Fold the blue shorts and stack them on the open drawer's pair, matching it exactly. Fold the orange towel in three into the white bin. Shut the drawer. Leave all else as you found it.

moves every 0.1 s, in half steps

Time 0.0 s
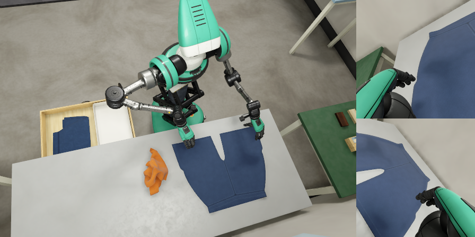C567 R541815354500600501560501420096t515488623i521606624m504606625r487607622l472604602e441757384 L649831371501600500439501579096t515512623i521394624m504394625r487393622l472396602e624821466

hold
R490490486498508501500
R473474466496520499500
R462462455493528498500
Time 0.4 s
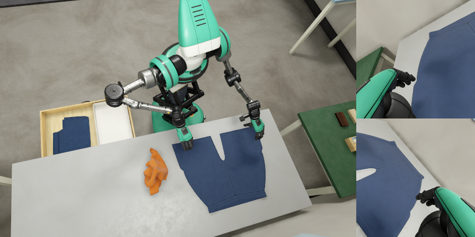C567 R538812349501600499552499415096t515488623i521606624m504606625r487607622l472604602e441755386 L649831371501600500439501579096t515512623i521394624m504394625r487393622l472396602e624821466

R457462452493532498500
R459462452493532498500
R461462451493530498500
R459462452494530500500
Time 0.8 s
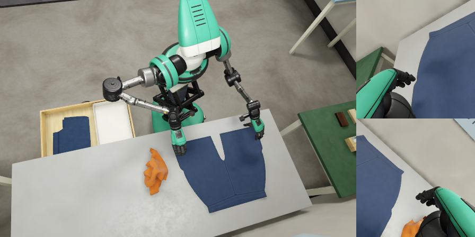C567 R529804339502600494532493405096t515488623i521606624m504606625r487607622l472604602e439749391 L649831371501600500439501579096t515512623i521394624m504394625r487393622l472396602e624821466

R459462452496532499500
R459462452493532498500
R461464451493530498500
R461464451494530500500
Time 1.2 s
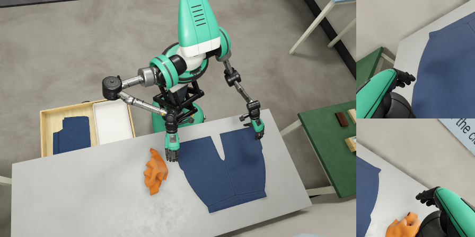C567 R520796328501599489509489401096t515488623i521606624m504606625r487607622l472604602e438747392 L649831371501600499439501579096t515512623i521394624m504394625r487393622l472396602e624821466

R461464453494530500500
R456468463494532500500
R450474479496534501500
R447478490497534503500
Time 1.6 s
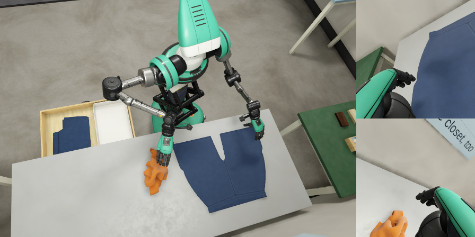C567 R512790321498599486488486402096t515488623i521606624m504606625r487607622l472604602e439747391 L649831371501600500439501579096t515512623i521394624m504394625r487393622l472396602e624821466

R446480493497534503500
R445480491498534501500
R445480491498534501500
R446480493499536502500
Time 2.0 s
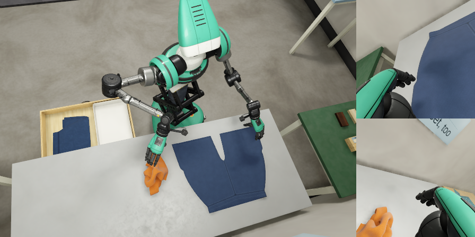C567 R498785318493599485460483410096t515488623i521606624m504606625r487607622l472604602e438744394 L649831371501600500439501579096t515512623i521394624m504394625r487393622l472396602e624821466

R446480493499536502500
R445480491499534502500
R443480492497534503500
R444480493497534503500
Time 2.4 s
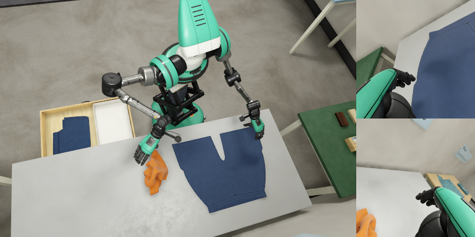C567 R488781317489598485441482421096t515488623i521606624m504606625r487607622l472604602e438743394 L649831371501600500439501579096t515512623i521394624m504394625r487393622l472396602e624821466

R446480493499534502500
R445480491499534502500e508482500
R447482490499534502500e514460506
R461486495498526501500e513462509
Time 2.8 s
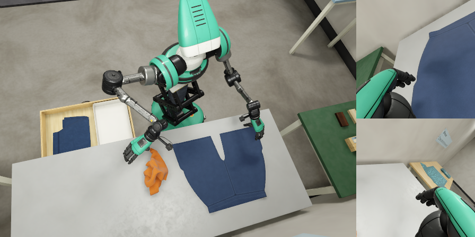C567 R476777315484598488423480439096t515488623i521606624m504606625r487607622l472604602e440738395 L649831371501600500439501579096t515512623i521394624m504394625r487393622l472396602e624821466

R483490499498512501500e507480504
hold
R500500500
hold
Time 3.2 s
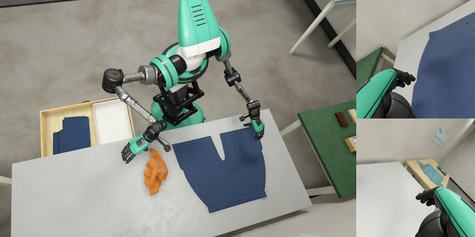C567 R473776315483598488420479443096t515488623i521606624m504606625r487607622l472604602e441736395 L649831371501600500439501579096t515512623i521394624m504394625r487393622l472396602e624821466

B500500495
B500500483
B500500467
B500500452
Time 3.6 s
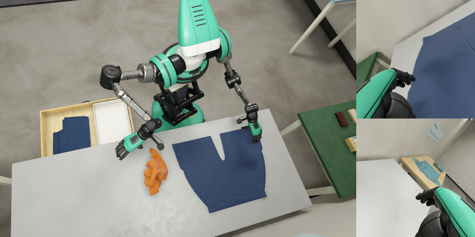C567 R463776319482598489417479449096t515488623i521606624m504606625r487607622l472604602e437736400 L642831363500600499445501583096t515512623i521394624m504394625r487393622l472396602e624821462

B500500441
L498498501 B500500434
B500500431
B500500433
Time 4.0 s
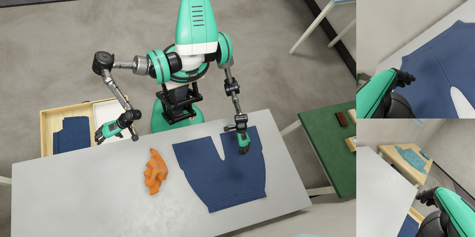C567 R435776337481598493408479466096t515488623i521606624m504606625r487607622l472604602e426736421 L619831345501600499462501593096t515512623i521394624m504394625r487393622l472396602e621821446

B500500440
B500500451
B500500465
B500500482
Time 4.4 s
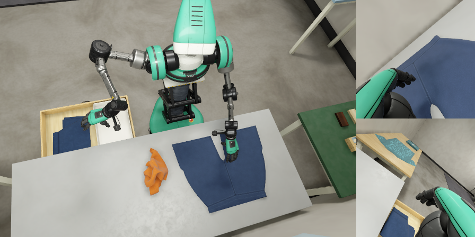C567 R419776350480598495405479478096t515488623i521606624m504606625r487607622l472604602e420736438 L603831336501600499474501596096t515512623i521394624m504394625r487393622l472396602e616821433

hold
hold
hold
hold
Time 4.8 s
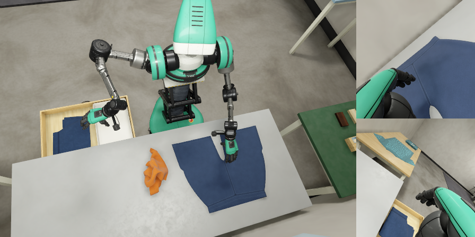C567 R418776351480598495405479479096t515488623i521606624m504606625r487607622l472604602e420736439 L602831335500600499475501597096t515512623i521394624m504394625r487393622l472396602e616821433

R488504524503506489500
R478508546504514478500
R475510555505516474500
R475510557505516474500
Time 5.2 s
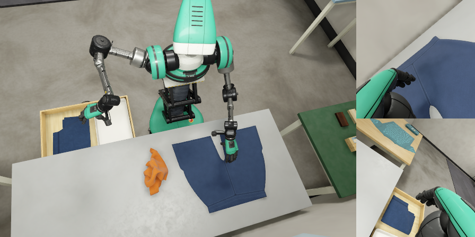C567 R414778361495600499401495487096t515488623i521606624m504606625r487607622l472604602e419736445 L602831335500600499475501597096t515512623i521394624m504394625r487393622l472396602e616821433

R475510555507516473500
R475510555507516473500
R473510556507516473500
R473512556507516475500
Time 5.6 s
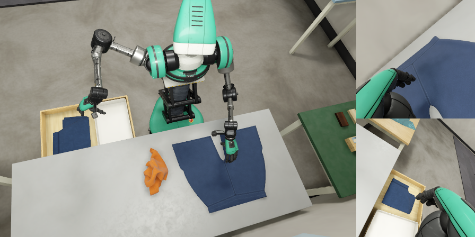C567 R410781371513599503401513498096t515488623i521606624m504606625r487607622l472604602e419736456 L602831335500600499475501597096t515512623i521394624m504394625r487393622l472396602e616821433

R473512556507518475500
R475512555505518474500
R475510555505516474500
R476510553505514476500
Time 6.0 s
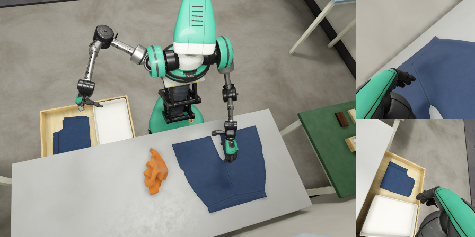C567 R405783385534594503407534513096t515488623i521606624m504606625r487607622l472604602e420737464 L602831335500600499475501597096t515512623i521394624m504394625r487393622l472396602e616821433

R485506534504510486500
R495502512
R500500500502500499500
hold
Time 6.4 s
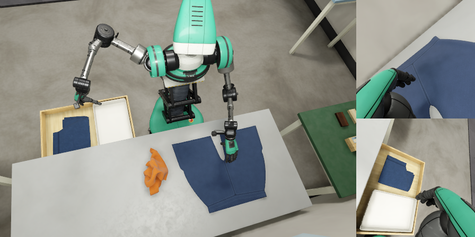C567 R404784387539592504409538516096t515488623i521606624m504606625r487607622l472604602e421737466 L602831335500600499475501597096t515512623i521394624m504394625r487393622l472396602e616821433

hold
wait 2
R501498502
R499498502
hold
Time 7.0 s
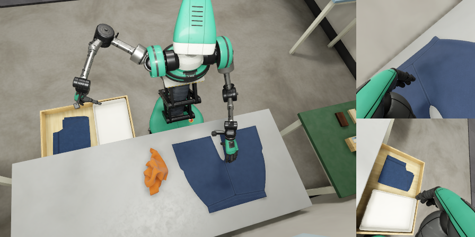C567 R403784388539592504409538516096t515488623i521606624m504606625r487607622l472604602e421737466 L602831335500600499475501597096t515512623i521394624m504394625r487393622l472396602e616821433

hold
R500500500
hold
B502499503
B506497514
B513494530
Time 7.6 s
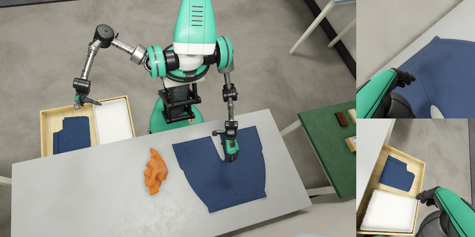C567 R404784387539592504409538515096t515488623i521606624m504606625r487607622l472604602e421737463 L603831335500600499474501596096t515512623i521394624m504394625r487393622l472396602e616821433

B519491545
B524489556
B528488565
B531487570
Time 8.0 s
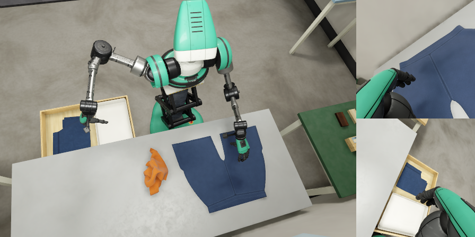C567 R416784358538592510407538502096t515488623i521606624m504606625r487607622l472604602e422737434 L620831336501600499460501592096t515512623i521394624m504394625r487393622l472396602e620821435

B530487571
B528488567
B525489559
B521490548
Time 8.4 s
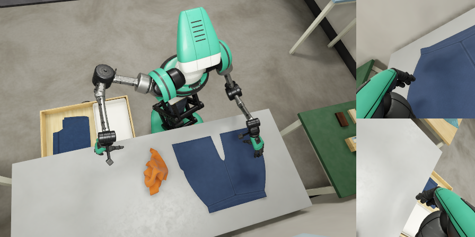C567 R442784319534592518409538482096t515488623i521606624m504606625r487607622l472604602e430737399 L646831343501600500441501581096t515512623i521394624m504394625r487393622l472396602e623821439

B515493535
B508496519
hold
hold
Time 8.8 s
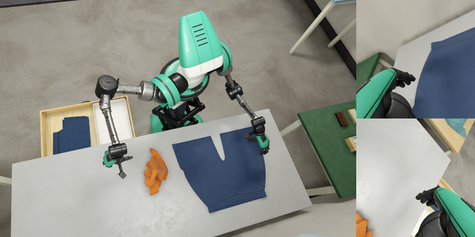C567 R452784308533592521411537475096t515488623i521606624m504606625r487607622l472604602e434737387 L654831346500600500436500577096t515512623i521394624m504394625r487393622l472396602e624821440

hold
hold
hold
hold
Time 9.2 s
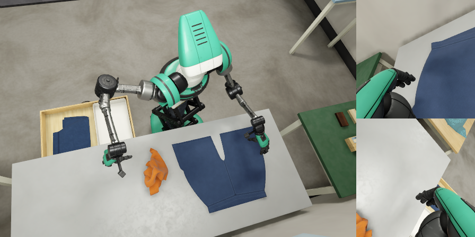C567 R451784309533592520411538475096t515488623i521606624m504606625r487607622l472604602e434737387 L654831346501600500436501577096t515512623i521394624m504394625r487393622l472396602e624821440

hold
hold
hold
R503500497500498500500 L498500501500502500500m500501500r500501500
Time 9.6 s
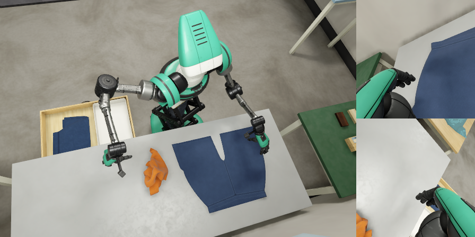C567 R451784309533592520411538475096t515488623i521606624m504606625r487607622l472604602e434737388 L653831346501600500436501577096t515512623i521394624m504394625r487393622l472396602e624821440

R516508483499486502500t500504501i500498501m500499500r500499500l500499500 L485500500500510500500t500497501i500502501l500501500
R529516471495472506500t500508502i500496501m500498500r500498500l500498501 L471500502500518500500t500492502i500504501m500502500r500502500l500502501
R535520465494466508500t500501500i500499500m500499500r500498500 L463500502500522500500t500499500i500501500m500501500r500502500
R535518463494466508500t500499500i500499500m500497500r500497500l500499501 L463500502500524500500t500493502i500504501m500505500r500503500l500501501
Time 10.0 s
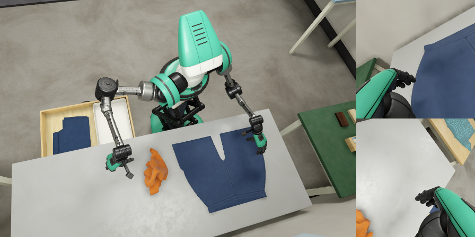C567 R456787304526594523415534460095t515493624i521602625m504605625r488605622l472603603e434739383 L648831347501600499445501583095t515507625i521398625m504395625r488395622l472397603e624822442

R535518463493464506500r500498500l500498501 L463500502501524502500t500502499i500500501m500502500l500502501
R537520464493464506500t500501501i500498501r500498500l501500500 L463500502501522502500t499500500i500502500m500502500r500502500l501500500
R535520465494466508500m500498500l500499501 L463500502500522500500t500501499m500501500l500501501
R535520465494466508500t500503500i500497500m500497500r500498500l500501499 L465498500500524500500t500498500m500502500r500502500l500499499
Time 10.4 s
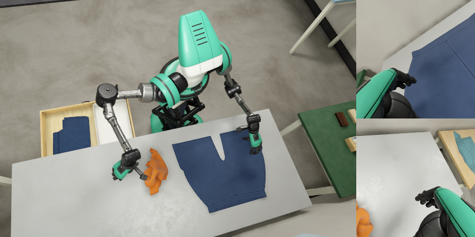C567 R463791296515596525427528437095t515492624i521602625m504602625r488602622l472602603e435741376 L640831347501600500460501592093t515508624i521402626m504398625r488398622l472398603e623824444

R535518465493466506500t500504501i500497501m500499500r500498500l500498501 L465498500501524502500t500497501i500496499m500501500l500502501
R535520465493466506500t500501500i500500499m500498500l500498501 L463500502501522502500t500491502i500498499m500502500r500503500l500502501
R535520465493466506500t500502500i500499500r500498500 L463500502500522500500t500499500m500502500r500502500
R535518465493466506500t500508501i500495500m500497500r500497500l499500500 L463500502500524500500t500500499i500502499m500503500r500503500l499500500
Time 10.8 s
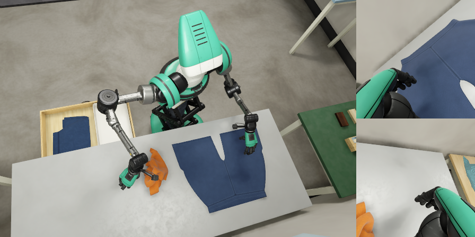C567 R471796288504597524445522420089t515495625i521598627m504600625r488600622l473598606e436744370 L632831347501600500476500597085t515501626i521401626m504400625r488401622l473402606e623824445

R535518465493466506500t500501500i500502499m500497500 L463500502501524502500t500501500i500501500
R536520467494464508500t500501499m500497500r500497500l500499500 L465500502501522502500t500490501i500505501m500505500r500502500l500501500
R536520467494464508500i500506498m500498500 L465500502500522500500t500501500i500501500m500501500
R536520467493466506500t500502499i500502498m500496500r500497500l500499500 L463500502500524500500t500495500i500503500m500501500r500503500l500501500
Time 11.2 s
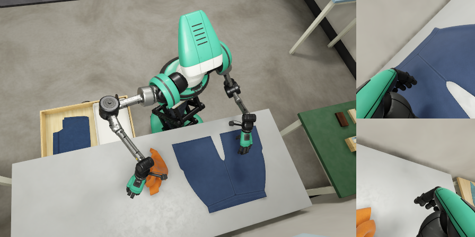C567 R477799282494598520464517408083t515498625i521595627m504597625r488597622l473595607e438748363 L626831348500600500491500600079t515498626i521404626m504404625r488403621l473405607e622825445

R544522473495466504500t500503500i500503499m500499500 L455500503501524502500t500506498i500498499m500502500
R554524478494466502500t500513501i500501500m500496500r500497500 L449502504499522502500t500501499i500502499m500505500r500505500l499500500
R560524478494466502500t500503500i500501499r500497500l499501500 L447504505498522501500t500500499i500503499
R561526480494468502500t500502500i500495499m500495500r500495500l499500500 L445506504500524500500t500496500i500504500m500505500r500505500l499500500
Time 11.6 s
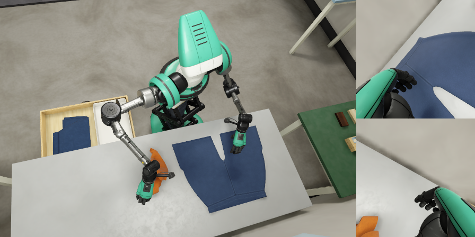C567 R489805275486598513491512401073t515506625i521597627m504593625r488593622l473591608e441752357 L614832348500600500511500599078t515501625i521407625m504408625r488408621l473409609e621826445

R561526480492468502500i500492499m500496500 L445504504500524500500t500496500i500504500m500503500r500503500
R559526481492466502500t500507500i500502500m500498500r500498500 L445504504501522502500t500496500i500505500m500504500r500504500l500501500e501498498
R560524483494466502500t501520499i500497501m500495500r500499500l500499500 L447504505501522502500t500496500e503496497
R560524483494466502500t500503500i500496500r500495500l500496501 L447504505500524500500t500496500i500505500m500504500r500504500l500501500e499498496
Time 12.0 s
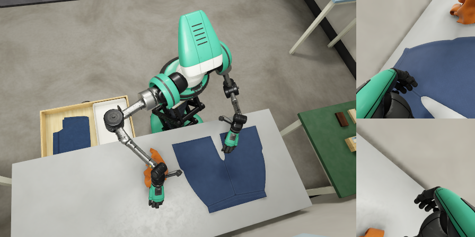C567 R500810271483598506513508401069t515508625i521594626m504589625r488590622l472591608e444759351 L604833349500600500526500597069t515496625i521412625m504412625r488411621l473413610e621825445

R561526480494466502500i500492499m500496500l500496501 L445504504500524500500t500496500e505496494
R559526481494466502500t499494500i500493499m500496500r500495500l500495501 L447504503500522500500t500497500i500503500m500501500r500504500l499501499e513490494
R559526481494468502500t500503500i500504500m500499500r500498500l500498500 L447504505501522502500t501485499i500508500m500504500r500503500l499499499e508492491
R559524481494468502500t500514499i500501501m500498500l500499500 L447504505501524502500t500497500i500505500m500505500r500504500l499497498e497496490
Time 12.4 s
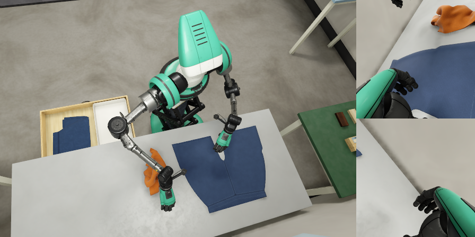C567 R514816266481598496540504408058t515511624i521586626m504584625r488584622l472586609e449767346 L591834350500600500544500590058t515489625i521417625m504415625r488416621l474418611e622824443

R559526481494466502500t500502500i500496500m500496500r500496500l500497500 L445504504500524500500i500501500m500501500r500503500l499497498e500494487
R559524481492466502500t500501500i500492499m500495500r500495500l500495500 L445504504500522500500t500495500i500504500m500503500r500505500l499502498e509488487
R559526481494466502500t500497500i500492499m500495500r500495500 L447506505501522502500t500498500i500502500r500502500l499496499e506490486
R559526481494466502500t500505500i500502500m500499500 L449504504499524502500t500496500m500502500r500505500l499499498e504490484
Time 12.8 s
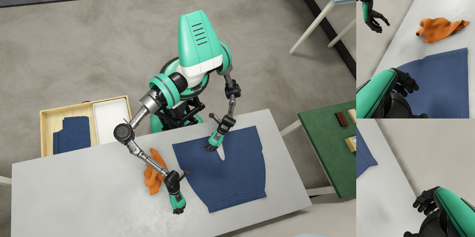C567 R527822261481597488562502421049t515516624i521581625m504579625r488580622l472581609e456775340 L579835351501600500559499581047t515483624i521422625m504419625r488421621l473419610e622822440

R559526481494466502500t501517497i500497500m500496499r500498500l500499500 L447504503499524502500t501487498i500508499m500506499l499503499e497492482
R560524483494466502500t500501500i500495500m500497500r500497500l500497500 L445504504500522500500t500498500i500502500m500505500l500502499
R562530490494466502500i500495500 L447512503500522500500t500493499i500504500m500503500l500504500
R564534498496468499500t500494501i500499500m500500501 L449518503500520500500t499505501i500498501l500502500
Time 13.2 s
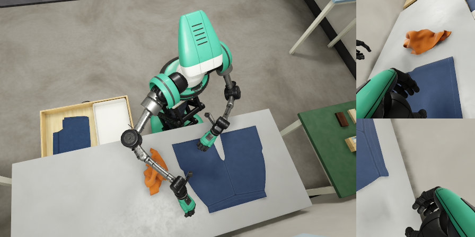C567 R540828258484597480580501439039t515522624i521577625m504576625r488577622l472578609e465783336 L567837351501600500572500569037t516478624i521426625m504424625r488424622l472420609e620821436

R565534500496468499500t500496500i500498500m500499500 L451522502501520502500
R565534502496468499500 L452522501501520502500
R565536502496468501500 L451522502498520501500
R565536502496468501500 L452522501498518501500t500501500
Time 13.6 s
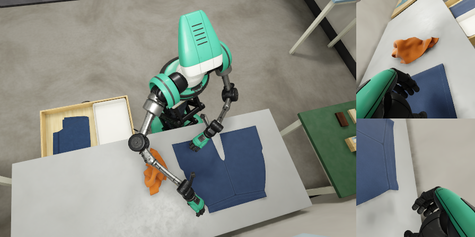C567 R554835257489596474592500460042t515518624i520575625m504575625r488576622l472578609e475789333 L557842352500600500582500558041t515481625i521425626m504424625r488424622l472422609e616822432

R565536500496468499500 L451522502500520500500
R565536500496468499500 L451522502500520500500
R565536502496466501500 L451522502501520502500
R565534502496466501500 L451522502501520502500
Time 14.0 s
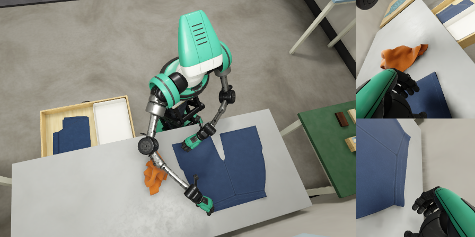C567 R569843257496595470599499483042t515518624i520575625m504575625r488576622l472578609e487794332 L546847352500600501589500545042t515481625i521425626m504424625r488424622l472422609e611822429

R565536502496468501500 L452522501498520501500e483492478
R565534500496468501500 L451522502498518501500e492484473
R565534500496468501500 L451522502500518500500e493478471
R558532500496470499500 L456520500500518500500e492478471
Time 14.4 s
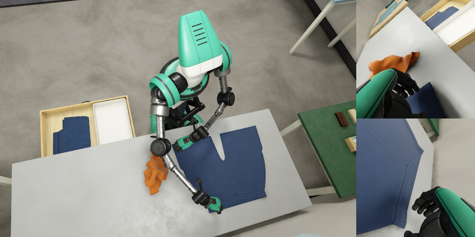C567 R583851257502594467600500507042t515518624i520575625m504575625r488576622l472578609e505796331 L535852352501600500595499532042t515481625i521425626m504424625r488424622l472422609e608819423

R538520501496480499500 L473510500499512502500e493486483
L490504501
hold
hold
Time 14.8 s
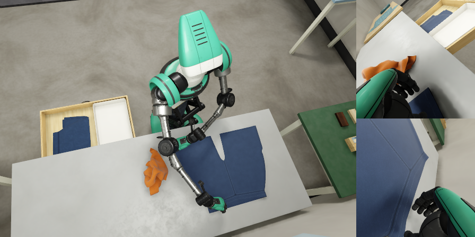C567 R588854257506594466599500516042t515518624i521575625m504575625r488576622l472578609e513795332 L532854352500600500596500526042t515481625i521425626m504424625r488424622l472422609e607817421

R499514498501500498500 L500512500e507494496
R503528497501500496500 L500528500e515490494
R505534496501500496500 L502534499e515488494
R503530497501500496500 L502532499500500500500e513488494
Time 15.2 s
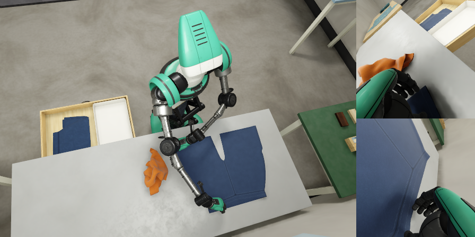C567 R588858257508594466599498516042t515518624i520575625m504575625r488576622l472578609e516796333 L532858352500600500596500526042t515481625i521425626m504424625r488424622l472422609e609815420

R502516499501500496500 L500518500e507492496
L501506502
hold
hold
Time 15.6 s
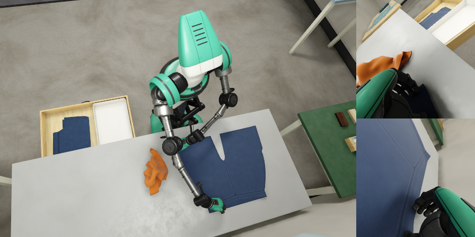C567 R588861256510594467599496516042t515518624i521575625m504575625r488576622l472578609e518796334 L532861352500600500596500526042t515481625i521425626m504424625r488424622l472422609e610814420

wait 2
R500500500
R502500499
hold
L500500500
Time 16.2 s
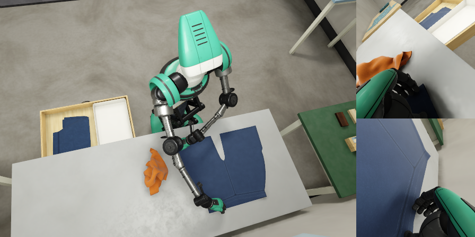C567 R589861256510594467599496516042t515518624i521575625m504575625r488576622l472578609e519795334 L532861352500600500596500526042t515481625i521425626m504424625r488424622l472422609e610814420

hold
hold
R500504500 L500504500
R500508500 L500508500e505492494
hold
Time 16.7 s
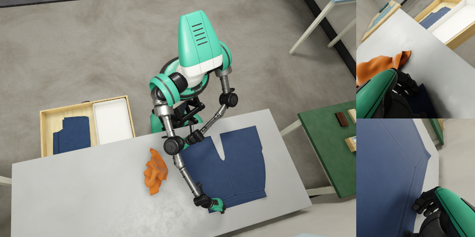C567 R589862256510594467599496516042t515518624i520575625m504575625r488576622l472578609e520795334 L532862352500600500597500526042t515481625i521425626m504424625r488424622l472422609e610814419

hold
hold
R498502501 L500504500
R500506500 L500506500e505492496
hold
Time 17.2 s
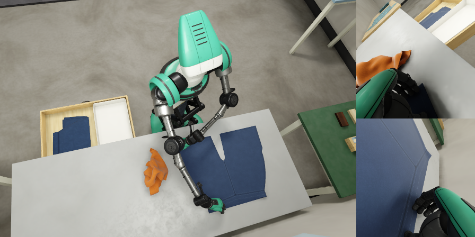C567 R589863256510594467599496516042t515518624i520575625m504575625r488576622l472578609e522795334 L532863352500600500597500526042t515482625i521425626m504424625r488424622l472422609e611813419

R500502500i501500500
Rt500501501
Li501499499
Rt500502500i500498500m500498500r500497500l500498500 Lt500498499i500502499m500502500r500502500l500502500
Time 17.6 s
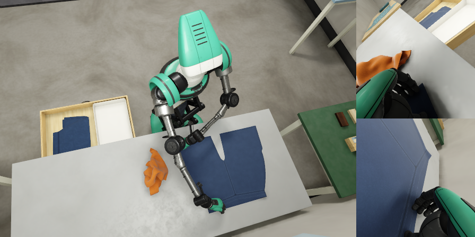C567 R589863256510594467599495516042t515518625i521575625m504575625r488576622l472578609e522794334 L532863352500600500596500526042t515482625i521425626m504424625r488424622l472422609e611812418

R502504501t500505500i500497500r500493500l500493500 L502506501t500496499i500503499m500501500r500506500l500506500
Rt501513498i500492499m500496500 L504504501t501488498i500507499m500502499l500506500e510492497
R504502501t502523494i500487497m500494498r500495500l500495500 L505504503t502478495i500512498m500505499e510490497
R504502501t503531490i499482496m500491498r500496500l500496500 L504504501t504468490i499517496m500508498r500502500
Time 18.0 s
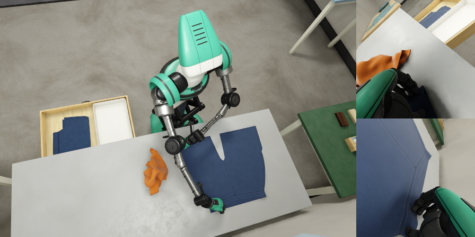C567 R589863256510594467599496516031t515525624i521571625m504572625r488570622l472572609e523794334 L532863352500600500596500526033t515476623i521430624m504426624r488430621l472428609e613811418

R504502501t502523492m500492498r500496500l500496500 L502502501t503472490i499515496m500509498r500503500l500503500
R502502501t501512496i500491498m500493499r500495500l500495500 L503502503t503481493i500511497m500508499r500505500l500505500
R504500501t501506499m500495500r500495500l500495500 L505500503t502489496i500510498m500507499r500506500l500506500
R504500501t501505499r500495500l500495500e504500499 L505500503i500511497r500505500l500505500
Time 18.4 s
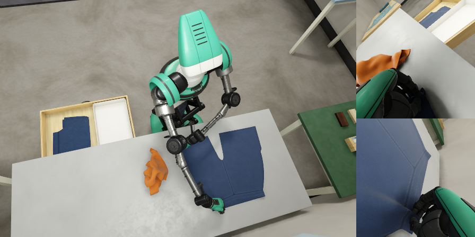C567 R590863256510594467599496516003t517544619i521561623m504563624r488564622l472566609e525793335 L533863353500600500597500526002t516454618i521439623m504435623r488435622l472433609e613811418

R507500502i500493499m500496500r500496500l501496500 L505502503t501491497m500505499r500505500l500505500
R504502501t500507498i499491498m500495499r500496500l501497500 L504502501i500512497m500504500r500504500
R506502500l500497500 L504502501l500503500
R506502500t501512495i499489497m500494498r500497500 L507502502t502487495i499515496m500505499r500503500l501502500
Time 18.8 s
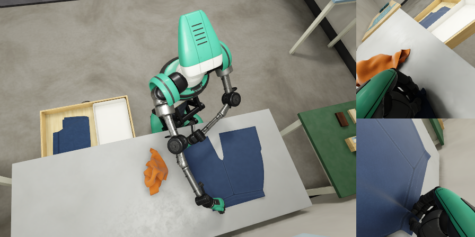C567 R591863257510594467599495516003t517543620i521560624m504561624r488559622l473562609e526792335 L534863353500600500597500526001t516455619i521439624m504438624r488439622l472437609e614811419

R506502500t501515494i500488496m500494498l500498500 L507504502t502484493i499516495m500506498r500504500l501503500
R505502503t502519492i500486495m500493498l500498500 L506504500t502482492i499517494m500506498
R504502501t502521490i500484494m500492497r500498500 L506504500t503481491i499518493m500507498r500504499l500503500
R504504501t502522489i499483494m501491497l500498500 L507504502t502480490i499519493
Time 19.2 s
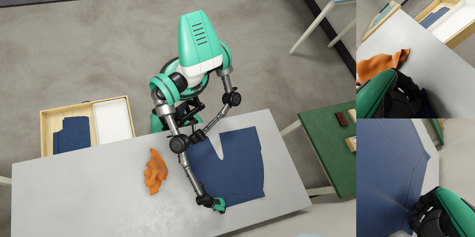C567 R592863257510594467599495516001t517543621i521560625m504560625r488557622l472558609e528791335 L535863353499600500597501526000t517454620i522440625m504440624r488443622l473441609e615811419

R505504503t502523488i499482493r500498500l500498500 L507504502m500508497l500502500
R505504503m501490496 L506506500t502479489i498520492r500502500l500502500
Rt503524488i499481493r500498500l500498500 L504506501t502479489i497520492m501508497
R502504501 Lm501508497
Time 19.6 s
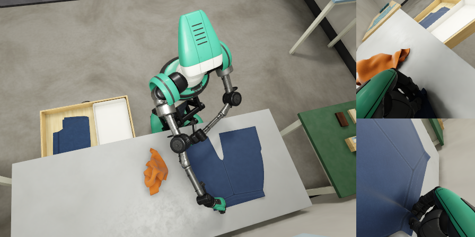C567 R593863257510594467599495516001t517543621i521559625m505559625r488555622l472556609e529790336 L536863354499600500597501526000t516454620i521440625m503441624r488445621l473443610e615811420

Rm500490496 Li499521492
Rt503525487i500481492m500490496r500499500l500499500 Lt503478489r500501500l500501500
Rt503526487i500480492m500490496r500499500 L504506499m501508497
Rl500499500 Li500522491r500501500
Rr500499500 Lt503478488m500509496r500501500l500501500
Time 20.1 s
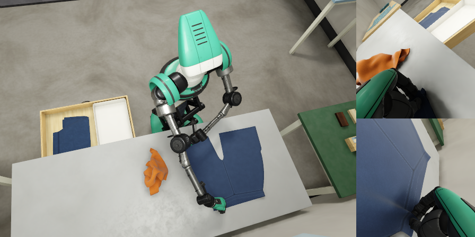C567 R593863257510594467599495516001t515543622i518559626m504558625r488553622l472555609e529790336 L536863354499600500597501526000t515454621i517439626m504441625r488446622l472445609e615811420

Rt504527486m500489495r500498500l501499500 Lm500509496
Ri502479491 Lr500501500
Rl500499500
L504502499
R502494499e484510496 L508492500
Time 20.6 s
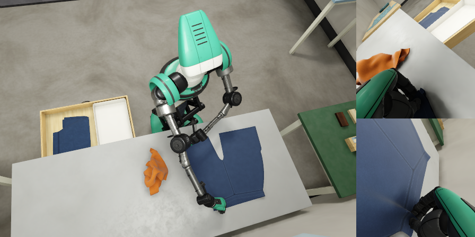C567 R593863257510594467599495516001t516543622i519559626m503558625r488551622l472553609e529790336 L536862354500600500597500526000t514454620i516439626m503442625r488447622l472445610e616811420

R504486501e467518493 L513478500
R504480501 L513468500
R506478505 L513464502t505477488
R506476505 L513464502
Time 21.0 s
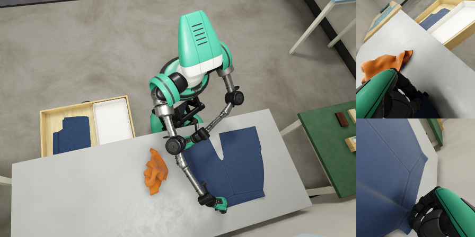C567 R594859258509594467599496516000t516543622i520559626m503557625r488551622l472553609e523793334 L539857354500600500597500526000t515454620i516439626m504442625r488447622l472445610e619809420

R505476503 L515464502i504523491r500501500
R507478504499502502500 L522460504499500504500m501509496
R509478504496502507500 L533452505498500507500
R512478507495502510500 L540450507498500509500l500501500
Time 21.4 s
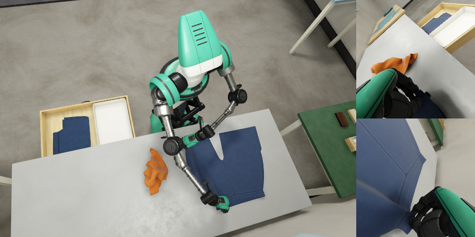C567 R595855258507594466599498515000t516543622i520559626m503557625r488551622l472553609e520794333 L544848354497600499596503526000t517454621i521439626m504441625r488447622l472445610e623807422

R512476507495504510500 L540450507498500509500
R510478505495504510500 L538450508498500509500i498524491
R509478504496504509500 L538450508498500509500
R512480505496504509500 L540456509498500509500
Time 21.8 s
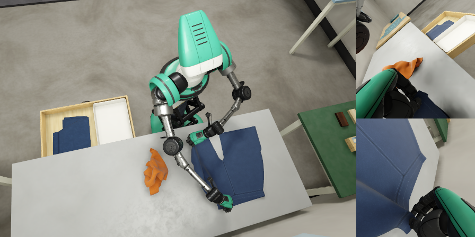C567 R598849259498593462599507512000t516543622i520559626m503557625r488551622l472553609e519792332 L553836356490599497596511526000t516454621i516440626m504443625r488447622l472446609e630805427

R514484506496502509500 L545462510498500509500m501509496r500501500
R514484506494502508500 L547466511498500509500t503476487i504524490
R514484506494502508500 L546466514498500509500e529490529
R512486505496502509500 L546466514498500509500t503476487m500509496l500501500
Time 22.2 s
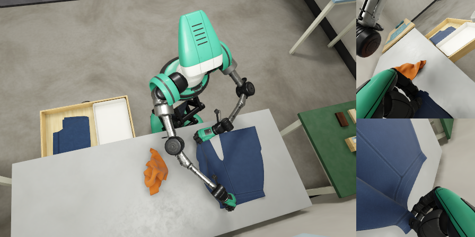C567 R601846261492591459598514511000t516543622i520559626m503557625r488551622l472553609e521790332 L562828359483598495595518526000t518454621i520439627m505442625r488448622l472446609e636804433

R512488505496504509500 L543468510498500509500
R507492504 L527480507
Lr500501500
hold
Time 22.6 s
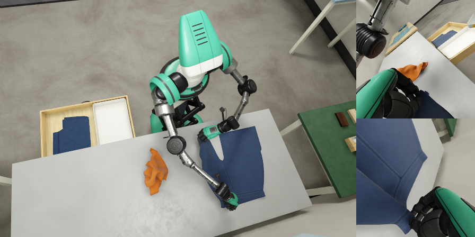C567 R602845261488590458598517509000t516543622i520559626m503557625r488551622l472553609e523788332 L567825360480598495594521526000t518454621i520440627m504443625r488448622l472447609e640803437

hold
R500500500
B501501500
B503507500
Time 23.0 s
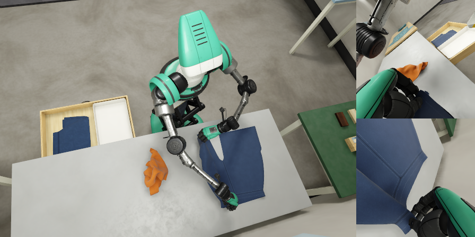C567 R602845261488590458598517509000t516543622i520559626m503557625r488551622l472553609e524788332 L567825360480598495594521526000t518454621i520440627m504443625r488449622l472447609e640803437

B508518500
B515531500
B520542500
B523550501
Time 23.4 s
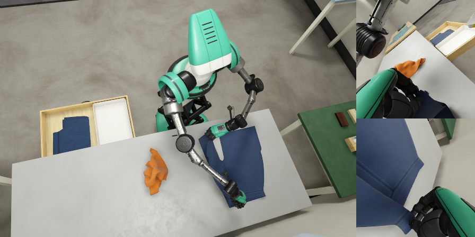C567 R618845265488590458598517509000t516543622i520559626m503557625r488551622l472553609e536788336 L583825364480598495594520526000t518454621i520440627m504443625r488449622l472447609e653803440

B525554501
B526554500
B524550500
B520544500
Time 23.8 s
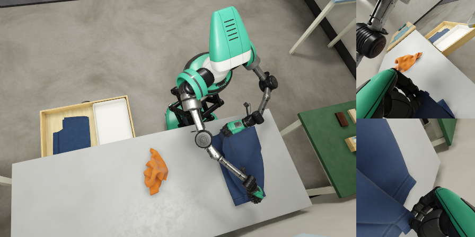C567 R640845271488590458598517509000t516543622i520559626m503557625r488551622l472553609e561788342 L605825370480598495594521526000t518454621i520440627m504443625r488449622l472447609e677803446

B516534500
B510522500
hold
hold
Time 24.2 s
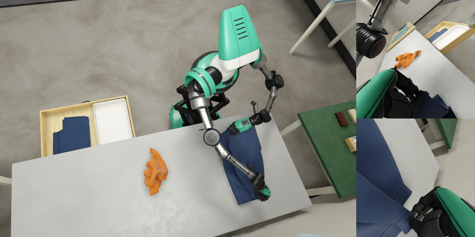C567 R651845274488590458598518509000t516543622i520559626m503557625r488551622l472553609e572788345 L616825373479598495594521526000t518454621i520440627m504443625r488449622l472447609e687803449

hold
hold
hold
hold
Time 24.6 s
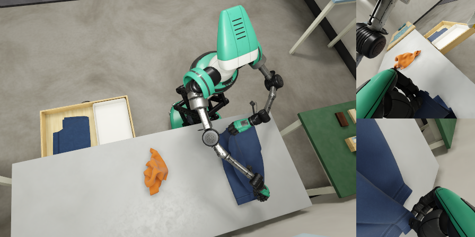C567 R650845274488590458598517509000t516543622i520559626m503557625r488551622l472553609e571788345 L615825373480598495594521526000t518454621i520440627m504443625r488449622l472447609e687803449

hold
hold
hold
hold
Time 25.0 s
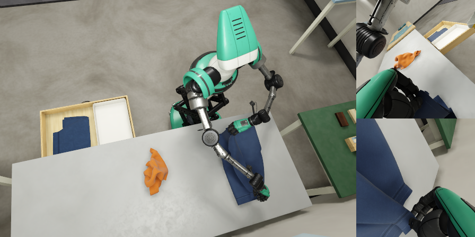C567 R650845274488590458598517509000t516543622i520559626m503557625r488551622l472553609e571788345 L615825373480598495594521526000t518454621i520440627m504443625r488449622l472447609e687803449

hold
hold
hold
hold
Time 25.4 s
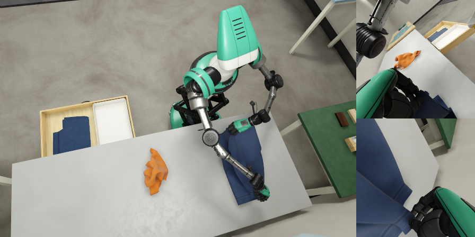C567 R650845274488590458598517509000t516543622i520559626m503557625r488551622l472553609e571788345 L615825373480598495594521526000t518454621i520440627m504443625r488449622l472447609e687803449

hold
hold
hold
hold
hold
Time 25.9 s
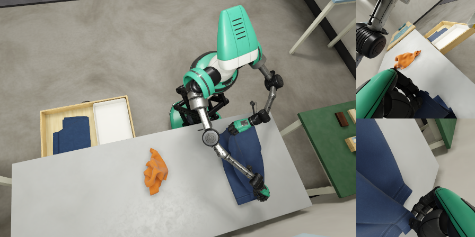C567 R650845274488590458598517509000t516543622i520559626m503557625r488551622l472553609e571788345 L615825373480598495594521526000t518454621i520440627m504443625r488449622l472447609e687803449

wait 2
R498498501 B500501500
R494498500 B501502500
R489500499 B502504500
R489500497 B503506500
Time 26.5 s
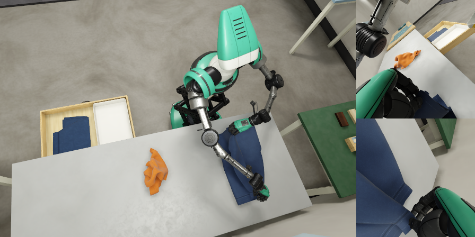C567 R649845274488590458598517509000t516543622i520559626m503557625r488551622l472553609e571789345 L616825373480598495594521526000t518454621i520440627m504443625r488449622l472447609e688803450

R484500496 B504509500
R480500495 B505510500
R476500495 B506511500
R473498493 B506513500
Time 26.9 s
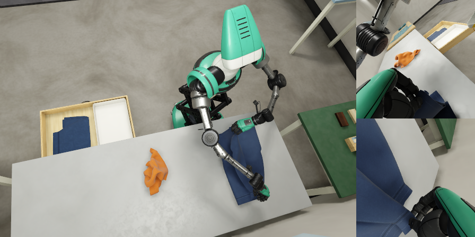C567 R650845274488590458598517509000t516543622i520559626m503557625r488551622l472553609e571790345 L620825374480598495594521526000t518454621i520440627m504443625r488449622l472447609e693803451

R471500492 B507514500
R471500494 B507514500
R471498494 B507514500
R469500493 B507514500
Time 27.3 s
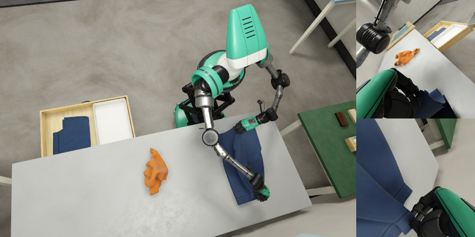C567 R650845274488590458598517509000t516543622i520559626m503557625r488551622l472553609e572791346 L628825376480598495594521526000t518454621i520440627m504443625r488449622l472447609e699803452

R471498494 B506513500
R474500495 B506512500
R474498495 B506511500
R480498495 B505510500
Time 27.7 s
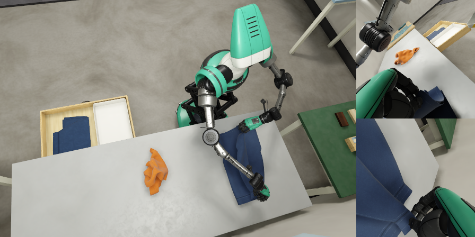C567 R650845274488590458598517509000t516543622i520559626m503557625r488551622l472553609e572791347 L633825377480598495594521526000t518454621i520440627m504443625r488449622l472447609e705803454

R484500494 B503508500
R487500498 B503506500
R489498499 B502504500
hold
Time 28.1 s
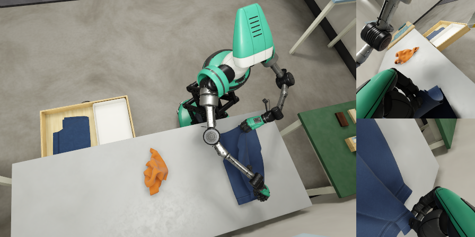C567 R650845274488590458598517509000t516543622i520559626m503557625r488551622l472553609e573791347 L636825378480598495594521526000t518454621i520440627m504443625r488449622l472447609e708803454

hold
hold
hold
R502500501 L502502501
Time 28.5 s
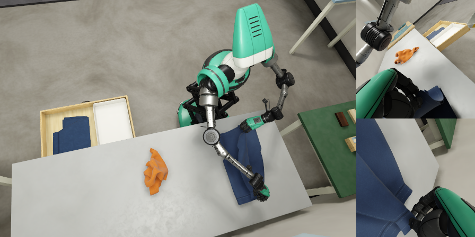C567 R650845274488590458598517509000t516543622i520559626m503557625r488551622l472553609e573791347 L635825378480598495594521526000t518454621i520440627m504443625r488449622l472447609e708803454

R509504504499500502500 L519512507498500507500
R518508505498500507500 L537524514495500512500
R523508508498502509500 L547530518496500514500
R523510508498502509500 L549530517496500516500
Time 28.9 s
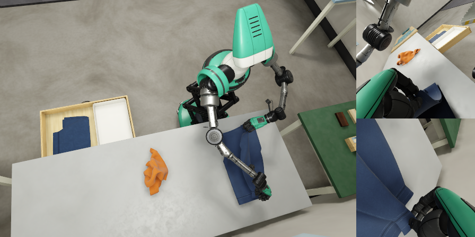C567 R654847275484589457597522508000t516543622i520559626m503557625r488551622l472553609e577791348 L643830380472596492592529525000t518454621i520439627m504443625r488449622l472447609e709806462

R523510506498500507500 L546532516496500516500
R521510506498500507500 L544532514496500514500
R518512505496502509500 L539536513496500514500
R518514505496502509500 L537542514496500516500
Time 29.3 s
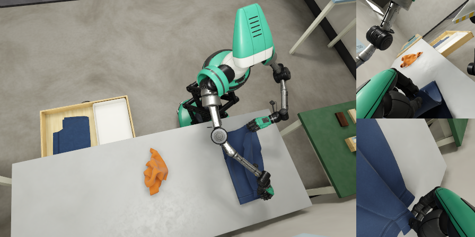C567 R658850276478587456596528507000t516543622i520559626m503556625r488551622l472553609e584791349 L652838383461592489588540524000t518454621i520439627m504442625r488449622l472447609e710811471

R518514503496500509500 L537544514496500516500
R516514504498500509500 L535544513496500514500
R516514504498502509500 L534542511496500514500
R516514504496502509500 L532542511496500514500
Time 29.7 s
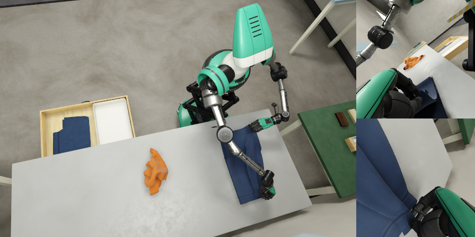C567 R661853277472585455594534506000t516542622i520559626m503556625r488551622l472553609e592790351 L659847386451586486583551523000t518453621i520439627m504442625r488449622l472447609e707815477

R516512504496500509500 L528536511497500511500
R513512502498500507500 L521530508498500509500e495506506
R511510501498502507500 L518526505498500509500e496504501
R509512502498502507500 L518526505498500509500
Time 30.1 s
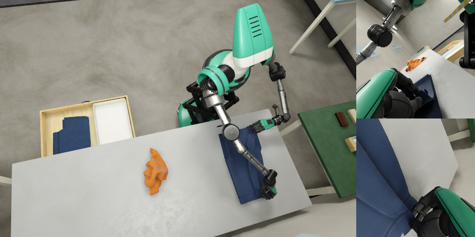C567 R663856277467582454592540504000t517542622i520559626m503556625r488551622l472553609e600788354 L663853387445582485579557522000t518453621i520439627m504442625r487449622l472447609e706817478

R509514504498500509500 L518526505498500509500
R507510504498500509500e566478533 L518524505498498507500
R506502505497500505500e542484523 L511516503
L503506503499500502500
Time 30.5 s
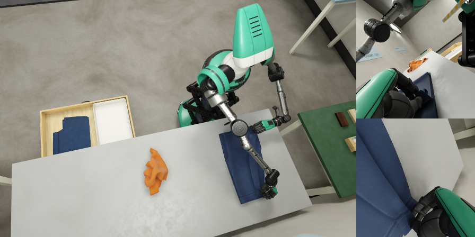C567 R665858278463580453590544504000t517542622i520559626m503556625r488551622l472553609e611785359 L666857388441579484576561521000t518453621i520439627m504442626r487448622l472447609e704819478

hold
hold
hold
hold
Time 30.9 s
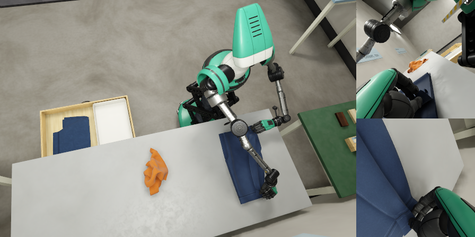C567 R665858278463580453590544504000t517542622i520559626m503556625r488551622l472553609e611785359 L666857388441579484576562521000t518453621i520439627m504442626r487448622l472447609e704818478

hold
L502498499
hold
R500500500
hold
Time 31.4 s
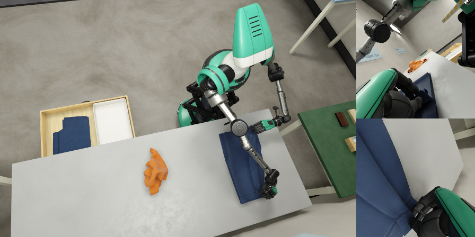C567 R665858278463580453590544504000t517542622i520559626m503556625r488551622l472553609e611785359 L666857388441579484576562521000t518453621i520439627m504442626r487448622l472447609e704818478

hold
R490486493e457512473 L482474497
R476476490e423516456 L464452490
R465476494 L454442486
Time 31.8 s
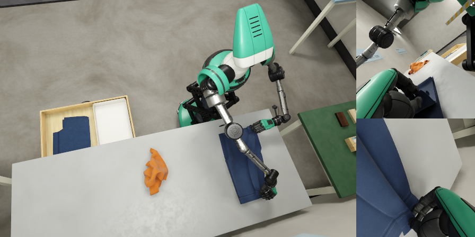C567 R663856277463580453590544504000t517542622i520559626m503556625r488551622l472553609e603787355 L663852387441579484576562521000t518453621i520439627m504442626r487449622l472447609e704818478

R465470494 L454440486
R465472494 L457442490
R469472494 L459444489
R474476495 L459450489
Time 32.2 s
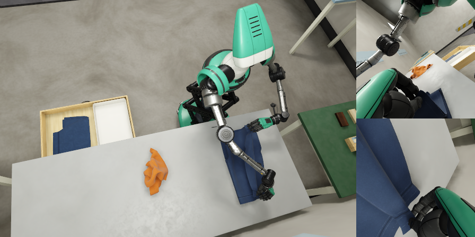C567 R655849275463580452590544504000t517542622i520559626m503556625r488551622l472553609e591787349 L652839384441579483576561521000t518453621i520439627m504442625r488449622l472447609e705817476

R476482495 L459458489e504492484
R479486494 L459464489
R480484495 L461464488500500500500
R480484495 L462466490
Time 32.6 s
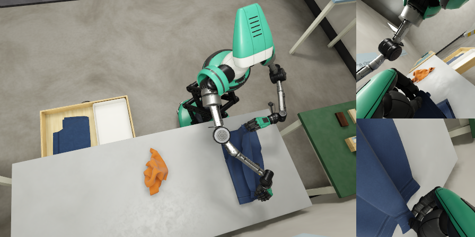C567 R650846274463580453590544504000t517542622i520559626m503556625r488551622l472553609e585786348 L644831381441579484576561521000t518453621i520439627m504442625r488449622l472447609e705816473

R480484495 L461464488
R480486495 L461464488
R482488497 L466470491
R496500499 L494498500499500502500
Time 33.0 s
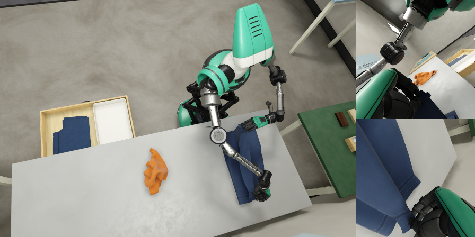C567 R646843273463580453590544504000t517542622i520559626m503556625r488551622l472553609e581786346 L636825379441579484576561521000t518453621i520439627m504442625r488449622l472447609e704815468

R511514503 L523530508497500505500
R520522505 L539546512498500507500
R520522505 L539546513498500509500
R520522505 L537546512500500506500
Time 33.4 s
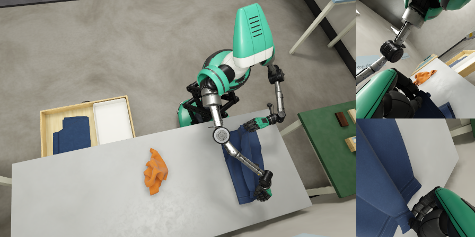C567 R650847274463580453590544504000t517542622i520559626m503556625r488551622l472553609e585787348 L643833381437576483573565520000t518453621i520439627m504443625r488449622l472447609e703818473

R516522506 L536546510499500504500e499506517
R516522504501500502500 L532546509499500504500e500504513
R516520504499500504500 L526544509
R515516502 L524542510
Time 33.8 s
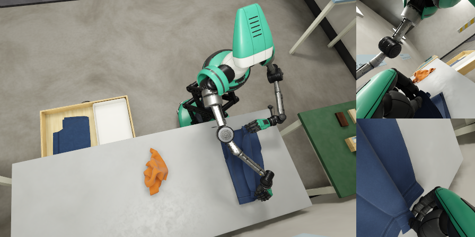C567 R653852275462579453589545504000t517542622i520559626m503556625r488551622l472553609e591788350 L650843383435574482571568520000t518453621i520439627m504443625r488449622l472447609e702820476

R513518502499500504500 L523542508498500501500
R513518502499500504500 L523542508499500502500
R515518502499500504500 L521542508
R515516502499500504500l500499500 L523542508501500502500
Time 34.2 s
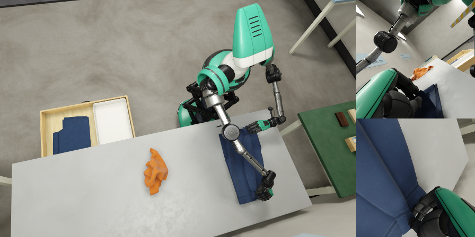C567 R656856275459578453588548504000t517542622i520559626m503556625r488551622l472553609e600787353 L655852385434573482570569519000t518453621i520439627m504443625r488449622l472447609e700821476

R514516504499500504500 L523540506
L514524504
L503508503
hold
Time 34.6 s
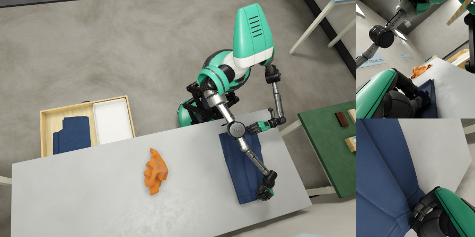C567 R658858276458577453587550504000t517542622i520559626m503556625r488551622l472552609e607786357 L658857386433572482570569519000t519453621i520439627m504443625r488449622l472447609e699822476

R498500501
hold
hold
R493486496501500498500 L486474496499500498500
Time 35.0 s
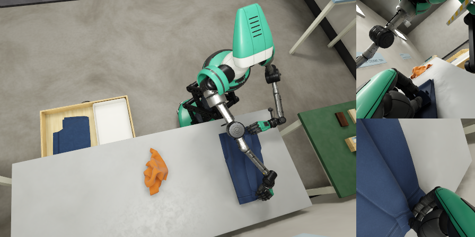C567 R658858276458577453587550504000t517542622i520559626m503556625r488551622l472552609e606786357 L657857386434572482570569520000t519453621i520439627m504443625r488449622l472447609e699822476

R482474495501500496500 L470448490501500496500
R474468495502500493500 L463436488502500493500e516484499
R472470496502500493500 L464438490502500493500e520482496
R476468495502500493500 L466438491502500493500
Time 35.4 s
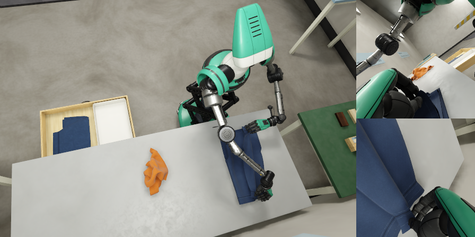C567 R653852274462580453589545504000t517542622i520559626m503556625r488551622l472552609e593787350 L650844383437576483573565520000t519453621i520439627m504443625r488449622l472447609e702820476

R478468496502498493500 L466438491502500493500
R478468496502498491500 L464438490500500494500
R476470495502500493500 L461440488501500496500
R469472493502500493500 L455444488502500493500
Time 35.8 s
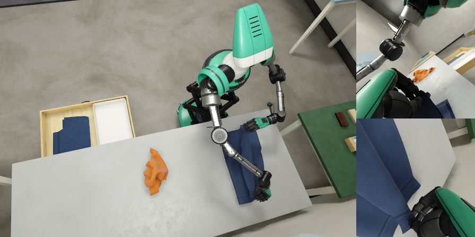C567 R648845274466582454591541506000t517542622i520559626m503556625r488551622l472552609e583787347 L642831381441579484576561521000t519453621i520439627m504443625r488449622l472447609e705817473

R466474491502500493500 L448448486504500491500
R462478490502500493500 L443450483503500489500
R462478490502500493500 L441450484503500489500
R462478490502500493500e457490496 L444452485503500489500
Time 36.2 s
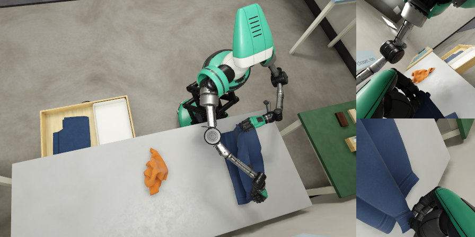C567 R641841272470584455593536506000t517542622i520559626m503556625r488551622l472552609e573787346 L632822378447584486581555522000t519453621i520439627m504443625r488449622l472447609e705813464

R462476492502500493500 L444452485503500489500
R462476492500500494500 L443452483501500489500e496466445
R460480491500498494500 L441452484501500489500
R457484490502498493500 L435464484503500489500
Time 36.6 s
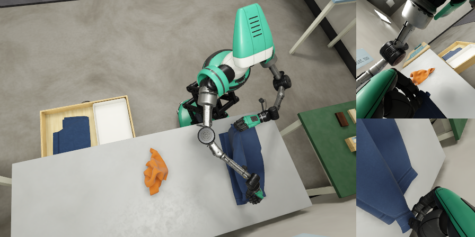C567 R633836270475586455595531507000t517543622i520559626m503556625r488551622l472552609e564785345 L620813374455588487585547523000t519453621i520439627m504443625r488449622l472447609e704806452

R453490489502500493500 L427476480503500489500
R450494487503500495500 L425482478503500489500
R450494485503498495500 L425482478503500489500
R450494487502498493500 L423482479503500489500
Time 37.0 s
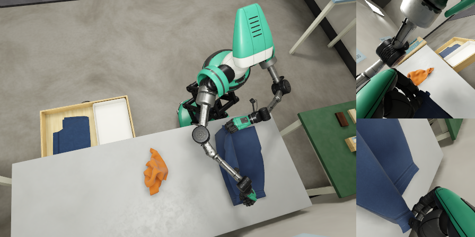C567 R623834267479588456596527509000t517543622i520559626m503556625r488551622l472552609e557784346 L604808370462592490589539524000t519453621i520439627m504443625r488449622l472447609e696800438

R453494489502500493500 L430484481501500489500
R469496494 L457490488
L484496496499498498500
R502498501
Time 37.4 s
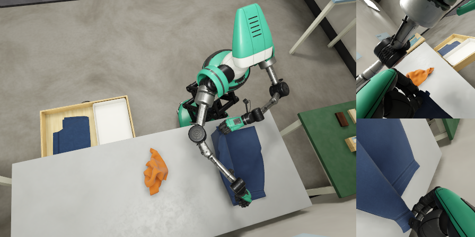C567 R617834266482589457597524509000t517543622i520559626m503556625r488551622l472552609e552784347 L594806367467594491591534525000t519453621i520439627m504443625r488449622l472447609e690795430

hold
L502498501
hold
hold
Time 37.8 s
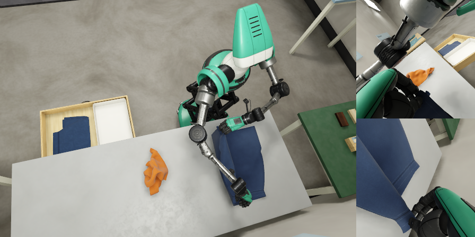C567 R617834266482589457597524509000t517543622i520559626m503556625r488551622l472552609e553784347 L594806367467594491591534525000t519453621i520439627m504443625r488449622l472447609e690795430

L498498501
L500498500
hold
hold
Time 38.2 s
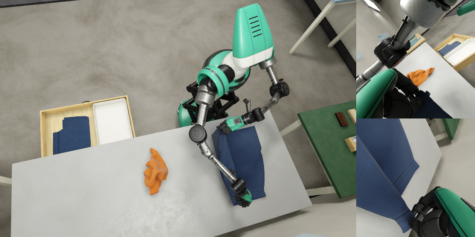C567 R617834266482589457597524509000t517543622i520559626m503556625r488551622l472552609e553784347 L594806367467594491591534525000t519453621i520439627m504443625r488449622l472447609e690795430

hold
hold
hold
R523502506499500502500 L532506511499500504500
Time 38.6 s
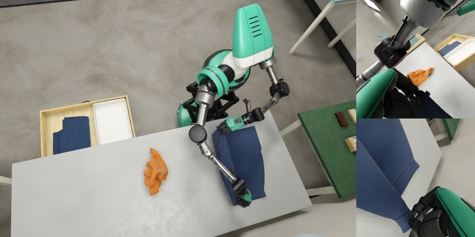C567 R617834266482588457597524509000t517543622i520559626m503556625r488551622l472552609e553784347 L595806367467594491591534525000t519453621i520439627m504443625r488449622l472447609e690795430

R545506512499500504500 L564512521496500509500e548526549
R556506515498500507500 L580516524495500512500e551530560
R556504515498502507500 L578514523498500513500e543530562
R554506515497502505500 L575514522498502513500
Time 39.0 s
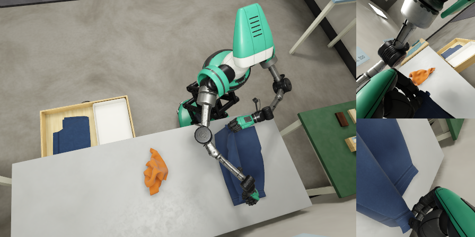C567 R629835269477587457595529508000t517543622i520559626m503556625r488551622l472552609e560785346 L611809372458590488587543524000t519453621i520439627m504443625r488449622l472447609e700802442

R550510515497502505500 L573518522497502511500
R547512511496500507500 L571532521497500511500
R545518512496500509500 L569544522498500513500
R545522512497502511500 L569552522496500516500
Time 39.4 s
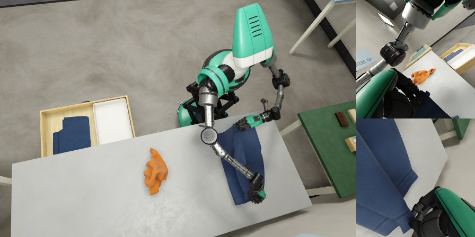C567 R637838271473585455594534507000t517543622i520559626m503556625r488551622l472552609e569786346 L624815376451586486583551523000t519453621i520439627m504443625r488449622l472447609e705809457

R543522510497502511500 L570552519496500516500
R543520510497500511500 L568552520496500516500
R540522509497500511500 L566550518498500513500i499525490
R534522509498500509500 L553552518497500511500e499516538
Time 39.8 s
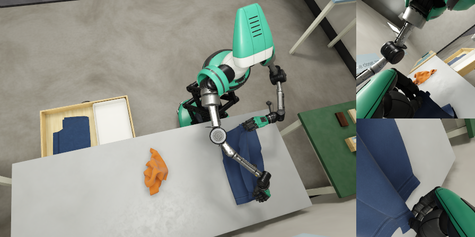C567 R646843273465582454591542505000t517543622i520559626m503556625r488551622l472552609e581786347 L639826380442579483577561521000t519453621i521439627m504443625r488449622l472447609e705816470

R525520507498500507500 L541552513497502511500e496514528
R520520505498500507500 L534554511497500511500t500476487m501509496r500501499
R520520503498502509500 L532552511497500511500
R520520505498502509500 L534552511497500511500l500501500
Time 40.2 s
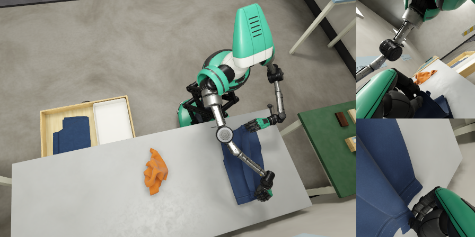C567 R652849274459579454588548504000t517542622i520559626m503556625r488551622l472552609e590787349 L648839383434573481570569519000t520453621i523440627m505446624r488450621l472447609e703819475

R523520506496500509500 L534552511497500511500
R522520504496500507500 L532554511498500509500t499476487
R520518505498500507500 L532550509498500509500r500501500
R511512503 L521530506i496525489
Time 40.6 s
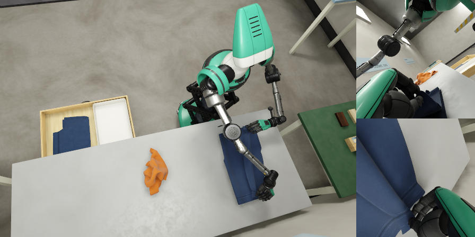C567 R656853275455576453585553504000t517542622i520559626m503556625r488551622l472552609e601786353 L654850385428567480565574518000t520453621i523440627m505446624r487450621l472448609e699822477

Li496526489
Lt499476486
hold
L498500501500500500500
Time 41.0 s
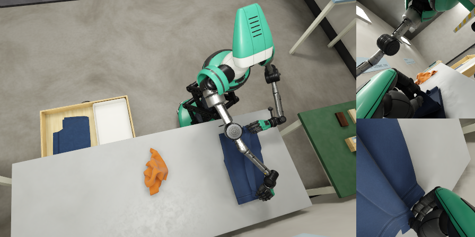C567 R656853275455576452585553503000t517542622i520559626m503556625r488551622l472552609e603785354 L654850385429567480565574518000t520453621i524440627m505447624r488450621l472448609e699823476

L501500502
Rm501491496 Lt499476487m500506497
R502500501t501521490i500483493m501493497r499501500l500502500 L504500501t498482491i496521492m500504498r500498500l500499500
R507502502t499506498i501492497m501499499r499505500l500505500 L509504502t496497499i496512496m499500500r500495500l500495500
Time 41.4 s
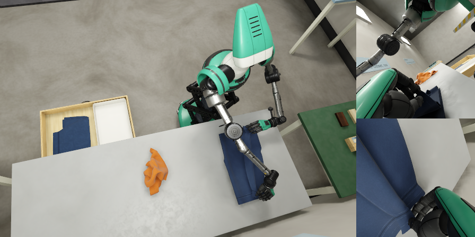C567 R656853275455576452585553503000t517542622i520559626m504556625r487551622l472553609e603786354 L655850385428567480565574518000t520453621i525440627m504446624r488449621l472448609e699823476

R509502504t498491501i501502499m501506500r500511500l502507500 L511504503t495513503i497500498m500492501r500493500l500488500
R509500504t498493502i501500500m500503501r500507500l501506500 L512504505t495510503i497504498m500497501l501495500
R509498504t497486502i500506500m500508501r500509500l500509500 L514500504t496516502i498497498m500492501r500491500l500492500
R510494505t499493501i500503500m500503500r500503500l499506500 L518496505t498506501i499498500m500498501r500496500l500498500
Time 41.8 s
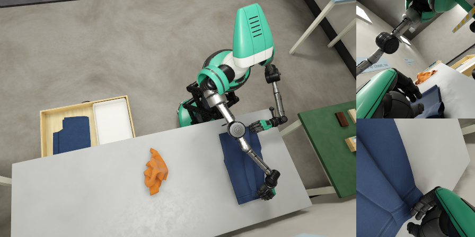C567 R658854276455576452585553503011t515534624i521560626m504561626r487561622l473561609e607784356 L658851386428567480565574518008t515464624i521442625m504441625r487442621l473440610e699822477

R512490505t500492500i500507500m500507500r500508500l500508500 L518494505t500508500i500492500m500493500r500492500l500493500e513490502
R512490505t501500500i500501500m500501500r500501500l500502500e534486517 L519494507t501501500i501498501m500499500r500498500l500498500
R512490507t500495500i500506500m500506500r500506500l500506500e529488514 L521494506t501506500i500493500m500494500r500493500l500493500
R511492509501500502500t500499500i500502500m500501500r500502500l500502500e515492508 L520492505t500501500i500499500m500499500r500498500l500498500
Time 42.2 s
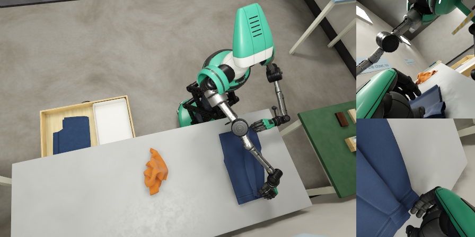C567 R661851277455576453585553503025t515527624i521567625m504567625r487567622l472569609e612782359 L662850387428567480565574518022t515472625i521435625m504435626r487434621l472432610e702820478

R510490505t500493500i500507500m500507500r500507500l500508500e520488513 L518494505t500506500i500493500m500494500r500493500l500493500
R510492505t500490500i500509500m500509500r500509500l500510500e531482522 L518494505t500510500i500490500m500490500r500490500l500490500
R506492505t500491500e527486519 L514496504t500511500i500489500m500489500r500490500l500490500
R501496504e511494509 Lt500507500
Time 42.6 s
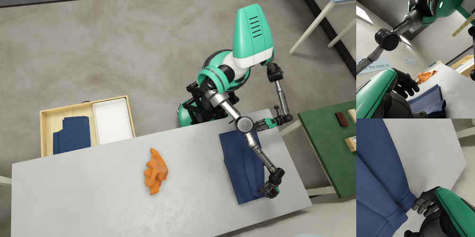C567 R663850278454575453585553503043t515518624i521576625m504576625r487576622l472579610e617779362 L666849388428567480565574518042t515482625i521424626m504424626r487424621l472422610e703820478

Re501498504
hold
hold
hold
hold
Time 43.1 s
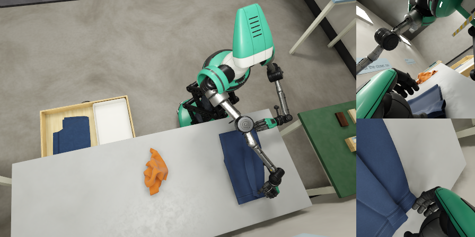C567 R663850278455575453585553503045t515517624i521577625m504577625r487577622l472579609e617779362 L666849388428567480565574518045t515483625i521423625m504423626r487423621l472421610e703820478

hold
R502500499501500498500
R504504501503500495500
R507508502504500493500e482510489
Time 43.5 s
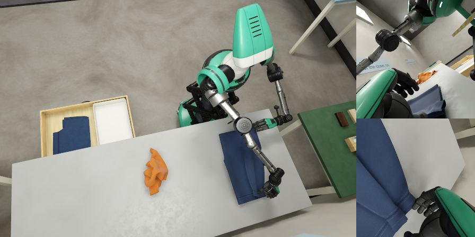C567 R663851278456577454586551504045t515517624i521577625m504577625r487577622l472579609e615780361 L665849388428567480565574518045t515483625i521423625m504423626r487423621l472421610e703820478

R509508504505502488500e472514481
R510506505506502486500e459518474
R508504506508502483500e450522471
R505500509510502483500e442524473
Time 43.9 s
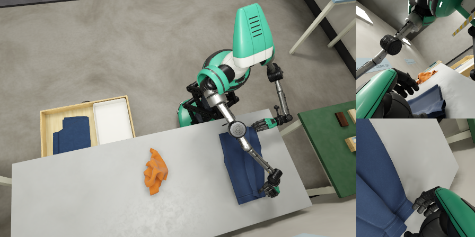C567 R666852280464584458591541505045t515517624i521577625m504577625r487577622l472579609e607784356 L665849388428567480565574518045t515483625i521423625m504423626r487423621l472421610e703820478

R501492510509502481500e435526471
R497484511506502479500e428524473
R490478515506502479500
R487470518505502482500
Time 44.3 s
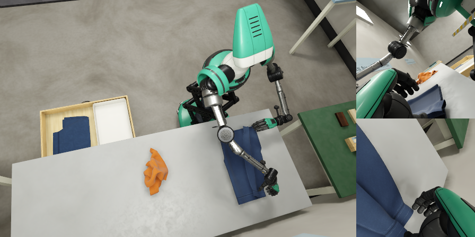C567 R665848283476590463596527505045t515517624i521577625m504577625r487577622l472579609e592789350 L666849388428567480565574518045t515483625i521423625m504423626r487423621l472421610e703820478

R483468522504502484500
R481466522504500486500
R480466523505500488500
R481468522503500489500
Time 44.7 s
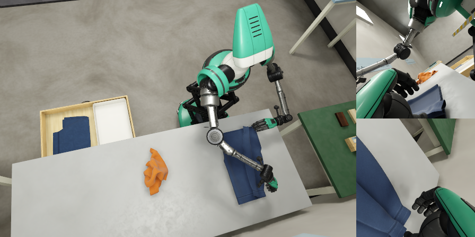C567 R661841288485592465598517505045t515517624i521577625m504577625r487577622l472579609e578791348 L665849388428567480565574518045t515483625i521423625m504423626r487423621l472421610e703820478

R483476522502500491500
R488480516
R493488510501500498500
R497494505
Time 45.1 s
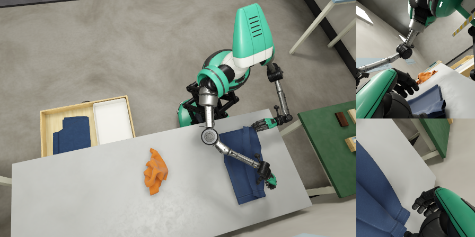C567 R659838291489593465599514506045t515517624i521577625m504577625r487577622l472579609e571791347 L665849388428567480565574518045t515483625i521423625m504423626r487423621l472421610e703820478

R498498501500500500500
hold
hold
R502506506502500493500t500498500i500502500m500502500r500502500l500502500 L495494489502502485500t500502500i500499500m500499500r500498500l500498500
R504514513504500486500i500503500m500503500r500503500 L489490476506504471500i500498500m500498500
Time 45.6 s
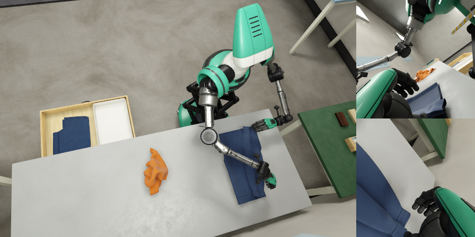C567 R660838292492594466599511506046t515516624i521578625m504578625r487578622l472580609e570792347 L665848386433572482570569518046t515484625i521422625m504422626r487422621l472420610e703819478

R504518515506500484500t500497500l500503500 L485488471509506466500t500503500i500498500m500497500r500497500l500497500
R504518513506500484500i500502500m500502500r500502500 L485490471508506464500m500498500
R504518513504500484500t500497500i500502500m500502500r500502500l500502500 L488490472506506465500t500503500i500497500m500498500r500497500l500497500
R504516515503500482500i500502500m500502500r500502500l500502500 L488490472507506467500i500498500
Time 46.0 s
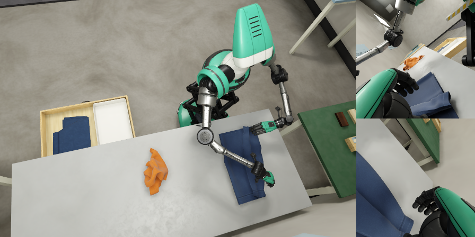C567 R661842295503595469600498506052t515513624i521580625m504581625r487581622l472583610e565796349 L663847380453588489586548518052t515487625i521420625m504420626r487419621l472417610e707814470

R505516517505498482500t500497500i500503500m500503500r500503500l500503500 L486488473507506467500t500503500i500497500m500497500r500497500l500497500
R502516514506498484500 L486490473506504465500
R504516513504500484500t500497500i500503500m500503500r500503500l500502500 L485490471506504465500t500503500i500497500m500497500r500497500l500498499
R504518515504500484500 L486492473506506465500
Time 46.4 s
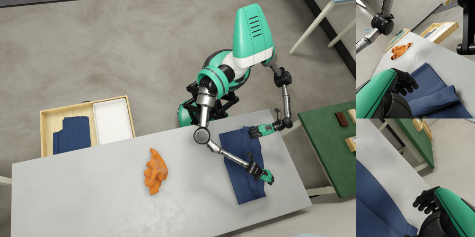C567 R663846299515595472599486506058t515510624i521583625m504584625r487584622l472586609e561799351 L661846374477597495596523517058t515490625i521417626m504417626r487416621l472414609e708808461

R501520512504500486500 L487504479506506469500
R498520507504500491500 L489516484504504472500
R497520505502500493500 L492522488504504472500
R497520505502500493500 L494522487504504472500
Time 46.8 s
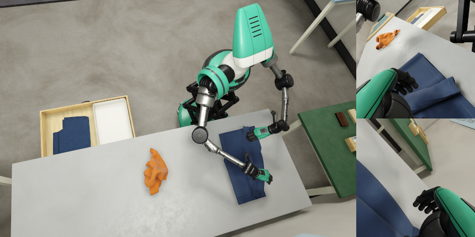C567 R663850300522594475598479506060t515509624i521584625m504584625r487585622l472587609e559802353 L660849371499600500599501514059t515491625i521416625m504416626r487415621l472414609e706804452

R498520507502500493500 L492522488502506472500e490480467
R497520505502498493500 L492522488502506472500
R497520505504498493500 L492522488502504472500
R497518505 L493520490503504474500
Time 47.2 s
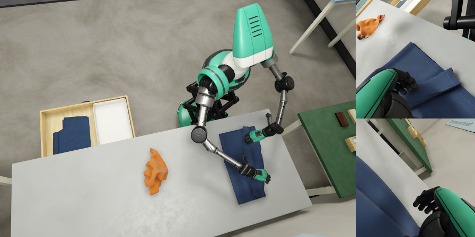C567 R662855301527594477596474506060t515509624i521584625m504584625r487585622l472587609e558805355 L659854368520598502597480510059t515491625i521416625m504416626r487415621l472414609e703800445

R499510504501500498500 L496512493502502485500
R499504502
hold
hold
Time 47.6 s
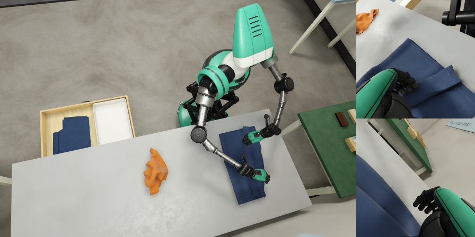C567 R662855302528593477596473506060t515509624i521584625m504584625r487585622l472587609e558806355 L659855368524597502597476509059t515491625i521416625m504416626r487415621l472414609e702799443

hold
hold
L498500501
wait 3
R500504500 L500506500
R500510500 L500512500
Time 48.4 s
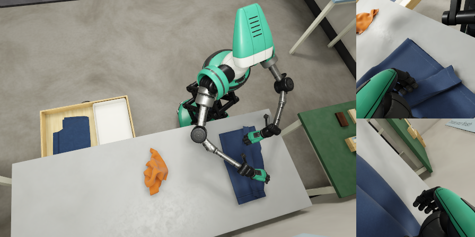C567 R662856302528593477596473506060t515509624i521584625m504584625r487585622l472587609e558806355 L659856368524597502597476509059t515491625i521416625m504416626r487415621l472414609e701799443

R501514502 L500514500
R501512502 L500510500
L501506502
hold
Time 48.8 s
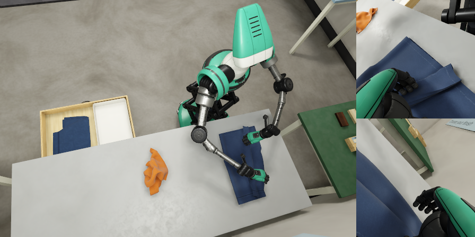C567 R662858302528593477596473506060t515509624i521584625m504584625r487585622l472587609e558807356 L659858368524597502597476509059t515491625i521416625m504416626r487415621l472414609e701800443

hold
R500500500
hold
R500502500 L500502500
R500504500 L500504500
hold
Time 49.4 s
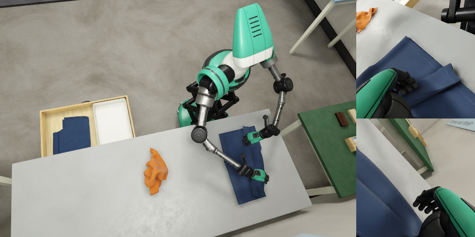C567 R662859302528593477596473506060t515509624i521584625m504584625r487585622l472587609e559807356 L659859368524597502597476509059t515491625i521416625m504416626r487415621l472414609e701801443

hold
hold
R509500502t501500500 L509500502
R519500501 L519500501
R523500501 L523500501m500499499
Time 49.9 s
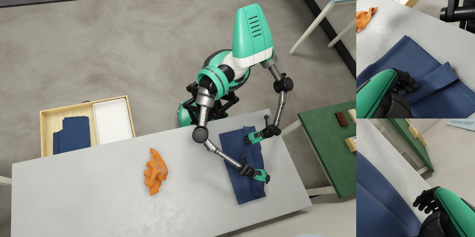C567 R665859302528593477596473506060t515509624i521584625m504584625r487585622l472587609e561807356 L661859368524597502597476510060t515491625i521416625m504416626r487415621l472414609e701800443

R523500501 L523500501
R523500501 L523500501
R523498501 L523500501
R523498501 L523500501m500501500
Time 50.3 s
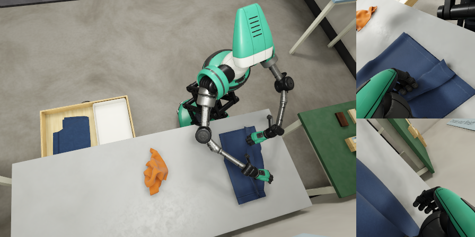C567 R670859302528593478596473506060t515509624i521584625m504584625r487585622l472587609e565808356 L666859368524597502597476509060t515491625i521416625m504415625r487415621l472414609e703800445

R523500500 L523498501
R523500500 L523498501
R521498500 L521500500m500501501
R513498502 L513500500
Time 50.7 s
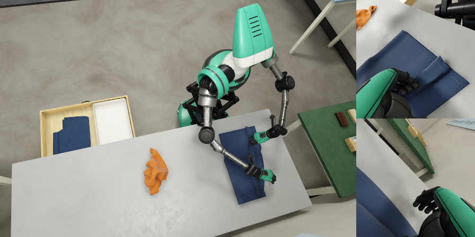C567 R674859302528593477596473506060t515509624i521584625m504584625r487585622l472587609e570808356 L671859368524597502597476509060t515491625i521416625m504415625r487415621l472414609e704800446

L504500501
hold
hold
Lm501501500
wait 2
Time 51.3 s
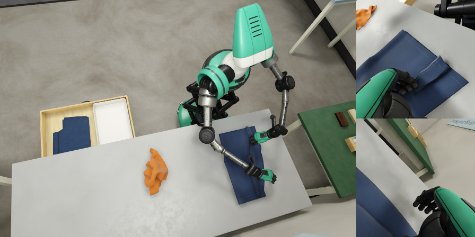C567 R674859302528593477596473506060t515509624i521584625m504584625r487585622l472587609e570808356 L671859368524597502597476509060t515491625i521416625m505416626r487415621l472414609e704800446

hold
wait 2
R510500499 L511500501m499500500
R519500501 L521500502m499500499
R523498501 L525500501
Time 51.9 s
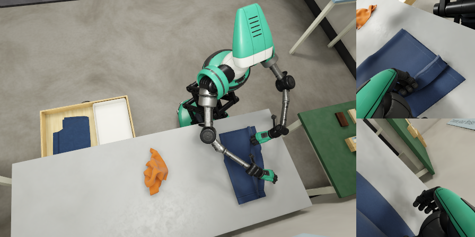C567 R676859302528593478596473506060t515509624i521584625m504584625r487585622l472587609e572808356 L673859368524597502597476509060t515491625i521416625m504416625r487415621l472414609e705799447

R523498501 L523500501
R521500500 L523500501
R521500500 L523500501
R521498500 L523500501
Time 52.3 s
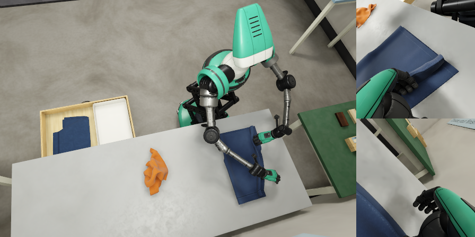C567 R682859302528593477596473506060t515509624i521584625m504584625r487585622l472587609e577807356 L679859369524597502597476509060t515491625i521416625m504416625r487415621l472414609e706799447

R521498502 L524498503m500500501
R521500502 L524498503
R520500503 L521500502
R511500501 L513500500
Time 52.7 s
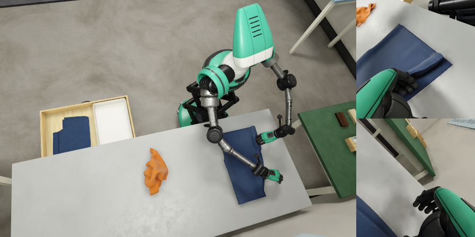C567 R686859302528593478596473506060t515509624i521584625m504584625r487585622l472587609e582807357 L684859369524597502597476509060t515491625i521416625m504416626r487415621l472414609e707798448

hold
hold
hold
R500500500
hold
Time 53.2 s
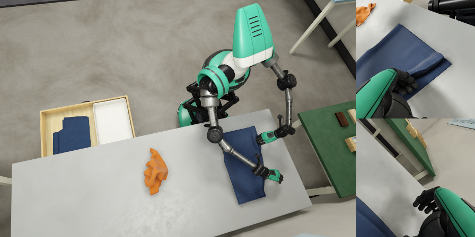C567 R686860302528593477596473506060t515509624i521584625m504584625r487585622l472587609e582807357 L684859369524597502597476509060t515491625i521416625m504416626r487415621l472414609e707798448

R506494500 L507496502
R515488502 L520492503
R521486502 L528488504
R523486501 L531488506e512486505
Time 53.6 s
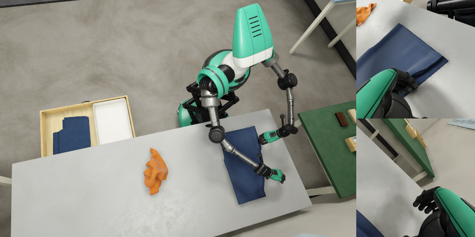C567 R689857302528593477596473506060t515509624i521584625m504584625r487585622l472587609e585806357 L688857370524597502597476509060t515491625i521416625m504416626r487415621l472414609e708798449

R514480498500506500500 L527480507499494502500
R493472492503518503500 L523464508497482505500
R480464487506524505500 L519454509498472509500
R477460486506526505500 L519450509499470511500
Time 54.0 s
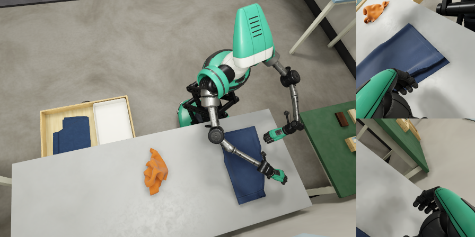C567 R688852301523594477597475495060t515509624i521584625m504584625r487585622l472587609e583804355 L692851371520598503596480521060t515491625i521416625m504416626r487415621l472414609e712795454

R478462488506526507500 L522452510496472509500
R478464488506526507500 L522452510496472509500
R478466488506526507500 L520454511497470511500
R477464486504526507500 L519454509497470511500
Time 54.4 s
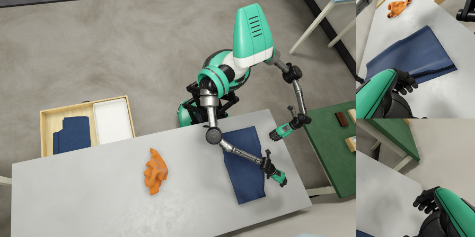C567 R683844298513596477594481473060t515509624i521584625m504584625r487585622l472587609e579801352 L697839374510599504589489544060t515491625i521416625m504416626r487415621l472414609e716794461

R474472483506526505500 L514458506498472507500
R471486479507528502500e490490493 L507464504497474505500
R468498476509530502500 L502468501497474503500
R467498474509530502500 L500468500497472503500
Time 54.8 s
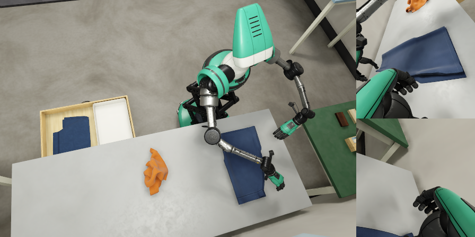C567 R676841293507598481587484453060t515509624i521584625m504584625r487585622l472587609e576799351 L698832374506600503578493562060t515491625i521416625m504416626r487415621l472414609e719792467

R467500474509530502500 L500468500499472502500e513486521
R468500476508530500500 L500468500499474502500
R468500476508530500500 L500468500497474503500
R467498474508530500500 L501470502497474503500
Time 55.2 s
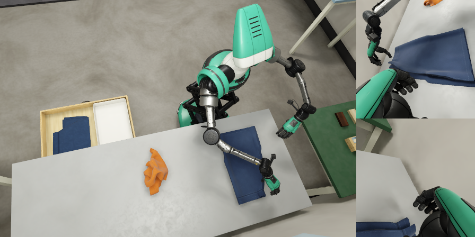C567 R669841288503599486574488434060t515509624i521584625m504584625r487585622l472587609e575799351 L698825374503600502564496576060t515491625i521416625m504416626r487415621l472414609e721790471

R467498474507530502500 L501470502497474503500
R467498474507530502500 L501468502499472502500
R467500474508530500500 L500468500499472502500
R467500474508530500500 L500470500497474503500
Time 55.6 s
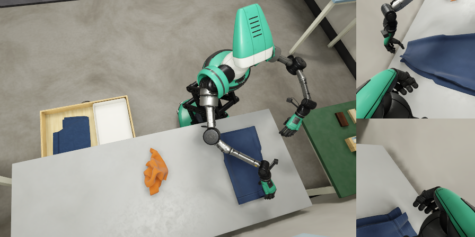C567 R663841283501600491559492420060t515509624i521584625m504584625r487585622l472587609e575799351 L698819374501600501550498587060t515491625i521416625m504416626r487415621l472414609e723788475

R465510473508530500500 L500478500496478501500
R462526471508530500500 L500488500498484501500
R461538472508530500500 L500496500500488500500
R461540472508530500500 L500500500502488499500
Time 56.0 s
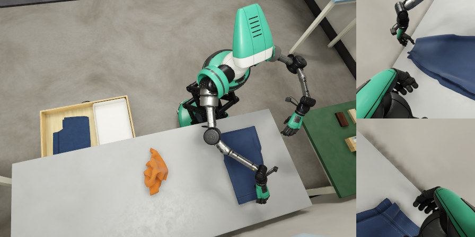C567 R654847276500600499537499407060t515509624i521584625m504584625r487585622l472587609e576799351 L698816374500600500536500593060t515491625i521416625m504416626r487415621l472414609e723787477

R471530479504522501500 L500500500500490500500
R486512489 L500500500500496500500
R498500499500502500500
hold
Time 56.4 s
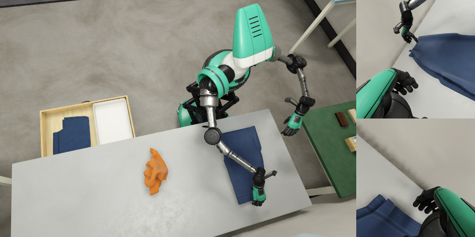C567 R651850274500600500530500405060t515509624i521584625m504584625r487585622l472587609e577799351 L698816374500600500533500594060t515491625i521416625m504416626r487415621l472414609e723787477

hold
R502508499
R506520498502502501500
R508530500507504502500
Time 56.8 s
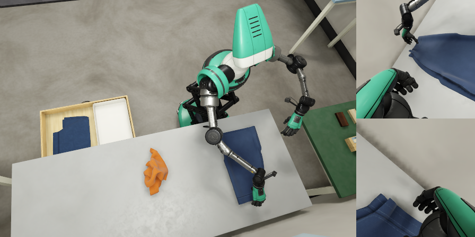C567 R651852274500600501529501404060t515509624i521584625m504584625r487585622l472587609e579800351 L698816374500600500534500594060t515491625i521416625m504416626r487415621l472414609e723787477

R508532500507504502500
R508532500505502503500
R508530498504502501500
R506524498504502501500
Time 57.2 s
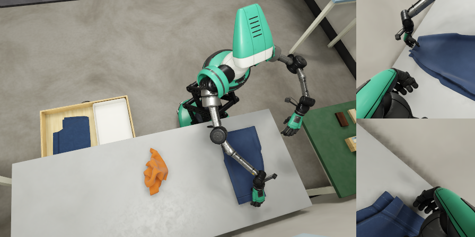C567 R653859274498600506527506404060t515509624i521584625m504584625r487585622l472587609e586799353 L698816374500600500534500594060t515491625i521416625m504416626r487415621l472414609e723787477

R502516501
R501508502
R500508500
hold
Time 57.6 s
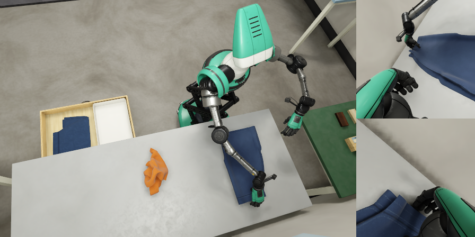C567 R654862274498600507527507404060t515509624i521584625m504584625r487585622l472587609e588799353 L698816374500600500534500594060t515491625i521416625m504416626r487415621l472414609e723787477

hold
R500500500
R498502501
R498504501
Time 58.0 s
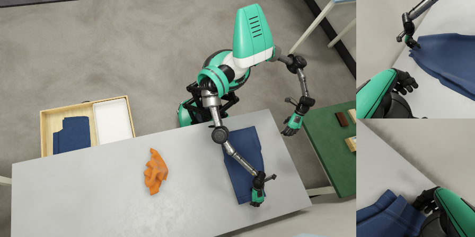C567 R654863274498600507527507404060t515509624i521584625m504584625r487585622l472587609e588799353 L698816374500600500534500594060t515491625i521416625m504416626r487415621l472414609e723787477

hold
R500502500
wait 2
R499502502t500503500i500499500m500499500r500495500l500495500
R499502504t500509500i500496500m500498500r500494500l500494500
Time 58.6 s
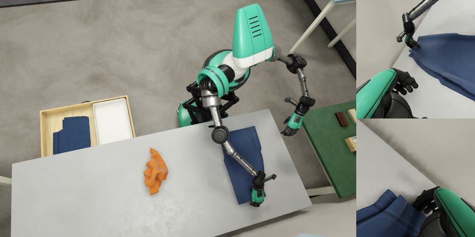C567 R654863274498600507527507404059t515510624i521584625m504584625r487584622l472585610e588800354 L698816374500600500534500594060t515491625i521416625m504416626r487415621l472414609e723787477

R497502505t501520498i500490499m500495499
R497502505t501522497i500487499m500493499r500497500l500497500
R497502505t502530492i500482497m500489498r500495500l500496500
R500502506t502524492i500484497m500488498r500492500l500493500
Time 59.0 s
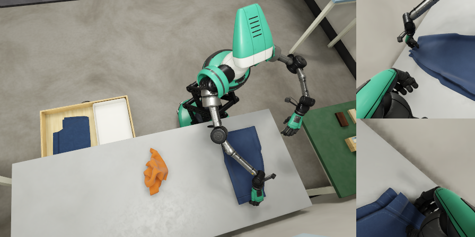C567 R653863275498600507527507404027t516532622i521571624m504577624r487578622l472579610e587800354 L698816374500600500534500594060t515491625i521416625m504416626r487415621l472414609e723787477

R499502504t501513496i500490498m500491499r500491500l500492500
R499500504t500500501i500495500m500494500r500492500l500492500
R499500504t499495503i499497500m500497501r500494500l500493500
R497502505t499494503i500498501r500495500e491498498
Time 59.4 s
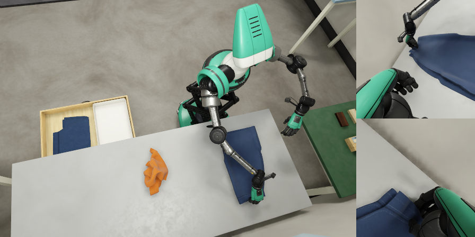C567 R653863276498600507527507404012t516539620i521565624m504568624r487568622l472569610e585801354 L698816374500600500534500594060t515491625i521416625m504416626r487415621l472414609e723787477

R497502505t499495503r500496500l501496500e491498498
R498502507i500498500m500498500r500496500e492500500
R498504507t500498501l500497500
R498504507t500501500i500497499m500497500r500497500l500497500
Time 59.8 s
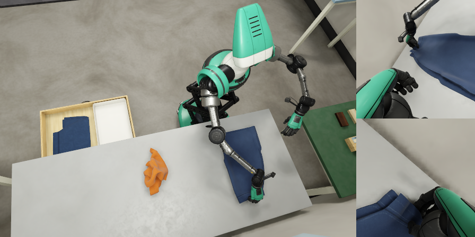C567 R653863277498600507527507404014t516536622i521565625m504566624r487564622l473565610e584801353 L698816374500600500534500594060t515491625i521416625m504416626r487415621l472414609e723787477

R498504507t500506498i500494499m500497500
R498504507t501508497i500493498m500496499
Rt502517493i499488496m500494498r500498500l500499500
R499504504t503520491i499486495m500493498
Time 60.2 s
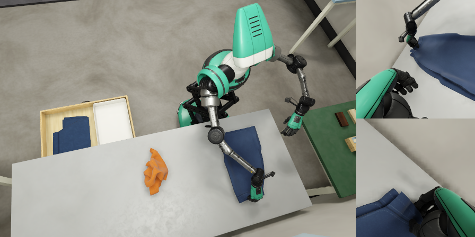C567 R652863278498600507527507404005t516541620i521562624m504562624r487562622l473563610e583801353 L698816374500600500534500594060t515491625i521416625m504416626r487415621l472414609e723787477

R500504506t503520491i499486495
R498504507t503518491i500485495m500494498r500498499l500498500
R498506507t503519491
Ri500484495m501493498r500497500l500498500
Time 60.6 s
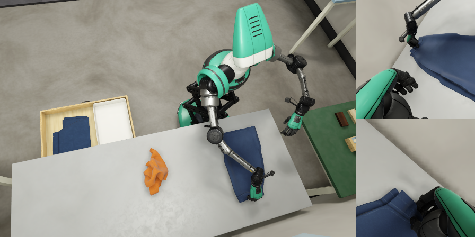C567 R652863279498600507527507404001t515545620i521560624m504561623r487560622l472561610e581802353 L698816374500600500534500594060t515491625i521416625m504416626r487415621l472414609e723787477

R498506507t503519491i499484495m501493498l500498500
R498506507t503519490m501492498r500497500
Rt503520490i498483494l500498500
R499508502t503521489i499482493m500491497r500497499
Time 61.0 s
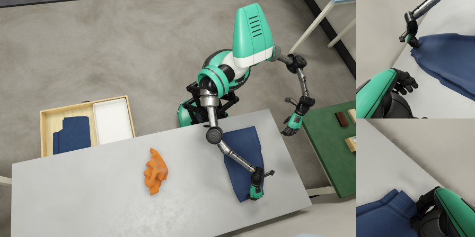C567 R652863280498600507527507404000t516545620i521560625m504560624r487557622l472559610e580802353 L698816374500600500534500594060t515491625i521416625m504416626r487415621l472414609e723787477

Rl500498500
Ri499482493
Rt503522489
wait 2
Ri499481493m501491497r501499500
R499502504l500499500
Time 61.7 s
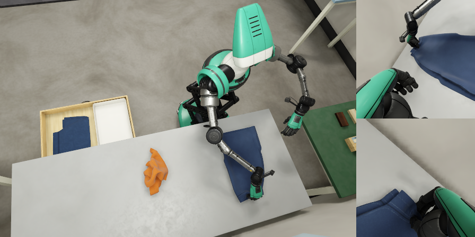C567 R652863280498600507527507404000t515545620i520560625m504560625r487556621l472557610e580802353 L698816374500600500534500594060t515491625i521416625m504416626r487415621l472414609e723787477

R498492509r500498500
R496484509t504523488m500490496
R496478509i500480492
R497474511l500499500
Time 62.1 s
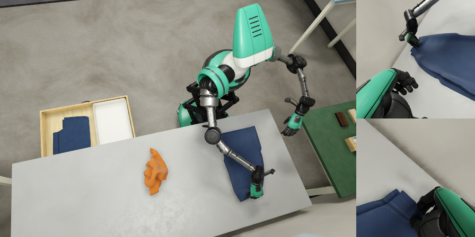C567 R651860282498600507527507404000t515545621i519560625m504559625r487554622l472556610e578803353 L698816374500600500534500594060t515491625i521416625m504416626r487415621l472414609e723787477

R497474511t504524488r500499500
R496470516
R493462525m501490496
R490456530m501489495r500498500l500499500
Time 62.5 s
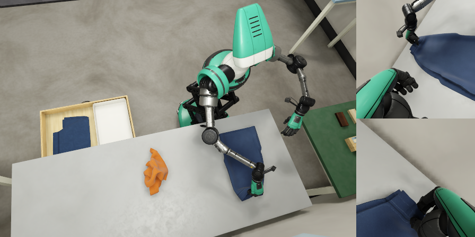C567 R650853285498600507527507404000t515545621i519560626m504559626r487554622l472555610e573802352 L698816374500600500534500594060t515491625i521416625m504416626r487415621l472414609e723787477

R491454534t504524487
R491452534502500501500i501479492
R491452534
R493452533
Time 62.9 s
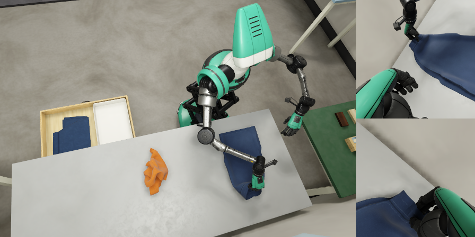C567 R649845292498600507527507404000t516545621i521560626m504559626r487552622l472554610e567801352 L698816374500600500534500594060t515491625i521416625m504416626r487415621l472414609e723787477

R491454534504500499500t503525487
R488454539m500488495e477486494
R486456552504500501500e474488495
R483458563505500503500l500499500e472492498
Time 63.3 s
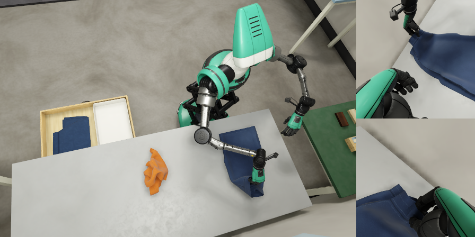C567 R646834302498600509527509404000t516545621i523559626m504559626r487552622l472554610e562799351 L698816374500600500534500594060t515491625i521416625m504416626r487415621l472414609e723787477

R482460568i497479491e475494499
R482458568504500501500
R482458568504500501500t503526486
R482458566505500503500
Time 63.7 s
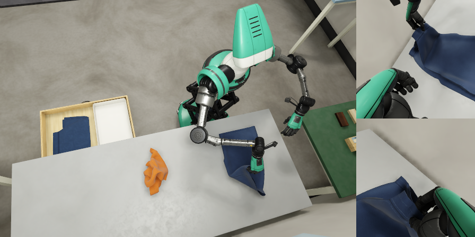C567 R642825316497599511527511404000t516545622i524559626m503559626r487552622l472553610e556798351 L698816374500600500534500594060t515491625i521416625m504416626r487415621l472414609e723787477

R482458566505500503500
R486468552504500501500
R493484525
R500496506502500501500
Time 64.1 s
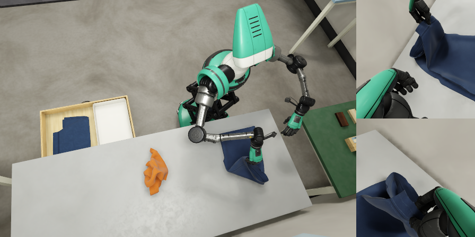C567 R639819327497599512526513404000t516545622i524559626m503559626r487552622l472553610e554797351 L698816374500600500534500594060t515491625i521416625m504416626r487415621l472414609e723787477

Rr501499500
hold
hold
L499498502
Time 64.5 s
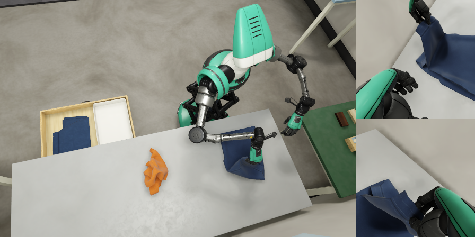C567 R639819327496599513526514405000t516545622i524559626m503559626r488552622l472553610e555797351 L698816374500600500534500594060t515491625i521416625m504416626r487415621l472414609e723787477

hold
hold
hold
hold
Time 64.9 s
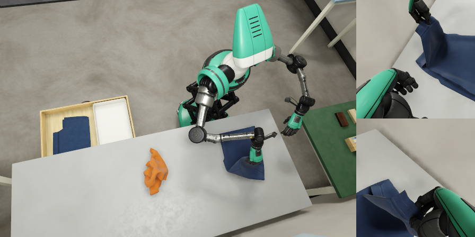C567 R639819327496599513526514405000t516545622i524559626m503559626r488552622l472553610e555797351 L698816374500600500534500594060t515491625i521416625m504416626r487415621l472414609e723787477

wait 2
R500498500
R504498499 L502500501 B499500498
R508498500500498500500 L507500502500498500500 B499501496
R513498500 L507498504 B498501494
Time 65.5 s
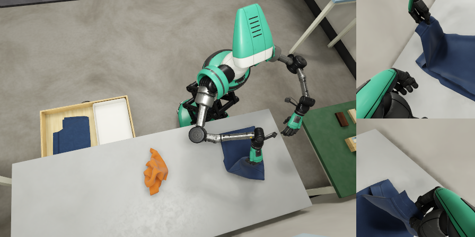C567 R639819326496599513526514405000t516545622i524559626m503559626r488552622l472553610e555797351 L698816374500600500534500594060t515491625i521416625m504416626r487415621l472414609e723787477

R516500499500496500500 L510498505500496500500 B497502492
R520500498500496500500 L512500507500496500500 B497502490
R522498498500496500500 L515498508500496500500 B496502488
R528498496500494500500 L519500509500494500500 B495502487
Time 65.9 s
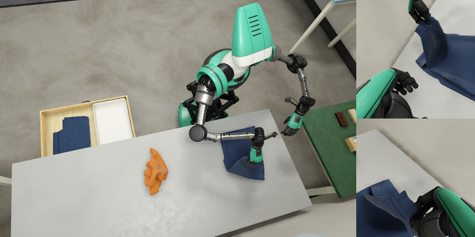C567 R639819326496599513526514405000t516545622i524559626m503559626r488552622l472553610e556798354 L698816374500600500534500594060t515491625i521416625m504416626r487415621l472414609e724786477

R530498497500494500500 L519500509500494500500 B495503485
R533498499499494498500 L522498512500494500500 B495503483
R537498498499492498500 L526500511500492500500 B494504482
R539500497500492500500 L526500511500492500500 B493504481
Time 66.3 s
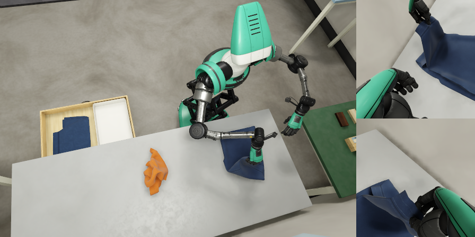C567 R639819326496599514526514405000t516545622i524559626m503559626r488552622l472553610e556798358 L699816374500600500534500594060t515491625i521416625m504416626r487415621l472414609e725786477

R541498496500492500500 L527500513500492500500 B493504479
R543498496500490500500 L527498515500490500500 B493504478
R544498495498490501500 L529498512499490498500 B493504477
R546500495498492499500 L531500514499490498500 B492504477
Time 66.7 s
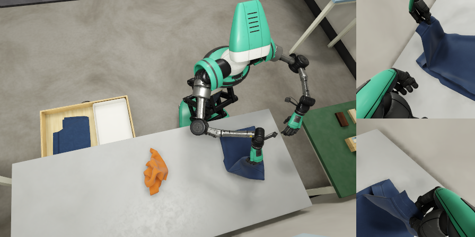C567 R640819327496599514527515405000t516545622i524559626m503559626r488552622l472553610e558797364 L698816375500600500533500594060t515491625i521416625m504416626r487415621l472414609e726785477

R548498494499492498500 L531500514500492500500 B492505476
R549498496500490500500 L532498516500492500500e505488524 B492505476
R549498496500490500500 L532498516500490500500e506484521 B492505476
R548498494499490498500 L532500516500490500500e505490524 B492504476
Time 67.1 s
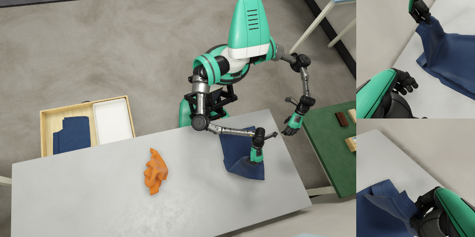C567 R640819327496599514527514405000t516545622i524559626m503559626r488552622l472553610e560796370 L699816375500600500533500594060t515491625i521416625m504416626r487415621l472414609e728783477

R546500495499490498500 L529502514500490500500 B492504475
R546498495498490501500 L529498512500490500500 B492505476
R544500495498492501500 L529500514502490499500 B492505477
R545496497500492500500 L532498516500492500500 B492504478
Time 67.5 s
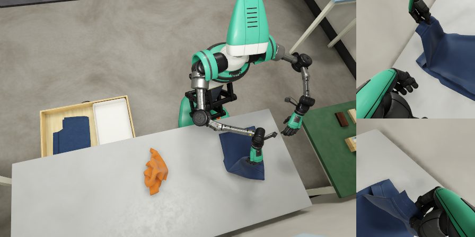C567 R640819326496599514527514405000t516545622i524559626m503559626r488552622l472553610e561794377 L698816374500600500533500594060t515491625i521416625m504416626r487415621l472414609e730782477

R543498498499492498500 L531498514500492500500 B493504478
R541498496499492498500 L526498511500492500500 B493504479
R538500495500492500500 L524500510500492500500 B494504480
R536498496500492500500 L522500510500492500500 B494503482
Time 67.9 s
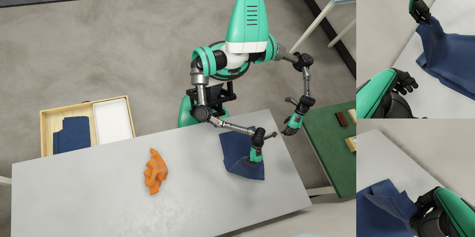C567 R639819327496599514526515405000t516545622i524559626m503559626r488552622l472553610e563792383 L698816375500600500534500594060t515491625i521416625m504416626r487415621l472414609e731781477

R532498497498494501500 L522500510500494500500 B494503484
R529500498498494501500 L519500509500494500500 B495503485
R524498497499494498500 L517498508500494500500 B496503486
R522498498 L514500506500496500500 B496502489
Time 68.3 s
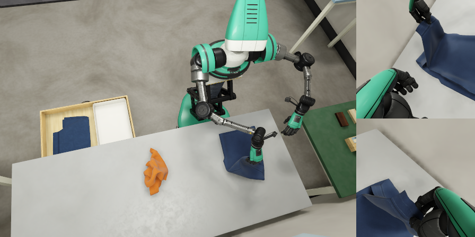C567 R639819327496599513527514405000t516545622i524559626m503559626r488552622l472553610e565790387 L699816375500600500533500594060t515491625i521416625m504416626r487415621l472414609e732780477

R518500497500496500500 L512500505500496500500 B497502491
R515498500 L508498506 B498501492
R510498499 L507498502 B498501494
R506500498 L504500501 B498501497
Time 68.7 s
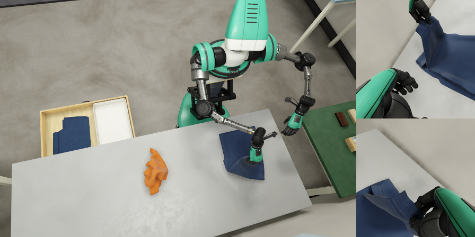C567 R639819327496599514526514405000t516545622i524559626m503559626r488552622l472553610e566789390 L698816374500600500534500594060t515491625i521416625m504416626r487415621l472414609e733779477

R502498499 L501500502500498500500
L501500502
R500498500500498500500
hold
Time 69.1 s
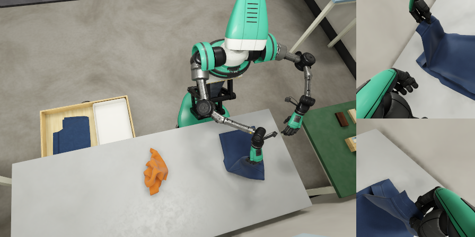C567 R640819327496599513526514404000t516545622i524559626m503559626r488552622l472553610e567789390 L699816375500600500533500594060t515491625i521416625m504416626r487415621l472414609e733779477

hold
hold
hold
R494502521502500499500
R487504541504500501500
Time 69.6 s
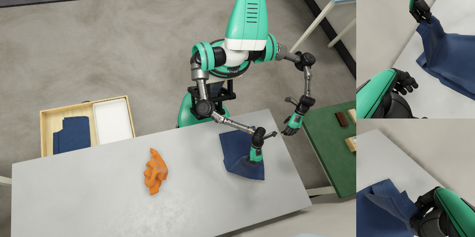C567 R639819328496599514527514405000t516545622i524559626m503559626r488552622l472553610e565790390 L699816375500600500533500594060t515491625i521416625m504416626r487415621l472414609e733779477

R484506551
R484504551504502501500
R484506551507502502500
R485504550507500502500
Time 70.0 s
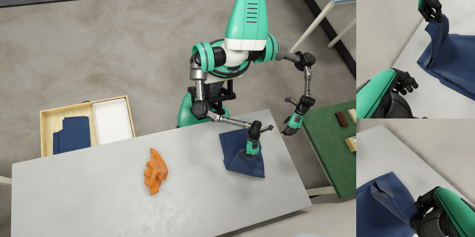C567 R636820339496598517526517405000t516545622i524558626m503559626r488552622l472553610e559795391 L699816375500600500533500594060t515491625i521416625m504416626r487415621l472414609e733779477

R485504550505500503500
R485508550504500501500
R485518548507500502500
R486528546509500502500
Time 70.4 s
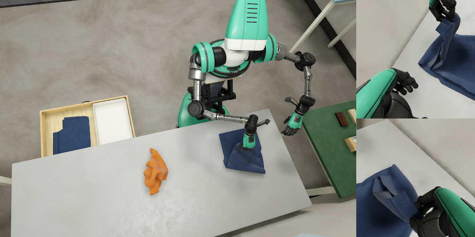C567 R633822349495598519526520405000t516544622i524558626m503559626r488552622l472553610e554800393 L699816375500600500533500594060t515491625i521416625m504416626r487415621l472414609e733779477

R488532543509500502500
R490534543507500502500
R490534543507500502500e481516512
R488534543509500502500
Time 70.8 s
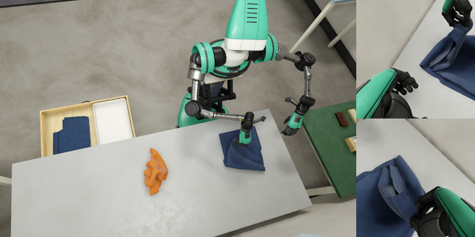C567 R630830360493597525525526407000t516544622i524558626m503559626r488552622l472553610e550804396 L699816375500600500533500594060t515491625i521416625m504416626r487415621l472414609e733779477

R488534545509500502500
R488536543507500504500
R490540536507500504500
R491544532507500502500
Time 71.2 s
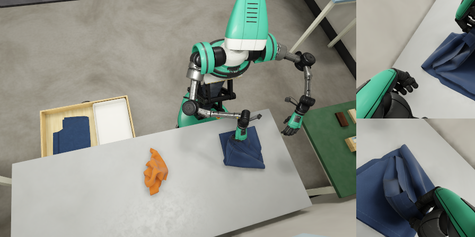C567 R627837368492595530525531408000t516544622i524558626m503559626r488552622l472553610e547809400 L699816375500600500533500594060t515491625i521416625m504416626r487415621l472414609e733779477

R492546529507500502500
R492546529507500502500
R492544529506500500500
R491542528504500501500
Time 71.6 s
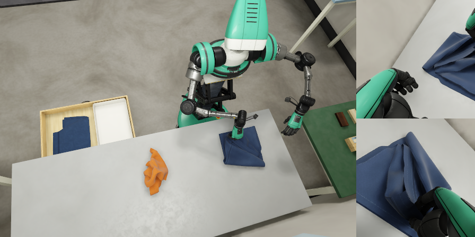C567 R626847374491593534524536410000t516544622i524558626m503559626r488552622l472553610e544813404 L699816375500600500533500594060t515491625i521416625m504416626r487415621l472414609e733779477

R495526518
R500508506502500499500
R500500500
hold
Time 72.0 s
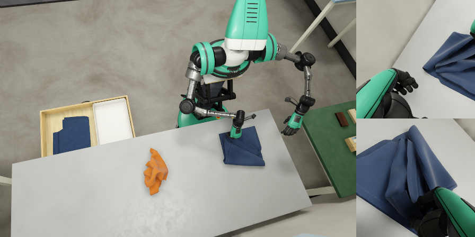C567 R625851377491593536524537411000t516544622i524558626m503559626r488552622l472553610e543814405 L699816375500600500533500594060t515491625i521416625m504416626r487415621l472414609e733779477

hold
hold
R495504510502500501500
R490510517505500503500
R487514520507500502500
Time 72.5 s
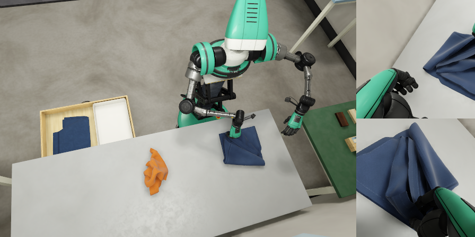C567 R624852379490592538524539411000t516544622i524558626m503559626r488552622l472553610e542815406 L699816375500600500533500594060t515491625i521416625m504416626r487415621l472414609e733779477

R485514519507500502500
R485514519507500502500
R487514518
R490512517504500501500
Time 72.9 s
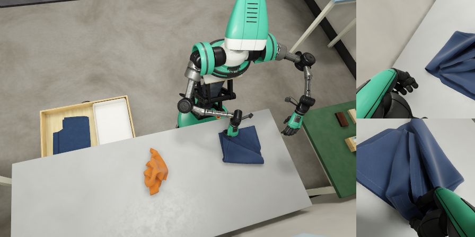C567 R621855383489590542524543413000t515544622i524558626m503559626r488552622l472553610e540816408 L699816375500600500533500594060t515491625i521416625m504416626r487415621l472414609e733779477

R496512514504500501500
R497510511504500501500
R497512511504500501500
R495512512
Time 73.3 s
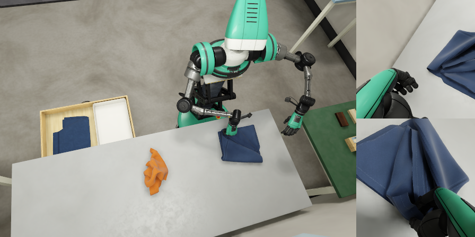C567 R620857386488589544523545414000t515544622i524558626m503559626r488552622l472553610e539817409 L699816375500600500533500594060t515491625i521416625m504416626r487415621l472414609e733779477

R497510511502500501500
R498506507502500501500
hold
hold
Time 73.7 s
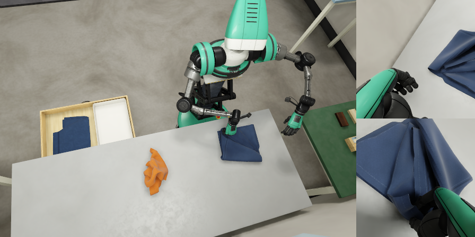C567 R620859388487588545523547415000t515544622i524558626m503559626r488551622l472553610e539818410 L699816375500600500533500594060t515491625i521416625m504416626r487415621l472414609e733779477

hold
R499500502t503524488i496482492m501489495
R497500505t502511496i496489496m501493497r499504500l500504500
R498500507t500495501i497499499m501499499r499508500l499508500
R498498507t500491502i498501499m501500499l500505499
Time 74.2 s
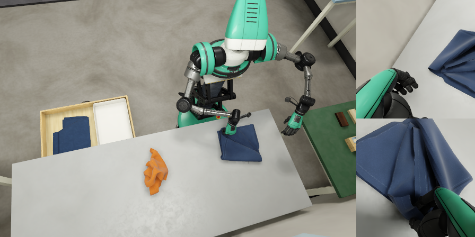C567 R619859388487588545523547415000t515544622i523558626m504559626r488553622l472555610e538818410 L699816375500600500533500594060t515491625i521416625m504416626r487415621l472414609e733779477

R498498507t500485502i498505499m500505499r500510500l500506500
R498498507t500490502i499503500m500503500r500506500l501504500
R498500507t500490501i499507500m500508500r501511500l500509500
R497500505t500498500i500503500r501508500l500505500
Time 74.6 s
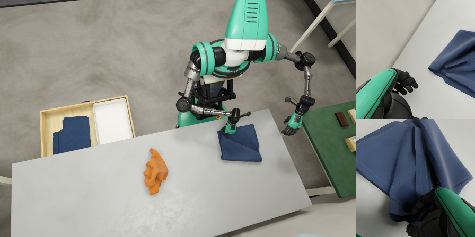C567 R619859390487588545523547415018t515529625i521563625m504563625r487564621l472564609e538818410 L699816375500600500533500594060t515491625i521416625m504416626r487415621l472414609e733779477

R497500505t500495500i500507501m500510500r501511499l500508500e494496495
R498498507i500505501m500509500r500508499
R498498515r500506500
R497500524
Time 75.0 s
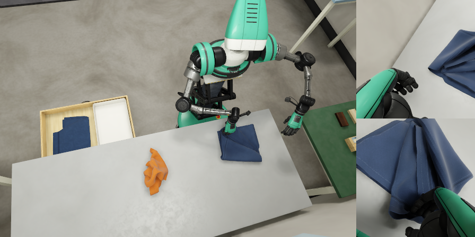C567 R619858392488588545523547415031t515525625i521569626m504572625r488575620l472572609e537818410 L699816375500600500533500594060t515491625i521416625m504416626r487415621l472414609e733779477

R494502529r499500501
R493504531m500500501r499498501
R494504529m500498501r499496500
R496502528r500496500
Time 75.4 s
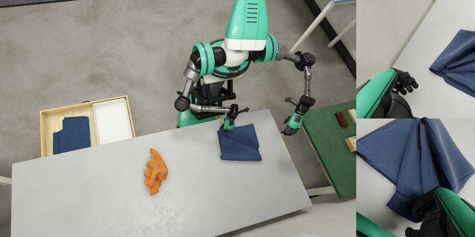C567 R618859397487588545523547415032t515524625i521570626m504574625r488575622l472572609e535819412 L699816375500600500533500594060t515491625i521416625m504416626r487415621l472414609e733779477

R494502529m500497500r500496500
R494502531m500497500
R494500531
R493498527500500500500
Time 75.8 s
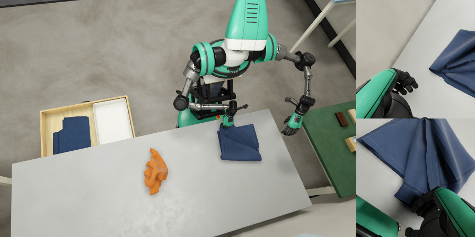C567 R616859403488588545523547415031t515524625i521570626m504571626r488570622l472572609e533820414 L699816375500600500533500594060t515491625i521416625m504416626r487415621l472414609e733779477

R492486517498500499500
R490474507496500499500
R488468501494500500500
R487466500493500498500
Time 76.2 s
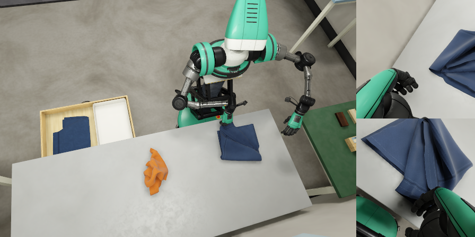C567 R614855406488590542523544413030t515524625i521570626m504570626r487570622l472572609e531820415 L699816375500600500533500594060t515491625i521416625m504416626r487415621l472414609e733779477

R488466501495500497500
R485466500496500499500t500499500i500501500m500501500r500501500l500501500
R476466488493498498500
R466464477491494496500t500498500r500502500l500502500
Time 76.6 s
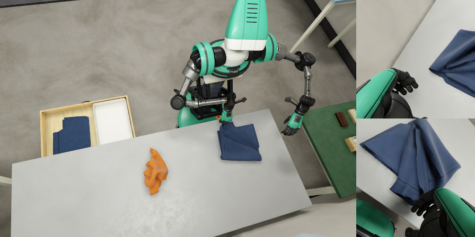C567 R611848406490592539524540412031t515524625i521570626m504570626r487570622l472572609e527817414 L699816375500600500533500594060t515491625i521416625m504416626r487415621l472414609e733779477

R461464472491494496500i500501500m500501500l500502500
R460464470491494498500
R460466470491494498500t500498500i500502500m500502500r500502500l500502500
R460464470491494496500t500499500r500501500l500501500
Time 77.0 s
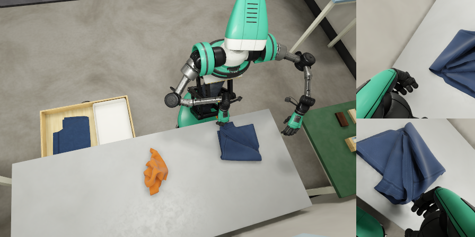C567 R603841399490594532529533410034t515522625i521571626m504571626r487572622l472574609e518811414 L699816375500600500533500594060t515491625i521416625m504416626r487415621l472414609e733779477

R460464470491494496500t500497500i500503500m500503500r500503500l500502500e451458504
R462466471491494496500r500502500l500502500
R476480482
R492492494
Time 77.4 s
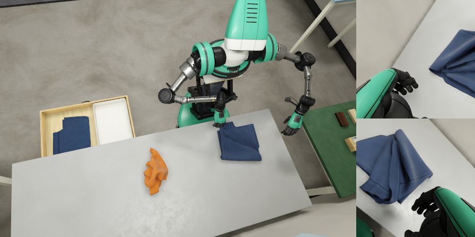C567 R595834393491597524534526409040t514519625i521574626m504574626r487575622l472577609e509804415 L698816375500600500533500594060t515491625i521416625m504416626r487415621l472414609e733779477

hold
hold
L475512493502504499500t500498500i500502500m500502500r500503500l501502500
L450524485502510499500t500495500r500505500l501505500
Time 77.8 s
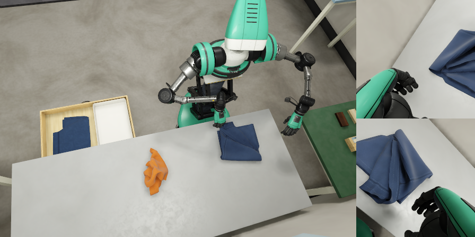C567 R595833393491597525534526410040t514519625i521574626m504575626r487575622l472577609e509804415 L697817374500600500534500594059t515491625i521416625m504416626r487416621l472414609e733780476

L438530481501512498500t501484498i500508499m500505499
L440530480503512497500t500497500i500504500m500505500r500503500l500505500
R500500500 L441530482504512499500t500498500i500505500m500505500r500504500
L441530482502512499500t500497500m500502500r500506500l500505500
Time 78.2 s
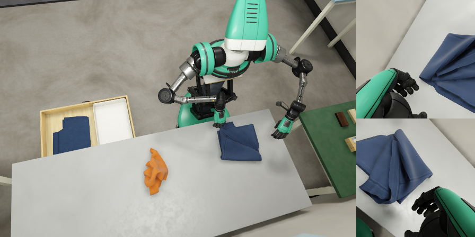C567 R595834393491597525534526410040t514519625i521574626m504575626r487575622l472577609e509804415 L684824370501600503543497590046t515483624i521422625m504422625r487421621l473420609e729785466

L441530482502512499500t500499500m500502500r500502500
L441530482502512499500t500497500i500505500m500505500r500505500l500505500
L441530482501512498500t500497500i500505500r500504500
L439530483501512498500i500505500m500505500r500505500l500505500
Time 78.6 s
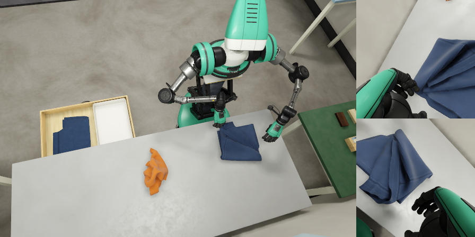C567 R595834393491597525534526409040t514519625i521574626m504575626r487575622l472577609e509804415 L673830367502600504549495587039t515480624i521426625m504426625r487426621l473425609e724790458

L441528482502512499500t500496500i500505500m500505500r500504500e471512458
L443530483504512499500t500497500
L461538487503510497500t500494499i500503499m500502499
L476548490501506498500t500499500i500501500m500501500
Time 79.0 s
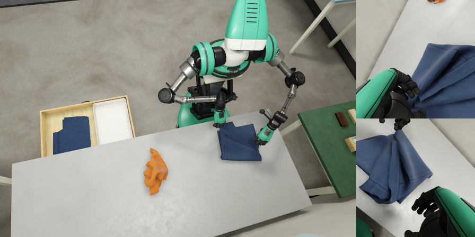C567 R595834393491597525534526410040t514519625i521574626m504575626r487575622l472577609e509803415 L660838363505600507558492581028t515475624i521432625m504431625r487431621l473429609e718793449

L486552494502506499500t500497500i500502500m500502500
L486552494502506499500t501491498i500505499m500503499
L485552492501506498500t500501500i500499500m500499500
L487548491501506498500m500499501
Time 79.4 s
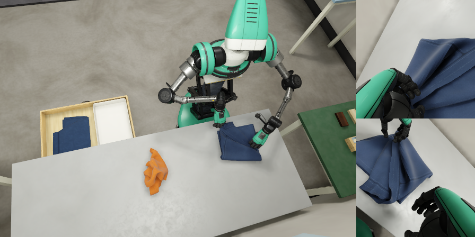C567 R595834393491597525534526409040t514519625i521574626m504575626r487575622l472577609e509803415 L657849361506599508561490578019t516469623i521435624m504433624r487431621l473429609e713797447

L490536493m500498501
L493526496
L494518495
L496516495
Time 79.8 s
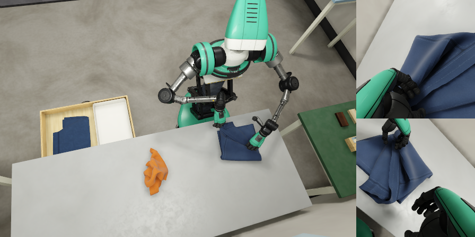C567 R595834393491597525534526410040t514519625i521574626m504575626r487575622l472577609e509803415 L655855360507599509562489577028t515475624i521432625m504432625r487431621l473429609e711800445

L496512495
L496510495
L496508495
L496506495
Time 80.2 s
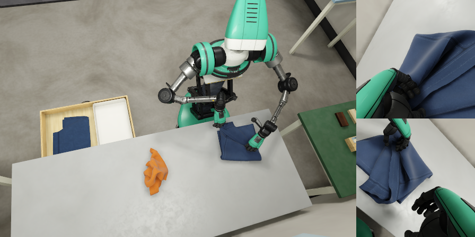C567 R595834393491597525534526410040t514519625i521574626m504575626r487575622l472577609e509803415 L654858358507599509562489577028t515475624i521432625m504432625r487431621l473429609e709801444

hold
hold
hold
Lm500501500r500504500l500504500
L501502502t500494499i500503499m500502499r500506500l500506500
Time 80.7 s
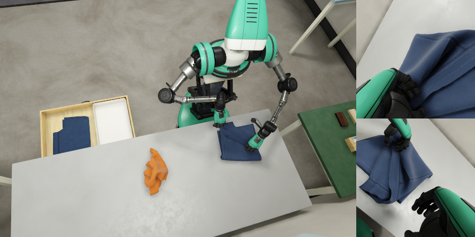C567 R595834393491597525534526410040t514519625i521574626m504575626r487575622l472577609e509803415 L654858358507599508562489577028t515475624i521432625m504432625r487432621l473430609e709801444

Lt500499500i500501500m500502500r500501500l500502500
Lt500496500i500501500m500501500r500503500l500503500
Lt501490497i500505499m500503499
Lt500501500i500499500m500501500r500500501l500500501
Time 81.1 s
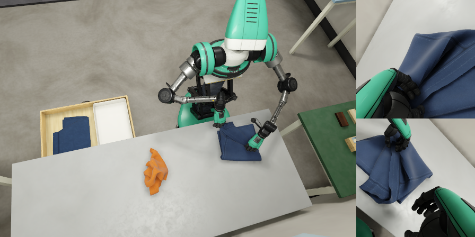C567 R595834393491597525534526410040t514519625i521574626m504575626r487575622l472577609e509803415 L654858358507599508562489577016t516467622i521436624m504435625r487437621l472435609e709801444

Lt500495499i500503500m500502500r500502500l500502500
Lt499505502i500498501r500499500l500499500
Lt500500501r500502500l500502500
Lt501491498i500505499m500504499r500503500l500503500
Lt500499500i500501500m501500500r500501500l500501500
Lt500493498i500504499m500502499r500502500l500503500
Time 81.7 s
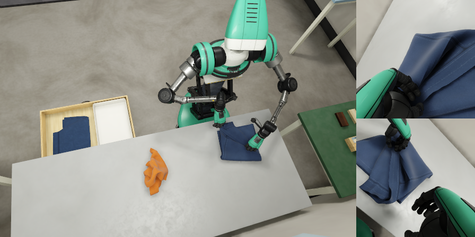C567 R595834393491597525534526410040t514519625i521574626m504575626r487575622l472577609e509803415 L654858358507599508562489577011t516464623i521438625m504438624r487439622l472437609e709801444

L501502502t499504502i500499501m500501501r500499500l500499500
Lt500502501m500499501r500502500l500502500
Lt501495499i500503499m500501500r500502500l500502500
Lt500501500i500501500m500501500r500501500l500501500
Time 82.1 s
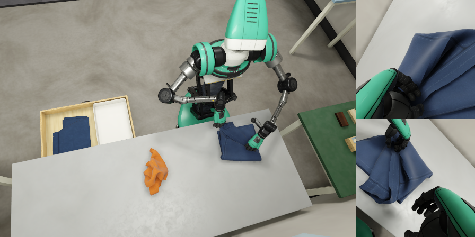C567 R595834393491597525534526410040t514519625i521574626m504575626r487575622l472577609e509803415 L654859358507599508562489577012t515465624i521438625m504438625r487440622l472438609e709801444

Lt500495499i500503499m500502499r500502500l500503500
Lt499503502i500499501m500501501r500499500l501500500
L502502501t499499501i500503500m500504500r500502500l500502500
Li500503501l500501500
L501502502t500499500i500504500
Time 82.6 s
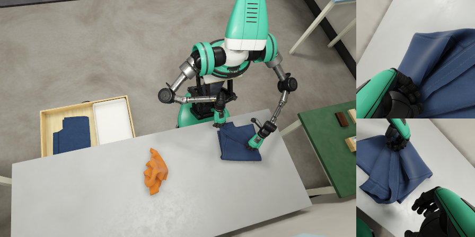C567 R595834393491597525534526410040t514519625i521574626m504575626r487575622l472577609e509803415 L654859358507599508562489577007t515463624i521441625m504442625r488442622l472440609e709801445

Lt501495499i500501500r500504500l500504500
Lt502486496i500505498m500503499r500504500
Lt500497500i500505500m500504500r500504500l500504500
L502502501t499500501i500504500r500505500l500505500
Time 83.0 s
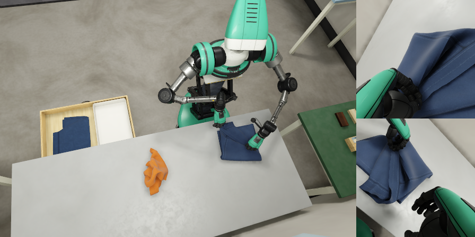C567 R595834393491597525534526410040t514519625i521574626m504575626r487575622l472577609e509803415 L654859359507599508562489577000t516456622i521444625m504444624r487446622l472444609e709801445

Lt499501502i500504501m500503501r500505500l500505500
Lt500498501i500505500m500504501r500505500l500506500
L500498500t500495500i500506499m500505500r500504500
Lt500495500i500507498m500506500
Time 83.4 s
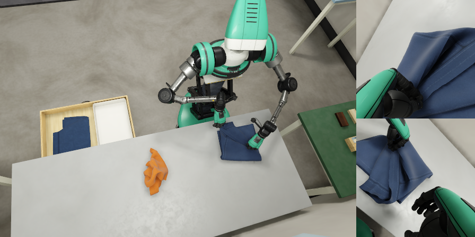C567 R595834393491597525534526410040t514519625i521574626m504575626r487575622l472577609e509803415 L654859359507599509562489577000t515458625i521447626m504448626r487451622l472450609e709801445

Lt501490496i499508497m500503498
Lt503476489i498516493m501507496
Lt505463481i497522489m501510494
Lt505462481i497523489m501511495
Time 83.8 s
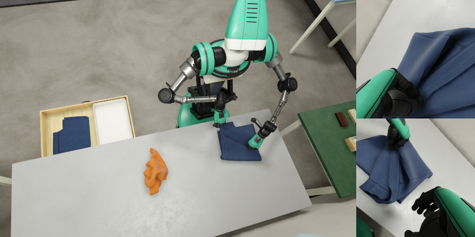C567 R595834393491597525534526410040t514519625i521574626m504575626r487575622l472577609e509803415 L654859359507599509562489578000t514455624i521449626m504451625r487453622l472451609e709801445

hold
Lm501511494
hold
hold
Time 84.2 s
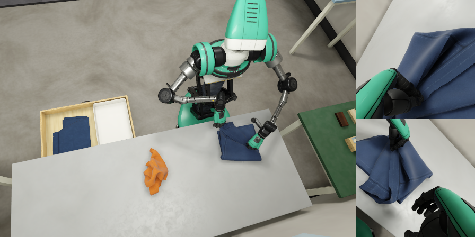C567 R595834393491597525534526410040t514519625i521574626m504575626r487575622l472577609e509803415 L654859359507599509562489578000t515452624i523449626m507451626r487453622l472451609e709801445

L500490506
L500480513
L501476516
L501476516
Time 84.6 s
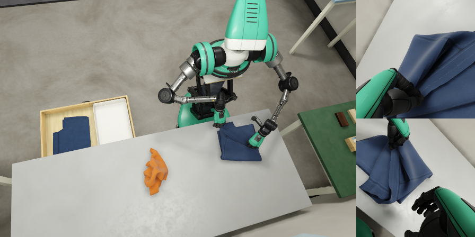C567 R595834393491596525534526410040t514519625i521574626m504575626r487575622l472577609e509803415 L654856361507599508562489578000t515452624i523449626m507451626r487453622l472451609e711800446

L501476516
L500476515e514486504
L500476515
L502478514t499505500i499500500m496498500r500496500l501496500
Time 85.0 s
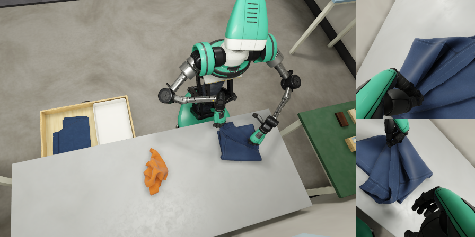C567 R595834393491596525534526410040t514519625i521574626m504575626r487575622l472577609e509804415 L654851364507599508562489578000t515452624i523449626m507451626r487453622l472451609e714798448

L500486508
Lt499505499i499500500m496497500
Lt499502499m499498500
L500500500t500499499i500502499m500499500
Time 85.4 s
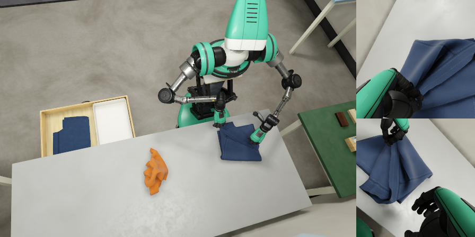C567 R595834393491597525534526410040t514519625i521574626m504575626r487575622l472577609e509804415 L654849365507599508562489578000t514458624i522448626m503448626r487449622l473448609e715797449

Lt501496499i500503499m500501500
Ri500501500m500499499 Lt502483493i499509496m501505498
Rt500494501i499508501m500493497r500495498l500499500 Lt504471486i497516493m501509496
Rt500483501i497519501m501475479r501481489l503487497 Lt505468482i498518491m501510494
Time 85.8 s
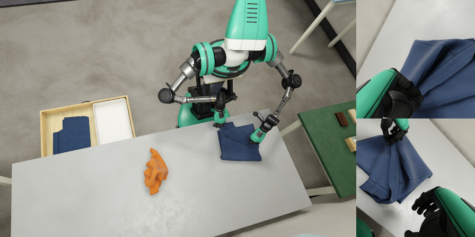C567 R595834393491597525534526410041t514518625i521577626m504572625r487574621l472577609e509804415 L654849365507599508562489578000t513453622i523450625m503449626r487449622l473447609e715797449

Rt501474499i496523499m501472463r502469470l506468483 Lt505472484m501509495
Rt501475497i496522496m501480458r502471456l507464461 Lt504482490i499511495m502507496
Rm501493471r502486461l504477457 Lt506480488i503511495m503509496
Ri498507498m501499487r501496478l501494471 Lt505480487
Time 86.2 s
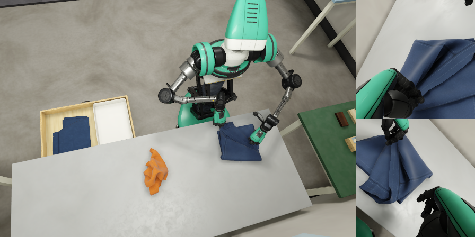C567 R595834393491597525534526409068t515490623i516603624m506544580r490540577l479538573e509804415 L655849365507599508562489578000t514445619i525456623m502449625r487449622l473447609e715797449

Rm501500494 Lt502482487m502509495
Rt500499500r500500498l500500498 Lt502487491i498506497m501506497
Rr500500498l500500498 Lt501493496i499504498m501504498
Rr500500498 Lt500500501i499500500m501502500
Rr500500498 Lt499508505i500497501m501499501
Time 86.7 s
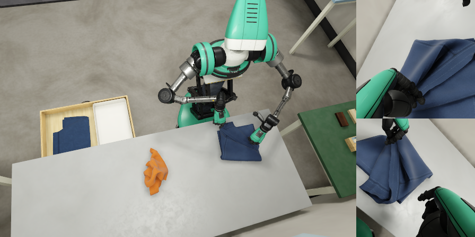C567 R595834393491597525534526410072t515488623i515606624m507544574r490540568l479538561e509804415 L655849365507599509562489578000t514438614i524457622m503453624r487449622l473447609e715797449

R503498495498498501500t500503501i500497501r500500498l500501499 L512492505t498510506i500496502m500498501l500499500
R512498484496494501500 L537476514498496501500t497516507i500493502m500495501r500497500l499496500
R522496475494490500500t500506502i500494502 L560462520497492503500t497523508i501491501m499492501r500495500l499495500
R526494469492488500500i500496501 L571456523495490504500t497531509i502484502m499487502r500489500l500492500
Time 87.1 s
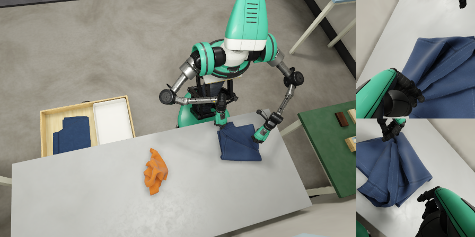C567 R596833390490597523536525410068t515490624i515603624m507544574r490540567l478539560e512804414 L660846367506600508561490579000t514440616i524452624m503452624r487448622l472445609e719795454

R525494470492486500500t500506501i500494501 L572456525495492504500t496526509i502489501m499491502r500496500l500497500
R523494470492486500500t500504500i500496500 L570456525495492504500t496525506i502487501m499490501r500494500l500493500
R522494469492488500500i500496500 L569456523497492503500t499508501i500496500m501496500r500498500l500497500
R522494469492488500500t500502500i500496500 L571456523497492503500t501509500i499493500m501491500r500492500l500492500
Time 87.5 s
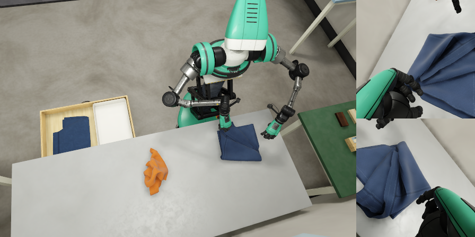C567 R602832383488598515546519413058t515497625i515596626m507544574r490540567l478539560e516805410 L677836373503600503555496583016t511469624i526437625m502439625r487439622l472437609e727789466

R523494470492488500500t500503500i500496500 L571458523495492504500t502503500i498498500m501496500r500497500l500497500
R525494470492486500500t500504500i500496500 L569458523495492504500t502506500i498494500m500493500r500493500l500492500
R528498473491488498500t500507500i500496500 L561462522497492503500t502509500i499490500m500490500r500490500l500489500
R537506479493488498500t500503500i500496500 L539476513t501513500i499486500m500486500r500489500l500486500
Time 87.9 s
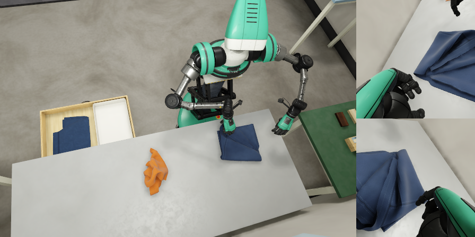C567 R608831376486599508554514417051t515502625i515591626m507544574r490540567l478539560e521805407 L691827378500600500550500587031t513476624i524430625m503431626r487431622l472428610e732783477

R547510482494488500500t500503500i500496500 L521490506500496500500t501510500i498490500r500489500
R551512483492490500500t500503500i500496500 L515494502t501506500
R554514484492490500500i500496500 L515494502502498499500
R554512484492490500500t500503500 L514494504500498500500m501500500l500499500
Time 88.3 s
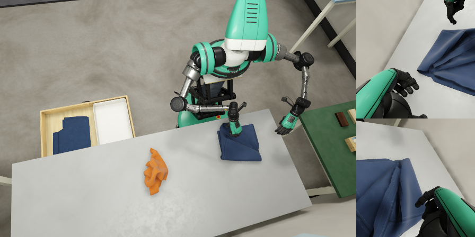C567 R618834372486599502561510421044t515505625i515586626m507544574r490540567l478539560e530807404 L695825379500600500548500588050t514486625i522420625m503420626r487420622l472419609e733781479

R552512485494490500500t500502500i500496500 L514494504500496500500t501500500i499500500
R550512485494488500500t500503500 L514494504
R550514485492488500500i500496500 L514494504500498500500
R552514485491490498500t500502500 L514494504500496500500
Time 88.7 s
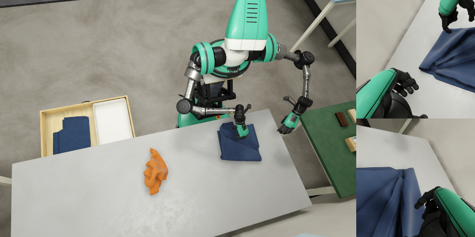C567 R630837368485599496567507426039t515508625i515581626m507544574r490540567l478539560e539809401 L698824379500600500546500589051t515486625i521420625m504420626r487420622l472418609e733780481

R551512483493490498500t500503500i500497500 L514494504
R552512485494490500500 L514492504500498500500
R552512485492488500500t500507500i500496500 L514492504500498500500
R552512485492488500500t500503500 L514494504500496500500
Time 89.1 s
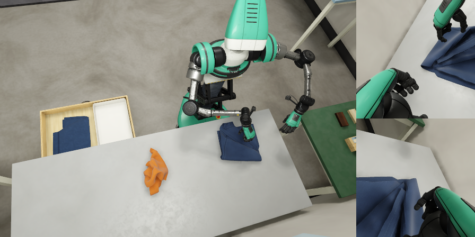C567 R640840365485599491572504430035t515511625i515579626m507544574r490540567l478539560e548809400 L701823380500600500544500590051t515486625i521420625m504420626r487420622l472418609e734779483

R549512483493490498500t500503500i500496500e535494492 L514494504
R550514485493490498500t500504500 L513494502500498500500
R544516485494490500500 L511494503500498500500
R528528488t500500499
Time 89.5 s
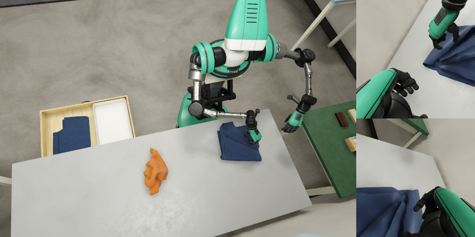C567 R652843361486598485578501437027t515517625i515574626m507544574r490540567l478539560e556808398 L704821381500600500542500591051t515486625i521420625m504420626r487420622l472418609e734778484

R514536490t500504499i500495499r500501499l500500499
R508540491t500502500i499500500
R506534492499500498500
R503518497
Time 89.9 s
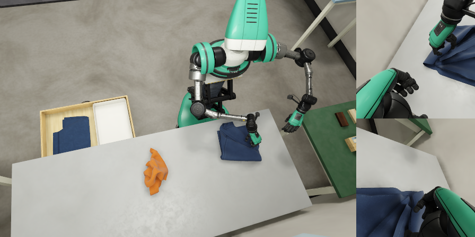C567 R654851359487598484578501437025t515519624i515573626m507544574r490540566l478539559e559810400 L704821381500600500542500591051t515486625i521420625m504420626r487420622l472418609e734778484

R502504499i500501500
hold
hold
R498508499
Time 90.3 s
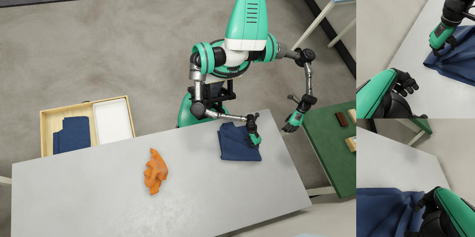C567 R654852359487598484578500437025t515519625i515574626m507544574r490540566l478539559e559810400 L704821381500600500542500591051t515486625i521420625m504420626r487420622l472418609e734778484

R497518497
R497522497
R497520497
R497516497
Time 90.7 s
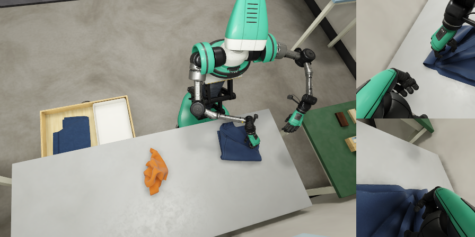C567 R654856358487598484578500437025t515519625i515574626m507544574r490540566l478539559e559811401 L704821381500600500542500591051t515486625i521420625m504420626r487420622l472418609e734778484

R497514497
R497512497
R497512497
R497512497
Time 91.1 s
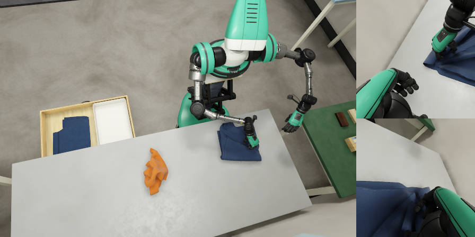C567 R653859357487598484578500437025t515519625i515574626m507544574r490540566l478539559e558812402 L704821381500600500542500591051t515486625i521420625m504420626r487420622l472418609e734778484

R497510497
R498506499
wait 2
R500500500
Rt499500500
R500502500
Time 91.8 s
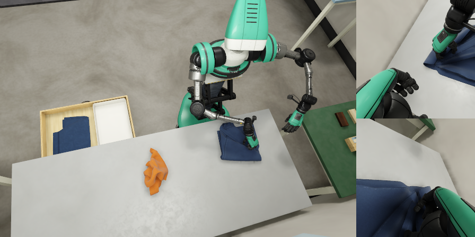C567 R653860357487598484578500437025t515519625i515574626m507544574r490540566l478539559e558812402 L704821381500600500542500591051t515486625i521420625m504420626r487420622l472418609e734778484

R500504500
R500504500
Rt500501499
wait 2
R500502500
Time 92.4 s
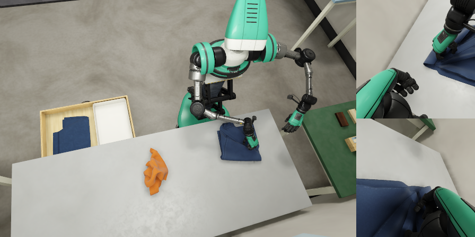C567 R653861357487598484578500437024t515519624i515574625m507544574r490540566l478539559e558813402 L704821381500600500542500591051t515486625i521420625m504420626r487420622l472418609e734778484

R500504500
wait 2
R498502501t500502501i500498500
Rt501505500i501494499
R496502501t501517497i502482496m500500498r500500498l501500498
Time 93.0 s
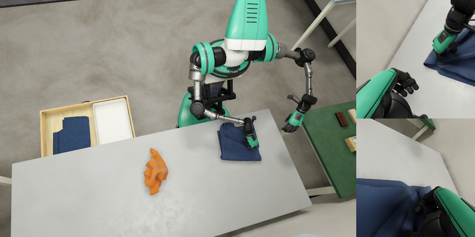C567 R653861357487598484578500437023t515520624i515573625m507544574r490540566l478539559e558813402 L704821381500600500542500591051t515486625i521420625m504420626r487420622l472418609e734778484

Rt503529491i504471490m500500497r500500497
R497502503t503532489i504469488m500500497l501501497
R497500503t503523491m500500497r500500497
Rt501516494i501486495m500500497r500500497l500500498
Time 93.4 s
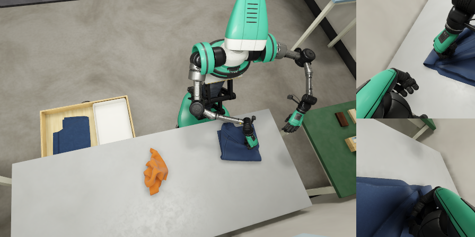C567 R652861357487598484578500437000t516538621i522553621m507544570r490540562l479540556e557813402 L704821381500600500542500591051t515486625i521420625m504420626r487420622l472418609e734778484

R499500502t502517493i498485494m500500497l500500498
R497500503m500500497r500500497l500500498
Rt504518493i502483493m500500497l500501498
R496500501t504516494i502485494m500500497r500501497l500501498
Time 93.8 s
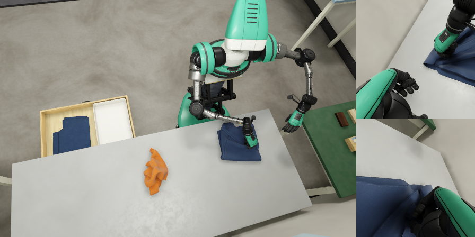C567 R652861358487598484578500437000t513538621i518553622m507544567r490540559l479540554e557813402 L704821381500600500542500591051t515486625i521420625m504420626r487420622l472418609e734778484

Rt504518494i502484493m500500497l500501498
R497500503l500501498
R497500503t505521492i503481491m500501498r499501499
R497500503t504524489i501477488
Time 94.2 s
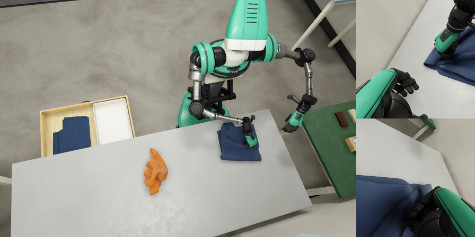C567 R651861358487598484578500437000t514540622i521553623m507544563r490541557l478542551e556813402 L704821381500600500542500591051t515486625i521420625m504420626r487420622l472418609e734778484

Rt505525488i501476487
R497500503t506527487i502474486r500501499
Ri504474486
Rr500501499
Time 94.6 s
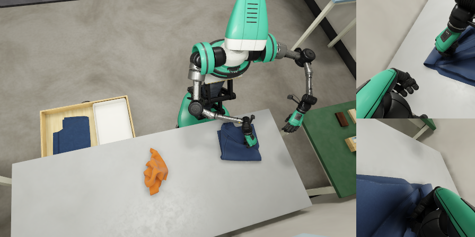C567 R651861359487598484578500437000t511539622i517552623m507545563r490543556l478542551e556813403 L704821381500600500542500591051t515486625i521420625m504420626r487420622l472418609e734778484

Rt508529486i505473485
hold
hold
Rt508530486i506472484
hold
hold
Rt508530485
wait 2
R500492506500498500500
R502484514500496500500
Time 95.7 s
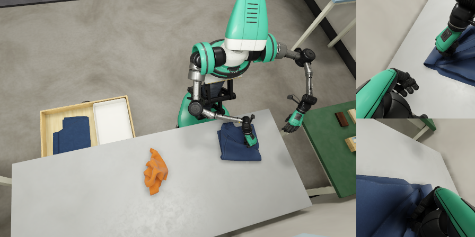C567 R651860360487598484579500438000t511539623i517552624m507545563r490543556l478542551e555813403 L704821381500600500542500591051t515486625i521420625m504420626r487420622l472418609e734778484

R503480518500494500500i506471483
R504480520500492500500
R504480520500494500500e494490493
R504480520500492500500
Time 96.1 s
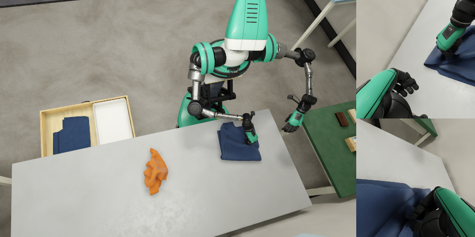C567 R652856364488598483581500442000t511539623i517552624m507545563r490543556l478542551e554812402 L704821381500600500542500591051t515486625i521420625m504420626r487420622l472418609e734778484

R495478526500488500500
R487480535500482500500 L500500500
R484480538500480500500
R484480538502478501500
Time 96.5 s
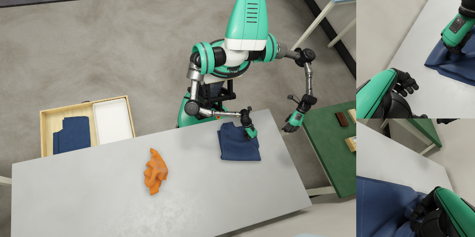C567 R649852371491598481588500453000t511539623i517552624m507545563r490543556l478542551e549811401 L704821381500600500542500591051t515486625i521420625m504420626r487420622l472418609e734778484

R484480538502478501500
R483478536500480500500
R482480537500480500500
R482482539502478499500
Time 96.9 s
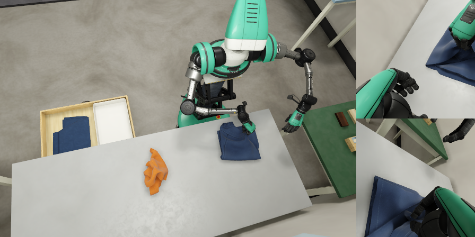C567 R646848378493598480594500466000t511539623i517552624m507545563r490543556l478542551e543810401 L704821381500600500542500591051t515486625i521420625m504420626r487420622l472418609e734778484

R479492535502478499500
R472504531501476502500
R469512530501474502500
R470512532502474499500
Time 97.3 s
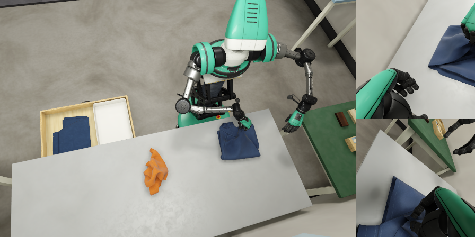C567 R640848386497598479599500486000t511539623i517552624m507545563r490543556l478542551e535808402 L704821381500600500542500591051t515486625i521420625m504420626r487420622l472418609e734778484

R470512532502474499500
R470512532502474499500
R470512532500476500500
R471510529501478502500
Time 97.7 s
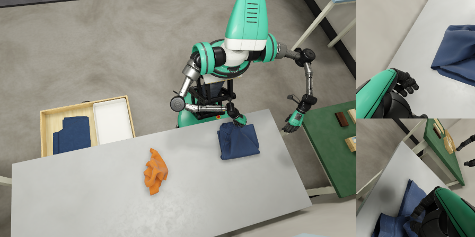C567 R633851393501598479600500504000t511539623i517552624m507545563r490543556l478542551e526806405 L704821381500600500542500591051t515486625i521420625m504420626r487420622l472418609e734778484

R482506518502484501500
hold
hold
hold
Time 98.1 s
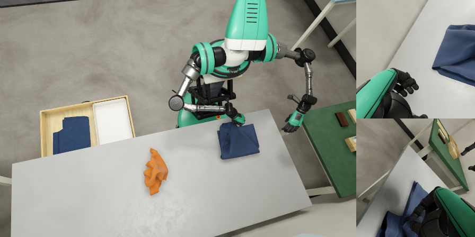C567 R632851394502598480600500509000t511539623i517552624m507545563r490543556l478542551e524805405 L704821381500600500542500591051t515486625i521420625m504420626r487420622l472418609e734778484

hold
R496508507500498500500
R494516514500494500500
R493520519500494500500
R493518519500494500500
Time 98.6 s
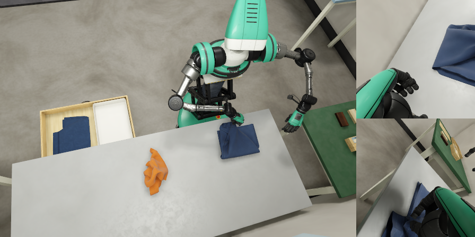C567 R631854396502598480599500512000t511539623i517552624m507545563r490543556l478542551e523806406 L704821381500600500542500591051t515486625i521420625m504420626r487420622l472418609e734778484

R493520519500492500500
R493520519500492500500
R493520519500492500500
R492518517500494500500
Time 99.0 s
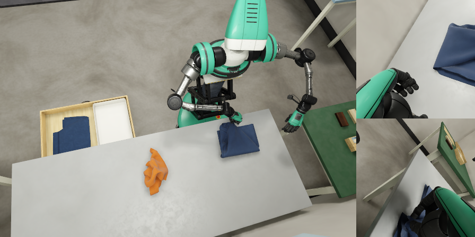C567 R630858400504598480598500518000t511539623i517552624m507545563r490543556l478542551e521807408 L704821381500600500542500591051t515486625i521420625m504420626r487420622l472418609e734778484

R496512509t507523490i504478489m500500502r500499502l500499501
Rt505507498i501494498m500499505r500499503l501498503
Rt504494501i499507501m500497508r500498508l501498505
R501498502t504493501i498509501m499499508r500499505
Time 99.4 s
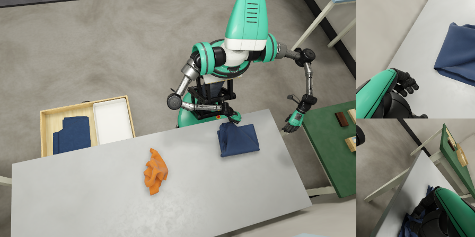C567 R629860401504598480598500519000t512538623i517554624m507544568r490541560l479540554e521807409 L704821381500600500542500591051t515486625i521420625m504420626r487420622l472418609e734778484

Rt504492501i498510501
Rt502496501i499505501m500501503r500500502l500500502
Rt500499501m500500502
Rt499497500i499503500r500500502l500500502
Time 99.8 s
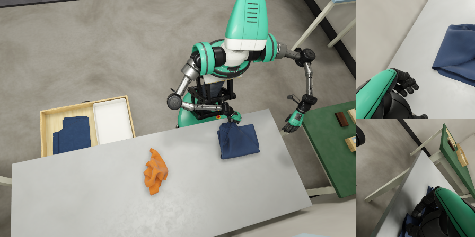C567 R629860402504598480598500519007t516531624i515563626m506544573r490541564l479540557e521807409 L704821381500600500542500591051t515486625i521420625m504420626r487420622l472418609e734778484

Ri500502500r500500502l500500502
hold
Rt500499500i500501500
R500500500t500498501i500503500
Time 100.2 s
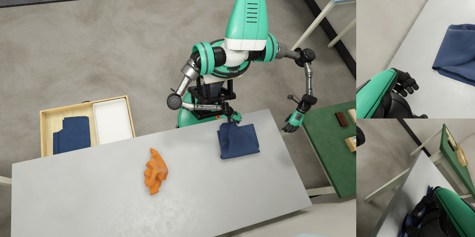C567 R629860402504598480598500519010t515529624i515564626m506544574r490541566l478539559e521807409 L704821381500600500542500591051t515486625i521420625m504420626r487420622l472418609e734778484

Rt500497501i500504500
R502500499t500497500
hold
hold
hold
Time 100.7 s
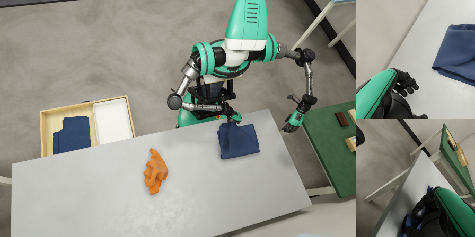C567 R630860402504598480598500519015t515525624i516568626m506544574r490541566l478539559e521807408 L704821381500600500542500591051t515486625i521420625m504420626r487420622l472418609e734778484

Rt500498500i499502500
Rt500496500i499504500
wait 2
Ri500501500
hold
R498498501
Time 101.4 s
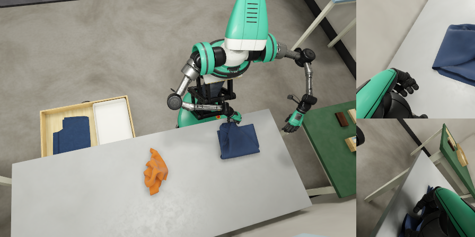C567 R630860402504598480598500519021t515522624i515572626m506544574r490541566l478539559e521807408 L704821381500600500542500591051t515486625i521420625m504420626r487420622l472418609e734778484

R489486499502504499500
R480474495504510501500e480480497
R476468495506512500500
R476468495508512500500
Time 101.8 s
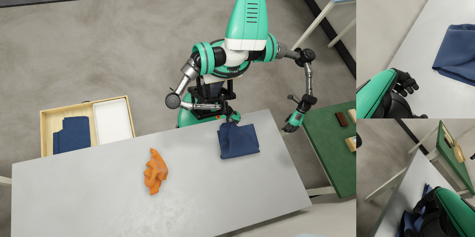C567 R626855401503598482599500513021t515522624i515572626m506544574r490541566l478539559e518804408 L704821381500600500542500591051t515486625i521420625m504420626r487420622l472418609e734778484

R476468495509514502500
R476468495507514502500
R477468492506512500500
R473468493506512500500
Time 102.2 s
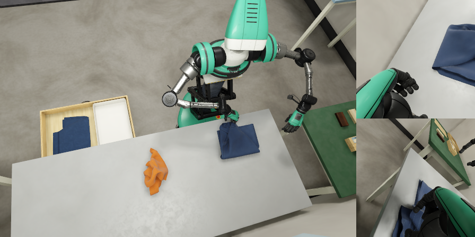C567 R621848400501599488600499504021t515522624i515572626m506544574r490541566l478539559e513800409 L704821381500600500542500591051t515486625i521420625m504420626r487420622l472418609e734778484

R464472485506516500500
R458474479508516500500
R453476474508516500500
R453476474506518500500
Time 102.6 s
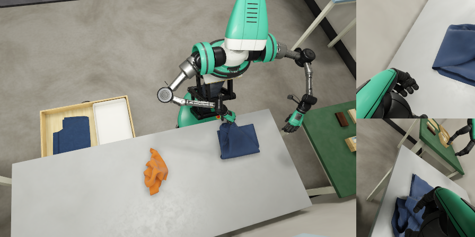C567 R614843397500600492600499494021t515522624i515572626m506544574r490541566l478539559e505794413 L704821381500600500542500591051t515486625i521420625m504420626r487420622l472418609e734778484

R453478474506518500500
R453478474508518500500
R451476475508518498500
R455478476506516498500
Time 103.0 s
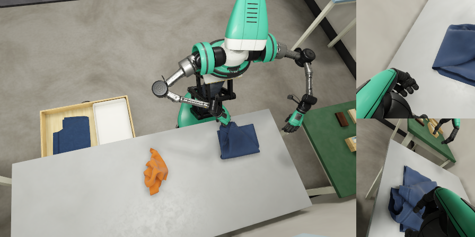C567 R603839391500600498598500480021t515522624i515572626m506544574r490541566l478539559e497786418 L704821381500600500542500591051t515486625i521420625m504420626r487420622l472418609e734778484

R473486485504510499500
R490494495
hold
hold
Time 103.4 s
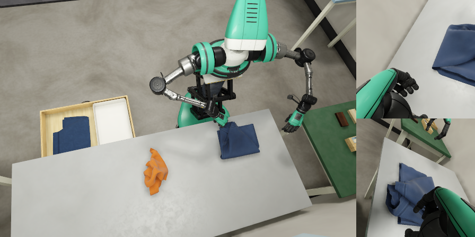C567 R598836389501600500597499474021t515522624i515572626m506544574r490541566l478539559e495783420 L704821381500600500542500591051t515486625i521420625m504420626r487420622l472418609e734778484

R514514498496504499500
R528530496493508498500
R534536496493508498500
R532534497491510496500
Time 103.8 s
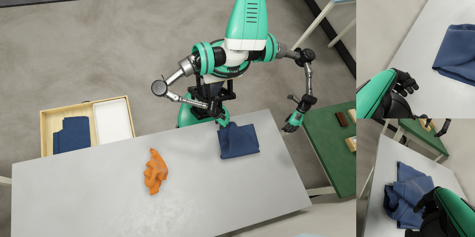C567 R602840388501600497596498471021t515522624i515572626m506544574r490541566l478539559e498788418 L704821381500600500542500591051t515486625i521420625m504420626r487420622l472418609e734778484

R532534495491510496500
R532534495491510496500
R532534497491510496500
R530532497491508496500
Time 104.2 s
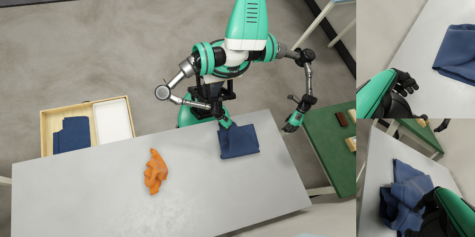C567 R610849387504599490593493463021t515522624i515572626m506544574r490541566l478539559e503796416 L704821381500600500542500591051t515486625i521420625m504420626r487420622l472418609e734778484

R520528496493506498500
R510524497
R506522498
R504522499
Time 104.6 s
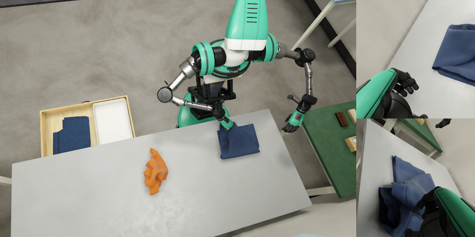C567 R614854386504599487592491461021t515522624i515572626m506544574r490541566l478539559e506801416 L704821381500600500542500591051t515486625i521420625m504420626r487420622l472418609e734778484

R506520498
R506520498
R506520498e507504496
R504520499
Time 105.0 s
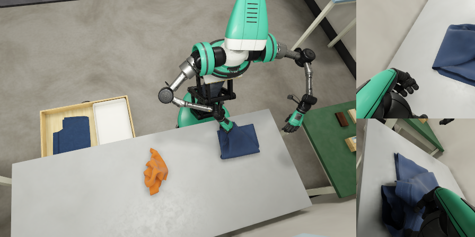C567 R615858385504599487592491461021t515522624i515572626m506544574r490541566l478539559e508803416 L704821381500600500542500591051t515486625i521420625m504420626r487420622l472418609e734778484

R502512499
hold
R500500500
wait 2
R500502500
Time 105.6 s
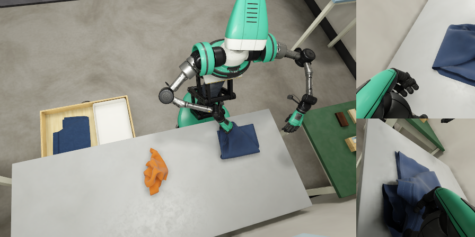C567 R615860385504599487592491461021t515522624i515572626m506544574r490541566l478539559e508803416 L704821381500600500542500591051t515486625i521420625m504420626r487420622l472418609e734778484

R500504500t501500500
R500504500i500500499
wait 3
Rt500504500i500498500
R498502501t501513497i501489498m500500498r500500498l501500499
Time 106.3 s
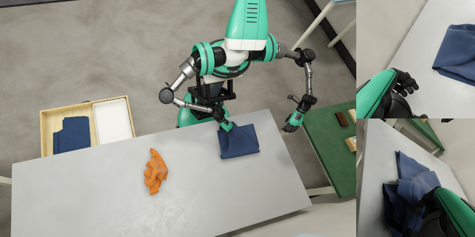C567 R615861385504599487592491461021t515522624i515572625m506544574r490541566l478539559e508803416 L704821381500600500542500591051t515486625i521420625m504420626r487420622l472418609e734778484

R496502501t502525493i503477494m500500497r500500497l501500497
R494502502t504533487i505469488m500500497
Rt503526489i504475489m500500497r500500497
R496502501t502520492i503482492m500500497r500500497l500500498
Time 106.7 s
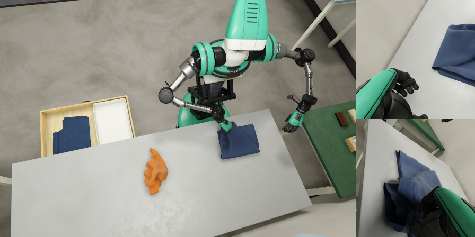C567 R614861385504599487592491461000t516540620i517555621m506543571r490541563l479540557e508803417 L704821381500600500542500591051t515486625i521420625m504420626r487420622l472418609e734778484

R494502502m500500497l500500498
R495502504t501520491i502480491m500500497r500500497l500501498
R497502503t501521490i500479490m500500497l501501498
R497502503t501522490i500478489m500500497r500501497l500501498
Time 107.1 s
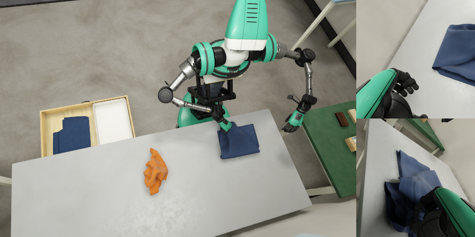C567 R614861386504599487592491461000t516541621i518555622m506544567r490540559l479540554e507803417 L704821381500600500542500591051t515486625i521420625m504420626r487420622l472418609e734778484

R494502502t503523489i503477488m500500497l500501498
Rt504524489i504476488r500501498
R496502501t504524488m500501498l500501498
R494504502t504525488i504475487r500501499
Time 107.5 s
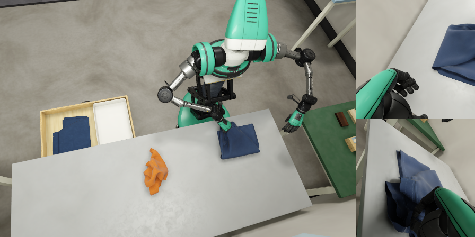C567 R613861386504599487592491461000t515541621i517555623m506544564r490541557l478541552e506802418 L704821381500600500542500591051t515486625i521420625m504420626r487420622l472418609e734778484

R494504502i504474487m500501499
R494504502r499501499
Rt504526487r499501499
R496504501501500502500i505473486
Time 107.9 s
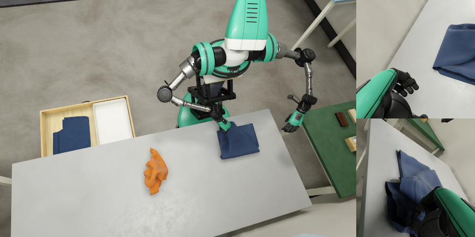C567 R612861386505599487592490461000t515541622i517555623m506545563r490542556l478542551e506802418 L704821381500600500542500591051t515486625i521420625m504420626r487420622l472418609e734778484

hold
Rt504527486
R498504499i506472485
hold
Rt505528486
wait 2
R492496500
R487490504
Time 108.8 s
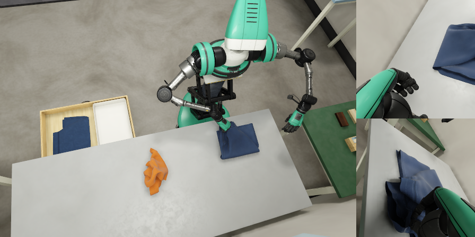C567 R611861387504599487592491461000t514541622i516555624m506545563r490543556l478542550e505801418 L704821381500600500542500591051t515486625i521420625m504420626r487420622l472418609e734778484

R485486504
R487482504
R487482504t505529485
R487482504500498500500
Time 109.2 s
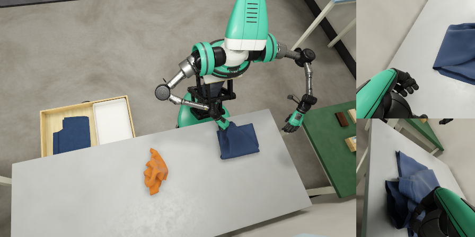C567 R608857388504599487592491461000t514541622i516555624m506545563r490543556l478542550e502798419 L704821381500600500542500591051t515486625i521420625m504420626r487420622l472418609e734778484

R484488503501494502500
R482494501501488504500
R480498502502484506500
R479496500502484506500
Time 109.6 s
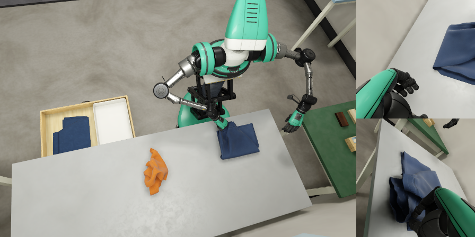C567 R604856388502599488595494470000t514541622i516555624m506545563r490543556l478542550e500794419 L704821381500600500542500591051t515486625i521420625m504420626r487420622l472418609e734778484

R480496502504486505500
R480498502504486505500
R478498502502484508500
R480496502502486506500
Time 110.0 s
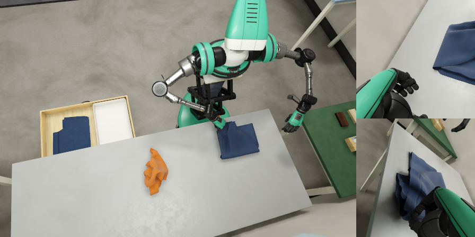C567 R599855389499599489598499481000t514541622i516555624m506545563r490543556l478542550e498789420 L704821381500600500542500591051t515486625i521420625m504420626r487420622l472418609e734778484

R487498500501492504500
hold
Ri506471484
hold
hold
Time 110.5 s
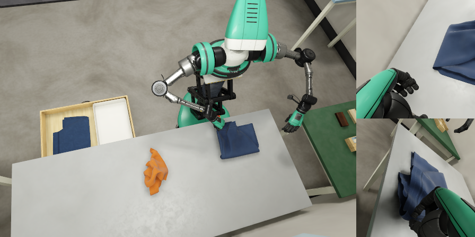C567 R598855388498599490598500483000t514541622i517555624m506545563r490543556l478542550e497788420 L704821381500600500542500591051t515486625i521420625m504420626r487420622l472418609e734778484

R492502500500496500500
R483506499500492500500
R479508498500490500500
R480506497500490500500
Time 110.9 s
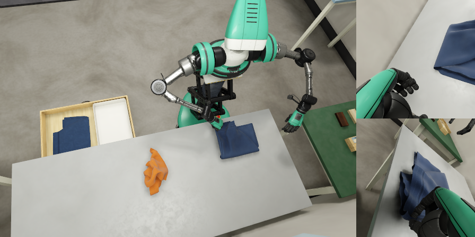C567 R595857388499599489599500488000t515541622i517555624m506545563r490543556l478542550e496787421 L704821381500600500542500591051t515486625i521420625m504420626r487420622l472418609e734778484

R480506497500490500500
R480508497500490500500
R479508498500492500500
R480508497502492499500
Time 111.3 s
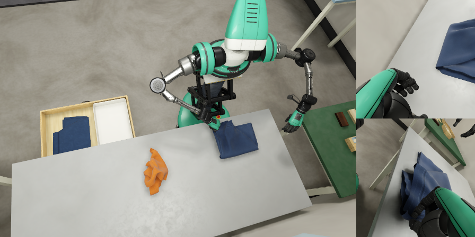C567 R591858387500599489600500495000t515541622i517555624m506545563r490543556l478542550e494784422 L704821381500600500542500591051t515486625i521420625m504420626r487420622l472418609e734778484

R480508497502490499500
R480506497500490500500t504526487i505474486
R487504500t503521491i504479490
Rt503519493i503481492
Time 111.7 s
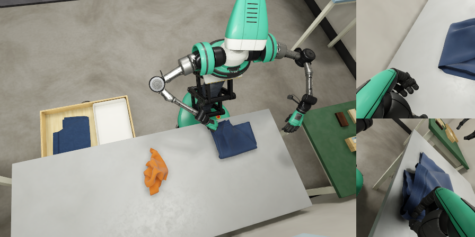C567 R588860387500599490600500500000t515541623i517555624m506545563r490543556l478542550e493783423 L704821381500600500542500591051t515486625i521420625m504420626r487420622l472418609e734778484

Rt502513495i502486494m500500502r500499502l500499501
Rt501501499i500497499m500500505r500499503l501498505
R498500501t499493501i497505501m500497509r500498508l500499506
Rt501492501i499506501m500499509r500499505l501498507
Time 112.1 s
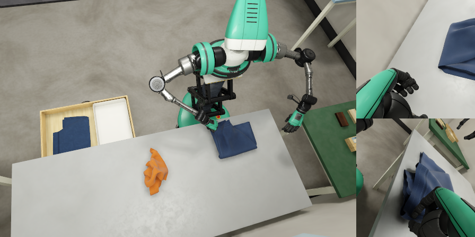C567 R588860387500599490600500500000t515539623i517556625m506544568r490541560l478540555e493783423 L704821381500600500542500591051t515486625i521420625m504420626r487420622l472418609e734778484

Rt500492501i498506501
R500498500t500495501i499504500m500500502r500500502
Rm500500501l500500501
R499498498t500498500i500502500r500500502l500500501
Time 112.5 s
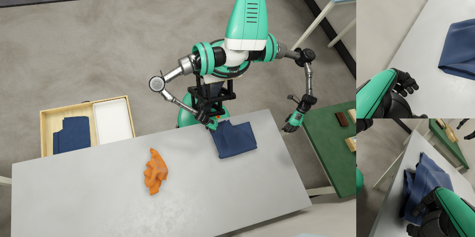C567 R588860387500599490600500500007t515531625i515562625m507543574r490541564l479539559e493783424 L704821381500600500542500591051t515486625i521420625m504420626r487420622l472418609e734778484

Rt500498500i500503500r500500502
hold
R498500501
Rt500497500i499503500
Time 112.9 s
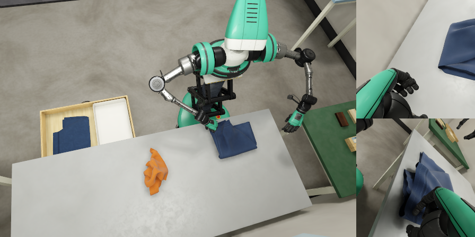C567 R588860387500599490600500500010t515529624i515565625m507543574r490541566l478539560e493783424 L704821381500600500542500591051t515486625i521420625m504420626r487420622l472418609e734778484

hold
hold
Ri500501500
Rt500498500i500503500
hold
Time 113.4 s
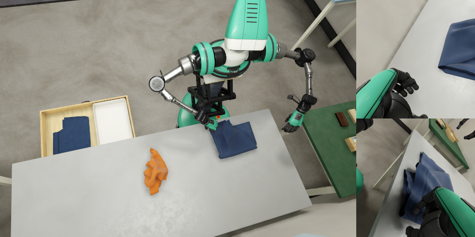C567 R588860387500599490600500500014t515526624i515568625m507543574r490541566l478539560e493783424 L704821381500600500542500591051t515486625i521420625m504420626r487420622l472418609e734778484

R500498500
hold
R498496499
R494486495500504500500
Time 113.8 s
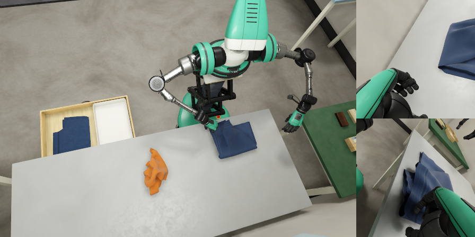C567 R587859387500599490600500500016t514525624i515569625m507543574r490541566l478539560e493783424 L704821381500600500542500591051t515486625i521420625m504420626r487420622l472418609e734778484

R491476490502510499500
R488470489502512499500
R488468489502512499500
R488468489502512499500
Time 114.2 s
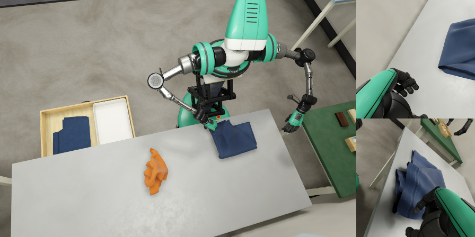C567 R585853384500600491600500491016t514525624i515569625m507543574r490541566l478539560e491779425 L704821381500600500542500591051t515486625i521420625m504420626r487420622l472418609e734778484

R488468489502512501500
R488468489504510501500
R489468484504512499500t500497500i500502500
R495468470504522499500t500496500i500504500
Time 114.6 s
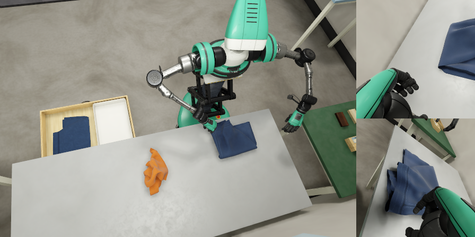C567 R583847382499600493599500484017t514524624i515570625m507543574r490541566l478539560e490775427 L704821381500600500542500591051t515486625i521420625m504420626r487420622l472418609e734778484

R504466455504530499500t500497500i500502500
R508464448503534497500t501494500i500506500
R508464448503536497500t501497500i500502500
R508464448504536499500t500493500i500507500
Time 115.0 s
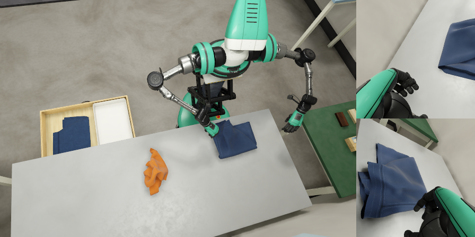C567 R584838370499600497590499457025t515519624i515575625m507543574r490541566l478539560e491776424 L704821381500600500542500591051t515486625i521420625m504420626r487420622l472418609e734778484

R508464448504534499500t500498500i500502500
R510464447503534497500t500493500i500507500
R507468452503532497500t500493500i500506500
R504478472502520499500i500506500
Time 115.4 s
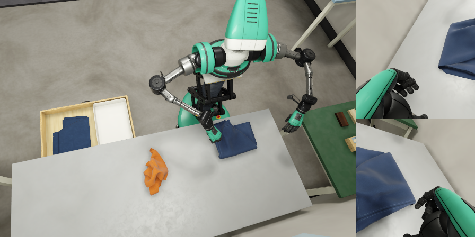C567 R586832360501600500578500437036t515511624i515582625m507543574r490541566l478539560e494779419 L704821381500600500542500591051t515486625i521420625m504420626r487420622l472418609e734778484

R502492491
R500498500498502501500
R500500500
hold
hold
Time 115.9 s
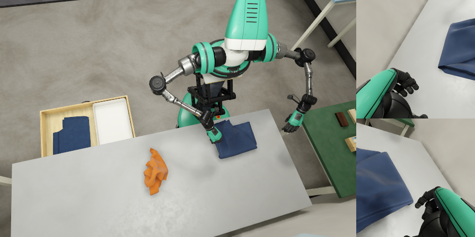C567 R586831359500600500577500436039t515509624i515584625m507543574r490541566l478539560e495779419 L704821381500600500542500591051t515486625i521420625m504420626r487420622l472418609e734778484

Rt500498500i501503500m499500504r500499501
Rt500491501i502510501m499503520r500497512l501499504
Rt500484500i504514501m498524542r499508537l501501526
Rt500482499i505517499m498555545r497542553l497524546
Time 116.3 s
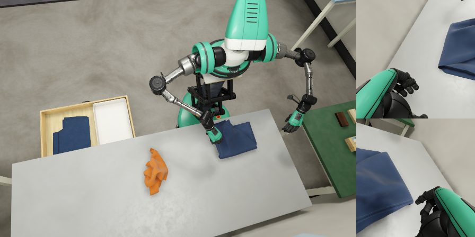C567 R586831359500600500577500436063t515497625i518597626m505554607r489540592l480537576e495779419 L704821381500600500542500591051t515486625i521420625m504420626r487420622l472418609e734778484

Rt501487498i504511498m499553529r498565541l492559539
Rm500538509r499550519l492562516
Rm500517500r500524502l497538498
Rr500512498l500516494
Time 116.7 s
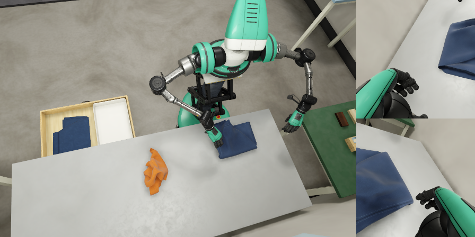C567 R586831359500600500577500436096t516488623i521605624m504604626r488599623l472600605e495779419 L704821381500600500542500591051t515486625i521420625m504420626r487420622l472418609e734778484

R502500499t500502501i500498501m500501500r500506498l500504498e503494495 L495502497500498500500t500502500i500498500m500498500r500498500l500498500
R515508487501506502500m500498500 L473514487502490499500e499504482
R528516475502514501500t500505501r500498500l500498501 L450526473504484499500t500502500i500498500m500497500r500498500l500498500
R535520469503516503500i500497501m500501500r500496500 L440532466504480499500t500503500i500497500m500497500r500497500l500498500
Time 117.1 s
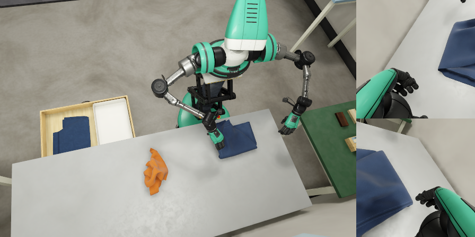C567 R589833357499600501574501432096t516491624i521603625m504603625r488604621l472600605e498782415 L699824378500600501536499593054t515488624i521419625m504419626r487418622l472416609e733779480

R534520467503516503500t500508502i500494501m500498500r500493500l500497501 L437534464504480499500
R535520469502516501500t499502500i500498500r500499500 L438534466504480499500t500504500i500496500m500497500r500496500l501498500
R535520471502516501500t500504500i500497500m500493500r500495500l500498501 L439532468502480499500t500502500i500498500r500498500l501498500
R535518471501516504500t500502499i500497499m500495500r500495500l499500500 L437534469502480499500t500504500i500496500m500496500r500496500l501497500
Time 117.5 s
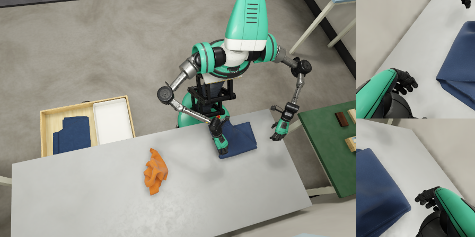C567 R597838349498600504564505423087t515497625i521598626m504599625r488597622l473594607e507788407 L684832370500600504520496598061t515491625i521415625m504415626r487414622l473413609e729786468

R535518471501516504500t500503500i500493500m500494500r500495500l499498501 L436534467504480499500t500502500i500498500m500498500r500498500l500497500
R535520469501516502500t500504500i500496500m500495500r500495500 L438534466503480497500t501505500i500496500m500496500r500496500l500497499
R533520471501514502500t500505500i500495500m500495500r500496500 L440532467503480497500l500497499
R526522482502512501500m500495500 L453534476504482499500
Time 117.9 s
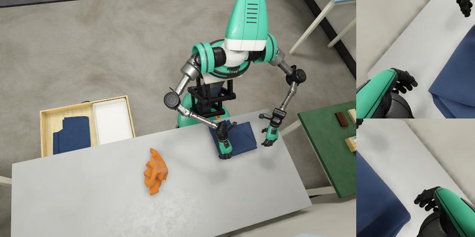C567 R604842343496600506555507417075t515502625i521591626m504593625r488591622l472592608e517792402 L671840363500600508505492600070t515496625i521411625m504411626r487410622l473410609e722794456

R519526492502508501500t500504500i500498500m500499500 L466534483502486499500t500501500
R514528498501506502500t500513500i500494500m500496499 L471534488502488499500
R512528499501506502500t500502500i500499500m500499500 L474534489502488499500
R512528499502508501500t500497500m500499500 L474534489502486499500
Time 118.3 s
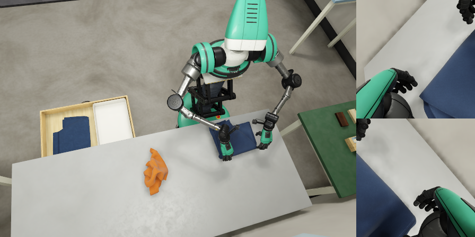C567 R607849342495600508550510414064t515509625i521588626m504590625r488591622l472592608e522795400 L665847360499600509495491599071t515496625i521410625m504411626r487410622l473408608e716798450

R512528497502508501500i500503500 L473534487502486499500
R514528498502506501500 L475534486504488501500
R512526497502506501500 L476532488502490501500
R508516498 L483520492500492500500
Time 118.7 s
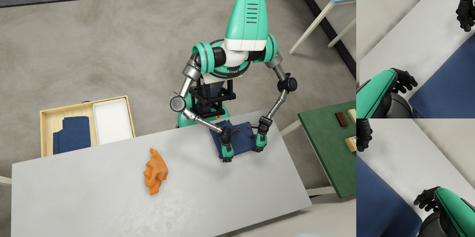C567 R610854342495599511546512412071t515504625i521590626m504590625r488591622l472592608e526798399 L659854357498599511487488598071t515496625i521410625m504411626r487410622l473408608e709802445

hold
hold
L501498502
hold
hold
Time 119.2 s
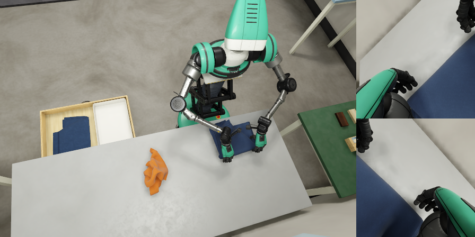C567 R610855342495599511546512412071t515504625i521590626m504590625r488591622l472592608e527799399 L659855357498599511485489598071t515496625i521410625m504411626r487410622l473408608e709803445

R499506498 L494506495500502500500
R499512496e502496499 L489512491500504500500
R499514496 L485514490500506500500
R499512496 L486512489
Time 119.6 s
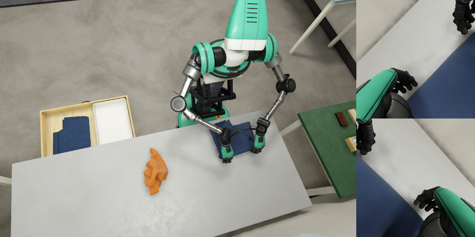C567 R610856341495599511546512412071t515504625i521590626m504590625r488591622l472592608e527798399 L658856356498599511487489599071t515496625i521410625m504411626r487410622l473408608e707803444

R499514498 L490512495500502500500
R499512498 L498512499
R500512500 L500514500
R501512502 L501514502
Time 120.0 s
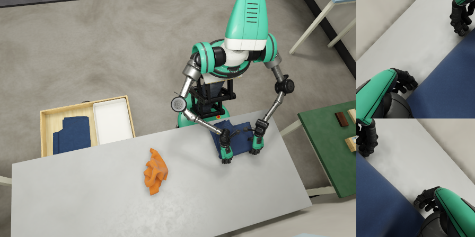C567 R610859340495599511546512412071t515504625i521590626m504590625r488591622l472592608e528799399 L656859355499599511489488599071t515496625i521410625m504411626r487410622l473408608e705804443

R498512501 L501512502
R498512501 L500510500
R500508500 L500506500
R500504500t500501500 Lm500499500
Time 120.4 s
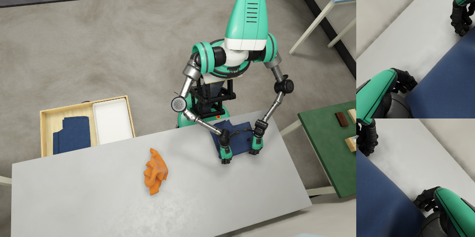C567 R610862341495599511546512412072t515503625i521590626m504590625r488591622l472592608e528800400 L656861355499599511489489599071t515497625i521410625m504411625r487410622l473408608e705805443

hold
hold
R500502500 L500506500
R500504500 Lm500498500
Rt499501499
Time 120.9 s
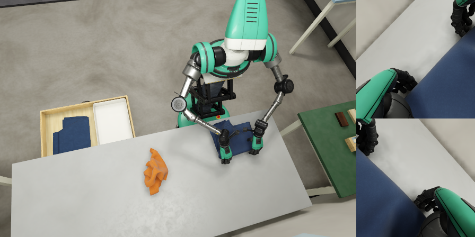C567 R610862341495599510546512412071t515504624i521590626m504590625r488591622l472592608e528800400 L656862355499599511489489599071t515497625i521410625m504411625r487410622l473408608e705805443

hold
L500506500
Ri501500500 Lm500497501
Rt500502501i501498500m500498500r500498500l500498501 Lt500498500i500502501m500500501r500502500l500502501
R501502502 L499504502t500497500i500503500m500501500r500506500l500506501
R499502502t500504501m500497500r500497500 L499502504t500491500i500506500m500502500r500507500l500507501
R497502503502500501500i500499500m500499500r500495500l501495500 L500502506t501482500i500510500m500505500
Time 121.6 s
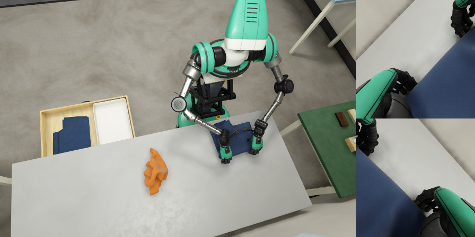C567 R610862341495599510546512412069t515505624i521589625m504588625r488589622l472591609e528800400 L656862355499599510489489599068t515495624i521412625m504412625r487414622l473412609e705805443

R497502505t501510500i499495500m500498500 L500502506t501479499i500512500m500507500r500504500l500503500
R497502505t501521498i499489500m500496499l500497500 L500502506504500501500t501481497i500512499m500509499r500505500l500505500
R497502505502500501500t502524497i499487500m500494499r500498500l500499500 L500502506t500491498m500509499r500509500l500509500e503492497
R497502503t502526495i500484499m500490499r500494500l500495500 Lt500497499i500505499m500508500r500510500l500510500e503492497
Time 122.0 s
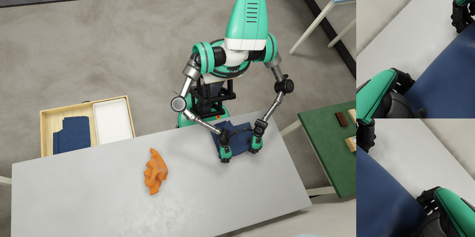C567 R609862342495599511546513412050t515519624i521583625m504585625r488584622l473586609e527800400 L656862356498599512489487599037t516475623i521426625m504420624r487420622l473419609e705804444

R497502503503500503500t501516496i500487498m500490499r500490500l500491500 L501500502502500499500t499501500i500503500r500508500l500508500
R497500503t500506499i500492499m500491500r500489500l500490500 L499500504t499503501i500500501m500501501r500502500l500502500
R499498502502500501500t499499501r500491500l500492500 L500500506502502499500t499506501i500497501m500499501r500497500l500496500
R497500505t499494502i500501501m500498501r500497500l500497500 L500500506504500501500t499508501i500495500m500497500r500494500l500493500
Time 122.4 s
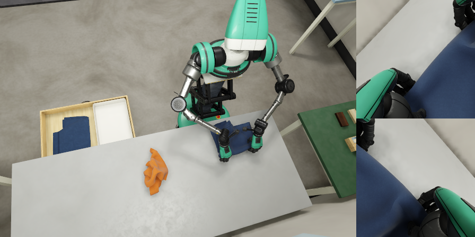C567 R609862343493599513545515412021t516535621i521569624m504574624r488574622l473576609e528800400 L656862357498599514489486598034t515476623i521427625m504426625r487428622l473427609e706804443

R497500505502500501500t499489503i500503501m500501501r500501500l500501500 L500502506504500501500t500505501i500498500m500499500r500497500l500497500
R497500505t499485503i500505501m500502501r500504500l500504500 L500502506t500503501
R499500504502500501500t499489502i500502500m500500501r500501500l500501500 L500502506504500501500t500499500i500502500m500503500r500503500l500502500
R499502504505500503500t499492501m500499500 L500502506t500495499m500501500r500505500l500505500
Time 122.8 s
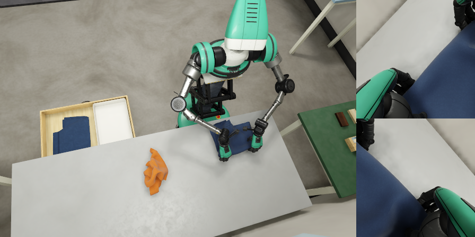C567 R608862344492599515545517412037t515522624i521573625m504574625r488574622l473576609e527800400 L656861358498599516489484598042t515482625i521424625m504425625r487425622l473423609e706804443

R499502504t500499500i500497500m500497500r500497500l500497500 L500502506504500501500t501486497i500507499m500503499
R497502505504500501500t500505499i500499500m500499499r500494500l500495500 L500502506504500501500t502476494i500512498m500505499
R497502505505500503500t501511498i500496499m500498499 L499502504504500501500t503472491i499515497m500507498r500502500l500502500
Rt501515497i500494499m500498499 L499500502504500499500t502481494m500507499r500503500l500503500
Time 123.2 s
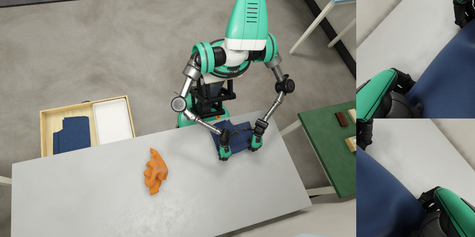C567 R608862345491598518545520413032t515525624i521572625m504572625r488569622l472572609e528800399 L656862359497598519489481598014t517461620i521433624m504430624r487429622l473427609e706804443

Rt501513497 Lt500494499i500507499r500505500l500505500
Rt500507499m500498500r500499500l500498500 Lt499503502i500503500r500505500l500505500
Rt500502500m500498500r500498500l500497500 Lt499506503i500502501m500501501r500505500l500504500
Rt500498501i500500501 Lt499507503i500501500l500503500
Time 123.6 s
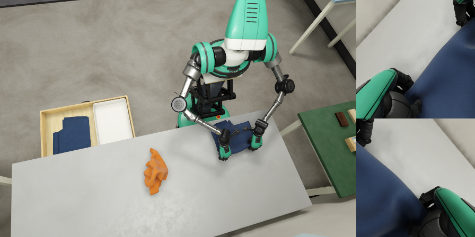C567 R608863345490598519545521413019t516534622i520567624m504570624r488568622l472569609e528800399 L656862359498598520489480597010t516459620i521435624m504434624r487434622l473433609e705804443

Rt500497501r500497500l500498500 Lt499506503i500500501r500503500l500503500
Rl500498500 Lt499505502
Rt499498501r500498500l500498500 Lt500504501r500502500l500502500
Rt499498501m500500501r500498500 Lt500503501r500502500l500502500
Ri501501500 Lt500503501
Rl500499500
Rm500499500r500499500 Lt500502501
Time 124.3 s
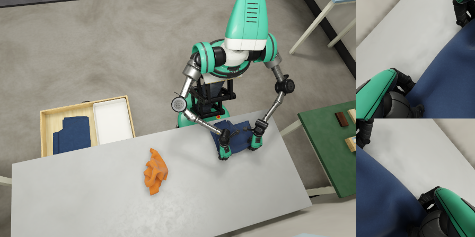C567 R608862345490598519545521413022t515530624i521567625m504569625r488564622l472566609e528800399 L656862359498598520489480597018t515467624i521435625m504434625r487438622l472437609e705804443

Rt500499500l500499500 Lm500500501
hold
Lm500501500r500501499
Ll500501500
Lm500501500r500501500
hold
Rt500499500
R499502502t500498500r500502500l500502500 L501502502502500501500t500503500i500499500m500499500r500498500l500497500
R497502505502500501500m500499500r500503500l500503500 L499502504504500501500t500504500r500495500l500494500
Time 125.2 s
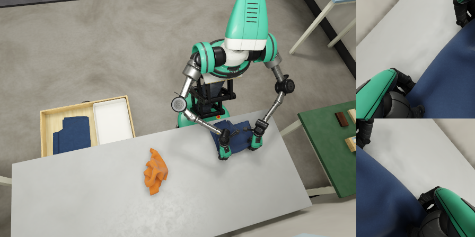C567 R608862345490598519545521413024t515529624i521567625m504568625r488564622l472566609e528800399 L656862360497598521489479597019t515469624i521435625m504434625r487438622l472437609e705804443

R497502505t500498501i500499500r500504500l500504500 L499502504504500501500t500505500r500494500l500493500
R497502503505500503500t500501501i500497500m500496500r500500499l501500500 L499504504506500500500t500501500i500502500m500502500r500498500l500498500
R497504505507500504500t500506499m500498499r500497500l500497500 L499504504508500500500t500498500i500501500m500501500r500503500l500503500
R499502504507500504500t501517495i499492498m500495498r500495500l500495500 L500504506509500502500t501490498i500504499m500502499r500505500l500505500
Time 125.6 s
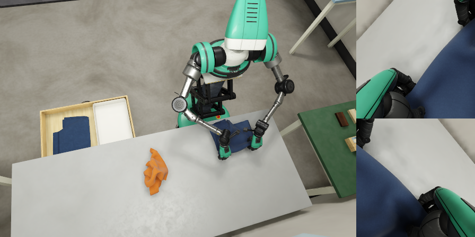C567 R607862346488597523544525414018t516531624i521564625m504565625r488565622l472566609e529799399 L656862360497597525489475596020t515470624i521435625m504435625r487436622l472434609e704803442

R499502504507500504500t502528489i499486496m500493497r500495500l500496500 L500504506509500502500t502480494i500509497m500504498l500504500
R499502502507500504500t503529487i499485495m500492498 L500504506509500502500t503472489i500514495m500507497
R498500501507500504500i500487495m500493498l500498500 L499500502508500500500t503473487i500515495m500508497r500501500l500501500
Rt503523489i500486495m500493498r500498500l500498500 L499500502506500500500r500502500l500501500
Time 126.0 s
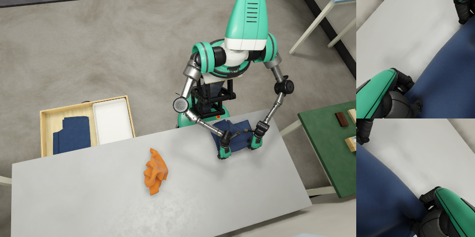C567 R607863347486595528544531416005t516541621i521561624m504562624r488562622l472562609e531799398 L655862361496595531489469595004t517458621i521440624m504439623r487439622l472437609e703803441

R498500501502500501500i499485495m500493498r500497500l500498500 Ll500502500
Rt503524489m500492498r500496500l500498500 Lt502477488i499514495m501506498r500502500l500502500
Rl500498500 Li498515495m501507498r500502499l500502500
Rt503525488i500483494m501492497r500496499l500498500 Lt502477488
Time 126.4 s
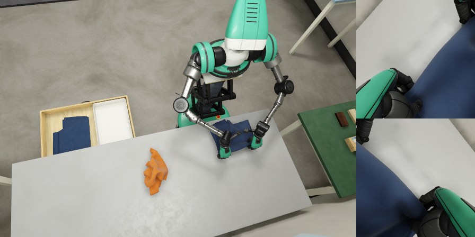C567 R607863347485595528544532416004t516542622i520561625m504561624r487559622l472560609e531799398 L655862362496595531490469594003t517458621i521440624m504440623r487441622l472440609e703803440

R500502500t503525487i500482494m501491497l500498500 Lt502476488r500502500l500501500
Li500516494m500507498l500501500
Rt503526487r500497500l500499500 Lt503475488l500501500
Ri499482493m500491496l500499500 Lr500502500l500501500
Rt503527486m500490496r500497500 Ll500501500
Rl500499500 Li499517494m501508497l500501500
Ri498482493 Lt503475487
Rr501497499
Lt503474486r501501499l500501500
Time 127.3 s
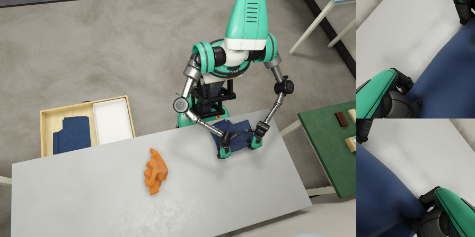C567 R607863347485595528544532416004t516541622i521560625m504560625r487557623l472557609e531799398 L655862361496595531490469594003t517458622i520440625m505441624r487443622l472442609e703803440

Rt503528486
Ri499481493
Rl501499500 Lr500501500
R500498500r500497499 L501502502m500508497
R500490500m500490496 L501494502
R500482500t503529485 L500484500i500518493
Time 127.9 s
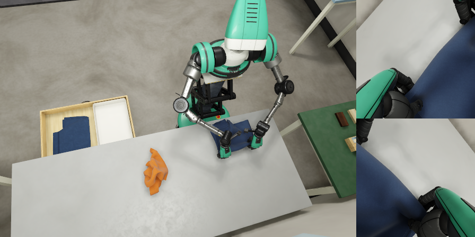C567 R607862347485595528544532416004t517541623i522560626m504559625r487557622l473556609e531799398 L655861362496595531490468594003t517458622i520440625m504441624r488444622l472443609e703803440

R500476500r500497499 L500478500r500501500
R499472502i498480492m501490496l500499500 L501472502m500508497
R498462507495500497500 L500462506496500499500t502473486
R495452510493502496500 L499454511491500498500l500501500
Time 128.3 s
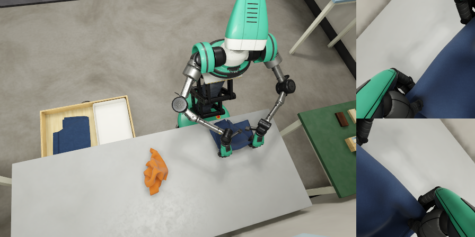C567 R606854347486596526544529415003t517541623i523560626m504559625r487556622l473555609e529797398 L655854362497596529489471595003t517458622i523440625m504441624r488444622l472443609e705801441

R495448512490500495500r501497499 L498450513491500498500r500501500
R496450514492500494500e471480502 L498450513491500498500m501509497
R496450514493500496500t502530485m500490496 L498450513491500498500
R495450512493500496500 L500452513491502498500r500502499e521482508
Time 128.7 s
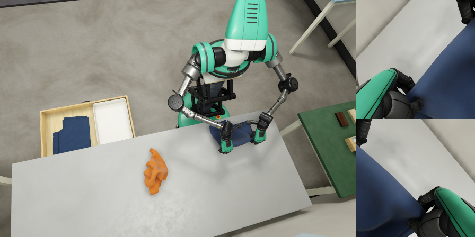C567 R606844350490598520545522413003t518541623i523560626m504559625r488555622l473555609e523793398 L655843365498598522489478597002t518458622i523440625m505441625r487444622l472444609e709799443

R495448512493500496500 L500450513489500499500t502472486m500509496
R495456512493500496500m501489495l500499500 L498456513492500500500i497518493
R498474507t502530484 L498476509r500501500
L501494502500500500500i498519493l500501500
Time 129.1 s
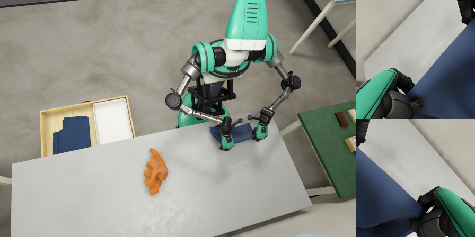C567 R605836352492599515545517412003t518541623i523560626m504559625r488555622l473554609e519791400 L655836367498598517489483598002t517458622i520439625m504441625r487445622l472444609e712796444

Li500520492r500501500
hold
Lt502472485m500510496
hold
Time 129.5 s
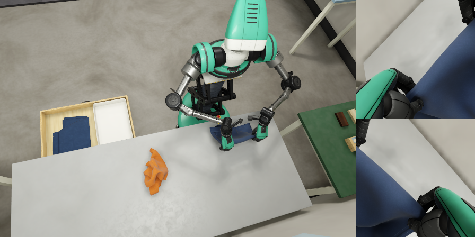C567 R605837351492598516545517412003t518541623i523560626m504559625r488555622l473554609e520791399 L655837367498598517489483598002t518458623i523440625m504442625r487446622l472445609e712796444

R499494502 L499492502
R497476505495500497500 L498474507496500499500r500501500
R496456509493500496500 L496456509491500498500i497520492
R496446514491500496500 L498448513489500499500
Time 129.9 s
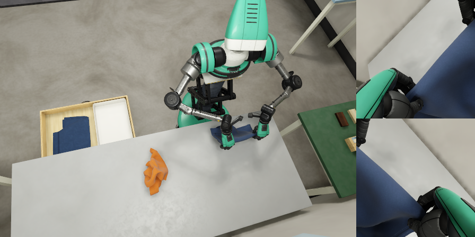C567 R605832352493599513545514412003t518541623i523560626m504559625r488555622l473554609e518790400 L654832368498599514489486598002t518458623i522440625m503442625r487446622l472445609e713795445

R496444514491500496500 L498446513489500499500
R497448511492500494500 L498448513491500498500
R496448509492500494500 L498448513491500498500l500501500
R495448512493500496500 L497448511491500498500
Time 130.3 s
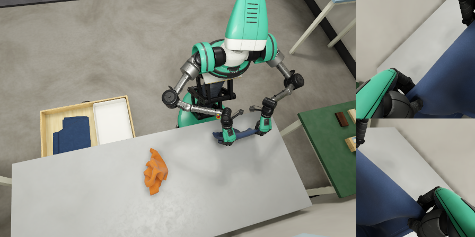C567 R604819355498600505546506411003t518541623i523560626m504559625r488555622l473554609e515787401 L654819370499600505489495599002t517458622i521440626m503442625r487446622l472445609e715792445

R496446514493500496500 L498446513491500498500
R496446514493500496500 L498446513491500498500e508478500
R495446512491500496500 L498448513491500498500e508478500
R495446512490500495500 L497448511489500499500e508480500
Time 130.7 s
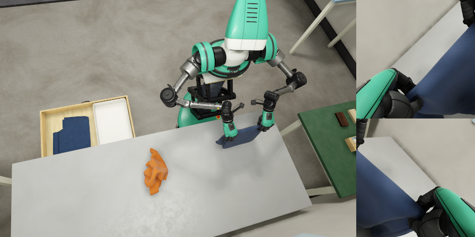C567 R603809357500600499546499411003t518541623i523560626m504558625r488555622l473554609e512783402 L653809372500600499489501599002t517458622i521440626m503442625r487446622l472445609e717788445

R495448512492500494500 L498448513489500499500r500501499
R497448511493500496500 L498446513491500498500
R497452511493500496500 L497452511494500500500
R498470509 L500472506496500499500
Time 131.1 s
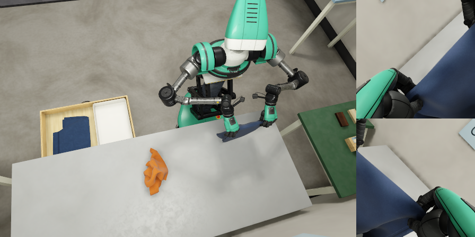C567 R603798359504600492546491411003t518541623i523560626m504559625r488555622l473554609e511780402 L653798375501600492489508599002t517458622i521440626m503442625r487447621l472445609e718785445

hold
R500498500500500500500
hold
hold
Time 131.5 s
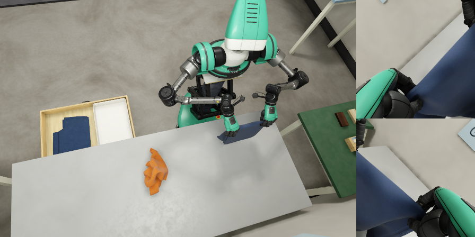C567 R603798359504600492546492411003t518541623i523560626m504558625r488555622l473554609e510780402 L653798375501600491489509599002t517458622i521440626m503442625r487447621l472445609e718784445

hold
hold
L501498502
hold
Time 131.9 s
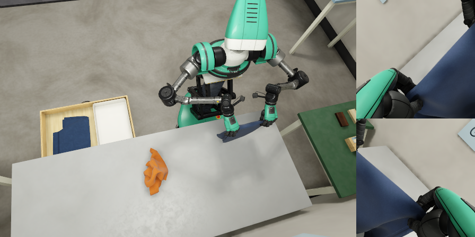C567 R603798360504600492546492411003t518541623i523560626m504559625r488555622l473554609e511780402 L653798375501600491489509599002t517458622i521440626m503442625r487447621l472445609e718784445

hold
hold
hold
hold
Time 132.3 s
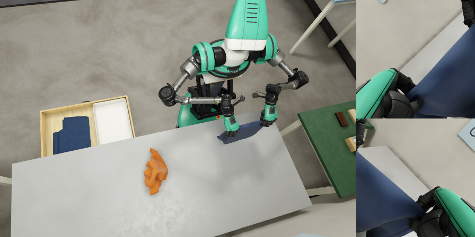C567 R603798360504600492546492411003t518541623i523560626m504558625r488555622l473554609e511780402 L653798375501600491489509599002t517458622i521440626m503442625r487447621l472445609e718784445

hold
hold
hold
hold
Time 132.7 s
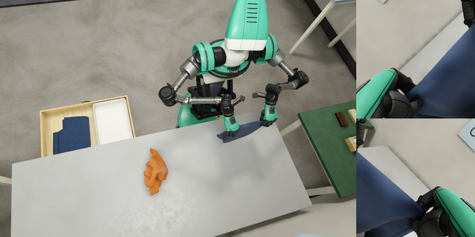C567 R603798360504600492546492411003t518541623i523560626m504559625r488555622l473554609e511780402 L653798375501600491489509599002t517458622i521440626m503442625r487447621l472445609e718784445

hold
hold
hold
hold
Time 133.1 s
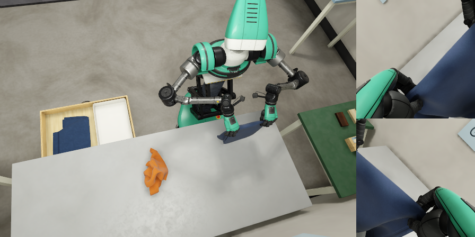C567 R603798360504600492546492411003t518541623i523560626m504558625r488555622l473554609e511780402 L653798375501600491489509599002t517458622i521440626m503442625r487447621l472445609e718784445

hold
hold
hold
hold
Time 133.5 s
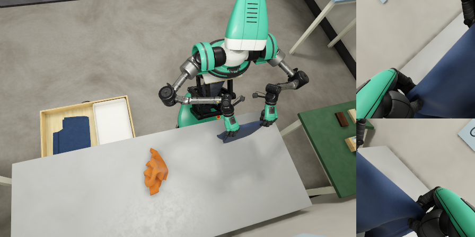C567 R603798360504600492546492411003t518541623i523560626m504559625r488555622l473554609e511780402 L653798375501600491489509599002t517458622i521440626m503442625r487447621l472445609e718784445

hold
hold
hold
hold
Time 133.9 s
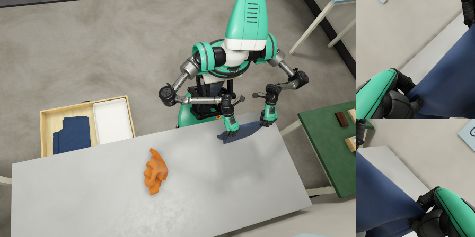C567 R603798360504600492546492411003t518541623i523560626m504559625r488555622l473554609e511780402 L653798375501600491489509599002t517458622i521440626m503442625r487447621l472445609e718784445

hold
hold
hold
hold
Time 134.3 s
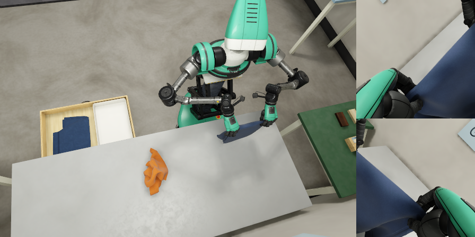C567 R603798360504600492546492411003t518541623i523560626m504559625r488555622l473554609e511780402 L653798375501600491489509599002t517458622i521440626m503442625r487447621l472445609e718784445

hold
hold
hold
hold
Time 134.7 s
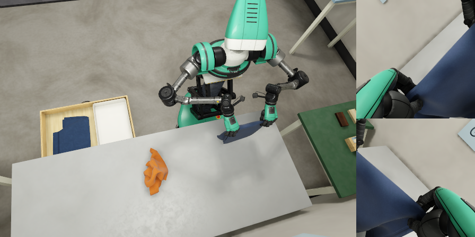C567 R603798360504600492546492411003t518541623i523560626m504558625r488555622l473554609e511780402 L653798375501600491489509599002t517458622i521440626m503442625r487447621l472445609e718784445

hold
hold
hold
hold
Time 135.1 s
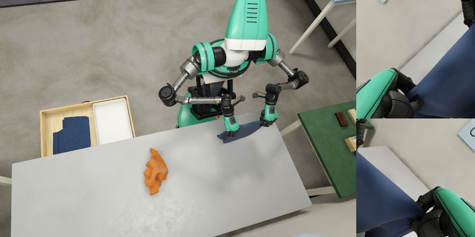C567 R603798360504600492546492411003t518541623i523560626m504559625r488555622l473554609e511780402 L653798375501600491489509599002t517458622i521440626m503442625r487447621l472445609e718784445

hold
hold
hold
hold
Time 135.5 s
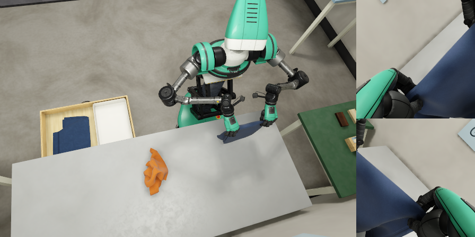C567 R603798360504600492546492411003t518541623i523560626m504559625r488555622l473554609e511780402 L653798375501600491489509599002t517458622i521440626m503442625r487447621l472445609e718784445

hold
hold
hold
R506500471495500497500e505498496 L507500473496500499500
R513500444493500496500e514500490 L515500444492500500500
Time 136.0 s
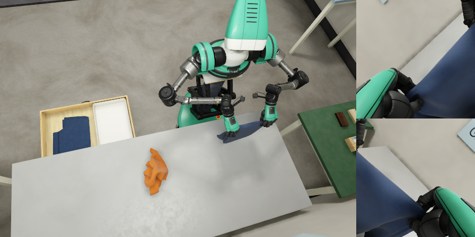C567 R603798357505599491546490412003t518541623i523560626m504559625r488555622l473554609e511780402 L653798373501600490489510599002t517458622i521440626m503442625r487447621l472446609e717784444

R518502432491500496500e519504486 L520502432489500499500
R519504430490500495500 L521502429489500499500
R517502430490500495500 L520500432487500500500
R516502435490500495500 L518500434487500500500
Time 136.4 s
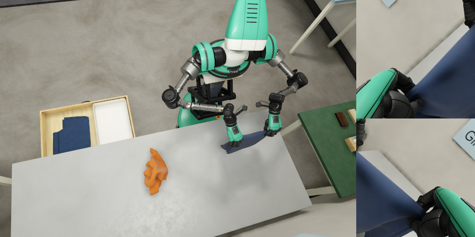C567 R607798342508599485545483412003t518541623i523560626m504559625r488555622l473554609e516781399 L657798358502599483489517598002t517458622i521439626m503442625r487447621l472446609e715785442

R516502435488500495500 L518500434487500500500
R516504433488500495500 L520502434487500500500
R515506437490500495500 L517506439489500499500
R515508444493500496500 L517508443491500498500e488498487
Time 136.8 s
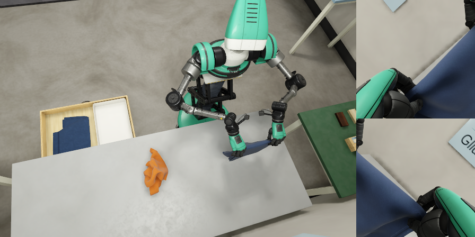C567 R611799330511597479545477414003t518541623i523560626m504559625r488555622l473554609e521783396 L661799345502597477490523597002t517457622i521439626m503442625r487447621l472446609e712786439

R514510448495502497500 L515508446491500498500e488496487
R512510449493502496500 L516508447
R514512448493500496500 L514512448494498500500
R513512446493500498500 L514512448492500500500
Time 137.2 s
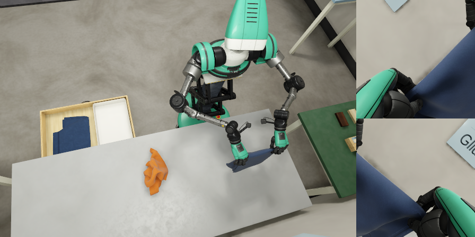C567 R614802317513596475544472415003t518541623i523560626m504559625r488554622l473554609e527784393 L664801332503596472490528596002t517457622i521439626m503442625r487447621l472446609e709785436

R513510446493500498500 L514510448492500500500
R514510448494500495500 L516510447492500500500
R512510449494500495500e528496490 L516510447491500498500
R513510450493500498500 L515510452
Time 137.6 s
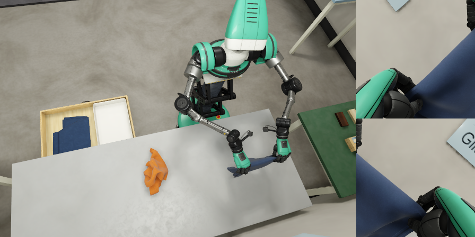C567 R617804305515595472543468416003t518541623i523560626m504559625r488554622l473554609e534784391 L668804320503595468490532594002t517457622i521439626m503442625r487447621l472446609e704786432

R507512467 L509514468496498499500
R504520486 L504518486
R501520496 L503520495
R499520498 L500520500
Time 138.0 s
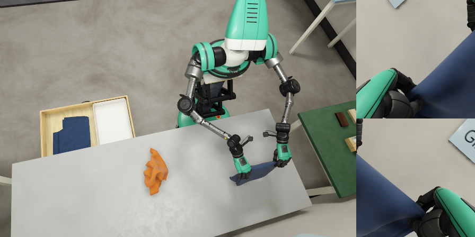C567 R619808300515594470543466416003t518541623i523560626m504559625r488554622l473554609e538785390 L669808315504594466490534594002t517457622i521439626m503442625r487447621l472446609e702787430

R495520512498500499500 L496520514498500501500
R491520528497500497500 L493520527496500501500
R489516534497500497500 L491516534496500499500e523514522
R489516534498500499500 L492516536
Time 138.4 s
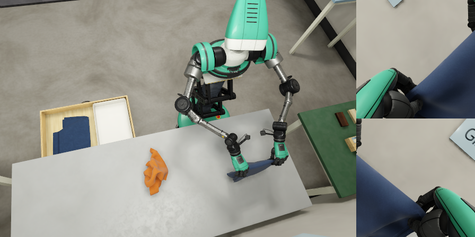C567 R618812304516594469543465417003t518541623i523560626m504559625r488554622l473554609e533789393 L668812319503593465490535593002t517457622i521439626m503442625r487447621l472446609e705790434

R491518534498500499500 L492518536498500499500
R491518534498500499500 L492520536
R488518539498500499500 L490518538496500501500
R488518545495500497500 L490518545496500499500
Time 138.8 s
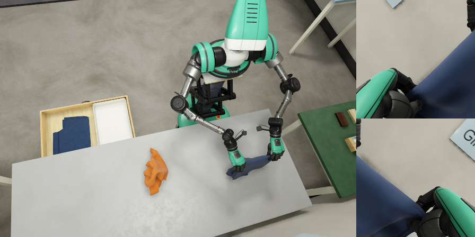C567 R616816311517593467542463418003t518541623i523560626m504559625r488554622l473554609e527792396 L666816326504593463490538592002t517457622i521439626m503442625r487447621l472446609e708794439

R487518548 L489518547496500499500
R486520546497500497500 L489518547496500499500
R486520544497500497500e465506523 L488518545496500499500
R488520543496500499500 L488520545496500499500e517510528
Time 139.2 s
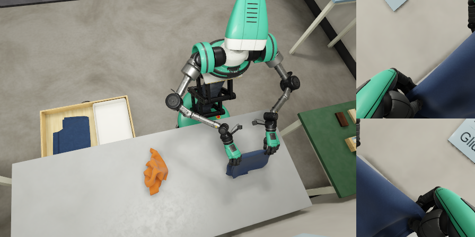C567 R613821321519591464542459419003t518541623i523560626m504559625r488554622l473554609e519795401 L663820336504591459490541591002t517457622i521439626m503442625r487447621l472446609e712798446

R488524543496500499500 L490526543496500499500
R489530541495500497500 L490530543496500499500
R488534539494500495500 L489534541496500499500
R488534539494500495500 L491532540494500500500
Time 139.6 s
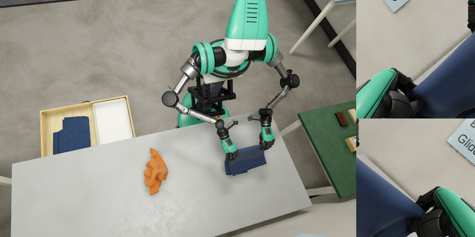C567 R611827331521589460541455421003t518542623i523560626m504559625r488554622l473554609e514798407 L660827346505589455490545589002t517457622i521439626m503442625r487447621l472446609e715802452

R488534539495500497500 L490532538494500500500
R488532539495500497500 L491534540494500500500
R489532541493500498500 L489534541494500500500
R489534541493500498500 L489534541494500500500e506514527
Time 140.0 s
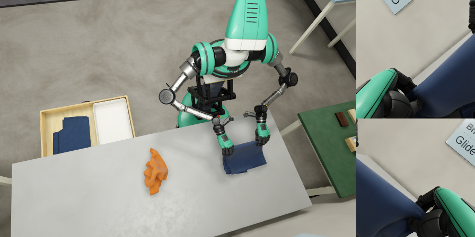C567 R608834339523587456540450423003t518542623i523561626m504559625r488554622l473554609e509801413 L658834354505587451491550586002t517457622i521439626m503442625r487447621l472446609e716806459

R488534539495500497500 L491532540493500498500
R488534539495500497500 L490532538493500498500
R488534539494500495500 L490532538494500500500
R489534541494500495500e483506528 L491534540494500500500
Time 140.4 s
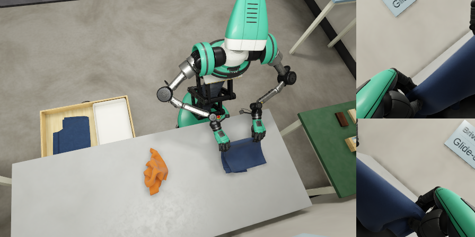C567 R606842347525584452538446425003t518542623i523561626m504559625r488554622l473554609e506804420 L656841362505584446491554584002t517457622i521439626m503442625r487447621l472446609e716809465

R489532541493500498500 L489534541494500500500
R488532539493500498500 L491534540494498500500
R489532534495500497500 L492530536493498498500
R491528532494500495500 L493528531493500498500
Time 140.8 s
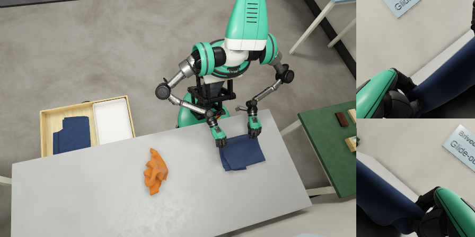C567 R604848355526581448537442427003t518542623i523561626m504559625r488554622l473554609e503806426 L654848370506581442491558581002t517457622i521439626m503442625r487447621l472446609e715813472

R492528529493500496500 L492526529491500498500
R492528529493500496500 L494526529492500500500e499508517
R492526529493500496500 L494526529492500500500e498506515
R491526528493500496500 L494528529493500498500
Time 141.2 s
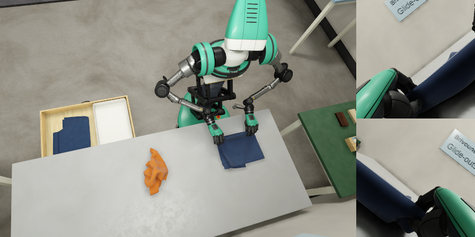C567 R602854361529578444535437431003t518542623i523561626m504559625r488554622l473554609e502808431 L652854376507578437491563577002t517457622i521439626m503442625r487447621l472446609e715815476

R491526528493500496500 L492528529493500498500
R491526528493500498500 L493524527492500500500
R495516518 L497514518
hold
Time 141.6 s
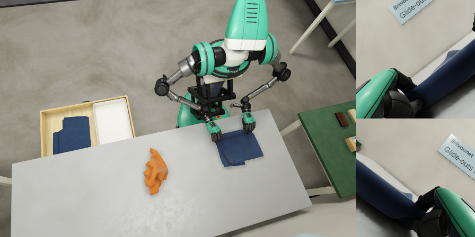C567 R601859366530574440534433434003t518542623i523561626m504559625r488554622l473554609e501810435 L651858381507574433492567574002t517457622i521439626m503442625r487447621l472446609e714817479

hold
L500500500
hold
Rr500498500
Rt501524489i497482493m500491496r500499500l500501500 Lt501478489i499519493m501509496l500499500
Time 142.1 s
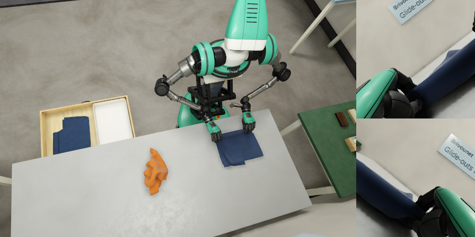C567 R601859366530575440534433434003t518542623i523561626m504559625r488554622l473554609e501810435 L651859382507574434492567574002t517457622i521439626m503442625r487447621l472445609e714817479

R499500502t499509496i497490496m500496498r500502500l500504500 L501500502t499492497i500510497m501504498r500497500l500496500
R499500502502500499500t497495501i498497499m500500499r500505499l500506500 L501498502502500499500t498506502i500503499m501500500r500494500l501494500
Rt497494501i499498499m501500500l500506500 L501498504t498508502i500502499l500494500
Rt497491501i499501499m500504500r500507499l500507500 L501498502502500499500t498511501i500499499m501496499r500494500l500494500
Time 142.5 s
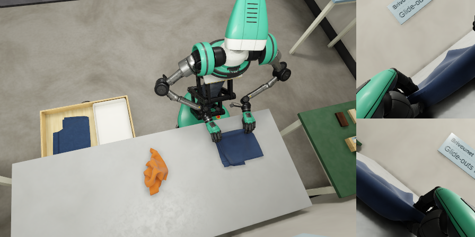C567 R601859367530575441534434433009t516535624i521560625m504559625r487559621l473560609e501810435 L651859382507575434492566575009t516465624i521440625m504441625r487441621l472439609e714817479

R501498502502500501500i499500499m500502500r500503500l500503500 L499498502t498506501i500501500m500499500r500498500l500498500
R501498504t498492500i499505500m499506500r500505500l500505500 L498498501502500501500t498508500i500495500m500495500r500495500l500495500
Rt499495500i500502500m500502500r500502500l500502500 L499498502t499502500i500498500m500498500r500497500l500498500
R499500502t499494500i501506501m500505500r500505500l500506500 Lt500503499i500494500m500494500r500494500l500494500
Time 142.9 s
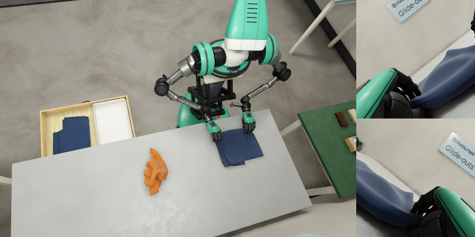C567 R601859367530576442534435432021t514527624i520563625m504564625r487564621l473565609e501810435 L651858382507576435492565576020t514472625i521437625m504437625r487437621l472435609e714817480

R499500502502500501500t501500500i501503500m500502500r500503500l500503500 L499498502502500499500t501499499i500498500m500498500r500498500l500498500
R498498507507500504500t501498500i500505500m500504500r500505500l500506500 L500498506506500500500t501503500i500495500m500495500r500495500l500494500
R496498509510500505500t501501500i500502500m500501500r500502500l500502500 L499496511511500501500t500501500i500498500m500499500r500498500l500498500
R495498512512500507500t500497500i500505500m500504500r500505500l500505500 L498498513515500502500t500505500i500495500m500495500r500495500l500495500
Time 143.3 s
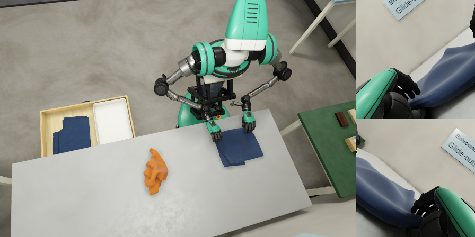C567 R600859369527580446536440429027t515525624i521568625m504568625r487568621l472570609e500808435 L650858384506580440491560579026t515474624i521433625m504433625r487432621l472430609e715816480

R496498514514500506500t500499500i500501500m500502500r500501500l500501500 L498498513515500502500t500501500i500499500m500499500r500499500l500499500
R495498512514500506500t500495500i500505500m500505500r500505500l500505500 L497498511515500502500t500505500i500495500m500494500r500495500l500495500
R495498512512500507500t500499500i500501500m500501500r500501500l500501500 L498498513515500502500t500502500i500498500m500498500r500498500l500498500
R495498512512500507500t500495500i500505500m500505500r500505500l500505500 L498498513515500502500t500506500i500494500m500494500r500494500l500494500
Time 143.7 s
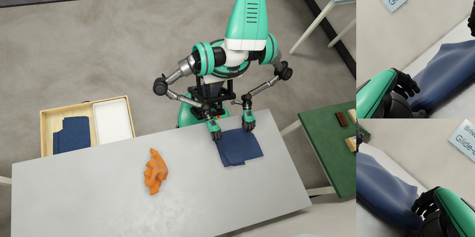C567 R599859372524585453539448424035t515522624i521572625m504572625r487572621l472574609e499805433 L650858387506585448491552585034t515478624i521429625m504428625r487428621l472426609e716815480

R495498512512500507500t500499500i500501500m500501500r500501500l500501500 L498498513515500502500t500502500i500499500m500499500r500499500l500499500
R497498511512500507500t500494500i500505500m500506500r500505500l500505500 L498498513513500502500t500506500i500495500m500495500r501495500l500495500
R497500511514500506500t500499500i500501500m500501500r500501500l500501500 L498498513513500500500t500501500i500499500m500499500r501499500l500499500
R495500512514500506500t500494500i500506500m500506500r500506500l500506500 L499500511515500500500t500505500i500494500m500495500r500494500l500494500
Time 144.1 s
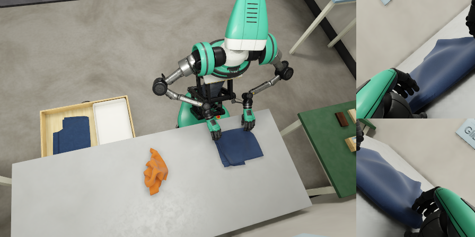C567 R598859375519591463541459419042t515518624i521575625m504576625r487576621l472578609e498803432 L649858390505591458490542590043t515482624i521424625m504424625r488424621l472422610e717814479

R495500512512500507500t500499500i500501500m500501500r500501500l500501500 L499500511515500502500t500501500i500499500m500499500r500499500l500499500
R495500510512500507500t500494500i500506500m500505500r500506500l500506500 L497500511515500502500t500506500i500494500m500494500r500494500l500494500
R497500511512500507500 L498502513515500502500i500496500m500496500e505492490
R498500509509500504500m500503500 L498500509511500501500
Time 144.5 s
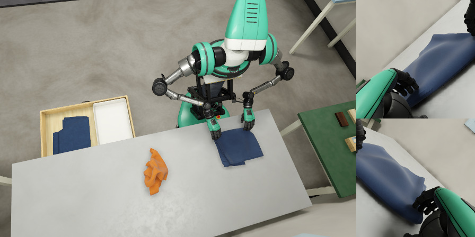C567 R597859378515595472543468416053t514513624i521581625m504581625r487582621l472584609e498802430 L649859393503595468489532594054t514487624i521419625m504419625r488418621l472416610e717813478

hold
hold
L500500500
Rt501499500i500501500m500501500r500501500l500501500 Lt501501500i500499500m500499500r500499500
R503496497502500501500t501497500i500502500m500503500r500502500l500502500 L501496496502500501500t501503500i500497500m500497500r500498500l500498500
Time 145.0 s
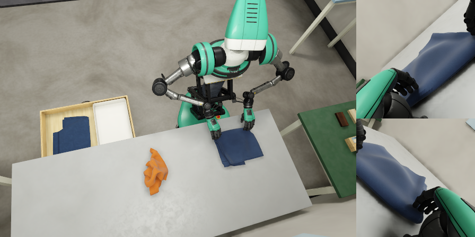C567 R597859378515595472543469415055t515512624i521582625m504582625r487583621l472585609e497801430 L649859393503595469490531595055t515488624i521418625m504418625r488417621l472415610e717812477

R508490493505500503500t500499500i500501500m500501500r500501500l500501500 L504490491504500501500t500501500i500499500m500499500r500499500l500499500
R512488490506500505500t500496500i500504500m500504500r500504500l501501500 L507488488506500500500t500504500i500496500m500496500r500496500l501498500
R514488490506500505500t500499500i500502500m500501500r500502500 L507488488506500500500t500501500i500499500m500499500r500498500
R514488490507500502500t500494500i500506500m500506500r500506500l500505499e511500480 L507488488507500502500t500506500i500495500m500494500r500495500l500495499
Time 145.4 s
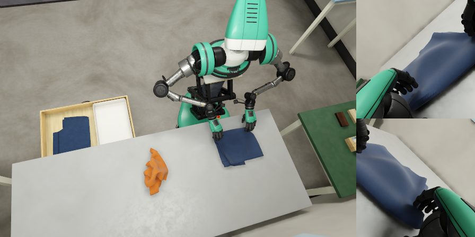C567 R599858376512596476544473414061t515509625i521585625m504585625r487586621l473587609e500803428 L650857391503596473489527596061t515491624i521415625m504415625r488414621l473413610e718811475

R512488490507500502500t500498500i500501500m500502500r500501500l500502500 L504488486507500502500t500501500i500499500m500499500r500499500l500499500
R512488490505500503500t500494500i500506500m500506500r500506500l500504499 L504488486506500500500t500506500i500494500m500494500r500494500l500495498
R512488492506500505500l500503499 L505490488508500500500
R512494490507500504500t500496500l500504499 L506494486508500500500
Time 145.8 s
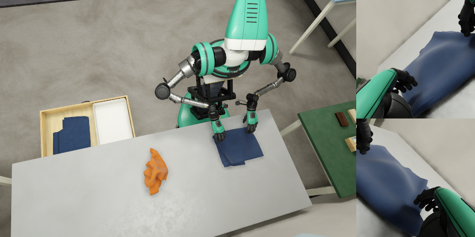C567 R602855374509598481545479413073t515503625i521591625m504591625r487592621l472592608e502803424 L651854388502598479489521597073t515497624i521409625m504409625r488408621l473410609e718810472

R509502489509500504500 L504502486509500502500
R509506487509500504500 L504508484509500502500
R509508487507500504500 L504508484509500502500
R507510490507500504500 L503510489509500502500
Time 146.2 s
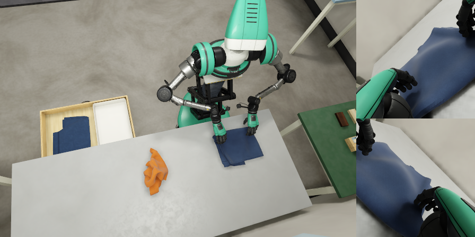C567 R603857372506599488545486412075t515502625i521592625m504591625r487592621l473592608e506805421 L652856385501599486489514598074t515498624i521409625m504408625r488408621l473410609e717810469

R503512495507500504500 L501510496507500502500
R501512498507500502500 L501512498506500500500
R501512498507500502500 L501512498508500500500
R501512496507500504500 L501514496508500500500
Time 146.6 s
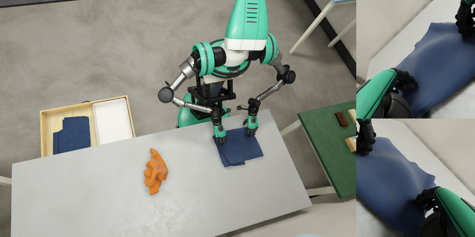C567 R604860371504600493545492411075t515502625i521592625m504591625r487592621l473592608e508806419 L652859385501600492489508599074t515498624i521409625m504408625r488408621l473410609e716810468

R501514496506500505500 L501512496507500502500
R501508498503500503500 L499508498504500501500
R500502500
Rm500501500
hold
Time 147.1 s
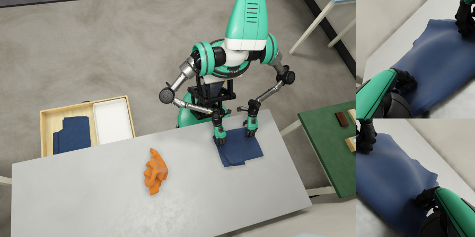C567 R604861371502600495546495411075t515502625i521592625m504592625r487592621l473592608e509807419 L652860384501600494489506599074t515498624i521408625m504408625r488408621l473410609e716811467

hold
R500504500 L500502500
L500504500
hold
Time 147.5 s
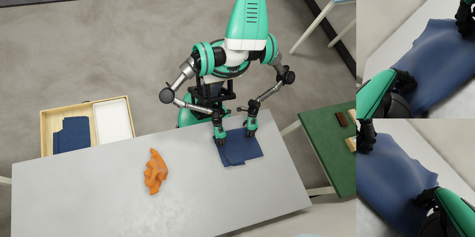C567 R604861371502600495546495411075t515502625i521592625m504592625r487593621l473592608e509807419 L652861384501600494489506599074t515498624i521408625m504408625r488408621l473410609e716811467

R498502501
R498502501502500499500i499499500
hold
hold
L500502500
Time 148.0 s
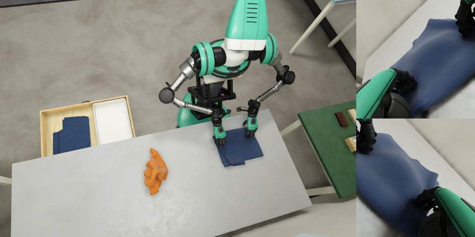C567 R604861371503600495546495411075t515502625i521592625m504592625r487593621l473592608e509807419 L652861384501600494489506599074t515498624i521408625m504408625r488408621l473410609e715811467

L500504500
hold
Ri500499500
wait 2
R499502498502500501500i501500500 L500500500502500501500i499500500
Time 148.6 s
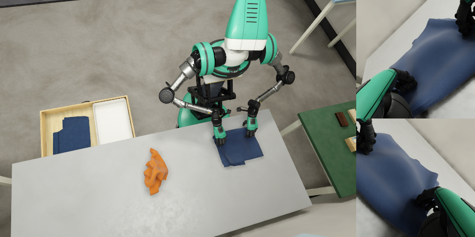C567 R604861371503600495546495411075t515502625i520592625m504592625r487593621l473592608e509807419 L652861384501600494489506599074t515498624i521408625m504408625r488408621l473410609e715811467

R501500498t500502500i501498500m500498500r500498500l500499500 L500500500504500501500t500499500i500502500m500502500r500502500l499498499
R501498498505500503500t500504500i500497500m500499500r500494500l500496501 L501500498506500500500t500495500m500501500r500506500l499502500
R503498495505500503500t500501500m500498500r500497500l500499501 L501500496506500500500t500498500m500502500r500502500l499499500
R503500495505500503500t500502500i500497500r500496500l499500500 L500500494t500496500i500503500r500505500l499501500
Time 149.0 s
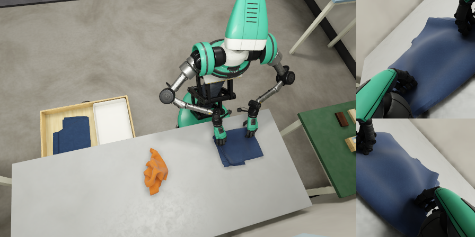C567 R604861370501600498546498411071t515504625i521590625m504591625r487588621l473587610e510807418 L652861384500600498489502599070t515495624i521409625m504410625r488411621l473413610e715811466

R503500495505500503500t500510500i500493500m500496500r500496500l499499499 L500500494504500501500t500489500i500507500m500504500r500504500l499500499
R503500495t500504500i500497500m500496500r500498500l499500500 L501500496t500498500i500504500m500504500r500502500l500500499
R503500495t500508500i500494500r500495500l500496500 L501500496t500493500i500505500r500504500l500502500
R501502496t501517498i500488500m500493500r500494500l500495500 L501500496t500502500i500503500m500502500r500501500l500501500
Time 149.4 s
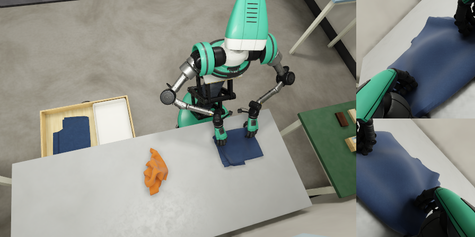C567 R604861369500600500546500411061t515510625i521585625m504586625r487585621l472587609e511807417 L652861383500600499489501599061t515489624i521413625m504413625r488415621l473413609e715811465

R501502496t502527496i500484499m500491500l500494500 L501500496t500497500m500501500r500504500l500504500
R501500498i500485498m500490499r500494500l500494500 L501502496t501488499i500508500m500504500r500504500l500504500
R501500498t501511497m500492499r500493500l500494500 L500502494t501478497i499512500m500506500
R503502495t499499500i500498500m500497500r500496500l500497500 Lt502470493i499517498m500509498r500503500l500503500
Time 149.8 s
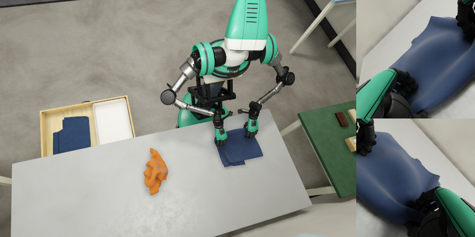C567 R605861369500600500546500411023t517535621i521570624m504576624r487577621l472578609e512807416 L653861382500600499489501599045t516478624i521419625m504418625r488419621l472418609e714811464

R503502495499500498500t498488503i500503501r500499500 L501502496500500500500t501479494i500515498m500510498r500506500l500505500
R501502498498500499500t498482503i500508501m500503501r500503500l500503500 L501502496498500499500t501492498i500510499m500508499r500509500l500508500
R501502498496500499500t499486502i500506501m500501501r500501500l500501500 L501502496496500499500t500502502l500507500
R501502496495500497500t499491501i500505501 L499502498496500499500t499508503i500500501m500501501r500503500l500503500
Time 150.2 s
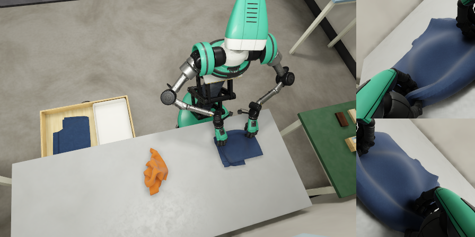C567 R605861368501600498546498411041t515519624i521575625m504576625r487577621l472579609e512808416 L653861381500600497489503599016t517461620i521431624m504428624r488428621l472425609e714811464

R501502496495500497500t500499501i500500501m500498501r500498500l500498500 L501502498496500499500t499514504i500497501m500499501r500499500l500499500
R501502496495500497500t500505500m500501500r500495500l500495500 L501504496496500499500t499516503i500495501m500498501r500497500l500497500
R503502497495500497500t501513498i500495499m500499499 L501504496496500499500i500497501m500501501r499500500l500499500e504496501
R503502497495500497500t502523495i500490498m500496499r500495500l500495500 L501502496494500500500r500501500l500501500
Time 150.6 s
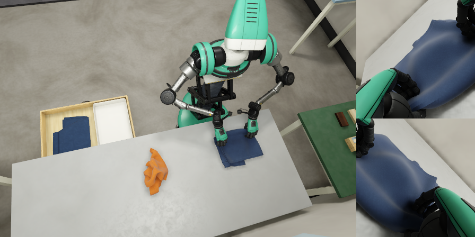C567 R605861367503600495546494411040t515519624i521574626m504575625r487573621l472575609e511808417 L653861380500600495489505599032t515475624i521430625m504427625r488426622l472424609e714811465

R503502495495500497500t502529492i500486497m500493499 L501502496494500500500t500499501i500500501r500503500l500503500
Rt502525492i500487497m500492499r500497500l501497500 L501502496496500499500t500496500i500501500r500506500l500506500
R501502496498500499500i500490498m500492499r500495500l501496500 L501502496496500499500t501488498i500504499m500502499r500506500l500506500
R501502496498500499500t500506498r500495500l500495500 L501502496t501479494i500509497m500506498r500505500l500505500
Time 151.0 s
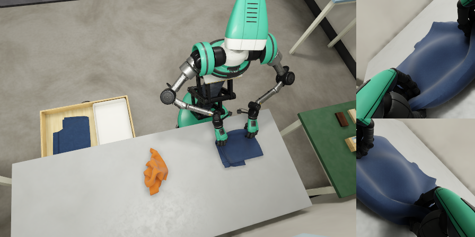C567 R606861366504600492546490412007t517544619i521564624m504568624r487568621l473570609e511808418 L653861379501599490489510599028t515474624i521432625m504429625r487432622l472430609e715811465

R501502496498500499500t500503500i499494499r500495500l500495500 L501502496498500499500t502474491i500513497m500508498l500503500
R503502495496500499500t500502500m500496500r500496500l500496500 L500502494498500499500t502477491i500513496m500507498r500502500l500503500
R503502495496500499500r500496500l500497500 L501502496496500499500t502482493i500513497m500506499r500503500l500503500
R501502496497500497500l500498500 L501502496t502486495m500505499r500503500l500503500
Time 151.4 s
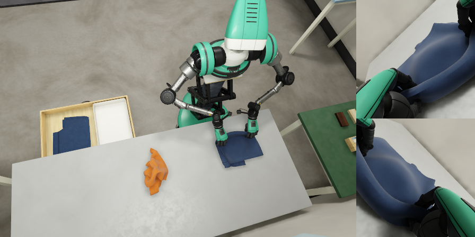C567 R606861365505599489546488412007t517542620i520562624m504565625r487563622l472565609e511809418 L653861378502599487489513599005t516457619i521437624m504436623r487435622l472434609e714811465

R501502496497500497500t500507498i500493499m500496499l500498500 L501502496496500501500t502485494i499514496m500506499r500503500l500503500
R503502495495500497500t501513495i500490497m500495498 L501502496496500499500t502484493m501506498r500504500l500504500
R503504495495500497500t502517493i500487496m500493498r501498500 L501504496496500499500t502483492i499516495m501507498r500504500
R501504496496500499500t502520490i500485494m500492497l500498500 L501504496496500499500t502481491i499517494m501507498l500503500
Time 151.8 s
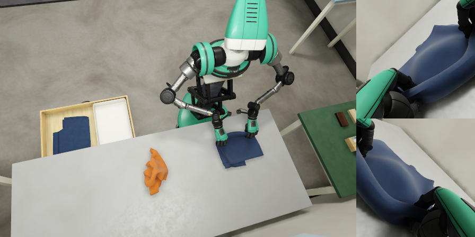C567 R607861365508599486546484412005t517542620i521562624m504564624r487562622l472563609e511809419 L653861378502599485489515598004t517457620i521438624m504437624r487439622l472438609e714812466

R501502496496502499500t502521490m500492497r500498500 L501504498496500499500t502480491m500507498
Ri499484494m500492497r500498500 Lt502479490i499518494m500507498r500502500
R500502500500500500500t502521490m500491497l500499500 Lm500508498l500501500
Rt502521489i499483494r500498500l500499500 Lt502479490i500519493m500508497r500502500l500502500
R499504498i499482494r500498500 Lt502478489i500520493m500509497r500503500
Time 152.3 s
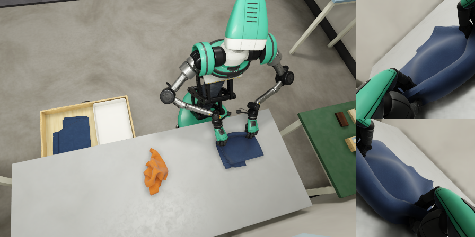C567 R607861364508598484545482413004t517544620i521562625m504563625r487560622l472561609e511809419 L653861377502598482490518598003t517457621i521438625m504439625r487442622l472441609e714812466

Rt502522489l500499500
Rm500491496r500498499
Ri500481493r500498499l500499500 Lt502477488i498520492m501509496l500501500
Rm500490497r500498499l500499500 Lr500502499
hold
Rt502523489
Rt502523488m501490496r501498500l500499500
Rt502524488
Ri498480493r500497500
Lt502476488
Rl501499500
Ri499479492m500489496 Li499521492
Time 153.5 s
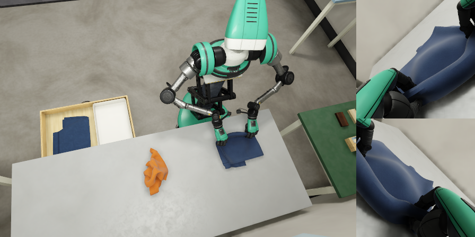C567 R607861364508598484545482413003t517543621i520562626m504562625r487557622l472558609e511809419 L653861377502598482490518598003t517457621i520438625m504440625r487444622l472442609e714812466

R499500498 L501500498l500501500
R499492496505500503500 L501492498504500501500i500521492
R496488495507500502500t503525487r501498499l500499500 L503486497506500500500
R497484497507500502500 L503482497508500500500r500502500
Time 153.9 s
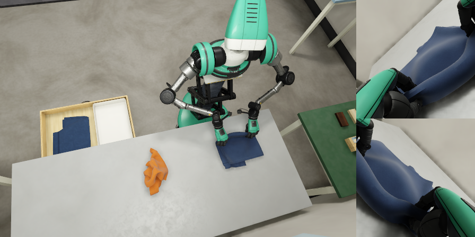C567 R607860364507599487546485412003t517543621i519562626m503561626r487556622l473557609e511808418 L653860377502599484490516598003t517457621i520438626m504440625r487444622l472443609e715811466

R498482499506500505500 L502482499509500502500m500509496
R497480497506502505500 L502480499507500502500
R500474494505500503500t503526487 L505474494504500501500
R502460487e503482480 L504460486i499522492
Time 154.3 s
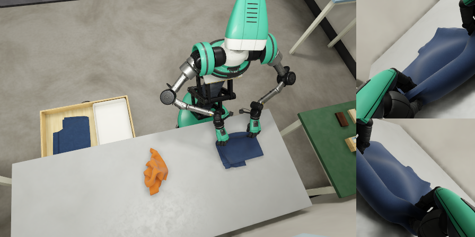C567 R606854363505599491546490412002t517544622i519562626m503560625r488556622l473556609e511807416 L654854376501599489490511599003t517457621i521438626m503440625r487445622l472443609e715809464

R505450482i501478492m501490496r500498500 L505448482502500499500
R505446482502502499500l500499500 L505446482
R505446482i500477491m501489495 L505446480t502475487m501509496l500501500
R505446482502500501500t502527486r500498499 L505448480502500499500e503480474
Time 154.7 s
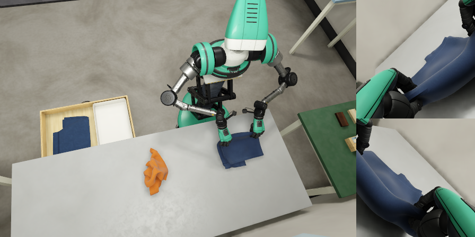C567 R607845359505600491545490411002t517544622i520562626m503560626r487555622l473556609e513804412 L655844372501599490490510599003t517457621i520438626m503441625r487445622l472444609e716807460

R505446482 L505446482e503478474
R505446480 L505446482e500480477
R504446484 L504446484r501501500
R502444493 L502444493
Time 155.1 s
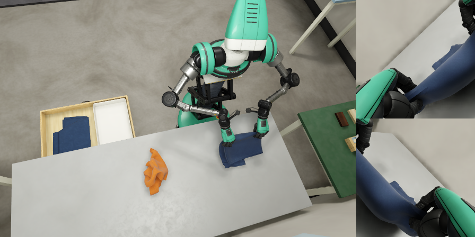C567 R608832355504600492546491411002t516544622i518562626m503560626r487555622l473555609e515801408 L656832368501600491489509599003t517457621i520438626m504441625r487445622l472444609e716802455

R500442500 L500444500i499522491
R500442500 L500442500
R500442500 L500442500
R500442500 L500442500
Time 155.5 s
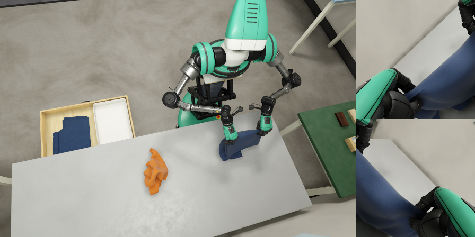C567 R608820355504600492546491412002t516544622i518562626m503560626r487555622l473555609e516797405 L656819368501600491489509599002t517457621i518438626m504441625r488446622l472444609e716799451

R501442502 L500442500
R501442502 L500442500
R500444500e510476483 L501442502e501474481
R500442500 L501442502e501472481
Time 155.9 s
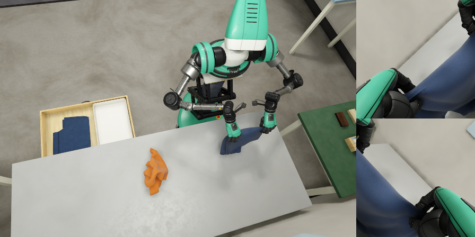C567 R609809355504600492546491412002t516544622i518562626m503560626r487555622l473555609e518794402 L656809368501600491489509599002t517457621i518438626m504441625r488446622l472444609e716794447

R498442501 L500444500
R498442501 L500444500502500501500
R500442500 L500442500
R501442502 L500442500500500500500
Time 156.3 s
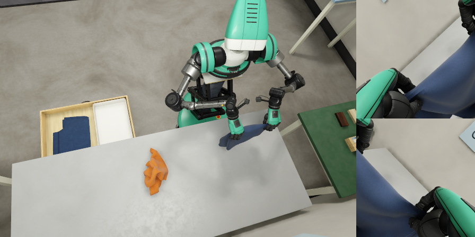C567 R608795355504600492546491412002t516544622i518562626m503560626r487555622l473555609e521789398 L656795368501600492489508599002t517457621i518438626m504441625r488446622l472444609e715789443

R501456502 L502454499
R500478500 L501478502
R500494500 L501494502
hold
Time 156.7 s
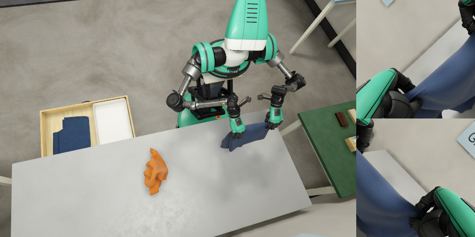C567 R608791355504600492546491411002t516544622i518562626m503560626r487555622l473555609e523787396 L656791369501600491489509599002t517457621i518438626m504441625r488446622l472444609e714787441

hold
hold
hold
B498498500
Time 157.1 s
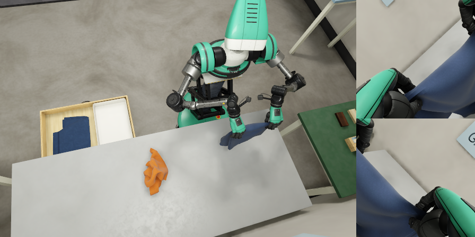C567 R608791355504600492546491411002t516544622i518562626m503560626r487555622l473555609e523787396 L656791369501600491489509599002t517457621i518438626m504441625r488446622l472444609e714787441

B495495500
B492492500
B489489500
B485486500
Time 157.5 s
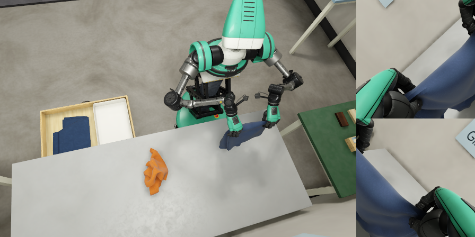C567 R604791358504600492546491411002t516544622i518562626m503560626r487555622l473555609e519787399 L651791371501600491489509599002t517457621i518438626m504441625r488446622l472444609e710787443

B482483500
B479480500
B476477500
B473474500
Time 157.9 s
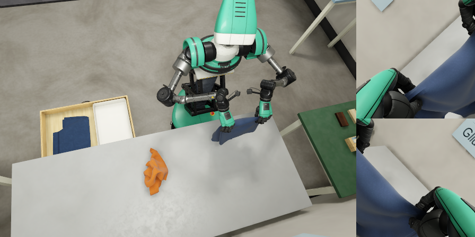C567 R593791365504600492546491411002t516544622i518562626m503560626r487555622l473555609e508787405 L640791378501600491489509599002t517457621i518438626m504441625r488446622l472444609e700787450

B471471499
B468469499
B466467500
B464465500
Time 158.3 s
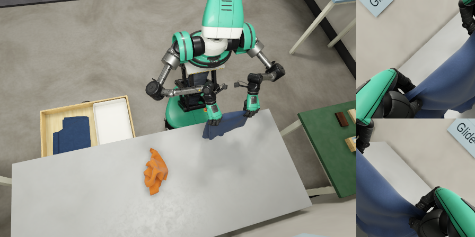C567 R578791373504600492546491411002t516544622i518562626m503560626r487555622l473555609e492787415 L625791386501600491490509599002t517457621i518438626m504441625r488446622l472444609e683787459

B463464500
B461463500
B460461500
B459460500
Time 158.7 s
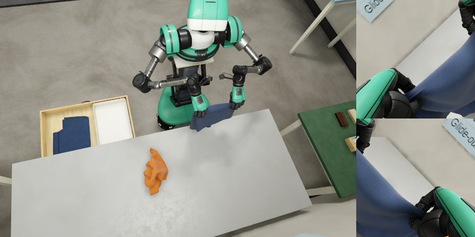C567 R555791386504600492546491411002t516544622i518562626m503560626r487555622l473555609e472787426 L603791400501600491490509599002t517457621i518438626m504441625r488446622l472444609e663787471

B459460499
B459460499
B459459500
B458459500
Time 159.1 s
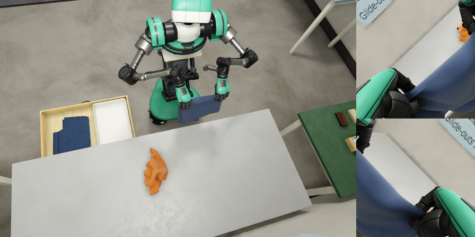C567 R536791397504600492545491411002t516544622i518562626m503560626r487555622l473555609e450787439 L584791411501600491490509599002t517457621i518438626m504441625r488446622l472444609e642787483

R498498501 B459460500
B460462500
B461463500
B463464499
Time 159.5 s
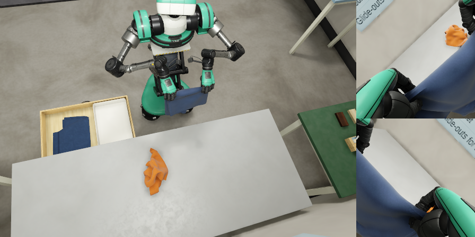C567 R515791410504600492545491411002t516544622i518562626m503560626r487555622l473555609e429787451 L563791423501600491490509599002t517457621i518438626m504441625r488446622l472444609e621787496

B465465500
B466467500
B468469500
B471472499
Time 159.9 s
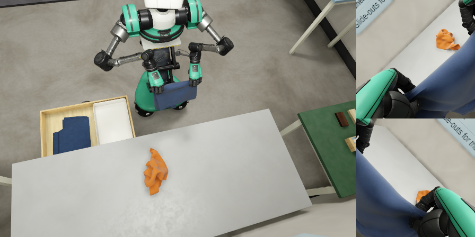C567 R495791421504600492545491411002t516544622i518562626m503560626r487555622l473555609e412787462 L543791435501600491490509599002t517457621i518438626m504441625r488446622l472444609e603787506

B473474500
B476477500
B479479500
B482482500
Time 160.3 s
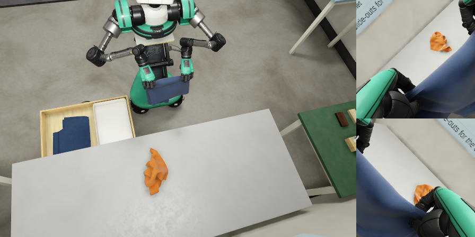C567 R483791429504600492545491411002t516544622i518562626m503560626r487555622l473555609e399787469 L531791442501600491490509599002t517457621i518438626m504441625r488446622l472444609e591787513

B485486500
B489489500
B492492500
B496496500
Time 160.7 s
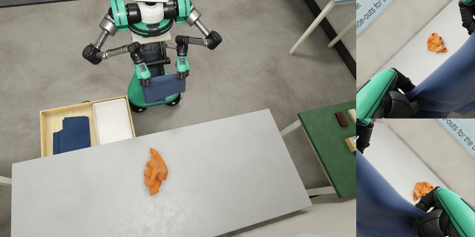C567 R478791432504600492545491411002t516544622i518562626m503560626r487555622l473555609e393787473 L526791445501600491490509599002t517457621i518438626m504441625r488446622l472444609e584787517

B499498500
B500497500
B500494500
B500490500
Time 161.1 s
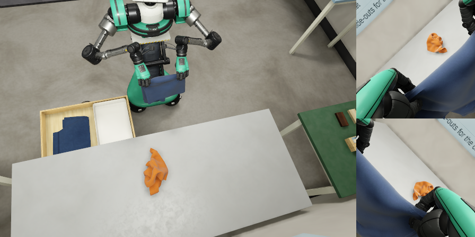C567 R477791431504600492545491411002t516544622i518562626m503560626r487555622l473555609e391787473 L525791444500600491490509599002t517457621i518438626m504441625r488446622l472444609e583787517

B500485500
B500481500
B500478500
B500475500
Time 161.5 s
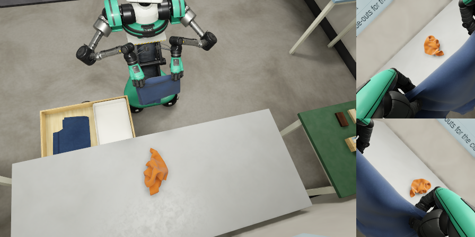C567 R468791429504600492545491411002t516544622i518562626m503560626r487555622l473555609e384787471 L516791442501600491490509599002t517457621i518438626m504441625r488446622l472444609e575787515

B500471500
B500467500
B500463499
B500460499
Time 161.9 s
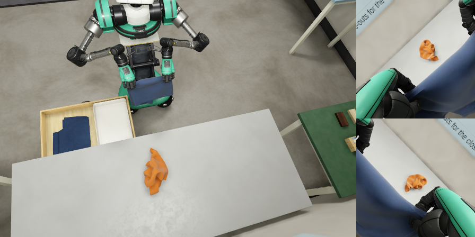C567 R454791425504600492545491411002t516544622i518562626m503560626r487555622l473555609e370787467 L502791438501600491490509599002t517457621i518438626m504441625r488446622l472444609e562787511

B500457500
B500455500
B500452500
B500449500
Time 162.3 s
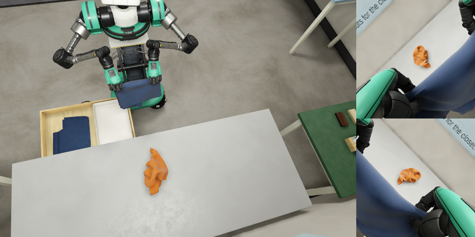C567 R435791420504600492545491411002t516544622i518562626m503560626r487555622l473555609e351787462 L483791433501600491490509599002t517457621i518438626m504441625r488446622l472444609e543787506

B500446500
B500444500
B500442500
B500440500
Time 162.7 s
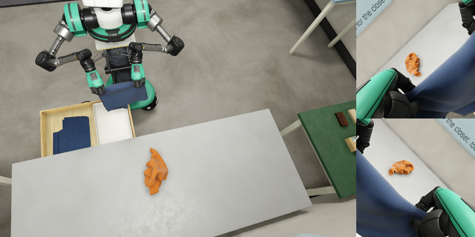C567 R414791414504600492545491411002t516544622i518562626m503560626r487555622l473555609e328787456 L462791427501600491490509599002t517457621i518438626m504441625r488446622l472444609e520787500

B500439500
B500438500
B500436499
B500435499
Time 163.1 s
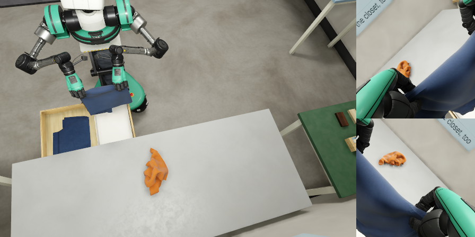C567 R385791406504600492545491411002t516544622i518562626m503560626r487555622l473555609e302787449 L432791420501600491490509599002t517457621i518438626m504441625r488446622l472444609e494787493

B500435500
B500435500
B500434500
B500434500
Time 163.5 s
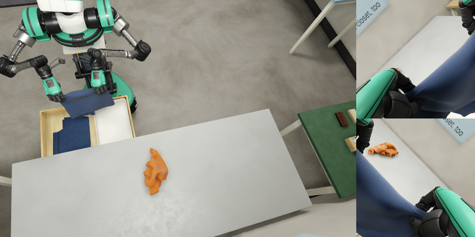C567 R357791399504600492545491411002t516544622i518562626m503560626r487555622l473555609e275787442 L405791412501600491490509599002t517457621i518438626m504441625r488446622l472444609e467787485

B500434500
B500435500
B500436500
B500437499
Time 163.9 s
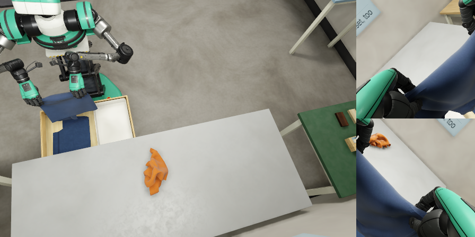C567 R330791392504600492545491411002t516544622i518562626m503560626r487555622l473555609e248787435 L378791405501600491490509599002t517457621i518438626m504441625r488446622l472444609e440787478

B500438499
B500440500
B500441500
B500443500
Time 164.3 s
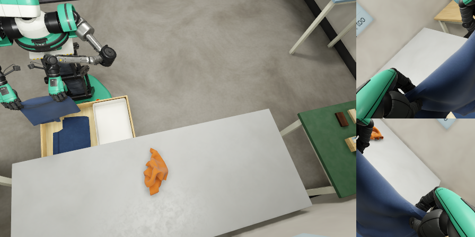C567 R305791385504600492545491411002t516544622i518562626m503560626r487555622l473555609e222787428 L353791398501600491490509599002t517457621i518438626m504441625r488446622l472444609e414787471

B500445500
B500448500
B500450500
B500453500
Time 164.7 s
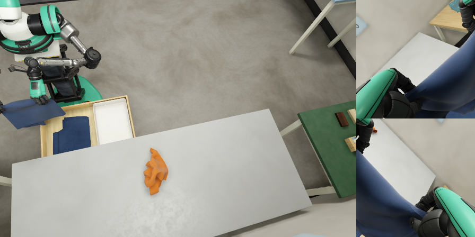C567 R283791379504600492545491411002t516544622i518562626m503560626r487555622l473555609e200787422 L331791392501600491490509599002t517457621i518438626m504441625r488446622l472444609e392787465

B500455500
B500458500
B500462500
B500465499
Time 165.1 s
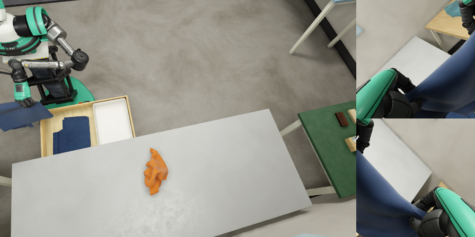C567 R266791375504600492545491411002t516544622i518562626m503560626r487555622l473555609e183787417 L314791388501600491490509599002t517457621i518438626m504441625r488446622l472444609e375787461

B500468500
B500472500
B500476500
L502498501 B500480500
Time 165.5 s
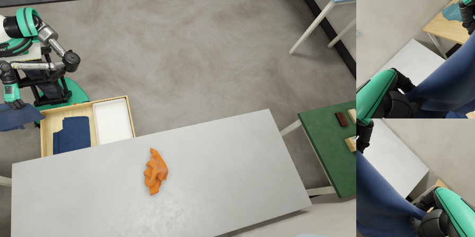C567 R256791372504600492545491411002t516544622i518562626m503560626r487555622l473555609e171787414 L304791385501600491490509599002t517457621i518438626m504441625r488446622l472444609e363787457

B500484500
B500487500
B500491500
B500495500
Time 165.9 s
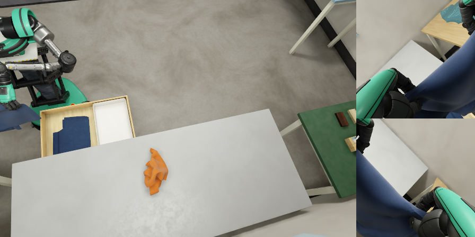C567 R250791371504600492545491411002t516544622i518562626m503560626r487555622l473555609e165787413 L298791384501600491490509599002t517457621i518438626m504441625r488446622l472444609e357787456

B500498501
B500497506
B500494513
B500490521
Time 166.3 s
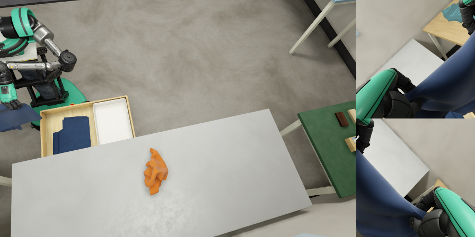C567 R252791371504600492547491412002t516544622i518562626m503560626r487555622l473555609e165787411 L300791384501600491488509599002t517457621i518438626m504441625r488446622l472444609e356787457

B500487528
B500483535
B501480542
B501477548
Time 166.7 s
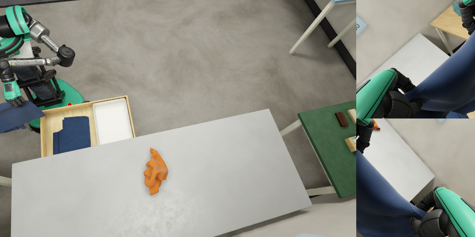C567 R259791369505600493557491418002t517544622i518562626m503560626r487555622l473555609e168787401 L304791389502600491477509597002t517457621i518438626m504441625r488446622l472444609e353787466

B501474554
B502471560
B502469566
B502467570
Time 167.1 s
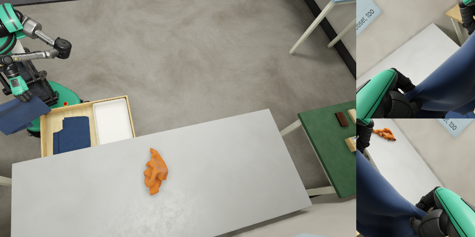C567 R270791369506600494571491430002t517544622i518562626m503560626r487555622l473555609e175787384 L312791396503600492459509591002t516457621i518438626m504441625r488446622l472444609e345787481

B502464574
Rr500498500 Lt503475487 B503463577
B503462580
B503461583
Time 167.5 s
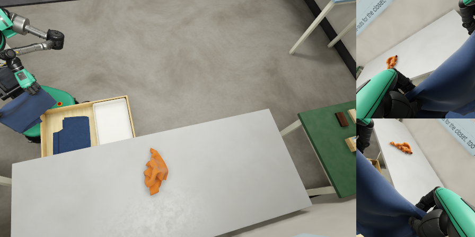C567 R285791371508600495585491448002t518544622i518562626m503560626r487554622l473555609e188787364 L318791408505600493439509579002t516457621i518438626m504441625r488446622l472444609e332787498

B503460585
B503459585
B503459585
B503460584
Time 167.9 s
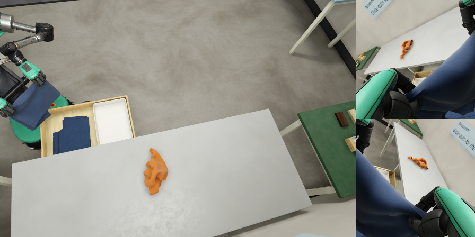C567 R299791378509600497595491472002t518544622i517562626m503560626r487554622l473555609e207787346 L322791421507600495421509561002t516457621i518438626m504441625r488446622l472444609e313787512

B503460583
B503461581
Rl500499500 Lm501509496 B503462579
B502464576
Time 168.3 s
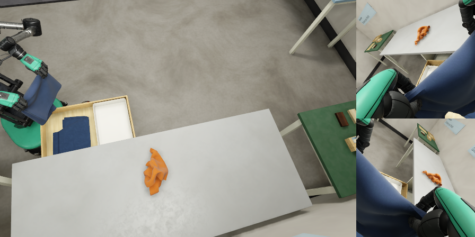C567 R311791387509600500599491495001t519544622i517562626m503559625r487553622l473555609e230787334 L323791435508600496409509540002t516457621i518438626m504441625r488446622l472444609e292787521

B502466572
B502468567
B502470563
B502473558
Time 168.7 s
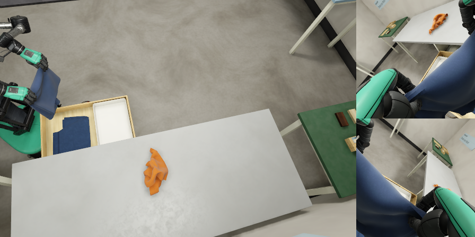C567 R319791397509600501598491515001t519544622i517562626m503559625r487553622l473554609e250787329 L321791446508600498403509522002t516457621i518438626m504441625r488446622l472444609e273787524

B501475551
B500478545
B501482539
Lr500501499 B501485531
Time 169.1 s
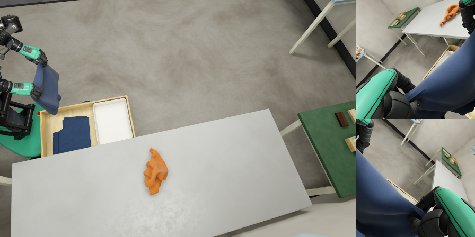C567 R323791403509600503596491528001t519544622i517562626m503559625r487553622l473554609e265787328 L319791453509600499401509509002t516457621i518439626m504441625r488446622l472444609e260787524

B500488524
B500492517
B500496510
hold
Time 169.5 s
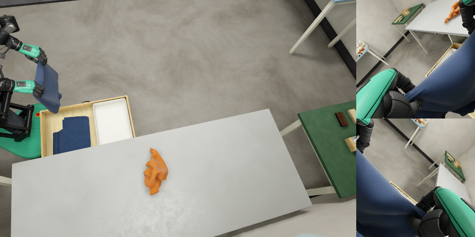C567 R324791406508600503594491532001t519545622i517562626m503559625r487553622l473554609e270787328 L318791455509600500400509505002t516457621i518439626m504441625r488446621l472444609e255787523

hold
hold
hold
hold
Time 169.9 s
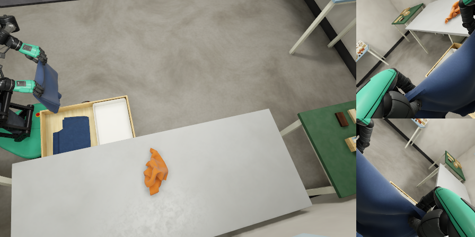C567 R324791406509600503594491532001t519545622i517562626m503559625r487553622l473554609e270787328 L318791455509600499400509504002t516457621i518439626m504441625r488446621l472444609e255787523

hold
hold
hold
hold
hold
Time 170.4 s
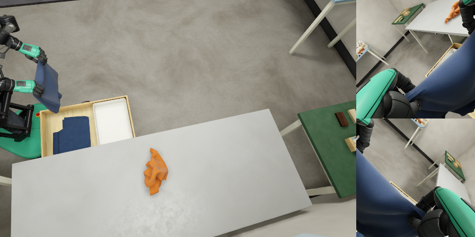C567 R324791406509600503594491532001t519545622i517562626m503559625r487553622l473554609e270787328 L318791455509600499400509504002t516457621i518439626m504441625r488446621l472444609e255787523

R498502480500498500500 L496504480500498500500
R498508459 L493508460
R497510449501498502500 L490508451501496502500
R497508449501496502500 L490508451
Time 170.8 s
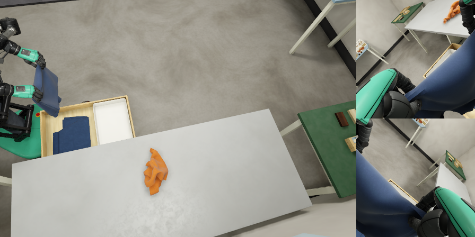C567 R324793398508600503594492533001t519545622i517562626m503559625r487553622l473554609e265787322 L316793447508600499400508502002t516457621i518439626m504441625r488446621l472444609e258788519

R498508451498496501500 L493508454500496500500
R499508452498496501500 L491508457500496500500
R499508452 L491508455501496502500
R499508452501498502500 L491508455501496502500
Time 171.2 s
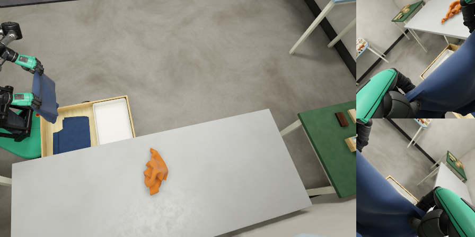C567 R323795388507600503593492536001t519545622i517562626m503559625r487553622l473554609e257786314 L315795438507600500400507500002t516457621i518439626m504441625r488446621l472444609e263788511

R498510451501496502500 L490510453500496500500
R498508451498496501500 L491510455500496500500
R498508451498496501500 L491508455
R498508451 L491508455501496502500
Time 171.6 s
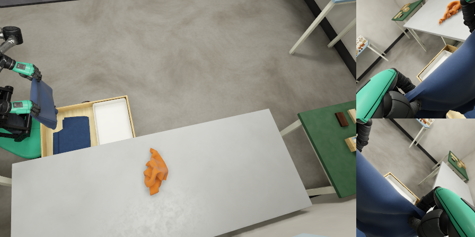C567 R323797378506600503592493539001t520545622i517562626m503559625r487553622l473554609e248783307 L313797427507600500400507497002t516457621i518439626m504441625r488446621l472444609e266789503

R498508451500498500500 L491508455e514492463
R498508451500498500500 L491508455500496500500e514482469
R497510449499498502500 L491508455500496500500e515472473
R499510448499496502500 L491508457501496502500e515470475
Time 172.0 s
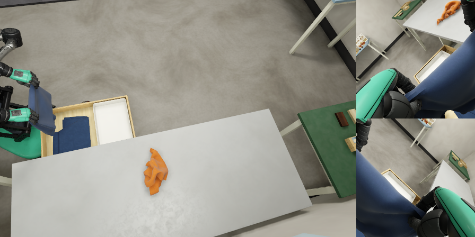C567 R323799369505600503591494541001t520545622i517562626m503559625r487553622l473554609e239776301 L312799418506600500400506495002t516457621i518439626m504441625r488446621l472444609e269785495

R499508448 L491508457501496502500e515468473
R501506452500498500500 L493508460e513470473
R501504468 L495504476500498500500e506482486
Le501492496
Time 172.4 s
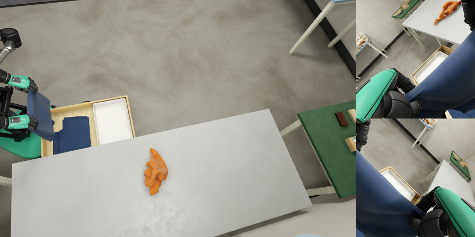C567 R323801360505600503590494543001t520545622i518562626m503559625r487553622l473554609e232768298 L310801410505600501400505493002t517457621i518439626m504441625r488446621l472444609e272780490

hold
R499498498
hold
hold
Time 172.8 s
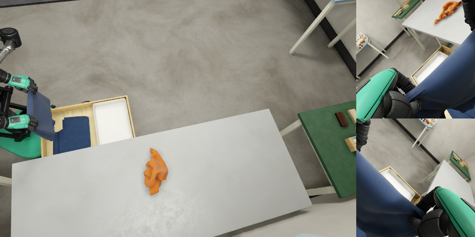C567 R322801360505600503590494543001t520545622i518562626m503559625r487553622l473554609e231768298 L310801410505600500400506493002t517457621i518439626m504441625r488446621l472444609e272779490

hold
hold
hold
hold
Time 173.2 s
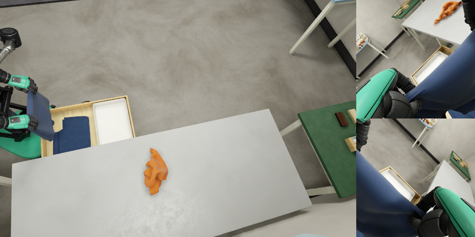C567 R322801360505600503590494543001t520545622i518562626m503559625r487553622l473554609e231768298 L310801410505600500400506493002t517457621i518439626m504441625r488446621l472444609e272779490

hold
hold
hold
hold
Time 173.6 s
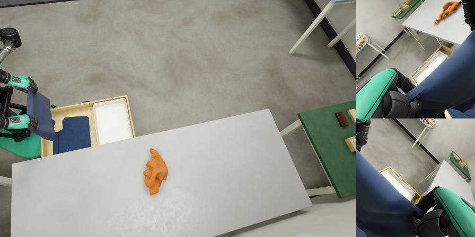C567 R322801360505600503590494543001t520545622i518562626m503559625r487553622l473554609e231768298 L310801410505600500400506493002t517457621i518439626m504441625r488446621l472444609e272779490

hold
hold
hold
hold
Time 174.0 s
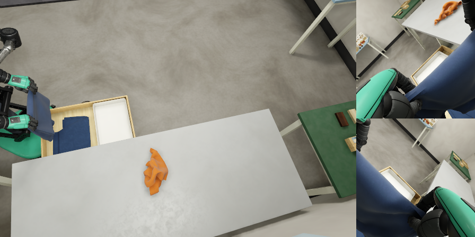C567 R322801360505600503590494543001t520545622i518562626m503559625r487553622l473554609e231768298 L310801410505600500400506493002t517457621i518439626m504441625r488446621l472444609e272779490

hold
hold
hold
hold
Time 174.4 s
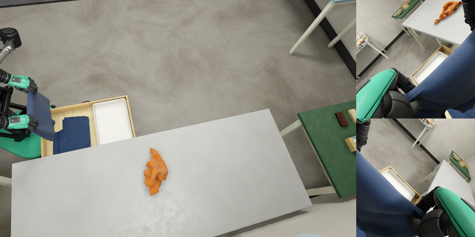C567 R322801360505600503590494543001t520545622i518562626m503559625r487553622l473554609e231768298 L310801410505600500400506493002t517457621i518439626m504441625r488446621l472444609e272779490

hold
R501502498 L499502504
R501512498e502510499 L501510504e501526496
R501524498e502520499 L501522504e502550491
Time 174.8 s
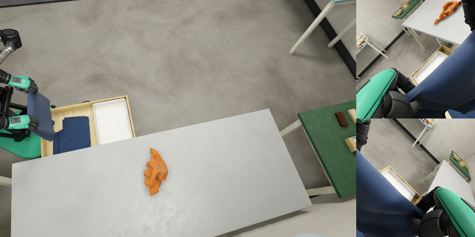C567 R322803360505600503590494543001t520545622i517562626m503559625r487553622l473554609e232768298 L310803410505600500400505493002t517457621i518439626m504441625r488446621l472444609e272781489

R501534498e502526499 L501534504501498502500e504566491
R503540497498500501500e502524499 L501540504e504570493
R501550498e499524498 L501550504e504576493
R501550498e498522499 L501552504501500502500e505576494
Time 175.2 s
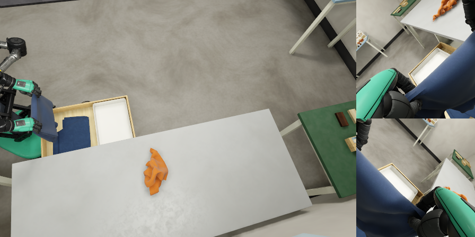C567 R323813360504600503590495543001t520545622i517562626m503559625r487553622l473554609e232774298 L311813410505600500400505493002t517457621i518439626m504441625r488446621l472444609e273796487

R501544498500502500500e498520499 L499546504e507570494
R501540496e498516501 L499540504e508562493
R501540498e498516501 L499540504e512558497
R501540498e499516502 L499540504e515550500
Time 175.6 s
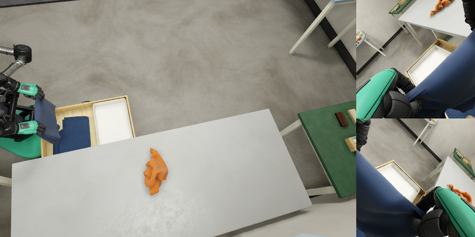C567 R323823360504600503590495543001t520545622i518562626m503559625r487553622l473554609e231778298 L311823410504600500400504493002t517457621i518439626m504441625r488446621l472444609e274810485

R499542498e499516502 L499540504e519538507
R501540498e499516504 L499542504e522528510
R501538498e499516504 L499538504e522526510
R501538496e497518505 L499538504e522524510
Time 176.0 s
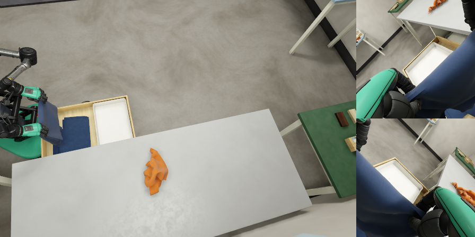C567 R323832360504600503590495543001t520545622i518562626m503559625r487553622l473554609e231781299 L311832410504600500400504493002t517457621i518439626m504441625r488446621l472444609e279818487

R499536496e497518505 L501536504e524522510
R499536498e498520507 L499536504e524522510
R501536498e498522507 L499536504e524520510
R501536496e498524507 L499534504e524520510
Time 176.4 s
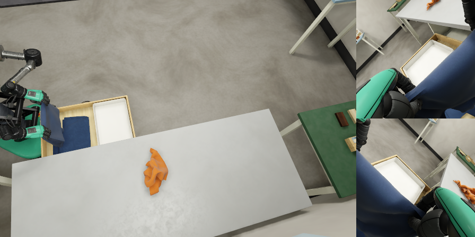C567 R323841360504600503590496543001t520545622i517562626m503559625r487553622l473554609e230786300 L311841410504600500400504493002t517456621i518439626m504441625r488446621l472444609e284823488

R499536496e496526507 L499534504e523520508
R499534498e496528507 L499534504e523520508
R499534496e494530508 L499534504e523518508
R499532496e492532509 L497532503e524516505
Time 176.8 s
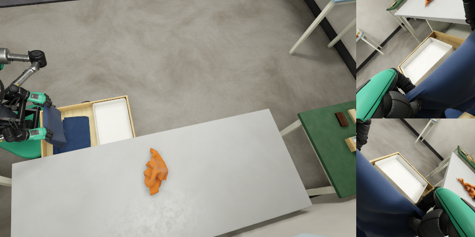C567 R323849360504600503590496543001t520545622i517562626m503559625r487553622l473554609e229792301 L311849410504600500400504493002t517456621i518439626m504441625r488446621l472444609e288827489

R499524496e490536509 L497524503e526518503
R499514498499500498500e490534507 L497514503501500498500e521514500
R498502499e492520502 L497502503e511502501
R497494497 L497494503
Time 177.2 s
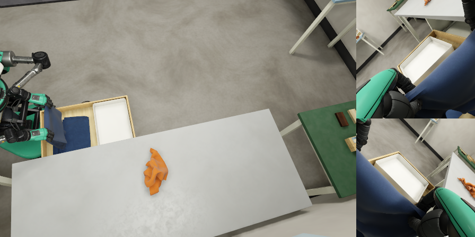C567 R323852360505600503590495543001t520545622i517562626m503559625r487553622l473554609e227798303 L311852410505600501400505493002t517456621i518439626m504441625r488446621l472444609e293830489

hold
hold
hold
hold
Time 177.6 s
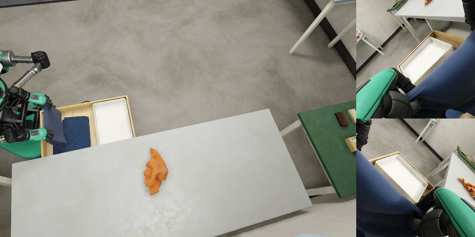C567 R322851360505600503590495543001t520545622i517562626m503559625r487553622l473554609e227798303 L310851410506600501400506493002t517456621i518439626m504441625r488446621l472444609e293829489

L499500504
B494499500
B480498500
B465497500
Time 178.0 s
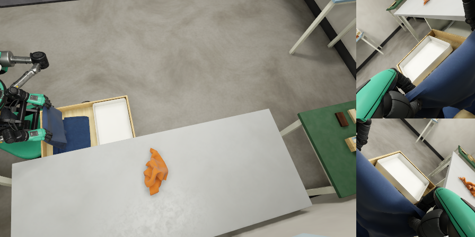C567 R318852359504600503590495543001t520545622i517562626m503559625r487553622l473554609e224798302 L306852409505600501400505493002t517456621i518439626m504441625r488446621l472444609e289829488

B455497500
B453497500
B460497500
B473497500
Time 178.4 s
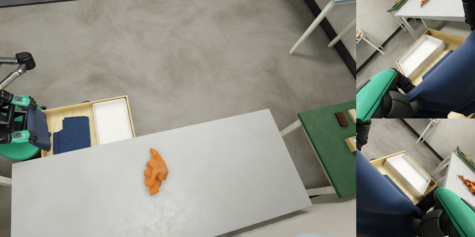C567 R298851356505600503590494543001t520545622i517562626m503559625r487553622l473554609e205798298 L286850405506600501400506493002t517456621i518439626m504441625r488446621l472444609e271829485

hold
hold
hold
hold
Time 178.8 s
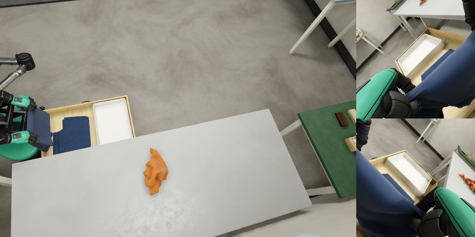C567 R298852355504600503590495543001t520545622i517562626m503559625r487553622l473554609e203798298 L286851405505600501400505493002t517456621i518439626m504441625r488446621l472444609e268830484

hold
hold
hold
R501500502500500500500 L501500502
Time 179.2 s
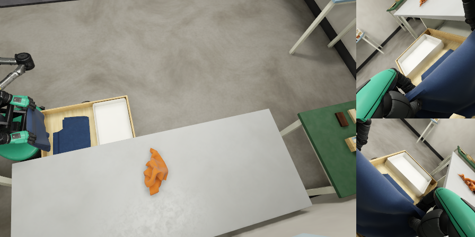C567 R298851355505600503590495543001t520545622i517562626m503559625r487553622l473554609e203798298 L286851405505600501400505493002t517456621i518439626m504441625r488446621l472444609e268829484

hold
R499498498 L498498501
hold
R499500498498502501500 L500500500
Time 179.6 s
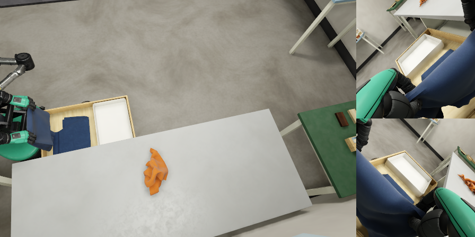C567 R298851355505600503590494543001t520545622i517562626m503559625r487553622l473554609e203798298 L286851405505600501400505493002t517456621i518439626m504441625r488446621l472444609e268829484

R498504492495508497500 L501504496494504500500e499500511
R496510487491514496500 L499510490489510499500
R496512485488516495500 L498512486487512500500e498500521
R497512484486516496500 L500512485488510501500e498496521
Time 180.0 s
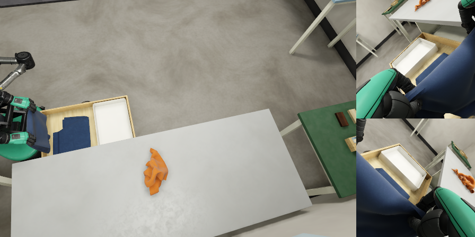C567 R297853353507600497593495536001t520545622i517562626m503559625r487553622l473554609e201795299 L286853402506600494400506498002t517456621i518439626m504441625r488447621l472444609e268830486

R497512484486518496500 L500512485486510502500t502475487e496498522
R497512484488516495500 L498512486487510500500e496502522
R497514490493510498500 L498514492492508500500e497498518
R499516496m501490495 L499516498e498494513
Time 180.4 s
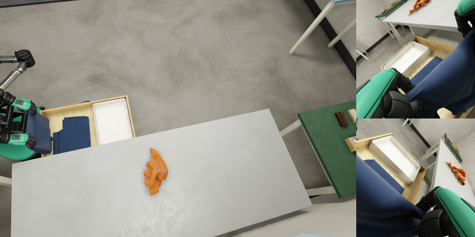C567 R297856350509599488596495527001t520545622i518562626m503559626r487553622l473554609e201791301 L286856399505599487400505505001t517456621i517438626m504441625r488447621l472444609e267829490

R499518498 L500516500i502523491e498498509
R499518498 L499516502
R499518498 L499516502l501501500
R502518499 L501516504
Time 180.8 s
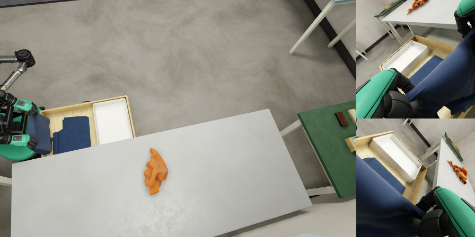C567 R297860350509599488596495527001t520545622i518562626m504559626r487553622l473554609e202792300 L286860398504599486400505505001t517456621i516438626m504441625r488447621l472445609e267830491

R509516502 L508516506
R518516503 L517516508
R522516504 L521514508
R523516506 L522514510
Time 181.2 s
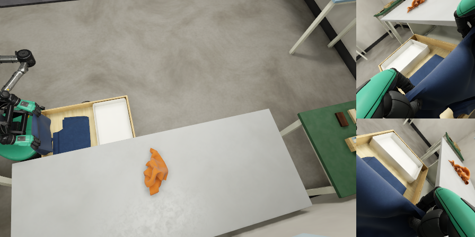C567 R300864351508599488596495527001t520545622i518562626m504559626r487553622l473554609e208795299 L289863399504599486400505505001t517456621i516438626m504441625r488447621l473445609e266832492

R522514504 L522514510
R522514504 L523516508
R524518505 L523518508
R527522507 L526520509
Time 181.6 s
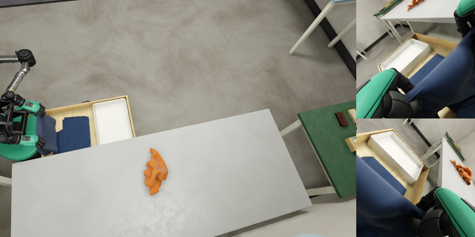C567 R306868352508599488596495527001t520545622i518562626m504559626r487553622l473554609e214802296 L294868401504599486400505505001t517456621i516438626m504441625r488447621l473445609e266833494

R527524507498502501500 L528522511
R527524507 L528522511
R527522507498500501500 L526522511
R527522507 L526522511499498502500
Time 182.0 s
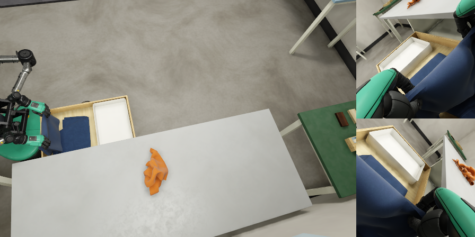C567 R312873354508599488596496526001t520545622i518562626m504559626r487553622l473554609e222816295 L300872402504599486400505505001t517456621i516438626m504441625r488447621l473445609e265836496

R525524507 L528522511
R527524507500500500500 L528522511
R527522507501500502500 L526522511500500500500
R524520505 L524522510
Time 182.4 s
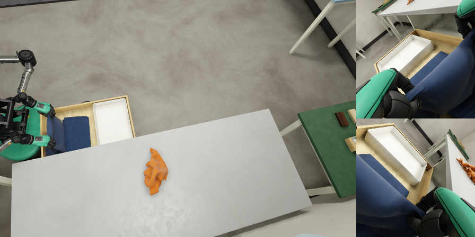C567 R317877355507599488596496526001t520545622i518562626m504559626r487553622l473554609e227834296 L305877404503599486400503505001t517456621i516438626m504441625r488447621l473445609e264838497

R514512504e514544513 L517514508
R504504501498500499500e506522507
Re501504502
L499496502
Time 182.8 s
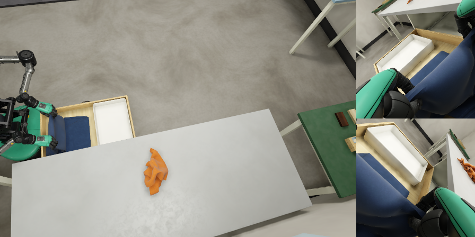C567 R319879356507599488596497527001t520545622i518562626m504559626r487553622l473554609e229840298 L307879404503599486400504505001t517456621i516438626m504441625r488447621l473445609e264839497

R498498501
hold
hold
hold
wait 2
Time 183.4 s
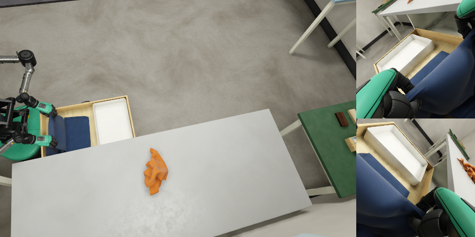C567 R319879356507599488596496527001t520545622i518562626m504559626r487553622l473554609e229840298 L307879404503599486400504505001t517456621i516439626m504441625r488447621l473445609e264839497

R511508501499500502500 L510510505501500502500
R523520506 L521520508501500504500
R528526509499500502500 L528526511499500504500
R528524509499500502500 L528524511499500504500
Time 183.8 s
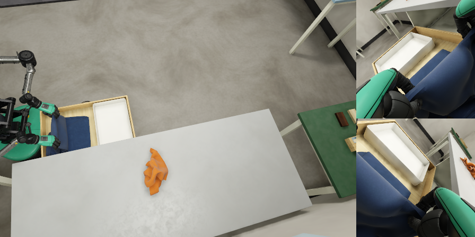C567 R322882356506599487596498527001t520545622i518562626m504559626r487553622l473554609e233846301 L310882405501599486400502505001t517456621i516439626m504441625r488447621l473445609e264840497

R525524507499500502500 L528524511
R525524507499500502500 L528524511501500504500
R527524507497500503500 L528526511499500504500
R528524509497500503500 L526524509499498504500
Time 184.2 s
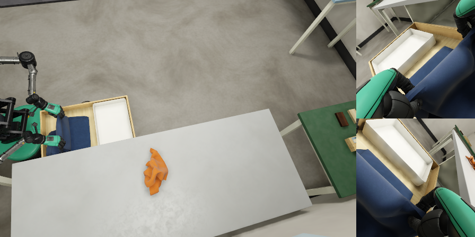C567 R328888358502599486596501527001t520545622i517562626m504559626r487553622l473554609e238853306 L317888407498599486400498505001t517456621i516439626m504441625r488447621l473445609e263842496

R528524509499500502500 L526524509
R524526505499502504500 L528524509501500502500
R521524506 L523520508501500502500
R524518505498500501500 L524520510499500502500
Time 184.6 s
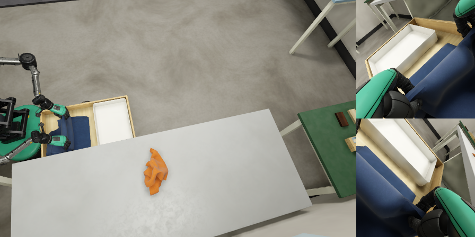C567 R334893360500599486596504526001t520545622i517562626m504559626r487553622l473554609e243858312 L323893408496599487400496505001t517456621i516439626m504441625r488447621l473445609e263844494

R527524507499500502500 L528526511499500504500
R528526509499500504500 L531528512499500504500
R527524507499500502500 L528524511499500504500e504500491
R525524507499500502500 L526524509
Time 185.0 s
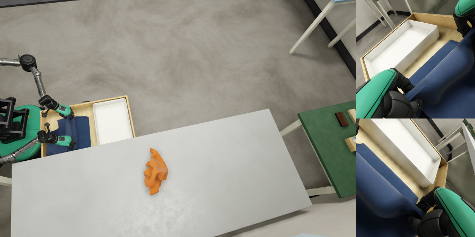C567 R340899361497599485596507526001t520545622i517562626m504559626r487553622l473554609e247861317 L328899410492599486400493505001t517456622i516439626m504441625r488447621l473445609e263845492

R527524507499500502500 L526524509501500502500
R527524507499500502500 L528524509501498504500
R527524507499500502500 L528524509
R525522507499500502500 L526522509499500502500
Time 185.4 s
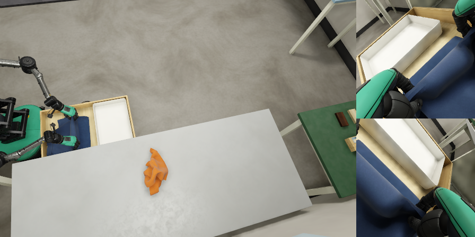C567 R345904363494599485596510526001t520544622i517562626m504559626r487553622l473554609e252863323 L333903411490599487401490505001t517456622i516439626m504441625r488447621l473445609e264846489

R514512504 L517514508
R504504501
hold
L499500502
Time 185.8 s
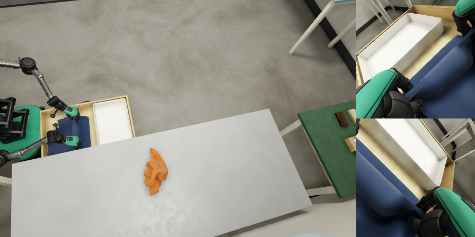C567 R348906363493599484596511526001t520544622i517562626m504559626r487553622l473554609e254863325 L336906412489598486401490505001t517456622i516439626m504441625r488447621l473445609e264847487

hold
Re504488491
R500498500e509470481
Re510458476
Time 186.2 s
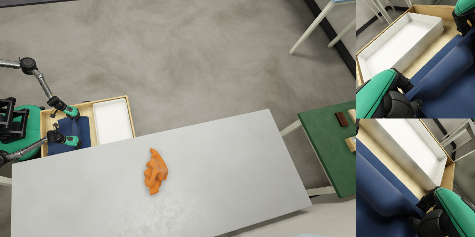C567 R348907364494599484596511527001t520544622i517562626m504559626r487553622l473554609e254860323 L336906413489598486401490505001t517456622i516439626m504441625r488447621l473445609e264847488

R501496498e510454478
Re511456480
Re510456483
Re510458485
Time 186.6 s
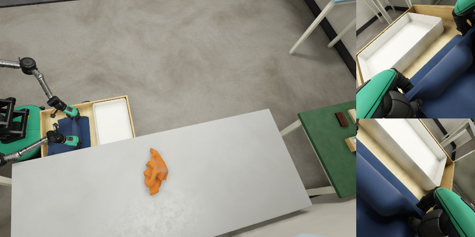C567 R348906364494599484596511527001t520544622i517562626m504559626r487553622l473554609e257851319 L336906413489598486401490505001t517456622i516439626m504441625r488447621l473445609e264847488

Re509458489
Re510460491
hold
R499500496498502499500
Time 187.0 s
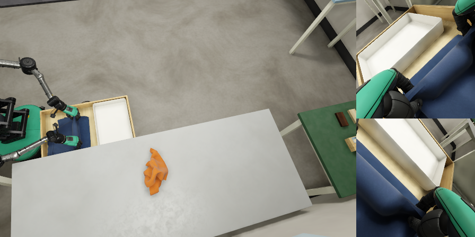C567 R348906364493599484596511527001t520544622i517562626m504559626r487553622l473554609e259844317 L336906413489598486401490505001t517456622i516439626m504441625r488447621l473445609e264847488

hold
R499498498500500500500
hold
R501500498
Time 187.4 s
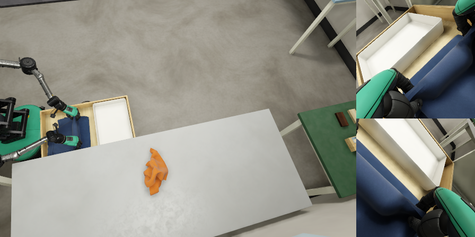C567 R348906364494599484596510527001t520544622i517562626m504559626r487553622l473554609e258844317 L336906413489598486401490505001t517456622i516439626m504441625r488447621l473445609e264847488

R508504500499500502500 L507504502501500502500
R515510502497500505500e518498518 L514510504501500504500
R520514503497502505500 L519514507500500506500
R520516503497502505500 L521516506500500506500
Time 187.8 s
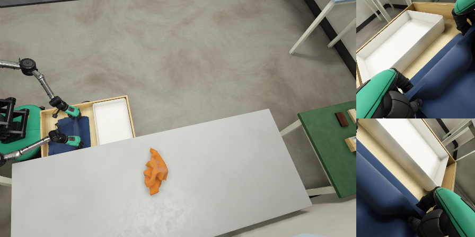C567 R350908364491598483596513527001t520544622i518562626m504559626r487553622l473554609e261844320 L338908413487598487401488505001t517456622i516439626m504441625r488447621l473445609e264848485

R520516503497500505500 L521516506502498506500
R520514505498500507500 L518516505502498506500
R518512503498500507500 L518512505500500506500
R516510504497500505500i502476491 L516510506500500506500
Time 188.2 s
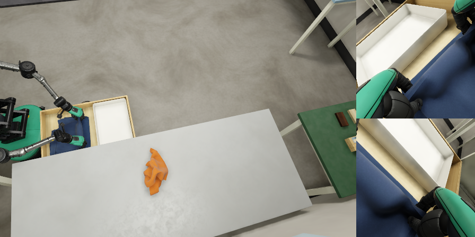C567 R354911365486597482595518526001t519544622i517562626m504559626r487553622l473554609e266845326 L343911414481597487402482505001t517456622i516439626m504441625r488447621l473445609e264848479

R515510502497500505500 L516508506502500506500
R515510502497502505500 L516508506502500506500
R515510502497502505500m501489495 L516510504500500506500
R515510502497500505500 L516510504500500506500
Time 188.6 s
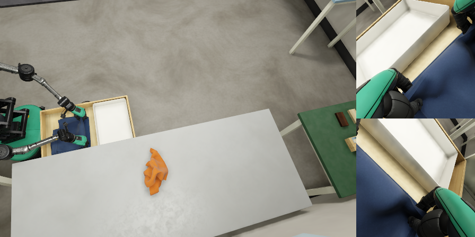C567 R357913366482597481594522526002t519544622i517563626m504560626r487553622l473554609e269845331 L346913415477596487403477505001t517456622i516439626m504441625r488447621l473445609e265847472

R511508501 L511506503
L505502503
R501504498 Lm500509496
hold
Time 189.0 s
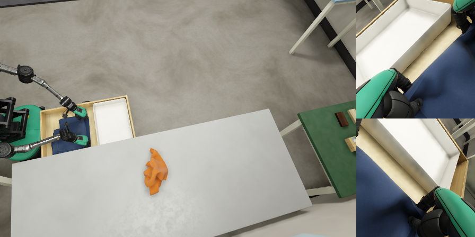C567 R358913367481596481594524526002t519545622i517563626m504560626r487553622l473554609e270846334 L347913415475596487403476505001t518456622i516439626m504441625r488447621l473445609e265846469

Lt502476488i504522492
R503504497t500521489i503478492m501490495l500501500 L502502501501500498500t501482492i504518494m501507497r500501500
R504504499501500496500t497506497i503486496m500494497r500503500l500504500 L506500500500500494500t499486494i502516495m501506498
R505502503502500493500t496493502i503495499m500499499r500506500l500506500 L508500498500500494500t496489496i498514496m501504499r500499500l499499500
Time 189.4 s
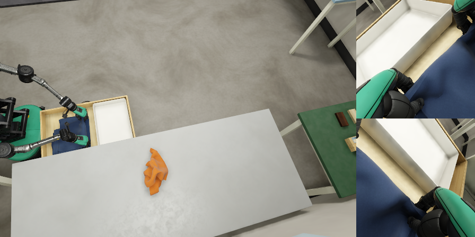C567 R359913367483597481594522526003t520543622i520562627m504560626r487555622l473557609e270846334 L348913416478597487403478505001t520457622i521438626m504443625r488447621l473445609e265847470

R505502503502500491500t495491502l500506500 L508498498500500494500t495498500i499508498m500501500r500496500l499496500
R507502502502500491500t495488502i501500498m500502499r500507500l500506500 L505498496500500492500t495509502i500501499m500496501r500491500l499491500
R505500503502500493500t495493501i501498498m500500499r500502500l500502500 L506498498500500492500t495507502i501503499m500499500r500495500l500495500
R506498505502500493500t496490500i501504498m500505499r500505500l500505500 L506498498500500492500t495512501i501497499m500493500r500492500l500492500
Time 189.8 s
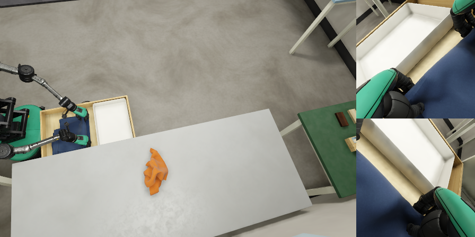C567 R360913367488598482595517526014t515531625i521560625m504561625r487561622l473563609e269846332 L349913415483598487402483505010t516465625i521439626m504440626r488440621l472438609e265847471

R506498505502500493500t497494500i501503500m500502500r500502500l500502500 L508496498498500494500t497505501i501500499m500499500r500499500l501499500
R505498503502500493500t499491499i500507500m500506500r500506500l500506500 L506496498498500494500t498509500i500494499m500494500r500494500l500494500
R505496503502500493500t500494500i499504501m500503501 L506496498500500492500t499504499i500498499m500500499r500499500l500499500
R505496503500500494500t501493500i499505501m500505501r500506500l500506500 L506496498500500492500t500507499i500493500m500494500r500494500l500493500
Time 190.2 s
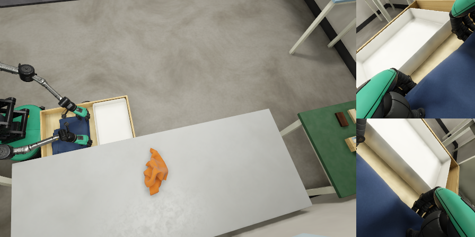C567 R362913368492598484596512526029t513522624i521567625m504566625r487567622l472569609e269847331 L351912415488598487401489505023t514474624i521435625m504436625r488436621l472434609e265847473

R505496503502500493500t501495500m500504500l500504500 L506496498500500494500t501500499i500498500m500498500r500498500l500498500
R503496503502500493500t501498500i500504500m500505500r500505500l500505500 L506496498500500494500t501504500i500494500m500493500r500493500l500493500
R503496503502500493500t501502500m500503500r500502500l500503500 L506496498500500492500t501500500i500498500m500497500r500497500l500497500e502494506
R505496503502500493500t501500500i500505500m500505500r500505500l500505500 L506496498500500492500t501505500i500494500m500493500r500493500l500493500
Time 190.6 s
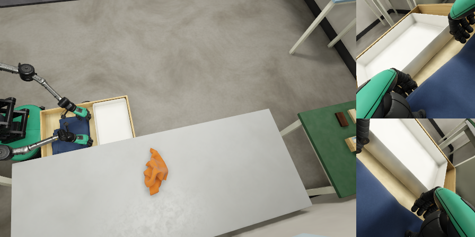C567 R363912369497599485596507526036t514520624i521571625m504571625r487571622l472573609e268847330 L352912414492599487400493505032t515477624i521430625m504430625r488430621l472428609e265847474

R506496505502500491500t501501500i500503500m500502500r500502500l500502500 L506496500500500492500t500502500i500498500m500498500r500498500l500498500
R505496503504500484500t501498500i500503500m500503500r500503500l500503500 L504496501498500486500t500504500i500496500m500496500r500496500l500496500
R504492501505500476500 L504492501499498475500i500498500
R502490499508500471500r500502500l500502500 L502490501500498471500i500498500m500497500r500497500l500497500
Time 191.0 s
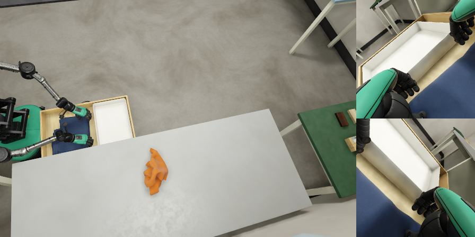C567 R365911369508599487596495526040t515519624i521574625m504574626r487575622l472577610e265848327 L354911415504599486400505505039t515480624i521426625m504426625r488426621l472424609e264848478

R501490502508500471500t500499500i500501500m500501500 L500490500497500470500t500502500i500499500
R502492499508500471500t500499500i500501500 L500492500497502470500i500499500
R502492501508500471500e475512478 L502494499499500469500
R507494502506500477500e484510488 L508496500499500475500
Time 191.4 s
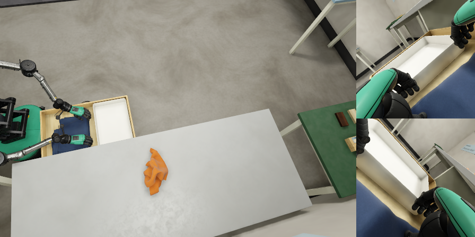C567 R366908370532595494592471525042t515518624i521575625m504575626r487576622l472578610e259850321 L356908414529595485405530505042t515482624i521425625m504424625r488424621l472422609e263851485

R514496504504500484500 L513496502498500486500
R518498505503500489500 L518498505499500490500
R521496506504500491500 L520498505499500490500
R520498505504500491500 L520498505500500492500
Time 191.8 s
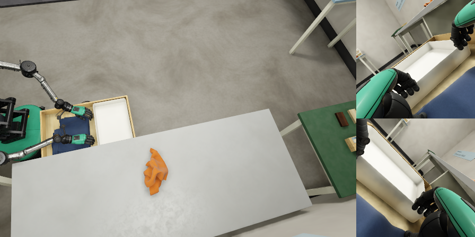C567 R371908371539592497589463524042t515518624i521576625m504575626r487576622l472578610e259853323 L360908415536592484407537505043t515482624i521425625m504424625r488424621l472422609e262853484

R518496505502500491500 L520496505500500492500
R516486506 L518484503500500494500
R514472504 L516470504e507482502
R511462501 L511460503499500498500e510476505
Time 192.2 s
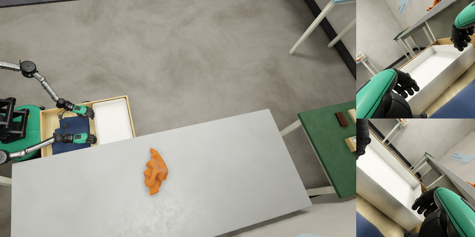C567 R374904372542591497588460524042t515518624i521576625m504575626r487576622l472578610e261853325 L364904416539591484409540505043t515482624i521425625m504424625r488424621l472422609e263851483

R509464502 L509462504
R507474502 L507474502
L502490501
hold
L500498500
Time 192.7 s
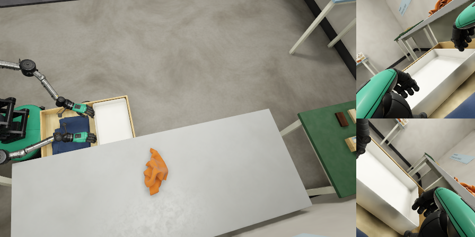C567 R375900372542591497588460524042t515518624i521576625m504575626r487576622l472578610e262851325 L365900416539591484409540505043t515482624i521425625m504424625r488424621l472422609e264848484

hold
hold
hold
R498498499
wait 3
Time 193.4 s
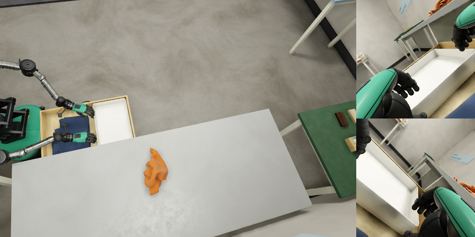C567 R375900372542591497588460524042t515518624i521576625m504575626r487576622l472578610e262851324 L365899416539591484409541505043t515482624i521425625m504424625r488424621l472422609e264848484

R482480497500500506500 L477480507502500508500
R462460492498498515500 L454460513504502515500
R454450491497498518500 L443450519503504518500
R452452491497498520500 L443454519504504520500e499462552
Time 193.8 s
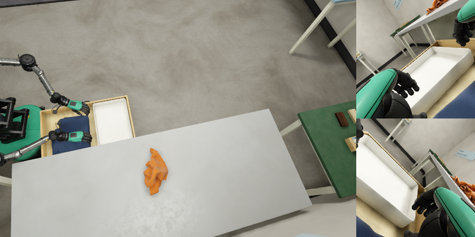C567 R367892371533594496592469525042t515518624i521576625m504575626r487576622l472578609e260846319 L355892419530594485405531507043t515482624i521425625m504424625r488424621l472422609e264845493

R454456491498498521500 L445456518506504519500e498460544
R455456490498498521500 L445454518506504519500
R454452491497498520500 L445452518504504522500
R452452491497498520500 L443454519504504522500
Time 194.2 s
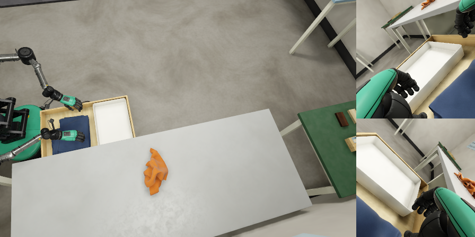C567 R357883368520598494595482527042t515518624i521576625m504575626r487576622l472578610e257839314 L343883423516598488402518510043t515482624i521425625m504424625r488424621l472422609e263837502

R454454491497498520500e491468482 L443454519506504519500
R455454490497498520500 L445454518506506519500
R455452490498498521500 L445456518506506521500e493466525
R454452491498498521500 L444452516504504522500e494464521
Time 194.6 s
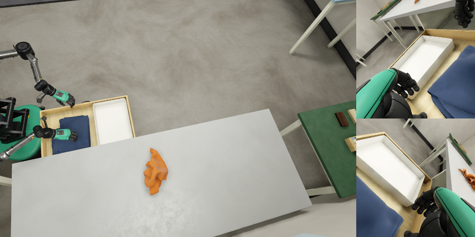C567 R347873366506600493596496529042t515518624i521576625m504575626r487576622l472578609e255833310 L331873427503600492401504514043t515482624i521425625m504424625r488424621l472422609e261831508

R454452491497498520500 L442452517504504520500
R456458492497498520500 L446458516506504519500
R474472495 L468474511
L488490503
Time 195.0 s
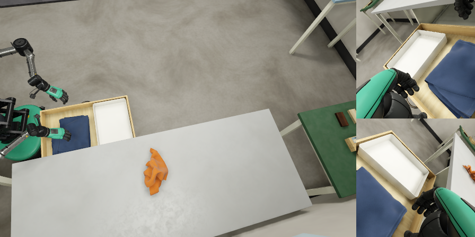C567 R339866365496600491595506530042t515518624i521576625m504575626r487576622l472578609e253830309 L322867430493600494401494515043t515482624i521425625m504424625r488424621l472422609e260826511

hold
R500498500
hold
R498492501 L498492501
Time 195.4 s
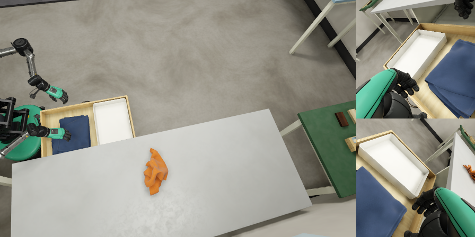C567 R339866365496600491595507530042t515518624i521576625m504575626r487576622l472578609e253830309 L322866430492600494401493515043t515482624i521425625m504424625r488424621l472422609e260826511

R498482501e499494504 L498482501e494500495
R498472501e496486507 L498474501e491496492
R498464499e494474508 L498466501e486484489
R498462499e492468509 L498464499e485476490
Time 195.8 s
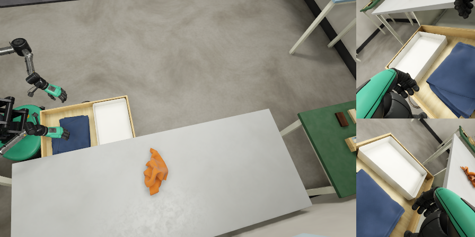C567 R339859365496600491595507530042t515518624i521576625m504575626r487576622l472578609e253827310 L322860430492600494401493515043t515482624i521425625m504424625r488424621l472422609e258825510

R500454500e493462510 L500454500499500498500e484468488
R499448502499500498500e493462510 L498448501e484466488
R498450501e493462510 L498448501e484464488
R500452500e493460510 L498452501e486462487
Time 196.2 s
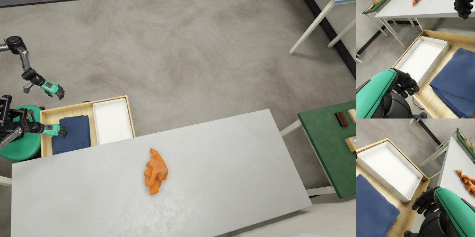C567 R339848365497600491595506530042t515518624i521576625m504575626r487576622l472578609e251818312 L321848430493600494401494515043t515482624i521425625m504424625r488424621l472422609e255817507

R500458500e493460510 L500458500e486462487
R500460500e493460510 L500460500e486462487
R500462500e492460509 L500462500e485460490
R498460501e492460509 L500462500e486460489
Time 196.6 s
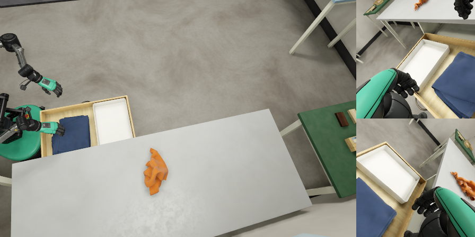C567 R339840365497600491595506529042t515518624i521576625m504575626r487576622l472578609e250810315 L322840430493600494401494515043t515482624i521425625m504424625r488424621l472422609e251809505

R498462501e492460509 L500462500e486462489
R500458500e493460510 L500458500e486462489
R500460500e493460510 L498458501e486462489
R498458501e493460510 L498458501e486460489
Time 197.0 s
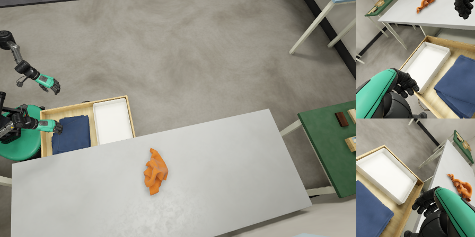C567 R339831365497600491595506529042t515518624i521576625m504575626r487576622l472578609e249801317 L322831430493600494401494515043t515482624i521425625m504424625r488424621l472422609e248800503

R498460501e493458510 L500460500e486460489
R500458500e495458510 L500458500e488458489
R500460500e495460510 L500460500e488462489
R501458502e495460510 L500458500e488462489
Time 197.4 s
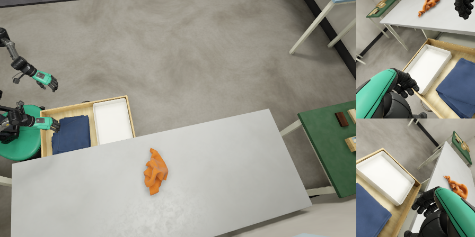C567 R339822365497600491595506529042t515518624i521576625m504575626r487576622l472578609e247792319 L322822430493600494401494515043t515482624i521425625m504424625r488424621l472422609e246791500

R500456500500500500500e495458510 L500458500e488460489
R500456500e495458510 L500456500e490458488
R498462501e495460510 L498462501e491460490
R500458500e496460509 L500458500e491462490
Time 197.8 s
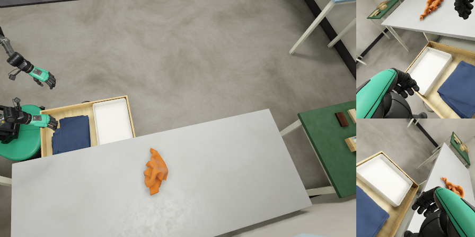C567 R339813365496600491595506529042t515518624i521576625m504575626r487576622l472578609e246783321 L322813430493600494401494515043t515482624i521425625m504424625r488424621l472422609e244783498

R500460500e496462509 L500460500e493464490
R500462500501500502500e496464509 L500462500e493464490
R500464500e496464509 L500464500e493466490
R500460500e496464509 L500462500e493466490
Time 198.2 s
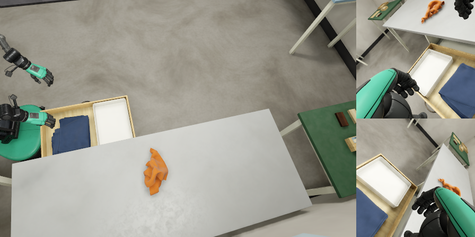C567 R339805365496600492595507529042t515518624i521576625m504575626r487576622l472578609e246775323 L322805430493600494401494515043t515482624i521425625m504424625r488424621l472422609e242775496

R500462500e496464509 L498462501501500502500e493466490
R498462501e496464509 L498462501e493466490
R498462501e496464509 L500462500e493466490
R500462500e496464509 L502460499e493466490
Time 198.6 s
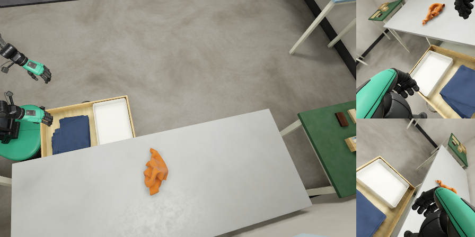C567 R339796365496600492595507529042t515518624i521576625m504575626r487576622l472578610e245767325 L322796430492600494401493515043t515482624i521425625m504424625r488424621l472422609e240768493

R500466500e496466509 L500468500e493470490
R500474500e496470509 L500474500e491474492
R500484500e498482509 L500482500e493486492
R500492500e500496508 L500490500e496500493
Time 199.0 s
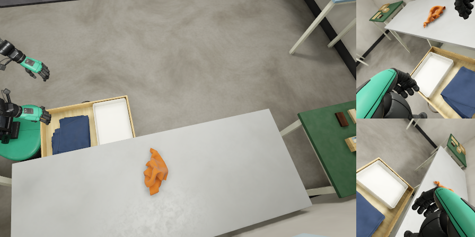C567 R339791365496600492595507529042t515518624i521576625m504575626r487576622l472578609e244761327 L322791430492600494401493515043t515482624i521425625m504424625r488424621l472422609e239762491

Le497508497
hold
hold
hold
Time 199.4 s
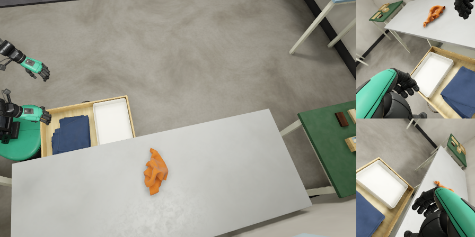C567 R339792365496600491595507529042t515518624i521576625m504575626r487576622l472578609e244762328 L322792430492600494401493515043t515482624i521425625m504424625r488424621l472422609e239763491

hold
B499501499
B500503494
B500506487
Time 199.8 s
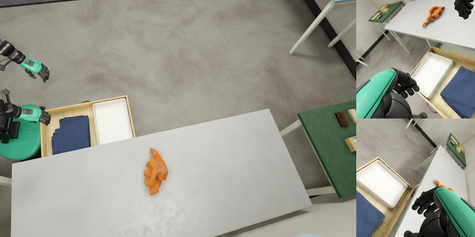C567 R338791363496600492596506528042t515518624i521576625m504575626r487576622l472578610e243762328 L322791429492600495402493516043t515482624i521425625m504424625r488424621l472422609e239763491

B500510479
B500514472
B501518464
B501522457
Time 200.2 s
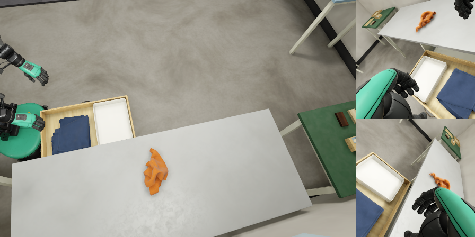C567 R332791355495600492598507519042t515518624i521576625m504575626r487576622l472578609e235762328 L322792421492600495404493525043t515482624i521425625m504424625r488424621l472422609e244763491

B501525451
B501527445
B502530439
B502533434
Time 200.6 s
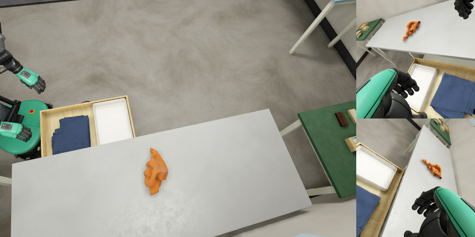C567 R321791343494600493600506505042t515518624i521576625m504575626r487576622l472578610e220762331 L320791410491600497408493539043t515482624i521425625m504424625r488424621l472422609e255763490

B502535430
R501498504 B502537426
B503539422
B503540419
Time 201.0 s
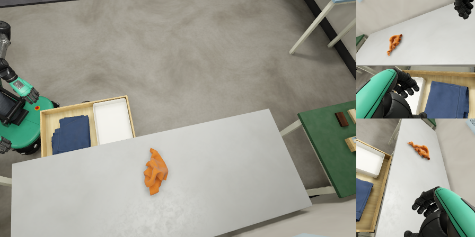C567 R301791329492600494598506483042t515518624i521576625m504575626r487576622l472578609e199762339 L315791395490600499419493558043t515482624i521425625m504424625r488424621l472422609e268763486

B503541417
B503542416
B504542415
B504542415
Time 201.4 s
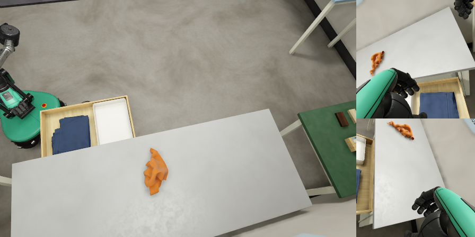C567 R271791317491600497590506456042t515518624i521576625m504575626r487576622l472578609e179762353 L303791376490600501439493579043t515482624i521425625m504424625r488424621l472422609e283763479

B503542416
B503541418
B503540420
B503538422
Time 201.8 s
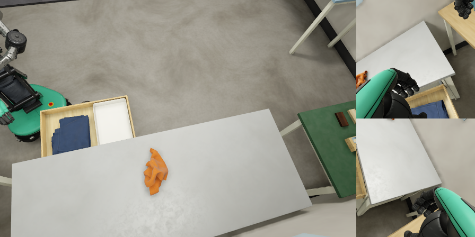C567 R244791314491600499576506436042t515518624i521576625m504575626r487576622l472578609e163762371 L289791364491600504460493591043t515482624i521425625m504424625r488424621l472422609e294763468

B502537425
B502535430
B502533435
B502530439
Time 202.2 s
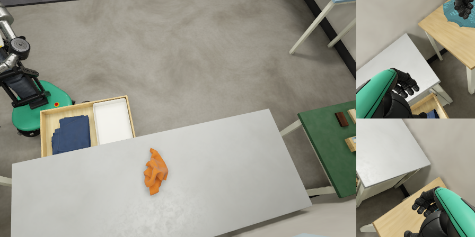C567 R221791316491600501561506421042t515518624i521576625m504575626r487576622l472578609e153762390 L276791356492600505479493598043t515482624i521425625m504424625r488424621l472422609e302763456

B501527445
B501524451
B501521458
B501518465
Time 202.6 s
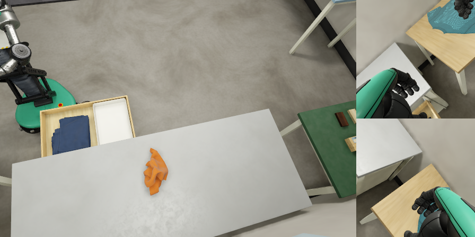C567 R206791321491600502550506413042t515518624i521576625m504575626r487576622l472578610e149762404 L265791352493600507493493600043t515482624i521425625m504424625r488424621l472422609e306763447

B500514472
B500510479
B500507486
hold
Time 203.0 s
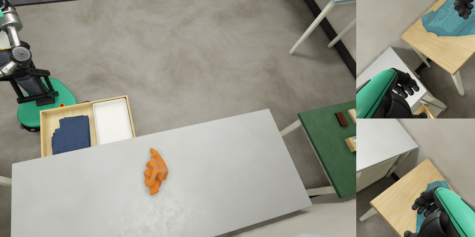C567 R200791323491600503545506411042t515518624i521576625m504575626r487576622l472578610e147762410 L261791351493600507499493600043t515482624i521425625m504424625r488424621l472422609e307763443

B500502499
B500505501
B500510500
B500514500
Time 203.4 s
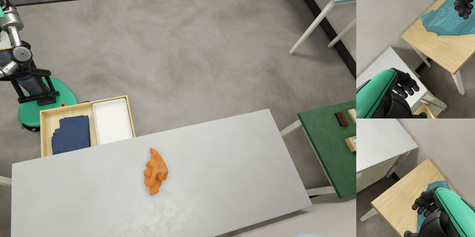C567 R202792324491600503545507411042t515518624i521576625m504575626r487576622l472578610e149762411 L263791352493600507499493600043t515482624i521425625m504424625r488424621l472422609e309763444

B500518500
B500523500
B500527500
B500530500
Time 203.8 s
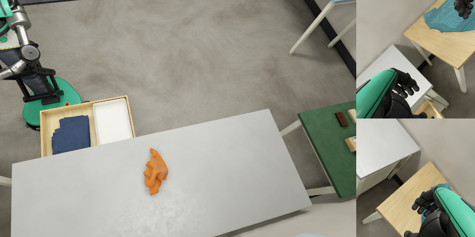C567 R211791326491600503545507411042t515518624i521576625m504575626r487576622l472578610e159762414 L272791354493600507499493600043t515482624i521425625m504424625r488424621l472422609e318763446

B500534500
B500538500
B500542500
B500545500
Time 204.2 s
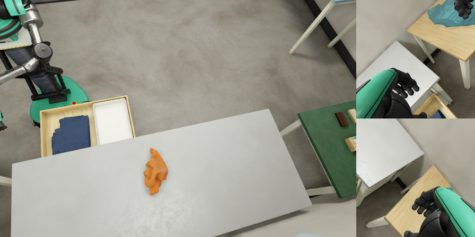C567 R228791331491600503545507411042t515518624i521576625m504575626r487576622l472578610e174762418 L290791359493600507499493600043t515482624i521425625m504424625r488424621l472422609e334763451

B500549500
B500552500
B500554499
B500556499
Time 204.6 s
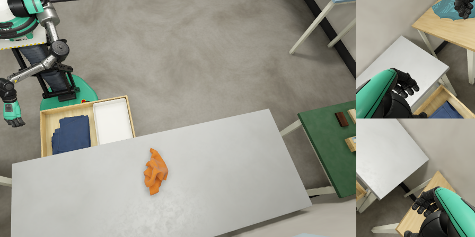C567 R250791338491600503545507411042t515518624i521576625m504575626r487576622l472578610e195762425 L311791366493600507499493600043t515482624i521425625m504424625r488424621l472422609e355763457

B500559500
B500562500
B500563500
B500565500
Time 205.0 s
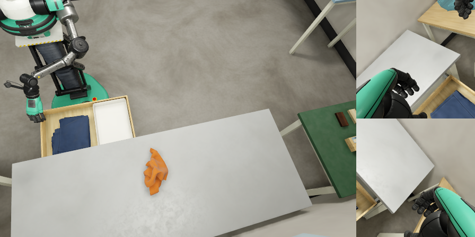C567 R272791344491600503545507411042t515518624i521576625m504575626r487576622l472578609e220762432 L333791372493600507499493600043t515482624i521425625m504424625r488424621l472422609e380763464

B500566500
B500568499
B500568499
B500569499
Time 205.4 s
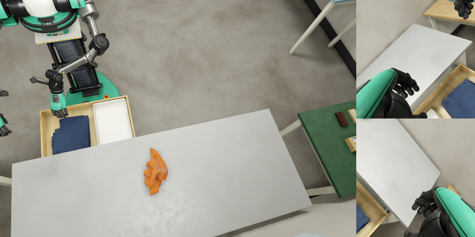C567 R303791353491600503544507411042t515518624i521576625m504575626r487576622l472578610e248762440 L365791381493600507499493600043t515482624i521425625m504424625r488424621l472422609e408763472

B500569500
B500569500
B500569500
B500568500
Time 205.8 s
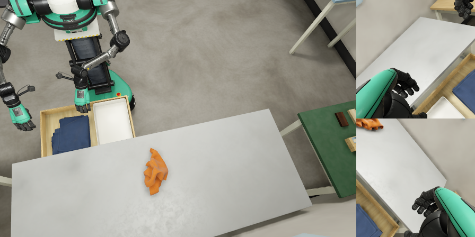C567 R332791361491600503544507411042t515518624i521576625m504575626r487576622l472578609e276762448 L393791389493600507499493600043t515482624i521425625m504424625r488424621l472422609e436763480

B500567500
B500567499
B500566499
B500563500
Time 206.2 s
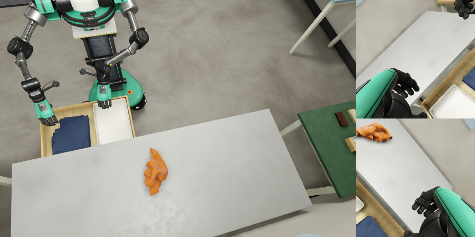C567 R356791368491600503544507411042t515518624i521576625m504575626r487576622l472578610e304762456 L417791396493600507499493600043t515482624i521425625m504424625r488424621l472422609e464763488

B500561500
B500560500
B500557500
B500554500
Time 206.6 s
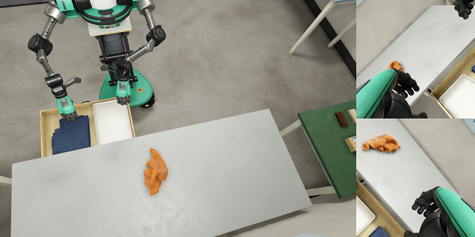C567 R384791376491600503544507411042t515518624i521576625m504575626r487576622l472578610e329762463 L445791404493600507499493600043t515482624i521425625m504424625r488424621l472422609e489763495

B500552499
B500549499
B500546500
B500543500
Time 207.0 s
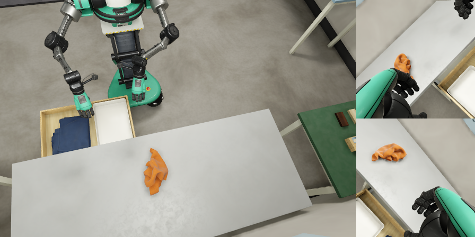C567 R401791381491600503544507410042t515518624i521576625m504575626r487576622l472578610e349762469 L463791409493600507499493600043t515482624i521425625m504424625r488424621l472422609e509763501

B500539500
B500535500
B500531500
B500527500
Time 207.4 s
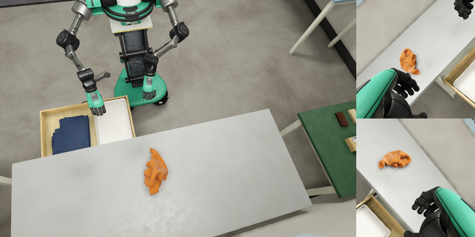C567 R417791386491600503544507410042t515518624i521576625m504575626r487576622l472578610e364762474 L479791414493600507499493600043t515482624i521425625m504424625r488424621l472422609e524763505

B500523500
B500519500
B500515500
B500511500
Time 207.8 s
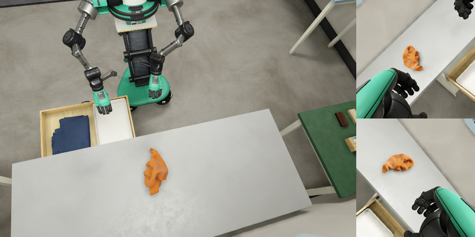C567 R425791388491600503544507410042t515518624i521576625m504575626r487576622l472578610e372762476 L486791416493600507499493600043t515482624i521425625m504424625r488424621l472422609e532763507

B500506500
B501502499
B503502497
B505504494
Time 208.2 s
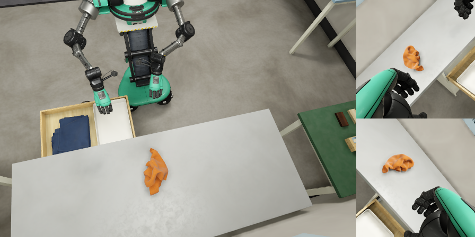C567 R425791388491600503543506410042t515518624i521576625m504575626r487576622l472578609e374762476 L486791415493600507500493600043t515482624i521425625m504424625r488424621l472422609e534763507

B508506491
B512508488
B516511484
B520513480
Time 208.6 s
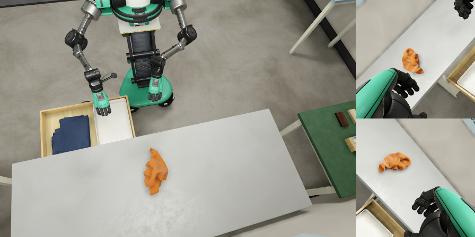C567 R423791385491600503540506408042t515518624i521576625m504575626r487576622l472578609e376762475 L486791410494600507504493600043t515482624i521425625m504424625r488424621l472422609e537763500

B523515477
B525517474
B528519471
B531521468
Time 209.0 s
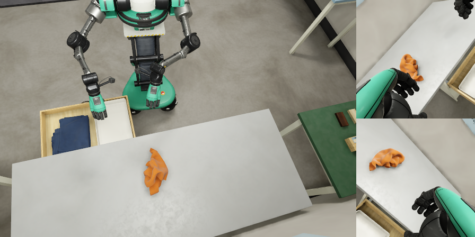C567 R420791379491600504533506406042t515518624i521576625m504575626r487576622l472578610e379762473 L484791400494600508511493599043t515482624i521425625m504424625r488424621l472422609e542763485

B533522466
B535523464
B537525462
B538526461
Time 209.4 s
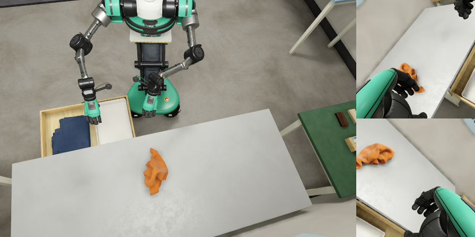C567 R413791371492600505522506403042t515518624i521576625m504575626r487576622l472578610e384762469 L480791383495600508523493597043t515482624i521425625m504424625r488424621l472422609e547763464

B539526460
B540526459
B541527458
B542527457
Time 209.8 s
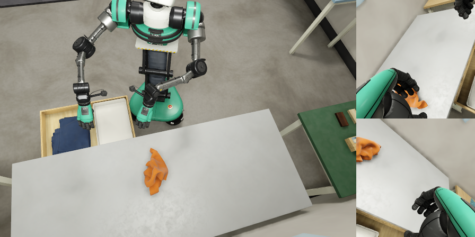C567 R406791363493600506509506401042t515518624i521576625m504575626r487576622l472578609e388762464 L473791367496600509535493593043t515482624i521425625m504424625r488424621l472422609e549763439

B542527457
B541527458
B540527459
B539526460
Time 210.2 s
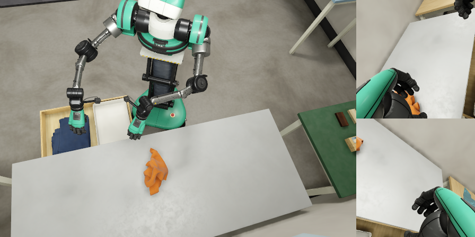C567 R397791356493600507497507400042t515518624i521576625m504575626r487576622l472578609e392762459 L464791352497600509546493588043t515482624i521425625m504424625r488424621l472422609e549763414

B538525461
B537525463
B535524465
B532522467
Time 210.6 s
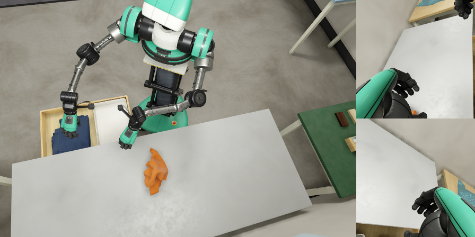C567 R390791351494600507487507401042t515518624i521576625m504575626r487576622l472578609e396762453 L457792340498600510555493583043t515482624i521425625m504424625r488424621l472422609e546763391

B530520469
B528518471
B525516474
B521515478
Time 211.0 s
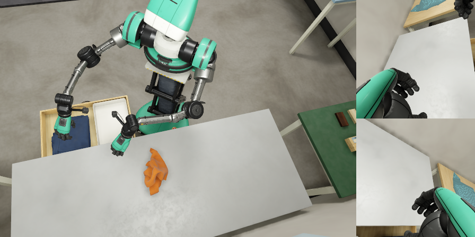C567 R383791348495600508479507403042t515518624i521576625m504575626r487576622l472578610e397762449 L448792331499600510562493578043t515482624i521425625m504424625r488424621l472422609e542763374

B518513481
B515510484
B512508488
B508506492
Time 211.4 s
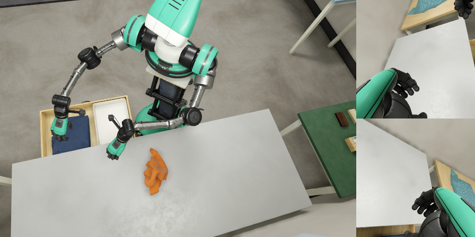C567 R379791346495600508474507404042t515518624i521576625m504575626r487576622l472578609e398762447 L443792326500600510566493575043t515482624i521425625m504424625r488424621l472422609e539763364

B505503495
hold
hold
hold
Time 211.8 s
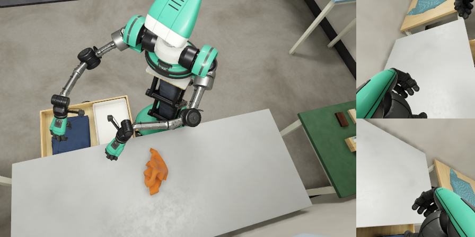C567 R378791346495600508473507404042t515518624i521576625m504575626r487576622l472578609e398762446 L442791326500600510566493575043t515482624i521425625m504424625r488424621l472422609e538763363

hold
hold
hold
hold
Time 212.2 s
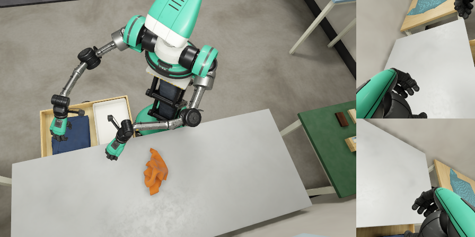C567 R378791346495600508473507404042t515518624i521576625m504575626r487576622l472578610e398762446 L442791326500600510566493575043t515482624i521425625m504424625r488424621l472422609e538763363

hold
R531508506499496498500t500499500i500501500m500501500r501501500l500501500 L534504494498498501500i500499500m500499500r500499500l500499500
R560518507499490498500m500502500l500502500 L568512489498496499500t500501500
R574522510498488499500i500501500r500501500 L583516486498496499500m500499500r500499500
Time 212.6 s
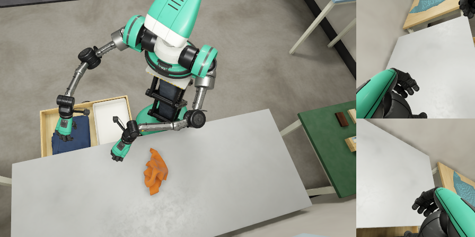C567 R384793347496600508476506403044t515517624i521576625m504576626r488576622l472579610e398764448 L449793324500600509565494576044t515482624i521424625m504424625r488423621l472421609e545765362

R574522510497488497500t500499500i500501500r500502500 L581514485498496499500i500499500m500499500r500499500l500499500
R572524510499488496500t500499500i500501500 L579514485498496499500t500501500r500499500
R570524511499488496500t500498500i500501500m500501500l500501500 L577514486497496497500t500501500i500498500m500499500r500498500l500498500
R569522509499488496500i500501500 L577516486497496497500m500499500
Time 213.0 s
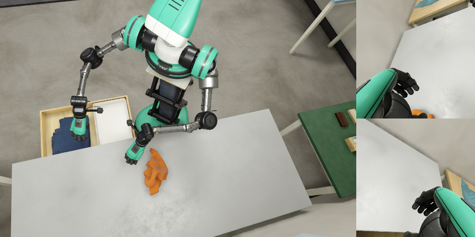C567 R402799350497600505486505401046t515516624i521577625m504578626r488578622l472580610e399769452 L468796321501600505562495578046t515484624i521422625m504422625r488422621l472420609e561769362

R569522509499490496500i500502500r500501500l500502500 L577514486498496499500t500502500m500499500e571502506
R571522508499488496500i500501500 L579514485498496499500m500499500e571498508
R574522510499488496500t500499500i500501500m500501500r500501500 L581514485498496499500i500499500m500499500r500499500l500499500e570498511
R572522510499488496500i500501500 L579516485498496499500m500499500e567498514
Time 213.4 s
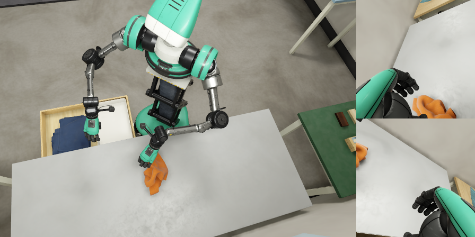C567 R417804352499600504495504400048t515515624i521579625m504579626r488579622l472582610e400772454 L485800317501600503560497580049t514485624i521421625m504421625r488421621l472419609e576769364

R569524509499488496500 L575516484499496498500
R568530505498490499500 L564524483499496498500
R570540503498492499500 L553536480
R567542501498492499500 L546542480498498501500
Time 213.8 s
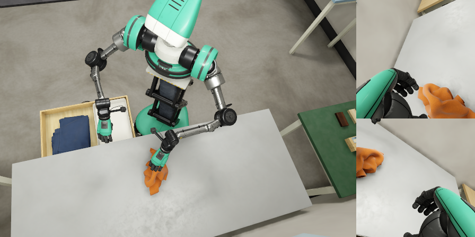C567 R432811353500600502502502400049t515515624i521579625m504579626r488579622l472582610e403777454 L499806314502600502558497581049t514485624i521421625m504421625r488420621l472418609e588769367

R567542501500492500500 L544542481
R568542503500492500500e518518491 L544542481498498501500
R567542501498492501500e518518491 L546542478
R567542501498492501500 L546542480498498501500
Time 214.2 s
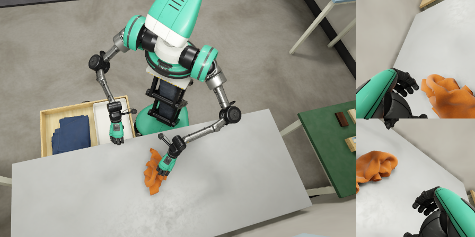C567 R445819353500600502507502400049t515515624i521579625m504579626r488579622l472582610e407782452 L507814310501600501557498582049t514485624i521421625m504421625r488420621l472418609e595769371

R570544503498492499500 L544542481499498502500
R568542503498492499500 L546542480
R567542501498492501500 L546542480498498501500
R567542501498492501500 L546540480498498501500
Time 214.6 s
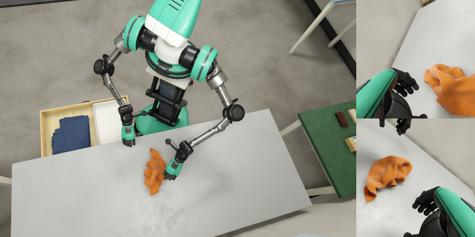C567 R459828353500600501513501401049t515515624i521579625m504579626r488579622l472582610e413787449 L517823305500600501556499583049t514485624i521421625m504421625r488420621l472418609e600769375

R563538502498494501500 L542538481498498501500
R540524503 L526524488
R513508500499498498500
hold
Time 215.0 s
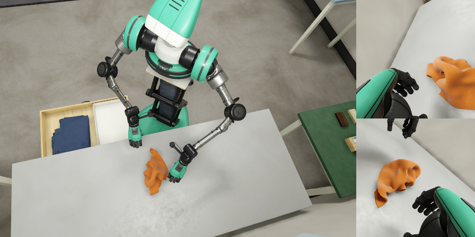C567 R468834353500600500517500401049t515515624i521579625m504579626r488579622l472582610e417791448 L523829303500600500556500583049t514485624i521421625m504421625r488420621l472418609e602770376

R496500501500500500500 L498498501
hold
hold
R502498499
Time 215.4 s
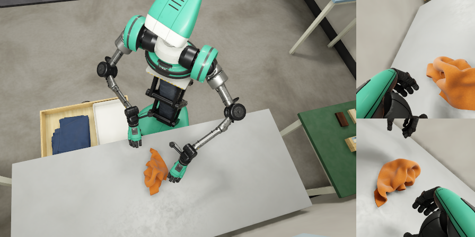C567 R468834353500600500517500401049t515515624i521579625m504579626r488579622l472582610e417790448 L523829303500600500556500583049t514485624i521421625m504421625r488420621l472418609e602770376

hold
hold
R499500498
hold
hold
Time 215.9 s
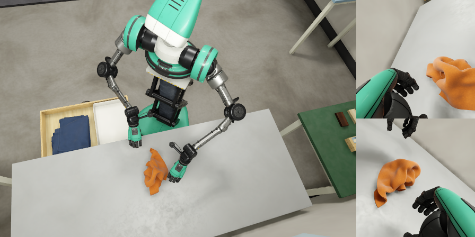C567 R468834353500600500517500401049t515515624i521579625m504579626r488579622l472582610e417790448 L522829303500600500556500583049t514485624i521421625m504421625r488420621l472418609e602770376

R500498500
hold
Lt500501501i499498501m500501500
Lt500507501i498492501m500511495r500506499l501501500
Lt500516501i496483501m501526480r501526487l503517498
Lt500522499i495479499m502532461r502537468l506537483
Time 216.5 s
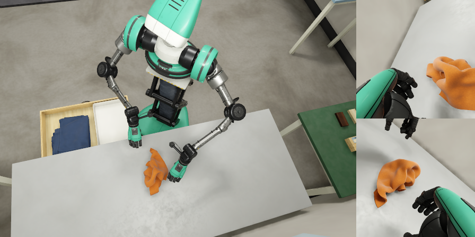C567 R468834353500600500517500401049t515515624i521579625m504579626r488579622l472582610e417790448 L522829303500600500556500583054t514492625i519412626m504434618r488430618l473423609e602770376

Lt501520497i496482497m502522457r502531453l506540461
Lt501512498m501509471r502513461l503524455
Lm500501489r501502478l501506469
Lm500501496
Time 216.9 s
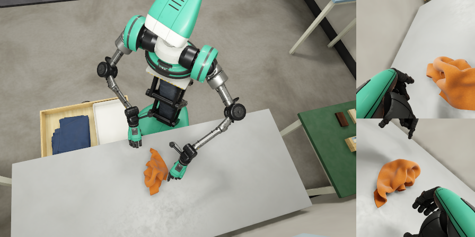C567 R468834353500600500517500401049t515515624i521579625m504579626r488579622l472582610e417790448 L522829303500600500556500583071t515512623i515397625m506456576r490460568l478462562e602770376

Lr500500497l501499496
Rt500499500i500501500
Rt500493501i498508501m501490495r500495498l501499500
Rt500484501i496517501m501474480r500477488l503483497
Rt500478500i495521499m502467461r501465468l506463483
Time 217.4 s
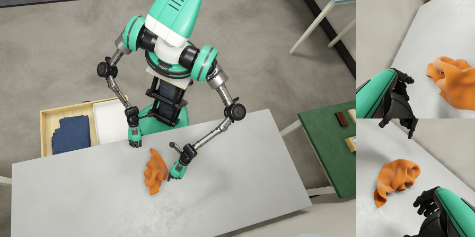C567 R468834353500600500517500401055t515508625i519588627m504567619r488571619l473577609e417790448 L523829303500600500556500583070t515512623i515397625m506457574r490460567l479461560e602770376

Rt500480498i496518497m502477457r503468455l506460462
Rr502484459l503477458
Rl500494469
Rm500500496r500500491l500500486
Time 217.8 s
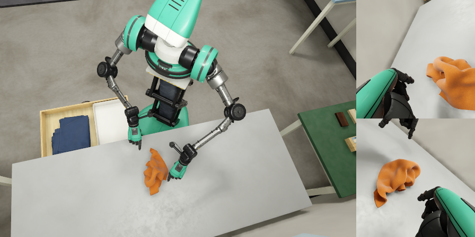C567 R468834353500600500517500401071t515488623i515606624m506544576r490540569l478539565e417790448 L523829303500600500556500583070t515512623i515397625m506457574r490460567l479461560e602770376

Rm500500498r500501497l501500496
Rl501500498
hold
R504504501t501505502i500495502 L500504500500498500500t500494502i500502501
R511510501498498501500 L498514501499494498500t500489503i500507502m500500499r500500498l500500499
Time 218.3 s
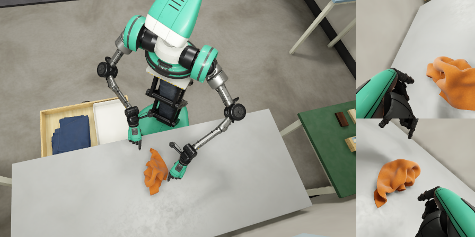C567 R468834353500600500517500401071t515488623i515605624m506544574r490540566l479539560e417791448 L523829303500600500555500583069t515511623i515398625m506457574r490460567l479461560e602770376

R517516501499496502500t500509501i499491501 L496522501499490498500t500492501i500504500m500499500r500500499l499500500
R520518503499496502500 L494524502499490496500i500504500m500499500l499500500
R520518503498496501500t500509500i500492500 L494524502497490497500t500495499i500506499m500500501r500500501l500500501
R520516503496496501500t500504500 L494524502497490497500t499497500i499504500l501500500
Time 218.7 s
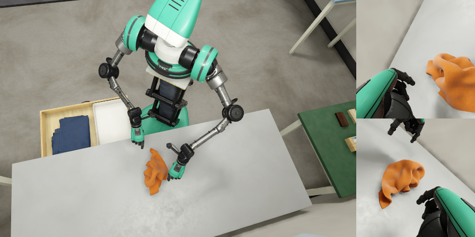C567 R472837353499600499519499402057t515497624i515596625m506544574r490540566l479539560e419792447 L522833303502600499550500587058t515503625i516404626m506456574r490460565l478461560e600773376

R520516503497496503500t500508500i500491500 L496524501499490498500t500493500i500508500
R520518503499496502500t500510500i500495500 L496522499499490498500t500490500i500505500
R519518501499496502500t500511500i500492500 L494524500499490496500t500490500i500509500
R519518501499496502500t500511500i500489500 L496524501497490497500t500490500i500511500
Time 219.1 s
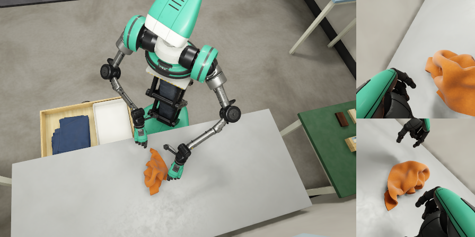C567 R476841354497600497522498403041t515509625i515587625m506544574r490540566l479539560e422794447 L521839303504600498542500591042t515492625i515413625m506456575r490460566l479461560e597776376

R520518503498496501500t500505500i500491500m500500499r500500499l500500499 L494524502497490497500t500490500i500512500
R520518503496496501500t500499500i500499500m500499500r500499500 L496522501499490496500t500491500i500511500e487508498
R519518501497496503500t500502500i500498500 L492524500499490496500t500492500i500505500
R518522497497494503500t500508500i500495500 L490524501498488494500t500498500i500503500
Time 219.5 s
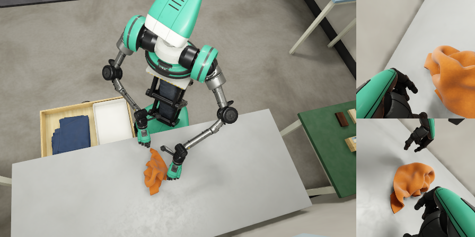C567 R480845354496600495525496403033t515513625i515580625m506543574r490540566l479539559e424795447 L519844303507600497535500594024t515481625i515426626m506456575r490460566l479461560e593779376

R517526495499492502500t500509500i500495500 L486528502498488494500t500501500
R517526495499490502500t500504500i500495500m500501500r500501500 L485528500498490494500t500496499i500507499m500500498r500500499l500500499
R517524495497490503500t500503499i500496499 L484528501498490494500t500498500i500501500m500500499r499500500l500499500
R517526495496490501500t501515497i502484497m500500498r500501498l500501499 L484524501496490495500l500500501
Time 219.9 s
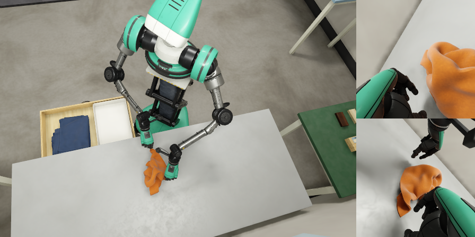C567 R484850353494600494531496405023t515521625i515574625m506543574r490540566l479539559e427796445 L517850303511599497528499596021t515479624i515430625m506457574r490460566l479461559e587783376

R513522496498492501500t500501500i500498500m500500501r499500500l500500501 L488520501496492495500m500500501l500500501
R508510498t500509498i501491498m500500498r500500499l500500499 L494510502499496496500
Rt499493501i499507501m500500501r500500501l500500501 L498502501499498498500r501500500
hold
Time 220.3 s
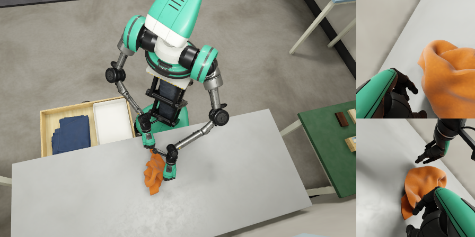C567 R486854352494600492535495407010t515529623i516565624m506543573r490540565l478539559e429797445 L515853303514599497523500597021t515479625i515428626m506457574r490460566l479461560e583785376

hold
hold
hold
R499500502
hold
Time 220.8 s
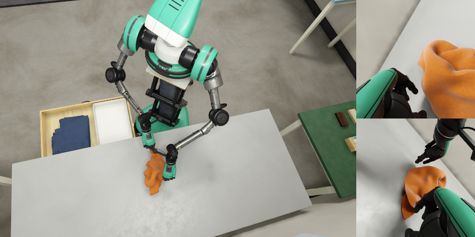C567 R486854352494600492535495406020t515522624i515572625m506543574r490540566l478539560e428797445 L515853303514599497523500597021t515479625i515428626m506457574r491460566l479461560e583785376

hold
R500500500
hold
R500500500
R498506501498494501500 L500506500
R496514499498488499500 L500514500
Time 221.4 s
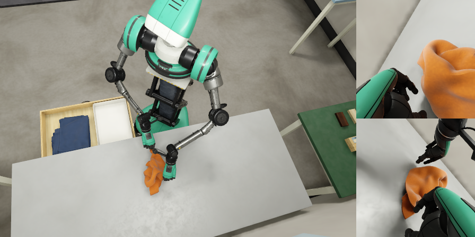C567 R486855352494599492537494407020t515522624i515572625m506543574r490540566l478539560e428797445 L515853303514599496523500597021t515479625i515428626m506457574r491460566l479461560e583785376

R496518499498486499500 L500518500
R496518499498486499500e488490495 L500516500
R496516499498486499500 L500516500
R495516497498488499500 L500516500
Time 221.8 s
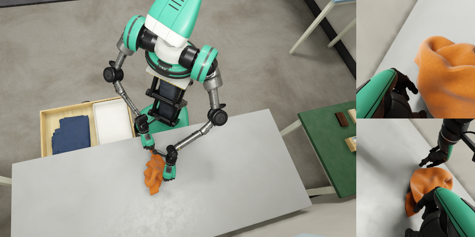C567 R485859352496599489547492412020t515522624i515572625m506543574r490540566l478539560e426795444 L515858303514599497523500597021t515479625i515428626m506457574r491460566l479461560e582786376

R500512494498492499500 L496512501
R505506490 L494506502
R509502487 L492504502
R509504487 L494504502
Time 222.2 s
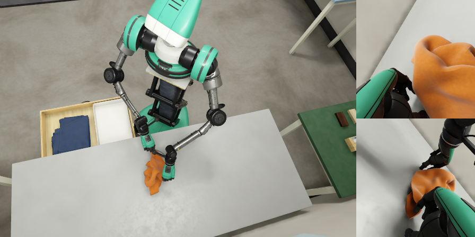C567 R486861349497599488549491413020t515522624i515572625m506543574r490540566l478539560e427795443 L513859303514599497523500597021t515479625i515428626m506457574r491460566l479461560e580787376

R509504487 L494504502
R507504488 L492502502
R509502487 L492502500
R507502488 L494502500
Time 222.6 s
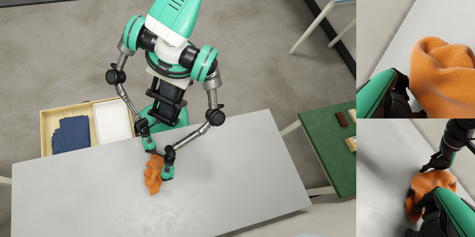C567 R488862347497599488549491413020t515522624i515572625m506543574r490540566l478539560e430795440 L512860303514599497523500597021t515479625i515428626m506457574r491460566l479461560e579788376

R504504491 L496504501
R501504496 L498506501
R500504500 L500508500
R501504502 L501506502
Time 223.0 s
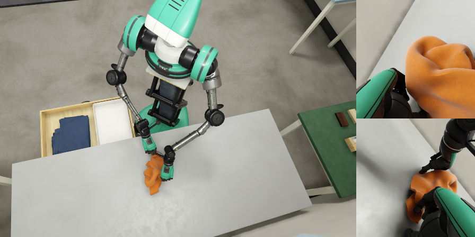C567 R488862346497599488549491413020t515522624i515572625m506543574r490540566l478539560e431795439 L512861303514599497523500597021t515479625i515428626m506457574r491460566l479461560e578788377

R500504500 L501504502
hold
Li499500500
hold
Rt501502500 Lt500498500i500502500
Rt501503500i500499500 Lt500494499i500505499l500500499
R501502498t501510499i501492499m500500498r500500498l501500498 Lt501489498i501510498m500500497r500500497l500500497
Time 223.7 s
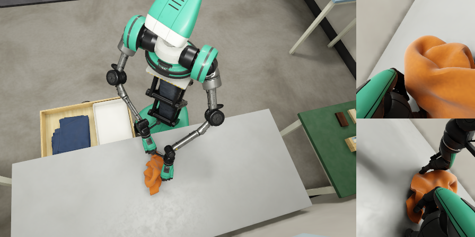C567 R488863346497599488549491413020t514522624i515571625m506543574r490540566l478539560e431795439 L512862303514599496523500597019t515477625i515429625m506457574r491460566l479461560e578788377

Rt502520495i502482495m500500497r500500497 L499502498t501483496i502517496l501500497
R503502495t503524493i503477493m500500497r500500497l501500497 Lt502479494i503521494m500500497r500500497
R503502495t502525491i503477491m500500497r500500497l501500497 L499500498t502478492i503521492m500500497r499500497l501499497
R503500495t502519492i503483493m500500497r500500497 Li502514495m500500497
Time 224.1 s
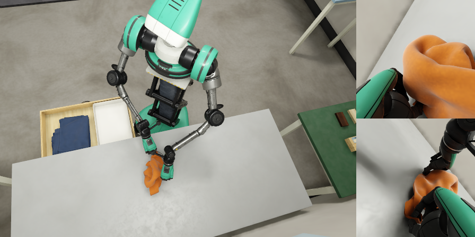C567 R489863345497599488549491413000t516540621i517555621m506543571r490540563l479539556e432795438 L512862303514599497523500597000t516462621i517444622m506457570r490460563l479461556e578788377

Rt502520491i503482492m500500497r500500497l500500498 L499498498t501486495i502512496m500500497r500500497
R501498498t502521490i503480491m500500497r500500497l500500498 Lt502483494i503515494m500500497r500499497l500500498
R503500497t500522489i498480490m500500497l500500498 Lt502482493i503516493m500500497l500500498
R503500495t501523489i500478489m500500497r500501497l500501498 Lt502480492i503518492m500500497r500499497l500500498
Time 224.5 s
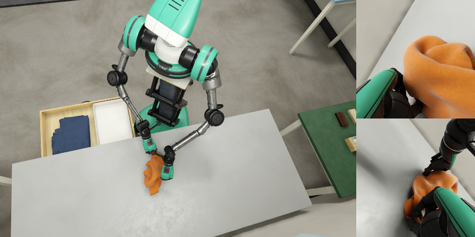C567 R489863344497599488549491413000t515540621i517555622m506543567r490540559l479539554e433795438 L512862303514599496523500597000t516461622i517444623m506457566r490459559l479460554e578788377

Rt504524489i505477489m500500497l500501498 Li503519492m500500497l500499498
R501500498m500501498 L499502498t502478490i503522490m500499498r500499498
R503500497t503526488i504476488m500501498r499501498l500501499 Lt503474487i505525487
R503500495t504527487i505475487m500501499l500501499 Lt504472487i506526487m500499499r499499499l500499499
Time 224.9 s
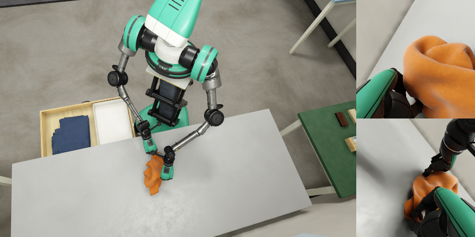C567 R490863343497599488549491413000t515540622i517555623m507544564r490541557l478541552e433794437 L512862303514599496523500597000t516461622i517445623m506456564r490458557l478459552e577788376

Rm500501499r500501499 Li505526486r499499499
R501500496t504528486i505474486r500502499
Lt504471486i506527486
hold
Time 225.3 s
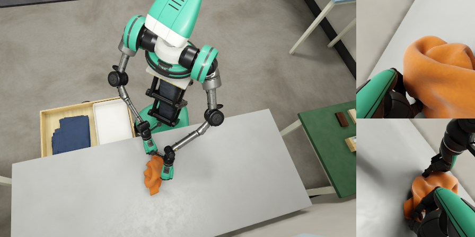C567 R490863343497599488549491413000t515540622i517554623m507545563r490543556l478541551e434794436 L511862303514599496523500597000t515461623i516445624m507455563r490457556l478458551e577788376

Lr500499500
Ri505473486 Li506528485
Lt504470485
hold
Rt504530485i505473485
R500502500
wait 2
R500488500i505472485 L502490499
R500476500 L502480499
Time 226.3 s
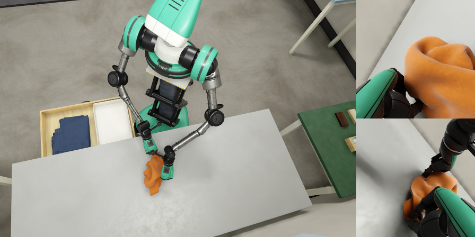C567 R490862343497599488549491413000t515540623i517554624m507545563r490543556l478541551e434794437 L512861303514599497523500597000t515461623i516445624m507455563r490457556l478458551e578788376

R500470500 L502474499
R500470500t504531484 L502472499
R500470500 L502472499
R500468500 L501470502
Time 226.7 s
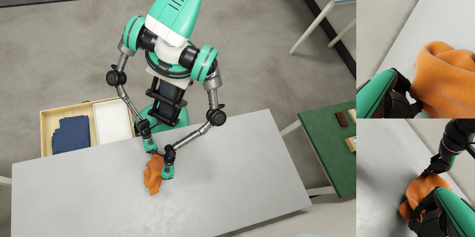C567 R490855343497599488549491413000t515540623i517554624m507545563r490543556l478541551e431793437 L512855303514599496523500597000t515461623i516445624m507455563r490457556l478458551e580787376

R497454497497506497500 L506456500495504504500e530480495
R491442496493514496500 L515442500492506507500
R489436499493516496500 L517436501490506509500
R492436500493516496500 L517436501488506510500
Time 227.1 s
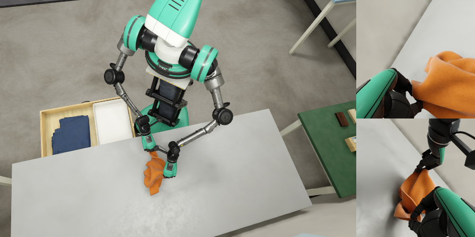C567 R488844342498599484542487410000t515540623i517554624m507545563r490543556l478541551e428793439 L514845303509599491526507596000t515461623i516444624m507455563r490457556l478458551e588782376

R491436498492516494500i506472484e486496508 L517434501488508508500
R489436497492516494500e487496506 L515434502488508508500
R489434497493516496500e491498505 L515436500488508510500
R489438499493516496500e493500504 L515438500490506509500
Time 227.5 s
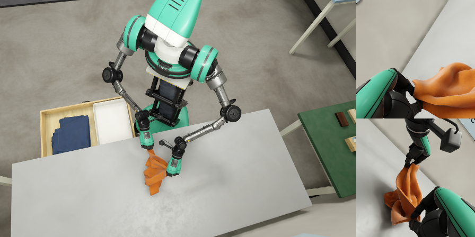C567 R486829341500598478529479407000t514540623i517554624m507545563r490543556l478541551e426792441 L518829302501598480532519593000t515460623i516444624m507455563r490457556l478458551e598776378

R491436498493518496500e494498502 L516434499490506509500i506529484
R491440498493516496500 L515438502490508507500
R495460497495510497500 L511462501493504504500
hold
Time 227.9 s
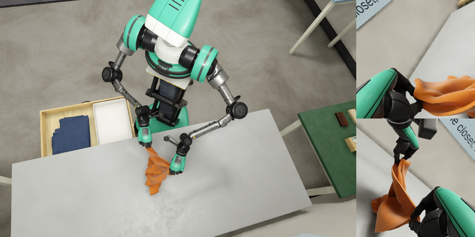C567 R484819341500596474519474405000t514540623i517554624m507545563r490543556l478541551e425792441 L520819303496596474534526590000t516460623i516444624m507455563r490457556l478458551e605770379

hold
L499500498
hold
hold
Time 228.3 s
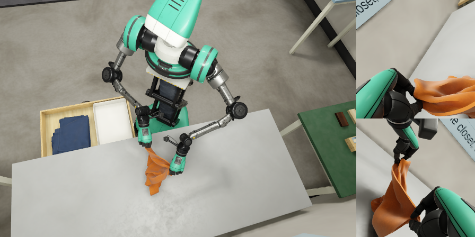C567 R484819341500597474519474405000t514540623i517554624m507545563r490543556l478541551e425792440 L520819302496597474534526591000t516460623i516444624m507455563r490457556l478458551e605770379

hold
hold
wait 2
R485472500491504498500 L487474500493504504500
R469446501485508498500 L475448501488506508500
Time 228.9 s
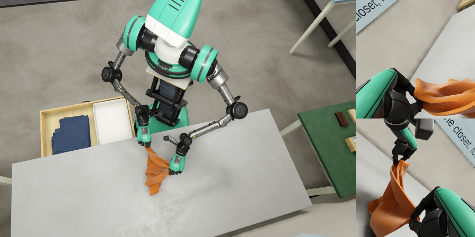C567 R482815340500595470517470406000t514540623i517554624m507545563r490543556l478541551e424792441 L518815302494596471535529589000t516460623i516444624m507455563r490457556l478458551e605770379

R459438502483510499500 L471434500486506508500
R459438502484510496500 L469436501486506508500
R458438500484512496500 L471438500486506508500
R460438497483512499500 L471438500486506508500
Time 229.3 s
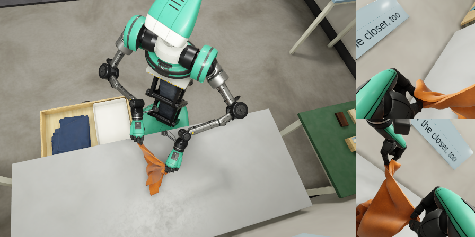C567 R474803340500592460510460409000t514540623i517554624m507545563r490543556l478541551e420791445 L512803302488592463536539585000t516460623i516444624m507455563r490457556l478458551e605769378

R462438497483510499500 L470438498484506509500e496492493
R462438499482510497500 L472438498484506509500
R460438499482510497500 L471438500486506508500
R460440499485510498500e481490508 L471438500486506510500
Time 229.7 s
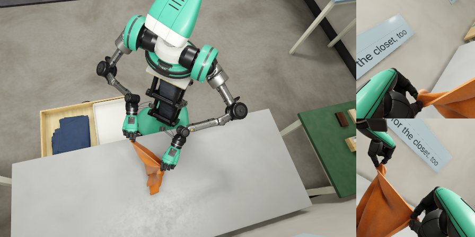C567 R465788339497585448501448415000t514540623i517554624m507545563r490543556l478541551e416789448 L505788301479586453537552577000t516460623i516444624m507455563r490457556l478458551e604768377

R460438499485512498500e483488505 L470436498486506510500
R460436499483512499500e485490504 L470440498486506508500
R460438499483512499500 L472438498484506509500
R460440497483510499500 L473440500486506508500
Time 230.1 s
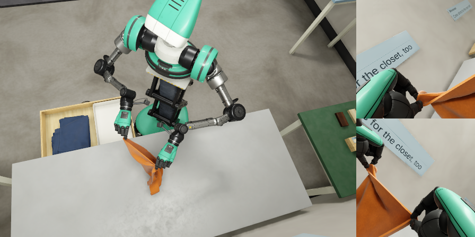C567 R456774338494578438494438422000t513542622i517554624m507545563r490543556l478541551e413787449 L499774301471578445536562569000t516460622i516444624m507455563r490457556l478458551e601769375

R462438492485510498500 L474438497486506508500i506530484
R464440485486508502500 L477440494488504508500
R466442483487508504500t508526487 L479442494488504508500
R466442483487508504500 L481442493488504508500e486492487
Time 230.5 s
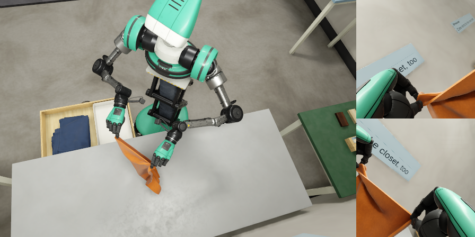C567 R448761335489571431490430429000t511545621i517552623m507545563r490543556l478541551e412785447 L493761300465571439535570562000t516460622i516443625m507455563r490457556l478458551e597769372

R466442483486508502500 L481442493488504508500e483490486
R466440483486508502500i506473484 L479442494490504507500
R466440483486510502500t508526486i506472484 L479442494490504507500
R466440483487510504500e495480483 L479440494487504506500i506531483
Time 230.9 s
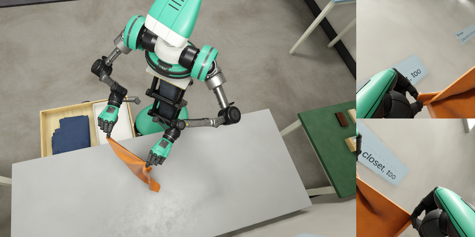C567 R441749331483564425487423437000t510546621i517552624m507545563r490543556l478541551e411782443 L488749298460564435533577555000t516460622i516443625m507455563r490457556l478458551e593767369

R466440483487508504500 L481442491487504506500
R464442483487508504500 L481442491488504508500
R464442483486508502500 L481442493488504508500t503471485
R464440483486508502500 L479442494488504508500
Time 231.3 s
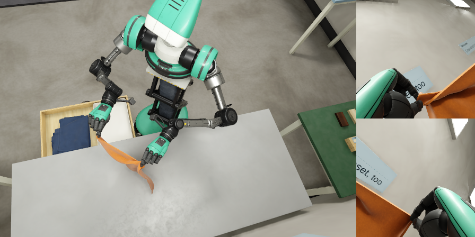C567 R433736327478556420486417446000t509546621i517551623m507545563r490543556l478541551e411777440 L484736296455556431531583547000t516459622i517443625m507455563r490457556l478458551e588766366

R466442483486508502500 L481440493488502508500
R468446484487508504500 L481446493490502507500e477486486
R478466490492506502500 L490466495493502504500e489488491
hold
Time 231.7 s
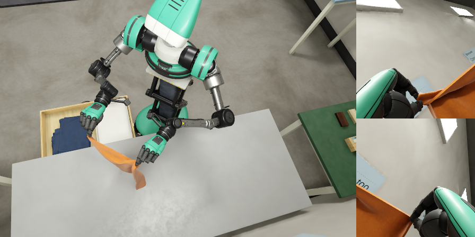C567 R428727324473550418485414452000t508547621i518549623m507545563r490543556l478541551e411774436 L480727295451550428528586542000t516459622i517443625m507455563r490457556l478458551e583764363

hold
R501498502
hold
L502500499
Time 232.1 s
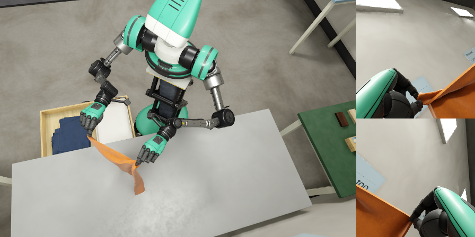C567 R428726324473550418485413452000t508547621i518549623m507545563r490543556l478541551e411774436 L480726295451550428528587541000t516459622i517443625m507455563r490457556l478458551e583764363

hold
hold
hold
hold
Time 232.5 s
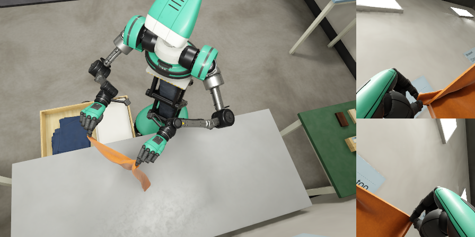C567 R428726324473550418485413452000t508547621i518549623m507545563r490543556l478541551e411774436 L480726295451550428528587541000t516459622i517443625m507455563r490457556l478458551e583764363

hold
hold
hold
hold
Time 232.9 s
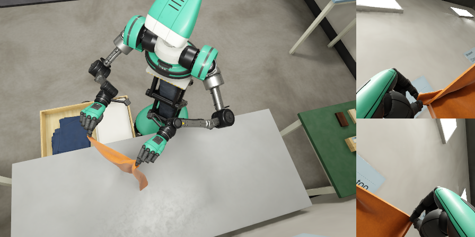C567 R428726324473550418485413452000t508547621i518549623m507545563r490543556l478541551e411774436 L480726295451550428528587541000t516459622i517443625m507455563r490457556l478458551e583764363

hold
hold
hold
hold
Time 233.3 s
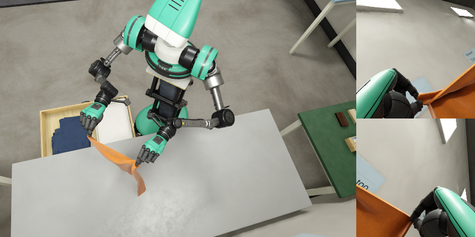C567 R428726324473550418485413453000t508547621i518549623m507545563r490543556l478541551e411774436 L480726295451550428528587541000t516459622i517443625m507455563r490457556l478458551e583764363

hold
hold
hold
hold
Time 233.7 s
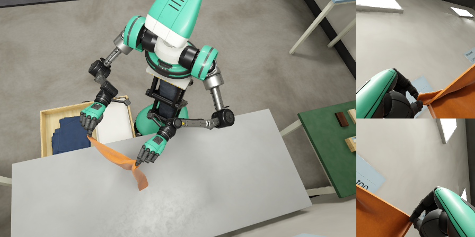C567 R428726324473550418485413453000t508547621i518549623m507545563r490543556l478541551e411774436 L480726295451550428528587541000t516459622i517443625m507455563r490457556l478458551e583764363

hold
hold
hold
hold
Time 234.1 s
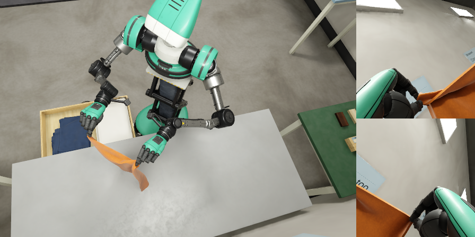C567 R428726324473550418485413453000t508547621i518549623m507545563r490543556l478541551e411774436 L480726295451550428528587541000t516459622i517443625m507455563r490457556l478458551e583764363

hold
hold
hold
hold
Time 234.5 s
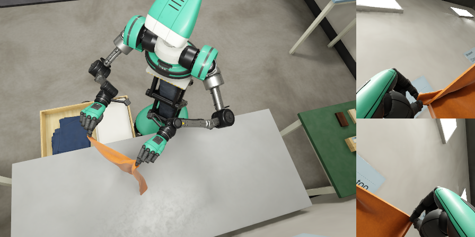C567 R428726324473550418485413453000t508547621i518549623m507545563r490543556l478541551e411774436 L480726295451550428528587541000t516459622i517443625m507455563r490457556l478458551e583764363

hold
hold
hold
hold
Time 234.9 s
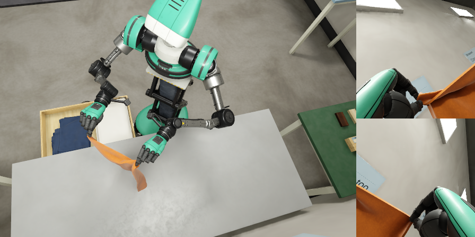C567 R428726324473550418485413452000t508547621i518549623m507545563r490543556l478541551e411774436 L480726295451550428528587541000t516459622i517443625m507455563r490457556l478458551e583764363

hold
hold
hold
hold
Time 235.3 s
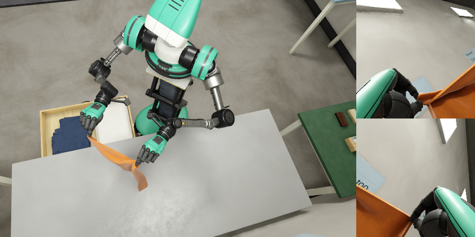C567 R428726324473550418485413452000t508547621i518549623m507545563r490543556l478541551e411774436 L480726295451550428528587541000t516459622i517443625m507455563r490457556l478458551e583764363

hold
hold
hold
hold
hold
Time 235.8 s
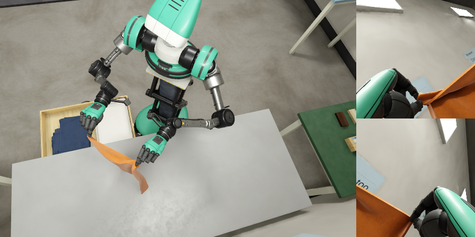C567 R428726324473550418485413452000t508547621i518549623m507545563r490543556l478541551e411774436 L480726295451550428528587541000t516459622i517443625m507455563r490457556l478458551e583764363

hold
hold
hold
R499492496 L500492500
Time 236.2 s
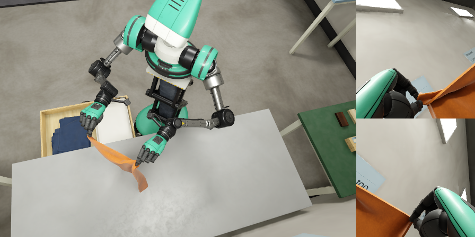C567 R428726324473550418485413452000t508547621i518549623m507545563r490543556l478541551e411774436 L480726295451550428528587541000t516459622i517443625m507455563r490457556l478458551e583764363

R499482490 L499482502
R499476488 L497476503
R501478489 L497478503
R502486493 L497486503
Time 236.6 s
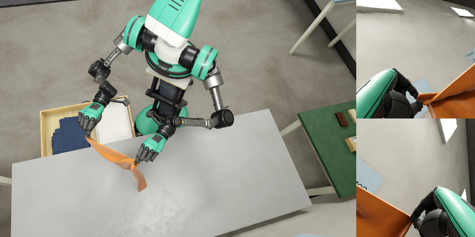C567 R428722321473550418485413452000t508547621i518549623m507545563r490543556l478541551e412771432 L479722296451550428528587541000t516459622i517443625m507455563r490457556l478458551e581762362

hold
hold
hold
hold
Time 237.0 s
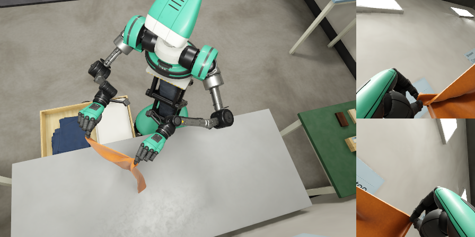C567 R428722321473550418485413452000t508547621i518549623m507545563r490543556l478541551e412770432 L479722296451550428528587541000t516459622i517443625m507455563r490457556l478458551e581762362

B500504506
B499510517
B499516529
B498522540
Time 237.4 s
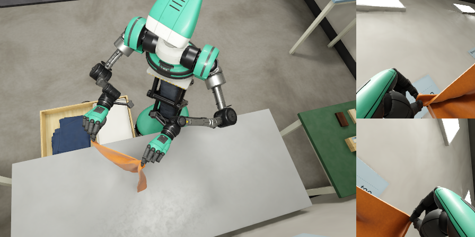C567 R434722318476550417486413452000t508547621i518549623m507545563r490543556l478541551e417770426 L486722294454550427527587542000t516459622i517443625m507455563r490457556l478458551e589762364

B497528550
B496534559
B496538567
B496540573
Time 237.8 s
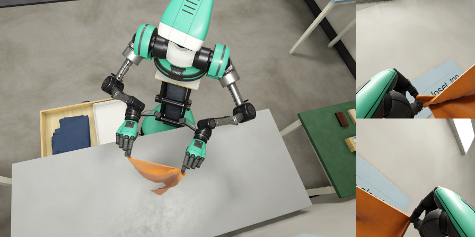C567 R470722302490550414494413450000t507547621i518547622m507545563r490543556l478541551e437770406 L525722287466550420520587546000t516459622i517443625m507455563r490457556l478458551e617762374

B495542577
B494544578
B494544578
B495542576
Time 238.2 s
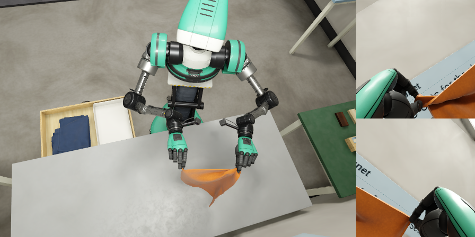C567 R531722291512550414507413450000t507547620i518547622m507545563r490543556l478541551e469770384 L588722290488550414507587549000t515459622i517443625m507455563r490457556l478458551e651762395

R497496505 B496539571
B496536565
Ri503484490 B497532557
Rt509514493i501495498 B498527548
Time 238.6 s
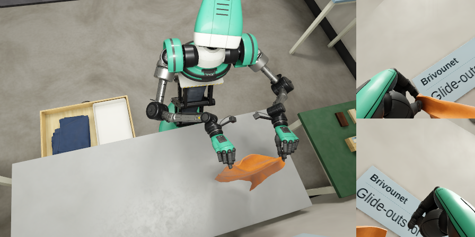C567 R578722293528550418517413453000t509556616i521533614m507546562r490543556l478541551e499770372 L635722304504550413497587550000t515459622i517443625m507455563r490457556l478458551e675762418

B498521537
Rt506484508i496521511m500498512r500497510l501498509 B498514525
Rt506486508i497517510 B499507513
Ri497515508m500498510
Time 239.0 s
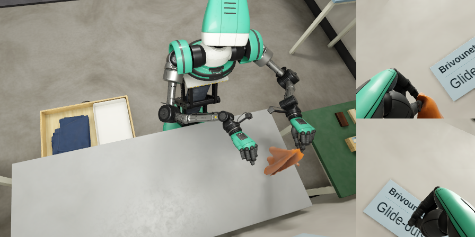C567 R598721297535550421521413454000t509551620i519540621m507544571r490540563l479539558e512770369 L654722313511550414493587549000t515459622i517443625m507455563r490457556l478458551e684762429

Rt506491504i498510504r500500503
Rt508505498i501495497m500500499r500500499l500500499 L495498497
Rt507500501i500503501
Rt506497502i500507503m500500497r500500497l500500497 L505500503
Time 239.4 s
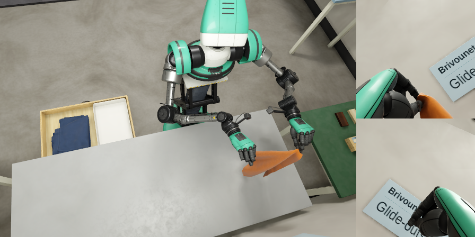C567 R597722296535550421520413454000t508551620i519539620m506544573r490540565l479539559e511770369 L652721312512550414494587550000t515459622i517443625m507455563r490457556l478458551e684762429

Rm500500497r500500497
Rm500500497l500500497
Rt505497502i500506503m500500497r500501498l500501498
Ri501506503
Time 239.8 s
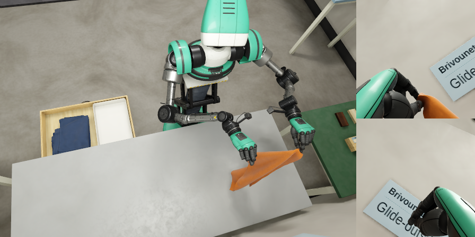C567 R597721297535550421520413454000t508551621i519541622m506545570r490540562l478540556e511770369 L652722312512550414493587549000t515459622i517443625m507455563r490457556l478458551e684762429

Rt504497501m500499498
hold
Ri501504502
hold
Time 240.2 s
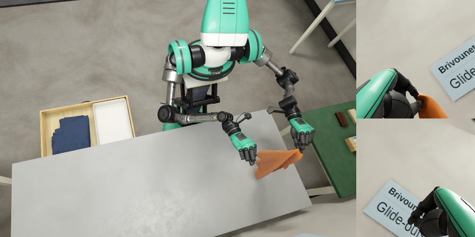C567 R597721297535550421520413454000t509550621i520542623m506544569r490541561l478540555e511770369 L652722312512550414493587549000t515459622i517443625m507455563r490457556l478458551e684762429

hold
Rt502494503i500508503m500500502r500500502l501499501
Rm500500504r500499503l501499503
Rt502494502r500499504
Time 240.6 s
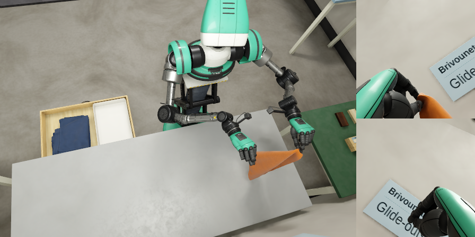C567 R597722297535550421520413454000t508547622i520547624m506544570r490541563l479539556e511770369 L652722312512550414493587549000t515459622i517443625m507455563r490457556l478458551e684762429

Rm500500503l500500503
Rt503497501i501503501
Rt503498501i501502501
Rt502500500i501501500l500500499
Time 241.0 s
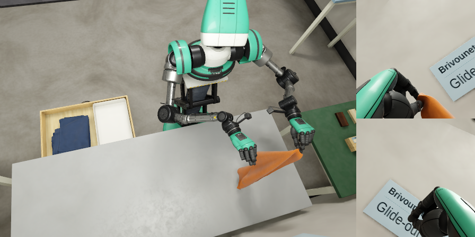C567 R597721297535550421520413454000t509546622i521548625m506544573r490540565l479539559e511770369 L652722312512550414493587549000t515459622i517443625m507455563r490457556l478458551e684762429

Rt502502500i501499500m500500498r500501498l500500498
Rt502497501i500503501m500500499r500500499l500500499
hold
Rt502497501m500500501r500500501l500500501
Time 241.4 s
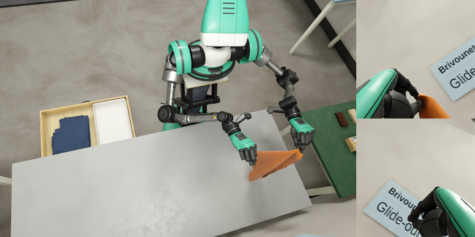C567 R597721297535550421520413454000t509546622i521548625m506544572r490540564l478539558e511770369 L652722312512550414493587549000t515459622i517443625m507455563r490457556l478458551e684762429

Rt502500500i501500500
Rt502502499i500498499m500500499r500500499l501500499
Rt502503499m500500498r500500498l501500498
Rm500500497r500500497
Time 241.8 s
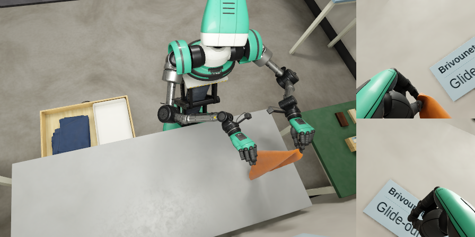C567 R597721297535550421520413454000t510546622i521548625m506544572r490540564l479539557e511770369 L652722312512550414493587549000t515459622i517443625m507455563r490457556l478458551e684762429

Rm500500497l500501498
Rr500501498
Rt502501500
Rl500500499
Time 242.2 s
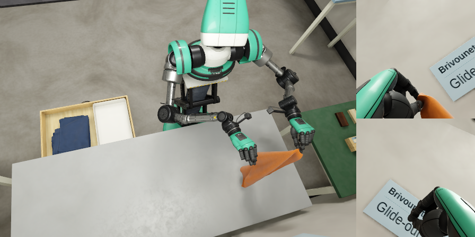C567 R597721297535550421520413454000t510547622i521548625m506544569r490541561l479540556e511770369 L652722312512550414493587549000t515459622i517443625m507455563r490457556l478458551e684762429

hold
hold
hold
hold
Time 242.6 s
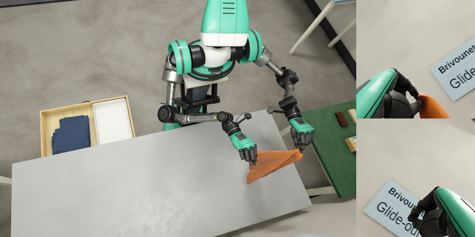C567 R597721297535550421520413454000t510547622i521548625m506544569r490541561l479540555e511770369 L652722312512550414493587549000t515459622i517443625m507455563r490457556l478458551e684762429

hold
hold
hold
hold
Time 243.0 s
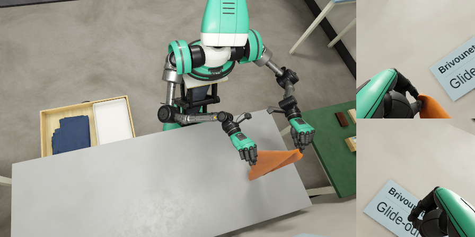C567 R597721297535550421520413454000t510547622i521548625m506544569r490541561l479540555e511770369 L652722312512550414493587549000t515459622i517443625m507455563r490457556l478458551e684762429

hold
hold
hold
hold
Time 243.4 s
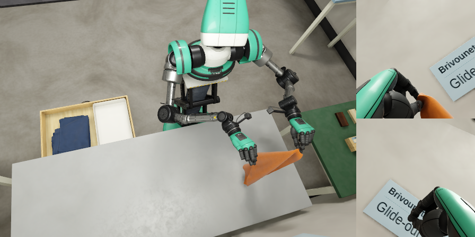C567 R597721297535550421520413454000t510547622i521548625m506544569r490541561l479540555e511770369 L652722312512550414493587549000t515459622i517443625m507455563r490457556l478458551e684762429

hold
hold
hold
Ri501499500
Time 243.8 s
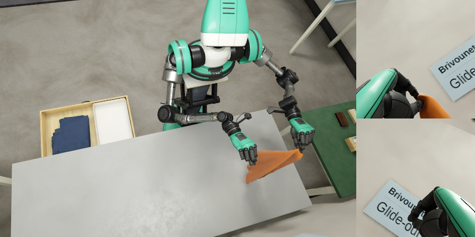C567 R597721297535550421520413454000t510547622i521548625m506544569r490541561l479540555e511770369 L652722312512550414493587549000t515459622i517443625m507455563r490457556l478458551e684762429

hold
hold
Ri499499499
Rt502499501i499500500m500500501r500500501l500500501
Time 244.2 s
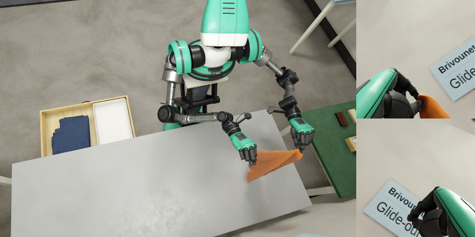C567 R597721297535550421520413454000t510547622i522548625m506544569r490541561l479540555e511770369 L652722312512550414493587549000t515459622i517443625m507455563r490457556l478458551e684762429

Rt501501500i499499500
Ri500499500
Rt500496501i499507502m500499504r500499501
Rt498479504i500524504m499500520r500497513l501497505
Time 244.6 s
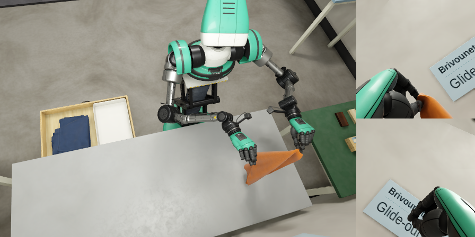C567 R597721297535550421520413454000t510547622i522548625m506544570r490541562l478540556e511770369 L652722312512550414493587549000t515459622i517443625m507455563r490457556l478458551e684762429

Rt498465504i503543503m498525547r498508542l502497526
Rt502457501i503549498m498551550r495542557l499519548
Rt505462497i502536495m499559532r497566544l492556544
Rt505474496r499558518l491562522
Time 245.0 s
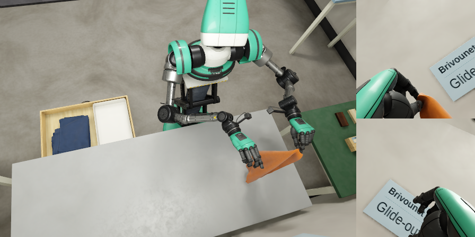C567 R597722297535550421520413454075t511503625i524598627m504587625r486576621l477557606e511770369 L652722312512550414493587549000t515459622i517443625m507455563r490457556l478458551e684762429

Ri499508497m500519500r501525501l495545498
Rt501494499r501510498l500515495
Rt501497500i499505498l500508496
hold
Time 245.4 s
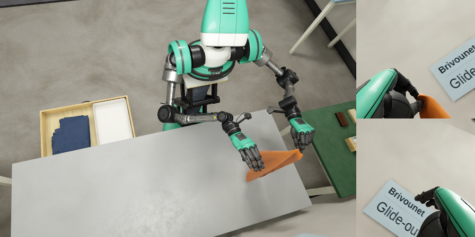C567 R597721297535550421520413454096t513488623i522601626m504606625r488606622l472601604e511770369 L652722312512550414493587549000t515459622i517443625m507455563r490457556l478458551e684762429

R494510508502496501500t501503501i499502500m500497500r500498500l500501499
R481534527508486506500t501503501
R470554540511478509500t501504501i499498500m500496500r500496500l500498501
R463560546513476509500t501506501i499499500m500499500r500496500l500498501
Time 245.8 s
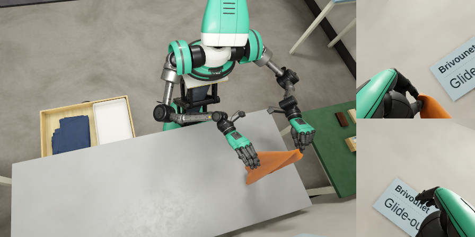C567 R594728302539555426528416453096t515491624i521602625m504603625r488603622l472602603e503773372 L653722312512550414493587549000t515459622i517443625m507455563r490457556l478458551e684762429

R463562546515476508500t500513502i499495501m500498500r500494500l500496502
R465562546515474510500t500504500i500496500m500496500r500498500l500501500
R467562545515474510500t500503500i500495500m500495500r500496500l500498502
R468562547514474511500t500500499m500495500r500496500l500496502e417480537
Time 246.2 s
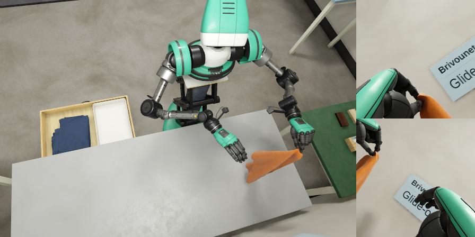C567 R587742312547565440542424451084t515499625i521596626m504599625r488599622l472601604e486774379 L652722312512550414494587549000t515459622i517443625m507455563r490457556l478458551e684762429

R468564547514474511500t500503500i500496500m500495500l501493503e418472539
R465564546515474510500t500504500i500496500m500495500r500496500l500494503
R471554538513478509500i500496500m500495500r500496500
R483528522508488506500t500507500m500498500
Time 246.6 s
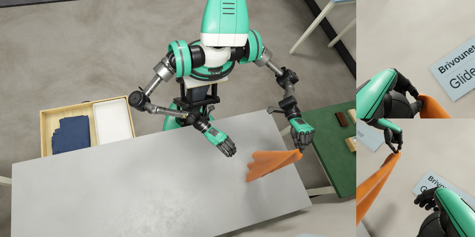C567 R580755322552573455556432453075t515502625i521592626m504593625r488593622l472593608e470768387 L652722312512550414494587549000t515459622i517443625m507455563r490457556l478458551e684762429

R496508507t500499500i501500500m500499500r500499500l501500500
Rt500503500i500498500m500498500r500499500
Rt500498500i500499500m500499500
hold
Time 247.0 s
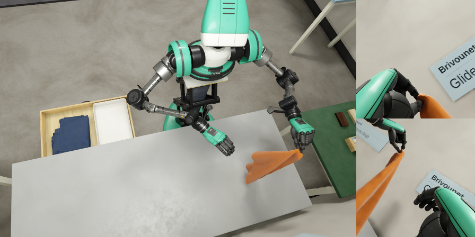C567 R580756323551574457558433453070t515505625i521590626m504591625r488591622l473593608e469767388 L652722312512550414493587549000t515459622i517443625m507455563r490457556l478458551e684762429

Ri500501500
hold
hold
hold
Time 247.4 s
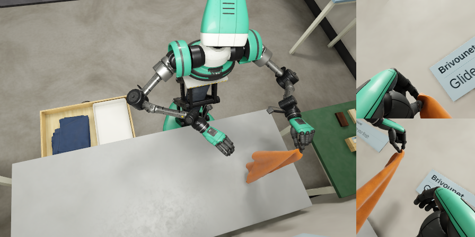C567 R580756323551574457558433453072t515504625i521591626m504591625r488591622l473593608e469767388 L652722312512550414494587549000t515459622i517443625m507455563r490457556l478458551e684762429

hold
hold
R512526513499494496500
R524554526496488495500
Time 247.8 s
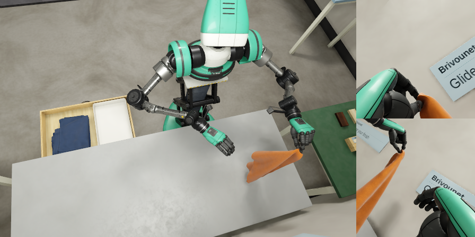C567 R581758324553574458558432454072t515504625i521591626m504591625r488591622l473593608e469768388 L652722312512550414493587549000t515459622i517443625m507455563r490457556l478458551e684762429

R532568532496486495500
R532566532496486495500
R532566532496486495500
R532566532496486495500
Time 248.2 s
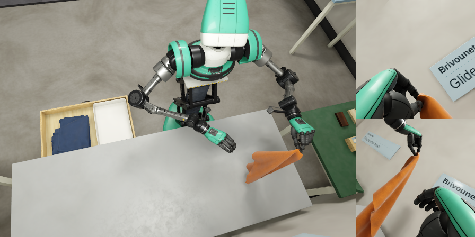C567 R588772331560570462559429462072t515504625i521591626m504591625r488591622l473593608e470775392 L652722312512550414493587549000t515459622i517443625m507455563r490457556l478458551e684762429

R532564532496486493500
R530560531496486495500
R518538520
R506512507499498498500
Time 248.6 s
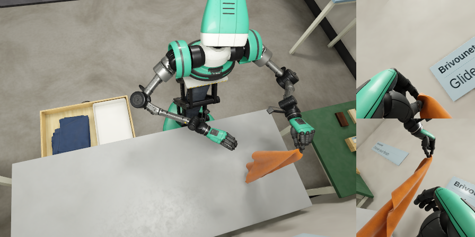C567 R594784337565567466560426469072t515504625i521591626m504591625r488591622l473593608e472780394 L652722312512550414493587549000t515459622i517443625m507455563r490457556l478458551e684762429

hold
R500500500
hold
hold
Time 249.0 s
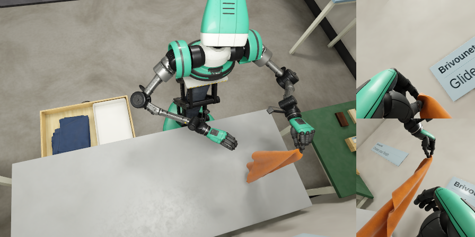C567 R594784337566567465559425469072t515504625i521591626m504591625r488591622l473593608e472781395 L652722312512550414493587549000t515459622i517443625m507455563r490457556l478458551e684762429

hold
hold
hold
hold
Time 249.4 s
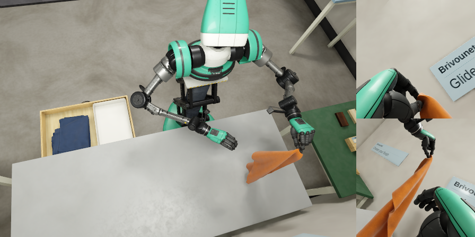C567 R594784337566567465559425469072t515504625i521591626m504591625r488591622l473593608e472781395 L652722312512550414493587549000t515459622i517443625m507455563r490457556l478458551e684762429

hold
hold
hold
hold
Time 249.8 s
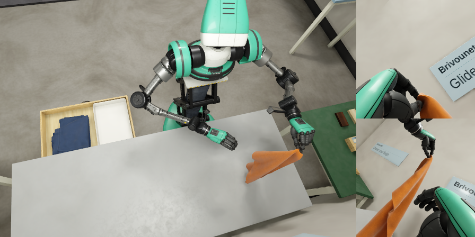C567 R594784337566567465559425469072t515504625i521591626m504591625r488591622l473593608e472781395 L652722312512550414493587549000t515459622i517443625m507455563r490457556l478458551e684762429

hold
hold
hold
hold
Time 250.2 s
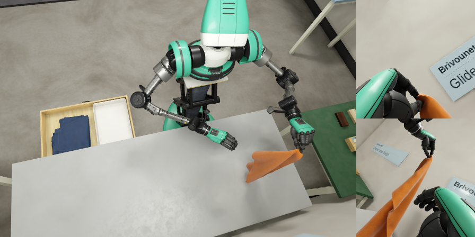C567 R594784337566567465559426469072t515504625i521591626m504591625r488591622l473593608e472781395 L652722312512550414493587549000t515459622i517443625m507455563r490457556l478458551e684762429

hold
hold
hold
hold
hold
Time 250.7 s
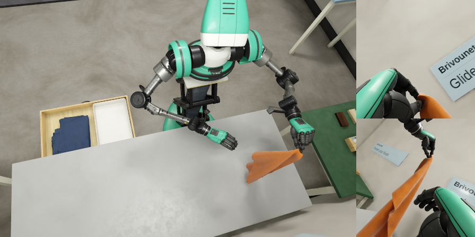C567 R594784337566567465559426469072t515504625i521591626m504591625r488591622l473593608e472781395 L652722312512550414493587549000t515459622i517443625m507455563r490457556l478458551e684762429

R512498507500508500500t500499500l500499500 L495498497502492501500
R524498510498516499500t500504500i500498500m500499500r500499500 L492496494505484503500
R526498509498520499500t500501500i500499500 L490494493505480503500
R526498509498522499500t500503500i500499500r500499500l499500500 L489494491505480503500
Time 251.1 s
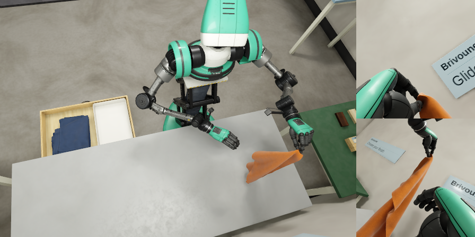C567 R598784338563566459556425464069t515505625i521590626m504590625r488591622l473592608e480792400 L651721311519552417487585551000t515459622i517443625m507455563r490457556l478458551e681762424

R526498511497522497500t500499500m500499500 L489496491505480503500
R526498509497522497500t500503500i500498500r500499500l500499501 L491496492505480503500
R528496509496522499500t500499500i500499500m500499500 L491494492505480503500
R528496511496522499500t500503500i500499500r500499500 L491494490504480501500
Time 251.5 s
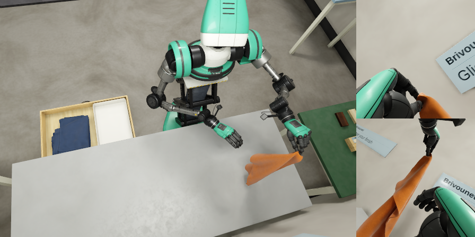C567 R602783339557564449549423458068t515506625i521589626m504590625r488590622l472592608e495805409 L650721310528555422479583551000t514459622i517443625m507455563r490457556l478458551e675761417

R528498511497520497500t500499500m500499500 L489494491504480501500
R528498511497520497500t500503500i500498500r500499500l500499500 L490494493505480503500
R526498511498522499500t500499500i500499500m500499500e566518541 L490496493507480502500
R526496511498522499500t500503500i500499500r500498500l500499500e555510530 L491496490507480502500
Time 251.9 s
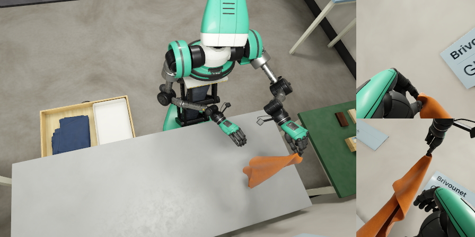C567 R608783341548562438539422452065t515507625i521587626m504589625r488589622l473590609e510811419 L648720308539559430469580551000t514460622i517443625m507455563r490457556l478458551e668758410

R528498509498520499500t500499500m500499500e550506521 L491494490505480503500
R528498509496520499500t500503500i500498500e546506516 L491496490505482503500
R528496509495522497500t500499500i500499500m500498500e545502510 L491494490505482503500
R528496509497522497500t500503500i500499500m500499500r500499500l500499500e541500505 L491494490505480503500
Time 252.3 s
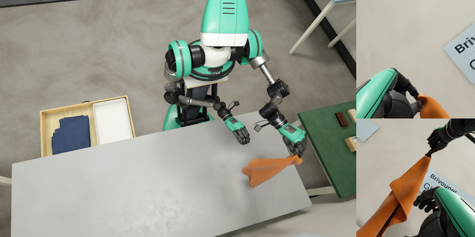C567 R614782342539560430530420448063t515509625i521586626m504588625r488587622l473590609e520812423 L647719306547563438460578549000t514460622i517444625m507455563r490457556l478458551e661754404

R528496509498520499500t500499500m500499500e539496497 L490494493505480503500
R526498509498520499500t500503500i500498500e536494489 L489496491505480503500
R526496509496520499500t500499500i500499500m500499500e535492484 L491494490504480501500
R525496507498520499500t500503500i500499500e534492482 L491494492504482501500t505470485
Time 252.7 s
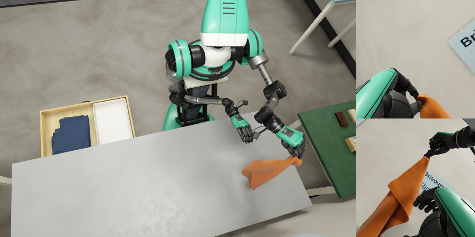C567 R619782344528558424521419446061t515510625i521585626m504587625r488587622l473588609e528811421 L645718304555566448452575545000t514460623i517444625m507455563r490457556l478458551e653749399

R516496506498512499500t500498500e523494485 L494496495502490501500
Re507498494
R500500500500500500500
Ri500501500 L499498502500500500500
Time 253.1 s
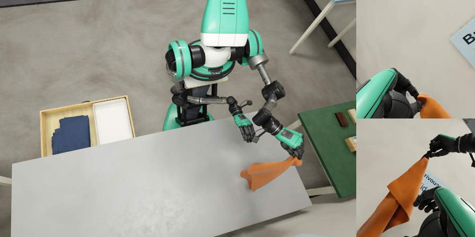C567 R621781344525557422517418446062t515508625i521585626m504586625r488587622l473588609e531810419 L644718304556567451449574543000t514460623i517444625m507455563r490457556l478458551e650747397

hold
hold
hold
L500498500
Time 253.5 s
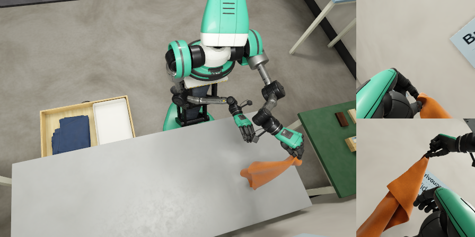C567 R621781344525557422517418445063t515508625i521586626m504586625r488587622l473588609e531810419 L644718304556567452449574544000t514460623i517444625m507455563r490457556l478458551e650747397

hold
hold
hold
hold
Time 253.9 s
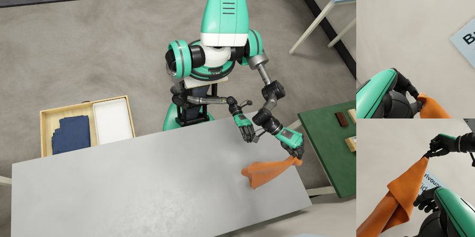C567 R621781344525557422517418445063t515508625i521586626m504586625r488587622l473588609e531810419 L644718304556567452449574544000t514460623i517444625m507455563r490457556l478458551e650747397

hold
hold
hold
hold
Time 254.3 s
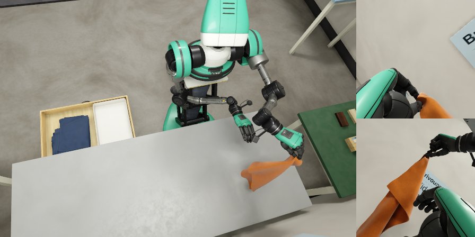C567 R621782344525557422517418445063t515508625i521586626m504586625r488587622l473588609e531810419 L644718304556567452449574544000t514460623i517444625m507455563r490457556l478458551e650747397

hold
hold
hold
hold
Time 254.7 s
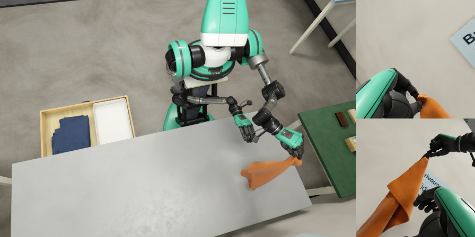C567 R621782344525557422517418445063t515508625i521586626m504586625r488587622l473588609e531810419 L644718304556567452449574544000t514460623i517444625m507455563r490457556l478458551e650747397

hold
hold
hold
hold
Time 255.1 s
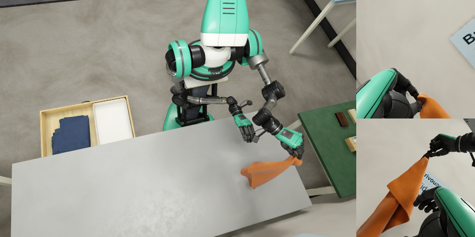C567 R621782344525557422517418445063t515508625i521586626m504586625r488587622l473588609e531810419 L644718304556567452449574544000t514460623i517444625m507455563r490457556l478458551e650747397

hold
hold
hold
hold
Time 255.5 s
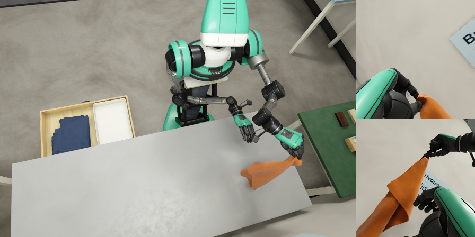C567 R621782344525557422517418445063t515508625i521586626m504586625r488587622l473588609e531810419 L644718304556567452449574544000t514460623i517444625m507455563r490457556l478458551e650747397

hold
hold
hold
hold
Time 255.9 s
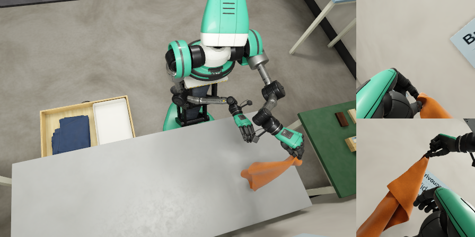C567 R621782344525557422517418445063t515508625i521586626m504586625r488587622l473588609e531810419 L644718304556567452449574544000t514460623i517444625m507455563r490457556l478458551e650747397

hold
hold
hold
hold
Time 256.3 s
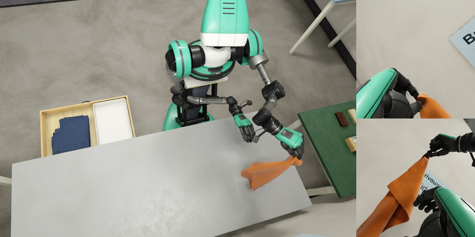C567 R621782344525557422517418445063t515508625i521586626m504586625r488587622l473588609e531810419 L644718304556567452449574544000t514460623i517444625m507455563r490457556l478458551e650747397

hold
hold
hold
hold
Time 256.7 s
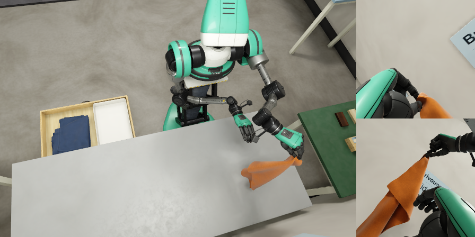C567 R621782344525557422517418445063t515508625i521586626m504586625r488587622l473588609e531810419 L644718304556567452449574544000t514460623i517444625m507455563r490457556l478458551e650747397

hold
hold
hold
hold
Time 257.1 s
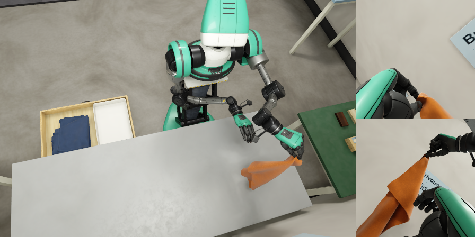C567 R621782344525557422517418445063t515508625i521586626m504586625r488587622l473588609e531810419 L644718304556567452449574544000t514460623i517444625m507455563r490457556l478458551e650747397

hold
hold
hold
hold
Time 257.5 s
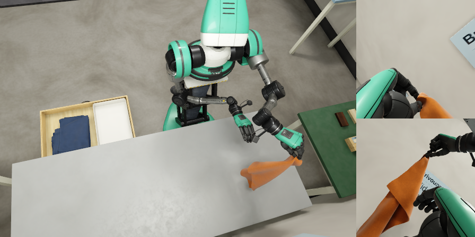C567 R621782344525557422517418445063t515508625i521586626m504586625r488587622l473588609e531810419 L644718304556567452449574544000t514460623i517444625m507455563r490457556l478458551e650747397

hold
hold
hold
hold
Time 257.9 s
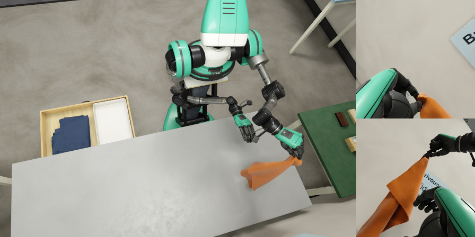C567 R621782344525557422517418445063t515508625i521586626m504586625r488587622l473588609e531810419 L644718304556567452449574544000t514460623i517444625m507455563r490457556l478458551e650747397

R493496504491500496500e477498484 L488492503
R484494509481498493500e454498470 L475486507498504499500
R479492508476498490500e451500475 L467482508497506497500
R479494508474498491500t500499500i500501500m500501500 L467484508
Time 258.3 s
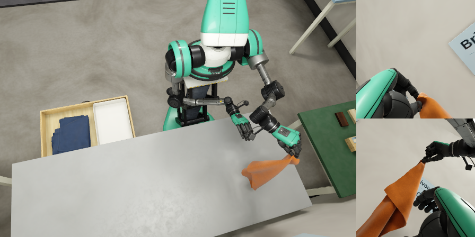C567 R619780345528547416514412455063t515508625i521586626m504586625r488587622l473588609e524810415 L640716305556566450451575544000t514460623i517444625m507455563r490457556l478458551e649746397

R481494508474496491500 L469482509498504499500
R484494509476496490500r500501500l500501500 L471484508498504499500
R484494509477498492500 L471484508498506499500
R483494507477498492500t500499500i500501500 L469484509499506496500
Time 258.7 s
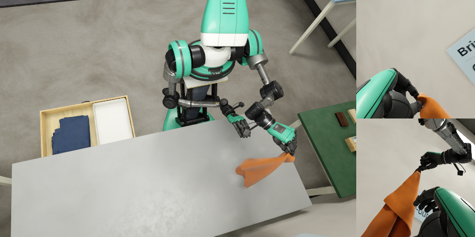C567 R614778347532527409508404474064t515507625i521587626m504587625r488587622l472590609e516810413 L633712306555564446454577544000t514460623i517444625m507455563r490457556l478458551e646745396

R483492507476496490500 L469484509499504496500
R483492505476496490500m500501500 L469484509498504499500
R483492505476498490500 L469482509498504499500
R483492507476498490500t500499500r500501500l500501500 L471482508498504499500
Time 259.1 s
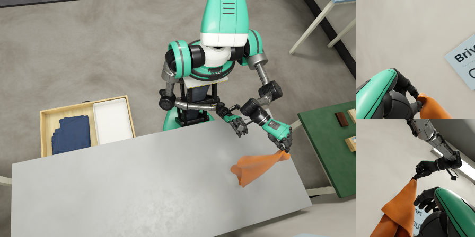C567 R611775348536508407501400492066t515507625i521587626m504588625r488588622l472590609e510808410 L626708308554562444457578545000t514459623i517443625m507455563r490457556l478458551e644744395

R483494507476498490500 L471484508498504499500e493486498
R483494505477498492500i500501500m500501500 L469484509498506499500
R483492505477498492500 L469482509498506499500
R483492507474496491500t500499500r500501500 L469484509498506499500
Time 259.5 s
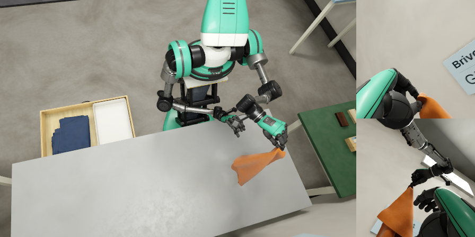C567 R607773350538489408495401509067t515506625i521588626m504588625r488588622l472591609e507806406 L620705310553561441459580545000t514459623i517443625m507455563r490457556l478458551e642742394

R483492505474496491500 L471484508497504497500
R483494505477498492500t500499500i500501500l500501500 L471484508499504496500
R483494505476498490500 L469484507499504498500
R483494505476498490500t500499500m500501500r500501500 L469482509498504499500
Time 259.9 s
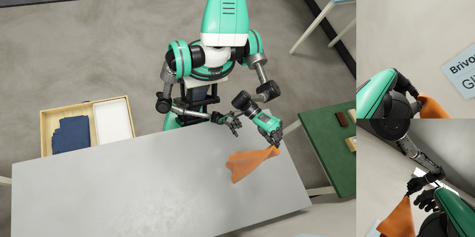C567 R603771351538470412487405527068t515505625i521589626m504589625r488589622l472591609e505804402 L613702311552559438462581545000t514459623i517443625m507455563r490457556l478458551e639740394

R483492505477498492500 L471482508498506499500
R485492504479496492500 L473484508498506499500
R490494503486498494500 L483490505
hold
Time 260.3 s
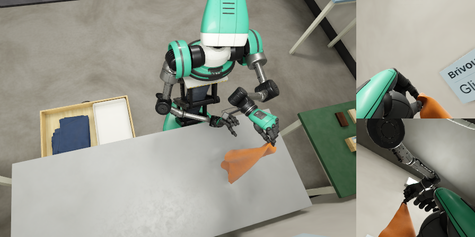C567 R601770352538458418482409538069t515505625i521589626m504589625r488590622l472591609e505802399 L609699312551558436464582545000t514459623i517443625m507455563r490457556l478458551e636738393

hold
hold
hold
hold
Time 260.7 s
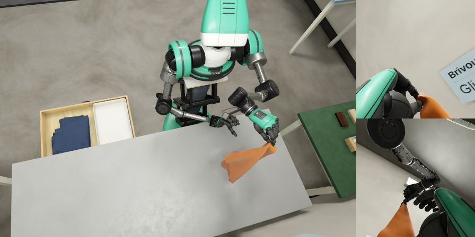C567 R601770352537458418482409539069t515505625i521589626m504589625r488590622l472591609e505802399 L609699312551558436464582545000t514459623i517443625m507455563r490457556l478458551e636738393

hold
hold
hold
hold
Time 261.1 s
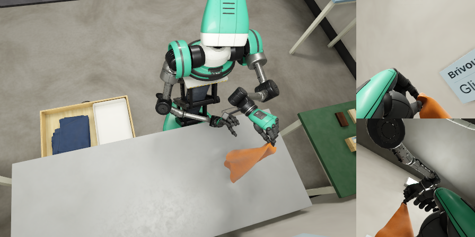C567 R601770352537458418482409539069t515505625i521589626m504589625r488590622l472591609e505802399 L609699312551558436464582545000t514459623i517443625m507455563r490457556l478458551e636738393

hold
hold
hold
hold
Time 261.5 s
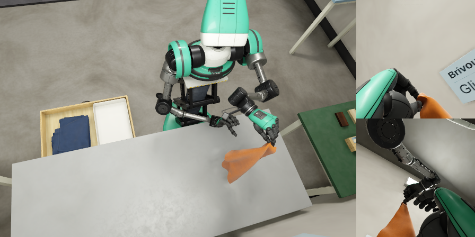C567 R601770352537458417482409539069t515505625i521589626m504589625r488590622l472591609e505802399 L609699312551558436464582545000t514459623i517443625m507455563r490457556l478458551e636738393

hold
hold
hold
hold
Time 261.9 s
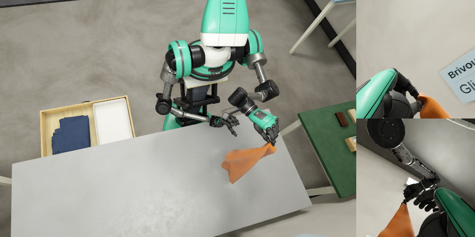C567 R601770352537458418482409539069t515505625i521589626m504589625r488590622l472591609e505802399 L609699312551558436464582545000t514459623i517443625m507455563r490457556l478458551e636738393

hold
hold
hold
hold
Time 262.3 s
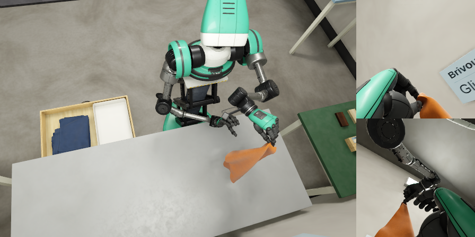C567 R601770352537458418482409539069t515505625i521589626m504589625r488590622l472591609e505802399 L609699312551558436464582545000t514459623i517443625m507455563r490457556l478458551e636738393

hold
hold
hold
hold
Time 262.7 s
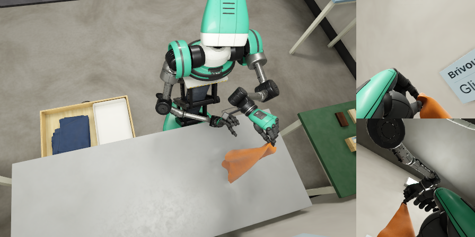C567 R601770352537458418482409539069t515505625i521589626m504589625r488590622l472591609e505802399 L609699312551558436464582545000t514459623i517443625m507455563r490457556l478458551e636738393

hold
hold
hold
hold
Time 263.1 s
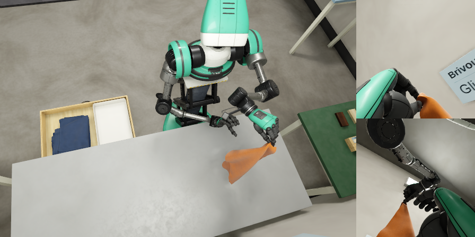C567 R601770352537458418482409539069t515505625i521589626m504589625r488590622l472591609e505802399 L609699312551558436464582545000t514459623i517443625m507455563r490457556l478458551e636738393

hold
hold
hold
hold
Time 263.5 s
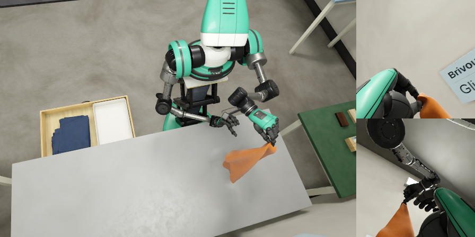C567 R601770352537458418482409539069t515505625i521589626m504589625r488590622l472591609e505802399 L609699312551558436464582545000t514459623i517443625m507455563r490457556l478458551e636738393

hold
hold
hold
hold
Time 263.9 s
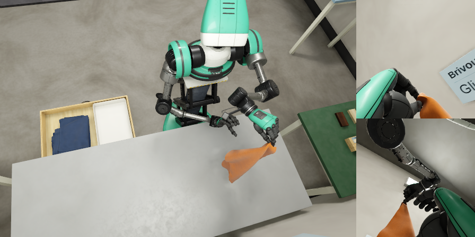C567 R601770352537458418482409539069t515505625i521589626m504589625r488590622l472591609e505802399 L609699312551558436464582545000t514459623i517443625m507455563r490457556l478458551e636738393

hold
hold
hold
hold
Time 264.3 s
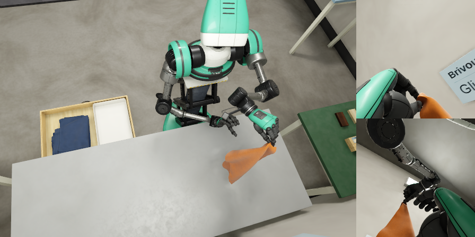C567 R601770352537458418482409539069t515505625i521589626m504589625r488590622l472591609e505802399 L609699312551558436464582545000t514459623i517443625m507455563r490457556l478458551e636738393

hold
hold
hold
hold
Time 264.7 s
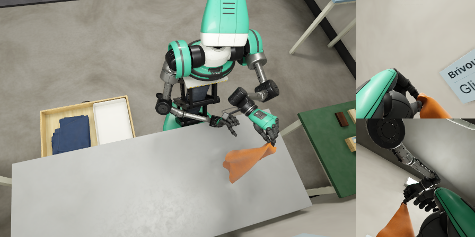C567 R601770352537458418482409539069t515505625i521589626m504589625r488590622l472591609e505802399 L609699312551558436464582545000t514459623i517443625m507455563r490457556l478458551e636738393

hold
hold
hold
hold
hold
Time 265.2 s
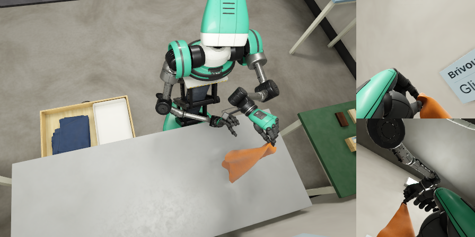C567 R601770352537458418482409539069t515505625i521589626m504589625r488590622l472591609e505802399 L609699312551558436464582545000t514459623i517443625m507455563r490457556l478458551e636738393

R510494485496502499500r500499500
R518490470491504496500t500504500i500497500m500498500r500498500l500499500
R522488462488506495500t500499500i500500499m500499500
R522490462491506496500t500506500i500497500m500498500
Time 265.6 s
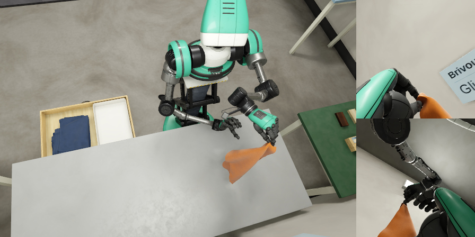C567 R604768347534452419482412544066t515506625i521587625m504588625r488588622l473587610e511801396 L609699312551558436464582545000t514459623i517443625m507455563r490457556l478458551e636738393

R523490464491506496500t500500499i500499500
R521490465489506497500t500503500i500497501r500498500l499502499
R521488465489506497500t500508500i500494500m500496500
R521488465491506496500t500501500i500499500m500498500
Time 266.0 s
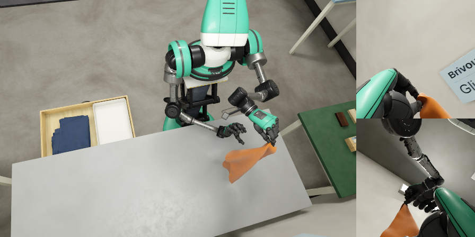C567 R608766339529445422482417552060t515510625i521584626m504587625r488587622l473585610e520798391 L609699312551558436464582545000t514459623i517443625m507455563r490457556l478458551e636738393

R522488462491506496500t500503500i500499500l499503499
R522490462491508496500t500497500i500502500m500499500r500498500l499502499
R522488462491508496500
R520488467491506496500
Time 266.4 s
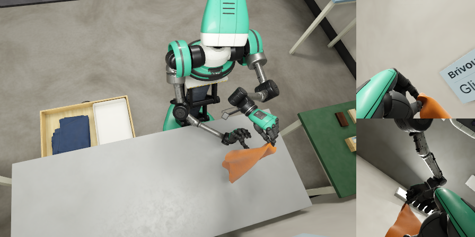C567 R612764332524439425482421558058t515511625i521584626m504585625r488585622l473584611e532793387 L609699312551558436464582545000t514459623i517443625m507455563r490457556l478458551e636738393

R513492480
hold
R498500501500500500500
hold
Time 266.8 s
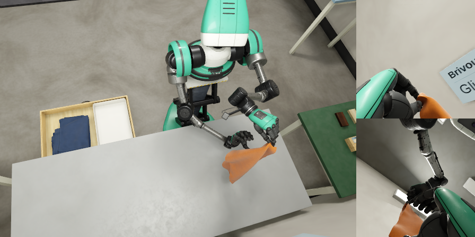C567 R614762328522436427482423562059t515510625i521584626m504584625r488585622l473583611e537791386 L609699312551558436464582545000t514459623i517443625m507455563r490457556l478458551e636738393

hold
hold
hold
hold
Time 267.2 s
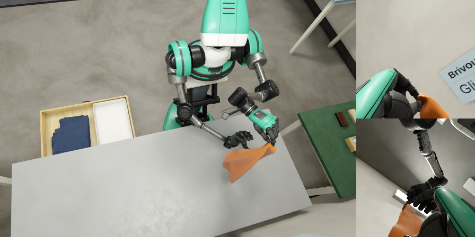C567 R614762328522436427482423562059t515510625i521584626m504584625r488585622l473583611e536791386 L609699312551558436464582545000t514459623i517443625m507455563r490457556l478458551e636738393

hold
hold
R504492486
R510486470
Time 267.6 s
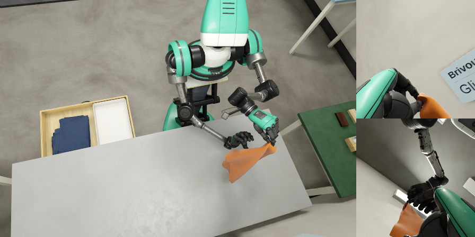C567 R614762327522436427482423562059t515510625i521584626m504584625r488585622l473583611e537790386 L608699312551558436464582545000t514459623i517443625m507455563r490457556l478458551e636738393

R513482465
R511482466e529468485
R508484464e530462483
R509482468e531462485
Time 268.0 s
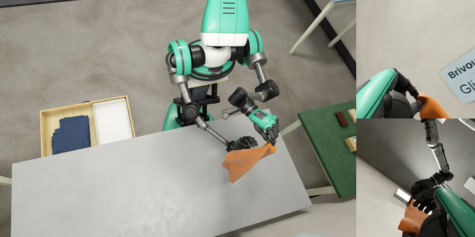C567 R617758318522435427482424562059t515510625i521584626m504584625r488585622l473583611e544783383 L609699312551558436464582545000t514459623i517443625m507455563r490457556l478458551e636738393

R507476475e516472485
R506468484e499478484
R503464489e491480482
R502466491e491480482
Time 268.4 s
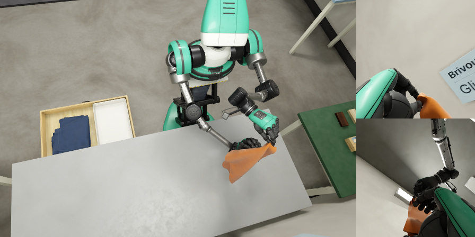C567 R618752315522436427482423562059t515510625i521584626m504584625r488585622l473583611e546778380 L609699312551558436464582545000t514459623i517443625m507455563r490457556l478458551e636738393

R500478494e495488489
Re498496494
hold
hold
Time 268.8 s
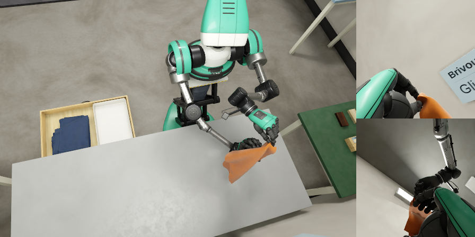C567 R618750314522436426482423561059t515510625i521584626m504584625r488585622l473583611e545776378 L609699312551558436464582545000t514459623i517443625m507455563r490457556l478458551e636738393

hold
hold
hold
hold
hold
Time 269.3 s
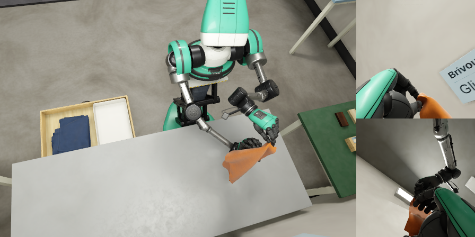C567 R618750314522436426482423561059t515510625i521584626m504584625r488585622l473583611e545776378 L609699312551558436464582545000t514459623i517443625m507455563r490457556l478458551e636738393

hold
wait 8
Rr500496500l499502498
R500498500t500507500i500497500m500498500r500495500l499498498
Rt500501500i500498500r500498500l500503499
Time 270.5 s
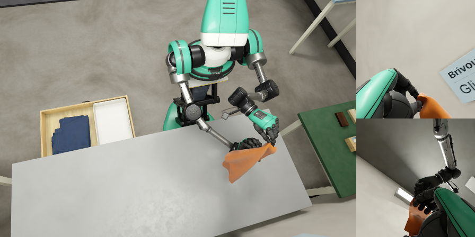C567 R618750314522436426482423561058t515511625i521584626m504584625r488581622l473583610e545776378 L609699312551558436464582545000t514459623i517443625m507455563r490457556l478458551e636738393

R500496500t500504500i500495500m500495500r500496500l500500499e502492493
Rt500503500i500495500m500495500l500496500
Ri500495500m500495500l500497500
Rt501511498i500494499m500497499r500496500l500494500
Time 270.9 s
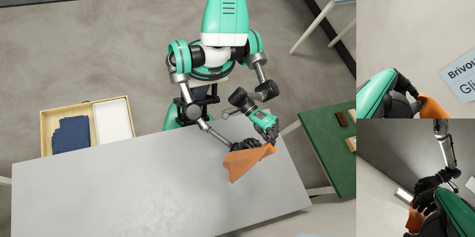C567 R618749314522436427482423562049t515515625i521579626m504579625r488578622l473581609e545775377 L609699312551558436464582545000t514459623i517443625m507455563r490457556l478458551e636738393

R500500500t501521496i500490499m500494499r500495500l500494500
Rt502531491i500484497m500491498r500494500l500493500
R500498500t502528491i500484497m500490498r500494500l500494500
Rt502520493i499486496m500490498r500493500l500493500
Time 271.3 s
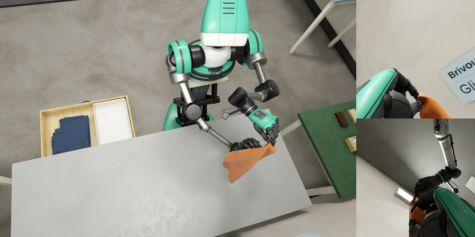C567 R619749314522436426482423561006t517545617i521562623m504569623r488571622l472574610e545775377 L609699312551558436464582545000t514459623i517443625m507455563r490457556l478458551e636738393

R499496498t501509497i499491498m500492499r500493500l500493500
Rt501507498i500491498m500493500r500493500l500493500
Rt501509497i500488497m500494500r500494500l500494500
R502498499t501511495i500487496m500494499r500495500l500495500
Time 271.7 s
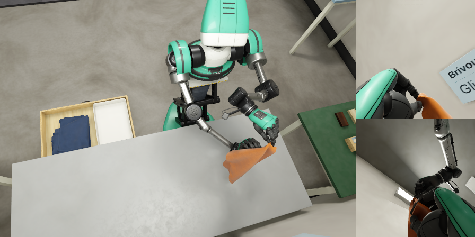C567 R618749313522436426482423561000t517547618i521561624m504561623r488563622l472565610e545775377 L609699312551558436464582545000t514459623i517443625m507455563r490457556l478458551e636738393

Rt501513494i499486495m500494498r500495500l500496500
R500496500t502515493i499484495m500494498l500497500
Rm500494498l500497500
R499498498t502516492i500483494m500494498r500498500
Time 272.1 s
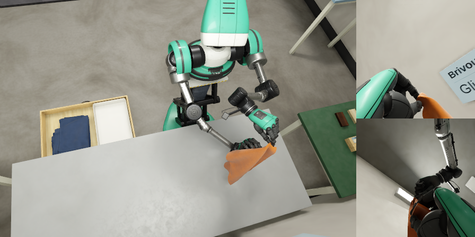C567 R619748313522436426482423561000t517547619i521561625m504559623r488559622l472561610e545774377 L609699312551558436464582545000t514459623i517443625m507455563r490457556l478458551e636738393

Rt502517491i500482493m500493498r500497500l500497500
R500498500t502518491i499482493
Rr500497499
Rt502519490i498482493m501493497l501499500
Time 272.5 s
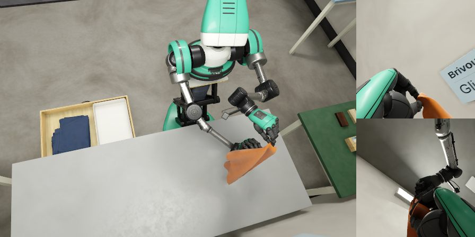C567 R619748313522436426482423561000t517547619i521561625m504557624r488556622l472558610e545774377 L609699312551558436464582545000t514459623i517443625m507455563r490457556l478458551e636738393

Ri499481493l501499500
Rm501493497r500498500
Rt502520490m500492497l500499500
Ri498481492l500499500
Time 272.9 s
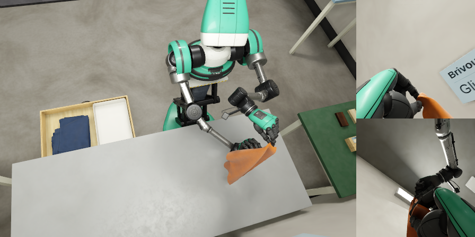C567 R619748313522436426482423561000t517547620i522560625m505557624r488555622l473557610e545774377 L609699312551558436464582545000t514459623i517443625m507455563r490457556l478458551e636738393

Ri498480492l500498500
Rt502521489i499479492m500492497r500498500
Rt503521489
Rm501491496l500499500
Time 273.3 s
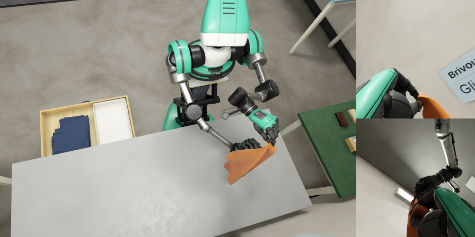C567 R619748313522436426482423561000t517547620i522560626m504557625r488553622l473555610e545774377 L609699312551558436464582545000t514459623i517443625m507455563r490457556l478458551e636738393

Rt502522488i498479491r500498499
Rm501491496l500499500
Rt503522488
Rr500499500
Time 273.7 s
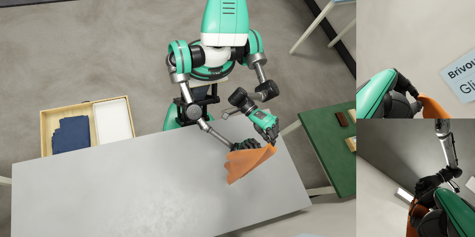C567 R619748313522436426482423561000t516547621i522559626m505556625r488552622l473554610e545774377 L609699312551558436464582545000t514459623i517443625m507455563r490457556l478458551e636738393

Rm500491496
hold
hold
Rr500499500l500499500
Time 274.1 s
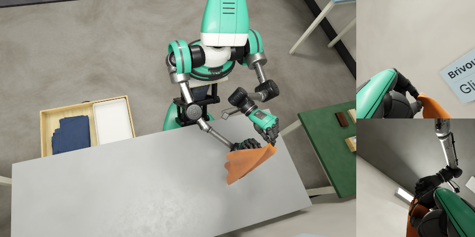C567 R619748313522436426482423561000t516547621i522559626m504556625r488552622l473554610e545774377 L609699312551558436464582545000t514459623i517443625m507455563r490457556l478458551e636738393

hold
hold
hold
hold
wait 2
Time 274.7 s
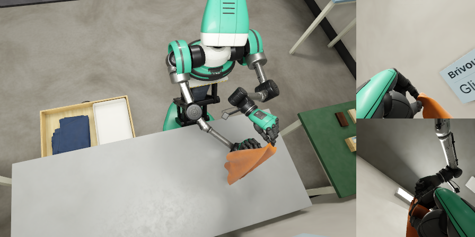C567 R619748313522436426482423561000t516547621i522559626m504556625r487552622l473553610e545774377 L609699312551558436464582545000t514459623i517443625m507455563r490457556l478458551e636738393

R486494510507496502500e451504481 L505502503500502500500
R471488521514492504500 L511504501500506500500
R460484528514490506500t503523488 L511504501500508500500
R460484528514490506500 L511504501500508500500
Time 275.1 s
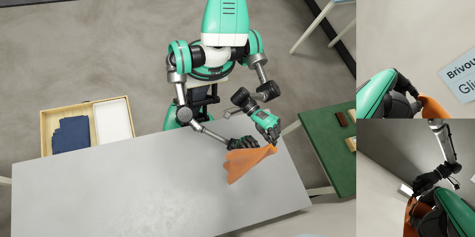C567 R615747316526442423481419555000t516547621i522559626m504556625r488551622l473553610e530776373 L610700312549558435465582546000t514459623i517443625m507455563r490457556l478458551e639740394

R463484530514490506500i498479491 L513504500500506500500
R465484529514490506500t503523487m501490495r500499500 L515504502500506500500
R465484529514490506500 L515504502500506500500
R464482527514490506500i493484493r500499500l500499500 L515506500500506500500
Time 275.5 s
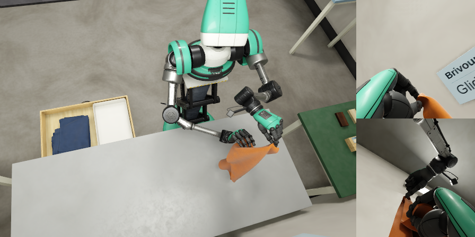C567 R606744322536454419482411543000t516549620i528553624m505557625r488551622l473553610e512777372 L613701312545558432468582548000t514459623i517443625m507455563r490457556l478458551e643743395

R464482527514490506500i492486494 L510506499500508500500
R462484526514490506500 L511504501498508501500
R462484526514490506500i495485493 L513504500498506501500
R466484525514490506500i497484493 L515506500500508500500
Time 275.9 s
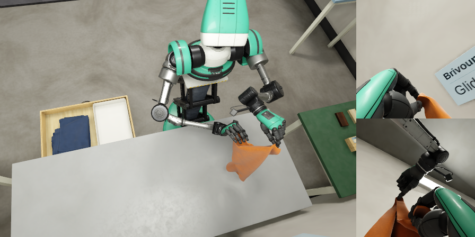C567 R599741327543464417484407533000t515549620i523554625m504556625r488550622l472552610e498775374 L615702312542557430470582549000t514459623i517443625m507455563r490457556l478458551e647745396

R474482510517488508500 L519510501500510500500
R481480493518488511500 L523514501498510499500e538516516
R483480484517488514500i493485493 L527518500498510499500e539520518
R483480484517486514500m500489495r500499500 L527518498498512501500e535524519
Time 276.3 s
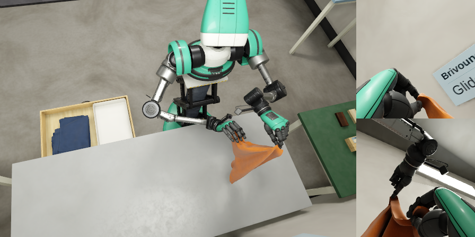C567 R594737328553480418490402518000t515549620i526553625m505557625r488550622l472552610e487770376 L620705312537556426475583550000t514459623i517443625m507455563r490457556l478458551e654749399

R483480484516486512500 L525516499498512501500
R483480484516488512500i497483492 L525516501498512499500
R483480484517488514500 L525516501498512499500
R483478484518488513500 L527516500498512499500
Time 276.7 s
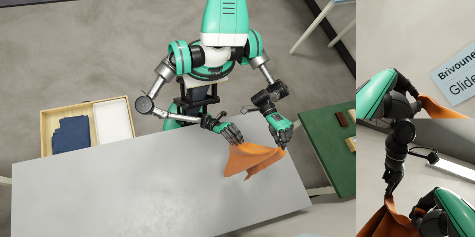C567 R591734324563495422499400505000t513550620i520554625m503557625r488549622l472552610e478763378 L625709311530555422480584551000t514459623i517443625m507455563r490457556l478458551e661754404

R482478482518488513500 L527516500498512501500
R485480484517486514500 L527516500498512501500
R485480484517486514500 L525516499498512499500
R484480482516488512500 L525516499498512499500
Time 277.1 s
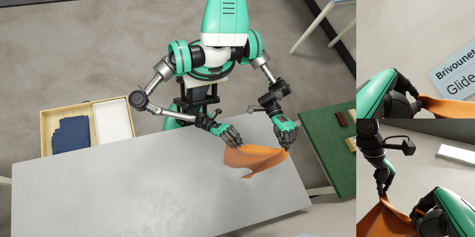C567 R588731321570512429509401492000t512549620i519555625m503557626r488549622l472552610e472756381 L631713311524554419485584552000t514459623i517443625m507455563r490457556l478458551e667759409

R494480473514488513500e488464501 L522516498498510501500
R504482463513488515500 L522514496498510501500
R509482458513488515500 L519514494498510501500
R509482458513488515500 L517514495498508501500
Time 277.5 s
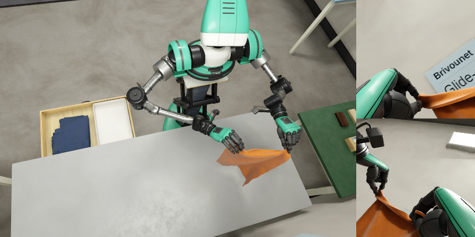C567 R589727314574526438520403484000t512549620i519555625m503557626r488549622l472552610e471749380 L635716310517553417489585551000t515459623i517443625m507455563r490457556l478458551e672762414

R509482458511488516500 L517514495498508501500
R509482458511490516500 L518512497496510499500
R511482459511490516500 L518512497496510499500e521502523
R510482457511488516500 L518514497498510501500
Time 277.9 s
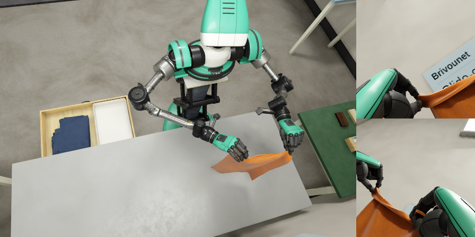C567 R591724305575539447533408478000t512549620i519554625m503557626r488549622l472552610e475742376 L638719309512551415493586550000t515459623i517443625m507455563r490457556l478458551e675763419

R510482457511488516500 L519514494498510501500
R509482460510490514500 L517512495498508501500
R503488474507496508500 L512506499
R499496490 L504502501500502500500
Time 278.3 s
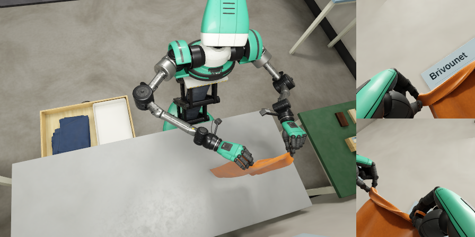C567 R593722298575549456543413475000t512549620i519554625m503557626r488550622l472552610e480733373 L641722308507550414495587550000t515459623i517443625m507455563r490457556l478458551e678764422

hold
hold
hold
hold
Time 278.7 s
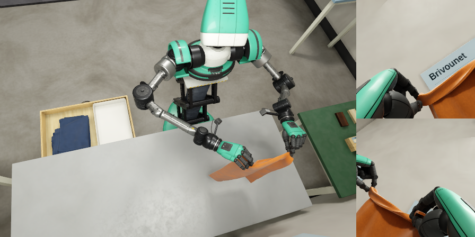C567 R593721298575550456543413474000t512549620i519554625m503557626r488550622l472552610e480732373 L641721308506550414496587550000t515459623i517443625m507455563r490457556l478458551e678764422

hold
hold
hold
hold
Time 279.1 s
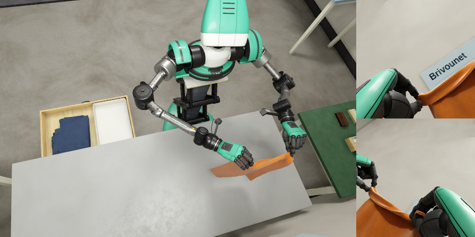C567 R593721298575550456543413474000t512549620i519554625m503557626r488550622l472552610e480732373 L641722308506550414496587550000t515459623i517443625m507455563r490457556l478458551e678764422

hold
hold
hold
hold
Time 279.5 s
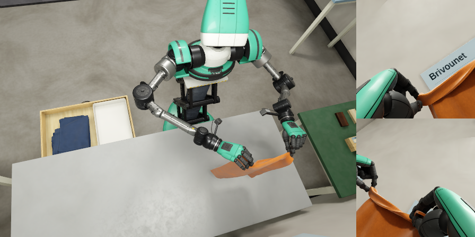C567 R593721298575550456543413474000t512549620i519554625m503557626r488550622l472552610e480732373 L641722308506550414496587550000t515459623i517443625m507455563r490457556l478458551e678764422

hold
hold
hold
hold
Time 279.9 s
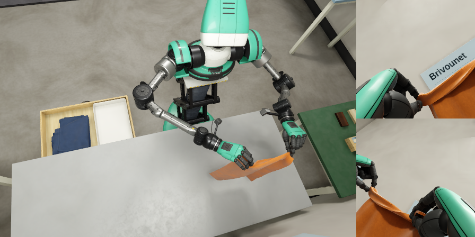C567 R593721298575550456543413474000t512549620i519554625m503557626r488550622l472552610e480732373 L641721308506550414496587550000t515459623i517443625m507455563r490457556l478458551e678764422

hold
hold
hold
hold
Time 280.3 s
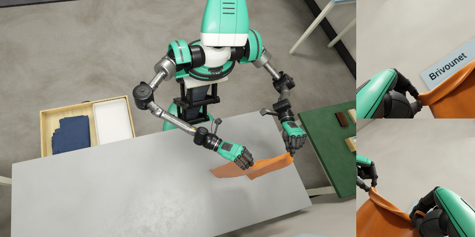C567 R593721298575550456543413474000t512549620i519554625m503557626r488550622l472552610e480732373 L641721308506550414496587550000t515459623i517443625m507455563r490457556l478458551e678764422

hold
hold
hold
hold
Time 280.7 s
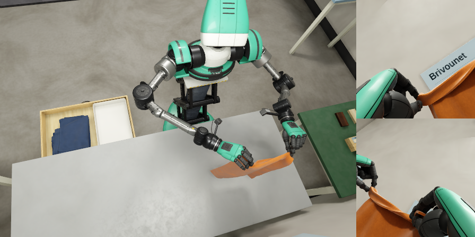C567 R593721298575550456543413474000t512549620i519554625m503557626r488550622l472552610e480732373 L641721308506550414496587550000t515459623i517443625m507455563r490457556l478458551e678764422

hold
hold
hold
hold
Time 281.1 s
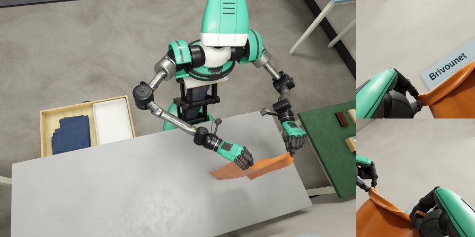C567 R593721298575550456543413474000t512549620i519554625m503557626r488550622l472552610e480732373 L641721308506550414496587550000t515459623i517443625m507455563r490457556l478458551e678764422

hold
hold
hold
hold
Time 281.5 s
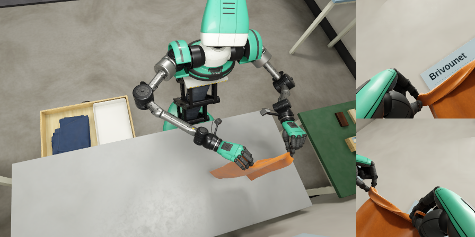C567 R593721298575550456543413474000t512549620i519554625m503557626r488550622l472552610e480732373 L641721308506550414496587550000t515459623i517443625m507455563r490457556l478458551e678764422

hold
hold
hold
hold
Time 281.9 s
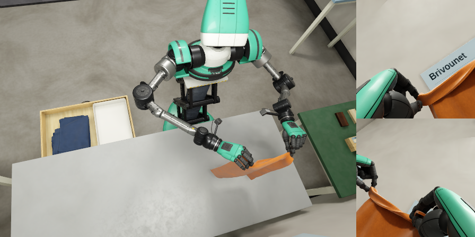C567 R593721298575550456543413474000t512549620i519554625m503557626r488550622l472552610e480732373 L641721308506550414496587550000t515459623i517443625m507455563r490457556l478458551e678764422

hold
R504504478498500501500 L507504481
R509508460498500499500 L512508463498498499500
R511514451 L514512454496498499500
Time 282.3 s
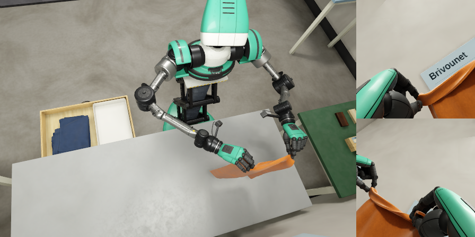C567 R594722295575549456542413475000t512549620i519554625m503557626r488550622l472552610e483735371 L642722305507549413496587549000t515459623i517443625m507455563r490457556l478458551e677764421

R511514451497502497500 L513514452496500499500
R511512453497502497500 L512512455496500499500
R510512455497502497500 L512508457496500499500
R510512455497502497500 L510508457496498499500i506532482
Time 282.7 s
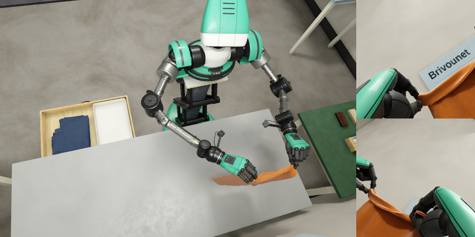C567 R597724285576547455540412476000t512549620i519554625m503557626r488550622l472552610e491741367 L644725294506547412496588547000t515459623i517443625m507455563r490457556l478458551e673765416

R511514453497502497500 L512510457496498499500
R511512453497500497500 L512510455494500500500
R512512455499500496500 L512508455494500500500
R512512455499502496500 L512508455
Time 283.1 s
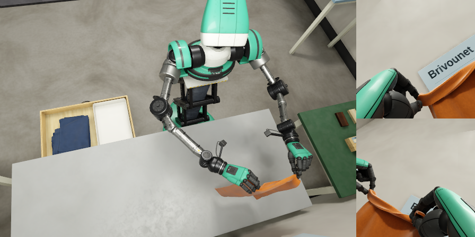C567 R599726275578544455538410478000t512549620i519554625m503557626r488550622l472552610e503746364 L647727285506544410497590544000t515459623i516443625m507455563r490457556l478458551e667765412

R510512457497502497500 L512510457496498499500
R510510457497502497500 L512510457494498500500
R510510462 L510512462
R506520484 L503520482
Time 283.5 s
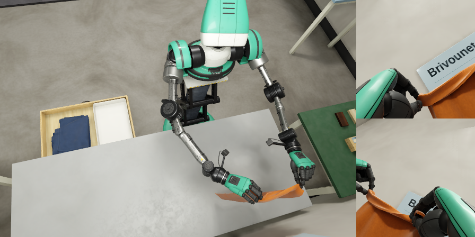C567 R602729265578541454536409479000t512549620i519554625m503557626r488550622l472552610e516746363 L649729275507541409496591541000t515459623i516443625m507455563r490457556l478458551e660763406

R498532507 L498532507502500499500e503518510
R493538519501500502500 L494536521e511524518
R492536523 L494534523502500499500
R494536521501500504500 L495536520
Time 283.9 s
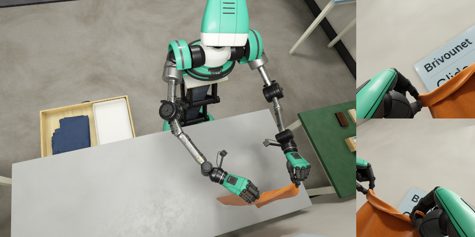C567 R601737268578542454536409479000t512549620i519554625m503557626r488550622l472552610e512752364 L648736278507542410497591542000t515459623i516443625m507455563r490457556l478458551e662768409

R494538521503500503500 L495540520504500501500
R493540531504498505500 L493542531506500500500
R490546543504498507500 L490544545508500500500
R486546552504498507500 L486544552508500500500
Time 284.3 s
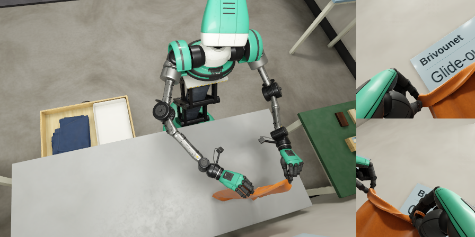C567 R599746274576546455540411477000t512549620i519554625m503557626r488550622l472552610e503757366 L647746284507546412496589546000t515459623i516443625m507455563r490457556l478458551e664775415

R485544554504498507500 L487546554509502502500
R486544552504498507500 L486546552509502502500
R487546550504498507500 L487546550508502500500
R487548550505498509500 L487546550510500499500e523518541
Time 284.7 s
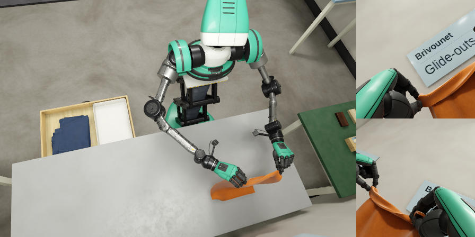C567 R596756286574551457544414474000t512549620i519554625m503557626r488550622l472552610e492761370 L644756296506551414497586551000t515459623i516443625m507455563r490457556l478458551e668782425

R488546551505498509500 L488546551511500501500e523516543
R486548552504498507500 L488546551509502502500e519518542
R486546552504498507500 L488546551508502500500e515518544
R485546550505498509500 L488546551508500500500e513516544
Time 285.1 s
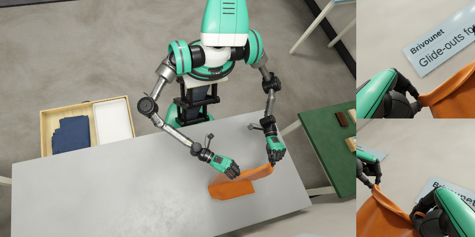C567 R594765296572556459549417472000t512549620i519554625m503557626r488550622l472552610e483762375 L641765305505556417496583556000t515459623i516443625m507455563r490457556l478458551e672786434

R487546550505498509500 L486546552511500501500
R487548550504498507500 L487548550511502501500
R485548550504498507500 L487548550508502500500
R486546552504498507500 L487546550508500500500
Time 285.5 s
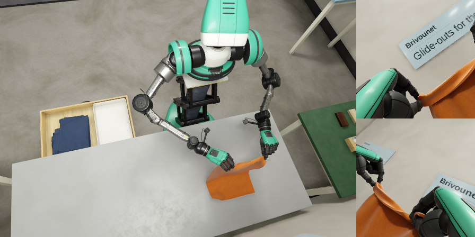C567 R591776307569561461554421470000t512549620i519554625m503557626r488550622l472552610e476763380 L638776316504561421496579561000t515459623i516443625m507455563r490457556l478458551e674789444

R488546551505498509500 L488546551510500499500
R487546550505498509500 L486546552511502501500
R487546550504498507500 L488548551509502502500
R488548551504498507500 L487548550508500500500
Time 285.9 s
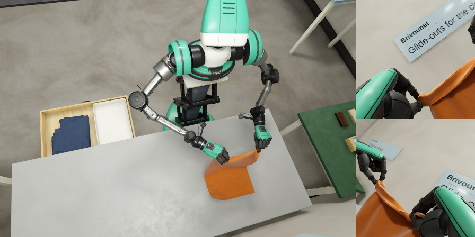C567 R588787319565567464559426468000t512549620i519554625m503557626r488550622l472552610e470764385 L635787329504567426497574567000t515459623i516443625m507455563r490457556l478458551e675791453

R485548550505498509500 L487546550508500500500e507500540
R485546550505498509500 L485546550509500502500
R488548551504498507500 L486548552511502501500
R487548550504500507500 L488548551510502499500
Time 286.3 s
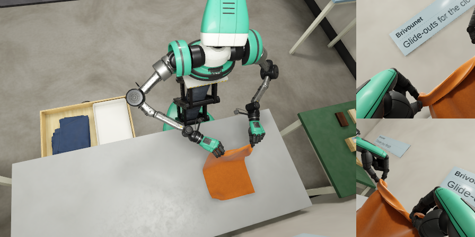C567 R585798330562571467563430467000t512549620i519554625m503557626r488550622l472552610e466766390 L632798340503572430496570572000t515459623i516443625m507455563r490457556l478458551e676791463

R487546550505498509500 L489546549508500500500
R487546548505496509500 L488546545508502500500
R488546543504496507500 L490546543508504500500
R489546541504496505500e490506517 L490544543508504500500
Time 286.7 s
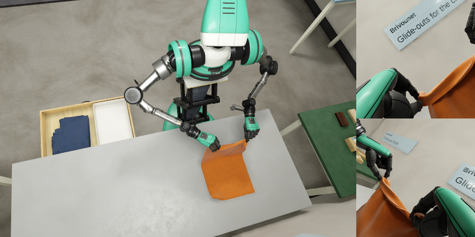C567 R583807339559575470567434466000t512549620i519554625m503557626r488550622l472552610e463767395 L630807349502575434498566575000t515459623i516443625m507455563r490457556l478458551e676791471

R490546543502496508500e492506515 L490544543508502500500
R490546543502496508500e492508517 L489546541506504500500
R489548541504496507500 L489546541506504500500
R489544541504496507500 L491544542508504500500e502490527
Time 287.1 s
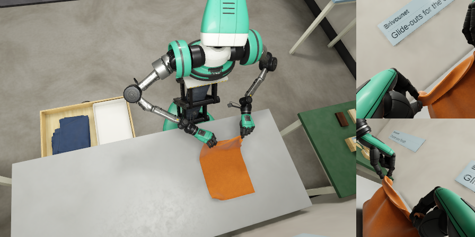C567 R580817348556578473571438467000t512549620i519554625m503557626r488550622l472552610e462769399 L627817358501578438499562578000t515460623i516443625m507455563r490457556l478458551e676790479

R490546543504496507500 L490546543508504500500e503490524
R489546541502494508500 L489546541508504500500
R489546541504494505500 L491544540508502500500
R489546541504496505500 L490544543506502500500
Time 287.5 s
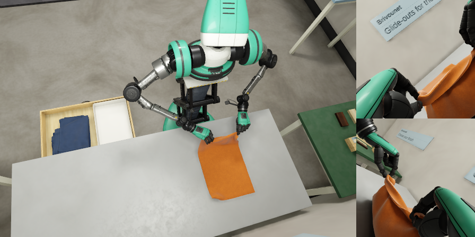C567 R578826357553582476575442468000t512549620i519554625m503557626r488550622l472552610e460773403 L625827367499582442502558582000t515460623i516443625m507455563r490457556l478458551e676789484

R490546543502496508500 L490546543506504500500
R489544541502496508500 L490546543508504500500
R489546541504496507500 L491546540508504500500
R489546541504496507500 L491546540506504500500
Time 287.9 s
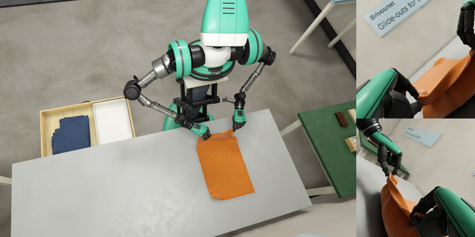C567 R576838367549585480579447469000t512549620i519554625m503557626r488550622l472552610e460776407 L623838377498585447504553585000t515460623i516443625m507455563r490457556l478458551e674788490

R489542541502496508500 L490542538506504500500e497494518
R493526525 L495526524
R496510509 L498508509
hold
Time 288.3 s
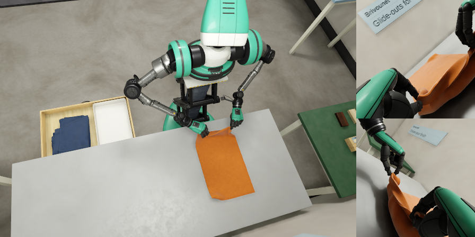C567 R574844373547587482581450470000t512549620i519554625m503557626r488550622l472552610e460777410 L621844383497586450505551586000t515460623i516444625m507455563r490457556l478458551e673788493

hold
hold
hold
hold
R495508510502498499500 L499508511502502499500
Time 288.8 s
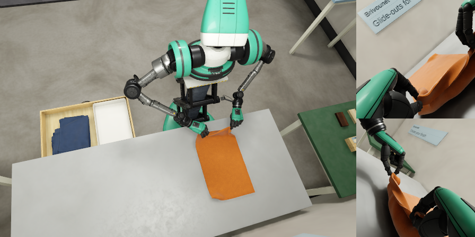C567 R574844373547587482581450470000t512549620i519554625m503557626r488550622l472552610e460777410 L621844383497586450505550586000t515460623i516444625m507455563r490457556l478458551e673788493

R491518519502496499500 L498516521504504499500
R492522523500496500500 L497520526502504499500
R492520523 L497520526502504499500
R490520524500498500500 L497520526502504499500
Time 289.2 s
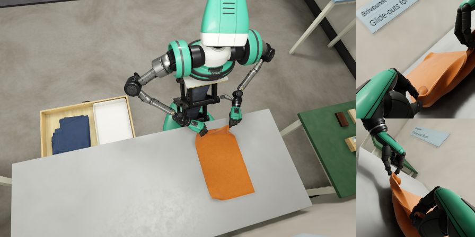C567 R573848377547586483582450471000t512549620i519554625m503557626r487550622l472552610e460781418 L620848388496587451508549587000t515460623i516443625m507455563r490457556l478458551e673786496

R490520524500496500500 L497520526502504501500
R490520522501496502500 L497520526502504501500
R490520522501496502500 L497520526504506499500
R491520519499496498500 L499520523504506499500
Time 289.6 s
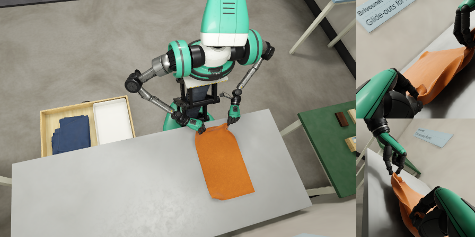C567 R571852382548587485583450474000t512549620i519554625m503558626r488550622l472552610e460785425 L619852393494588453511547587000t515460623i516443625m507455563r490457556l478458551e672785499

R492522517 L500522521504506499500
R492524515499498498500 L502524520504506499500e502496501
R490522515499496498500 L502524520502506499500e502496501
R489522514499496498500 L502524520502506499500e501496504
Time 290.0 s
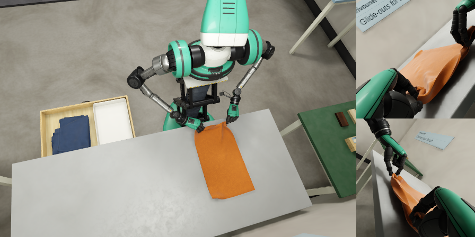C567 R570856386550586486582448475000t512549620i519554625m503558626r488550622l472552610e463789435 L619856397492589455515545588000t515460623i516443625m507455563r490457556l478458551e672784500

R491520511499498498500 L503522518504506499500e499496504
R492514507 L503514512e499498502
R494504502498500501500
hold
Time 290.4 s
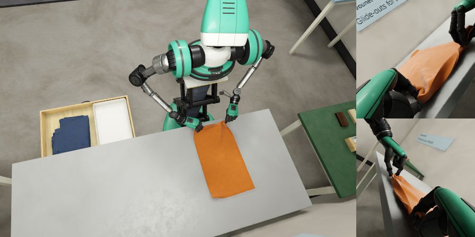C567 R568860388551585486582447477000t512549620i519554625m503558626r488550622l472552610e465791440 L618860400490590457518544588000t515460623i516443625m507455563r490457556l478458551e671784500

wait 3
Rt506522488 Lt504470485i506531483
Rt505513494i501488495m501491496r500502500l500502500 Lt503478490i504523489m500500502r500501502l500501501
Rt503498501i501497499m501496498r500506500l500505500 Lt501493498i501509497m500501507r500502506l501502506
Rt502488503i501503500m501499499r500507500l498508500 L504500499t500503501i499500500m500503508
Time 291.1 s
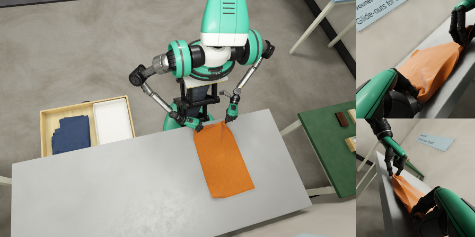C567 R568860388551585486582447478000t513548621i521554625m503559626r487552622l472554609e465791440 L618860400490590457518544588000t515460623i516443625m507456565r490458558l478459553e672784500

Rt502487504i500504501r500507500l500505500 Lt499504501i499499501m500501508
Rt502489503i500504501r500506499l500504500 Lr500500502
Rt501492501i500508501m501498498r500508499l501505500 Lt499506500i499497500m500499503r500500502l500500502
R502496499t500496500i500508500m500500498r500504500 L500498500t500504500i500497500r500500502
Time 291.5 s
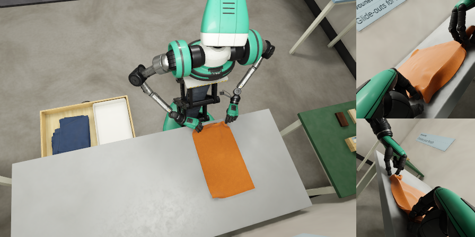C567 R568860388551585485582447477008t515535625i521556625m504560626r487559621l472559609e464790440 L619860400491590457518544588000t515464624i516442626m507457573r490459563l479460557e672784500

Rt500499500i500508501 Lr500500502l500500502
Rm500499499 L500498500i500499500
Rt500497500i500508501m501502499r500502500l500504500 Lt500502500i499497500r500501501
Ri500507500 L500498500t500503500r500501501l501501501
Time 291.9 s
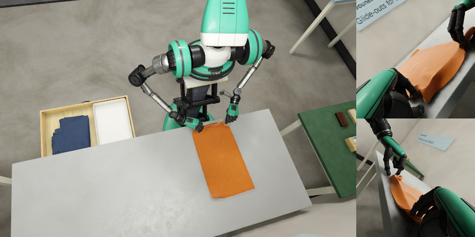C567 R568859388551585486582447477016t515532625i521563625m504563625r487562622l472564610e464790439 L619860400491590457518544588005t515468624i516439626m507457574r490459565l478460559e672784500

R500498500m501502499
Rt500499500r500501500 Li500498500
Rt500497500i500506501m500502500r500504500l500503500 Lt501502500i500497500
L500498500t501503500i500496500
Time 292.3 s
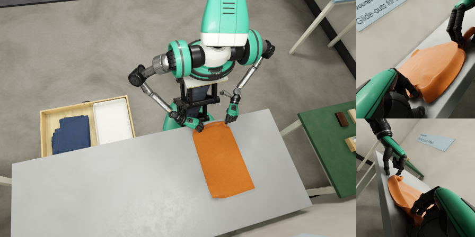C567 R568859388551585486582447477023t515529625i521568625m504567625r487565621l472568610e464790439 L619860400491590457518544588009t515470624i515436626m507457574r490460566l479461560e672784500

R500498500i499505500 Lt500503500
hold
Ri499502500
Rm500498500
R498500501t500499500r500501500l500501500 L500498500t500501500i500499500
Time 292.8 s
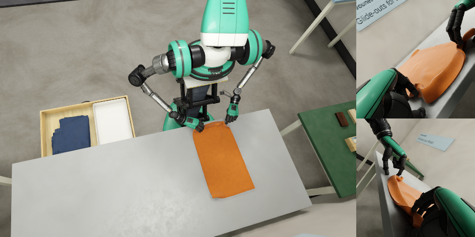C567 R568859388551585486582447477028t515527625i521571625m504569625r487568621l472570610e464790439 L619860400491590457518544588013t515473624i515433626m507457574r490460566l479461560e672783500

R490498501 L503496503
R480496504t500498500m501499499r500502500l500502500 L509492508t500502500i500498500
R474496503i500501500r500501500 L509492510
R474496503t500498500m501500499r500502500l500502500 L509492510t500502500i500498500
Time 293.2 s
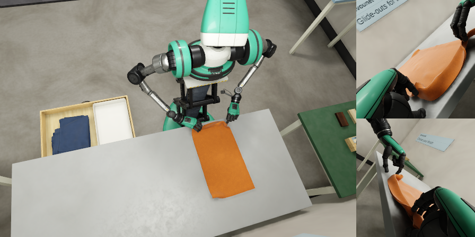C567 R564858388551585485582447477030t515525625i521571625m504570625r487570622l472571610e463788441 L620858402491590457518544588016t515475624i515431626m507457574r490460566l479461560e673781501

R476496503r500501500 L509492510
R476496503t500498500i500502501m500501500r500502500l500502500 L509492510t500502500i499498500
R476498503r500501500 L509492508
R474498503t500498500i500502500m500502500r500502500l500502500e497492520 L509492510t500502500i500498500
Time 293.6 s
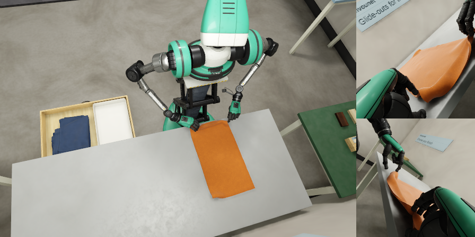C567 R559858389551585486582447478033t515523625i521572626m504571625r487571622l472573610e461786444 L622857403491590457518544588018t515477624i515430626m507457574r490460566l479461560e675778502

R474498503r500501500 L509492510
R478492502501504502500t500497500i499503500m500502500r500502500l500502500 L510488507500498500500t500502500i500498500
R484476496504514505500i499502500m500502500r500502500l500502500 L511474503502494499500t500503500i500498500
R490460493505524509500t500497500i499503500m501503500r500503500l500503500 L512462497504490499500i500497499
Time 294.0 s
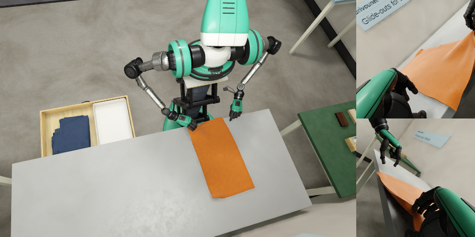C567 R554855389549586484582449473038t514521625i521575626m504574625r487573622l472575610e458782447 L624853405492590457516544589021t515479624i515428626m507457574r490460566l479461560e678774502

R491452490505528509500t501497500i500503500m501503500r500503500 L512458492506488498500t500503500i500497499
R493450490505528509500i500503499m501503499l500503500 L512456492506486498500i500498500
R493448490505530509500t500497500i499503499m501504499r500503500l500503500 L511454495504486499500t501504500i500497500
R493448490505530511500t500497500i499503499m500504499r500503500l500503500 L511456495504488499500t501504500i500496500
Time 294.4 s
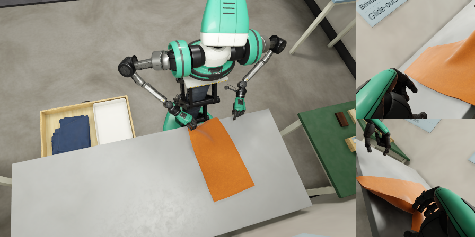C567 R552845387539590479577456454045t515518624i521578625m504578625r487577622l472579610e451771442 L627844404496592460508540591026t515482624i515424625m507457574r490460566l479461560e683768500

R493450490505530511500t500496500i499504500m500504500r500503500l501503500 L512456492504488499500t500504500i500496500
R495456489503526510500 L510460493504488499500
R496474495502516506500 L505476496
Ri499500500m501499500 L502492499502498499500
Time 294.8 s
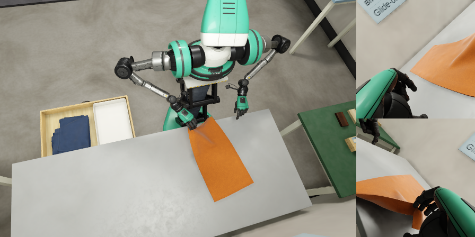C567 R551836385529593476570463439053t515514624i521582625m504582625r487579622l473582610e448762434 L629836403500593462501538593032t515486624i515421625m507457574r490460566l479461560e686764497

Ri499499500
Rm501498500
Ri499498501m501498500
Rm501498500
R502498499m501498500
R506498498i500499500m501498500 L504500499 B499498500
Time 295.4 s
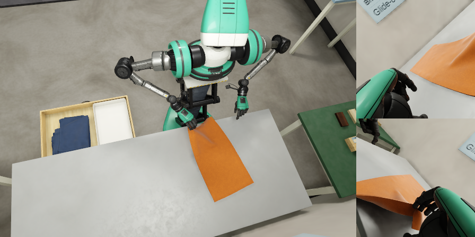C567 R551836385529593476570462440051t515514624i521580626m504580625r487579622l473582610e448763434 L629836403500593463501537593032t515486624i515421625m507457574r490460566l479461560e686764497

R510500497m501498500 L510500497 B497496499
R511500495 L512500497e511486486 B496495499
R515498494i499499500 L513498496 B495494499
R521498492500498500500 L521498494 B494492499
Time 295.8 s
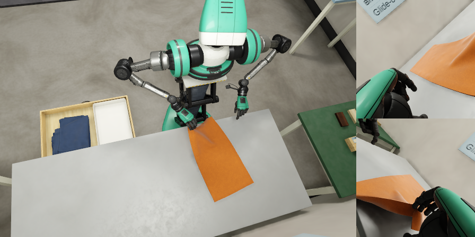C567 R551836385528593475570462439050t515514624i521579626m504580626r487579622l473582610e446765433 L629836403500593463501537593032t515486624i515421625m507457574r490460566l479461560e686761495

R524500491i499500499m500498499 L525500493500498500500 B493490498
R526500490 L524500491 B492489498
R526500490 L526498490 B491488498
R528498490 L529498492 B491488498
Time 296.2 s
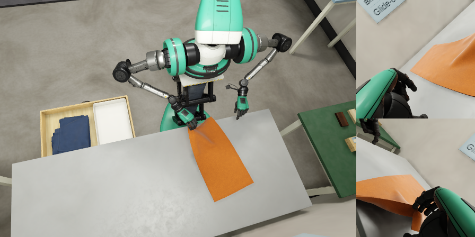C567 R551837385528593476570463440049t515514624i521578625m504578625r487579622l473582610e444771434 L630836403500593463501537593032t515486624i515421625m507457574r490460566l479461560e684756493

R532498489i499501500m501500500 L529500492 B491487498
R532498487500498500500 L530500489500498500500 B490487498
R530498487i499502501 L530500489 B490488498
R528498490 L528498490 B491488498
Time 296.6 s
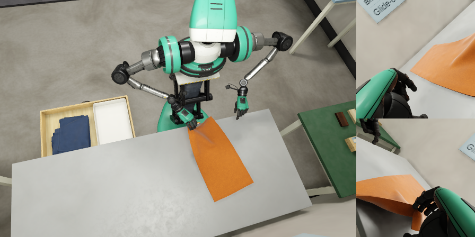C567 R551836385528593476571463440050t515514625i521579625m504579625r487579622l473582610e441778434 L629836403500593463501537593032t515486624i515421625m507457574r490460566l479461560e680750489

R528498490 L527500492 B492488498
R526500490i500501500 L524500491 B492489498
R522500489 L522500491 B493491499
R521498492500498500500 L521498494500498500500 B494492499
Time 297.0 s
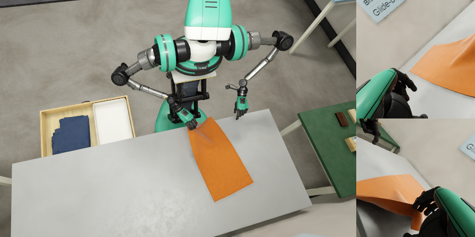C567 R550836385528593475570463439051t515514625i521579626m504580625r487579622l473582610e440784435 L629836402499593463501537593032t515486624i515421625m507457574r490460566l479461560e677744484

R517498495 L518498497 B495494499
R512500497 L513500496 B497495499
R508500498 B498497499
hold
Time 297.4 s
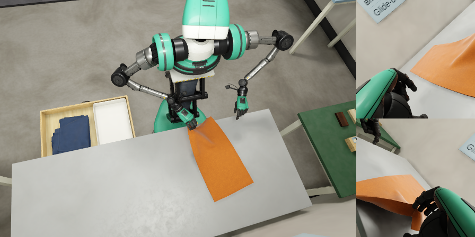C567 R550836385528593476571463440051t515514625i521579626m504580625r487579622l473582610e439786435 L629836402499593463501537593032t515486624i515421625m507457574r490460566l479461560e675741483

Ri499501500 L502500499
hold
hold
hold
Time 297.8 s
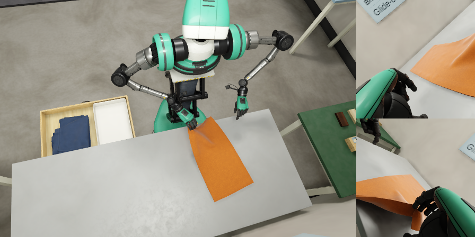C567 R551836385528593476571463440051t515514625i521579626m504580625r487579622l473582610e439786435 L629836402499593463501537593032t515486624i515421625m507457574r490460566l479461560e675741482

Rm500498500
hold
hold
hold
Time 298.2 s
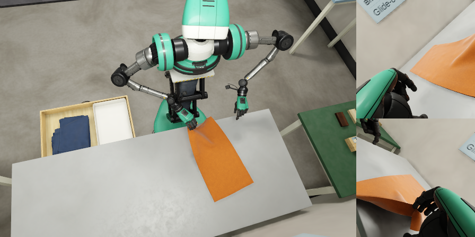C567 R550836385528593476571463440050t515514625i521579626m504579626r487579622l473582610e439786435 L629836402499593463501537593032t515486624i515421625m507457574r490460566l479461560e675741482

R500504500e502508508 L500504500
R500518500e506528521 L500518500e498526515
R501536502e509548531 L500536500e497546520
R501548502e511560532 L500548500e499556511
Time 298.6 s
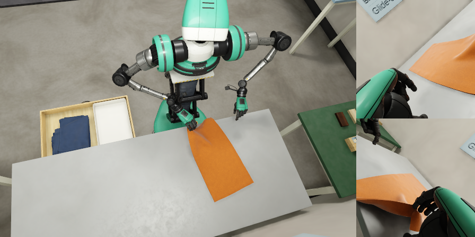C567 R550841385528593476571463440050t515514625i521579626m504579626r487579622l473582610e441791439 L629841402500593463501537593032t515486624i515421625m507457574r490460566l479461560e675747485

R500550500500500500500i499500499m501498499e511560532 L500550500e501552502
R500544500e510556528 L499544498e501544496
R500534500e509550522 L499534498e503530489
R499520498i500502500e506544519 L500520500e504514486
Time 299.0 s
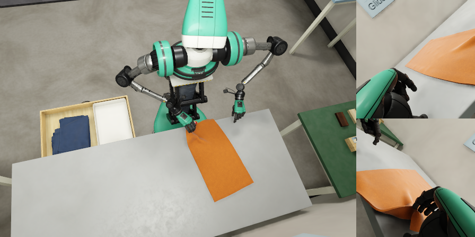C567 R551851385528593476571463440049t515514625i521578625m504578625r487579622l473582610e443803445 L629851402499593463501537593032t515486624i515421625m507457574r490460566l479461560e675756485

Rm501500500e506524515
hold
Ri500502501 L500498500
hold
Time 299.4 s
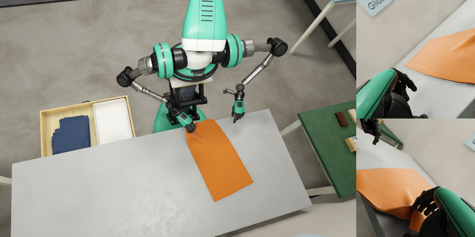C567 R550851385528593475571463440050t515514625i521579625m504579625r487579622l473582610e443806446 L629851402499593463501537593032t515486624i515421625m507457574r490460566l479461560e675757484

hold
Ri499501500m500499500
hold
R497500503 L497500503t500501500i500499500
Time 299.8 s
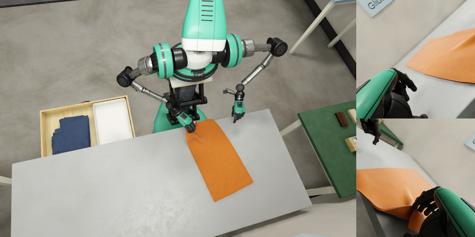C567 R550851385528593476571463440051t515514625i521580625m504579625r487579622l473582610e443806447 L629851402499593463501537593032t515486624i515421625m507457574r490460566l479461560e675757484

R484504511498498499500 L485500513496506501500
R472506519496496495500m501499501 L475500522492510500500t500502500i500499500
R465508523496496495500 L472500527490512501500i500499500
R466510525496496495500 L471502527490512501500t500502500i500498500
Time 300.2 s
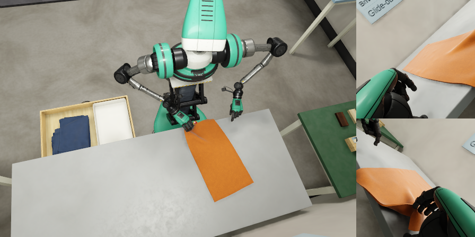C567 R547852387531592475571460442051t515514625i521580625m504579626r487579622l473582610e439801451 L625851405497591459505541591034t515487624i515420625m507457574r490460566l479461560e675757484

R467510522496496495500i499500500 L472502527490512503500
R467510522496496495500 L472502525488510503500i500498500
R467510522497496497500m500499499 L472502525490512503500t500501500
R465510523497496497500 L471502527490512501500t500502500
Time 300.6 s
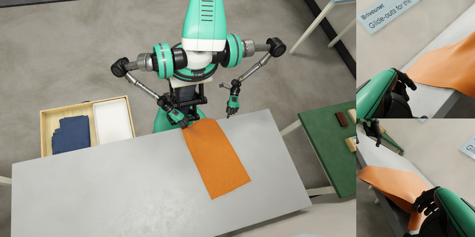C567 R539854393535590473571455446050t515514625i521580626m504579626r487579622l473582610e435794458 L618851411492587452513549586036t515488624i515418625m507457574r490460566l479461560e675759486

R465510523496498495500 L471500527490512501500i500499500
R465510523496498495500m501499499 L470502525490512503500t500502500i500498500
R467508522496496495500 L472502525490512503500
R470508519497496497500i500499500 L476502524492510500500
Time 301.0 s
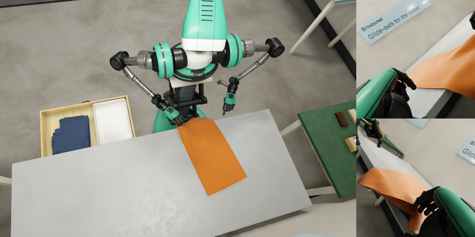C567 R532856397539588472570452448050t515514625i521580625m504579625r487579622l473582610e434787466 L612851416487584447519555582039t515490624i515416625m507457574r490460566l479461560e674762487

R482506511498498499500 L485500513494506502500
R495502504 L495500504
L500500500500500500500
Rm501500500 L500500500
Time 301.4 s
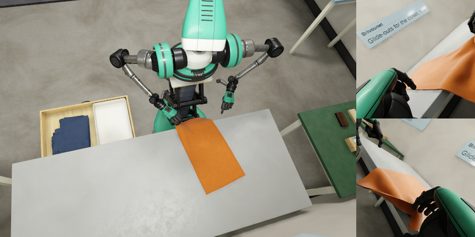C567 R529857399541587471571450450050t515514625i521579625m504579625r487579622l473582610e434786468 L610852419485582445522558579039t515491624i515416625m507457574r490460566l479461560e674763488

hold
hold
hold
hold
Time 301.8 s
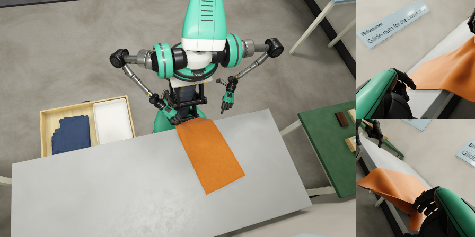C567 R529857399541587471571450450050t515514625i521579626m504579625r487579622l473582610e434786468 L610851419485582445522557579039t515491624i515416625m507457574r490460566l479461560e674763488

R502500499
hold
Rm500501500
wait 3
Ri499500500
Rt500497501i499504501m500494498r500499500
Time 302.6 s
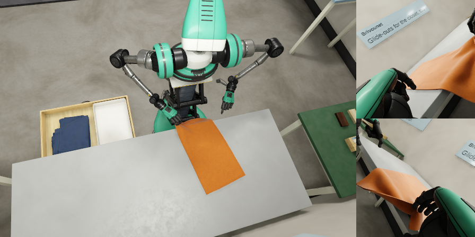C567 R529857399541587471571450450050t515514625i521579626m504579625r487579622l473582610e434786468 L610851419485582445522557579039t515491624i515416625m507457574r490460566l479461560e674763488

Rt500489501i497513501m500479487r501484493l501493500
Rt500480500i496520500m501467468r502464474l504471491
Rt500478498i495518498m502473459r502464455l506457469
Ri497513497m502486468r502480454l504468456
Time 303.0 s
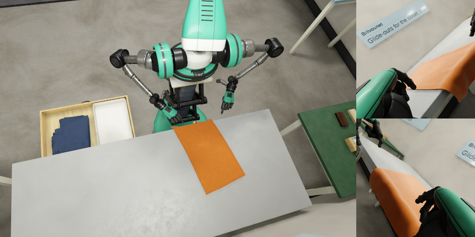C567 R529857399541587471571450450063t515495625i517600626m505548594r489545596l477551599e434786468 L610851419485582445522557579039t515491624i515416625m507457574r490460566l479461560e674763488

Ri498506498m501496484r501495471l502487463
Rm500498493l500500480
Rm500500495
Rm500500496r500500499
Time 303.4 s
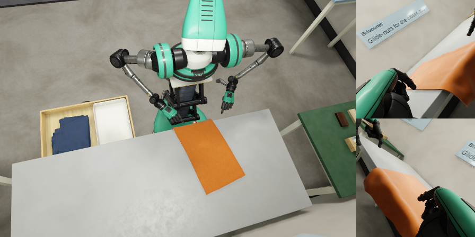C567 R529857399541587471571450450071t515488623i515605624m506543577r490540567l478539561e434786468 L610852419485582445522557579039t515491624i515416625m507457574r490460566l479461560e674763488

Rl501500498
hold
hold
hold
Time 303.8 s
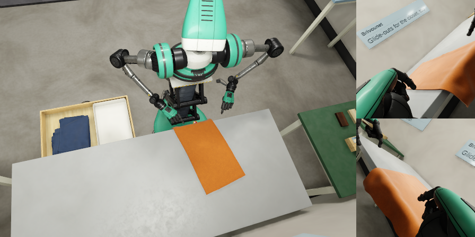C567 R529857399541587471571450450071t515488623i515605624m506544574r490540566l479539560e434786468 L610852419485582445522557579039t515491624i515416625m507457574r490460566l479461560e674763488

hold
hold
hold
hold
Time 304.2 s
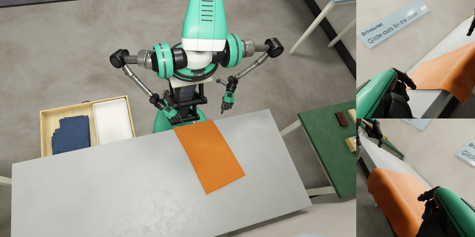C567 R529857399541587471571450450071t515488623i515605624m506544574r490540566l479539559e434786468 L610852419485582445522557579039t515491624i515416625m507457574r490460566l479461560e674763488

hold
hold
hold
hold
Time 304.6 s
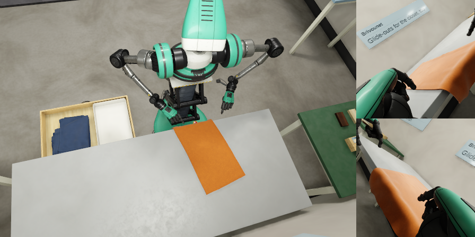C567 R529857399541587471571450450071t515488623i515605624m506544574r490540566l479539559e434786468 L610852419485582445522557579039t515491624i515416625m507457574r490460566l479461560e674763488

hold
hold
hold
hold
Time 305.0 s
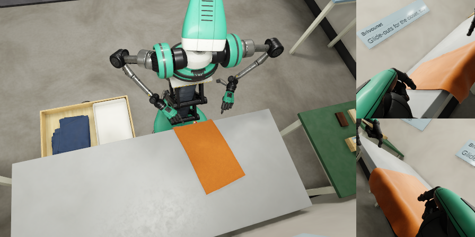C567 R529857399541587471571450450071t515488623i515605624m506544574r490540566l479539559e434786468 L610852419485582445522557579039t515491624i515416625m507457574r490460566l479461560e674763488

hold
hold
hold
hold
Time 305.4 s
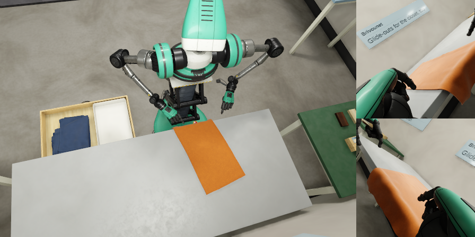C567 R529857399541587471571450450071t515488623i515605624m506544574r490540566l479539559e434786468 L610852419485582445522557579039t515491624i515416625m507457574r490460566l479461560e674763488

R505486482503502503500t500503501i500497501 L502492479506500498500t500499500i500501500
R510472464507502508500t500510503i500494502m500500499r500500499 L504486457513500496500
R512466455507502510500t500506501i500498500m501500500r500501500 L504482449515500496500t500495500i500505500l500500499
R511468453507504510500t500505500i500495500m500500501 L502482449515500496500t500498500i500502500l500499500
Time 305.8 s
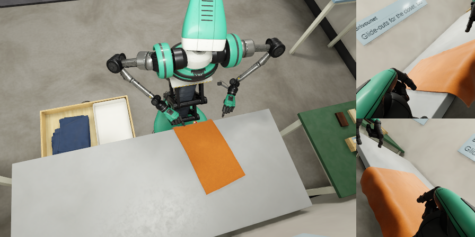C567 R531852392535590475573457447061t515496625i515600625m507544574r490540566l479539559e431785458 L610849411487587452523550584035t515488624i515418625m507457574r490460566l479461559e675761486

R512466455507504508500t500502499i500496500m500500501 L502482451515500496500t500496500i500504500
R512466457507504508500t500503500i500496500 L502482451513500496500t500501500i500501500
R510474447507508508500t500505500i500497499 L501484446512494499500t500501500i500499500
R508482435506514507500t500508501i500501500m500500498r500500499 L500486437512488499500t501500500i500499500l500501500
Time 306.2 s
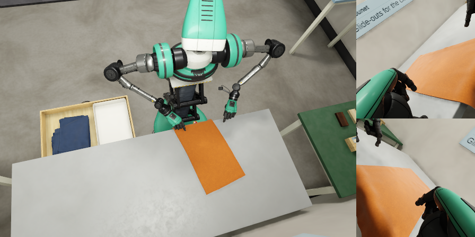C567 R533846383529593478573464442054t515499625i515592627m506544575r490541566l479539559e429784442 L611846401490591460523541588034t515488624i515420625m507457574r490460566l479460560e675762485

R508486429504516507500t500519501i500489501m500500497r500500497l500500498 L499486434512486499500t500499500
R508486429504514507500t500502500i500504499m500500499r500499500l500500501 L497486432512486499500
R509486431506514505500t500500499i500499498m500500501r500500501l500500501 L497486432512486497500i500501500
R506486429506516505500t500497499i500501498 L497488434512486497500
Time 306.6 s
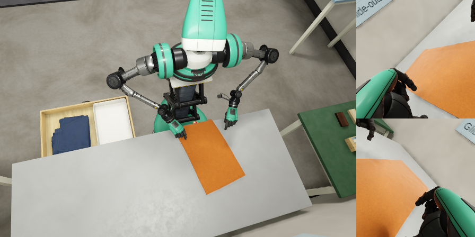C567 R535844368522595479567470433045t515507625i515591627m506544573r490540566l479539560e433790431 L611843387495594467514533593034t515487624i515419625m507457574r490460566l478461560e672777484

R506486429506516505500i500495498 L497488434512486499500t500495500i500505500l501500499
R509486431506514505500t500504500i500493500 L495486435510486499500t500498500i500502500l501500500
R508482429504514505500t500504500i500497500 L490484436508486500500t500496500i500504500
R506476429503514503500t500504500i500496500 L484480438506486500500t501500500i500501500
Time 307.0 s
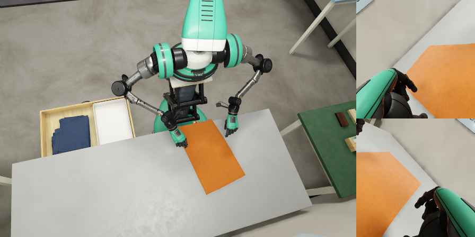C567 R536841353516597481561475424039t515510625i515584626m506544574r490540566l479539560e440798423 L610841373498597475504525597029t515484624i515422625m507457574r490460566l479461560e667792474

R504474430502514501500t501514499i501485499m500500498r500500498l500500498 L482476439504486499500t500501500i500500501
R504474430502514501500t500502500i500497500m500500501r500499500l501500500 L482474439504486499500t500501500i500501500
R504476430503514503500t500502500i500497500m500500501r500499500 L481476437504486501500t500499500i500500499
R504476430503514503500t499499500i499502500m500500501r500500501l500500501 L481476437504484501500i500501500e462528426
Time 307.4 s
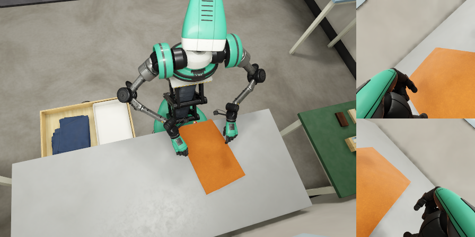C567 R537836338512598482553478418030t515516624i516578626m506544574r490540566l479539559e448803414 L606836359501598478494522597029t515484624i515424625m507457574r490460566l479461560e658802460

R504474430502514501500 L482476439504484499500
R504474430502514501500i500498500 L482476439504484499500t500498500i500501500
R504476430503514503500t500503500i500496500 L480476437504486501500t500495499i501504499l500500499
R504478436503514503500t501507499i501492499m500500498r500500498l500500498 L483476442504486501500t500499500i500501500l500499500
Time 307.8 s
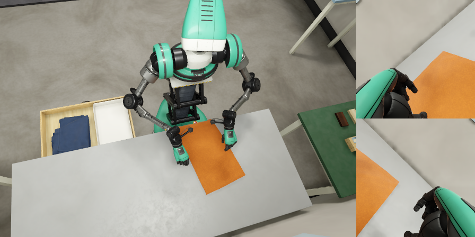C567 R538830320508598484543482412026t515518624i515575625m506544574r490540566l478539560e458805404 L602830344503598483481518597024t516480624i515426625m507457574r490460566l479461559e649806444

R503484460t500502500i500498500m499500500r499500500l501500500 L489484464
R502492487500504500500t500499500i500502500m500500501r500500501
Rm500500501r500500501
Ll500501500
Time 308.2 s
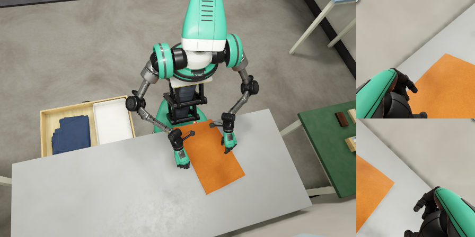C567 R538829317507599485541483410025t515519624i515575625m506544574r490540566l479539560e462805400 L601829341503599483479517596026t515482624i515425626m507457574r490460566l479460560e646806439

hold
hold
R498502499 L501502498
R498502499
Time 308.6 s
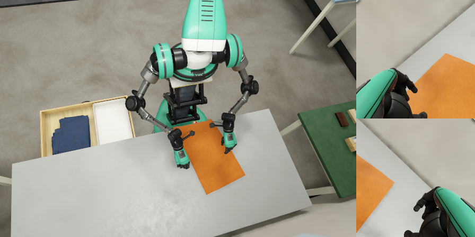C567 R538829317507599484541483410026t515518624i515575625m506544574r490540566l479539560e462805401 L601829341503599483479517596026t515482624i515425626m507457574r490460566l479461560e646806439

L502500499
R500498500
hold
hold
B502501502
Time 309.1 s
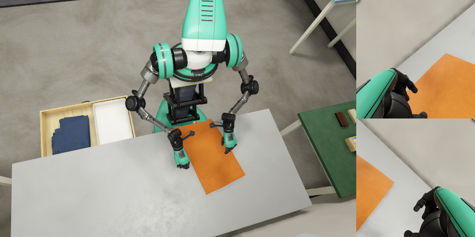C567 R538829317507598484541483410026t515518624i515575625m506544574r490540566l479539560e462805401 L601829341503599483479517596026t515482624i515425626m507457574r490460566l479461560e646806439

B509505509
B519511517
B526516524
B530518528
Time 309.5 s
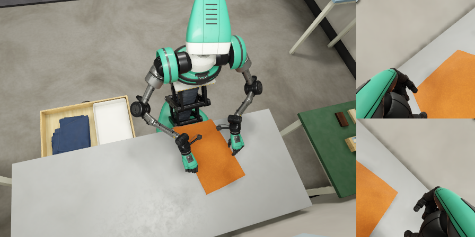C567 R550829311508598484545482412026t515518624i515575625m506544574r490540566l479539560e470805391 L612829338505598483475518595026t515482624i515425626m507457574r490460566l479461560e652806438

B530518529
B526516525
B519512518
B510506509
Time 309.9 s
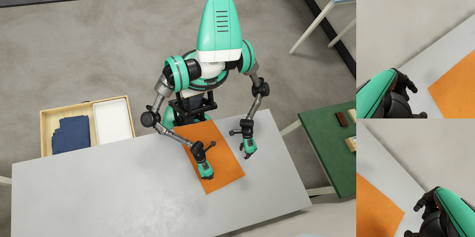C567 R572829302509599486551483416026t515518624i515575625m506544574r490540566l479539560e485805377 L632829333505599484467517593026t515482624i515425626m507457574r490460566l479461560e663806437

hold
hold
hold
hold
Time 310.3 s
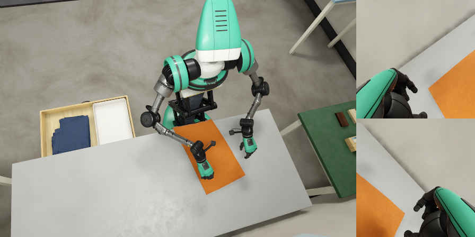C567 R571829302509598485551483416026t515518624i515575625m506544574r490540566l479539560e486805376 L632829334506598484467517593026t515482624i515425626m507457574r490460566l479461560e664806437

hold
R510522483503500503500 L506522477504500501500
R515542466507502504500 L507542454507500502500
R519552459507502504500 L508552443507500504500
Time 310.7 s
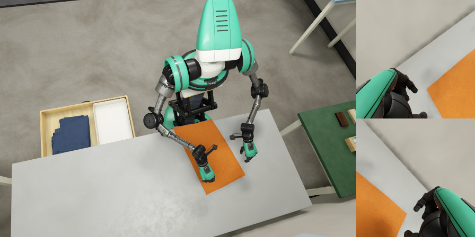C567 R574835298507599489551487415026t515518624i515575625m506544574r490540566l479539560e490805374 L633835328504599487467513593026t515482624i515425626m507457574r490460566l479461560e662806433

R519550459507502504500 L510552443507500504500
R521550458507502504500 L513552444507500504500
R522550460507502504500 L513550444507500502500
R520550461506502505500 L511550445507500502500
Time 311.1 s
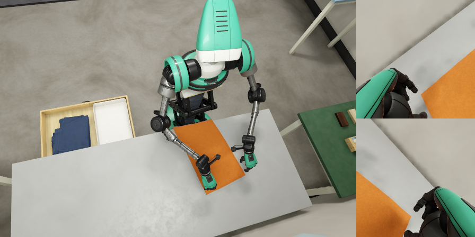C567 R578846289504600495550494414026t515518624i515575625m506544574r490540566l479539560e501805370 L636846316502600494467506594026t515482624i515425626m507457574r490460566l479461560e655806424

R518548463506502505500 L510548449507498502500
R512542476503502503500 L505542467505498503500
R504534491502502501500 L502532487
R499528498501500502500 L501528498500500500500
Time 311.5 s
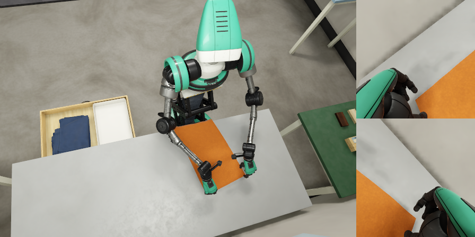C567 R580854285501600498549498413026t515518624i515575625m506544574r490540566l479539560e509805368 L637854310500600498466502594026t515482624i515425626m507457574r490460566l479461560e650804418

R499526498 L500528500
R501530498500500500500 L499528498500500500500
R501530498 L499526498
R499516498 L499516498
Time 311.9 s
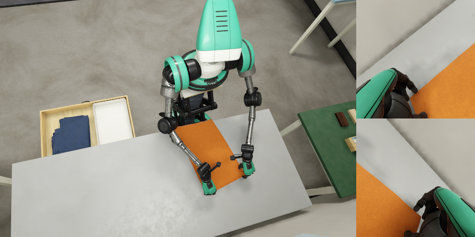C567 R580861284501600498549498413026t515518624i515575625m506544574r490540566l479539560e511805368 L637860310501600498466502594026t515482624i515425626m507457574r490460566l479461560e647805417

R500504500 L500504500500500500500
hold
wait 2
L500500500
hold
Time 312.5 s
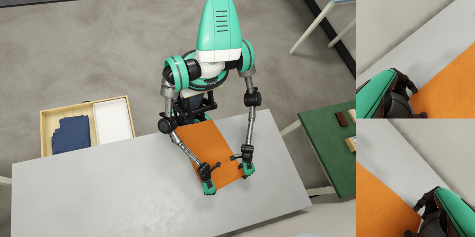C567 R580861284501600498549498413026t515518624i515575625m506544574r490540566l479539560e512805369 L637861310501600498466502594026t515482624i515425626m507457574r490460566l479461560e647805417

R501498502
hold
hold
hold
R500502500 L500502500
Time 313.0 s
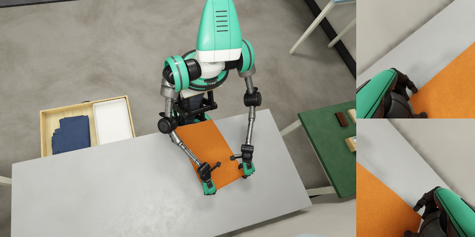C567 R580861284501600498549498413026t515518624i515575625m506544574r490540566l479539560e511805369 L637861310501600498466502594026t515482624i515425626m507457574r490460566l479461560e647805417

R498504501 L500504500
R499506502 L498506501
R501506502 L499506502
R501506502 L501506502
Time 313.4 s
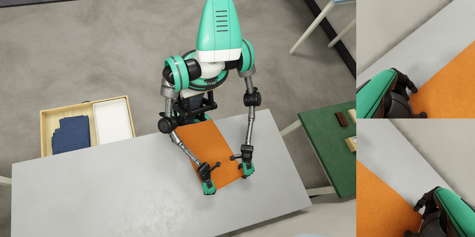C567 R580862284501600498549498413026t515518624i515575625m506544574r490540566l479539560e512806369 L637862310501600498466502594026t515481624i515425626m507457574r490460566l479461560e647805417

R500504500 L501508502
R500504500
R500504500
hold
Ri499500500
Rt500501500i499498500 Lt500498501i500502500
Rt500506500i500495500l500500499 Lt500496500i500506499
R499504502t501513498i501488498m500500497r500500497l500500498 L501506504t501488498i501513498m500500498r500500498l501499498
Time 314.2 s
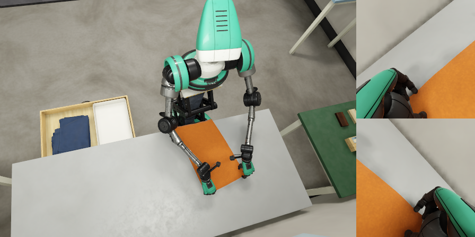C567 R580863285501600498549498413022t515521624i515573625m506543574r490540566l479539559e512806369 L637862310500600498466502594022t515480625i515428625m507457574r490460566l479461560e647805417

Rt502523495i503479495l500500497 L499508504t502479495i503521495m500500497r500500497
R499504502t503527492i504475492m500500497r500500497 Lt502474493i503524493m500500497l501500497
R499502502t502519494i503483494m500500497r500500497l501501497 L501504502m500500497r500500497l501500497
Rt500509498i500492498m500500497r500500497 L501502504t501491498i501507498m500500497r500500497
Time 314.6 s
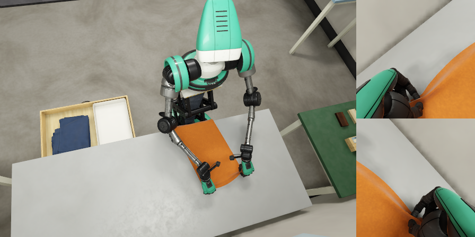C567 R580863285501600498549498413000t517539621i518556622m506544570r490540562l479539556e511806369 L636862310500600498466502594000t516463621i517445621m507457570r490460563l479461557e647806418

R499500502t500505499i500495499m500500497r500500497l501501498 Lt500495499i500503500m500500497l500500498
R497500503t500506499i500494499m500500497r500500497l500500498 L499502504t500497500i500502500m500500497r500500497l500500498
R497500503t500504499i500495499m500500497l500500498 L499502504t500498500i500502500m500500497l500500498
R499500502m500500497r500501497l500500498 L499502504i500502500m500500497r500499497l500499498
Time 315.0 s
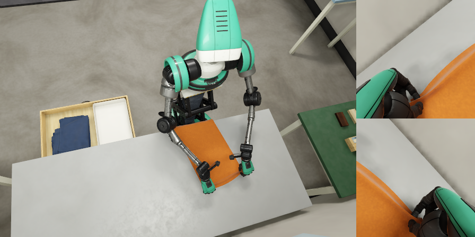C567 R580863286501600498549498413000t516539622i516557623m506544566r490540559l479540553e510806370 L636862311500600498466502594000t516463622i516444623m507457566r490460559l479461553e647806418

R499500502t500504500i500495499m500500497l500501498 L499502504m500500497l500499498
R499500502t500506499i501494498m500501498 Lt500497500i500504500m500499498
R497500503t501511497i502488496r499501499l500501499 L499504504t501490497i502510497r500499499l500499499
Rt502514494i503485494m500501499r499502499 L499504504t501486495i502514494r500498499
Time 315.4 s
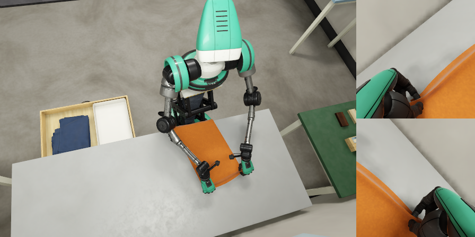C567 R579863286501600498549498413000t516540622i516557624m506545563r490541557l478541551e510807370 L636862312501600498466502594000t516462622i517445624m507456564r490459557l478459552e648806419

R499502502t502517493i503481493 L500504506t502481493i503518492
R499502502t502521491i504478490 Lt502478491i504521490
R499500502t503526488i505474487 L501502504t503473488i505525487m500499499
R499502504t504528486i506473485 L499504504t503473487i505527486l500499499
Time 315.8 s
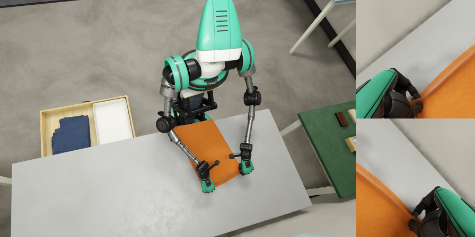C567 R579863287501600498549498413000t516540622i516556624m506545563r490542556l478541551e509807370 L636862312501600498466502594000t516461623i517445624m507455563r490457556l478459552e648806419

Ri506472485 L499504504t503472486i505528485r499499499
R499502502t503528486
R499502502 Lt504471486i506529485
Ri506471485
Li506529484
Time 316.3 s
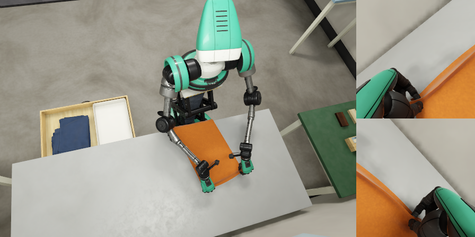C567 R579863287501600498549498413000t516540623i516556624m506545563r490542556l478541551e508807371 L636862313501600498466502594000t516461623i516445624m507455563r489457556l478458551e648807420

Rt504528485 Lt504470485i506530484
Rt504529485
Ri506470484
Li506530483
Lt504469484
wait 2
R501496498 L500498500e508494498
R501490498498502501500 L501492498500502500500
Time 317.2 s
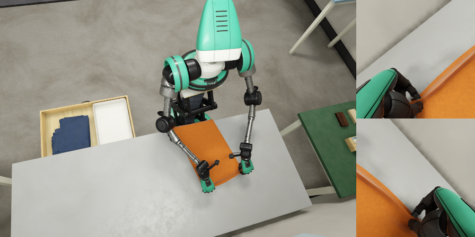C567 R579862287501600498549498413000t516540623i516556624m506545563r490542556l478541551e508807370 L636862313501600498466502594000t516461623i517446624m507455563r489457556l478458551e649806419

R501484496498502499500t503530485 L502488493498502499500
R501482496498502499500 L502484493496502499500
R501482496498502499500 L500482494
R501484496498502499500 L500484492498502499500
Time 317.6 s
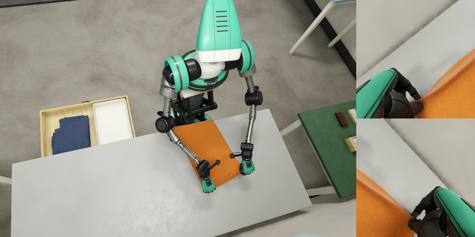C567 R579859286502600496548496412000t516540623i516556624m506545563r490542556l478541551e508807370 L636858311501600496468504595000t516462623i517446624m507455563r489457556l478458551e650805419

R496490493496502499500 L497490484496504499500
R488496489495504497500i506470483 L493496477496506499500
R486498487495508497500 L490496474495506497500
R486496487495508497500 L490496474493508498500
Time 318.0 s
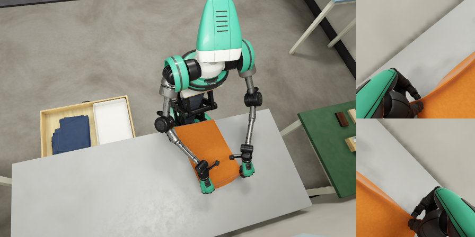C567 R577858284503600493545492411000t516540623i516556624m506545563r490542556l478541551e507807371 L635857307502600493471507596000t516462623i517446624m507455563r489457556l478458551e648804416

R486496489495506497500 L492498473494508500500
R486496487495506497500 L490498474494506500500
R488498487495508497500 L490498474493506498500
R488498489496508499500 L491498476495508497500
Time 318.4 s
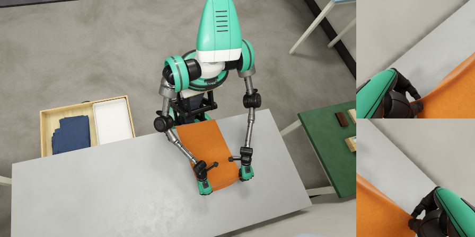C567 R574857281505599489540488409000t516540623i516556624m506545563r490542556l478541551e506808371 L633857301502599488477512597000t516461623i517446624m507455563r489457556l478458551e645802413

R486498489494506500500 L492496473496506499500
R486496487493506498500 L492496473494506500500
R486496487495508497500 L492498473494506500500
R488496489495508497500 L491498476493506498500
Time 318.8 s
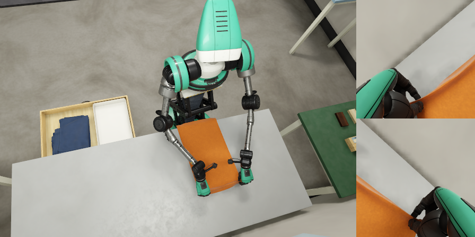C567 R571856278505599485534484407000t516540623i516556624m506545563r490542556l478541551e505808372 L631857294502599484482516597000t516461623i517445624m507455563r489457556l478458551e641799409

R492498494 L494498485496504499500
hold
hold
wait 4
L501498502
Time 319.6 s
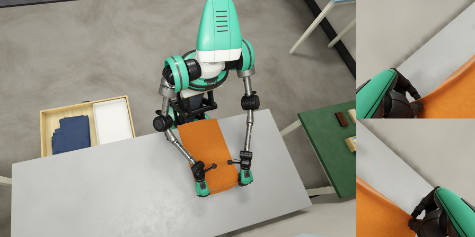C567 R570856277506598484533483407000t516541623i516556624m506545563r490542556l478541551e504808372 L630857293502599483483517597000t516461623i517445624m507455563r489457556l478458551e640799407

hold
hold
hold
R503500489 L503500489
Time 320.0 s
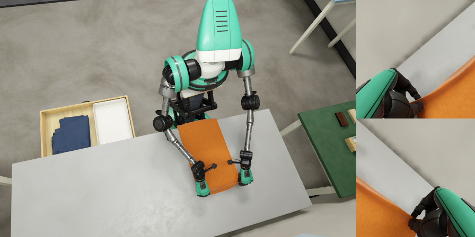C567 R570856277506598484533483407000t516541623i516556624m506545563r490542556l478541551e504808372 L630857293502599483483517597000t516461623i517445624m507455563r489457556l478458551e640799408

R506498477 L506500477
R509498472 L506498471
R507500475 L505500476
R504500484 L504500486
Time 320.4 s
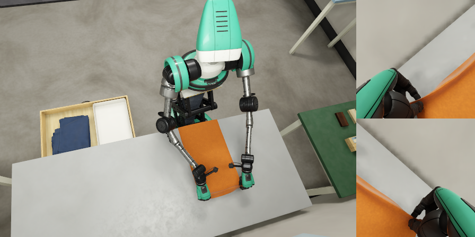C567 R572856272506599484533483407000t516541623i516556624m506545563r490542556l478541551e509806369 L632857287502599483483517597000t516461623i517445624m507455563r489457556l478458551e634793402

L501498496
hold
hold
hold
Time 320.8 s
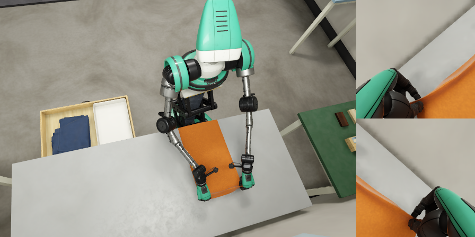C567 R572856272506598484533483407000t516541623i516556624m506545563r490542556l478541551e510806369 L632856287502599483483517597000t516461623i517445624m507455563r489457556l478458551e633792401

R496488509498500499500 L498488509498500499500
R493476519496498499500e467504510 L495476520496502499500
R492470523496498499500 L495470526494502500500
R495470524495500497500 L493470525494502500500
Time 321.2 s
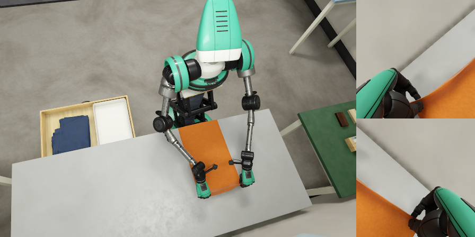C567 R571852275506598481534480408000t516541623i516556624m506545563r490542556l478541551e505807371 L631852290503598480484520597000t516461623i517445624m507455563r489457556l478458551e640797407

R494470523495500497500 L492472523496502499500
R494472523495498497500 L494472521496502499500
R492472521495498497500 L494472523494500500500
R492472523495498497500 L495472524494500500500
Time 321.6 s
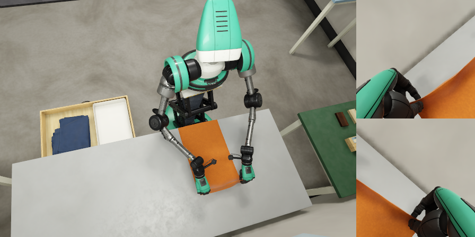C567 R569845280509597477534475409000t516541623i516556624m506545563r490542556l478541551e498808374 L629845296504597475485525596000t516461623i517445624m507455563r489457556l478458551e646801413

R492478529493500498500 L493478531493502498500e527512529
R490484538491500496500 L490484536491502498500e527516536
R487488541489500497500 L487490541489500499500e523522541
R487490541489500497500 L489490541489500499500
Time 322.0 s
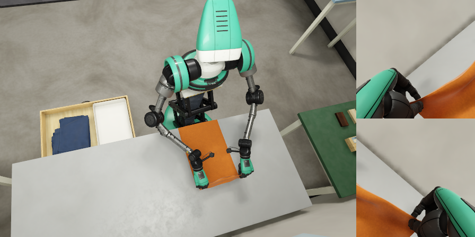C567 R567842288511595469533467411000t516541623i516556624m506545563r490542556l478541551e491810379 L627842303505595468486532594000t516461623i517445624m507455563r489457556l478458551e651805421

R488490539490500495500 L487488539489500499500
R488490539490500495500 L488488539489500499500
R488490539489500497500 L489490541489500497500
R489492541489500497500 L489492541489500497500
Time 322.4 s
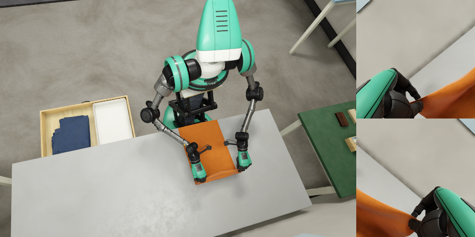C567 R565839296514591462532459414000t516541623i516556624m506545563r490542556l478541551e484812387 L625839312506591460486540590000t516461623i517445624m507455563r489457556l478458551e654810430

R489500541489500497500 L489500541489500499500
R489508541491500496500 L489508541489500499500
R489512541491500496500 L489512541489500497500
R489514541488500495500e477508544 L489514541489500497500
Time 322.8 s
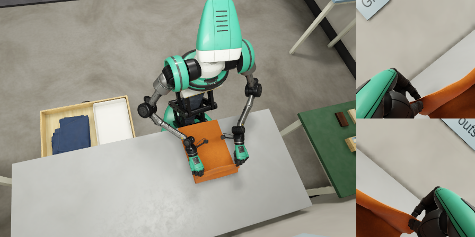C567 R563841305517588455531452418000t516541623i516556624m506545563r490542556l478541551e479814396 L623841320507588452487548587000t516461623i517445625m507455563r489457556l478458551e655814440

R489516541488500495500e481508547 L489514541489500499500
R489516541489500497500 L489516541489500499500
R489514541489500497500 L488514539487500498500e498510544
R489514541491500496500 L488514539489500497500e496510545
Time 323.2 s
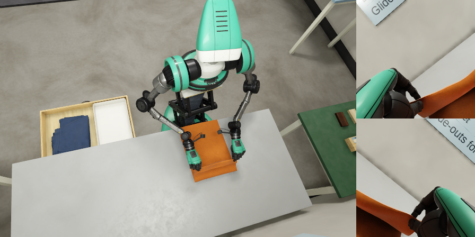C567 R560844313519583448529444422000t516541623i516556624m506545563r490542556l478541551e476816407 L620844329508583445488556582000t516461623i517445625m507455563r489457556l478458551e655818450

R491518534491500496500 L491516534489500499500e493510540
R491520528491500496500 L492520529491500498500e490512536
R493522527493500498500 L493520527491500498500
R493520527493500498500 L493520525493500498500
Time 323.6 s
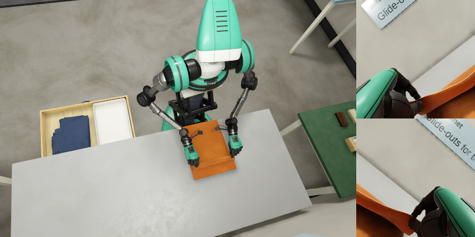C567 R558848319521579443528439426000t516541623i516556624m506545563r490542556l478541551e476818418 L618848335509579439488561578000t516461623i517445625m507455563r489457556l478458551e653820458

R493520527493500496500 L493520525494500500500
R493520527493500496500 L491520528492500500500
R493520525491500496500 L491520528491500498500
R495520524491500498500 L493520525491500498500
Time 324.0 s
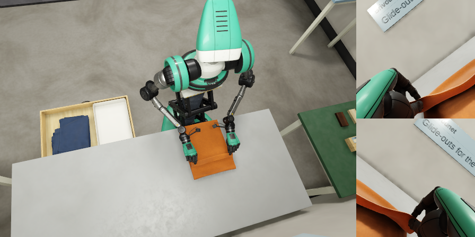C567 R557852325523575438527434430000t516541623i516556624m506545563r490542556l478541551e480820430 L617852340510575435489566575000t516461623i517445625m507455563r489457556l478458551e649822465

R495518520493500498500 L495518518494500500500
R498516513 L498516513496500499500
R498514509497500497500 L499516511496500499500
R498514509495500497500 L499516511496500499500
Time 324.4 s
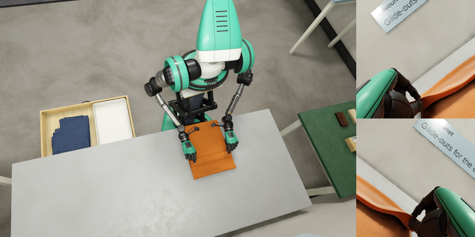C567 R556855327524573436526431432000t516541623i516556624m506545563r490542556l478541551e487821439 L616855343510573432489568572000t516461623i517445625m507455563r489457556l478458551e647823469

R497516511496500499500e537504535 L498514509496500499500t503470485
R499514511496500499500e524500524 L496514509496500499500
R500508506e512500513 L498510507
Li506531483
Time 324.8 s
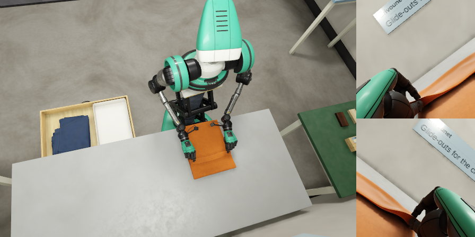C567 R556857329525571434525429434000t516541623i516556624m506545563r490542556l478541551e492822445 L616858345510571430489570570000t516460623i517445625m507455563r489457556l478458551e645823470

hold
hold
Lt503469484
Li506531482
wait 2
R497500505 L497498505
R494500508e480494497 L494498508
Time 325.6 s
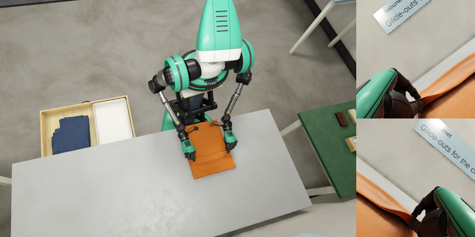C567 R556857329525571434525429434000t516541623i516556624m506545563r490542556l478541551e492821445 L616858345510571430489570570000t516461623i517445625m507455563r489457556l478458551e646823471

R493500510e471492494 L493500510
R493498510i506470484e476492495 L495500510t503469485
Rt502522490i504477489m500500502r500500502l500500501e487494498 Lt502476490i504524488m499500502r500501502l501501502
R500496500t500505498i501492497m500500504r500499504l501497503 L500496500t500492498i501508497m499501506r500502505
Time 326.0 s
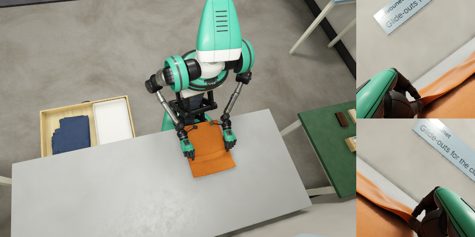C567 R554857331525571434525429434000t516541623i516556625m506545563r490542556l478541551e487820444 L614857347510571430489570570000t516460623i517445625m507455563r489457556l478458551e645823472

R501496496t499494501i499504500m500497508r500499506l500499504 L501496496t499505501i499496500m500503508r501504507l501503506
R501496496t499493502i499504501m500499509r500499504l500499504 L501496496i499496500m500501508r500502507l501502507
R501496496t500488501i499508500l500500503 L501496496t499511501i499491500m500500505
R501494496t500493501i499505501r500500502 L501494498t499506501i499495501m500499503r500499503l500500503
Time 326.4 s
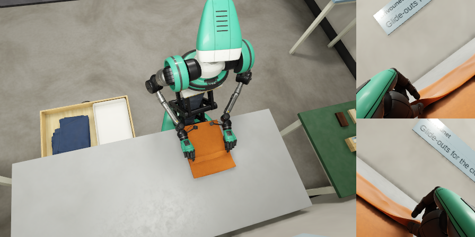C567 R555857330525571434525429434001t515535624i516560625m507543572r490541562l478540556e488820444 L615857346510571430489570570000t515464624i516441625m506457572r490460564l479461558e645823471

R501494496t500493500i499507500m500500502r500500502l501500502 L501494498t500508500i499493500m500500502r500500502
R501494498t500499500i500502500r500500502 L501496496t500502500i499498500
R501494498t500494500i500506500r500500502l500500502 L501496496t500507500i500494500
Rt500499500i500501500 L499494498t500501500i500498500
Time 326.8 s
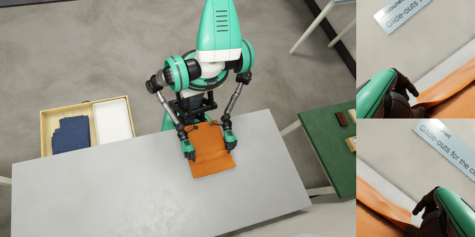C567 R555856330525571434525429434011t515528625i515566625m507543575r490541564l479539558e488820444 L615856345510571430489570570011t515472624i515435625m506456574r490460566l479461559e645823471

R498494507t500495500i500505500l500500501 L498494509t500505500i500495500
R495492518t500499500i500501500r500499501 L495494518t500501500i500499500
R494494523t500496500i500504500 L495494524t500504500i500496500e509494516
R495494524t500498500i500502500 L495492524t500502500i500498500e509494516
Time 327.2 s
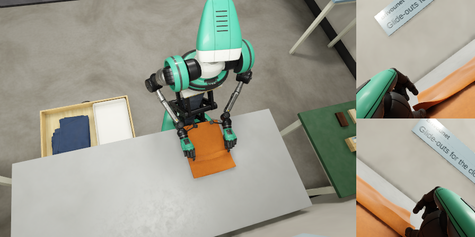C567 R554854333525571434525429434017t515524625i515570625m507543575r490540566l478539559e487819446 L614854348510571430489570570017t515476625i515430625m506456574r490460566l479461559e646822473

R495494524t500497500i500503500 L492494523t501503500i500497500e505496517
R495494524 L492494523e503496518
R492494523t500498500 L495494524t500502500i499498500e505494517
R492494523t500498500i499502500 L495492524t500502500i500498500
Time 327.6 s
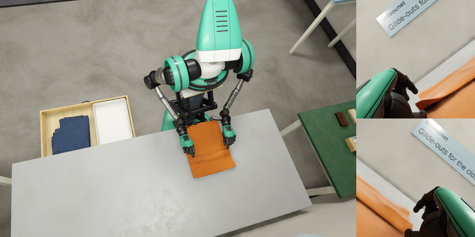C567 R553853337525571434525429434021t515521625i515573625m507543575r490540566l478539559e485816451 L613853353510571430489570570021t515479624i515428626m506456574r490460566l479461559e648821477

R494494523 L494494523
R496494522i500501500 L494494521i500499500
R498496513 L496496514t500501500
L499498504
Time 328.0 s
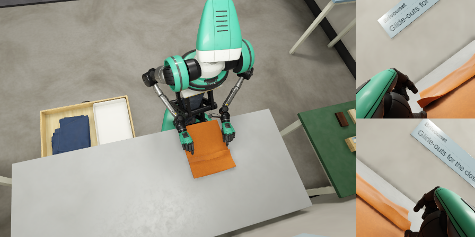C567 R552852342525571434525429434024t515520625i515574625m507543575r490540566l478539559e482814453 L611852358510571430489570570024t515480624i515426626m506456574r490460566l479461559e648820481

R500500500
hold
R499498498t501504500i500497500 L501498498t500497500i500503500
R501494489507502502500i500496499m500500499e502506493 L503496489506498500500t500496499i500504499
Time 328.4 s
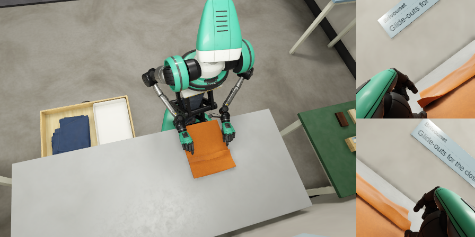C567 R552852342525571434525429434023t515520625i515574625m507543575r490540566l478539559e482814453 L612852358510571430489570570024t515481624i515426626m506456574r490460566l479461559e648820480

R509490481514502504500t501512498i501489498m500500497r500500498l501500499e495510476 L503492480515500502500t500488498i501512498m500500498r500499498l500500499
R514486477516500506500t500502500i500498500m499500500r501500500l501500500e469506444 L503488476518500503500t500499500i500502500m499500500r500499500l501500500
R514486475521498506500t500508498i500493499m500500499r500500499l501500499e443500411 L505486474520500505500t501493499i501507499m500500499r500500499l500500499
R515486466528500511500t499499501i499501501m500500502r500500501l500500501e440496380 L504484465528500504500t500502501i499499501m500500501r500500501l500500501
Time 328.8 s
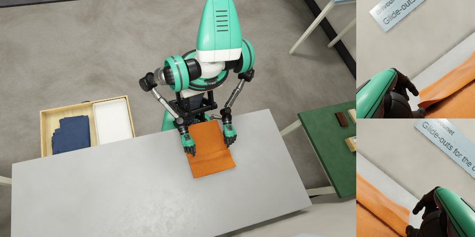C567 R554849338522579442527438426012t515528624i516567625m506543573r490540565l479539559e477815442 L612850353509579439487561578014t515474624i516433625m506457573r490459565l479461559e650820475

R518484461533500513500t499502501i499498501e457496367 L506480457535500504500t500498501i500502501
R521480458535500513500t500501501i500498501e481496372 L505478455535502504500t499499501i499501501r500500501
R522488460535500513500t500504500i500496500 L506486457535502506500t500496500i500504500
R520498463533498513500t500505500i501494500 L504498457535500506500t500495500i500506500
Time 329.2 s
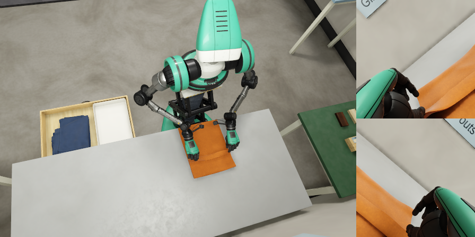C567 R557847331514591460531458415009t515530625i515565626m506543574r490540566l479539560e472815416 L614847346507591458486542590011t515472624i515435626m506457574r490460566l478461560e653819458

R518512463531498512500t501507498i501493498m500500499r500500499l500500499 L502514458533500505500t500495500i500506500
R520518461530498510500t499500500i500499500m500501500r500500501l501500500 L500520458531502506500t500496500i501506500
R520520461530498510500t500503500i500496500r500500501 L502520456531500506500t500496500i501506500
R520520461530498510500i500499501r500500501 L504520455531500506500t500496500i501506500
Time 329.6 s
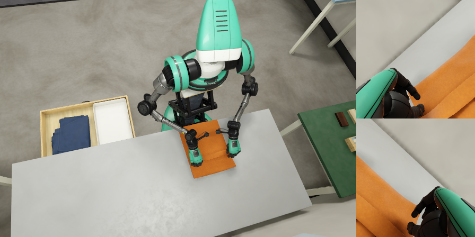C567 R561851323506598482535481408002t515534624i516560625m506544574r490540566l479539559e480816400 L614851337503598481486519597002t515466624i516442626m506457574r490460566l478461560e651818442

R517520466526498509500t500504500i500496500 L501520462526500505500t500496500i501506500
R511520480516500506500t500504500i501495500 L500518479515500502500t499495500i500505499
R503518495t500504500 L501518496506500500500t500495500
R499518504502500499500t500504500i501495500 L499518504502500501500t500495500
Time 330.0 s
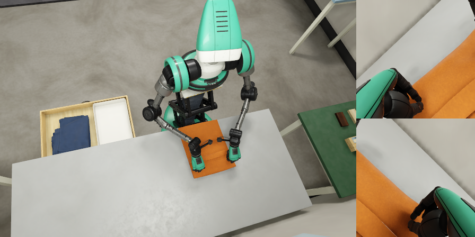C567 R564856318500600498536498407000t515539624i517554626m506544574r490540567l479539560e487816393 L614856331500600498485502599000t515461625i517448625m506457574r490460566l478461560e647816434

R499520504502500499500t500504500i500496500 L499518504502500501500t501494498i501507498r500500499l501500499
R501522502502500501500t501505498i501493498m500500499r500500499 L501520502i501506498m500500497r500500497l501500497
R499520502502500501500t502518493i503481492m500500497r500500497l500500498 L499518502502500499500
R496510509i503483493l500500497 L496510509m500500497r500500497l500500497
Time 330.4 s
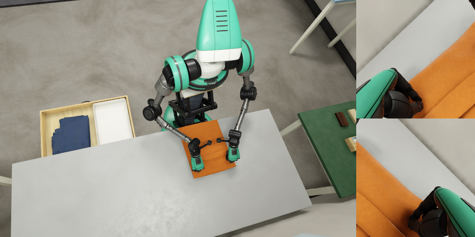C567 R564860319500600500537500407000t515540624i518549625m506544573r490540566l479539559e487817394 L614860332500600500485500599000t515462625i517451625m506457572r490460564l479461557e647817434

R495502518t501514496i501490496m500500497r500500497 L497502518t500491498i501506498m500500498r500499498l500499499
R496500522t503527489i503479489m500500497r500500497l500500497 L496498522t502478492i503519492m500500498r500499498l500499499
R496500522t505538481i506468480m500500497r500500497 L494500523t504466484i506529483m500500497r500499498l500499498
R495500518m500500497r500500497l500501498 L494500521t505462481i507533479m500500497r500500497
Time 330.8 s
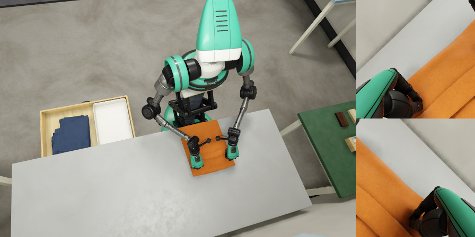C567 R563861323500600500537500407000t513542624i517550625m507544569r490540562l479539555e485817396 L613860336500600500485500599000t514461625i518453624m506456569r490459561l479460556e647818437

R493500519i507466479m500500497r500500497l501501498 L495500518m500500497l500499498
R494500521m500500497l501501498 L495500518m500500497r500499497l500499498
R494500521m500500497r500501497l500501498e485496506 L495498520t511472485i505523484m500500497r500499497l500499498
R495500520m500500497l500500498 L495498520t510478488i504516488m500500497l500499498
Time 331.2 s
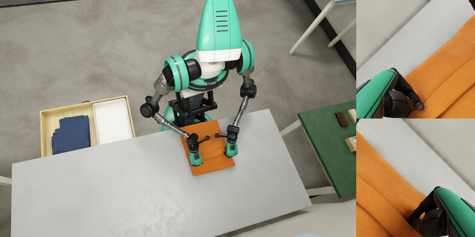C567 R562861327500600500536500407000t510545623i517549625m507544566r490540559l479541553e482817398 L612860340500600500485500599000t509447619i520467618m506455566r490458558l478459553e648818441

R495500520l500501498 L495500520m500500497r500499498l500500498
R495498520t510526487i505479485m500501498r499501499l500501499 L495500520m500500497
R495498518t510523489i504483488 L495498520
R495498518r500501499 L495498518
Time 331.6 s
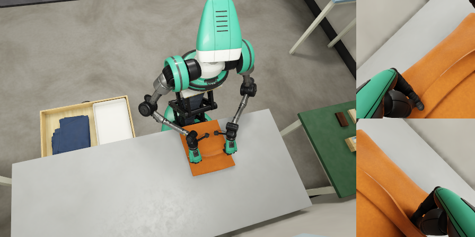C567 R560861331500600500537500407000t508554620i520535619m506547564r490541557l478542551e480816401 L611860344500600500485500599000t508446619i520467618m506454564r490457556l478458551e649819444

R495498518t511523488r500502499 L495498518
R495496518t511524487 L495498518
R495496518 L495496518
R495496518 L495496518
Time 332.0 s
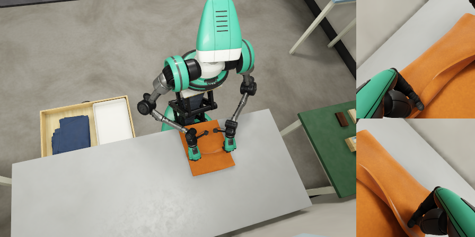C567 R559860335500600500537500407000t508554620i519536619m506547564r490543556l478542551e478816403 L610860348500600500485500599000t508446619i520467617m506454564r490457556l478458551e650820447

R497496518 L495496518
R495496518 L495496518
R495496518 L495496518
R495496518 L497498518
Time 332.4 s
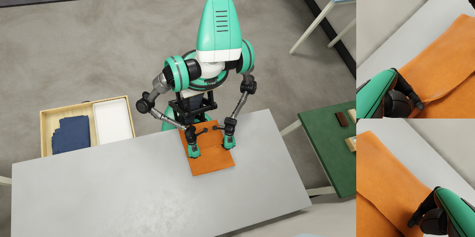C567 R558859339500600500537500407000t508554620i519536619m506547564r490543556l478542551e476815405 L609859352500600500485500599000t508446619i520467618m506454564r490457556l478458551e650820450

R496498516t507489504i498515506m500497503r500499503l500499503 L496498516
R498498509t507488504i498516507m500497506r500498506l501498505 L498498509
Rt507503499i501501500m500497506r500498506
Rt506497501i500506502m500500499r500500499l500500499
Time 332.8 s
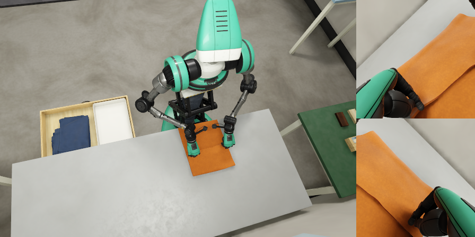C567 R558859341500600500537500407000t508550621i519540621m506544569r490541561l479540556e475815406 L608859354500600500485500599000t508446619i520467618m506454564r490457556l478458551e651820451

Rt506496502i500507503m500500498r500501498l500501498
Rt505496502m500500499l500500499 Lt506510505i497483508m500501501r500500502l501501502
Rt504496502r500500501 Lt506511505i497482508m500502505r500501505l501501504
Ri500506503 Lt506512504i498484507m500502507r500502506l501502506
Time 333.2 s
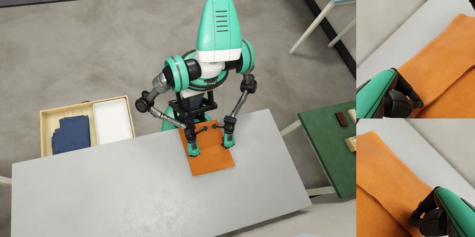C567 R558859341500600500537500407000t509550621i519541622m506544567r490542559l478540554e475815406 L608859354500600500485500599000t508449621i519461621m506455564r490457557l478459552e651820451

R500494500i501506502 L500494500t509484492i504515491m500501504r500501503l500501503
R500480500t504496501i501506502m500500501 L502480501t511474485i506524483m500500499r499500499l500500499
R500470500i501506503 L505468503
R500466500t503496501 L507466502t508483492i503510493m500500497r500500497l501499498e512490490
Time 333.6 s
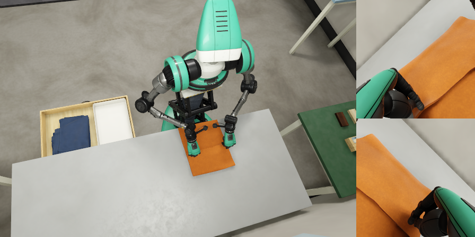C567 R558855341500600500537500407000t509550620i520542622m506544568r490542560l478540554e475815406 L609855355500600500485500599000t509446618i520467617m506455568r490459560l478460554e651820451

R504468499496498499500i502506503 L511470503496500499500t508488495i502504497m500500498l500500499
R516476497483496492500t502492502i501508503m500499502r500500502l500500502 L527478507484498496500t506499500i500493503m500501501r500500501l501500501
R529484498476494488500t502488502i501511503m500499505r500498503l501498503 L537484512474496495500t505513504i498481507m500502504r500500504l501502503
R533486499471492486500t502482502i500516502m500500505r500498504l501498503 L542486515469494494500t503525505i498474507m500500504r500501504l500501506
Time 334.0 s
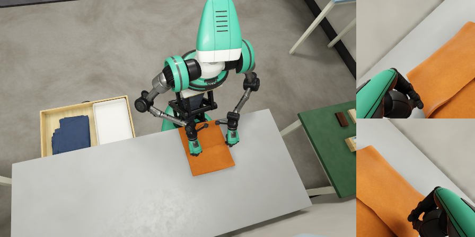C567 R561850340505599490539489408000t510544622i521549625m506543570r490541562l479540556e474814407 L614850355502599489484511598000t509448619i520462619m506456569r490459560l479460555e656818456

R532486497469492486500t502493502i500508502m500500504l501499503 L542488517467494493500t504519505i500478507m500500502r500500502
R530486497471494486500t501493501i499508500r500500502 L542488515467496493500t504520504i500478505m500500503r500500502
R530488497471494486500t501498501i498503500r500500502 L541488513467496493500t503507501i499491501m500501503r500500502
R530490497471492486500t502492500i498508499r500501501l500501501 L543490512467494493500t501509500i498490500
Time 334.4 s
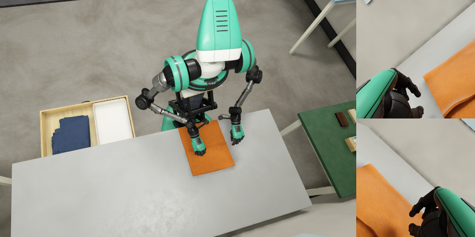C567 R567847339514595472541468414002t511533623i521559627m506543574r490540565l479538559e475816413 L622847358507595468482532593007t512469624i519438626m506456573r490459563l478461559e661814470

R530488497469492486500t502498500i498503499 L542492515469494494500t501503500i498497500r500500502
R530488495468492484500t501494500i497507499 L541490513469496494500t501507500i498493500
R527490498475494486500t501491501i497510500e514510527 L534490511473496493500t501509501i499492500r500500501e502486543
R515496500488496493500t501489501i498511500e508506512 L519496507484498496500i499492500e500492523
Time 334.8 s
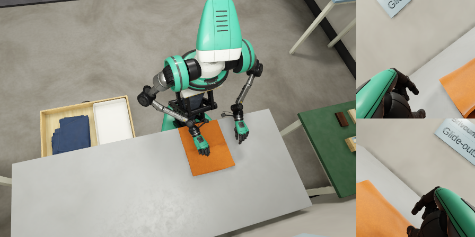C567 R575844338527583451541444427014t513526624i517568626m506543574r490540566l479539560e477818420 L632844360513583446481555581020t514478624i516428626m506457574r490459566l478461560e662811481

Re504502505 Li499496500
Lt501501500
Rt501499500i499501500
B498500500
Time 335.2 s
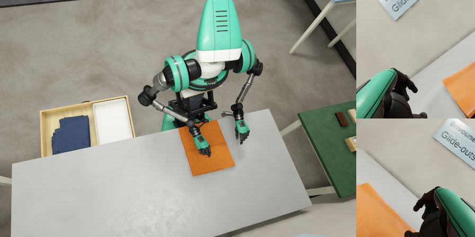C567 R576844337528582450541443429026t514518625i516575626m506543574r490540566l479539560e478819420 L633844360513582444481557580026t515482625i515424626m506457574r490459566l478461560e662811482

B491499498
B479498495
B467498492
B457498489
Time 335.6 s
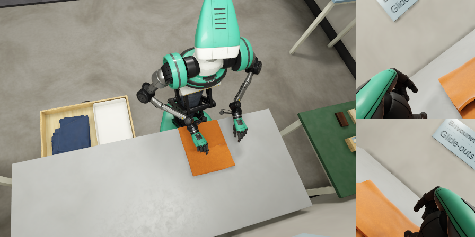C567 R571845344527583451540443428026t515518624i515575626m506543574r490540566l479539560e474819429 L628845365512582445482557580026t515482625i515424626m506457574r490459566l478461560e659811488

B448497487
B441496485
B437496484
R498498501 B435497484
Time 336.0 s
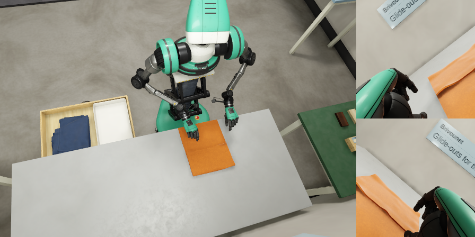C567 R556844367525582449536443426026t515518624i515575626m506543574r490540566l479539560e463819455 L614844386510582444485557581026t515482625i515424626m506457574r490459566l478461560e650811506

B436497484
B439496485
B445496486
B453497488
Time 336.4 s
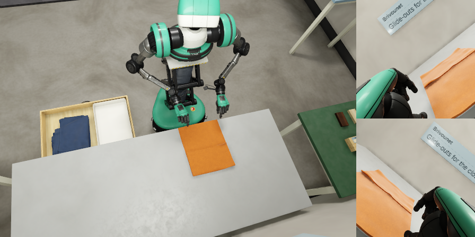C567 R541844392523582448533443425026t515518624i515575626m506543574r490540566l479539560e452818483 L600844408507582443489557581026t515482625i515424626m506457574r490459566l478461560e642811526

B464498491
B475499494
B488499497
hold
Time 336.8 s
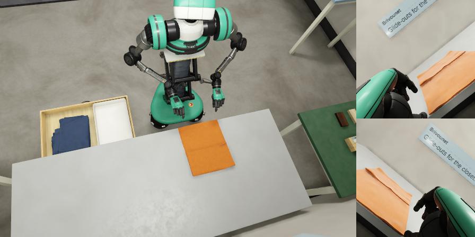C567 R536843402522582447532443424026t515518624i515575626m506543574r490540566l479539560e448818496 L595844418506582443490557581026t515482625i515424626m506457574r490459566l478461560e639811535

hold
hold
hold
hold
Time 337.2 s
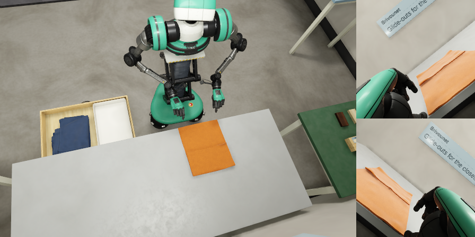C567 R536844401522582447532443424026t515518624i515575626m506543574r490540566l479539560e448819496 L595844417506582443490557582026t515482625i515424626m506457574r490459566l478461560e639811535

hold
hold
R502520491498502499500 L502520491498498499500
R502538487493502498500 L502540487494498500500
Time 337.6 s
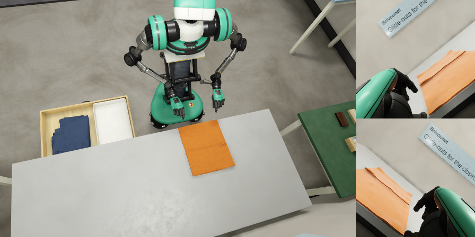C567 R536845401522582447531442424026t515518624i515575626m506543574r490541566l479539560e450819496 L595845416507582443490558581026t515482625i515424626m506457574r490459566l478461560e638812535

R502546487491502496500t500499500 L502548487491498498500
R503548489493502496500i500501500 L502546487491498498500
R502548487493502496500 L502546487491498498500
R502546485491502496500 L502546487491498498500t500501500i500499500e468520497
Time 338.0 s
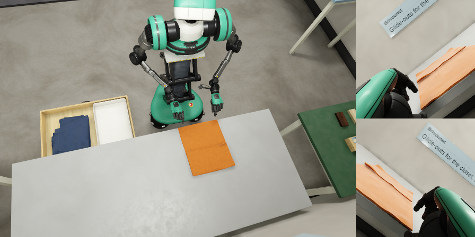C567 R536854398523578442529438427027t515518624i515576626m506543574r490541566l479539560e458823502 L596854414508578438490562578026t515482625i515424626m506457574r490459566l478461560e630817536

R502546487491502498500e561516532 L502548485492496500500e471518492
R503544489493502498500e559512524 L500544487492498500500e472518489
R502528493e537508514 L500526494
Re514502504 L499508498
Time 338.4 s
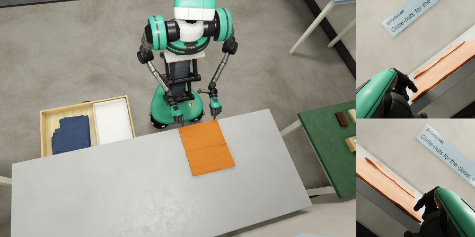C567 R537864395524575438526433430027t515518624i515576626m506543574r490541566l479539560e470826508 L596864411509575434489567574028t515483625i515423626m506457574r490459566l478461560e625820534

R500500500
hold
L501500498
R501498489e494502487 L504500491
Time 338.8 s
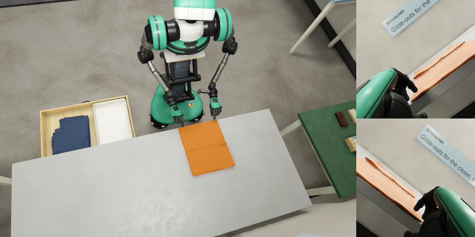C567 R537864395524574438526433430027t515518624i515576626m506543574r490541566l479539560e470825508 L596864410509575434489567574028t515483625i515423626m506457574r490459566l478461560e625820534

R501500481e491504476 L505502482
R500502477e495504474 L506502477
R500502477e500502477 L508502477
R500502479e503502480 L508500477
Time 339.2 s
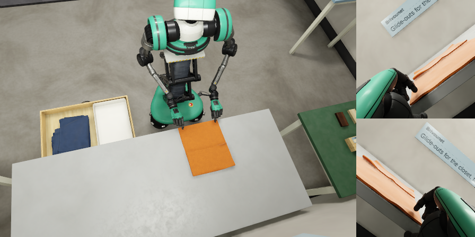C567 R537865390524574438526433430027t515518624i515576626m506543574r490541566l479539560e469826503 L598865405510575434489567574028t515483625i515423626m506457574r490459566l478461560e624821530

R501502481e503502482 L506500479
R500506487e500502485 L503506489
R501508496e499500490 L501508496
R500512500e501502498 L500510500
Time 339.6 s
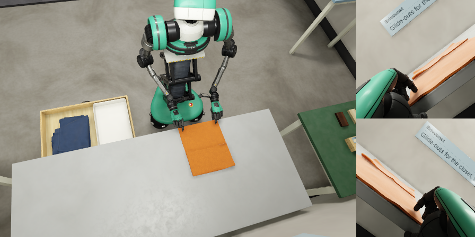C567 R537866388524574438526433430027t515518624i515576626m506543574r490541566l479539560e469827500 L598866403510575434489567574028t515483625i515423626m506457574r490459566l478461560e624822528

R501510502 L501508502
R501506502 L499506502
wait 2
Ri500499499 L500500500
Li499501499
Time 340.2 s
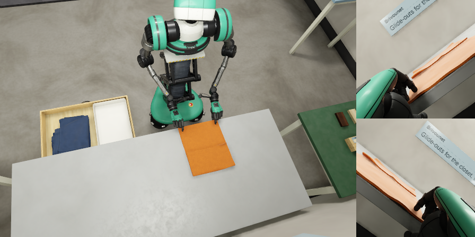C567 R537867388524574438526433430027t515518624i515577625m506543574r490541566l479539560e470827500 L598867403509575434489567574028t515483625i515423626m506457574r490459566l478461560e623822528

R500502500 L500502500i499502499
R499504498 L500504500
hold
hold
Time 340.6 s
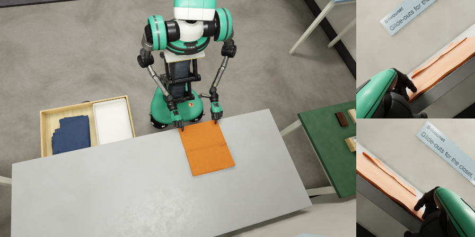C567 R537868388524574437526433431027t515518624i515577625m506543574r490541566l479539560e470827500 L598867403509574434489567574028t515483625i514423625m506457574r490459566l478461560e623822528

R500502500 L502504499
R500504500
L500504500i501503500
hold
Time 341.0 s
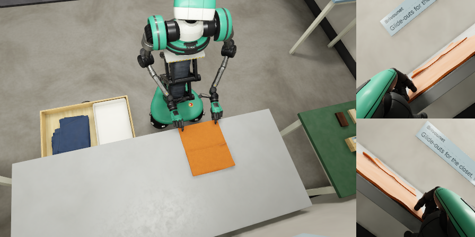C567 R537868388524574437526433431028t515518624i515577625m506543574r490541566l479539560e470827500 L598868403510574434489567573028t515483625i515422625m506457574r490459566l478461560e623822528

Ri499498501
Li501504501
R500502500i500497501
R499504504 L497504505
R497504511i501496500 L497504511i500505500
R496502516i501495499 L496504516i500506499
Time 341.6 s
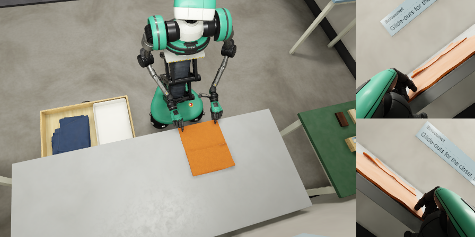C567 R537868389524574437526433431029t515517624i514579626m506543574r490541566l479539560e470827501 L598868404509574434489567573029t515483625i515421626m506457574r490459566l478461560e623822529

R496502516i501494499 L496502516
R496502516i501494499 L496502516i501507499
R496502516 L496504516i501507499
R496504516i500494499 L496504516
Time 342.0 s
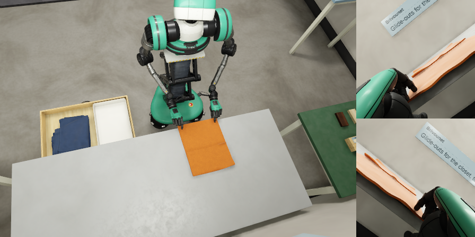C567 R536868392524574437526433431028t515517624i515577626m506543574r490541566l479539560e469826504 L597868408510574434489567573028t515483625i515422626m506457574r490459566l478461560e623821531

R496504514i500494499 L496504516
R496502509
L499504504i500507499
Ri501494500
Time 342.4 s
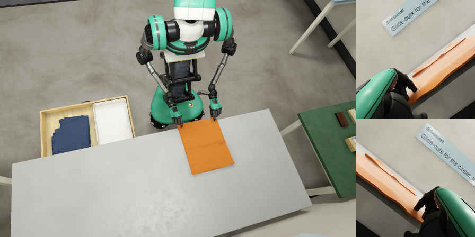C567 R535868394524574437526433431027t515517624i515576625m506543574r490541566l479539560e468826505 L596868410510574434489567573028t515483625i515423625m506457574r490459566l478461560e623821533

hold
Li501507499
R500504500500500500500t500501500i501497500 Lt500499500i501504500
R499508498493500498500 L500506500493498498500t500495500i501505500m500500499
R499508498484500494500t500502500i500498500 L501508498482498497500t500499500i500500501m500499500
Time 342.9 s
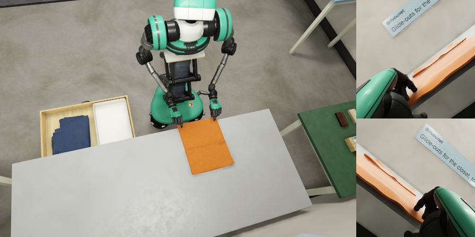C567 R535868394524573436526431432027t515518624i515576625m506543574r490541566l479539560e467826505 L597868410510573432489569572027t515482625i515423625m506457574r490459566l478461560e623821533

R501508496479500492500t500503500i500495500 L501508498478500496500t500496499i500505499m500500499
R500508494476500490500t500501500i500499500 L501508496476500497500t500499500i500502500m500500501
R500506494476500490500t500502500i500497500 L501508496476500497500t500499500i500503500
R503504495477500492500t501509498i501490498m500500498r500500499l500500498 L501506496476500497500t501493499i501509499m500500499r500500499l501500499
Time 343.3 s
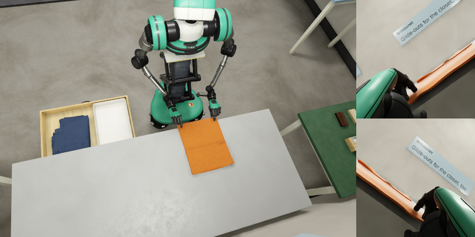C567 R535869393528561426521421443025t515520624i515576626m506543574r490541566l479539560e460824494 L597868409512561422491579561024t515479624i515423625m506456574r490459566l478461560e623822530

R503500495484498494500t500503500i500495500m500501500r500500501l500499500 L501500496483500499500t500498500i500504500m501500500r500500501l501500500
R501498498t500505499i500494499m500501500r499500500l500500499 Lt500497500i500506500m500500501
R499498498500500500500t500497501i500501501m500500501r500500501l500500501 L499496498t500497500i501506499m500500501r500500501
R499496498t500502500i500496500 L499494498t501487497i502515497m500500497r500500497l500500498
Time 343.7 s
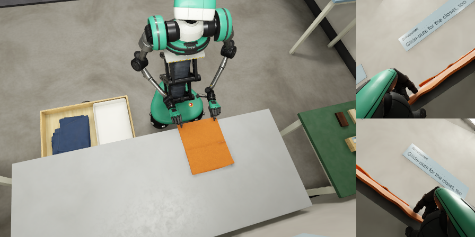C567 R536868392530553421519415451017t515525624i515571625m506544574r490540566l479539559e460824491 L597868408513553416492585552018t515475624i515427626m506457575r490460566l479461559e623822527

R501494498i500496500 L501496498t500499500i500504500m500500499r500501500l500501500
R501494498t500504500i500494500 L501496498t499499501i499503501m500500501l500500501
R502496499i500495500 L500496500t500499500i500504499m500500501r500500501l500500501
R502494499t500503500i500495500 L500494500t500502501i500502500m500500501
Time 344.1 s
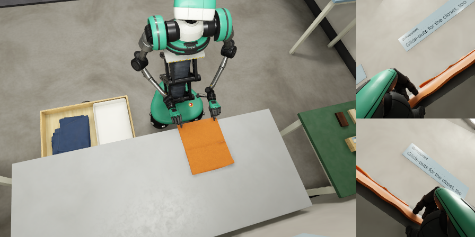C567 R536867392530553421519415450013t515527624i515567626m506543574r490540566l479539560e460824491 L597867408513553416491585553011t515470624i515432626m506457574r490460566l479461560e623822528

R501494498t499503500i500495499 L499496498t500498501i500506500
R501494498t499503500i500494500 L499496498t499498501i499503501
Rt500503500 L499494498t500496500i500505500
R499496498t500503500i500495500 L502494499t500494498i501507498
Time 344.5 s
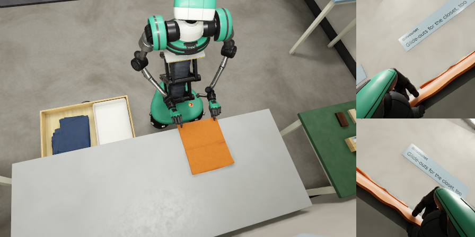C567 R536866392530553421519415450007t515531624i515562626m506543574r490540566l479539560e460824491 L597866408513553416491585553007t515468625i515436626m507457574r490460566l479461559e623822528

R499494498t500503500 Lt502481494i504520493m500500498r500500498l500500498
R501494498t500504500 L499496498t503472488i505529487m500500497r500500497
Rt500501500i500496499 Lt503472486i505529485m500500497l501500497
Rt501513496i502485495m500500498r500500498l500500498 Lt503475488i504527486m500500497r500500497
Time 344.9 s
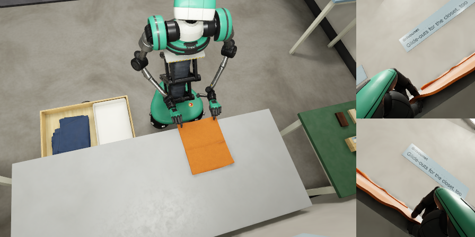C567 R536865391530553421519415450001t515534624i516558625m506543574r490540566l479539560e460824491 L597865407513553416491585552000t516459622i517443624m507457571r490460563l479461557e623822528

Rt503522491i505476489m500500497r500500497l501500497 L499504502i504527486m500500497r500500497l501499497
Rt502521491i504477489m500500497 Lm500500497
Rt502517493i504480491m500500497r500500497l501501497 Lt503477489i505527487m500500497r500500497l500500498
Rt502518493i504479491m500500497r500500497 L500504500t503476488m500500497l500500498
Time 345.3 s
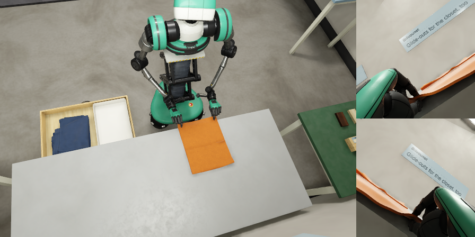C567 R537865391530553420519415451000t516539622i517554624m506544571r490540563l479539557e460824491 L597864407513553416491585552000t516459622i517442624m507457568r491460560l479460555e623822528

Rt502519491i504478489m500500497l500500498 Lt503475488i505528486m500500497r500499497l500500498
R500502500t502522490i505476488m500500497r500500497l500500498 Lt504474487i506529485m500500497l500499498
Rt503528486i506470483m500500497l500500498 L500504500t504473486i506530484
R500500500t503528486m500500497r500500497l500501498 L500502500m500499498r499499499l500499499
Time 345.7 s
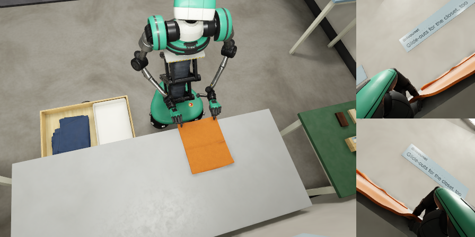C567 R537865391530553420519415451000t516540623i517553624m507544567r491540560l479540554e460824491 L597864407513553416491585552000t515459622i516442624m507456564r491459557l479460552e623822528

Rm500500497l500501498 Ll500499499
Rt503529486i506470483r499501498 Lm500499499r499499499
Rm500501498l500501499 Lr500499499
Rt503529485i506469482l500501499 Lr500498499
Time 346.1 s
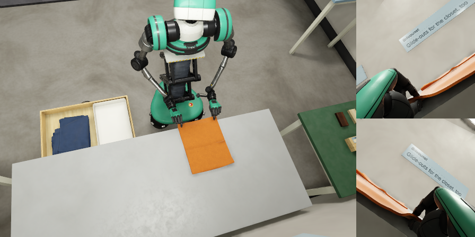C567 R537865391530553421519415451000t516540623i517553625m507544564r490541557l478541552e460824491 L597864407513553416491585552000t516459622i516443624m507455563r490458556l478459551e623822528

R500502500r500501499
hold
Rr500501499
Rr500502499
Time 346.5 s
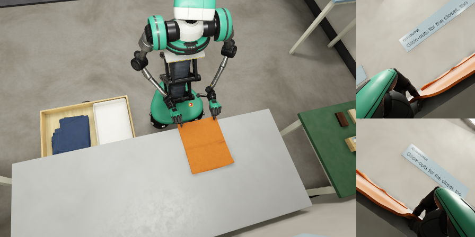C567 R537865391530553421519415451000t516540623i517553625m507545563r490542556l478542551e460824491 L597864407513553416491585552000t516459622i516443624m507455563r490457556l478459551e623822528

hold
hold
hold
hold
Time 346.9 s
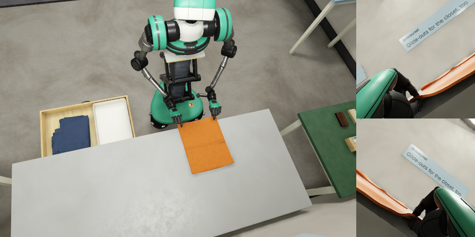C567 R537865391530553421519415451000t516540623i517553625m507545563r490543556l478542551e460824491 L597864407513553416491585552000t516459622i516443624m507455563r490457556l478459551e623822528

hold
hold
hold
hold
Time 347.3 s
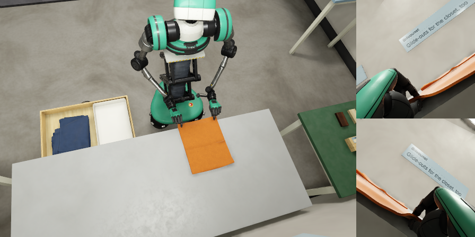C567 R537865391530553421519415451000t516540623i517553625m507545563r490543556l478542551e460824491 L597864407513553416491585552000t516459622i516443624m507455563r490457556l478459551e623822528

hold
hold
hold
hold
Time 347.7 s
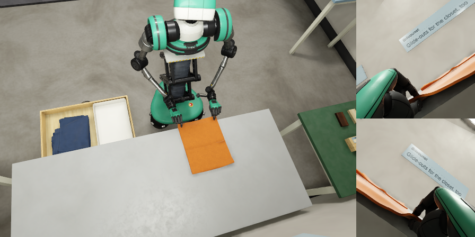C567 R537865391530553421519415451000t516540623i517553625m507545563r490543556l478542551e460824491 L597864407513553416491585552000t516459622i516443624m507455563r490457556l478459551e623822528

hold
hold
hold
hold
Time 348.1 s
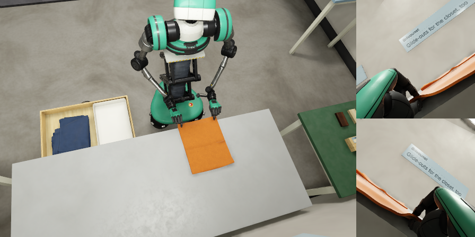C567 R537865391530553421519415451000t516540623i517553625m507545563r490543556l478542551e460824491 L597864407513553416491585552000t516459622i516443624m507455563r490457556l478459551e623822528

hold
hold
hold
hold
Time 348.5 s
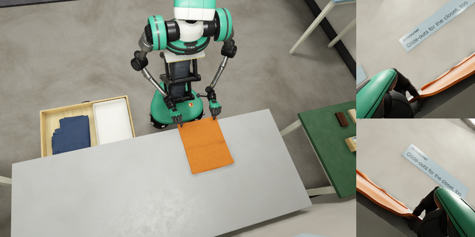C567 R537865391530553421519415451000t516540623i517553625m507545563r490543556l478542551e460824491 L597864407513553416491585552000t516459622i516443624m507455563r490457556l478459551e623822528

hold
hold
hold
hold
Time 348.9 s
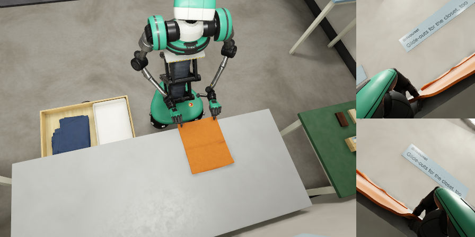C567 R537865391530553421519415451000t516540623i517553625m507545563r490543556l478542551e460824491 L597864407513553416491585552000t516459622i516443624m507455563r490457556l478459551e623822528

hold
hold
hold
hold
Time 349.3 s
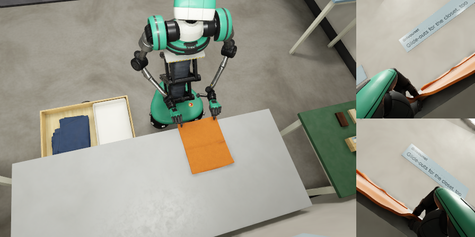C567 R537865391530553421519415451000t516540623i517553625m507545563r490543556l478542551e460824491 L597864407513553416491585552000t516459622i516443624m507455563r490457556l478459551e623822528

hold
hold
hold
hold
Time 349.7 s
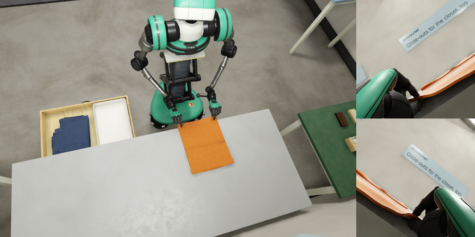C567 R537865391530553421519415451000t516540623i517553625m507545563r490543556l478542551e460824491 L597864407513553416491585552000t516459622i516443624m507455563r490457556l478459551e623822528

R498496509 L498498509501502498500
R495490518500498500500 L495492518
R494486523500496500500 L494488523500502500500i506530484
R493484525t503530485 L494484523500504500500
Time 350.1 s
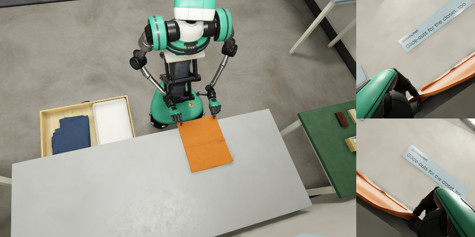C567 R536863394531553421519415451000t516540623i517553625m507545563r490543556l478542551e457823493 L596863409512553416493585553000t516459622i516443624m507455563r490457556l478459551e625821531

R491482528500496500500 L493484527500506500500
R491482532500494500500i506469482 L493482531500506500500i506530484
R491482532500492500500e473484521 L491480534498506501500
R491482534500492500500 L491480534498508501500
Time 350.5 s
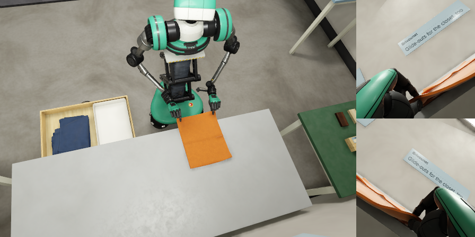C567 R534859401534553423522415451000t516540623i517553625m507545563r490543556l478542551e452820498 L594859416509553416495585553000t516459622i516443624m507455563r490457556l478459551e628818536

R491482534499494498500i506468482 L492482536500508500500t503472486
R489482534500494500500 L493482533500508500500
R489482532500492500500 L493482533500508500500i506531484
R489482532500492500500t503531484 L491482534500508500500
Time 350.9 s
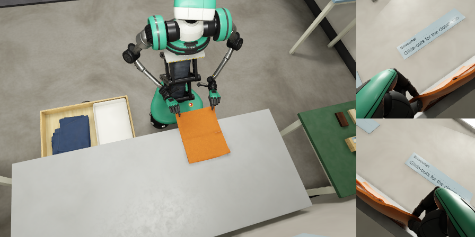C567 R532855408538553425524415452000t516539623i517552625m507545563r490543556l478542551e445816501 L592855424503553415498585553000t516459623i516443625m507455563r490457556l478459551e633813541

R491482534500492500500t503532484 L491482534500508500500
R491482534500492500500i506468481 L491482534500506500500t503471485i506531483
R491482532498494499500 L491482534500506500500
R489482532498494499500 L493482533500508500500
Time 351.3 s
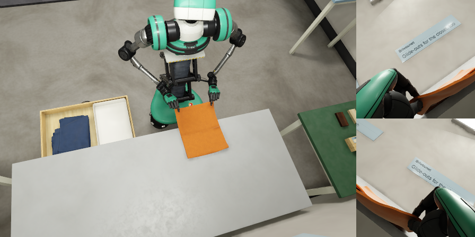C567 R530852415542554427527416454000t516539623i517552625m507545563r490543556l478542551e439811502 L590852430500553415500585553000t516460623i516444625m507455563r490457556l478459551e638808545

R489482534500492500500 L493480533498508501500
R490482530500492500500 L493482531498508501500
R495490518 L495490518
L498498507
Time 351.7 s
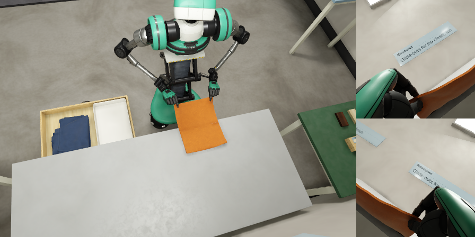C567 R528848422546553428529415455000t516539624i517552625m507545563r490543556l478542551e433806503 L589848437495553415503585553000t516459623i516444625m507455563r490457556l478459551e642803547

R500500500
hold
hold
hold
R498496509 L498494507
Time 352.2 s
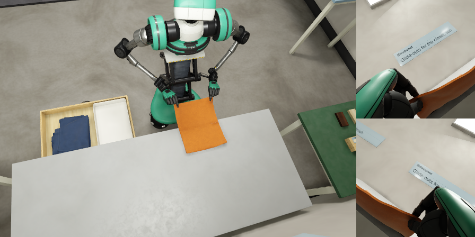C567 R528848422546553429528415455000t516539624i517552625m507545563r490543556l478542551e433806503 L588848438495553415503585553000t516460623i516444625m507455563r490457556l478459551e642803547

R498494515e496494514 L496492514
R497494518 L497492518
R496494516 L496490516502500499500
R501484502502500501500 L498482501504500501500
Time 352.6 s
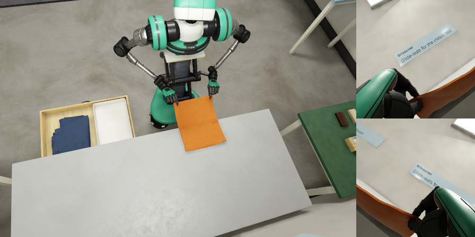C567 R528847425546553429529415455000t516539624i517552625m507545563r490543556l478542551e432804505 L588846441495553415503585553000t516460623i516444625m507455563r490457556l478459551e643801549

R506476484505502503500 L504476484506498500500
R507474475507502504500 L505474476506498500500
R507474475507502504500 L505474476506498500500
R508472477505502503500 L505472476506498500500
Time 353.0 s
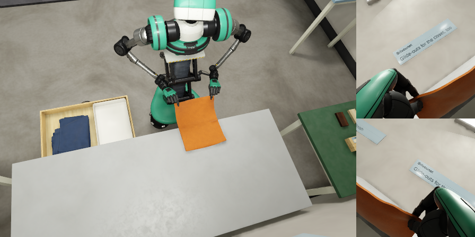C567 R529842421543557431530418451000t516539624i517552625m507545563r490543556l478542551e433805507 L589841437496557418502582557000t516460623i516444625m507455563r490457556l478459551e644801548

R508472477505504503500 L505472476506498500500i506531483
R507472475506504505500 L505472476506498500500
R507474475507504504500 L507472475508498500500
R508476471510504505500e532522516 L508474471512496499500
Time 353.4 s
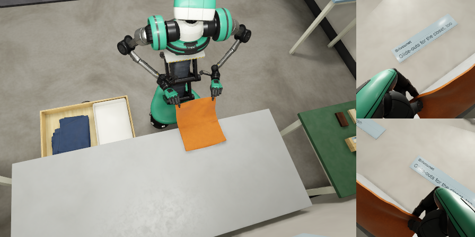C567 R531836416540562432531421447000t516539623i517552625m507545563r490543556l478542551e439808512 L590835431497562421501579561000t516460623i516444625m507455563r490457556l478459551e644801547

R508474464512504507500e509516472 L508478464516494499500
R512474461515504508500 L509480460516494499500
R511480459517506510500 L509478458519494501500
R510482457519506509500 L509478458521494500500
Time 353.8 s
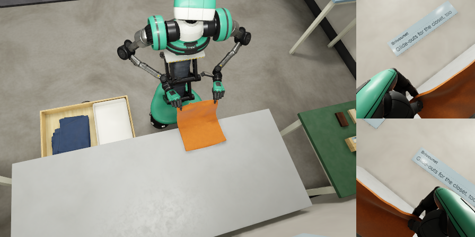C567 R533832409535569437533428439000t516539623i517552625m507545563r490543556l478542551e437810500 L592832424501569428499572569000t516460623i516444625m507455563r490457556l478459551e645803541

R511480459520506511500 L509478460521496500500
R512478461518506511500 L510480462521496500500
R512478461517506510500 L509480460521494500500
R512486461519504509500 L509486460521494502500t504470484
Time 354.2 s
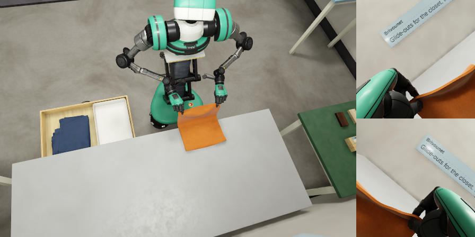C567 R535828400527579445535439429000t516540623i517552625m507545563r490543556l478542551e438810482 L594828416503580440496561579000t516460623i516444625m507455563r490457556l478459551e647805529

R510494462521504508500 L510494462521496502500
R510500462523504508500e523496437 L510500462523496501500
R512500463523504508500 L510502462523496501500
R512498461522504510500 L510500462524496503500
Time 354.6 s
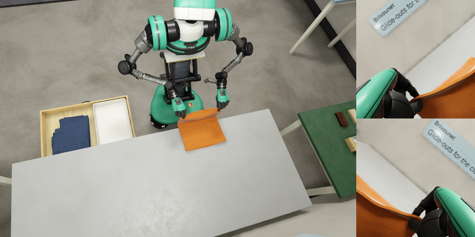C567 R537828392519589459536455418000t516540623i517552625m507545563r490543556l478542551e444810469 L596827407504590456492545589000t516460623i516445625m507455563r490457556l478459551e646806517

R512500463522502510500 L510500462524496503500
R512500461521502508500 L510500462522498504500
R512500461521504508500i507467480 L510500462521498502500
R512500461521504508500 L510500462523496501500
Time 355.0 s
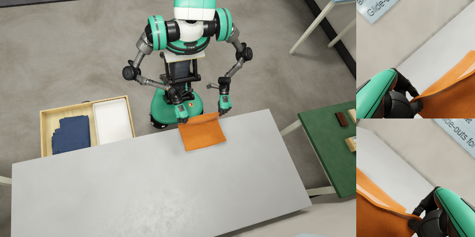C567 R539829385512595472537470412000t516540623i517552625m507545563r490543556l478542551e452810458 L598828400503595470489530595000t516460623i517445624m507455563r490457556l478459551e644806505

R512502463521504508500 L510502462523496501500t504469484
R511508466519502509500 L508508464521498502500
R509514468517502508500 L509516466520498503500
R507520469517502508500 L507520469518498503500
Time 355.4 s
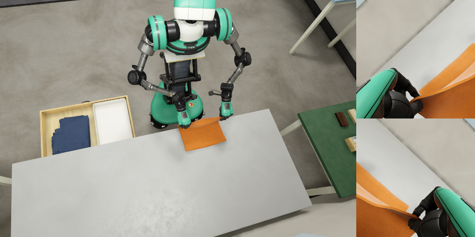C567 R541831377505599489536488408000t516541623i516552625m507545563r490543556l478542551e461809449 L601830392502599488487512598000t516460623i517445624m507455563r490457556l478459551e639805494

R509520468517500508500 L508522471518498503500
R510522470516500506500 L509522468518500503500
R510522470516502506500 L509522468517500501500
R507522469517502508500 L509522468517498501500
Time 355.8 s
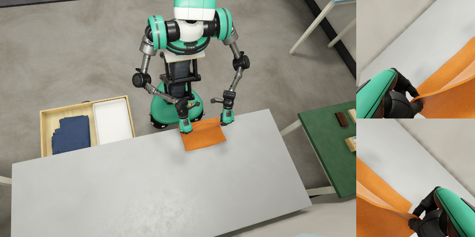C567 R543836370500600501536501407000t516541623i516553625m507545563r490543556l478542551e469807443 L602835386500600502486498599000t516461623i517445624m507455563r490457556l478459551e635803485

R507520469517502508500 L507522469518498503500
R507520469516502506500 L507522469518500503500
R508522471516500506500 L507522469517500501500
R507522475514500506500 L507522475515498502500
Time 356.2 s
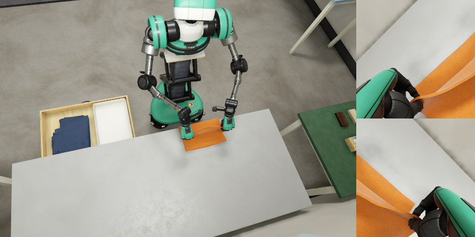C567 R545841364495599515535516408000t516541623i516553625m507545563r490543556l478542551e479803438 L604841379498599516486484598000t516461623i517445624m507455563r490457556l478459551e629800476

R506522479510502505500 L505522480511498501500
R506522484507502502500 L506522484509500502500
R506522484507500502500 L506522484507500502500
R504524484507500504500 L504522484506498500500
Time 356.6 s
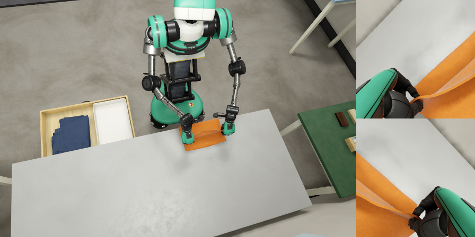C567 R546846360492597522534523409000t516542623i516553625m507545563r490543556l478542551e485799435 L605846375496597524486476596000t516461623i517445624m507455563r490457556l478459551e624798470

R506524484507502504500 L503522482508498500500
R505522482509502504500 L505524482509498502500
R505522482509500502500 L505524482509500502500
R505522482507500502500 L506524484509500502500
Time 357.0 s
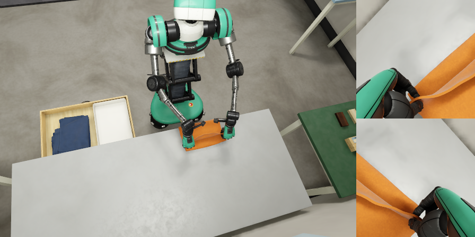C567 R547851356490595529533530411000t516542623i516553625m507545563r490543556l478542551e493795432 L606851372495595530485469594000t516461623i517445624m507455563r490457556l478459551e618794464

R504522484507502504500 L504522484506498500500
R503514489 L503514489504498499500
L501504496502500499500
L500500500
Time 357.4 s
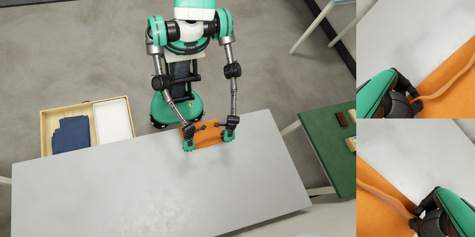C567 R548855354489594532532534412000t516542623i516553625m507545563r490543556l478542551e500790430 L607854370494594534484465592000t516461623i517445624m507455563r490457556l478459551e613790460

hold
R499500502
hold
hold
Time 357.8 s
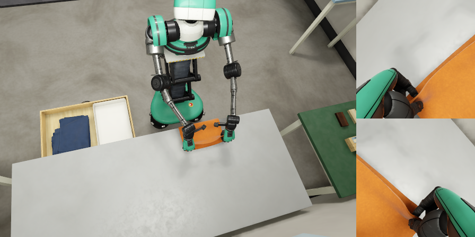C567 R548855354489594532532534411000t516542623i516553625m507545563r490543556l478542551e499791430 L607854370494594534484465593000t516461623i517445624m507455563r490457556l478459551e613790460

hold
R501500496498500499500 L501500498496500499500
R502502493495500497500 L503500495494500500500
R502502493493500498500 L504502493493500498500
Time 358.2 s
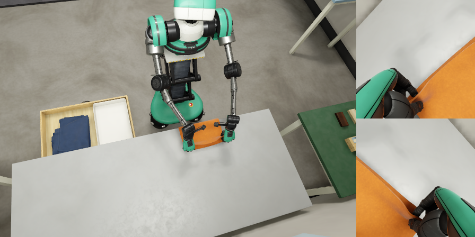C567 R548855353490595530532531411000t516542623i516553625m507545563r490543556l478542551e499791431 L607854369495595531484468594000t516461623i517445624m507455563r490457556l478459551e614791460

R502502491493500498500 L504502493493500498500
R502504491493500498500 L504504493491500498500
R502502491493500498500i507467481 L504502491492500500500
R500502494493500498500t502522490i505475487m500500502r500499502l500499501 L502500493494500500500t502476489i504523489m500500502r500501502l500501501
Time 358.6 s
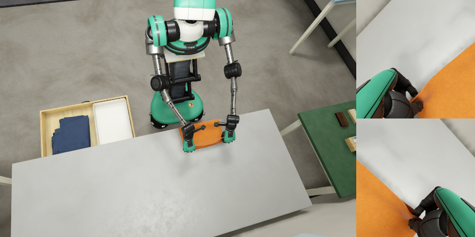C567 R548856351491596525533526409000t516542623i516553625m507545563r490543556l478542551e498792431 L608855367495596526484474595000t516461623i517445624m507455563r490457556l478459551e615792461

R500500494t500507498i502491496m500499507r500498505l500499503 L500498494t500492497i501507497m500500504r500501504l501501503
R501500496498500499500t499494501i499505499m500499506r500496507l501497506 L501500496498500499500t499504501i499496501m500502508r500504507l501502507
R503498495498500499500i499503500m500499508r500498507l501498507 L500500494496500499500t499505501i499495501m499501509r500502508l500501505
R501500496496500499500t499489501i498508499 L501500496t499509501i498491501
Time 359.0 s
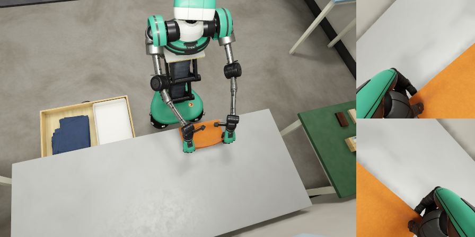C567 R549856350492597523533524409000t515537624i516557625m507543572r490540564l479539558e498792431 L608855365496597523484476596001t515465624i516441625m506457572r490460564l478461557e615792461

R503498495t499493501i499505500r500501503 L501498496498500499500t499505500i499496500m500500502l500500502
R501498496498500499500t500492501i499508500m500500502r500500502l500500501 L501498496498500499500t500506500i499494500m500500501
R502498493498500499500t501498500i500503500 L500500494496500499500t501502500i500498500m500500501r500500501
R500500494498500499500t501495500i500506500 L502500493t501506500i500494500l501500501
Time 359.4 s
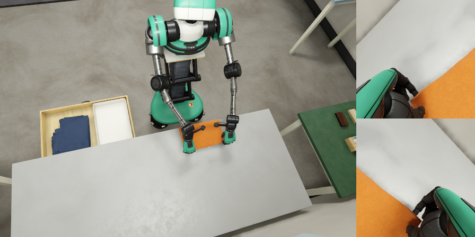C567 R549856348493598521533522408010t515529624i515564625m507543575r490540566l479539559e498792431 L608855364497598521484479596009t515471624i515436625m506457574r490460566l478461559e614792461

R503500495496500499500t500499500i500502500 L501500496498500501500t500502500i500498500
R501498496t500494500i500506500 L501498496496500499500t500506500i500493500
R501498496498500499500t500495500 L501498496
R501490496495500497500 L501490496496500499500t500504500
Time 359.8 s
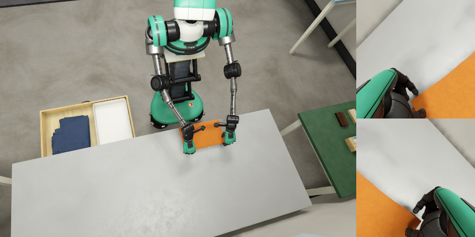C567 R549855347494598518533519408018t515523624i515570625m507543575r490540566l479539559e499792431 L609855363497598519484481597018t515476624i515429625m506456574r490460566l479461559e614792461

R501482498 L501482496
R499480498496500499500 L502480499496500499500
R501478498496500499500 L499478498496500499500
R501478498496500499500 L501480498496500499500
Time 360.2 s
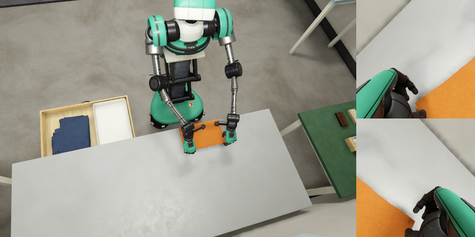C567 R550852347494599515533516407019t515523624i515571625m507543575r490540566l479539559e496793431 L609851362498599516484484597020t515477624i515428625m506456574r490460566l479461559e616793462

R500478500495500497500t500498500i500503500 L502480499494500500500t500502500i500498500
R494484516490500495500 L497484518489500499500e537522533
R490488536484500494500t500497500e429546527 L490488538482500497500t500503500i500498500
R485490550481500493500t500497500i500502500 L487490550480500497500t500503500i499498500
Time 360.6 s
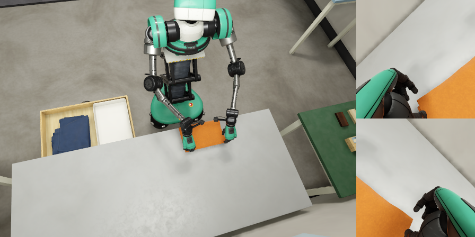C567 R548848351498600505534506406023t515520624i515574625m507543575r490540566l479539559e487799434 L608848366499600506484494598023t515480624i516426625m506456574r490460566l479461559e623797469

R486488552481498493500t500497500i499502500 L486488552480502497500t500503500i499498500
R487488550481498493500t500496500i499503500 L487488550480502497500t500504500i500497500
R487490548481498493500i500503500 L487490548480502497500
R487492548481498493500t500496500i500504500 L487492548480500497500t500504500i500496500
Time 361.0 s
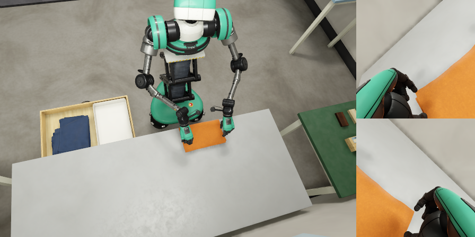C567 R546845360503600492535492407028t515517624i515576625m507543575r490540566l479539559e473807443 L605845375501600492485508599028t515483624i515424625m506456574r490460566l479461559e632805483

R488492543483498492500 L488492545480500497500
R491494528490500495500 L492494529
R497496511 L496498509496502499500
R500500500500500500500
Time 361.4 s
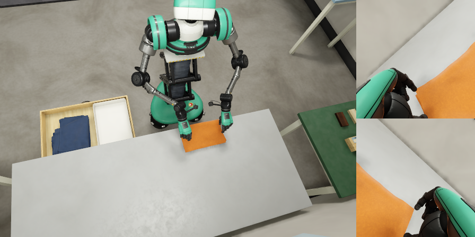C567 R544844366506598484534483408032t515514624i515579625m507543575r490540566l479539559e466810448 L603844381503598482485518597032t515486624i515421625m506456574r490460566l479461559e635807491

L501502498
hold
L501498502
hold
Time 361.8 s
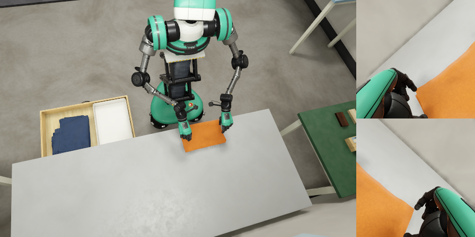C567 R544844366506599484535483408032t515514624i515579625m507543575r490540566l479539559e466810448 L604844381503598483486518597032t515486624i515421625m506456574r490460566l479461559e635807491

hold
R500498500
hold
hold
hold
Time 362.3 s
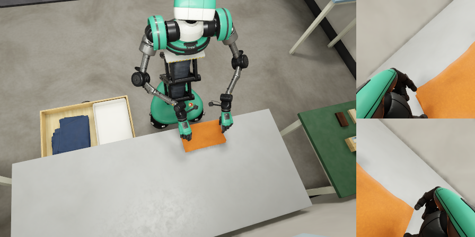C567 R544844366506599484535483408032t515514624i515579625m507543575r490540566l479539559e466810448 L604844381503598483486518597032t515486624i515421625m506456574r490460566l479461559e635807491

R494506521491498496500t500499500i500501500 L491504519491500498500t500501500i500499500
R489512541481498493500t500498500i500502500 L480510537482502497500t500502500i500498500
R486514552479498492500i500502500 L475514549478502496500i500498500
R486512552479498492500t500498500i500502500 L475512549476502497500t500502500i500498500e507516558
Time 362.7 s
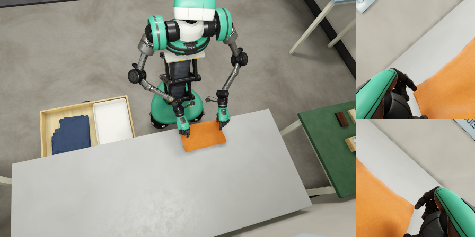C567 R542846373511595472535470411034t515513624i515581625m507543575r490540566l479539559e460813456 L600846388504595470487530594034t515487624i515419625m506456574r490460566l479461559e636811499

R487514550479498492500t500498500i500502500 L476512547476502497500t500502500i500498500
R489514547479498492500t500498500i500502500 L476514545477502499500t500502500i500498500
R487516548477498492500t500497500i500502500 L475516543477502499500t500503500i500498500
R488516545479498492500i500502500 L477516542478502496500i500498500
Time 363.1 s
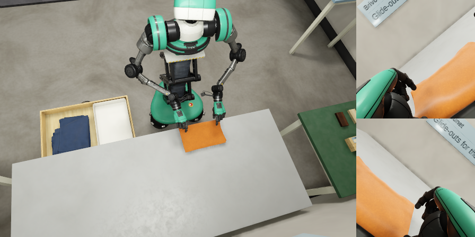C567 R540848382517590459534455417037t514511624i515583625m507543575r490540566l479539559e453816469 L595848396505590456489545589037t514489624i515417625m506456574r490460566l479461559e636814512

R492522529481498493500 L484520530480502497500
R497530511486500494500e503514539 L493528512485500498500
R499536504488500493500 L499534502485500498500
R501536502488500493500 L501534502485500498500
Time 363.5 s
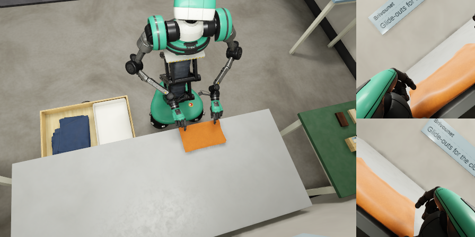C567 R539853386522583449532444423039t514509624i515584625m507543575r490540566l479539559e453819479 L593853400507583445491556582040t514491624i515416625m506456574r490460566l479461559e631818520

R501532502486500496500 L499534504487500500500e477514519
R499532504486500496500 L500532506487500498500e473512516
R499532502486500494500 L499532504485500498500e470514517
R501532502488500495500 L499530504487500500500
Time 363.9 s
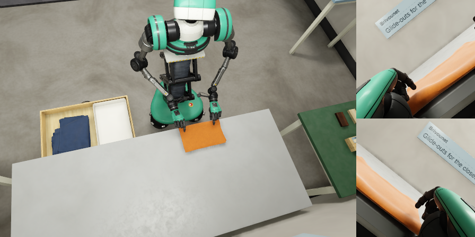C567 R539861386525576440529435430039t514509624i515584625m507543575r490540566l479539559e460824489 L593861400507576435491565576040t514491624i515416625m506456574r490460566l479461559e625821524

R501522504493500498500 L499520502492500500500
hold
hold
hold
R500504500 L500504500
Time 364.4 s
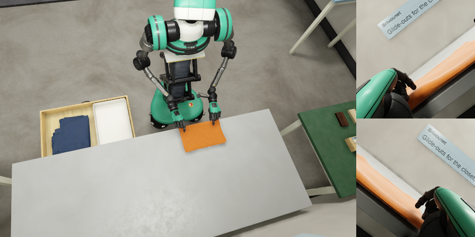C567 R539863386526574438529433431039t514509624i515584625m507543575r490540566l479539559e464825493 L593863400507574434491567574040t514491624i515416625m506456574r490460566l479461559e623822525

R501510498 L499510498
R501514498 L501512498
R499512498 L501512498
R500512500 L501512498
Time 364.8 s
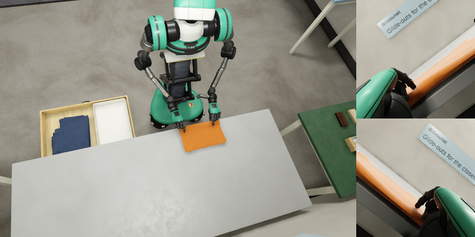C567 R539865385526574438529433431039t514509624i515584625m507543575r490540566l479539559e466826494 L593865400507574434491567574040t514491624i515415625m506456574r490460566l479461559e622823525

R500512500 L499512498
Li500501500
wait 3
Li500502500
R501502498
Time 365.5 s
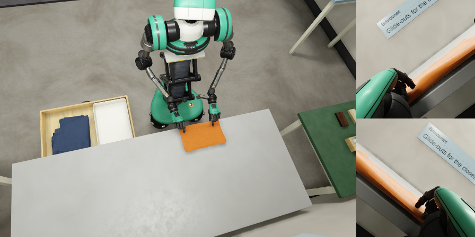C567 R539867385526574438529433431040t514509624i515585625m507543575r490540566l479539559e467826494 L593866400507574433491567574040t515491624i515415625m506456574r490460566l479461559e621823524

Ri501499501
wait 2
Li501503500
hold
R499502498 L500504500
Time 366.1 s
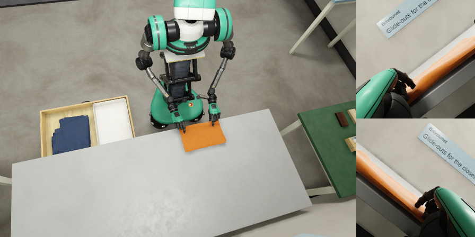C567 R539867385526574438529433431040t515509624i515585626m507543575r490540566l479539559e468826494 L593866400507574433491567574040t515491624i515415625m506456574r490460566l479461559e621823524

R499504498
Ri500499499 L500504500i500503501
hold
hold
Ri499498500 Li500504500
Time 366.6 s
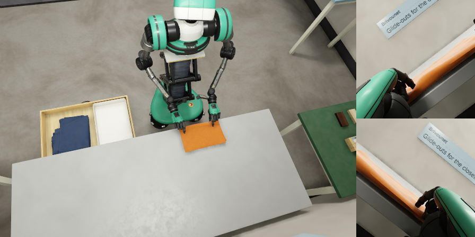C567 R539867385526574438529433431040t514509624i515585625m507543575r490540566l479539559e468826494 L593867400507574433491567574040t515491624i515415626m506456574r490460566l479461559e621823524

hold
R500502500
R500504500i500497500
Li500505500
hold
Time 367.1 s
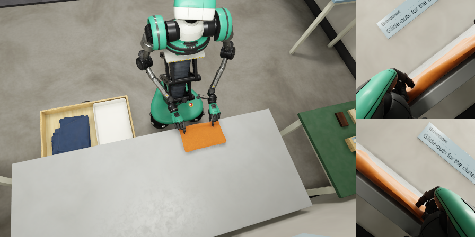C567 R539868385526574438529433431040t515509624i515585625m507543575r490540566l479539559e468827494 L593867400507574433491567574040t515491624i515415626m506456574r490460566l479461559e621823524

hold
R499502504 L499502504
R497502511 L497502511i500505499
R496502514i501496501 L496502514i501505499
R496502514 L496502516
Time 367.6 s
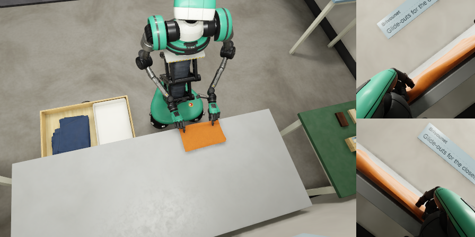C567 R539868387526574438529433431041t515509624i515586625m507543575r490540566l479539559e468826496 L592867401507574433491567574040t515491624i515416625m506456574r490460566l479461559e621823526

R496502514i501495501 L496502516
R496502514i500494500 L496502514
R496502514i500494500 L496502514
R496502514 L496502514i500504501
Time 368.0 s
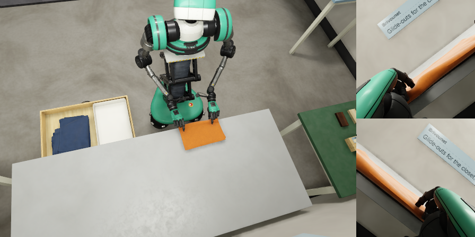C567 R538868389526574438529433431041t515509624i515586626m507543575r490540566l479539559e466826498 L592867404507574433491567574040t515491624i515416625m506456574r490460566l479461559e621822528

R496502516i500494500 L496502514
R496502516 L498502513
R496502514 L498502513
R496504514i501494500 L496502514i500506500
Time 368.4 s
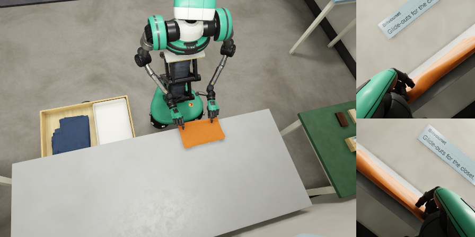C567 R537867393526574438529433431040t514509624i515585626m507543575r490540566l479539559e465825501 L591867407507574433491567574040t515491624i515415626m506456574r490460566l479461559e622822530

R496504514 L496502516
R498502513i501493500 L496502514
R498502509 L498502509
hold
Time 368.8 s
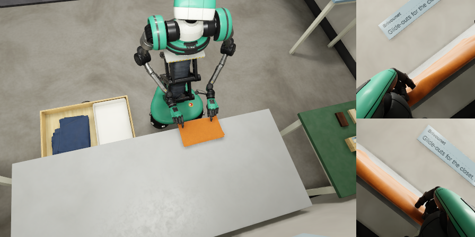C567 R537867395526574438528433432040t514509624i515584626m507543575r490540566l479539559e464825503 L590867409507574433491567574039t515491624i515417626m506456574r490460566l479461559e622822532

Ri501494499
hold
R500504500500500500500t501502500i500498500 L500504500499500498500t500498500i500503500
R499508498491500496500t501504500i500495500m500500499e490498486 L501506498489498497500t501496500i501504500m500500499r500500499
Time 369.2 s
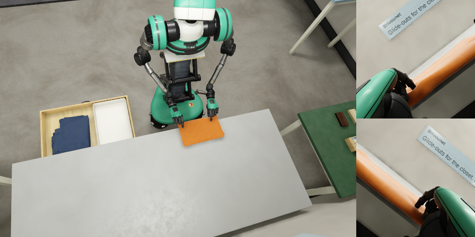C567 R537867395526574438528433432039t515509624i516583625m507543575r490540566l479539559e464825503 L590867410508574433492567573039t514491624i515417626m506456574r490460566l479461559e622822532

R501510498481500491500t501509500i500491500m500500497r500500498l500501499e474496462 L503508495479498498500t500498500i500502500m500500499
R503508495474500489500t500503500i500499500m499500500r499500500l500500501e470494446 L502508493474500497500t500497500i500504500
R502508493474498489500t500506500i500491500m499500500r500500499l501500500 L502508491474500497500t501490499i501512499m500500498r500500498l500500499
R502506493474498489500t499500500i499500500m500500502r500500501l500500501 L502506491472500498500t500497500i500504500m500500501r500500501l500500501
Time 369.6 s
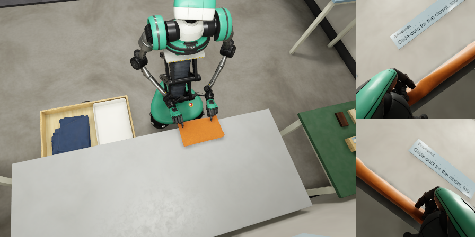C567 R537868394531558425522419446031t515516624i515581625m506543574r490540565l479539559e459824493 L591868408510559420493581558029t515483624i516421625m506456573r490460565l479461559e621822529

R502504493476500490500t500506500i500493500m501500500r500501500l500500499 L502506493474500497500t501492499i501509499m500500499r500500499l500500499
R503502495486500494500t500501500i500498500m500500501r500500501l500500501 L501504496483500499500t500500501i499500500m500500502r500500501l500500501
R503498497493498498500t501504500i501494500m500501500l501500500 L501498496t500495500i500507500m501500500l500500499
R502496499t501514497i501484498m500500498r500500498l501500498 L499496496498500499500t499501500i499499500m500500501l500500501
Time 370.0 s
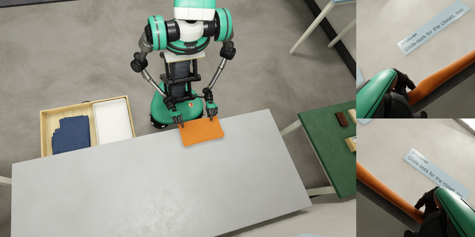C567 R538868393534549420520413455026t515520624i515578625m506544574r490540566l479539560e460824488 L591867407510550414494587549025t515480624i515424625m507456574r490460566l479461559e621823525

R501494498499500498500t500503500i500495500m500501500r500501500l501500500 Lt500494499i500507499l501500500
Rt500499500m500500501r500500501l500500501 L501498498t501484497i502516497m500500497r500500497l500500498
R500498500500500500500t500501500i501495499m499500500r500500501l500500501 L501496498t500497500i500504500m500500501r500500501l500500501
R499496498t500500501i500498500m500500501 L501496498i500499501m500500501r500500501l500500501
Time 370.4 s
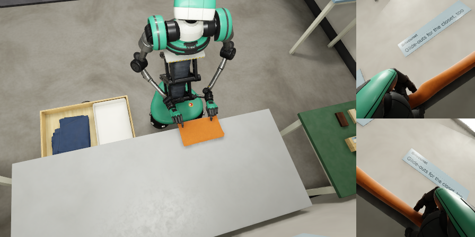C567 R538867393534549420519413455018t516525624i516573625m506544574r490540566l479539560e460824488 L591866406510549413495587549014t515472623i516429625m506457573r490460565l479461559e621823524

R501494498t500502500i500497500m500499500 L499498498498500501500t500497500i500507499m500500501r500500501l500500501
R501494498498500501500t500512497i501487497m500500498r500500498l500500498 L499496496t502481495i503521495m500500497r500500497l500500497
Rt500503500i500497500m500500501r499500500l500500501 L499496496t503469488i504532488l501500497
R502496499i500497501m500500501r500500501l500500501 L499496498t503472488i504529488m500500497r500500497
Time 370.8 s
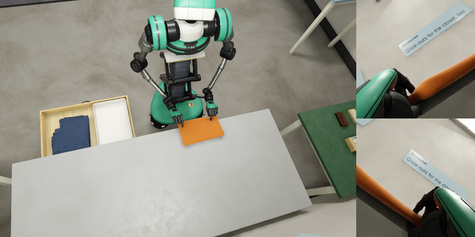C567 R538866392534548419519412456008t515532623i516567624m506543573r490540565l479539559e460824488 L591865406510548413494588548000t517461621i515438623m507457571r490460564l479461557e621823524

R502496499499500498500t499499502r500500501l500500501 L502498499500500500500t502479491i505526489m500500497r500500497l501499498
R501494498i500497500 L502498499m500500497l501500498
R501494498t500504500i500494500 L499498498t500480491i503526488m500500497r500500497l500500498
R499494498498500501500 L499496498500500500500t501479490i504528487m500500497r500500497l500500498
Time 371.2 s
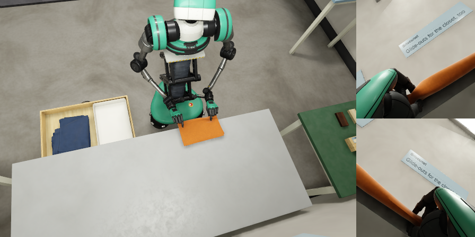C567 R538865392534548419518412456008t515531625i516565626m506543574r490540566l478539560e459824488 L591864406510548413494588547000t518459620i518439624m507456568r490460560l479460555e621823524

Ri500495500 L499496498t501480491i504527488m500500497l500500498
R500498500t501513496i501488496m500500498r500500499l500500499 Li503526489m500500497r500499497l500499498
Rt502523492i503479492m500500497r500500497l501500497 Lt500481492l500499498
R500498500t502522492i503479492m500500497 Lt501480492m500499498
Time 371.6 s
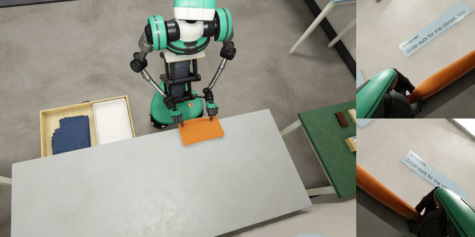C567 R538864392534547419518412457000t515540622i516560625m506543572r490540564l479539558e459824487 L591864405510548413494588547000t517459621i516439624m507456564r491459557l479459552e621823524

Rt502517494i503481493m500500497r500500497l501501497 Lt501481492i505525489r499499499l500499499
Rt503521490i505476489m500500497r500500497l501501497 Lt502477489i506529486m500499499
Rm500500497 L499498498t502476488i506530485r499498499
R499500498t504525488i506472486m500500497r500500497l500500498 Li506531485
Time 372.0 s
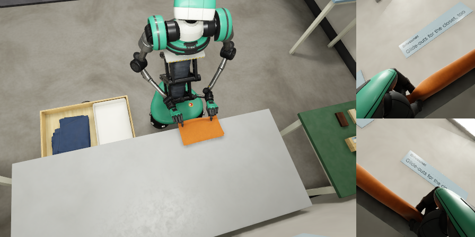C567 R538864392534547419518412457000t515541622i516560625m506544569r490540561l479540555e459824488 L591864405510548413494588547000t517458621i516439624m507455563r490458556l478459551e621823524

Rt504526487i506471485m500500497r500500497l500500498 Lt502476488
R500500500t504527487i506470485m500500497l500500498
Rt504527486i506469484m500500497r500501497l500501498 Lt502475488
Rm500500497
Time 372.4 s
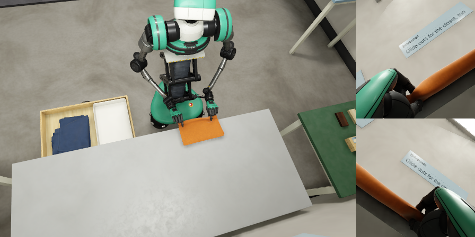C567 R538864392534547419518412457000t515542622i516560625m506544565r490541558l479541552e459824488 L591864405510548413494588547000t517458621i516439625m507455563r490458556l478458551e621823524

Rt504527486l500501499 Li506531485
R502500499m500501498r500501499l500501499 Li506532484
Lt502475487
Rr499502499 L502498499
hold
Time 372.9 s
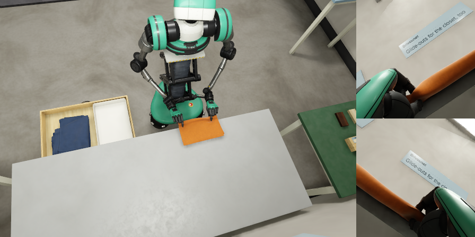C567 R538864392534547419518412457000t515542622i516560625m507545563r490542556l478542551e459824487 L591863405510548413494588547000t517458622i516439625m507455563r490458556l478458551e621823524

L500500500
hold
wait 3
R499490498502500501500 L499492498
R501480498504500501500 L499482498504500501500
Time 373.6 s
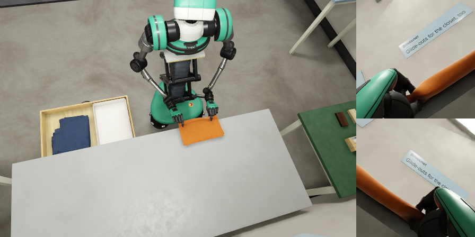C567 R538863392534548419519412456000t515542622i516560625m507545563r490543556l478542551e459824488 L591863405510548413494588548000t517458622i516439625m507455563r490458556l478458551e622823524

R501476498507500502500 L501478498506500500500
R501476498507500502500 L501476498506500500500
R501476496505500503500 L499476498506500500500
R501476496505500503500e504502522 L499476496507500502500
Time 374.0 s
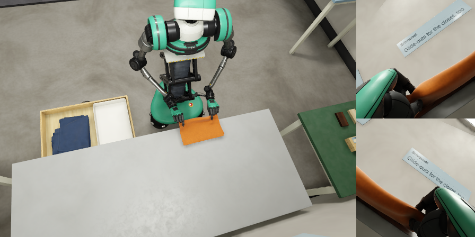C567 R539859391533552421520415452000t515542622i516559625m507545563r490543556l478542551e458823491 L591858405510552415494585552000t517458622i516439625m507455563r490458556l478458551e623822527

R503470489509500504500t504528486e512506528 L501470489509500502500
R506464484512502505500e524508531 L503464482513500500500t502474487
R507460481514502504500e540512538 L505460480515500502500
R505462482514500504500i506468484e560514547 L505460482513500502500
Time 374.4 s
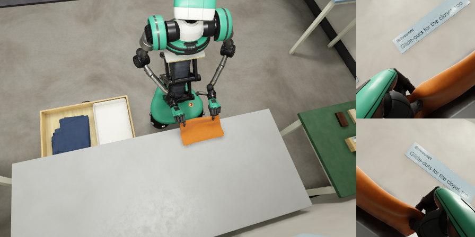C567 R540851388531560427523420444000t515542622i516559625m507545563r490543556l478542551e463825497 L592851401510561421493580560000t517459622i516439625m507455563r490458556l478458551e621822529

R503464482512500505500e554512534 L504464484511502503500
R504464484509500504500e508504493 L504468484511500501500i506532484
R503464482510500505500t504529485e459494452 L505468482513500500500
R503466480512500507500e439484426 L503464480513500502500
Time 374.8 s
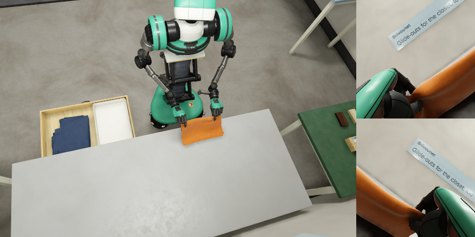C567 R540843384529567431525426438000t515541623i516559625m507545563r490543556l478542551e466826497 L593844398508567427492574567000t517459622i516440625m507455563r490458556l478458551e622822527

R503466480514500506500i507468483e443478419 L505462480515500502500
R505464480514500506500 L505460480515500502500
R506462479514500506500 L505462480515500502500
R506462479514500506500 L506464477515500502500
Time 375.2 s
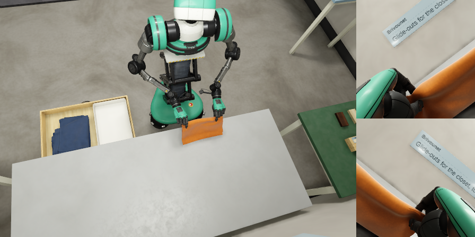C567 R542836380525575439528434431000t515541623i516559625m507545563r490543556l478542551e456822481 L593836394508575434491566574000t517459622i516440625m507455563r490458556l478458551e629819520

R506464477514500506500 L506466477517500501500
R505466476516500506500 L505464476517500501500t502472486
R505464476516500506500 L505464476515502502500
R505464476514498506500 L507464475515502502500
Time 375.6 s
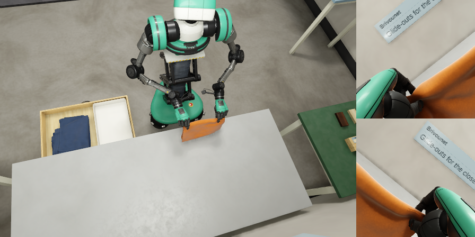C567 R543829375522582448531443424000t515541623i516558625m507545563r490543556l478542551e455817468 L595829389506582443491557582000t517460623i516440625m507455563r490458556l478458551e633816510

R506464477514498506500 L508464477517500501500
R505464476514500506500 L506466477518500503500
R505464476514500506500e513476446 L505466476516500504500
R507464475516500506500e516474447 L507464475515500502500i506531484
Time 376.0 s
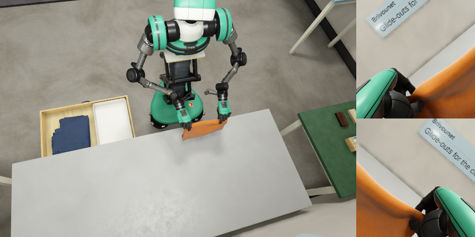C567 R544822370518588457534453418000t515541623i516558625m507545563r490543556l478542551e457813457 L596822384505589454490546588000t517460623i516441625m507455563r490458556l478458551e635812500

R506470479514500504500 L505468480513500500500
R504482491507500502500 L501482489
L499494498502500501500
L501498502
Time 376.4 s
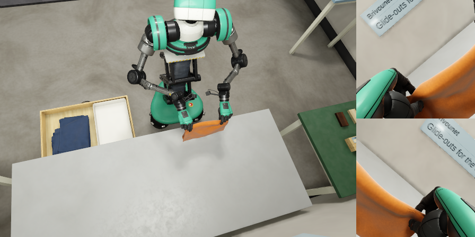C567 R545819368517591461535458416000t515540623i516558625m507545563r490543556l478542551e459810452 L596819382505591458490542590000t517460623i516441624m507455563r490458556l478458551e635809495

hold
hold
hold
hold
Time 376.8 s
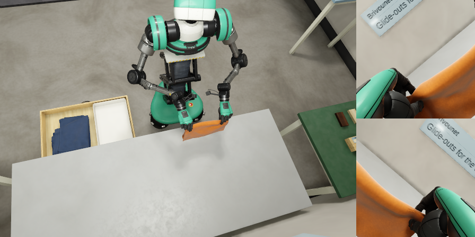C567 R545819368517591461535458416000t515540623i516558625m507545563r490543556l478542551e459810452 L596819382504591458489542590000t517460623i516441624m507455563r490458556l478458551e635809495

B500500499
B500500496
B501499490
B503498482
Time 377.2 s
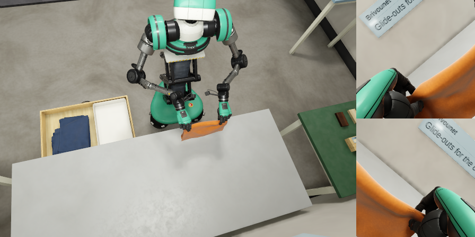C567 R541819368516591461533457416000t515540623i516558625m507545563r490543556l478542551e458810453 L594819381503591458491542590000t517460623i516441624m507455563r490458556l478458551e635809493

B504497475
B504497469
B505496463
B507495456
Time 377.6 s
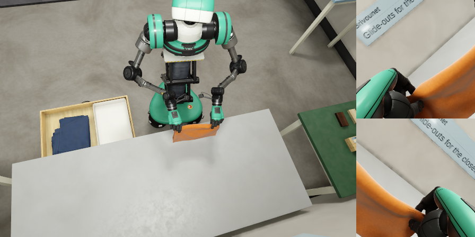C567 R526819366512591459524458413000t515540623i516558625m507545563r490543556l478542551e452810458 L579819373499591458500542591000t518460623i516441624m507455563r490458556l478458551e632809482

B508494450
B508494445
B508494440
B509493435
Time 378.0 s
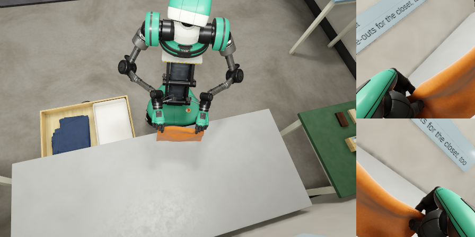C567 R499819366505591458509458410000t514540623i516558625m507545563r490543556l478542551e443810469 L553819364492591459516542589000t518460623i516441624m507455563r490458556l478458551e624809464

B510492431
B511492427
B511492423
B511491420
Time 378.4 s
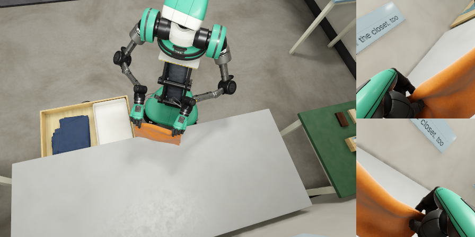C567 R465819373495591458489458410000t514541623i516558625m507545563r490543556l478542551e433810485 L517819359483591461535542584000t519460623i516441624m507455563r490458556l478458551e608809441

B512490418
B512490417
B512491415
B512491414
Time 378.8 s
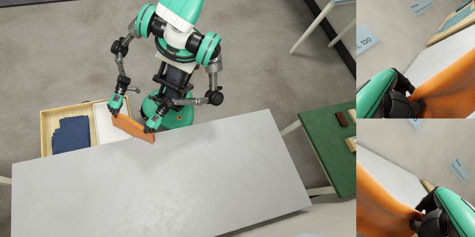C567 R429819390485591460467458416000t513541623i516558625m507545563r490543556l478542551e426810506 L476819363474591467555542572000t520460623i516441624m507455563r490458556l478458551e585809420

B512490415
B512490416
B512491416
B512491417
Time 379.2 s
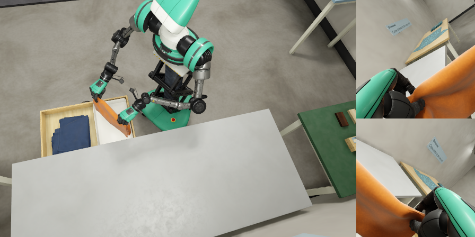C567 R398819415476591465447458427000t513541623i516558625m507545563r490543556l478542551e425810529 L437819378467591474571542556000t521459623i516441624m507455563r490458556l478458551e557809405

B512491420
B511491423
Lt498472485 B510491426
B510492429
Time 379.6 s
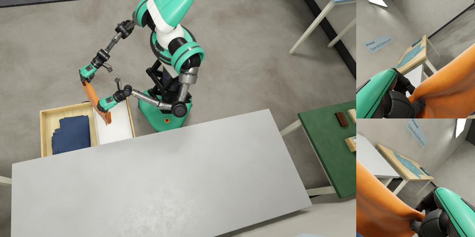C567 R377819444468591472432458441000t512541623i516558625m507545563r490543556l478542551e429810549 L406819399462591483582542538000t522459623i516441624m507455563r490458556l478458551e529809398

B510493433
B509493438
B508494444
B507495449
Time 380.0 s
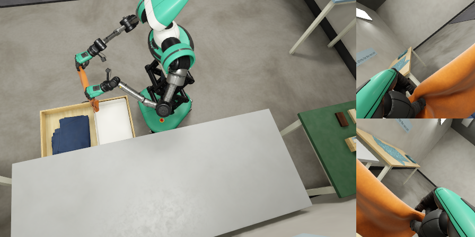C567 R365819470464591478422458454000t512541623i516558625m507545563r490543556l478542551e436810564 L386819420459591490588542523000t523459623i516442624m507455563r490458556l478458551e505809397

Rt507530485 B507495455
B506496461
B505497467
B504497473
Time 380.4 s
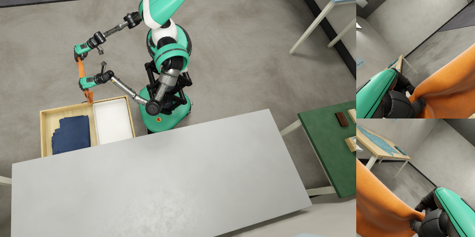C567 R360819487462591482417458463000t512541623i516557625m507545563r490543556l478542551e441810573 L375819435458591494590542513000t524459623i516442624m507455563r490458556l478458551e490809399

B503497480
B502499488
B501500494
hold
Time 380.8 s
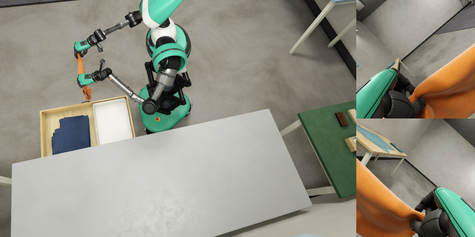C567 R359819492461591483416458466000t512541623i516557625m507545563r490543556l478542551e444810576 L372819440458591496590542510000t524459623i516442624m507455563r490458556l478458551e485809400

hold
hold
hold
hold
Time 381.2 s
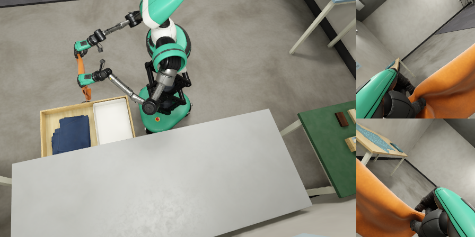C567 R359819492461591484416458466000t512541623i516557625m507545563r490543556l478542551e444810576 L373819440458591496590542510000t524459623i516442624m507455563r490458556l478458551e485809400

hold
hold
R500506500e505512494 L500506500e502512508
R500520500e510536485 L500520500e504538522
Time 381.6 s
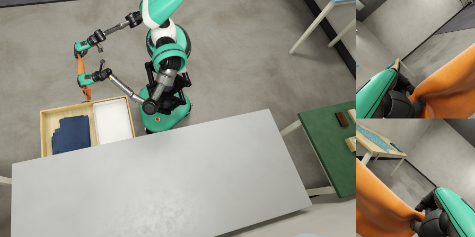C567 R359820491461591484416458466000t512541623i516557625m507545563r490543556l478542551e444811576 L373819439458591496590542510000t524459623i516442624m507455563r490458556l478458551e485810401

R502538499e515560479 L501538502e507564529
R500550500e517570478 L500550500e505574532
R499556498e517570478 L500556500e507574531
R499550498500500500500e513564480 L500548500500500500500e503566526
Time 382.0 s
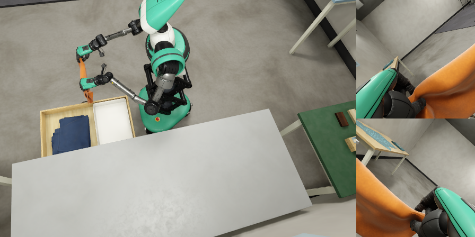C567 R359830491461591483416458466000t512541623i516557625m507545563r490543556l478542551e448824571 L373830439458591496590542510000t524459623i516442624m507455563r490458556l478458551e487825407

R500540500e508558483 L500538500e500560521
R502536501e506556484 L500534500e498558521
R502532501e505558482 L501532502e499560523
R500520500e502554479 L501520502e494556523
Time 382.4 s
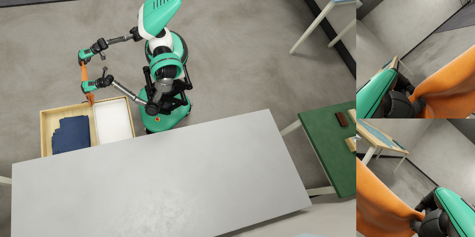C567 R360840492461591484416458466000t512541623i516557625m507545563r490543556l478542551e450837568 L373839440459591496590542510000t524459623i516442624m507455563r490458556l478458551e487838412

R500502500e501532481 L500504500e495532520
hold
R502494499
hold
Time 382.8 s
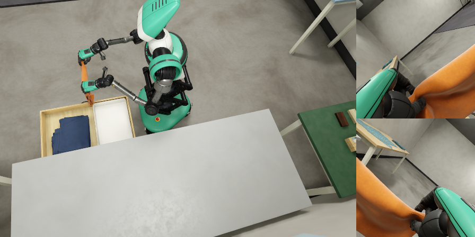C567 R359839492461591484416458466000t512541623i516557625m507545563r490543556l478542551e450841566 L372839439458591496590542510000t524459623i516442624m507455563r490458556l478458551e486842414

hold
L500502500
hold
hold
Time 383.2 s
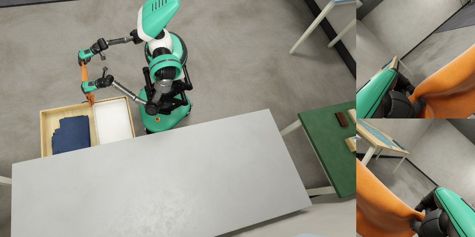C567 R359839491461591484416458466000t512541623i516557625m507545563r490543556l478542551e450841566 L373839439458591496590542510000t524459623i516442624m507455563r490458556l478458551e486842415

R508500483501500498500 L506500484499500498500
R513500461504500493500 L513500461500500494500
R517500445505500490500 L518502447501500489500
R519502442505498490500 L519502442503500489500
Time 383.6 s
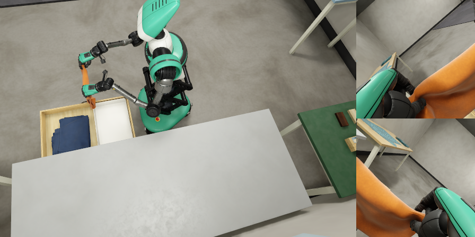C567 R362839483466593486414463465000t512541623i516557625m507545563r490543556l478542551e447841559 L376840431463593496592537510000t524459623i516442624m507455563r490458556l478458551e488841410

R519502444505498490500 L517500445503500489500
R519500444503500489500e477492459 L518500447500500487500
R519500444503500489500e466484470 L518500447500500487500
R520502446505498490500e462478476 L519500444501498489500
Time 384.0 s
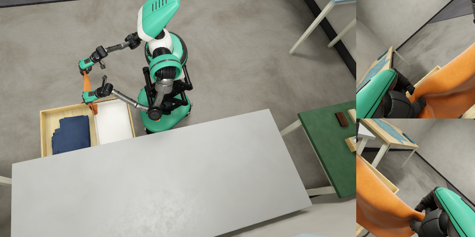C567 R367840471474596489412471463000t512540623i516557625m507545563r490543556l478542551e442839551 L380840419471596497595529511000t524460623i516442624m507455563r490458556l478458551e491838404

R519502444505498490500e458474477 L519502444501498489500
R519500444505500490500e454466478 L517502445501500489500t496471485
R518500447505500488500e452462479 L517502445502500487500
R518500447503500489500e455460476 L517502445502500487500
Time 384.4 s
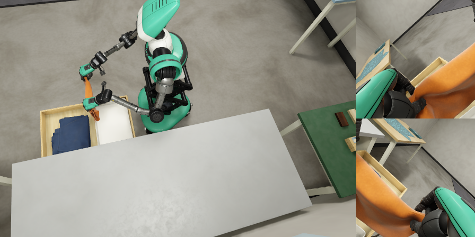C567 R371841459481598492410480462000t512540623i516557625m507545563r490543556l478542551e433833546 L384841407480598498597521512000t524460623i516442624m507455563r490458556l478458551e493834398

R520502446504498491500e461462472 L517502445501498489500
R519500444504498491500e474470460 L519500444501498489500i506530485
R519500444505500488500 L520500446500500487500
R519500444505500488500 L517500445500500487500
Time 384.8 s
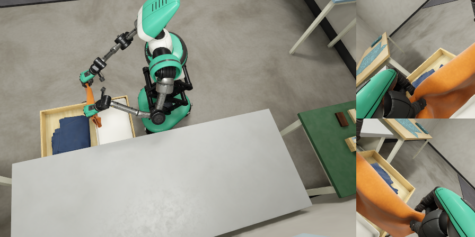C567 R375841447489599496409488461000t512540623i516557624m507545563r490543556l478542551e427826537 L388841396488599498598512513000t524460623i516443624m507455563r490458556l478458551e495831393

R519500444504498491500 L517502443500500487500i506530484
R518500447504498491500e496476451 L517502445501498489500t496470484
R514502463502500493500e492478467 L514500463502498491500
R506498484501500498500t507531484i506470484
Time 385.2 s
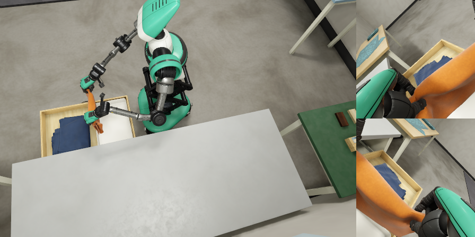C567 R379842438495600498409495460000t512540623i516557624m507545563r490543556l478542551e426822527 L391842386495600499599505514000t524460623i516443624m507455563r490458556l478458551e496828390

L501498498
L500498500
hold
hold
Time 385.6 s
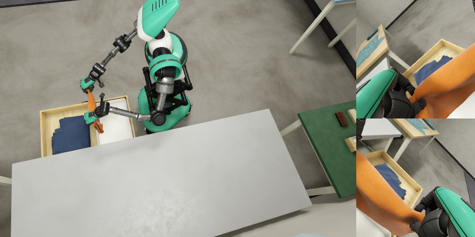C567 R379841438495600498409495460000t512540623i517557625m507545563r490543556l478542551e426821527 L391841386495600499599505514000t524460623i516443624m507455563r490458556l478458551e496828389

hold
R501500502
hold
hold
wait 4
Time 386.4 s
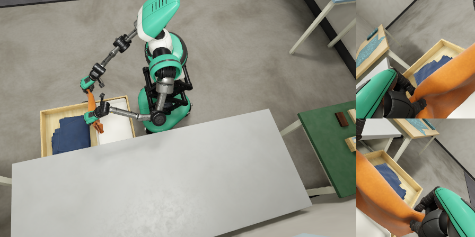C567 R379842438495600498409495460000t512540623i517557625m507545563r490543556l478542551e426822527 L391842386495600499599505514000t524460623i516443624m507455563r490458556l478458551e496828390

R502522499497500505500 L502522499500500506500
R503544497495500510500 L506544498498500513500
R506554498494500514500 L508554498498500515500
R506552498494500514500 L505552496498500515500
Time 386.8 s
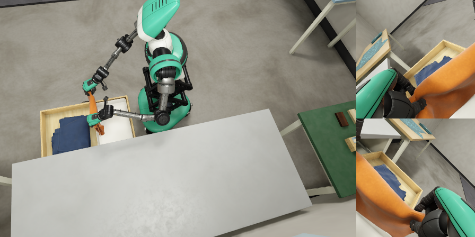C567 R379849437489599495409488460000t512540623i517557625m507545563r490543556l478542551e428826530 L392849386488599498598513513000t524460623i516443624m507455563r490458556l478458551e502831392

R506554498494500514500 L505554496498498515500
R505556496494500514500 L505554496498498515500
R505554496494500514500 L506554498498500513500
R506554498494500514500 L507554496496498514500
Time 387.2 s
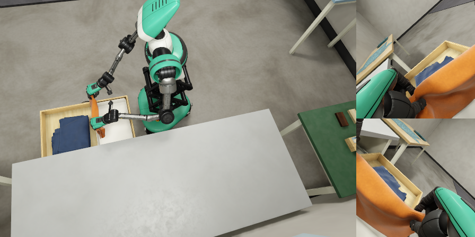C567 R380862436477597490411475461000t512540623i517557625m507545563r490543556l478542551e433831533 L392862385476597496596524514000t524460623i516443624m507455563r490458556l478458551e510835397

R506556498493500512500e515516514 L507554496496498516500
R506554498493500512500 L505554496498500515500
R504552499494500514500 L505554496498500515500
R504550499496500514500 L506550498498498515500
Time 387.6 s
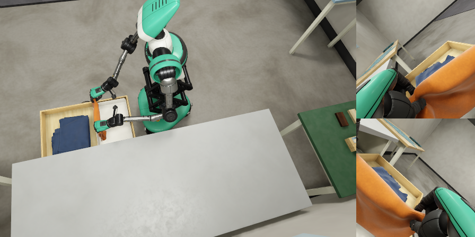C567 R380874436468594486414465462000t512541623i517557625m507545563r490543556l478542551e436834535 L393874384465594495593535514000t524460623i516442625m507455563r490458556l478458551e515838401

R504532499496500509500i506469483 L504532499
hold
hold
hold
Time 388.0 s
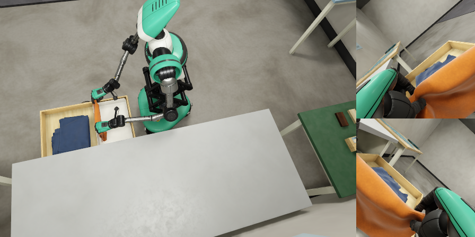C567 R381877436465593485415462463000t512541623i516557625m507545563r490543556l478542551e438836535 L393877384463593494592537514000t524459623i516442625m507455563r490458556l478458551e517839403

hold
hold
L498498501
hold
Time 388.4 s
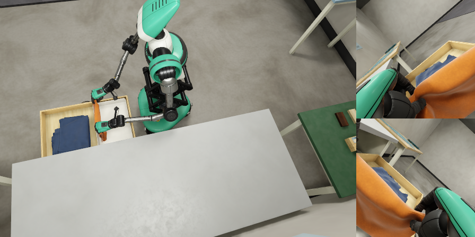C567 R381877436466593485415462463000t512541623i516557625m507545563r490543556l478542551e438836535 L393876384463593494592537514000t524459623i516442625m507455563r490458556l478458551e516839403

hold
hold
hold
hold
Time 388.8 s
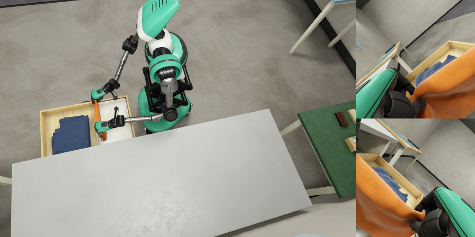C567 R381877436466593485415462463000t512541623i516557625m507545563r490543556l478542551e438836535 L393877384463593494592537514000t524459623i516442625m507455563r490458556l478458551e516839403

hold
R498508499499500502500 L498506499499500504500
R495516497496500507500 L497514497498500509500
R494520495496500509500 L494520495499498511500
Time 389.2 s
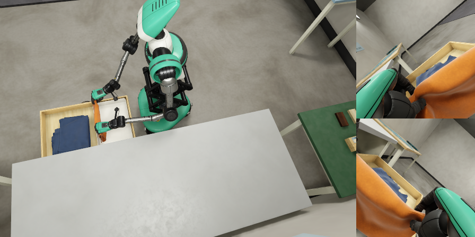C567 R380878435463592484416460463000t512541623i516557625m507545563r490543556l478542551e439836535 L392878383460592494591540514000t524459623i516442625m507455563r490458556l478458551e517839404

R494518495496498509500 L494518495499498511500
R494518495496498509500 L494518495498498509500
R495518497496500507500 L497518497498498509500
R504518499497500505500 L502518499498498507500
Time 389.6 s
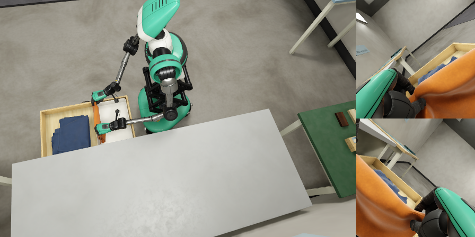C567 R379883434458589481419454464000t512541623i516557625m507545563r490543556l478542551e440837534 L391883382454588492587547515000t524459623i516442625m507455563r490458556l478458551e516840405

R511516503497500505500 L511518501
R516516504 L515516502499500502500
R516516504499500502500 L516516504
R516516504 L516516504499500502500
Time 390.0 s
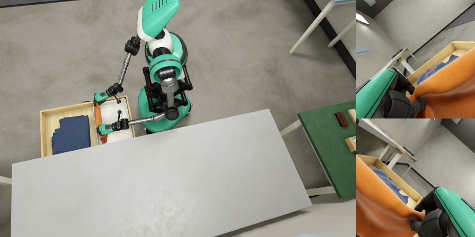C567 R382886435456587480420451465000t512541623i516557625m507545563r490543556l478542551e442838534 L394886383452587491586549515000t524459623i516442625m507455563r490458556l478458551e519840406

R516518504499500502500 L516516504
R514518506 L516518504501500502500
R514518506 L516518504501500502500
R516518506 L518518503
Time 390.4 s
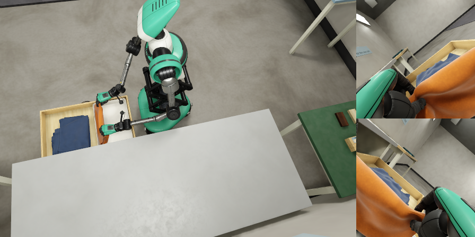C567 R385890436455587480420451465000t512541623i516557625m507545563r490543556l478542551e444839535 L397890384451587491585550515000t524459623i516442625m507455563r490458556l478458551e521839406

R520520505 L520520505
R520520505e505502503 L521520506
R520520505502500499500 L521520506499500498500
R520520505 L520520505
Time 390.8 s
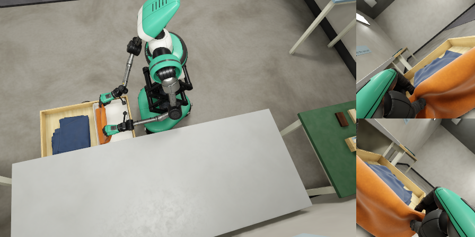C567 R389895437455587480420451464000t512541623i516557625m507545563r490543556l478542551e446840536 L402895385452587491586549514000t524459623i516442625m507455563r490458556l478458551e524839407

R523520506501500498500 L520520505501500498500
R521520506 L520520505
R520520505 L520520505
R520520505499500498500 L520520505499500498500
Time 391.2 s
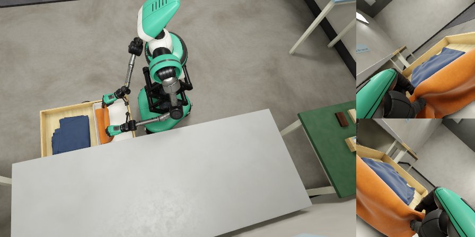C567 R394899438456588481420452464000t512541623i516557625m507545563r490543556l478542551e448842536 L406899386452588492586548515000t524459623i516442625m507455563r490458556l478458551e527838407

R521522506501500498500 L520520505
R518522505501500498500 L520520505501500498500
R518518503 L518520505501500498500
R518518503501500498500 L516518504499500498500
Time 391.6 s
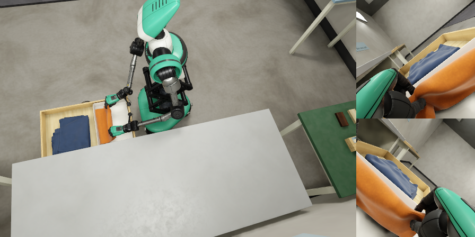C567 R397903439457589481419453464000t512541623i516557625m507545563r490543556l478542551e451843536 L409903387454588492587547515000t524459623i516442625m507455563r490458556l478458551e528838407

R518518505 L518518503499500498500
R516518506 L518520503501500498500
R516518504499500498500 L518520503501500496500
R516518504501500498500 L516518504
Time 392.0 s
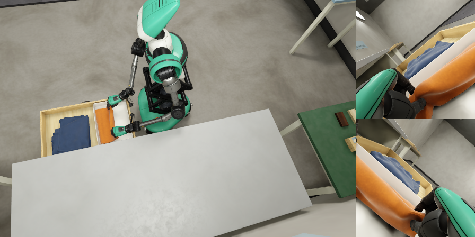C567 R401908440459589482418455464000t512541623i516557625m507545563r490543556l478542551e453844536 L414908388456589492588545515000t524459623i516442625m507455563r490458556l478458551e530837408

R516518504501500498500 L516518506
R516520504501500498500 L516518504499500498500
R516518504 L514518504501500498500
R514518504501500498500 L514518504501500498500
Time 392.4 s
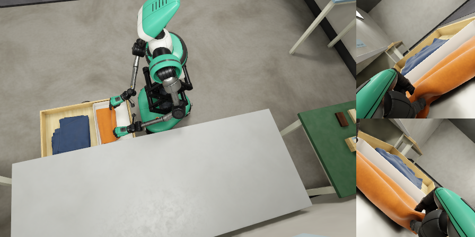C567 R405912441460590483417457464000t512541623i516557625m507545563r490543556l478542551e455844535 L417912389457590493589544515000t524459623i516442625m507455563r490458556l478458551e531837408

R511516503 L513516502
R507510502 L509510502499500498500
hold
L500500500
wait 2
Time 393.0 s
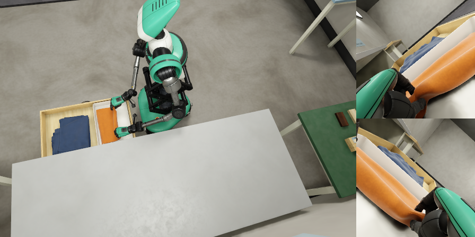C567 R406914441461591483417458463000t512541623i516557625m507545563r490543556l478542551e456844535 L418914389458590493589543515000t524459623i516442625m507455563r490458556l478458551e531837408

R506496500501500498500 L504496501501500498500
R511494501501500496500 L511494501501500496500
R511492503501500496500e495500510 L513492500501500496500
R512492505503500495500 L511490503501500496500
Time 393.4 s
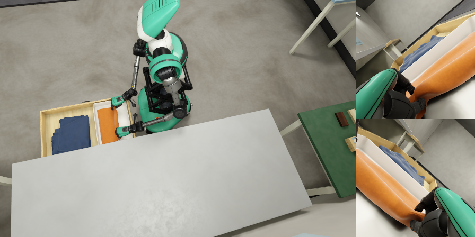C567 R408913441463591483416459463000t512541623i516557625m507545563r490543556l478542551e455845536 L420913389460591493590541515000t524459623i516442625m507455563r490458556l478458551e533837408

R511492503 L511492503501500496500
R513494502501500496500 L513492500501500496500
R511494503503500495500 L511492501501500496500
R509492504503500495500 L511492503501500496500
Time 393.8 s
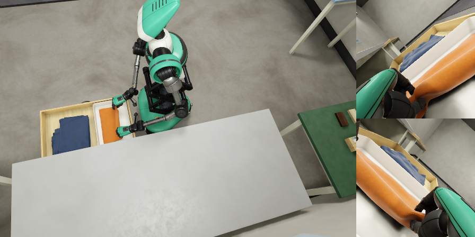C567 R410912442466593485415463463000t512541623i516557625m507545563r490543556l478542551e456845538 L422912389463593494591538515000t524459623i516442625m507455563r490458556l478458551e535836409

hold
R502498501
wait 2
L502500499
hold
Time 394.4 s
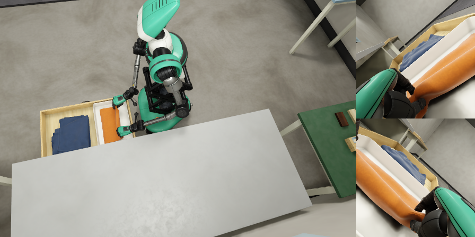C567 R411911442467593486415464462000t512541623i516557625m507545563r490543556l478542551e456845539 L424911390464593494592537515000t524459623i516442625m507455563r490458556l478458551e536836409

R498500501 L498502499
R494504500499500502500 L493504498
R491506496 L491506498499500502500
R491508496499500502500 L491506496499500504500
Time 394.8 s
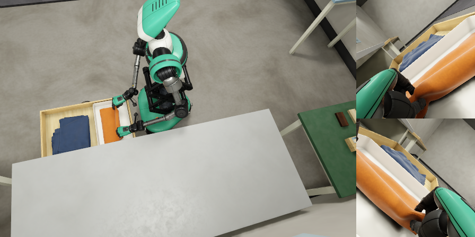C567 R410912442466593485415463462000t512541623i516557625m507545563r490543556l478542551e456845538 L422912389463593493592537515000t524459623i516442625m507455563r490458556l478458551e535836409

R489508499499500504500 L491508496
R491508498499500504500 L491508496499498504500
R491508498499500502500 L491508498
R491506498497500503500 L491508498499500502500
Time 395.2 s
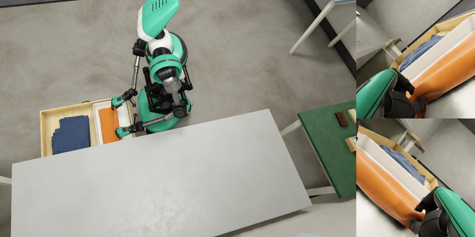C567 R408914441464592484416460463000t512541623i516557625m507545563r490543556l478542551e455845536 L420914389460592493590540516000t524459623i516442625m507455563r490458556l478458551e533837409

R491506498t506524489i505475488 L491506498t495476489i505526488
Rt505520492i503480491 L496502499501500502500t495480491i504523490
R498500501t505518493i503481492m500500501 Lt495482492i504521491
Rt504509497i501489496m500498503r500498503l501498502 Lt493491497i502513496m500502503r500501502l500500502
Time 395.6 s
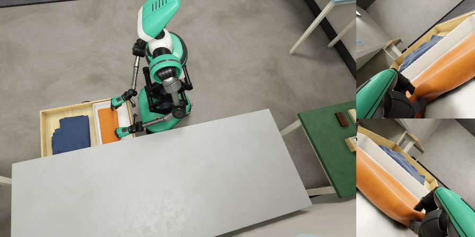C567 R407915441463591483416460463000t513540623i518558625m507545563r490543556l478542551e455844535 L419915389460591493590541515000t524460623i516442625m507455563r490458556l478458551e531837408

Rt502496500i498500499m500501507r500499505l501497505 L500498500t491504501i499501500m500501508r500502507l501503505
Rt503493501i499503500m500500507r500498506l501498508 Lt492508501i500497500m500501507r500501506l501502505
Rt504493501i500503500m500500505l500499506 Lt491507501i500498500r500501504l500501503
R500498500t503495501m500500502r500500502 Lt494505500m500500502r500500502l500500502
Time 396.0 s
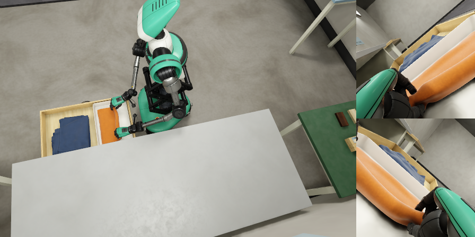C567 R407915441463591483416460463004t514533624i515561625m507544570r490540562l479539558e455844535 L419914389460591493590541515004t516467624i516439625m507457570r490459562l479461556e531837408

Rt502494501i500504501m500500502r500500502 Lt495505500i499497500m499500502r500500502l500500502
Rt500497500i499502500m500500502r500500502 Lt498504500r500500502
Rt499499500r500500502 Lt501501500i500498500m500500502r500500502l500500502
Rm499500502r500500502 L498498499t502499500m500500502r500500502
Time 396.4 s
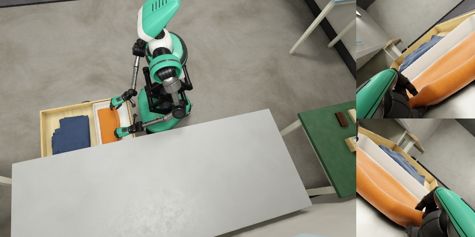C567 R407914441463591483416460463010t516529625i515564625m507544572r490540564l478539559e455844535 L419914389460591493590541515010t513472624i515436625m506457572r490460565l478461558e531837408

Rt500499500i500502500 Lt502501500i500498500l501500501
Rt500499500 L500498500
R498498501m500500501
hold
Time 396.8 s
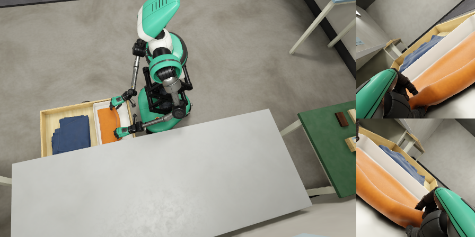C567 R407914441463591483416460463011t515528625i515565625m506544574r490540566l478539559e455844535 L419914389460591493590541515012t515473624i515435625m506457574r490459566l479461559e531837408

Rt500497500i500503500 Lt501502500i500497500
hold
Lt500502500
hold
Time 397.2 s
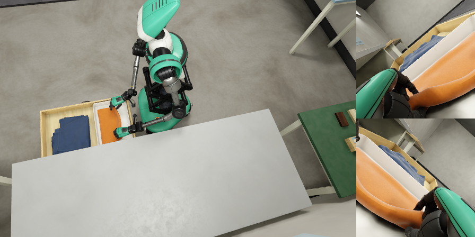C567 R407914441463591483416460463015t515525625i516567625m506544574r490540566l478539559e455844535 L419914389460591493590541515015t515475624i516432625m506457574r490459566l479461559e531837408

Rt500498500i500503500 Lt500503500i500497500
Lt500502500
R500498500 Li499498500
Ri499501500
Rt500497500i499503500 L498498501t500503500i500497500
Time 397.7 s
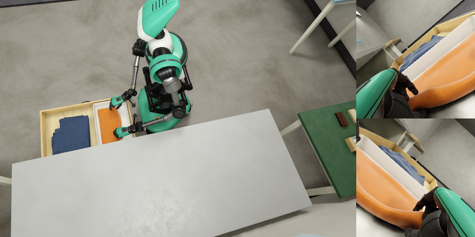C567 R407914441463591483416460463018t515524625i516570625m506544574r490540566l478539559e455844536 L419914389460591493590541515018t515477624i515430625m506457574r490459566l479461559e531837408

hold
Li500498500
hold
Rt500497500i500502500 Lt500502500i499498500
Lt500502500
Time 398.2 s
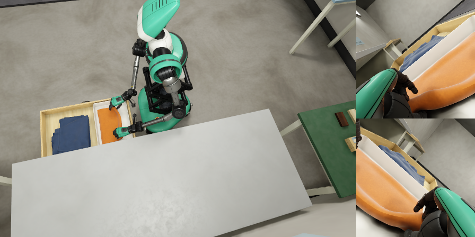C567 R407914441463591483416460463024t515520625i515574625m506544574r490540566l478539559e455844536 L419914389460591493590541515024t515480624i515426625m506457574r490459566l479461559e531837408

Ri500502500 L500498500i500498500
hold
R502492499 L502494501t500501500i500499500
R507482502502500499500 L507484502501500498500
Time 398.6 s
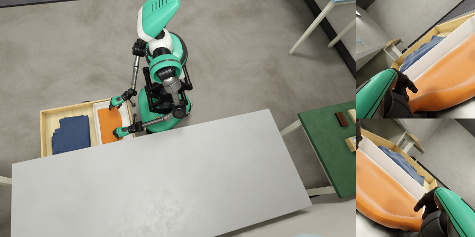C567 R407913441463592483416460463026t515518625i515575625m506544574r490540566l478539559e455844536 L419913389460591493590541516026t515482624i515425625m506457574r490459566l479461559e532837408

R509476504501500498500t500499500i500501500 L509476504501500496500
R511476503501500496500 L511474503
R511476503501500496500 L512474505501500496500t500501500i500499500
R509474504503500497500 L510474505
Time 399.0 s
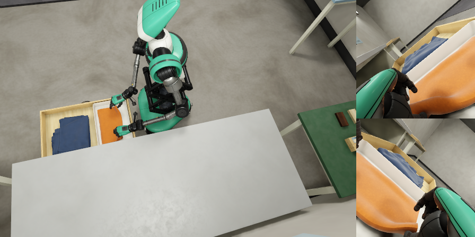C567 R409908442466593485415462463027t515518625i515576625m506544574r490540566l478539559e455845539 L422907389463593493591538516027t515482624i515424625m506457574r490459566l479461559e536836410

R511474503503500497500 L509474504501500496500
R511474503501500498500 L511476503
R509476504501500498500t500499500i500501500e493500512 L509474504501500498500
R509474504501500496500 L510474505501500496500
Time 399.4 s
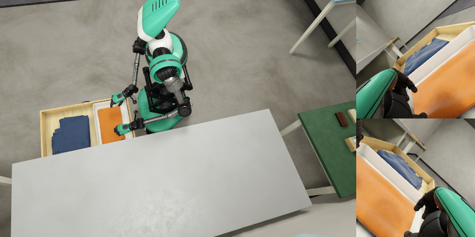C567 R412902443468594486414465462028t515517625i515577625m506544574r490540566l478539559e455845542 L424902390465593494592536516027t515483624i515424625m506457574r490459566l479461559e540835411

R507470504502500493500 L507470504500502494500e512498511
R502462508505500488500 L502464508503502489500e507500508
R498456509506500486500 L499458511504502484500e499502502
R499456511508500483500 L496456509503502482500e495502497
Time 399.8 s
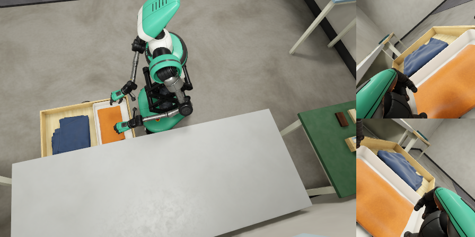C567 R412894445476596489412474461028t515517625i515577625m506544574r490540566l478539559e453845544 L425894392474596496595527515027t515483624i515424625m506457574r490459566l479461559e541835413

R499456511508500483500 L496454509503502482500e493500492
R498456509508500483500 L498454507501500483500e490498486
R496456509508500485500 L498456509501500483500e486498481
R496456509508500485500 L498456509503502482500e483498478
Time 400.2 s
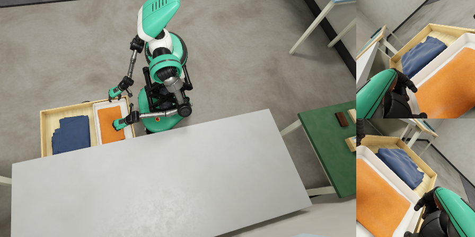C567 R412886447486599494410485460028t515517625i515577625m506544574r490540566l478539559e450844545 L425886394484599497597516516027t515483624i515424625m506457574r490459566l479461559e539835411

R498466509507500488500 L498466507502502485500
L499482504
R500496500501500498500 L501496502501500498500
hold
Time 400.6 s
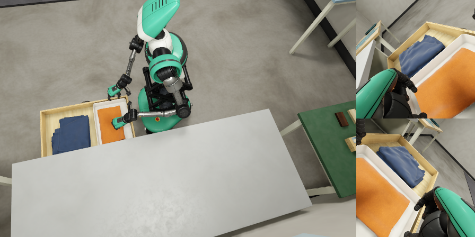C567 R412882448492600497409491459028t515517625i515577625m506544574r490540566l478539559e449843544 L425882395491600498598509515027t515483624i515424625m506457574r490459566l479461559e537835408

hold
R492490523499502502500t501502500i500499500 L497490505499500504500
R486480544496504507500t501508499i501493499m500500499 L493480510500500506500
R482476553496502507500t500503500i500498500m500499500 L492476515498500509500
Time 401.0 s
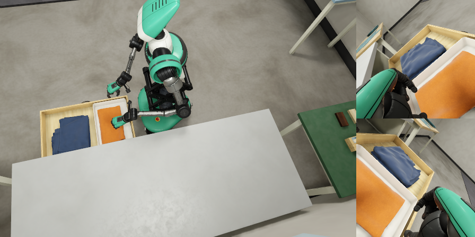C567 R410879454489599495409488461022t515521624i516573625m506544574r490540566l478539559e449843549 L424879396488599498598512515027t515483624i515424625m506457574r490459566l479461559e538835409

R482478553498502507500t500505500i500496500 L492476515498500509500
R482478553498502507500t500503500i500497500e495490554 L493476512498500509500
R482478553496502507500t500504500i500494500e495488556 L493476512498500507500
R482476553496502507500t500504500i500496500m500501500e497488553 L491478513498500507500
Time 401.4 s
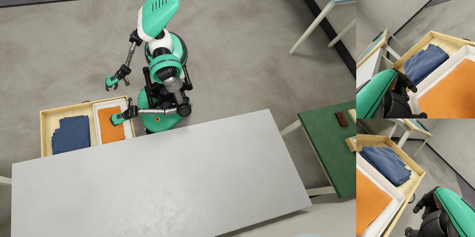C567 R407874464484598493409483462017t515524624i516570625m506543574r490540566l478539559e448841561 L422874398483598497597518515027t515483624i515424625m506457574r490459566l479461559e539835411

R485480554498504509500t500504500i500497500e501488554 L492478515500500508500
R495488562497504511500t500504500i500496500 L496482514499500511500
R506498569494504516500t500504500 L501488510499502511500
R512506576495504518500t500504500i500496500 L505490511499502511500
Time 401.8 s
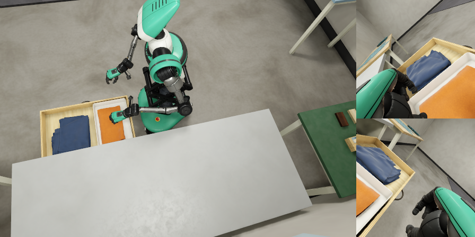C567 R405872477475596491410474465011t515529624i516566625m506544574r490540566l478539559e451838575 L421871401476597496596525514027t515483624i515424625m506457574r490459566l479461559e540835413

R514506575495504518500t500504500i500496500 L505490511500502513500
R511506574494504516500t500504500i500496500 L503490510498502513500
R511506574494504516500t500504500i500496500e526460574 L503492510497500511500
R512506576495504518500t500502500i500497500e525454570 L501490510499500511500
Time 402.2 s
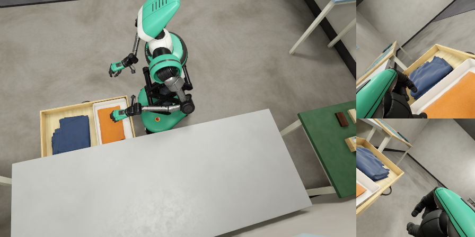C567 R407873495461591487414459470003t516534624i516561625m506544574r490540566l478539559e458831592 L422868403466594495593534513027t515483624i515424625m506457574r490459566l479461559e544834417

R512506576495504518500t500508498i501492498m500500499r500500499l501500499e525452564 L501490512500502513500
R511504574493504519500t500502500i500499500m500499500r500500501l500500501e523450558 L503490512498502513500
R511506574493504519500t500502499i500498499r500500501e521448550 L505492509497502511500
R513506573495504518500t500510497i501491497m500500498r500500499l500501499e517448545 L503490510499502511500
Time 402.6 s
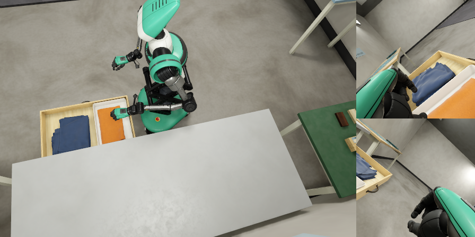C567 R409873509450585484419448474000t516538624i516558625m506543574r490540566l478539560e463820604 L422866405459591494590542511027t515483624i515424625m506457574r490459566l479461559e548833419

R512506576495504518500t500502501i500498501m500501500r501500500l501500500 L503490512500500513500
R511506574495504518500m500500501r501500500 L501492512500500513500
R511504568494504516500t500500501i500500501r500500501 L501492510499502511500
R509502543t500503500i501496500
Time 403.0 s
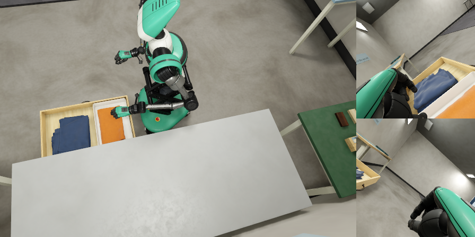C567 R412874526439577482426436479000t515540624i516555625m506543575r490540566l479539560e465810612 L422864408451587494586550510027t515483624i515424625m506457574r490459566l479461559e550832422

L501498502499500502500
Rt500510497i501491497m500500498r500500499l500500499
Rt502523490i503479490m500500497r500500497l500500498
Rt501516494i502486494m500500497l501500497
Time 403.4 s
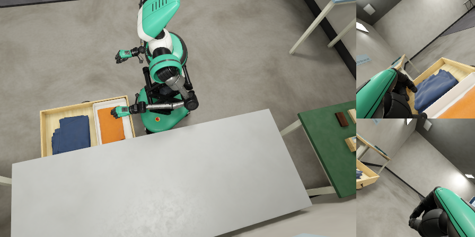C567 R412874526439577482426436479000t515543624i517552625m506543573r490540565l479539559e465809612 L422864408450586494586550510027t515483624i515424625m506457574r490459566l479461559e551832422

Rt501506498i501496498m500500497r500500497
Rt501503499i500498499m500500497r500500497l501500497
Rm500500497r500500497 L500502500
Ri500497499m500500497l500501498
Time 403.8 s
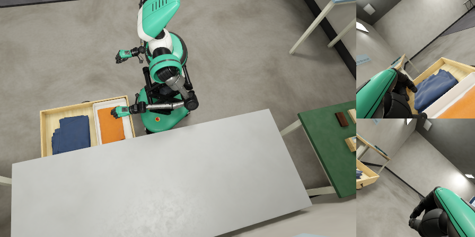C567 R412874526439577482426436479000t515543624i517554625m506543569r490540561l480539555e465809612 L422864408450586494586550510027t515483624i515424625m506457574r490459566l479461559e551832422

Rt500503498m500501498r500501499
Rl499501500
hold
Rt501503499m500500501 B500499502
B500495511
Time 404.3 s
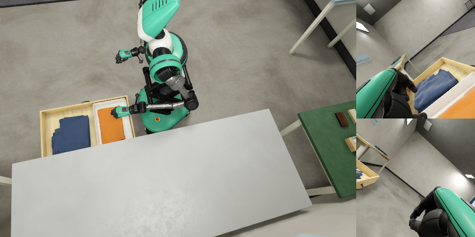C567 R411874526439577482426436478000t514542623i517554625m506544568r490541560l478540555e465809613 L422864408450586493586550510027t515483624i515424625m506457574r490459566l479461559e551832423

B500488523
B501482535
R497502505 L499498504500500500500 B501477546
B502473556
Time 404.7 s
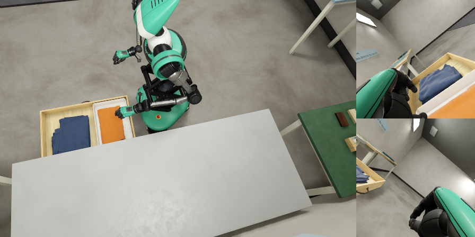C567 R406874523441577475429436470000t515542624i517554625m506544568r490541560l478540555e452809615 L431864407451586488584550520027t515483624i515424625m506457574r490459566l479461559e556832434

B502468564
B503465570
B503463575
B503462578
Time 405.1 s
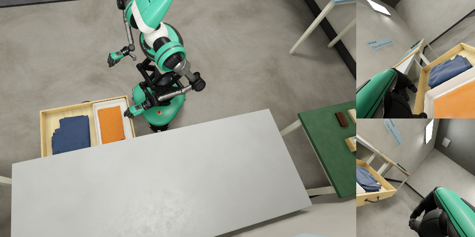C567 R397874516448577463437436456000t515542624i517554625m506544568r490541560l478540555e424809615 L446864408455586478578550538027t515483624i515424625m506457574r490459566l479461559e563832460

B503461579
B503462577
B502464573
B502467567
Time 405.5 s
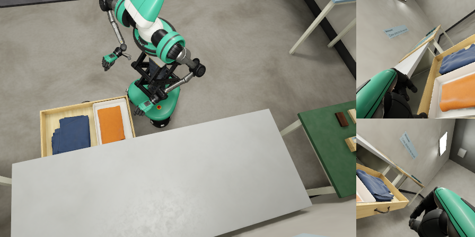C567 R391874508456577453447436444000t515542624i517554625m506544568r490541560l478540555e393809609 L460864411460586469569550552027t515483624i515424625m506457574r490459566l479461559e564832489

B502470560
B502474551
B501480541
B500486530
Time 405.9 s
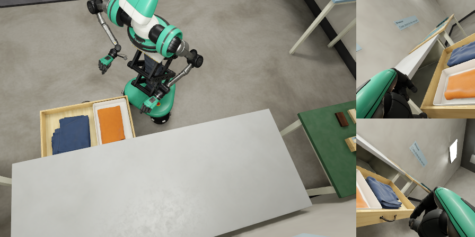C567 R387874500464577447456436437000t515542624i517554625m506544568r490541560l478540555e373809601 L470864416466586463560550563027t515483624i515424625m506457574r490459566l479461559e561832509

B500491517
B500496508
B501496509
B502490518
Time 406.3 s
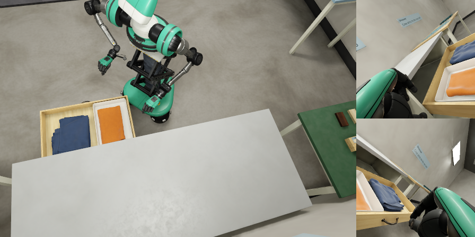C567 R387874497467577446460436434000t515542624i517554625m506544568r490541560l478540555e368809598 L474864417467586462556550566027t515483624i515424625m506457574r490459566l479461559e559832514

R498500501498500501500 B504483529
B505478539
B506473549
B507469558
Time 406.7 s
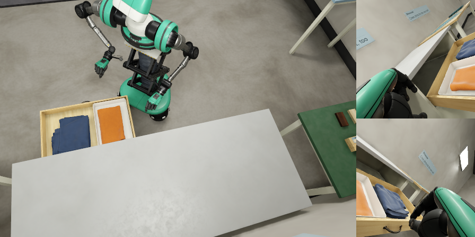C567 R382874490474576441469435430000t515542624i517554625m506544568r490541560l478540555e354809589 L479864422472586458548550572027t515483624i515424625m506457574r490459566l479461559e553832527

B509465566
B510461572
B511458576
B511457579
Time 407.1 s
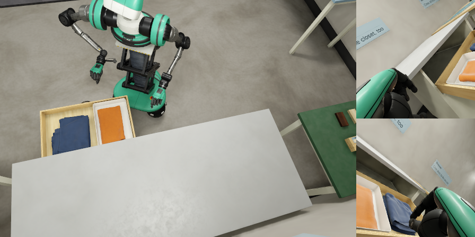C567 R379874478485576437482435426000t515542624i517554625m506544568r490541560l478540555e330809568 L487864430481586454533550580027t515483624i515424625m506457574r490459566l479461559e538832549

B511457580
B511457579
B511458577
B511460574
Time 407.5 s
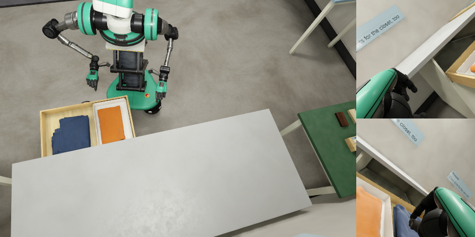C567 R377874461502576436502435424000t515542624i517554625m506544568r490541560l478540555e309809538 L494864443494586450511550586027t515483624i515424625m506457574r490459566l479461559e515832569

B510463569
B508467562
B507471553
B506476544
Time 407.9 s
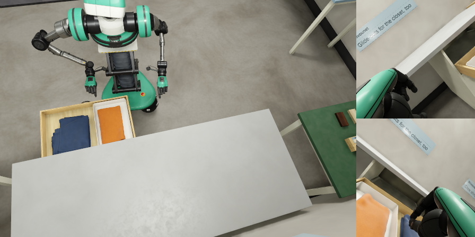C567 R379874450514576437516435425000t515542624i517554625m506544568r490541560l478540555e298809512 L498864452503586450496550586027t515483624i515424625m506457574r490459566l479461559e495832580

B504481534
B502487524
B501494512
hold
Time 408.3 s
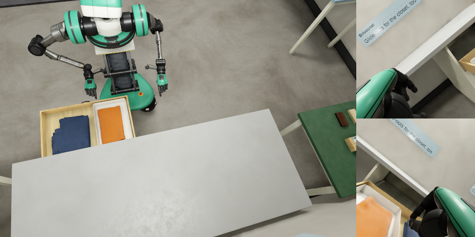C567 R380874446517576438520436426000t515542624i517554625m506544568r490541560l478540555e295809501 L498864455506586450491550586027t515483624i515424625m506457574r490459566l479461559e486832584

hold
hold
hold
R497500505500498500500
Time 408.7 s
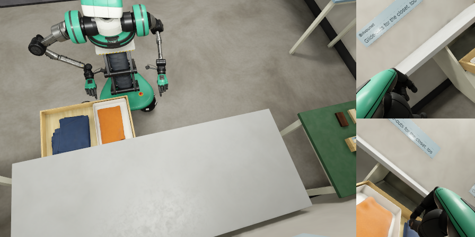C567 R380874446517576438520435426000t515542624i517554625m506544568r490541560l478540555e295809501 L499864455505586450491550586027t515483624i515424625m506457574r490459566l479461559e486832584

R496504528500486500500
R495508554500474500500
R494512564500468500500
R492512567500466500500
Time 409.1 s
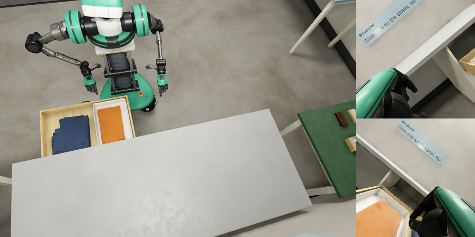C567 R379876457528576442534435431000t515542624i517554625m506544568r490541560l478540555e292803501 L499864455505586450491550586027t515483624i515424625m506457574r490459566l479461559e486832584

R490512565500466500500
R493514560500468500500
R495524541499476498500
R497534518497486497500
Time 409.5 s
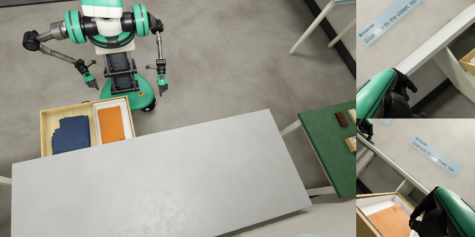C567 R378880468540576448546435440000t515542624i517554625m506544568r490541560l478540555e290798501 L499864455505586450491550586027t515483624i515424625m506457574r490459566l479461559e486832584

R498540507497492497500
R499538504498494499500
R499524502
R500508500500498500500
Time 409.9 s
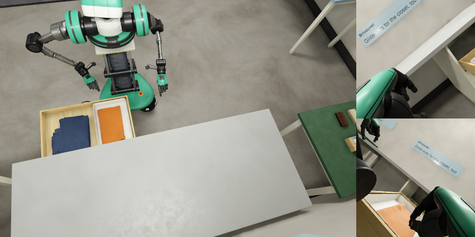C567 R378887469542574448548433443000t515542624i517554625m506544568r490541560l478540555e292803503 L499864455505586450491550586027t515483624i515424625m506457574r490459566l479461559e486832584

hold
hold
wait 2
R500504500 L500504500
R498516501e499516498 L500518500e504512501
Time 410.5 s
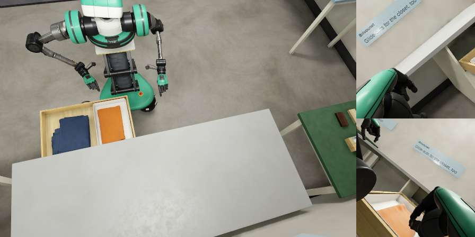C567 R378887469543574449548433443000t515542624i517554625m506544568r490541560l478540555e292803503 L499864455505586450491550586027t515483624i515424625m506457574r490459566l479461559e486832584

R499532502e499532496 L500536500e508526500
R501548502502500499500e501546496 L500550500502500501500e508536500
R500554500e503552497 L500554500e506536498
R500552500e503550495 L500552500e504534499
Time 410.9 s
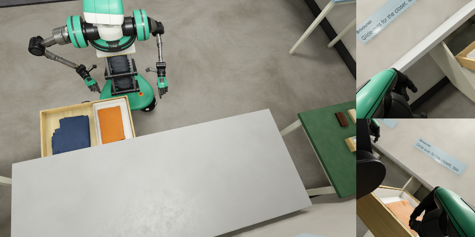C567 R378897470543575449548434442000t515542624i517554625m506544568r490541560l478540555e292812502 L499875455505587451491549587027t515483624i515424625m506457574r490459566l479461559e487838584

R500544500e502544493 L500544500e504534499
R500538500e500540492 L500538500e502532499
R500536500e499538490 L500536500e502532499
R499534498e499538488 L500532500e502532501
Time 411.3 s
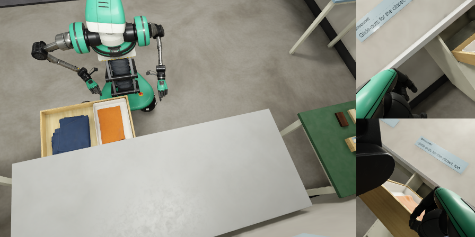C567 R378906469543575449548434442000t515542624i517554625m506544568r490541560l478540555e293822500 L498884455505587451491549586027t515483624i515424625m506457574r490459566l479461559e488845584

R499526498e497532484 L502522499499500498500e504530501
L501508498498500499500e504516501
R501498498498500501500 L499498498
hold
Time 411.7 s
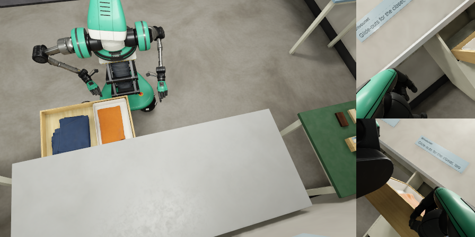C567 R378909469543575449548433443000t515542624i517554625m506544568r490541560l478540555e292825498 L499887455505586450491550586027t515483624i515424625m506457574r490459566l479461559e489849584

hold
hold
R502512493499500498500
R503520489497500497500
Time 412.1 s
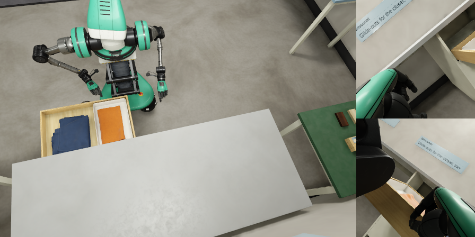C567 R378910469543574448547433443000t515542624i517554625m506544568r490541560l478540555e292826499 L499887455505586450491550586027t515483624i515424625m506457574r490459566l479461559e489849584

R504522486497502497500
R504522486497502497500
R504522486497500497500
R504520486497500497500
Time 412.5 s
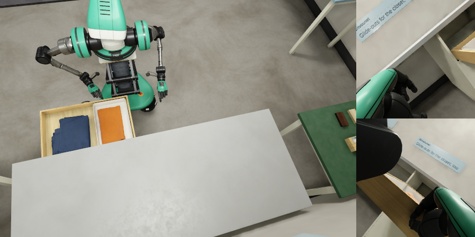C567 R379914465545571446545430445000t515542624i517554625m506544568r490541560l478540555e295832500 L499887455505586450491550586027t515483624i515424625m506457574r490459566l479461559e489849584

R504512484
R505504482498502501500
R505500480
R505500480500502500500
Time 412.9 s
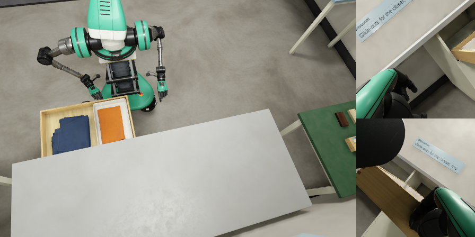C567 R380916462545571445544429445000t515541624i517552625m506544568r490541560l478540555e296834500 L499887455505586450491550586027t515483624i515424625m506457574r490459566l479461559e489849584

R504500478500504500500
R505500476 L500500500
R505500476500502500500
R505500476500502500500
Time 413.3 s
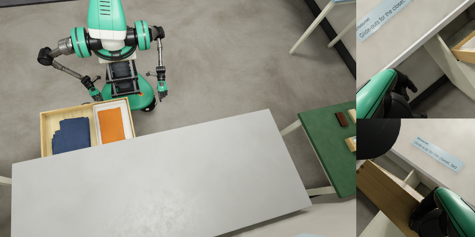C567 R381916458544571444543429444000t515541624i517551625m506544568r490541560l478540555e296835500 L499887455505586450491550586027t515483624i515424625m506457574r490459566l479461559e489849584

R505500476500504500500i501500500
R505500476
R505500476t500504498
R506500477500502500500
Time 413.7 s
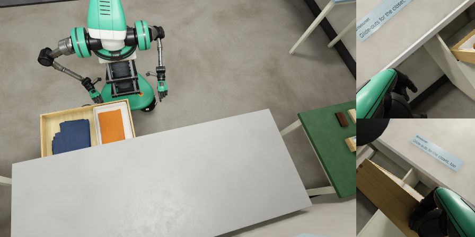C567 R382916453543571444542429444000t515541624i518551625m506544568r490541560l478540555e297836499 L499887455505586450491550586027t515483624i515424625m506457574r490459566l479461559e489849584

R506500477500504500500i499501500
R506500477
R506500477500502500500t501503499
R504498478500504500500
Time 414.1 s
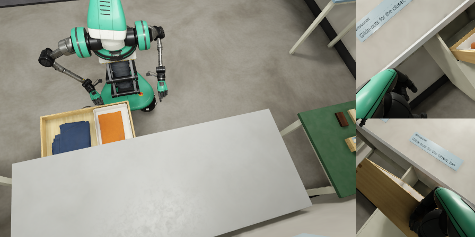C567 R384916449542571443541429443000t514540623i517552624m506544568r490541560l478540555e298837499 L499887455505586450491550586027t515483624i515424625m506457574r490459566l479461559e489849584

R502498485i500501501
Rt500503499
R501500496
hold
R501500496
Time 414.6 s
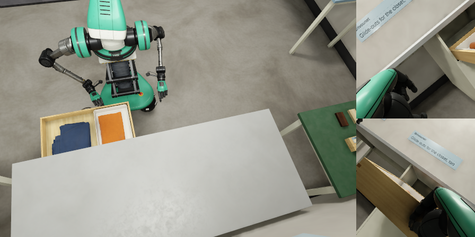C567 R384916448541571443541429442000t514540623i517551625m506544568r490541560l478540555e298838499 L499887455505586450491550586027t515483624i515424625m506457574r490459566l479461559e489849584

R502500487
R506500477500502500500
R507500473498504501500
R507500473
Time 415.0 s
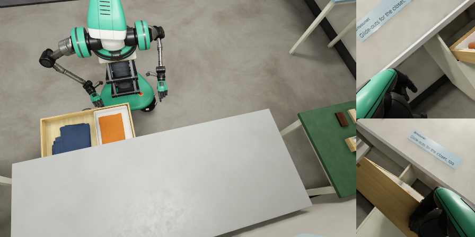C567 R385916445540571442540429442000t514540624i518551625m506544568r490541560l478540555e299839498 L499887455505586450491550586027t515483624i515424625m506457574r490459566l479461559e489849584

R505500476500504500500i500502500
R507498473
R509498466500504500500
R510500457500504500500i500503501
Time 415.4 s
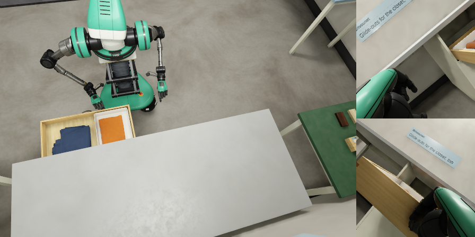C567 R386916440539571441539429441000t514539624i518550624m506544568r490541560l478540555e300841498 L499887455505586450491550586027t515483624i515424625m506457574r490459566l479461559e489849584

R511500453500506500500
R511498453
R509498454500504500500
R509498454498506501500
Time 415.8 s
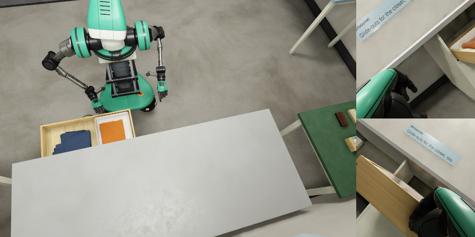C567 R389916430537571440537430439000t514540623i518551624m506544568r490541560l478540555e302844496 L499887455505586450491550586027t515483624i515424625m506457574r490459566l479461559e489849584

R509498454t500503499
R509498454500504500500
R509498454500506500500
R511498453500506500500
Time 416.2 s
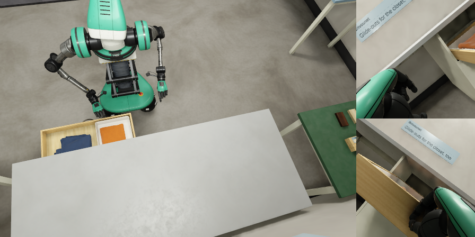C567 R391916421535571439535429438000t514540623i518551624m506544568r490541560l478540555e306848495 L499887455505586450491550586027t515483624i515424625m506457574r490459566l479461559e489849584

R511498453
R509498454500504500500
R510498455500506500500
R510498455498506501500
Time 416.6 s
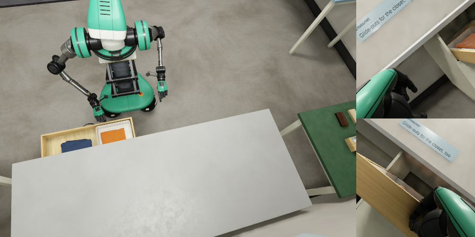C567 R393916412533571438533430437000t514540623i518551624m506544568r490541560l478540555e309851492 L499887455505586450491550586027t515483624i515424625m506457574r490459566l479461559e489849584

R509498454498506501500
R509498454
R509498454500504500500
R509498454500506500500
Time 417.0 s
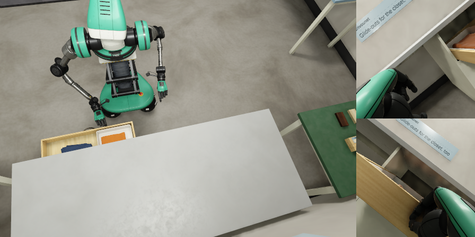C567 R395916403531571437531429436000t514540623i518551624m506544568r490541560l478540555e314855490 L499887455505586450491550586027t515483624i515424625m506457574r490459566l479461559e489849584

R509498454500506500500
R509498454500506500500t500498500i499505502m500499506r500499506l501499505
R509498454
R509496454498504501500t500498500m500500505
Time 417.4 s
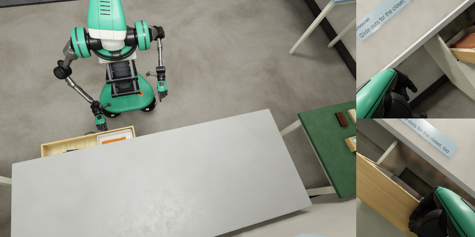C567 R397916395529571436529429435000t514538624i518551624m506543571r491540563l479539557e319858486 L499887455505586450491550586027t515483624i515424625m506457574r490459566l479461559e489849584

R509498454500506500500t500499500i499504502l500500501
R509498454500506500500
R509498454500506500500t501499500
R510498455t502507496i501496497m500500499r500500499l500500499
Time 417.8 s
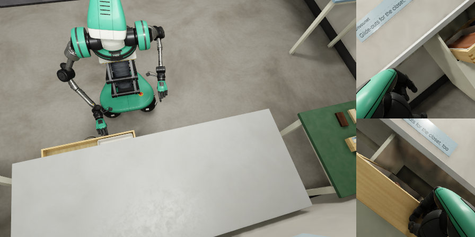C567 R400916385527571435526429434000t514536624i518549625m506544574r490540566l479539560e325861483 L499887455505586450491550586027t515483624i515424625m506457574r490459566l479461559e489849584

R510498455500504500500t504521490i504484490m500500497r500500497l500500497
R510498455498506501500t505530484i506475483l501500497
R510500455498506501500t503522489i504485491m500500497r500500497l501501497
R510500455500504500500t503513494i502494497m500500497r500500497l501501497
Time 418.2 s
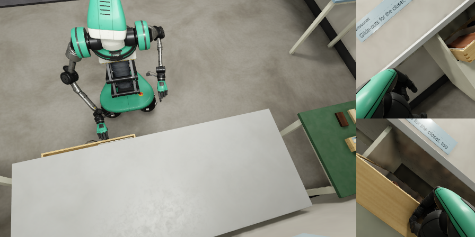C567 R402916376525570433524429434000t511539621i518545621m506544571r491540563l479539556e332862478 L499887455505586450491550586027t515483624i515424625m506457574r490459566l479461559e489849584

R508500462500504500500t503503498i501503501m500500497
R507498473500504500500t503496501i500509504m500500497r500500497l500500498
R506498479t502496501m500500497r499500497l500500498
R506498479500502500500m500500497r499501498l500501499
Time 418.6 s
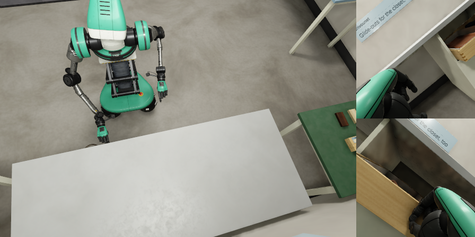C567 R403916370523571433523429433000t513535622i519548623m506544568r491540560l479540554e336863475 L499887455505586450491550586027t515483624i515424625m506457574r490459566l479461559e489849584

R506496477t501504498i500502500m500500499r499502500l500501500
R506498477500502500500t503518493i503490494
R506498477t504528486i505480486m500501500r500501499
R506498479500502500500t503520491i501488493m500500497r500501497l500500498
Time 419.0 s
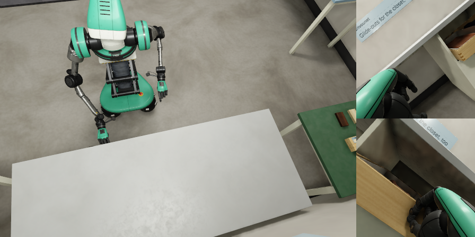C567 R405916365523571433522429433000t512543619i523542620m506544566r490542559l479541554e340862472 L499887455505586450491550586027t515483624i515424625m506457574r490459566l479461559e489849584

R504500478t503506498i498501501m500500497
R503498476498504501500t505498502i500505503m500500497l500501498
R502498485t506494504i500508505m500500501r500500501l500500501
R503498495500500500500t505495504m500500504r500499503l501499503
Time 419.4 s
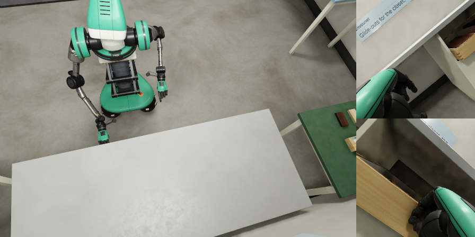C567 R405916362521570432521429433000t509544619i520543621m506544563r490542557l478541552e343862469 L499887455505586450491550586027t515483624i515424625m506457574r490459566l479461559e489849584

Ri498506503m500500505r500499504
R499500498t506499502i499505502m500500504r500499503l501499503
Rm500500503r500500502
hold
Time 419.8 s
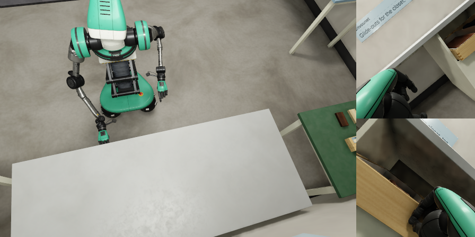C567 R406916362522571433521429433000t509543620i519543621m506544568r490541561l479540555e343862469 L499887455505586450491550586027t515483624i515424625m506457574r490459566l479461559e489849584

Ri499504502r500500501l500500501
R502500491
R502500485
R503500480m500500501
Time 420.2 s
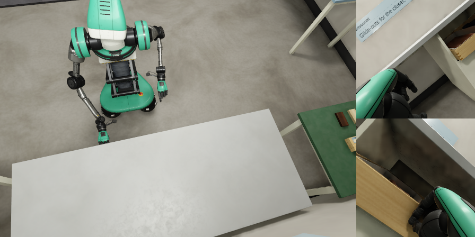C567 R406916360522571433521429433000t509543621i519543621m506544570r490541562l479540556e344862468 L499887455505586450491550586027t515483624i515424625m506457574r490459566l479461559e489849584

R503498480t507500502i499504502
R503498480
R503500482
Rt507500501
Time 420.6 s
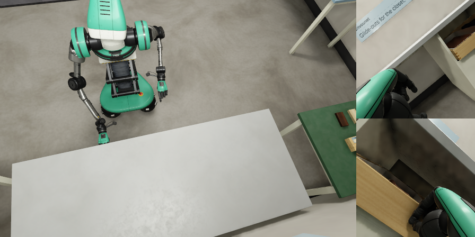C567 R407916356522571433521429433000t508543622i518543622m506544571r490541562l479540556e347861465 L499887455505586450491550586027t515483624i515424625m506457574r490459566l479461559e489849584

R501500496t507496502i499506503m500500504r500499504l500499503
Rt507500501i499503501m500500502r500499503l500499502
Rt507501501r500500501
Ri499502501m500500498l501501499
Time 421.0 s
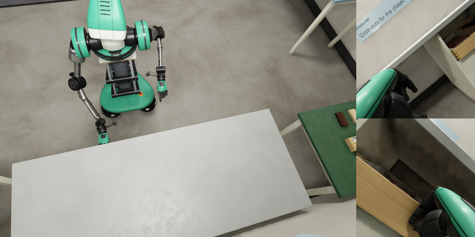C567 R407916356522571433521429433000t508544622i518544622m506544573r490540564l478539558e347860465 L499887455505586450491550586027t515483624i515424625m506457574r490459566l479461559e489849584

R502498491r500501498
R502498485
Rt508502500l500500499
Ri500502501m500500499
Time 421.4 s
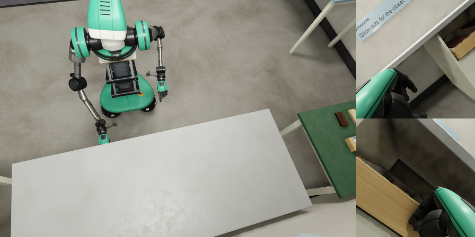C567 R407916354522571433521429433000t508543622i518543623m506544571r490541563l479540557e349860464 L499887455505586450491550586027t515483624i515424625m506457574r490459566l479461559e489849584

hold
hold
R502500493t507502500
R504500486
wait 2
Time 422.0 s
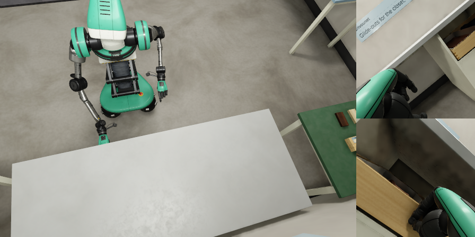C567 R408916353522571433521429433000t508544622i518543623m506544570r490541563l479540557e350859462 L499887455505586450491550586027t515483624i515424625m506457574r490459566l479461559e489849584

hold
hold
R502500491
R502500487
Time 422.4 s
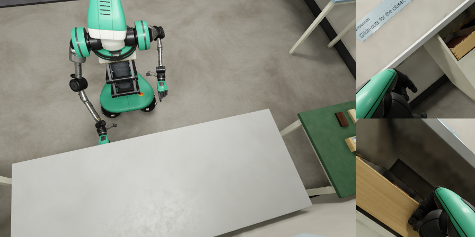C567 R408916352522571433521429433000t508544622i518543623m506544570r490541563l479540557e351859462 L499887455505586450491550586027t515483624i515424625m506457574r490459566l479461559e489849584

R503498489
hold
hold
R502500493
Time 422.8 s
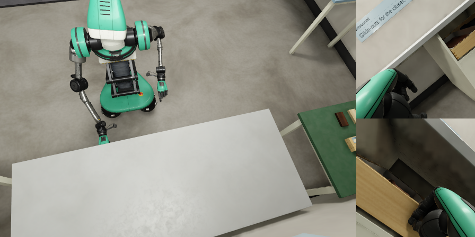C567 R408916351522571433521429433000t508543622i519543622m506544570r490541563l479540557e352858461 L499887455505586450491550586027t515483624i515424625m506457574r490459566l479461559e489849584

R503500489
R503500489
hold
hold
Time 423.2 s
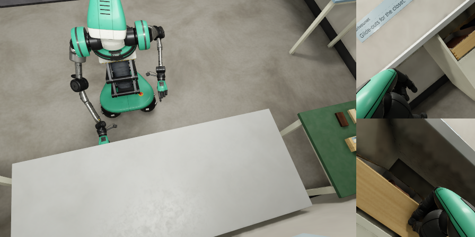C567 R408916351522571433521429432000t508542622i519541622m506544570r490541563l479540557e353858460 L498887455505586450491550586027t515483624i515424625m506457574r490459566l479461559e489849584

R499500504
R496500516
R493500525
R491498532t507502500i499500500
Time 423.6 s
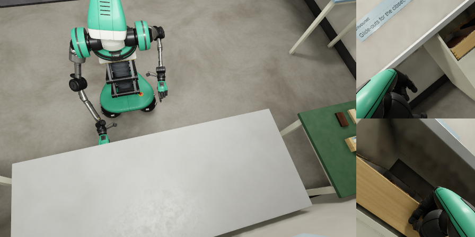C567 R407916354521571433521429432000t508544622i518544623m506544570r490541563l479540557e350859463 L499887455505586450491550586027t515483624i515424625m506457574r490459566l479461559e489849584

R491498534t507503500i500499499r500500499
R493498531t507504500i500497499m500500499l500500499
R492500529t508506499i501497499
R493498531i501496498
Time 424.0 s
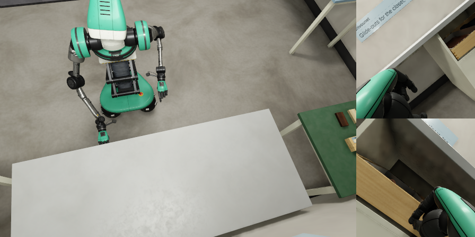C567 R405915361521571433521429433000t508545622i518544623m506544570r490541562l479540556e344862469 L499887455505586450491550586027t515483624i515424625m506457574r490459566l479461559e489849584

R490492536t508502500i500500499m500500501l500500501e463504523
R488490543500498500500t507497501i499506501m500500503r500500502l500500502
R486490546t506487502i498517503m500500504l501499503
R488488543t506491502i499512503r500500502
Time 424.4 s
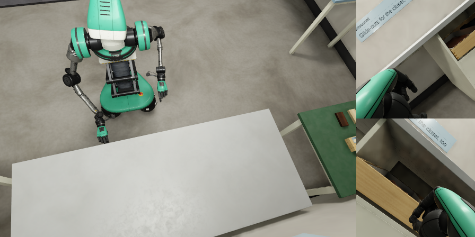C567 R403913370522571433522429433000t510541622i518551624m506544573r490541564l479539558e335863475 L499887455505586450491550586027t515483624i515424625m506457574r490459566l479461559e489849584

R488490543500498500500t505486502i498517503m500500502r500500502l500500502
R488490543t502495501i499506501
R488488543499498498500t501492500i499509500
R486488544499496498500t501497500i499503500r500499501
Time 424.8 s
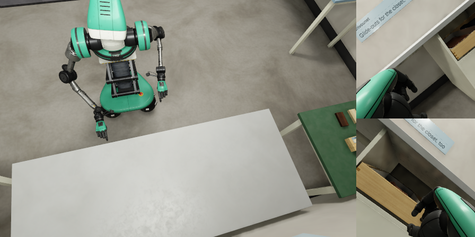C567 R400911380523570433522429433008t514530624i516564626m506544574r490541565l478539560e328862481 L499887455505586450491550586027t515483624i515424625m506457574r490459566l479461559e489849584

R486490544t501492500i499507500
R488490543500498500500t500497500i499503500
R488488543500498500500t500492501i499508500
R486488544t500498501i499503500
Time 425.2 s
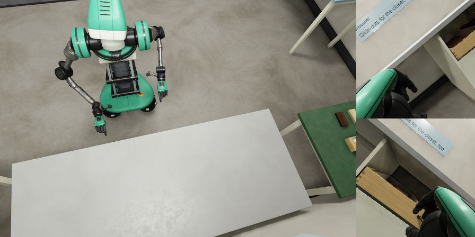C567 R398909388524571434523429433016t515525624i515568626m506544574r490540566l478539560e320859486 L499887455505586450491550586027t515483624i515424625m506457574r490459566l479461559e489849584

R486488544500498500500t500493500i499507500e468480518
R488490543t501498500i500502500e467478516
R488490543500498500500t500493500i500507500
R488490545500496500500t500499500i500501500
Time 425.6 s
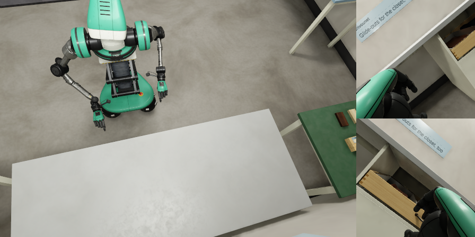C567 R395906399525571434525429434026t515519624i515576626m506544574r490540566l478539560e314855490 L499887455505586450491550586027t515483624i515424625m506457574r490459566l479461559e489849584

R486488544t500494500i500506500
R486488544t500498500i500501500
R488490543500498500500t500493500i500506500
R488490543t500498500i500501500
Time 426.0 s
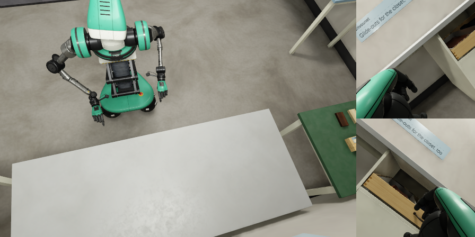C567 R392904409527571434526429434033t515514624i515580626m506544574r490540566l478539560e308850494 L499887455505586450491550586027t515483624i515424625m506457574r490459566l479461559e489849584

R486490544500498500500t500494500i500506500
R487488541500498500500t500490500i500510500
R493494525t500485500i500515500
R498498509t500482500i500517499
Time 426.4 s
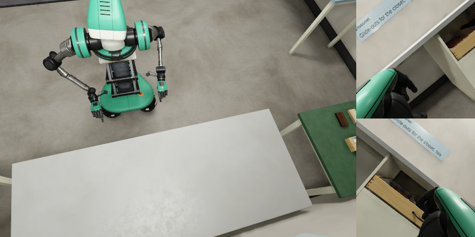C567 R390902415527571435526429434052t514502625i515593626m506544574r490540566l478539560e303846497 L499887455505586450491550586027t515483624i515424625m506457574r490459566l479461559e489849584

Rt501483499i501515498
hold
Ri500504499
hold
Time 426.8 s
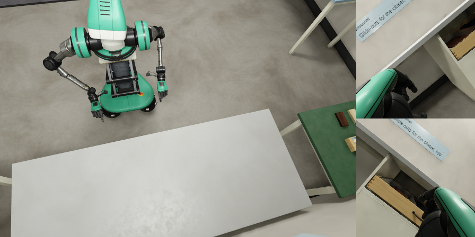C567 R390902415527571435526429434071t515488623i515605624m506544574r490540566l478539560e303846497 L499887455505586450491550586027t515483624i515424625m506457574r490459566l479461559e489849584

hold
hold
hold
hold
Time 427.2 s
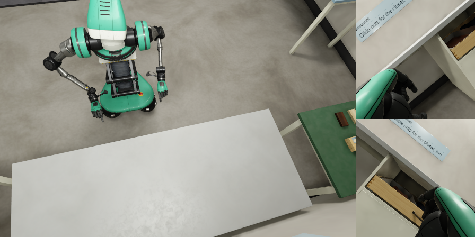C567 R390902415527571435526429434072t515488623i515605624m506544574r490540566l478539560e303846497 L499887455505586450491550586027t515483624i515424625m506457574r490459566l479461559e489849584

hold
hold
hold
hold
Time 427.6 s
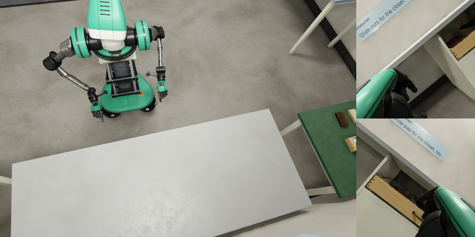C567 R390902415527571435526429434072t515488623i515605624m506544574r490540566l478539560e303846497 L499887455505586450491550586027t515483624i515424625m506457574r490459566l479461559e489849584

done
